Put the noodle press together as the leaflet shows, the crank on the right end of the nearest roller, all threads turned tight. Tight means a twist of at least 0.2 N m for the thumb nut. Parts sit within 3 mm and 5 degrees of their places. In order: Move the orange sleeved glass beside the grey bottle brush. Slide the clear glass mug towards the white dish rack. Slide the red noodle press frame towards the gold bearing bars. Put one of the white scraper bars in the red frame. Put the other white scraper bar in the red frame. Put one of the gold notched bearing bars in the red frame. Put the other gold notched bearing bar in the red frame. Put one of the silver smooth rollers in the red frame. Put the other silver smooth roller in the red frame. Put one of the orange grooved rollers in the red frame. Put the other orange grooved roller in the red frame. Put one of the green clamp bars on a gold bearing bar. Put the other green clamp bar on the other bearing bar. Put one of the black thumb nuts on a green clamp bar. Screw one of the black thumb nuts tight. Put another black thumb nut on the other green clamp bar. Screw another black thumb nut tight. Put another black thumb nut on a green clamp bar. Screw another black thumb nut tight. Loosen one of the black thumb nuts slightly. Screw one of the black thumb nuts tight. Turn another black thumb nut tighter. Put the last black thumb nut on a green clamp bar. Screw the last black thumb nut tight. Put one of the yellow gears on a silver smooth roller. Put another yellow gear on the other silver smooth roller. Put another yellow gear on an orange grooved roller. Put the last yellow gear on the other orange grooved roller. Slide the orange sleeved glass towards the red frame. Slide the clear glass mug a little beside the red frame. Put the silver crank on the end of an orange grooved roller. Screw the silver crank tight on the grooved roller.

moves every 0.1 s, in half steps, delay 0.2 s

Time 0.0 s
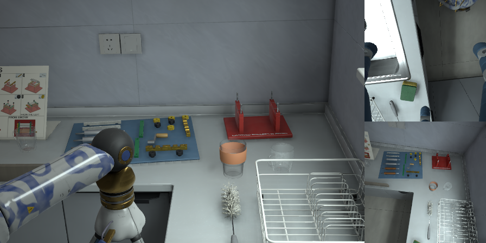C522 R465651450500600501424500565142t500418647i571541647m429541647e410606393

hold
R500498500
R500492500e500492500
R500482500e500482500
R500474500e500474500
R500468500e500466500
R500462500e500460500
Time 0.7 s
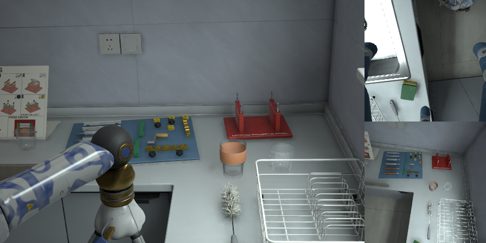C522 R465648450500600501424500565142t500418647i571541647m429541647e410602393

R500454500e500458500
R500446500e502460501
R500450500e502460501
R500458500e500460500
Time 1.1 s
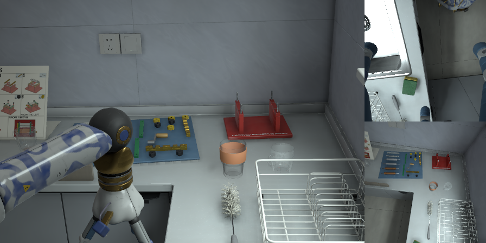C522 R465638450500600501424500565142t500418647i571541647m429541647e411594393

R500460500e500458500
R500460500e500458500
R500460500e500458500
R500458500e500458500
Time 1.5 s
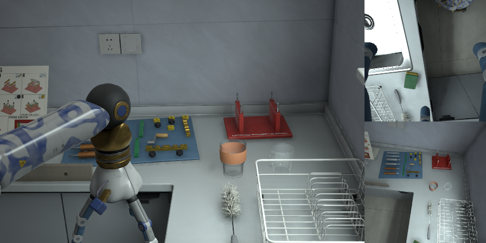C522 R465629450500600501424500565142t500418647i571541647m429541647e411584393

R500456500e500458500
R500458500e500458500
R500458500e500458500
R500460500e498458499
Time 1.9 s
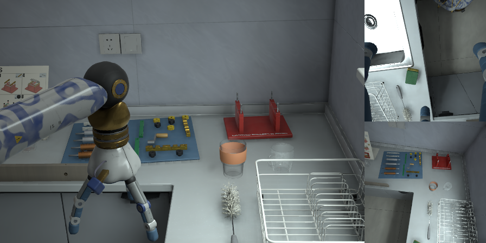C522 R465619450500600501424500565142t500418647i571541647m429541647e411575393

R500458500e500458500
R500460500e500458500
R500458500e500458500
R500456500e500458500
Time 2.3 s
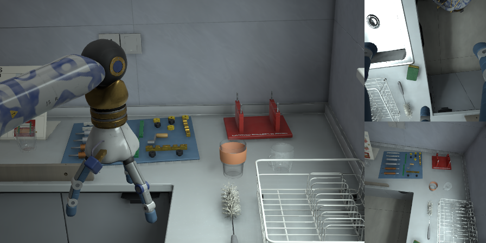C522 R465610450500600501424500565142t500418647i571541647m429541647e411566393

R500456500e500458500
R500460500e498458499
R500460500e498458499
R500458500e500458500
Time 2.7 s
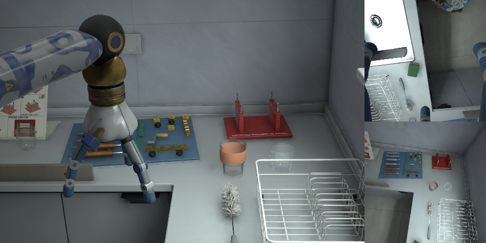C522 R465601450500600501424500565142t500418647i571541647m429541647e411556393

R500458500e500458500
R500458500e500458500
R500456500e500458500
R500456500e500458500
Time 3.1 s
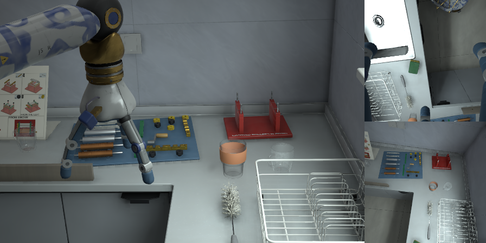C522 R465591450500600501424500565142t500418647i571541647m429541647e411547393

R500458500e500458500
R500460500e498458499
R500464500e498458499
R500470500e498458496
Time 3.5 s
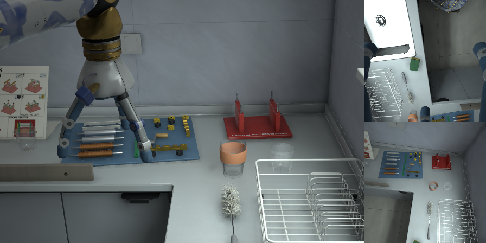C522 R465582450500600501424500565142t500418647i571541647m429541647e411538393

R501478498e499468497
R501486498e498484499
hold
hold
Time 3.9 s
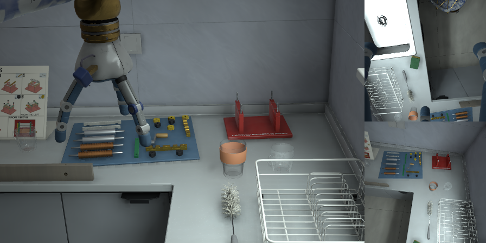C522 R465576450500600501424500565142t500418647i571541647m429541647e410531393

hold
R500504500
R509532501500506500500t500506500i495497500m505497500
R519564501500514500500t500512500i490494500m510494500
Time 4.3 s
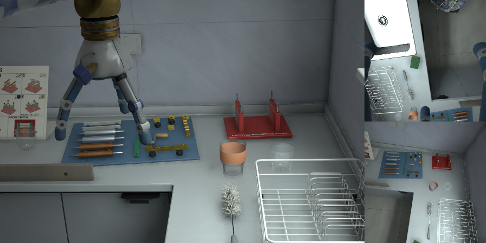C522 R465577450500600501424500565142t500418647i571541647m429541647e410531393

R531592501500518500500t500511500i490494500m510494500
R536610500500520500500t500509499i491495499m509495499
R536618500500522500500t500506500i497498500m503498500
R536618500500524500500t500505500i496498500m504498500
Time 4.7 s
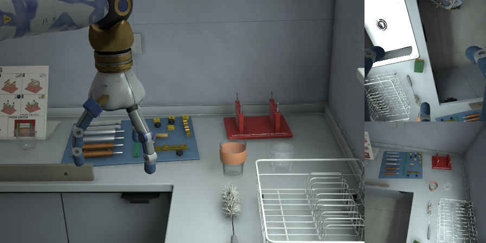C522 R471596450500600501433499574122t500431647i559534647m441534647e413532394

R536616500501522498500t500497501i495497501m505497501
R536618500499522497500t500507502i481489501m519489501
R536618500499522497500t500501500i499499500m501499500
R538618501501522498500t500504500i497498500m503499500
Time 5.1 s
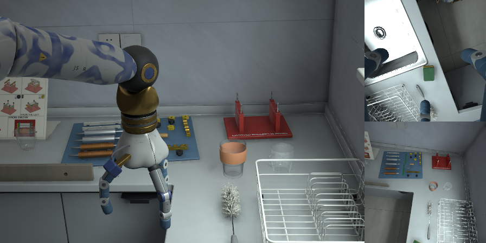C522 R479622451500600500447500585108t500433648i552530648m448530648e421536401

R537616499501522498500t500499499i508505499m492505499
R537618499501524498500t500500499i505503499m495503499
R535614502501522498500
R532604502500520500500
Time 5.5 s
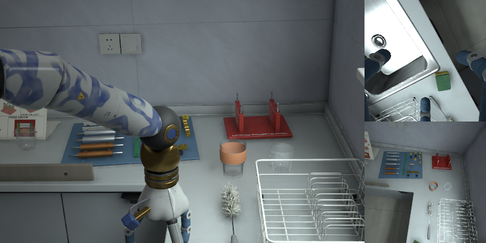C522 R487648451500600500462500593108t500437647i553530647m447531647e432544409

R526584501501516498500
R520560499501512498500
R510530500
R504510501
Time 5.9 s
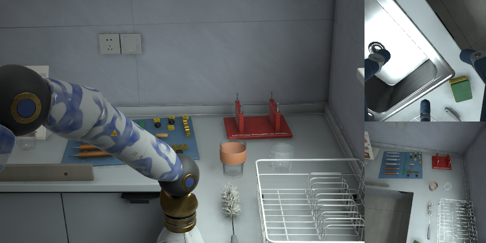C522 R493667451499600500474500597110t500437647i555531647m445532647e442554416

hold
hold
hold
B503502500
B507505499
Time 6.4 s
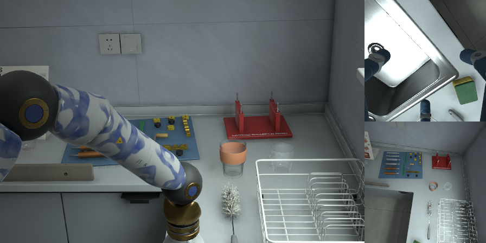C522 R494668452500600500475500597110t500437647i555532647m445532647e442555416

B512508499
B517511499
B522515499
B526518498
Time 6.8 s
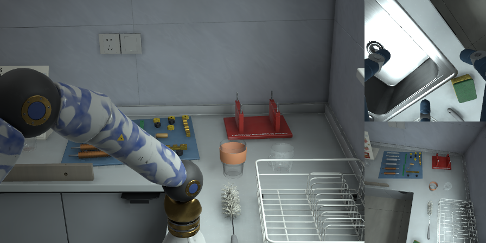C522 R495668456500600501475499597110t500437647i555532647m445532647e443555422

B530520498
B534522497
B537524497
B539526497
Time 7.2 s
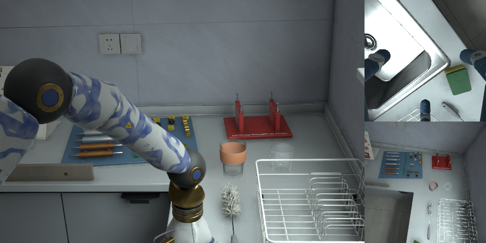C522 R497668470500600501475499597110t500437647i555532647m445532647e446555437

B541528497
B543529497
B543529497
B543529497
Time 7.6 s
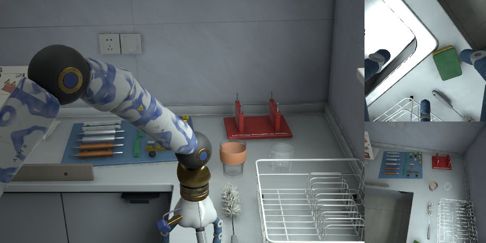C522 R501668490500600500476499597110t500437647i555532647m445532647e449555458

B544529497
B543528497
B541528497
B539526497
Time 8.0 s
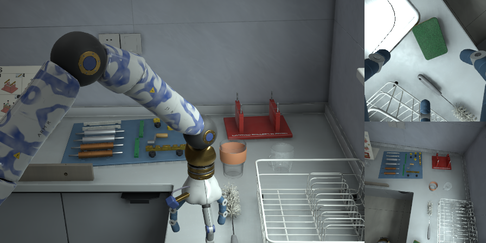C522 R505668512500600500477500597110t500437647i555532647m445532647e453555480

B537524497
B534522498
B530521498
B526518498
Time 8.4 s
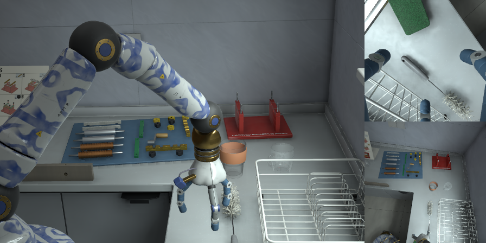C522 R509668531500600500478500598110t500437647i555532647m445532647e456555499

B522515498
B517511499
B513508499
B508505500
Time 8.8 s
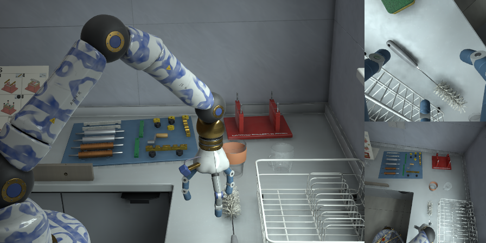C522 R511668543500600500479500598110t500437647i555532647m445532647e458555511

hold
B503503500
B507506499
B513509498
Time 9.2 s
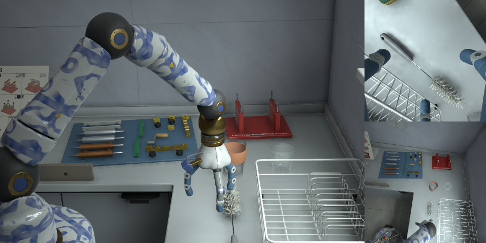C522 R512668547500600500479500598110t500437647i555532647m445532647e459555514

B518513498
B523517498
B527520498
B531522498
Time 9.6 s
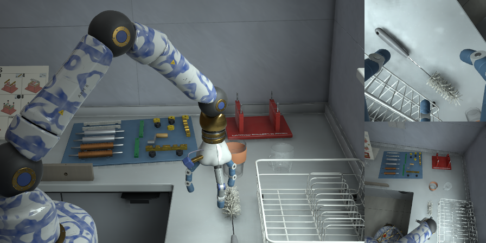C522 R513668554500600501479499598110t500437647i555532647m445532647e460555522

B534525497
B538527497
B540529497
B542530496
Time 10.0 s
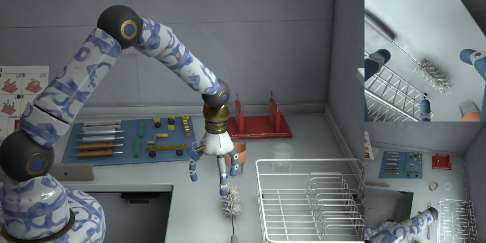C522 R516668570500600501480499598110t500437647i555532647m445532647e463555540

B543531496
B543532496
B543532496
B543531496
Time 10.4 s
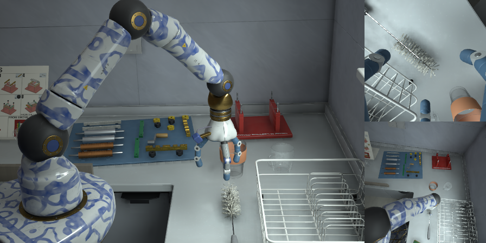C522 R520668592500600500481500598110t500437647i555532647m445532647e467555563

B542530497
B540529497
B538527497
B534525497
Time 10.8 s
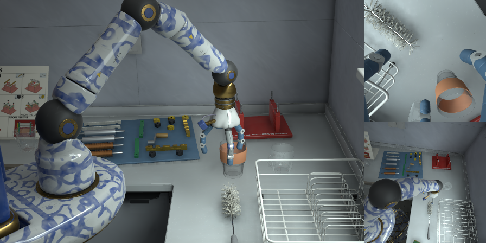C522 R525668613500600500482500598110t500437647i555532647m445532647e471555584

B531522497
B527520498
B522516498
B518513498
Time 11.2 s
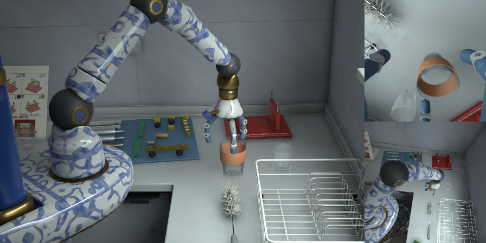C522 R529668630500600500483500599110t500437647i555532647m445532647e474555601

B513510499
B508506500
hold
hold
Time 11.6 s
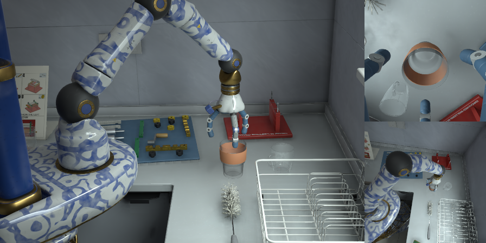C522 R530668639500600500483500599110t500437647i555532647m445532647e476555608

hold
hold
hold
hold
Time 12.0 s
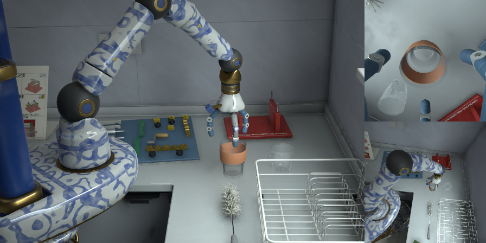C522 R530668639500600500483500599110t500437647i555532647m445532647e476555608

R508516503
R513534506498502499500
R511544505
R505544503
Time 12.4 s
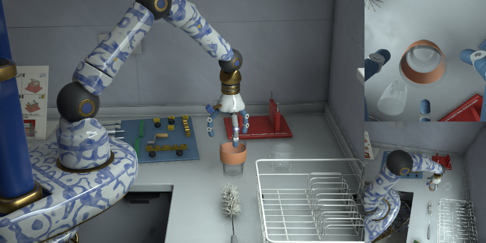C522 R531671639500600500484500599110t500437647i555532647m445532647e478558610

R503542499
R501536498
R500520500
hold
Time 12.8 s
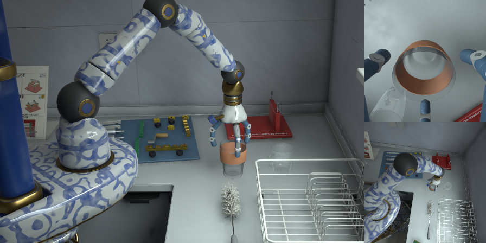C522 R533680640500600500484500599110t500437647i555532647m445532647e481563612

hold
hold
Rt500508500i496498500m504498500
hold
Rt500506500i496498500m504498500
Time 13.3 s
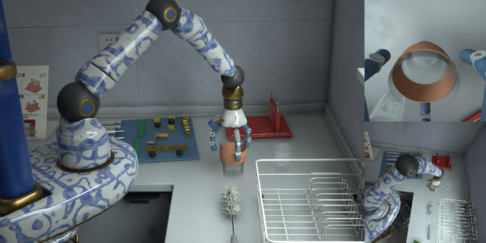C522 R533682640500600500484500599109t500438647i554531647m446531647e482563612

Rt500501500i496498500m504497500
Ri496498500m504497500
Ri496498500m504497500
Rt500502500i496497500m504498500
Rt500503500i496497500m504498500
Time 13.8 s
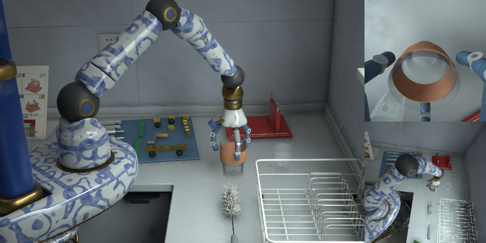C522 R533682640500600500484500599097t500443647i549528647m451528647e482563612

Rt500503500i496497500m504498500
Rt500503500i496498500m504498500
Rt500503500i496498500m504498500
Rt500504500i499500500m504498500
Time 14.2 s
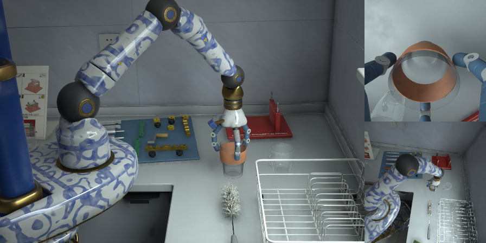C522 R533682640500600500484500599087t500447647i544525647m456525647e482563612

Rt500500499m501500500
Rt500504500i494497500m506497500
Rt500509499i487493498m512493498
Rt500512499i484491497m515491497
hold
Rm514492498
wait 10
R491484489
R482472473
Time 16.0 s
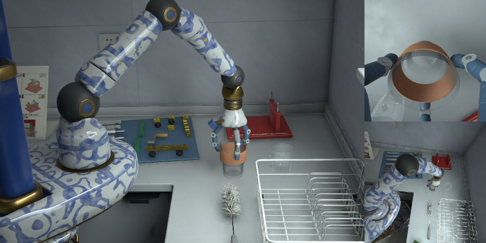C522 R533682640500600500484500599083t500449646i542524646m458524646e482563612

R468476454
R455488441
R453496434
R451496433
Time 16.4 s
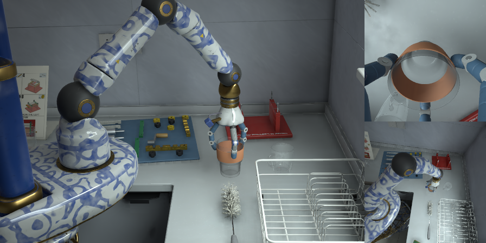C522 R528678633501600500484500599083t500449646i542524646m458524646e478556606

R453498434i486491498
R453498434
R453498434
R455498438
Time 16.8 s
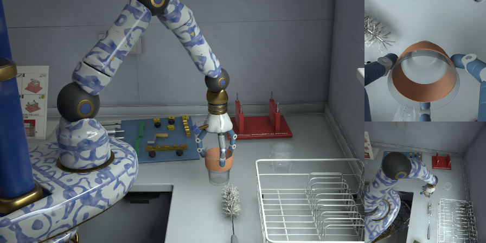C522 R517678618501600500484500599083t500449646i542524646m458524646e474549599

R466508453
R480518472
R491518489
R497512498
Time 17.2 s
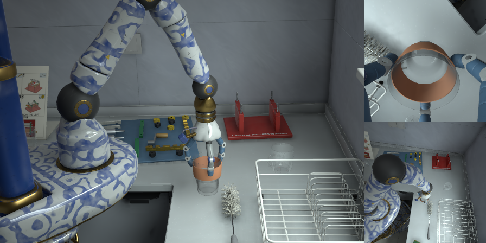C522 R509680606501600500485500599083t500449646i543524646m458524646e473546594

R500506500
hold
hold
R500498500502500501500
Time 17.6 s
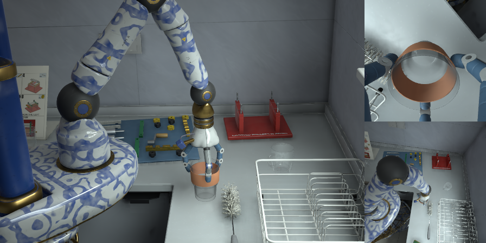C522 R509682605500600499484501599083t500449646i543524646m458524646e474547594

hold
R500498500500500500500
hold
hold
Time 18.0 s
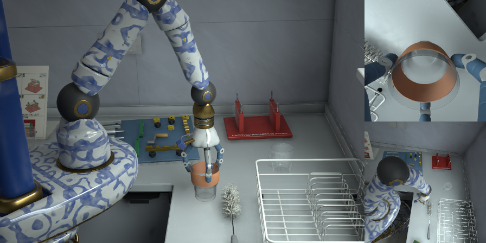C522 R509682605500600500484500599083t500449646i543524646m458524646e474547594

hold
R500500500
R500502500
R500498500
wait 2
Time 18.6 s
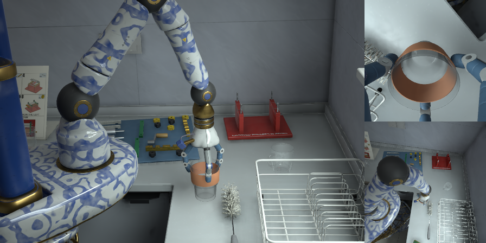C522 R509682605500600500484500599083t500449646i543524646m458524646e474547594

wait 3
Ri486491498m513492498
R501500498t500505500i493496500m506496500
Rt500499500i500500501m500500501
Ri501500500m499500500
R500500500t500498500i501500500m499501500
Rt500498500i501501499m498501499
Rt500497500i502501500m497502500
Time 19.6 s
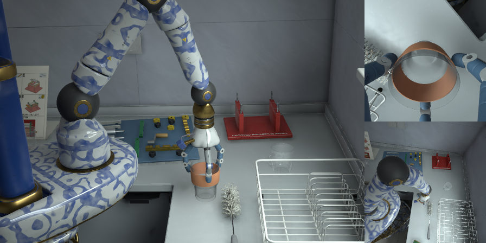C522 R509682605500600500484500599088t500446646i545525647m456525647e475547594

Rt500492500i508505500m491505500
Ri508505500m491505500
hold
hold
hold
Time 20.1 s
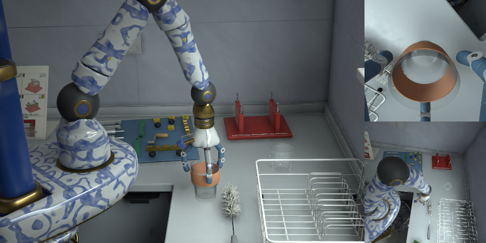C522 R509682605500600500484500599105t500439646i552530647m448530647e475547594

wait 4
R500470500t500505500i497498500m503498500
R507440504
R535432519t500508500i492496500m508495500
R566442538501502498500t500499500i499500500m501500500
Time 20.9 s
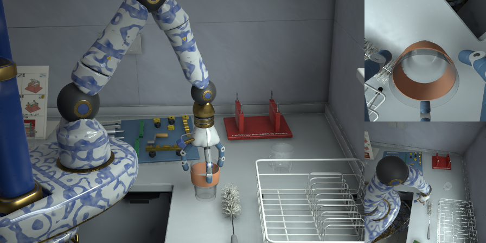C522 R509678605500600500484500599103t500441646i552530647m448530647e470544592

R587462549501504498500t500502500i494497500m506497500
R596480555501504498500t500498500i501501500m499501500
R599498557501504496500
R600510556t500499500
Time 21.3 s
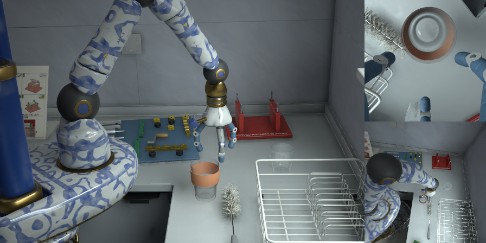C522 R524667614501600500486500599094t500444646i547527647m453527647e473547595

R600518556502502497500
R599522557503504495500i501500500
R597524556
R596524555502502494500
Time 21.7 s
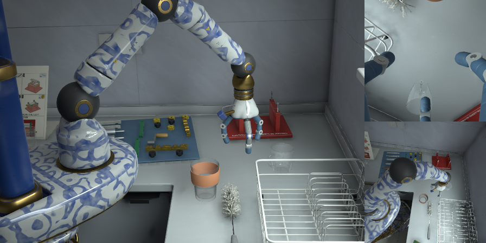C522 R546669627502600501488499599097t500443647i548528647m452528647e485561602

R592524553502504494500
R586522548503504495500
R568518539
R551514528502502497500
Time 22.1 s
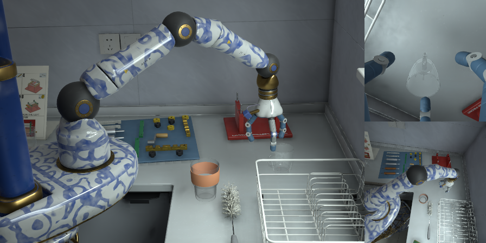C522 R566673639505600501491499600097t500443647i549528647m451528647e496583608

R527508513
R509504504
hold
hold
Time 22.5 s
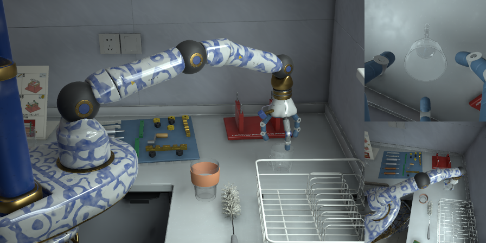C522 R575676644506600502492498600097t500443647i549528647m451528647e499595609

R500518500
R499534502
R501540503501500498500
R500540500
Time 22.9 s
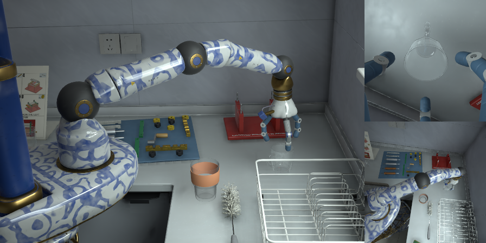C522 R575678644506600502492498600097t500443647i549528647m451528647e500597609

R500538500
R500534500
R500520500
hold
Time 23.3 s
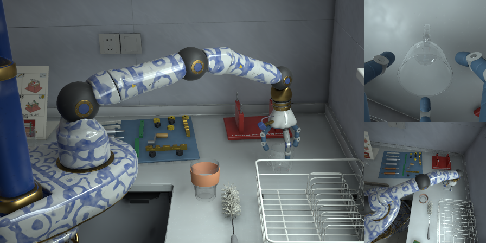C522 R575687645507600503492498600097t500443647i549528647m451528647e500602610

hold
R500500500
Rt500503500i498499500m502498500
Rt500505500i496498500m504497500
hold
Rt500503500i496498500m504498500
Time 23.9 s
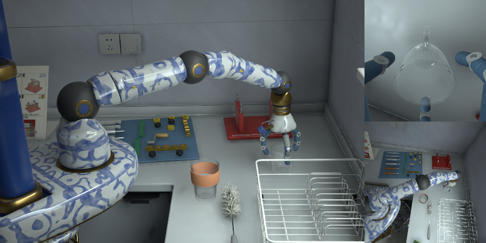C522 R575689644507600503492498600095t500445647i548528647m452528647e501602610

Rt500503500i496497500m505498500
Rt500504500i496497500m504498500
Rt500505500i496497500m504498500
Rt500505500i496498500m504497500
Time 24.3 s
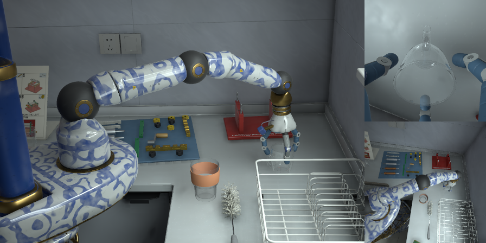C522 R575689644507600503492498600084t500449647i543525647m457525647e501602610

Rt500505500i495498500m504497500
Rt500505500i495498500m504497500
Rt500500501i496498500m504498500
Rt500499500i501500500m504498500
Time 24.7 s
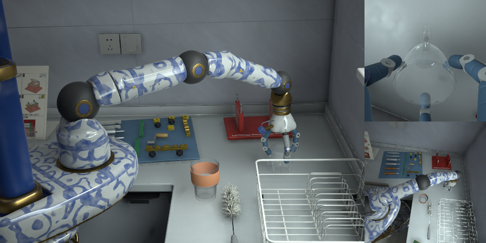C522 R575689644507600503492498600073t500455647i539523647m462522647e501602610

Ri501500500m505498500
Rt500504499i497498499m503499499
Rt500508499i491495499m507496499
Rt500511498i487493497m511494497
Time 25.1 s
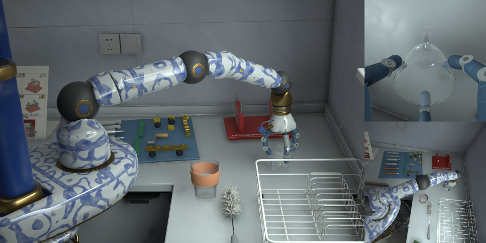C522 R575689644507600503492498600070t500455647i538522646m465520647e501602610

Rm512493497
hold
Ri489493498
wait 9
R505492489
R512488479
R515490471
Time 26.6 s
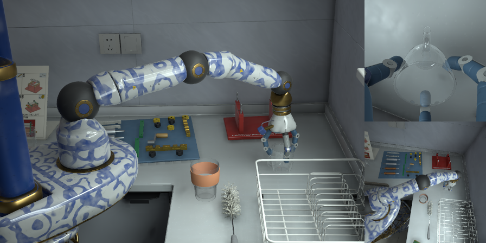C522 R575689644507600503492498600069t500456646i537522646m465520646e501602609

R516494470
R516498470
R513502473
R508506484
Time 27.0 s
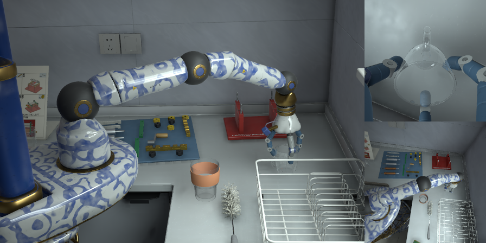C522 R579687638507600503492497600069t500456646i537522646m465520646e502603606

R502506494
R500504500
R500500500
hold
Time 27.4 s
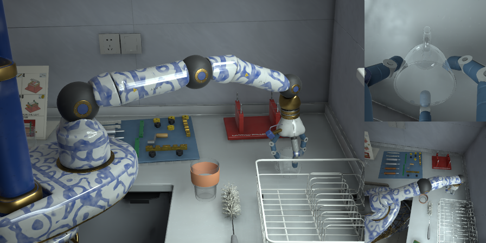C522 R580689635507600503492498600069t500456646i537522646m465520646e503605605

hold
R500500500t500504499i494497499m506497499
Rt500501500i499500500m501500500
Rt500499500i501500500m499500500
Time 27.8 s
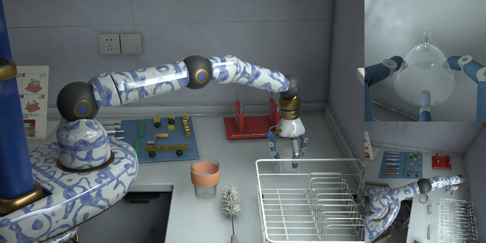C522 R580689635507600503492498600069t500456646i537522646m465520646e503605605

Rt500499500i502501500m499501500
Rt500498500i502501500m498501500
Rt500497500i502501500m498501500
Rt500492500i507504500m491505500
Rt500492500i507504500m490506500
Ri506503500
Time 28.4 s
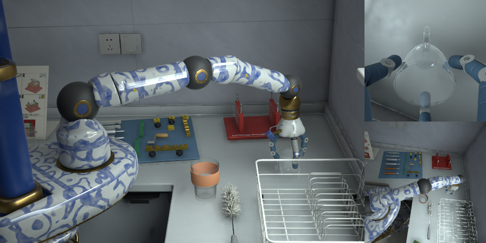C522 R580689635507600503492498600078t500451646i541524647m461523647e503605605

hold
hold
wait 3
R500474500t500506500i495497500m505497500
R500450500t500512500i490494500m510494500
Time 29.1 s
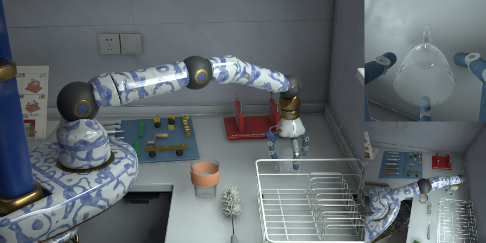C522 R580689635507600503492498600092t500446646i547527647m453527647e503605605

R497440501t500512500i490494500m510494500
R497444505500502500500t500512500i490494500m510494500
R489462534507516500500t500498500i490494500m510494500
R478480565514532500500i490494500m510494500
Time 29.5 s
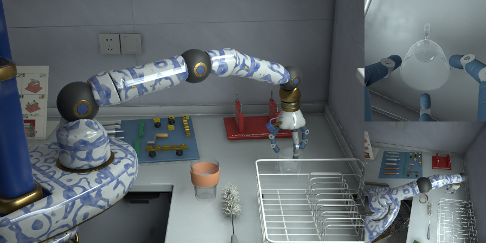C522 R580679635507600503492498600072t500457647i538522647m462522647e502597605

R468486590521546502500t500505499i496498499m504498499
R462486607524552504500t500503500i499499500m501499500
R460486613527556506500t500509500i498499500m502499500
R460488616529556507500
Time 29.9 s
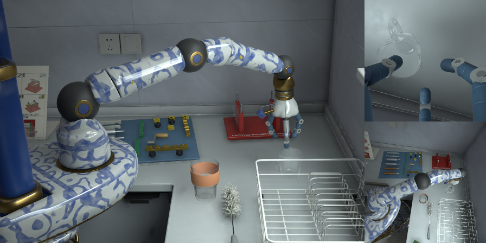C522 R574674651508599513519486597056t500459646i529517646m471517646e498591610

R462486614529556510500
R460486613530554513500t500505500
R460486616529554515500t500501500m501499500
R460486616529554517500t500504499i494497498m506497498
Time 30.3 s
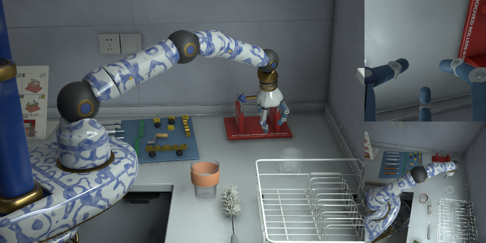C522 R565671677510595530558470575050t500465646i527516646m472516646e492588618

R460488616531552519500t500502500i499500500m501500500
R460488613531550521500i498499500m502499500
R463488608530548523500t500505499i495497499m505497499
R466488600527544521500t500500501i502501501m498501501
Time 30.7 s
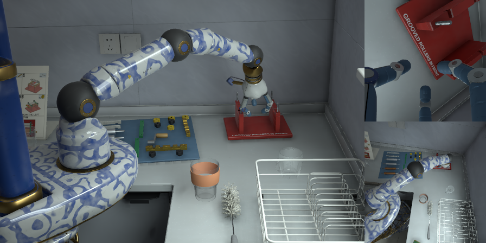C522 R556668703512588545587468539043t500468646i525515646m475515646e487591626

R471490582522534517500
R481492560518524512500t500498501
R490496532512512508500
Rm499500500
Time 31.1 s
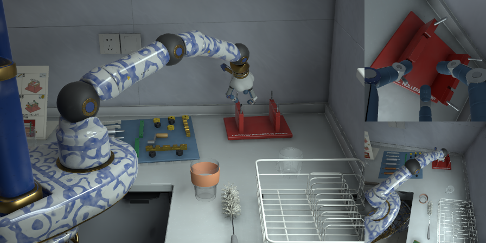C522 R548665723514581557598479507044t500469647i525515647m474515647e483596632

hold
hold
R502520497
R502542494503502499500
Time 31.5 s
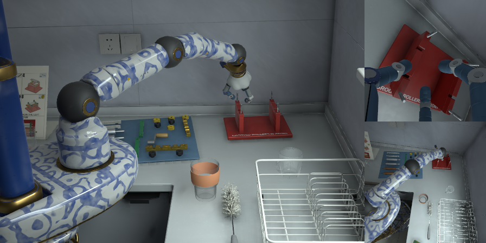C522 R548665725514580559598481503046t500469647i526516647m473515647e483597632

R501550496
R501550496
R501552496501500498500
R501550498
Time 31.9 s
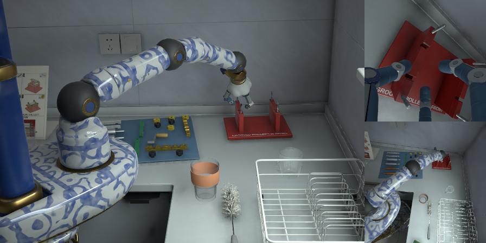C522 R548673725514579560598481502046t500469647i526516647m473515647e484601632

R501546498
R500536500
R500522500
hold
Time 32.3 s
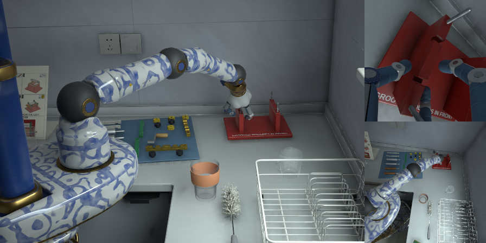C522 R548684724515579560598480501046t500469647i526516647m473515647e485608632

hold
hold
Rt500506500i495497500m505497500
hold
Rt500506500
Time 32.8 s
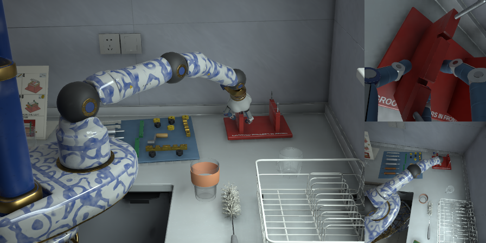C522 R548686724515578560598480501046t500469647i526516647m473515647e485609632

Rt500506500i495497500m505497500
Rt500506500i495497500m505497500
Rt500506500i495497500m505497500
Rt500500499i495497500m505497500
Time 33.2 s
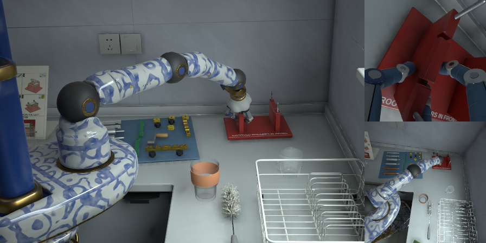C522 R548686724515578560598480501032t500477647i521512647m479512647e485609632

Ri495497500m505497500
Ri495496500m505497500
Ri495496500m505497500
Ri494496499m505497500
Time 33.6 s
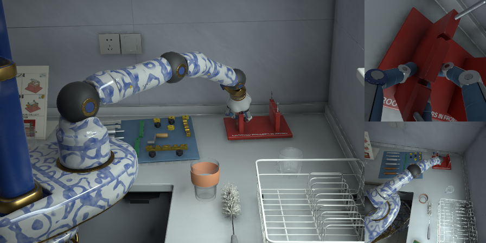C522 R548686724515578560598480501023t500477647i515509647m485509647e485609632

Ri494496499m505497500
Ri493496499m505497500
Ri494495499m506497499
Ri494495499m501499499
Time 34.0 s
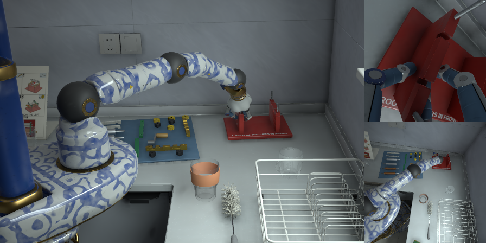C522 R548686724515578560598480501016t500476647i510507648m490506647e485609632

Rt500511496i487490491m513492491
Rt500522490i476484480m524485480
Rt500529483i469479468m532480469
Rt500528484i471480471m531481471
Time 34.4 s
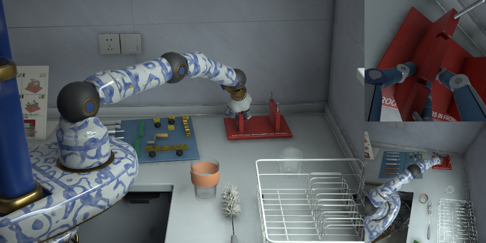C522 R548686724515578560598480501010t500477646i505506647m493505646e485609632

Ri470480470
Rm531480472
Rm532481471
hold
R498496489500498500500
R495496475500494500500e504464491
R494494459500492500500e510452485
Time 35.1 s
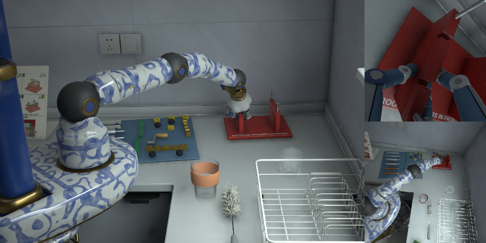C522 R548686724515579560598480502007t500479645i504506646m494505646e486609632

R490494450497492501500t500525486i469478469m531479470e516448472
R490494447497490501500e519452469
R487494448499488502500
R485494447499490502500
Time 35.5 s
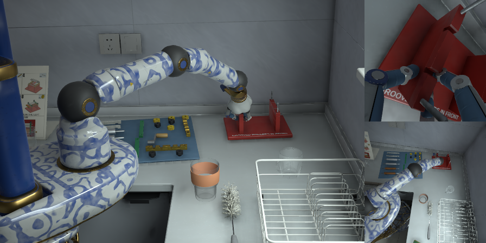C522 R548686719512578561598480506009t500483644i505509647m496508646e488600628

R484496448497490501500t500522487i468475468m530476469
R483496450497488501500i468474467
R481496449499488502500t500521487i467472466m531474468
R489494459500490500500t500515491i477477474m528486473
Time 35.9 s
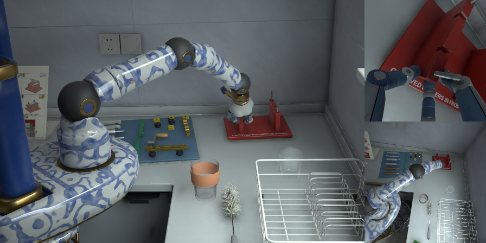C522 R547686709508579561597480512000t500491641i500510645m498502644e492594621

R494498462500490500500m525487476
R496498471t500494505i509492504m494504505
hold
R498500499t500496504
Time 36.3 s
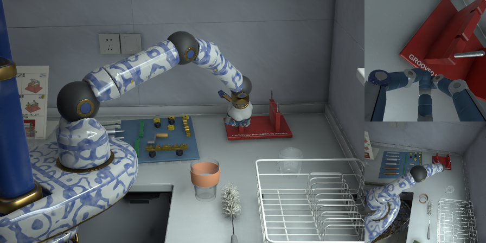C522 R544685700504579562596480519001t500489641i494510642m503498642e495589615

Rt500501502i505492501
Rt500504500
R501500498t500505500
R504500493500502500500t500506499 B500500503
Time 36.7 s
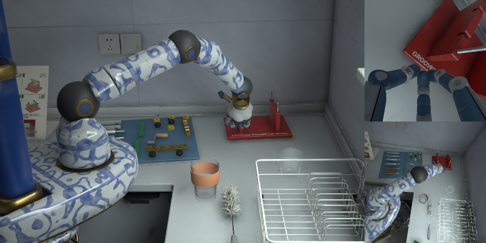C522 R544685699504579562596480520003t500484647i504508648m499497644e495589615

R513500485t500506500 B501500507
R519498479500504500500t500507500i498495498m498503502 B501500510
R525500471500506500500t500507499m498502501 B501500513
R529500464500508500500t500508499 B501501517
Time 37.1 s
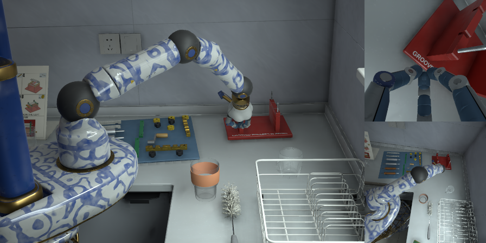C522 R544685699503579562596480520001t500487648i507507649m498500646e495588615

R531498461500508500500t500507497i492494495m503498498 B502501519
R534498460500508500500i492494495 B502500520
R536500457500508500500i493495496m503497498 B502500521
R535500456500508500500t500505497i492495496m503496498 B502501521
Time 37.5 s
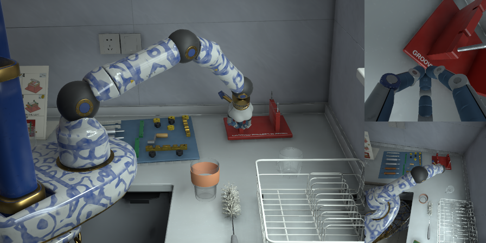C522 R544685699504579562596480519000t500491648i508505649m496503647e495588615

R532500459500508500500m503497497 B502501520
R532500464500508500500i493496495 B502500518
R527498467500506500500t500505497 B502500516
R522498474500506500500m503497498 B502500513
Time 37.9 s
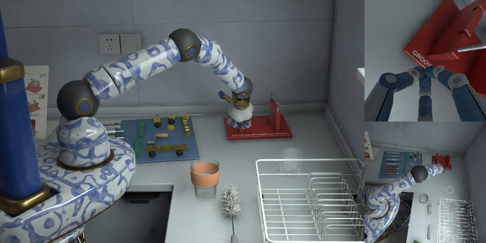C522 R544685699504579562596480519000t500491648i508503649m496502646e495588615

R515500481 B501500510
R509500490m502497498 B500500506
hold
R503498495498502499500t500504497i494497496 B500501502
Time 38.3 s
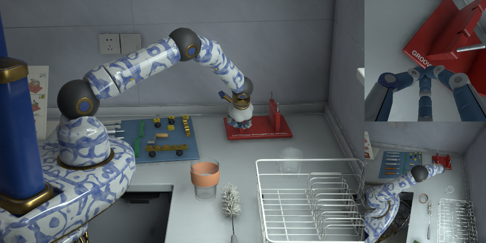C522 R544685699503579562596480520000t500491647i508503648m496502646e495587616

R511500488500504500500t500504498i494497497 B501501506
R518500481500504500500 B501500510
R523500472500506500500t500504498i495497497 B501500514
R528498466500506500500m502497499 B501501517
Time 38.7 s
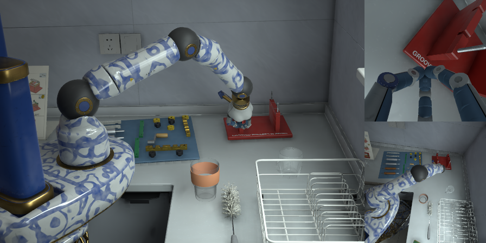C522 R544685699504579562596480519000t500490647i508503647m496502645e495587616

R533498462500506500500 B502501519
R535500459500508500500m501497499 B502501520
R536500457500510500500m501497498 B502501520
R535498459500508500500 B501501520
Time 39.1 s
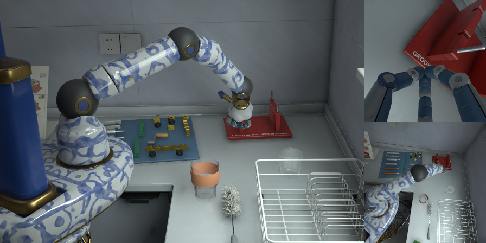C522 R544685699503579562596480520000t500490647i508503647m496502646e495587617

R534500460500508500500 B501501520
R533502462500508500500 B502501519
R530500467498506499500 B502500517
R522500474498504499500 B501500514
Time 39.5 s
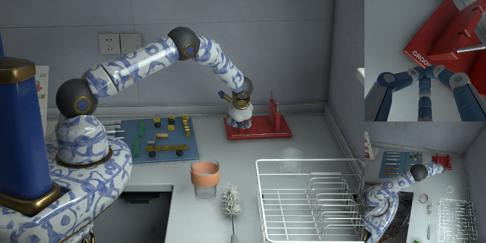C522 R544685699504578562596480519000t500490647i508503647m495502645e494587617

R516498480500504500500m501497499 B500501510
R511498488 B500501506
R505500496500502500500i496497497
R506500494 B501499502
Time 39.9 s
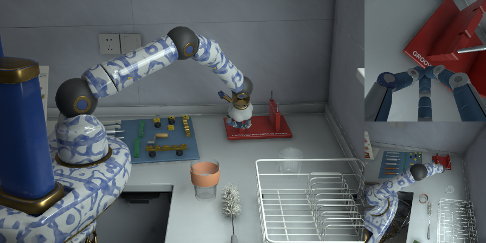C522 R544685699503579562596480520000t500490647i508503647m495502645e493587618

R509500487500502500500t500503498 B501499505
R516500480500504500500 B501500510
R520500475500506500500 B501500513
R523498470500506500500t500504498 B502500516
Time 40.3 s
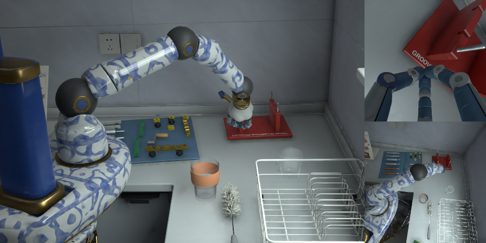C522 R544685699503579561596480520000t500490647i508502647m495502645e494587618

R530500462500508500500 B502499518
R532500459500508500500t500499500i502502501m495501502 B502499520
R532500459500508500500t500502500i500501501m497500502 B502499521
R532500459500508500500m497500501 B502500521
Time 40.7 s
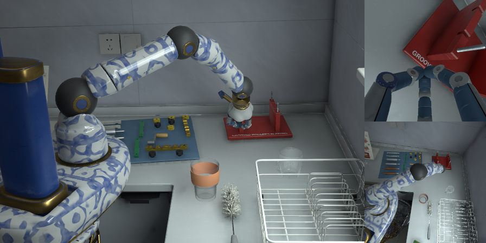C522 R544685699504579562596480519000t500490647i508502646m495502645e494586618

R532500459500508500500t500503500i498500500m499499500 B502500520
R529498461500508500500t500500499i500500499m497500499 B502499519
R525500466500508500500t500510493i486493490m511492491 B502499517
R522500474500506500500t500520487i475486479m523485480 B502499514
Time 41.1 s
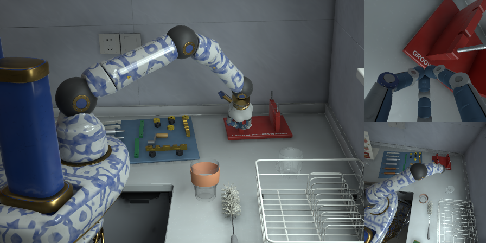C522 R544685699503579562596480520002t500491647i508503647m492503646e494586618

R516500480t500522485i473485476m525484477 B502500510
R512500486498502499500t500515491i481489485m517489486 B501500507
Rt500508495i489494493m509494493
R503498495500502500500t500501499i498499499m501499499 B500500502
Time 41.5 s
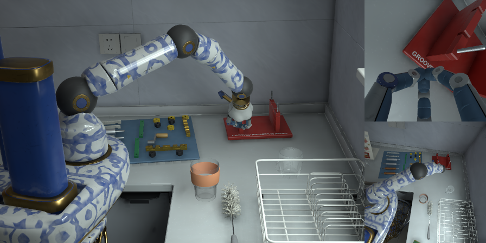C522 R544685699503579562596480520000t500493645i505502644m494501644e494586619

R507498490t500499500i500501500m499500500 B500500505
R513500485500504500500 B501499509
R518500476500506500500i499500499 B501499512
R525500471500506500500i498499499 B502499515
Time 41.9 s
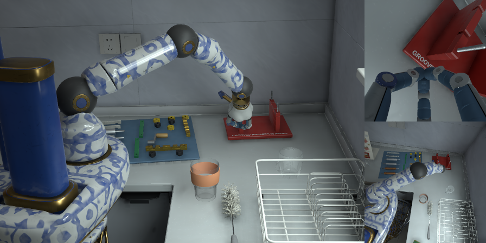C522 R544685699504579561596480520001t500491646i506503645m492502644e493585619

R526498465500506500500 B502500518
R531500461500508500500 B502499520
R532500459500508500500t500502499 B502499521
R534500458500508500500i498498499m502499499 B502499521
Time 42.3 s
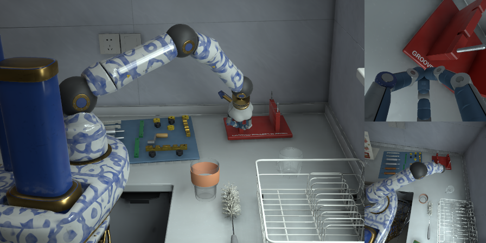C522 R544685699504579561596480520001t500490646i506503645m492502644e493585620

R531500461500508500500 B502499520
R527498463500508500500 B502499519
R525500466500508500500 B502499517
R522500471500506500500m502498499 B502499515
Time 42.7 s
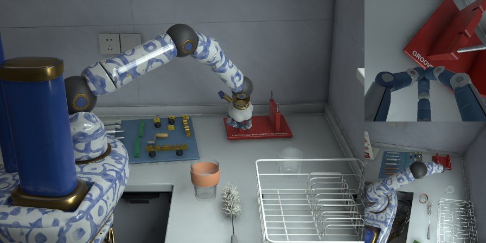C522 R544685699504579562596480520001t500491646i506503645m492502644e493585620

R520500477500504500500t500503499 B501500512
R513500485i497498499 B500500509
R506498492500502500500
hold
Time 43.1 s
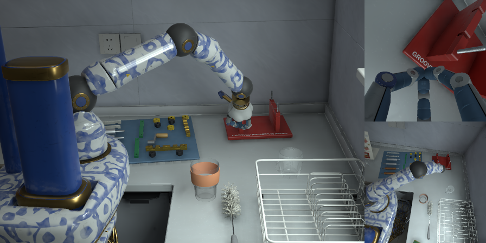C522 R544685700503579562596480520000t500491646i506503645m492502644e493585621

Rt500503499
hold
Ri497497498m503498499
hold
Rm503497499
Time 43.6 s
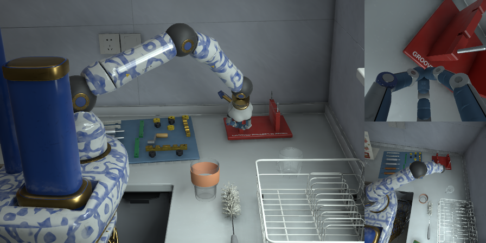C522 R544685699503579562596480520000t500491646i506502646m492501645e493585620

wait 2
Rt500501499i499499499m500499499
Rt500491501i509504501m491504501
Rt500481501i519510501m481510501
Rt500479500i521512501m480512501
Rt500486500m486510501
Ri508505500
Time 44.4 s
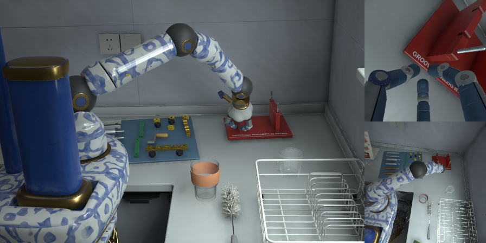C522 R544685699503579562596480520032t500475647i520510647m478508646e493585620

Rm498503500
Ri500501500
Rm501501500
R502500501499502502500
hold
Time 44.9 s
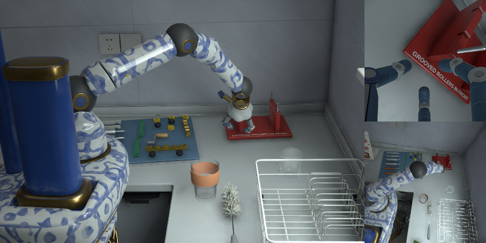C522 R544685699503579562596480520047t500469647i527515647m472514646e493585620

R502500501499502502500m501501500
R503500502498504503500
R503500502
R503500502499502502500
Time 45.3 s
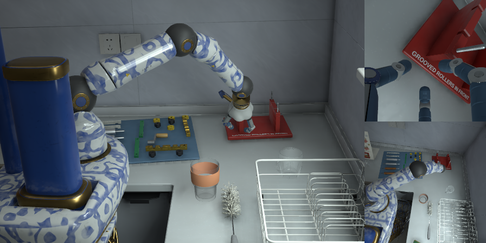C522 R544685700503579561597483518046t500469647i527515647m473515646e492585622

R503500499501504503500
R503500499501504503500
R502500501499502502500
R502500501498502503500
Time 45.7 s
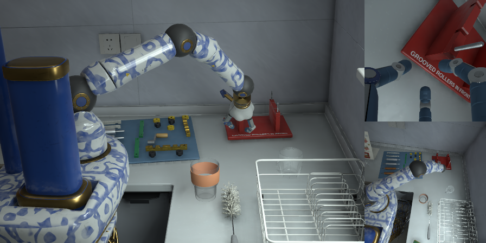C522 R545685700503580561598484515046t500469647i527515647m473516646e492586623

R502500501498504503500
R503500502
R503500502499502502500
R503502499499502502500
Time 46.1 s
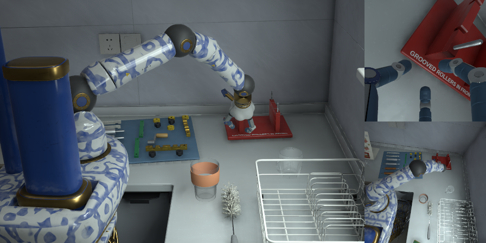C522 R546685700503580559598486514046t500469647i527515647m473516646e492586624

R503500499499504502500
R503498502499504502500
R503498502499502502500
R502500501499502502500
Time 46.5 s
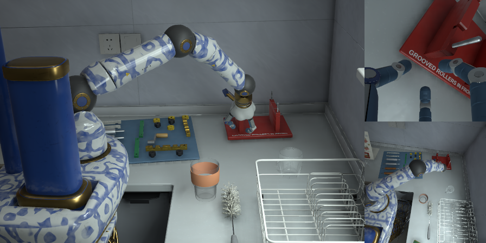C522 R546685700503581559599488511046t500469647i527515647m473516646e491587625

R502500501499504502500
R503500502498504503500
hold
R502500501499502502500
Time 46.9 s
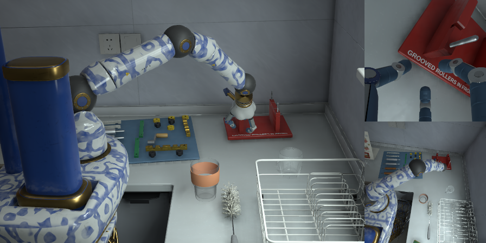C522 R547685701503582557599490509046t500469647i527515647m473516646e491588626

R503500499501504503500
R503500502501504503500
R503500502499502502500
R502500501499502502500
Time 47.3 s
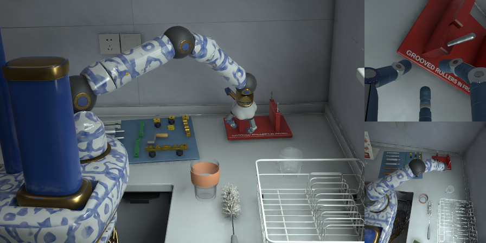C522 R547685701503582557599492507046t500469647i527515647m473516646e491588627

R502500501499504502500
R502500501498504503500
R502500501
R503500502499504502500
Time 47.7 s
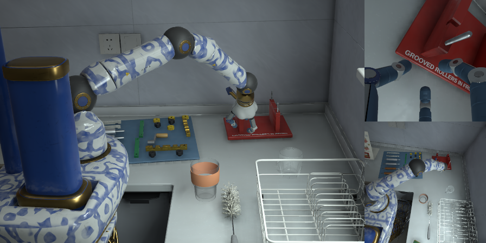C522 R548685701502583556600494505046t500469647i527515647m473516646e491589628

R507500504498506503500
R504500515498504503500
R502500533
R500500543
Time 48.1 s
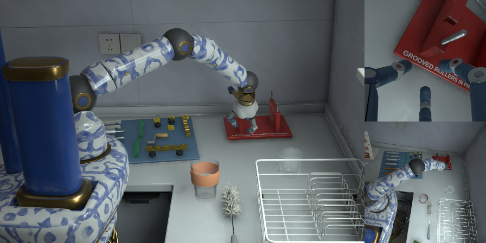C522 R549685703502583555600496502046t500469647i527515647m473516646e490591630

R500500546
R499500548
R502500547
R502500547
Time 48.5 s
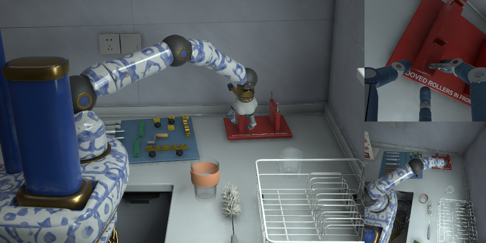C522 R549685713502584555600496502046t500469647i527515647m473516646e488599636

R500500546
R501500534
R499500516
hold
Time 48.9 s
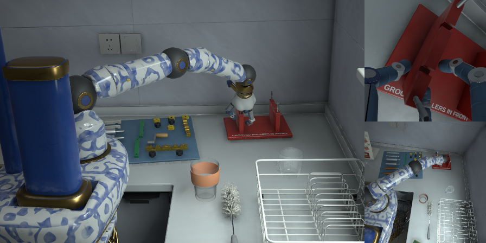C522 R548685722502584555600496502046t500469647i527515647m473516646e486610640

hold
hold
Rt500506500i495498500m504498500
hold
Rt500506500i495498500m504498500
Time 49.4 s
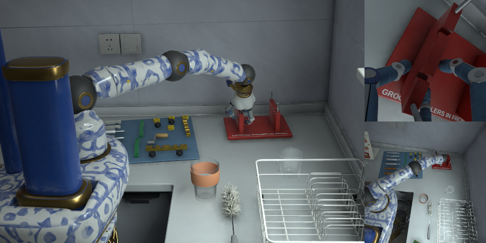C522 R548685723502583555600496502046t500469647i527515647m473516646e486610640

Rt500506500i495497500m504498500
Rt500506500i495497500m504498500
Rt500506500i495497500m504498500
Rt500501500i495497500m504497501
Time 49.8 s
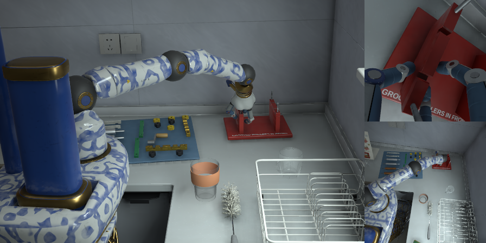C522 R548685723502583555600496502033t500477647i521512647m478513646e486610640

Rt500500499i495497500m504497500
Ri495497500m504497500
Ri495497500m505497500
Ri495497500m505497500
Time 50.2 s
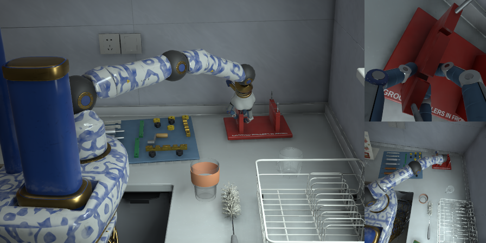C522 R548685723502583555600496502024t500477647i515509647m482510647e486610640

Ri495497500m505497500
Ri494496500m505497500
Ri494496499m505497500
Ri493495499m501499500
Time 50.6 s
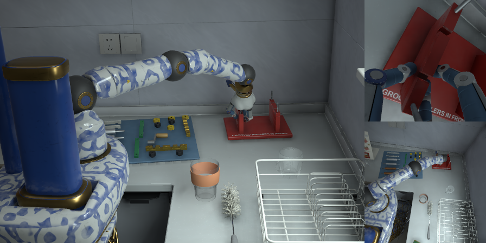C522 R548685723502583555600496502018t500477647i511507648m488507647e486610640

Rt500507497i491494494m508495495
Rt500518491i480486484m520488485
Rt500528485i472481472m529482474
R500498500t500529484i472480472m529481474
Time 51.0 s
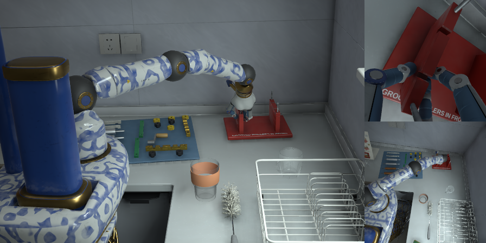C522 R549686723502583555600496502011t500478646i505506647m491506646e486610640

Rm529482473
Ri473479473m529482474
hold
Ri474479473
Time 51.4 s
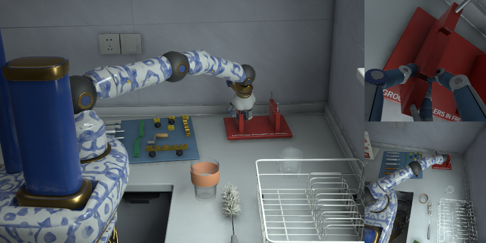C522 R549686723502584555600496502007t500479646i504505646m494505645e486611640

hold
hold
R501494498
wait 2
R497492493i475478474
R493492488
R488490485
R486488481t500526485i470480471
R484488477
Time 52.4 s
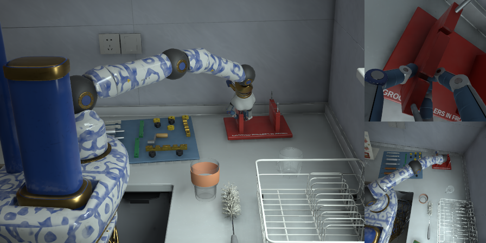C522 R548686723503583555600496502008t500480646i505506646m495506645e486606640

R484488477
R485490480t500524486i468476468m527477473
hold
hold
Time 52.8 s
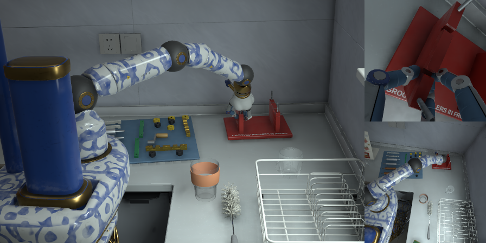C522 R547685721503583556600495501009t500484644i505510648m496510645e486601639

hold
R487492484499500502500i468474467m528476472
R481492478
R476492474
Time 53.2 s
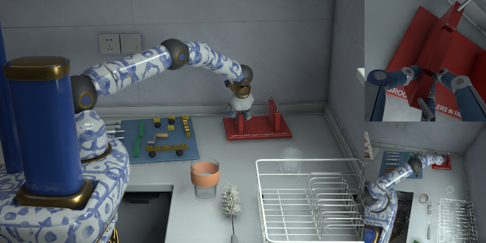C522 R547685720503583555600495501009t500484644i505510648m496510645e486599639

R474492470i467474466
R474492470m527474471
R471494471
R475496476
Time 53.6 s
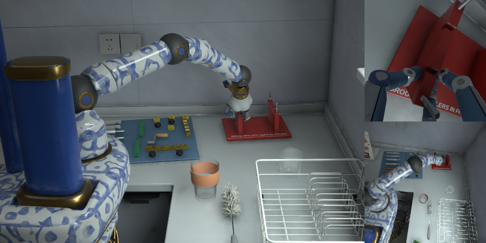C522 R545685717504583555600495501011t500487644i507513649m498513646e486594637

R479494481
hold
hold
R493492493499496502500t500515491i470478476m523481480
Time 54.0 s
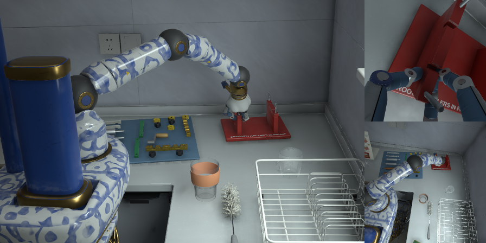C522 R544685715504583555600495501012t500488643i508514649m498514645e486592636

R502490497497496501500t500505497i489491494m508492495
R509488501497496501500t500501500i500501500m500501500
R514488505497496501500t500500499i501502500m499502500
R513492506t500501499i502503500
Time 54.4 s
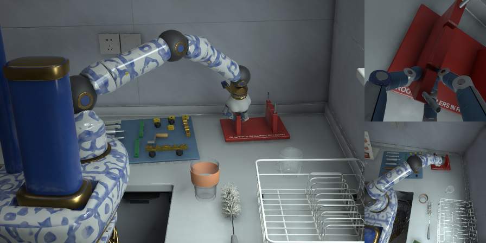C522 R544684715502584554600496503012t500485644i508512649m497513646e486594637

R511496505498500499500t500502497i502502499m499502499
R507496504497500498500t500500498i505502499m494502500
R504496505495500497500t500492499i513503498m485505500
R503496507492500497500t500490499i513501498m483501501
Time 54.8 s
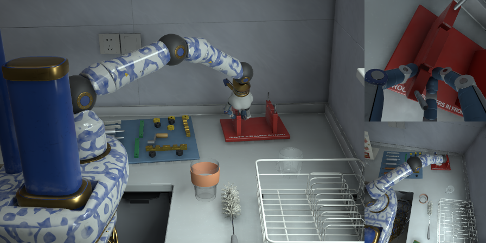C522 R546682716501585553600496504021t500478646i511515649m496515646e486597638

R502494508489502498500t500489500i509499499m486499501
R500492510488502497500t500495501m492497501
R498490511488500497500t500501501
R498492511488500497500t500505501i501499500
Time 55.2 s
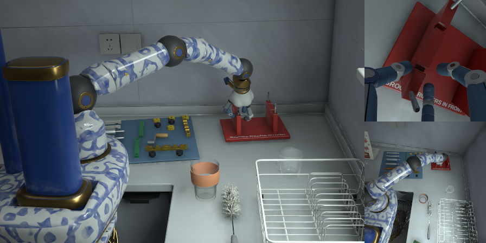C522 R546681717504588547600494504042t500467645i523515647m479516646e483599641

R498492511488502497500t500505501m499499500
R500494507491502496500t500504501
R499496504494500498500t500502500
hold
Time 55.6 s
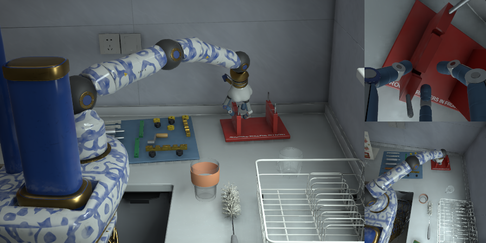C522 R546680719506592539600492504039t500471647i524514647m477514647e481603645

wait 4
R500500500
hold
R500502500
hold
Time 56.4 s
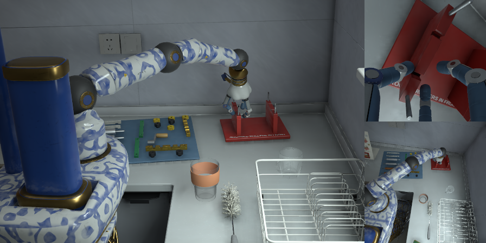C522 R546679720507593537600491504039t500473647i524514647m477513647e481605645

hold
R500498500
Rt500505500i495497500m505497500
R497500498
R496500495t500502500i495497500
R496500495t500498500i494497500m505497500
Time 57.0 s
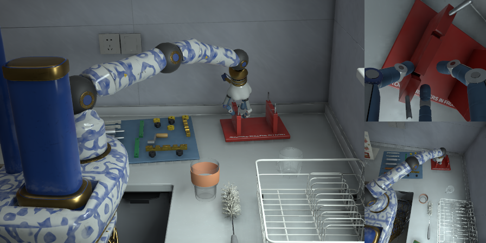C522 R546680720507593537600491504035t500474647i522513647m479512647e481604645

Rt500498500i495497500m505497500
R498500499i494497500m505497500
Ri494496500m505497500
Ri494496500m505497500
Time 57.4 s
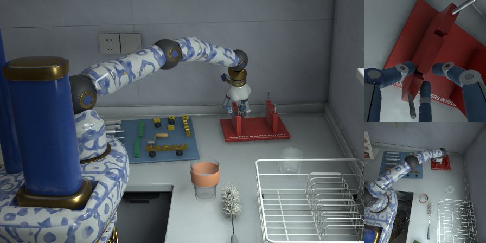C522 R545680719507592537600491504026t500474647i516509647m484509647e481602645

Ri494496499m505497500
Ri494496499m505497500
Ri494496499m501499499
Ri494496499
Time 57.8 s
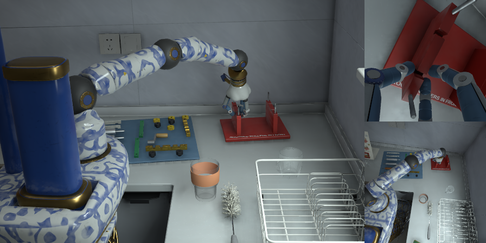C522 R545680719507592537600491504018t500474647i510507648m489506647e481602645

Rt500508497i491493493m510494494
Rt500518493i480487484m521487486
Rt500526487i472481472m531482474
Rt500525486i470481470m531481472
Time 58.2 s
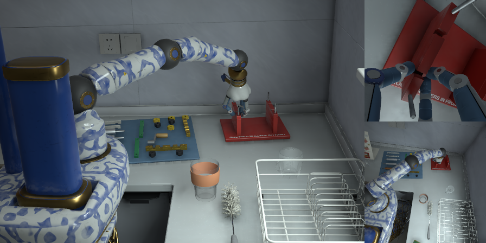C522 R545680719507593537600491504010t500477646i505505647m492505646e481602645

Rt500525486
R497496493i470481471
R496496485500496500500
R494496474500494500500
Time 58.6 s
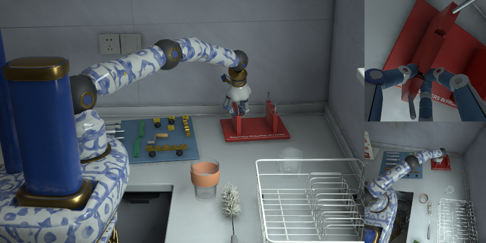C522 R545680719507592537600491504007t500480645i505505646m495505645e481601645

R492496466500494500500
R490496457497494501500
R490496457499492502500m529479472
R492496458499492502500i465477467
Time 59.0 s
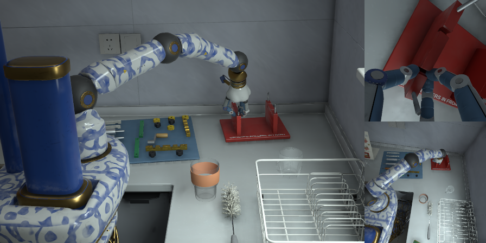C522 R544680715506592539599491508009t500482644i508508648m499508644e481595643

R490496454497492501500i463476466m523477474
R490496462i463475465
Rt500521488i462475465m523476474
R491498482
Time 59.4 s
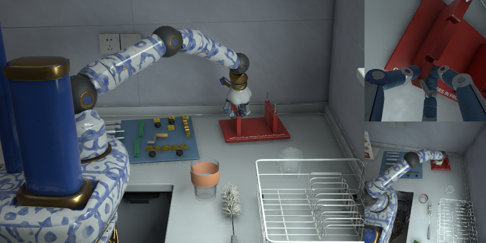C522 R544680710505592539599490511011t500484644i511509649m502510643e481590641

hold
hold
R498498492t500511495i478485486m513488489
R504496498500500500500t500501500i499500500m501500500
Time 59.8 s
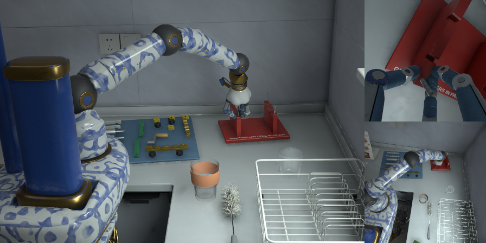C522 R544680709504592539599490511011t500484644i510510649m502510643e481590641

R506496502t500499500i501501500m499501500
R508496506499500497500t500499499i501501499
R508490510494496494500t500500499i501501499m498501499
R502484511487492491500t500500499i501501499
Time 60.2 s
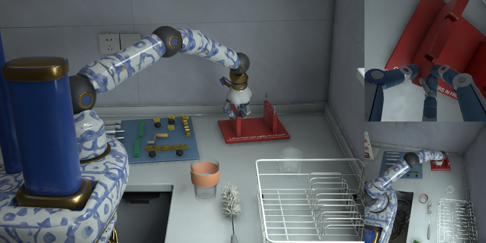C522 R545679710505592538599490511016t500479645i513510650m501511644e482591641

R500478510485490490500m498501500
R499478509486488488500t500502498i501501500
R498486511482486488500t500501499i501501500m497501501
R497492512479486488500t500498501i504501499m489501502
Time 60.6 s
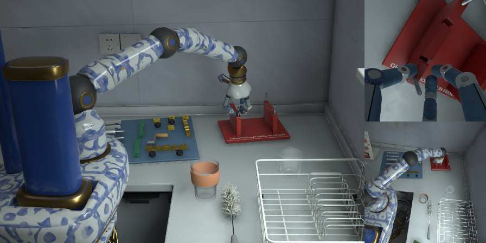C522 R545676711509595530597484520018t500479644i514511649m499512643e478592645

R497496512481488489500t500498502i504500498m487500502
R497496508483488489500t500499502i503499498m488499502
R497498505490492493500t500501502
Rt500502501m496499501
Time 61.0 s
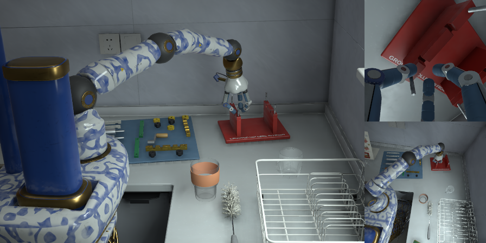C522 R544674713515597517593480532024t500478645i517511647m487511646e476599649

Rt500502501i500499500
hold
R500498500t500502500i497498499m501498500
R501500496t500505500i495497500m504497500
R498500492t500505500
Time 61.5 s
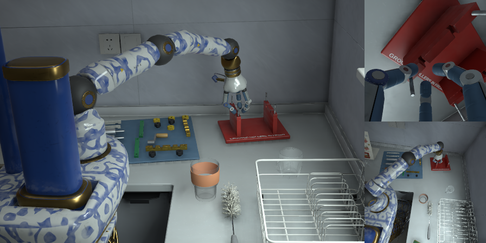C522 R544675714516597516592479533024t500480647i518510647m484510646e476600649

Rt500505500i496498500m504498500
Rt500505500i495497500m504497500
Rt500505500i495497500m504498500
Rt500505500i495497500m504497500
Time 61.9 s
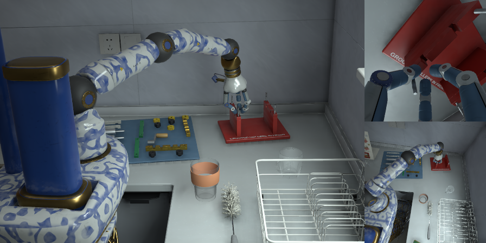C522 R544675713516597516592479533013t500486647i513507647m488507647e475597649

Rt500505500i495497500m504497500
Rt500505500i495497500m504497500
Rt500505500m505498500
Rt500504498i494496496m506497497
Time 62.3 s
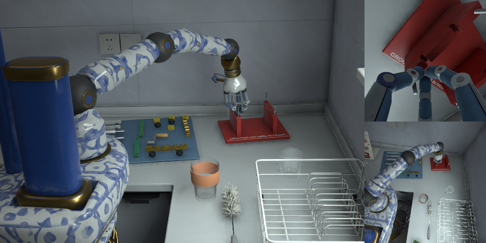C522 R544675713516597516592479533002t500491647i507504647m492504647e475597649

Rt500505498i493496496m507496497
Rt500506497i492495496
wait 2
R498500489i493496496
R496500481
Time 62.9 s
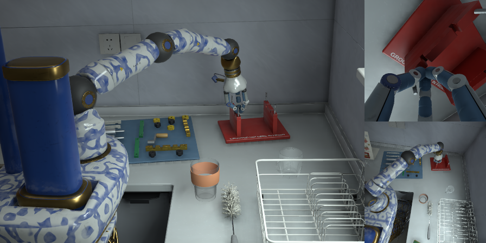C522 R544675713516597516592479533000t500493647i506504648m493504648e475597649

R496498478
R496498478t500505497m506497496
R496498473t500514492i481488486m517490487
R496498466t500523485i469481474m528482475
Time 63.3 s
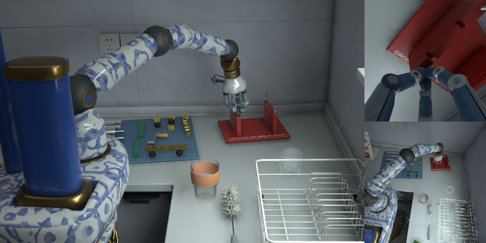C522 R543675710516597517592479533000t500495647i506505648m494505648e473591649

R499498466t500529479i464480466m532475467
R500498464t500527480m524474472
R500496471m514473478
Rt500521484i467489472m507474485
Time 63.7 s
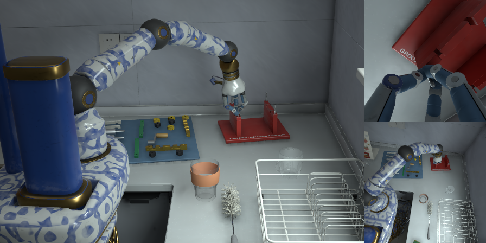C522 R543675705516597517592479533004t500499645i506495645m517512637e473586647

Rt500521485i467489473m506474486
hold
Rt500519486i469489475m505476487
R499496494t500508492i480495485m497481494
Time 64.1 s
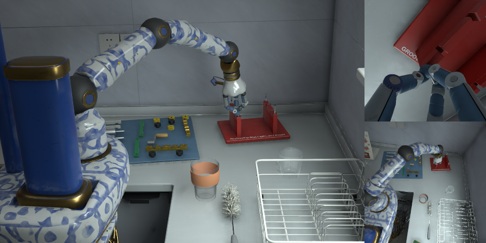C522 R543675705516597516592480533004t500499645i506496646m517513637e473586647

R501494506t500486501i502508497m480494505
R504494515t500472503i519518501m463505509
R504496522t500476503i519520502m462508508
R506498526t500480502i518518503m464510505
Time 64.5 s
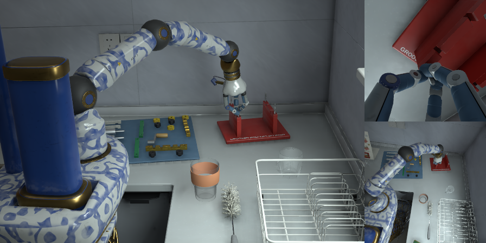C522 R543674706516598516592480533008t500488645i511499644m503512641e473588648

R506498526t500492500i509508501m481502502
R504500519i503503500m493498501
R503500514502502501500m501497500
R503500509508508506500
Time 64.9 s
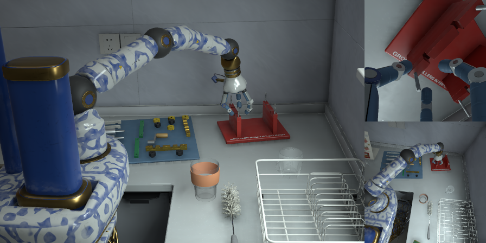C522 R544674711516597516592480533048t500469647i527516647m471517647e475595649

R504502505514514512500
R503500502516518516500
R502502501518520517500
R502502501518520517500
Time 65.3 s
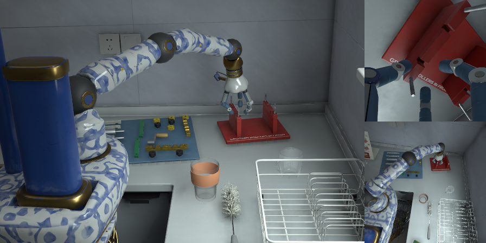C522 R544674713510597522596485522047t500469647i527515646m473516646e478598647

R502500501515518517500
R503500499509510511500
hold
R500500500
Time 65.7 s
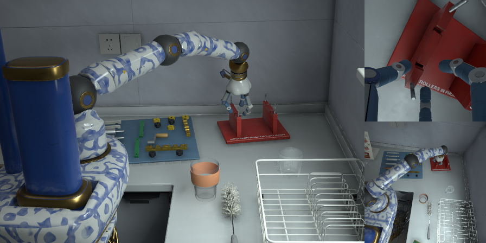C522 R544674713502595531599494509047t500469647i527515646m473516646e481599644

hold
R500502500
R500510500
R498522499500498500500
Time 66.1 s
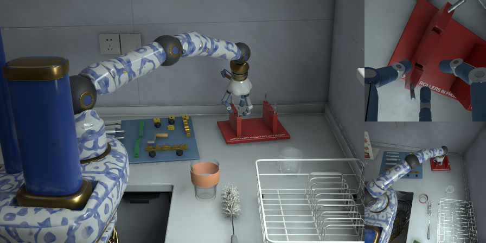C522 R544675713502595532599494509047t500469647i527515646m473516646e481599644

R499530497
R499532497500498500500
R499530497
R498526499500498500500
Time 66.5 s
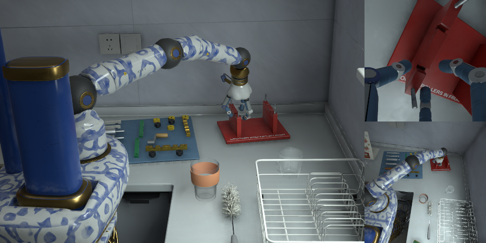C522 R544681713502595532599494511047t500469647i527515646m473516646e482602644

R500514500
hold
hold
hold
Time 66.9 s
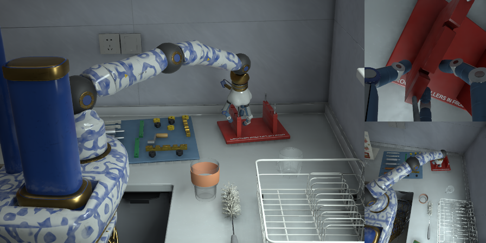C522 R544684713502595532599494512047t500469647i527515646m473516646e482605644

Rt500506499i496498500m504498500
hold
Rt500505500i496498500m504498500
Rt500504500i496498500m504498500
Rt500504500i496498500m504498500
Rt500505500i496498500m503497500
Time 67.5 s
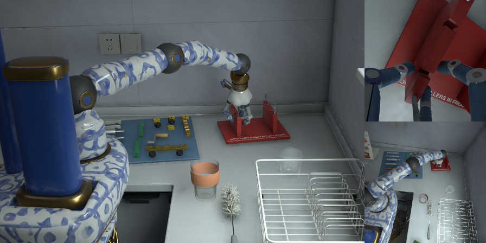C522 R544684713502595532599494512037t500474646i523513646m477514646e482605644

Rt500504500i496498500m504497500
Rt500499500i496498500
Ri496498500m504498500
Ri496498500m504498500
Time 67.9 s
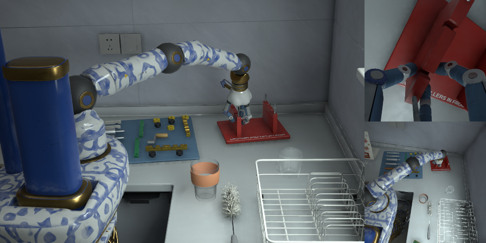C522 R544684713502595532599495512028t500478647i519511646m481511646e482605644

Ri496497500m504498500
Ri496497500m504498500
Ri496497500m504498500
Ri496497500m504498500
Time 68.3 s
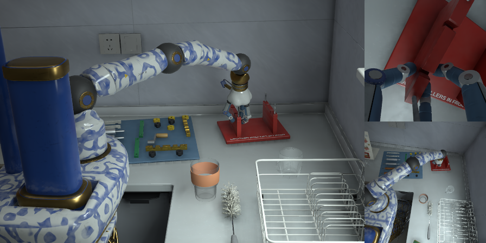C522 R544684713502595532599494512023t500477646i515509647m485509646e482605644

Ri495497500m504497500
Ri495497500m504497500
Ri494496499m500499500
Ri494496499
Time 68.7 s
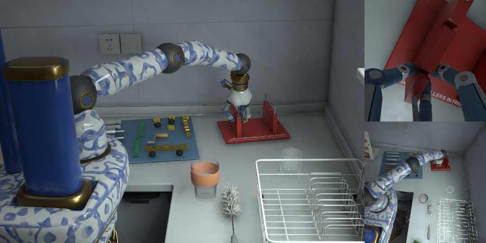C522 R545684713502595532599494512017t500476646i511507647m489507647e482605644

Rt500501500i497497498m502498499
R498500499t500511496i485490490m516491491
Rt500522490i474483478m527484480
Rt500528484i469479469m532480471
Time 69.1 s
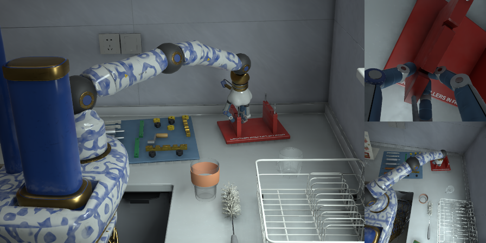C522 R545684713502595532599494511014t500477646i507506648m490507647e482605644

Ri471480471m528481474
Ri470480471m530481472
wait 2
R487498494
R475498488
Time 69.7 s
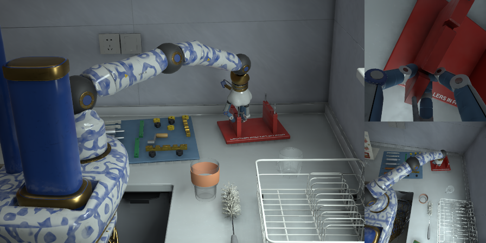C522 R545685713502595532599494512007t500480645i504505646m495505645e482605644

R467498480500498500500t500524486i470478470
R463498473t500522487i469476469
R461498469498496503500t500518489i467473467
R459498465m527471471
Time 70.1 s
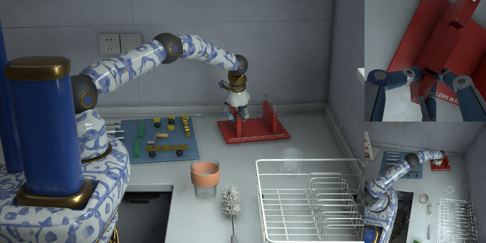C522 R542685711503594533599492511012t500489642i508514648m498515646e480594644

R456496461498496503500t500513492i465468465
R453498459t500511493
R453498459497496505500i463465463
R453498459497494505500m522466472e486460493
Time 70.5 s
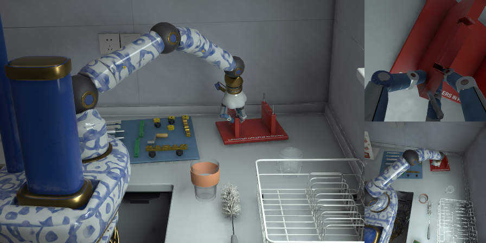C522 R538684707503594533599492513016t500494639i511520650m502520645e479586642

R452498460
R451498462
R459498468i462464463
hold
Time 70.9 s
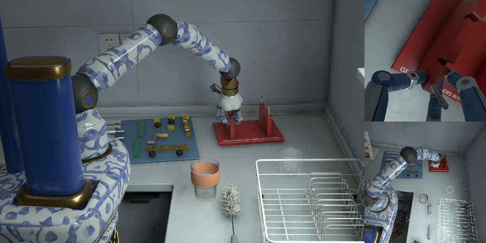C522 R534684701503594533599492514017t500494639i511520650m502520645e477580640

R472500484
hold
R476500486t500512493i461464463m523466472
R468502483499502504500i461464462
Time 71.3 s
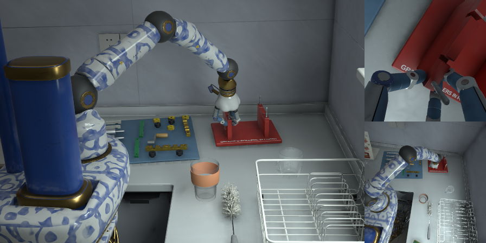C522 R533684700502594533599493514016t500493640i511519650m502519645e477579640

R461502479499506504500
R455502474498508503500
R449502472498510503500
R445504470498510503500
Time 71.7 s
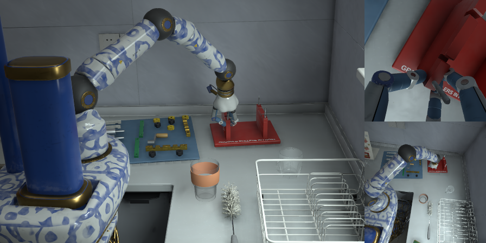C522 R531684699504594533599492508017t500494640i511520650m503520644e475576640

R446504473497508505500
R454504476497504505500m522465472
hold
hold
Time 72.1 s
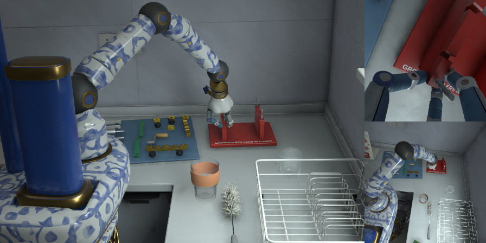C522 R527684696508594533600492500017t500495640i512520651m504521644e472572639

hold
R484500492497498505500t500508495i465473474m521473478
R497498498497500505500t500503498i487489494m507491495
R508496503495500504500t500501499i500502500m500502500
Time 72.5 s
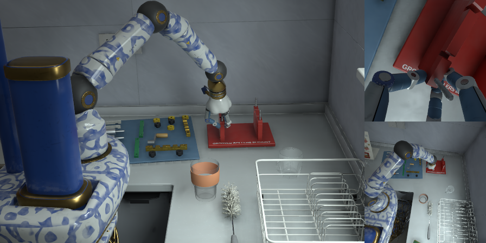C522 R526684696507595532600493500016t500493640i512519651m503519644e472572640

R517494507496500502500t500501499i501502500m499503500
R522494510497502501500t500501499i502503500m499503500
R522494507t500502498i501502499m498502499
R516496508t500499498i504501498m492501500
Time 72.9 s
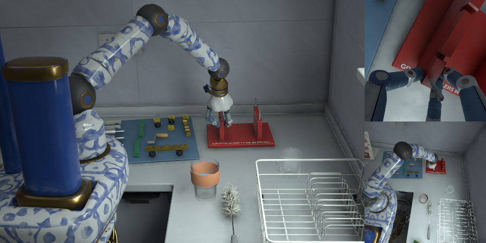C522 R527683697504596529600495500024t500486643i514520651m502521645e472575642

R512498511497500498500t500490500i509501496m484503501
R509500518493502500500t500487501i509496497m481497502
R506502526491502503500t500486502i506494498m484496502
R502502533489500502500t500491502i502494499m489493501
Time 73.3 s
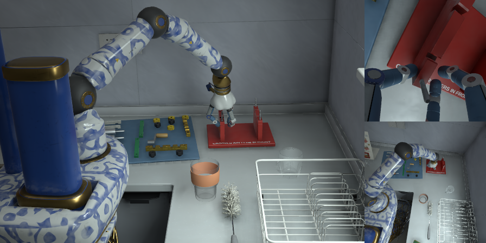C522 R530683699505596526600495499036t500475644i521520648m489521645e472578644

R501502534487500501500t500499502i500496499m494495501
R501502534486500503500t500505501
R500502532488500504500t500507500m499498500
R502500518i500499500
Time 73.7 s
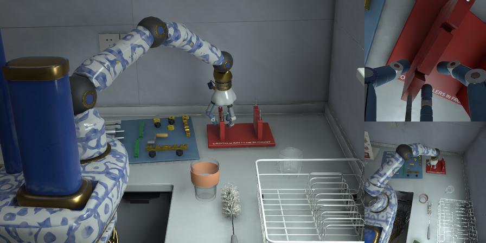C522 R530684706502599517600498499040t500469647i523514647m478514647e471588650

R501500506498500499500t500503500m500499500
hold
hold
R497500498t500502500i497498500m502498500
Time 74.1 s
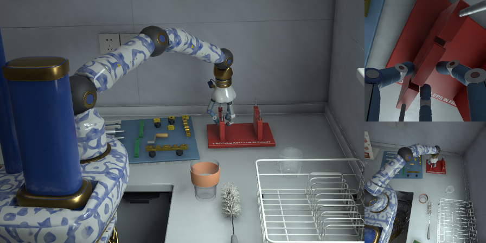C522 R530684709502599514600498499036t500474646i523513647m478513647e471593651

R495500497503502499500t500505500i495497500m504497500
R497500498m504497500
R498500499500500500500t500505500i495497500m504498500
Rt500499500i495497500m505498500
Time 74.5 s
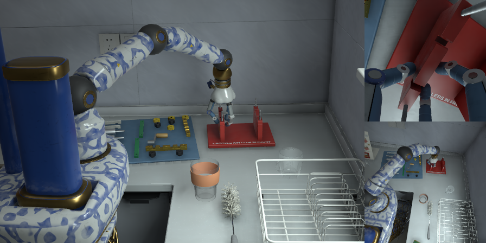C522 R529684708502599515600498498029t500477647i519511647m481511647e470591651

Rt500499500i495497500m505498500
Ri495497500m505497500
Ri495497500m505497500
Ri495497500m505497500
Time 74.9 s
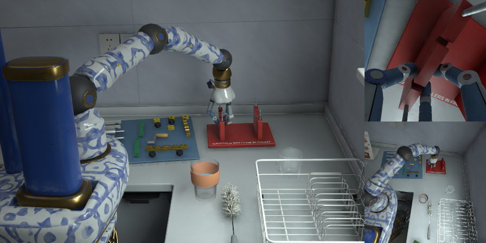C522 R529684708502599515600498499021t500477647i514508647m486509647e470591651

Ri499499500m505497500
Ri500500499m505497499
Rm505496499
Rm506496499
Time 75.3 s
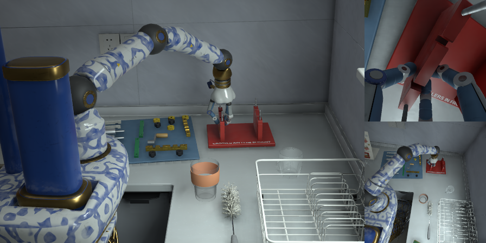C522 R529684708502599514600498499017t500477647i512507647m490507647e470591651

Rm505496499
Rt500507497i493495496m507494495
Rt500517492i480488487m519487484
R496500499t500527486i470482476m529481472
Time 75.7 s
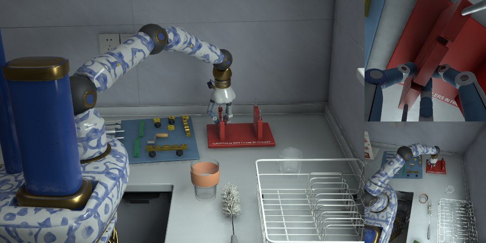C522 R529684708502599514600498499014t500477647i511507646m494506648e470591651

R485498494t500528484i472482475m529480471
R472498488i472482475
R462498481t500525485i472480474m527477472
R456498475i470478473m527476471
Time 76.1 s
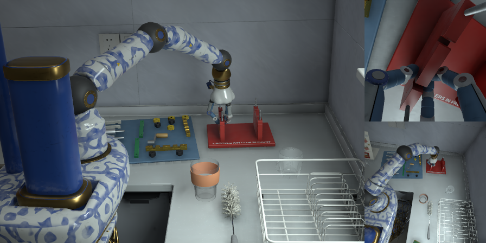C522 R528684708503599515600497498009t500484644i508510645m498510645e469588651

R452498470t500519489
R449500465
R446502466t500513491i466470468
R445502467t500511493
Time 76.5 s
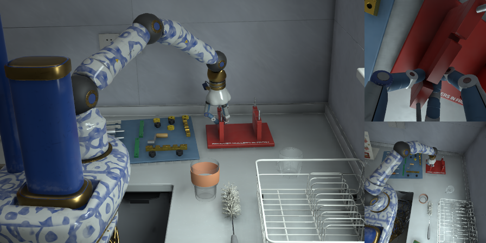C522 R524684704505599516600496498017t500494640i513519649m504520644e466581651

R450502474t500509494i463466466
hold
hold
hold
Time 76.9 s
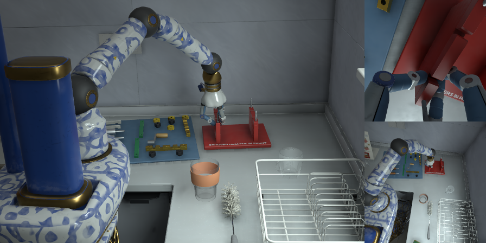C522 R521684701505599516600496498018t500495639i514520649m506521643e464577650

R468502483
R472502481
R475502480t500512492
R474502478m519468474
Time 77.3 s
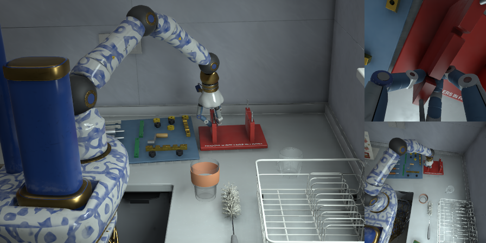C522 R518684699504599515600496498016t500492640i514517649m506517643e463575649

R474502475
R473502472
hold
R477502480
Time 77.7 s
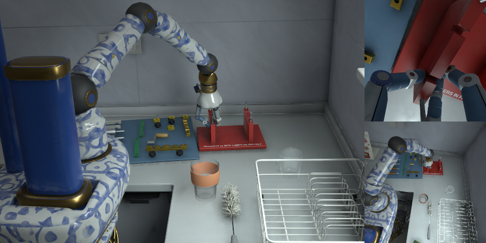C522 R517684697504599516600496498017t500492640i515516649m507517643e462573649

hold
hold
R499498497498494503500t500510494i469477477m517476480
R516492508497490505500t500504498i488491495m506492495
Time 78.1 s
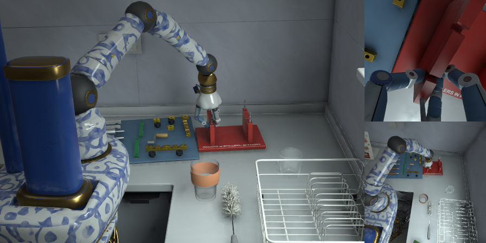C522 R516684696504599515600496498016t500491640i515516649m507517643e462573648

R518492512499490502500t500501499i501502500m500502500
R517494511t500503498i502504500m500504500
R510498507500498500500t500504497i502505500m499504500
R508498503t500504497i501503500m498503500
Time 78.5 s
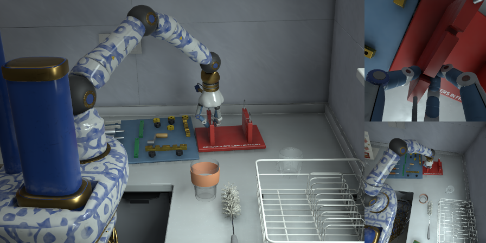C522 R518683698501599514600498503021t500483644i517515650m505515643e464576649

R508496503t500500498i505503499m492502501
R506492502t500489501i508501498m479503503
R504486501t500486502i507499498m476500503
R503478499498500499500t500484502i504497498m480498502
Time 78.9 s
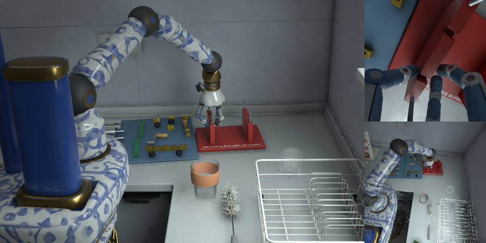C522 R519683699501599514600499503029t500479644i521518649m498518644e465577649

R500464500496500499500t500494502m488497501
R500448500496500499500t500501501i500498499
R502440501496500499500t500505501m497498501
R502444501496500499500t500505500m498499500
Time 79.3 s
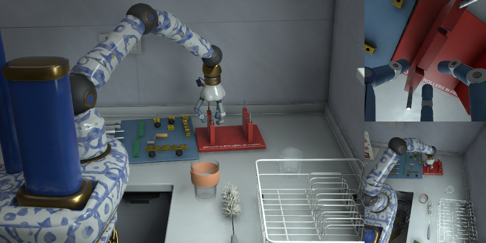C522 R519675699502599512600498503043t500467646i525515647m478515646e463573648

R502456501496500499500
R500470500t500502500
R500484500
hold
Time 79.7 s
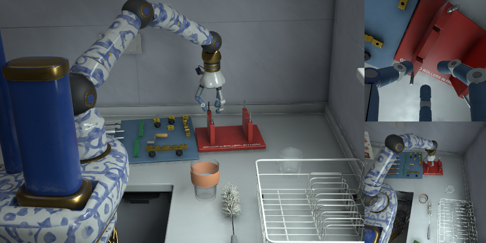C522 R519665699502600509600498504041t500472646i524514646m476514646e460569647

hold
R473494511497490501500t500502500i498499500m502499500
R445490524498478499500t500505500i493496500m507496500
R415500537497466498500i492495500m508495500
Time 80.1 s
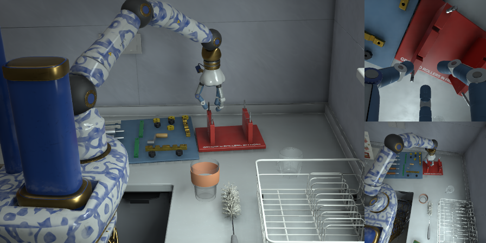C522 R517664699501600508600498507040t500472646i524514646m476514646e459569647

R396514543497458498500t500505500i496497500m504497500
R388524548497454498500t500505500i496498500m504497500
R385526548497452498500t500502500i499500500m500499500
R389526546497454498500t500505498i492495497m508495497
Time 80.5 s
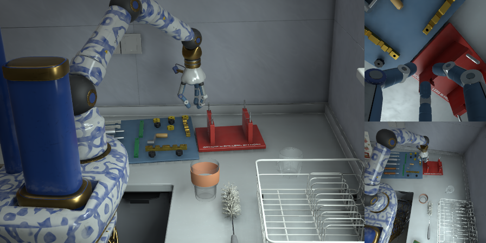C522 R496667708501600507593496536026t500479647i518510647m482510646e449565650

R389526546496454499500t500502500i499499500m501500500
R388526548497452501500t500505498i494496497m506497497
R387526549498452499500t500509497i490494495m510494495
R387526546498454499500t500499501i502501501m498501501
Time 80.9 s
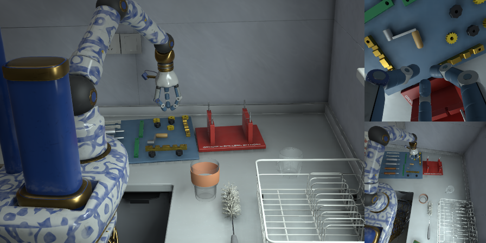C522 R471673718501600504574496567017t500483646i514508645m486508645e438567655

R387528546497454501500
R388526548497454501500
R388526548497454501500
R389526546497454501500
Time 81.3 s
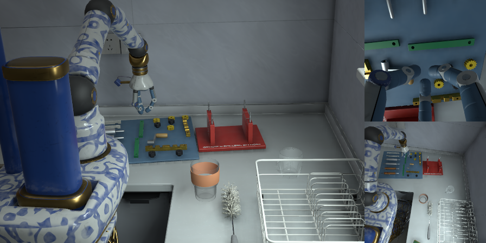C522 R445678728501600502546498589018t500482646i514508646m486508646e428573660

R389528546497454501500
R393526544499456502500
R403524540499458502500
R420520533499466502500
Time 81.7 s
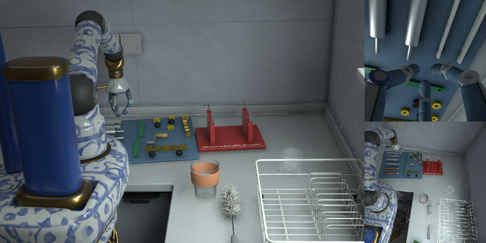C522 R421684738500600500512500599020t500482647i515509646m485509646e419584666

R443514524500476500500
R471506511502488501500
R491502503
hold
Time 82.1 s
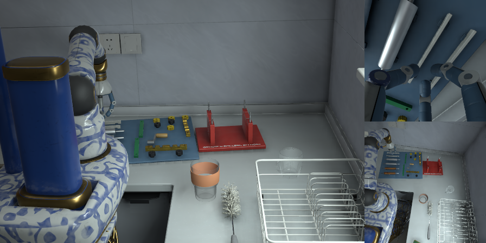C522 R407687743500600499493501600020t500482647i515509646m485509646e413594668

hold
hold
R503504499
R503508499
R503510499
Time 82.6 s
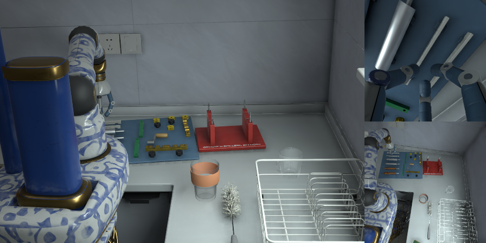C522 R407688743500600500493500600020t500482647i515509646m485509646e413594668

R503510499
R504510498
R504510498
R501510498
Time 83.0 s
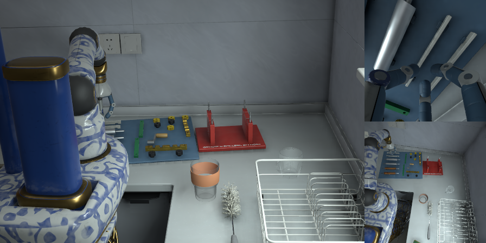C522 R408690743500600500493500600020t500482647i515509646m485509646e414596669

R501510498
R501510498
R504512498
R504512498
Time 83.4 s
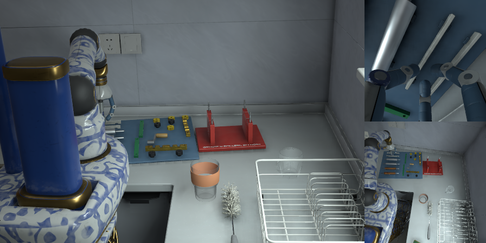C522 R408692742500600500493500600020t500482647i515509646m485509646e414597669

R503510499
R501510498
R501510498
R500510500
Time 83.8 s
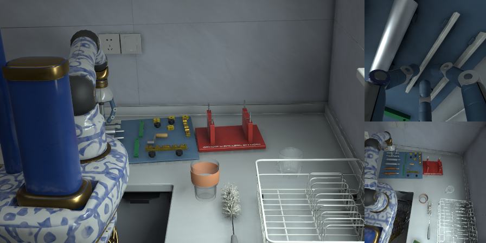C522 R409695742500600500493500600020t500482647i515509646m485509646e414598669

R500510500
R500512500
R500510500
R500510500
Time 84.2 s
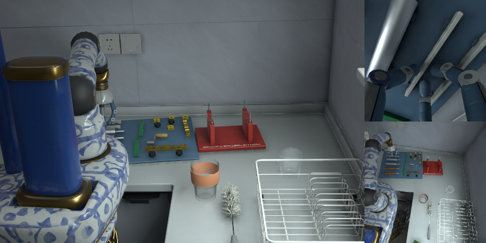C522 R409697742500600500493500600020t500482647i515509646m485509646e414600669

R500510500
R500510500
R500500500
hold
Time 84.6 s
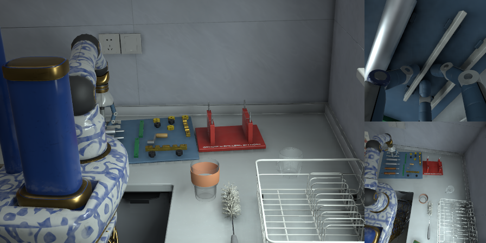C522 R409700742500600500493500600020t500482647i515509646m485509646e414602670

hold
hold
hold
hold
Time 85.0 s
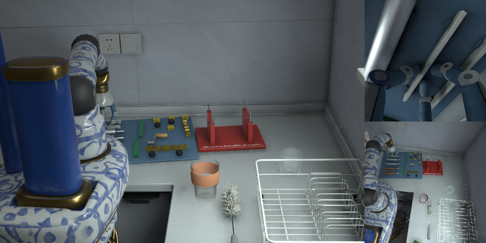C522 R409699742500600500493500600020t500482647i515509646m485509646e414602670

Rt500501500
R501498498t500505500i496498500m504498500
hold
Rt500505500
Rt500505500i496498500m504498500
Rt500500499i496498500m504498500
Rt500500499
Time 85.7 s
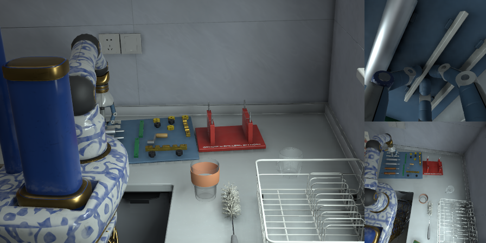C522 R409699742500600500493500600012t500486647i512507646m488507646e414601670

Ri500499500m504497500
Rt500502499i499499499m501499499
Rt500506498i494496497m505496497
Rt500510495i489493493m509494493
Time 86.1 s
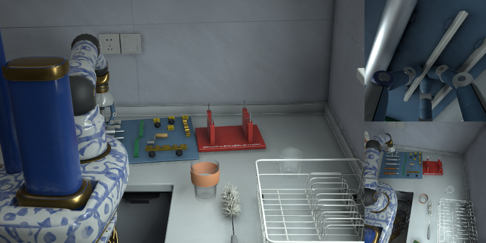C522 R409699742500600500493500600008t500486647i510506647m491506647e414601670

Rt500512494i487492492m512492492
Ri490493493m510493493
Ri491493494
Rm509493494
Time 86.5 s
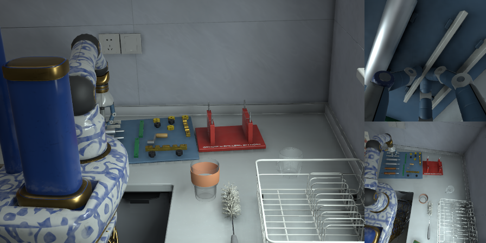C522 R409699742500600500493500600003t500487646i506505645m494505645e414601670

R500494500
R506472499
R519448493
R554446481i490493493m511493493
R589458468
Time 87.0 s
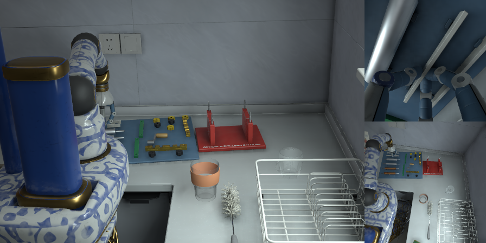C522 R410695742500600500493500600003t500487646i506505645m494505645e415595669

R606466465500502500500
R608466462
R608468462
R608468462
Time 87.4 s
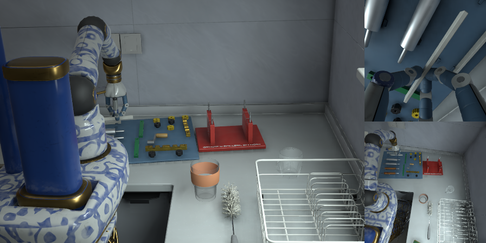C522 R430686736500600501494499600003t500488646i506505645m494505645e426582665

R608468462
R607470464
R607470464
R608468462
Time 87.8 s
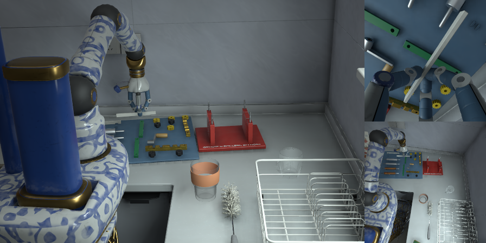C522 R454679728500600501494499600003t500488646i506505645m494505645e439574659

R608468462500502500500
R607470464
R607472464
R610472463
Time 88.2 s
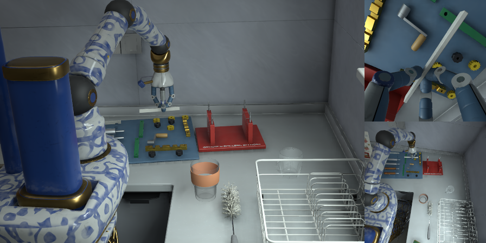C522 R478672720500600501495499600003t500488646i506505645m494505645e451571653

R610474463
R610480463
R611488461
R608492462
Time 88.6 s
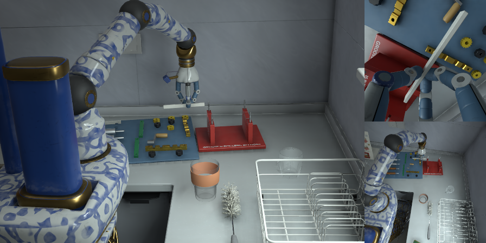C522 R502667712500600501495499600003t500488646i506505645m494505645e463574648

R604496464
R597500467500502500500
R576500474
R554500481
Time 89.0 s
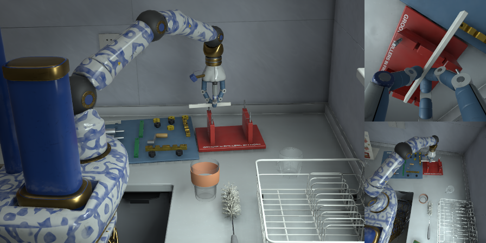C522 R526665704500600500495500600003t500488646i506505645m494505645e475585645

R527500492501500498500
R508500498
hold
R500500500
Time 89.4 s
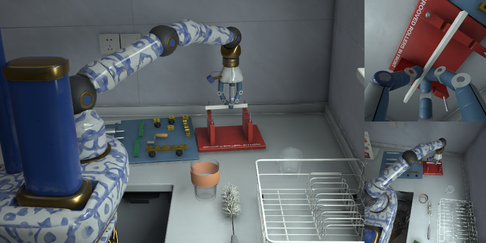C522 R536665701499600501496499600003t500488646i506505645m494505645e479591644

R500504500
R502522501497502493500
R502540501495502489500
R502544501494502491500
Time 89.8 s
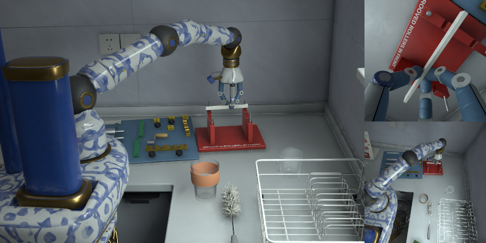C522 R536667701502600500496500600003t500488646i506505645m494505645e478591644

R502538501496502495500
R500522500
hold
hold
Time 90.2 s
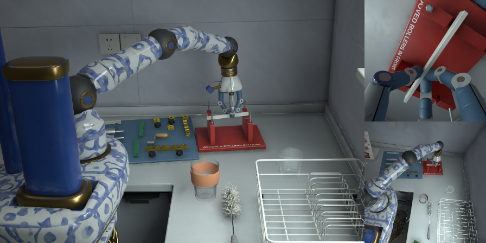C522 R536675701506600497498503600003t500488646i506505645m494505645e477594646

R500500500
R500506500
R500510500498500499500
R500510500
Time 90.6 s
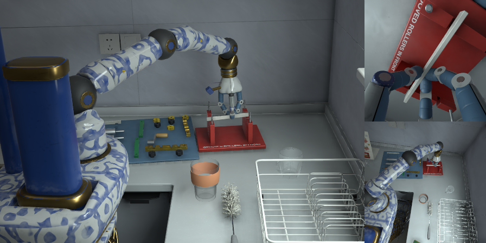C522 R536676701506600497498503600003t500488646i506505645m494505645e478595646

R500510500
R500510500
R500510500
R500510500
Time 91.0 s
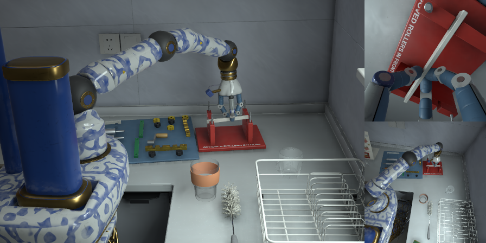C522 R536678701506600497498504600003t500488646i506505645m494505645e478596647

R500510500
R500510500
hold
R500500500
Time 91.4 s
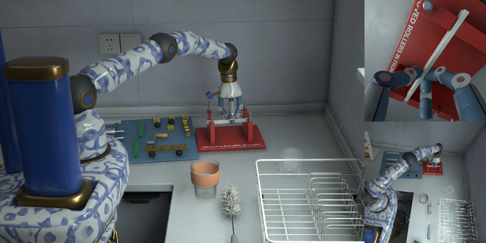C522 R536680701506600497498504600002t500488646i506505645m494505645e478598647

R500500500
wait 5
Rt500517491i483488487m518488486
Rt500525484i473483476m527483475
R499500497t500526483i472482475m528482474
R501500488i472482474
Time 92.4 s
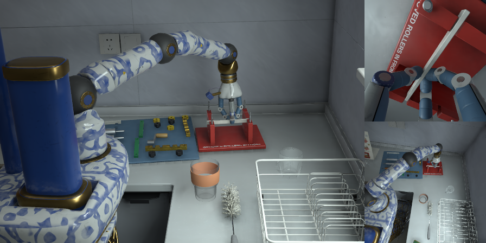C522 R536680701506600497498504600002t500488646i505505644m494505645e478598647

R503500478m528482474
R505500472
R505500465
R505502457m528478473
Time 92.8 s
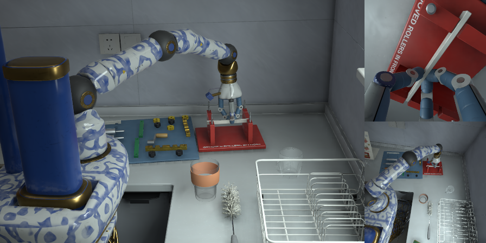C522 R536680700506600498497502600002t500492644i505508645m495508645e478594646

R506502451t500519486
R508504445t500516488i472474472m529473471
R508504445t500514490
R509506451t500507495i471470470
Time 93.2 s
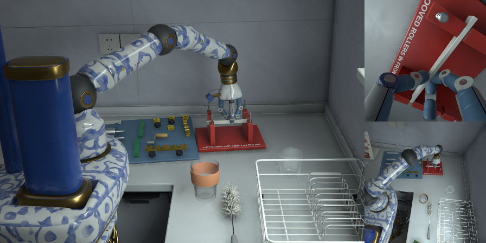C522 R536680697507600499497501600007t500501639i505516646m495516646e478588644

Rt500505496
hold
Rt500505496
R509508465
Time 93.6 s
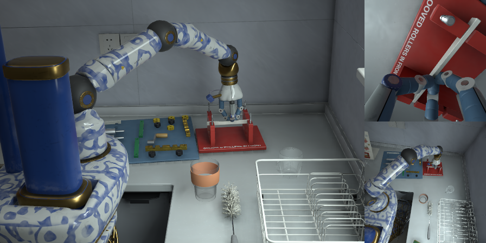C522 R537680695507600499497501600013t500506636i505518646m495518646e478587643

hold
hold
hold
Ri471469470
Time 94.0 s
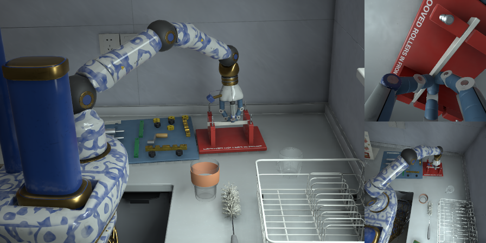C522 R537680693506600499497501600011t500505636i505517646m495517647e478587642

R508508474
hold
hold
hold
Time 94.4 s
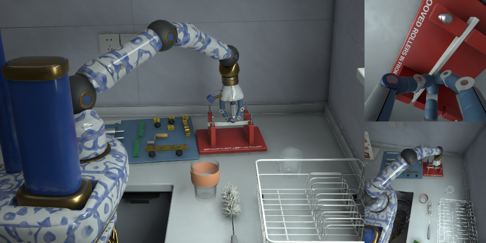C522 R537680693506600498497502600010t500504636i505517646m495517647e478586642

hold
hold
hold
hold
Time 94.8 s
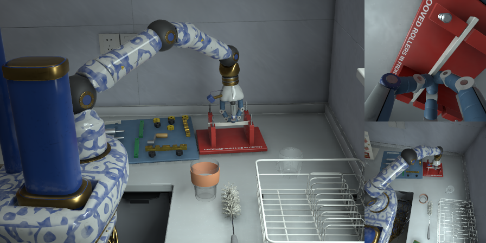C522 R537680692507600498497502600009t500504637i505516646m495516647e478586642

hold
hold
hold
hold
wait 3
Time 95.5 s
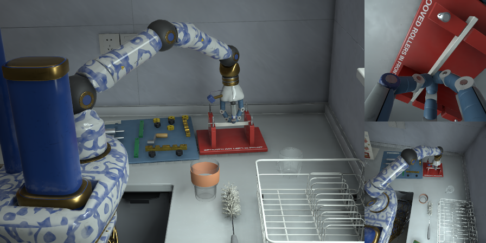C522 R537680692507600498497502600007t500503637i505515646m495515647e478586642

hold
hold
hold
hold
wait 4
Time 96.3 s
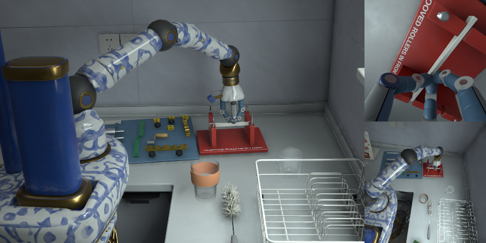C522 R538680691507600498497503600006t500502637i505514646m495514646e478586642

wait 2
R505510472
R504510455
R506508441
R507508430
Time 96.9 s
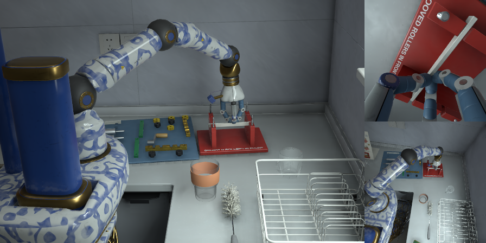C522 R538680691507600498497502600008t500503636i505515646m495516647e478584641

R508506421
R508506414493502503500
R507508411t500501500m530465469
R506508420t500499501
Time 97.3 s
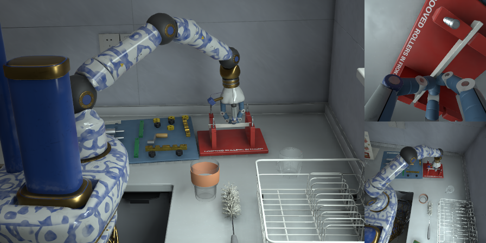C522 R538680685507600500497501600019t500510633i504521646m494521647e479579637

R504506445t500503500i471468470m532469469
Rt500508499i468469469m534471468
R501504484t500509499m535471468
Rt500508499i466471467m536472467
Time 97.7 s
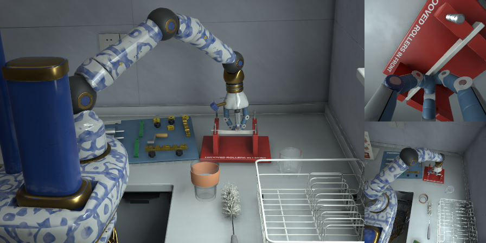C522 R539680674506600498497502600007t500508634i504513646m494511647e480576634

Rt500508498i464470465
R501498498500500500500t500508498m537471465
R500500500t500508497i463470464m537471464
Rt500509496i462471463m538473463
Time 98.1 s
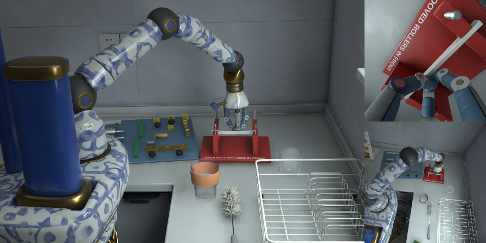C522 R540680674506600498497502600007t500511635i505511649m494510649e480576634

R500500486t500504499i464478465m537480465
Ri465482466m537483465
Ri466483466m536484465
Ri467483466m535484466
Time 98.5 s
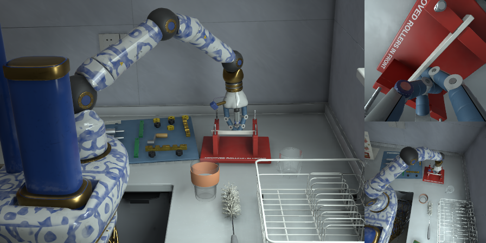C522 R539680676507600499497501600004t500520632i504498647m494497647e480576635

hold
Ri468484466m534485466
Ri469485467m533486467
Ri470486468
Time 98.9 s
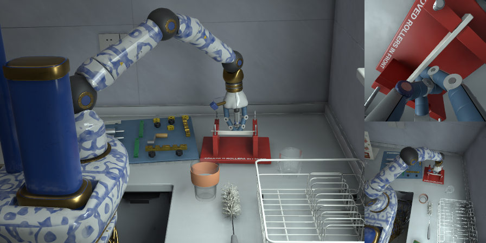C522 R539680676506600499497501600006t500520632i504496646m494495646e480576634

Rm532487468
Ri471487469m531487468
Ri472487470m530488469
Ri473488471m529488470
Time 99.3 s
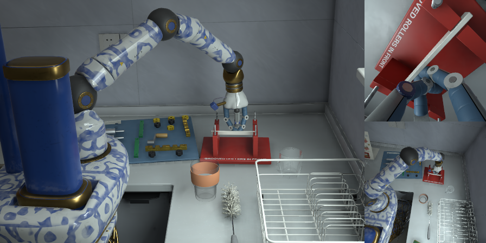C522 R539680676507600499497501600008t500520632i504494644m495493644e480576634

Rm529489471
hold
Ri473489473
hold
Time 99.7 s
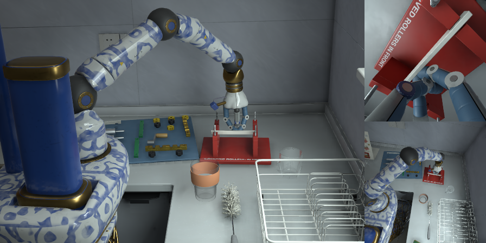C522 R539680676506600499497501600010t500520632i504493642m494492643e480576634

Rm529490473
hold
Ri473490474
hold
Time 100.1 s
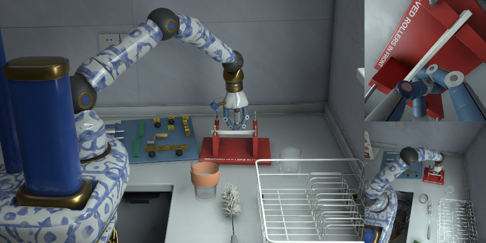C522 R539680676507600499497501600011t500520632i504492641m494491642e480576634

hold
hold
hold
Ri473491475
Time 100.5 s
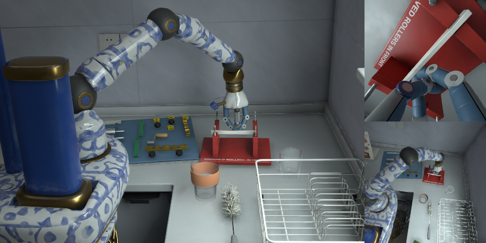C522 R539680676506600499497501600011t500520632i504491641m495490642e480576634

hold
hold
hold
hold
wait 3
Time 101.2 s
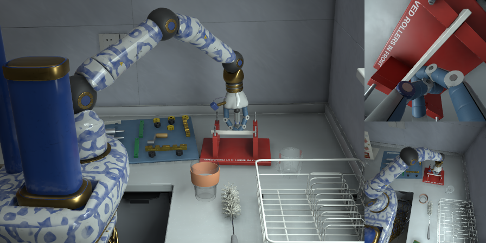C522 R539680675506600499497502600012t500520632i504491641m495489641e480576634

hold
hold
Rm528493475
hold
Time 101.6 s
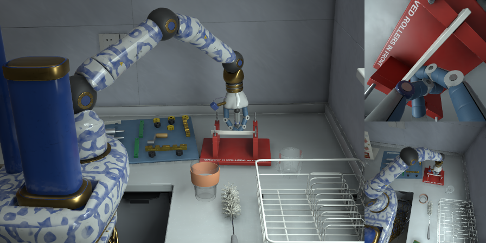C522 R539680675506600499497502600013t500520632i504490641m495489641e480576634

hold
hold
Ri473493476
hold
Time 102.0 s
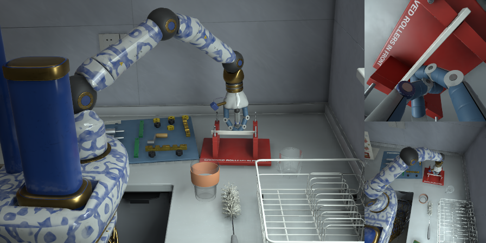C522 R539680675506600498497502600014t500520632i504490640m495488640e480576634

Rm528494476
hold
hold
hold
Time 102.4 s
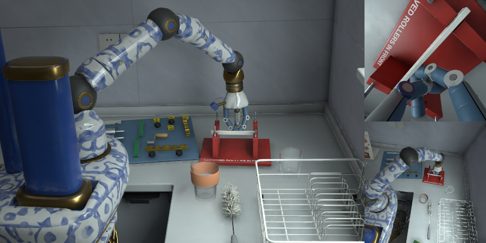C522 R539680675506600498497502600014t500520632i504489640m495488640e480576634

hold
hold
hold
hold
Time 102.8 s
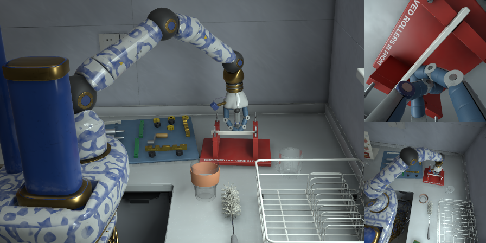C522 R539680675506600498497502600014t500520632i504489640m495487640e480576634

hold
Ri473494477
hold
hold
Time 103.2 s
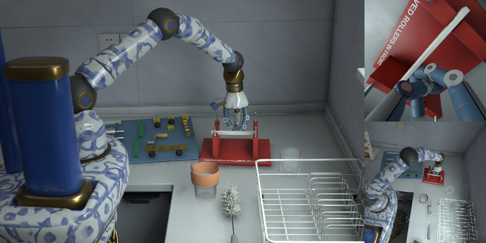C522 R539680675506600498497502600015t500520632i504489640m495487640e480576634

hold
hold
hold
hold
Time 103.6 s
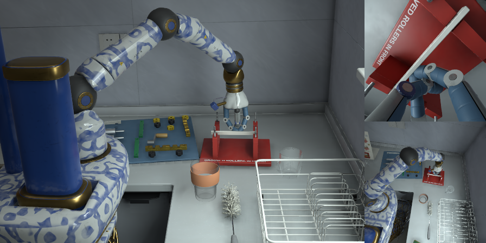C522 R539680675506600498497502600015t500520632i504488640m495487640e480576634

hold
hold
hold
hold
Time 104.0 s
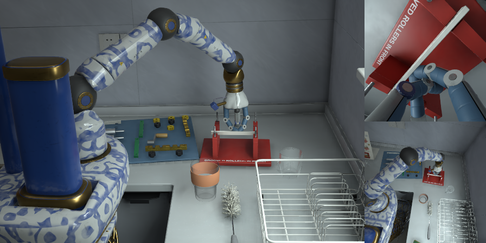C522 R539680675506600498497502600016t500520632i504488639m495486639e480576634

hold
hold
hold
hold
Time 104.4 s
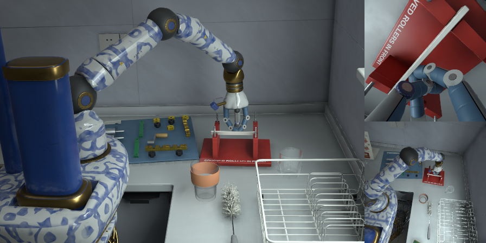C522 R539680675506600498497502600016t500520632i504488639m495486639e480576634

hold
hold
hold
hold
hold
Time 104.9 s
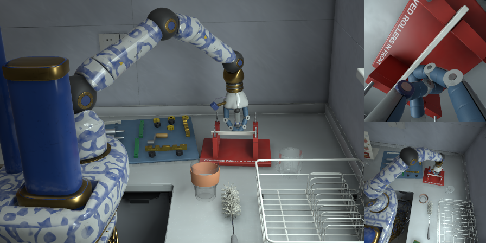C522 R539680674506600498497502600016t500520632i504487639m495486639e480576634

hold
hold
hold
hold
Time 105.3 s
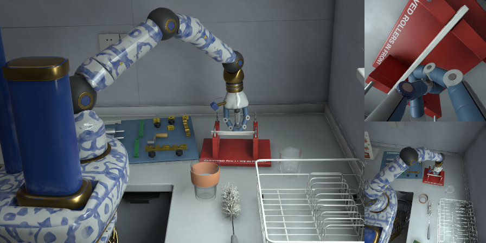C522 R539680674506600498497502600017t500520632i504487639m495486639e480576634

hold
Rm528496478
hold
hold
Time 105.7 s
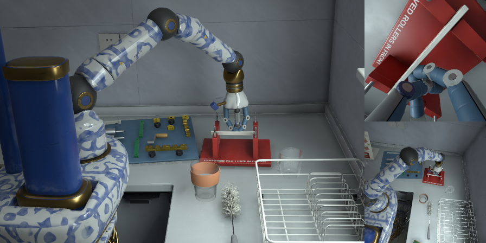C522 R539680674506600498497502600017t500520632i504487639m495485639e480576634

hold
hold
hold
Ri473496478
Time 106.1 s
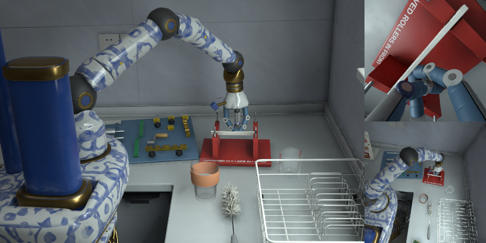C522 R540680674506600498497502600017t500520632i504487639m495485639e480576634

hold
hold
hold
hold
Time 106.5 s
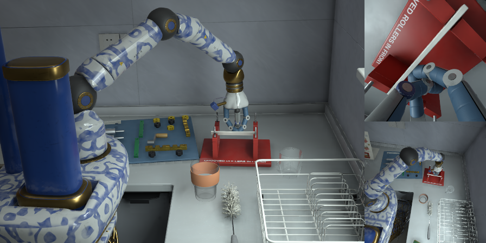C522 R540680674506600498497502600017t500520632i504487639m495485639e480576634

hold
hold
hold
hold
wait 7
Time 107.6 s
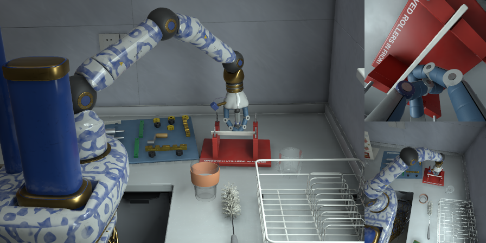C522 R540680674506600498497502600018t500520632i504486639m495485639e480576634

hold
hold
hold
hold
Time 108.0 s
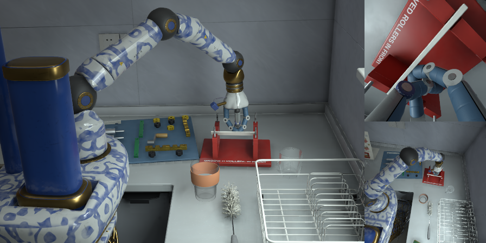C522 R539680674506600498497502600018t500520632i504486639m495485639e480576634

hold
hold
hold
hold
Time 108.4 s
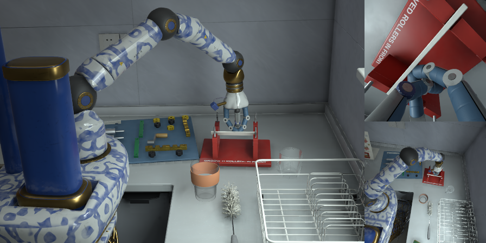C522 R539680674506600498497502600018t500520632i504486639m495484639e480576634

hold
hold
hold
hold
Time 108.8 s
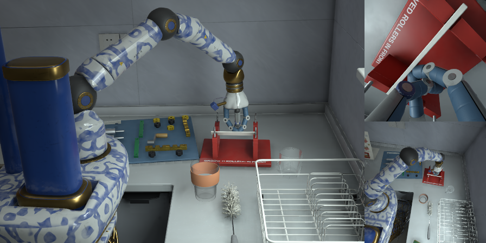C522 R539680674506600498497502600018t500520632i504486639m495484639e480576634

hold
hold
hold
hold
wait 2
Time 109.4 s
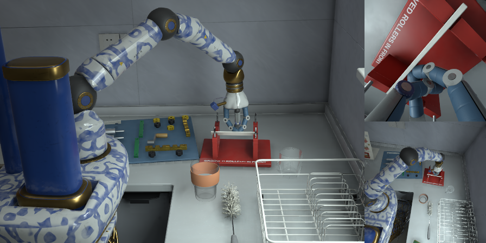C522 R539680674506600498497502600018t500520632i504486639m495484638e480576634

hold
hold
hold
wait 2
Rm527498479
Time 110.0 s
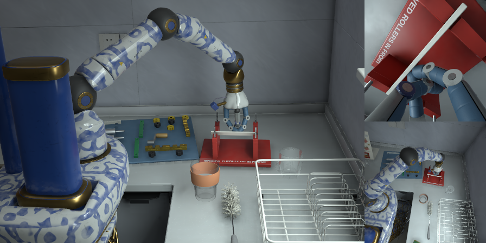C522 R539680674506600498497502600019t500520632i504486639m495484638e480576634

hold
hold
hold
hold
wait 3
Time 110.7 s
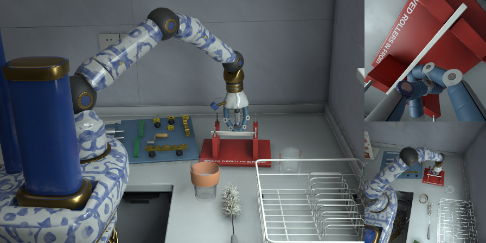C522 R539680674506600498497502600019t500520632i504486639m495484638e480576634

hold
hold
hold
hold
hold
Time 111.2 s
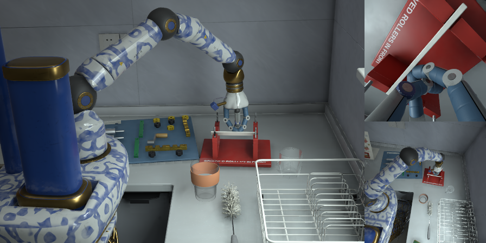C522 R539680674506600498497502600019t500520632i504486639m495484638e480576634

hold
hold
hold
hold
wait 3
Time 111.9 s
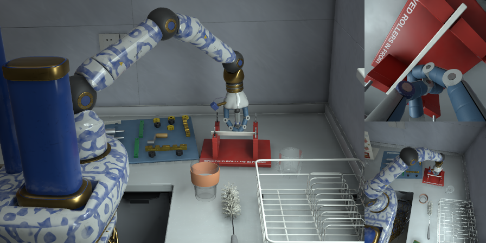C522 R539680674506600498497502600019t500520632i504486639m495484638e480576634

hold
hold
hold
Ri479501487m521502487
Ri510518508m489517508
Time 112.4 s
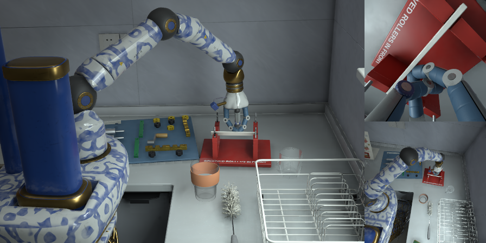C522 R539680674506600498497502600019t500520632i504486639m495484638e480576634

Ri509518508m490517508
Ri507516507m494517507
Ri503507503m499509503
Ri500503501m502505501
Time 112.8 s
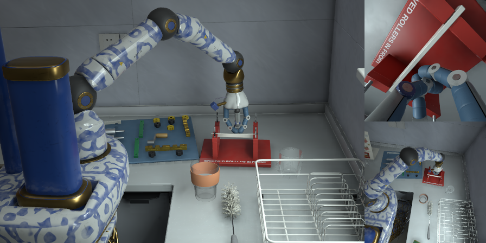C522 R539680674506600498497502600012t500520632i510501645m488498645e480576634

Ri499501500
Ri499500500
Ri499500500m501500500
Ri499500500
Ri499500500m501500500
Ri499500500
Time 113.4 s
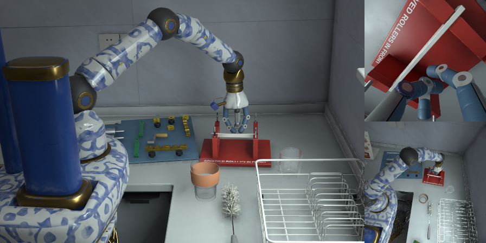C522 R539680674506600498497502600011t500520632i509505647m491505647e480576634

Ri498500500m502501500
Ri499500500
Rm501500500
R499500497
hold
R500498500
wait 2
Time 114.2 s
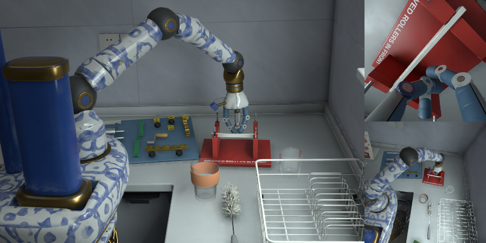C522 R539680674506600498497502600011t500520632i509505647m491505647e480576634

R496500492501508503500
R492502487503514507500
R490502486503516507500
R490502486504516505500
R492500483502512504500
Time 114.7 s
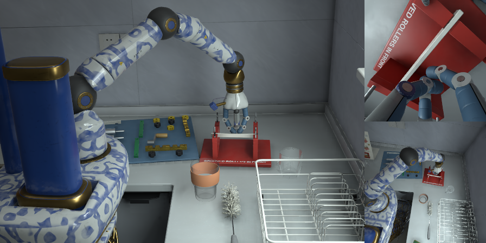C522 R538680672503600499504501600011t500520632i509505647m491505647e480575633

R493500481502508504500
R496500481501504503500
R498500482
R498500477i500496499m501496499
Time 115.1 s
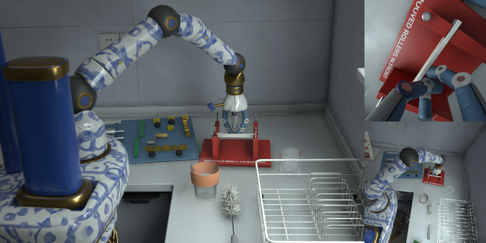C522 R537680669500600501512499599012t500520632i508506647m491506647e481573630

R498500474i501491499m501492498
R499502473i501485497m502485496
R498502467i497482495m505481494
R497502462i494481493m508480492
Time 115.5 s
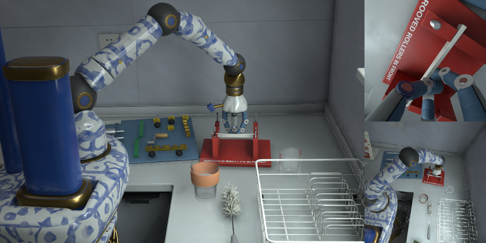C522 R536680667501600501512499599019t500520632i509513648m491513648e481571629

R498502457
R498504453
R498504450
R498504450
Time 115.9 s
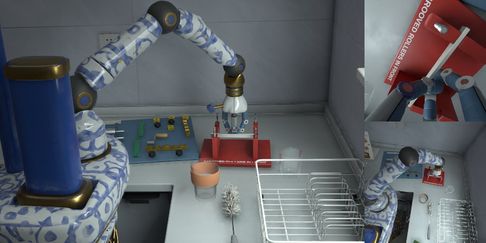C522 R536680665501600502512498599023t500520632i508517648m492517648e481569627

R498504450
hold
hold
hold
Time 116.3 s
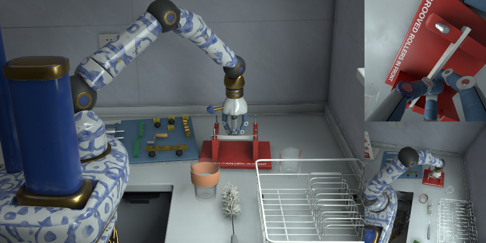C522 R536680661501600502512498599024t500520632i509518648m492518648e481568625

hold
hold
hold
R501500481
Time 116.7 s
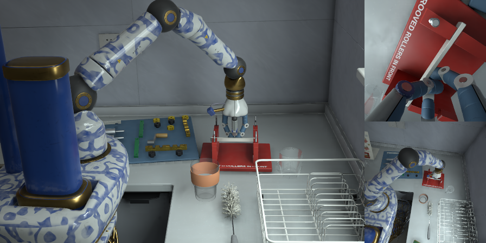C522 R536680659500600501512499599015t500520632i509510647m493510647e481568625

hold
hold
hold
hold
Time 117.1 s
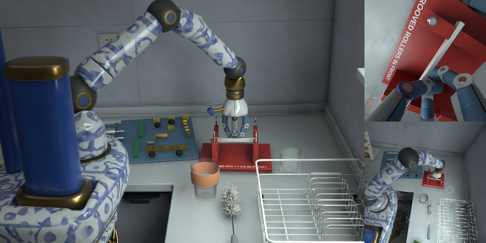C522 R536680659500600501512499599013t500520632i509509647m493509647e481568625

Ri495487495m505486494
Ri497487495m504487495
Ri497487496m503487496
Ri498487496m502488496
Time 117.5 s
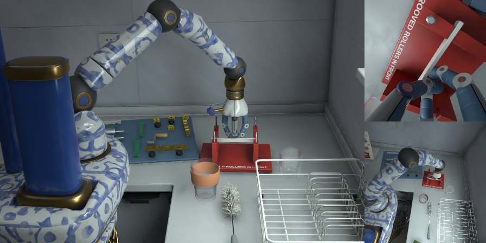C522 R536680658500600501512499599012t500520632i509507647m493508647e481568625

R500500486
Ri498488496
hold
hold
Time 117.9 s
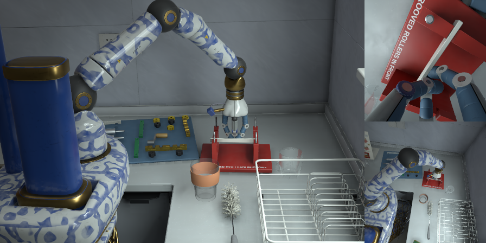C522 R536680658500600501512499599012t500520632i510506647m492507647e481568625

hold
hold
hold
hold
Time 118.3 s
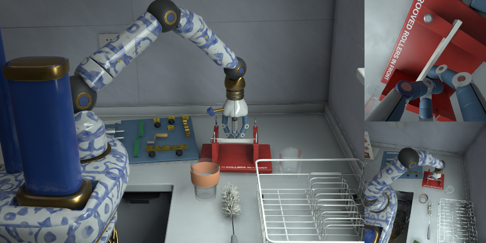C522 R536680658500600501512499599011t500520632i510505647m492506647e481568625

hold
hold
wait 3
R500498486
R501498481
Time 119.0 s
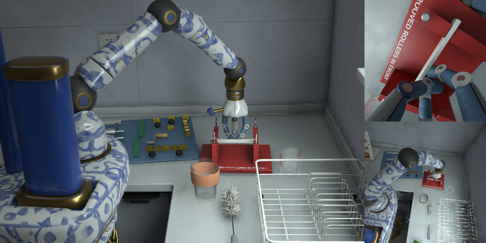C522 R536680658500600501512499599010t500520632i510504647m492504646e481568625

R501498477
R500500476
R500500478
hold
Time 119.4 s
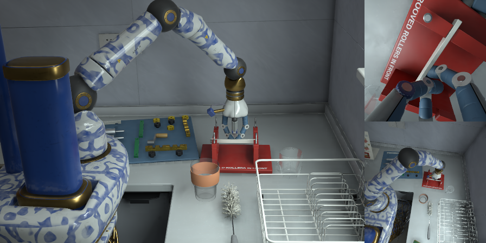C522 R536680657500600501512499599012t500520632i510506647m493506647e481567624

R500500483
hold
hold
hold
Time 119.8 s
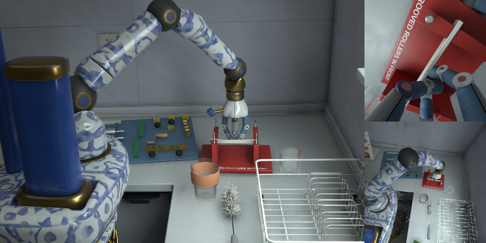C522 R536680656500600501512499599012t500520632i510507647m492507647e481567624

hold
hold
hold
hold
hold
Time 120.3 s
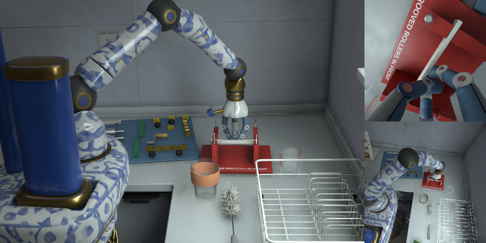C522 R536680656500600501513499599012t500520632i510506647m493506647e481567624

hold
hold
hold
hold
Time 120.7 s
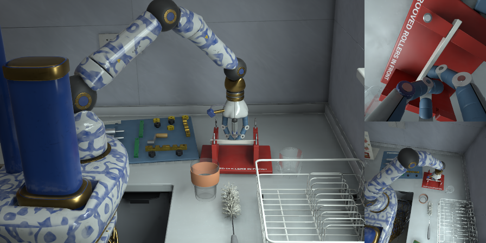C522 R536680655500600501513499599011t500520632i510505647m492505646e481567624

hold
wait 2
R502498501500500500500
R503494514
R502472516
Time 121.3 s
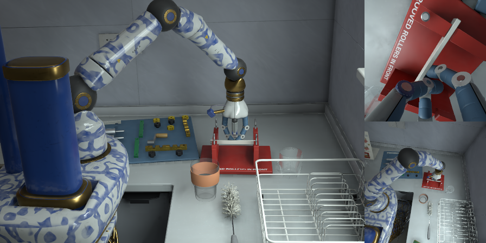C522 R536680656500600501513499599009t500520632i510502646m493502646e481567624

R500452510m501497499
R501446506m501499499
R502452504
R501472503
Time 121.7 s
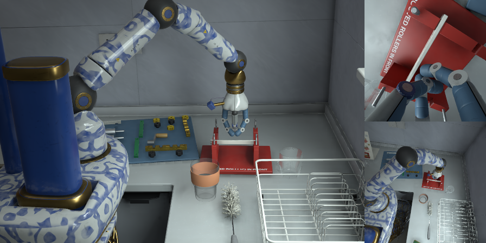C522 R536672658500600501513499599009t500520632i508495644m494496643e479564624

hold
hold
R472496517t500485510i499509503m497505503
R439490536501498498500t500467515i504511503m492508504
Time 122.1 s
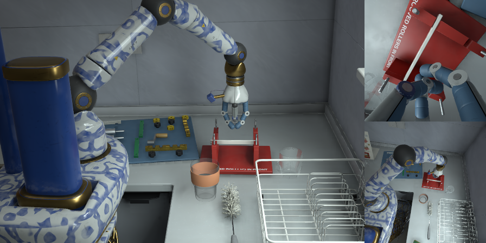C522 R536668659500600501513499599009t500520632i509495644m494496643e478562623

R415488554503496499500t500468512i508512502m489510503
R404490563t500474509
R401494571502498501500t500484504i503506500m498508500
R402502576503496499500t500493501
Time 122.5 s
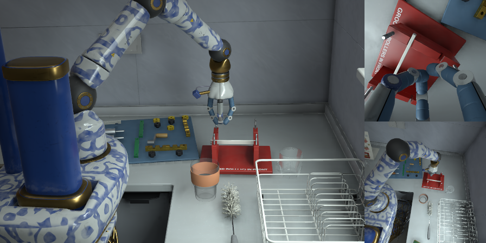C522 R519666669501600502511498599013t500488646i514506646m484505646e468556627

R406512581t500497499
R413520586502496501500
R418528589502496501500
R421530589503498499500
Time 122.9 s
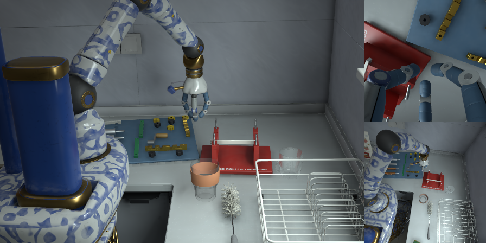C522 R498669687501600503508497600020t500482646i516509647m484509647e459555635

R421532589503498499500
R422530590503496499500
R422532590
R422532590504498501500
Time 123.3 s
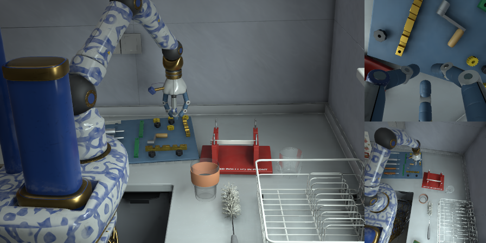C522 R480676706501600504506496600020t500482646i516509647m484509647e451563647

R422532590504496501500
R421532589
R420532590504498498500
R422530590504496498500
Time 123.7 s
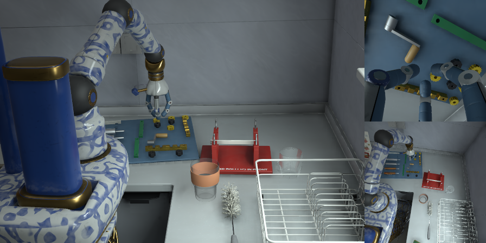C522 R462683726500600506504494600021t500482646i516509647m484509647e442575659

R425530587504496501500
R432528579504498501500
R447522563
R461516546503498499500
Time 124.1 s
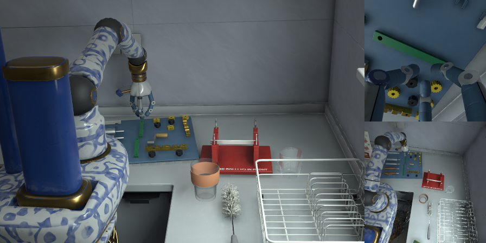C522 R445689745501600507502493600021t500482646i516509647m484509647e433593667

R480510525
R494504508
hold
hold
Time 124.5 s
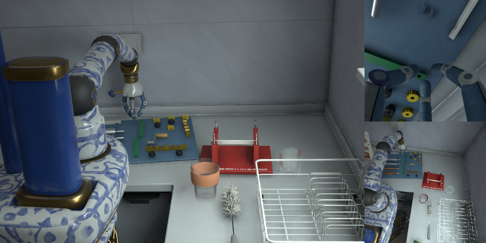C522 R440692751501600508501492600021t500482646i516509647m484509647e430603670

hold
hold
R502498501
hold
hold
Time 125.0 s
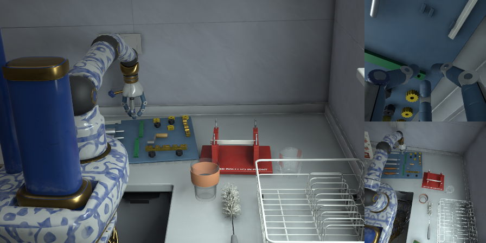C522 R440692751501600508501492600021t500482646i516509647m484509647e430603670

hold
B500503501
B500512505
B499525510
B498535515
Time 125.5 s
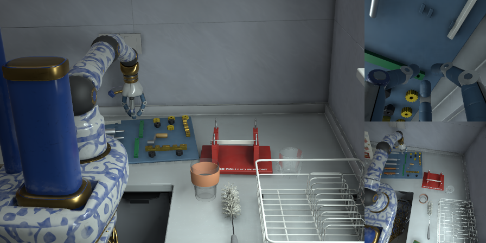C522 R437692751500600508500492600021t500482646i516509647m484509647e428603670

B498540517
B498540517
B499535515
B499526511
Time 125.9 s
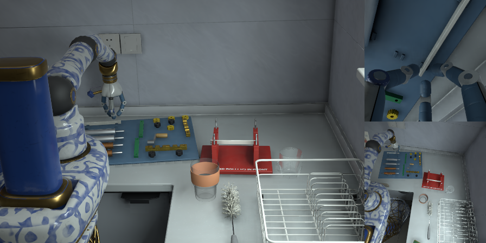C522 R411692753500600508496492600021t500482646i516509647m484509647e406603671

R502500501 B500514506
hold
hold
hold
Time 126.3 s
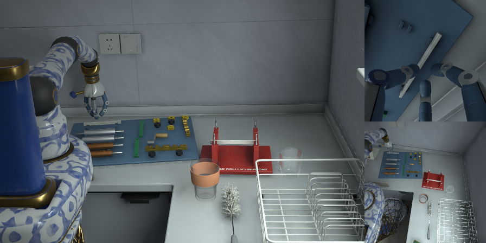C522 R400691754500600508493492599021t500482646i516509647m484509647e397603672

hold
hold
hold
R502516497
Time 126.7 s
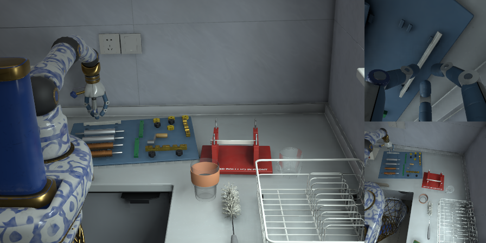C522 R400692754500600508493492599021t500482646i516509647m484509647e397603672

R505530496
R504532498
R500524500
R500516500
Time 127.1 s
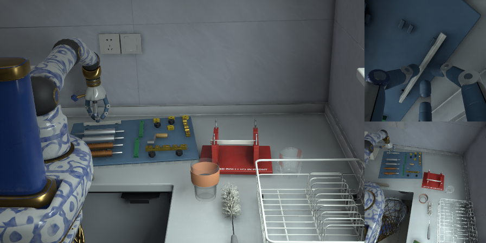C522 R401697754500600508493492599021t500482646i516509647m484509647e397607672

R500512500
hold
hold
Rt500500501
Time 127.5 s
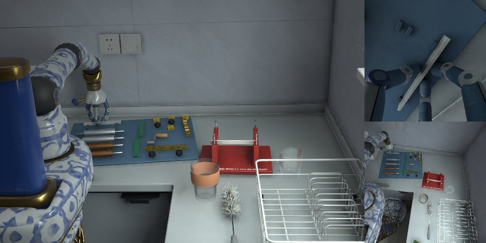C522 R401699754500600508493492599020t500482646i516509647m484509647e397609672

hold
Rt500504501i496498500m504497500
R500500500t500505500
Rt500506500i495498500m504497500
Rt500506500i495497500m505497500
Rt500506500i495497500m505497500
Rt500500499i495497499m501500499
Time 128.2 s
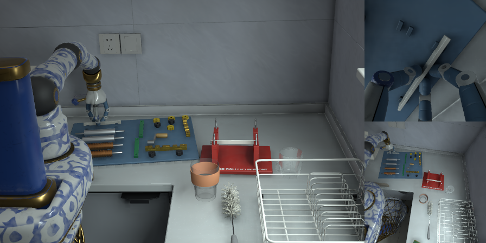C522 R401699754500600508493492599012t500486647i512507647m488507647e397609672

Ri494496499
Ri494496499m499500499
Rt500502499i498498499m501499500
Rt500507498i495496496m506496497
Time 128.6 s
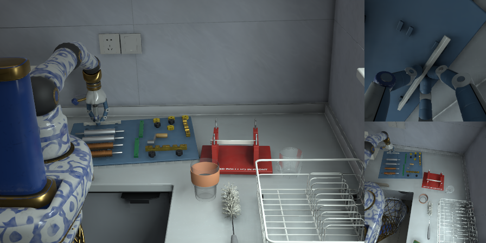C522 R401699754500600508493492599008t500486647i508506647m490507646e397609672

Rt500511496i491493493m511493494
Rt500513494i488491491m513492492
hold
Ri488491492
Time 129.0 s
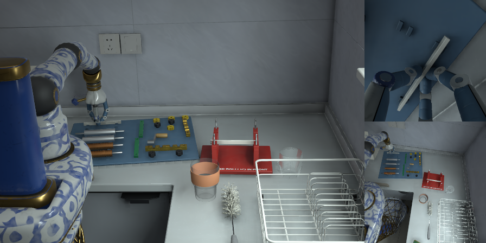C522 R401699754500600508493492599003t500487647i506505646m493505645e397609672

hold
R504484498
R511456495
R531442480
R564448459500502500500
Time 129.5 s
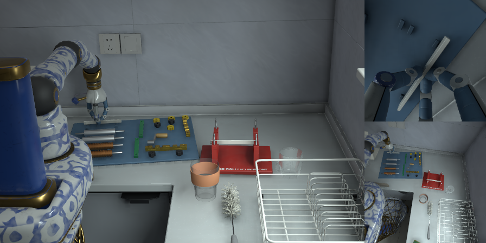C522 R402695753500600509493491599002t500488647i505505646m493505645e398604672

R587456446498504499500
R594458440497504501500
R595460438497504501500
R595462438497504501500
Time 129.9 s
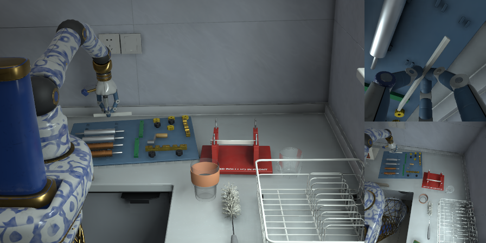C522 R419685743500600509495491600002t500488647i505505646m493505645e407585667

R595462438497504501500
R596462440496504499500
R595462441496504499500
R595462441
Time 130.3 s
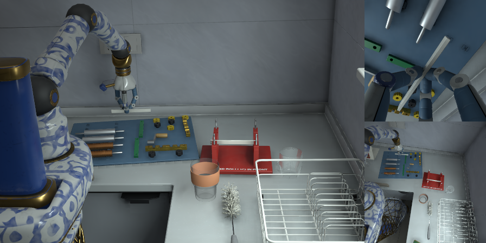C522 R440676729501600507498493600002t500488647i505505646m493505645e418573659

R595462438497504501500
R595462438
R595462441498504499500
R595462441498504499500
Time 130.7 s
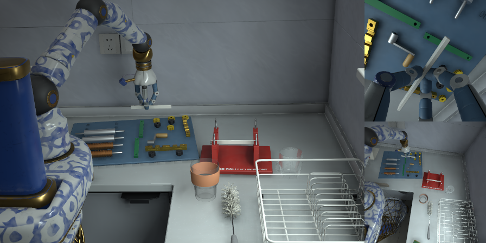C522 R461668716501600506501494600002t500488647i505505646m493505645e427566651

R595462438497504501500
R595462438497504501500
R596466440498504499500
R598472441498504499500
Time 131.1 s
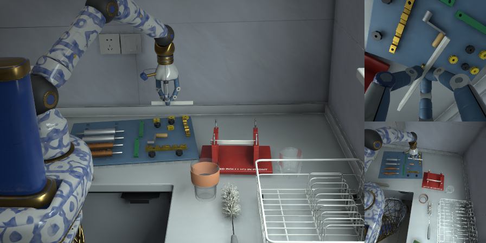C522 R483660703501600505504495600002t500488647i505505646m493505645e436564643

R596484440
R597498438498504499500
R599512436498504499500
R597524438498504499500
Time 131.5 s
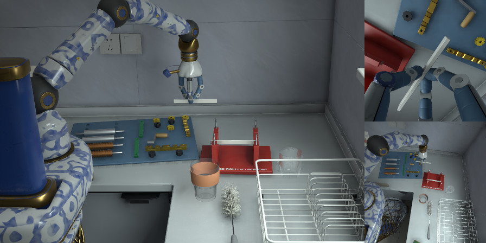C522 R505656690501600504507496600002t500488647i505505646m493505645e447568637

R594532440498504499500
R587532446498504499500
R576528452
R558522464498502499500
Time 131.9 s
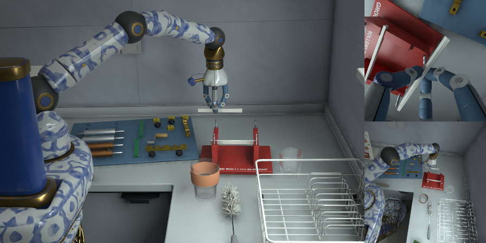C522 R525662677501600503509497600002t500488647i505505646m493505645e459581632

R536514479
R516506491
hold
hold
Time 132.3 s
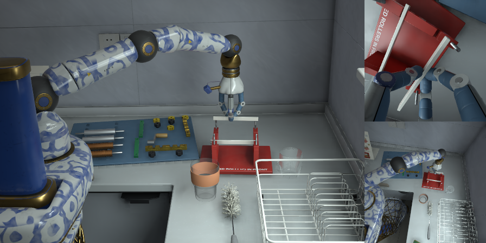C522 R534665672501600502510498599002t500488647i505505646m493505645e464592630

hold
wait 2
R497500501
hold
hold
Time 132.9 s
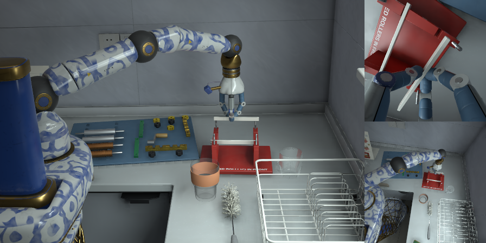C522 R534665672501600502510498599002t500488647i505505646m493505645e464591630

hold
R498522499494500498500
R497546501487500498500
R498550503487500498500
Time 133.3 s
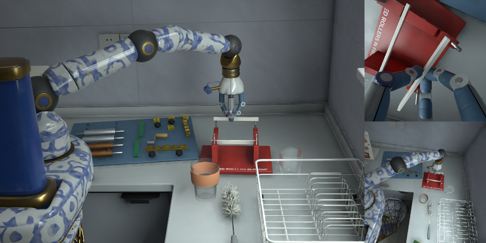C522 R534667672502600500510500599002t500488647i505505646m493505645e464592631

R499540502
R498522499497500498500
hold
R500500500500500500500
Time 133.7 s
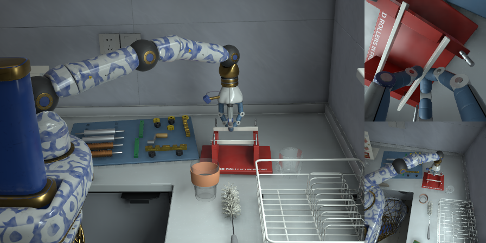C522 R534676672503600493510506599002t500488647i505505646m493505645e464599634

hold
hold
hold
R500504500
R500510500502500501500
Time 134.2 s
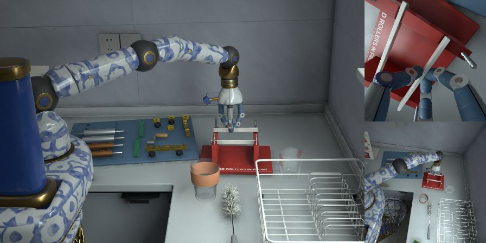C522 R534676672503600493510506599002t500488647i505505646m493505645e464599634

R500512500503500502500
R500510500
R501510498
R500510500
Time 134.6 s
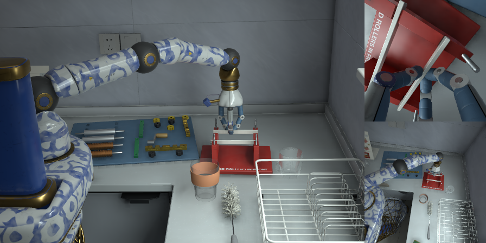C522 R534678672502600495510505599002t500488647i505505646m493505645e464601633

R500510500
R500510500
R500506500
R500500500
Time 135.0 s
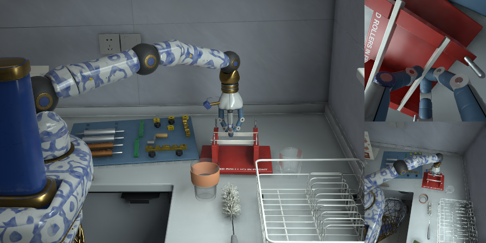C522 R534680672502600495510505599002t500488647i505505646m493505645e465602633

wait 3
R500500500
hold
Rt500508496i492494495m507495496
Rt500502499i498499499m502499499
Rt500499500i501500500m499500500
Rt500499500i501501500m499501500
Rt500498500i502501500m498501500
Rt500498500i502501500m498501500
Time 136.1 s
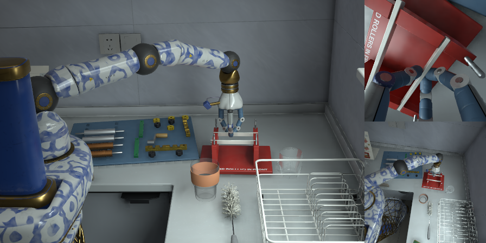C522 R534680672502600495510505599007t500486647i507506646m492506645e465602633

Rt500493499i509504499m494503500
Rt500493500i511505500m492504501
Rt500496500i509504501
Rm495502501
Ri504501501
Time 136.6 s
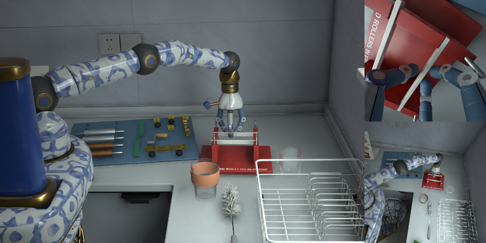C522 R534680672502600495510505599022t500479647i515510646m485510646e465602633

Ri504500500m498500500
Ri504500500
Ri505501500
Ri505501501
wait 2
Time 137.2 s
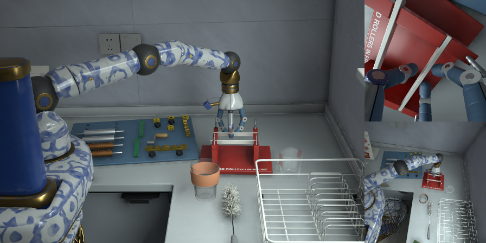C522 R534680672502600495511505599025t500479647i517510646m482510646e465602633

Ri504501501
Ri504501501
R498494499t500497500i506502501m498501501
R496472495501506498500t500492499i512506500m493504500
R493450488503514499500t500487499i518509499m488507500
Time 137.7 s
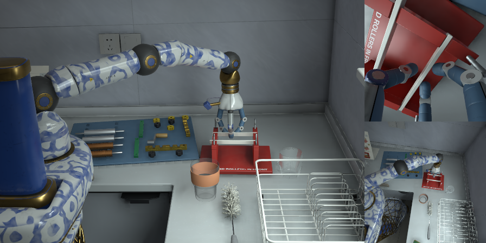C522 R534680672502600495510505599026t500479647i518510647m482510646e465602633

R487452469503530499500t500484500i517510499m485509500
R479472457506546499500i508506500
R456486468507548500500i502502500
R437496486504542501500i498500500
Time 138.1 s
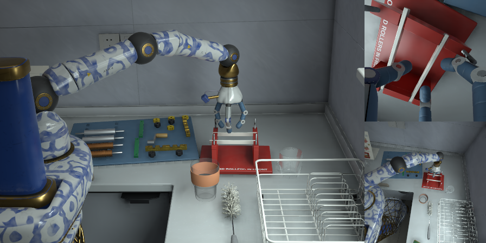C522 R532672667502600497527503596058t500464646i535519646m470518647e462585630

R431510499503534502500
R437524503503526502500
R462540503502514501500
R487546501
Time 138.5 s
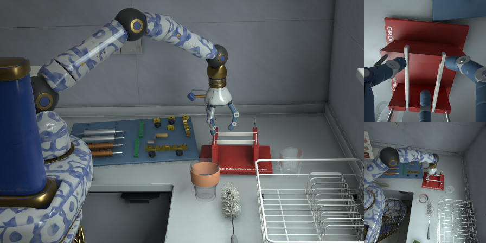C522 R519673664501600501555499584064t500460647i535520646m465520647e455572630

R497532501
R500510500
hold
hold
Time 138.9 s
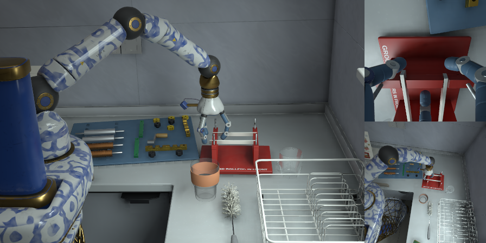C522 R516680665501600501558498581064t500460647i535520646m465520647e455574631

hold
R504498498
R508500498
R513500499
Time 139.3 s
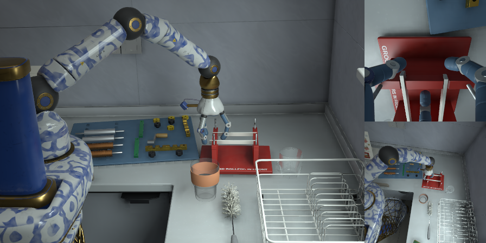C522 R516680664501600501558498582064t500460647i535520646m465520647e456574631

R513500499499500502500
R511498498
R511500498
R511500498500498500500
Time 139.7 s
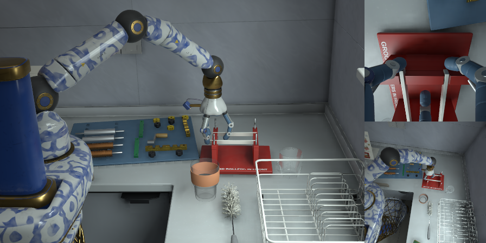C522 R519680664500600501558499582064t500460647i535520646m465520647e457576631

R508500498
hold
R502498501
hold
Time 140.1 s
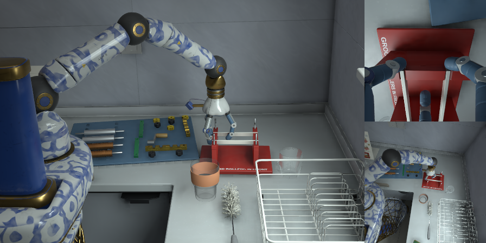C522 R520680664500600501557499582064t500460647i535520646m465520647e458578631

hold
R490474500t500505500i496498500m504498500
R476452508500496500500t500511500i492495500m509495500
R446452526500482500500t500509500i493496500m507496500
R419470544500470500500t500505499i494496499m506496499
R407502555497464501500t500502500i499499500m502499500
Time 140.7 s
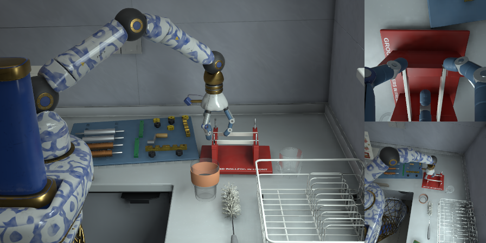C522 R516674665500600501555499584052t500467647i530517646m470517647e453570631

R405534554497462501500t500501500i499499500
R408554554499462502500t500505499i495498499m505497499
R410558550502464501500t500502500i499500500m502499500
R417558548500466500500t500502500i498499500m502498500
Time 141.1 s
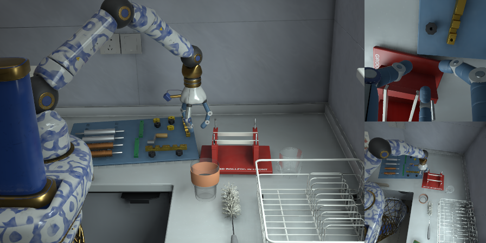C522 R496677677501600500530500596045t500470647i527515646m473516647e445566637

R423554542500468500500t500505499i494496499m507496498
R438542535500476500500t500501500i500500501m501499500
R456530526500482500500t500498501i500500501m499501501
R477516513t500497501
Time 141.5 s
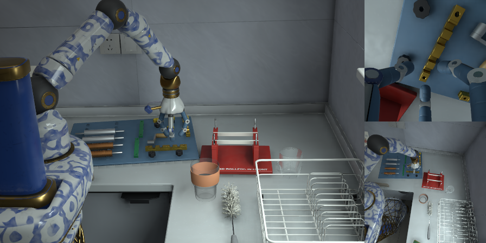C522 R478689686501600500505500600034t500475646i523513646m479512646e440569644

Rt500498500
R501498498502500501500
R501500498
hold
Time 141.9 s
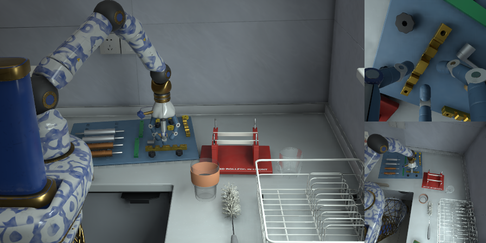C522 R474692689501600500499500600039t500472647i524514647m476514647e440570645

R500502500
R502514501499500502500
R503528502499498502500
R503532502
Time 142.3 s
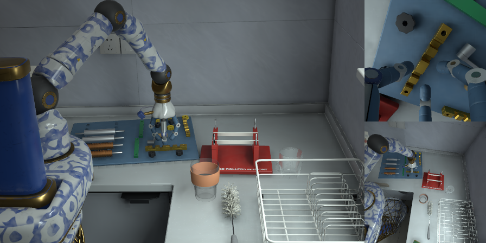C522 R474693689500600500499500600039t500472646i524514647m476514647e440572646

R502526501
R501518498
R500510500
hold
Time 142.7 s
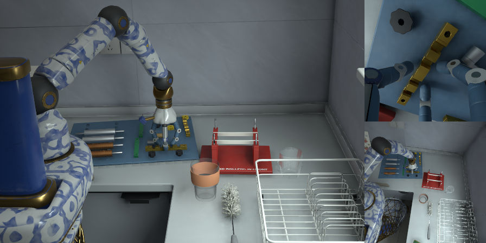C522 R475699689500600500498500600039t500472646i524514647m476514647e442576647

R498502499m499500500
hold
hold
Rt500504500i495497500m505498500
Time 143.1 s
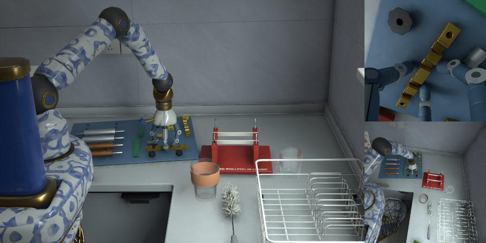C522 R475700689500600500498500600039t500472646i524514647m476514647e442576647

R500500500
Rt500504500
Rt500504501i495497500m505497500
Rt500504501i495497500m505497500
Rt500505500i495497500m505497500
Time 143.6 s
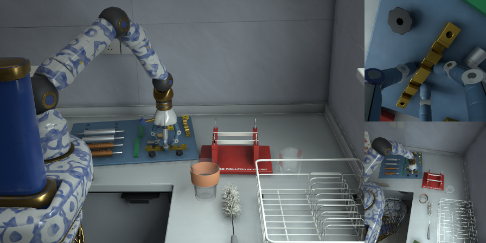C522 R475700689500600500498500600030t500477647i519511647m479512647e442576647

Rt500501499i495497499m506496499
Ri495497499m506496499
Ri500499499m505497499
Rm505497500
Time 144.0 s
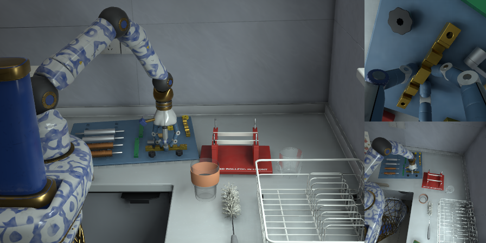C522 R475700689500600500498500600021t500479647i514509647m485509647e442576647

Rt500503499i497497498m503498498
Rt500510496i488493494m511493493
Rt500516493i480488489m518489488
Rt500518492i481488488m518488488
R500498500t500518491i488488491m512489492
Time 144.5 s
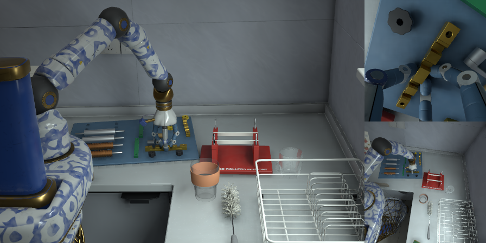C522 R475700689500600500498500600013t500480646i509507645m491507644e442576647

Rt500517492i486489490m513489491
hold
hold
R505468496500496500500
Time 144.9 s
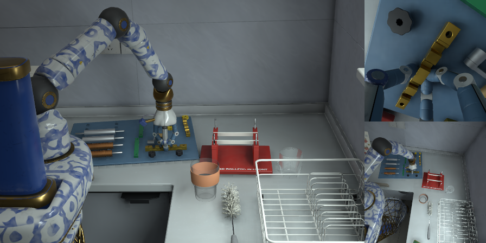C522 R475700689500600500498500600009t500480646i506506644m494506643e442576647

R513438492500488500500
R535424480500466500500
R558420467500444500500
R570420461502432501500
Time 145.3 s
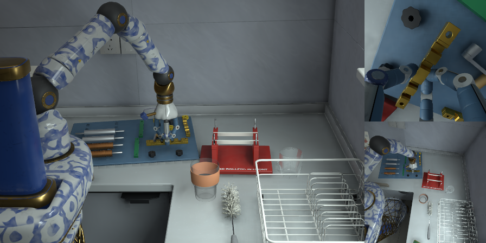C522 R478689687500600500485500599009t500480646i505506644m494506644e443570642

R571424459502430501500
R571428459500432500500
R570432458500430500500
R570438458500430500500
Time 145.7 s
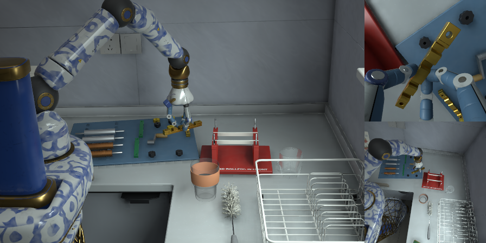C522 R494673678500600500438500579009t500480646i505506644m494506644e450564629

R571448459500430500500
R567470461500434500500
R561490464501440498500
R549504470501452498500
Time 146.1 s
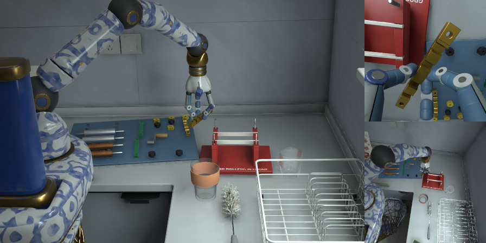C522 R509662669500600500407500537009t500480646i505506644m494506644e456564619

R536508479500464500500
R518506488498480499500
hold
hold
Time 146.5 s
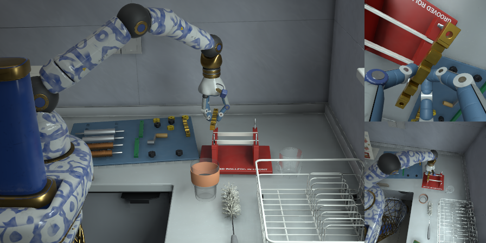C522 R518663664500600500400500510009t500480646i505506644m494506644e461569615

hold
R498510499500500493500
R496518499502498487500
R496512499
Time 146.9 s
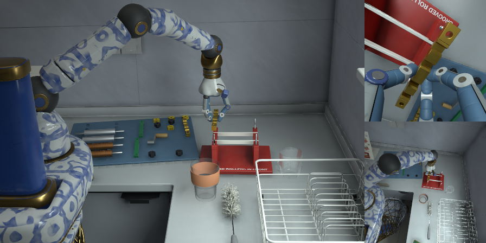C522 R518664664503600500400503510009t500480646i505506644m494506644e461568615

R497502501499500497500
hold
hold
hold
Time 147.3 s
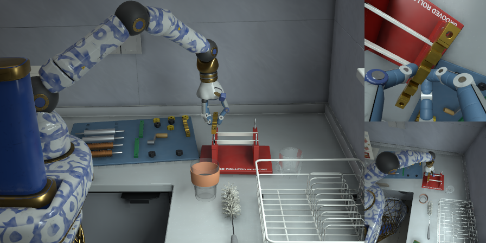C522 R517666664507600501401507509009t500480646i505506644m494506644e460567616

R499502497
R499506497
R500508500
R500510500
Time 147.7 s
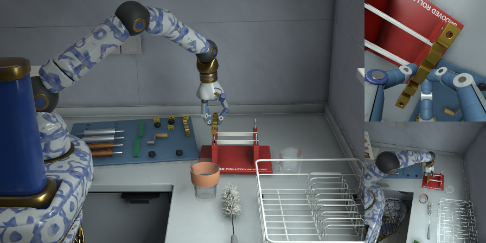C522 R517667664507600501401507509009t500480646i505506644m494506644e460567616

R500510500
R498508499
R498508499
R499510497498498499500
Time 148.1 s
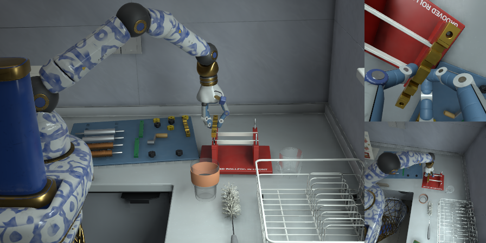C522 R517670664507600501401507509009t500480646i505506644m494506644e460568616

R501510498
R500508500
R500508500
R500510500
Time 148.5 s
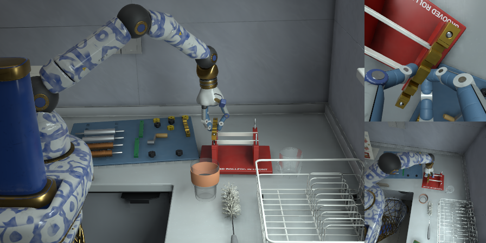C522 R517672664507600500401507508009t500480646i505506644m494506644e461570617

R500510500
R498508499
R498508499
R500508500
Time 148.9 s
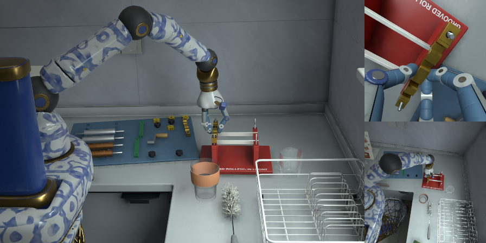C522 R517675664507600500401507508009t500480646i505506644m494506644e461571617

R500510500
R500508500
R500504500
Rm513490490
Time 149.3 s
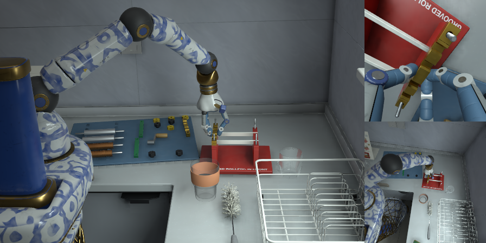C522 R517677664507600500401507508009t500480646i505506644m494506643e462572617

R500498500
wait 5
Rt500516492i487489490
R497500501t500508497i494495496m506495496
Rt500499500i500500501m500500501
Ri501501500m499501500
Rt500499500i501501500m499501500
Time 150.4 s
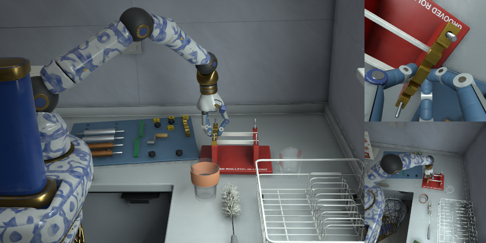C522 R517677664507600500401507508010t500479647i506507644m493507644e462572617

Rt500499499i502501499m498501499
Rt500497500i503501500m497501500
Rt500493499i512505501m489505501
Rt500494500i513505502m488505502
Rt500498500i511504502m490504502
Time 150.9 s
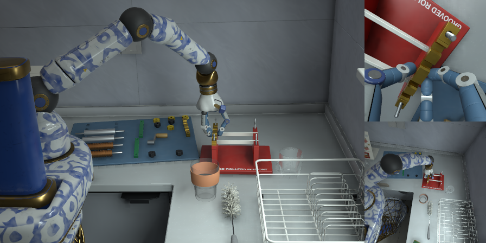C522 R517677664507600500401507508020t500474646i510509644m489509644e462572617

Rt500502501m494502502
Ri503501501
Rt500502500m498500501
hold
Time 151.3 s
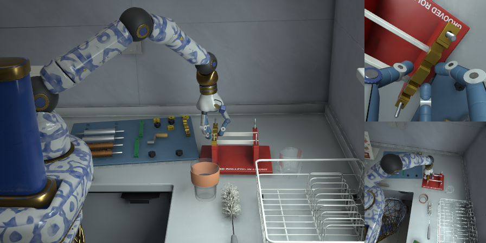C522 R517677664507600500401507508035t500473647i521513646m479513646e462572617

Ri501500500
Ri501500500
R498484503t500498500i503501500m497501500
R493458510
R472456531500496500500
R444474561500494500500m499501500
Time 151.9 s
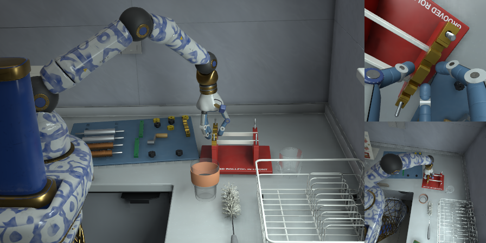C522 R517674664507600500401507508037t500473647i523513646m477513647e461570617

R427494583501492503500
R423504588501490503500
R425512587501490503500
R425518587501490503500
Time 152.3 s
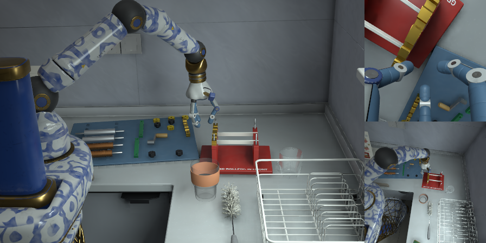C522 R504670678507600501400506503040t500472647i524514647m476514647e455567625

R425522587501490503500
R425526582501490503500
R425526582502490501500
R425528582502492501500
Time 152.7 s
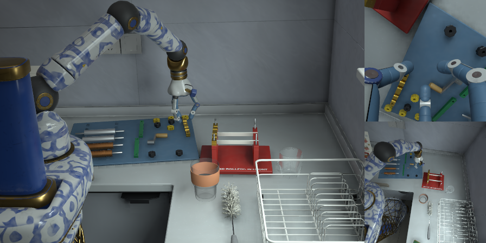C522 R487674697505600501400505495040t500472647i524514647m476514647e449572637

R427528583502492501500
R428528584502490501500
R427528583502490501500
R426528585502490501500
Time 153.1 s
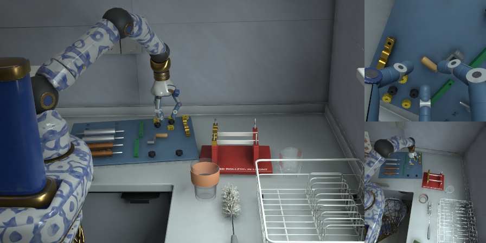C522 R470680716503600502401504488040t500472647i524514647m476514647e443580649

R428526582502492501500
R432526575502492501500
R444522561502492501500
R458516549502494501500
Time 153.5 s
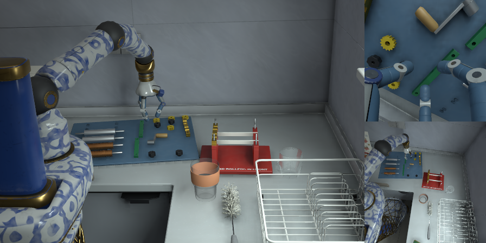C522 R454686733502600502402502482040t500472647i524514647m476514647e433595661

R474508531
hold
R501500503
hold
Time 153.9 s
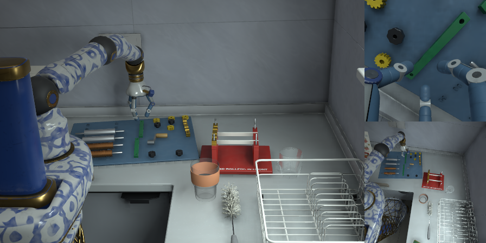C522 R445689742501600502402502478040t500472647i524514647m476514647e427603665

hold
B500496497
B501484489
B501470479
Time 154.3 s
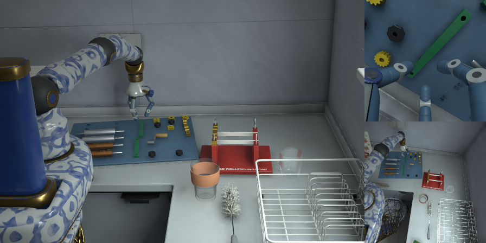C522 R446689743501600503402502478040t500472647i524514647m476514647e428603665

B502460472
B502457469
B501460472
B501469478
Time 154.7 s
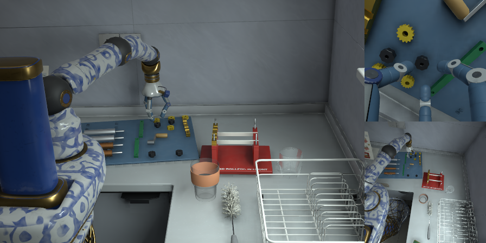C522 R471689738502600503401502485040t500472647i524514647m476514647e451603662

B501483488
hold
hold
hold
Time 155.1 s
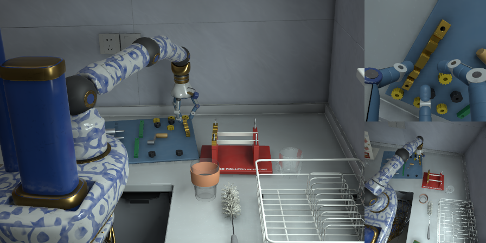C522 R492689733501600503400501490040t500472647i524514647m476514647e464603659

hold
hold
hold
R501518498
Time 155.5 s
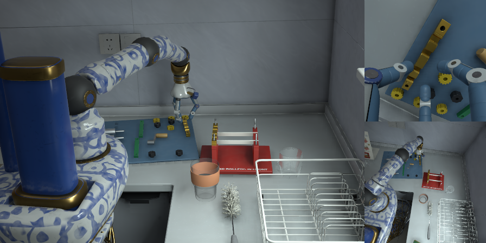C522 R491689734502600502401502490040t500472647i524514647m476514647e463603659

R504538498
R504542498499498502500
R501534498
R500524500
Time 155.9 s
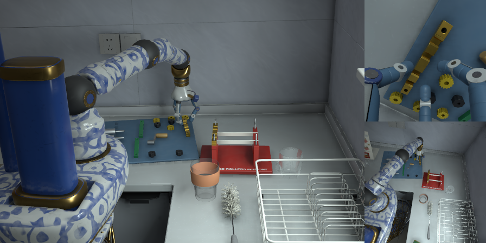C522 R491694733501600502401502490040t500472647i524514647m476514647e463609660

R500514500
R500506500
hold
hold
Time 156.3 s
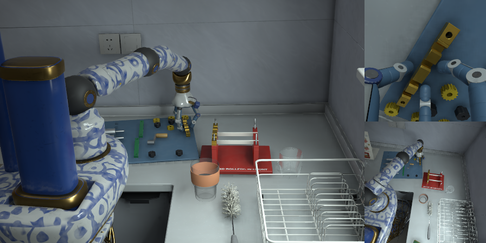C522 R491699733501600502401501489040t500472647i524514647m476514647e463612660

hold
R500504500
R500506500
R500500500
hold
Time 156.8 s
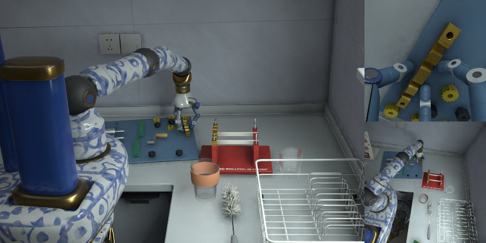C522 R491699733501600502401501489040t500472647i524514646m476514647e463613660

hold
hold
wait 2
R498498499t500502500i499499500m502499500
Rt500505500i496498500m505497500
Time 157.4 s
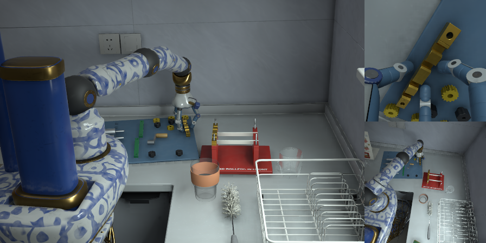C522 R491699733501600502401501489040t500472647i524514646m476514647e463612660

R500498500
Rt500505500i496498500m505497500
Rt500505500i496498500m505497500
Rt500505500i496498500m505497500
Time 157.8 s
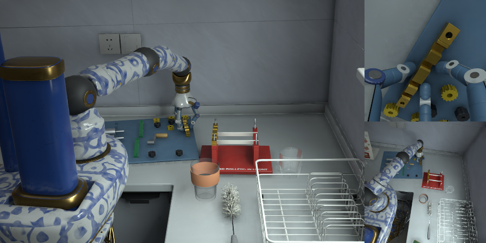C522 R491699733501600502401501489031t500477647i521512646m480511647e463612660

R500500500t500499500i496498500m505497500
Rt500499500i496498500m505497500
Ri496498500m500500499
Ri496498500
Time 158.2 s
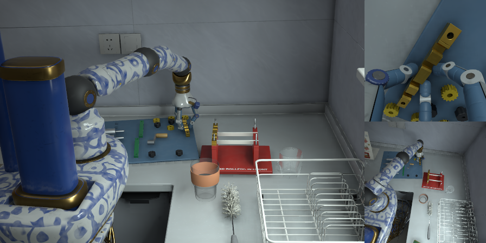C522 R491699733501600502401501489023t500478647i517510646m485509647e463612660

Ri496497500
Ri496497500
Rt500507497i493495496m507495497
Rt500514494i486491491m516491492
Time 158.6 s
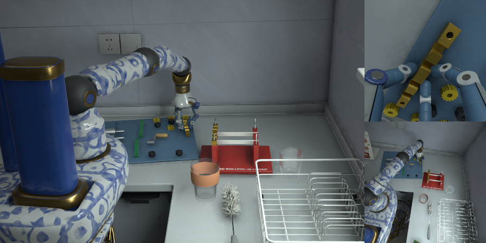C522 R491699733501600502401501489021t500478647i513508647m484509646e463612660

Rt500519491i481488486m521488487
Ri485489489m515489490
R500494500t500519491i489489491m510489493
R502470497i490488492m509489493
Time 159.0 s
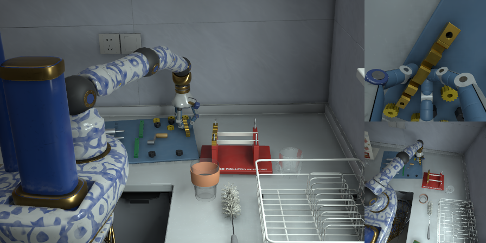C522 R491699733501600502401501489009t500480646i506507643m494507643e463612660

R509444490
R527426467501504498500
R544422445500506500500t500518491i491487492m508488493
R553422432500506500500
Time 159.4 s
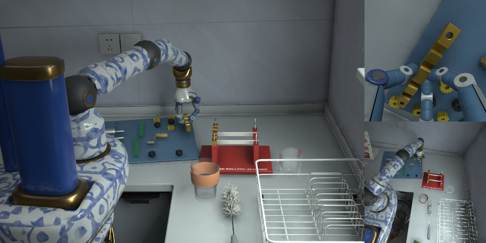C522 R494689730502600502400502490009t500480646i506507643m494507643e466600657

R557426430500504500500
R558426428499504502500i492486492m508487493
R558428428499506502500
R559430427500506500500
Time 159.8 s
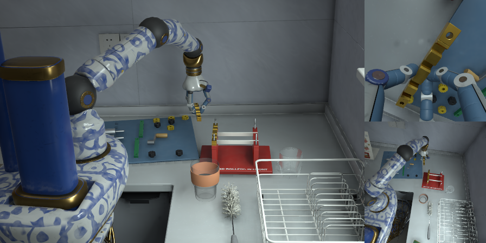C522 R506673715502600503400502494009t500480646i506507643m494507643e474582645

R560436425498506499500
R565448421498506499500i493486492m506487493
R569462416500506500500t500518492i487490490m512490491
R571482413499506502500
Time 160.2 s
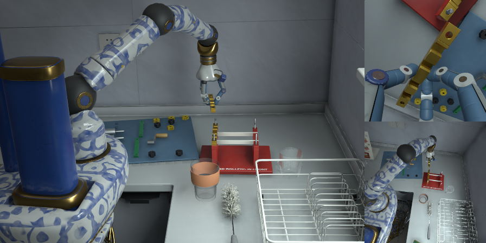C522 R520660699502600503400502499009t500480646i506506643m494506643e478571632

R572496411498508499500
R571510413498508499500
R568514413500506500500
R566514417500506500500
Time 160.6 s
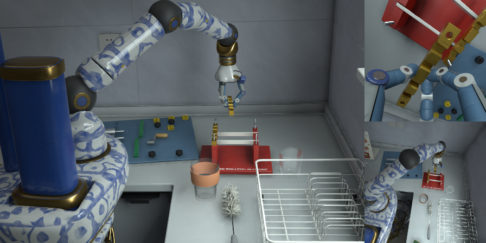C522 R536659679502600502400502504009t500480647i506507643m494507643e484569622

R560512425498506499500
R548510440498504499500
R534508458501504498500
R517504478
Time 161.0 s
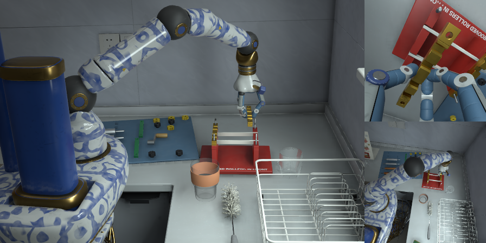C522 R550662663502600502400502508009t500480647i506507643m494507643e489572614

R504498493
R500496500498500499500
hold
R500500500
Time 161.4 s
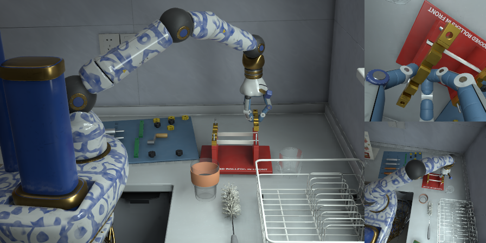C522 R552663660503600502400503510009t500480647i506507643m494507643e490572612

R499510502500498493500
R498516503502498487500
R497510501i488488490
hold
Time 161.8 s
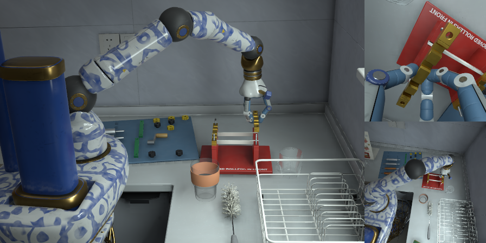C522 R552665661508600502401508509009t500481647i506507643m494507643e489571613

hold
R499496502
hold
hold
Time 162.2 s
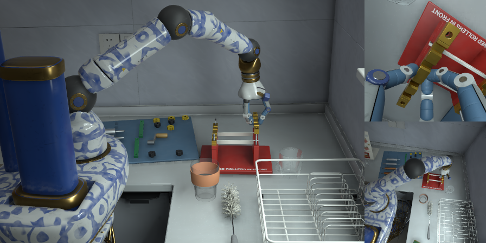C522 R552666661509600503401508509009t500480647i506507643m494507643e489570613

R500500500
R500506500
R500510500
R500510500
R498508499
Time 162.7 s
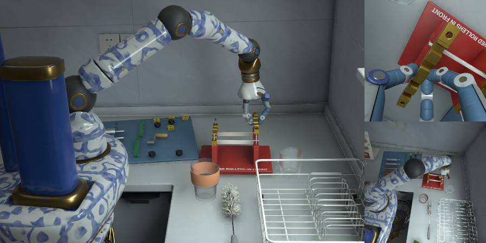C522 R552667661509600503401508509009t500480647i506507643m494507643e489571613

R498508499
R500510500
R499510502501502498500
R499508502
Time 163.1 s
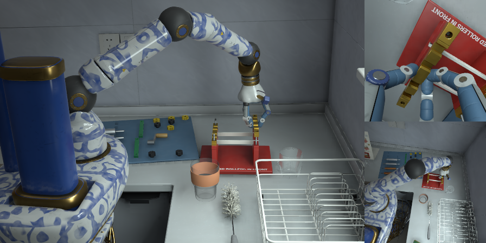C522 R552669661509600503401508509009t500480647i506507643m494507643e490572613

R500508500
R500510500
R500510500
R498508499
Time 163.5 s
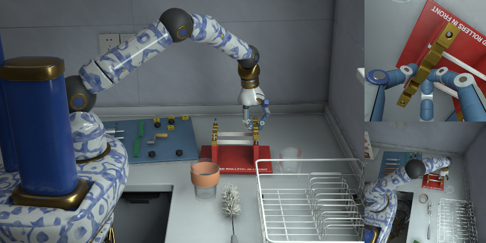C522 R552672661509600503401509510009t500480647i506507643m494507643e490573613

R500508500
R500510500
R500510500
R500510500
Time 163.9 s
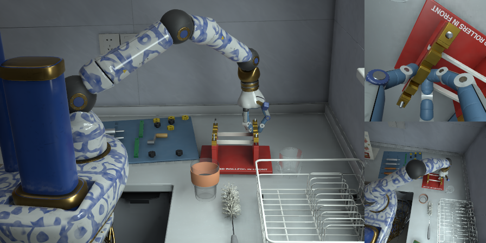C522 R552674661509600503401509510009t500480647i506507643m494507643e491574614

R500508500
R498508499
hold
Ri487489490
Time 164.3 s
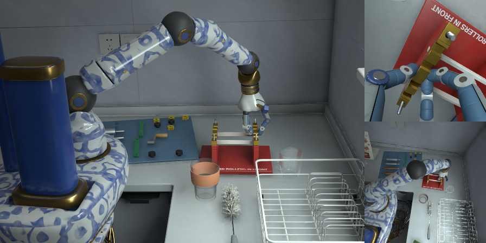C522 R552677661509600503401509510009t500480647i506507643m494507643e491575614

R500498500
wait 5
R500500500t500516492i489490492m510491492
Rt500508495i499496497m501496497
Rt500498499i511503502m489503502
Rt500494500i517506503m484506504
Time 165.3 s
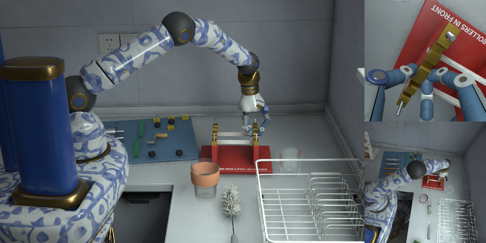C522 R552677661509600503401509510009t500480647i506507643m494507643e491575614

Rt500494500i518506504m483506504
Rt500495501
Rt500498500i504502501m496502501
hold
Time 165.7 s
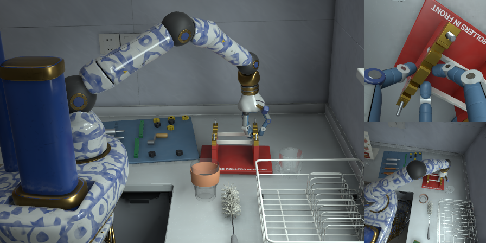C522 R552677661509600503401509510034t500474646i521512646m479512646e491575614

Rt500501500i499500500m501500500
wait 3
R491470503500502500500t500498500i501501500m498501500
R475444505500506500500t500492500i506504500m493504500
R436448510501516503500
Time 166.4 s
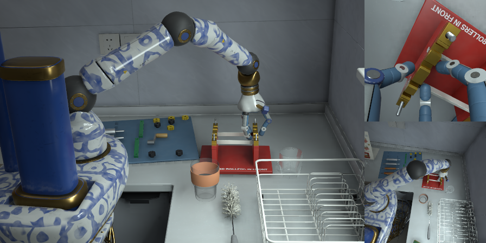C522 R552676661509600503401509510037t500474647i523513647m477513647e490573614

R399464517501526503500i505503500
R383472523501530503500m498501500
R381478523502530504500
R378486526501532506500
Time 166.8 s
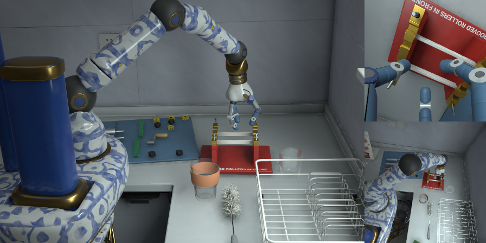C522 R536666663509600503403508524051t500466647i529517647m471517647e479558615

R378494531501532506500
R380506538499532504500
R384516540499532504500
R387522546501532506500
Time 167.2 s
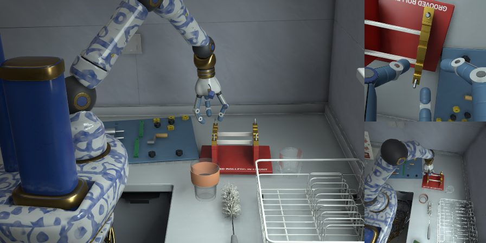C522 R509664669507600502412505547052t500466647i529517647m471517647e465549620

R388526548502532504500
R390528549501532503500
R390530549501532503500
R391530547501532503500
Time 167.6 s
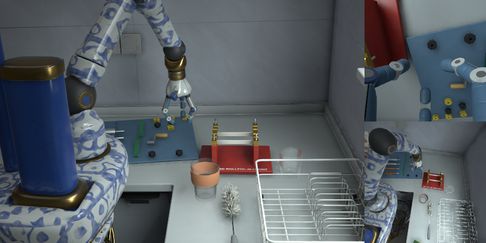C522 R484669679506600502426503567052t500466647i529517647m471517647e455548629

R391530547501532503500
R391530547501532503500
R390528549501532503500
R391528547501532503500
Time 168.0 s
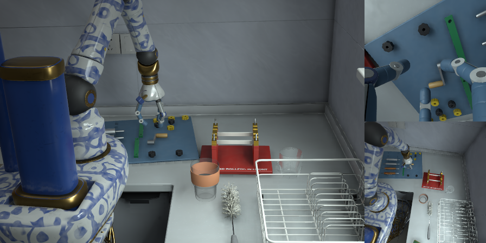C522 R459676689504600501444502583052t500466647i529517647m471517647e442551641

R391530547501532503500
R393530548501532503500
R393530548501530503500
R397528546501530503500
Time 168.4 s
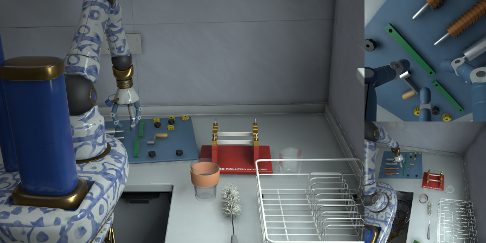C522 R435682699502600500466501594052t500466647i529517647m471517647e428558650

R403526540502528501500
R423520532502522501500
R444514525502516501500
R471508514502508501500
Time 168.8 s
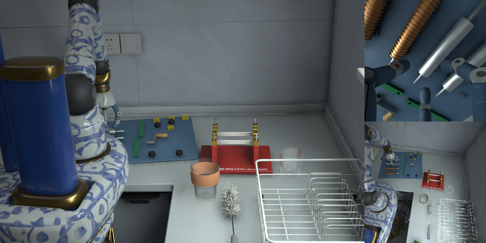C522 R412689708501600499487501599052t500466647i529517647m471517647e415566657

hold
hold
hold
hold
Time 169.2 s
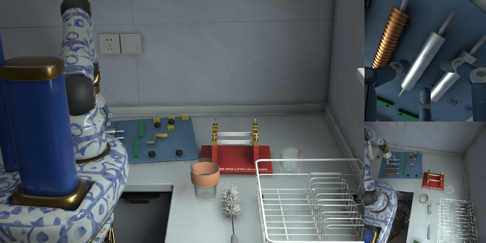C522 R407690711500600499493501600052t500466647i529517647m471517647e413568658

hold
R503516499500502500500
R506532499
R504536501502500501500
R502532501
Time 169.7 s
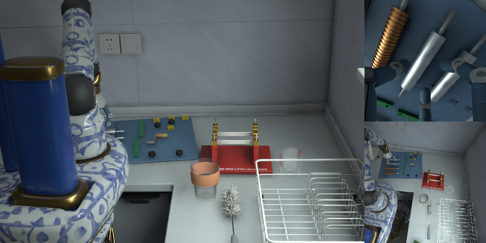C522 R407692711500600499494501600052t500466647i529517647m471517647e413570659

R500518500
hold
hold
hold
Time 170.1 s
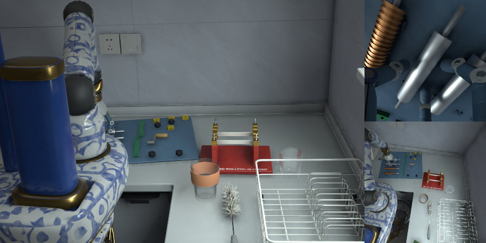C522 R408698711500600500494500600052t500466647i529517647m471517647e413573661

Rt500503500i497498500m503498500
R500498500t500505500i495497500m505497500
Rt500505500
R500500500t500505500i495497500m505497500
Rt500505500i495497500m505497500
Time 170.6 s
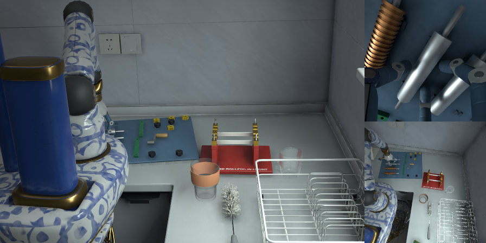C522 R408698711500600500493500600043t500471647i525515647m474515647e413572661

Rt500505500i495497500m505497500
Rt500499500i495497500m505497500
Ri495497500m505497500
Ri495496499m505496499
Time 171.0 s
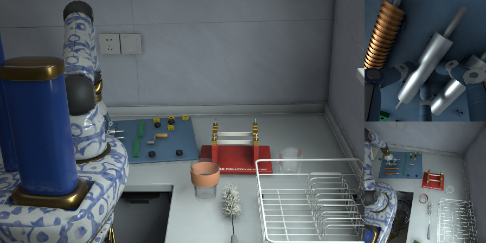C522 R408698711500600500493500600034t500473647i521513647m479513647e413573661

Ri495496499m505496499
Ri495496500m505496500
Ri495497500m505497500
Ri495496500m505496500
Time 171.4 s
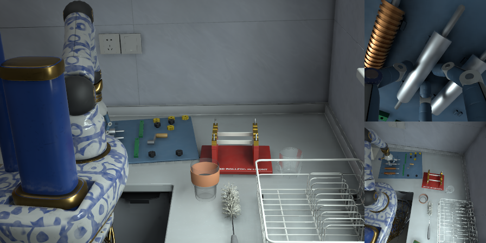C522 R408698711500600500493500600029t500471647i516510647m484510647e413573661

Ri494495499m506495499
Ri494495499m506495499
Ri493494498m507495498
Ri493494498m507494498
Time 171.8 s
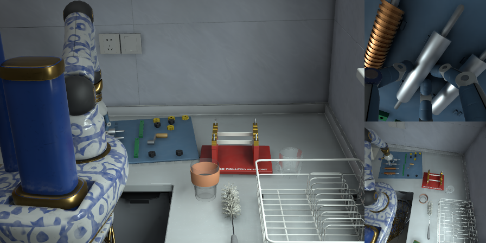C522 R408698712500600500493500600024t500471647i512509648m487509648e413573661

Ri498496498m507494498
hold
Rt500506498i493493496m506494496
Rt500513495i484488490m514488489
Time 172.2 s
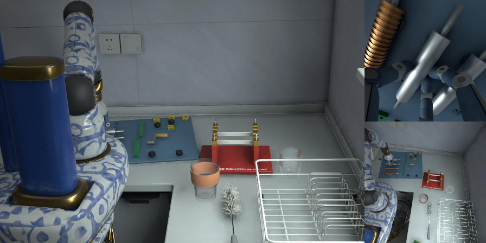C522 R408698712500600501494499600020t500470647i510508648m492508648e413573661

Rt500520492i476484483m522484482
Rt500522490i477483481m522483481
Rt500522491i478484482
hold
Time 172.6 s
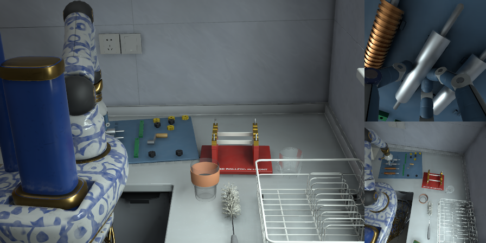C522 R408698712500600501494499600015t500471647i506507646m495507646e413573661

R502496497m521484483
R509472497
R523444494
R559440487500502500500
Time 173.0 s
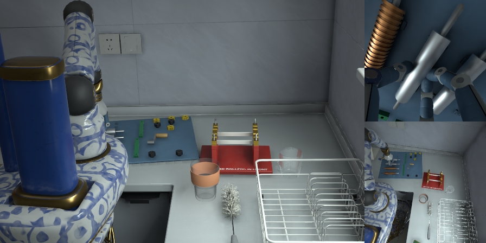C522 R408696711500600500493500600014t500471647i505506646m495506646e414571660

R596448480498504499500
R612456477497504501500
R615458476500504500500
R615460476500504500500
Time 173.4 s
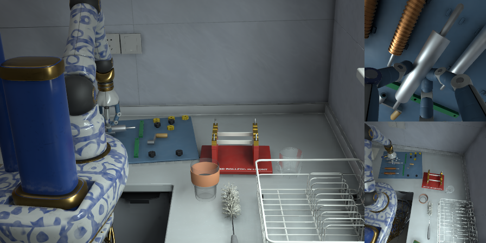C522 R427684707500600500496500600014t500471647i505506646m495506646e424561654

R616460475498504499500
R616462475498504499500
R615460476498504499500
R615460476498506499500
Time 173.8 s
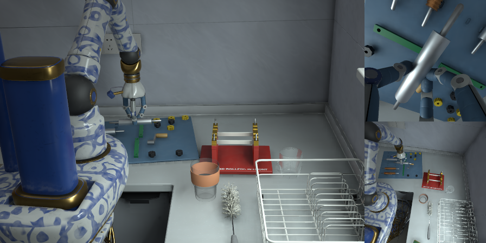C522 R452676702500600500499500600014t500471647i505506646m495506646e438556647

R615460476
R615462476501504498500
R613462475501504498500
R614462474498504499500
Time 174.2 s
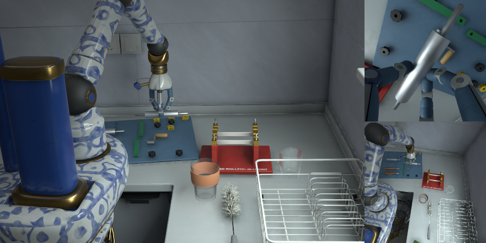C522 R478667698500600500502500600014t500471647i505506646m495506646e449554641

R616464472498504499500
R616472467500504500500
R615480462501504498500
R613492454499506497500
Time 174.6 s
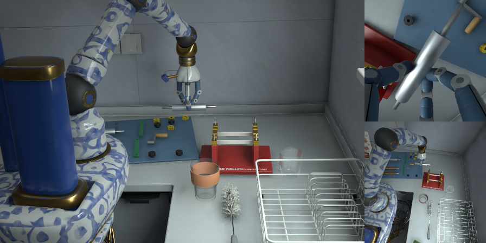C522 R503659691500600500505500600014t500471647i505506646m495506646e460557637

R608502447
R602510446500504500500
R591516451501504498500
R562522465
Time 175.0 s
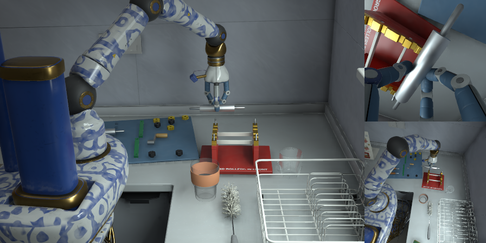C522 R528660681501600499508501600014t500471647i505506646m495506646e472564633

R533526479
R513516492
R504504498498502499500
hold
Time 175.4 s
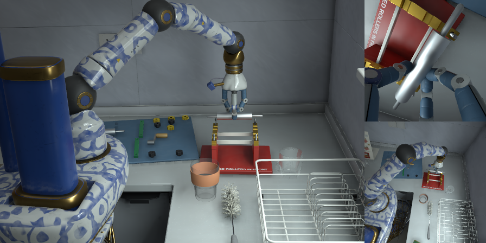C522 R537664676501600500509500600014t500471647i505506646m495506646e478569631

hold
R499508504
R498520506502498501500
R498522506
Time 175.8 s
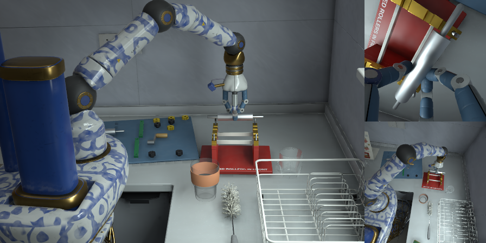C522 R537665676502600499510501600014t500471647i505506646m495506646e478570632

R501518503
hold
R498502499
hold
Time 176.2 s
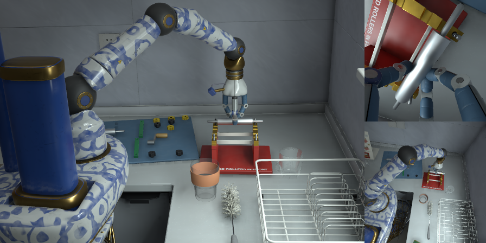C522 R537670677501600500509500600014t500471647i505506646m495506646e479572633

hold
R500498500501500498500
R503500499499500494500
R501500498498500492500
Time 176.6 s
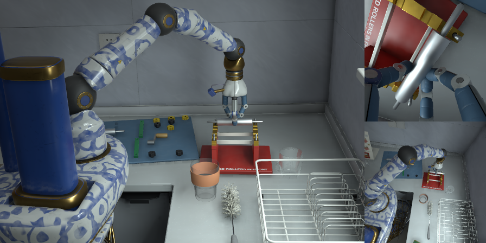C522 R537670677502600500509500600014t500471647i505506646m495506646e479572632

R498502499500500493500
R498504499501500496500
R497504501
R496502502
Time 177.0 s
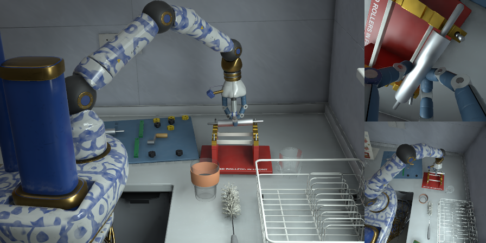C522 R538671676506600500509500600014t500471647i505506646m495506646e477570633

R497502501499500502500
R498506499499500504500
R500510500501500506500
R500510500501500506500
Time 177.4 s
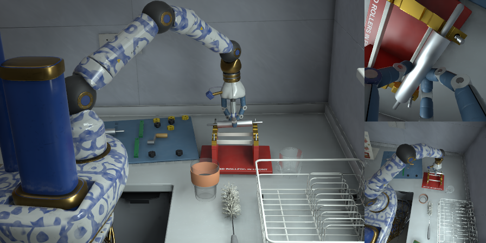C522 R537672677505600499509500600014t500471647i505506646m495506646e477571633

R501510498
R500510500501500503500
R500508500
R500508500
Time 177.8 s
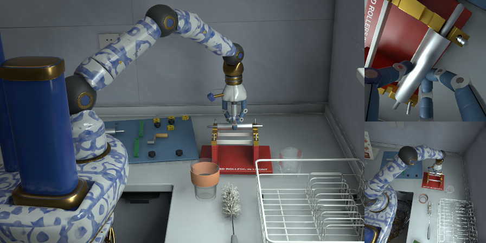C522 R537674677502600500509500600014t500471647i505506646m495506646e479574633

R501506498
R500498500
R500500500
hold
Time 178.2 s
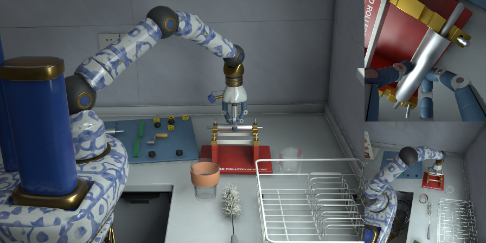C522 R537675677502600500509500600014t500471647i505506646m495506646e480574633

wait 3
R498504499t500521491i479485483m521485483
Rt500517494i487489489m513489489
Rt500507497i505499497m495499497
Rt500500499i519508501m481508501
Rt500499500i522509502m478509502
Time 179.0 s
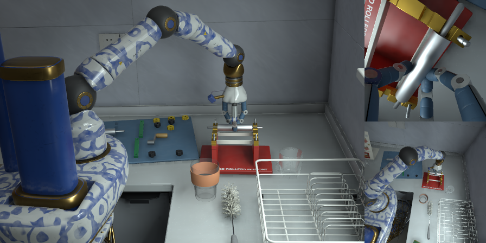C522 R537675677502600500509500600015t500471647i506506646m494506646e480574633

R500502500i522509502m478509502
Rt500499501i511505501m489505501
Ri503501500m497501500
Ri498499500m502499500
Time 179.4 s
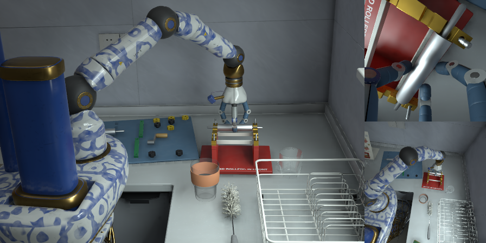C522 R537676677502600500509500600046t500469647i527515646m473515647e480575633

hold
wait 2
R500470500t500498499i502501500m498501500
R495440504t500497499i503502500m497502500
R468436522t500497500
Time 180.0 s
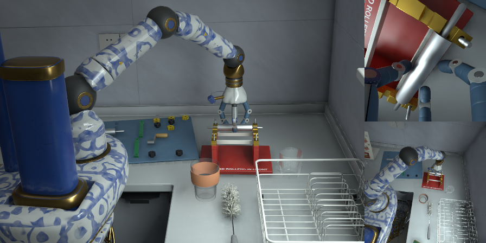C522 R537673677502600500509500600046t500469647i527515646m473515647e479573633

R440448542499498502500
R419464556499496502500
R407480563500496500500
R400492563500496500500
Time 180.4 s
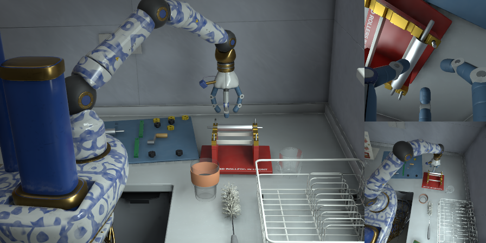C522 R525662684501600500508500600052t500466647i529517646m471517647e471565635

R396500560
R394510554499496502500
R393516548
R393524541500496500500
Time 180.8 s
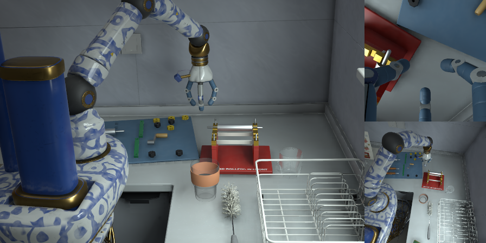C522 R503662697502600500505500600052t500466647i529517646m471517647e460560640

R392530538502496501500
R392532535501496503500
R392532535499496502500
R393532534500496500500
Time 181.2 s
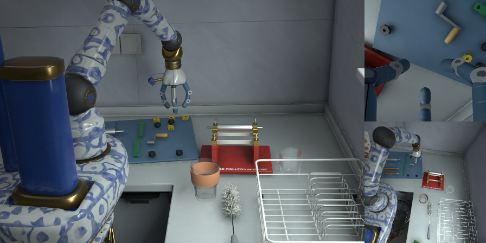C522 R478668705501600500502500600052t500466647i529517646m471517647e449560646

R393532536502496501500
R392532535
R392532535500496500500
R392532535500496500500
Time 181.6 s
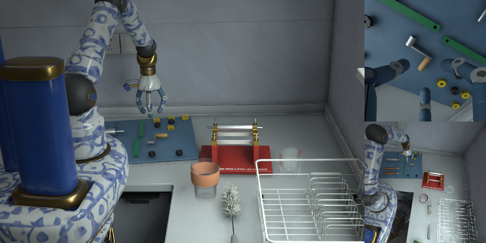C522 R455675713501600500500500600052t500466647i529517646m471517647e438562652

R392532535502496501500
R392532535502496501500
R394532535
R400530534500496500500
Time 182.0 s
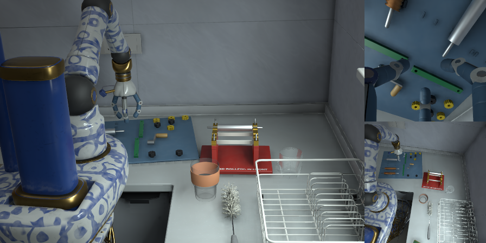C522 R430683720501600500497500600052t500466647i529517646m471517647e426569659

R407528531
R424524523501498503500
R444516518
R472508510502498501500
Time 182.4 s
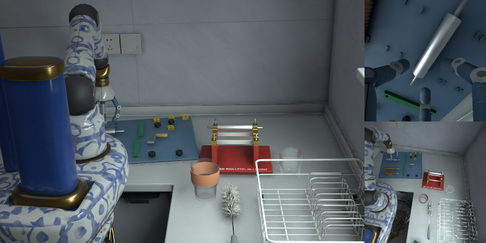C522 R410689727500600499495501600052t500466647i529517646m471517647e415577663

R492502502
hold
hold
hold
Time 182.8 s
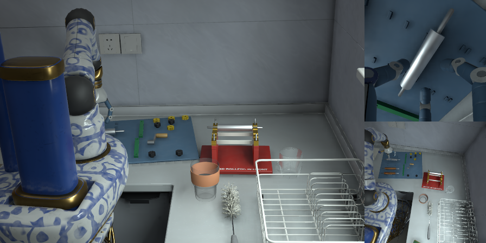C522 R406690728500600500494500600052t500466647i529517646m471517647e413579664

hold
R501516498
R502532497
R502536497
R501532498
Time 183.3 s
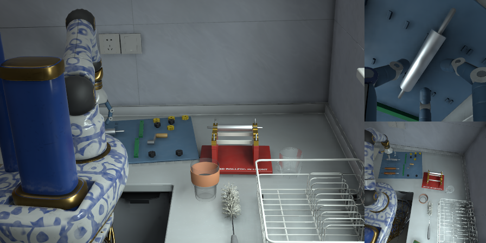C522 R406694728500600500494500600052t500466647i529517646m471517647e413581665

R500520500
hold
hold
hold
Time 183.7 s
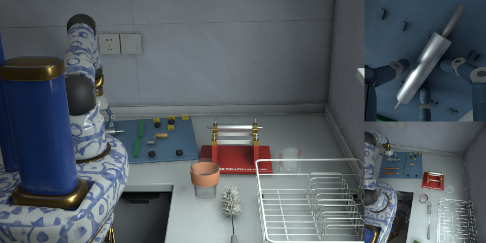C522 R406698728500600500494500600052t500466647i529517646m471517647e413584666

Rt500506500i496498500m504498500
R500498500
Rt500506500i496498500m504498500
R501500498t500506500i496498500m504497500
Rt500506500i496498500m504497500
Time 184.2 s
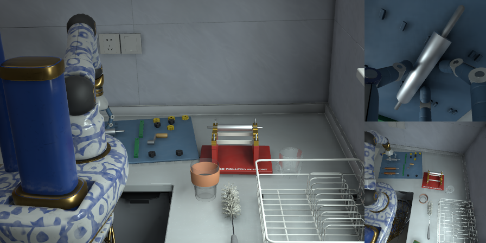C522 R406698727500600500494500600043t500471647i526515646m474515647e413584666

Rt500506500i496498500m504497500
Rt500500499i496497500m505497500
Rt500500499i496497500m505497500
Ri496497500m505496500
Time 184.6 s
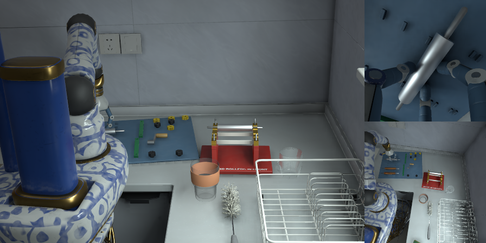C522 R406698727500600500494500600036t500475648i523514647m477514647e413584666

Ri495497500m505496500
R500500500i495496499m506496499
Ri495496500m506496499
Ri495496500m502498499
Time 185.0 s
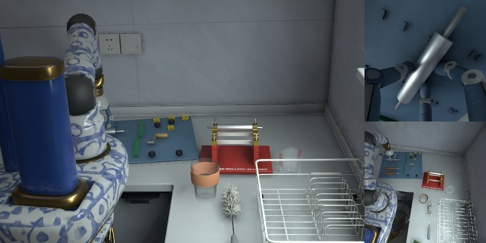C522 R406698727500600500494500600031t500473647i518512647m482511648e413584666

Rt500502499i495496499
Ri494495499
Ri494495499
Rt500501500i494495499
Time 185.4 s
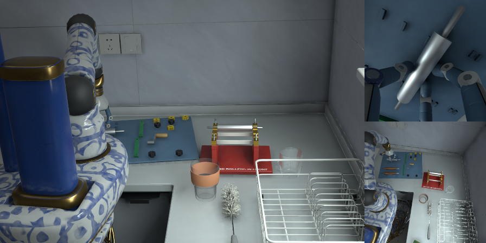C522 R406698727500600500494500600028t500472647i515510648m483511647e413584666

Ri493494499
Ri493494498
Ri493493498
Ri492492497
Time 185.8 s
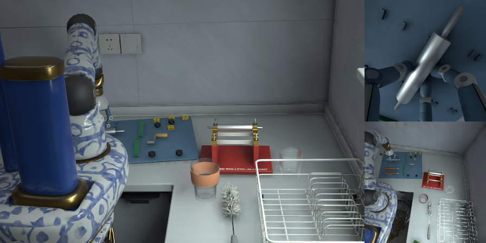C522 R406698728500600500494500600026t500471647i511510649m483511647e413584666

Rt500509496i489490492m510494495
Rt500517493i480485485m518489489
Rt500522490i476481479m524485484
Ri480482483m518487487
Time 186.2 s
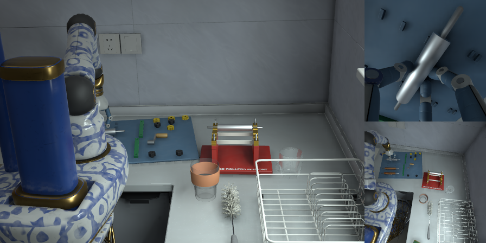C522 R406698728500600500494500600018t500473647i504509646m490509644e413584666

R501496498m516488489
R507472497i482483484
R518446491503500499500
R548444472510502500500
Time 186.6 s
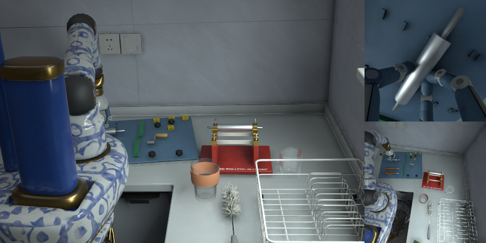C522 R407696727500600500494500600015t500473646i502508645m491508643e414582665

R579452454514502497500
R593460445516504498500
R597464442516504498500
R598466441516504498500
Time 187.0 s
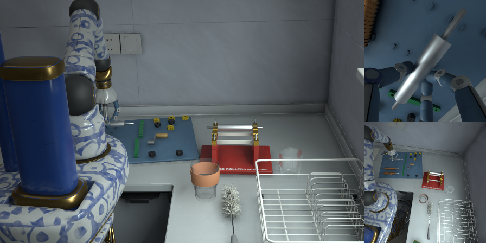C522 R422685719501599510496490599015t500473646i502508645m492508643e422565657

R597466442516504498500
R597466442516504498500
R597466442516502498500
R597466442517502500500
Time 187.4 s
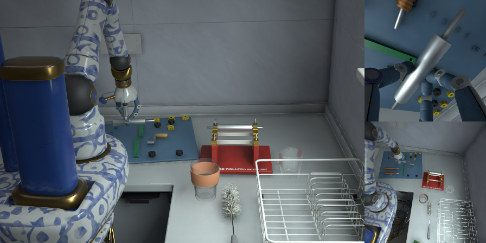C522 R444678707502597523498477597015t500473646i502508645m492508643e435553645

R599466443517504500500
R599468443517504500500
R596468444517504500500
R599466443517504500500
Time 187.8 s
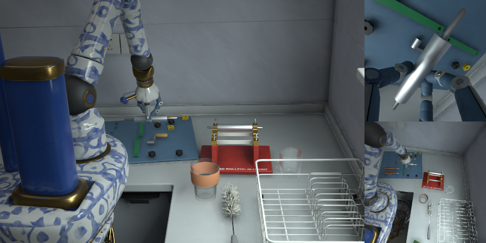C522 R466671695504593536500464593015t500473646i502508645m492508643e452546628

R601466443516504501500
R603470444517504500500
R605474445519504501500
R607480449519504501500
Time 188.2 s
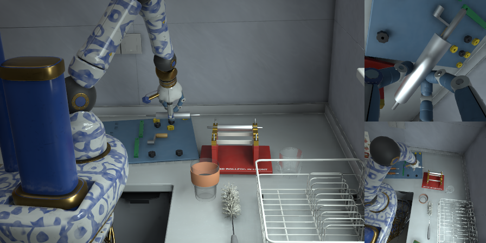C522 R488664683505588547502453588015t500473646i502508645m491508643e469546606

R612486452519504501500
R612496460519504501500
R612504462520504499500
R606510468518504498500
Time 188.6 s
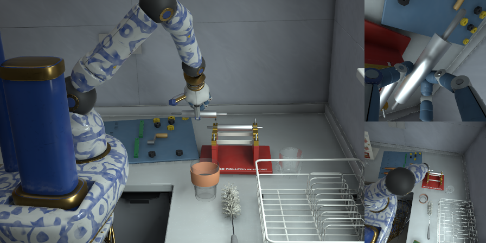C522 R512661674506581559505441581015t500473647i502508645m491508643e484557582

R597510474516504498500
R578510481512502501500
R556506485509502501500
R528502490506502499500
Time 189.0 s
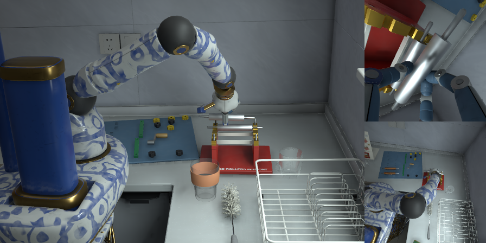C522 R533663669507574567506432573015t500473647i502508645m491507643e493573568

R507500497
hold
Ri483483485
R500500500501500498500
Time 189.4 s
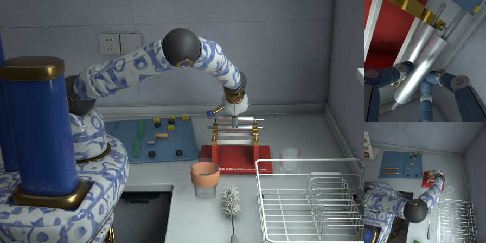C522 R537664668507572569506431572015t500473647i502508645m491507643e494576566

R498510496506498494500
R494522494512496493500
R494524494511496495500
R498520496505498496500
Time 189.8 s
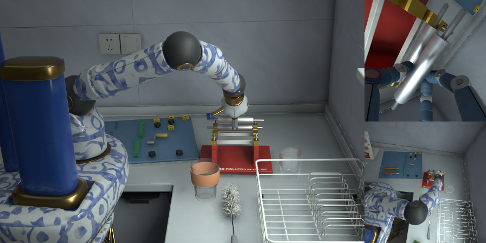C522 R536666667508569572503427569015t500473647i502508645m491507643e495581563

R498510499
hold
hold
R500502500499500497500
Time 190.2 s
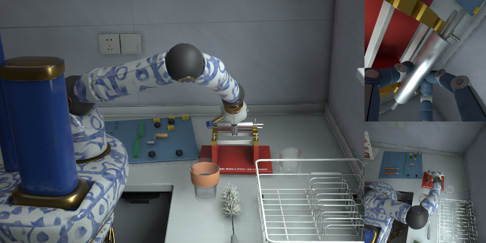C522 R536669667509567574501426567015t500472647i502508645m491507643e496585561

R501504498499500494500
R498506499500500493500
R498506499499500494500
R497506501
R497504501
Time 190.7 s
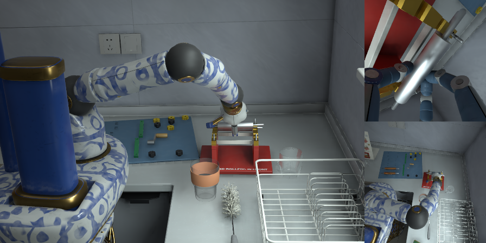C522 R536670667511566574498426567015t500472647i502508645m491507643e496585561

R496504499
R498506499501500503500
R500508500501500506500
R501508498501500506500
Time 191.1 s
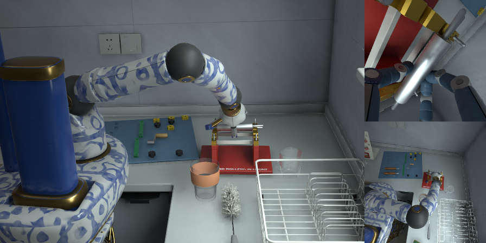C522 R536671667511567573498426567015t500473647i502508645m491507643e497585561

R501508498501500506500
R500510500t500522491i484482486
R500510500
R500510500
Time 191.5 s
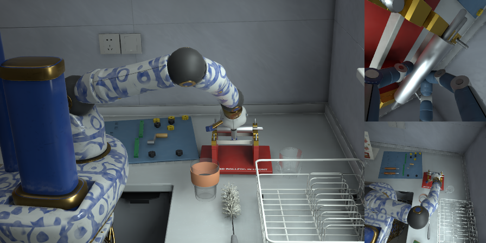C522 R536674667509567574501426567015t500472647i502508645m491507643e497588561

R500508500
R500498500
Ri484481484
hold
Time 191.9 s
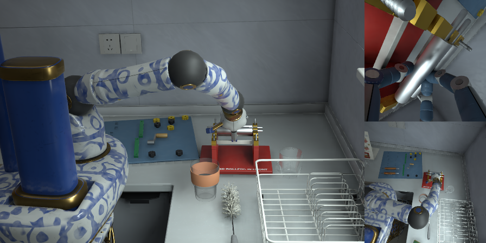C522 R536675667509567574501425567015t500473647i502508645m492508644e498589560

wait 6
R502500501t500511496i491491493m508494495
Rt500501500i499500500m501500500
Rt500499500i501500500m499500500
Rt500499500i501500500m499501500
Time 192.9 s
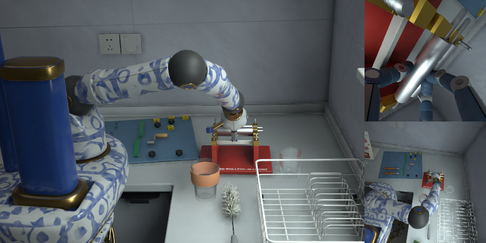C522 R536675667509567574501426567017t500472647i503508646m491508644e498589561

Rt500498499i502500499m498501499
Rt500498500i502501500m498501500
Rt500492499i514505500m489505501
Rt500490499i523507500m487506502
Rt500489499i520506500m488505502
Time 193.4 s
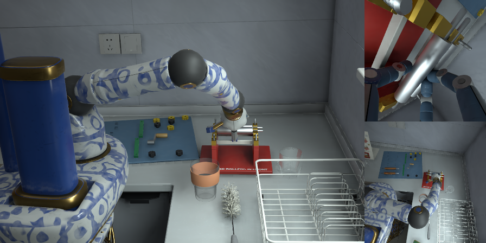C522 R536674667509567574501426567022t500470647i505510646m488510644e498589561

Rt500489501i512503501m492503502
Rt500489501
hold
R499506497t500490501
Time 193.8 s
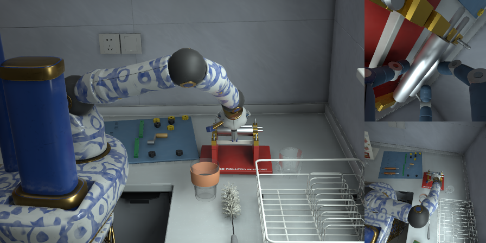C522 R536674667509567574501426567046t500465645i526516646m475515646e498588561

Rt500490501
Rt500490502
hold
Rt500490502
Rt500490501
Rt500490501
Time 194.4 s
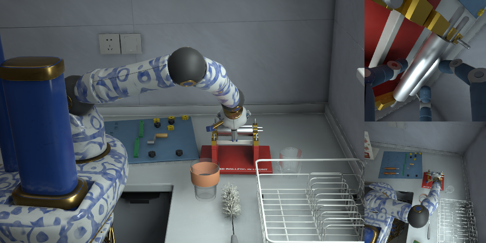C522 R536674667509567573501426568049t500462647i526516647m474515647e498587562

hold
hold
hold
hold
hold
Rt500490501
hold
hold
hold
Rt500490501
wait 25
Rt500491500
hold
hold
hold
Rt500490501
hold
Rt500486501i503501500m496502500
R496490485
R491468467500498500500t500485501
R459458482486490495500
R414462517466480489500t500496500
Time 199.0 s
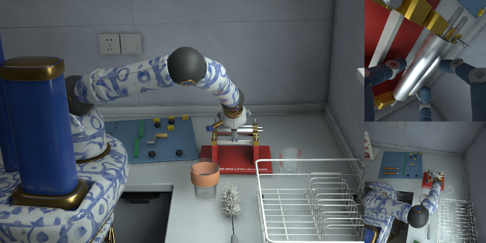C522 R536672665509568573501426568058t500455647i528516647m471517647e495584559

R389472539452474485500t500506500
R381476540450470485500t500512499
R382478536452470489500t500513499
R379482532455470491500t500510500
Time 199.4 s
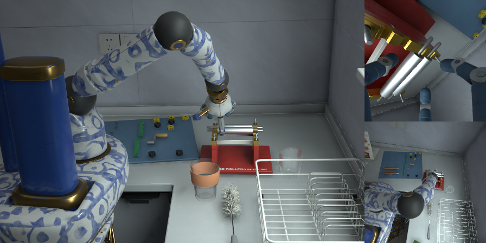C522 R517665668506583555484447583062t500452647i529517647m470517647e483556583

R378492526463474494500t500507500
R377502518471480497500
R376510508478488500500
R378518502487492501500t500501500
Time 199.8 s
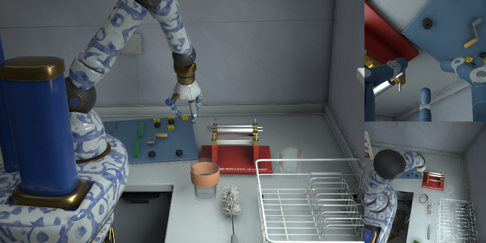C522 R490663673503596529464474590053t500464647i529517647m470517647e465543605

R379524498492494502500
R380526496493494500500
R380526496493494500500
R379526498492494502500
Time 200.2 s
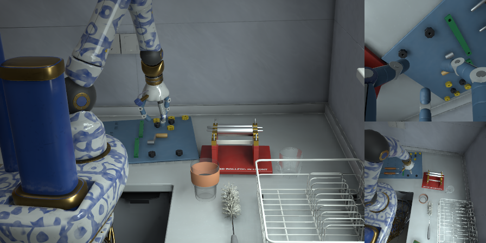C522 R463667672502598520459482589052t500466647i529517647m470517647e451539615

R379526498492494502500
R380526496493496500500
R378528495493496500500
R380526496494494501500
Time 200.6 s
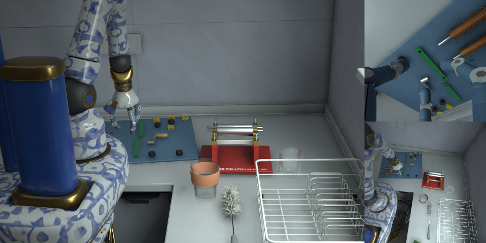C522 R437673671502599515455487589052t500466647i529517647m470517647e435539626

R379526498494494501500
R379526498494494501500
R378528495492494502500e434526533
R378526495492494502500e438528531
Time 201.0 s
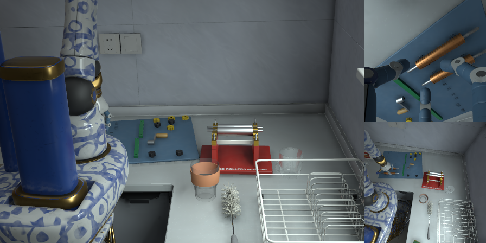C522 R410679670501599511452491588052t500466647i529517647m470517647e417543634

R380526496494494501500e433530527
R381526497494496501500
R384526496494496501500
R390524495495494504500
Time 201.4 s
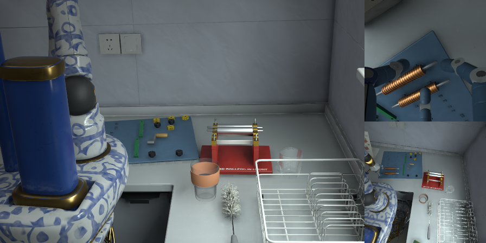C522 R383685668501600505449496586052t500466647i529517647m470517647e402550640

R410520497496496502500
R431514499496498502500
R460508499
R487504498
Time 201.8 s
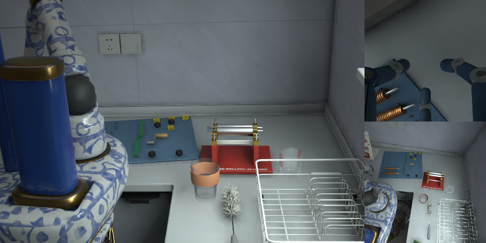C522 R361690667501600501447499585052t500466647i529517647m470517647e391557643

hold
hold
R502498501
hold
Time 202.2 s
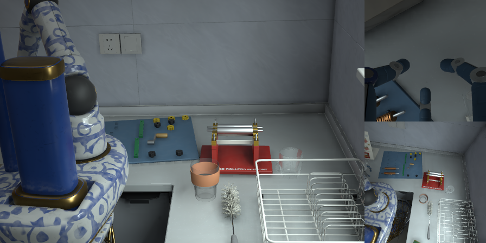C522 R358691667500600501446499584052t500466647i529517647m470517647e390558643

hold
R502498501
hold
hold
R500500500
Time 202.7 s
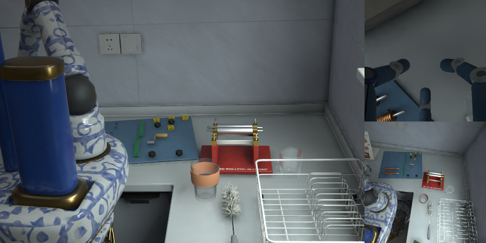C522 R358690667500600501446499584052t500466647i529517647m470517647e391558643

hold
B500500497
B499500486
B497501470
B496501459
B496501460
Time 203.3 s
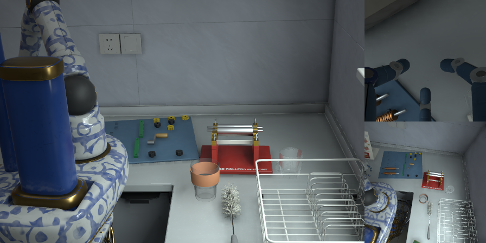C522 R360690669500600501449499586052t500466647i529517647m470517647e394558644

B498500473
B499500486
B498501482
B497502468
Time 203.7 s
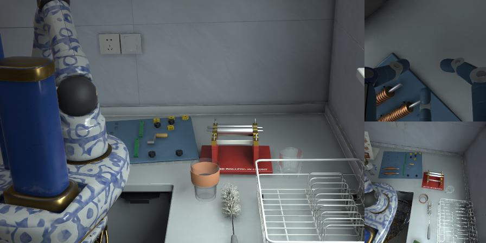C522 R370690673500600501458499591052t500466647i529517647m470517647e400558645

B496502459
B496502463
B498501477
B499500487
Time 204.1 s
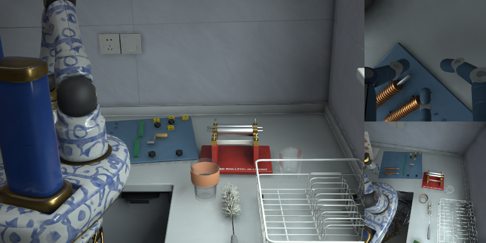C522 R379690676500600501467499594052t500466647i529517647m470517647e407558645

B499499480
B497499465
B497499458
B497499464
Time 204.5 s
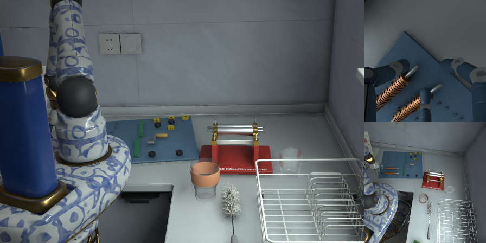C522 R386690677500600501473499596052t500466647i529517647m470517647e412558645

B498500479
B499500487
B498499478
B497499464
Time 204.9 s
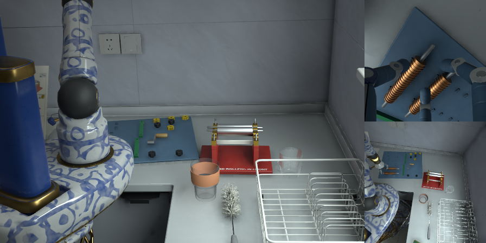C522 R396690678500600501482499598052t500466647i529517647m470517647e418558644

B497499458
B497500464
B498500481
hold
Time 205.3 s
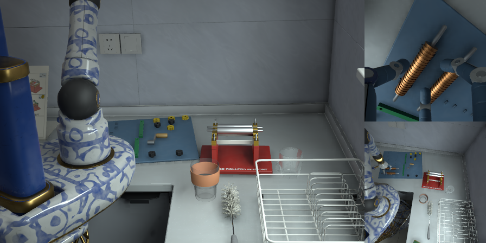C522 R407690679500600501492499600052t500466647i529517647m470517647e426558642

hold
hold
hold
R504516501
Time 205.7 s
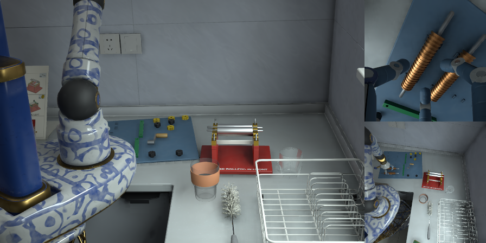C522 R409690678500600501494499600052t500466647i529517647m470517647e426558642

R506532502
R504538501
R503534499
R500520500500500500500
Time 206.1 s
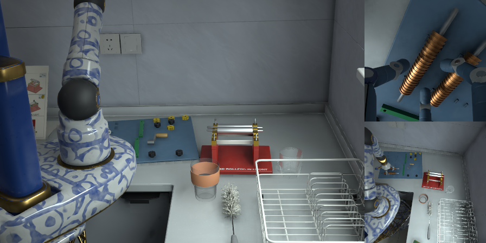C522 R410696679500600500494500600052t500466647i529517647m470517647e426562645

R500506500
hold
hold
Rt500503500i498499500m503498500
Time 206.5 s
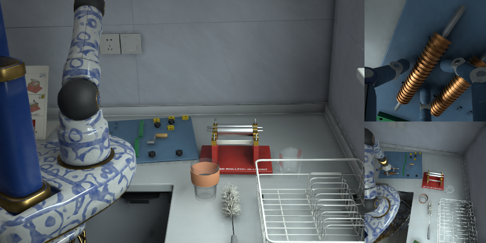C522 R410699679500600500494500600052t500466647i529517647m470517647e425563646

R500498500t500505500i496498500m504497500
Rt500505500i496498500m504497500
R500500500t500505500i496498500m505497500
Rt500505500i496498500m505498500
Rt500505500i496498500m505498500
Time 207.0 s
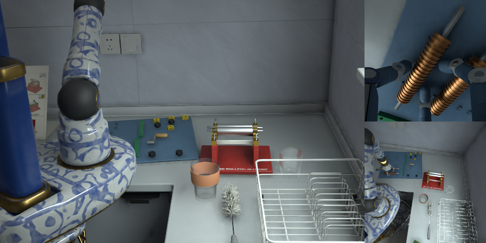C522 R410698679500600500494500600043t500471647i526515647m474515647e425563646

Rt500499500i496498500m505497500
Ri496497500m505497500
Ri496497500m505496500
Ri496497500m505497500
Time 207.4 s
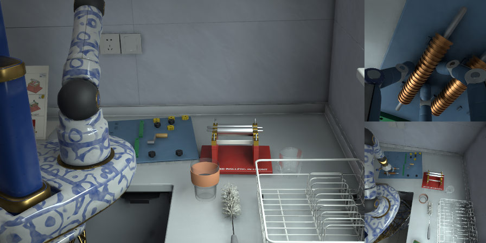C522 R410698679500600500494500600036t500473647i522513647m479513647e425563646

Ri495497500m501499500
Ri495497500
Rt500505498i496497498m506496497
Rt500513496i488492493m516490492
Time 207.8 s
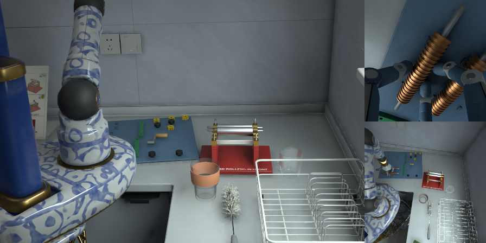C522 R410698679500600501494499600031t500471647i518511647m483511647e425563646

Rt500520492i481488487m523485486
Rt500520492i480487486m521486486
Rt500521491i484488489
Ri487488490
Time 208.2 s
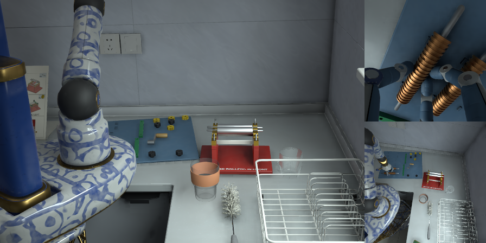C522 R410698679500600501494499600017t500473646i508509643m494509643e425563646

hold
Rm514486489
hold
hold
R500500500
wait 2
R508472498
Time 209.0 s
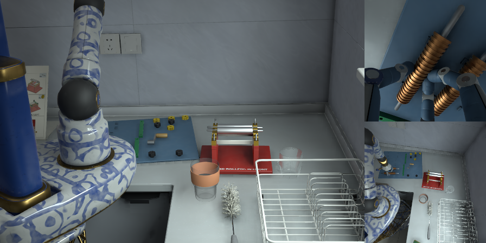C522 R410698679500600501494499600016t500473646i507509642m495509643e425563646

R525444495
R562442487503502499500
R597454481506504499500
R617462480507504500500
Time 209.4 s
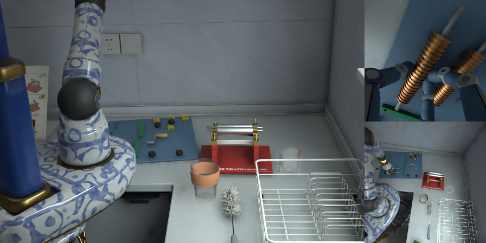C522 R414691678500600501494499600016t500473646i507509642m495509643e431556640

R620466480507504500500
R617468480507504500500
R616468479506504499500
R617466477506504499500
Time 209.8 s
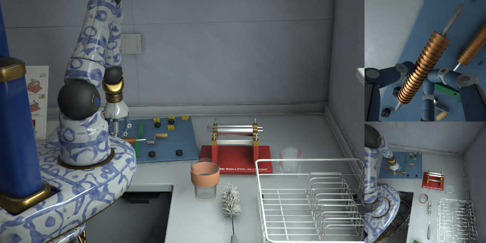C522 R440683674500600507497493600016t500473646i507509642m495509643e447549629

R617466477508504498500
R618466479508504498500
R618468479507506500500
R620468480507506500500
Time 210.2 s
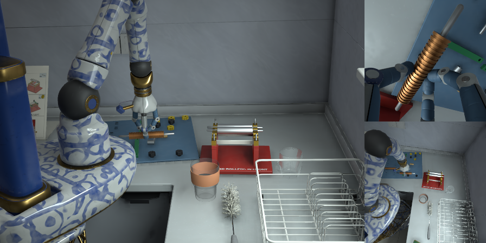C522 R465676670501599513500487599016t500473646i507509642m495509643e461546616

R620468480508504498500
R618470479508504498500
R618476479507504500500
R621482478507504500500
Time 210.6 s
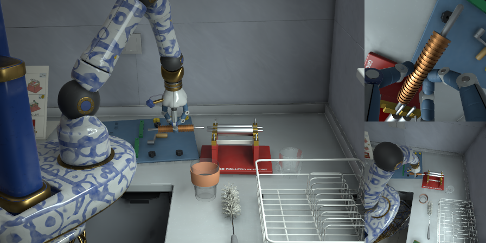C522 R492669666501598518503482598016t500473646i507509642m495509643e472548603

R621488478508506498500
R616494479508506498500
R606498480506504499500
R586500483506502499500
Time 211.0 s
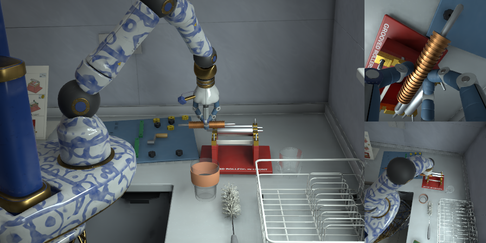C522 R519665661502597524507476597016t500473646i507509642m495509643e484555594

R561500488506502499500
R531498494
hold
R500498500
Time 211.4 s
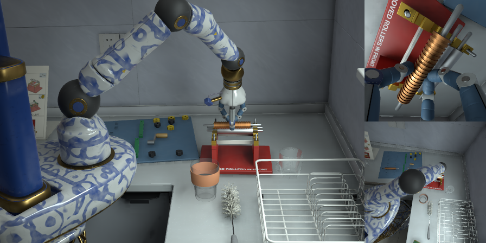C522 R536665659502596527509473596016t500473646i507509642m495509643e490561590

hold
R500500500498502499500
R499514502498504499500
R498524503500506500500e509512501
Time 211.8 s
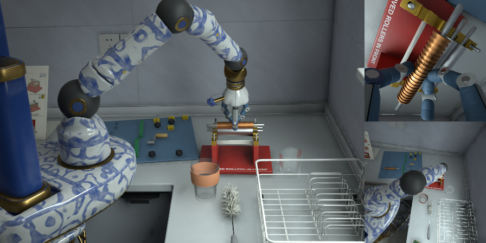C522 R536665658502596527509473596016t500473646i507509642m495509643e490561591

R499518502
hold
hold
hold
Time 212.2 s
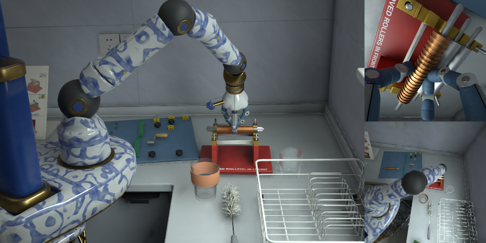C522 R536669659503596527512473596016t500473646i507509642m495509643e492563591

R498498499501500498500
R500498500501498496500
R501500498500498493500
R500504500499500494500
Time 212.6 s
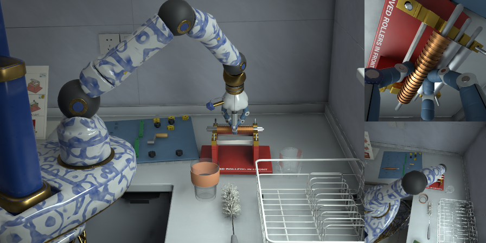C522 R536669659504596527511472595016t500473646i507509642m495509643e491562591

R498504499498500496500
R497504501
R496502499
R496504499501500503500
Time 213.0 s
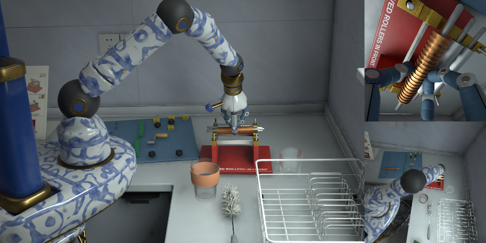C522 R536670659508596527509473596016t500473646i507509642m495509643e490561593

R498506499
R500508500501500506500
R503510499501500506500
R501510498501500506500
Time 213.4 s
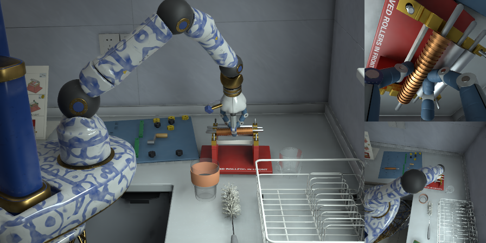C522 R536672659506596527510473596016t500473646i507509642m495509643e491563592

R500510500
R500508500
R500508500
hold
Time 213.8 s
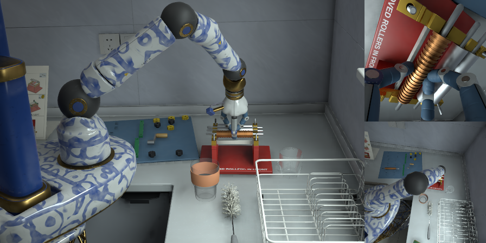C522 R536674659503596527511472596016t500473646i507509642m495509643e493565592

R500498500
R500500500
hold
hold
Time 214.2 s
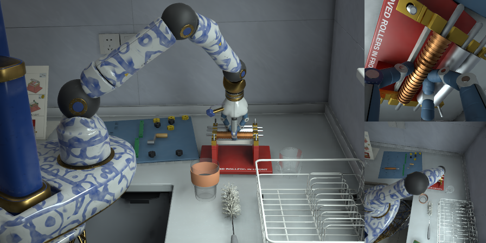C522 R536675659503596527511472596016t500473646i507509642m495509643e493566592

hold
hold
R500502500t500519492i488489491m513489490
Rt500509497i495495496m506494496
R498504499t500499500i501500500m499500500
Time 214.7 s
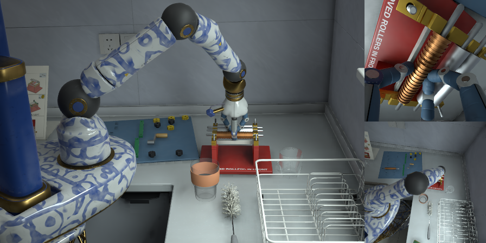C522 R536675659503596527511472596016t500473646i507509642m495509643e493566592

Rm499500500
R500502500t500498500i501501500m498500500
Rt500498500i502501500m498500500
Rt500496500i503501500m496501500
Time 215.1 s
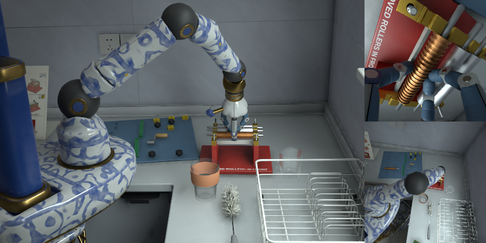C522 R536675659503596527511472596020t500471646i508510643m494510643e493566592

Rt500493500i515505502m484505502
Rt500495500i516505503m478508503
Rt500499500i513504503m481505503
R500500500t500502500i510504503m487504502
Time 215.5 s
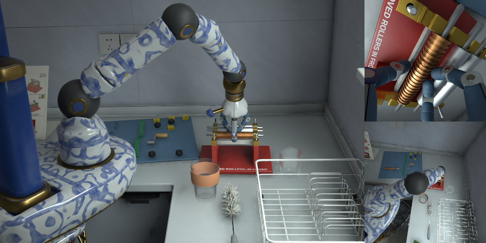C522 R536675659503596527511472596036t500465647i518512644m482513644e493566592

Rt500504500i508503503m491503502
Ri508503502
Ri506504502
Rt500501500i505504501
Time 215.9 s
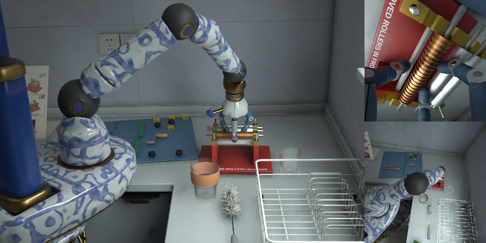C522 R536675658503596527511472596047t500468647i526513646m471515646e493566592

Rt500498500i507506501m496504501
R498480499t500497500i508507501m496505501
R496450495i508507501
R464442503497498501500i504505501m500502500
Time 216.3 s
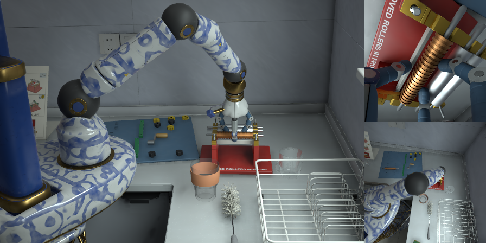C522 R536674658503596527511472596053t500467647i531516647m468517647e493565591

R421454521494496501500i498499500m503499500
R394468535493496500500i495497499m504498499
R388476538493496500500
R386486536492496502500
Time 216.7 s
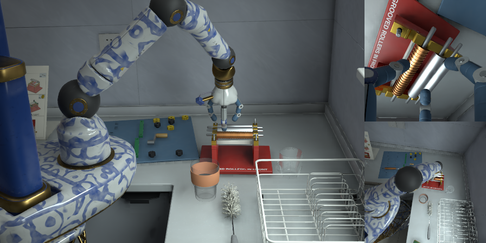C522 R521663662503597524509475597056t500466647i532519647m469518647e483553594

R385496538492496502500
R386508536492494502500
R387520535492494502500
R389530536493496500500
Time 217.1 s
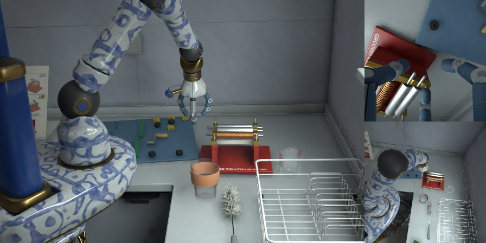C522 R496663669502598519506481598052t500466647i530518646m470517646e471546603

R390534537493496500500
R389534536493494503500
R390534534493494503500
R391536533493496500500
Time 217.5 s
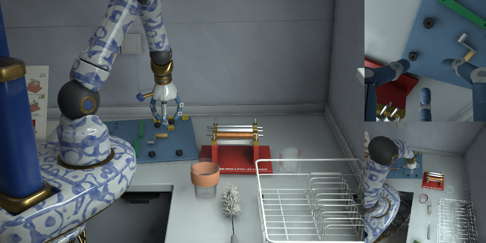C522 R471670677502599514502486599052t500466647i530517646m470517646e461547616

R390536534493496500500e456522562
R389534536493496500500
R392534535494496501500
R392536535494494501500
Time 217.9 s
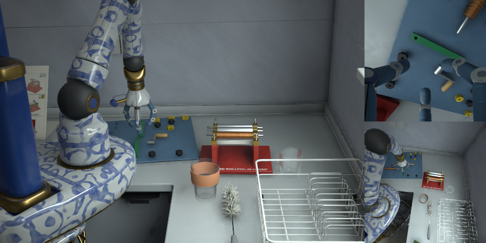C522 R447678684501600508499492600052t500466647i530517646m470517646e450551630

R392534535493494503500
R396534533493496503500
R402532530494496501500
R417526526496496499500
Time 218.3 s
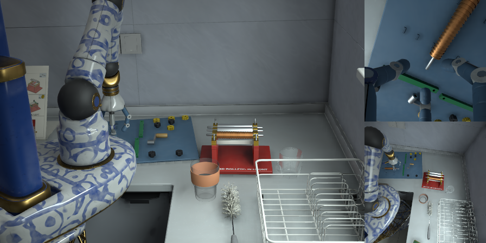C522 R422686691500600502496498600052t500466647i530517646m470517646e438560642

R439518519497498501500
R463510511
hold
hold
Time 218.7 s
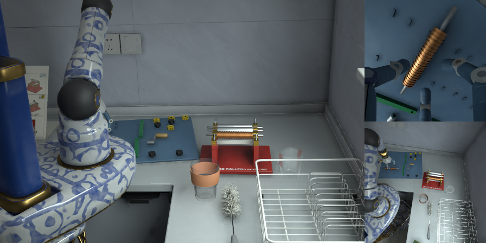C522 R408690695500600499494501600052t500466647i530517646m470517646e430566648

R503500499
hold
hold
R504516498
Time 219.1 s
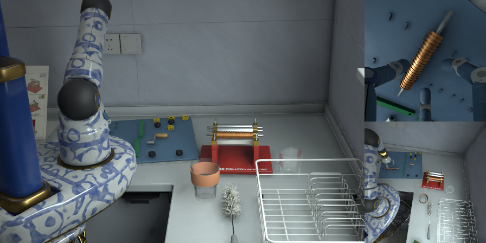C522 R408690695500600500494500600052t500466647i530517646m470517646e430566648

R505532496
R504538498
R503534499
R502520497
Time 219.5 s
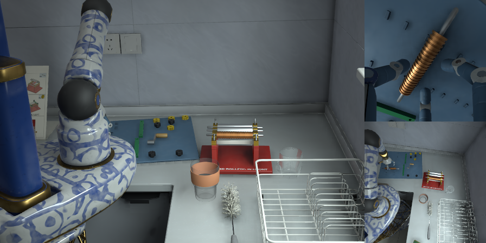C522 R409696695500600500494500600052t500466647i530517646m470517646e430569650

hold
hold
R500500500
Rt500503500i498499500m502499500
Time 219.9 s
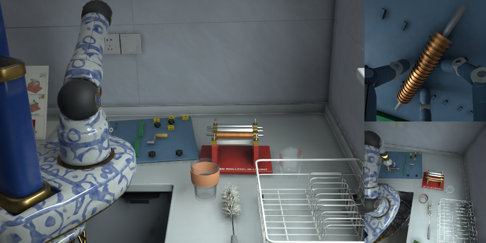C522 R409698695500600500494500600052t500466647i530517646m470517646e429571651

R500498500t500505500i496497500m504497500
Rt500505500
Rt500505500i496497500m504498500
R500500500t500505500i496498500m504498500
Rt500505500i496498500m504498500
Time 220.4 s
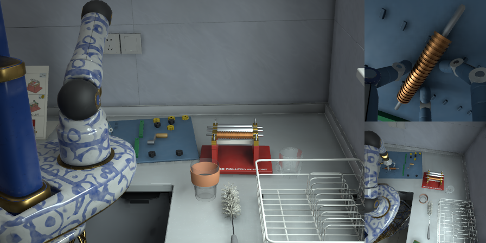C522 R409698695500600500494500600044t500471647i526515646m474515646e429571651

Rt500505500i496498500m504498500
Rt500500499i496497500m504497500
Rt500499500i496497500m504497500
Ri496497500m504497500
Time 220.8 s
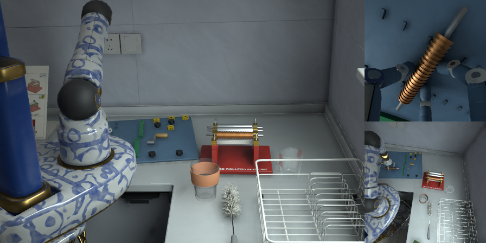C522 R409698695500600500494500600036t500475647i523514647m478514647e429571651

Ri495497500m504497500
Ri495497500m505497500
Ri495497499m505496499
Ri495496499m505496499
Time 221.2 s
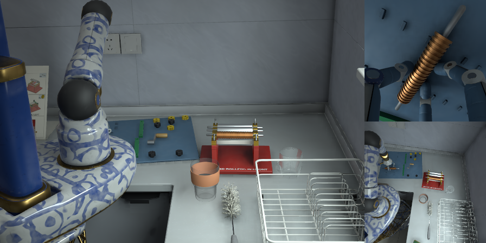C522 R409698695500600500494500600032t500472647i518511647m481512647e429571651

Rt500502499i500499499m505496499
hold
Rm505496499
Ri500499500m505495499
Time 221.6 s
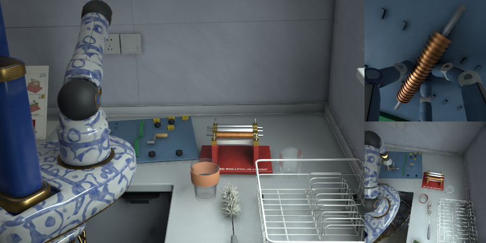C522 R409698695500600500494500600028t500471647i516510647m485510647e429571651

Ri500499500m505495499
Rm505495499
Rm506494499
Rm506494499
Rm507493498
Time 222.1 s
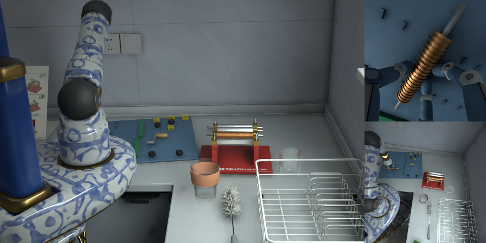C522 R409698695500600500494500600026t500471647i517511647m488510648e429571651

Rm504494497
Rt500510496i490493495m512489491
Rt500517493i482489489m520484484
Rt500522491i477486485m525482480
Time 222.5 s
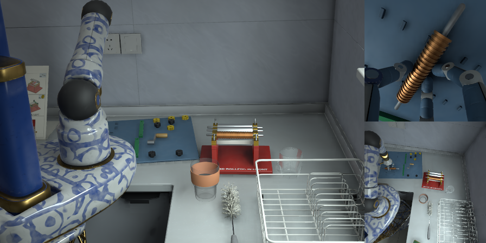C522 R409698695500600500494500600025t500471647i517510647m491509649e429571651

Ri483488488
R501496498m519483484
R508470496
R522444493503500499500
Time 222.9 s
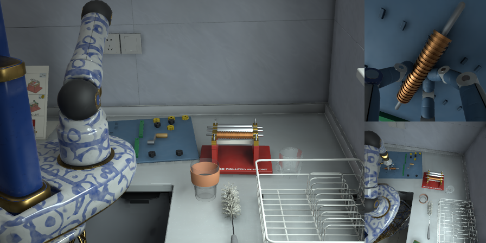C522 R409698695500600500494500600016t500472647i508508643m497508645e429571651

R558442486511502498500
R590452474517502500500
R609458467520502499500
R613462465518504498500
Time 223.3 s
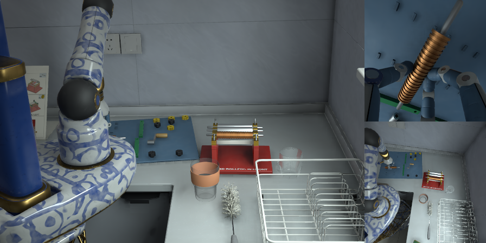C522 R418688693501600506495494600015t500472647i509507643m498508645e435559642

R610462466518504498500
R610464466518504498500
R612464467518504498500
R611464469520504499500
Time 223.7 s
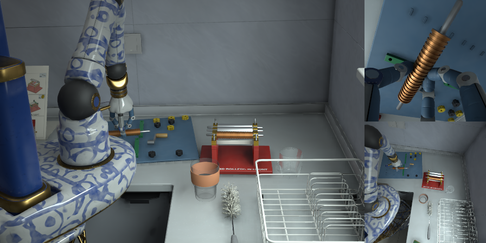C522 R443680686502598521497479598015t500472647i509507643m498508645e446549629

R612462467520504499500
R612464467520504499500
R612464467520504499500
R612464467519504501500
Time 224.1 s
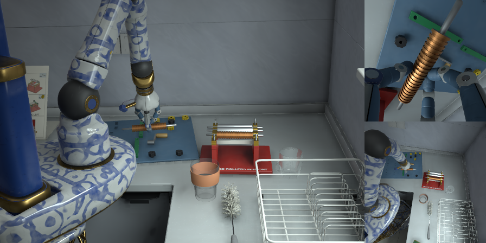C522 R468672679503593535499465594015t500472647i509507643m498508645e462545612

R616464465522504500500
R617466463522504500500
R616472457522504500500
R613478451522506500500
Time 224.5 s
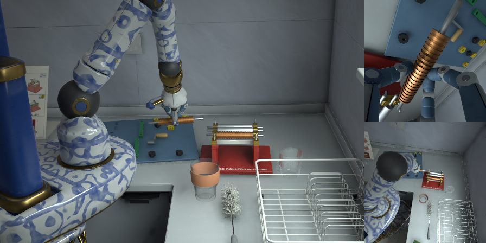C522 R492665673504587549501451587015t500472647i509507643m498508645e480550587

R613488444523506498500e558584361
R608496440523504498500e548604361
R600504437522504500500e532610374
R587508443519504501500
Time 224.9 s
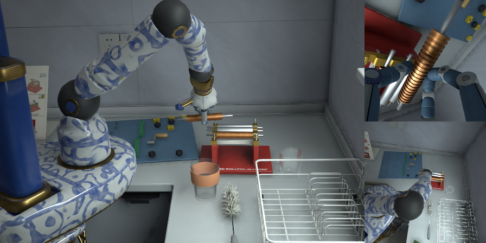C522 R517661663506579562504438578015t500472647i509507643m498508645e494568557

R564512456514504500500
R541516472510502500500
R518510488
hold
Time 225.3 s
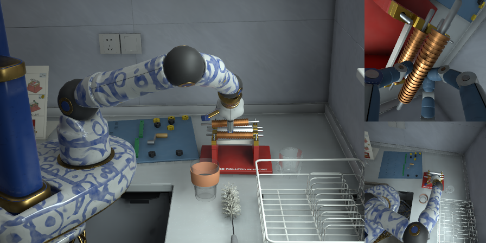C522 R534662652507570571506429570015t500472647i509507643m498508645e496586541

Rm517483485
hold
hold
hold
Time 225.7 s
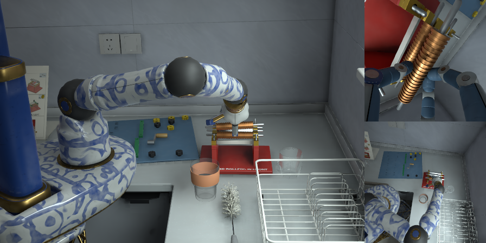C522 R535663651507569572506428569015t500472647i509507643m498508645e496587540

R501512496513506502500
R502524489525508505500
R501526488521506505500
R498522496512504501500
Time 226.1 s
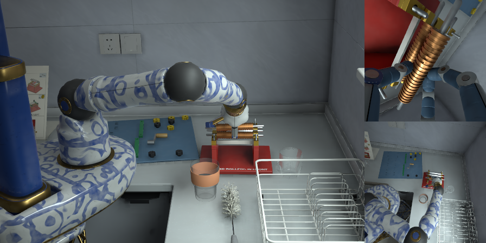C522 R536666650508563578509422562015t500472647i509507643m498507645e496595535

R497512501
hold
R500500500
hold
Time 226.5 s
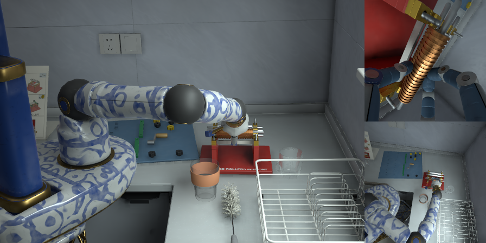C522 R536669650509559581511419558015t500472647i509507643m498507645e495601533

hold
hold
R500500500499500497500
R503502499500500493500
R503504499498500492500
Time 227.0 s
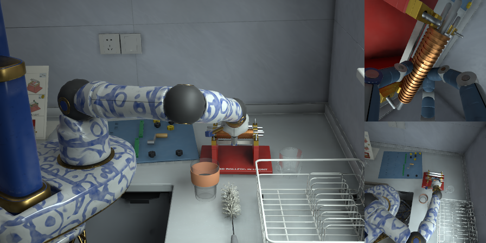C522 R536669650509559580510419558015t500472647i509507643m498507645e496601533

R500506500
R497504501499500497500
R497502501
R497504501500500500500
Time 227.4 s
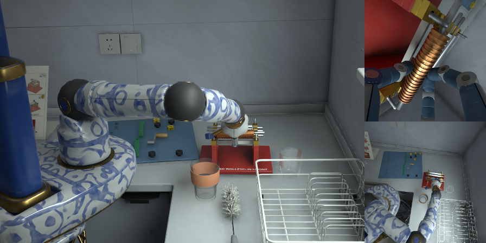C522 R536671650512559580507419558015t500472647i509507643m498507645e496600534

R498506499501500503500
R501508498501500506500
R501510498500500507500m516482485
R500510500501500506500
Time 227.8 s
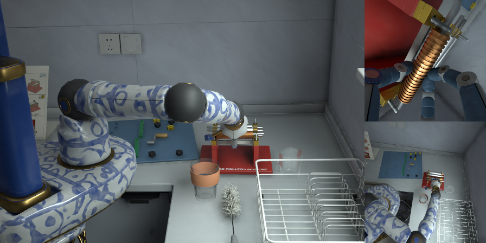C522 R536672650511559580508419558015t500472647i509507643m498507645e496602533

R500510500501500503500
R500510500
R500510500
R501508498
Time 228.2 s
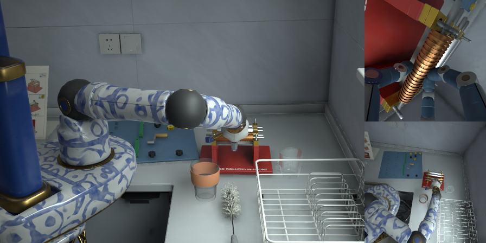C522 R536675650509559580510419558015t500472647i509507643m498507645e496605533

R500498500
hold
hold
hold
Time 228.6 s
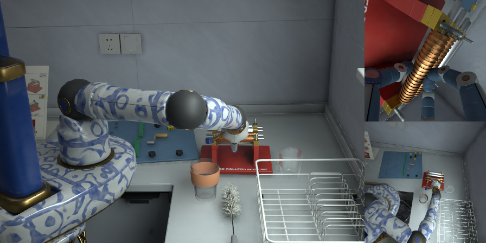C522 R536675650509559580510419558015t500472647i509507643m498507645e497605534

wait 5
R501500498t500511496i492494495m509491493
Rt500499500i499500500m501500500
Ri501500500m499500500
Rt500499500i501501500m499501500
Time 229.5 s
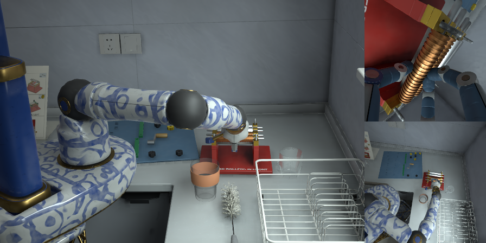C522 R536675650509559580510419558016t500471647i509507643m498508645e497605534

Rt500499499i502501499m498500499
Rt500498500i502501500m498501500
Rt500492499i511505501m486505500
Rt500493500i513506503m477508501
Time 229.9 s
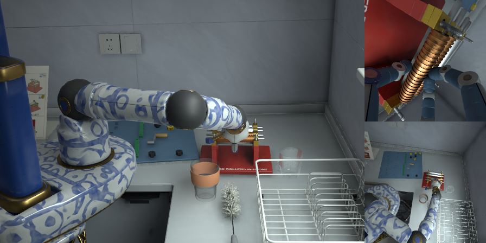C522 R536675650509559580510419558021t500469647i511509643m496509645e497605534

Rt500497500i512505503m479506501
Rt500502500m488503501
Rt500504500i504502501
Rt500505499
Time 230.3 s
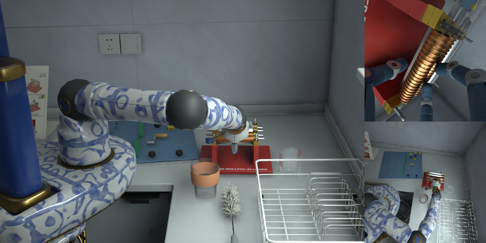C522 R536675650509559580510419558046t500463647i523514646m476515646e497605534

Rt500505500
Rt500503500
hold
R497488491
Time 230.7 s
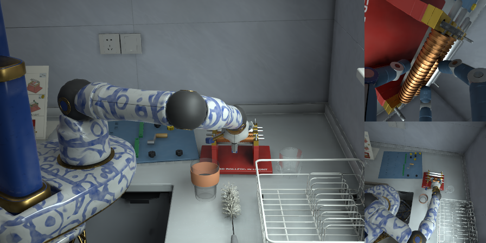C522 R536675650509559580510419558045t500469646i526515646m474516646e497605534

R495466472t500505499i494496498m506496498
R466454468494492491500t500511497i486492495m514491495
R421458481483480479500t500517493i479487490m521487490
R391468494474472470500t500498501i503501502m497501502
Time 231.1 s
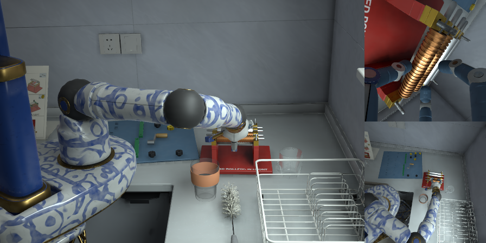C522 R535670646509559580509419559039t500472646i523514646m477514646e493599529

R380474503471468468500i510506504m490506504
R378486516466462468500i513508506m487508506
R378504534464456468500
R391518547464454471500
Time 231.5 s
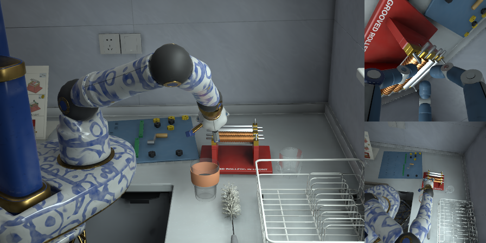C522 R511664644508572569479433572033t500474646i520512645m480512645e486563545

R410526555468456476500e451426687
R422532558470458477500e452462668
R423536564469456479500
R422536568469454481500
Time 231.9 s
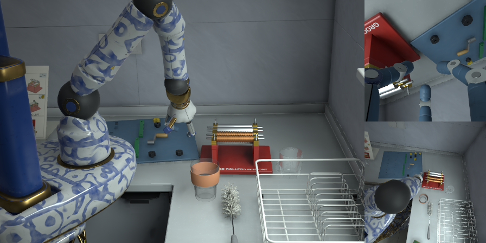C522 R489669654506585552443460571039t500472647i524514647m476514647e475545586

R420540572468450483500
R415542575467448485500
R412544580468446486500
R411544578469444489500
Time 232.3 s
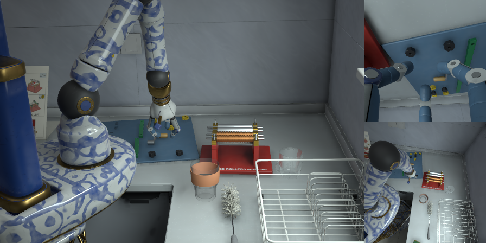C522 R472678668503594533416485552039t500472647i524514647m476514647e461547616

R416542574470444494500e477558588
R421540570472448495500e485566579
R434534559477458499500e492562562
R452526542484468502500
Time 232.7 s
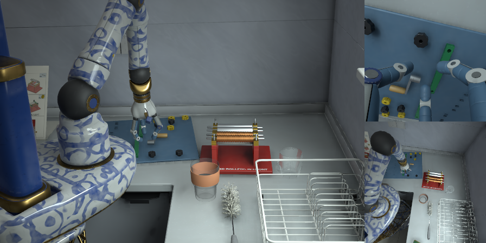C522 R453687684501599511401499515040t500472647i524514647m476514647e455559636

R473514523492482502500
R490504508
hold
hold
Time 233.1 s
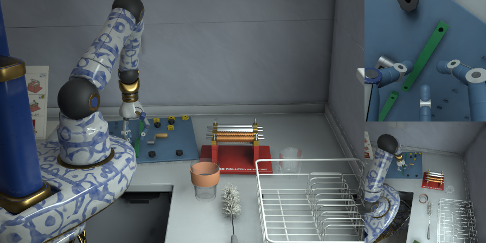C522 R444692692500600500400500495040t500472647i524514647m476514647e454567642

R506516499
R507532497502498501500
R506532499
R503526499501500498500
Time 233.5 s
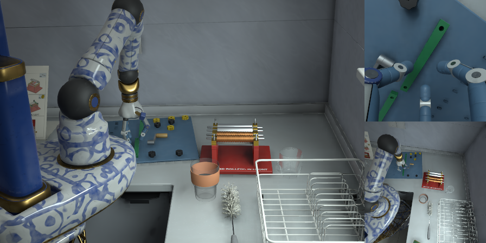C522 R444694692500600500400500495040t500472647i524514647m476514647e455569643

R500518500
R498512499
hold
hold
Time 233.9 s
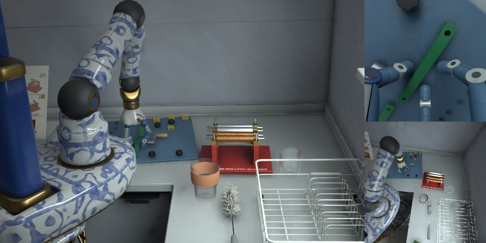C522 R445700692500600501400500494040t500472647i524514647m476514647e455572645

hold
R500504500
R500508500m499500500
R500500500
hold
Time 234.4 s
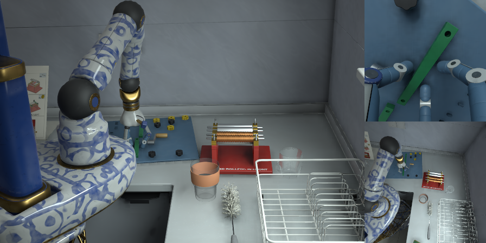C522 R445700692500600501400500494040t500472646i524514646m476514646e454572645

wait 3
Ri501500500
Rt500503500i498498500m503499500
Rt500505500i496498500m504498500
R500498500t500505500
Rt500505500i496498500m504498500
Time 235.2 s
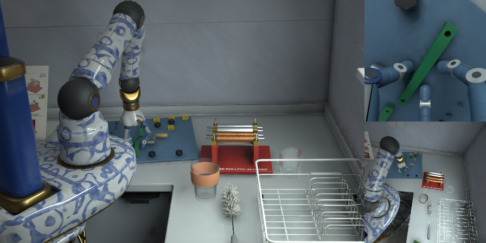C522 R445700692500600501400500494038t500473647i524513646m476513646e454572645

Rt500505500i496498500m504498500
Rt500505500i496498500m504498500
Rt500499500i496497500m504498500
R500500500t500499500i496497500m504498500
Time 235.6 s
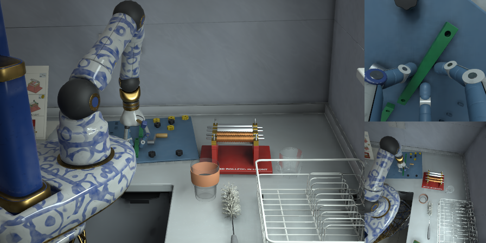C522 R445700692500600501400500494027t500479647i519511647m481511647e454571645

Ri496497500m504497500
Ri495497500m504497500
Ri500500499m504497500
Ri501500500m505497500
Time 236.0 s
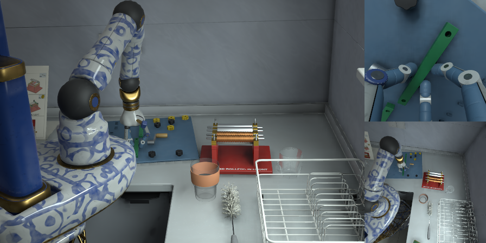C522 R445700692500600501400500494022t500478647i515509647m485509647e454571645

Rm505497500
Rm505496499
Rt500505498i495497498m505496497
Rt500512495i488493493m512493492
Rt500517492i482490489m517489488
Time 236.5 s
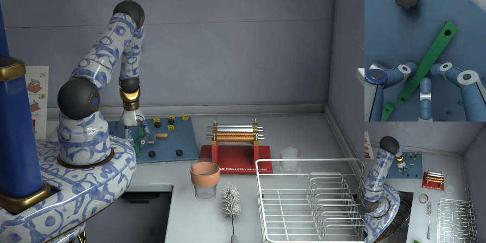C522 R445700692500600501400500494019t500477647i515508647m489507648e455571645

Rt500517493
Rt500516493i488491492m513489490
hold
hold
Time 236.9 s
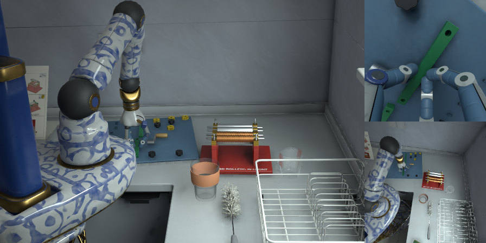C522 R445700692500600501400500494009t500480646i507506643m495506644e455571645

hold
hold
R500502500
hold
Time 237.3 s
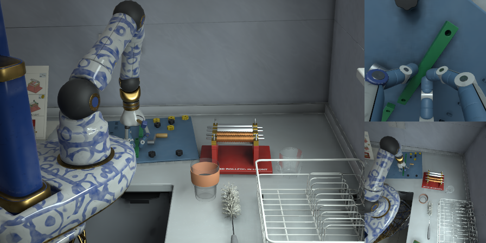C522 R445700692500600501400500494008t500480646i507506643m495506644e455571645

hold
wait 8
R507474497
R517446492
R548436479500502500500
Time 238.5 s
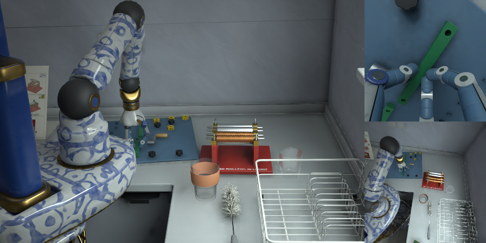C522 R445698692500600501400500494008t500481646i507506643m496506644e455570644

R579438469499506502500
R596444461499506502500
R600448459500506500500
R600448459498506499500
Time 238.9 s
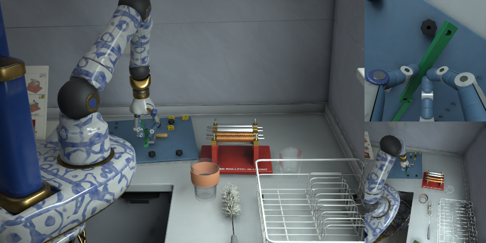C522 R461684685500600501400500497008t500482646i507507644m496507644e463561632

R598448458498506499500
R599450461500506500500
R600452459500506500500
R602458460498504499500
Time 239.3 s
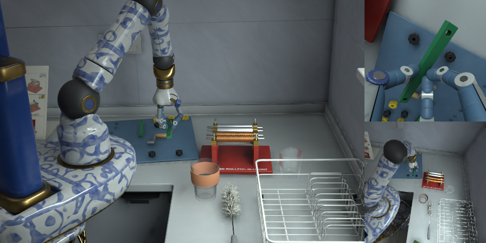C522 R483673677500600501400500502008t500482646i507507644m496507644e472555619

R602462460498506499500
R597474460500506500500
R592488461501506498500
R575496468
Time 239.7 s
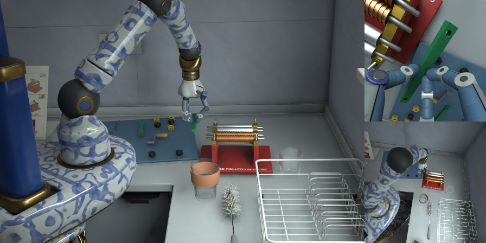C522 R505665668500600500400500506008t500482646i507507644m496507644e478555609

R553500478498502499500
R529500489498502499500
hold
hold
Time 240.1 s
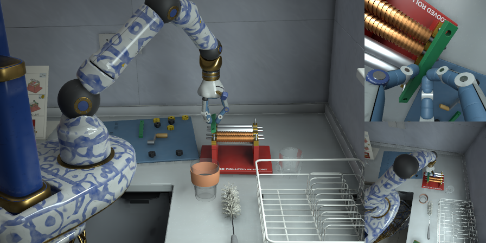C522 R518665663500600500400500508008t500482646i507507644m496507644e483557605

R497498501
hold
hold
hold
R499498502
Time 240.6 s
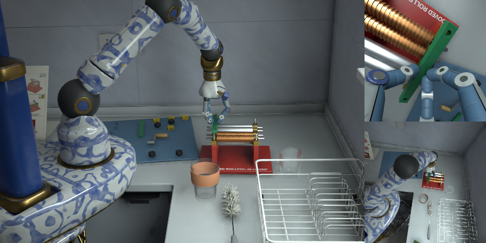C522 R518665663501600500400501509008t500482646i507507644m496507644e482557606

hold
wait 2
R502498501503502517500
R505498503506504533500
R509500504508504539500
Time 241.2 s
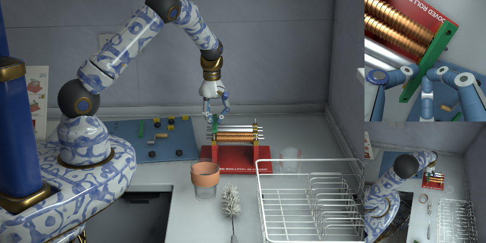C522 R517665663499600500400499509008t500482646i507507644m496507644e484559605

R508500503506504533500
R502500501504502519500
hold
hold
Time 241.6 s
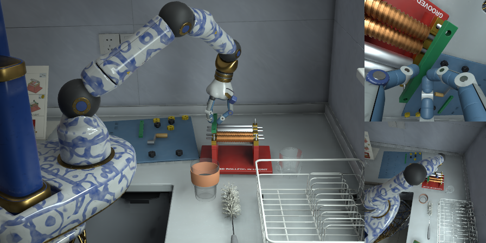C522 R518665664474596505404474511008t500482646i507507644m496507644e493569602

hold
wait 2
R500500500
R501506498
R501510498
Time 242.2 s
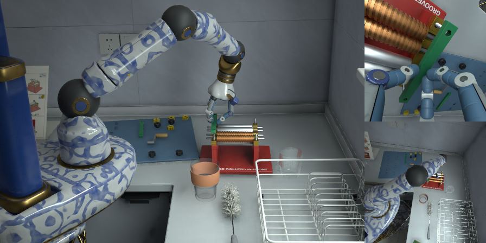C522 R518665664473596505404472511008t500482646i507507644m496507644e493569602

R500510500
R500510500
R500510500
R500510500
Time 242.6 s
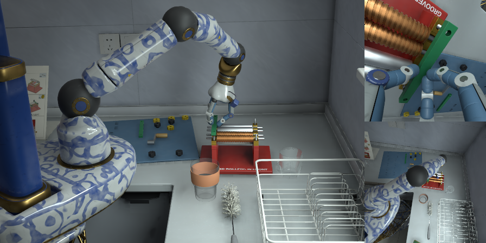C522 R518667664473596505404472511008t500482646i507507644m496507644e493570603

R500510500
R500508500
R500508500
R498510499
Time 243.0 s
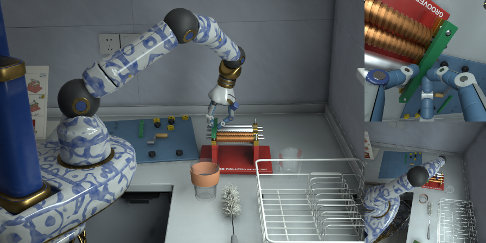C522 R518670664473596505404472511008t500482646i507507644m496507644e494571603

R498510499
R500506500
R500498500
hold
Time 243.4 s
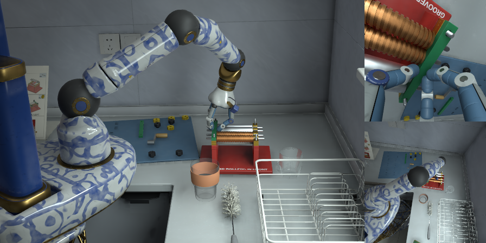C522 R518672664473596505404473511008t500482646i507507644m496507644e495572603

hold
hold
hold
hold
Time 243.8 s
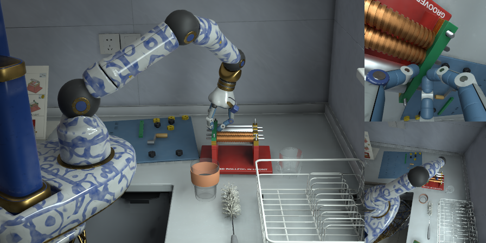C522 R518672664473596505404473511008t500482646i507507644m496507644e494572603

R500500500
Rt500511495i492493494m508491493
Rt500503498i502499499m497498498
Rt500495500i512504502m486505502
Rt500493501i514506503m483506503
Rt500493501i514506503m482506503
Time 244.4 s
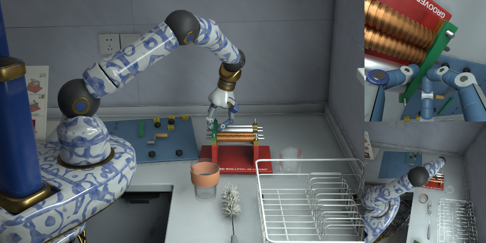C522 R518672664473596505404473511010t500481646i508507643m494507644e495572603

Rt500496501i507503502m491503502
Rt500499500m497501500
Rt500501500m501500500
hold
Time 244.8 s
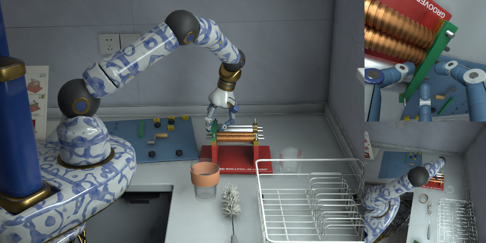C522 R518672664473596505404473511035t500475647i522513647m478513647e494572603

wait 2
R494472506497506501500t500497500i502501500m498501500
R485450514496516499500
R470462530489536498500
R456484547482554498500i501501500
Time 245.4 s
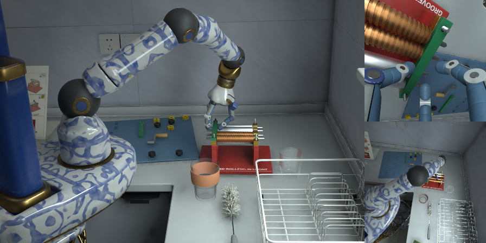C522 R516666666473596505405473517037t500473647i523513647m477513647e492569604

R447496556482564498500
R445502557483566496500
R446506555483566496500
R447512556483566496500
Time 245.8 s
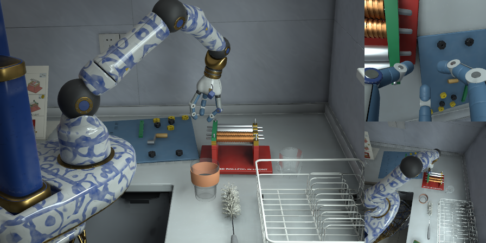C522 R506665677478597504422480560039t500472647i524514647m476514647e484564613

R446518558485566497500
R446520555486566495500
R446524555487564494500
R445526557489566495500
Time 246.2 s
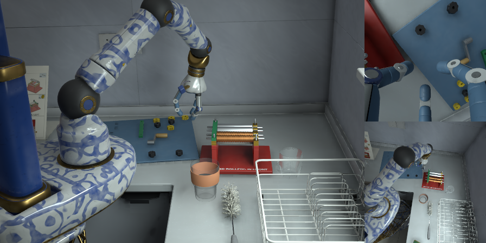C522 R494668689482598503461490591039t500472647i524514647m476514647e475564625

R447528556489566495500
R449528555489566495500
R446528555490568493500
R445528557492568494500
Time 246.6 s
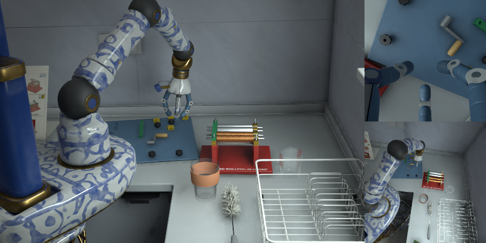C522 R482674701487599502510500600039t500472647i524514647m476514647e465568638

R446530555492566494500
R449530555493566493500
R446528555494568494500
R445528557496568492500
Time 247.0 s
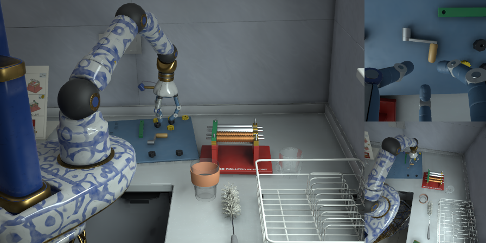C522 R470681714491600500557505582039t500472647i524514647m476514647e453576648

R447528556496566492500
R447528556497566493500
R450528553499564494500
R452526550500560493500
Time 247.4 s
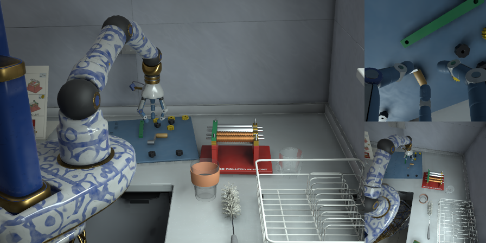C522 R458687726496600500590504543039t500472647i524514647m476514647e441588657

R460522541500550493500
R472516531501536496500
R486508517501520498500
hold
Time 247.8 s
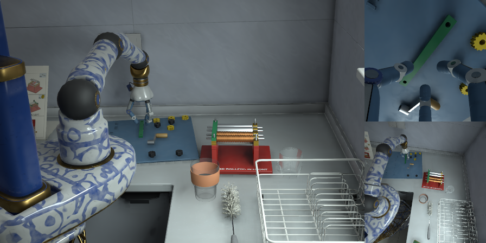C522 R449692735500600499600500507039t500472647i524514647m476514647e433601661

hold
hold
hold
hold
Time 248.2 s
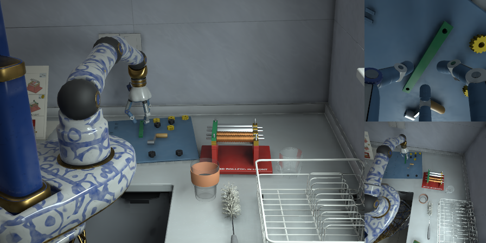C522 R448692736500600500600500504039t500472647i524514647m476514647e433602661

R501498498
hold
R501500498
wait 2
R502516501
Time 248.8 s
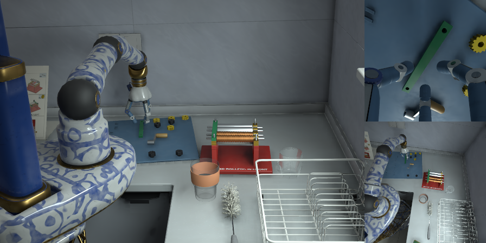C522 R448692735500600500600500504039t500472647i524514647m476514647e433602661

R503532499
R502532501
R500524500
R500516500
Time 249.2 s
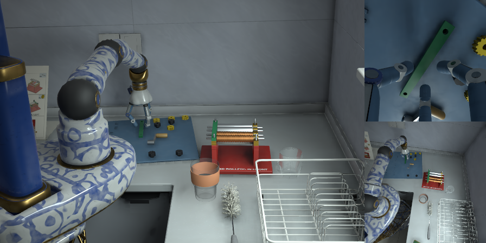C522 R449697735500600500600500504039t500472647i524514647m476514647e434606661

R500512500
hold
hold
Rt500503500i498499500m503499500
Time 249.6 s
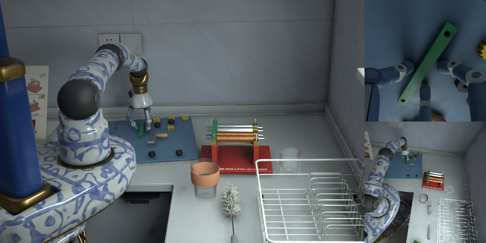C522 R449699736500600500600500504039t500472646i524514646m476514647e434608661

R499502497t500505500i496498500m504498500
hold
Rt500505500m505497500
Rt500505500i495497500m504497500
Rt500505500m504497500
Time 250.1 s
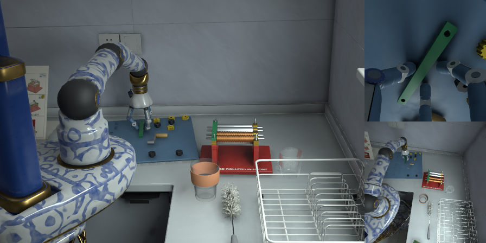C522 R449699736500600500600500504033t500477646i523513647m480512647e434607661

Rt500499500i495497500m505497500
Ri494497500m505497500
R499506497i494496499m501500499
Ri493496499
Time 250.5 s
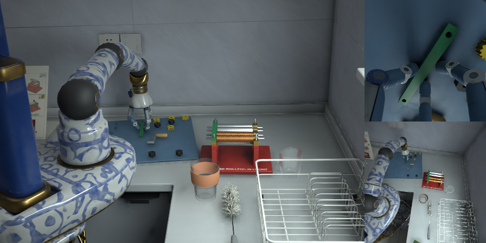C522 R449699736500600501600500504028t500479647i522513648m484509647e434607661

Ri493496499
hold
Ri493496499
Ri492496499m499500501
hold
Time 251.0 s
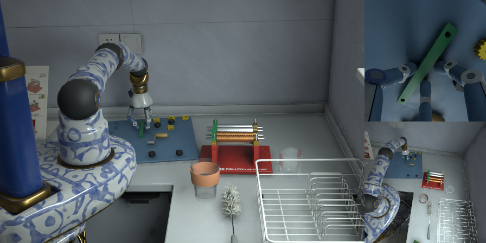C522 R449699736501600501600499504027t500477647i520511649m484510647e434607661

Ri491495498
Ri491495498
Ri491495498
Ri491495498
hold
Ri491495498
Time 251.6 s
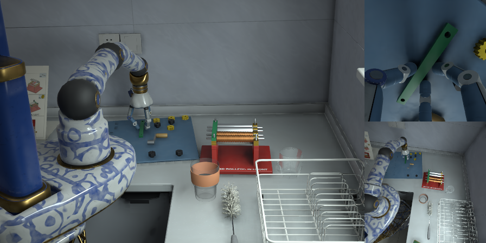C522 R449699736500600501600499504025t500477647i517509649m483510647e434607661

hold
Ri492495499
Ri492495498
Ri491495498
Ri490495498
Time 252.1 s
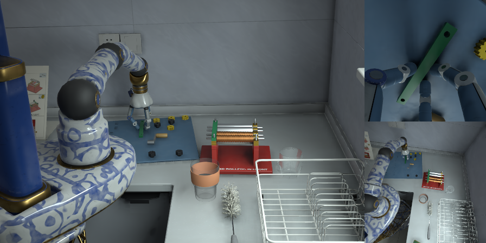C522 R449699736500600501600500504022t500477647i513507649m483510647e434607661

Rt500506498i489494494m507496497
Rt500512495i483490489m514492493
Rt500517492i479487484m519489488
Ri485487488m513491491
Ri488486490m509491494
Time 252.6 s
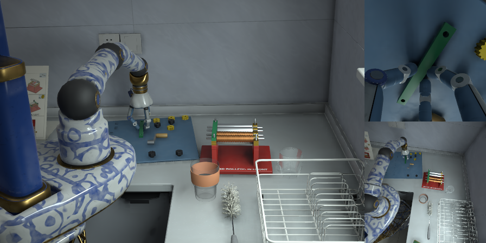C522 R449700736500600500600500504011t500479646i504506646m491507644e434608661

Rt500514494
Ri489485490
hold
R499500497i490484490m508491494
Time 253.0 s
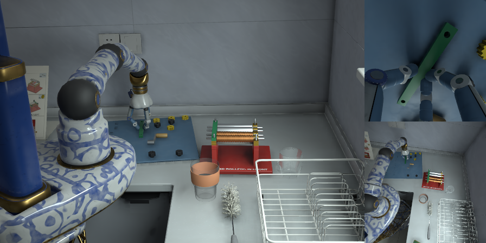C522 R449700736500600500600500504009t500480646i504506645m492506643e434608661

R503480495
R511452491
R538438473t500516493i491484491m507491495
R570444451500502500500m511493493
R586450437500504500500
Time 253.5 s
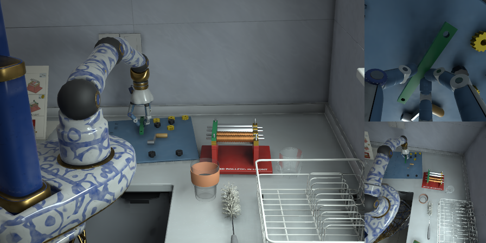C522 R453692733500600500600500504009t500479646i504505645m492505643e435598660

R591454433i492484491
R591456433497504501500
R591456433497504501500
R590458435
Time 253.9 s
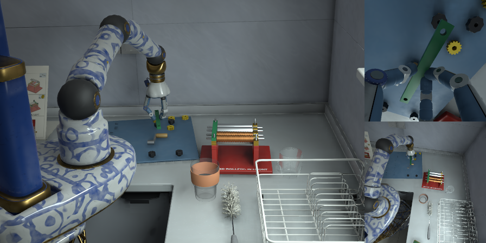C522 R473682719500600500600500501008t500478647i506504646m495505643e444581654

R590458435500504500500
R590458435
R590458435498504499500
R590458435t499517492i491484491
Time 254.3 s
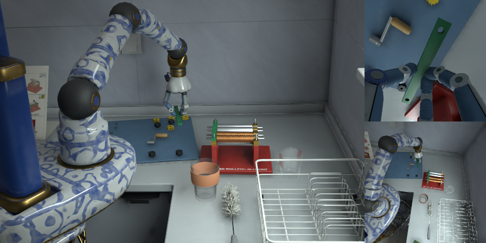C522 R493673705500600501600500499008t500478647i506504646m495505642e453571645

R591456433500504500500
R591458433
R591460433500502500500
R592470432498504499500
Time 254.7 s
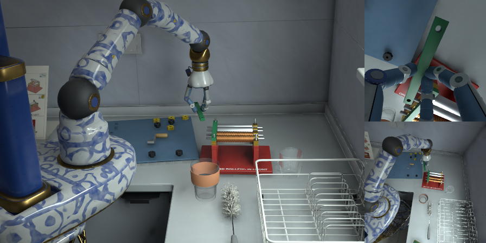C522 R513664690500600501600500496008t500478647i507503647m496505642e463566637

R593478430
R595492431500504500500m505492495
R595504431500504500500
R590514435500504500500
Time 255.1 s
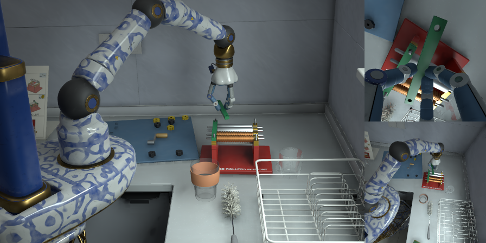C522 R534659675500600500600500494008t500478647i508503647m497505642e473568630

R583520438
R568518449500502500500
R549514463t499518491i490486491m505491494
R526508479
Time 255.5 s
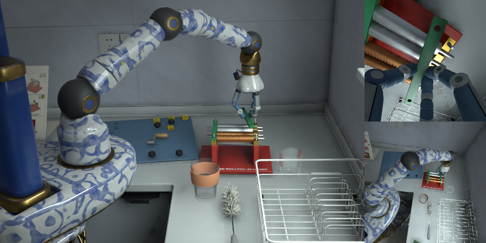C522 R552663663500600500600500492008t500478647i508503647m497505642e485576625

R510502492499502497500
hold
hold
hold
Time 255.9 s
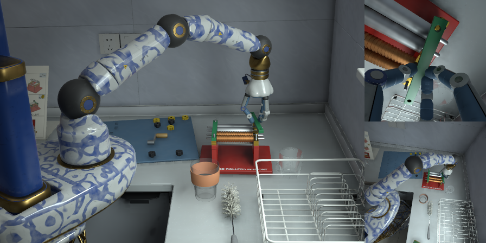C522 R556664660501600500600499491008t500478646i508503647m496505642e487579624

Rt499518491i491487492m505490494
hold
R497498501
hold
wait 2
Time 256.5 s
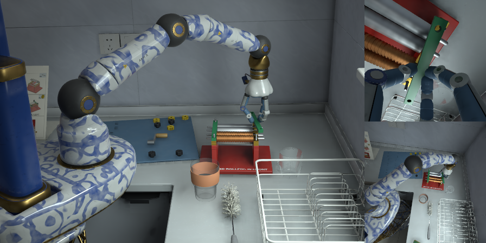C522 R556664660501600500600499491008t500478646i508504647m496505642e487578624

R499502502499510502500i491488493m505489494
R501506503496522502500
R501506503496524502500
R499504502497520501500
R500502500498512499500t499517491m505488493
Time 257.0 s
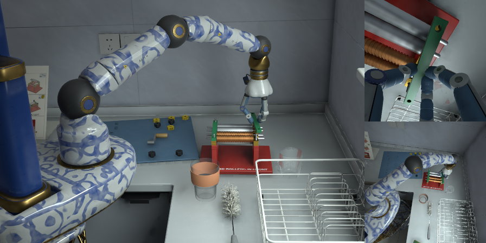C522 R556665661499600498598500480008t500479646i508504647m496506642e487581625

hold
hold
hold
R500500500
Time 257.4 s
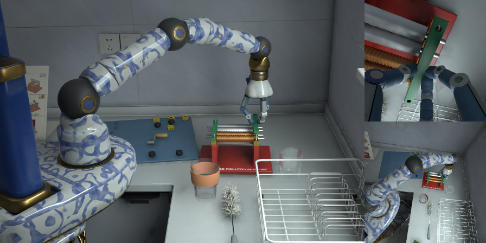C522 R556666661499600497596500473008t500478646i508504647m496505642e487582625

R500504500501500498500t499517492i492489493m505487493
R500508500
R498510499501500498500
R499510497502500497500
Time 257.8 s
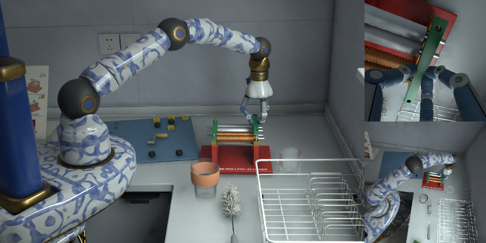C522 R556666661500600498596499473008t500478646i508504647m496505642e487582626

R501510498
R500510500
R500510500
R500510500
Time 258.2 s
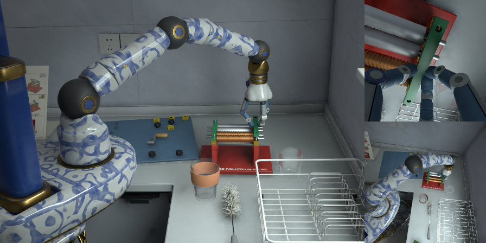C522 R556669660502600499596498473008t500478646i508504647m496505642e487581626

R500510500
R500510500
R500510500
R500506500
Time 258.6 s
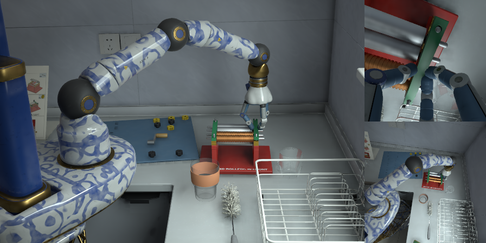C522 R556672660502600499596498473008t500478646i508504647m496505642e487583626

R500504500
hold
R500500500
hold
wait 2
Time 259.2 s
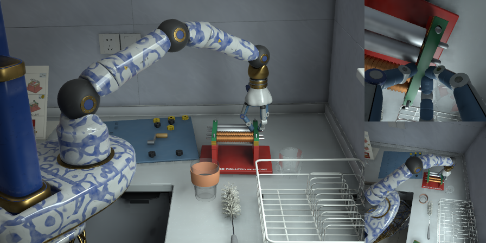C522 R556672660502600499596498473008t500478646i508504647m496505641e487583626

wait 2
Rt499512495i495493496m505494495
Rt500503499i499498499m501498499
Rt500499500i501500500m499500500
Rt500498500i501500500m498501500
Rt500498500i502501500
Rt500498500m497501501
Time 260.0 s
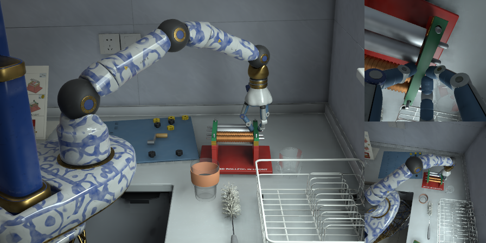C522 R556672660502600499596498473011t500477646i509505648m496506641e487583626

Rt500494500i507504499m491504502
Rt500493500i511506499m488505504
Rt500492501i511507500m488505504
Rt500493501i508505500m491503503
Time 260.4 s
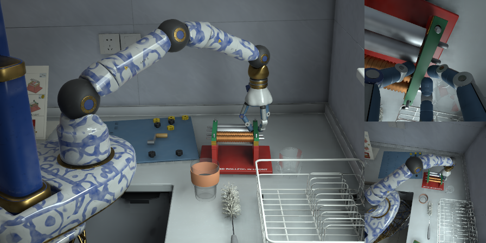C522 R556672660502600499596498473023t500472646i514508647m489509643e487583626

Rm494502502
hold
R499500502
hold
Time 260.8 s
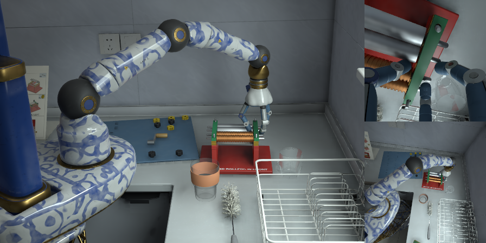C522 R556672660502600499596498473038t500468646i522513647m479512646e487583626

Rm499500500
hold
Rt500498501
hold
hold
Rt500499501
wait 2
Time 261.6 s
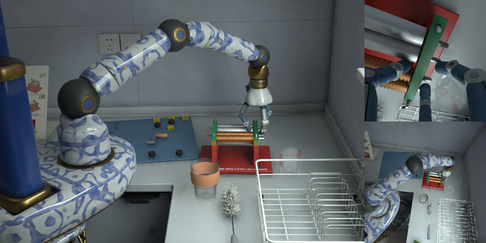C522 R556672660502600499596498473039t500468647i522513647m478512647e487583626

Rt500499500
hold
hold
hold
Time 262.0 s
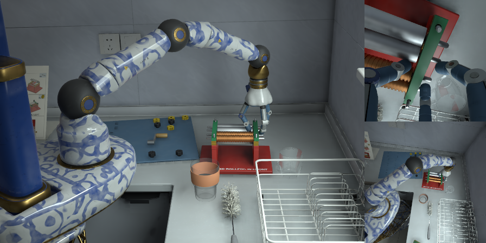C522 R556672660501600499596498473039t500468647i522513647m478512647e487583626

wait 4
Rt500499500
Rt500500501
Rt500500501
Rt500501500
Rt500500499
hold
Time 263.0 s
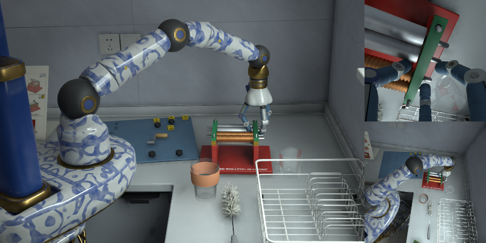C522 R556672660501600499596498473038t500468647i522513647m478512647e487583626

hold
hold
hold
hold
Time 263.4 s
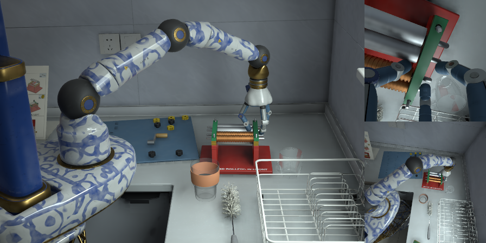C522 R556672660501600499596498473039t500468646i522513647m478512647e487583626

hold
Rt500500501
hold
hold
hold
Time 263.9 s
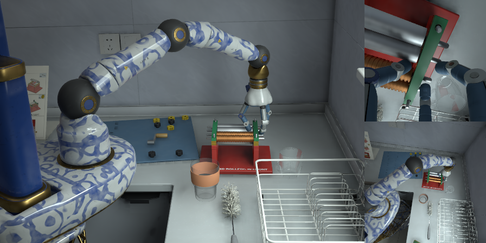C522 R556672660501600499596498473038t500469647i522513647m478512647e487583626

R499496502501500498500t500497500i502501500m497502500
R490474500501494498500
R473452501500486500500t500496500
R433460503499468502500t500500499
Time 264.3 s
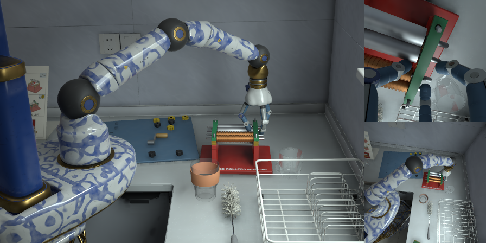C522 R555670660502600499597498475042t500467647i523513647m477513647e486580626

R396482504499450502500t500502500
R378496505499440502500t500504500
R374498504498438503500t500505500
R377500506498438503500t500505500
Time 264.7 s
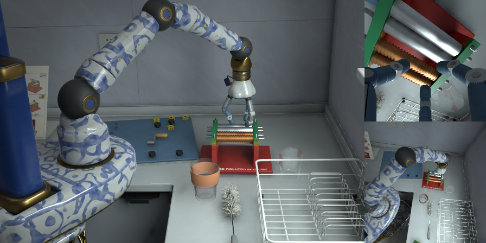C522 R535665661503600500600498509043t500467647i524514647m476514647e474562624

R376506508498436503500t500503500
R377516511498436503500
R381526516499436504500
R387540520501434503500
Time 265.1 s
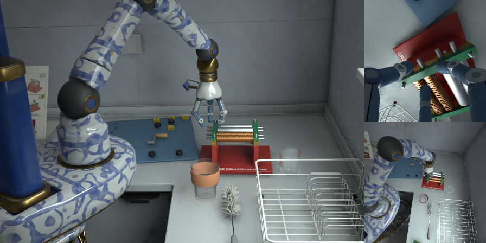C522 R508667662502600499584499554040t500472647i524514647m476514647e463551622

R391552525499436502500
R396558529499438502500
R399560531501438503500
R403560529501440503500
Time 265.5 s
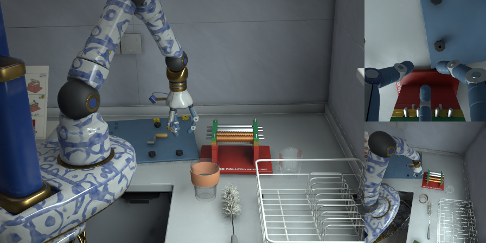C522 R484678667502600499548500588040t500472647i524514647m476514647e457551626

R412556527501446503500
R428544521501456503500
R449530514502468501500
R474516506500482500500
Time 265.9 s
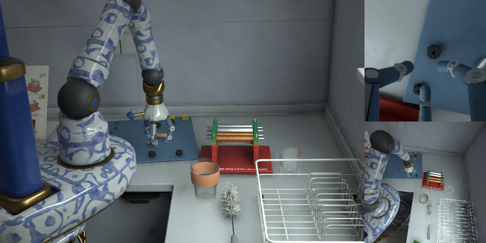C522 R465690673501600500509500600040t500472647i524514647m476514647e453557635

hold
R500500500
hold
R500502500
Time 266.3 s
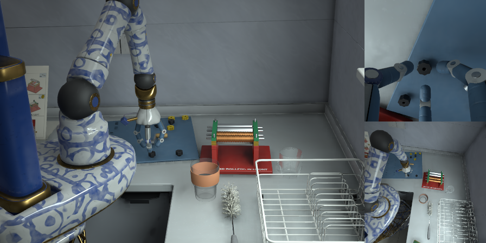C522 R461692674501600500501500600040t500472647i524514647m476514647e452558637

R503516499502502501500
R506528499
R503528499
R501524498
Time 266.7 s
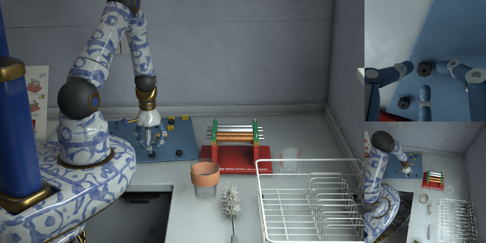C522 R462695674500600500502500600040t500472647i524514647m476514647e453561638

R501516498
R500510500
R500506500
hold
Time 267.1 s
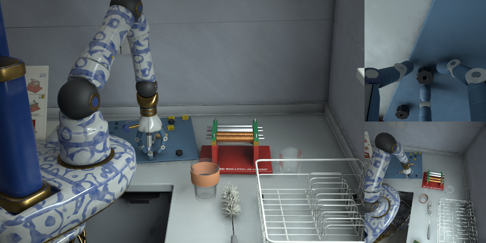C522 R462699674500600500502500600040t500472647i524514647m476514647e454564640

hold
R500498500499500502500
hold
hold
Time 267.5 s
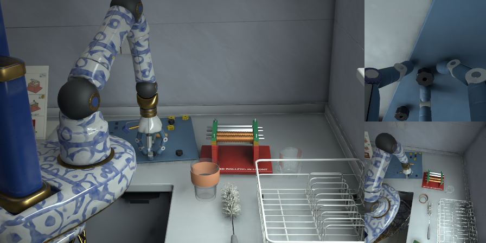C522 R462700674500600500502500600040t500472647i524514647m476514647e454564640

R500500500
R500504500
R500506500
R500504500
R500500500
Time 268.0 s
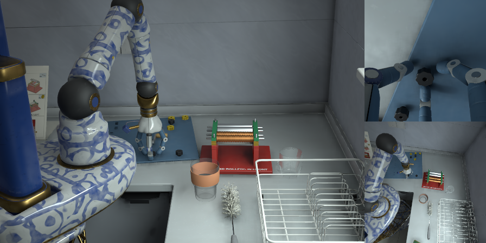C522 R462700674500600500502500600040t500472647i524514647m476514646e454564640

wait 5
R500496500t500505500i496498500m503498500
R500494500m504498500
Rt500505500i496498500
Rt500505500i496498500m504498500
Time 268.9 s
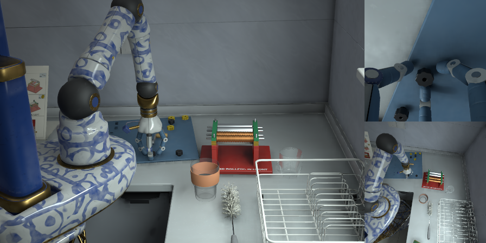C522 R462700674500600500502500600036t500474647i522513647m477513646e454564640

Rt500505500i496498500m504498500
Rt500505500i496498500m504498500
Rt500505500i496498500m504498500
Rt500501500i496497500m500499500
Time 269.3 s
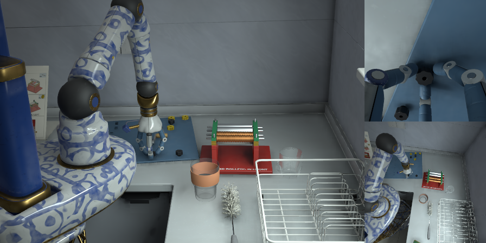C522 R462699674500600500502500600025t500481647i518510647m481511646e454564640

Rt500503499i497498499m503498499
Rt500507497i492495496m508495496
Rt500510495i489494493m513493493
Rt500508496i491495495m510494495
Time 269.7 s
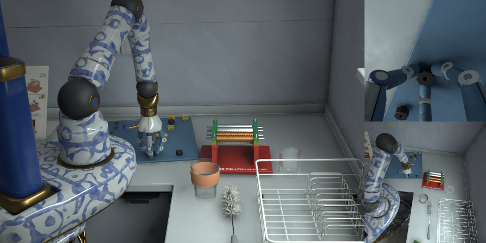C522 R462699674500600500502500600022t500482647i516509647m482511647e454564640

hold
hold
R504472501500498500500
R513444502500490500500
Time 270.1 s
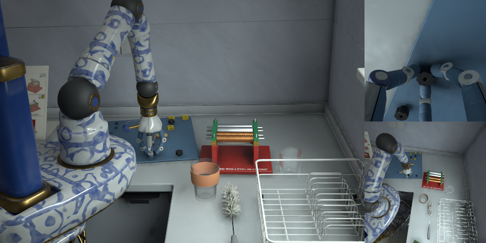C522 R462699674500600500502500600020t500483646i515509646m483510646e454564640

R539436502502470501500
R567438504502450501500t500509496i490495495m512493494
R582440507500438500500t500510495i489494494m513493493
R584444508500436500500i488493494m514492493
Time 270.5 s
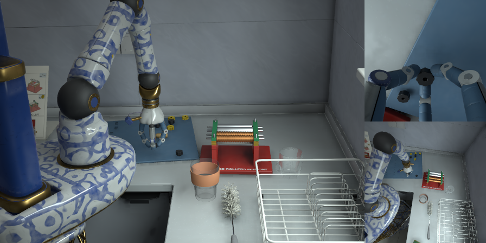C522 R468688674500600501486499599020t500483646i515509646m483510646e460557631

R583446510500436500500
R584446508501436498500
R584446508503436499500
R584450508502436501500
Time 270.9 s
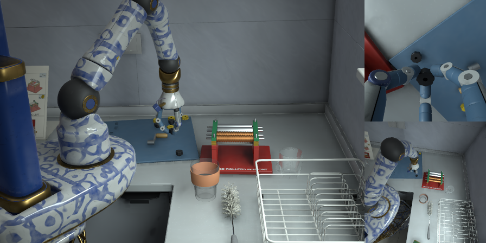C522 R486675676500600500441500581020t500483646i515509646m483510646e470556621

R584456508500436500500
R582464507501436498500
R578476507501438498500
R572490505501446498500
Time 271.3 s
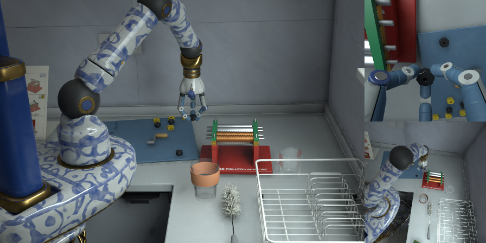C522 R505665678500600501410499543020t500483646i515509646m483510646e480560614

R559498506501456498500
R543500505501466498500
R522500503501482498500
hold
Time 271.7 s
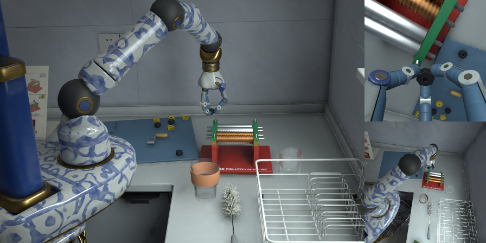C522 R519662680500600501400500507020t500483646i515509646m483510646e486567613

hold
Ri487494494m513491493
R500500500500496500500
R500502500500476500500
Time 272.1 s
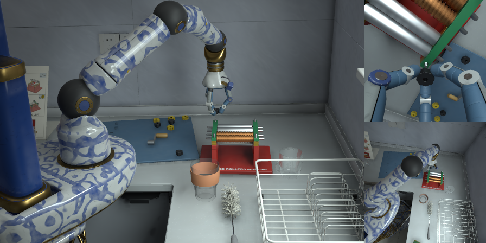C522 R521662680500600501400500502020t500483646i515509646m483510646e487567613

R500506500500456500500
R500510500500446500500
R499508502500444500500
R499508502500448500500
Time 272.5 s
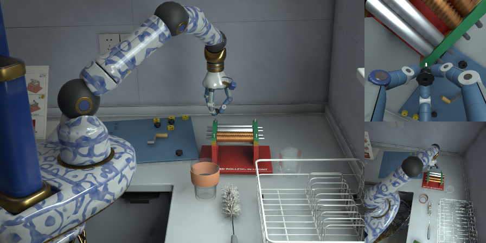C522 R521663680500600501402500479020t500483646i515509646m482510646e488569613

R500508500500454500500
R500504500500472500500
hold
hold
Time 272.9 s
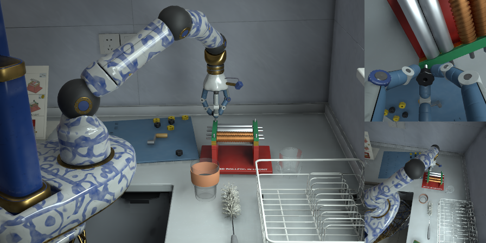C522 R521665680500600501416500445020t500483646i515509646m482510646e490571612

hold
R498502499
R498506499
R500510500
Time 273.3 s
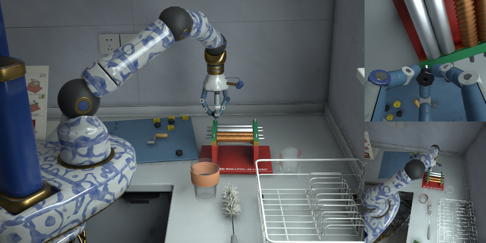C522 R521665680500600501417500444020t500483646i515509646m482510646e490571612

R500512500
R498510499t499510496i488494494m514493493
R500500500
R500498500
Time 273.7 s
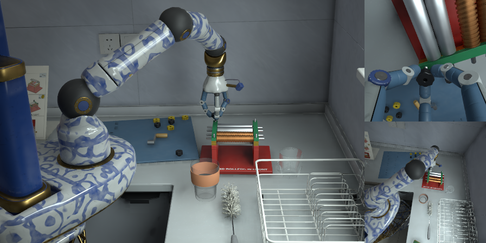C522 R521667680500600501417500444020t500483646i514509646m482510646e490572612

hold
hold
hold
hold
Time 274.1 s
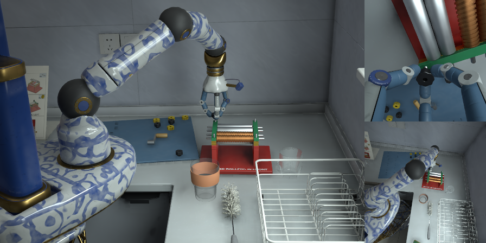C522 R521667680500600501417500444020t500483646i515509646m483510646e490572612

R501502498
R501506498
R500510500
R500514500
R500500500
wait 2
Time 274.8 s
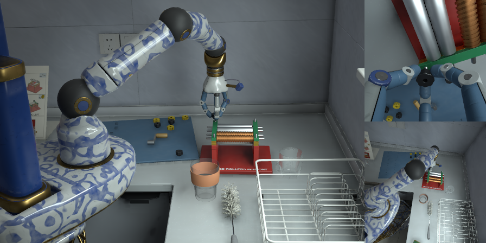C522 R521667680500600501417500444020t500484646i514509645m482510646e490572612

hold
hold
hold
R499496497
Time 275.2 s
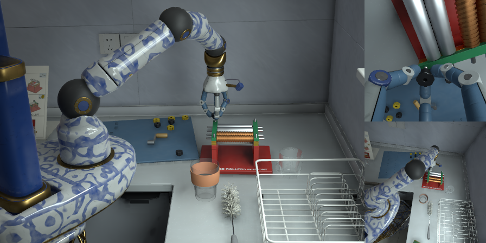C522 R521667680500600501417500444020t500484646i514509646m482510646e490572612

R501492498
R500494500
hold
Rt499510496i489494495m515492493
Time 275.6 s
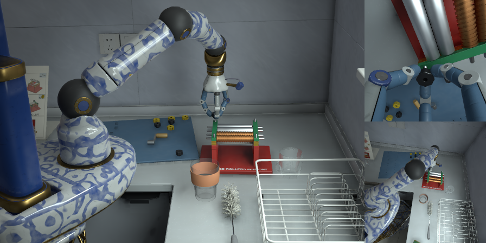C522 R521666680500600501417500444020t500483646i515509646m482510646e490571612

Rt499510496
Rt499510495
R500504500
R502508501501500498500t499509496i489493494
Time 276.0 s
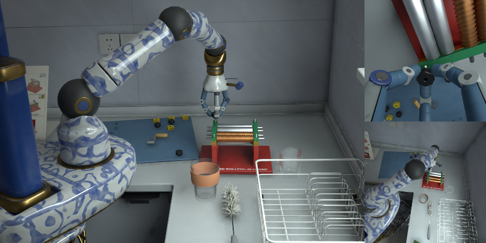C522 R521666680500600501417500444020t500484646i515509646m483511646e490571612

R502510501t499509496
R500510500
R500512500
R500512500
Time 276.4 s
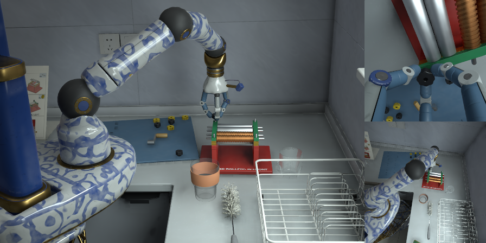C522 R521668680500600501417501444020t500484646i516508646m483511646e490572612

R500510500
R500500500
Rt499509495i488495494m513491493
hold
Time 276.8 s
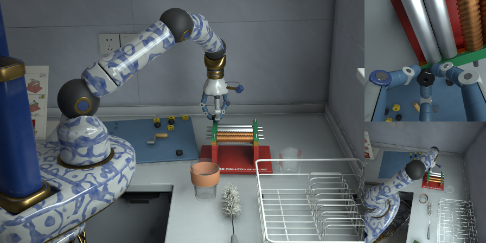C522 R521669680500600501417501444020t500484646i516508646m483511646e491572612

hold
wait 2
R500500500500518500500t499509496
R498500499501544498500t499508496i489496495m512492493
R498500499501576498500t499508497m512492494
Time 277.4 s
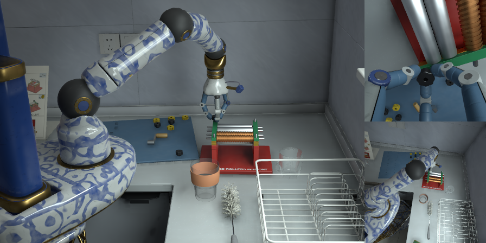C522 R521669680500600501414501449020t500484646i515509646m483511646e490572612

R498500499500600500500t499508497i490497496m511492494
R498500499500612500500t499508497
R498500499500614500500t499508497
R496500499500614500500
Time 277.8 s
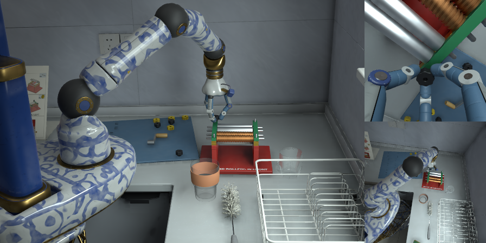C522 R521669680502600501401501516020t500483646i516508646m483510646e486568616

R496502499498616499500
R497502501498616499500
R497502501501616498500
R497502501501616498500
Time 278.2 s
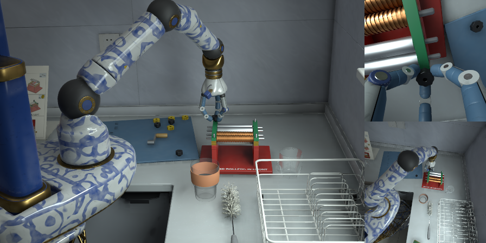C522 R520669680502600500449501586020t500483646i515509646m483510646e480566621

R497502501500614500500
R499502502500614500500
R499502502498616499500
R499502502498616499500
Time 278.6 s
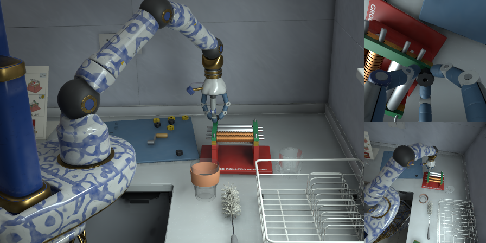C522 R520669680502600499534500594020t500483646i515509646m482510646e475565626

R501502503501616498500
R501502503501616498500
R502502501500614500500
R502502501500616500500
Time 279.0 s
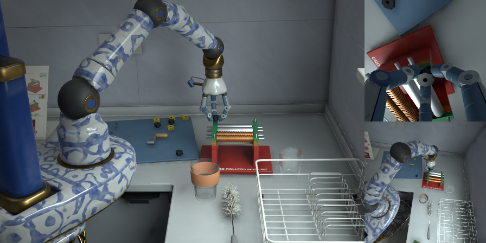C522 R520669681501600498594500534020t500484646i515509646m482511646e471566632

R502502501499614497500
R503502499499614497500
R503502499501616498500
R502502497501614498500
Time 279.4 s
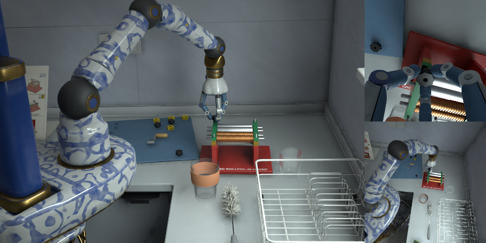C522 R520669681499600499586500449020t500484646i515509646m483511646e467568636

R502502497498616499500
R502502497498616499500
R502502497501614498500
R502502497501614498500
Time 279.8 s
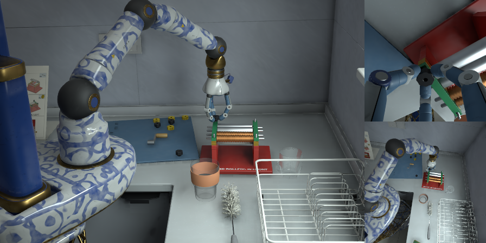C522 R521669681499600500516501401020t500483646i515509646m483510646e462569640

R501502496499608497500t499507497i491498497m511493495
R499502497498566499500
R501502498500522500500
R501502498500504500500
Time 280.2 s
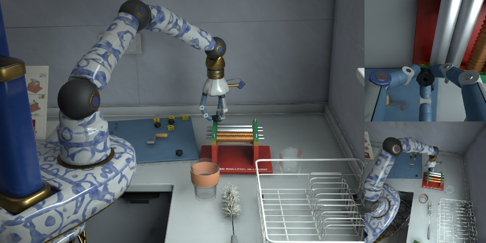C522 R521669681500600502447501415020t500483646i515509646m483510646e458571643

hold
hold
R501502498500494500500t499506497i494498497m509494496
R501502498500490500500t500502499i498499499m503498499
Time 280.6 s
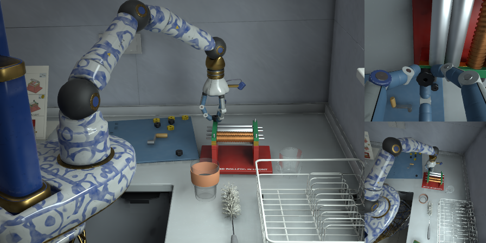C522 R521669681500600502445501417020t500483646i515509646m482510646e458571643

R501502498499486502500t500499500i501500500m500501500
R500502500499480502500t500499500i501501500m499501500
R498502499498466499500t500498500i502501500m499501500
R498500499498450499500t500498500i503501500m499501500
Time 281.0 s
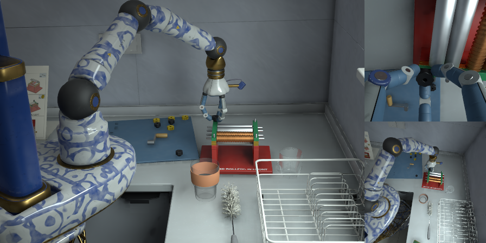C522 R521669681499600501453501412023t500482647i516510646m480511647e459571643

R498498499499422502500t500494500i505503500m496503500
R497500501499396502500t500494500
R497500501499388502500m498502500
R498498499500386500500t500498500i502500500m501500500
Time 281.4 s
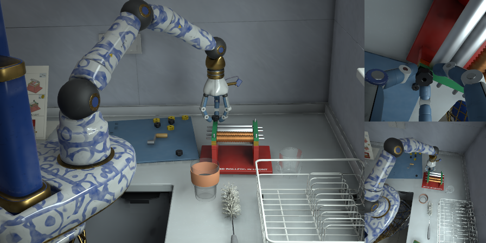C522 R521669680499600500508500400032t500476647i520512646m478513647e462569640

R499498497500386500500
R499498497499384502500t500501500
R500498500501384503500
R500500500501386503500
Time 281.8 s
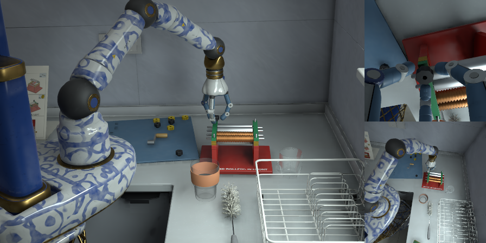C522 R520669680501600499582499442034t500474647i521512646m478513647e466567636

R500500500501386503500
R499500502501386503500
R499500502501386503500
R500498500499386502500
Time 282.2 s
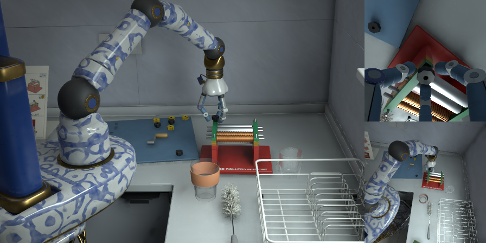C522 R520669680500600499597500526034t500475647i521512646m478513647e471566631

R500498500499384502500
R500500500501386503500
R500500500501388503500
R500500500501386503500
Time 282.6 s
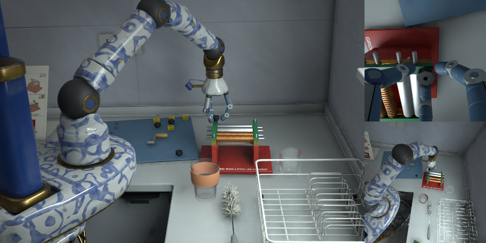C522 R520669680501600499542500591034t500475647i521512646m478513647e475566627

R500500500499386502500
R500500500499386502500
R500500500501386503500e528510473
R500500500501386503500
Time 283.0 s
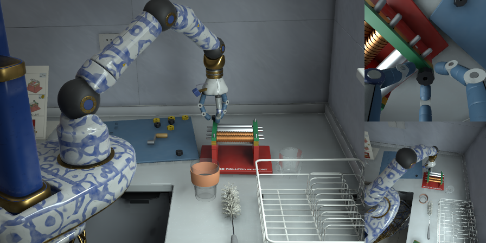C522 R520669680501600499458501591034t500475647i521512646m478513646e480567622

R501500498502384501500
R500500500502384501500
R500498500499386502500
R500498500499386502500
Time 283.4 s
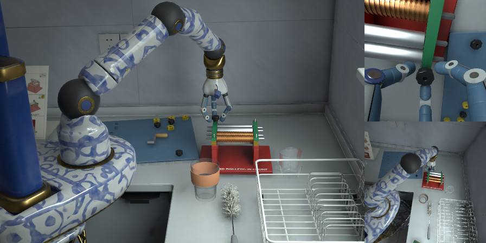C522 R520669680501600499403501525034t500475647i521512646m478513646e486569617

R499500502502386501500
R500500500502394501500
R500500500500436500500
R500500500500478500500
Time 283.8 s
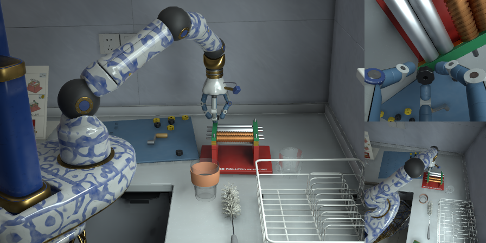C522 R520669680501600499417500444034t500475647i521512646m478513646e490572613

hold
hold
R500500500500504500500t500503500i498499500m502498500
R500500500500508500500t500505500i496498500m504497500
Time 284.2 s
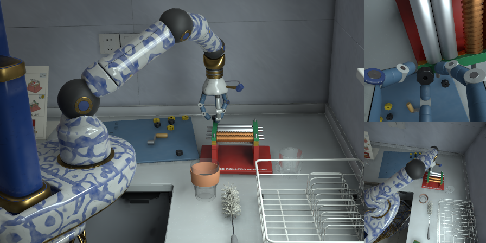C522 R520669680501600499423500436034t500475647i521512646m478513647e490573613

R500500500500512500500t500505500
R500498500500514500500t500505500i496498500m504498500
R500498500500518500500t500505500i496498500m504498500
R498500499500524500500t500501500i496498500m504498500
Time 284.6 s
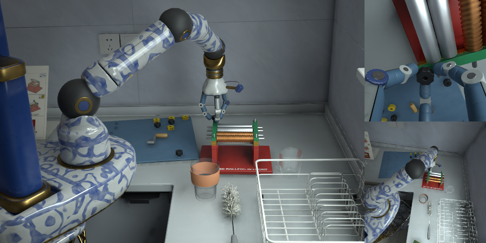C522 R520669680501600499418500443025t500480647i518510646m482510647e490572613

R498500499500536500500t500503499i498499499m502498499
R498500499500552500500t500506497i494497497m506496497
R498502499498578499500t500510496i490495495m509494495
R498500499498600499500t500511495i489495495m510494494
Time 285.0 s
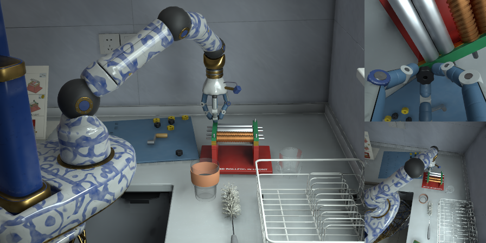C522 R520669680500600500405500468022t500481647i517509646m483510647e489571615

R498500499500610500500i490495495
R498500499500612500500
R498500499498614499500
R498500499498614499500
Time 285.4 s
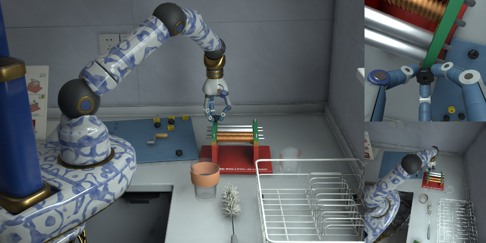C522 R520669680500600499411500545021t500482647i516509646m483509646e484569619

R497500498500614500500
R497500498500612500500
R497500501498612499500
R497500501498612499500
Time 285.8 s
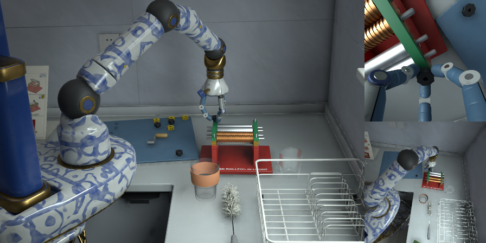C522 R520669680499600500476500597021t500482646i515510646m483510646e480567623

R497500501499612497500
R497500501499614497500
R499500502500612500500
R500500500500612500500e484500516
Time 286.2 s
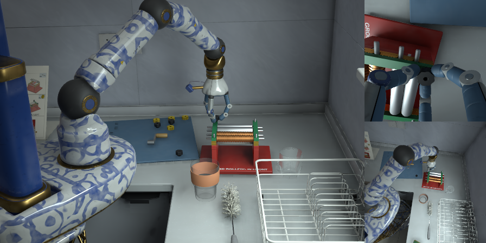C522 R520669680500600500558500581021t500483646i515510646m483510646e474566628

R500500500499612497500
R500500500499612497500
R500500500499614497500
R500500500499612497500
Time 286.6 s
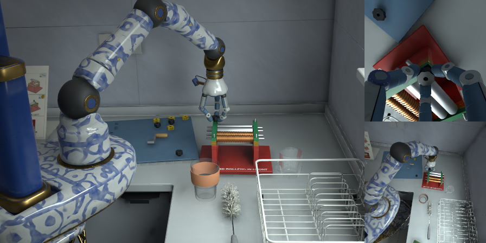C522 R520669680500600500600500509021t500483646i516510646m484510646e470566632

R500500500499612497500
R501500498501612498500
R501500498501612498500
R501500498498614499500
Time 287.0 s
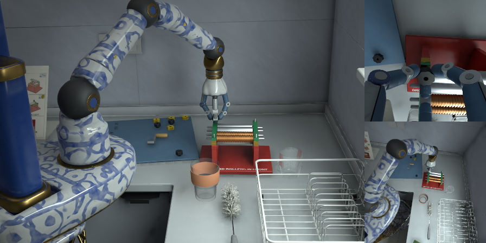C522 R520669681501600500572500431021t500482646i516510646m484510646e465567636

R501500498498612499500
R502500497499612497500
R502500497499612497500
R502500497499606497500
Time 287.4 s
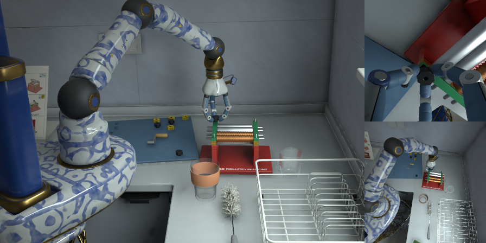C522 R520669681501600500494500400021t500482647i516509646m484509646e460569641

R501498496498566499500
R501498496500522500500
hold
Rt500509496i491493495m510495496
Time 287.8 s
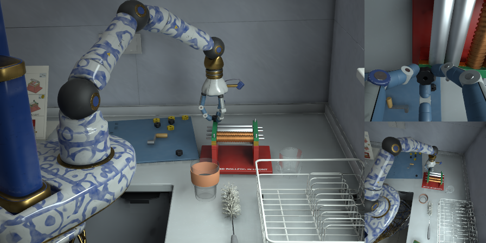C522 R520669681501600500446500416021t500482647i516509646m483509646e457571644

R500500500500500500500
hold
hold
hold
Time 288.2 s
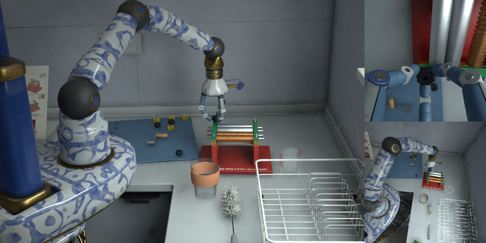C522 R520669681501600500446501416021t500482647i516509646m484509646e457571644

R501498496500494500500t500508496i492495496m508495496
R501498496497490501500t500503499i497498499m504498499
R502500497497486501500t500500499i501500500m500501500
R502500497500480500500t500499500i501501500m499501500
R499500497500468500500t500499500i502501500m499502500
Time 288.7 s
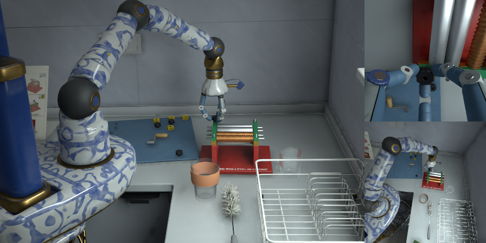C522 R520669680501600499450500413022t500481647i516509646m483509646e458571643

R499500497499452502500t500498500i503501500m499502499
R500498500499424502500t500497500i504502500m497502500
R500498500501398503500t500497499i503501500m498501500
R498498499501386503500
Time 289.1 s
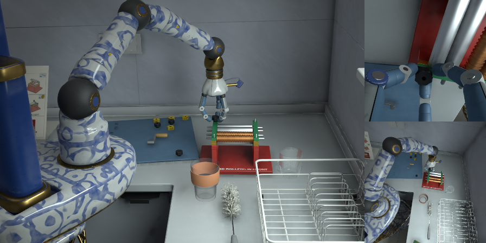C522 R520669680501600499479499402027t500478647i518510646m481511646e460569641

R500498500499386502500
R500500500499386502500t500499500i501501500m499501500
R500500500499386504500
R500498500499386504500
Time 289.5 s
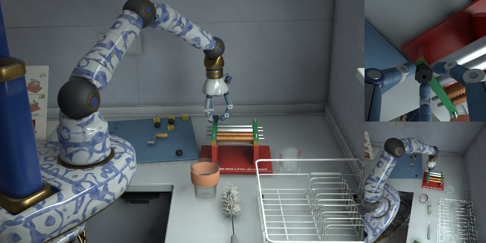C522 R520669680501600499560498420031t500475646i520511646m480511646e464567637

R500498500501384503500
R500500500501386503500
R500500500501386503500
R500500500499386502500
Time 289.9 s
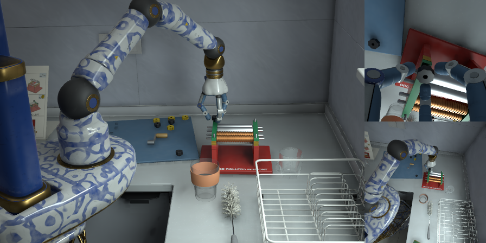C522 R520669680501600499600499495033t500475646i521512646m479512646e469566632

R500500500499386502500
R500498500501384503500
R500498500499386504500
R500500500499386502500
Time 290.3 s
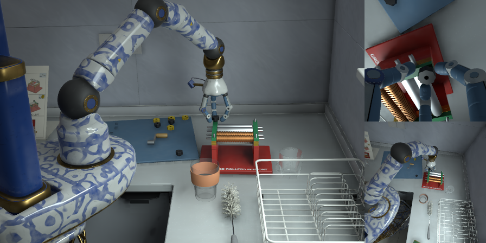C522 R520669680501600499568500573033t500475646i521512646m479512646e474565628

R500500500499386502500
R498500499501386503500
R500500500499384504500
R500500500499386502500
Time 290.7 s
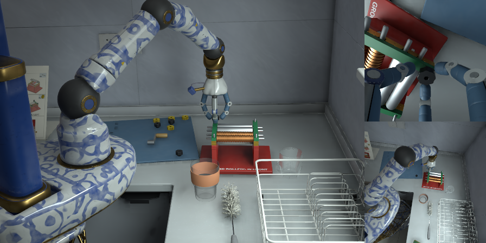C522 R521669680501600499488501599033t500475646i521512646m479512646e479566623

R500500500499386502500
R500500500501384503500
R500500500501386503500
R500500500501386503500
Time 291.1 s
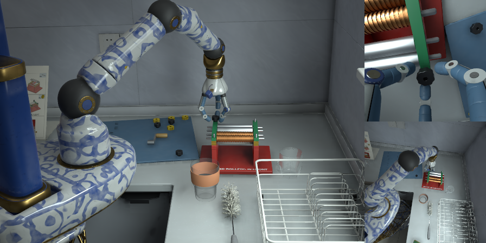C522 R520669680501600499416502554033t500475646i521512646m479512646e484569619

R500498500499386502500
R500500500499384502500
R500500500501392503500
R500498500502434501500
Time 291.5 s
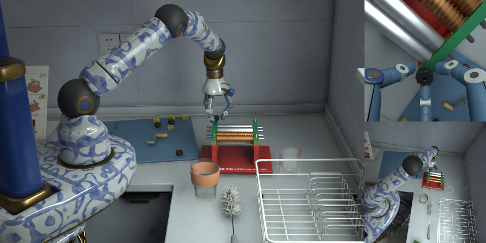C522 R521669680501600498405500470033t500475646i521512646m479512646e489571615

hold
hold
hold
R501500498500500500500
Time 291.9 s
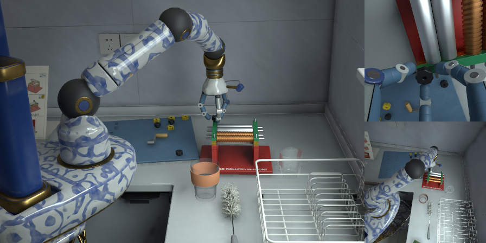C522 R520669680501600499424500435033t500475646i521512646m479512646e490572613

hold
R500500500500502500500t500504500i497498500m504498500
R500500500500506500500
R498500499500510500500t500504500m504498500
R498500499500512500500t500504500i497498500m504498500
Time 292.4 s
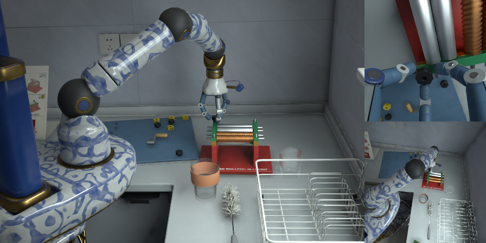C522 R521669680501600499423500436028t500478646i520511646m481511646e490572613

R500500500500516500500t500504500i497498500m504498500
R500500500500520500500t500499500i497498501m499500500
R498500499500528500500i497498501m499500500
R498500499500542500500t500502500i499500500m502498499
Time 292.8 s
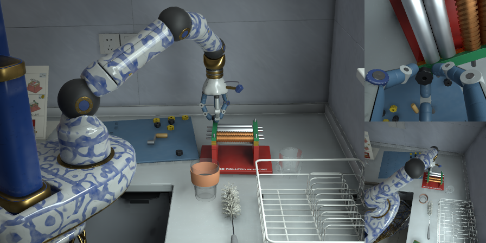C522 R520669680501600499416500446024t500480647i517509646m483511647e489572614

R499500502500566500500t500507498i495498497m507495497
R500500500498592499500t500509497i493496495m510493495
R498498499499606497500t500509496i492495495m510493495
R498498499501612498500t500509496i492495495m511492494
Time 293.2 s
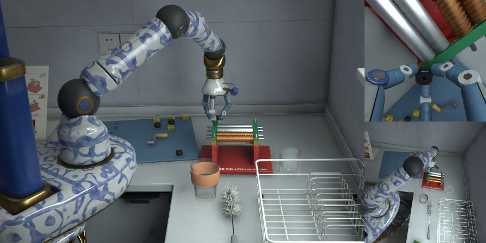C522 R520669680500600499400500493021t500480647i515508646m484511646e487570616

R498498499500612500500t500509496
R498498499498612499500i492495496
R498498499498612499500
R498498499501614498500
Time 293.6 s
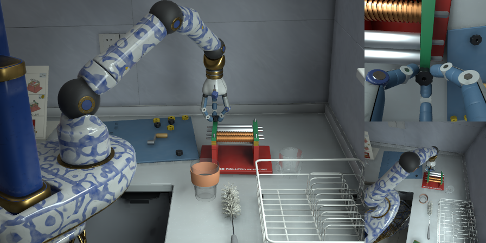C522 R520669680500600499429501570021t500481646i514508645m484511646e482567621

R500498500501612498500
R498498499498612499500
R500498500498614499500
R500498500501612498500
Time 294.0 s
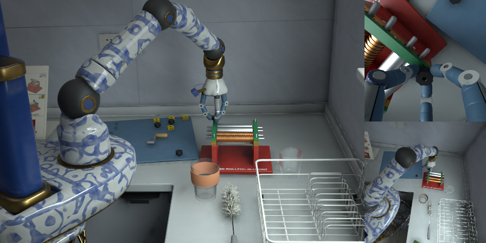C522 R520669680500600500507500600021t500481646i515509646m485511646e477566625

R500498500501612498500
R500498500500614500500m510490495
R500500500498614499500
R501498498499612497500
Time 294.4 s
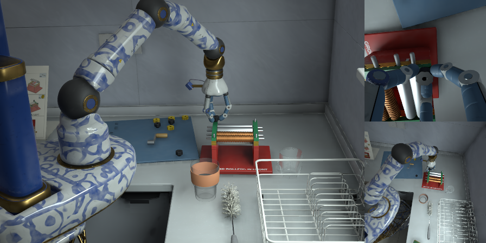C522 R520669681500600500580500560021t500481646i515509646m485511646e472566630

R501498498499612497500
R501500498501612498500
R499500497499612497500e483502515
R499498497499612497500
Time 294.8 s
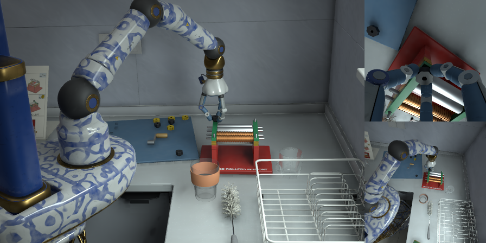C522 R521669681501600500598499479020t500481646i515508646m485511647e467567634

R501500498499614497500
R501500498501612498500
R501498498501612498500
R499498497499612497500
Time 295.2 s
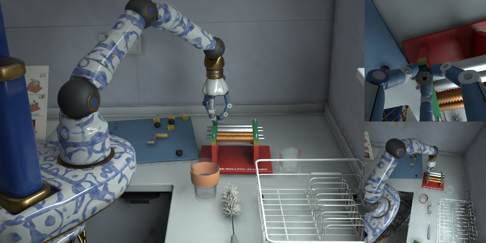C522 R521669680501600500548499412020t500481646i515508646m485511647e463568638

R499500497499612497500t500510496i492497496m509490494
R501500498499612497500
R501498498499586497500
R501498498499542497500
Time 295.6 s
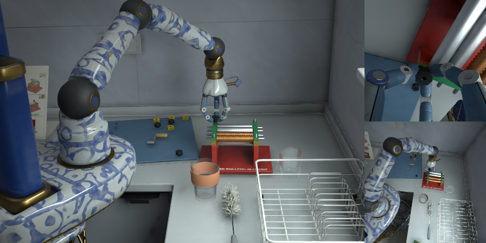C522 R520669680501600499465499406021t500480646i515508646m484510647e459570643

hold
R501498498500500500500i494495497m511491494
hold
R501498498500496500500t500505498i497498499m506495497
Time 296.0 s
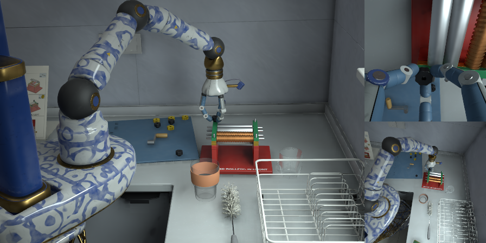C522 R520669680501600499448500415021t500481646i514509646m484510647e457571644

R501498498500494500500t500501500i499500500m500499500
R501498498500490500500t500499500i501501500m499500500
R500500500500484500500t500498500m499501500
R500500500500474500500t500498499i502501499m499501499
R500500500499460502500t500497500i503501500m498502500
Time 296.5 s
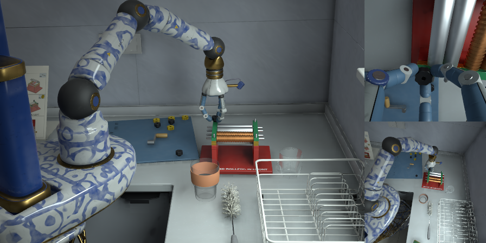C522 R521669680501600499453500412024t500479647i515510646m482510647e458571643

R500500500499438502500t500497500i504502500m497502500
R499500502501410503500m497502500
R499498502501392503500i503502501
R500498500501386503500i503501501
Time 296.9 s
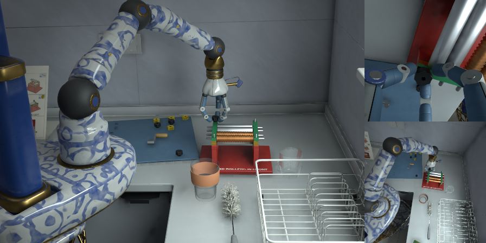C522 R521669680501600499490499401030t500476647i518511646m480512647e461569641

R498500499501386503500m499500500
R499500502501386503500
R499498502501386503500
R500498500501386503500
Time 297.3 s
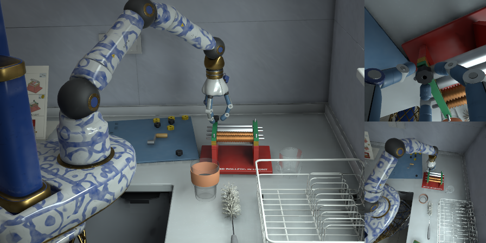C522 R520669680501600500569499428033t500475647i521512647m478513647e465567636

R501500498499386502500
R500500500499386502500
R500500500501386503500
R500500500501386503500
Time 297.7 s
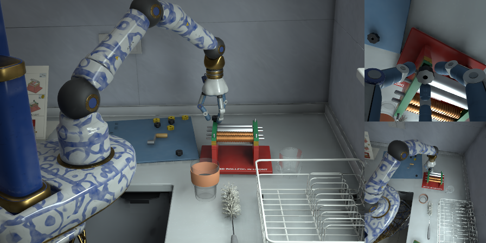C522 R520669680501600499600499507034t500475647i521512647m478513647e470566632

R500498500501386503500
R500498500501386503500
R501500498501386503500
R501500498501386503500
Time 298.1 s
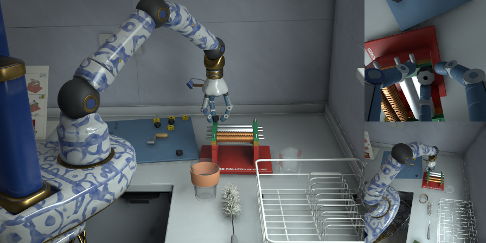C522 R520669680500600500559500581034t500475647i521512647m478513647e475566627

R500500500500386500500
R498500499500388500500
R498500499501386503500
R500500500501386503500
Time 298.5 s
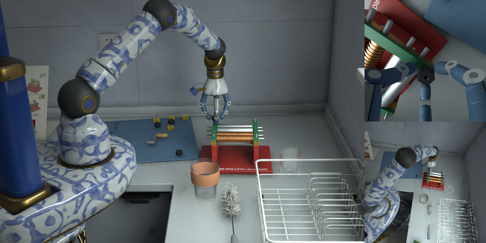C522 R520669680501600499476501597034t500475647i521512647m478513647e480567622

R502500501502386501500
R499500502502386501500
R500500500500384500500
R500498500500386500500
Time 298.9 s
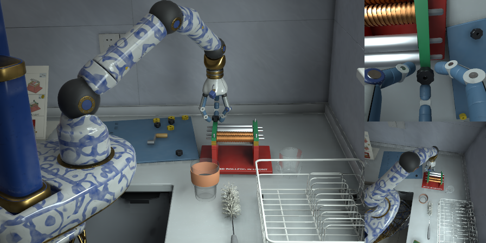C522 R520669680500600500410500544034t500475647i521512647m478513647e485569618

R500498500501386503500
R500500500501386503500
R500500500500412500500
R498500499500458500500
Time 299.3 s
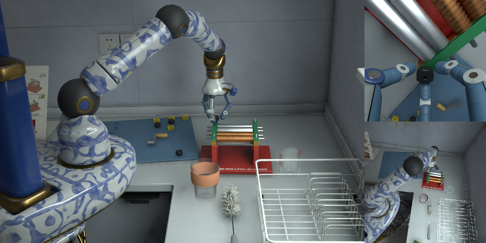C522 R520669680500600499409500459034t500475647i521512647m478513647e490572614

hold
hold
R500500500500504500500t500503500i497499500m503498500
R500500500500508500500t500505500i495498500m505497500
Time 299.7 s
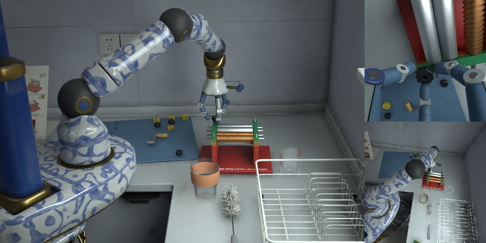C522 R520669680500600499425500434034t500475647i521512647m478513647e490573613

R500498500501512498500t500505500i495497500
R500498500501514498500t500505500i495497500m505497500
R500500500500518500500t500501500i495497500m505497500
R500500500499524502500t500501499i499499499m501499499
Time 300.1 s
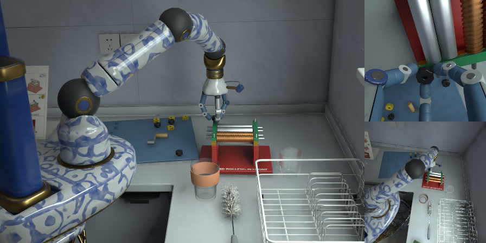C522 R520669680501600500420500440025t500479647i517510647m482510647e490572613

R500500500500536500500t500505498i495497497m505497497
R500502500501552498500t500508497i490496495m509494495
R497500501500578500500t500509496i487495494m511492494
R499500502500602500500
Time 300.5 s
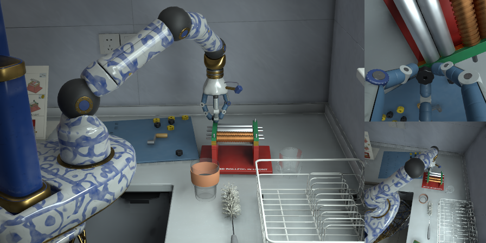C522 R520669680500600500408500460022t500481646i517508647m484510647e488571615

R499500502500612500500
R499498502501612498500i488496495m510492495
R500500500501612498500i488497495
R499500502500612500500
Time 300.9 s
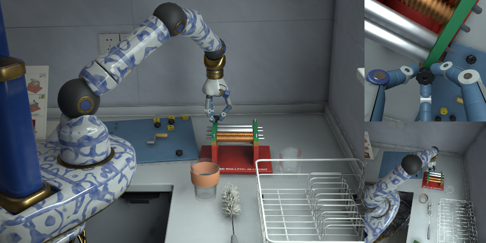C522 R520669680500600500406500535021t500482646i516508646m484510646e484568619

R499500502500612500500
R500500500501612498500
R502500501499612497500
R502500501500612500500
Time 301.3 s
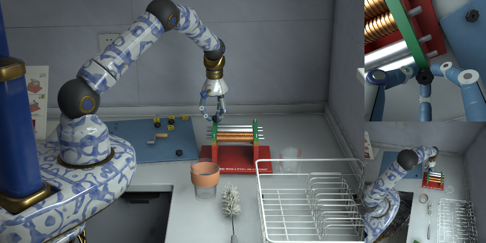C522 R520669680501600501464499593021t500481646i516508646m484510646e479566623

R502500501500612500500t500508497i488498495m510491494
R500500500501614498500
R501500498499614497500
R501500498500612500500
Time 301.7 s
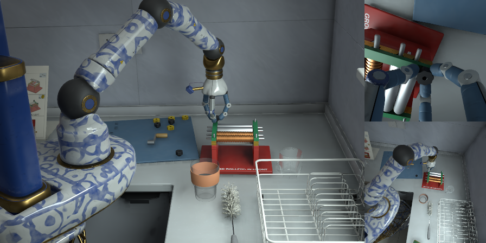C522 R520669681501600501547499588021t500481646i516508646m484509647e474565628

R503500499500612500500
R501500498501612498500
R501500498499612497500
R502500497499612497500
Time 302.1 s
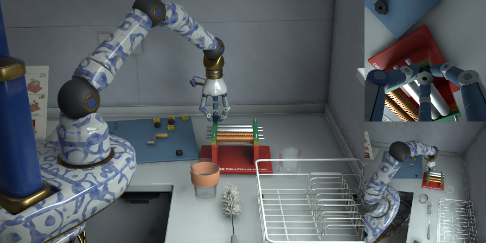C522 R520669681501600500598499522021t500481646i515508646m483509647e469566633

R502500497501612498500
R499500497501614498500e484506516
R499500497499614497500
R499500497499612497500
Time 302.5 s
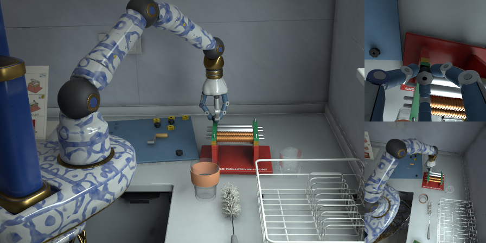C522 R521669681501600500580499440021t500481646i515508646m483509647e464567637

R499500497501612498500
R499500497501612498500
R499500497500612500500
R498500499500604500500m512493494
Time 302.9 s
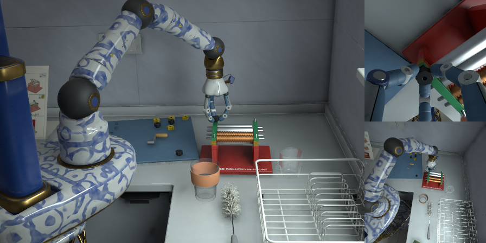C522 R521669680501600500507499400021t500481646i515508646m483509647e460570641

R498500499498566499500
hold
R498500499500502500500
hold
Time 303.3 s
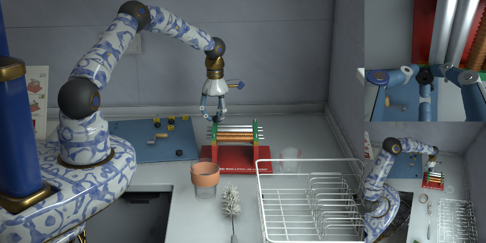C522 R520669680500600499448499414021t500481646i515508646m483509647e458572644

Rt500506498i491498497m509494496
R498500499500496500500t500502499i497499499m503498499
R498500499500492500500t500499500i501500500m499500500
R500500500500486500500t500499500i501501500m499501500
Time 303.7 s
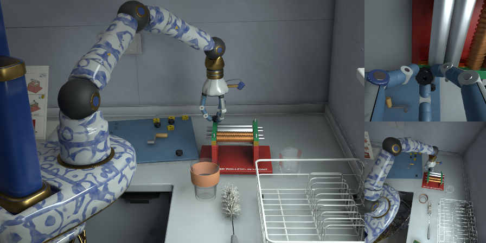C522 R520669680500600499449500414021t500481646i515509646m483509647e458571644

R500500500500480500500t500499500i501501500m498501500
R500500500500468500500t500498500i502502500m498502500
R497500501500452500500t500496500i504503500m496503500
R497500501500422500500t500495500i504503500m497502500
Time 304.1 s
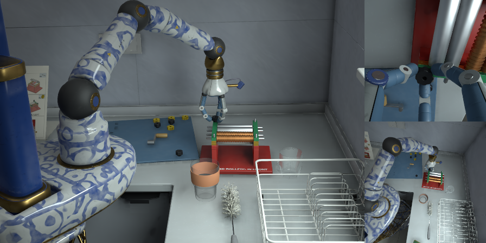C522 R520669680500600499460500408025t500479647i517509647m481510647e458571643

R500498500499398502500t500497500
R500498500499386502500t500499500i502501500
R500500500501384503500
R498500499501384503500
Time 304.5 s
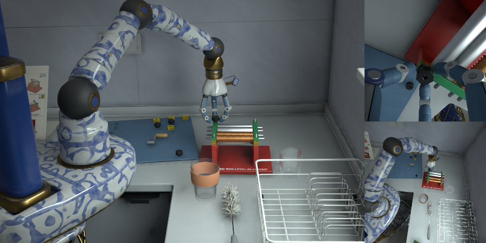C522 R520669680501600499523499403034t500474647i521512647m478512647e462568640

R500500500501384503500
R500498500501386503500
R500500500499384502500
R498500499499384502500
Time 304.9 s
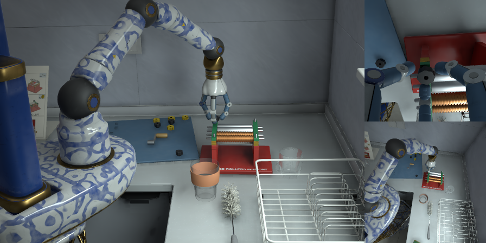C522 R520669680501600500590499456034t500474647i521512647m478512647e467566635

R500500500501386503500
R500500500501386503500
R500500500499384502500
R500498500500384500500
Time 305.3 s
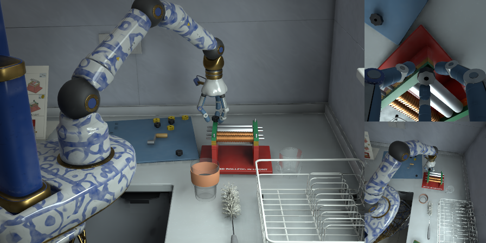C522 R520669680501600500591499541034t500474647i521512647m478512647e472566630

R500498500501384503500
R500500500499384502500
R500500500499384502500
R500500500499384502500
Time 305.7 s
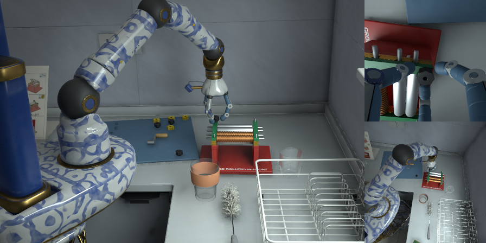C522 R520669680501600500526500597034t500474647i521512647m478512647e477566625

R500500500501384503500
R500500500502384501500
R500498500500384500500
R498500499500384500500
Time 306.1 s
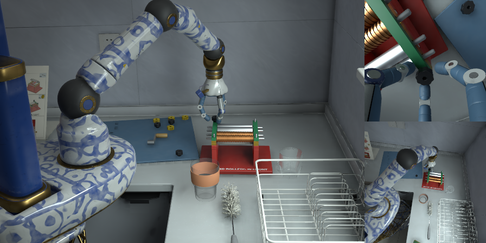C522 R520669680500600500442500581034t500474647i521512647m478512647e482567621

R500500500499384502500
R501500498499384502500
R500500500500392500500
R498500499502434501500
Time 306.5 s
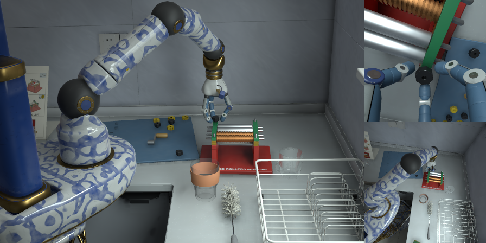C522 R520669680501600499400501506034t500474647i521512647m478512647e487570616

R500500500500478500500
hold
R500498500500500500500
hold
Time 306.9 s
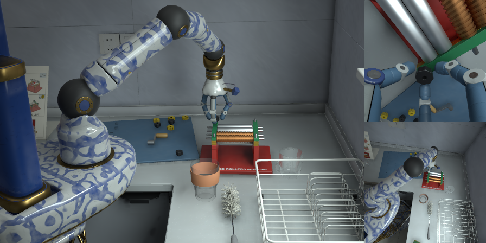C522 R520669680501600500406501466034t500474647i521512647m478512647e488571615

hold
R500500500500504500500t500503500i497499500m503499500
R500500500500508500500t500506500i496497500m505498500
R500500500500512500500i496497500m505498500
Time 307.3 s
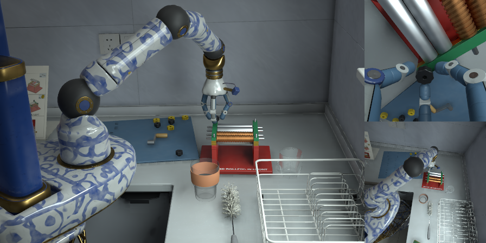C522 R520669680501600500406501466034t500475647i521512647m478512647e488571615

R500500500500514500500t500506500i496497500m505497500
R497500501500518500500t500501500i495498500m505497500
R497500501500524500500i499500500m505497500
R498500499500536500500t500507497i493497497m506496497
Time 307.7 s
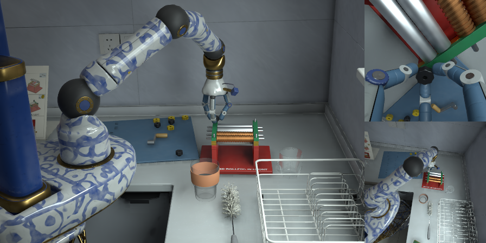C522 R520669680501600500403501475024t500480647i518510647m483510647e488570616

R500500500500552500500t500516493i483492491m515491491
R500500500500576500500t500519491i480489488m518489488
R500500500500596500500t500517492
R498498499498606499500t500518491i481489488m517487488
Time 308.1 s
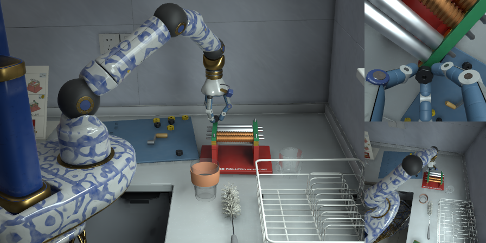C522 R520669680501600500400501509020t500481647i516509647m486509647e485569618

R498498499498608499500t500520490i478487486m519485486
R498500499499610497500t500521489i476486484m522484484
R498498499499608497500t500522488i476485483m523483483
R498498499500608500500
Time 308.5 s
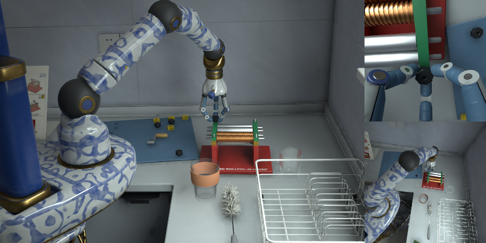C522 R520670681501600499437501578019t500481647i515509646m486509646e481567622

R498498499500608500500
R498498499500608500500
R498498499498608499500
R498498499499608497500
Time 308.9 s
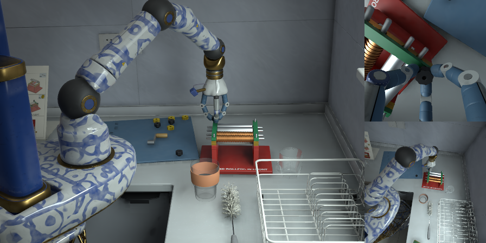C522 R520670681500600499515501599019t500481646i515509646m486510646e476566626

R498498499501608498500m522481483
R497498501501610498500
R497498501498610499500
R497498501500608500500m520480483
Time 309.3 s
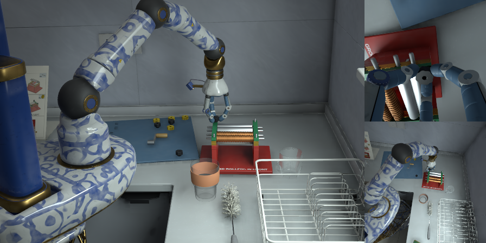C522 R521670680500600500583500556019t500481646i516508646m487510646e472566631

R497500501501602498500
R496498502501580498500i474489483m518477483
R498498503498552499500
R500500500500488500500i472491484m516475484
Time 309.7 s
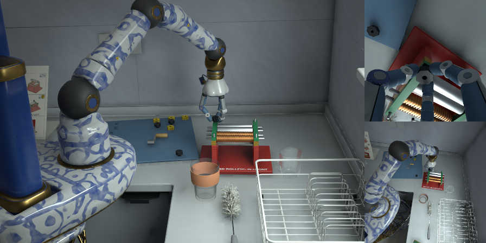C522 R521670680500600500598500482019t500481646i517505646m490512646e468567634

Rm515474484
hold
hold
hold
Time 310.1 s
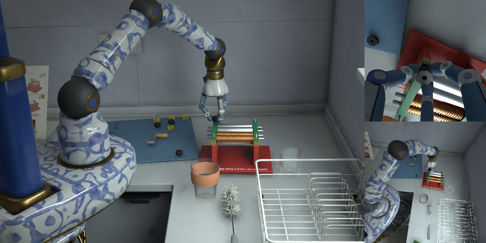C522 R521670680500600500598500482019t500481646i516506646m488511646e468567634

R498500499500544500500t501522488i473491484m516474483
R498500499501582498500
R498500499499562497500
hold
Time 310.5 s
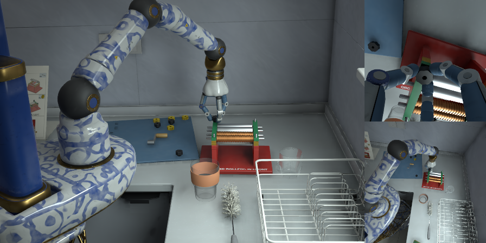C522 R521670680500600500589500454019t500481646i517506646m489511646e466567636

Rt501522488i472494484m514472483
R500500500500502500500
Rt501517491i480492489m513478487
Rt500506498i492498497m505493497
Rt500499500i500501500m499500500
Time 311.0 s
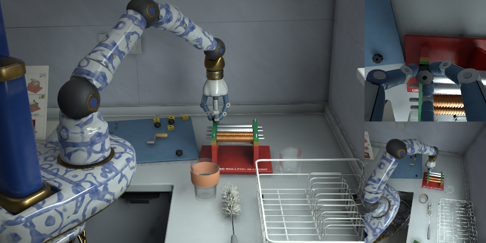C522 R520670680500600500584500446019t500481646i517505646m489512646e466567636

Rt500499500i500501500m498501500
Rt500498500i501501500m497500500
R500500500t500498500i501502500m497500500
Rt500495500i504504500m493501500
Ri503505500m491501500
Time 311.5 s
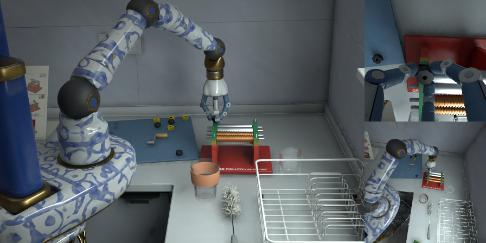C522 R520670680500600500584500445025t500478647i520506646m488514646e465567636

Rt500498499i502505500m493500500
Rm496499501
Rt500501500m498499501
Ri500501500
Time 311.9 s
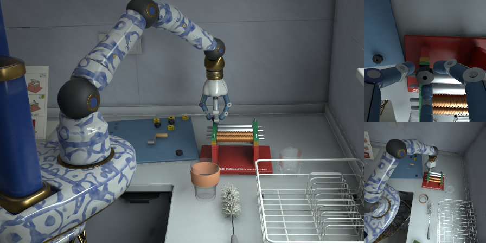C522 R520670680500600500584500445034t500474646i522511646m480514646e465567636

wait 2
R496472499500492500500t500497500i502502500m498501500
R489450498500482500500
R476462496499462502500
R465484495499444502500
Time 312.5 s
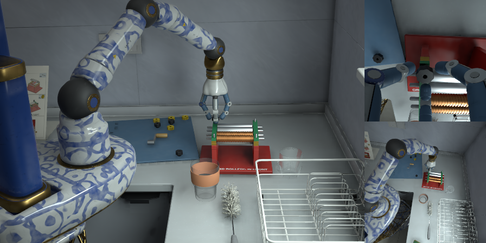C522 R520666680501600500586500449037t500474647i523513646m477514647e464564635

R460494495500434500500
R460498495502434501500
R458506494501434503500
R460514492499434502500
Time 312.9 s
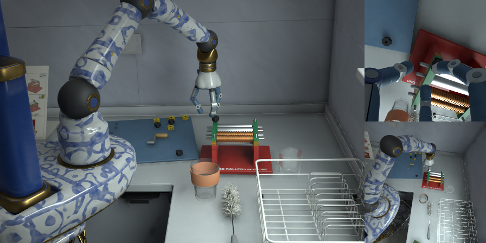C522 R512662679501600500599499489040t500472647i524514646m476514647e461557630

R461522493499432502500
R460530495499432502500
R458540494500434500500
R458548494502434501500
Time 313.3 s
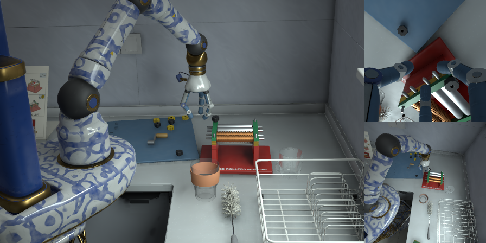C522 R503666677500600500592500540040t500472647i524514646m476514647e461555628

R458556494501434503500
R458564494499434502500
R460564495500438500500
R463560494502442501500
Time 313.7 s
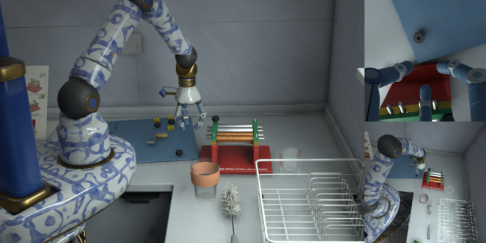C522 R494678676500600500561500580040t500472647i524514646m476514647e464558629

R470548494502452501500
R478536497502464501500
R487518498500482500500
hold
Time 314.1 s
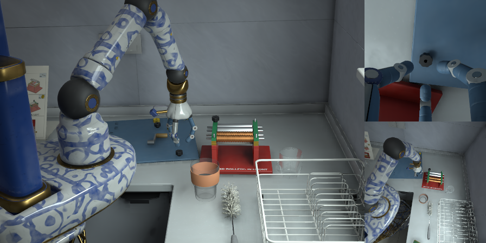C522 R487690675500600500524500597040t500472647i524514646m476514647e466563632

R500500500500500500500
hold
R503502499
R504516501
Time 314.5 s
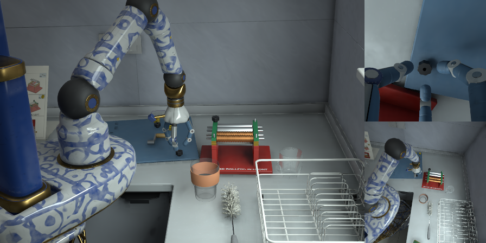C522 R486692675500600500519500598040t500472647i524514646m476514647e466563632

R507530500
R504534501
R503528499500500500500
R501518498
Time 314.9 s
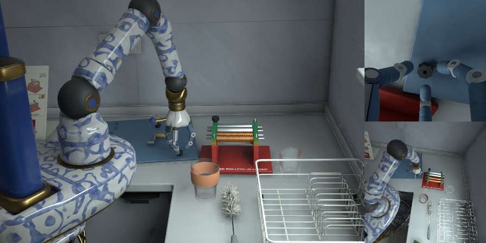C522 R487697675500600500519500598040t500472647i524514646m476514647e468567634

R500510500
hold
R500502500
hold
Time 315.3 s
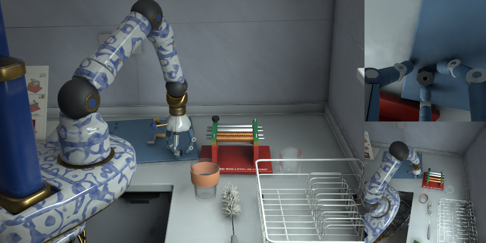C522 R487700675500600500519500598040t500472647i524514646m477514647e469569636

Rm499500500
Rt500503500i498499500m502498500
R500498500t500505500i496498500m504497500
R500494500t500505500
Rt500505500i496498500m504497500
Rt500505500i496498500m504497500
Rt500505500i496498500m504498500
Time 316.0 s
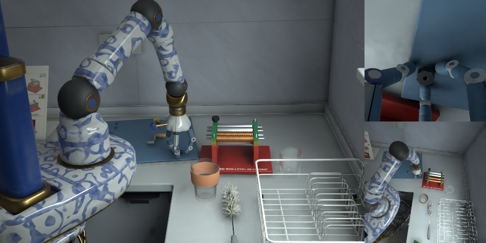C522 R487699675500600500519500598031t500477647i521512646m480512647e468569635

Rt500505500i496498500m504498500
Rt500503500i496497500m505498500
Rt500503498i497498498m504498498
Rt500507496i491495495m509494495
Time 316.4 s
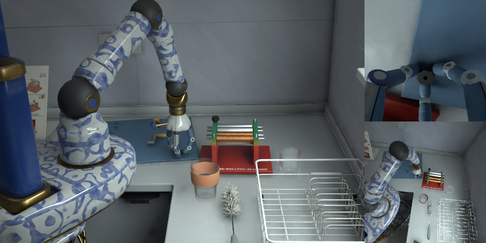C522 R487699675500600500519500598023t500481647i518511647m483510647e468569635

Rt500511494i487492492m513492492
Ri487492493
hold
Rt500510496i488493494
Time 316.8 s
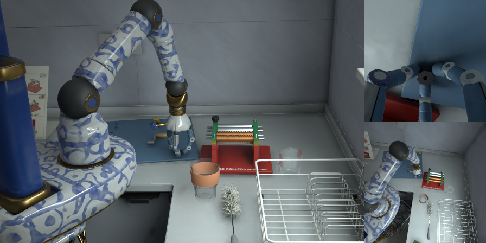C522 R487699675500600500519500598021t500482646i517510646m484509646e468569635

hold
hold
R502468497500498500500
R508436488500496500500
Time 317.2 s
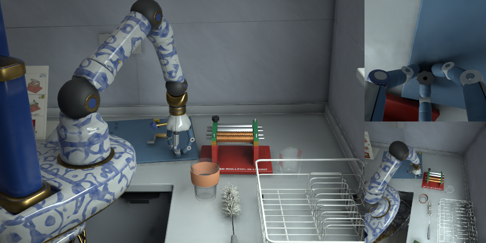C522 R487699675500600500519500598021t500482646i517510646m484509646e468569635

R525418466500490500500
R541412446499484502500
R549410434499480502500
R551412431499480502500
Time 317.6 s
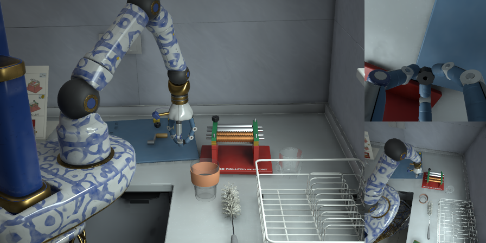C522 R492683668500600500512500599021t500482646i517510646m484509646e468557624

R558420428499478502500
R566430427499476502500
R578448425500476500500
R588466424500474500500
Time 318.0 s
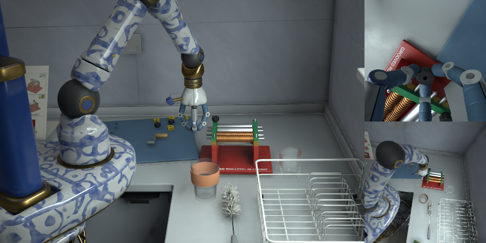C522 R505665652500600500495500600021t500482646i517510646m484509646e469547607

R592484425497474501500
R595494427498474499500
R598500426500472500500
R598502426500472500500
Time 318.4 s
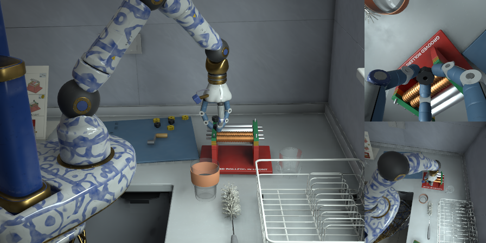C522 R526660636500600500475500597021t500482646i517510646m484509646e477548596

R598502426500474500500
R598500426499474497500
R597500428499474497500
R597502428501474498500
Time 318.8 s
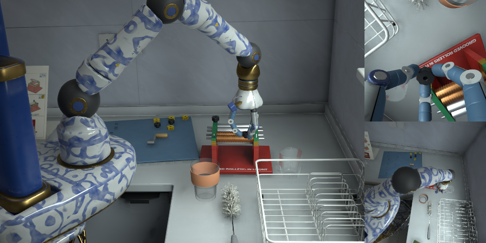C522 R548660620499600499455500589021t500482646i517510646m484509646e487556587

R600502427500474500500
R598500426498474499500
R592500432499474497500
R586502437499476497500
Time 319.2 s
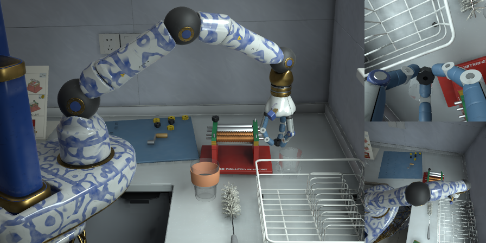C522 R569660604499600499438500579021t500482646i517510646m484509646e498570580

R571502449499482497500
R552502465499486497500i488494494m512491493
R527500482
R508500496498498499500
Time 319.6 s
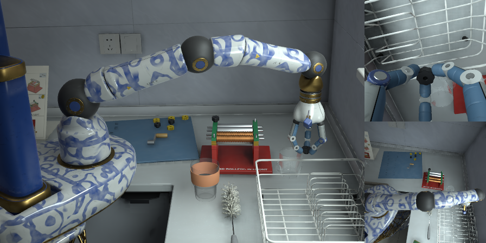C522 R585660592500600500427500569021t500482646i517510646m484509646e506588579

hold
hold
B500500501
B501500511
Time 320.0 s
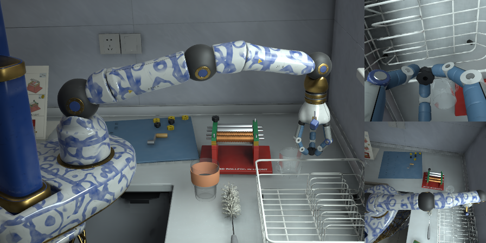C522 R586660592500600499427501568021t500482646i516510646m484508646e506590579

B502501527
B503501540
B504501542
B503501532
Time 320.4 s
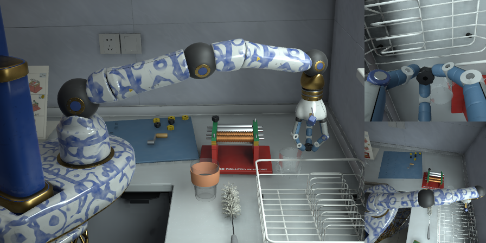C522 R584660605500600499422501563021t500482646i516510646m484508646e505590586

B501500515
B501500514
B502501528
R501500503 B503502541
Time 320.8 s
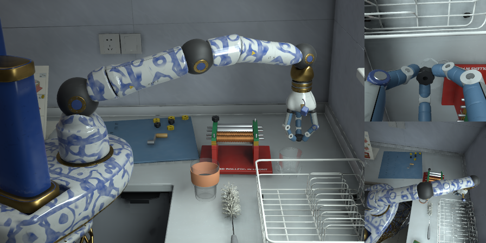C522 R581660617500600499418501557021t500482646i516510646m484508646e504590594

Ri489493495m513493493 B503501541
B502501528
B501500514
B502499516
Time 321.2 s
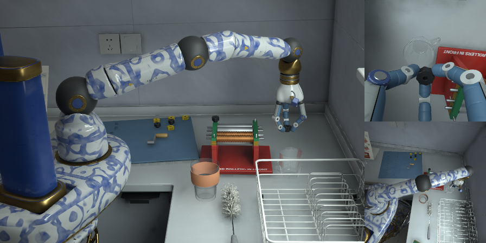C522 R575660637500600499412501548021t500482646i517510646m484509646e501590605

B503498531
B504498541
B504499538
B503499525
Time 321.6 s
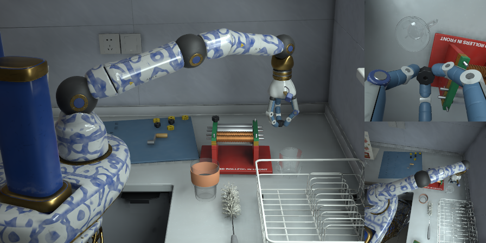C522 R570660651500600499408501540021t500482646i517510646m484509646e499590612

B501499514
B502499519
B503499534
B504499542
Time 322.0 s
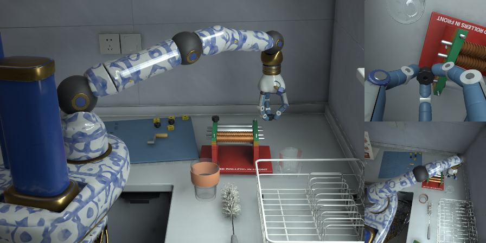C522 R565660661501600499406501534021t500482646i517510646m484509646e496590619

B503499537
B502499521
hold
hold
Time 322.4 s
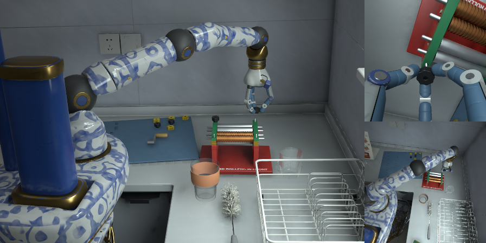C522 R555660678501600499403501524021t500482646i517510646m484509646e491590628

hold
hold
R500506500500478500500
R500512500500454500500
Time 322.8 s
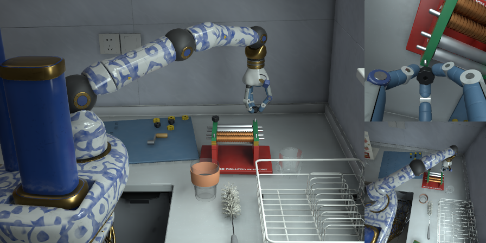C522 R555660677501600499403501524021t500482646i517510646m484509646e492590628

R500514500502446501500
R500514500502446501500
R498514499501448498500
R499512502501454498500
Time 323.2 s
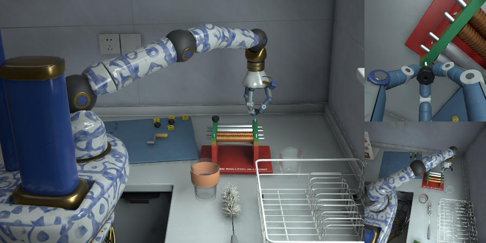C522 R555663677501600500401501486021t500482646i517510646m484509646e492591627

R500506500500474500500
hold
hold
R500498500500500500500i488494494m512491493
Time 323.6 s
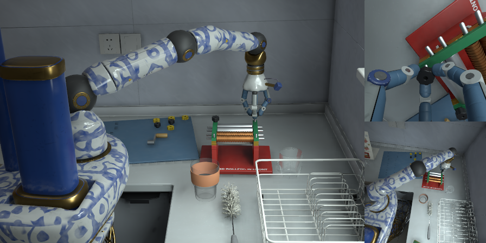C522 R555665678501600500406501466021t500482646i517510646m484509646e493591626

hold
hold
R498500499
R498504499
R500508500t500509496i491494496m510493495
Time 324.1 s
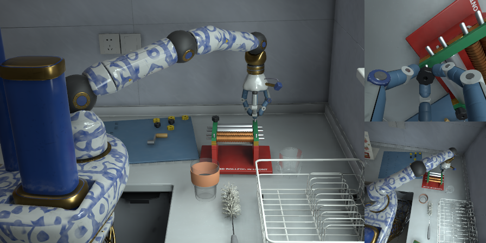C522 R555665678501600500406501466021t500482646i516510646m484508646e493591626

R500510500t500507497i493496497m508494496
R500510500
R500512500
R500512500503500499500
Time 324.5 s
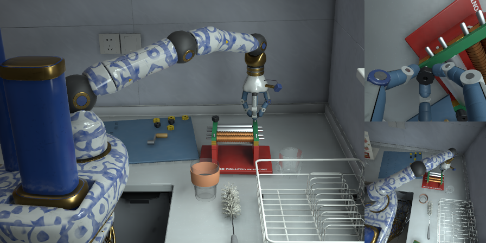C522 R555667677501600500406501466021t500482646i517510646m484509646e493592626

R498512499
R499512502t500508496i491494496m510494495
R499498502t500510496i490494496m511493494
R499498502
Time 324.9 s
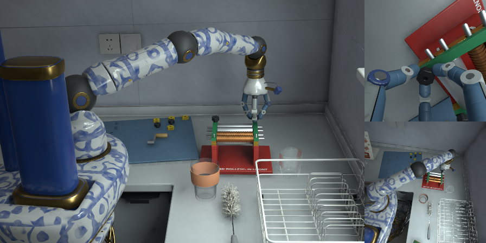C522 R555669677502600501406502466021t500482646i517510646m484508646e493592625

hold
Ri489494495
hold
hold
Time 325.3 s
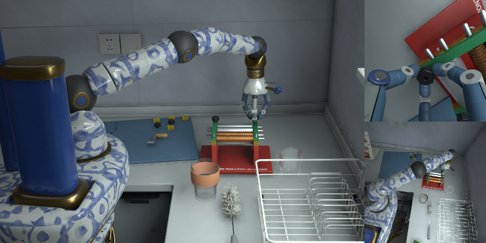C522 R555668677501600501406502466021t500482646i517510646m484509646e493591625

R499500502500518500500t500510495i488493494m512493493
R499500502500542500500i489493495m511493494
R500500500500574500500
R500500500500602500500t500509496i489495495m509492495
R498500499498612499500
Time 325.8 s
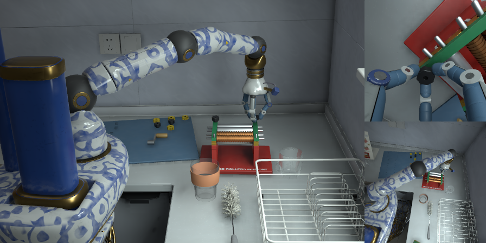C522 R555668677502600501400502497021t500482646i518509646m485509646e493591626

R498500499499614497500
R498500499501612498500
R498500499501614498500i490496496m509493495
R498500499500614500500
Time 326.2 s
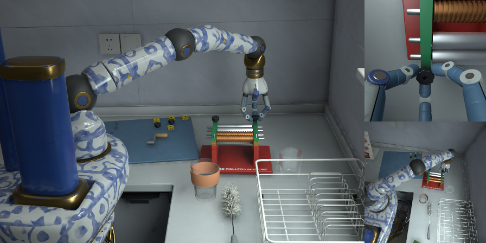C522 R555668677502600500432502573021t500482646i517509646m484509646e491590628

R498500499500614500500i491496496
R498502499501612498500
R498502499501614498500
R498500499500614500500
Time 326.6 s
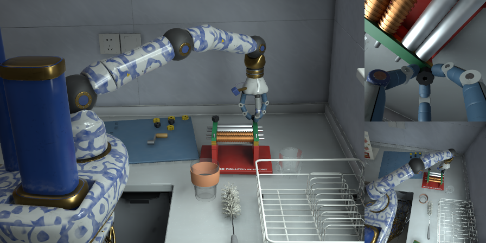C522 R555669677502600499512501599021t500482646i516510646m483509646e490590631

R497500501500614500500
R497502501501614498500
R497500501501614498500
R497500501500614500500
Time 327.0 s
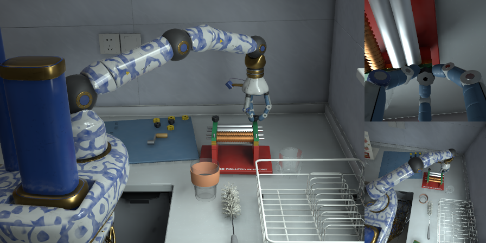C522 R555669677501600499583500555021t500483646i516511646m483509646e489591633

R499502502500614500500t500507497i492493496
R499500502499614497500
R499500502499612497500
R500502500501614498500
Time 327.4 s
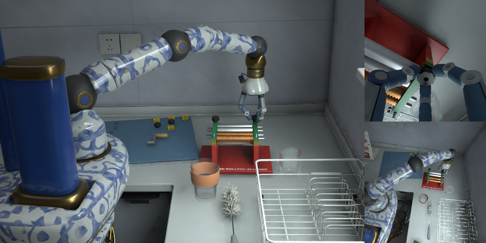C522 R555669677500600499596500473021t500483646i517511646m484510646e488593635

R500502500501614498500
R497500501501614498500
R499502502501614498500i490495496
R500502500500612500500
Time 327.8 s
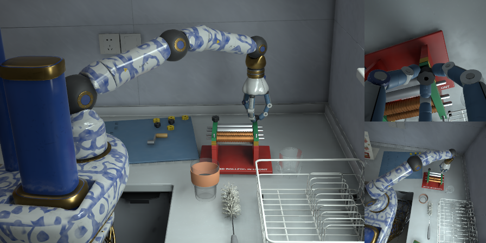C522 R555669677500600500541500409021t500483646i518510646m484510646e486592636

R500500500500614500500
R500502500501614498500
R500502500499606497500
R500500500498566499500
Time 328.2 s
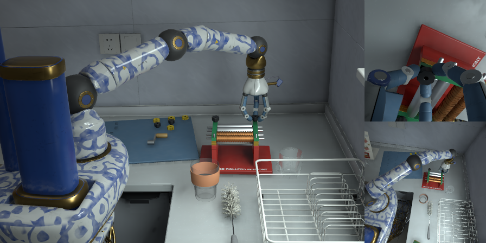C522 R555669678500600501458501409021t500483646i518510646m485510646e485592638

R499500502500524500500
hold
Ri489496495
Rt500506498i491497497m507494497
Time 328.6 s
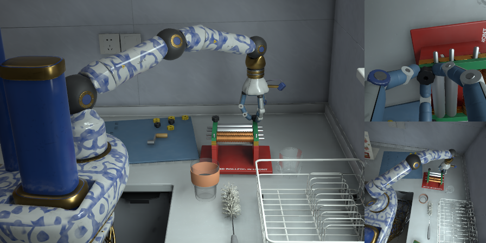C522 R555669678501600501433501426021t500482646i518510646m485509646e485592639

R500502500500496500500t500502499i497499499m502498499
R500502500500490500500t500499500i501500500m499500500
R498500499500486500500t500499500m499501500
R498500499500482500500t500498500i502501500m498501500
R499500502500468500500t500498500i502501500
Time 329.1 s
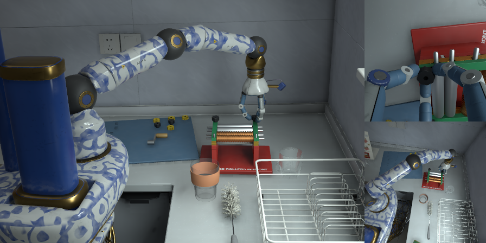C522 R555669678501600501437501423024t500481646i518511646m483510646e485592638

R500500500499452502500t500497500i504502500m497502500
R498498499499424502500i503501500
R499498497500400500500t500497500i501501500m498501500
R499498497500390500500m498501500
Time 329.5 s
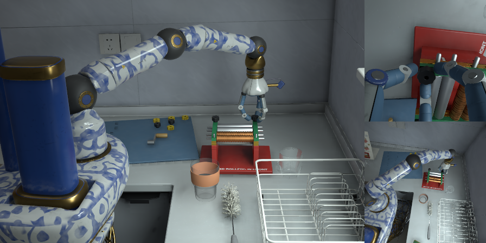C522 R555669678500600500463500407029t500478647i521512646m481511646e485592638

R501498498500386500500
R500498500500386500500t500499500
R500498500499386502500
R501498498499386502500
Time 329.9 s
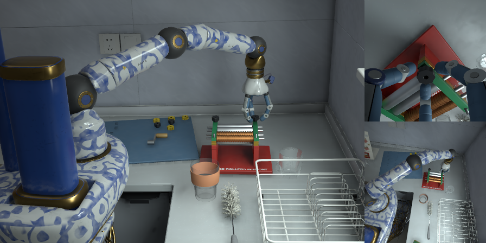C522 R555668677501600500544500410033t500476647i522513647m479512646e486590636

R501500498500386500500
R500500500500388500500
R500500500499388502500m499500500
R500500500499388502500
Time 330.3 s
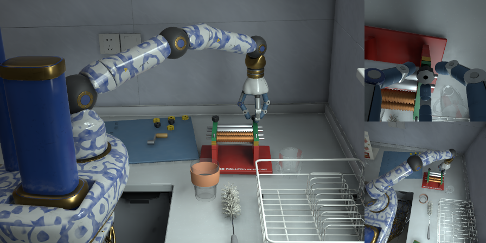C522 R555668677501600500597499476034t500475647i522513647m479512646e487590634

R499500502499386502500
R500498500499388502500
R500500500499388502500
R500500500500386500500
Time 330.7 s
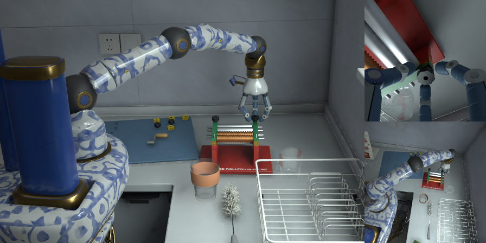C522 R555668677501600500582499558034t500475647i522513647m478512646e489591632

R498500499500386500500
R498498499499388502500
R500498500499388502500
R500500500499386502500
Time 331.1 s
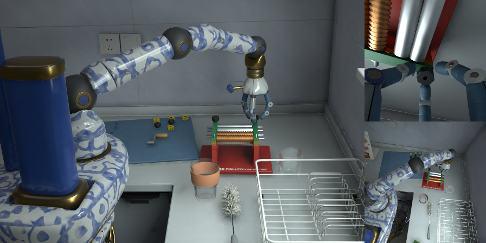C522 R555668677501600500509500600034t500475647i522513647m478512646e490590630

R500500500499388502500
R500500500500388500500
R500500500500386500500
R500498500499388502500
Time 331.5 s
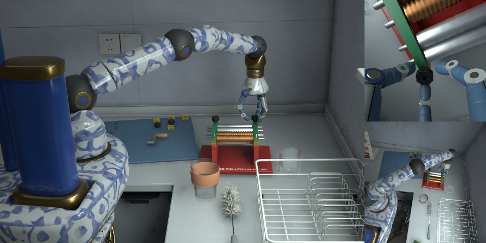C522 R555668677501600500431501572034t500475647i522513647m478512646e491591628

R500500500499388502500
R500500500500388500500
R500498500500394500500
R499498502500434500500
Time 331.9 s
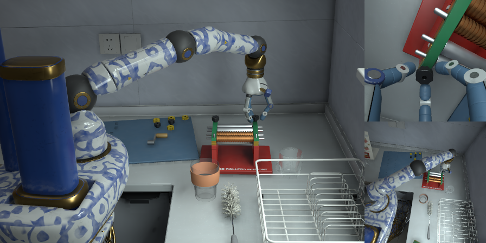C522 R555668677501600500400501495034t500475647i522513647m478512646e492591627

R500500500500478500500
hold
hold
R500500500500504500500t500503500i498499500m502499500
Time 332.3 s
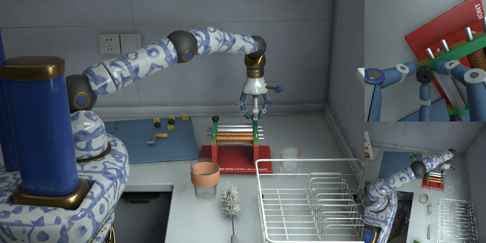C522 R555668677501600500410501455034t500475647i522513647m478512646e493591626

R500500500500508500500t500505500i496498500m504498500
R500500500500512500500t500505500i496498500
R500500500500514500500t500505500i496497500m504498500
R500500500500518500500t500500499i496497500m504498500e503504495
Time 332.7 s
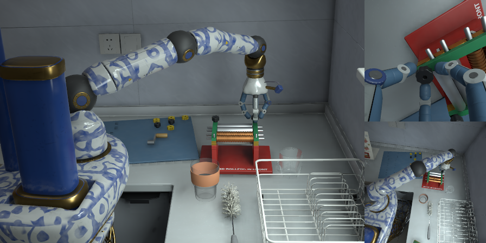C522 R555668677501600500409501459029t500478647i520511647m480511646e493592626

R498500499500524500500t500499499i496497500m504498500
R498500499500536500500i499500500
R499500502500552500500t500503499i497499499m502499499
R500500500500576500500t500507499i493497497m506496497
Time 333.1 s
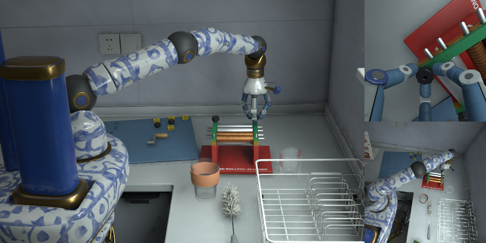C522 R555668677501600500403501475024t500478646i517509647m483510647e493592626

R500500500500598500500t500509497i488495494m509494495
R500498500501608498500t500509497i488494494m510493495
R500500500501610498500m510493494
R500498500500608500500
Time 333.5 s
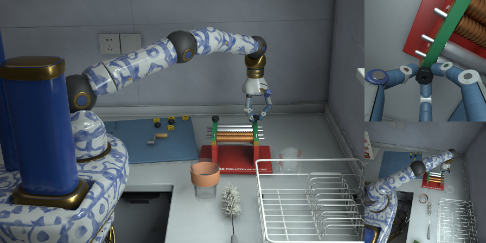C522 R555668677501600500407501537021t500481646i516508646m485510646e492591627

R501498498500610500500m509492495
R501498498500610500500
R501498498500610500500
R501500498500608500500
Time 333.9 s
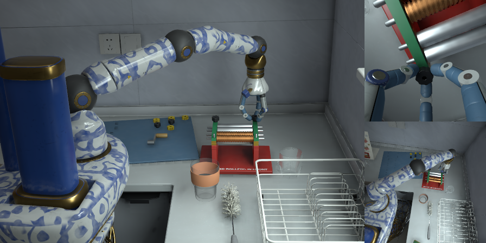C522 R555668677501600500464500593021t500481646i516509646m485511646e491591629

R499498497501608498500
R499498497501610498500
R499500497500610500500
R499500497500608500500
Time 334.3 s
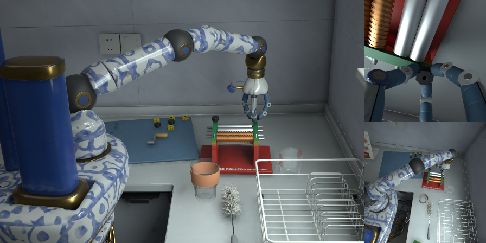C522 R555668677501600501545499589021t500481646i516509647m485511646e490591631

R499500497500610500500
R499498497500610500500
R499500497500608500500
R499500497500610500500
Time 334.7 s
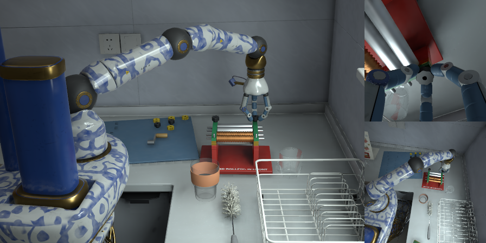C522 R555668677501600501596499527021t500481646i516509647m486511646e488591633

R498500499500610500500
R498500499498610499500
R497500498498608499500
R498500499501608498500
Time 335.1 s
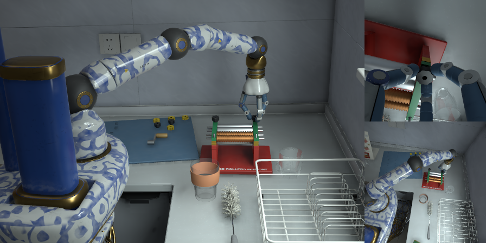C522 R555669677501600501584500446021t500481646i516508647m486511646e487591635

R498500499501610498500
R498500499500610500500t500508496i488495494m507491495
R498500499500610500500
R498500499500610500500
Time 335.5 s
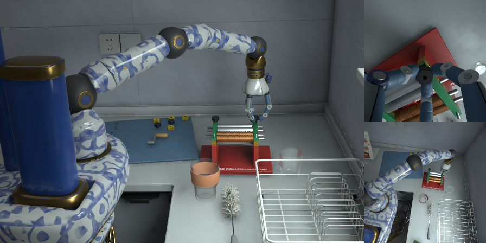C522 R555669677501600501517501402021t500481646i516508647m486511646e486591637

R498498499498602499500i489496495
R500498500498562499500
R500498500500522500500
hold
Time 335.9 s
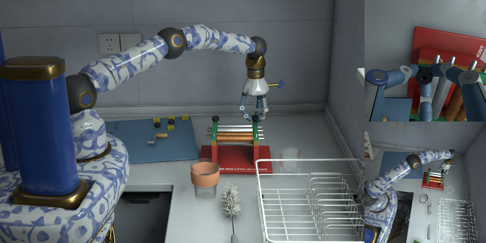C522 R555669677501600500445501417021t500480646i515509646m485509646e485592638

hold
R499498502500496500500t500507498i493496497m507495497
R500498500500490500500t500502499i498499499m502498499
R500498500500486500500t500499500i501500500m499500500
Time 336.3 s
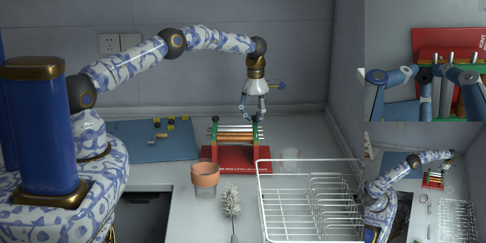C522 R555669677501600500441501419021t500481646i515509646m485510646e485592638

R500500500500482500500t500498500i501500500m499501500
R500500500500468500500t500498500i501501500m499501500
R500500500500452500500t500498500i502501500m498501500
R499498502500426500500t500497500i503501500m497502500
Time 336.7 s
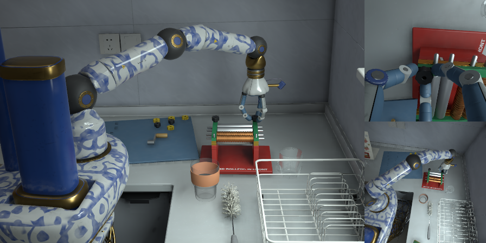C522 R555669677501600500452501412025t500479646i517510647m483510647e485592638

R499498502499402502500
R498498499499392502500t500499500i503502500m497501500
R500500500500390500500
R500498500500392500500i502501500
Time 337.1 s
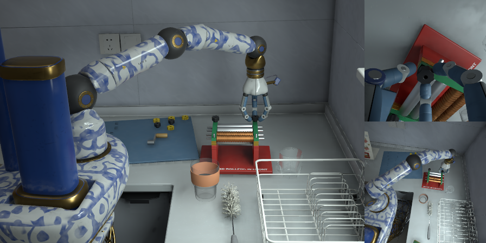C522 R555668677501600500512500401030t500476646i519511647m480512647e486591637

R498500499499392502500t500499500
R498500499499390502500
R500500500500390500500
R500500500499390502500
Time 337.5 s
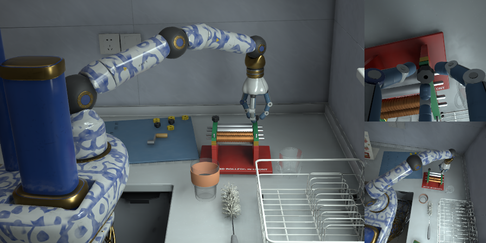C522 R555668677501600500582499442033t500475646i521512647m479512647e487590635

R500498500499392502500
R500500500499390502500
R500500500499390502500
R501500498499392502500
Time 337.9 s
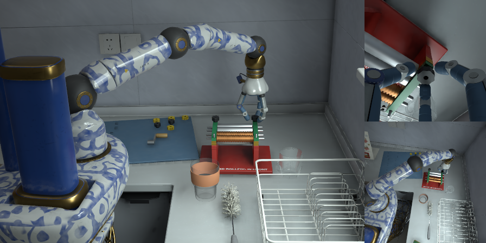C522 R555668677501600500598499521034t500475646i522512647m479512647e488590633

R500500500500390500500
R500498500500390500500
R498498499499390502500
R500500500499392502500
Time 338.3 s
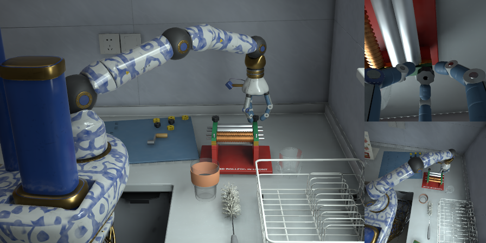C522 R555668677501600500549499587034t500475646i522512647m479512647e489590631

R500500500499390502500
R500500500499390502500
R500500500500392500500
R500500500500392500500e508500484
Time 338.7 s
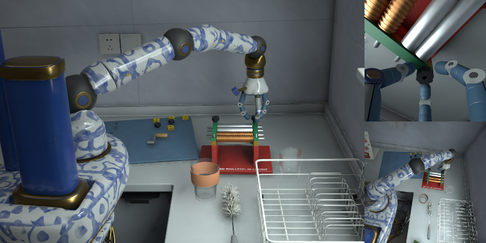C522 R555668677501600500468500595034t500475646i522512647m479512647e491591629

R500498500500390500500
R500500500499390502500
R500500500499390502500
R500500500500390500500
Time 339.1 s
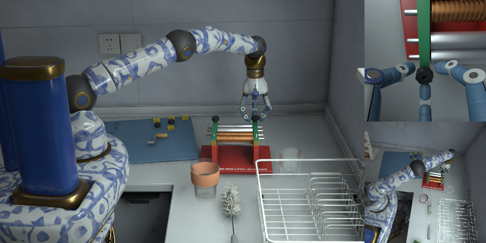C522 R555668677501600500409501541034t500475646i522512647m479512647e492592627

R500498500500398500500
R500498500500438500500
R500500500500478500500
hold
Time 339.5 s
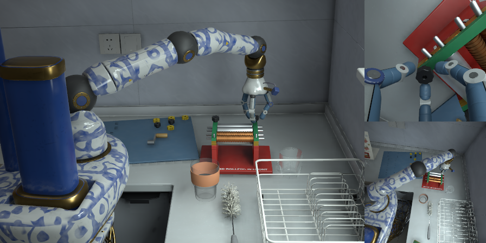C522 R555668677501600500406501466034t500475646i522512647m479512647e493592626

hold
R500500500500504500500t500502500i497498500m502499500
R500500500500508500500t500505500i495497500m504498500
R498500499500512500500
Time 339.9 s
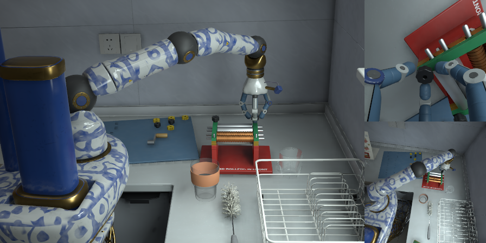C522 R555668677501600500407501463034t500475646i522512647m479512647e493592626

R497500501500514500500t500505500i495497500m504497500
R500498500500518500500t500502500i495497500m504497500
R500498500500524500500t500499500i499500500m504497500
R500500500500536500500t500501499i497499498m501499499
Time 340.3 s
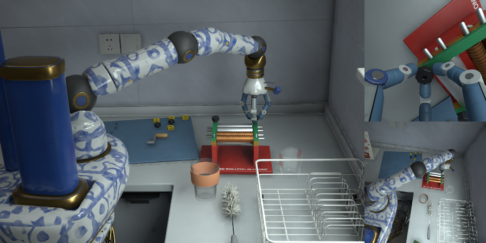C522 R555668677501600500404501471024t500479647i517509647m483510647e493592626

R500500500500552500500t500505498i493497496m505497497
R500500500501576498500t500508497i489495495m508495495
R500500500501598498500i491495496
R500498500500608500500t500507497i490495496m508493496
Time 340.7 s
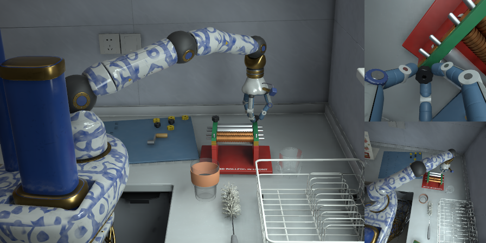C522 R555668677501600500400501505022t500480646i516509647m485510646e492591626

R500498500500610500500t500508497i490494495m509493495
R500498500501610498500t500509497i489494495m510492495
R499498497501610498500
R499500497500610500500
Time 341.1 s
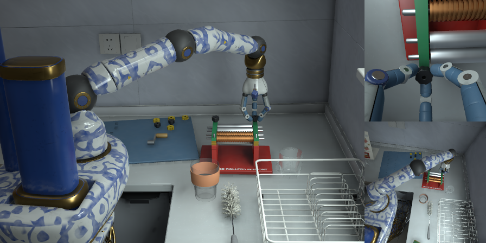C522 R555668677501600500435501576021t500480646i515509646m485510646e491590628

R499500497500608500500
R498500499500608500500
R498500499500610500500
R498500499500610500500
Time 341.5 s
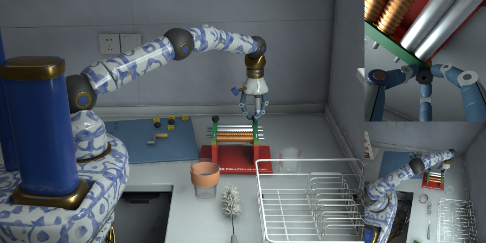C522 R555668677501600500512500599020t500481646i514509647m485510647e490590631

R498500499500610500500
R499500497501610498500
R497500498501608498500
R497500498500608500500i489492494m510490494
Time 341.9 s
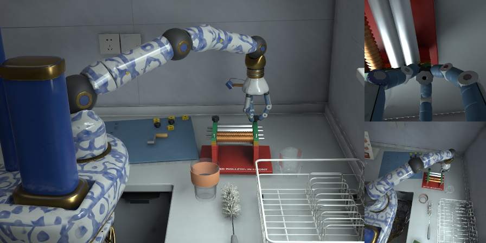C522 R555669677501600500582499557020t500481646i515510647m485511647e489591633

R498500499500610500500
R497500498500610500500
R497500498501608498500
R497500501501610498500
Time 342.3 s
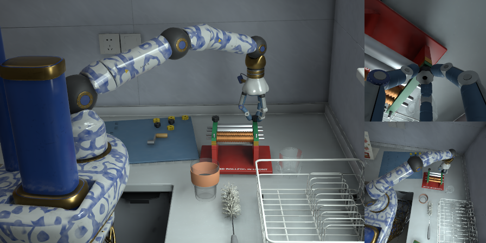C522 R555668677501600500598499478020t500481646i515509647m485511647e487591634

R497500501500610500500
R497500501500608500500
R497500501501610498500
R497500501501608498500
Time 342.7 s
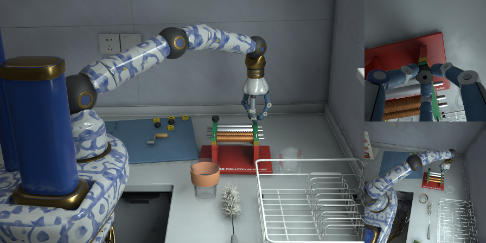C522 R555669677501600500550499413020t500481647i515509647m486510646e486591636

R497500501500608500500
R499500502500610500500
R500500500501602498500
R500500500501562498500t500509496i488494494m508491495
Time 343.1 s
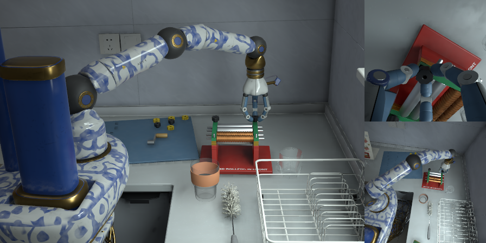C522 R555669677501600500469500405020t500481647i515508647m486510646e485592638

R500500500500522500500
Rt500508496i490495495m507491495
Rt500506497i492496496m505493496
Rt500505498i494497498m504495498
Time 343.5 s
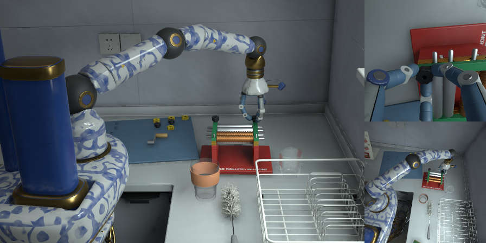C522 R555669677501600500436501424020t500481647i515509647m485510646e484592639

R499500502500496500500t500502499i498499499m502498499
R499500502500492500500t500500501i501500500m500501500
R500500500500486500500t500499500i501500500m499501500
R500500500500480500500t500498500i501500500
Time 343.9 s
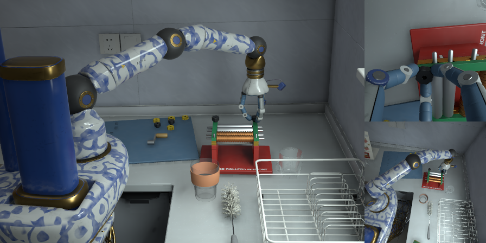C522 R555669677501600500437501422022t500480647i516510647m485510647e484592639

R500500500500468500500t500498500i502501500m498501500
R500500500499452502500t500495500i506503500m495502500
R500500500499424502500t500496500i506503499
R500500500499400502500t500498500i504501499
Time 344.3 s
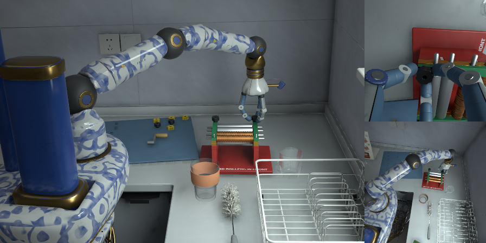C522 R555669677501600500454501411026t500478647i518511647m483511647e485592638

R500498500500390500500
R500498500500388500500m499500500
R500498500499388502500
R500500500499386502500
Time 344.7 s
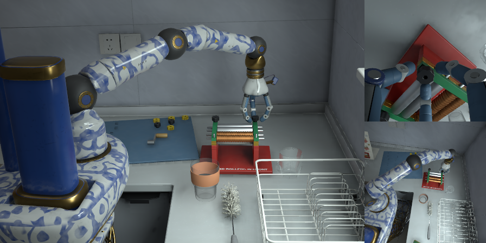C522 R555669677501600500527500404034t500475647i522513646m479513647e486591637

R500500500499386502500
R500498500499386502500
R500500500499388502500
R500500500499388502500
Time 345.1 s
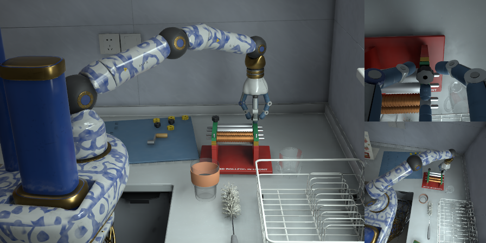C522 R555669677501600500591499458034t500475647i522512646m479513647e487591635

R498500499499388502500
R497500501499386502500
R500500500499386502500
R500500500499388502500
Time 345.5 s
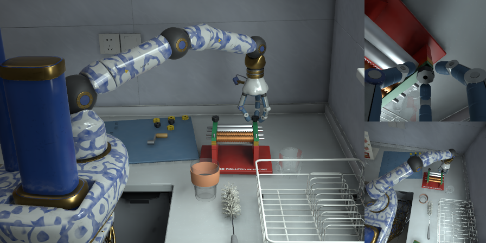C522 R555669677502600500591499542034t500475647i522512646m478513647e488590633

R500500500499388502500
R500498500499386502500
R500498500499386502500e511504483
R500500500499388502500
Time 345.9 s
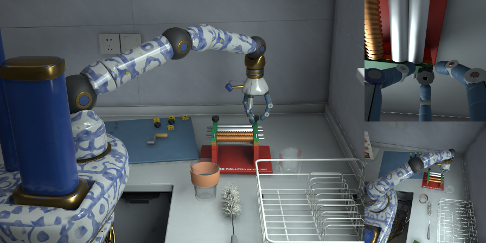C522 R555669677502600500528500596034t500475647i522512646m478513647e490590631

R501500498499388502500
R500500500499386502500
R500500500499386502500
R500500500500388500500
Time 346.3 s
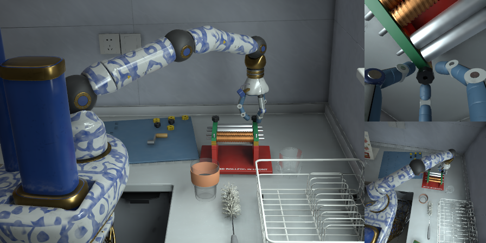C522 R555669677501600500445501583034t500475647i522512646m478513647e492592628

R500498500500388500500
R500498500499386502500
R499500502499386502500
R500500500499396502500
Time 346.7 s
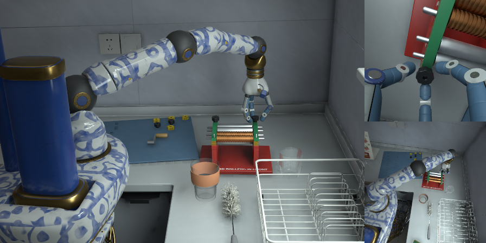C522 R555668677501600500401501513034t500475647i522512646m478513647e493592627

R498500499500436500500
R500500500500478500500
R500498500500496500500
hold
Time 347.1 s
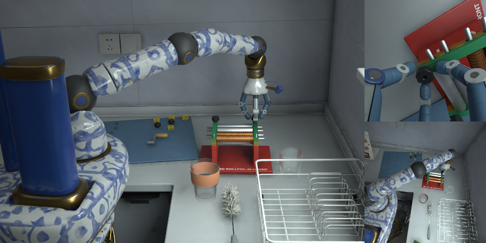C522 R555669677501600500412501453034t500475647i522512646m478513647e493593626

R500500500
Rt500504500i498499501m503498500
R500500500500504500500t500506500i496498501m505497500
R500500500500508500500t500506500i496498500
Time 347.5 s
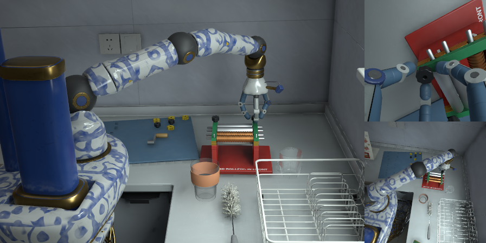C522 R555669677501600500412501453033t500476647i522512647m479513647e493593626

R500500500500512500500t500506500i494497500m505497500
R500500500500514500500t500500499i494497499m505497499
R498500499500518500500t500500499m502498500
R498500499500524500500t500505498i497498498m503498498
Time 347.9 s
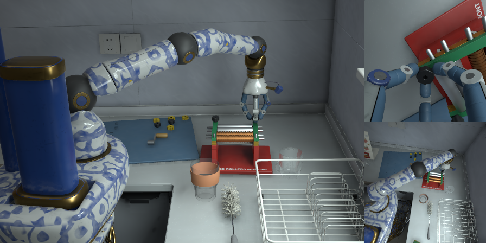C522 R555669677501600500408501460023t500480648i517510647m484510647e493593626

R500498500500536500500t500510497i493497497m507496497
R500500500500552500500t500510497i492497496m508494496
R500500500500578500500i491497496
R498498499500600500500m508493496
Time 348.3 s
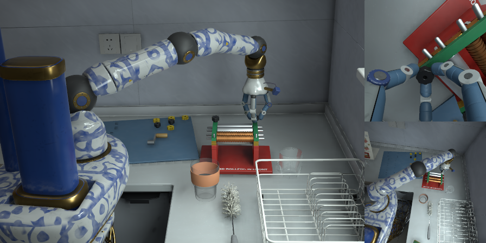C522 R555669677501600499401501488021t500482647i517508647m485510647e493593627

R498500499500610500500t500509497i490497496m509492495
R498500499500612500500t500510496i489496495m510492494
R500498500500612500500i488496495m511491494
R500500500500612500500
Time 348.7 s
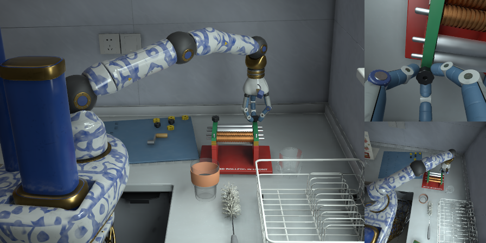C522 R555669677500600500422500563021t500482647i516509646m484510647e492593628

R500500500501614498500
R500498500500614500500
R500498500500612500500
R500500500500612500500
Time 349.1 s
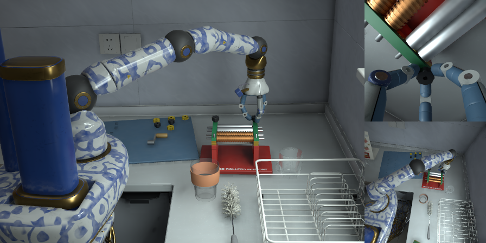C522 R555669677500600500497500600021t500482647i516509647m484510647e491592630

R500500500500612500500
R500500500500612500500
R500500500501614498500
R501500498501612498500
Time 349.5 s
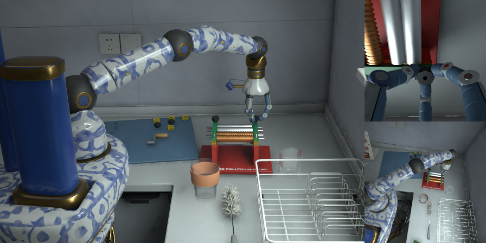C522 R555669677500600501573500568021t500482647i516509647m484510647e489591631

R499500497500612500500
R501500498500612500500
R501500498500614500500
R499500497500614500500m511490494
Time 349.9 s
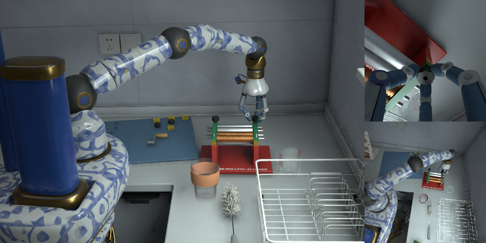C522 R555669677501600501599500489020t500482647i516509647m484510647e488590633

R499500497498612499500
R499500497498612499500
R499500497500612500500i487497494
R499500497500612500500
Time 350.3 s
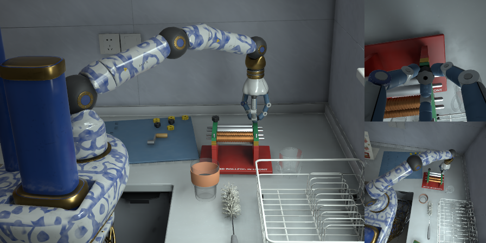C522 R555669677501600501556500417020t500482647i516509647m484510647e486591636

R499500497498614499500
R499500497498614499500
R499500497501612498500
R499500497501604498500
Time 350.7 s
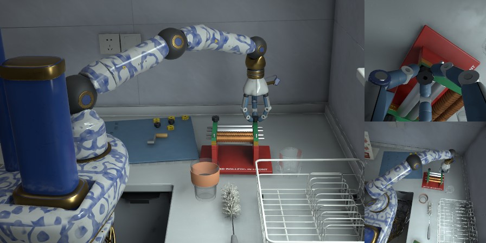C522 R555669677501600500474501403020t500482647i516509646m484509647e485592638

R498500499500566500500
R498500499i489497495m511491493
hold
hold
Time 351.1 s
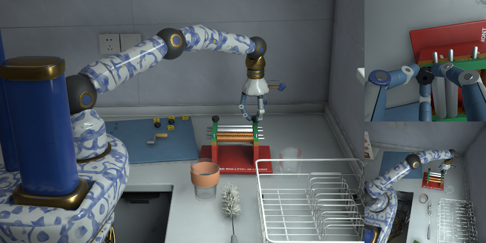C522 R555669677501600501431501428020t500482647i515509646m484509647e484592639

R498500499498496499500t500505498i494498498m506495497
R498500499497492501500t500499500i500499500m500500501
R498500499499486502500i501500500m499500500
R498500499500480500500t500499500i501501500m499501500
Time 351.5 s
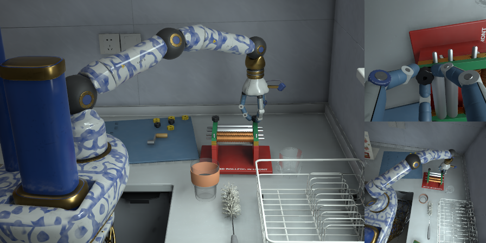C522 R555669677502600500432501426022t500481647i516509647m483509647e484593639

R498500499500468500500t500499500i502502500m499501500
R498500499499452502500t500498500i503502500m498502500
R500498500499424502500t500495499i505503500m496503500
R500498500499398502500
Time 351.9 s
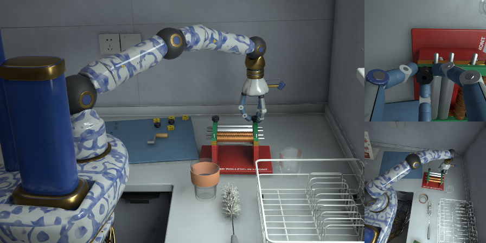C522 R555669677501600500452500412027t500478648i518510647m481510647e485592638

R499498502501390503500t500497499
R500500500501388503500t500500499
R500500500499388502500t500501500
R499498502499386502500m500500499
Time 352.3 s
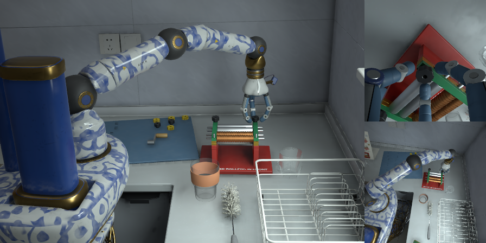C522 R555669677501600500531499405035t500474647i522513647m478512647e486592636

R500498500499386502500
R498500499501388503500
R497500501501388503500
R500500500499386502500
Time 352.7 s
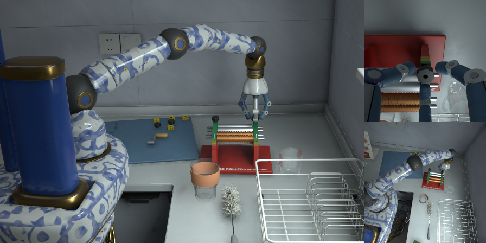C522 R555669677501600499592499461034t500475647i522513647m478512646e487591635

R500500500499386502500
R500500500501388503500
R500500500501388503500
R500500500499386502500
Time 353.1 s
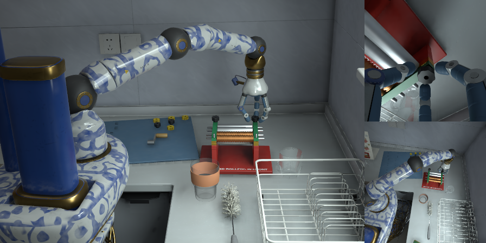C522 R555669677501600499589499545034t500475647i522513647m478512646e488591633

R499500502499388502500
R498498499499386502500
R498500499499386502500
R499500502501388503500
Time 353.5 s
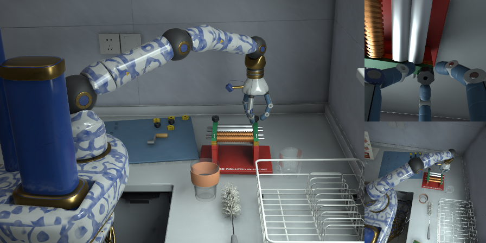C522 R555669677501600499523500597034t500475647i522513647m478512646e490591631

R500500500501388503500
R500500500499388502500
R499498502499386502500
R500500500499386502500e510504485
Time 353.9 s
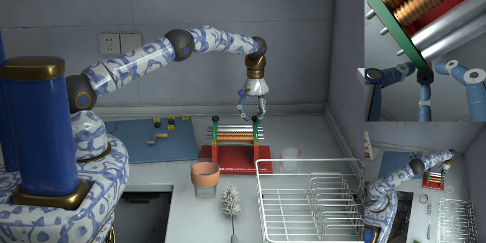C522 R555669677501600499442501582034t500475647i522513647m478512646e491591629

R501500498500388500500
R500498500502388501500
R499498502501388503500
R500500500499394502500
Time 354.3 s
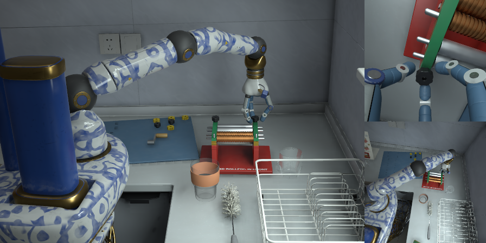C522 R555669677501600499400501509034t500475647i522513647m478512646e493592626

R500500500500434500500
R500500500500478500500
hold
hold
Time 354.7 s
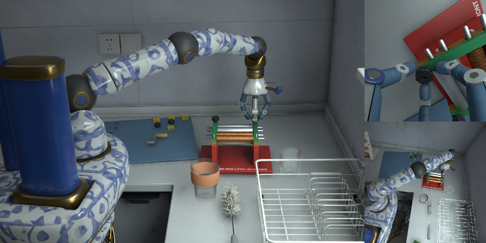C522 R555669677501600499409501459034t500475647i522513647m478512646e493592626

R500498500500504500500t500503500i497498500m502499500
R500498500500508500500t500505500i495497500m504498500
R499500502500512500500t500505500
R499500502500514500500t500505500i495497500m504498500
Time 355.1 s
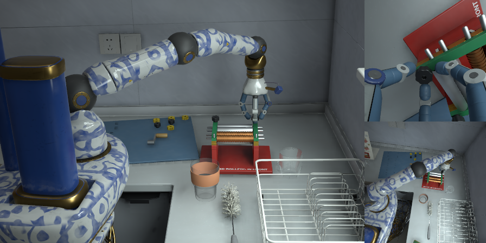C522 R555669677501600499408500462030t500477647i520512647m479512646e493593626

R500500500500518500500t500501500i495497500m504498500
R498500499500524500500i495497500
R498500499500536500500t500502499i499499499m501500500
R500500500500552500500t500511495i489495494m509495495
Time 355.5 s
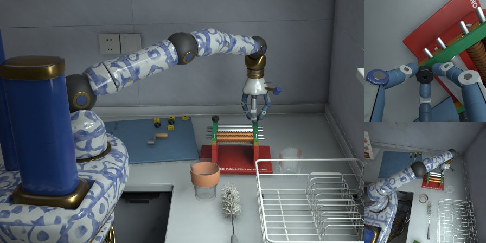C522 R555669677501600499403500475024t500479647i516509648m483510647e493593626

R500500500500576500500t500519491i480490487m518489489
R497500501501596498500t500524488i473486482m525484483
R497500501501606498500
R497498501500610500500
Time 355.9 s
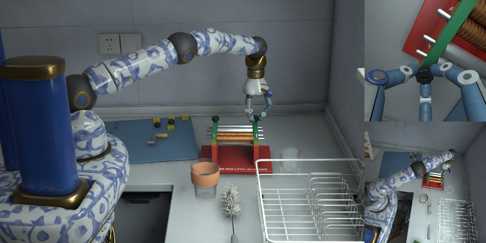C522 R555669677501600500405501530020t500481646i515508646m484509646e492592627

R499498502500610500500i475487483
R499498502501610498500m524485484
R499498502501610498500
R499498502502608501500
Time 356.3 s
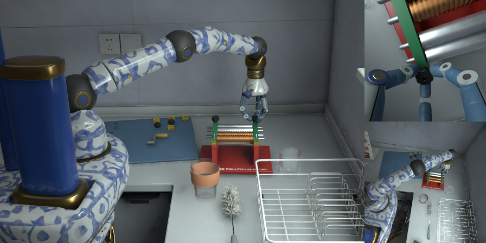C522 R555669677501600500458500591020t500481646i514508646m484509646e491591629

R499498502502608501500
R499498502501608498500
R501498503501608498500
R502498501500608500500
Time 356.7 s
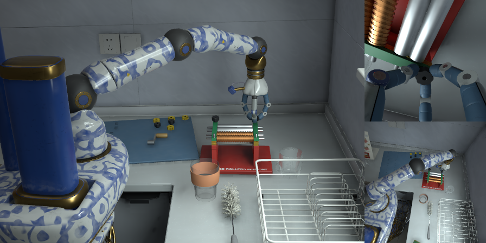C522 R555669677501600501538499592019t500482646i514507646m485510646e490590631

R502498501500608500500i474490484m523482484
R502498501501610498500
R501498498501608498500
R501500498501610498500t500521489m522481483
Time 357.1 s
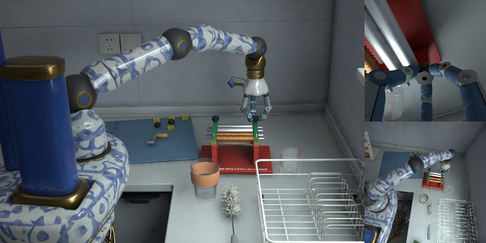C522 R555669678501600501594499535019t500482646i515506646m485511646e489591633

R501500498501610498500
R501498498501608498500i473491484m522480483
R501498498500608500500t500518491i476493486m519481486
R499500497500610500500t500515493i480496490m514483489
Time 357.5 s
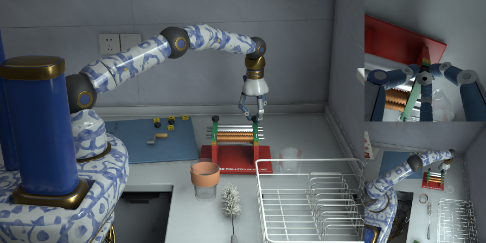C522 R555669678502600501589499455019t500482646i515506646m485511646e487590635

R499500497501610498500
R499498497501610498500i478495488m516482488
R499500497500610500500t500518491i475494486m518481486
R499500497498604499500t500520489i473493484m520479484
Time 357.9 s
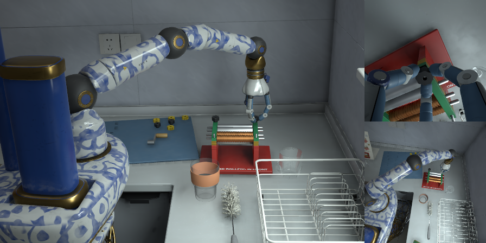C522 R556669677502600500527500404019t500482646i515506646m485511646e486591637

R498498499498578499500t500521489i471494483m520478483
R498498499501552498500i471496484m519476483
R500498500500480500500i470498484m518475483
hold
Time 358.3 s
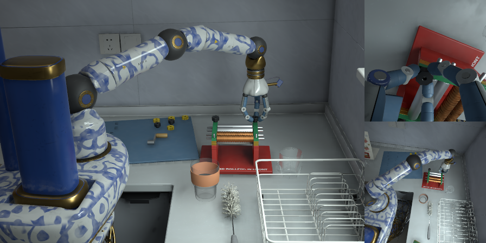C522 R556669677502600500468500405019t500482646i516503645m487513645e485592638

hold
hold
hold
R498500499500544500500i472498484m520475482
R497498498500582500500
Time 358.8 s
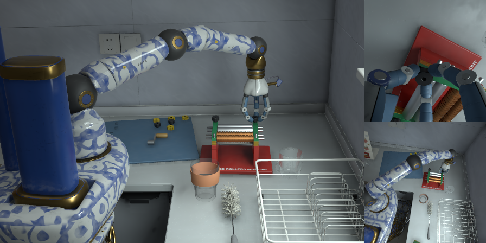C522 R556669677502600499484500401018t500482646i514505646m484511646e486593638

R498498499500560500500
R498498499500522500500i471500485m519474482
hold
hold
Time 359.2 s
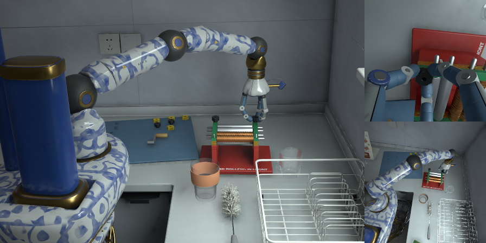C522 R556669677501600499448500415018t500482646i514504645m485512646e485594638

R500498500500500500500i471502485m518472482
hold
hold
Rt501521489i471503485m518471481
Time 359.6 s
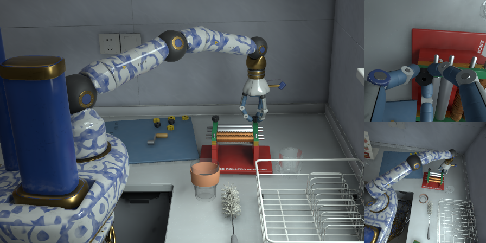C522 R556669677501600499448500414018t500482646i514505645m485512646e486594638

Rt500513494i482500492m514482490
Rt500502499i497500499m502497499
Rt500499500i501500500m499500500
Rt500499500i501501500m498500500
Rt500498500i501502500m498500500
R498500499t500498500i501503500m498500500
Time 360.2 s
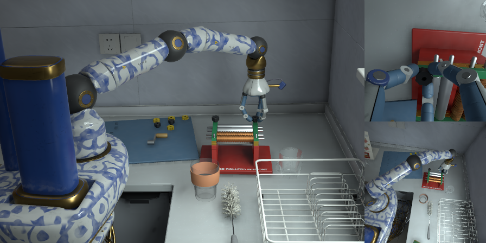C522 R556669677501600499448500415023t500480647i517504646m484514646e486594638

Rt500495500i506506500m494501500
Rt500495500i505506500m495500500
Rt500497500i504505500m497499500
hold
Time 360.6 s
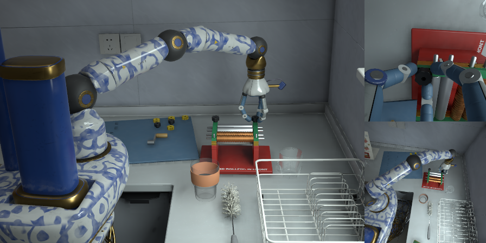C522 R556669677501600499447500415032t500476647i520509646m480514646e485593638

Ri501502501m499499501
hold
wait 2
R493472507500494500500t500497500i502501500m498501500
R481448514500482500500
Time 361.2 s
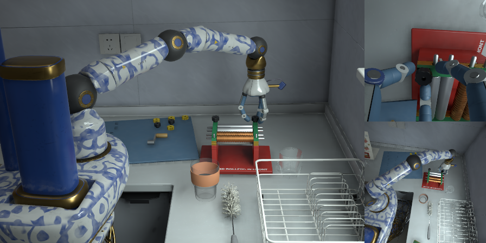C522 R556669677501600499447500415035t500475647i523513647m478513647e485593638

R459460528500460500500t500498500
R439484543500440500500
R429498551499432502500
R426502552499430502500
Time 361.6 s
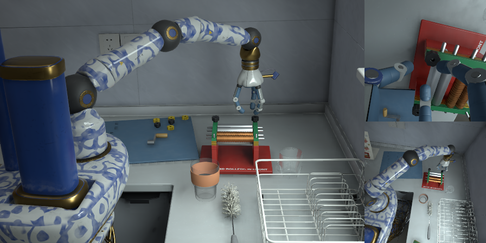C522 R547662683502600500474500404040t500472647i524514647m476514647e479583641

R429508551499430502500
R429514551499430502500
R429518551499428502500
R429522551501428503500
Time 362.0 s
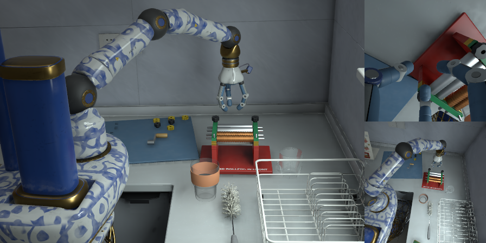C522 R531664694501600499527499404040t500472647i524514647m476514647e470577646

R430526549501430503500
R429528551499430502500
R429530551499430502500
R431530552502430501500
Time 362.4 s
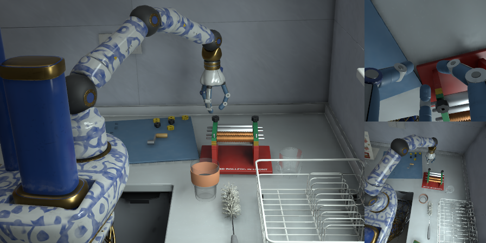C522 R515669705501600499573499432040t500472647i524514647m476514647e464577650

R430530549502430501500
R430530549501430503500
R429532551499430502500
R429532551500430500500
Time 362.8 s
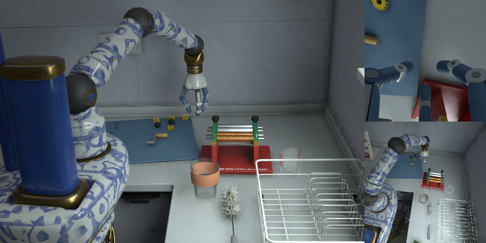C522 R500676716501600500598499479040t500472647i524514647m476514647e459580655

R429532551502430501500
R431530552501432503500
R430530549499432502500
R429530551502430501500
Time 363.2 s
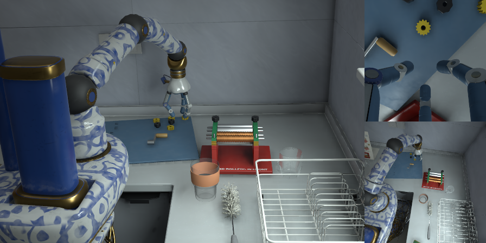C522 R484683727501600499595500532040t500472647i524514647m476514647e454587660

R433530549502432501500
R438528545500436500500
R449524536500448500500
R462516527502464501500
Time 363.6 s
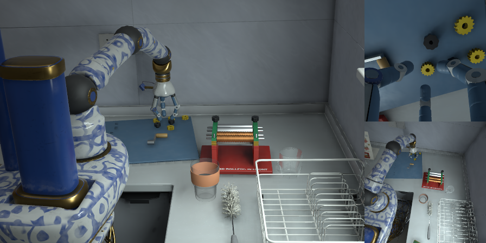C522 R469690738501600499566500575040t500472647i524514647m476514647e448598665

R481508514502480501500
hold
hold
hold
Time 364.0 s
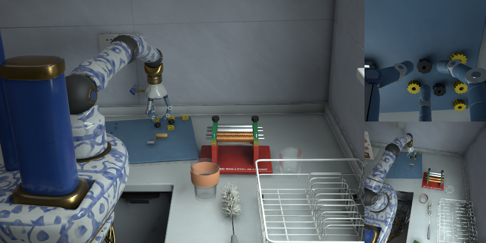C522 R464692741501600500552500586040t500472647i524514647m476514647e446603667

R498516499
R498532499
R498532499
R498524499
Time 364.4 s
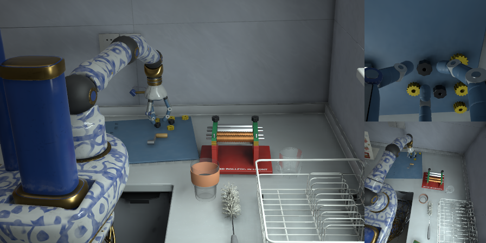C522 R463696741500600500552500585040t500472647i524514647m476514647e446605667

R500516500
R500512500
hold
Ri500501500
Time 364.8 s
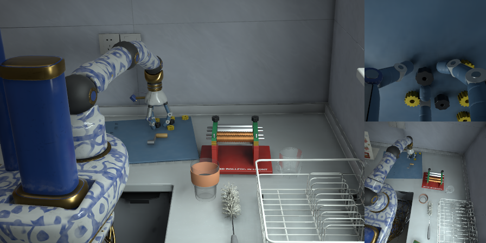C522 R463699741500600500552499585040t500472647i524513647m476514647e446608667

R500504500499500502500
Rm500500499
Ri500501500
Rt500503500i498500500m503499500
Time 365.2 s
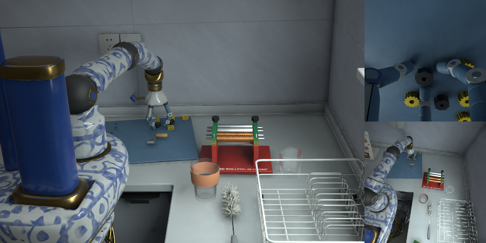C522 R463699741500600500552500585040t500472647i524513646m476514647e446609667

R499500497t500505500i496498500m504498500
R501496498t500505500
R501496498t500505500i496498500m504498500
Rt500505500i496498500m504498500
Rt500505500i496498500
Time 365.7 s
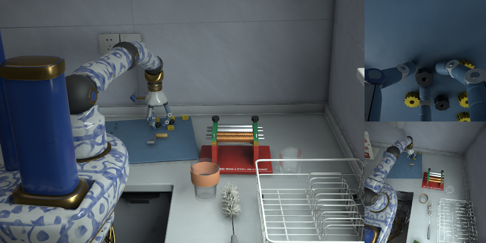C522 R463699741500600500552500585032t500477647i521512646m479512646e446608667

Rt500505500i496498500m504498500
Rt500505500i496498500m504498500
Rt500501499i499499499m501499499
Rt500505497i494496497m506496497
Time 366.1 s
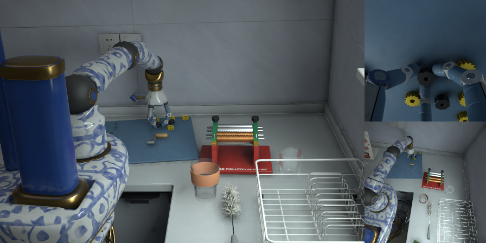C522 R463699741500600500552500585023t500482647i518510647m482510647e446608667

Rt500509495i489493494m511493494
Rt500511495i487492493m513492493
hold
hold
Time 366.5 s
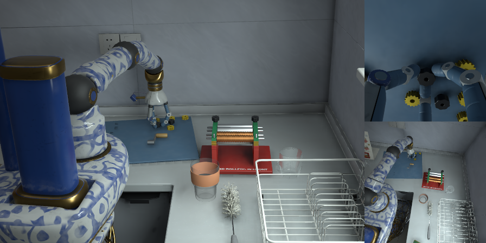C522 R463699741500600500552500585021t500483646i516509646m483510646e446608667

R503470495500496500500i488494494
R510442482500490500500
R528440449500472500500
R546450418500454500500e551384450
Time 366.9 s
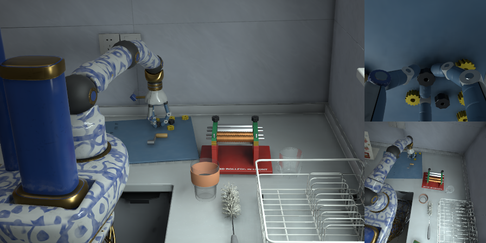C522 R464695740500600500550500587020t500483646i516509646m483510646e447600666

R554454402499446502500
R557456398499444502500
R556460400499442502500
R556460400497442501500
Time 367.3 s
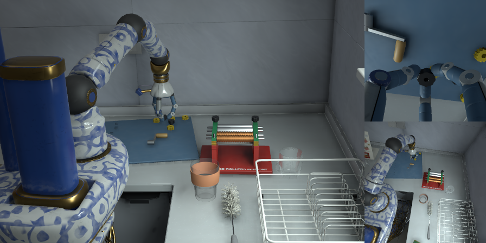C522 R474684722500600501518499598020t500483646i516509646m483510646e458576653

R557460398497444501500
R557460398499444502500
R558460399499444502500
R558460399498444499500
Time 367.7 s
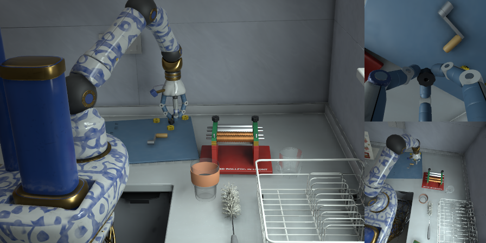C522 R486675701500600501476499597020t500483646i516509646m483510646e467562637

R556464400498442499500
R556468400497442501500i487495494
R559474398499442502500
R559480398499442502500
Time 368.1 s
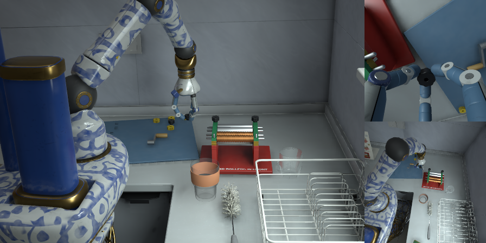C522 R499667678501600501437500577020t500483646i516509646m483510646e473553619

R556488403498446499500
R549496410498450499500
R539500428500458500500
R529500450500470500500
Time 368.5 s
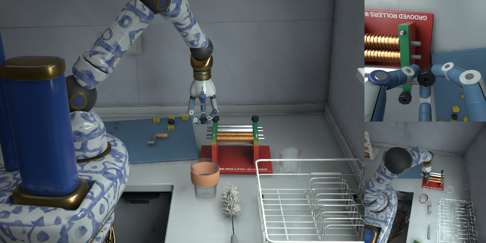C522 R512664657501600501410501544020t500484646i516510646m483510646e477551602

R516500472498484499500
hold
hold
hold
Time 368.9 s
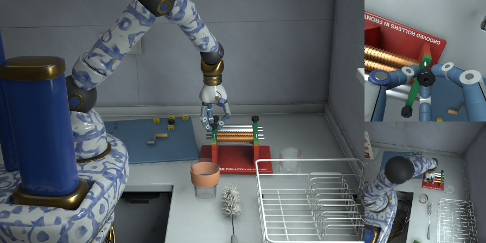C522 R518664647501600500404501526020t500484646i516510646m483510646e478551597

R502502501499478502500
R502506501501454503500
R502510501503444502500
R502508501503444502500e521516476
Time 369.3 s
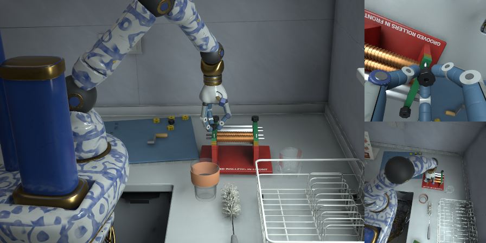C522 R518664647501600500401501515020t500484646i516510646m483510646e480552596

R502506501502448501500e520516477
R502506501503454499500
R499504502503472499500
Rt500509496i488494494m514493493
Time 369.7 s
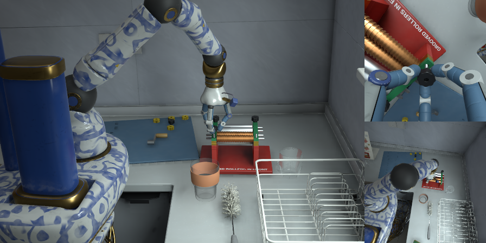C522 R518666648499600501403499474020t500484646i516510646m483510646e484555591

R500500500
hold
hold
R500504500
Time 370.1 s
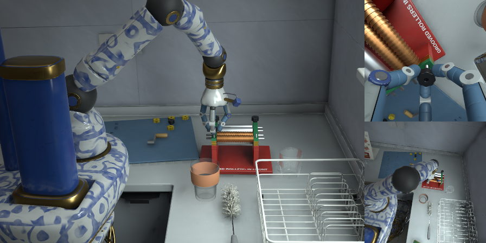C522 R518666648499600502406500467020t500484646i516510646m483510646e484556591

R500510500
R498512499
R500500500
R500498500
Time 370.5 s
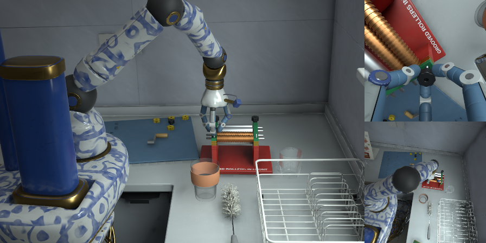C522 R518667648499600502406500467020t500484646i516509645m483510646e485556591

hold
hold
hold
hold
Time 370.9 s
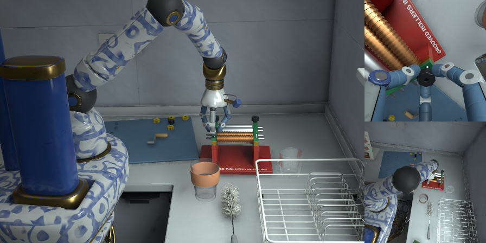C522 R518667648499600502406500467020t500484646i516509645m483510646e485556591

hold
R500504500
R498508499
R498512499
R500500500
hold
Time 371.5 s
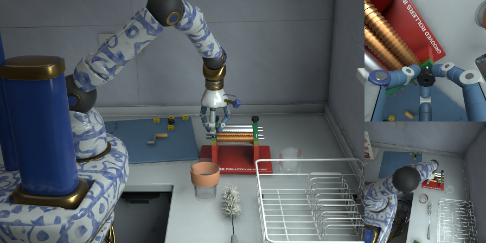C522 R518668648499600502406500467020t500484646i515509645m483510646e485556591

hold
hold
hold
hold
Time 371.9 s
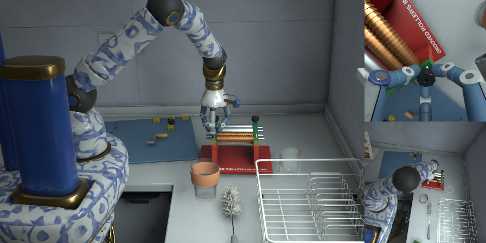C522 R518667648499600502406500467020t500484646i516509645m483510646e485556591

R500496500
R500494500
R500494500
Ri488496495m514491492
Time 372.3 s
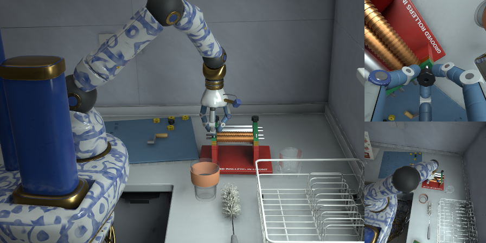C522 R518667647499600502406500467020t500484646i516509645m483510646e484556591

hold
hold
R500502500
R498506499
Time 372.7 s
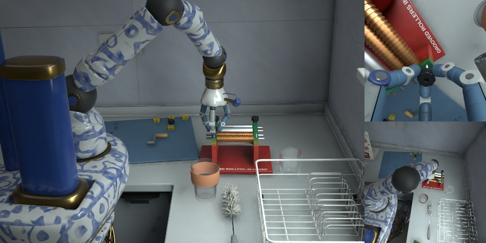C522 R518666647499600502406500467020t500484646i516510646m483510646e484556591

R499510497503500499500
R499512497
R500500500500500500500
R500498500
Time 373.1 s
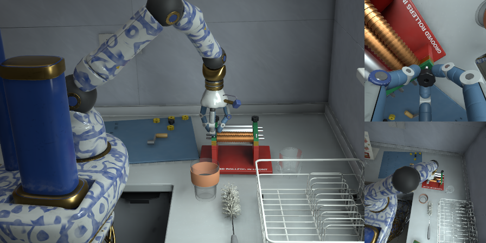C522 R518668647499600503406501467020t500484646i515510645m483510646e485556591

hold
hold
hold
hold
hold
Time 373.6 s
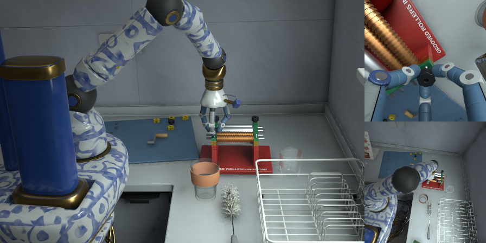C522 R518667647499600503406500467020t500484646i516510645m483510646e484556591

R501504498501500498500i488495495m514493493
R501510498
R501514498
R500500500
R500498500
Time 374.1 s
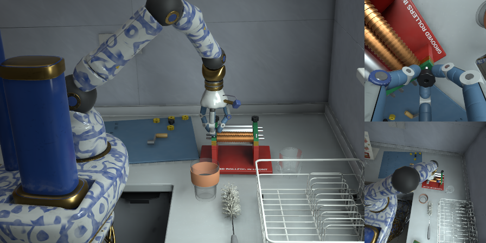C522 R518668647500600504406501467020t500484646i515510645m483510646e484556591

hold
hold
Rt499508497i489494495m515492492
hold
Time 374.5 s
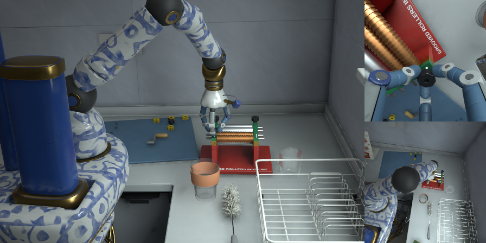C522 R518667647500600503406501467020t500484646i515510646m483510646e484555591

hold
R500498500
R500492500
hold
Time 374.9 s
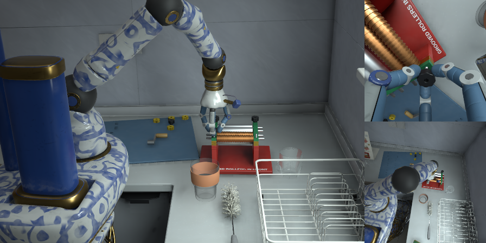C522 R518667647500600503406501467020t500484646i516510646m483510645e484555591

hold
hold
R500502500
R500506500497500498500
R500510500495500497500
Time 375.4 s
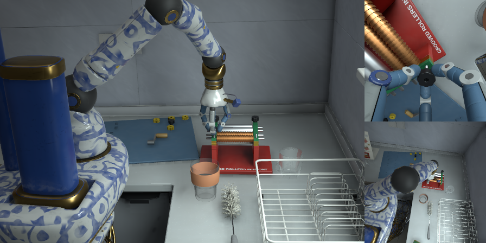C522 R518667647500600503406501467020t500484646i516509646m483510645e484555590

R499510502
R500512500
R500512500
R500510500
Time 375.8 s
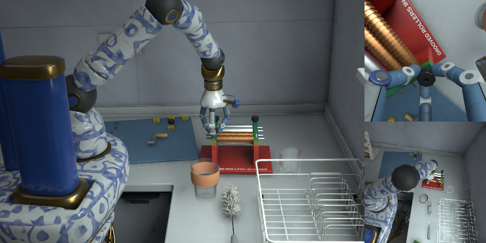C522 R518669647501600501406502467020t500484646i516509646m483510645e484556592

R497510501
R500498500
R500498500
Rt499509496i487496495m513492494
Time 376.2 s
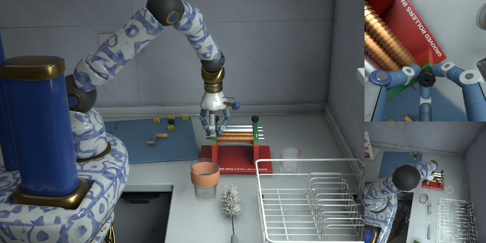C522 R518670647502600501406502467020t500484646i516509646m484510645e484556593

hold
Rt499509496m514491493
hold
R499500502500510500500t499508496i488496495m513492494
R499500502500528500500
R498502499500556500500t499507496i489497495m512493494
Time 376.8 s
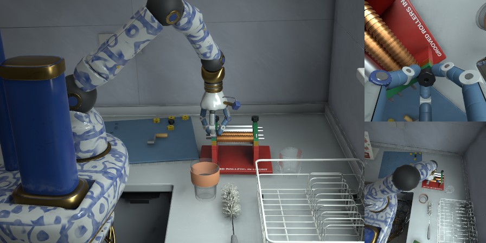C522 R518669647501600501405502468020t500484646i516509646m483510646e484556593

R498502499500588500500t499507497m511493494
R498502499500606500500t499507497i489498496
R498500499501612498500t499507497i490498496
R498502496501612498500
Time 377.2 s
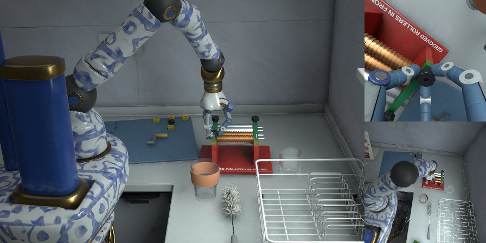C522 R518670647502600501402502518020t500483646i516509646m484510645e481553598

R497502498500612500500
R498502499500612500500
R498502499498612499500
R497502498498612499500
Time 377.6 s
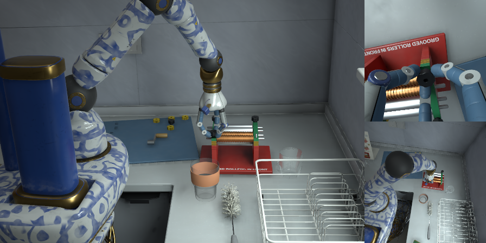C522 R518670647503600500449501586020t500483646i516509646m483510646e476550606

R498502499501612498500
R498502499501612498500e485498526
R498502499500612500500
R498502499500612500500
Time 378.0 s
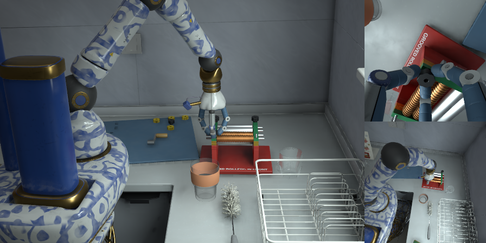C522 R517670647503600499531500595020t500484646i516510646m483510646e471549613

R497502501498612499500
R498502499499612497500
R500502500501612498500t499506498m510492495
R500502500501612498500
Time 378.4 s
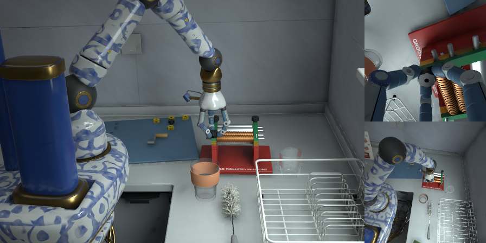C522 R517670647502600498592499538021t500484646i516510646m484511645e467549620

R501502498500612500500t499506498i489498496m511491494
R501502498500612500500
R501502498499612497500
R501502498499612497500t499506497m510493495e486506524
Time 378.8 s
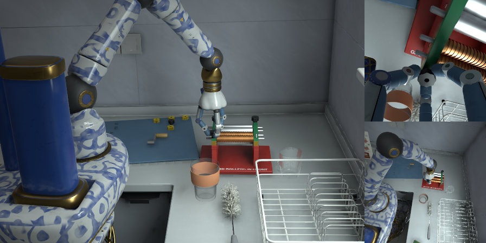C522 R517670648500600499590499456021t500484646i517510646m484510645e464551626

R501502498501612498500
R502502497501612498500
R501502496501612498500
R501502496500612500500
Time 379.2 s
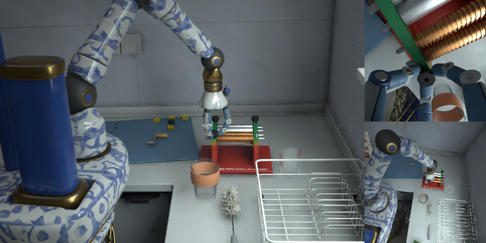C522 R517670648500600500526500403021t500483646i516509646m483510645e461552631

R501502496500612500500
R501502496498586499500
R499502497498542499500
hold
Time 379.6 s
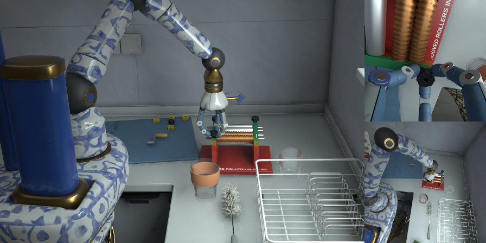C522 R518670648500600501446501416021t500483646i516509646m483509645e457555637

hold
R499502497500494500500t500506498i493499498m508496497
R499502497500490500500t500502499i498500499m503498499
R499502497500486500500t500499500i501500500m500501500
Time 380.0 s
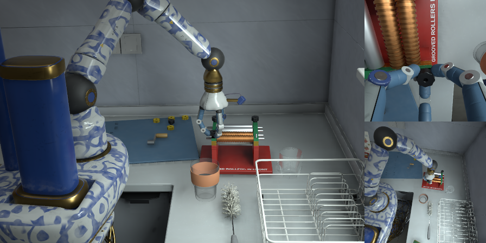C522 R518670648501600501438501422021t500483646i516509646m483509645e457555638

R499502497499480502500t500499500i501501500m499501500
R499500497499466502500t500498500i502501500m499501500
R498500499497450501500t500498500i502501500m499502500
R497500498498426499500t500497499i503502500m498502499
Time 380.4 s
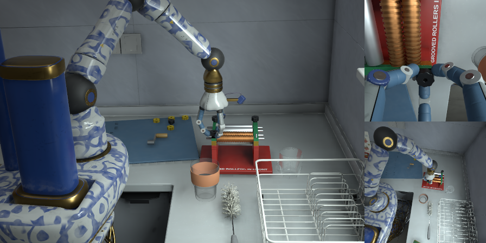C522 R518670647500600501448501414024t500480647i517510646m481510646e458554636

R498498499500404500500t500497499
R499496497499394502500t500498500m499501500
R499496497499392502500t500498500i502501500
R500498500500392500500
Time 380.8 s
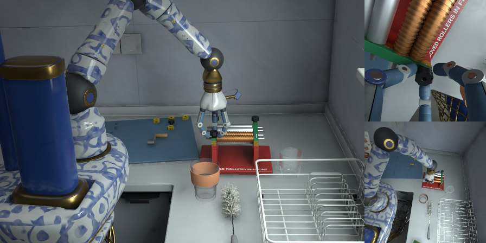C522 R517670647501600500507500400030t500477646i519512646m479511645e460552632

R500498500500392500500t500499500
R500498500499392502500i501500501
R500500500499394502500m500501501
R500500500499394502500e524496465
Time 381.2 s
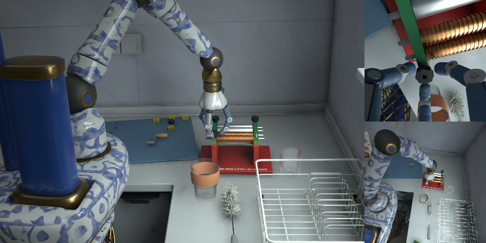C522 R517669647502600500578498438033t500475646i521512646m479512646e463550625

R500500500499392502500
R500500500499392502500
R500500500499392502500
R500498500499392502500
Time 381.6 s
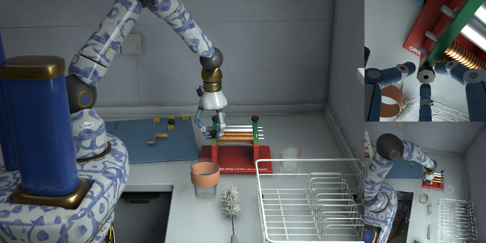C522 R518669647502600500599498515034t500475646i521512647m479513647e468549618

R500498500501392503500
R500500500499394502500
R500500500499392502500
R499500502499392502500
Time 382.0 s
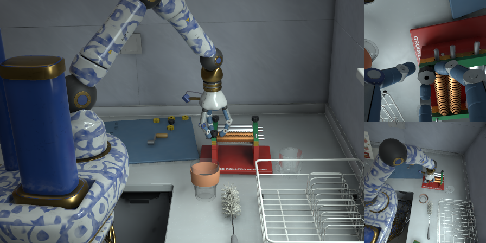C522 R518669647502600500556499583033t500475646i521512647m479513647e472549612

R500500500499392502500
R500500500499392502500
R500500500499392502500
R500500500500394500500
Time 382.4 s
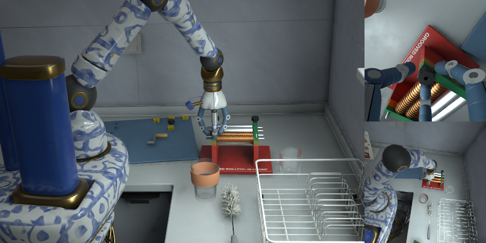C522 R518669647502600499477501597033t500475646i521512647m479513647e476550606

R500500500500394500500
R499500502499392502500
R499500502499392502500
R500498500500394500500
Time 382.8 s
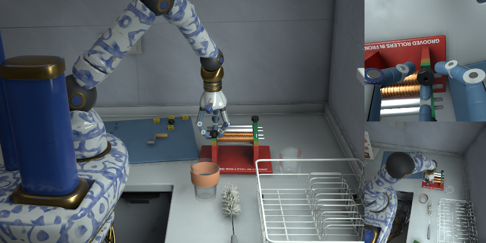C522 R518669647502600499413502549033t500475646i521512647m479513647e480552600

R500500500500400500500e521516466
R500500500500436500500
hold
hold
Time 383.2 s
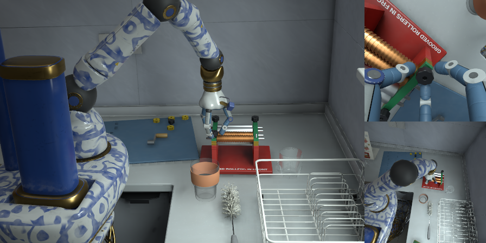C522 R518669647502600500403502476033t500475646i521512647m479513647e484555594

hold
R500500500500504500500t500502500i497498500m503498500
R500500500500508500500t500504500i495497500m504497500
R500498500500512500500t500504500m505497500
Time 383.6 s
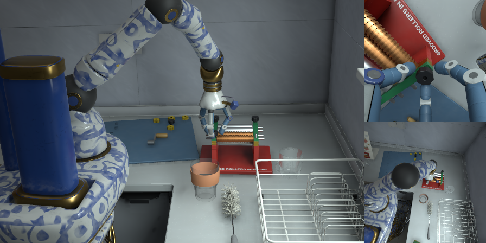C522 R518669647502600500404502473033t500475646i521512647m479513647e484555594

R500498500500514500500t500504501i495497500m505497500
R500500500500518500500t500504501i495497500m505497500
R500500500500524500500t500501500i495497500m500499499
R500500500500536500500t500503498i495498497m505496497
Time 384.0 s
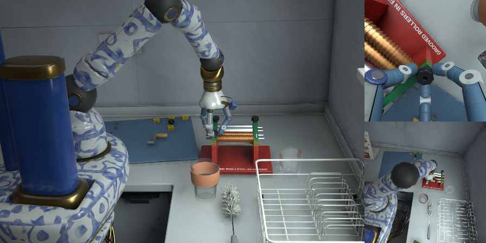C522 R518669647502600500402502482024t500479647i517509647m483510647e483554595

R500502500500552500500t500506496i491496495m509493495
R500502500500578500500t500507497i491497495m510493495
R500500500500602500500t500505498i491498496m509493496
R500500500500614500500t500506498i490498496m510493495
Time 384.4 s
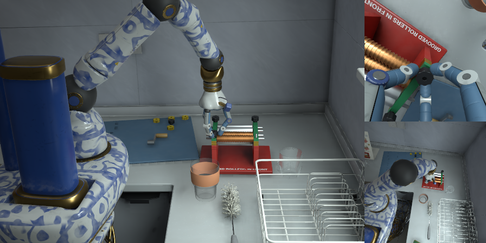C522 R517669647501600499401502516021t500481646i516507647m484510647e481553598

R500500500501616498500i489497495m511492494
R500500500501614498500t500507497i488497495m512491494
R500500500500614500500i488497494
R501500498500616500500m511491494
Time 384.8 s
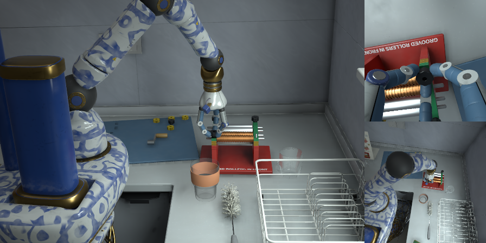C522 R517669647501600500447501585020t500482646i515507646m484511647e476550605

R501500498500616500500
R501500498500614500500
R501500498498614499500e485498526
R501500498498614499500
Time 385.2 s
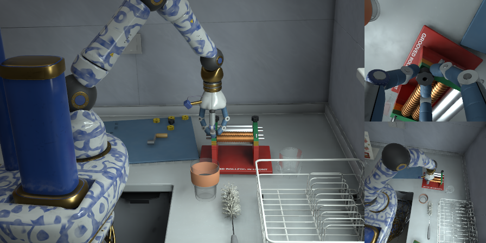C522 R517669647501600500532500595020t500482646i515508646m484511647e472549612

R501500496501616498500
R501500496501614498500i487498495m511490494
R501500496500614500500
R501500496500616500500
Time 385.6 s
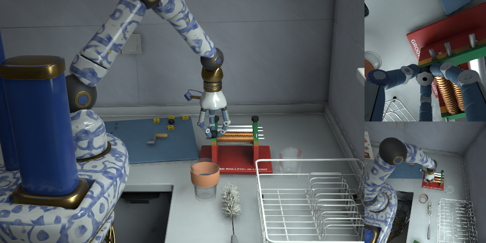C522 R517669648501600500593499536020t500482646i516508646m484511647e468549618

R501500496498616499500
R501500496498614499500
R499500494501614498500
R499500494501616498500
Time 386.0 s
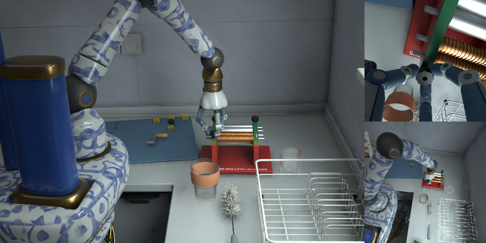C522 R518669648501600500587499451020t500481646i516508646m484510647e464550625

R499500494498614499500
R498500496498614499500e483510529
R498500496501616498500
R498500496501614498500i487500495m511492494
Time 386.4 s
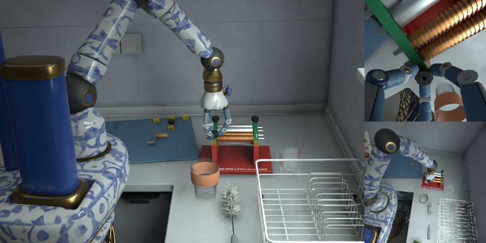C522 R518669647501600500518500402020t500481646i515507646m484509647e460552632

R499500497498606499500
R499500497498566499500
R499500497500524500500
hold
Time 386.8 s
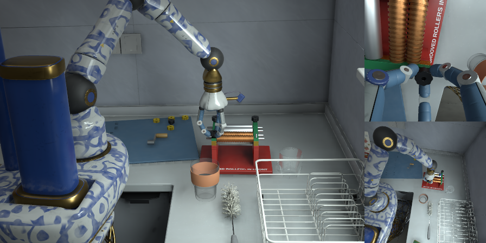C522 R518669647502600500442501419021t500481646i514508646m482509647e456554638

Rt500508497i490498496m513494494
Rt500506498i493499497m511495496
R498500499498494499500t500502499i497500499m504498499
R498500499498490499500t500499500i501500500m499500500
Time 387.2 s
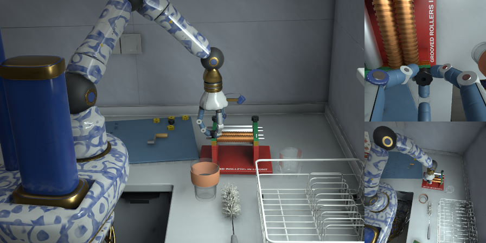C522 R518669647501600500438501422021t500481646i513508646m482508647e456554638

R498500499500486500500t500499500i501501500
R498500499499482502500t500498500i502501500m499501500
R500500500499468502500t500498500i502502500m498502500
R499500502500452500500t500496500i505503500m497503500
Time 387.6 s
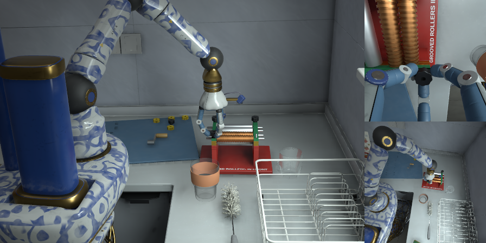C522 R518669647502600500445501417024t500479647i514509646m480508647e456554637

R499498502499426502500t500496499i506503500m498503499
R500498500499404502500t500497500
R500500500499394502500t500501500
R498498499499392502500t500501500m500501500
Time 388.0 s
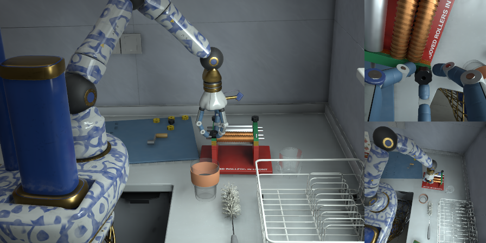C522 R518669647501600499487499401033t500474646i519512646m478511647e459552633

R500498500499392502500t500501500i501500500
R499500502499392502500
R500498500499392502500
R500498500501392503500
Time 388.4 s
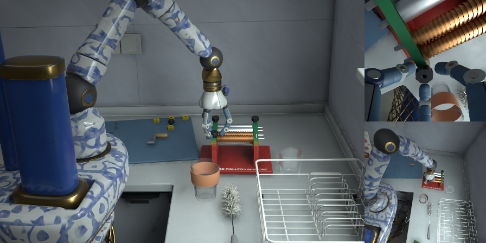C522 R517669647502600499564498423034t500475646i521512646m478512647e462550627

R500500500499392504500
R500500500498392503500
R500500500499394502500
R500500500499392502500
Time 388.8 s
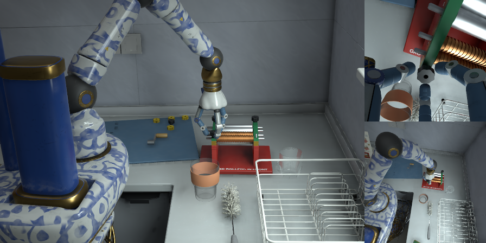C522 R517669647501600499600499495034t500475646i522512646m478512647e466549621

R500500500499392502500e521500466
R499500502501392503500
R500498500501394503500
R500498500499392502500
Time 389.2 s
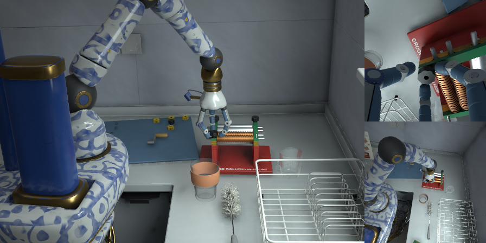C522 R517669647502600499571499570034t500475646i522512646m478512647e471549614

R500500500499392502500
R500500500499392502500
R500500500499392502500
R499500502499394502500
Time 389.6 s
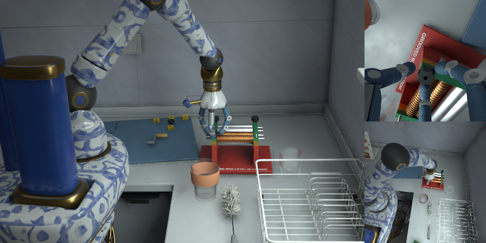C522 R517669647502600499497501600034t500475646i522512646m478512647e475550608

R499500502499394502500
R500500500499392502500
R500500500499392502500
R500500500500392500500
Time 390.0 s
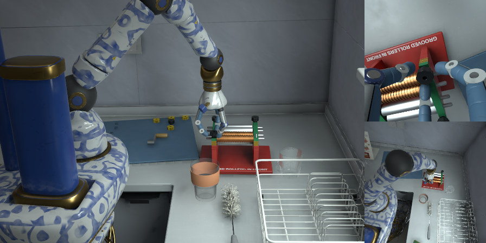C522 R517669647502600499425502566034t500475646i522512646m478512647e479552602

R500500500502394501500
R498500499499400502500
R500498500500438500500e515512478
R500500500500480500500
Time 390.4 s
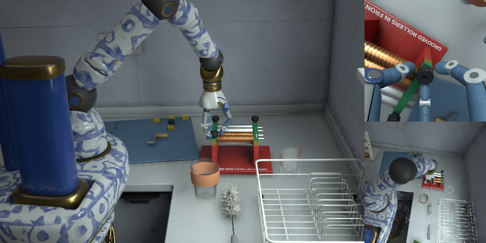C522 R517669647502600499400502490034t500475646i522512646m478512647e482554596

R500500500500498500500
hold
hold
hold
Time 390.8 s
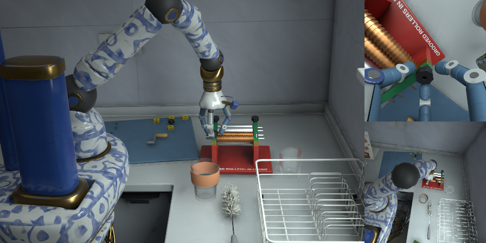C522 R517669647502600499404502472034t500475646i522512646m478512647e483555594

R500500500500504500500t500505500i496498500m505498500
R500500500500508500500
R500500500500512500500t500505500i496498500m505498500
R500498500500514500500t500505500i496498500m505497500
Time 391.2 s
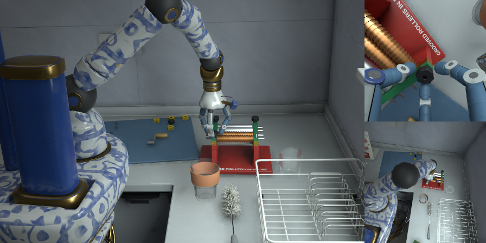C522 R517669647502600499403502475028t500478647i519511647m481511647e483555595

R498498499500516500500t500499500i496498500m504497500
R498500499500522500500t500499500i498499500m505497500
R499500497500536500500t500504498i497498498m503498498
R500500500500554500500t500509497i494497497m507496496
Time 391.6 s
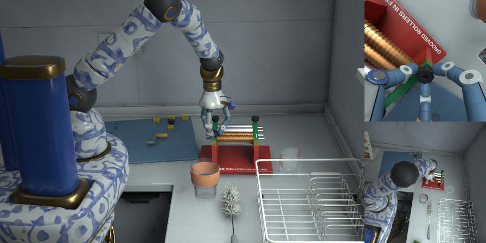C522 R517669647502600499401502488024t500478647i517509647m484509648e482554596

R502502501500580500500t500509497i492497496m507495495
R502500501500602500500m507494496
R501500498500612500500t500507497i491497496m508492495
R500500500500616500500t500508497i490496496m509491495
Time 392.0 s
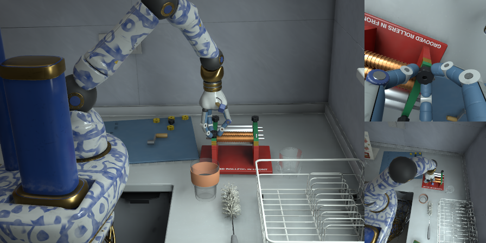C522 R517669647501600499410501544021t500481646i516509646m485511647e480552600

R501500498501616498500t500509496i489496495m510490494
R501500498501616498500
R501500498500616500500t500508497
R501500498500614500500
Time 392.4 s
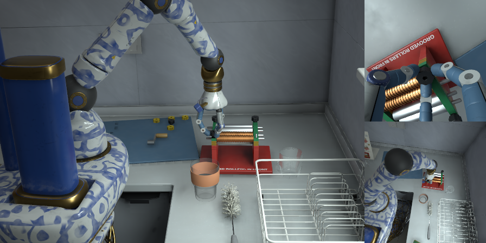C522 R517669647501600500478500597021t500482646i516509646m485511647e475550607

R501500498500614500500e486498524
R502500497500616500500
R502500497498616499500
R501500496499614497500
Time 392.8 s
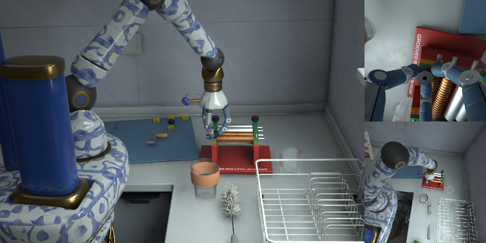C522 R517669647500600500561500579021t500482646i516509646m485511647e472549613

R501500496501614498500
R501500496500614500500i488496495m509489494
R501500496500616500500
R499500494499614497500
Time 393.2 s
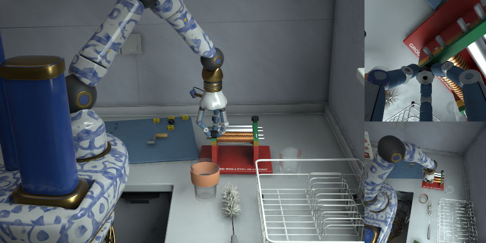C522 R518669647501600501600499504021t500482647i517509646m485510646e467549620

R499500494499616497500
R499502494500614500500e484504528
R499502494500614500500
R498500496498616499500
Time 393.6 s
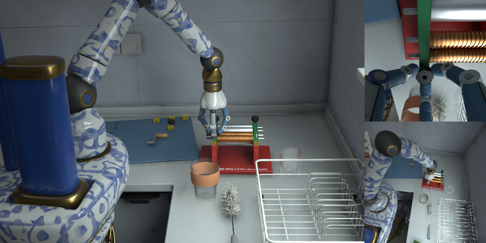C522 R518669647501600501567500426021t500481647i516509646m485509646e463550626

R498500496498616499500t500510496i489498496
R498500496499616497500
R498500496499614497500e480512530
R497500498500608500500
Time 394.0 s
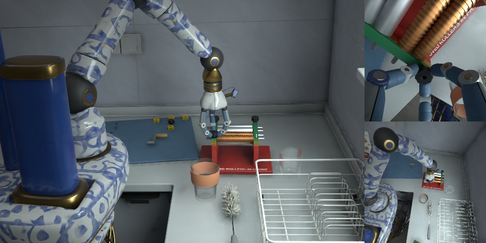C522 R518669647502600500486501401021t500480647i515509646m484508647e458552634

R498500499500566500500
R498500499498522499500
Ri492497496
hold
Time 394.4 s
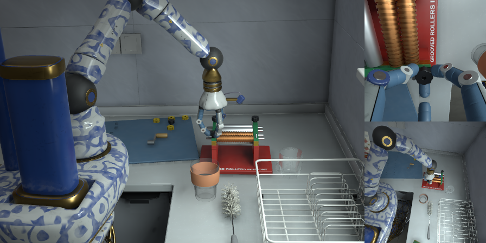C522 R518669647502600500439501421021t500481647i514509646m483508647e456554638

Rt500507497i494497497m509494496
R498500499500496500500t500502499i498499499m503498499
R498500499499492502500t500499500i500501500m499500500
R498500499499486502500t500499500i501501500m499501500
R498500499500480500500t500499500i502501500m499501500
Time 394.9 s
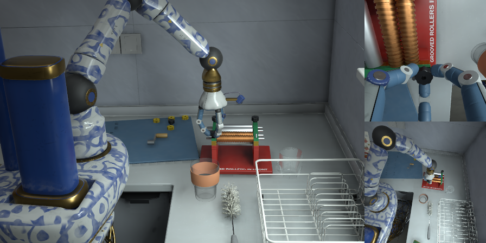C522 R517669647502600500440501420022t500480647i515509646m483508647e456554638

R498500499500468500500t500498500i502501500m498502500
R500500500499452502500t500496500i505503500m496503500
R500500500499426502500t500497499
R500500500501404503500i504502500m498502500
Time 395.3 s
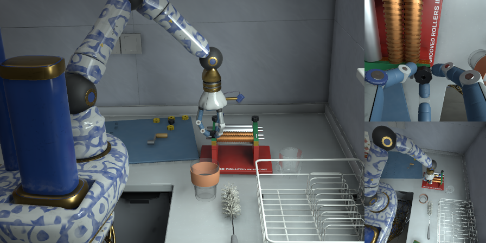C522 R517669647502600500457500410027t500476648i517510646m481510647e457553636

R500500500501394503500t500500499
R502500501499392502500
R500500500499392502500t500501500
R500500500499392502500
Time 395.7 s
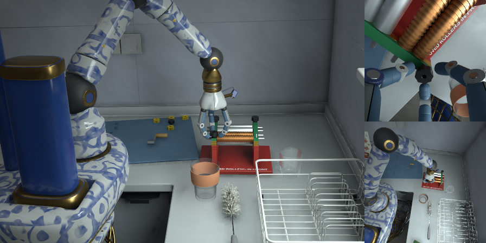C522 R517669647502600500528499404034t500474646i521513646m478512647e461551630

R500498500499392502500
R500498500501392503500
R500500500501392503500
R500500500499394502500
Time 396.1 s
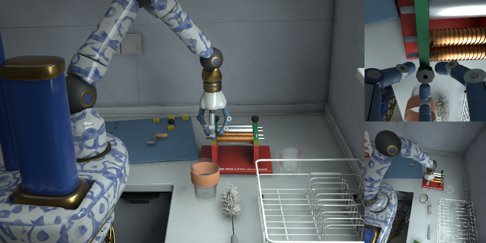C522 R517669647502600499590498457034t500475646i521513646m478512647e465549623

R498500499499394502500
R498500499499392502500
R500500500499392502500
R500500500501392503500
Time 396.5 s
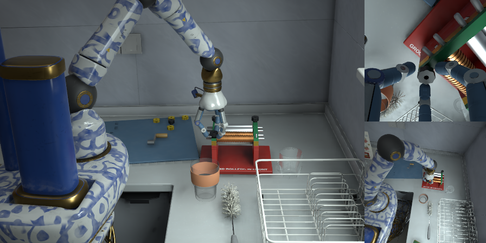C522 R517669647501600499593499536034t500475646i521513646m478512647e469549617

R500500500501392503500e523502462
R500498500499392502500
R500498500499392502500
R499500502499392502500
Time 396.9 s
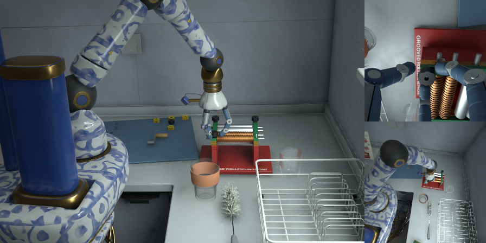C522 R517669647501600499537500593034t500475646i521513646m478512647e473549611

R500500500502392501500
R500500500502392501500
R500500500499392502500
R499500502499392502500
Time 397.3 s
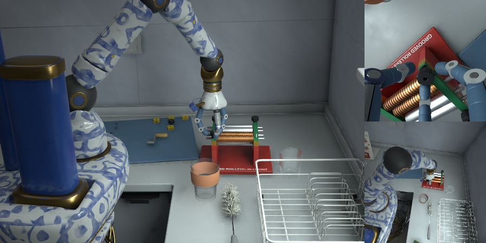C522 R517669647501600500456501590034t500475646i521513646m478512647e477551604

R500500500500394500500
R500500500500392500500
R500500500500392500500
R500500500502400501500
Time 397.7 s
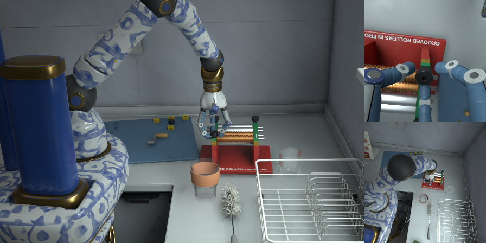C522 R517669647501600499404502529034t500475646i521513646m478512647e481553598

R500498500500438500500
R500500500500478500500
hold
hold
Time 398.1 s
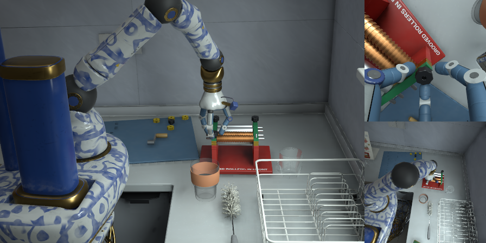C522 R517669647502600500404501471034t500475646i521513646m478512647e483555594

R500498500500506500500t500503500i498499500m504498499
R500498500500510500500t500505500i496497500m506497499
R500500500500512500500e501502498
R500500500500512500500t500505500i496497500m504498500
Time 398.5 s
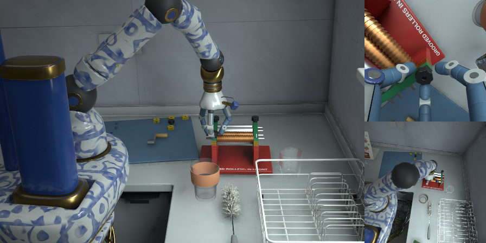C522 R517669647501600500404501473031t500477646i521512646m480511647e483555595

R500500500500516500500t500499500i496498500m500501500
R498500499500524500500t500499500i496498500
R498500499500536500500t500501500i499500500m501499500
R499500502500552500500t500506498i496498498m505496498
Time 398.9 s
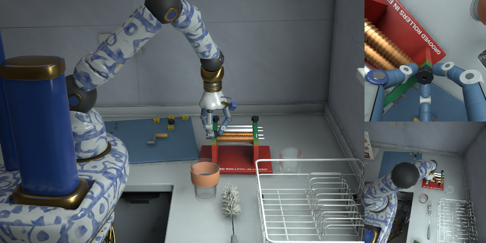C522 R517669647501600500401501485024t500479647i517509647m483511647e483555595

R501500503500580500500t500507498i494497497m507495497
R499500502500604500500i495497497
R500500500500614500500i494497497
R500500500501616498500t500506497i493496496m507494496
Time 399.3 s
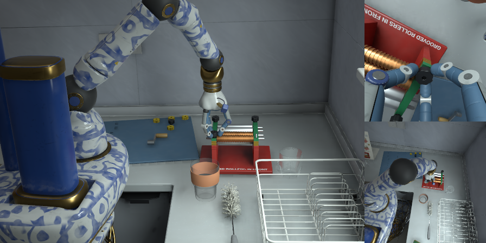C522 R517669647501600500406501534022t500480647i516509646m484511646e480552600

R500500500499616497500t500507497i492496496m508494496
R500500500500616500500t500508497i491495496m509493496
R501500498500616500500t500509497i490494495m510492495
R501500498500616500500
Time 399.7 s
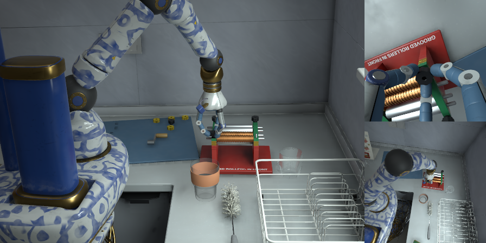C522 R517669647502600500467501594021t500481646i515509646m485511646e475550607

R501500498500614500500t500508497m509491495e486498524
R501500498499616497500
R501500498499616497500
R501500498501616498500
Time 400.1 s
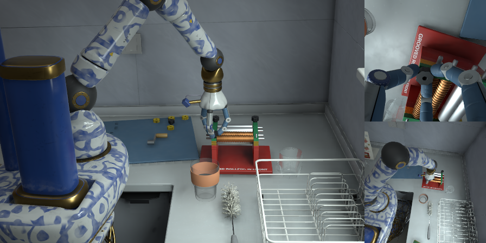C522 R517669647501600500551500586021t500482647i516509646m485511646e471549614

R502500497501616498500
R502500497500616500500
R501500496500616500500t500508496i488496494m507491495
R501500496499616497500
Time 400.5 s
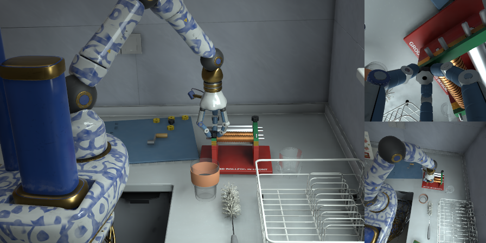C522 R518669648501600500599499514020t500481647i516508646m486511646e467550621

R499500497499616497500e484504528
R499500497499614497500
R501500496499614497500
R498500496499616497500i490496495
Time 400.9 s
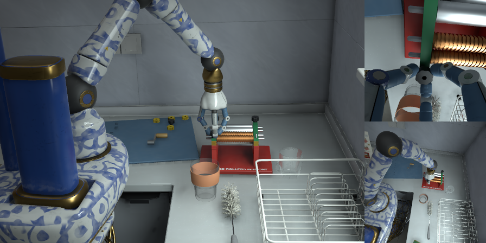C522 R518670647501600500574499432020t500480646i515508646m485510646e463551627

R498500496501616498500
R499500497501616498500
R499500497499616497500
R499500497498608499500t500510496i492496496
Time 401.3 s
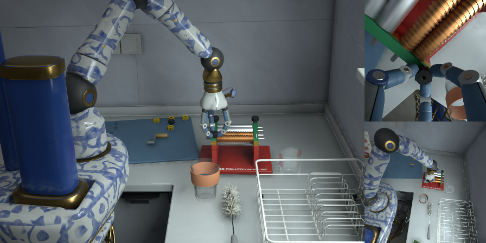C522 R518670647501600500494500400020t500480647i514508645m485509646e459553634

R501498498500566500500
R501498498500524500500
Ri493494497m510493495
hold
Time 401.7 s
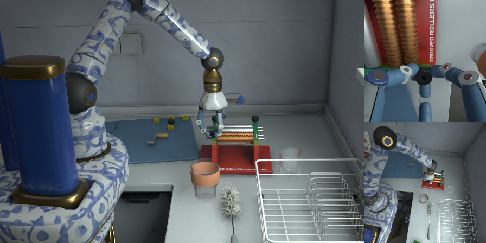C522 R517670647501600500437500423021t500480647i514509645m484509646e456555639

R501500498498496499500t500507497i495495497m508495496
R501500498498494499500t500503499i498499499m503498499
R501500498500490500500t500499500i500501499m499500500
R501500498500486500500t500499500i501501500m499501500
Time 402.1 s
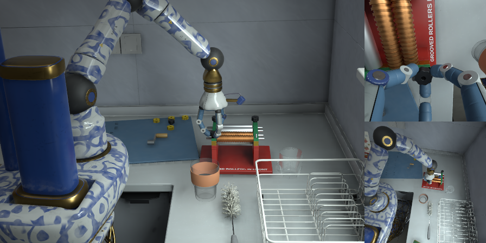C522 R517670647501600499437500423021t500480647i514509646m484509646e456555639

R500500500500480500500t500498500i502501500m499501500
R500500500499466502500t500498500i503501500m499501500
R498500499499450502500t500496500i504501500m497502500
R500500500499426502500t500497500
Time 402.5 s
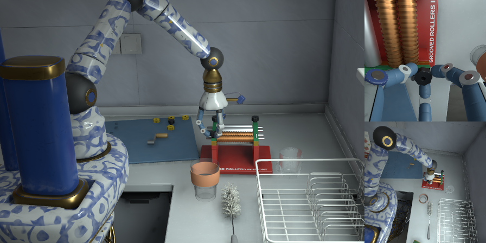C522 R518670647501600499447500415025t500478647i515510646m482510647e457554637

R499500502499402502500m498501500
R499498502499394502500i502501500e520484463
R500498500499392502500
R500498500501390503500i502501501
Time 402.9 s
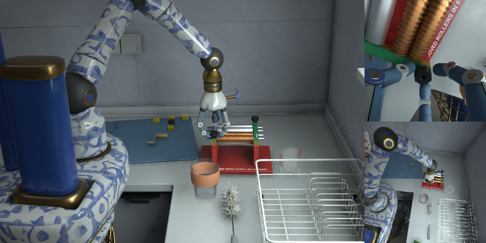C522 R518670647502600499505499400031t500475647i519511646m479512647e460552632

R498500499501392503500i502501501m499501500
R500500500499392502500
R500500500499392502500
R499500502501392503500i501500500
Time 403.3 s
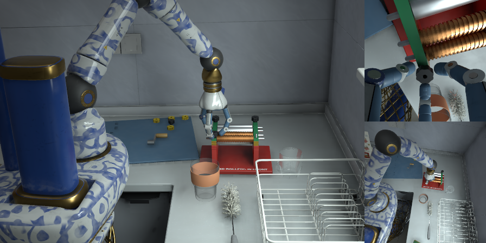C522 R517669647502600499577498437033t500475647i521512646m479512647e464550625

R500500500499392502500
R500500500499392502500
R500498500499392502500
R500498500499392502500
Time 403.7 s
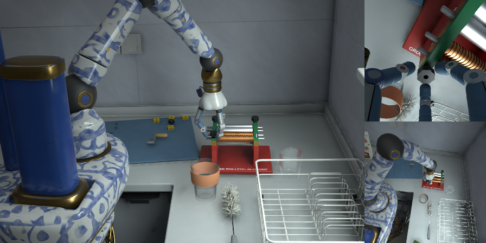C522 R517670647502600499599498514034t500475647i521512647m478513647e468549619

R500500500498392503500
R500500500498394503500
R500500500499392502500
R500500500499392502500
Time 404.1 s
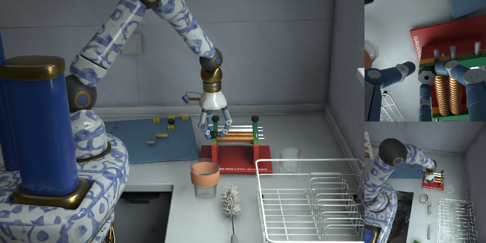C522 R518669647502600499556500583034t500475647i522512647m478513647e472549613

R500500500499392502500
R500500500499392502500
R500500500499392502500
R500500500499392502500
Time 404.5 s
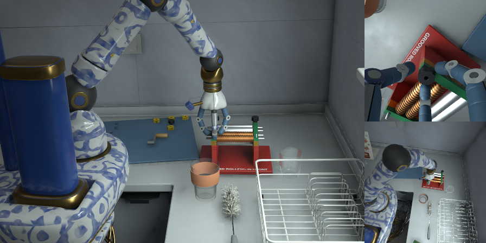C522 R518669647502600499478501597034t500475647i522512647m478513647e475550607

R500500500499392502500e522510464
R499500502499392502500
R500498500499392502500
R500498500499392502500
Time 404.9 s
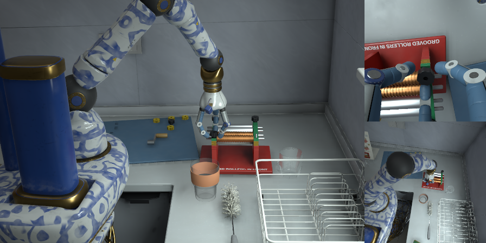C522 R518670647502600499413502549034t500475647i522512647m478513647e480553600

R500500500500400500500
R500500500502440501500
R498500499500480500500
hold
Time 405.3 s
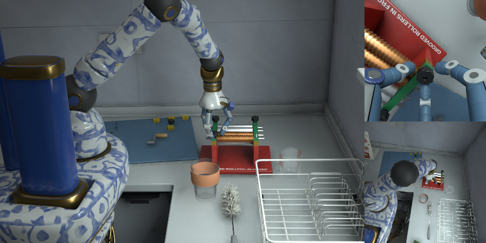C522 R518669647502600499403502476034t500475647i522512647m478513647e484555594

hold
R500500500500504500500t500503500i498499500m503498500
R500500500500508500500t500506500i496498500m505497500
R500498500500512500500
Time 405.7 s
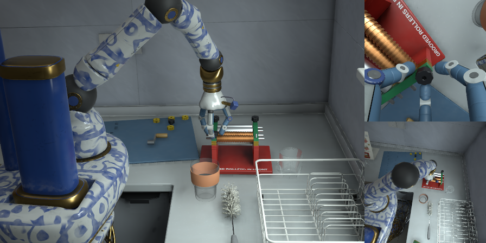C522 R518669647502600499404502473034t500475647i522512647m478513647e483555595

R500498500500514500500t500506500i496498500m505497500
R500500500500518500500t500506500i496497500m505497500
R500500500500524500500t500501499i496497500m501500499
R500500500500536500500t500500499i498499500
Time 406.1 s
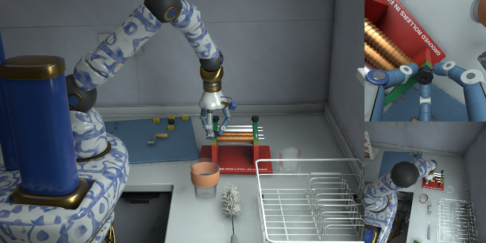C522 R518669647502600499402502482024t500480647i517510647m483510647e483554596

R498502499502552501500t500510495i490495495m511492494
R499500502500578500500t500518492i481491489m521486488
R499500502500604500500t500518492i481491489m520486489
R499500502500614500500t500519491i480489488m521484487
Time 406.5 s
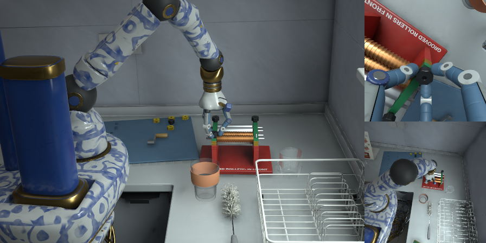C522 R517670647502600499401502516021t500482647i515508646m484511646e481553599

R498500499500616500500t500521490i477488485m522482485
R499500502500614500500t500523488i475486483m525481482e485494526
R499500502500614500500
R500500500500614500500i475487483m524480482
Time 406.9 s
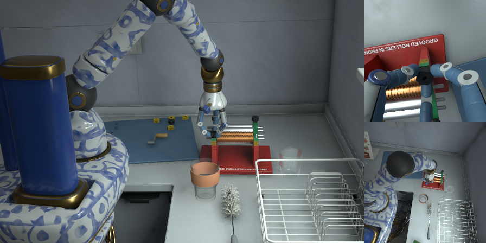C522 R517670647501600499448501585019t500483647i515508646m485511646e477551605

R500500500500616500500m523479483
R499500502500616500500
R499500502500616500500i473489483m521477483
R500500500500616500500
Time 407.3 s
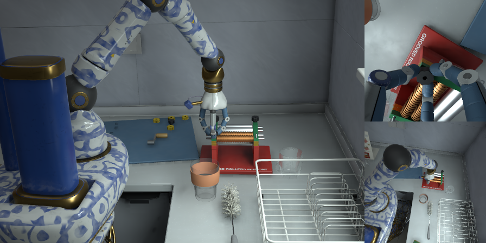C522 R518670647500600500531500595019t500482647i516507646m487513646e473550612

R500500500501612498500i473490483m520476483
R499500502499584497500
R499500502498554499500m519475483
R500500500500482500500
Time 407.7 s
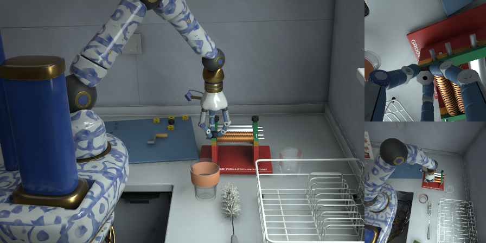C522 R518670647500600501591500541019t500482647i516506646m488513646e469550618

Ri472491483m518474483
hold
hold
hold
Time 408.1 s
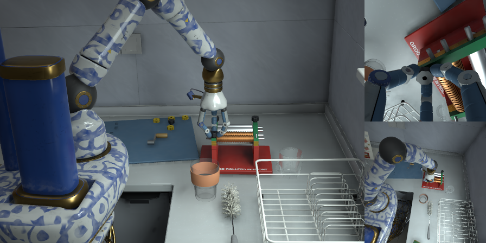C522 R518670648500600501590499543019t500482647i515508646m486511646e469550617

R501500498500546500500
R501500498500582500500
R501500498501562498500m520474482
hold
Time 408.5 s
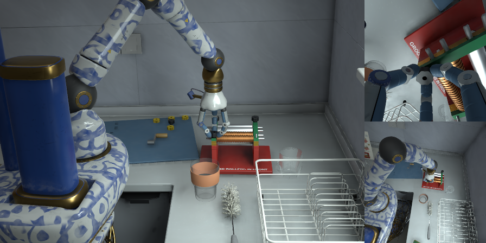C522 R518670648500600500597500523019t500482647i515508646m486511646e468550620

Ri472492483m518473482
R500500500500502500500
Rt500518491i478494488m516480487
Rt500506498i492498497m505493497
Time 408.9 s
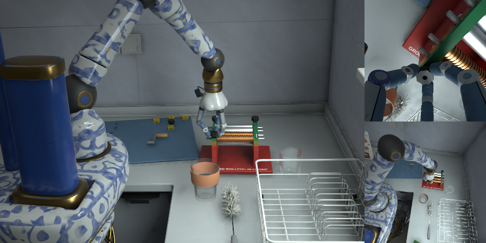C522 R518670647500600501600499505019t500482647i516506646m488512646e467550620

Rt500499500i501500500m499500500
Rt500499500
Rt500498500i500501500m498500500
Rt500498500i501502500m497500500
R500500500t500495500i504504500m493501500
Rt500494499i505505500m491500500
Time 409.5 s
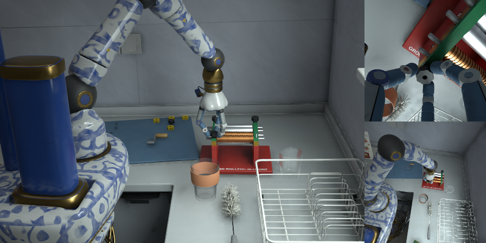C522 R518670647501600501600499505024t500479647i519507647m486514647e467549620

Rt500497499i503504500m494500500
Ri501503500m497499500
hold
hold
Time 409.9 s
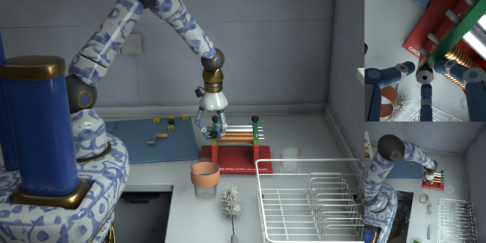C522 R518670647501600501600499504035t500474647i522512647m479514647e467550620

Rt500505500i495498500m504497500
R500500500500498500500
Rt500505500m504497500
R500500500500496500500t500505500i495497500m504497500
Rt500501500i496497500m504497500
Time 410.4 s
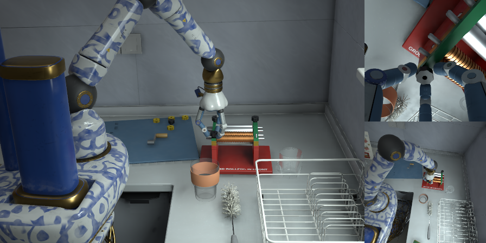C522 R518670647501600501600499505026t500479647i518511647m482511647e467550620

R500500500500496500500i495497500m504497500
R500500500500492500500t500505498i494497497m506497497
R500500500500486500500t500514494i485491491m515492491
R500500500500472500500t500522489i476486483m524487483
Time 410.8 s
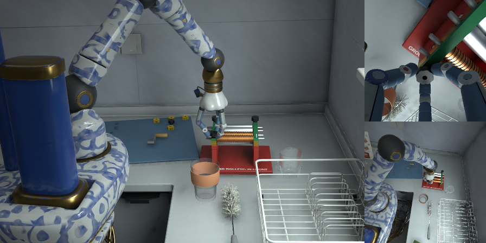C522 R518670647501600501600499510023t500479647i516509647m483509647e468549620

R500498500500456500500t500522488i475485482m526486482
R500498500500426500500t500521489i476484483
R500498500502400501500i478482483m527489483
R501498498502388501500i481480484m529491483
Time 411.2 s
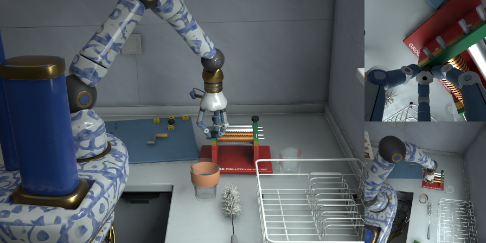C522 R518670648501600501590499544019t500482646i511512646m482506646e469550617

R501496498500384500500i485476485m531494483
R503496499501384498500
R503496499501392498500i486474485m531495483
R503496499500434500500
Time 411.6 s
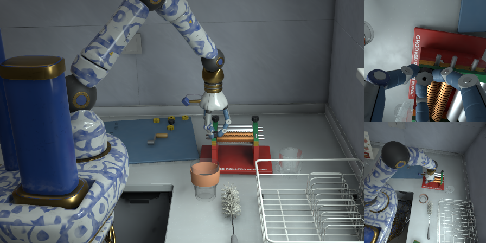C522 R517670648500600501525499597019t500482646i509513645m482504646e473550611

R502498501500476500500i484474483m530495483
hold
hold
R498498499500482500500t499521489m525491484
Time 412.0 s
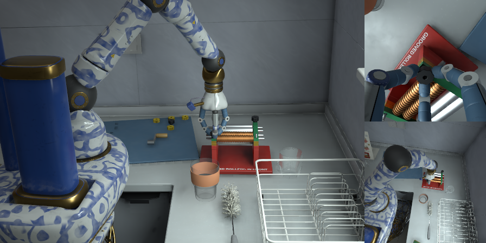C522 R518670648500600501495499600019t500482646i514511646m486509646e475550609

R498498499500458500500
R498498499500432500500t499521489m523489485
R498498499500410500500
R498498499500402500500
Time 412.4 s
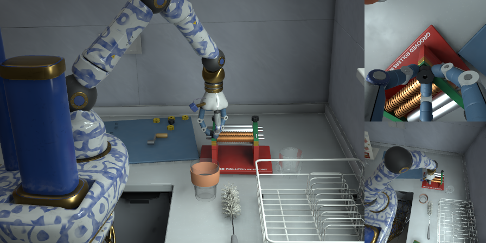C522 R518670648500600501466500594019t500482646i515510646m487509645e476551607

R498498499503400499500e519508465
R501496498503398499500i479476482
R501496498501406498500
R501498498500442500500
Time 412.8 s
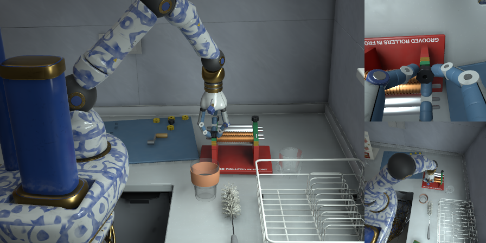C522 R518670648500600501411499546019t500482646i515510646m488510645e480553600

R501498498500480500500m521488486
hold
hold
Rt500511495i487489492m511494494
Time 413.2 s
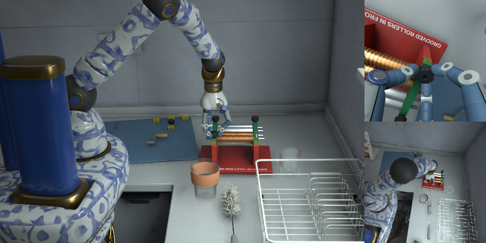C522 R517670648500600501402500521020t500481646i516510647m487510646e482554598

Rt500501500i499500500m501500500
Rt500499500i501500500m499501500
Rt500498500i501500500
R501498498t500498499i502499499m499500499
Rt500497499i502500499m499501499
Rt500494500i507502500m493503500
Ri507503500m491503500
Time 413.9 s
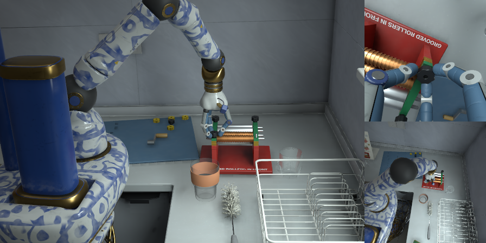C522 R518669647500600501402500521025t500479646i518511647m485512646e481553598

Ri504502500m492502501
Rm496500501
hold
hold
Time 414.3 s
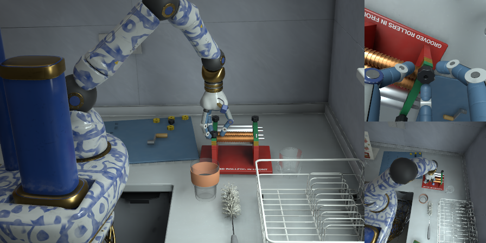C522 R518669647500600501402500521038t500473646i524513647m477514646e481553598

R501486503500514500500
R501460503498540499500
R500454510498560499500
R502472526500572500500
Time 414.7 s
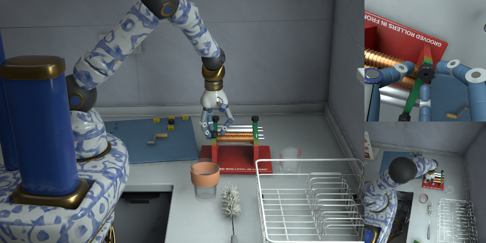C522 R518665648501600500406500535038t500473646i524513647m476514647e479551599

R505488535499580502500
R506496538500580500500
R504498537500580500500
R504496537500580500500
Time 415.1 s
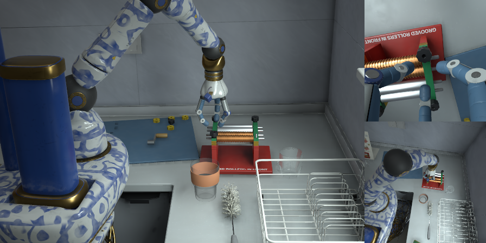C522 R519661654501600500441500580038t500473646i524513647m476514647e476550606

R504496537498582499500e494510534
R504498537498582499500e495510533
R505500535500580500500
R504500537501580498500
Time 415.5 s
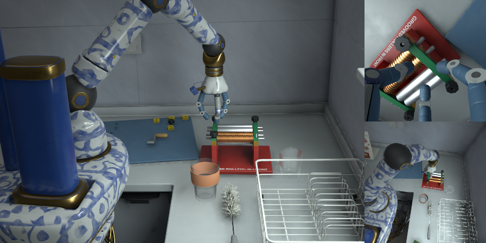C522 R519661663500600500499500600038t500473646i524513647m476514647e474552614

R504502537501580498500
R504502537500580500500
R504502537500580500500
R504500537501580498500
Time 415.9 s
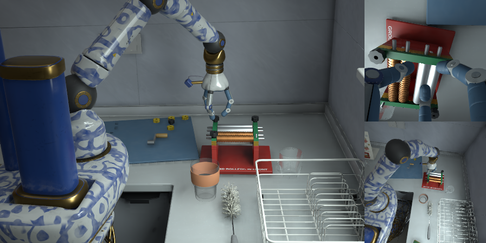C522 R520661671500600500557500582038t500473646i524513647m476514647e472555623

R505504535499580497500
R505510532498580499500
R503524524500570500500
R502540511501552498500
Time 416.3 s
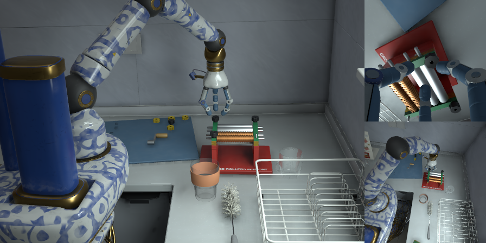C522 R521662679500600500594500534038t500473646i524513647m476514647e470559631

R501538503501532498500
R500518500501514498500
hold
hold
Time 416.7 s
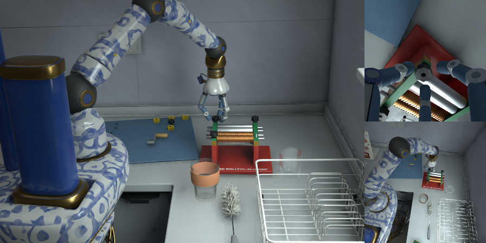C522 R521669680500600500600500508038t500473646i524513647m476514647e470563635

hold
R498500499t500505500i496498500m505497500
R496502499502498501500
R496502499502496501500i496498500m505497500
R497500501t500505500i496498500m505497500
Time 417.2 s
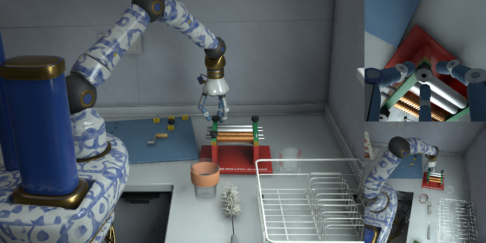C522 R521669680500600501600499508032t500477646i521512647m479512647e470562635

R497500501500498500500i496498500m505497500
R498500499500498500500t500505500i496498500m505497500
R500500500500496500500t500499500i498499500m505497500
R500500500500494500500t500507496i490494495m510494494
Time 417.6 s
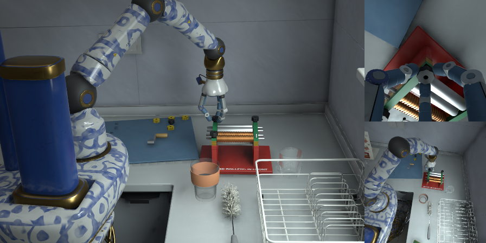C522 R520669680500600501599500510023t500481647i518511647m484509647e470562634

R500500500500492500500t500515492i481489488m519489487
R500500500500486500500t500517492i480488488m520489487
R500498500500474500500t500514494i482489490m519491489
R500498500501458498500
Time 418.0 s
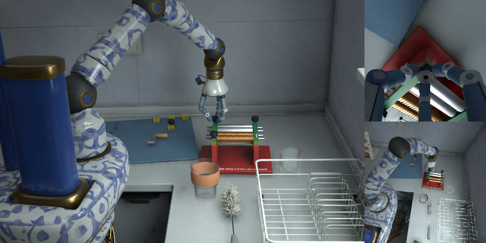C522 R520669680500600501598500518020t500482646i516510646m485507646e470562634

R500498500501430498500i483488490
R500498500500408500500i485486490m520494489
R500498500500400500500t500515493i484482488m524495487
R500498500500398500500t500517491i485478486m528497485
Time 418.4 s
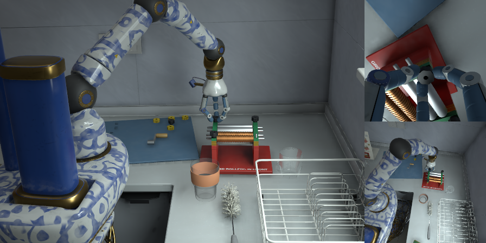C522 R520669680501600501578499562019t500483645i512514645m483502646e473562631

R502496501500398500500t500519490i486474485m532500483
R498496503500396500500i487470484m529504486e523506472
R495494504500396500500i489467484m527508487
R492494504500396500500t499518490i493464485m526510489
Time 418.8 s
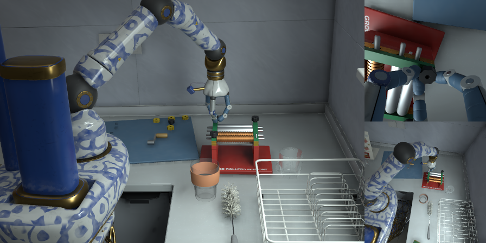C522 R521670680501600501513499599017t500484645i506520643m487495643e478563626

R489494502502396501500i488476487m520499488
R487492501502396501500
R487492501500396500500t500518491i492475490m519501490
R489490502501396498500
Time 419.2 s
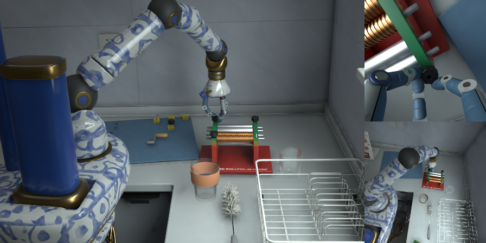C522 R522670680500600501439500579015t500486644i495520639m493491640e483566622

R487488501503396499500
R488492499502402501500t500519490i502480496m520503490
R489494498500438500500t500520489m521503489
Ri505484499
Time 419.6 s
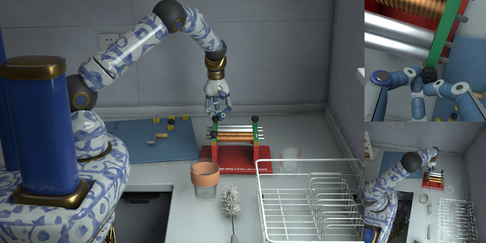C522 R522670681501600501401501515013t500487645i486511633m493489640e486568618

Rt500520490
Rm520503489
R497498498500500500500
hold
Rt500521488i503482497m523500487
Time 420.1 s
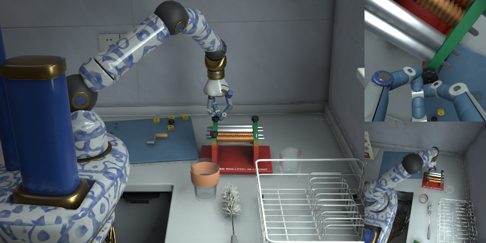C522 R522670680502600501400501506013t500488646i485510634m493490641e487568617

R494498498
R498498499500500500500
hold
Rt500521488
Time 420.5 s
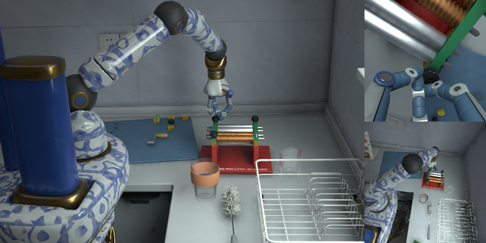C522 R522669681502600501400502506012t500489646i485512634m494491642e487568617

Rm522500486
R500500500500500500500t500520488m522501486
Rt500520487i503481497m522501485
hold
Rt500519488m522501486
Rt500518488m521501486
Rt500515489i504484498m518501488
Rt500503495i515491505m506508496
Rt500487500i530500511m488518504
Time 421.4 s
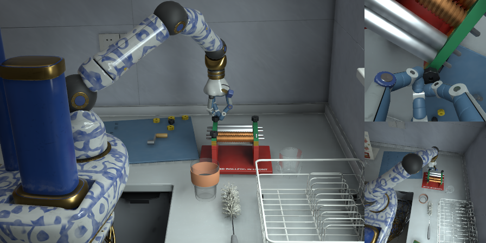C522 R522669681502600501400502506011t500489646i485511635m492493641e487568618

Rt500480502i537504513m480523506
R500500493i541507513m480521507
Rt500491502i543507513
Ri546507512m497506501
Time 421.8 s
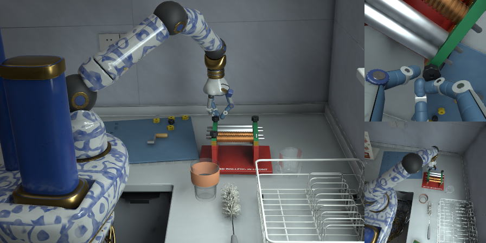C522 R522669682502600502400502506025t500475646i493512636m479508644e486568618

Rt500501500i549506511m501502500
Ri553506511m503500501
Rt500502500i555505510
Ri559505509m502498500
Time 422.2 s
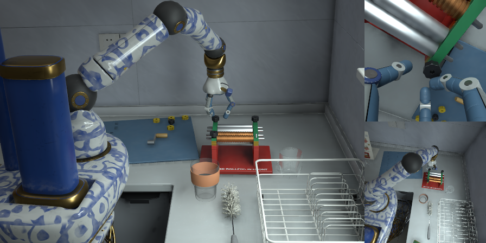C522 R522669683502600502400502506036t500470647i500517638m473517646e486568618

Ri558503507m502498500
Rt500501500i502496500
Ri474494500m502499500
Ri469493500
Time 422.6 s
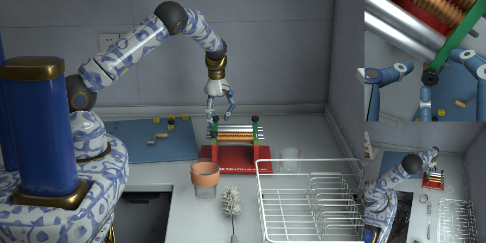C522 R523670680502600501400502506062t500472647i557521648m475515647e487568617

R499498502501500503500i478494498
R497498505t500501500i488497498m501499500
Ri495499499
hold
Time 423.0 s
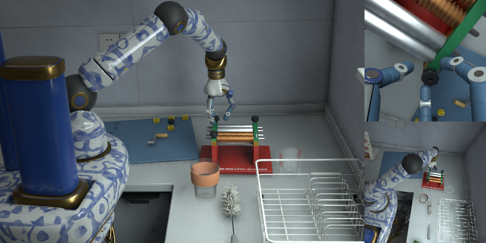C522 R522669681501600501400501506040t500473647i526514647m476514647e487569618

hold
R489498495499530502500
R478496493501560503500
R480496494500576500500
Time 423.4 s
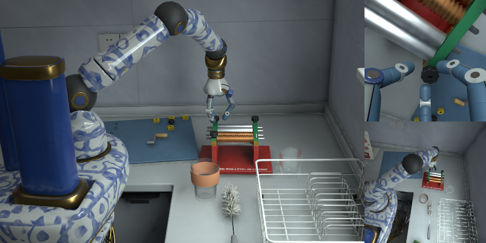C522 R522669681501600501400501509037t500473647i523513647m477513647e486568618

R491498496499586502500
R497500498499590502500
R499500497499592502500
R500498500500592500500
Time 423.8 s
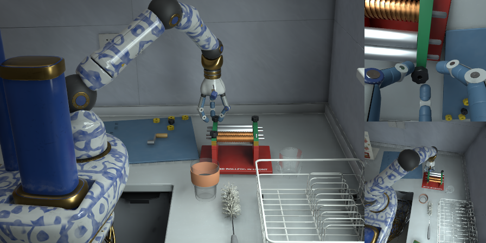C522 R518669680500600501423499564037t500473647i523513647m477513647e481564621

R500498500500590500500
R500500500499592502500
R500500500499584502500
R500500500500552500500
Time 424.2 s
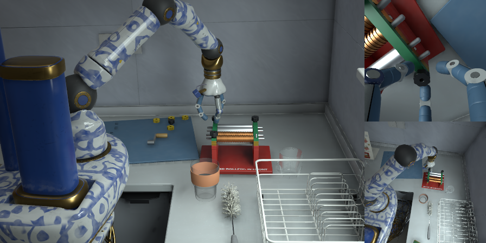C522 R518669680500600502483498598038t500473647i523513647m477515647e477562625

R498500499500518500500
Rm501498500
hold
R501500498500500500500m502497499
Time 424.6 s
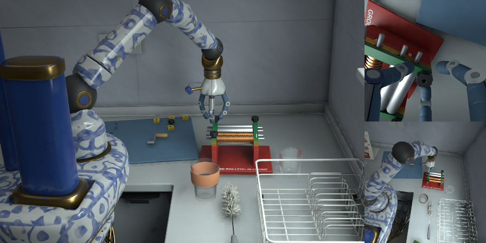C522 R518669680500600501515499599038t500473647i523513647m476515647e476561627

R504502501498510499500
R509502501498518499500m502497499
R509502504497522501500m501497499
R509502501497522501500m500499500
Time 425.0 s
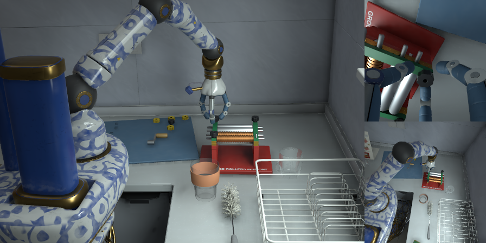C522 R519669680500600501522499598037t500473647i523513647m477513646e476562628

R506502502m500501500
R502500501500504500500
hold
hold
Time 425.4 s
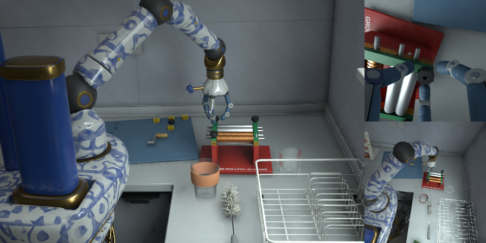C522 R520669680500600500532500595037t500473647i523513647m478513646e476564629

hold
hold
R502502497
R503502495
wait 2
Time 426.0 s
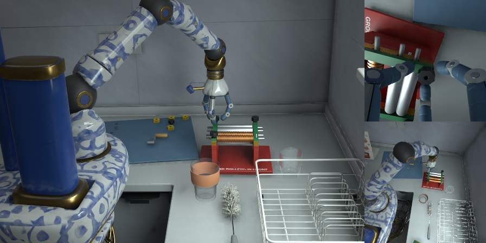C522 R521670680500600500532500595037t500473647i523513647m478513646e476564629

Rt500502500i499499500
R499498502t500506500i495497500m504498501
R498498503
Rt500506500i495497500m504498500
Rt500506500i495497500m505497500
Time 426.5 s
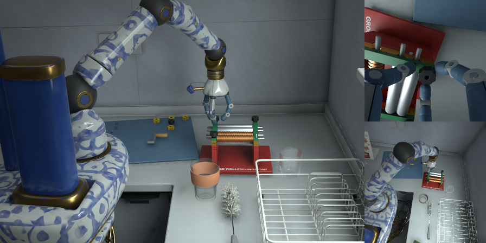C522 R521669680500600500532500595030t500478647i520511647m480512647e476564629

Rt500506500i495497500m505497500
Rt500501499i499500499m505497499
Rt500506497i492495496m507496496
Rt500517491i479488487m520488488
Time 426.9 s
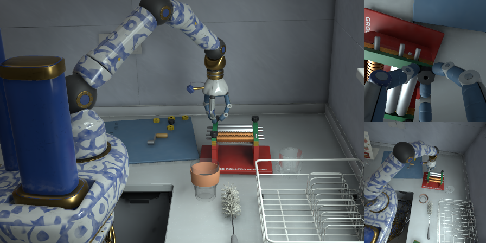C522 R521669680500600500532500595023t500482648i518510648m483510648e476564629

Rt500521489i473484483m524486484
hold
Ri475485484
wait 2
R500498500501498498500
R500498500501496498500
R500498500500492500500
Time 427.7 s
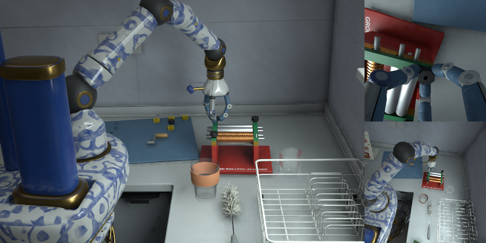C522 R521670680500600500531500595020t500483646i516510647m484509646e476563629

R500498500500486500500
R500498500500480500500i476484484m524488485
R500498500500474500500t500521489i475482483m526487483
R502498501500464500500t500523487i473480480m529486480
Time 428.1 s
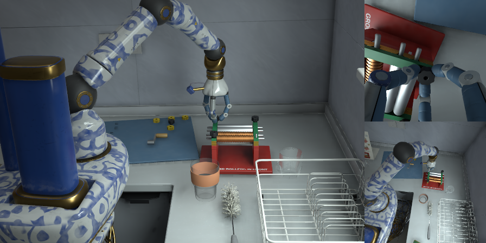C522 R521670680500600500524500597020t500483646i515511646m484508646e476563628

R502498501500458500500t500526485i472478477m532485477e515504486
R503498499500454500500t500527484i472476476m534485475
R503498499502454501500i474474477m536487475
R504498501502452501500i476472477m536489475
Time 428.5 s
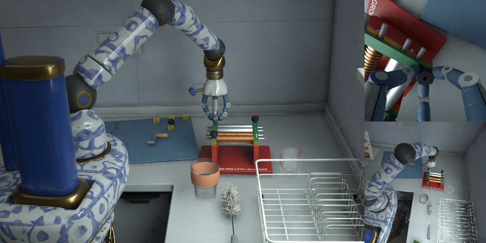C522 R520670680500600500496500600019t500483646i511513646m482506646e479564626

R504498501500456500500i479470477m538491475
R503498502500472500500
R498496499500488500500t499527483i479465475m535495477
R498496499t499527483i479464475m534497479
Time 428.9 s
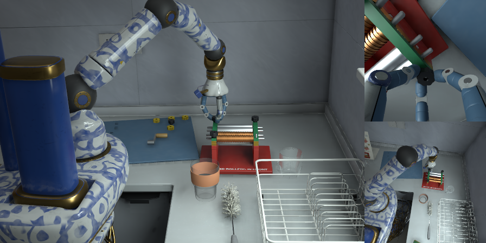C522 R521670680500600499466501594018t500484646i510516646m485502645e481565624

Rt499527483i480463474m534498479
Rt499526484i481463475m533500480
Rt499524486i484462477m531502483
Rt499523487i485463479m530504484
Rt499522487i486464480m529505485
Rt499521488i486465481m528505486
R497498498500494500500t499521488i486466481m528505486
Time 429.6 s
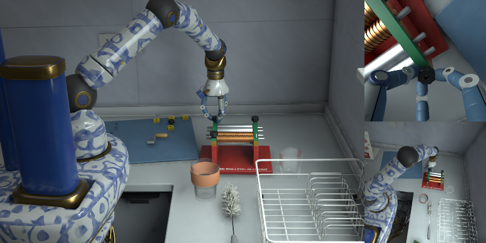C522 R521670680500600500463500593018t500483646i511516646m486503645e481565624

R497498498500488500500t499521489i484467482
R497498498500482500500t499520489i484468482
R497498501500480500500
R497498501500480500500
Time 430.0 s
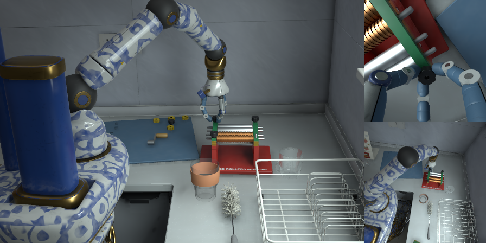C522 R521670680500600500457500590018t500484646i518510647m485504645e481565624

R496498499500480500500t499519490i480474482m528504486
R496498499
R496498499500494500500
hold
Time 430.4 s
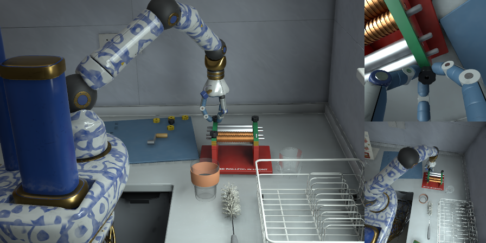C522 R521670680500600500447500585018t500484646i519509647m486506645e482565623

hold
R496498499500486500500
R496498499500474500500t499518490m527503487
R496498499499466502500
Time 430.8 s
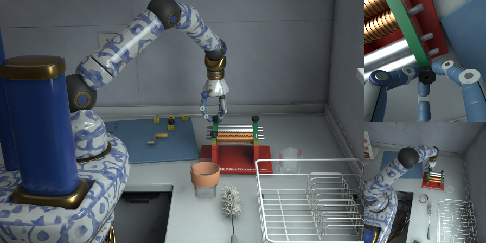C522 R521670680500600500444500583018t500484646i519509647m486506645e482565623

R496498499499458502500
R496498499500448500500
R497498498500438500500
R497498498500418500500
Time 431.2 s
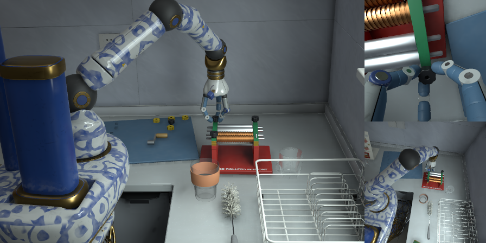C522 R521670681500600500422500562018t500484646i519507647m486507645e483566621

R495498497500398500500i477479482m525501487
R496496495500390500500i475481482m522498488
R497496493500388500500i473485483
R498496492500388500500i471487483m518494489
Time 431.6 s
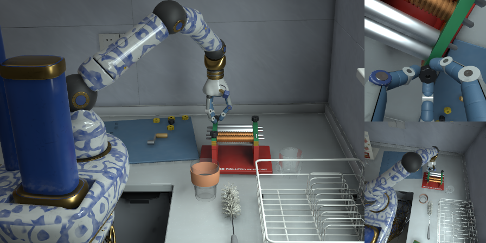C522 R521670681501600500400501497020t500485646i523502647m491512645e487569618

R501496491500396500500i471488483m517493490
R503496492500434500500i470488483m517492490
hold
Rt501517491i470488483m518491489
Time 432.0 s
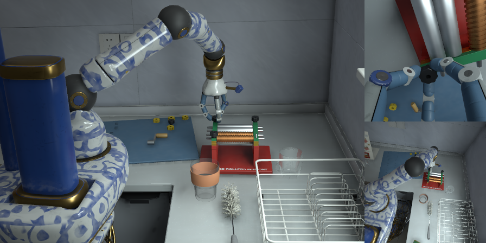C522 R520670681500600501426501433019t500485646i522504647m490512645e490571615

hold
R501498498500500500500t501517491i470489482m518491489
hold
Rt501517491i468490482m518490489
Rt501517491i468490482
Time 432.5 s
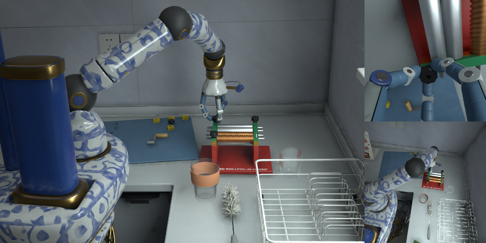C522 R520670681500600501427500432019t500485646i522505647m489511645e490572615

R500500500t501517491i468491482m517489489
Rt502517491i468491482
Rt502516492i467491482m517488489
Rt502516492
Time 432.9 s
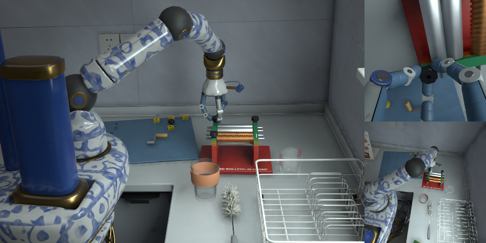C522 R520670681500600500427500432019t500486646i522506647m489511645e490572615

Rt502515492i468490482m516489490
Rt501508496i484495493m508495495
Rt500500499i500499500m501501500
Rt500499500i501500500m500501500
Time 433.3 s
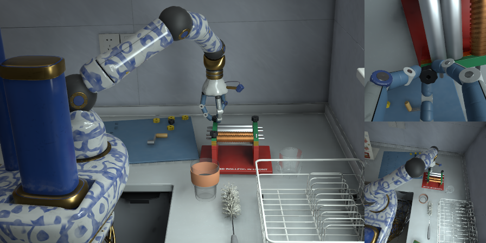C522 R520670681500600500427500432021t500484646i523507648m488511646e490572615

Rt500499500i501500500m499501500
Rt500498500i501501500m498501500
Rt500497500i502502500m497502500
Rt500489500i505507499m490504500
Rt500485500i510511498m486505500
Rt500483501i511512499m484506501
Ri506507500
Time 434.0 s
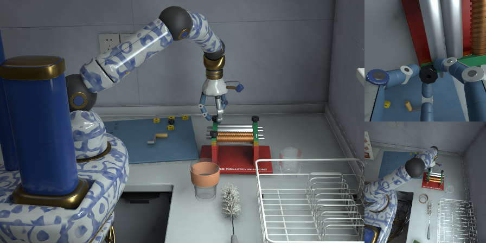C522 R520670681500600501426501432034t500477646i526511647m482514646e490572615

Rt500494500i501502500
Rm497501500
Rm498500500
Ri499500500
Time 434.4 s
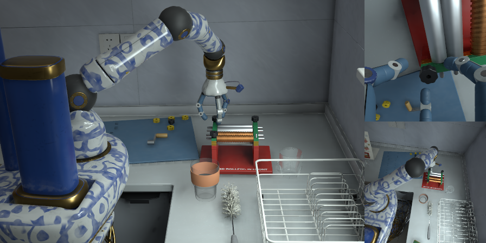C522 R520670681500600501426501432059t500463646i533519646m469519647e490572615

R501482496499502497500
R501456491499504494500
R494454484499516487500
R485476480501532477500
R477492477501542469500
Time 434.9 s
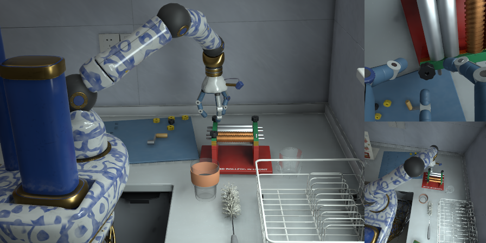C522 R520664680504600500424503435059t500462646i533519646m468519647e486565613

R474498478504544466500
R475502476506544466500
R476502474509544465500
R475502476512544465500
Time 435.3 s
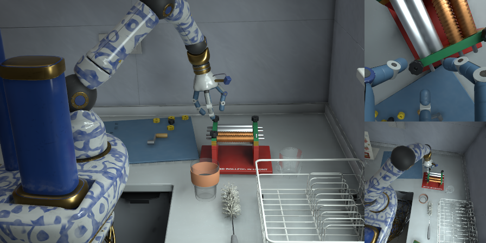C522 R516662675527596499411524461059t500462646i533519646m468519647e473552617

R475502476515544464500e437476537
R480514477515538467500
R489532481513530473500
R496544488511520483500
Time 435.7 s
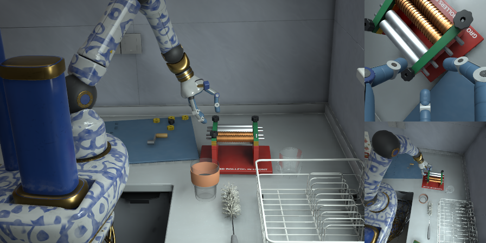C522 R512663669550587496413550494059t500462646i533519646m468519647e459547625

R503546495
R507534497501502498500
R503514499
hold
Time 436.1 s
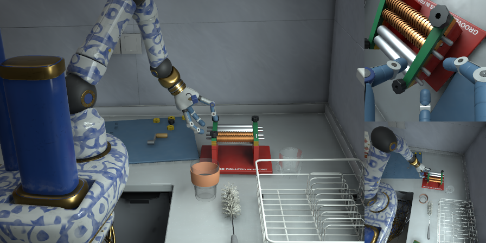C522 R512672667558581495419558508059t500462646i533519646m468519647e459552632

hold
R500500500
hold
hold
R501502503
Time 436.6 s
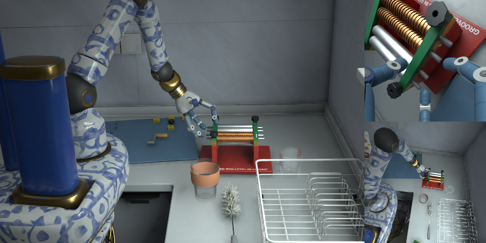C522 R512673667558581496419558508059t500462646i533519646m468519647e459552633

R504504505500502500500
R507502504
R506500502
R507500500
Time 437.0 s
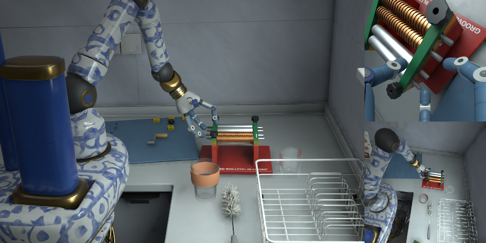C522 R513674668558581495419558508059t500462646i533519646m468519647e460553633

R507500500
hold
hold
hold
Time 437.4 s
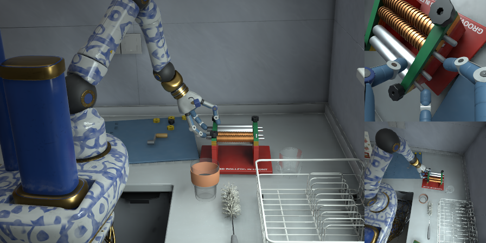C522 R514674668558581495419558508060t500462646i533520646m468520647e460553633

R504500501i500499500
R506500499
Rm499498500
R506500499i499498500
R507500500
R508500498m499497500
Ri499497500
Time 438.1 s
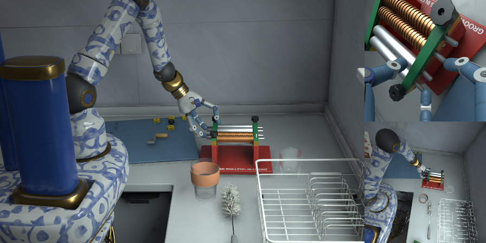C522 R514673668558581495419558508060t500462646i533520646m468520646e461553633

Rm499496500
Ri500496500
Rm499495500
R503500499
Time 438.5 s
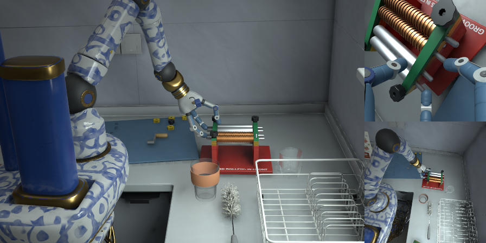C522 R514673668558582495419558508060t500462646i532520647m468521646e461553633

R494496501m498494500
R487494501
R490496500
Ri499500500m501499500
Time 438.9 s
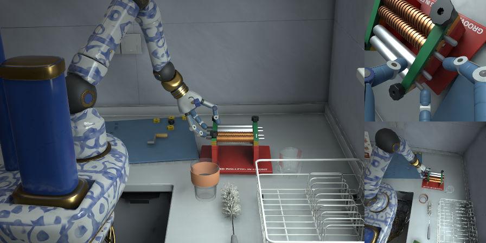C522 R513673668558581495419558508059t500462646i533517647m466517646e460553633

Ri500502500m502502500
Rm502503500
R500496500499500504500t500503500i496500500m504501500
R507486507500500517500t500509500i491496500m508497500
R515474517503500531500t500503500i498499500m502500500
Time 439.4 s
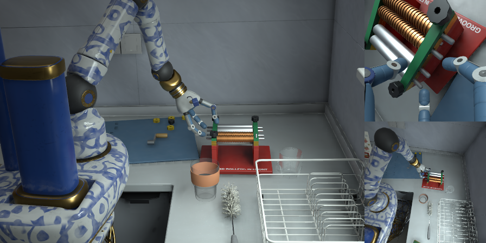C522 R512673668557582495418557508058t500463646i532518647m468518646e460552632

R524466526504500544500t500506499i492495498m508496498
R526462532506500552500t500502500i498499500m502499500
R530470535506498552500t500504500i496498500m503498500
R528480533506498548500t500503501i498499501m502499501
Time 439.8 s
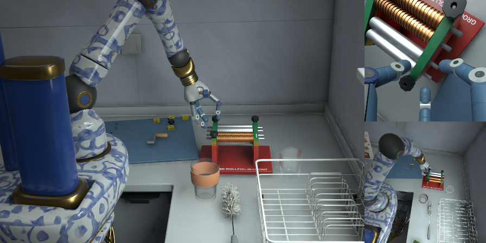C522 R516666673530595496405530509042t500470646i525514646m475515645e471553621

R523490530506498538500t500502499i497498499m503498499
R519496522505498528500t500510497i487493495m512493496
R509500511503500514500t500502500i499500500m501499500
Rt500504500i495497499m505497499
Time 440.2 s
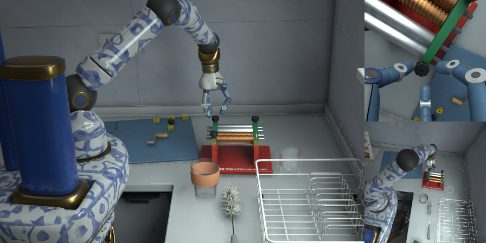C522 R520663680501600500400501508033t500474645i520512645m479512645e484564617

Rt500496502i506503503m496503503
R499500497500500500500m497502502
R501504498
R500514500
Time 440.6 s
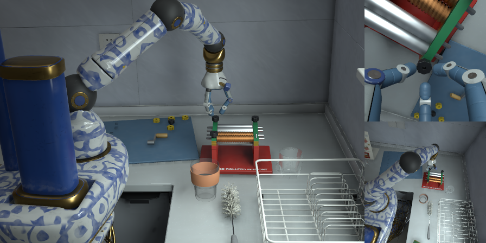C522 R520663680500600500400500508032t500475646i520512646m479512646e485565617

R501522498
R501526498
R500522500
R500514500
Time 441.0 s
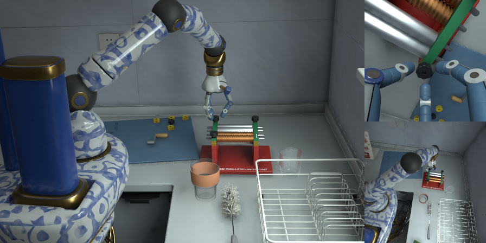C522 R520668680500600500400500508036t500474647i522513647m478513647e486567617

hold
hold
hold
hold
hold
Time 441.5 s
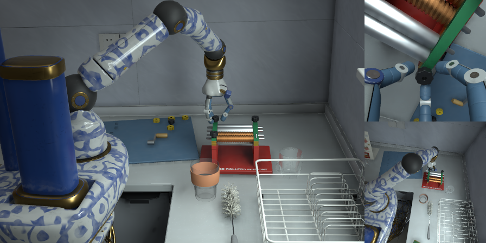C522 R520669680500600500400500508036t500474647i522513647m478513647e486568618

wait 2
R500498500500502500500t500503500i497498500m503498500
R500498500500504500500t500505500i495497500m505497500
R500500500500504500500t500505500
R500500500500504500500t500505500i495497500m505497500
R500500500500506500500t500505500i495497500m505497500
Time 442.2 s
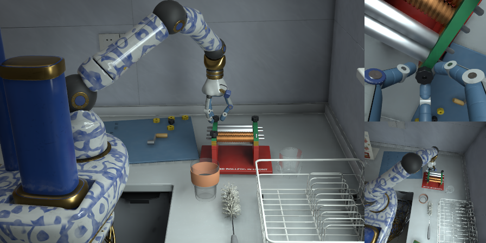C522 R520669680500600500401500510027t500478647i519511647m482511647e486568618

R500500500500510500500t500501500i495497500m503498500e502502497
R500500500500514500500t500504498i495497497m506497497
R501500498500518500500t500512494i485492491m515491491
R500500500500532500500t500520490i476487484m524485484
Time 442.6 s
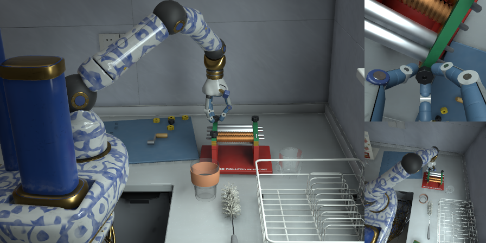C522 R520669680500600500402500517022t500480647i516509648m484510648e486568618

R500500500500552500500t500521489i473486482m526483481
R500498500499578497500i473488482
R501498498499602497500i473489483m525482482
R501498498501610498500
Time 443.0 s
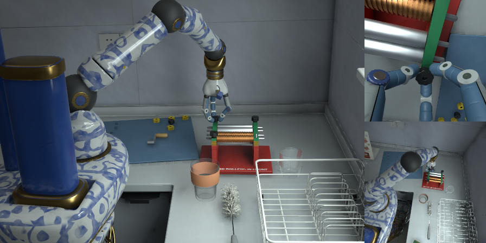C522 R520670680500600500416500554019t500482646i516507646m486511646e484566620

R501498498501612498500
R501498498501612498500
R499498497501614498500i472490483m524480482
R499498497500614500500
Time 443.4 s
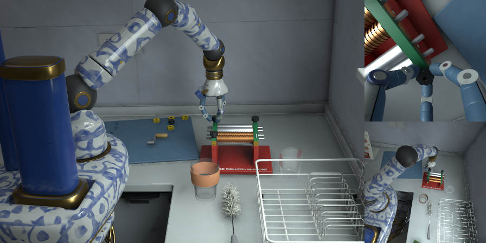C522 R520670680502600501485499599019t500483646i517506646m487512646e478563625

R501498498500612500500i470493483m522477482e481496521
R499498497499614497500
R499498497499610497500i468496482m518474482
R500500500500480500500
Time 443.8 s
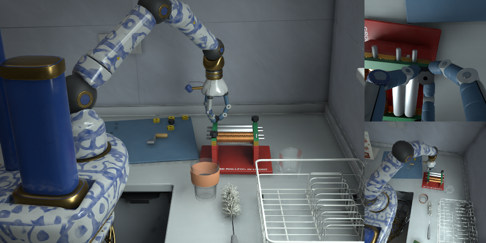C522 R520670680502600500564498576020t500483646i518504646m490514646e473562630

Ri467497482m515471483
hold
hold
hold
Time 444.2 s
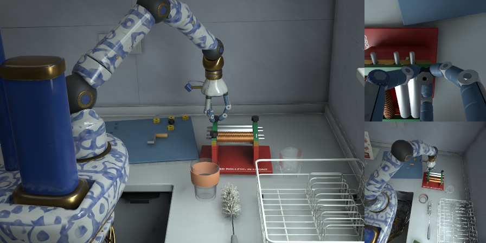C522 R520670681502600501557498582019t500483646i515508646m486511647e474562630

R502500497500546500500
R502500497500582500500t501519490i475489484
R502500497500562500500
hold
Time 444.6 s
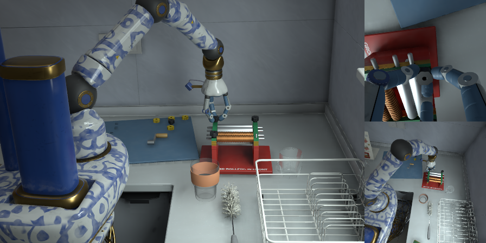C522 R520670681502600500579498562019t500482646i512511646m487512646e472562632

Ri474490483m517473482
R499500497498504499500
hold
Rt501521489m516472482
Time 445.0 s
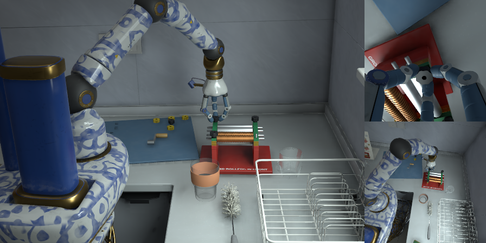C522 R521669681502600500584498554019t500481646i514509646m488512646e472562633

Rt501516492i480492488m515479486
Rt500506498i493497497m505493497
Rt500499500i500501500m499500500
Rt500499500i500501500m498500500
Rt500498500i500501500m497500500
Rt500498500i500501500m497500500
Rt500494500i504503500m493502500
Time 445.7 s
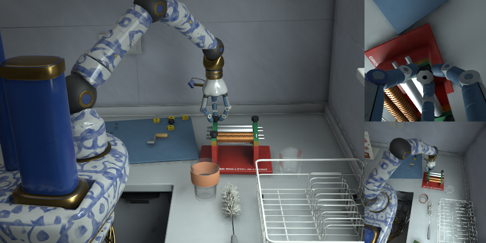C522 R521669680502600500585498553024t500479646i517510647m487514646e472562633

Rt500496500i505503499m492501500
Rt500498500i506503499m493500500
Ri503501500m496499500
Rm498498500
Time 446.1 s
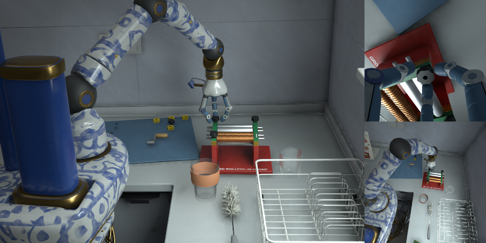C522 R521670680502600500585498553034t500474647i521513646m480514646e471562633

hold
hold
R499474494500490500500t500499500
R498454489500476500500
R496462478499456502500
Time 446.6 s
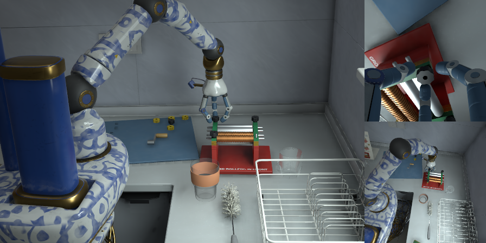C522 R521668680503600500583498555035t500475646i522513646m478513646e471561632

R496480471499440502500
R498488467501432503500
R497490464499432502500
R496492466499432502500
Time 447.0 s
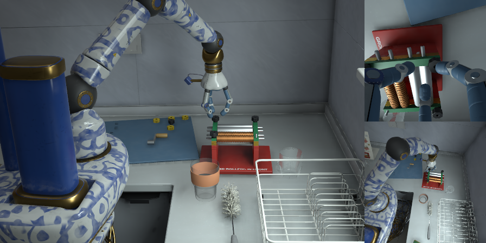C522 R520662674502600501554498584036t500474647i522513646m478513646e471556625

R495492468499430502500
R496494466499430502500
R496498466499432502500
R496500466499432502500
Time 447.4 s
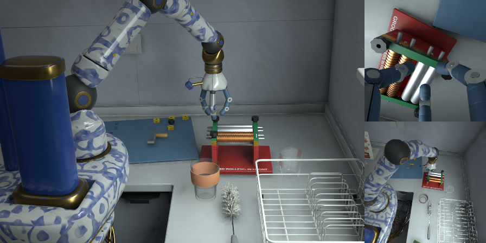C522 R519660666502600500504500600036t500474647i522513646m478513646e473552617

R495500468499432502500
R495502468499432502500e512496460
R496504466499432502500e514496458
R496506466502432501500e510496463
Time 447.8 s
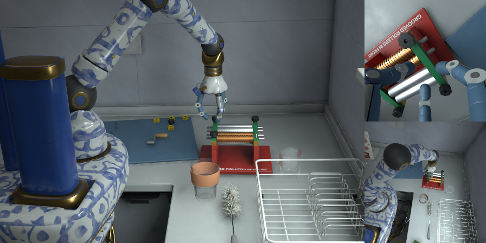C522 R518661659501600500454501589036t500474647i522513646m478513646e475551609

R495506468502432501500
R495506468499434502500
R497506469499438502500
R496506473500448500500
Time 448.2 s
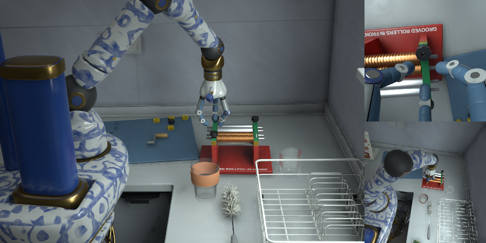C522 R518662651500600500416500554036t500474647i522513646m478513646e477550602

R498504482500462500500
R498502492500480500500
hold
hold
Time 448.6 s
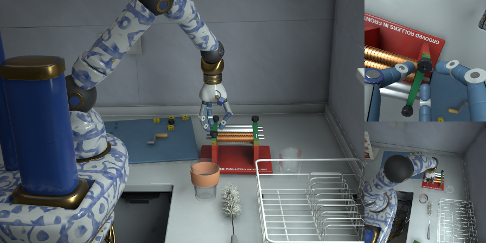C522 R517663647500600500404500527036t500474647i522513646m478513646e478550597

R501512498
R501524498
R501530498501500503500
R500528500
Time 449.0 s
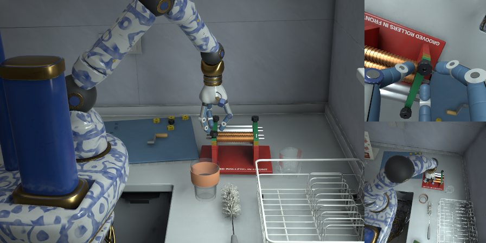C522 R517666647500600500404500527036t500474647i522513646m478513646e479551598

R502516501
R500504500
hold
hold
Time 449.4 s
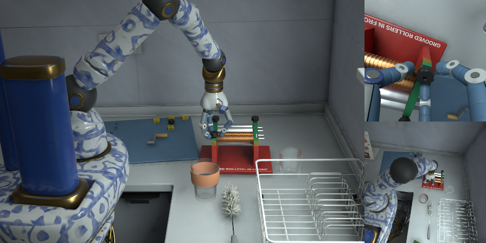C522 R518670647499600500404499527036t500474647i522513646m478513646e481554599

R500500500500504500500t500503500i498499500m502499500
Rt500505500i496497500m504498500
R500498500500504500500
R500498500500506500500t500505500i496497500m504498500
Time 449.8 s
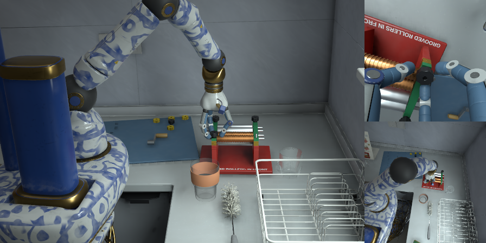C522 R517670647499600500404499529032t500476647i521512646m479512646e481553599

R500500500500506500500t500505500i496498500m504498500
R500500500500508500500t500505500i496498500m504498500
R500500500500514500500t500499500i496498500m499500500
R500500500500520500500t500504498i495497498m505497498
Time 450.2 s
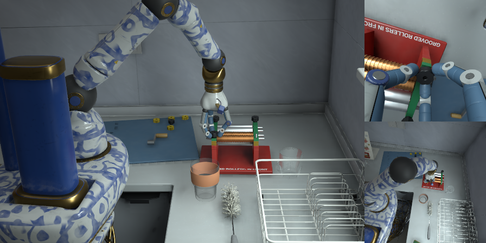C522 R518669647499600501406499533023t500481647i517510647m482511647e481553599

R500500500500532500500t500513494i485492492m515490492
R500500500500552500500t500517492i481490488m520488488
R498500499500580500500m519488489
R498500499500602500500m518489490
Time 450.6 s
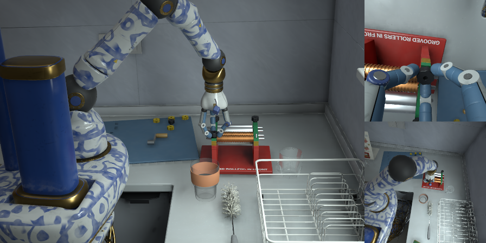C522 R518670647499600501418499557020t500482646i516509646m484510646e480552601

R498500499500612500500t500517492i480489488m520488488
R498500499500616500500t500519490i477487485m523487485
R498500499500618500500t500520489i475486483m525485483
R498500499500616500500
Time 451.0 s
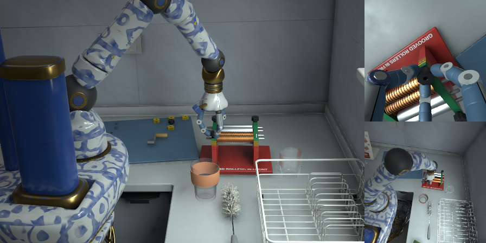C522 R518670647501600502486498599020t500483646i515509646m484510646e475550607

R498500499500616500500
R500500500500616500500e481498528
R500500500500616500500
R500500500500616500500t500517491i476489485m520485486
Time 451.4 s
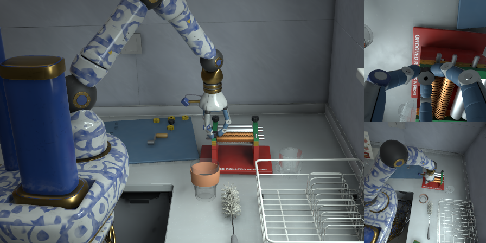C522 R517670647502600502568497574019t500483646i516508646m485510646e470549614

R500500500499616497500t500514494i480492489m514487491
R500500500499616497500i478493489
R500500500501616498500m513486491
R501500498500614500500i478494489m513485491
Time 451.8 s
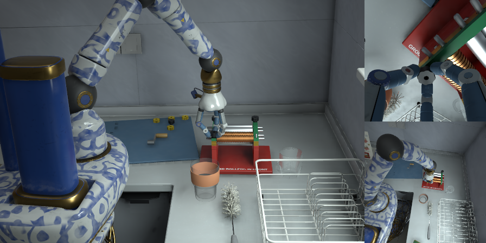C522 R517670647503600501600497494020t500482646i518507646m487511646e465549622

R501500498500616500500t500516492i476494487m514484490
R501500498499616497500t500518490i473493485m516483488
R502500497499616497500t500520489i471491483m518482486e484510530
R502500497501618498500t500521489i470491482m519481485
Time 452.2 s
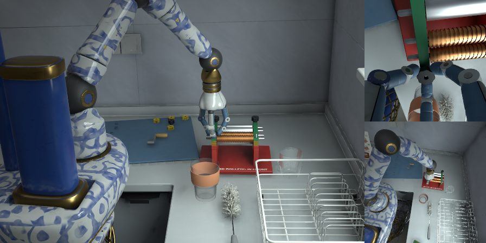C522 R517670648502600499560498420020t500482646i517507646m486511646e461551630

R502500497500616500500
R501498496498616499500i471493483m519480485
R498498496498616499500t501521489i472497484m519478485
R498498496501610498500i471500484m517475484
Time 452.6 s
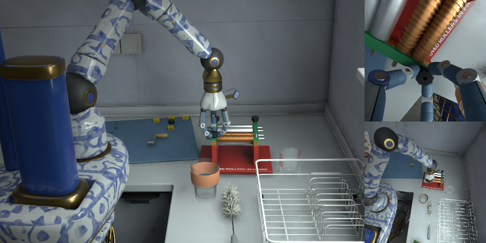C522 R518670648501600499476499403019t500482646i516501645m488513645e457554637

R499498497500480500500t501521489i469504485m513471485
Rt501520489i472509487m511467484
R494498501
Rt501520489i476507488m517468482
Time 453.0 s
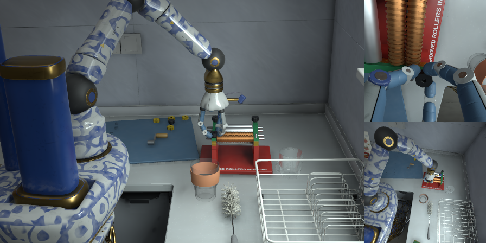C522 R519670647501600499462500407017t500483646i512500644m485514646e457555638

hold
R492498502500506500500t501520489i476508488m517468481
R493498500500542500500t501520489i476509489
R494498498500576500500
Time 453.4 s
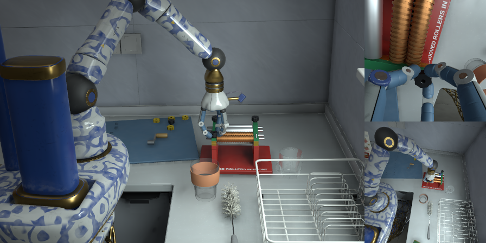C522 R519670647501600499461499408017t500483646i512500644m485514646e457555638

R494498498500558500500
Rt501521488i479505489m516467481
R495500504500504500500
hold
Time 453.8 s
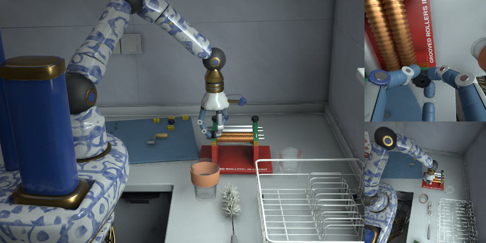C522 R519670646500600499430499428016t500483646i509506644m488515646e455557641

R499500502500500500500t501520488i481504490
hold
Rt501521488i481504491
hold
R500500500
hold
Rt501521488i483504492
hold
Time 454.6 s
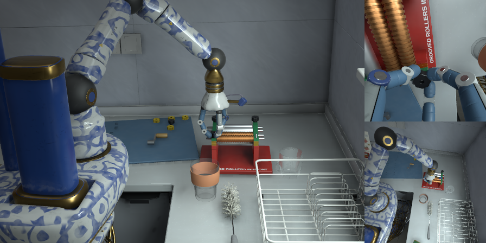C522 R519670646501600499431500428016t500483646i508507643m487515646e456557641

Rt501520489i484502493m516468482
Rt500510495i493500497m511486492
Rt500499500i499500500m500500501
Ri501501500m499500500
R500500500t500498500i501502500m498500500
Rt500498500i501502500m498500500
Rt500497500i502503500m497500500
Rt500491500i512507501m489502500
Rt500491500i513507502m486500500
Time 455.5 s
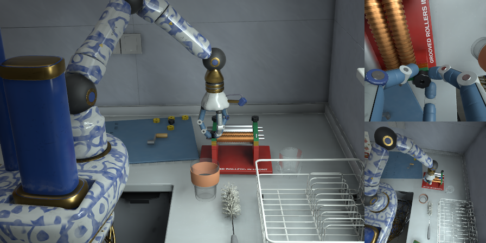C522 R519670646501600499430499428022t500479646i511508644m486518646e456557641

Ri512505502m488498500
Rm496497500
Ri504501501
hold
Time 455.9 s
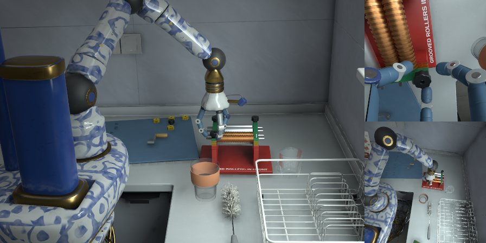C522 R519670646501600499430499429043t500471646i524514646m473517646e456557641

hold
R491472510500492500500t500501500i499499500m501498500
R480448525502482501500t500502500i496498499m502498500
R461460551503460499500t500507498i489494496m509494497
R447486575503438499500t500500501i499499500m501500500
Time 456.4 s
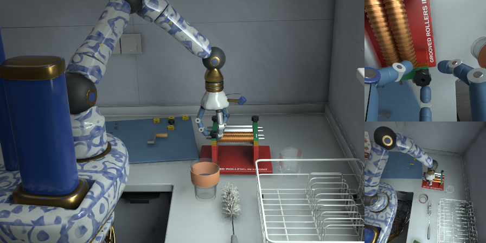C522 R517666648501600499433500426042t500471646i525514646m474515646e452554639

R442504589503430499500t500505499i494496498m507496498
R446514594504428498500t500497501i505503502m497502502
R453522601504428498500
R459530607504428498500t500497501
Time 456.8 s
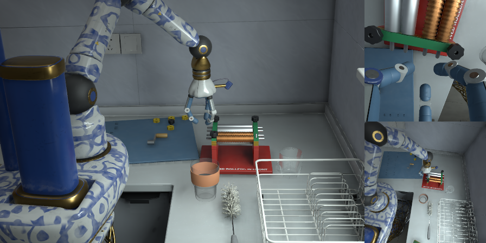C522 R506663664502600502473502404031t500475646i519511645m480512645e445551640

R461536611504430498500
R463538612505430496500
R464540613505432496500
R467540613505432496500
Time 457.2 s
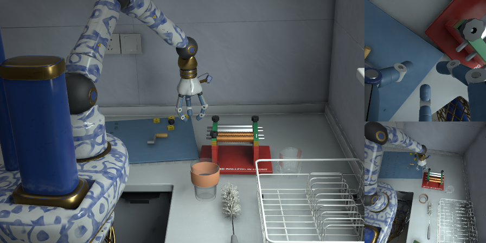C522 R496670688502600504527504404039t500472646i523514646m477514647e444559648

R466540615503430495500
R466540615504432493500
R466542615504432493500
R467542613504432493500
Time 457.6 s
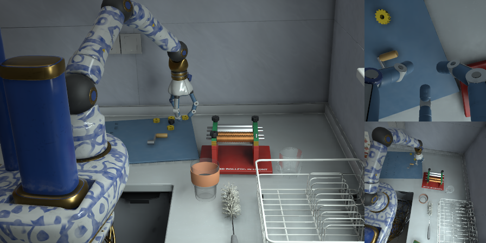C522 R488679713503600507573503431039t500472646i524514646m476514647e445573658

R468540609503434492500
R471536601503438492500
R477530581504450493500
R485522558503466495500
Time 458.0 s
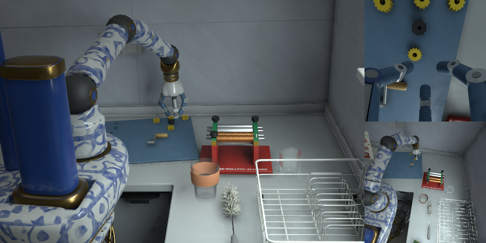C522 R480687738504599510597499476039t500472646i524514646m476514647e445595666

R493512532504482498500
R498504511503494499500
hold
hold
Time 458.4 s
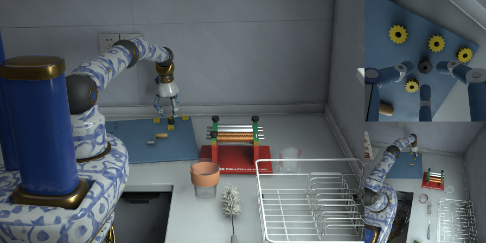C522 R477691748504599513600496498039t500472646i524514646m476514647e446607667

R503518499
R504532498
R504534498
R501526498
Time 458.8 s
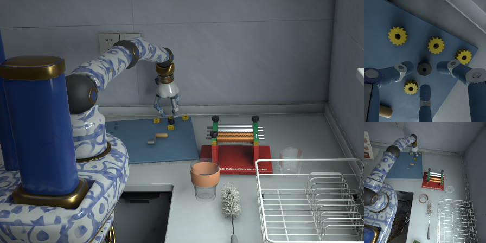C522 R477693748505599513600496498039t500472646i524514646m476514647e446610667

R501518498
R502512501
hold
hold
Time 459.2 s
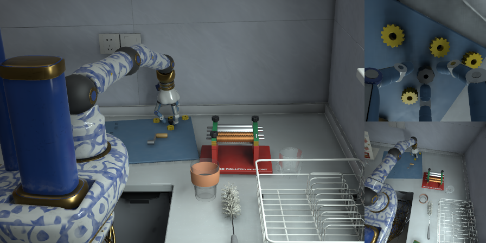C522 R477699748504599513600496498039t500472646i524514646m476514647e447614667

R500500500t500503500i498499500m502499500
R500496500t500505500i496498500m504498500
hold
Rt500505500i496498500m504498500
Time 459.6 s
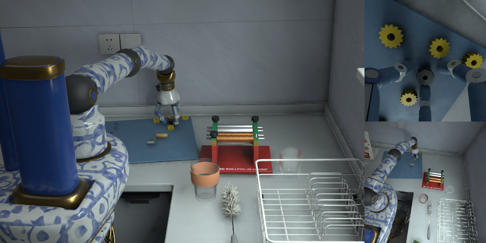C522 R478699748505599513600496498037t500474647i523513646m477513647e447614667

Rt500505500i496498500m504498500
Rt500505500i496498500m504498500
Rt500505500i496497500m504498500
Rt500503500i496497500m502499500
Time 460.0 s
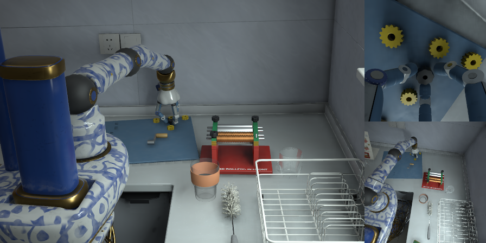C522 R477698748505599513600496498026t500480647i518511646m481511647e447614667

Rt500503499i496497498m505497498
Rt500507496i491494495m510494495
Rt500511494i487492492m514491492
hold
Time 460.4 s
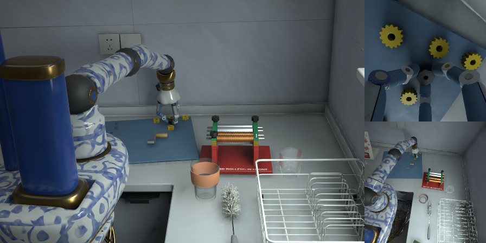C522 R477698748505599513600496498022t500482647i516510646m483510647e447614667

Ri488494494
Rt500509496
Rm514493493
hold
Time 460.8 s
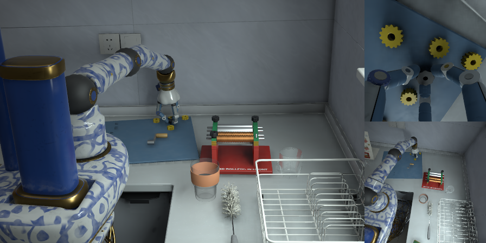C522 R477698748505599513600496498020t500483646i515509646m483509646e447614667

hold
hold
R504470493500496500500
R511440483498488499500
R530432455497468498500
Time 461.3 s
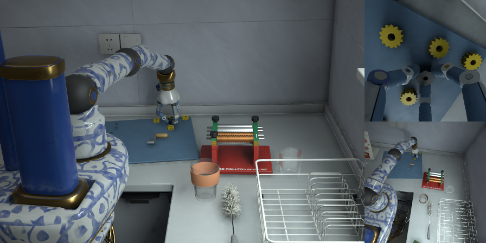C522 R478698748504599513600496498020t500483646i515509646m483509646e447610667

R551438428492446497500
R560440415492436497500
R562444412492434497500
R563444410491432499500
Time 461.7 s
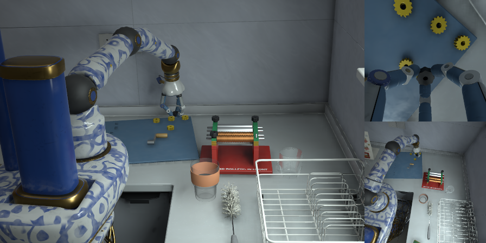C522 R486684737503599512596494527020t500483646i515509646m483509646e452587661

R563444410491432499500
R563446410491432499500
R562446412493432500500
R565452411492432502500
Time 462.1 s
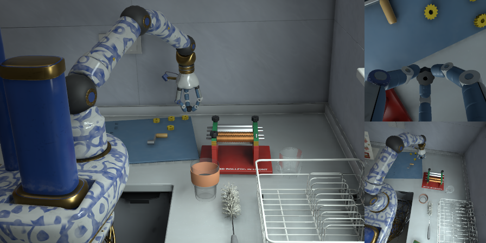C522 R500672717501600508570494571020t500483646i515509646m483509646e461572649

R566458409493432503500
R566468407493430503500
R566478407495430504500
R566490409495430504500i489495495m514492493
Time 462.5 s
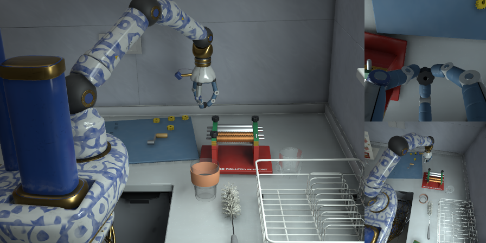C522 R514662697498600503525497597020t500483646i515509646m483509646e470565637

R564500408495430504500
R564506408497430505500
R564506408498430506500
R564506408498430506500
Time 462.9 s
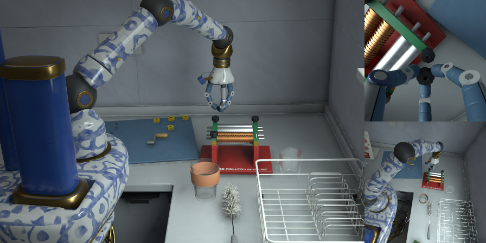C522 R528660677496600498472501596020t500483646i515509646m483509646e480565625

R563506410498432506500
R560506415500436507500
R555506422500440507500
R546504435499450504500
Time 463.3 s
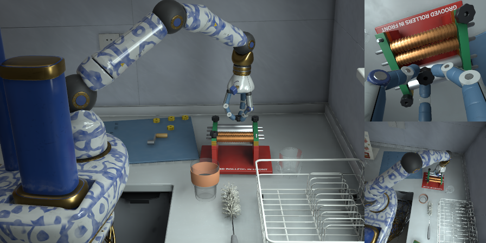C522 R543662657493600494428499570020t500483646i515510646m483509646e489569614

R532504452499462504500
R517500475499480502500
R504500493
hold
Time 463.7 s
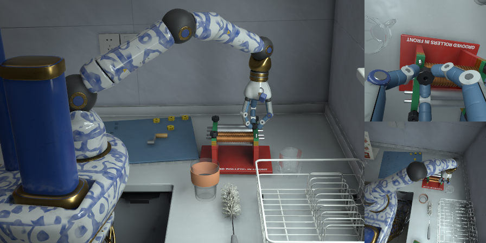C522 R552663644491599491409496542020t500483646i515510646m483509646e493573609

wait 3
R499500502
hold
R499500502
hold
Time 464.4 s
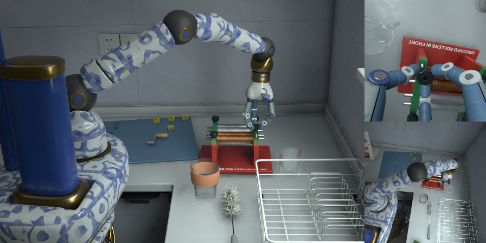C522 R552663644492599491409497541020t500483646i515510646m483509646e493573609

hold
R500502500502476501500
R503504499503454502500
R503506499503446502500
R500506500503444502500
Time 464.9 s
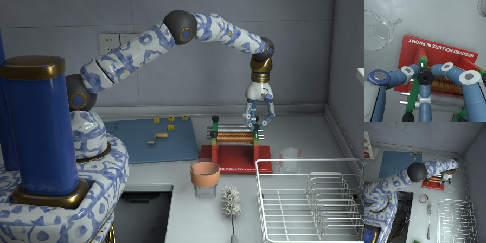C522 R552663644493599490403495525020t500483646i515510646m483509646e493574609

R500506500502446501500
R503506499503454499500
R503504499503474499500t499509496m514491492
hold
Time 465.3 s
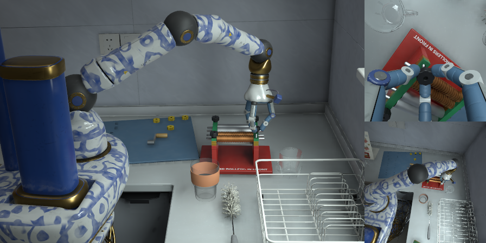C522 R553665644496599490401495485020t500483646i515510646m483509646e494574607

R499498502500498500500
hold
hold
R498500499
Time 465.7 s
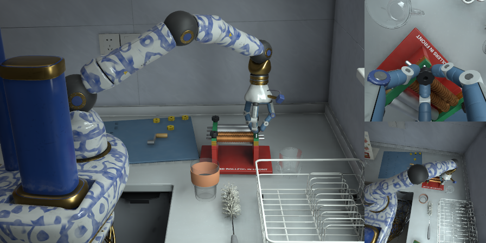C522 R553665645496599490402495481020t500483646i515510646m483509646e494573607

R499504497
R499508497
R499512497
R499512497
R501510498
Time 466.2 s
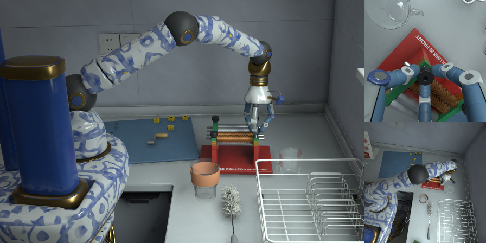C522 R553667644496599490402495481020t500483646i515510646m483509646e494574607

R500510500
R498512499
R498510499
R500498500
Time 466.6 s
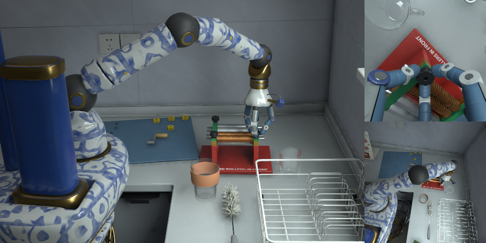C522 R553668644497599490402495481020t500483646i515510646m483509646e494575607

Rt499509496m515493493
hold
hold
hold
hold
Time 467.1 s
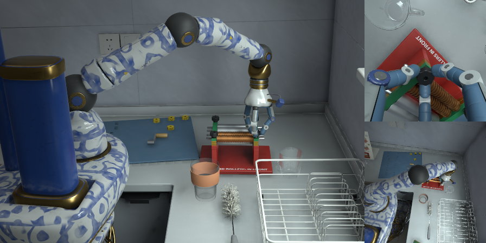C522 R553668644497599490402495481020t500483646i515510646m483509646e494575607

R498500499507496497500t500505498i494497498m508496496
R497500498512492496500t500501500i499500500m501500500
R497500498513488495500t500499500i501500500m499500500
R496500499513482495500t500499500i502501500m499501500
R497498501508468498500t500498500i502501500m499502500
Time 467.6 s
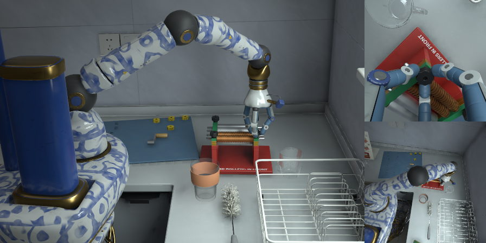C522 R553668644500600497403499476023t500481647i516510646m482509647e494571603

R499500502503458499500t500498499i502502500m498502500
R499500502500470500500t500497499i503502500m497502500
R498498499500488500500m498501500
R500498500502496501500
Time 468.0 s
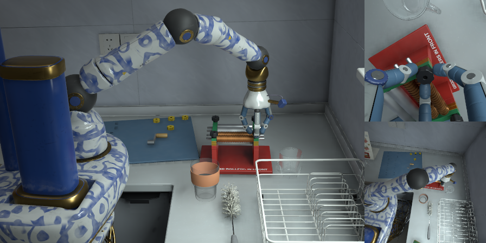C522 R552668644501600500412501453028t500478646i518512646m480511647e494571599

R500500500t500499500i502500500
R501500498500500500500t500499501m500501500
hold
R500500500
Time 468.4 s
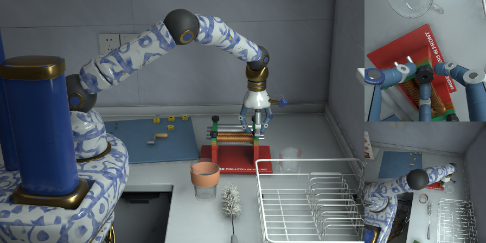C522 R552668644501600501413501451033t500476647i521512646m479512647e494571599

Rm499500500
R500500500500502500500t500506500i497498501m504497500
R500500500500506500500
R500500500500510500500t500506500i496498500
R500498500500512500500t500500499i495497500m505498500
R498498499500516500500t500500499i495497500m505498500
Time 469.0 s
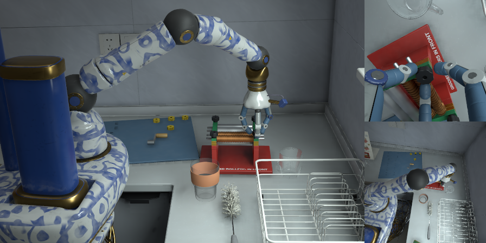C522 R552668644501600501411501454026t500480647i519511647m482510647e494571599

R498500499500520500500i498499500m505497500
R500500500500528500500t500506499i496499498m503498498
R500500500500542500500t500509497i492497495m507495495
R499500502500566500500t500510496i490496494m509494494
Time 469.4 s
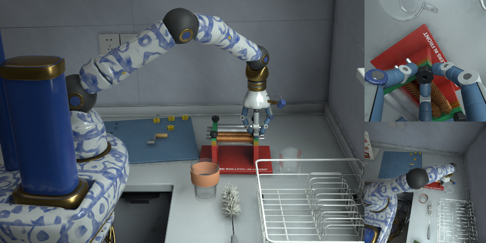C522 R552668644501600501406501467023t500479647i517509647m484509648e493570600

R497500501500592500500i490496495m509493495
R497500501500606500500
R497500501500612500500t500509496i489496495m510492494
R499500502500612500500
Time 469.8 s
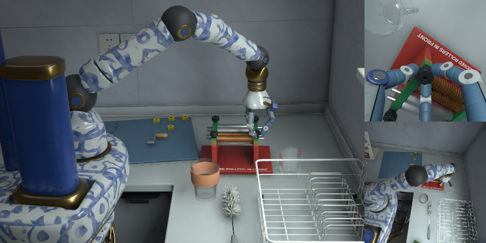C522 R552668644501600501403501523021t500481646i516508646m485510646e491568604

R499500502500612500500
R499498502500612500500i489497495
R499498502500614500500
R500500500500612500500
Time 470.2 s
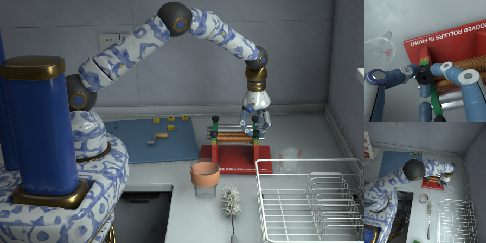C522 R552668644502600501454500589021t500481646i516508646m484510646e488567611

R500500500500612500500m510491494
R500500500500614500500
R500500500500612500500
R500500500500612500500
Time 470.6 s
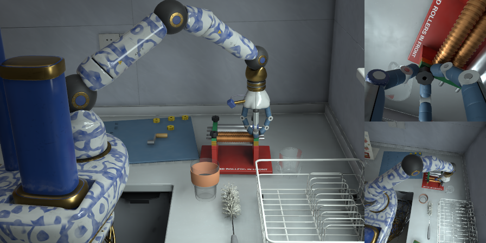C522 R552668644502600500537499593021t500481646i515508646m484510646e486567617

R500500500500612500500
R501498498501612498500
R501498498499614497500
R501500498498614499500
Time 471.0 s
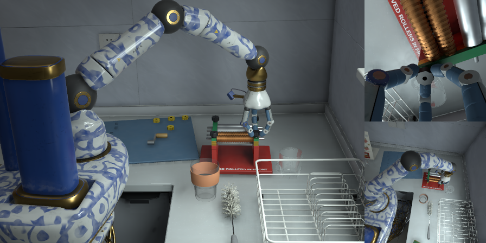C522 R552668645501600500594499533021t500481646i515509646m484509646e484568623

R501500498500612500500
R501498498501612498500
R499498497501614498500
R499500497499612497500
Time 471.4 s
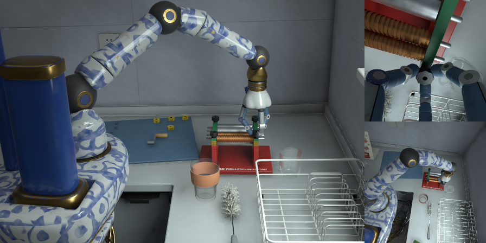C522 R553669645500600500587500450021t500481646i516509646m484509646e482570629

R501500496498612499500
R499498497500612500500
R498500496501614498500
R498500496499614497500
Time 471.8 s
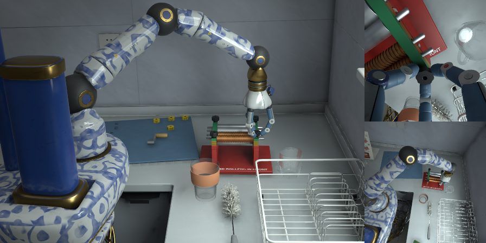C522 R553669644500600500519500402021t500481646i516508646m484509646e480573634

R498498496498612499500
R498498499500586500500
R498498499500542500500
hold
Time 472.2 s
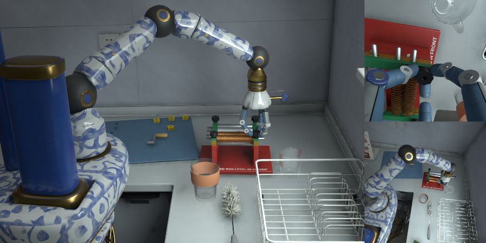C522 R552669644501600501440501420021t500481646i515508646m484509646e477575638

Rt500509497i490498496m510491494
hold
R499498497500498500500t500505498i495499498m505495497
R499500497500494500500t500500499i500499500m500501500
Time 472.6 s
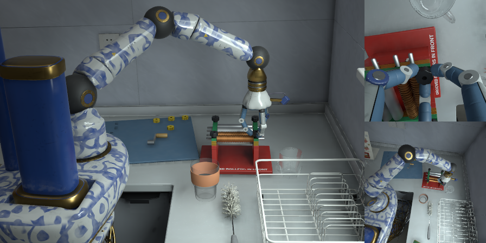C522 R552669644501600501432501427021t500480647i515508646m484508646e477575638

R498500499500488500500t500499500i501500500m500501500
R498498499500484500500t500499500i502501500m499501500
R500498500499476502500t500499500i502501500m499501500
R500500500499462502500t500498500i503502500m498502500
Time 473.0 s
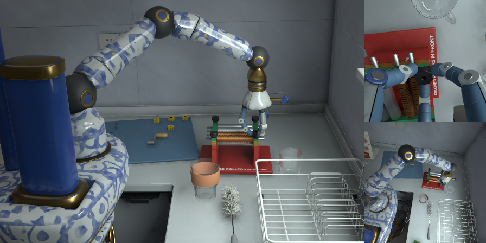C522 R552669644501600501436501423024t500478647i516508646m482509647e477575638

R500500500500438500500t500497499i503502500m498502500
R500498500500414500500
R500498500500398500500t500499500i502502500m498501500
R500500500500392500500i502502500m499501500
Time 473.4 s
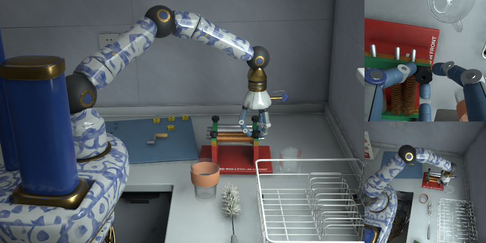C522 R552668644501600500469501405030t500476646i519510646m480511647e479573635

R500498500499392502500m499501500
R500498500499392502500
R500500500502392501500
R500500500502392501500
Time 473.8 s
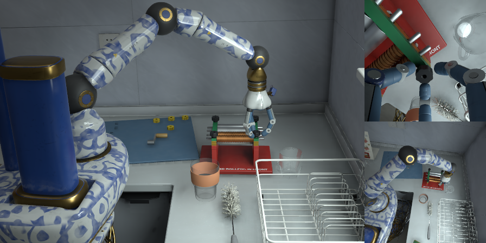C522 R552668644501600500549499413033t500475647i521512646m479512647e481571630

R500500500499392502500
R500498500499392502500
R499498502502392501500
R500500500502392501500
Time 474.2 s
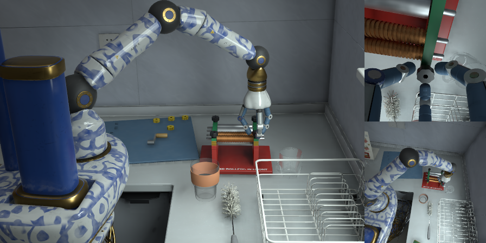C522 R552668644501600500597499476033t500475647i521512646m479512647e483569625

R500500500499392502500
R500500500499392502500
R500500500502392501500
R500500500502392501500
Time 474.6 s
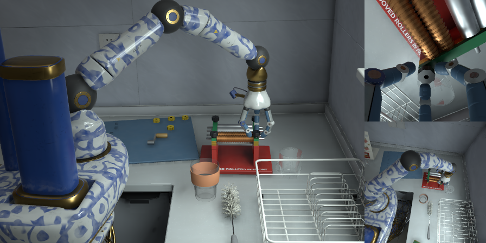C522 R552668644501600500583500555033t500475647i521512646m479512647e485568619

R500498500500392500500
R499498502500392500500
R500500500499392502500
R500500500499392502500
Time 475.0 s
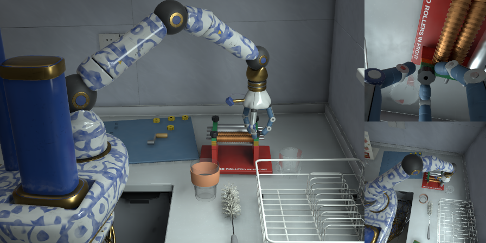C522 R552668644501600500516500599033t500475647i521512646m479512647e488567613

R500500500500392500500
R498500499500392500500
R500500500502392501500
R499500502502392501500
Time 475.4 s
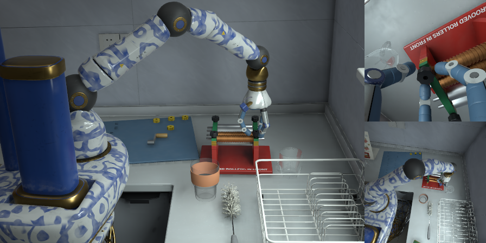C522 R552668644501600500438501579033t500475647i521512646m479512647e490568608

R500500500500392500500
R500500500500392500500
R500500500500418500500
R500498500500462500500
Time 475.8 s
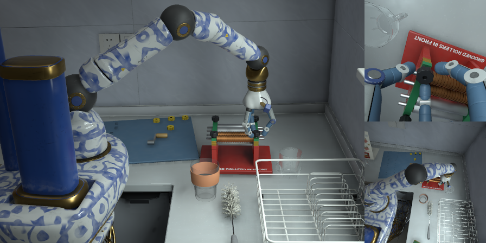C522 R552668644501600500400501507033t500475647i521512646m479512647e493570602

R499500502500490500500
hold
hold
hold
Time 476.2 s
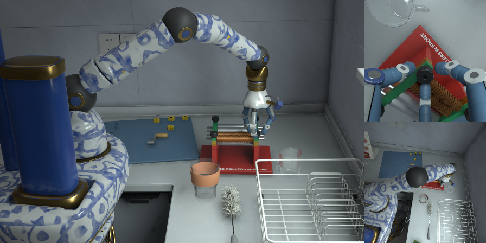C522 R552668644501600500402501480033t500475647i521512646m479512647e493570601

R498498499500504500500t500503500i499499501m503499500
R498498499500508500500t500505500i497498501m505498500
R500500500500512500500t500505500i496498500
R500500500500514500500t500505500i495497500m504497500
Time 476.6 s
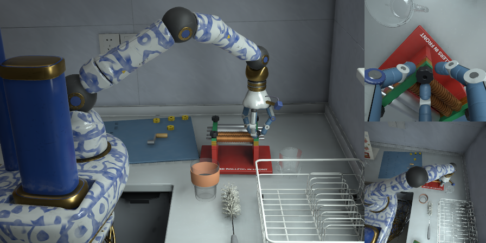C522 R552668644501600500402501483030t500478647i521512647m481511647e493570601

R500500500500518500500t500500499i495497500m504497500
R500500500500524500500i495497500m500499500
R500500500500536500500t500502499i499499499m502499499
R500500500500552500500t500507498i495498497m506496497
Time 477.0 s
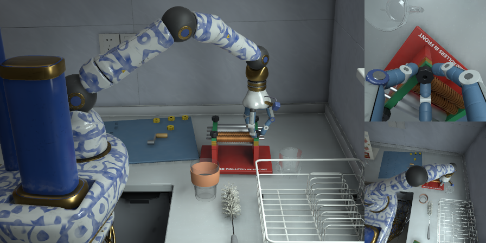C522 R552668644501600500400501497024t500479647i516509647m483510647e493569602

R500500500500578500500t500509497i491496495m509494495
R499500502500600500500t500507498i491497496
R498500499500610500500t500507498i490497496m509493495
R498498499500612500500t500508497i489496495m510492495
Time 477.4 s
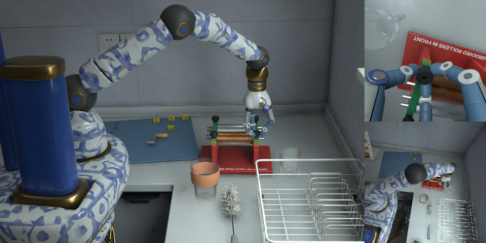C522 R552668644501600500414500551021t500481646i516507646m484510647e491568606

R500498500500614500500i488496495m512491494
R500500500500612500500
R500500500500612500500t500508497
R500500500498614499500m511492494
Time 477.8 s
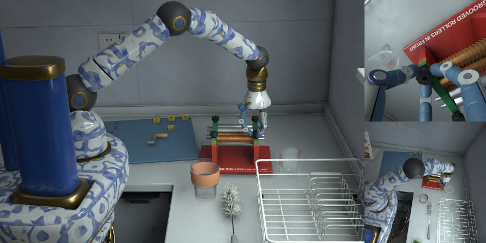C522 R552668644501600501482499598020t500482646i516508646m484511647e488567612

R500500500498614499500
R500500500500612500500
R500500500500612500500
R501500498500612500500
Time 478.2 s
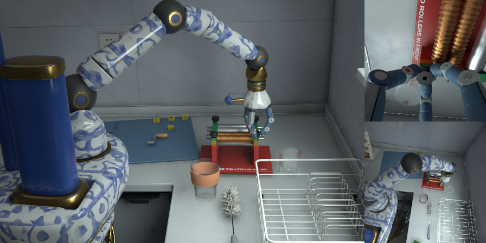C522 R552668644501600500563499577020t500482646i516508646m484511647e486567618

R501500498501612498500
R499500497499614497500i488497495m511491494
R499500497498614499500
R499500497500612500500
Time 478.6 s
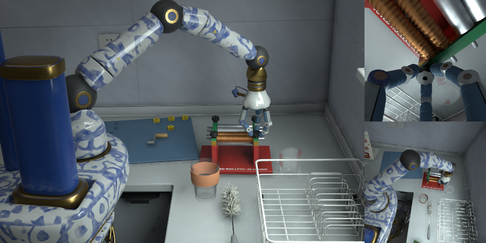C522 R552668645501600500600499502020t500482646i516508647m484511647e483568624

R499500497500612500500
R499500497498612499500
R499500497498612499500
R498500496501612498500
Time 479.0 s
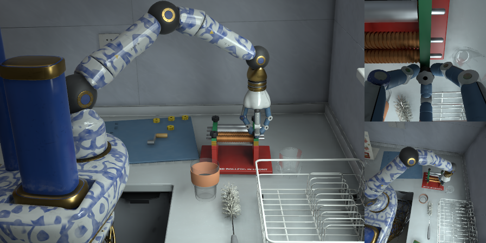C522 R552669645501600500567500426020t500482646i516508647m485511647e481571630

R499500494501612498500t500508496i487498495m511491494
R498500496498614499500
R498500496498614499500
R498500496500614500500
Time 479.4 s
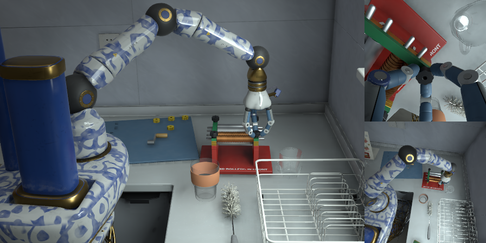C522 R553669644501600500488501401020t500482646i516508647m484510647e479573635

R497500498500612500500
R498500499498604499500
R498498499498564499500
R498498499500522500500
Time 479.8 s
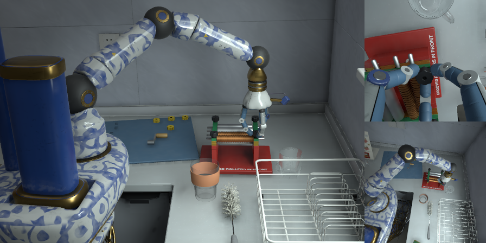C522 R553669644501600500418501442020t500482646i515508647m484510647e477577640

hold
R498498499500500500500
Rt500507497i492499497m509495496
R498498499500496500500t500502499i497500499m503498499
R498500499500492500500t500499500i501500500m499500500
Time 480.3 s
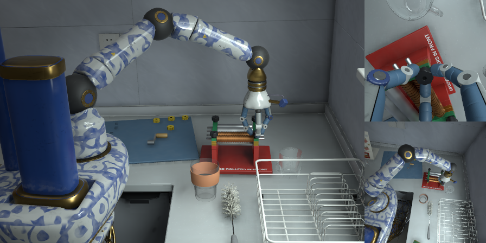C522 R552669644501600500413501451020t500482646i515508647m484510647e476577640

R498500499500486500500t500499500i501501500m499501500
R498500499500480500500t500498500i502501500m499501500
R500500500499468502500t500498500i502502500m499502500
R500500500499452502500t500495500i505503500m496503500
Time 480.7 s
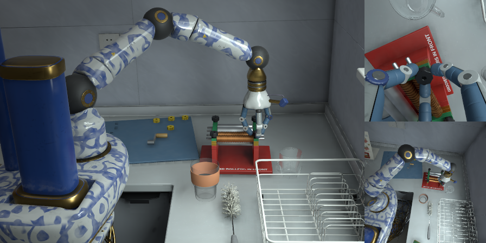C522 R552669644501600500417501444024t500479647i516509647m482510647e477576639

R500500500500424500500i505503500
R500498500500398500500m498501500
R500498500501388503500t500500499m499500499
R500500500501386503500t500501500
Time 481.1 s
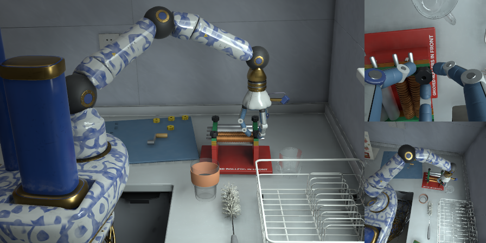C522 R552669644501600500451500413033t500475647i521511647m478513647e478574636

R500500500500386500500
R499498502500386500500
R500500500501386503500
R500500500501384503500
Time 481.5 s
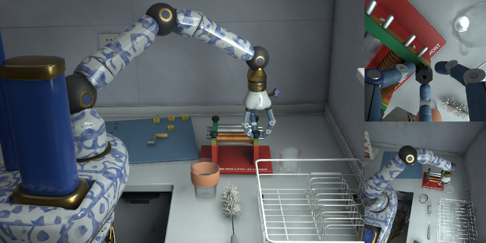C522 R552669644501600500535499406034t500475647i522512647m478513646e480571631

R500498500500386500500
R499498502500386500500
R500500500499386502500
R500500500501386503500
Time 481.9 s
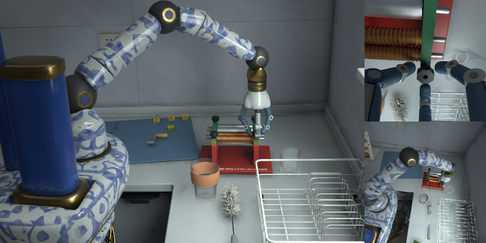C522 R552668644501600500594499467034t500475647i522512647m478513646e482569625

R500500500502386501500
R500500500500386500500
R500500500500386500500
R500500500499386502500
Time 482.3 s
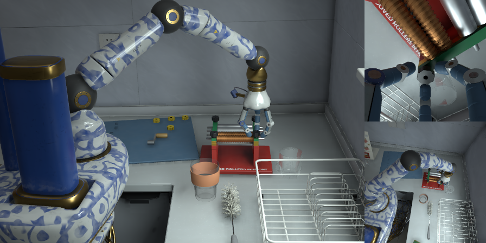C522 R552669644501600500586499551034t500475647i522512647m478513646e485567619

R500498500499384502500
R499498502500386500500
R500500500500386500500
R500500500499386502500
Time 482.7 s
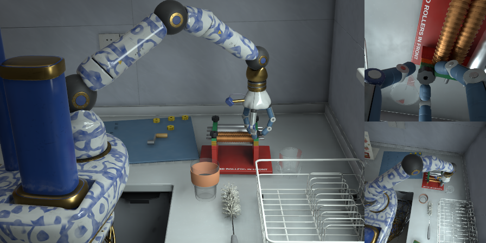C522 R552669644501600500516500599034t500475647i522512647m478513646e488567613

R500500500499386502500
R500500500500386500500
R500500500500386500500
R500500500502386501500
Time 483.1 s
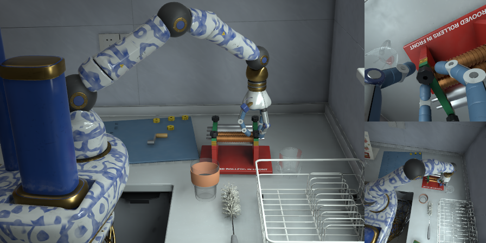C522 R552669644501600500435501576034t500475647i522512647m478513646e490568608

R500500500502386501500
R500498500500394500500
R499498502500434500500
R500500500500478500500
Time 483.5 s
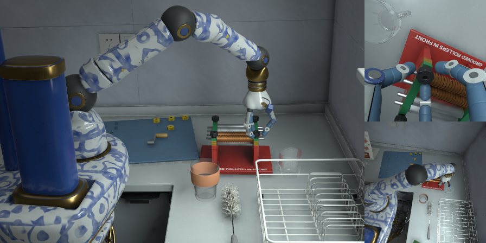C522 R552669644501600500400501499034t500475647i522512647m478513646e493570602

hold
hold
hold
hold
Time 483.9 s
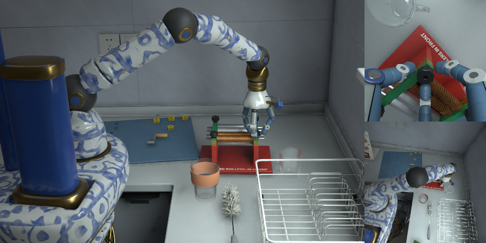C522 R553668644501600500402501480034t500475647i522512647m478513646e493570601

R498500499500504500500t500505500i495498500m504498500
R498500499500508500500
R499500502500510500500t500505500i495498500m504498500
R499500502500514500500t500505500i495497500m504498500
R500500500500518500500t500501500i495497500m504498500
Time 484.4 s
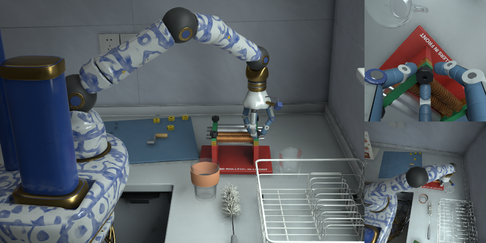C522 R552669644501600500401501484027t500479647i518511647m481511646e493570601

R500500500500522500500i497498499m504497500
R500500500500536500500t500504498i496498497m503498498
R500500500500554500500t500509496i492496495m507495496
R500500500500578500500t500511495i488494494m510493494
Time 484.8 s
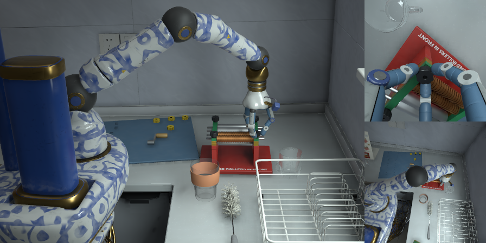C522 R552669644501600500400501500023t500480647i516509647m483510647e492569603

R498498499500600500500
R498498499500612500500
R498500499500612500500
R498498499500612500500
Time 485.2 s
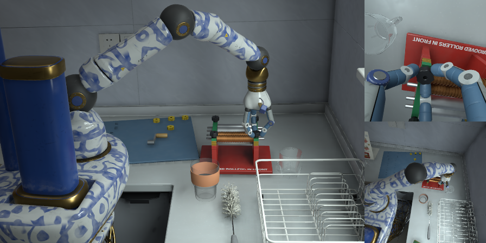C522 R552669644501600501420500560021t500481646i515509646m483510646e490568607

R498498499500614500500
R497498501500612500500
R497498501498612499500
R497500501498612499500
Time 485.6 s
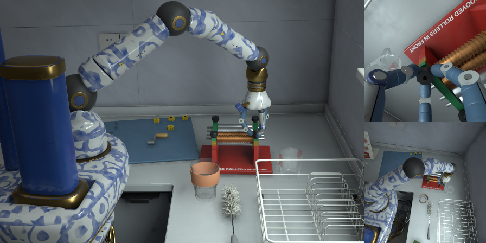C522 R552669644501600501493499600021t500482646i515509646m483510646e488567613

R497498501500612500500
R498498499500614500500
R498500499501612498500
R497500501501612498500
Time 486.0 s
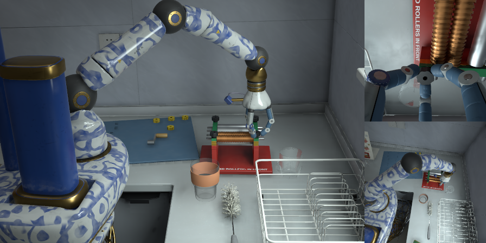C522 R552669644501600500571499570021t500482646i515510647m483510646e485567620

R500498500500614500500
R500498500500612500500
R500500500500612500500
R500500500500612500500
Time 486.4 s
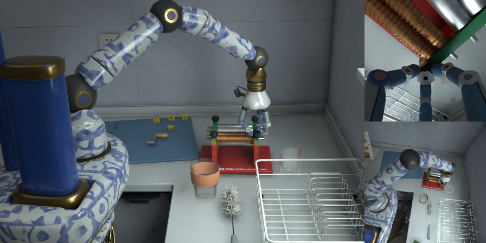C522 R552669644501600500600499492021t500482646i516509647m483510646e482569626

R500498500499614497500
R500498500499614497500
R500498500501612498500
R501498498500612500500
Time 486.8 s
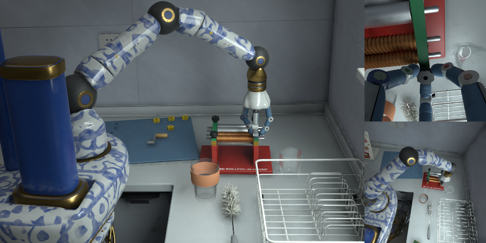C522 R552669645501600500559499419021t500482646i516509647m484510646e480571631

R501498498500612500500
R499498497499612497500
R499498497499612497500
R499498497501612498500
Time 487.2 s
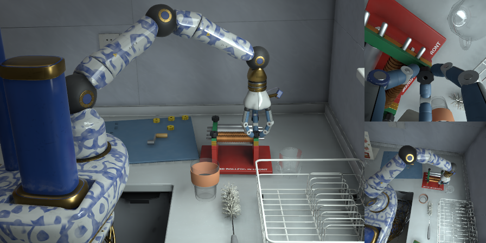C522 R552669645501600500477500403021t500482646i516509647m483510646e478574636

R501498498500606500500
R501498498500566500500
R499498497500522500500
hold
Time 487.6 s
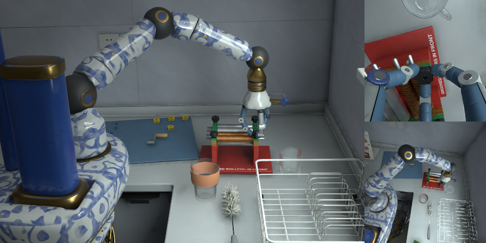C522 R552669644501600500415501447021t500482646i515509647m483510646e477577640

hold
R500498500498494499500t500504498i495497497m505497497
R500498500500490500500t500501500i500500501m501500500
R501498498500486500500t500499500i501500500m499500500
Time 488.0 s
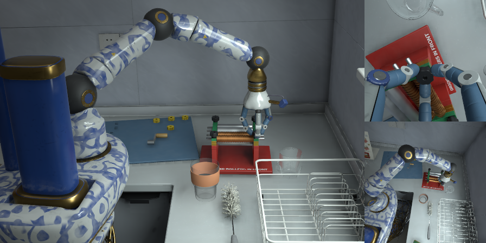C522 R552669644501600500413501451021t500481646i515509647m483509646e477577640

R501498498500480500500t500498500i502500500m499501500
R498500499500468500500t500498499i502501499m499501499
R498500499500452500500t500497500i503501500m499502500
R500500500499424502500t500496500i503502500m497502500
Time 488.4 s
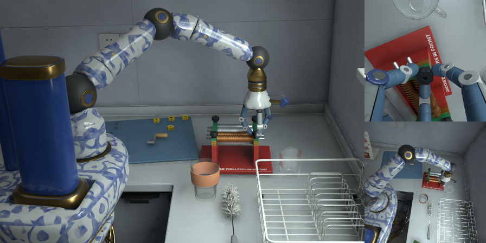C522 R553669644501600500420501440025t500479647i517510647m481510647e477576639

R500500500499398502500i504502500m498501500
R500498500500386500500m499501500
R500498500500386500500
R500500500499386502500
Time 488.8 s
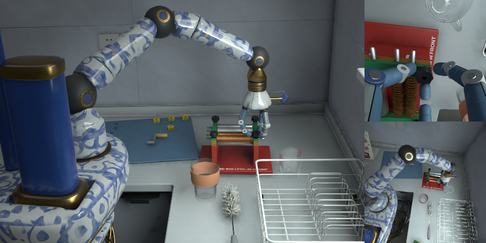C522 R553669644501600500471500404032t500475646i520512647m479512646e478573635

R500500500499384502500
R500500500499386502500
R499498502501386503500
R500498500501386503500m499500500
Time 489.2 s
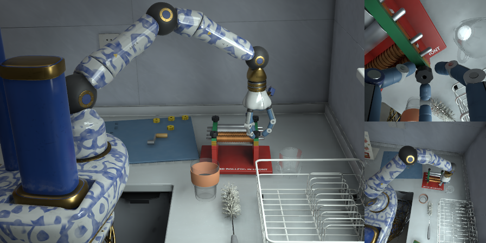C522 R553669644502600500555499417033t500475646i521512647m479512646e481570630

R500500500500386500500
R500500500500384500500
R498500499499384502500
R501500498499388502500
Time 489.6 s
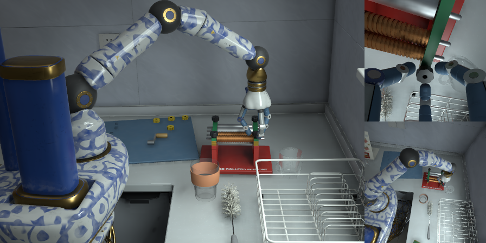C522 R552669644502600500599498489034t500475646i521512647m478512646e483568624

R500500500499386502500
R500498500499386502500
R499498502499386502500
R499500502499386502500
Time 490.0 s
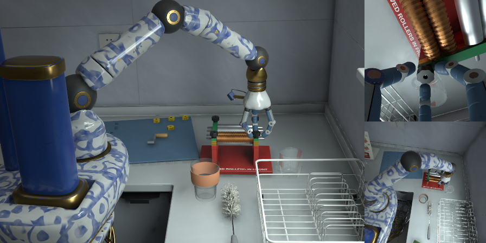C522 R553669644502600500572499569034t500475646i521512647m478512646e486567618

R498500499499386502500
R498500499499386502500
R500500500500384500500
R500500500500386500500
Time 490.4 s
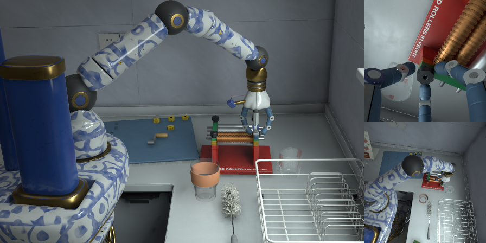C522 R552669644502600500494501600034t500475646i521512647m478512646e488567612

R500500500499386502500
R500500500499384502500
R500500500499386502500
R500498500500386500500
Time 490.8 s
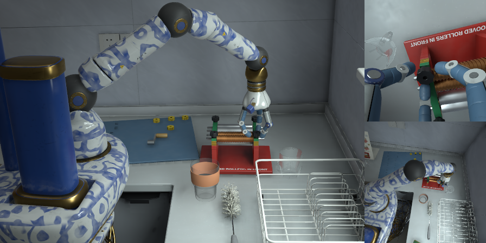C522 R552669644501600500419501559034t500475646i521512647m478512646e491569606

R500498500500394500500
R500500500500434500500
hold
R500500500500498500500
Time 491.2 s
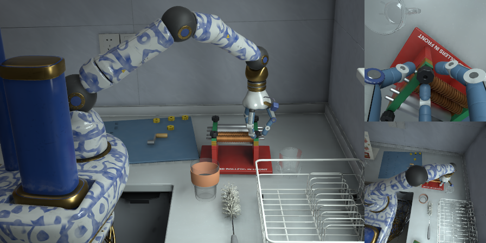C522 R552669644502600500401502483034t500475646i521512647m478512646e493570601

hold
Rt500503500i498499500m502499500
R500500500500504500500t500505500i496498500m504498500
R500500500500508500500
R499500502500512500500t500505500i496497500m504498500
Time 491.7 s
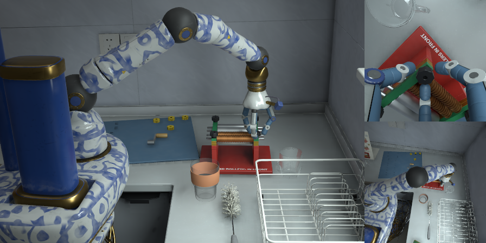C522 R553669644502600500402501480032t500477646i521512647m479512646e493570601

R499500502500514500500t500505500i496497500m504498500
R500498500500518500500t500502500i496497500m504498500
R500498500500524500500i498499499m501500499
R498500499500536500500t500504498i494497497m504497498
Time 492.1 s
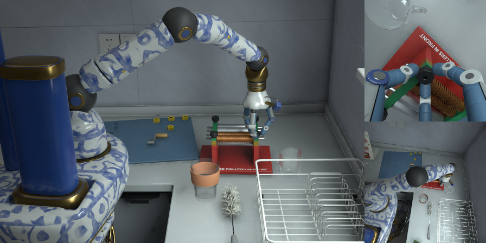C522 R553669644502600500401502489023t500481647i517510647m483510647e493570602

R500500500500552500500t500508496i490496494m508494495
R500500500500578500500t500510496i488495494m510492495
R499500502500600500500t500509496
R497498501500610500500m510492495
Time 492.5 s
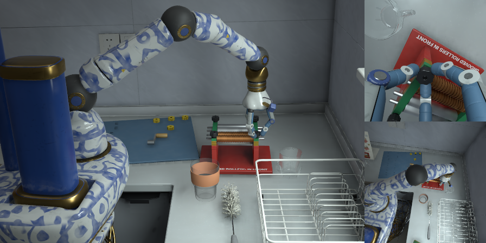C522 R552669644501600500403501523021t500482646i517508646m484510646e492569605

R498498499500612500500
R500500500500614500500i489496495
R500498500500614500500
R500498500500612500500
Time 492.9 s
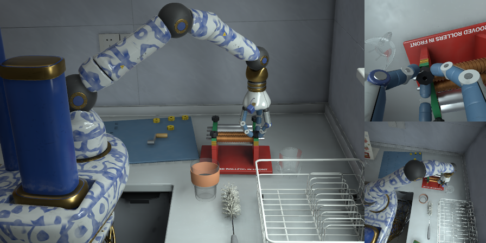C522 R552669644501600500451500587021t500482646i516508646m483510646e489568611

R500500500500612500500
R500498500500612500500
R500498500500614500500
R500500500500614500500
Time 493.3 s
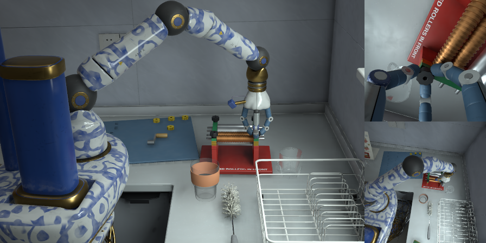C522 R552669644500600500535500594021t500483646i516509646m483510646e487568616

R500500500500612500500
R500498500500612500500
R500498500500612500500
R500500500500614500500
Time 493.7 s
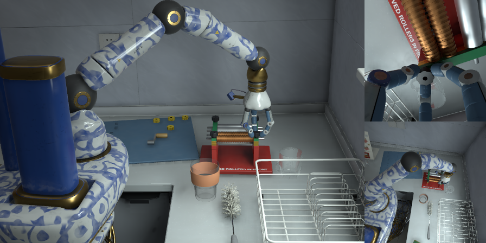C522 R552669645500600501594500535021t500483646i516509646m483510646e484568622

R499500497500614500500
R499498497498612499500i488497495m510491494
R499498497498612499500
R499500497500612500500
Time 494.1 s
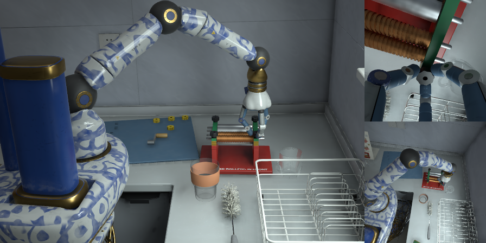C522 R552669645500600502587500451021t500482646i516509646m484510646e482570628

R499500497500612500500
R498498499498612499500
R498498499498614499500
R499498497501614498500
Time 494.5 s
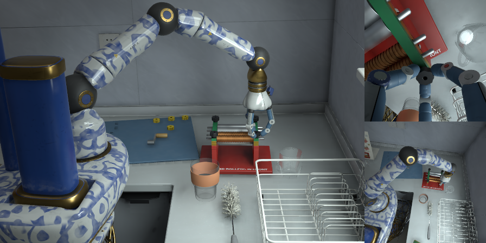C522 R553669645501600501521501402021t500482646i516509646m483509646e479572633

R499498497501612498500
R498498499498612499500
R498498499498604499500
R498498499500564500500
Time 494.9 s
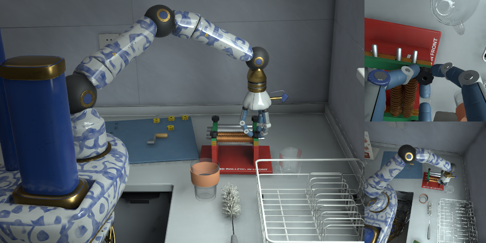C522 R553669644502600501439502421021t500482646i515509646m483509646e477576638

R500498500500522500500i490496495m511493494
Rt500507497i492497496m509494495
Rt500505498i494498498m508495497
Rt500504498i495498498m506496497
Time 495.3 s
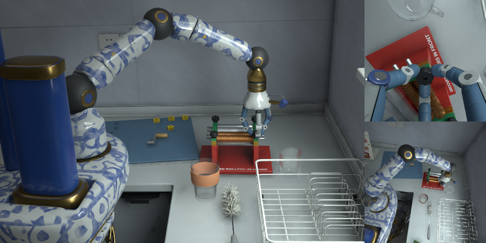C522 R553669644502600500413502450021t500482646i515509646m482509646e476577640

R500498500500496500500t500501499i498499499m502499499
R498498499500492500500t500499500i500500499m500500499
R497498501500486500500t500499500i501501500m499500500
R499500502500482500500t500499500i502501500m499501500
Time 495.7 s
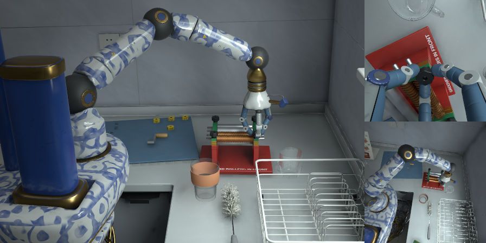C522 R553669644502600500415502448023t500481646i516510646m481510646e476577640

R500500500500468500500t500498500i502501500m498501500
R500500500499452502500t500496500i503502500m496502500
R500500500499424502500m498501500
R500500500501398503500t500497500i503501500m499501500
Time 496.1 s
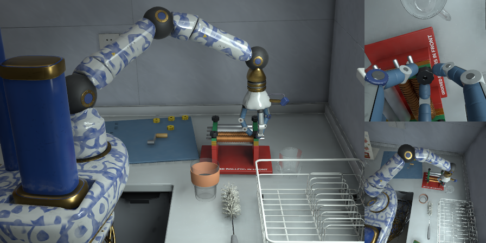C522 R552669644502600500430501428028t500478647i518511646m480511646e477576639

R497498501501388503500i502501500m500501500
R498498499500386500500
R500500500500386500500
R500500500499386502500i501500500
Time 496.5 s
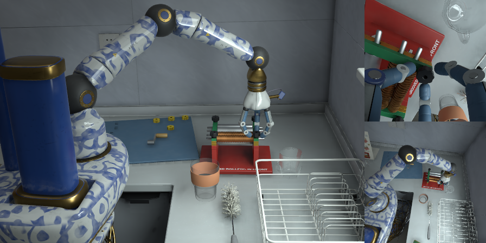C522 R552669644501600500504500400033t500475647i521512646m479512646e479572634

R500500500499386502500
R500498500501388503500
R500498500501386503500
R500500500500386500500
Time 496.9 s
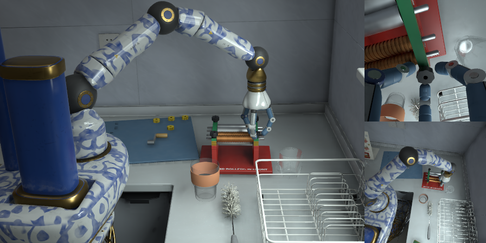C522 R552669644501600500579499438033t500475647i522512646m479512646e482570628

R500500500500386500500
R498500499501386503500
R500500500501386503500
R500500500500386500500
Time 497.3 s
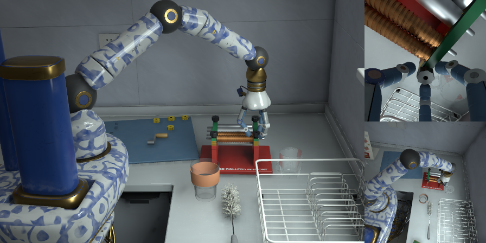C522 R552669644501600500598499521033t500475647i522512646m479512646e484568622

R500498500500388500500
R500498500500388500500
R500500500500386500500
R497500501499386502500
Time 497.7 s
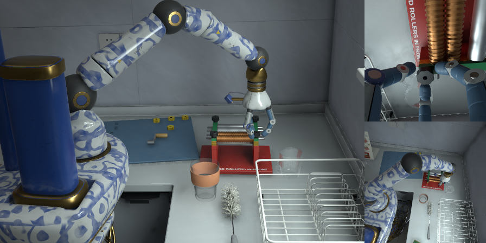C522 R552669644501600500547499588033t500475647i522512646m479512646e487567616

R499500502499386502500
R500500500500386500500
R500500500500386500500
R500498500499386502500
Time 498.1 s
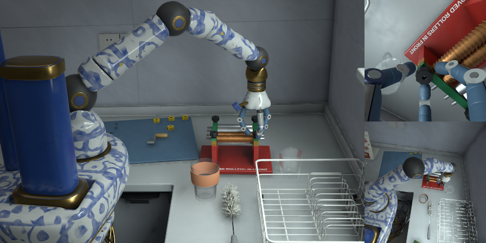C522 R552669644501600500463500593033t500475647i522512646m479512646e489568610

R500500500499388502500
R500500500502394501500
R498500499502434501500
R500500500500478500500
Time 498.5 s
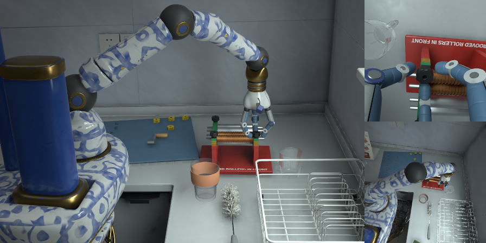C522 R552669644501600500406501534033t500475647i522512646m479512646e492569605

R500500500
hold
hold
hold
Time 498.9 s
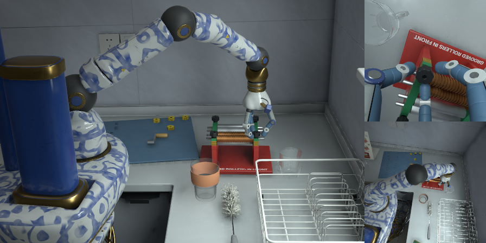C522 R552669644501600500403501524033t500475647i522512646m479512646e492569604

R500500500500504500500t500505500i496498500m504498500
R500498500500508500500
R500498500500510500500t500505500i496498500
R500500500500514500500t500505500i496498500m504498500
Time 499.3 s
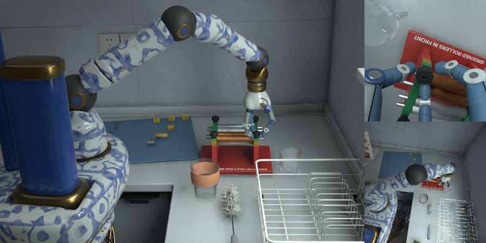C522 R552669644501600500404501527028t500479647i519511647m481511646e492569604

R500500500500518500500t500500499i496498500m504498500
R499500502500524500500i496497500m504498500
R499500502500536500500t500506497i494497497m505497497
R500500500500552500500t500516494i485492491m513492492
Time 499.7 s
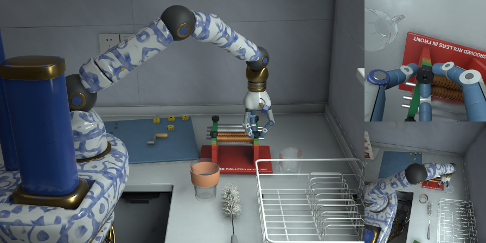C522 R552669644501600500408500540023t500479647i517510647m484510647e492569605

R500500500500578500500t500521490i478488485m520486486
R500498500500604500500t500517493i482490490m516488490
R499498502501614498500t500518492i481488488m518486488
R500498500501616498500t500520490i479487486m520485486
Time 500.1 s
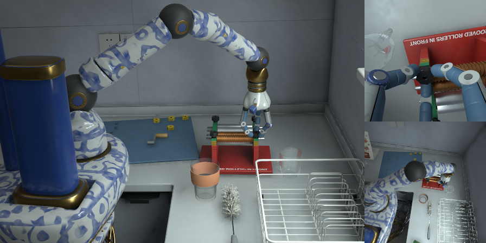C522 R552669644501600500445500584019t500482646i515509646m485510646e490568609

R500498500500616500500t500522489i476485484m522483484
R502498501500616500500i477485484
R502498501500616500500
R500498500503616499500
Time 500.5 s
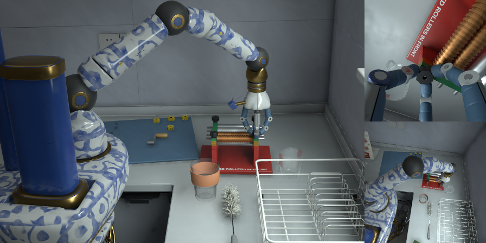C522 R552669644501600500530499595019t500482646i515509646m486510646e487568615

R500498500501616498500
R500498500500618500500
R500498500501618498500
R500498500501616498500m521482484
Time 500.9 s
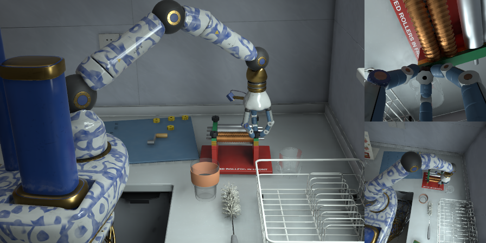C522 R553669644501600501593499537019t500482646i515509646m486510646e485568621

R501498498501616498500
R501498498501616498500
R500498500501616498500
R500498500500614500500
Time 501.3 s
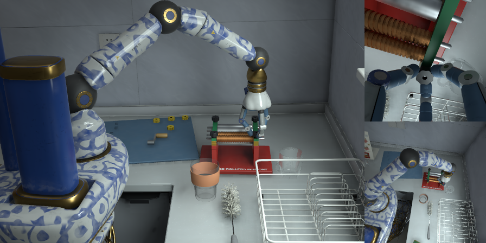C522 R553669644502600501587499451019t500482646i515509646m486510646e482570627

R500498500498616499500t500519490i480487486m518482486
R500498500499618497500t500517492i482488489m515483489
R500498500501618498500t500518491i480488487m516481487
R501498498500616500500t500521489i477488485m518479485
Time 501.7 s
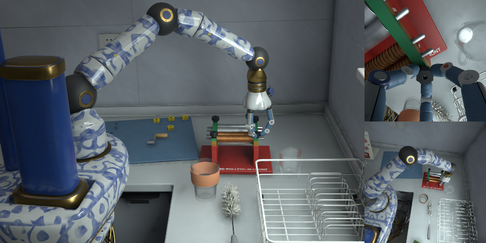C522 R552669644501600500517500401019t500482646i516508646m486511646e479572633

R503498499498616499500t500522488i474489483m518478484
R500500500500470500500m516476484
R501500498i472491483
hold
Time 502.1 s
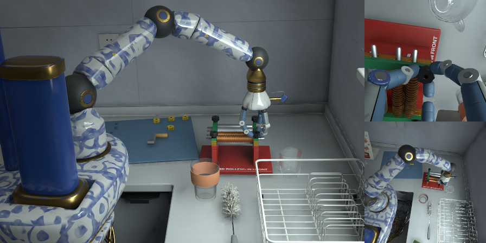C522 R552669644501600500474501403019t500482646i517507646m488511645e478574636

Ri477487485
hold
R498500499500514500500
R498500499500554500500
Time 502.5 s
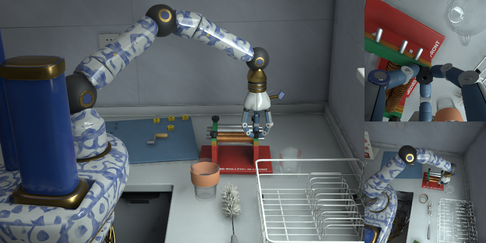C522 R553669644501600501487501401019t500482646i514509645m485509646e479573635

R498498499500576500500
R500498500498550499500
R501500498498518499500i473492484m515475484
Ri470492483m517481486
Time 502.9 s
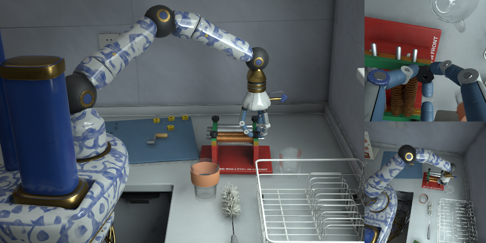C522 R552669645501600501451501413019t500482646i519505646m486507645e478575637

hold
R500500500500500500500m517484487
hold
R501500498i469493482
hold
R500500500500500500500
hold
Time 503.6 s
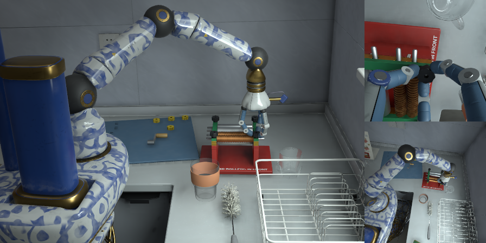C522 R552669645501600501450501413019t500482646i519506646m486505644e478575637

hold
Rt501521489i468494482m517485488
Rt501518491i472494485m515488490
Rt500508496i488497495m506494496
Rt500499500i500499500m500499500
Rt500498500i501500500m499500500
Rt500498500i501501500m498500500
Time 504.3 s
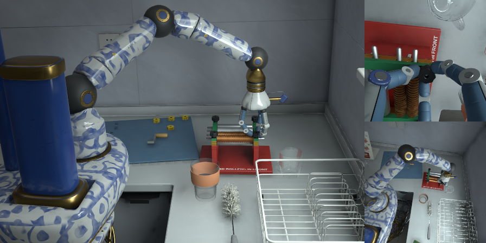C522 R552669645501600501451501413020t500483646i520506647m486507645e477574637

Rt500498500i501502500m498500500
Rt500496500i502503500m496502500
Rt500495500i502505500m494504501
Ri501504500m495504501
Ri500503500m497504501
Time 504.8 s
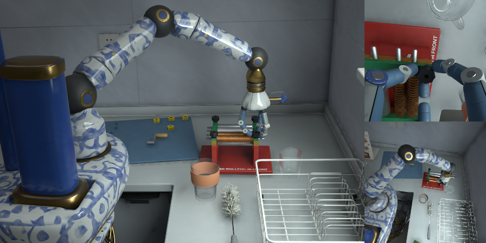C522 R552670645501600501450501413028t500478647i523508647m482508645e477575637

Ri499502500
hold
hold
hold
hold
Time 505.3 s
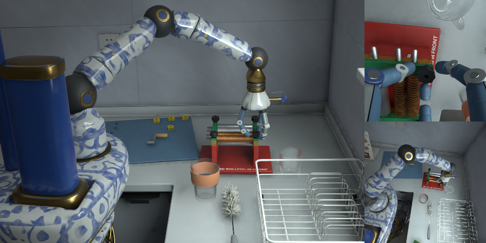C522 R552670645501600501450501413034t500475647i522513647m479512646e477575637

R501500498500502500500
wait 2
R495470504500498500500t500498500i501501500m498501501
R488446514502492501500m497502501
R463456545506480506500
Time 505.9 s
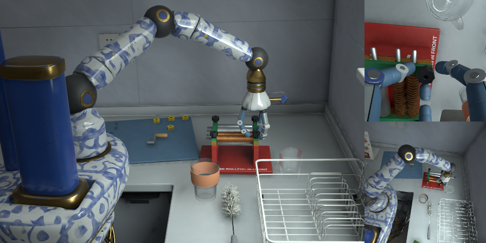C522 R552669645501600501449501414034t500475647i522513647m479512646e477573637

R441480576509470508500m499501500
R430488590512464508500i501500500
R426492592512462508500
R426492592512462508500
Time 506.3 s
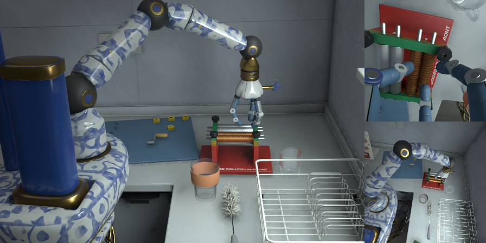C522 R542661657497600505465504406038t500473647i523513647m476514647e470567639

R428494592514464507500
R427498591516464508500
R427504591519464508500
R428516592524464511500
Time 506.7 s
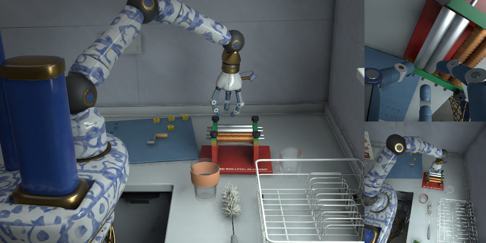C522 R525660677489599513492512401039t500473647i524513647m476514647e464564642

R431528588527464513500
R434540583532466514500
R433550581536470515500
R437556578539472514500
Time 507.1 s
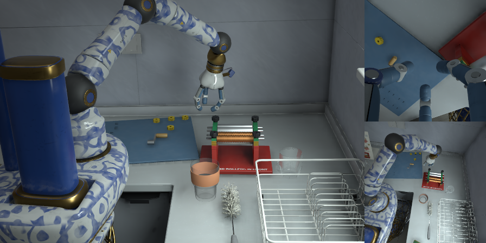C522 R509664697476594525518530406039t500473647i524513647m476514647e464567644

R437560578542472514500
R437560578543474512500
R438558577543476512500
R441556573544478510500
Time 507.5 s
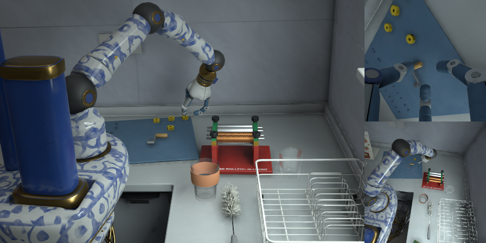C522 R493676715459581542533556424039t500473647i524513647m476514647e471579646

R447554568540482508500
R457544556533486505500
R469532539525492502500
R484516520515496503500
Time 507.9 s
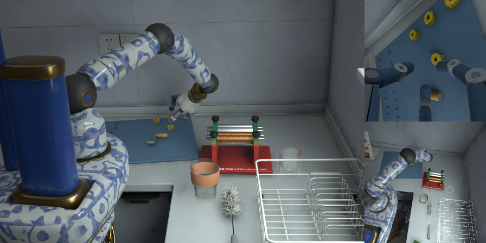C522 R480687731446563555539577450039t500473647i524513647m476514647e477596648

R497506505506500502500
hold
R501500498
R500502500
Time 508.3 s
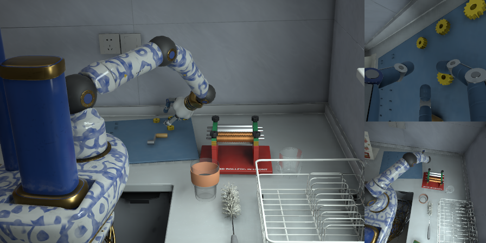C522 R477690735443557559540582459039t500473647i524513647m476514647e478600648

R502518501
R502532501500498500500
R502534501
R500528500
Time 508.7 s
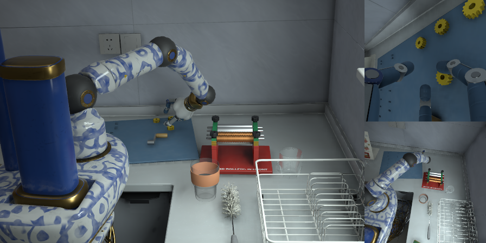C522 R477692735443557559540582459039t500473647i524513647m476514647e478604649

R500520500
R500512500
Ri500501500
hold
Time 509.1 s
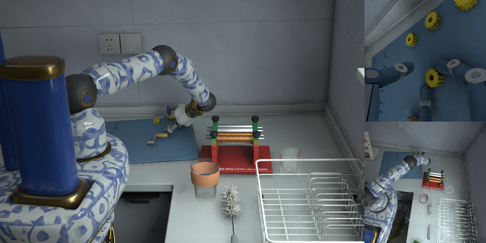C522 R477697735443557559540582459038t500473647i524513647m476513647e478608649

hold
R500500500t500505500i495499500m505499500
R500498500
Rt500505500m505498500
Rt500505500i495498500m504498500
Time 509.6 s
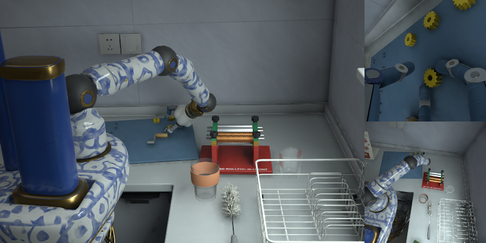C522 R477698735443557559540582459032t500476647i521512647m479512647e478608649

R500500500t500501500i499500500m501499500
Rt500503499i495498498m505498498
Rt500503498i494497497m507497497
Rt500505498i492496497m508496497
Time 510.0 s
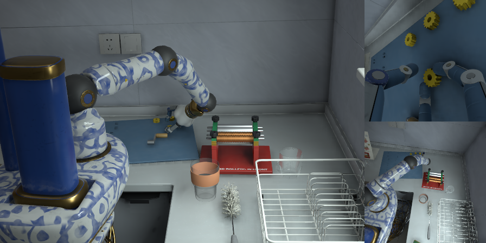C522 R477698735443557559540582459026t500480646i519511647m481510647e478608649

hold
hold
hold
hold
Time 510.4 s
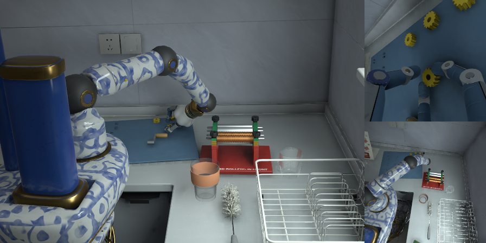C522 R477698735443557559540582459021t500484644i518508646m482508646e478608649

R502472494497498493500
R507446483493494486500
R516446462484488467500e466400511
R525462445475482452500
R529468435469476443500
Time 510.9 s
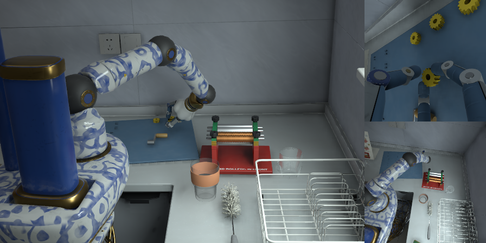C522 R479690731449568553552574457021t500484644i518508646m482508646e475594649

R532472432466472443500
R532474435462470445500
R532476435460470449500
R530476434459470450500
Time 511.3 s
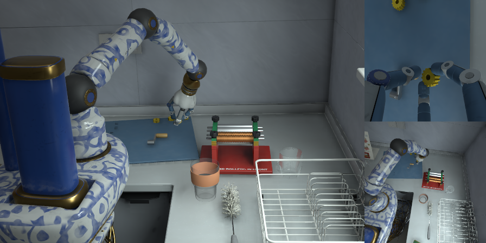C522 R487685716475593527583535457021t500484644i518508646m482508646e459576653

R529476435455468453500
R529478435451468455500
R529478435450468456500
R532478435448470460500
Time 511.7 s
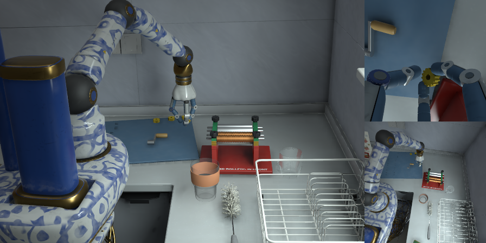C522 R494680700507600494596491474020t500485644i518508646m482508646e442572658

R530480434445472463500
R528482437444472465500
R526482443446476469500
R522484452456482475500
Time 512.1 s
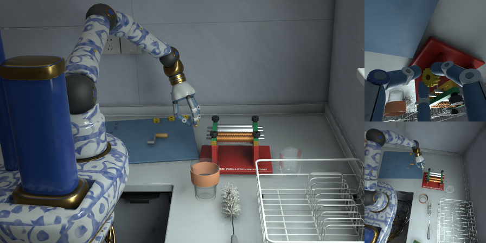C522 R502676685538585463592461505020t500485644i518508646m482508646e427578664

R517490464465486481500
R509494480478492490500
hold
R501500498
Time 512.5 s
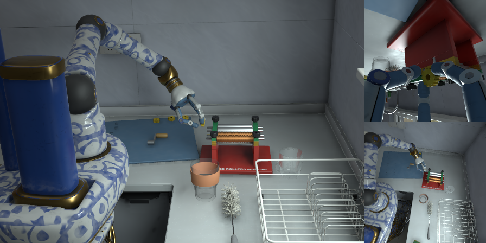C522 R506673677553567449584453525020t500485644i518508646m482508646e420586667

hold
hold
R502512501501500498500
R503524502501498498500
R506524502501498498500
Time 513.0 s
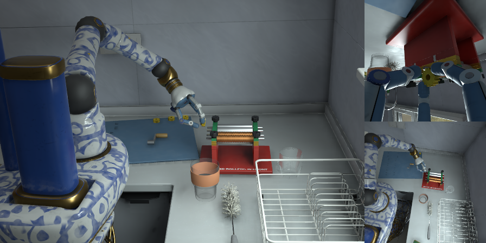C522 R506673677553567448584452525020t500485644i518508646m482508646e420587667

R506518499
R503510499
hold
hold
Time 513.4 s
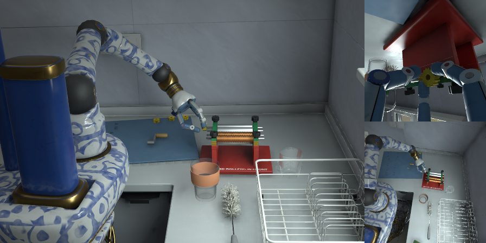C522 R507678677555566449583451526020t500484644i518508646m482508646e420590668

hold
R503500499
R508500498
R511500498
R513500499500498500500
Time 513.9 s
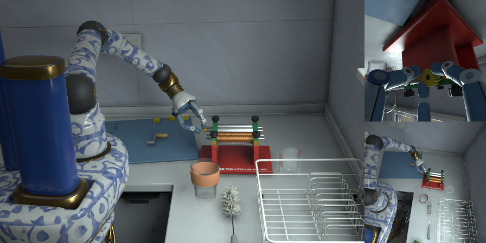C522 R508678677555567449583451526020t500484644i518508646m482507646e421590668

R513500499
R496500499500500500500
hold
hold
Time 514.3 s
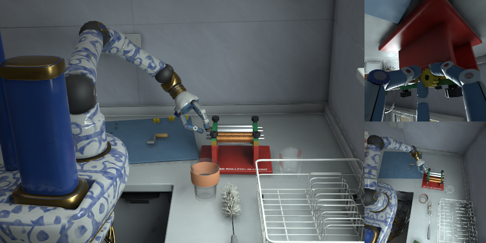C522 R509678677555566449583451526020t500484644i517508646m481507646e422590668

hold
hold
hold
hold
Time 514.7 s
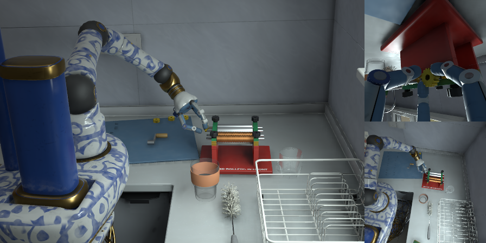C522 R508678677555566449583451526020t500484644i517508646m481507646e421590668

R496500502
R492500502
R492500502
hold
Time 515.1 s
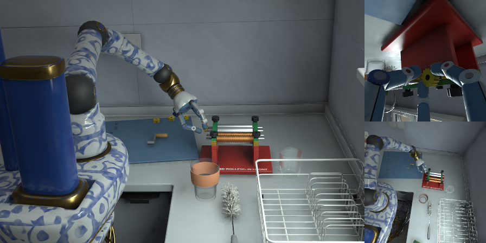C522 R508678677555566449583451526020t500484644i517508646m481507646e421590668

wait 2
R503500499
R508498498501498503500
R511498498502498504500
R511498498502498504500
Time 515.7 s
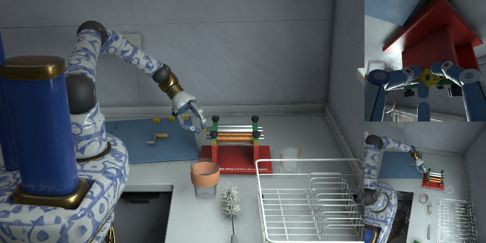C522 R507678677555567449583451526020t500484644i517508646m481507646e421590668

R512500501
R512500501
R512500501
R511500498
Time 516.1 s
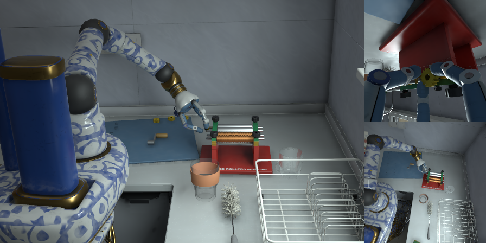C522 R510678677554568451584453527020t500484644i517507646m481506646e423589668

R508500498
R503500499
Rm508500497
hold
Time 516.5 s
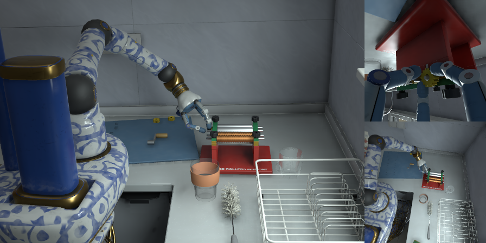C522 R512678676554568451584453527020t500484644i517507646m481507646e424589668

hold
hold
hold
hold
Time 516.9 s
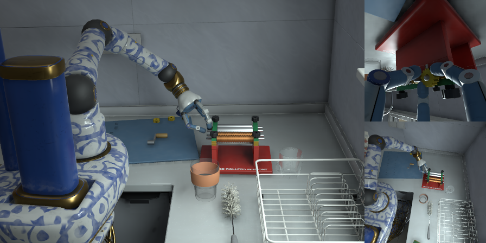C522 R512678676554568451584453527020t500484645i517507646m481507646e424589668

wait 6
Rt500499501i495499498m507500498
Rt500495501i499502499m503502499
Rt500491502i504505500m498505500
Rt500490502i506506501m496506501
Rt500493501i506505501m496506500
hold
R500500500i502501500
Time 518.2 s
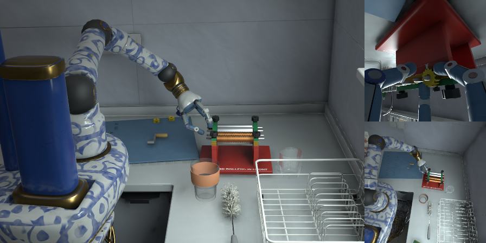C522 R512678676554568451584453527035t500474647i522513646m478512647e424589668

hold
Rm499502501
hold
R499500502
R497500501
R493500500
R490498500
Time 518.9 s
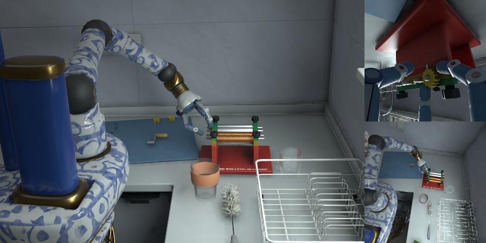C522 R512678677554568451584453527038t500473647i524514646m476513647e424589668

R487498501m500499500
R487500501
R490500500
R494500501
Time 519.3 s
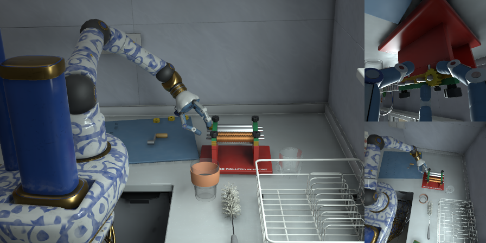C522 R509678677554568451584453527039t500473647i524514646m476514647e422589668

hold
hold
R490480508504502501500t500499500
R479464520512506501500
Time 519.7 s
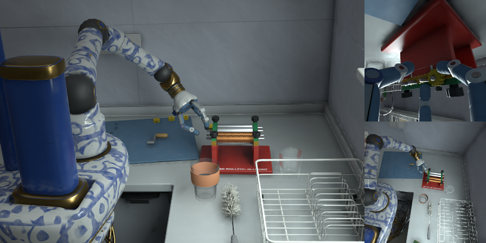C522 R508678677554568451584453527038t500473647i524514646m476514647e422589668

R480480544532516502500
R486504570551524503500
R489514584559530506500
R489516587561534510500
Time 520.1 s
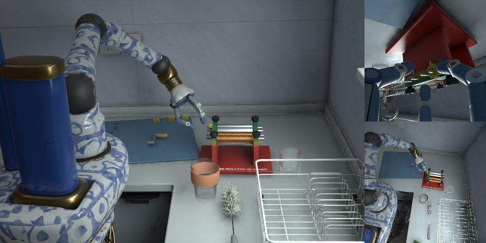C522 R504674684549577459586451511039t500472647i524514646m476514647e422582666

R489518587561536513500
R491520585559536516500
R488518586557536519500
R489518587555538523500
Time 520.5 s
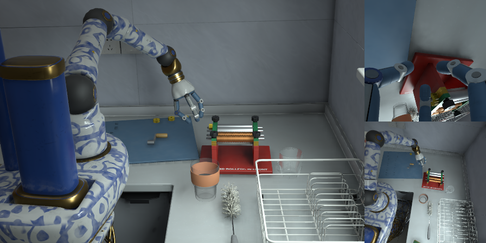C522 R501678704535593486587462469039t500472647i524514646m476513647e430579664

R491520585553538526500
R489522584552538530500
R488522586550540534500
R489522587549540535500
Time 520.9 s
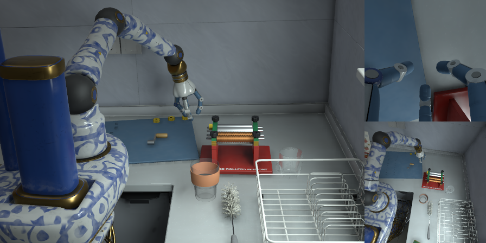C522 R498682724518597516577496436039t500472647i524514646m476513647e441580662

R489522587546538539500
R489520584544536542500
R490520583543532544500
R492520576539530543500
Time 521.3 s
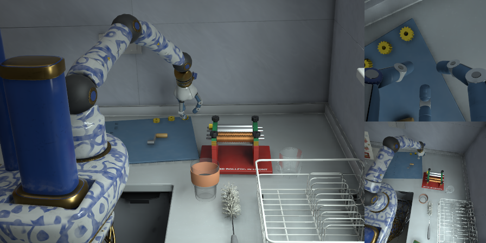C522 R494686744500589545550539423039t500472647i524514646m476513647e454589661

R493516563530524537500
R495512547521516529500
R498508525513508516500
hold
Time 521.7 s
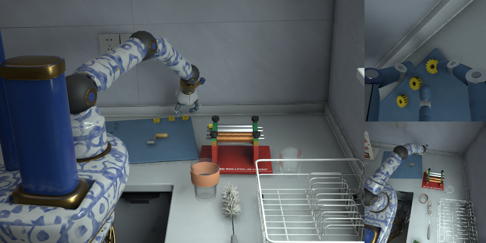C522 R491689760487574566520567428039t500472647i524514646m476513647e463603659

hold
hold
R502516501503500499500
R503530502503498499500
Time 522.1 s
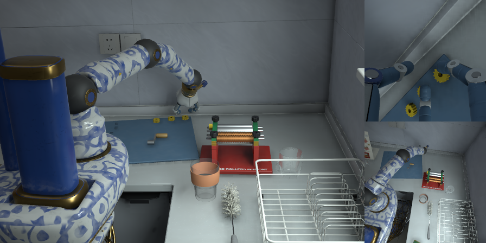C522 R491690762485571569515570430039t500472647i524514646m476513647e464605659

R504530501
R501524498
R498518499
R500512500
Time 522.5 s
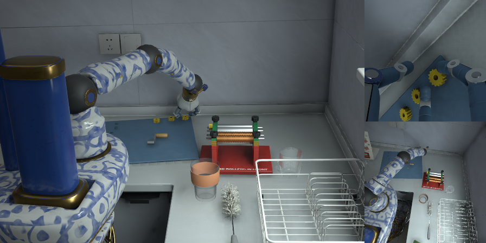C522 R492696762485570569515571431039t500472647i524514646m476513647e465611659

hold
Rm500501500
Rm500502500
Ri500502501
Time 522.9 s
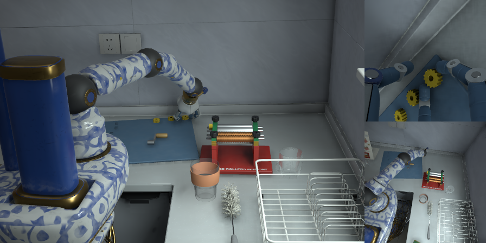C522 R492697762485570569515571431038t500472647i523513646m476512646e465612659

Rt500503500i498500501m503500500
R500500500t500505500i496499500m504499500
R500498500t500505500i496499500m504499500
Rt500505500i495498500m504498500
Rt500505500i496498500m504498500
R500500500t500504500i496498500m504498500
R500502500t500501499i498499499m502499499
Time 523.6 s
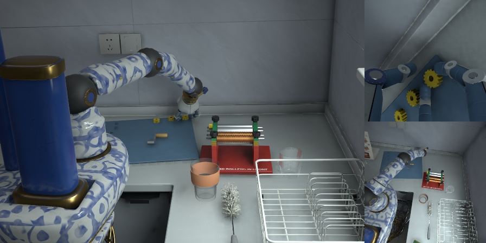C522 R492697762485570569515571431028t500478647i519511647m480511647e465612659

Rt500503498i494497497m506497497
R500500500t500503498i493497497m507497497
Rt500504499i492497497m508497497
hold
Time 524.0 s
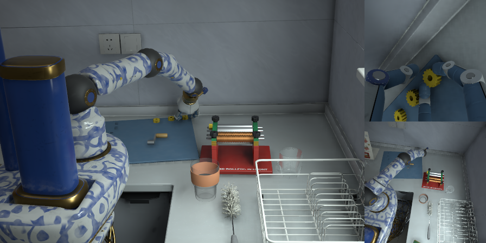C522 R492698762485570569515571431023t500482645i518509646m481509646e465612659

hold
hold
R500470493496498495500
R501444481490492486500
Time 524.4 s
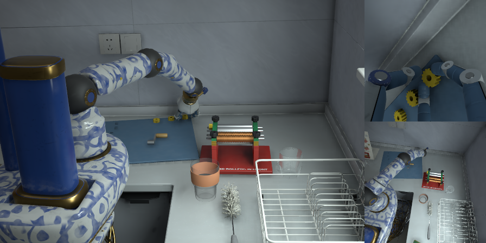C522 R492698762485570569515571431020t500485645i518508646m482508646e465612659

R505448457477482470500
R507464437466474458500
R507472425459470453500
R508476424454466454500
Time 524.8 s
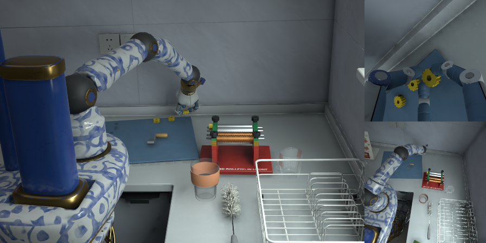C522 R493688753493582557537555425020t500485645i518508646m482508646e459594660

R509478426451464458500
R507478425449464461500
R508478424448464463500
R508478424446462466500
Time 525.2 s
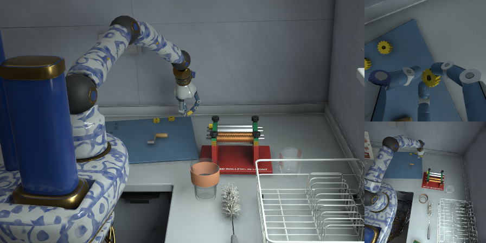C522 R495684736511595528568513428020t500485645i518508646m482508646e444585663

R507478425442462471500
R507480425440464474500
R509482426439464476500
R508482428439464480500
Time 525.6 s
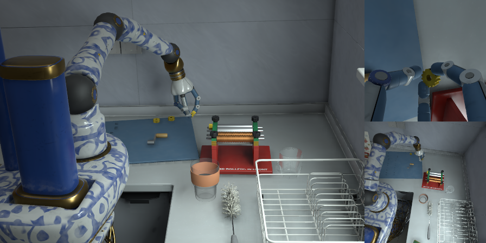C522 R498680718530595495583471453020t500485645i518508646m482508646e432584666

R506482427436466484500
R505484424434468487500
R507488425432472490500
R508490424432474493500
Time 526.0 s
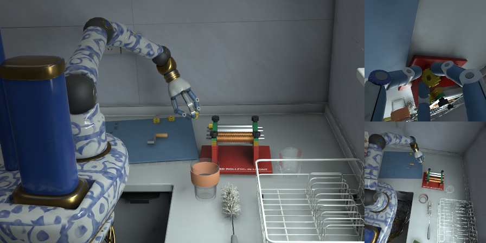C522 R500676701547580464585448495020t500485645i518508646m482508646e424589668

R507494425430476496500
R507496425431480499500
R509500426432484500500
R508502431436488502500
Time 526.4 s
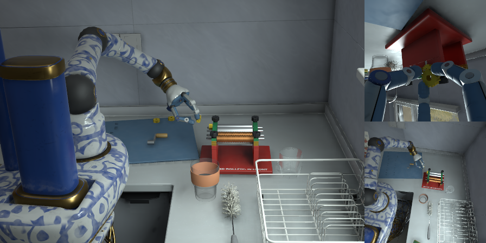C522 R502674684559554440580453537020t500485645i518508646m482508646e420598670

R506502444446492502500e489558505
R505502457460494502500
R501502477477498502500
hold
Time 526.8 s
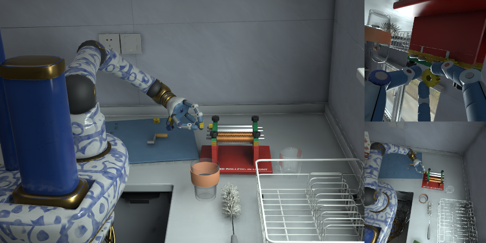C522 R504673671564528428577473558020t500485645i518508646m482508646e417609671

hold
hold
R504512498501496498500
R508524496501492498500
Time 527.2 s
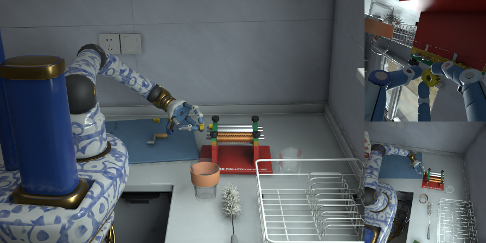C522 R504674670563525427577476559020t500485645i518508646m482508646e417610671

R508524498501494498500
R506518499501496498500
R504510501
hold
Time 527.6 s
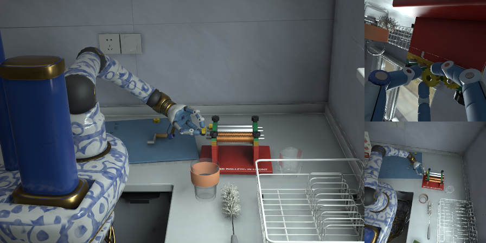C522 R506678670567524430574474562020t500485645i518508646m482508646e417613671

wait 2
R501498498
R507500497
R511500498
R513500499
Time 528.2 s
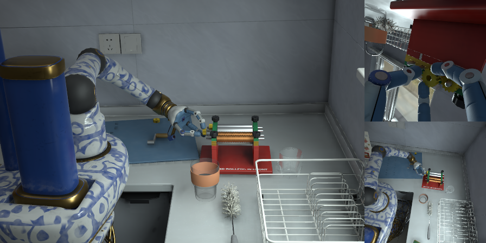C522 R507679669567525430574474562020t500485645i518508646m482508646e417614671

R511498498m507499498
R511500498
R513500499
R511500498
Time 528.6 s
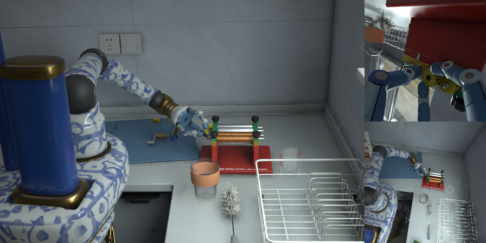C522 R509679669567525430574474562020t500485645i518508646m481507646e419614671

hold
hold
hold
Rt500499500i495499498m506500498
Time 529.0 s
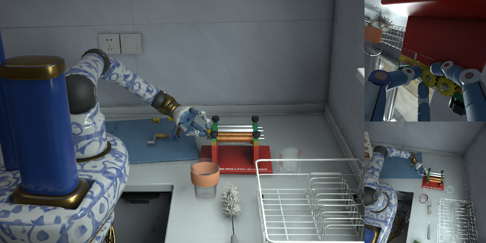C522 R511679669567524430574474562020t500485645i517508646m481507646e420614671

Rt500494501i500502499m501503499
Rt500489502i505505501m497505501
Rt500489502i506506501m496506501
Ri506505501m496505501
Ri503502500
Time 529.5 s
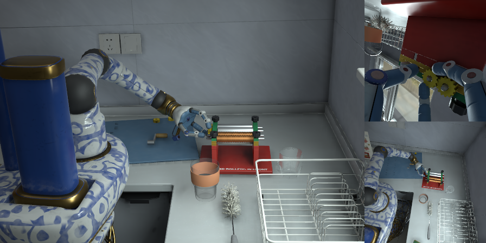C522 R511679669567525430574474562032t500476646i521511646m479511647e420614671

Rm499501500
hold
hold
hold
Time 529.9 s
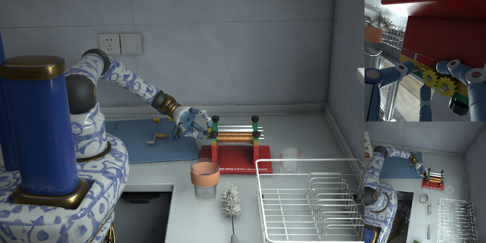C522 R511679669567525430574474562038t500473647i524514646m477514647e420614671

R499498502
R496498502
R493500500
R488500499
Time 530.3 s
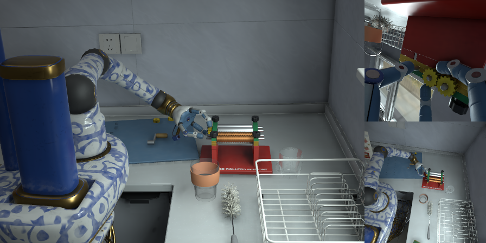C522 R510678669567525430574474562038t500473647i524514646m477514647e420614671

R487500501
R486500503
R490500500
hold
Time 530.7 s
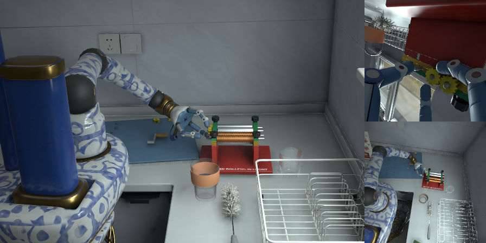C522 R508679669567525430574474562038t500473647i524514646m477514647e418614671

hold
R499496502
R490480508504502501500m499500500
R479466517514502500500
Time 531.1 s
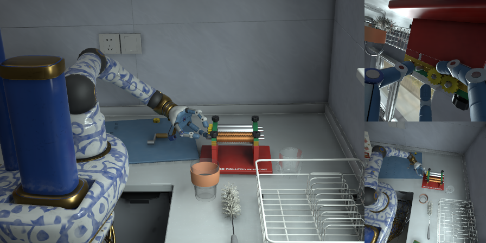C522 R507678669567525430574474562038t500473647i524514646m477514647e417613671

R475476541535506502500
R476496564555510504500
R481508574565514503500
R480510576567518504500
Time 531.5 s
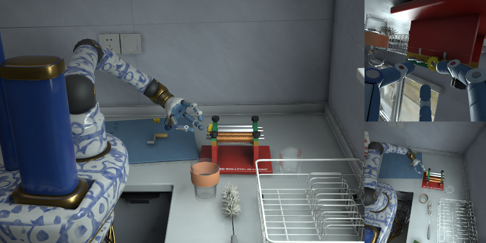C522 R502675678564543436577461551039t500473647i524514646m476514647e416603670

R478510575565520508500
R480510573565522510500
R481512574563526514500
R481512574562528515500
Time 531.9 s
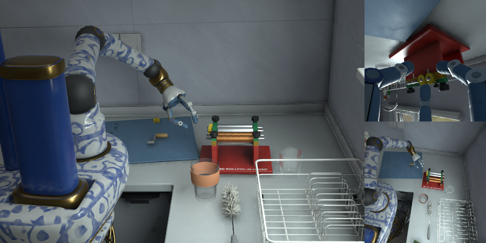C522 R497678695552573456585449515039t500473647i524513646m476514647e420592669

R481512574560530519500
R480514573558532522500
R480514573556534524500
R481514571554536527500
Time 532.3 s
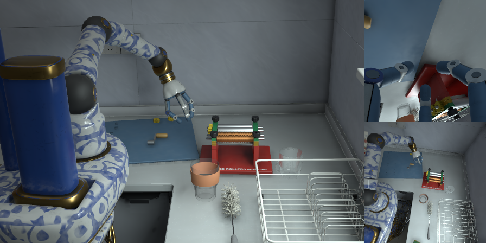C522 R491681713533593483589464474039t500473647i524513646m476514647e427585666

R481516571552536530500
R480518573550536534500
R480518573547534537500
R480518573546534539500
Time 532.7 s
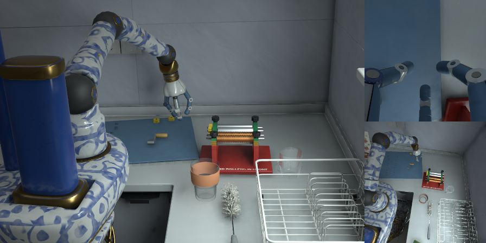C522 R486684730511598514582499442039t500473647i524513646m476514647e437583664

R480518573544534542500
R481518571542534545500
R482518570538532547500
R482516565534526547500
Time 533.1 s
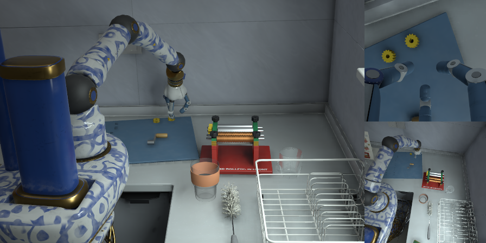C522 R481687747489589544558542430039t500473647i524513646m476514647e451588662

R485514555529520539500
R488512540522516532500
R494508520512508518500
R498506506506502506500
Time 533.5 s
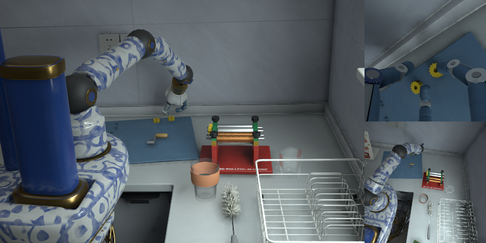C522 R477689760474573564529569433039t500473647i524513646m476514647e462599660

hold
hold
R498500499
hold
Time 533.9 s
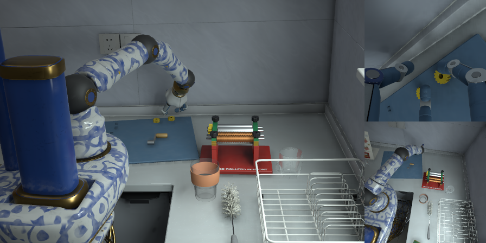C522 R477690760473570566527571435039t500473647i524513646m476514647e463601659

R498508499
R499526497498496499500
R499534497
R498530499
R500520500
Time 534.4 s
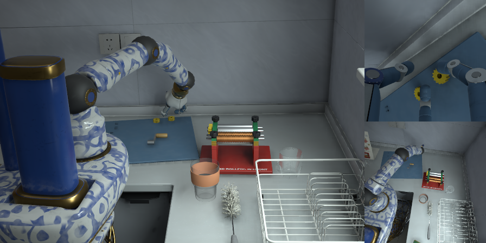C522 R477693760472571565528570435039t500473647i524513646m476514647e463605660

R500516500
R500508500
hold
hold
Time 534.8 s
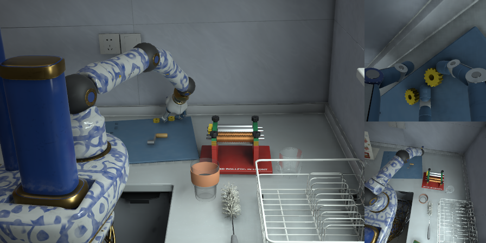C522 R477697760472571565528570435038t500473647i524513646m476513647e463608660

Ri500502501m500502500
hold
Rt500506500i496499501m505499500
R500498500
Rt500506500i496499500
Rt500505500i495498500m504498500
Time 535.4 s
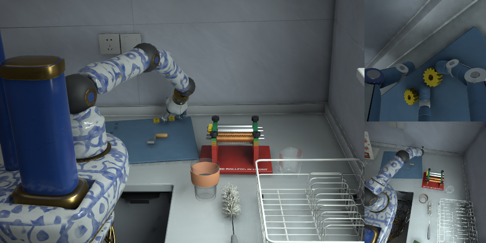C522 R477697760472571565528570435032t500477647i522512647m479512647e463608660

R500500500i495497500m504498500
Rt500503499i496498499m503498499
Rt500504498i493497497m506497497
R500500500t500500499i497499499m504499500
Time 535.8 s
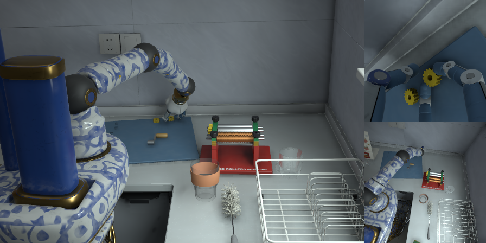C522 R477697760472571565528570435025t500482647i519510647m481510647e463608660

Rt500499501i497499500m504499500
Rt500498501i496500500m505499500
hold
Ri494499498m505499499
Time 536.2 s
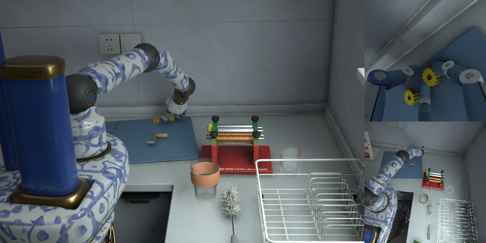C522 R477697760472571565528570435024t500482647i519509648m482509648e463608660

Rm506499498
Ri493499497
Rm507499497
R501484496499498497500i492499497
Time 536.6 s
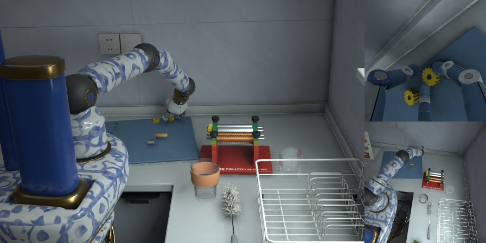C522 R477697760472571565528570435023t500482646i518509648m482509648e463608660

R502458489497496493500m508499497
R506448470488490482500
R512462443476480464500i491499497
R518474423465472455500m509499497
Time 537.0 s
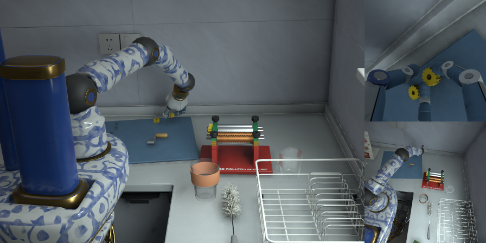C522 R478691757475575561536566434023t500482647i518509647m482509647e462598659

R520480417462468453500i490499497
R521482415459468453500i490499496
R521484415457466456500i489499496m510499496
R520484417455464460500
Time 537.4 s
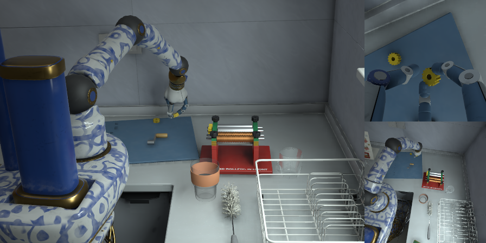C522 R482687739494593536568531433023t500482647i518509647m482509647e449583661

R522484418451464462500i489499496m511499496
R520484417449464465500i488499496
R520484417446464469500
R520486417446464473500i488499495m512499496
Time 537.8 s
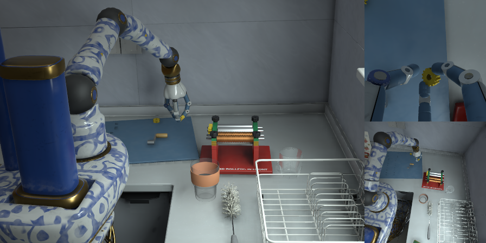C522 R487684720516599505586489451023t500482647i518509647m482509647e435579663

R519486419444466476500i487499495
R520486417441468477500m513499495
R520488417439468480500
R520488417438470485500i487498495
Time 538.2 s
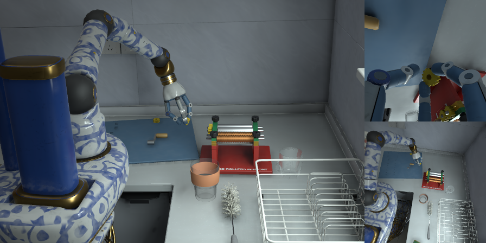C522 R492681701536589473590459485023t500482647i517509647m482509647e425583666

R521488415437472486500i486498495m514499495
R521488415436474488500i486498494e464552514
R520488417433478491500m515499494
R519490419434482494500i485498494
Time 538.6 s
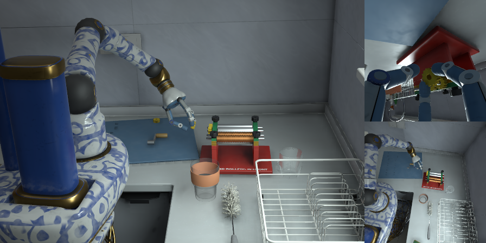C522 R498678682553566447584452525023t500482647i517509647m482509647e417591668

R519490421436486495500
R517492432445490496500m515498494
R513494446456492497500i484498494m516498494
R507496464472496498500
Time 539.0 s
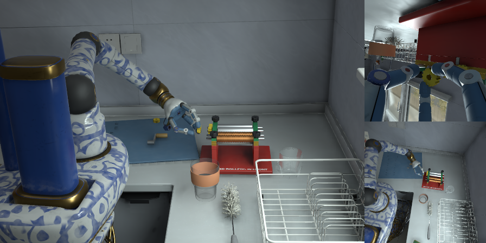C522 R502675665562535430578468554023t500482646i517509647m482510647e414602670

R503498485487500498500m516498493
R501500498496500499500i483498493m517498493
hold
R500500500
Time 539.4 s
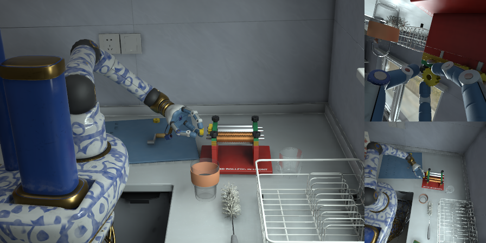C522 R503674660564525428577474559022t500482647i517509647m483509647e413606670

Rm517498493
R503508499i482497492m518498492
R509524501500498500500
R509528501
R504514501501498498500i481497492
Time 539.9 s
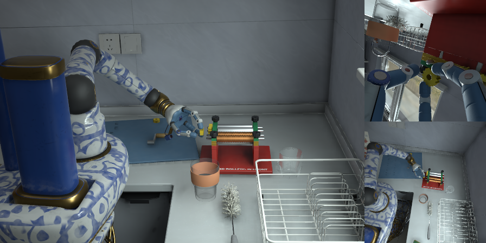C522 R504676660564525428576474559022t500482647i517509647m483509647e414608671

Rm519497492
hold
Ri480497491
R503500499
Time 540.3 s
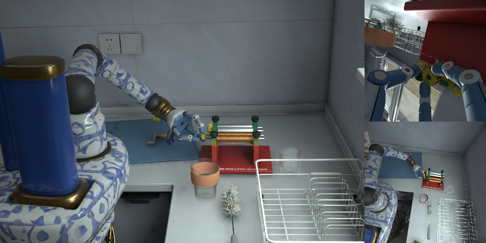C522 R505679660565525429576474560022t500482647i517509647m483509647e414610671

R508498498m520497492
R511498498i479497491
R511498498
R511500498498498499500i479497490m520497491
R511500498m521497491
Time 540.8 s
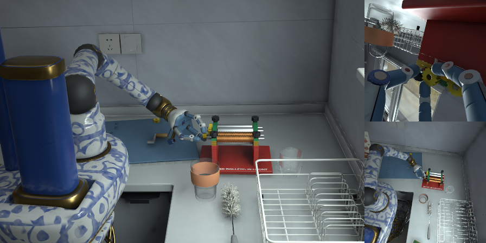C522 R507679660565525429576474560022t500482647i517509647m483509647e415610671

R510498500i479497490
R510498500
R508500498i478497490m522497490
hold
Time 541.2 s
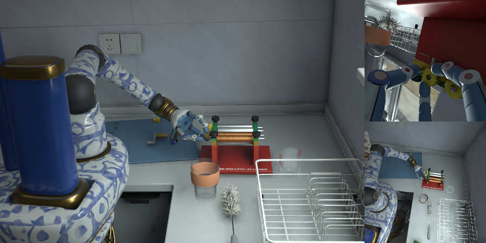C522 R509678660566524429575474561022t500482647i517509647m483509647e417611671

hold
hold
Rt500495500i482499490m518500490
Rt500491500i486502491m514503491
Ri487503492m513503492
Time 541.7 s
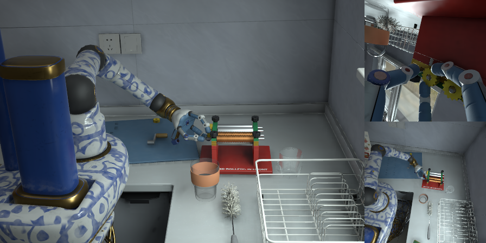C522 R510678660566524429575474561023t500481647i517509647m483509647e417611671

Ri488503493m512503493
Ri489503494m511503494
Ri490503495m510503495
Ri491503496m509503496
R498498506i492503497m508503497
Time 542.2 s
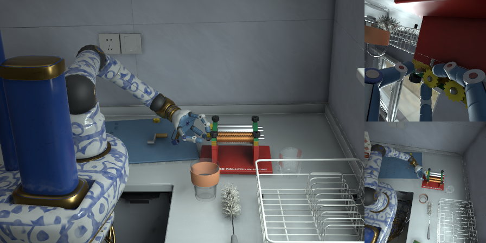C522 R510679659566524429575474561030t500473647i518512644m482512644e417611671

Ri493503498m507503498
R497498505i494503499m506503499
R493500500i496502500m504502500
R488500499i497502500m503502500
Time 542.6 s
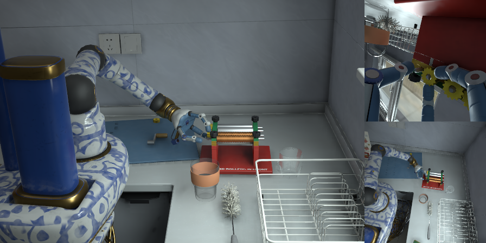C522 R509678660566524429575474561032t500473647i516515643m484516643e417611671

R487500501i498502500m500499501
R486500503i499501501m499498501
R489500502i500500501m498497501
Ri501499501m499500501
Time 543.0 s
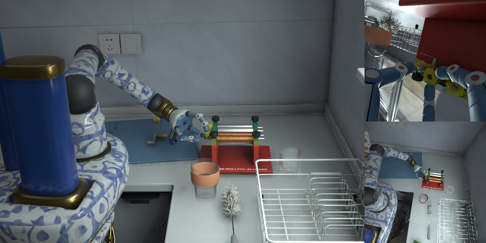C522 R507678660566524429575474561034t500473647i516518645m483516645e415610671

Ri504496501m497498501
Ri506496501m495498501
Ri506497501
hold
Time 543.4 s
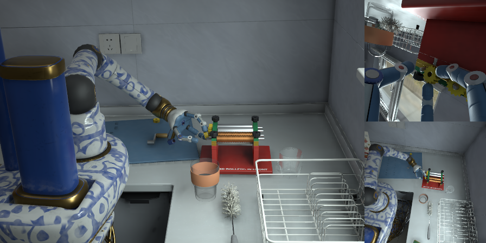C522 R506679660566524429575474561035t500473647i519514646m480514646e414610671

hold
hold
hold
hold
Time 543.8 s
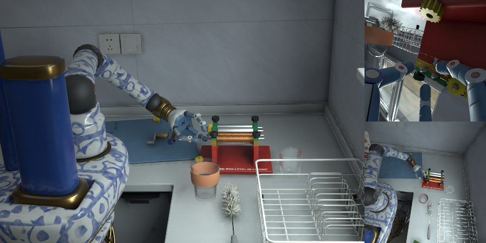C522 R506678660566524429575474561037t500473647i523513647m477513646e414610671

hold
hold
hold
hold
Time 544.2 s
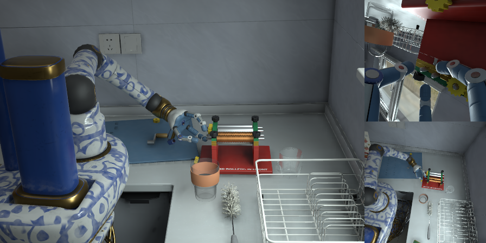C522 R506678660566524429575474561037t500473647i523513647m477513646e414610671

hold
hold
R473496504511502505500t500498500i502501500m498501500
R451496505523502508500t500494500i506503500m494503500
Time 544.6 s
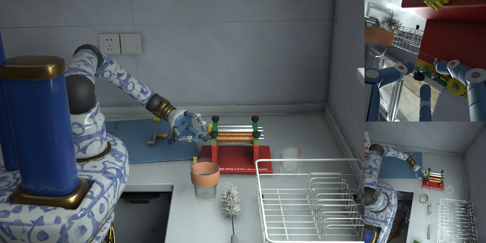C522 R506678660566524429575474561037t500473647i523513647m477513646e414610671

R457498502539506514500i505503500
R477504502553510519500
R488508499558514522500
R490508500556516524500
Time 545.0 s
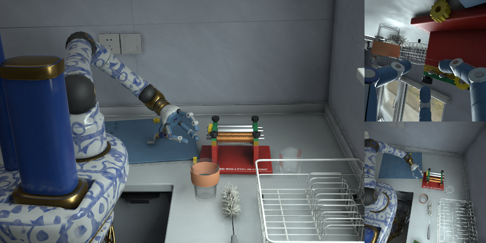C522 R498679661560550437580466549049t500467647i528516647m472516647e411593668

R493508500555518525500
R494510498553520529500
R495516497552520530500
R499522497552522530500
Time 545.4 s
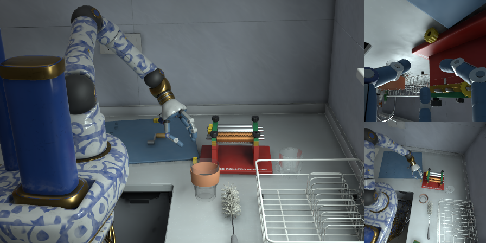C522 R495682662539582458592468523050t500467647i528516647m471516647e423572661

R504530498548524532500
R509536497547524534500
R512536496540520530500
R511530498529516525500
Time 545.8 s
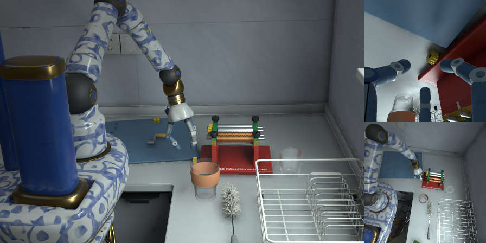C522 R495689662513598486599486498050t500467647i528516647m471516647e448561649

R506518499516508516500
hold
hold
R498500499502500501500
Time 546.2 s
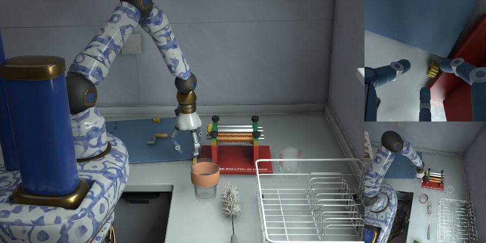C522 R497693662502600499599498490050t500467647i528516647m471516647e462561641

hold
R500500500500500500500
hold
R500502500502500501500t500503500i498499500m502499500
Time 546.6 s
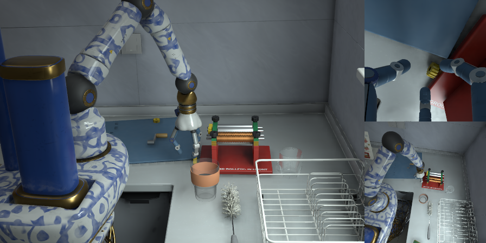C522 R497693662501600500599499490050t500467647i528516647m471516647e462561640

R502508497508500503500t500502499i497498499m503499499
R504516493515498506500t500505499i493496498m507496498
R504522493517498504500t500499500i499500500m500500501
R503522495515498503500t500502500i497498500m503498500
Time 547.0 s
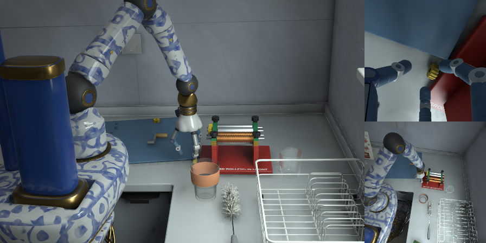C522 R497695662499600506600501490044t500470646i525515646m474515646e467561636

R501522498t500500501i501501501m499500501
R501520498t500502500i498499500m503498499
R500512500t500505499i494496498m507496498
R500504500t500500501i501500500m499501500
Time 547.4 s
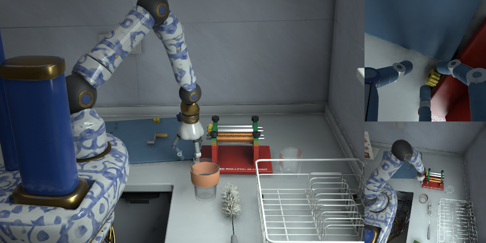C522 R498700661498599512600503491041t500471646i524514646m475514646e474564632

Rt500499501
hold
Rt500503500i499500501m501499501
Rt500506500i493496501m508496501
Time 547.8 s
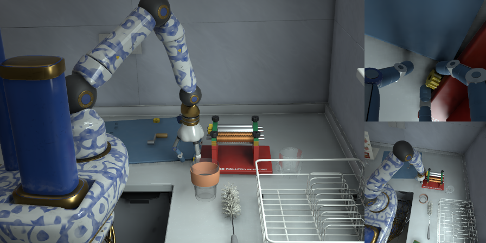C522 R498701661498599512600503491040t500471647i524514646m475514646e475565632

Ri491495500m509495500
Rt500506500i495497500m505497500
Ri499499499
Rt500503498i495498497m505497497
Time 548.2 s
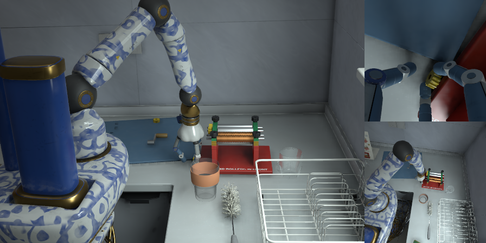C522 R498701661498599512600503491028t500478647i519510647m481511647e475565632

Rt500504497i492496496m508496496
Rt500503498
Rt500503499i492497497m508497497
Ri492498498
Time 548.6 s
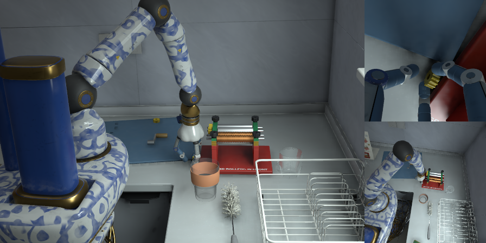C522 R498701661498599512600503491022t500482645i518508646m482508646e475565632

hold
hold
hold
hold
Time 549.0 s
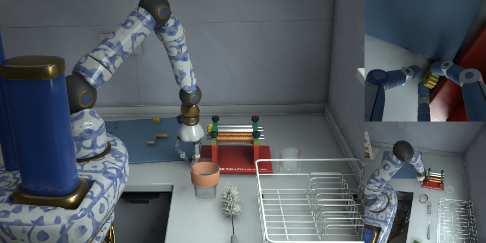C522 R498701661498599512600503491021t500484644i518507646m482507646e475565632

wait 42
R493476503497492498500
R488456507492480497500
R489464509485464494500
R494482513477450492500
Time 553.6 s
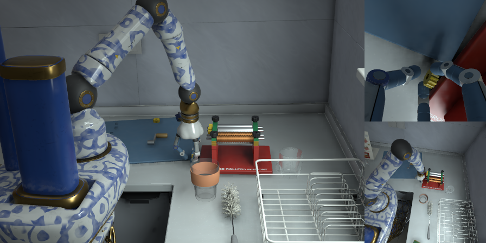C522 R496696662499600509600502499021t500484644i518507646m481507646e470561633

R494492515472442491500
R495494514470440494500
R495494514471442497500
R495494514469442499500
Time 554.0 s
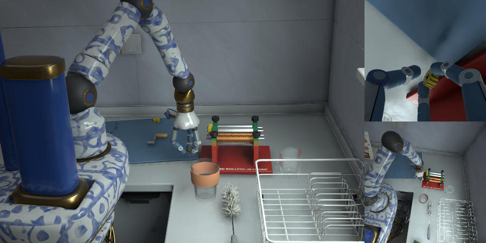C522 R495693664504600491592500539021t500484644i518507646m481507646e459562644

R495494514469444503500
R495498514467446506500
R497502515467446509500
R497502515466446511500
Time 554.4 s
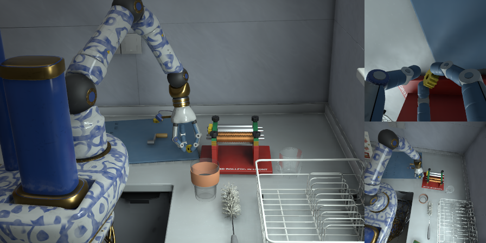C522 R494692667511595471567515573021t500484644i518507646m481507646e453568651

R498504513466446515500
R498508513464448517500
R500510514465452520500
R500510514464452521500
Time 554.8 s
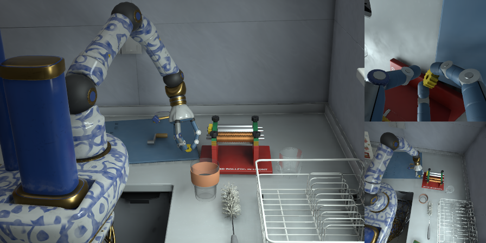C522 R494692669517586453530541586021t500484644i518507646m481507646e451577657

R499510512464454524500
R498510513463458526500
R499508512468466522500
R500506507476474518500
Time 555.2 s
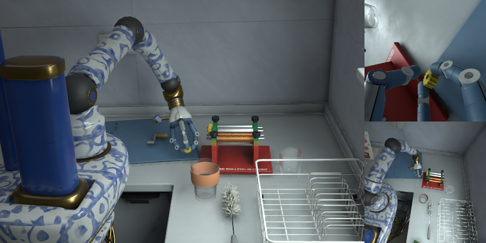C522 R494694672522574437492566575021t500484644i518507646m481507646e452590662

R499502502486486510500
R500502500
hold
hold
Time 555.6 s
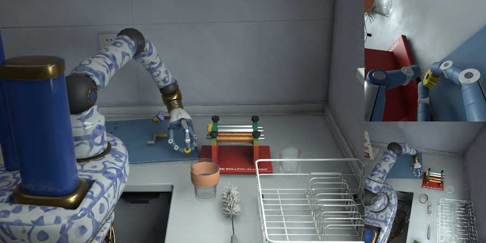C522 R494695673524568431477573564021t500484644i518507646m481507646e452597664

hold
R498502503500498500500
R497506505
R498508506
R498508506
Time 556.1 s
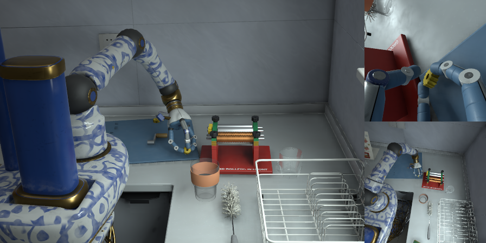C522 R493696673525568431477573564021t500484644i518507646m481507646e451598664

R497508508
R496506509
R496506509
R496506509
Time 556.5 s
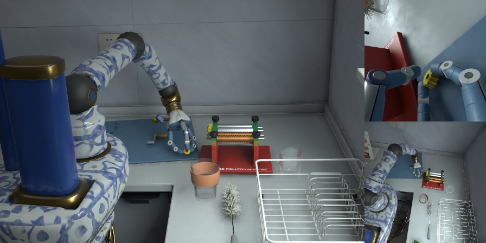C522 R493697675525568431477573564021t500484644i518507646m481507646e451600665

R497504508
R496504509
R497504508
hold
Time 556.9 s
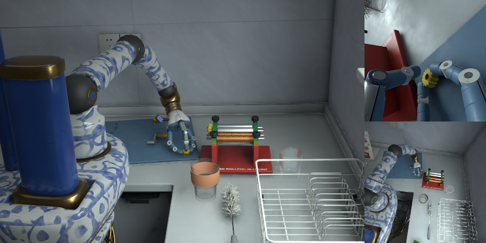C522 R492698677525568431477573564020t500484644i517506646m481507646e451603665

hold
hold
R498502503
R497506508
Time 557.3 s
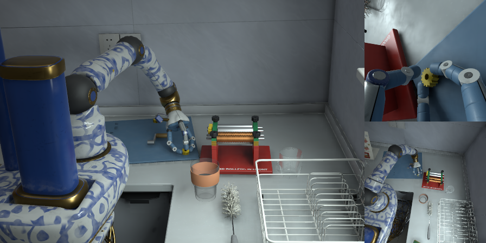C522 R492699678525568431477573564020t500484644i517506646m481507646e451603665

R497508508
R499506504
R499504502
hold
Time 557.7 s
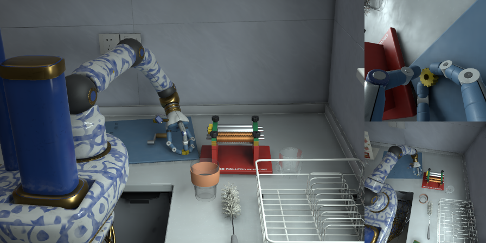C522 R492700679525568431477573564020t500484644i518505646m482505646e450606665

R500500500m508501498
hold
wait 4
R502472497501502496500
R504446493500508486500
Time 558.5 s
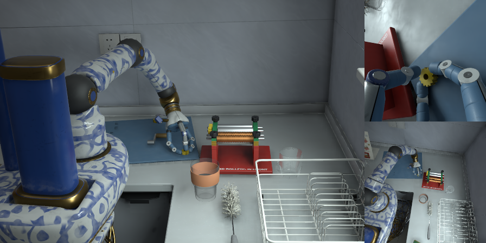C522 R492700679525568431477573564019t500484644i518505646m482505646e450605665

R509448487501518467500
R515462478500526450500
R518468476501526441500
R518472473503526439500
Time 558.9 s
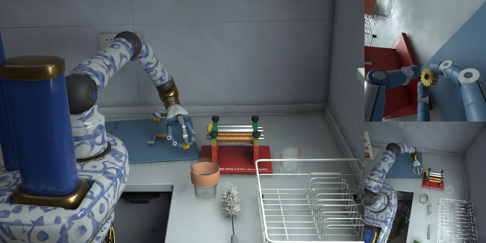C522 R493691677530564429497575566020t500484644i518506646m482506646e446598666

R517474475505524438500
R518476476507522437500
R517476475507520437500
R517476475509518436500
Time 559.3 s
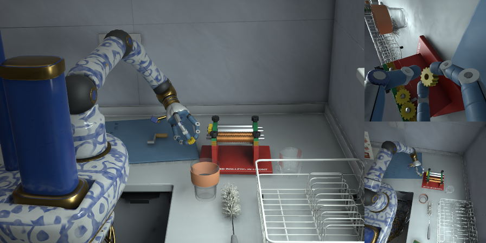C522 R498684671542550424542563565020t500484644i518506646m482506646e438599668

R517476475511516437500
R517476475511514437500
R517476475513510439500
R516478477513508441500
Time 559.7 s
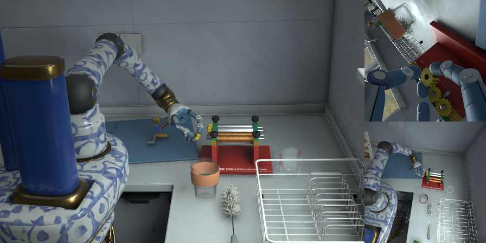C522 R502679665551534421574529561020t500484644i518506646m482506646e431603670

R512480482511506452500
R510486485507504464500
R506492492505502479500
hold
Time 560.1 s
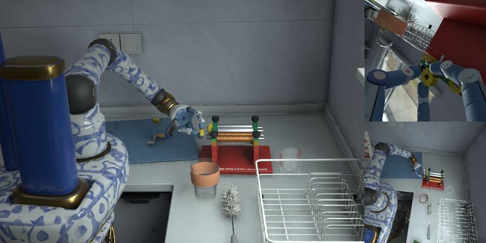C522 R505674661557520420582492557020t500484644i518506646m482506646e425607671

hold
R501512503501512503500
R503522507499524504500
R506524506499520504500
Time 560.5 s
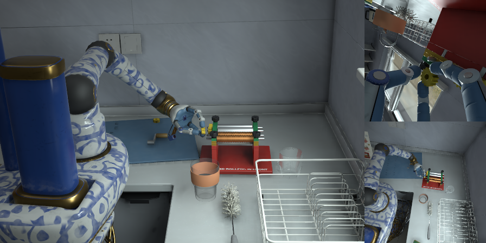C522 R505673660557518420582486555020t500484644i518506646m482506646e427609671

R506518502501512503500
R503510499500506500500
hold
hold
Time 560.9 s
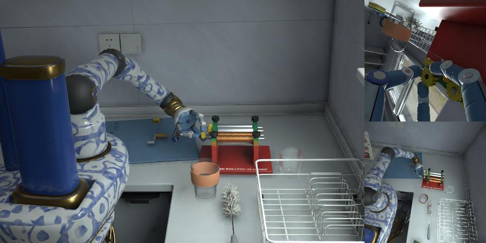C522 R506678661545519413589488544020t500484644i518506646m482506646e435616670

hold
R503498499
R507500500
R510500500500502500500
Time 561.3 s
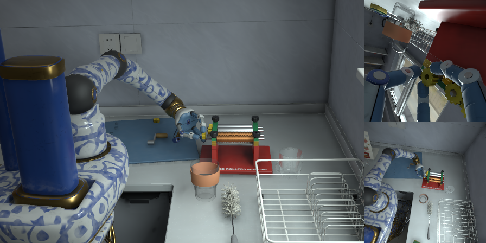C522 R506678661545519413589488543020t500484644i518506646m482506646e435616670

R511500498
R513500499
R513500499
R511500498
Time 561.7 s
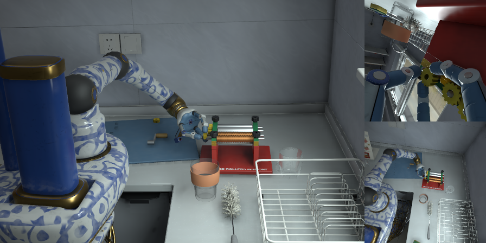C522 R508678661544519412590488542020t500484644i518506646m482506646e437617669

R510500500
hold
R503500499
hold
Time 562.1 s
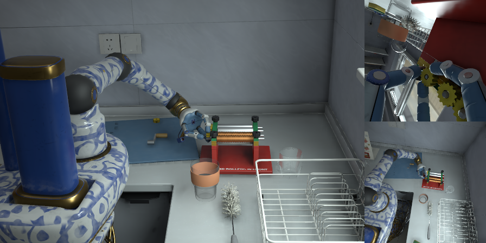C522 R511678661544519412590488543020t500484644i518506646m482506646e439618669

hold
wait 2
Rt500497501i497502498m504502498
Rt500491502i503506500m498505500
Rt500488502i507508500m494507500
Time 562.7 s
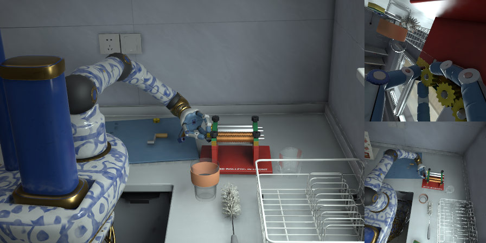C522 R511678661544519412590488543021t500484644i518506646m481507646e439618669

Ri507507501m494507501
R500500500
hold
Ri503503501
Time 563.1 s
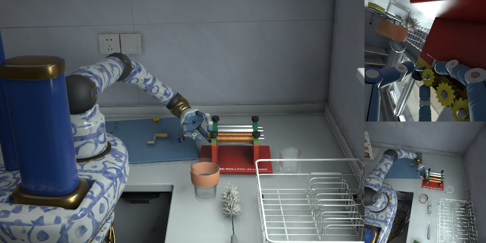C522 R511678661544519412590488543039t500472646i523513646m476514647e439618669

Ri503503501
hold
Ri504504501
hold
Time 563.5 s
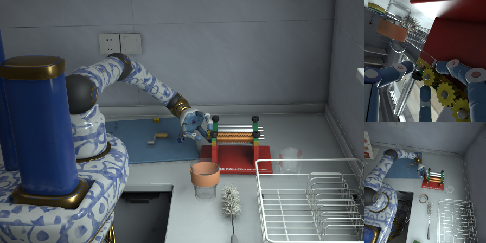C522 R511678661544519412590488543040t500472646i523513646m475515647e438618669

hold
Ri504504502
Ri504505502
hold
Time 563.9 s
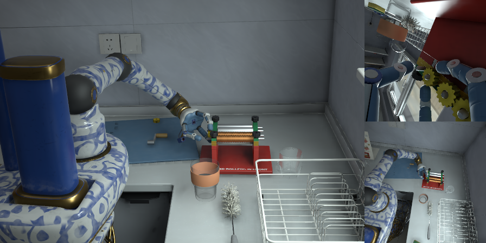C522 R511678661544519412590488543040t500472646i524513646m475515647e438618669

hold
hold
Ri504506501
hold
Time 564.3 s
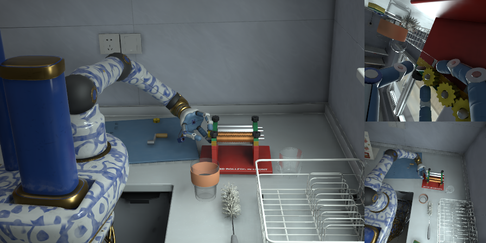C522 R511678661544519412590488543041t500472646i524513646m475515647e438618669

hold
R500500500i504506502
R497500501
R493500500i503506502
R490500500
R487500501
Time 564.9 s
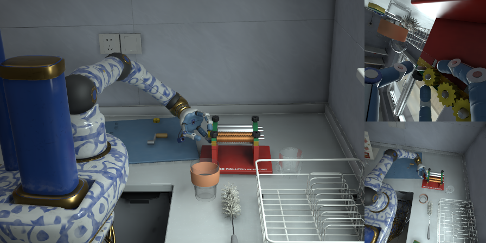C522 R510678661544519412590488543042t500472646i526515647m475515647e438617669

R484500502i498498499
R486500503i497496498
Ri497495498
hold
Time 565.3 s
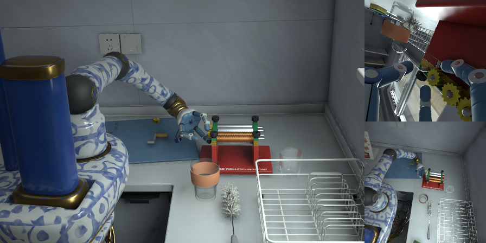C522 R507678661544519412590488543044t500472646i527518648m475515647e436617670

hold
R488478507506500499500m501499499
R475462519516502498500t500503499i496498499m505497498
R467476545538506497500t500501500i499499500m501499500
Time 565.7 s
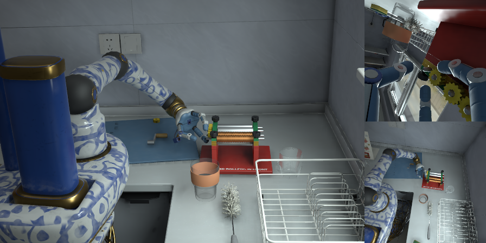C522 R506678661544519412590488543041t500472646i525514646m475515647e434614670

R467498567559510494500t500502499i497499499m503498499
R466506576568516493500t500499501i501501501m499501501
R465508577569520494500
R466510579570522497500
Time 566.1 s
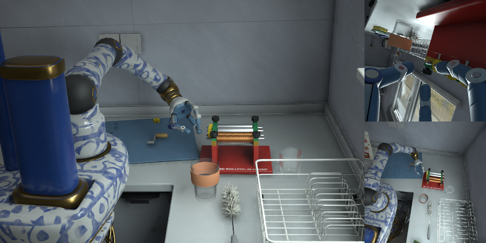C522 R499675673541546421591472531036t500474646i523513646m478513646e431600669

R467510577569524498500
R468510575568528503500m499500500
R467512574568530507500
R467514574565532510500
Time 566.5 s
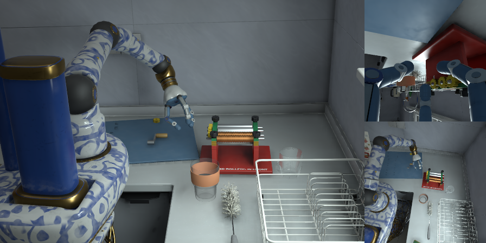C522 R491678691530580448593463497039t500472647i524514647m477514647e431586666

R467514574563534514500
R468514575561536517500
R468514572560536521500
R468516572560536526500
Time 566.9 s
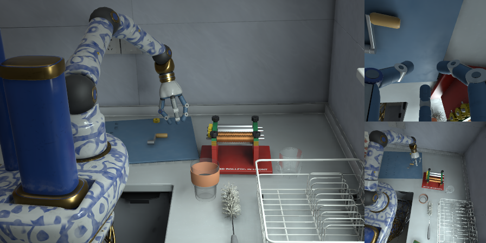C522 R483681708514598486589482459039t500472647i524514647m476514647e434576662

R467518574558536529500
R467518574557536534500
R467518574555534537500
R467520574552532540500
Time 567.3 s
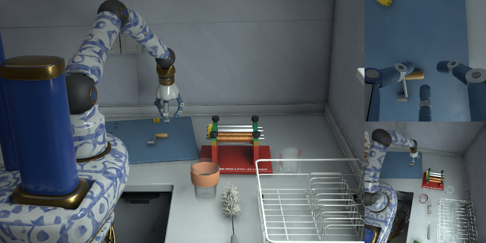C522 R474685726495596527574522436039t500472647i524514647m476514647e447572657

R464520575552530545500
R465518573550528548500
R472512570546524546500
R481506560539518539500
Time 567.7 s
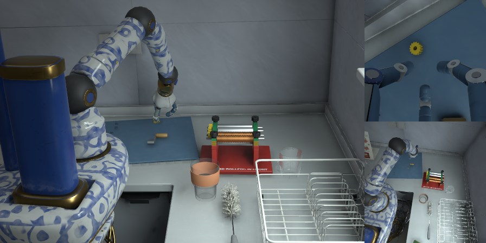C522 R466688744479575562544564437039t500472647i524514647m476514647e474587647

R489504545530514530500
R495502525519506518500
hold
R500502500503500502500
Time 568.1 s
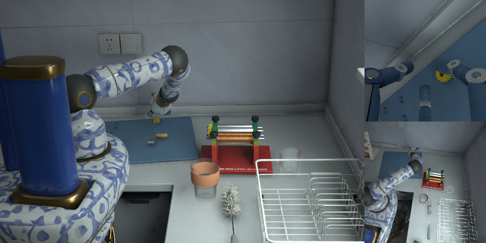C522 R461690755472552580518585451039t500472647i524514647m476514647e488612638

hold
R498504499
R501518498
R503532495
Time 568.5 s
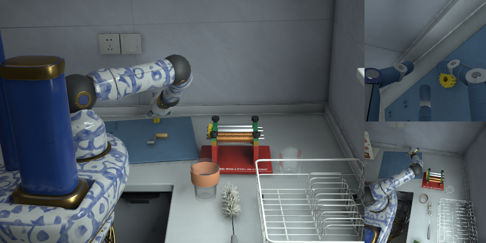C522 R462690756471550581516587453039t500472647i524514647m476514647e488613638

R502534497501498498500
R501528498
R500520500500500500500
R500512500
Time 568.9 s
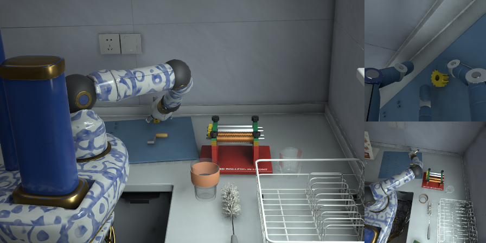C522 R462696755470550581517587453039t500472647i524514647m476514647e488618638

R500506500
R500504500
Rm500502500
hold
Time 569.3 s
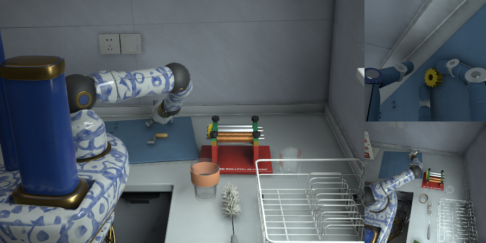C522 R462698755471550582517587453038t500472647i524512646m476512646e487620638

Rt500504500i497501501m503501501
R500500500t500506500i496500501m504500501
R500496500i495499500m505499500
Rt500506500i494498500m506498500
Ri495498500m505497500
R500500500t500503499i497498499m503498499
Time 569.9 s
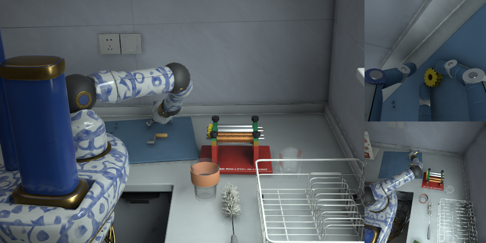C522 R462698755471550581517587453030t500478647i520511647m479512647e487619638

R500502500t500504497i493497496m507497496
Rt500501500i497499499m504499499
Ri497500500m504499500
Ri496500500m505500500
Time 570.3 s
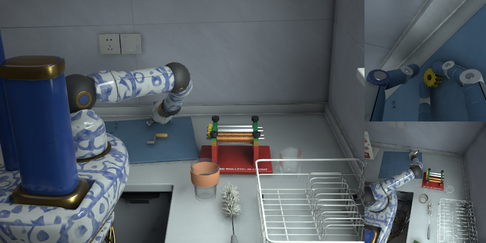C522 R462698755470550581517587453022t500483645i518509646m481509646e487619638

hold
Ri494499499m506500499
hold
Ri493499498m507499498
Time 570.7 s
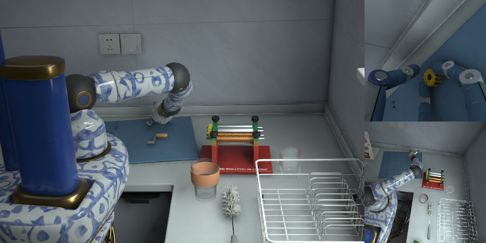C522 R462698755470550581517587453024t500482647i519509647m482509648e487619638

hold
R500494500i493499497m508499497
R503470492496498495500i492499497
R507448478487494487500m509499496
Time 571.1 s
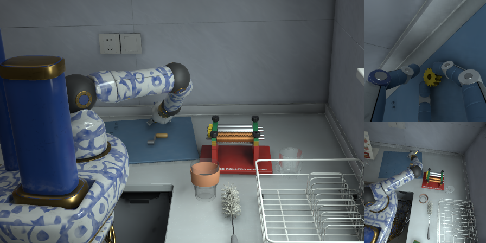C522 R462698755470550581517587453023t500482647i518509648m482509648e487619638

R514456451474486470500i491499497
R524474429459480458500m509499496
R533480419452476453500m510499496
R539474418450472452500i490499496
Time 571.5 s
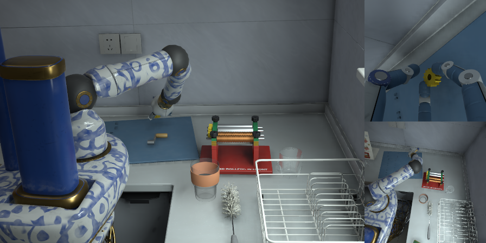C522 R464690747474565572534576444023t500482647i518509647m482509647e479591644

R539474418448468455500m511499496
R538476419445468460500i489499496
R535480420443466464500
R534480417441464465500i489499496m512499496
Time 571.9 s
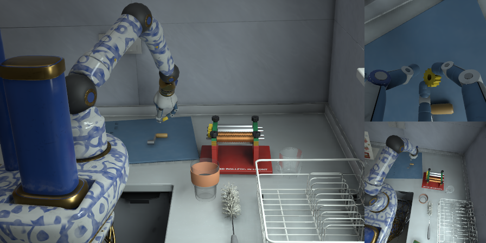C522 R472686729488591540567537435023t500482647i518509647m482509647e450571655

R533482419441464470500i488499496
R533484419437464475500i488499495m513499495
R533484419437462479500
R533486419436464484500i487499495
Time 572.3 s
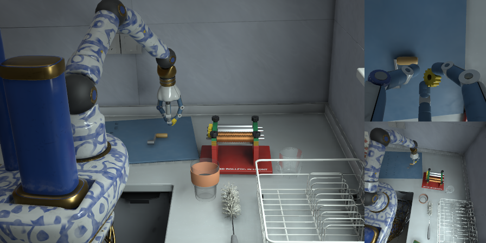C522 R480683710506600499586494450023t500482647i518509647m482509647e435573660

R533486419434466487500m514498495
R532486420432466490500
R532486418431468495500i486499495m515498494
R532488418432472497500
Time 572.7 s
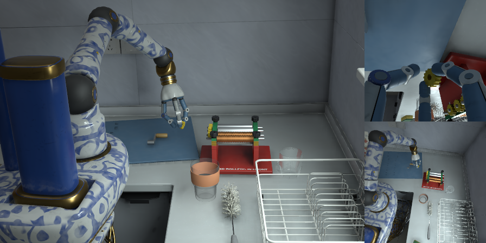C522 R488680691523588458593468484022t500482647i517509647m482509647e430583665

R532490418430476501500
R532490418428478502500m516498494
R532490418429482505500i485498494
R529490425435486507500m516498493
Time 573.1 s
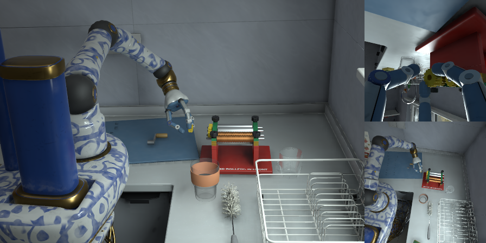C522 R496677672536558427593468520022t500482647i517510647m482509647e430596669

R524492439445492506500
R518494452458496505500i484498494m517498493
R510498475477498502500
R503500492i483498493m517498493
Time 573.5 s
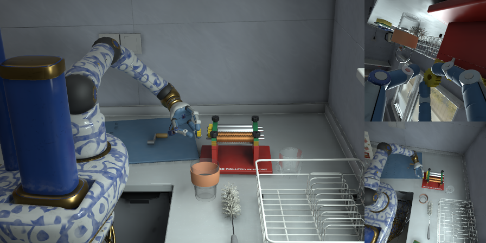C522 R502674657541523412591486539022t500482647i518510647m483509647e431608670

Ri483497493
Rm518498493
R500502500499500502500i482497493
R501510498499498504500m518498492
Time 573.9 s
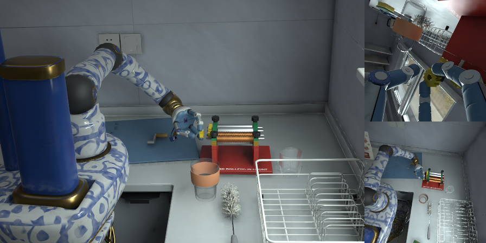C522 R503674655542517411591489540022t500482647i518510647m483509647e431610670

R505518496i482497492
R507520497501498503500i481497492m519498492
R507516497501500503500
R504508498
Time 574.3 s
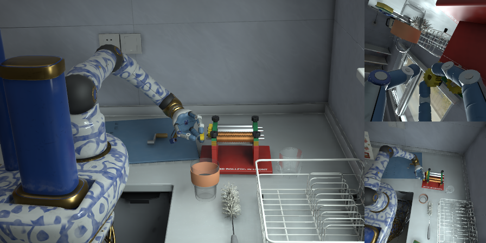C522 R504677654543518411590491542022t500482647i517510647m483509647e432612670

hold
Ri480496491m520498491
R500500500
hold
R504500501i479496491m521498491
R508500498
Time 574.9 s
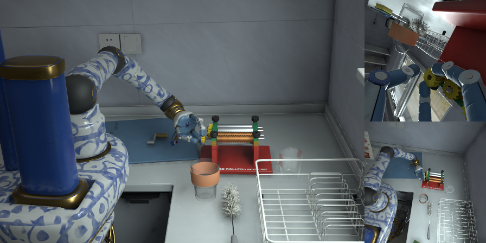C522 R504678654542519411591491541022t500482647i517509647m483509647e433613670

R511500498i479496490
R512498501500498500500m521498490
R513498499i479496490m522498490
R513500499i478496490
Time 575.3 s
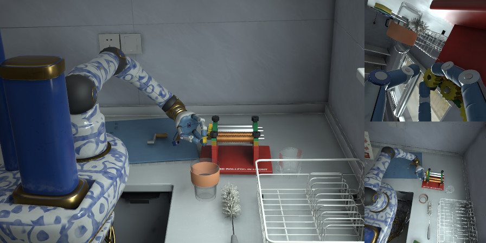C522 R507678654543518411591491542022t500482647i517509647m483509647e434613670

R512500501
R508500498m523498490
hold
hold
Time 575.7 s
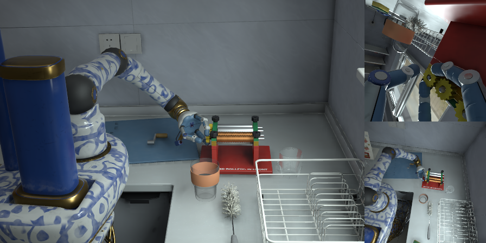C522 R509678654543518411590491542022t500482647i517509647m483509647e436614670

Ri478496489m524499489
Ri477496489
hold
Rt500499500
Rt500494500i482500490m519502490
Rt500489500i487503491m514505491
Rt500491500i489504492m513505491
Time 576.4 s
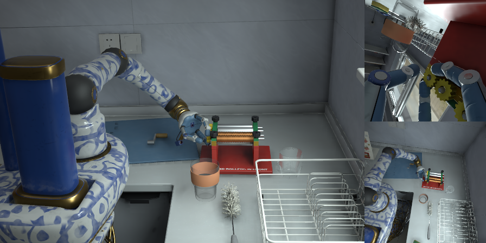C522 R509678654543518412590491542023t500481647i517509647m482509647e436614670

Ri490504493m512505492
Ri491503495m511504494
R501498506i492503496m510504495
Ri494503498m509504497
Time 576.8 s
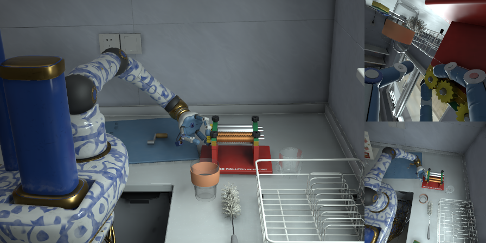C522 R509678653542518411591492542032t500472647i518512643m482513643e436614670

Ri495503498m507503498
Ri496502499m506503499
Ri497502500m503500500
Ri499502501m502499501
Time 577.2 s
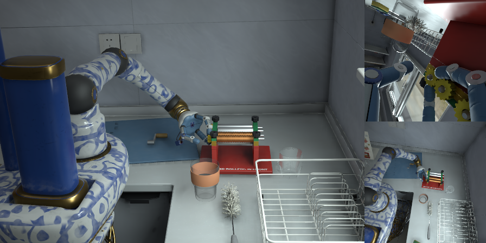C522 R509678654543518412590491542034t500472647i517516643m484518643e436614670

Ri500502501m500498501
Ri501501501m499497501
Ri502501502m498497501
Ri506497502m498498501
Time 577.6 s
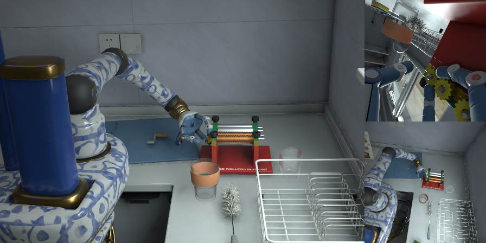C522 R509678654543518412590491542036t500472647i517518644m483518645e436614670

Ri506496502m498500501
Ri505497501m496498501
Rt500497500i505500501m493500501
Rt500496500i505502500m493500501
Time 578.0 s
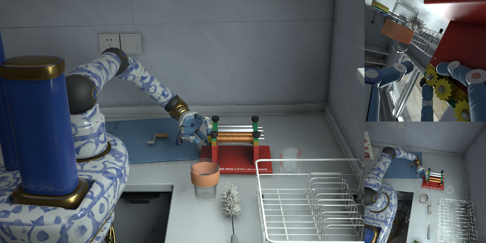C522 R509678654543518412590491542038t500472647i523514647m480516646e436614670

hold
Ri502501500m497501500
hold
hold
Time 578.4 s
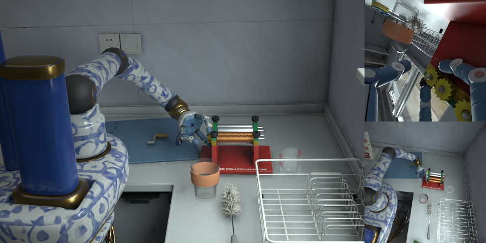C522 R509678654543519412590491542048t500468647i527516647m473516647e436614670

R476500500t500497500i503501500m497502500
R452496496507500500500t500492500i507504500m492504500
R450484474529502500500t500487500i512507500m488507500
R461474447549508502500t500483500i515509500m485508500
R469470431560512504500t500482500i516509500m484509500
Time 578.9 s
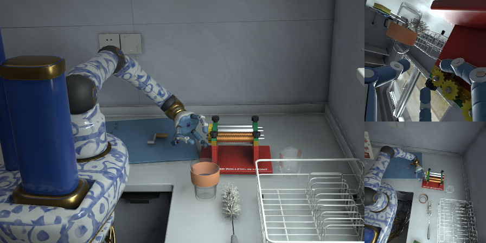C522 R502678653543523413590489542058t500463647i532518647m468518647e429604670

R476470426564514505500t500482500i516509500m484509500
R479470423564518505500t500487500i512507500m488507500
R484472424563520507500
R493476425562524508500
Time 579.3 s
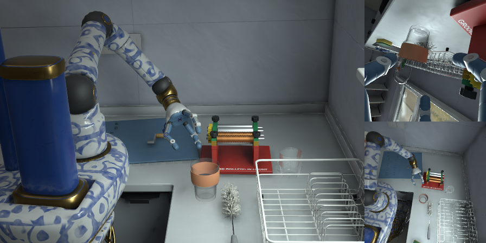C522 R496673638535561428594477526100t500441647i550529647m450529647e426570660

R502480426559528509500
R516484426557532509500
R528488427555534511500
R540494430552536513500
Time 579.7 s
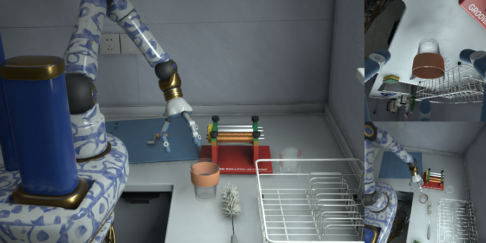C522 R495669622519589459597477497110t500437647i555532647m445531647e439546636

R548498436544538513500
R547498448535534512500
R535498459528524509500
R518500476515512506500
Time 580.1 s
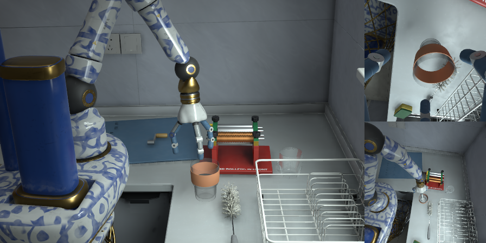C522 R504668609504599490593493464110t500436647i555532647m445531647e457539611

R504500493506504502500
hold
hold
R501518498t500504500i499499500m502499500
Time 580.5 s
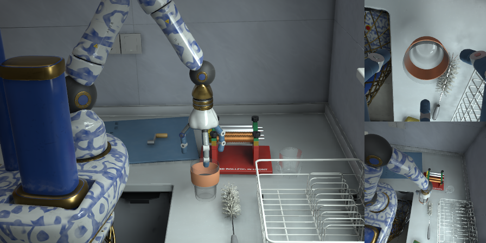C522 R508668605500600500590500457110t500436647i555532647m445531647e461540606

R504536498499500502500t500503500
R504544498t500507500i494496500m507496500
R501542498t500501500i498499500m502499500
R498540499t500502500i497498500m504498500
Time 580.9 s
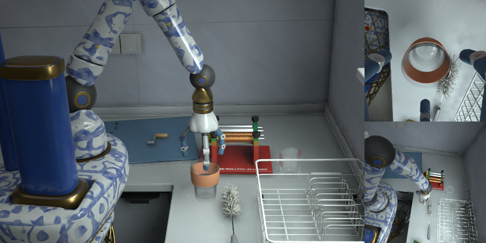C522 R508673605499600500590501456107t500439647i554531647m447531647e466543607

R498536499t500498500i501501500m498501500
R499520502
hold
R500500500
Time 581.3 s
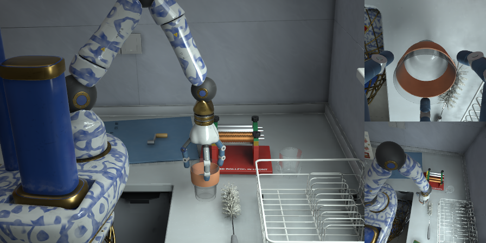C522 R508681605499600500590501456102t500441647i551529647m450529647e471547608

hold
hold
hold
Rt500506500i497498500m504498500
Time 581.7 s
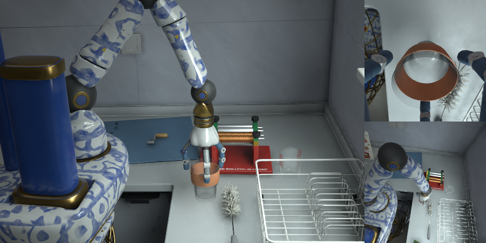C522 R508682605499600500590500457104t500440647i552530647m448530647e472547608

hold
hold
Ri497498500m504498500
Ri497498500m504498500
Ri497498500m504498500
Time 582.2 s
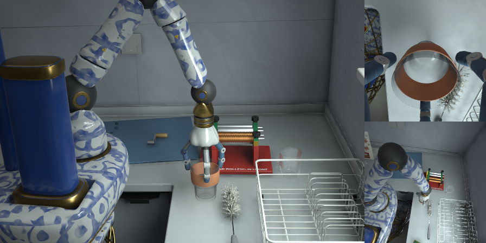C522 R508681605499600500590500457095t500446647i549528647m452528647e471547608

Rt500502500i497498500m504498500
Rt500503500i496498500m500500499
Rm499500500
Rt500503500i496498500
Rt500504499i501500499
Rt500504500
Rt500500499i499500500m501500500
Rt500504500i493496500m507496500
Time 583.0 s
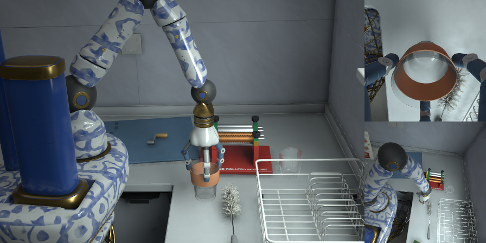C522 R508682605499600500590500457087t500451647i545526646m453527647e471547608

Rt500509499i487493499m513493499
Rt500512499i484491498m515491498
hold
Ri486492498
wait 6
R513484509
R527472521
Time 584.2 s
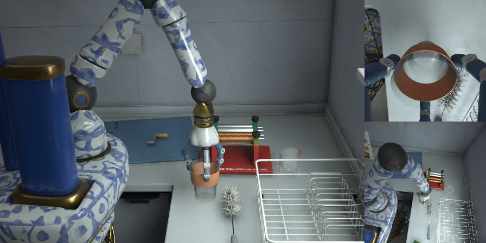C522 R508682605499600500590500457083t500452647i543524647m455525647e472547608

R542478531
R554492539
R559498542
R557500544
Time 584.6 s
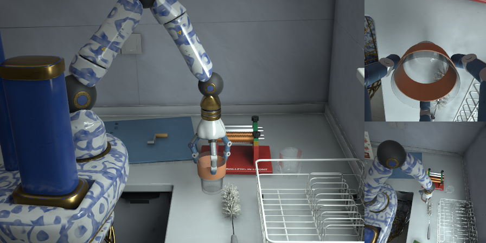C522 R517678611499600500590501457083t500452647i543524647m455525647e471549612

R556502545
R552504547i487491497
R541508547
R525508541499500497500
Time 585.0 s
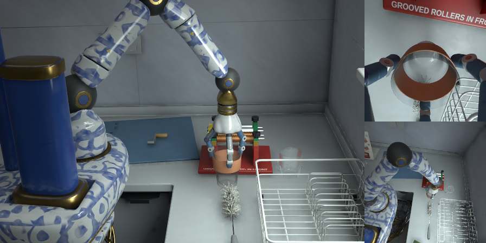C522 R529678622499600500590501457083t500451647i543524647m455525647e476556618

R512504525
hold
hold
hold
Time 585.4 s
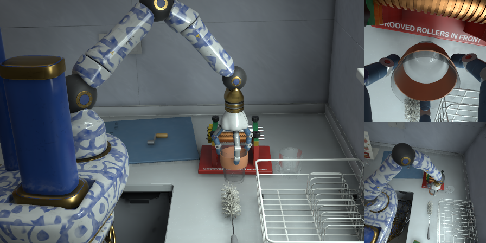C522 R533680628500600499590500456083t500451647i543524646m456525647e477559622

R499500502
R499502504i487492498m513491498
R500504507502500501500
R500506507
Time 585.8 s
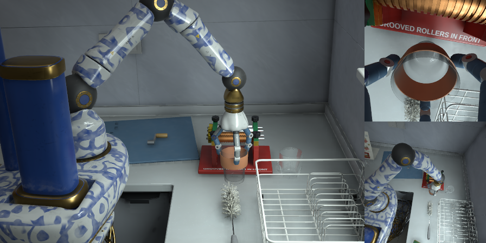C522 R533680628500600499590500457083t500451647i543524646m456525647e477559622

R501508503
R501506503
R500498500
hold
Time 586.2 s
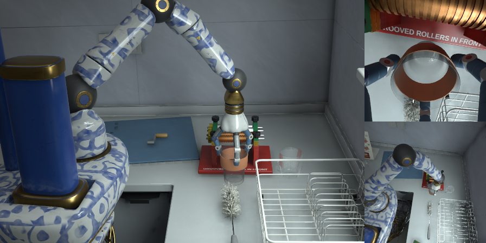C522 R533681629499600500590501457083t500451647i543524646m455525647e478560622

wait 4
Rm512491498
R500500500t500505500i494496500m506496500
Rt500499500i500500501m500501500
Ri501500500m499501500
Rt500498500i501501500m499501500
Rt500498500i502501499m498500500
Rt500497500i503502500m497501500
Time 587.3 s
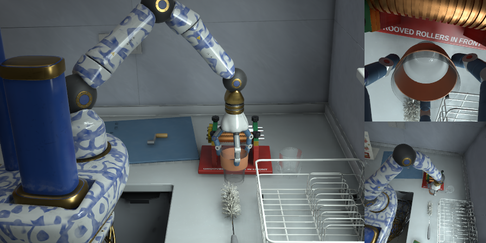C522 R533681629499600500590501456088t500449647i545525647m453527647e478560622

Rt500491500i507504500m492504500
Rt500491500i508505500
Rm496503500
Ri503502500
Rm501500500
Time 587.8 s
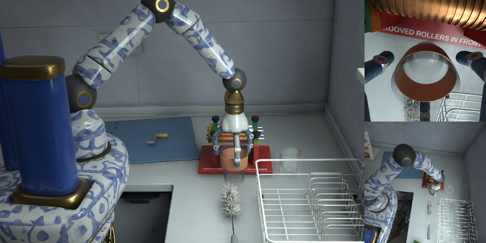C522 R533681629499600500590501457105t500440647i552530647m446530647e478560622

hold
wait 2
R500474500t500504500i497498500m503499500
R500448500t500509500i492496500m507496500
R500436500500502500500t500511500i490494500m510494500
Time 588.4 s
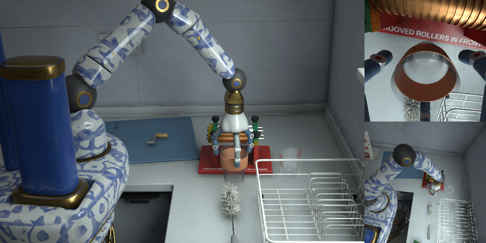C522 R533679629499600500590501457105t500440647i553530647m447530647e477559622

R507438497500506500500t500509500i490494500m510494500
R533458491502524497500i490494500m510494500
R559482484506544494500t500503500i490494500m510494500
R571498480507554493500t500505500i490494500m510494500
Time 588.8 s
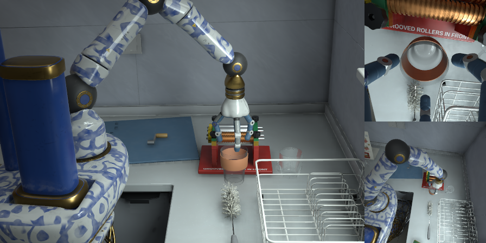C522 R536667628501600501586500449080t500451647i541524647m458524647e473554620

R574506480510556492500t500510500i496498500m504497500
R572516483511556491500t500511500i496498500m505497500
R572528486512554493500t500503499i495497499m505497499
R569542494512550493500t500502500i498499500m502499500
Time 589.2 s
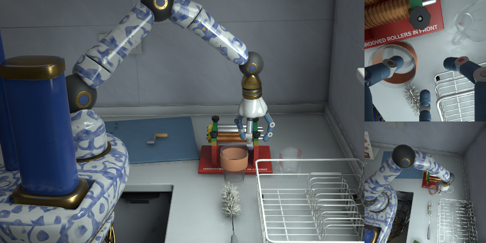C522 R552668625507600507558501418062t500460647i534519647m466519647e480561619

R563554499511546495500t500503499i498499499m502499499
R548550501509536497500t500508499i494497499m506497499
R535538502508526496500t500501500i499500500m501500500
R518520502505514496500t500499501i501501501m498501501
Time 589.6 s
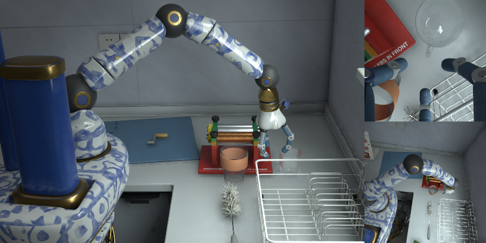C522 R566678624512599511527508404053t500465646i530517646m470517646e489573618

hold
R500500500
hold
R500504500i501500500
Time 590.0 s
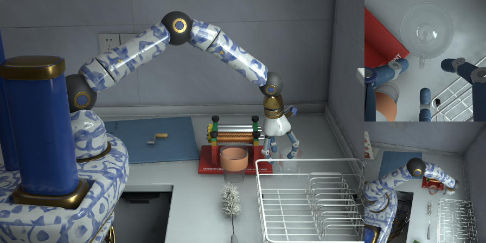C522 R568680625514598513521510403055t500464647i530518647m469518647e491576618

R503526499
R506548499
R504556501
R502552501
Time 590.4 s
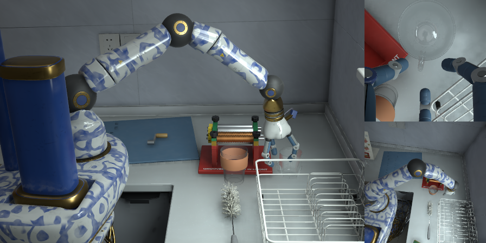C522 R569686625514598513521509403056t500464647i531518647m469518647e493580618

R503544502
R507536504
R509522508
R512508511
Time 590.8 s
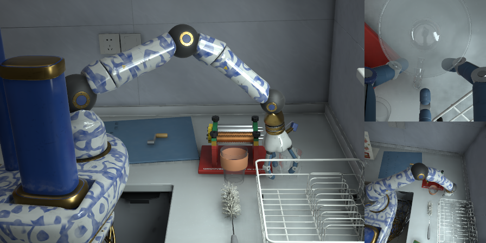C522 R570696625514598513521509403056t500464647i531518647m469518647e495587618

R514502512
R514498512
R514498512
R515500513
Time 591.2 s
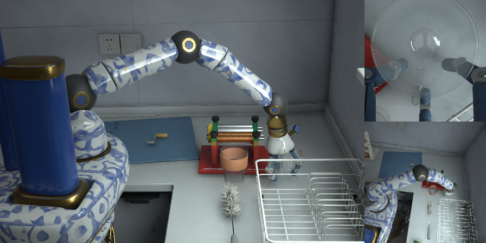C522 R572697628514598513522509403056t500464647i531518647m469518647e496591619

R515500513
R511500512
R509498508t500501500
Rt500501499
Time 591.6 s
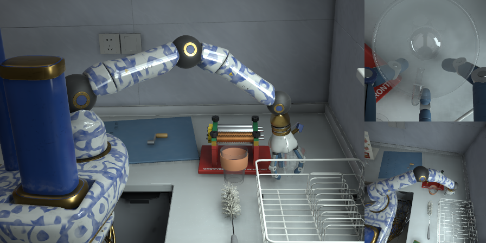C522 R575697630514598513522509403056t500464647i531518647m469518647e497594619

R500500500
hold
R497496498t500503500i497498500m503498500
R488478489t500504501i495497500m505497500
R479452481
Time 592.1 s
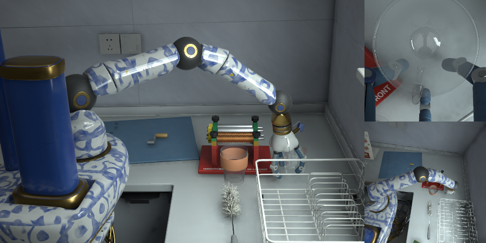C522 R576697631514598513522509403055t500465646i531518647m469518647e497594619

R483418486t500505500i495497500m505497500
R492394497i496498499m504498499
R493386510497494501500t500508498i491495497m510495497
R486392524496484499500t500502499i498499499m503499499
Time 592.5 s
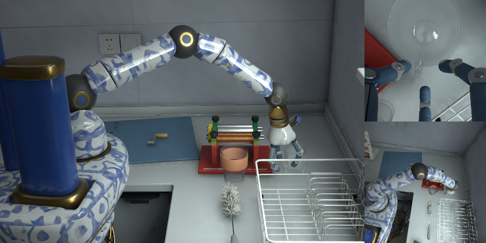C522 R573684628515598513522510403043t500470647i526515647m474515647e492580619

R467418552493462500500t500500501i501501501m499501501
R449448579489442498500t500498501
R442466593488434497500
R438474596488432497500i501500500
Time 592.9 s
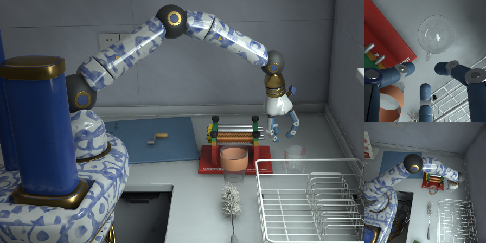C522 R567663636513598512542505409037t500473646i523513646m478513646e484568623

R438478596488432499500m499500500
R438478596488432499500
R438480596491432499500
R436482594491432499500
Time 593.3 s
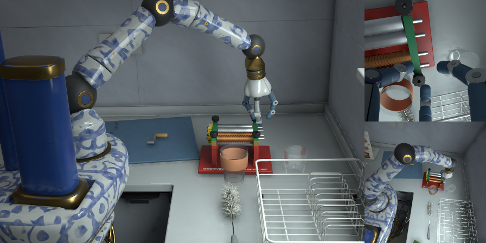C522 R553658657511599509581496442039t500473647i524514646m476514647e474563630

R434488591491432499500
R429498587492432502500
R420512579492434502500
R413526572493434500500
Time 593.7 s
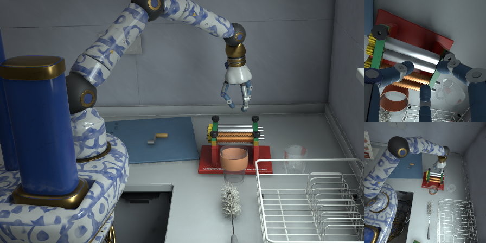C522 R538655677509599507599492491039t500473647i524514646m476514647e468561636

R410540562494436501500
R408550554494440501500
R409556549494442501500
R406558550496440502500
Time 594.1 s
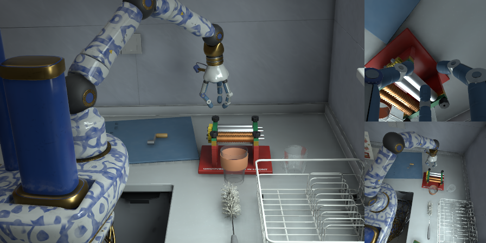C522 R518662692506600505592493540039t500473647i524514646m476514647e461562642

R409556549496440502500
R410556548496442502500
R407556548496442502500
R407556548496442502500
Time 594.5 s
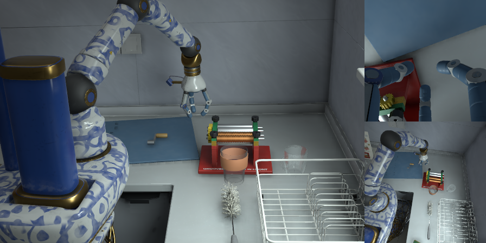C522 R498674702504600503564496576039t500473647i524514646m476514647e456566648

R411554546498444503500
R420548543498450503500
R436538534498460503500
R453528524499470502500
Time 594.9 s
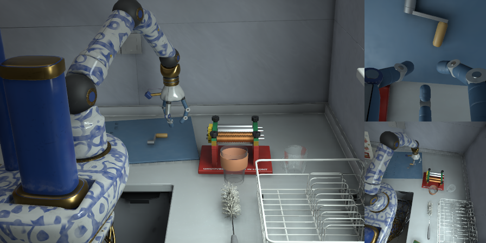C522 R478687712501600501526499597039t500473647i524514646m476514647e451574656

R475516512502484501500
hold
hold
hold
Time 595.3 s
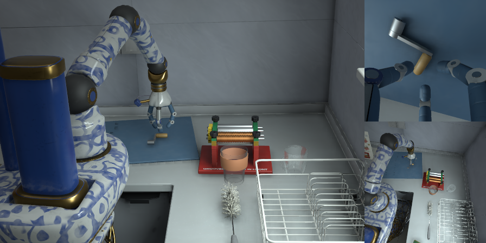C522 R469692717500600500508500600039t500473647i524514646m476514647e450577658

R503514499499500502500
R504530498
R501532498
R500522500
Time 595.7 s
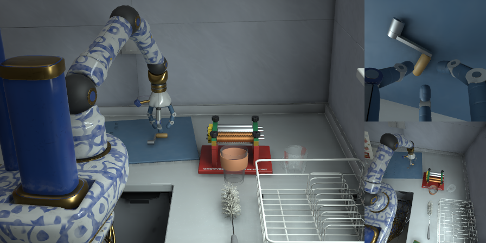C522 R469694717500600500508500600039t500473647i524514646m476514647e450580659

R500516500
R500510500
R501506498
hold
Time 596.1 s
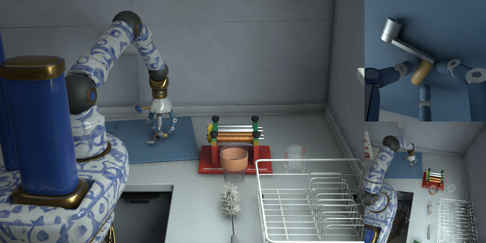C522 R469699717500600500508500600039t500473647i524514646m476514647e451582660

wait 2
R500502500
R500504500
R498506499
R500500500
hold
R500500500
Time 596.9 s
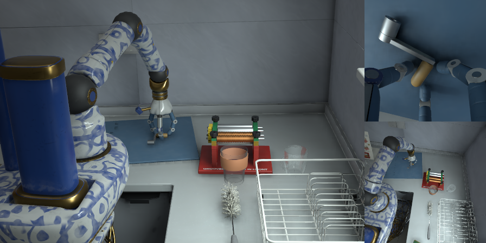C522 R469700717500600500508500600039t500473647i524514646m476514646e451583660

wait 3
R498498499t500503500i498499500m502499500
Rt500505500i496498500m504498500
Rt500505500m505497500
Rt500505500i496498500m504497500
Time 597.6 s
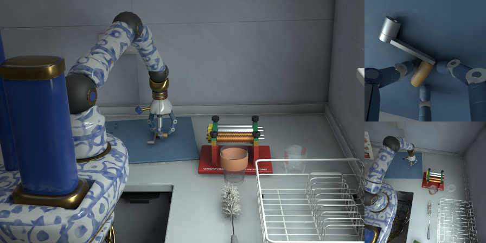C522 R469699716500600500508500600037t500474647i523513646m476513647e451582660

Rt500505500i496498500m505497500
Rt500505500i496498500m505498500
Rt500499500i496498500m501500500
Rt500503499i497498499m504497498
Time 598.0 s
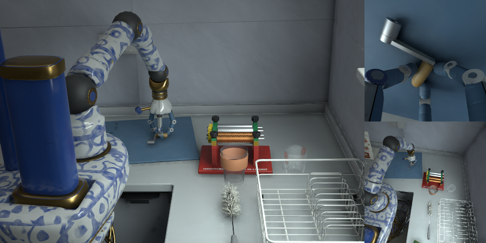C522 R469699716500600500508500600027t500479647i519511646m481511647e451582660

Rt500509496i491494495m510493494
Rt500516493i485490491m517489490
Rt500516492i484490490m517489490
Rt500516492
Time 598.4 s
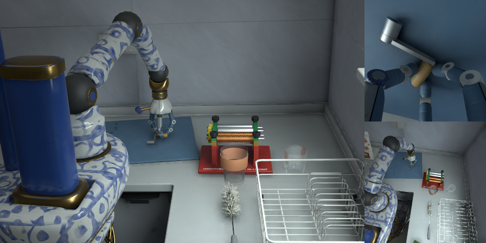C522 R469699716500600500508500600019t500480647i514510645m487510645e451582660

Ri492491494m508491494
Ri493491495
hold
hold
R506472499
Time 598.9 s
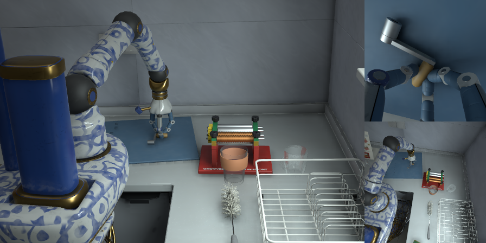C522 R469699716500600500508500600011t500481646i507509642m494509642e451582660

R516442494
R546430483503500499500
R574432473506500499500
R590436467507500500500
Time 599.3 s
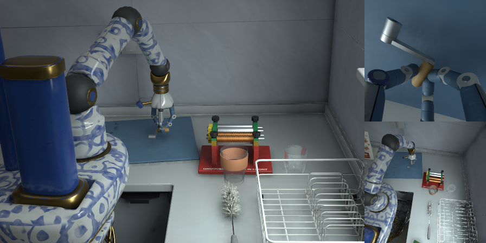C522 R474689715500600501508499600011t500481646i507509642m494509642e453575656

R592436463507500500500
R594436465507500500500
R594438465507500497500
R594438465507502497500
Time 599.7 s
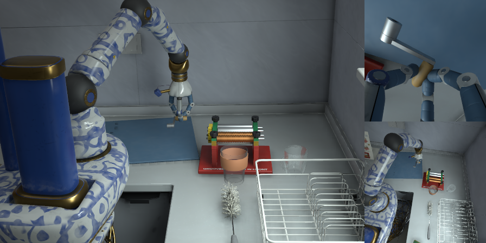C522 R494675707500600507508493599011t500481646i507509642m494509642e462567645

R592438463507502500500
R595442463507500500500
R596448458507500500500
R597458452508502498500
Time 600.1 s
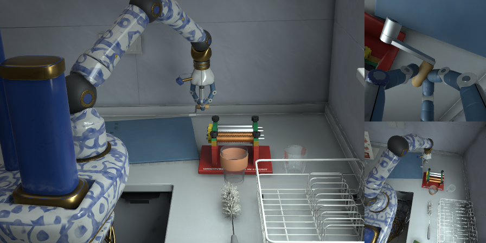C522 R515662700501599512508488599011t500481646i507509642m494509642e470563635

R599470446508502498500
R600486442508500498500
R599500439508500498500
R597508435510500500500
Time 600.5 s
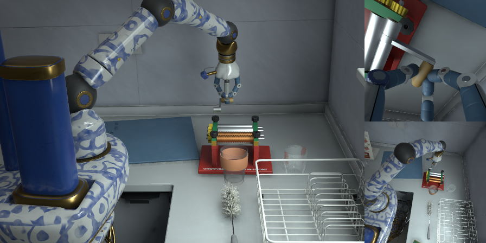C522 R537655689502598519509481598011t500481646i507509642m494509642e480566626

R596512432511502498500
R595514431509502497500
R594514433508502498500
R586518440508500498500
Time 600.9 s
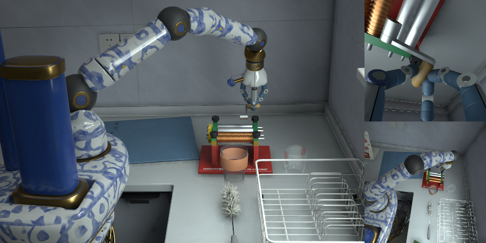C522 R559657674503597526509474596011t500481646i507509642m494509642e491576618

R576524448508500498500
R550532466
R522536486
R507524497501502498500
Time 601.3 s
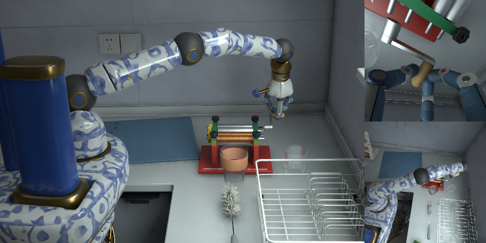C522 R575663664502595531509469595011t500481646i507509642m494509642e499594613

hold
hold
R500498500
R500500500
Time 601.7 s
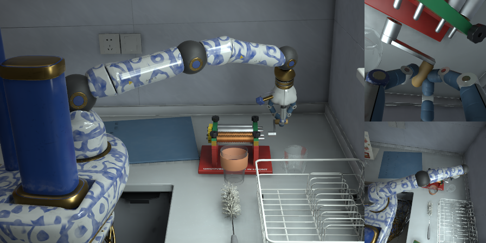C522 R576666663503595531510468594011t500481646i507509642m494509642e500596612

R497510498499500502500
R492518497499500504500
R491520499
R493514500499498502500
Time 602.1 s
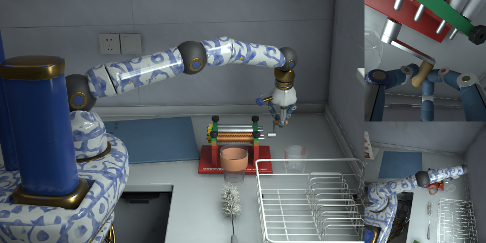C522 R575668663502595531510469595011t500481646i507509642m494509642e500597612

R496506499
hold
hold
hold
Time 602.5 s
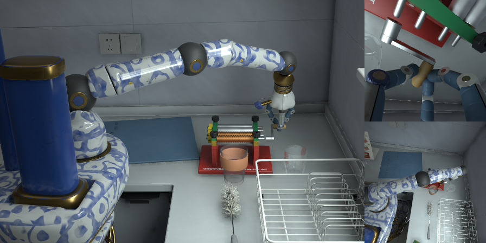C522 R574670663501595531510469595011t500481646i507509642m494509642e500597612

hold
R494500501
R490500500500502500500
R487498501
R487498501
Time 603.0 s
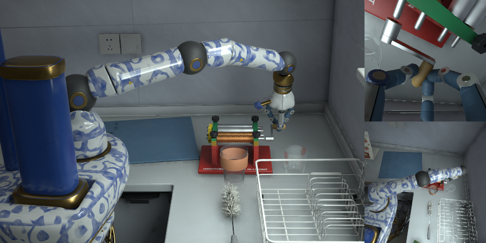C522 R573670663501595531510469595011t500481646i507509642m494509642e500595612

R489498502
R489498502
R489498502
R487500501
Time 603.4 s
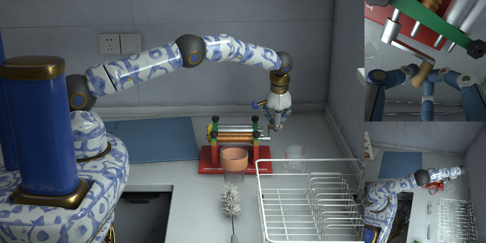C522 R571670663501595531510469595011t500481646i507508642m494509642e499590611

R487498501
hold
R497500501
hold
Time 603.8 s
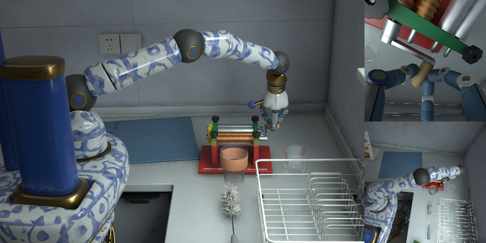C522 R569670663501595531510469595011t500481646i507508642m494509642e498587611

hold
Rt500515493i493492495m507492495
Rt500507497i497496498m503496498
Rt500499500i500499500m499500500
Ri501500500
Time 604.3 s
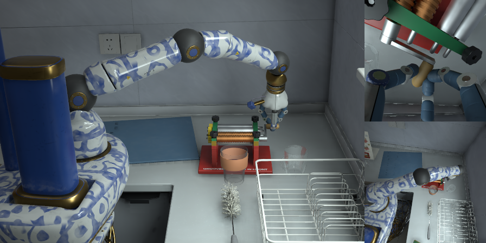C522 R569670664501595531510469595011t500481646i507509642m494509642e498587611

Rt500499500i502501500m498501500
Rt500498500i502501500m498501500
Rt500496500i508503502m492503502
Rt500496500i510503503m490503503
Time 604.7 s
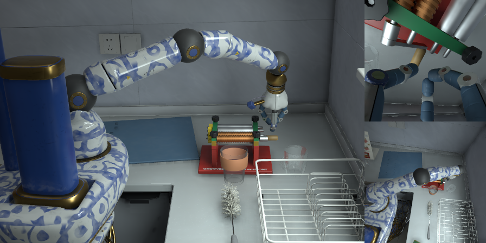C522 R569670664501595531510470595015t500479647i509509642m492510642e498587611

Ri510503503m490502503
Rm492501503
Ri504501502
hold
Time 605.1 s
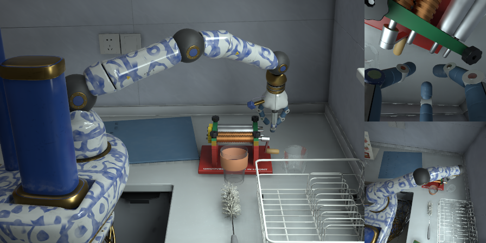C522 R569670664501595531510470595030t500475647i519512645m482512645e498587611

Ri502500501
hold
Rm499500500
hold
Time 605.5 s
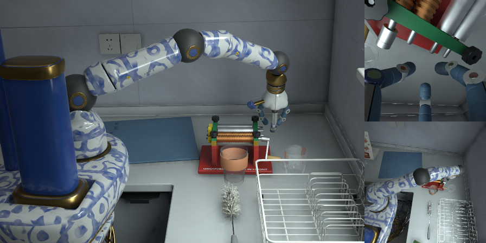C522 R569670664501595531510470595033t500475647i521513647m479512646e498587611

hold
hold
hold
hold
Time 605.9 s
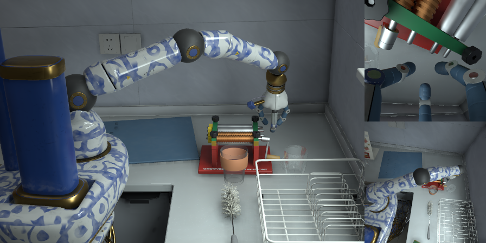C522 R569670664501595531510470595033t500475647i521513647m479512647e498587611

hold
hold
hold
hold
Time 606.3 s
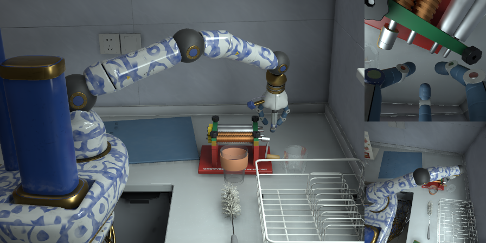C522 R569670664501595531510470595033t500475647i521513647m479512647e498587611

hold
hold
hold
hold
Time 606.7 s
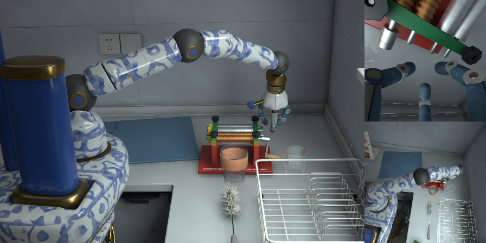C522 R569670664501595531510470595033t500475647i521513647m479512647e498587611

hold
hold
hold
hold
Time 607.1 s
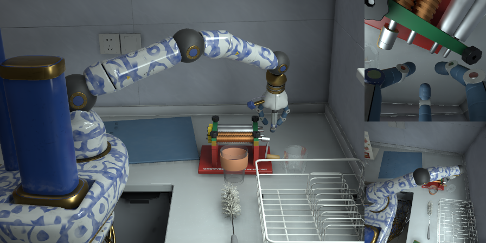C522 R569670664501595531510470595033t500475647i521513647m479512647e498587611

hold
hold
hold
hold
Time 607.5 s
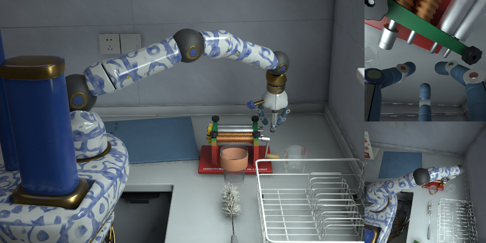C522 R569670664501595531510470595033t500475647i521513647m479512647e498587611

hold
hold
hold
hold
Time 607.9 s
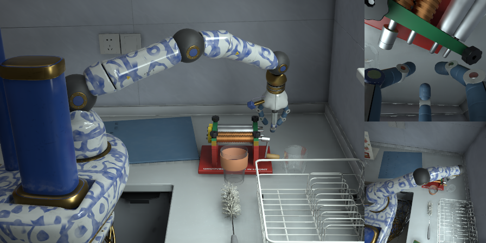C522 R569670664501595531510470595033t500475647i521513647m479512647e498587611

hold
R509500487492512504500t500503500i497498500m502499500
R516504472486524507500t500505500i495497500m504498500
R512510467482530509500t500505500m504498500
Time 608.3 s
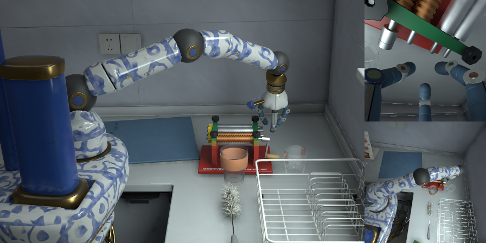C522 R569670662501596528514472595033t500476647i521512647m479512647e498588612

R506512463480534508500t500505500i495497500m504498500
R497514464478536507500t500505500i495497500m504498500
R495514465477536506500t500505500i495497500m504498500
R492514466478534504500t500505500i495497500m504498500
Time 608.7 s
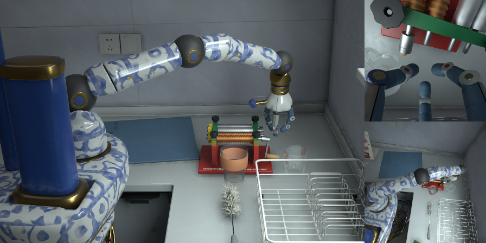C522 R571673654500599514539487591020t500482647i515509647m483510647e498592615

R491514470480530501500t500505500i495497500m504497500
R495508482487518501500t500505500i495497500m504497500
Rt500505500i495497500m505497500
Rt500505500i495497500m505498500
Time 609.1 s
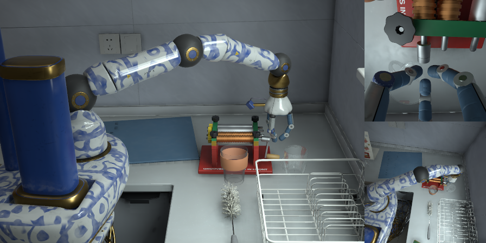C522 R570676648500600501558499582009t500488647i510506647m488507647e497593618

Rt500505500i495497500m505498500
R498500499t500505500i496498499m505497500
Rt500502499i497498498m503498499
Rt500506497i493495495m506496496
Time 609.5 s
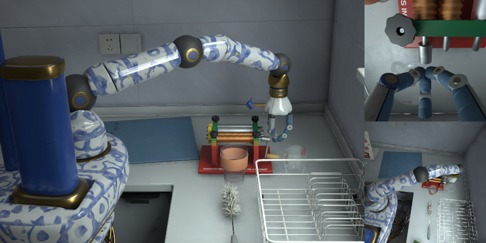C522 R570676648499600500558500582000t500493648i506504648m492505648e497593618

Ri493495496m506496496
hold
R496498502
R492498502
R487500501
R487498501
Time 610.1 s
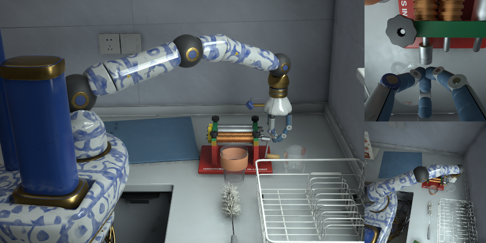C522 R569676648500600500558500582000t500493647i506504648m493504647e497591618

R489498502
R489498502498500499500i493496496
R489500502t500510496i488492493m511494494
R492500502t500510495i488492492
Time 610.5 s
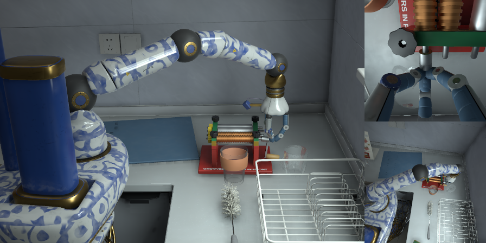C522 R567676648500600500558500582000t500493647i506504648m493504647e495587618

R494500501t500511494i486490491m513492492
Rt500512493i484489489m515491490
Rt500513492i482488487m517490488
Rt500514492
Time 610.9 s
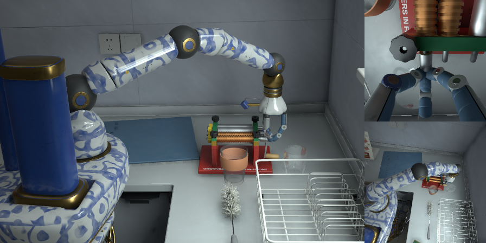C522 R565675648500600500558500581000t500495647i505504648m493504647e495586619

R497500501i481488486
Rt500514492m518489488
R497500501i481487486
Rt500515491m518489487
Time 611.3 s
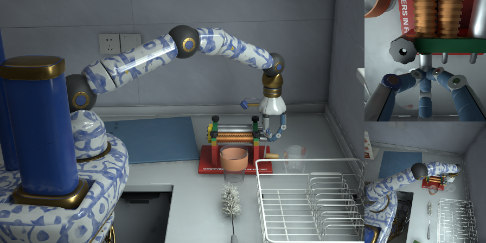C522 R565676648500600500558500582000t500495647i505504648m494504647e495586619

Ri480487485m519489487
hold
Rt500516490i479487484m520488486
R502492501i479486484
R506482502m520488485
R502476504t500515492i481487486m518489488
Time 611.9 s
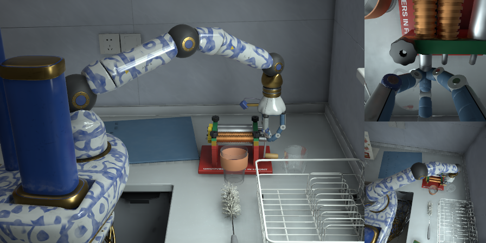C522 R565675648500600500558500582000t500495647i505504647m494504647e495585619

R493478503t500516491i479486484m520488486
R485486504t500517490i478486483m521488485
R478494504
R482502502
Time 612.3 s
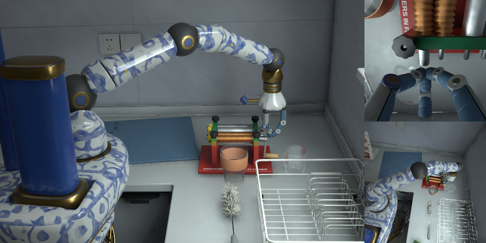C522 R564671649500600500558500582000t500495647i505504647m494504647e493582619

R492506502
R497508501t500513492i483489487m516490489
Rt500506496i490494494m507496495
R500502500t500503498i495496497m504498498
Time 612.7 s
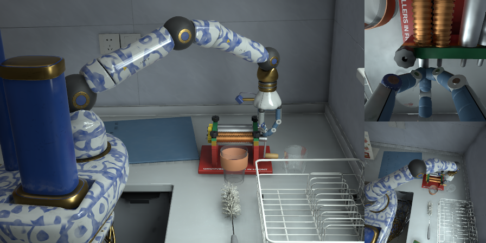C522 R561671650500600500558500582000t500495647i505504647m494504647e492580619

Rt500503498
Rt500503498i495497496
hold
R500502500
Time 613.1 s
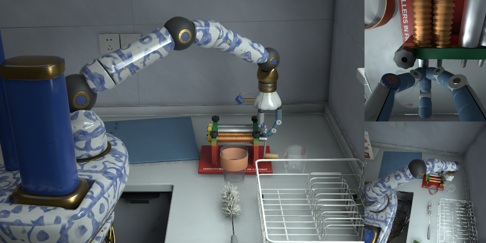C522 R561672650500600500558500582000t500494646i506505647m493504647e492580619

Rt500503498i494497497
R500504500t500507496i490494494m509495494
Rt500505497i492495495m507496495
R500504500t500506496i490494494m509495494
Rt500512493i483490488m516491489
Rt500514492i481489486m518490487
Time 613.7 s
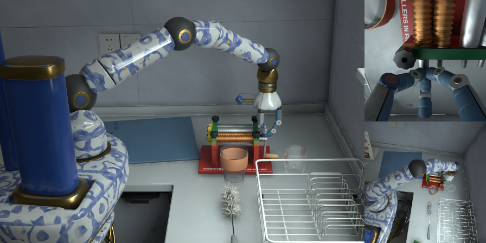C522 R561672650500600500558500582000t500494646i506505647m493504646e492580619

hold
Rt500506496i489494493m509494494
Rt500501499i496498498m502498498
Rt500500499i496499498
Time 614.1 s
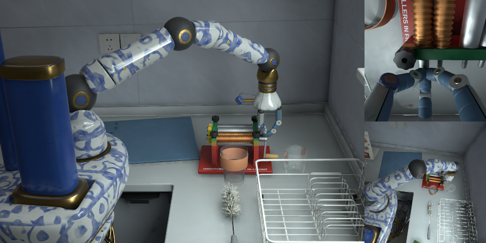C522 R561672649500600500558500582000t500495645i505504646m494504646e492580619

R502502501t500502499i495498498
R503502499t500508496i488494492m511493493
R503502499t500514492i481490486m518489487
R503502499
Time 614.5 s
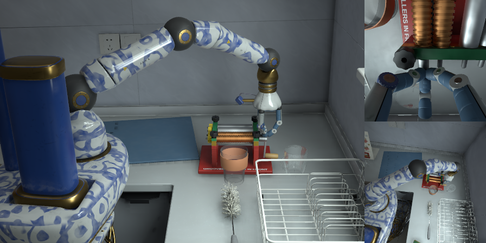C522 R561672650500600500558500582000t500493645i505505647m492504646e493581619

Rt500506496i490495493m510495494
Rt500495501i502501501m497502501
Rt500496501i503501501m498501501
Rt500496501i502501501
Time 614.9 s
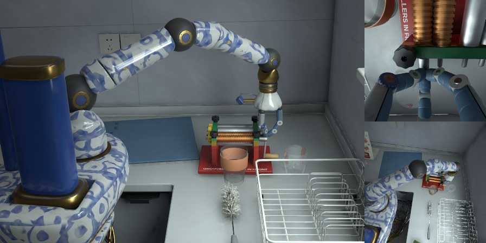C522 R562672649500600500558500582000t500494645i505505646m493503645e493581619

hold
Rt500495501i504502500m497502500
R503498499506500499500t500489501i511506500m491505500
R505492496511500498500t500483501i514507500m488507500
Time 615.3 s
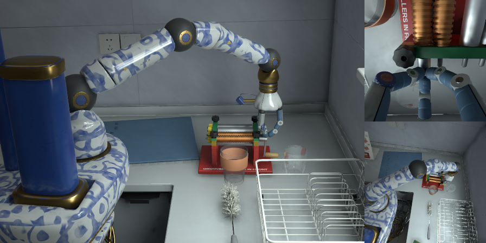C522 R562672649500600500558500582003t500490645i507506647m491504646e493581619

R504492493517500497500t500488501
R503498492521500497500t500495500i506503500
R501502491523500498500t500501500i502501500m498502501
R501502491526500498500
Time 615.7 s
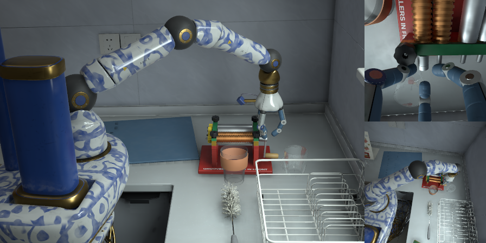C522 R563671649502600509558492581031t500475647i519512647m480511646e493577613

R501500491526500498500i500499500m501500500
R500502490526500498500t500501500
R500502493526500498500t500501500i499499500
R500502493524500497500
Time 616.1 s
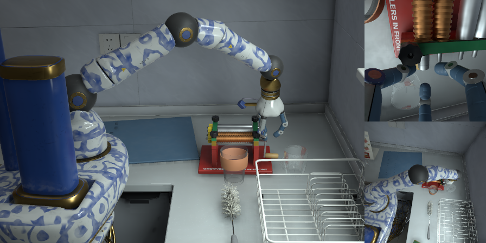C522 R563672647503596527558476578032t500476646i520512647m479512647e495574603

R500506493521500497500
R501508496521500497500
R500510500
R499512504506500499500
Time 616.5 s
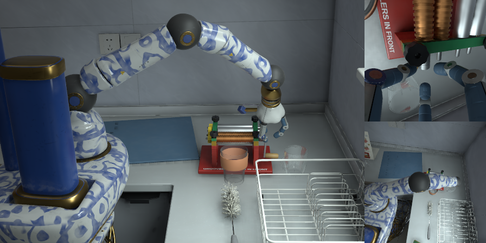C522 R563673646504590543557462573030t500477646i520512647m480511646e497574593

R499514509
R500514507
R501510506
hold
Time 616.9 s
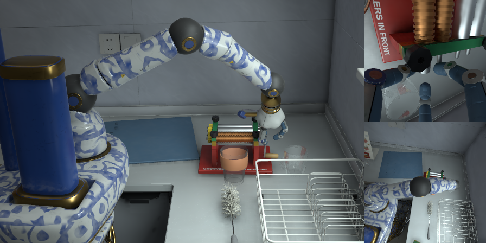C522 R563675648505588547557459571030t500477646i519512647m480511646e498576592

hold
hold
hold
R499498497502500501500i499499500
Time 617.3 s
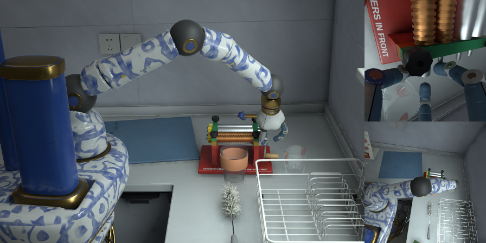C522 R563676648505588547557459571030t500477646i519511647m480511646e498577593

R499498497504500501500t500504500i496497500m504498500
R499498497504500501500
R498498499504500501500t500504500i496498500m504498500
R500500500t500501500m501499500
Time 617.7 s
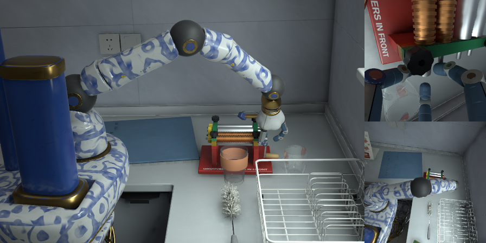C522 R563676648505587549557458571026t500479646i517510647m481511646e498577591

Rt500504499i494497498m505497498
R500500500i495497497m504498498
Rm504498498
Rt500504499i496496498m503499499
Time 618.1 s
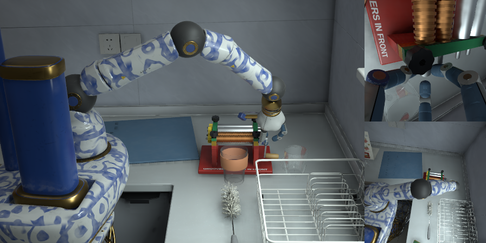C522 R563676648505587550557457570019t500481646i514509647m485508646e498577590

hold
Rt500504498
hold
Rt500503499i497497498
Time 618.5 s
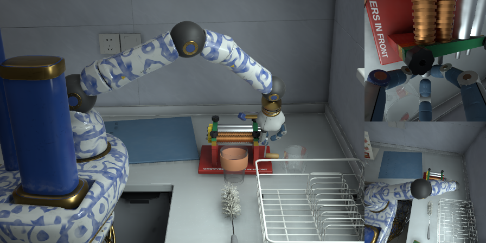C522 R563676648505587550557457570016t500482647i514509646m489507644e498577590

Rt500501500i499499499
Rt500499500i501500500m499500500
Rt500499500i501501500m498501500
Rt500498500i502501500m497502500
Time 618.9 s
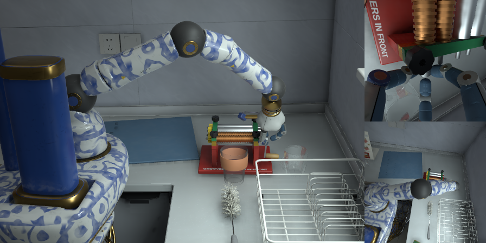C522 R563676648505587550557457570016t500482647i514509646m489507644e498577590

Rt500497500i502501500m497502500
Rt500496500i503501500m497502500
Rt500498500i503501500m497502501
Rt500499500i503501500m496502502
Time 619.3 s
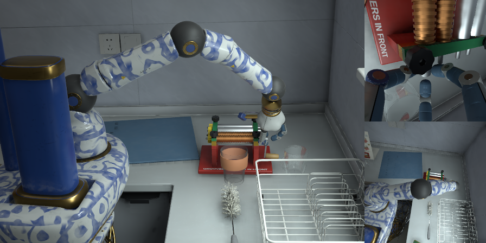C522 R563676648505587550557457570022t500479647i516510647m486508644e498577590

Rm496502502
hold
hold
R519500496499500502500t500505500i496497500m503498501
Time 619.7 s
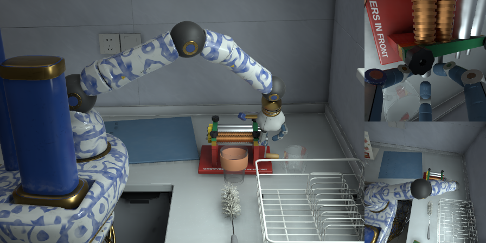C522 R563676648505587550557457570028t500477647i519511647m482511646e498577590

R537500496494500501500
R532500500483500500500t500505500i496497500m504498500
R515498503472500503500t500505500i495497500m505497500
R504496505466500504500t500505500m505497500
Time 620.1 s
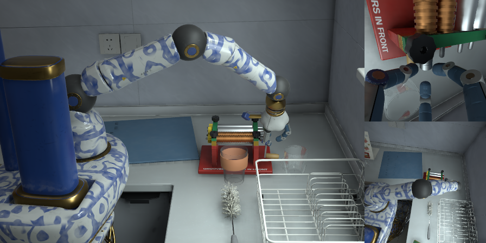C522 R568676647504588547557460571021t500482647i516509647m484510647e500581595

R499498504463500504500t500505500i495498500m505497500
R499498504464500503500t500505500i495497500m505497500
R497498505466500501500t500505500i495497500m505497500
R494498506472500503500t500505500i495497500m505497500
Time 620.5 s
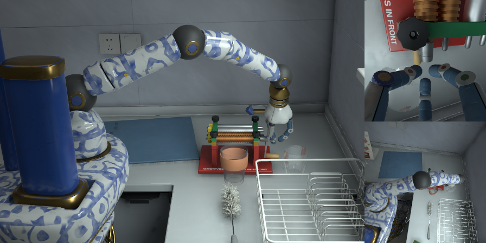C522 R569676647501597524558480579010t500487647i512507647m489507647e498584609

R492498504479500503500t500505500i495497500m505497500
R492500502483500500500t500501500i498499499m503498499
R489498502487500501500t500506497i492495495m509495495
R492498502492500502500t500505497i493496496m507496496
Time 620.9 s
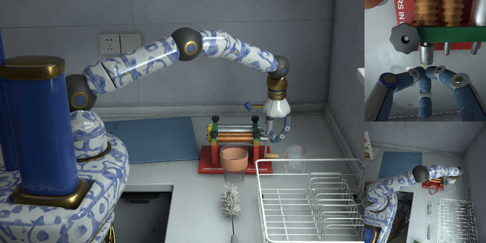C522 R568676648500600505558496581000t500492647i507504648m493504648e496587617

R497500501497500501500
Rt500505498i494497497
Ri494497497
hold
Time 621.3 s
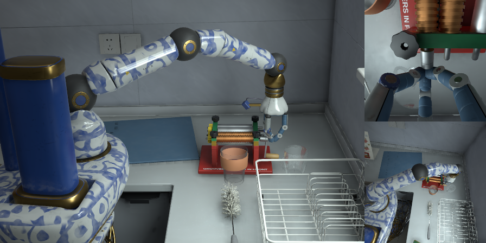C522 R566676648500600500558500581000t500493647i507504647m494504647e496588618

R499500502
R497500505
R497500505
R496500502
hold
R497498501t500510495i488493493m513492492
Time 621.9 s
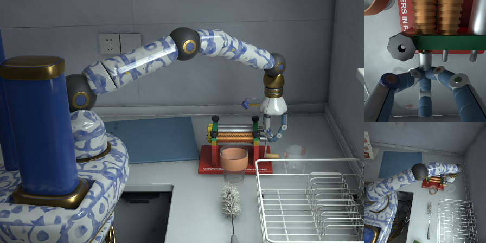C522 R566676649500600500558500581000t500493647i507504647m494504647e495587619

Ri487492492m514492491
Rt500509496i489494494m511493493
hold
R500500500
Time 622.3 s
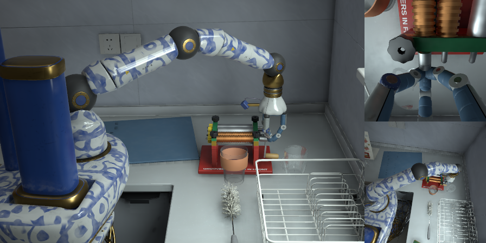C522 R565676649500600500558500581000t500493647i506504647m494504647e495587619

hold
R507498500
R514496497
R517496497t500510495i487492492m513492492
R517496497t500512493i485491490m516491490
R510496500t500513492i483490488m517490488
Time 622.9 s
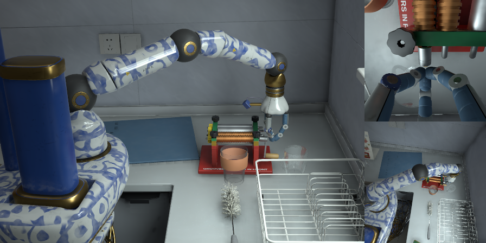C522 R568675648500600500558500581000t500493647i506504647m494504647e496590619

R504500501t500515491i481489487m519489486
Rt500516490i480488485m521487484
Rt500514492i482489487m519489487
R500494500t500510494i487492491m514492491
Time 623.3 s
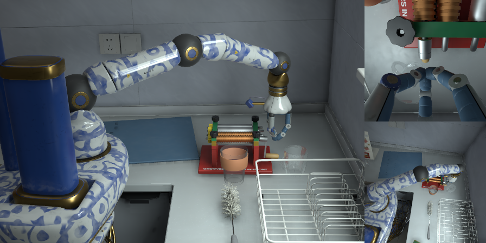C522 R569675648500600500558500581000t500494647i506503647m495504647e497592618

R503472499t500501497i495497495m506497495
R507448497t500486500i510506499m490506499
R502428494t500482499i520512500m479512500
R491420489t500478501i520513501m479513501
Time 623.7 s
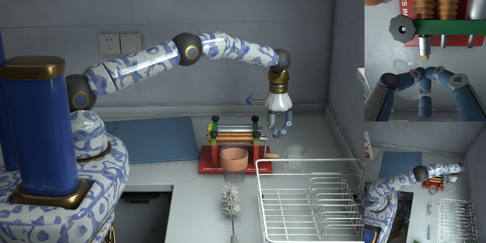C522 R570669648500600500558500582001t500491646i507504646m493504646e497591618

R471422483m485509501
R454430476i506504500
R444438472i502501500m498501500
R444448472
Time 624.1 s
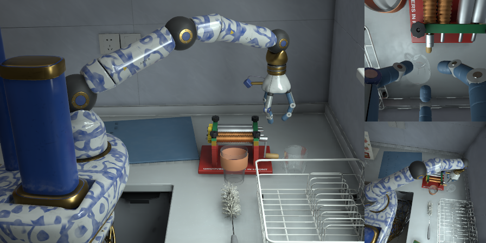C522 R565652644500600500558500581045t500469647i526516647m474516647e491573615

R452462478t500501500i500499500m500499500
R465472484
R482484490
hold
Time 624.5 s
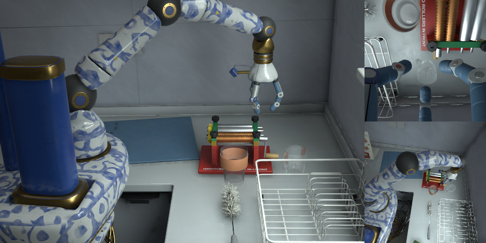C522 R554643639500600500558500581046t500469647i527515646m473516647e482558611

R500500500
hold
hold
hold
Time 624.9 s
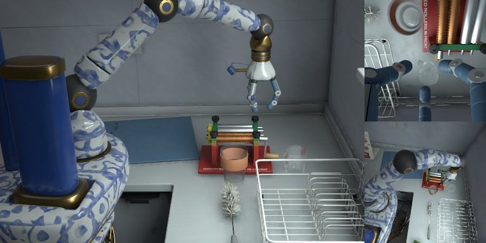C522 R554643639500600500558500581045t500470647i527515646m473515647e481558611

hold
hold
hold
hold
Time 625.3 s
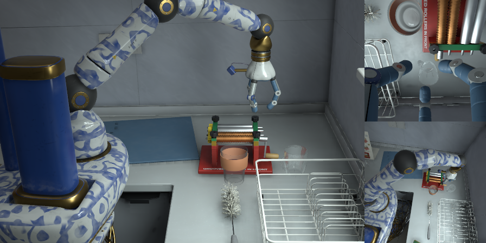C522 R554643639500600500558500581045t500470647i527515646m473515647e481558611

hold
hold
hold
hold
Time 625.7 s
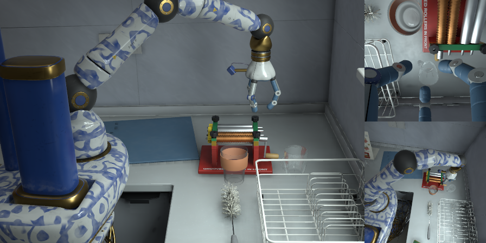C522 R554643639500600500558500581045t500470647i527515646m473515647e481558611

done
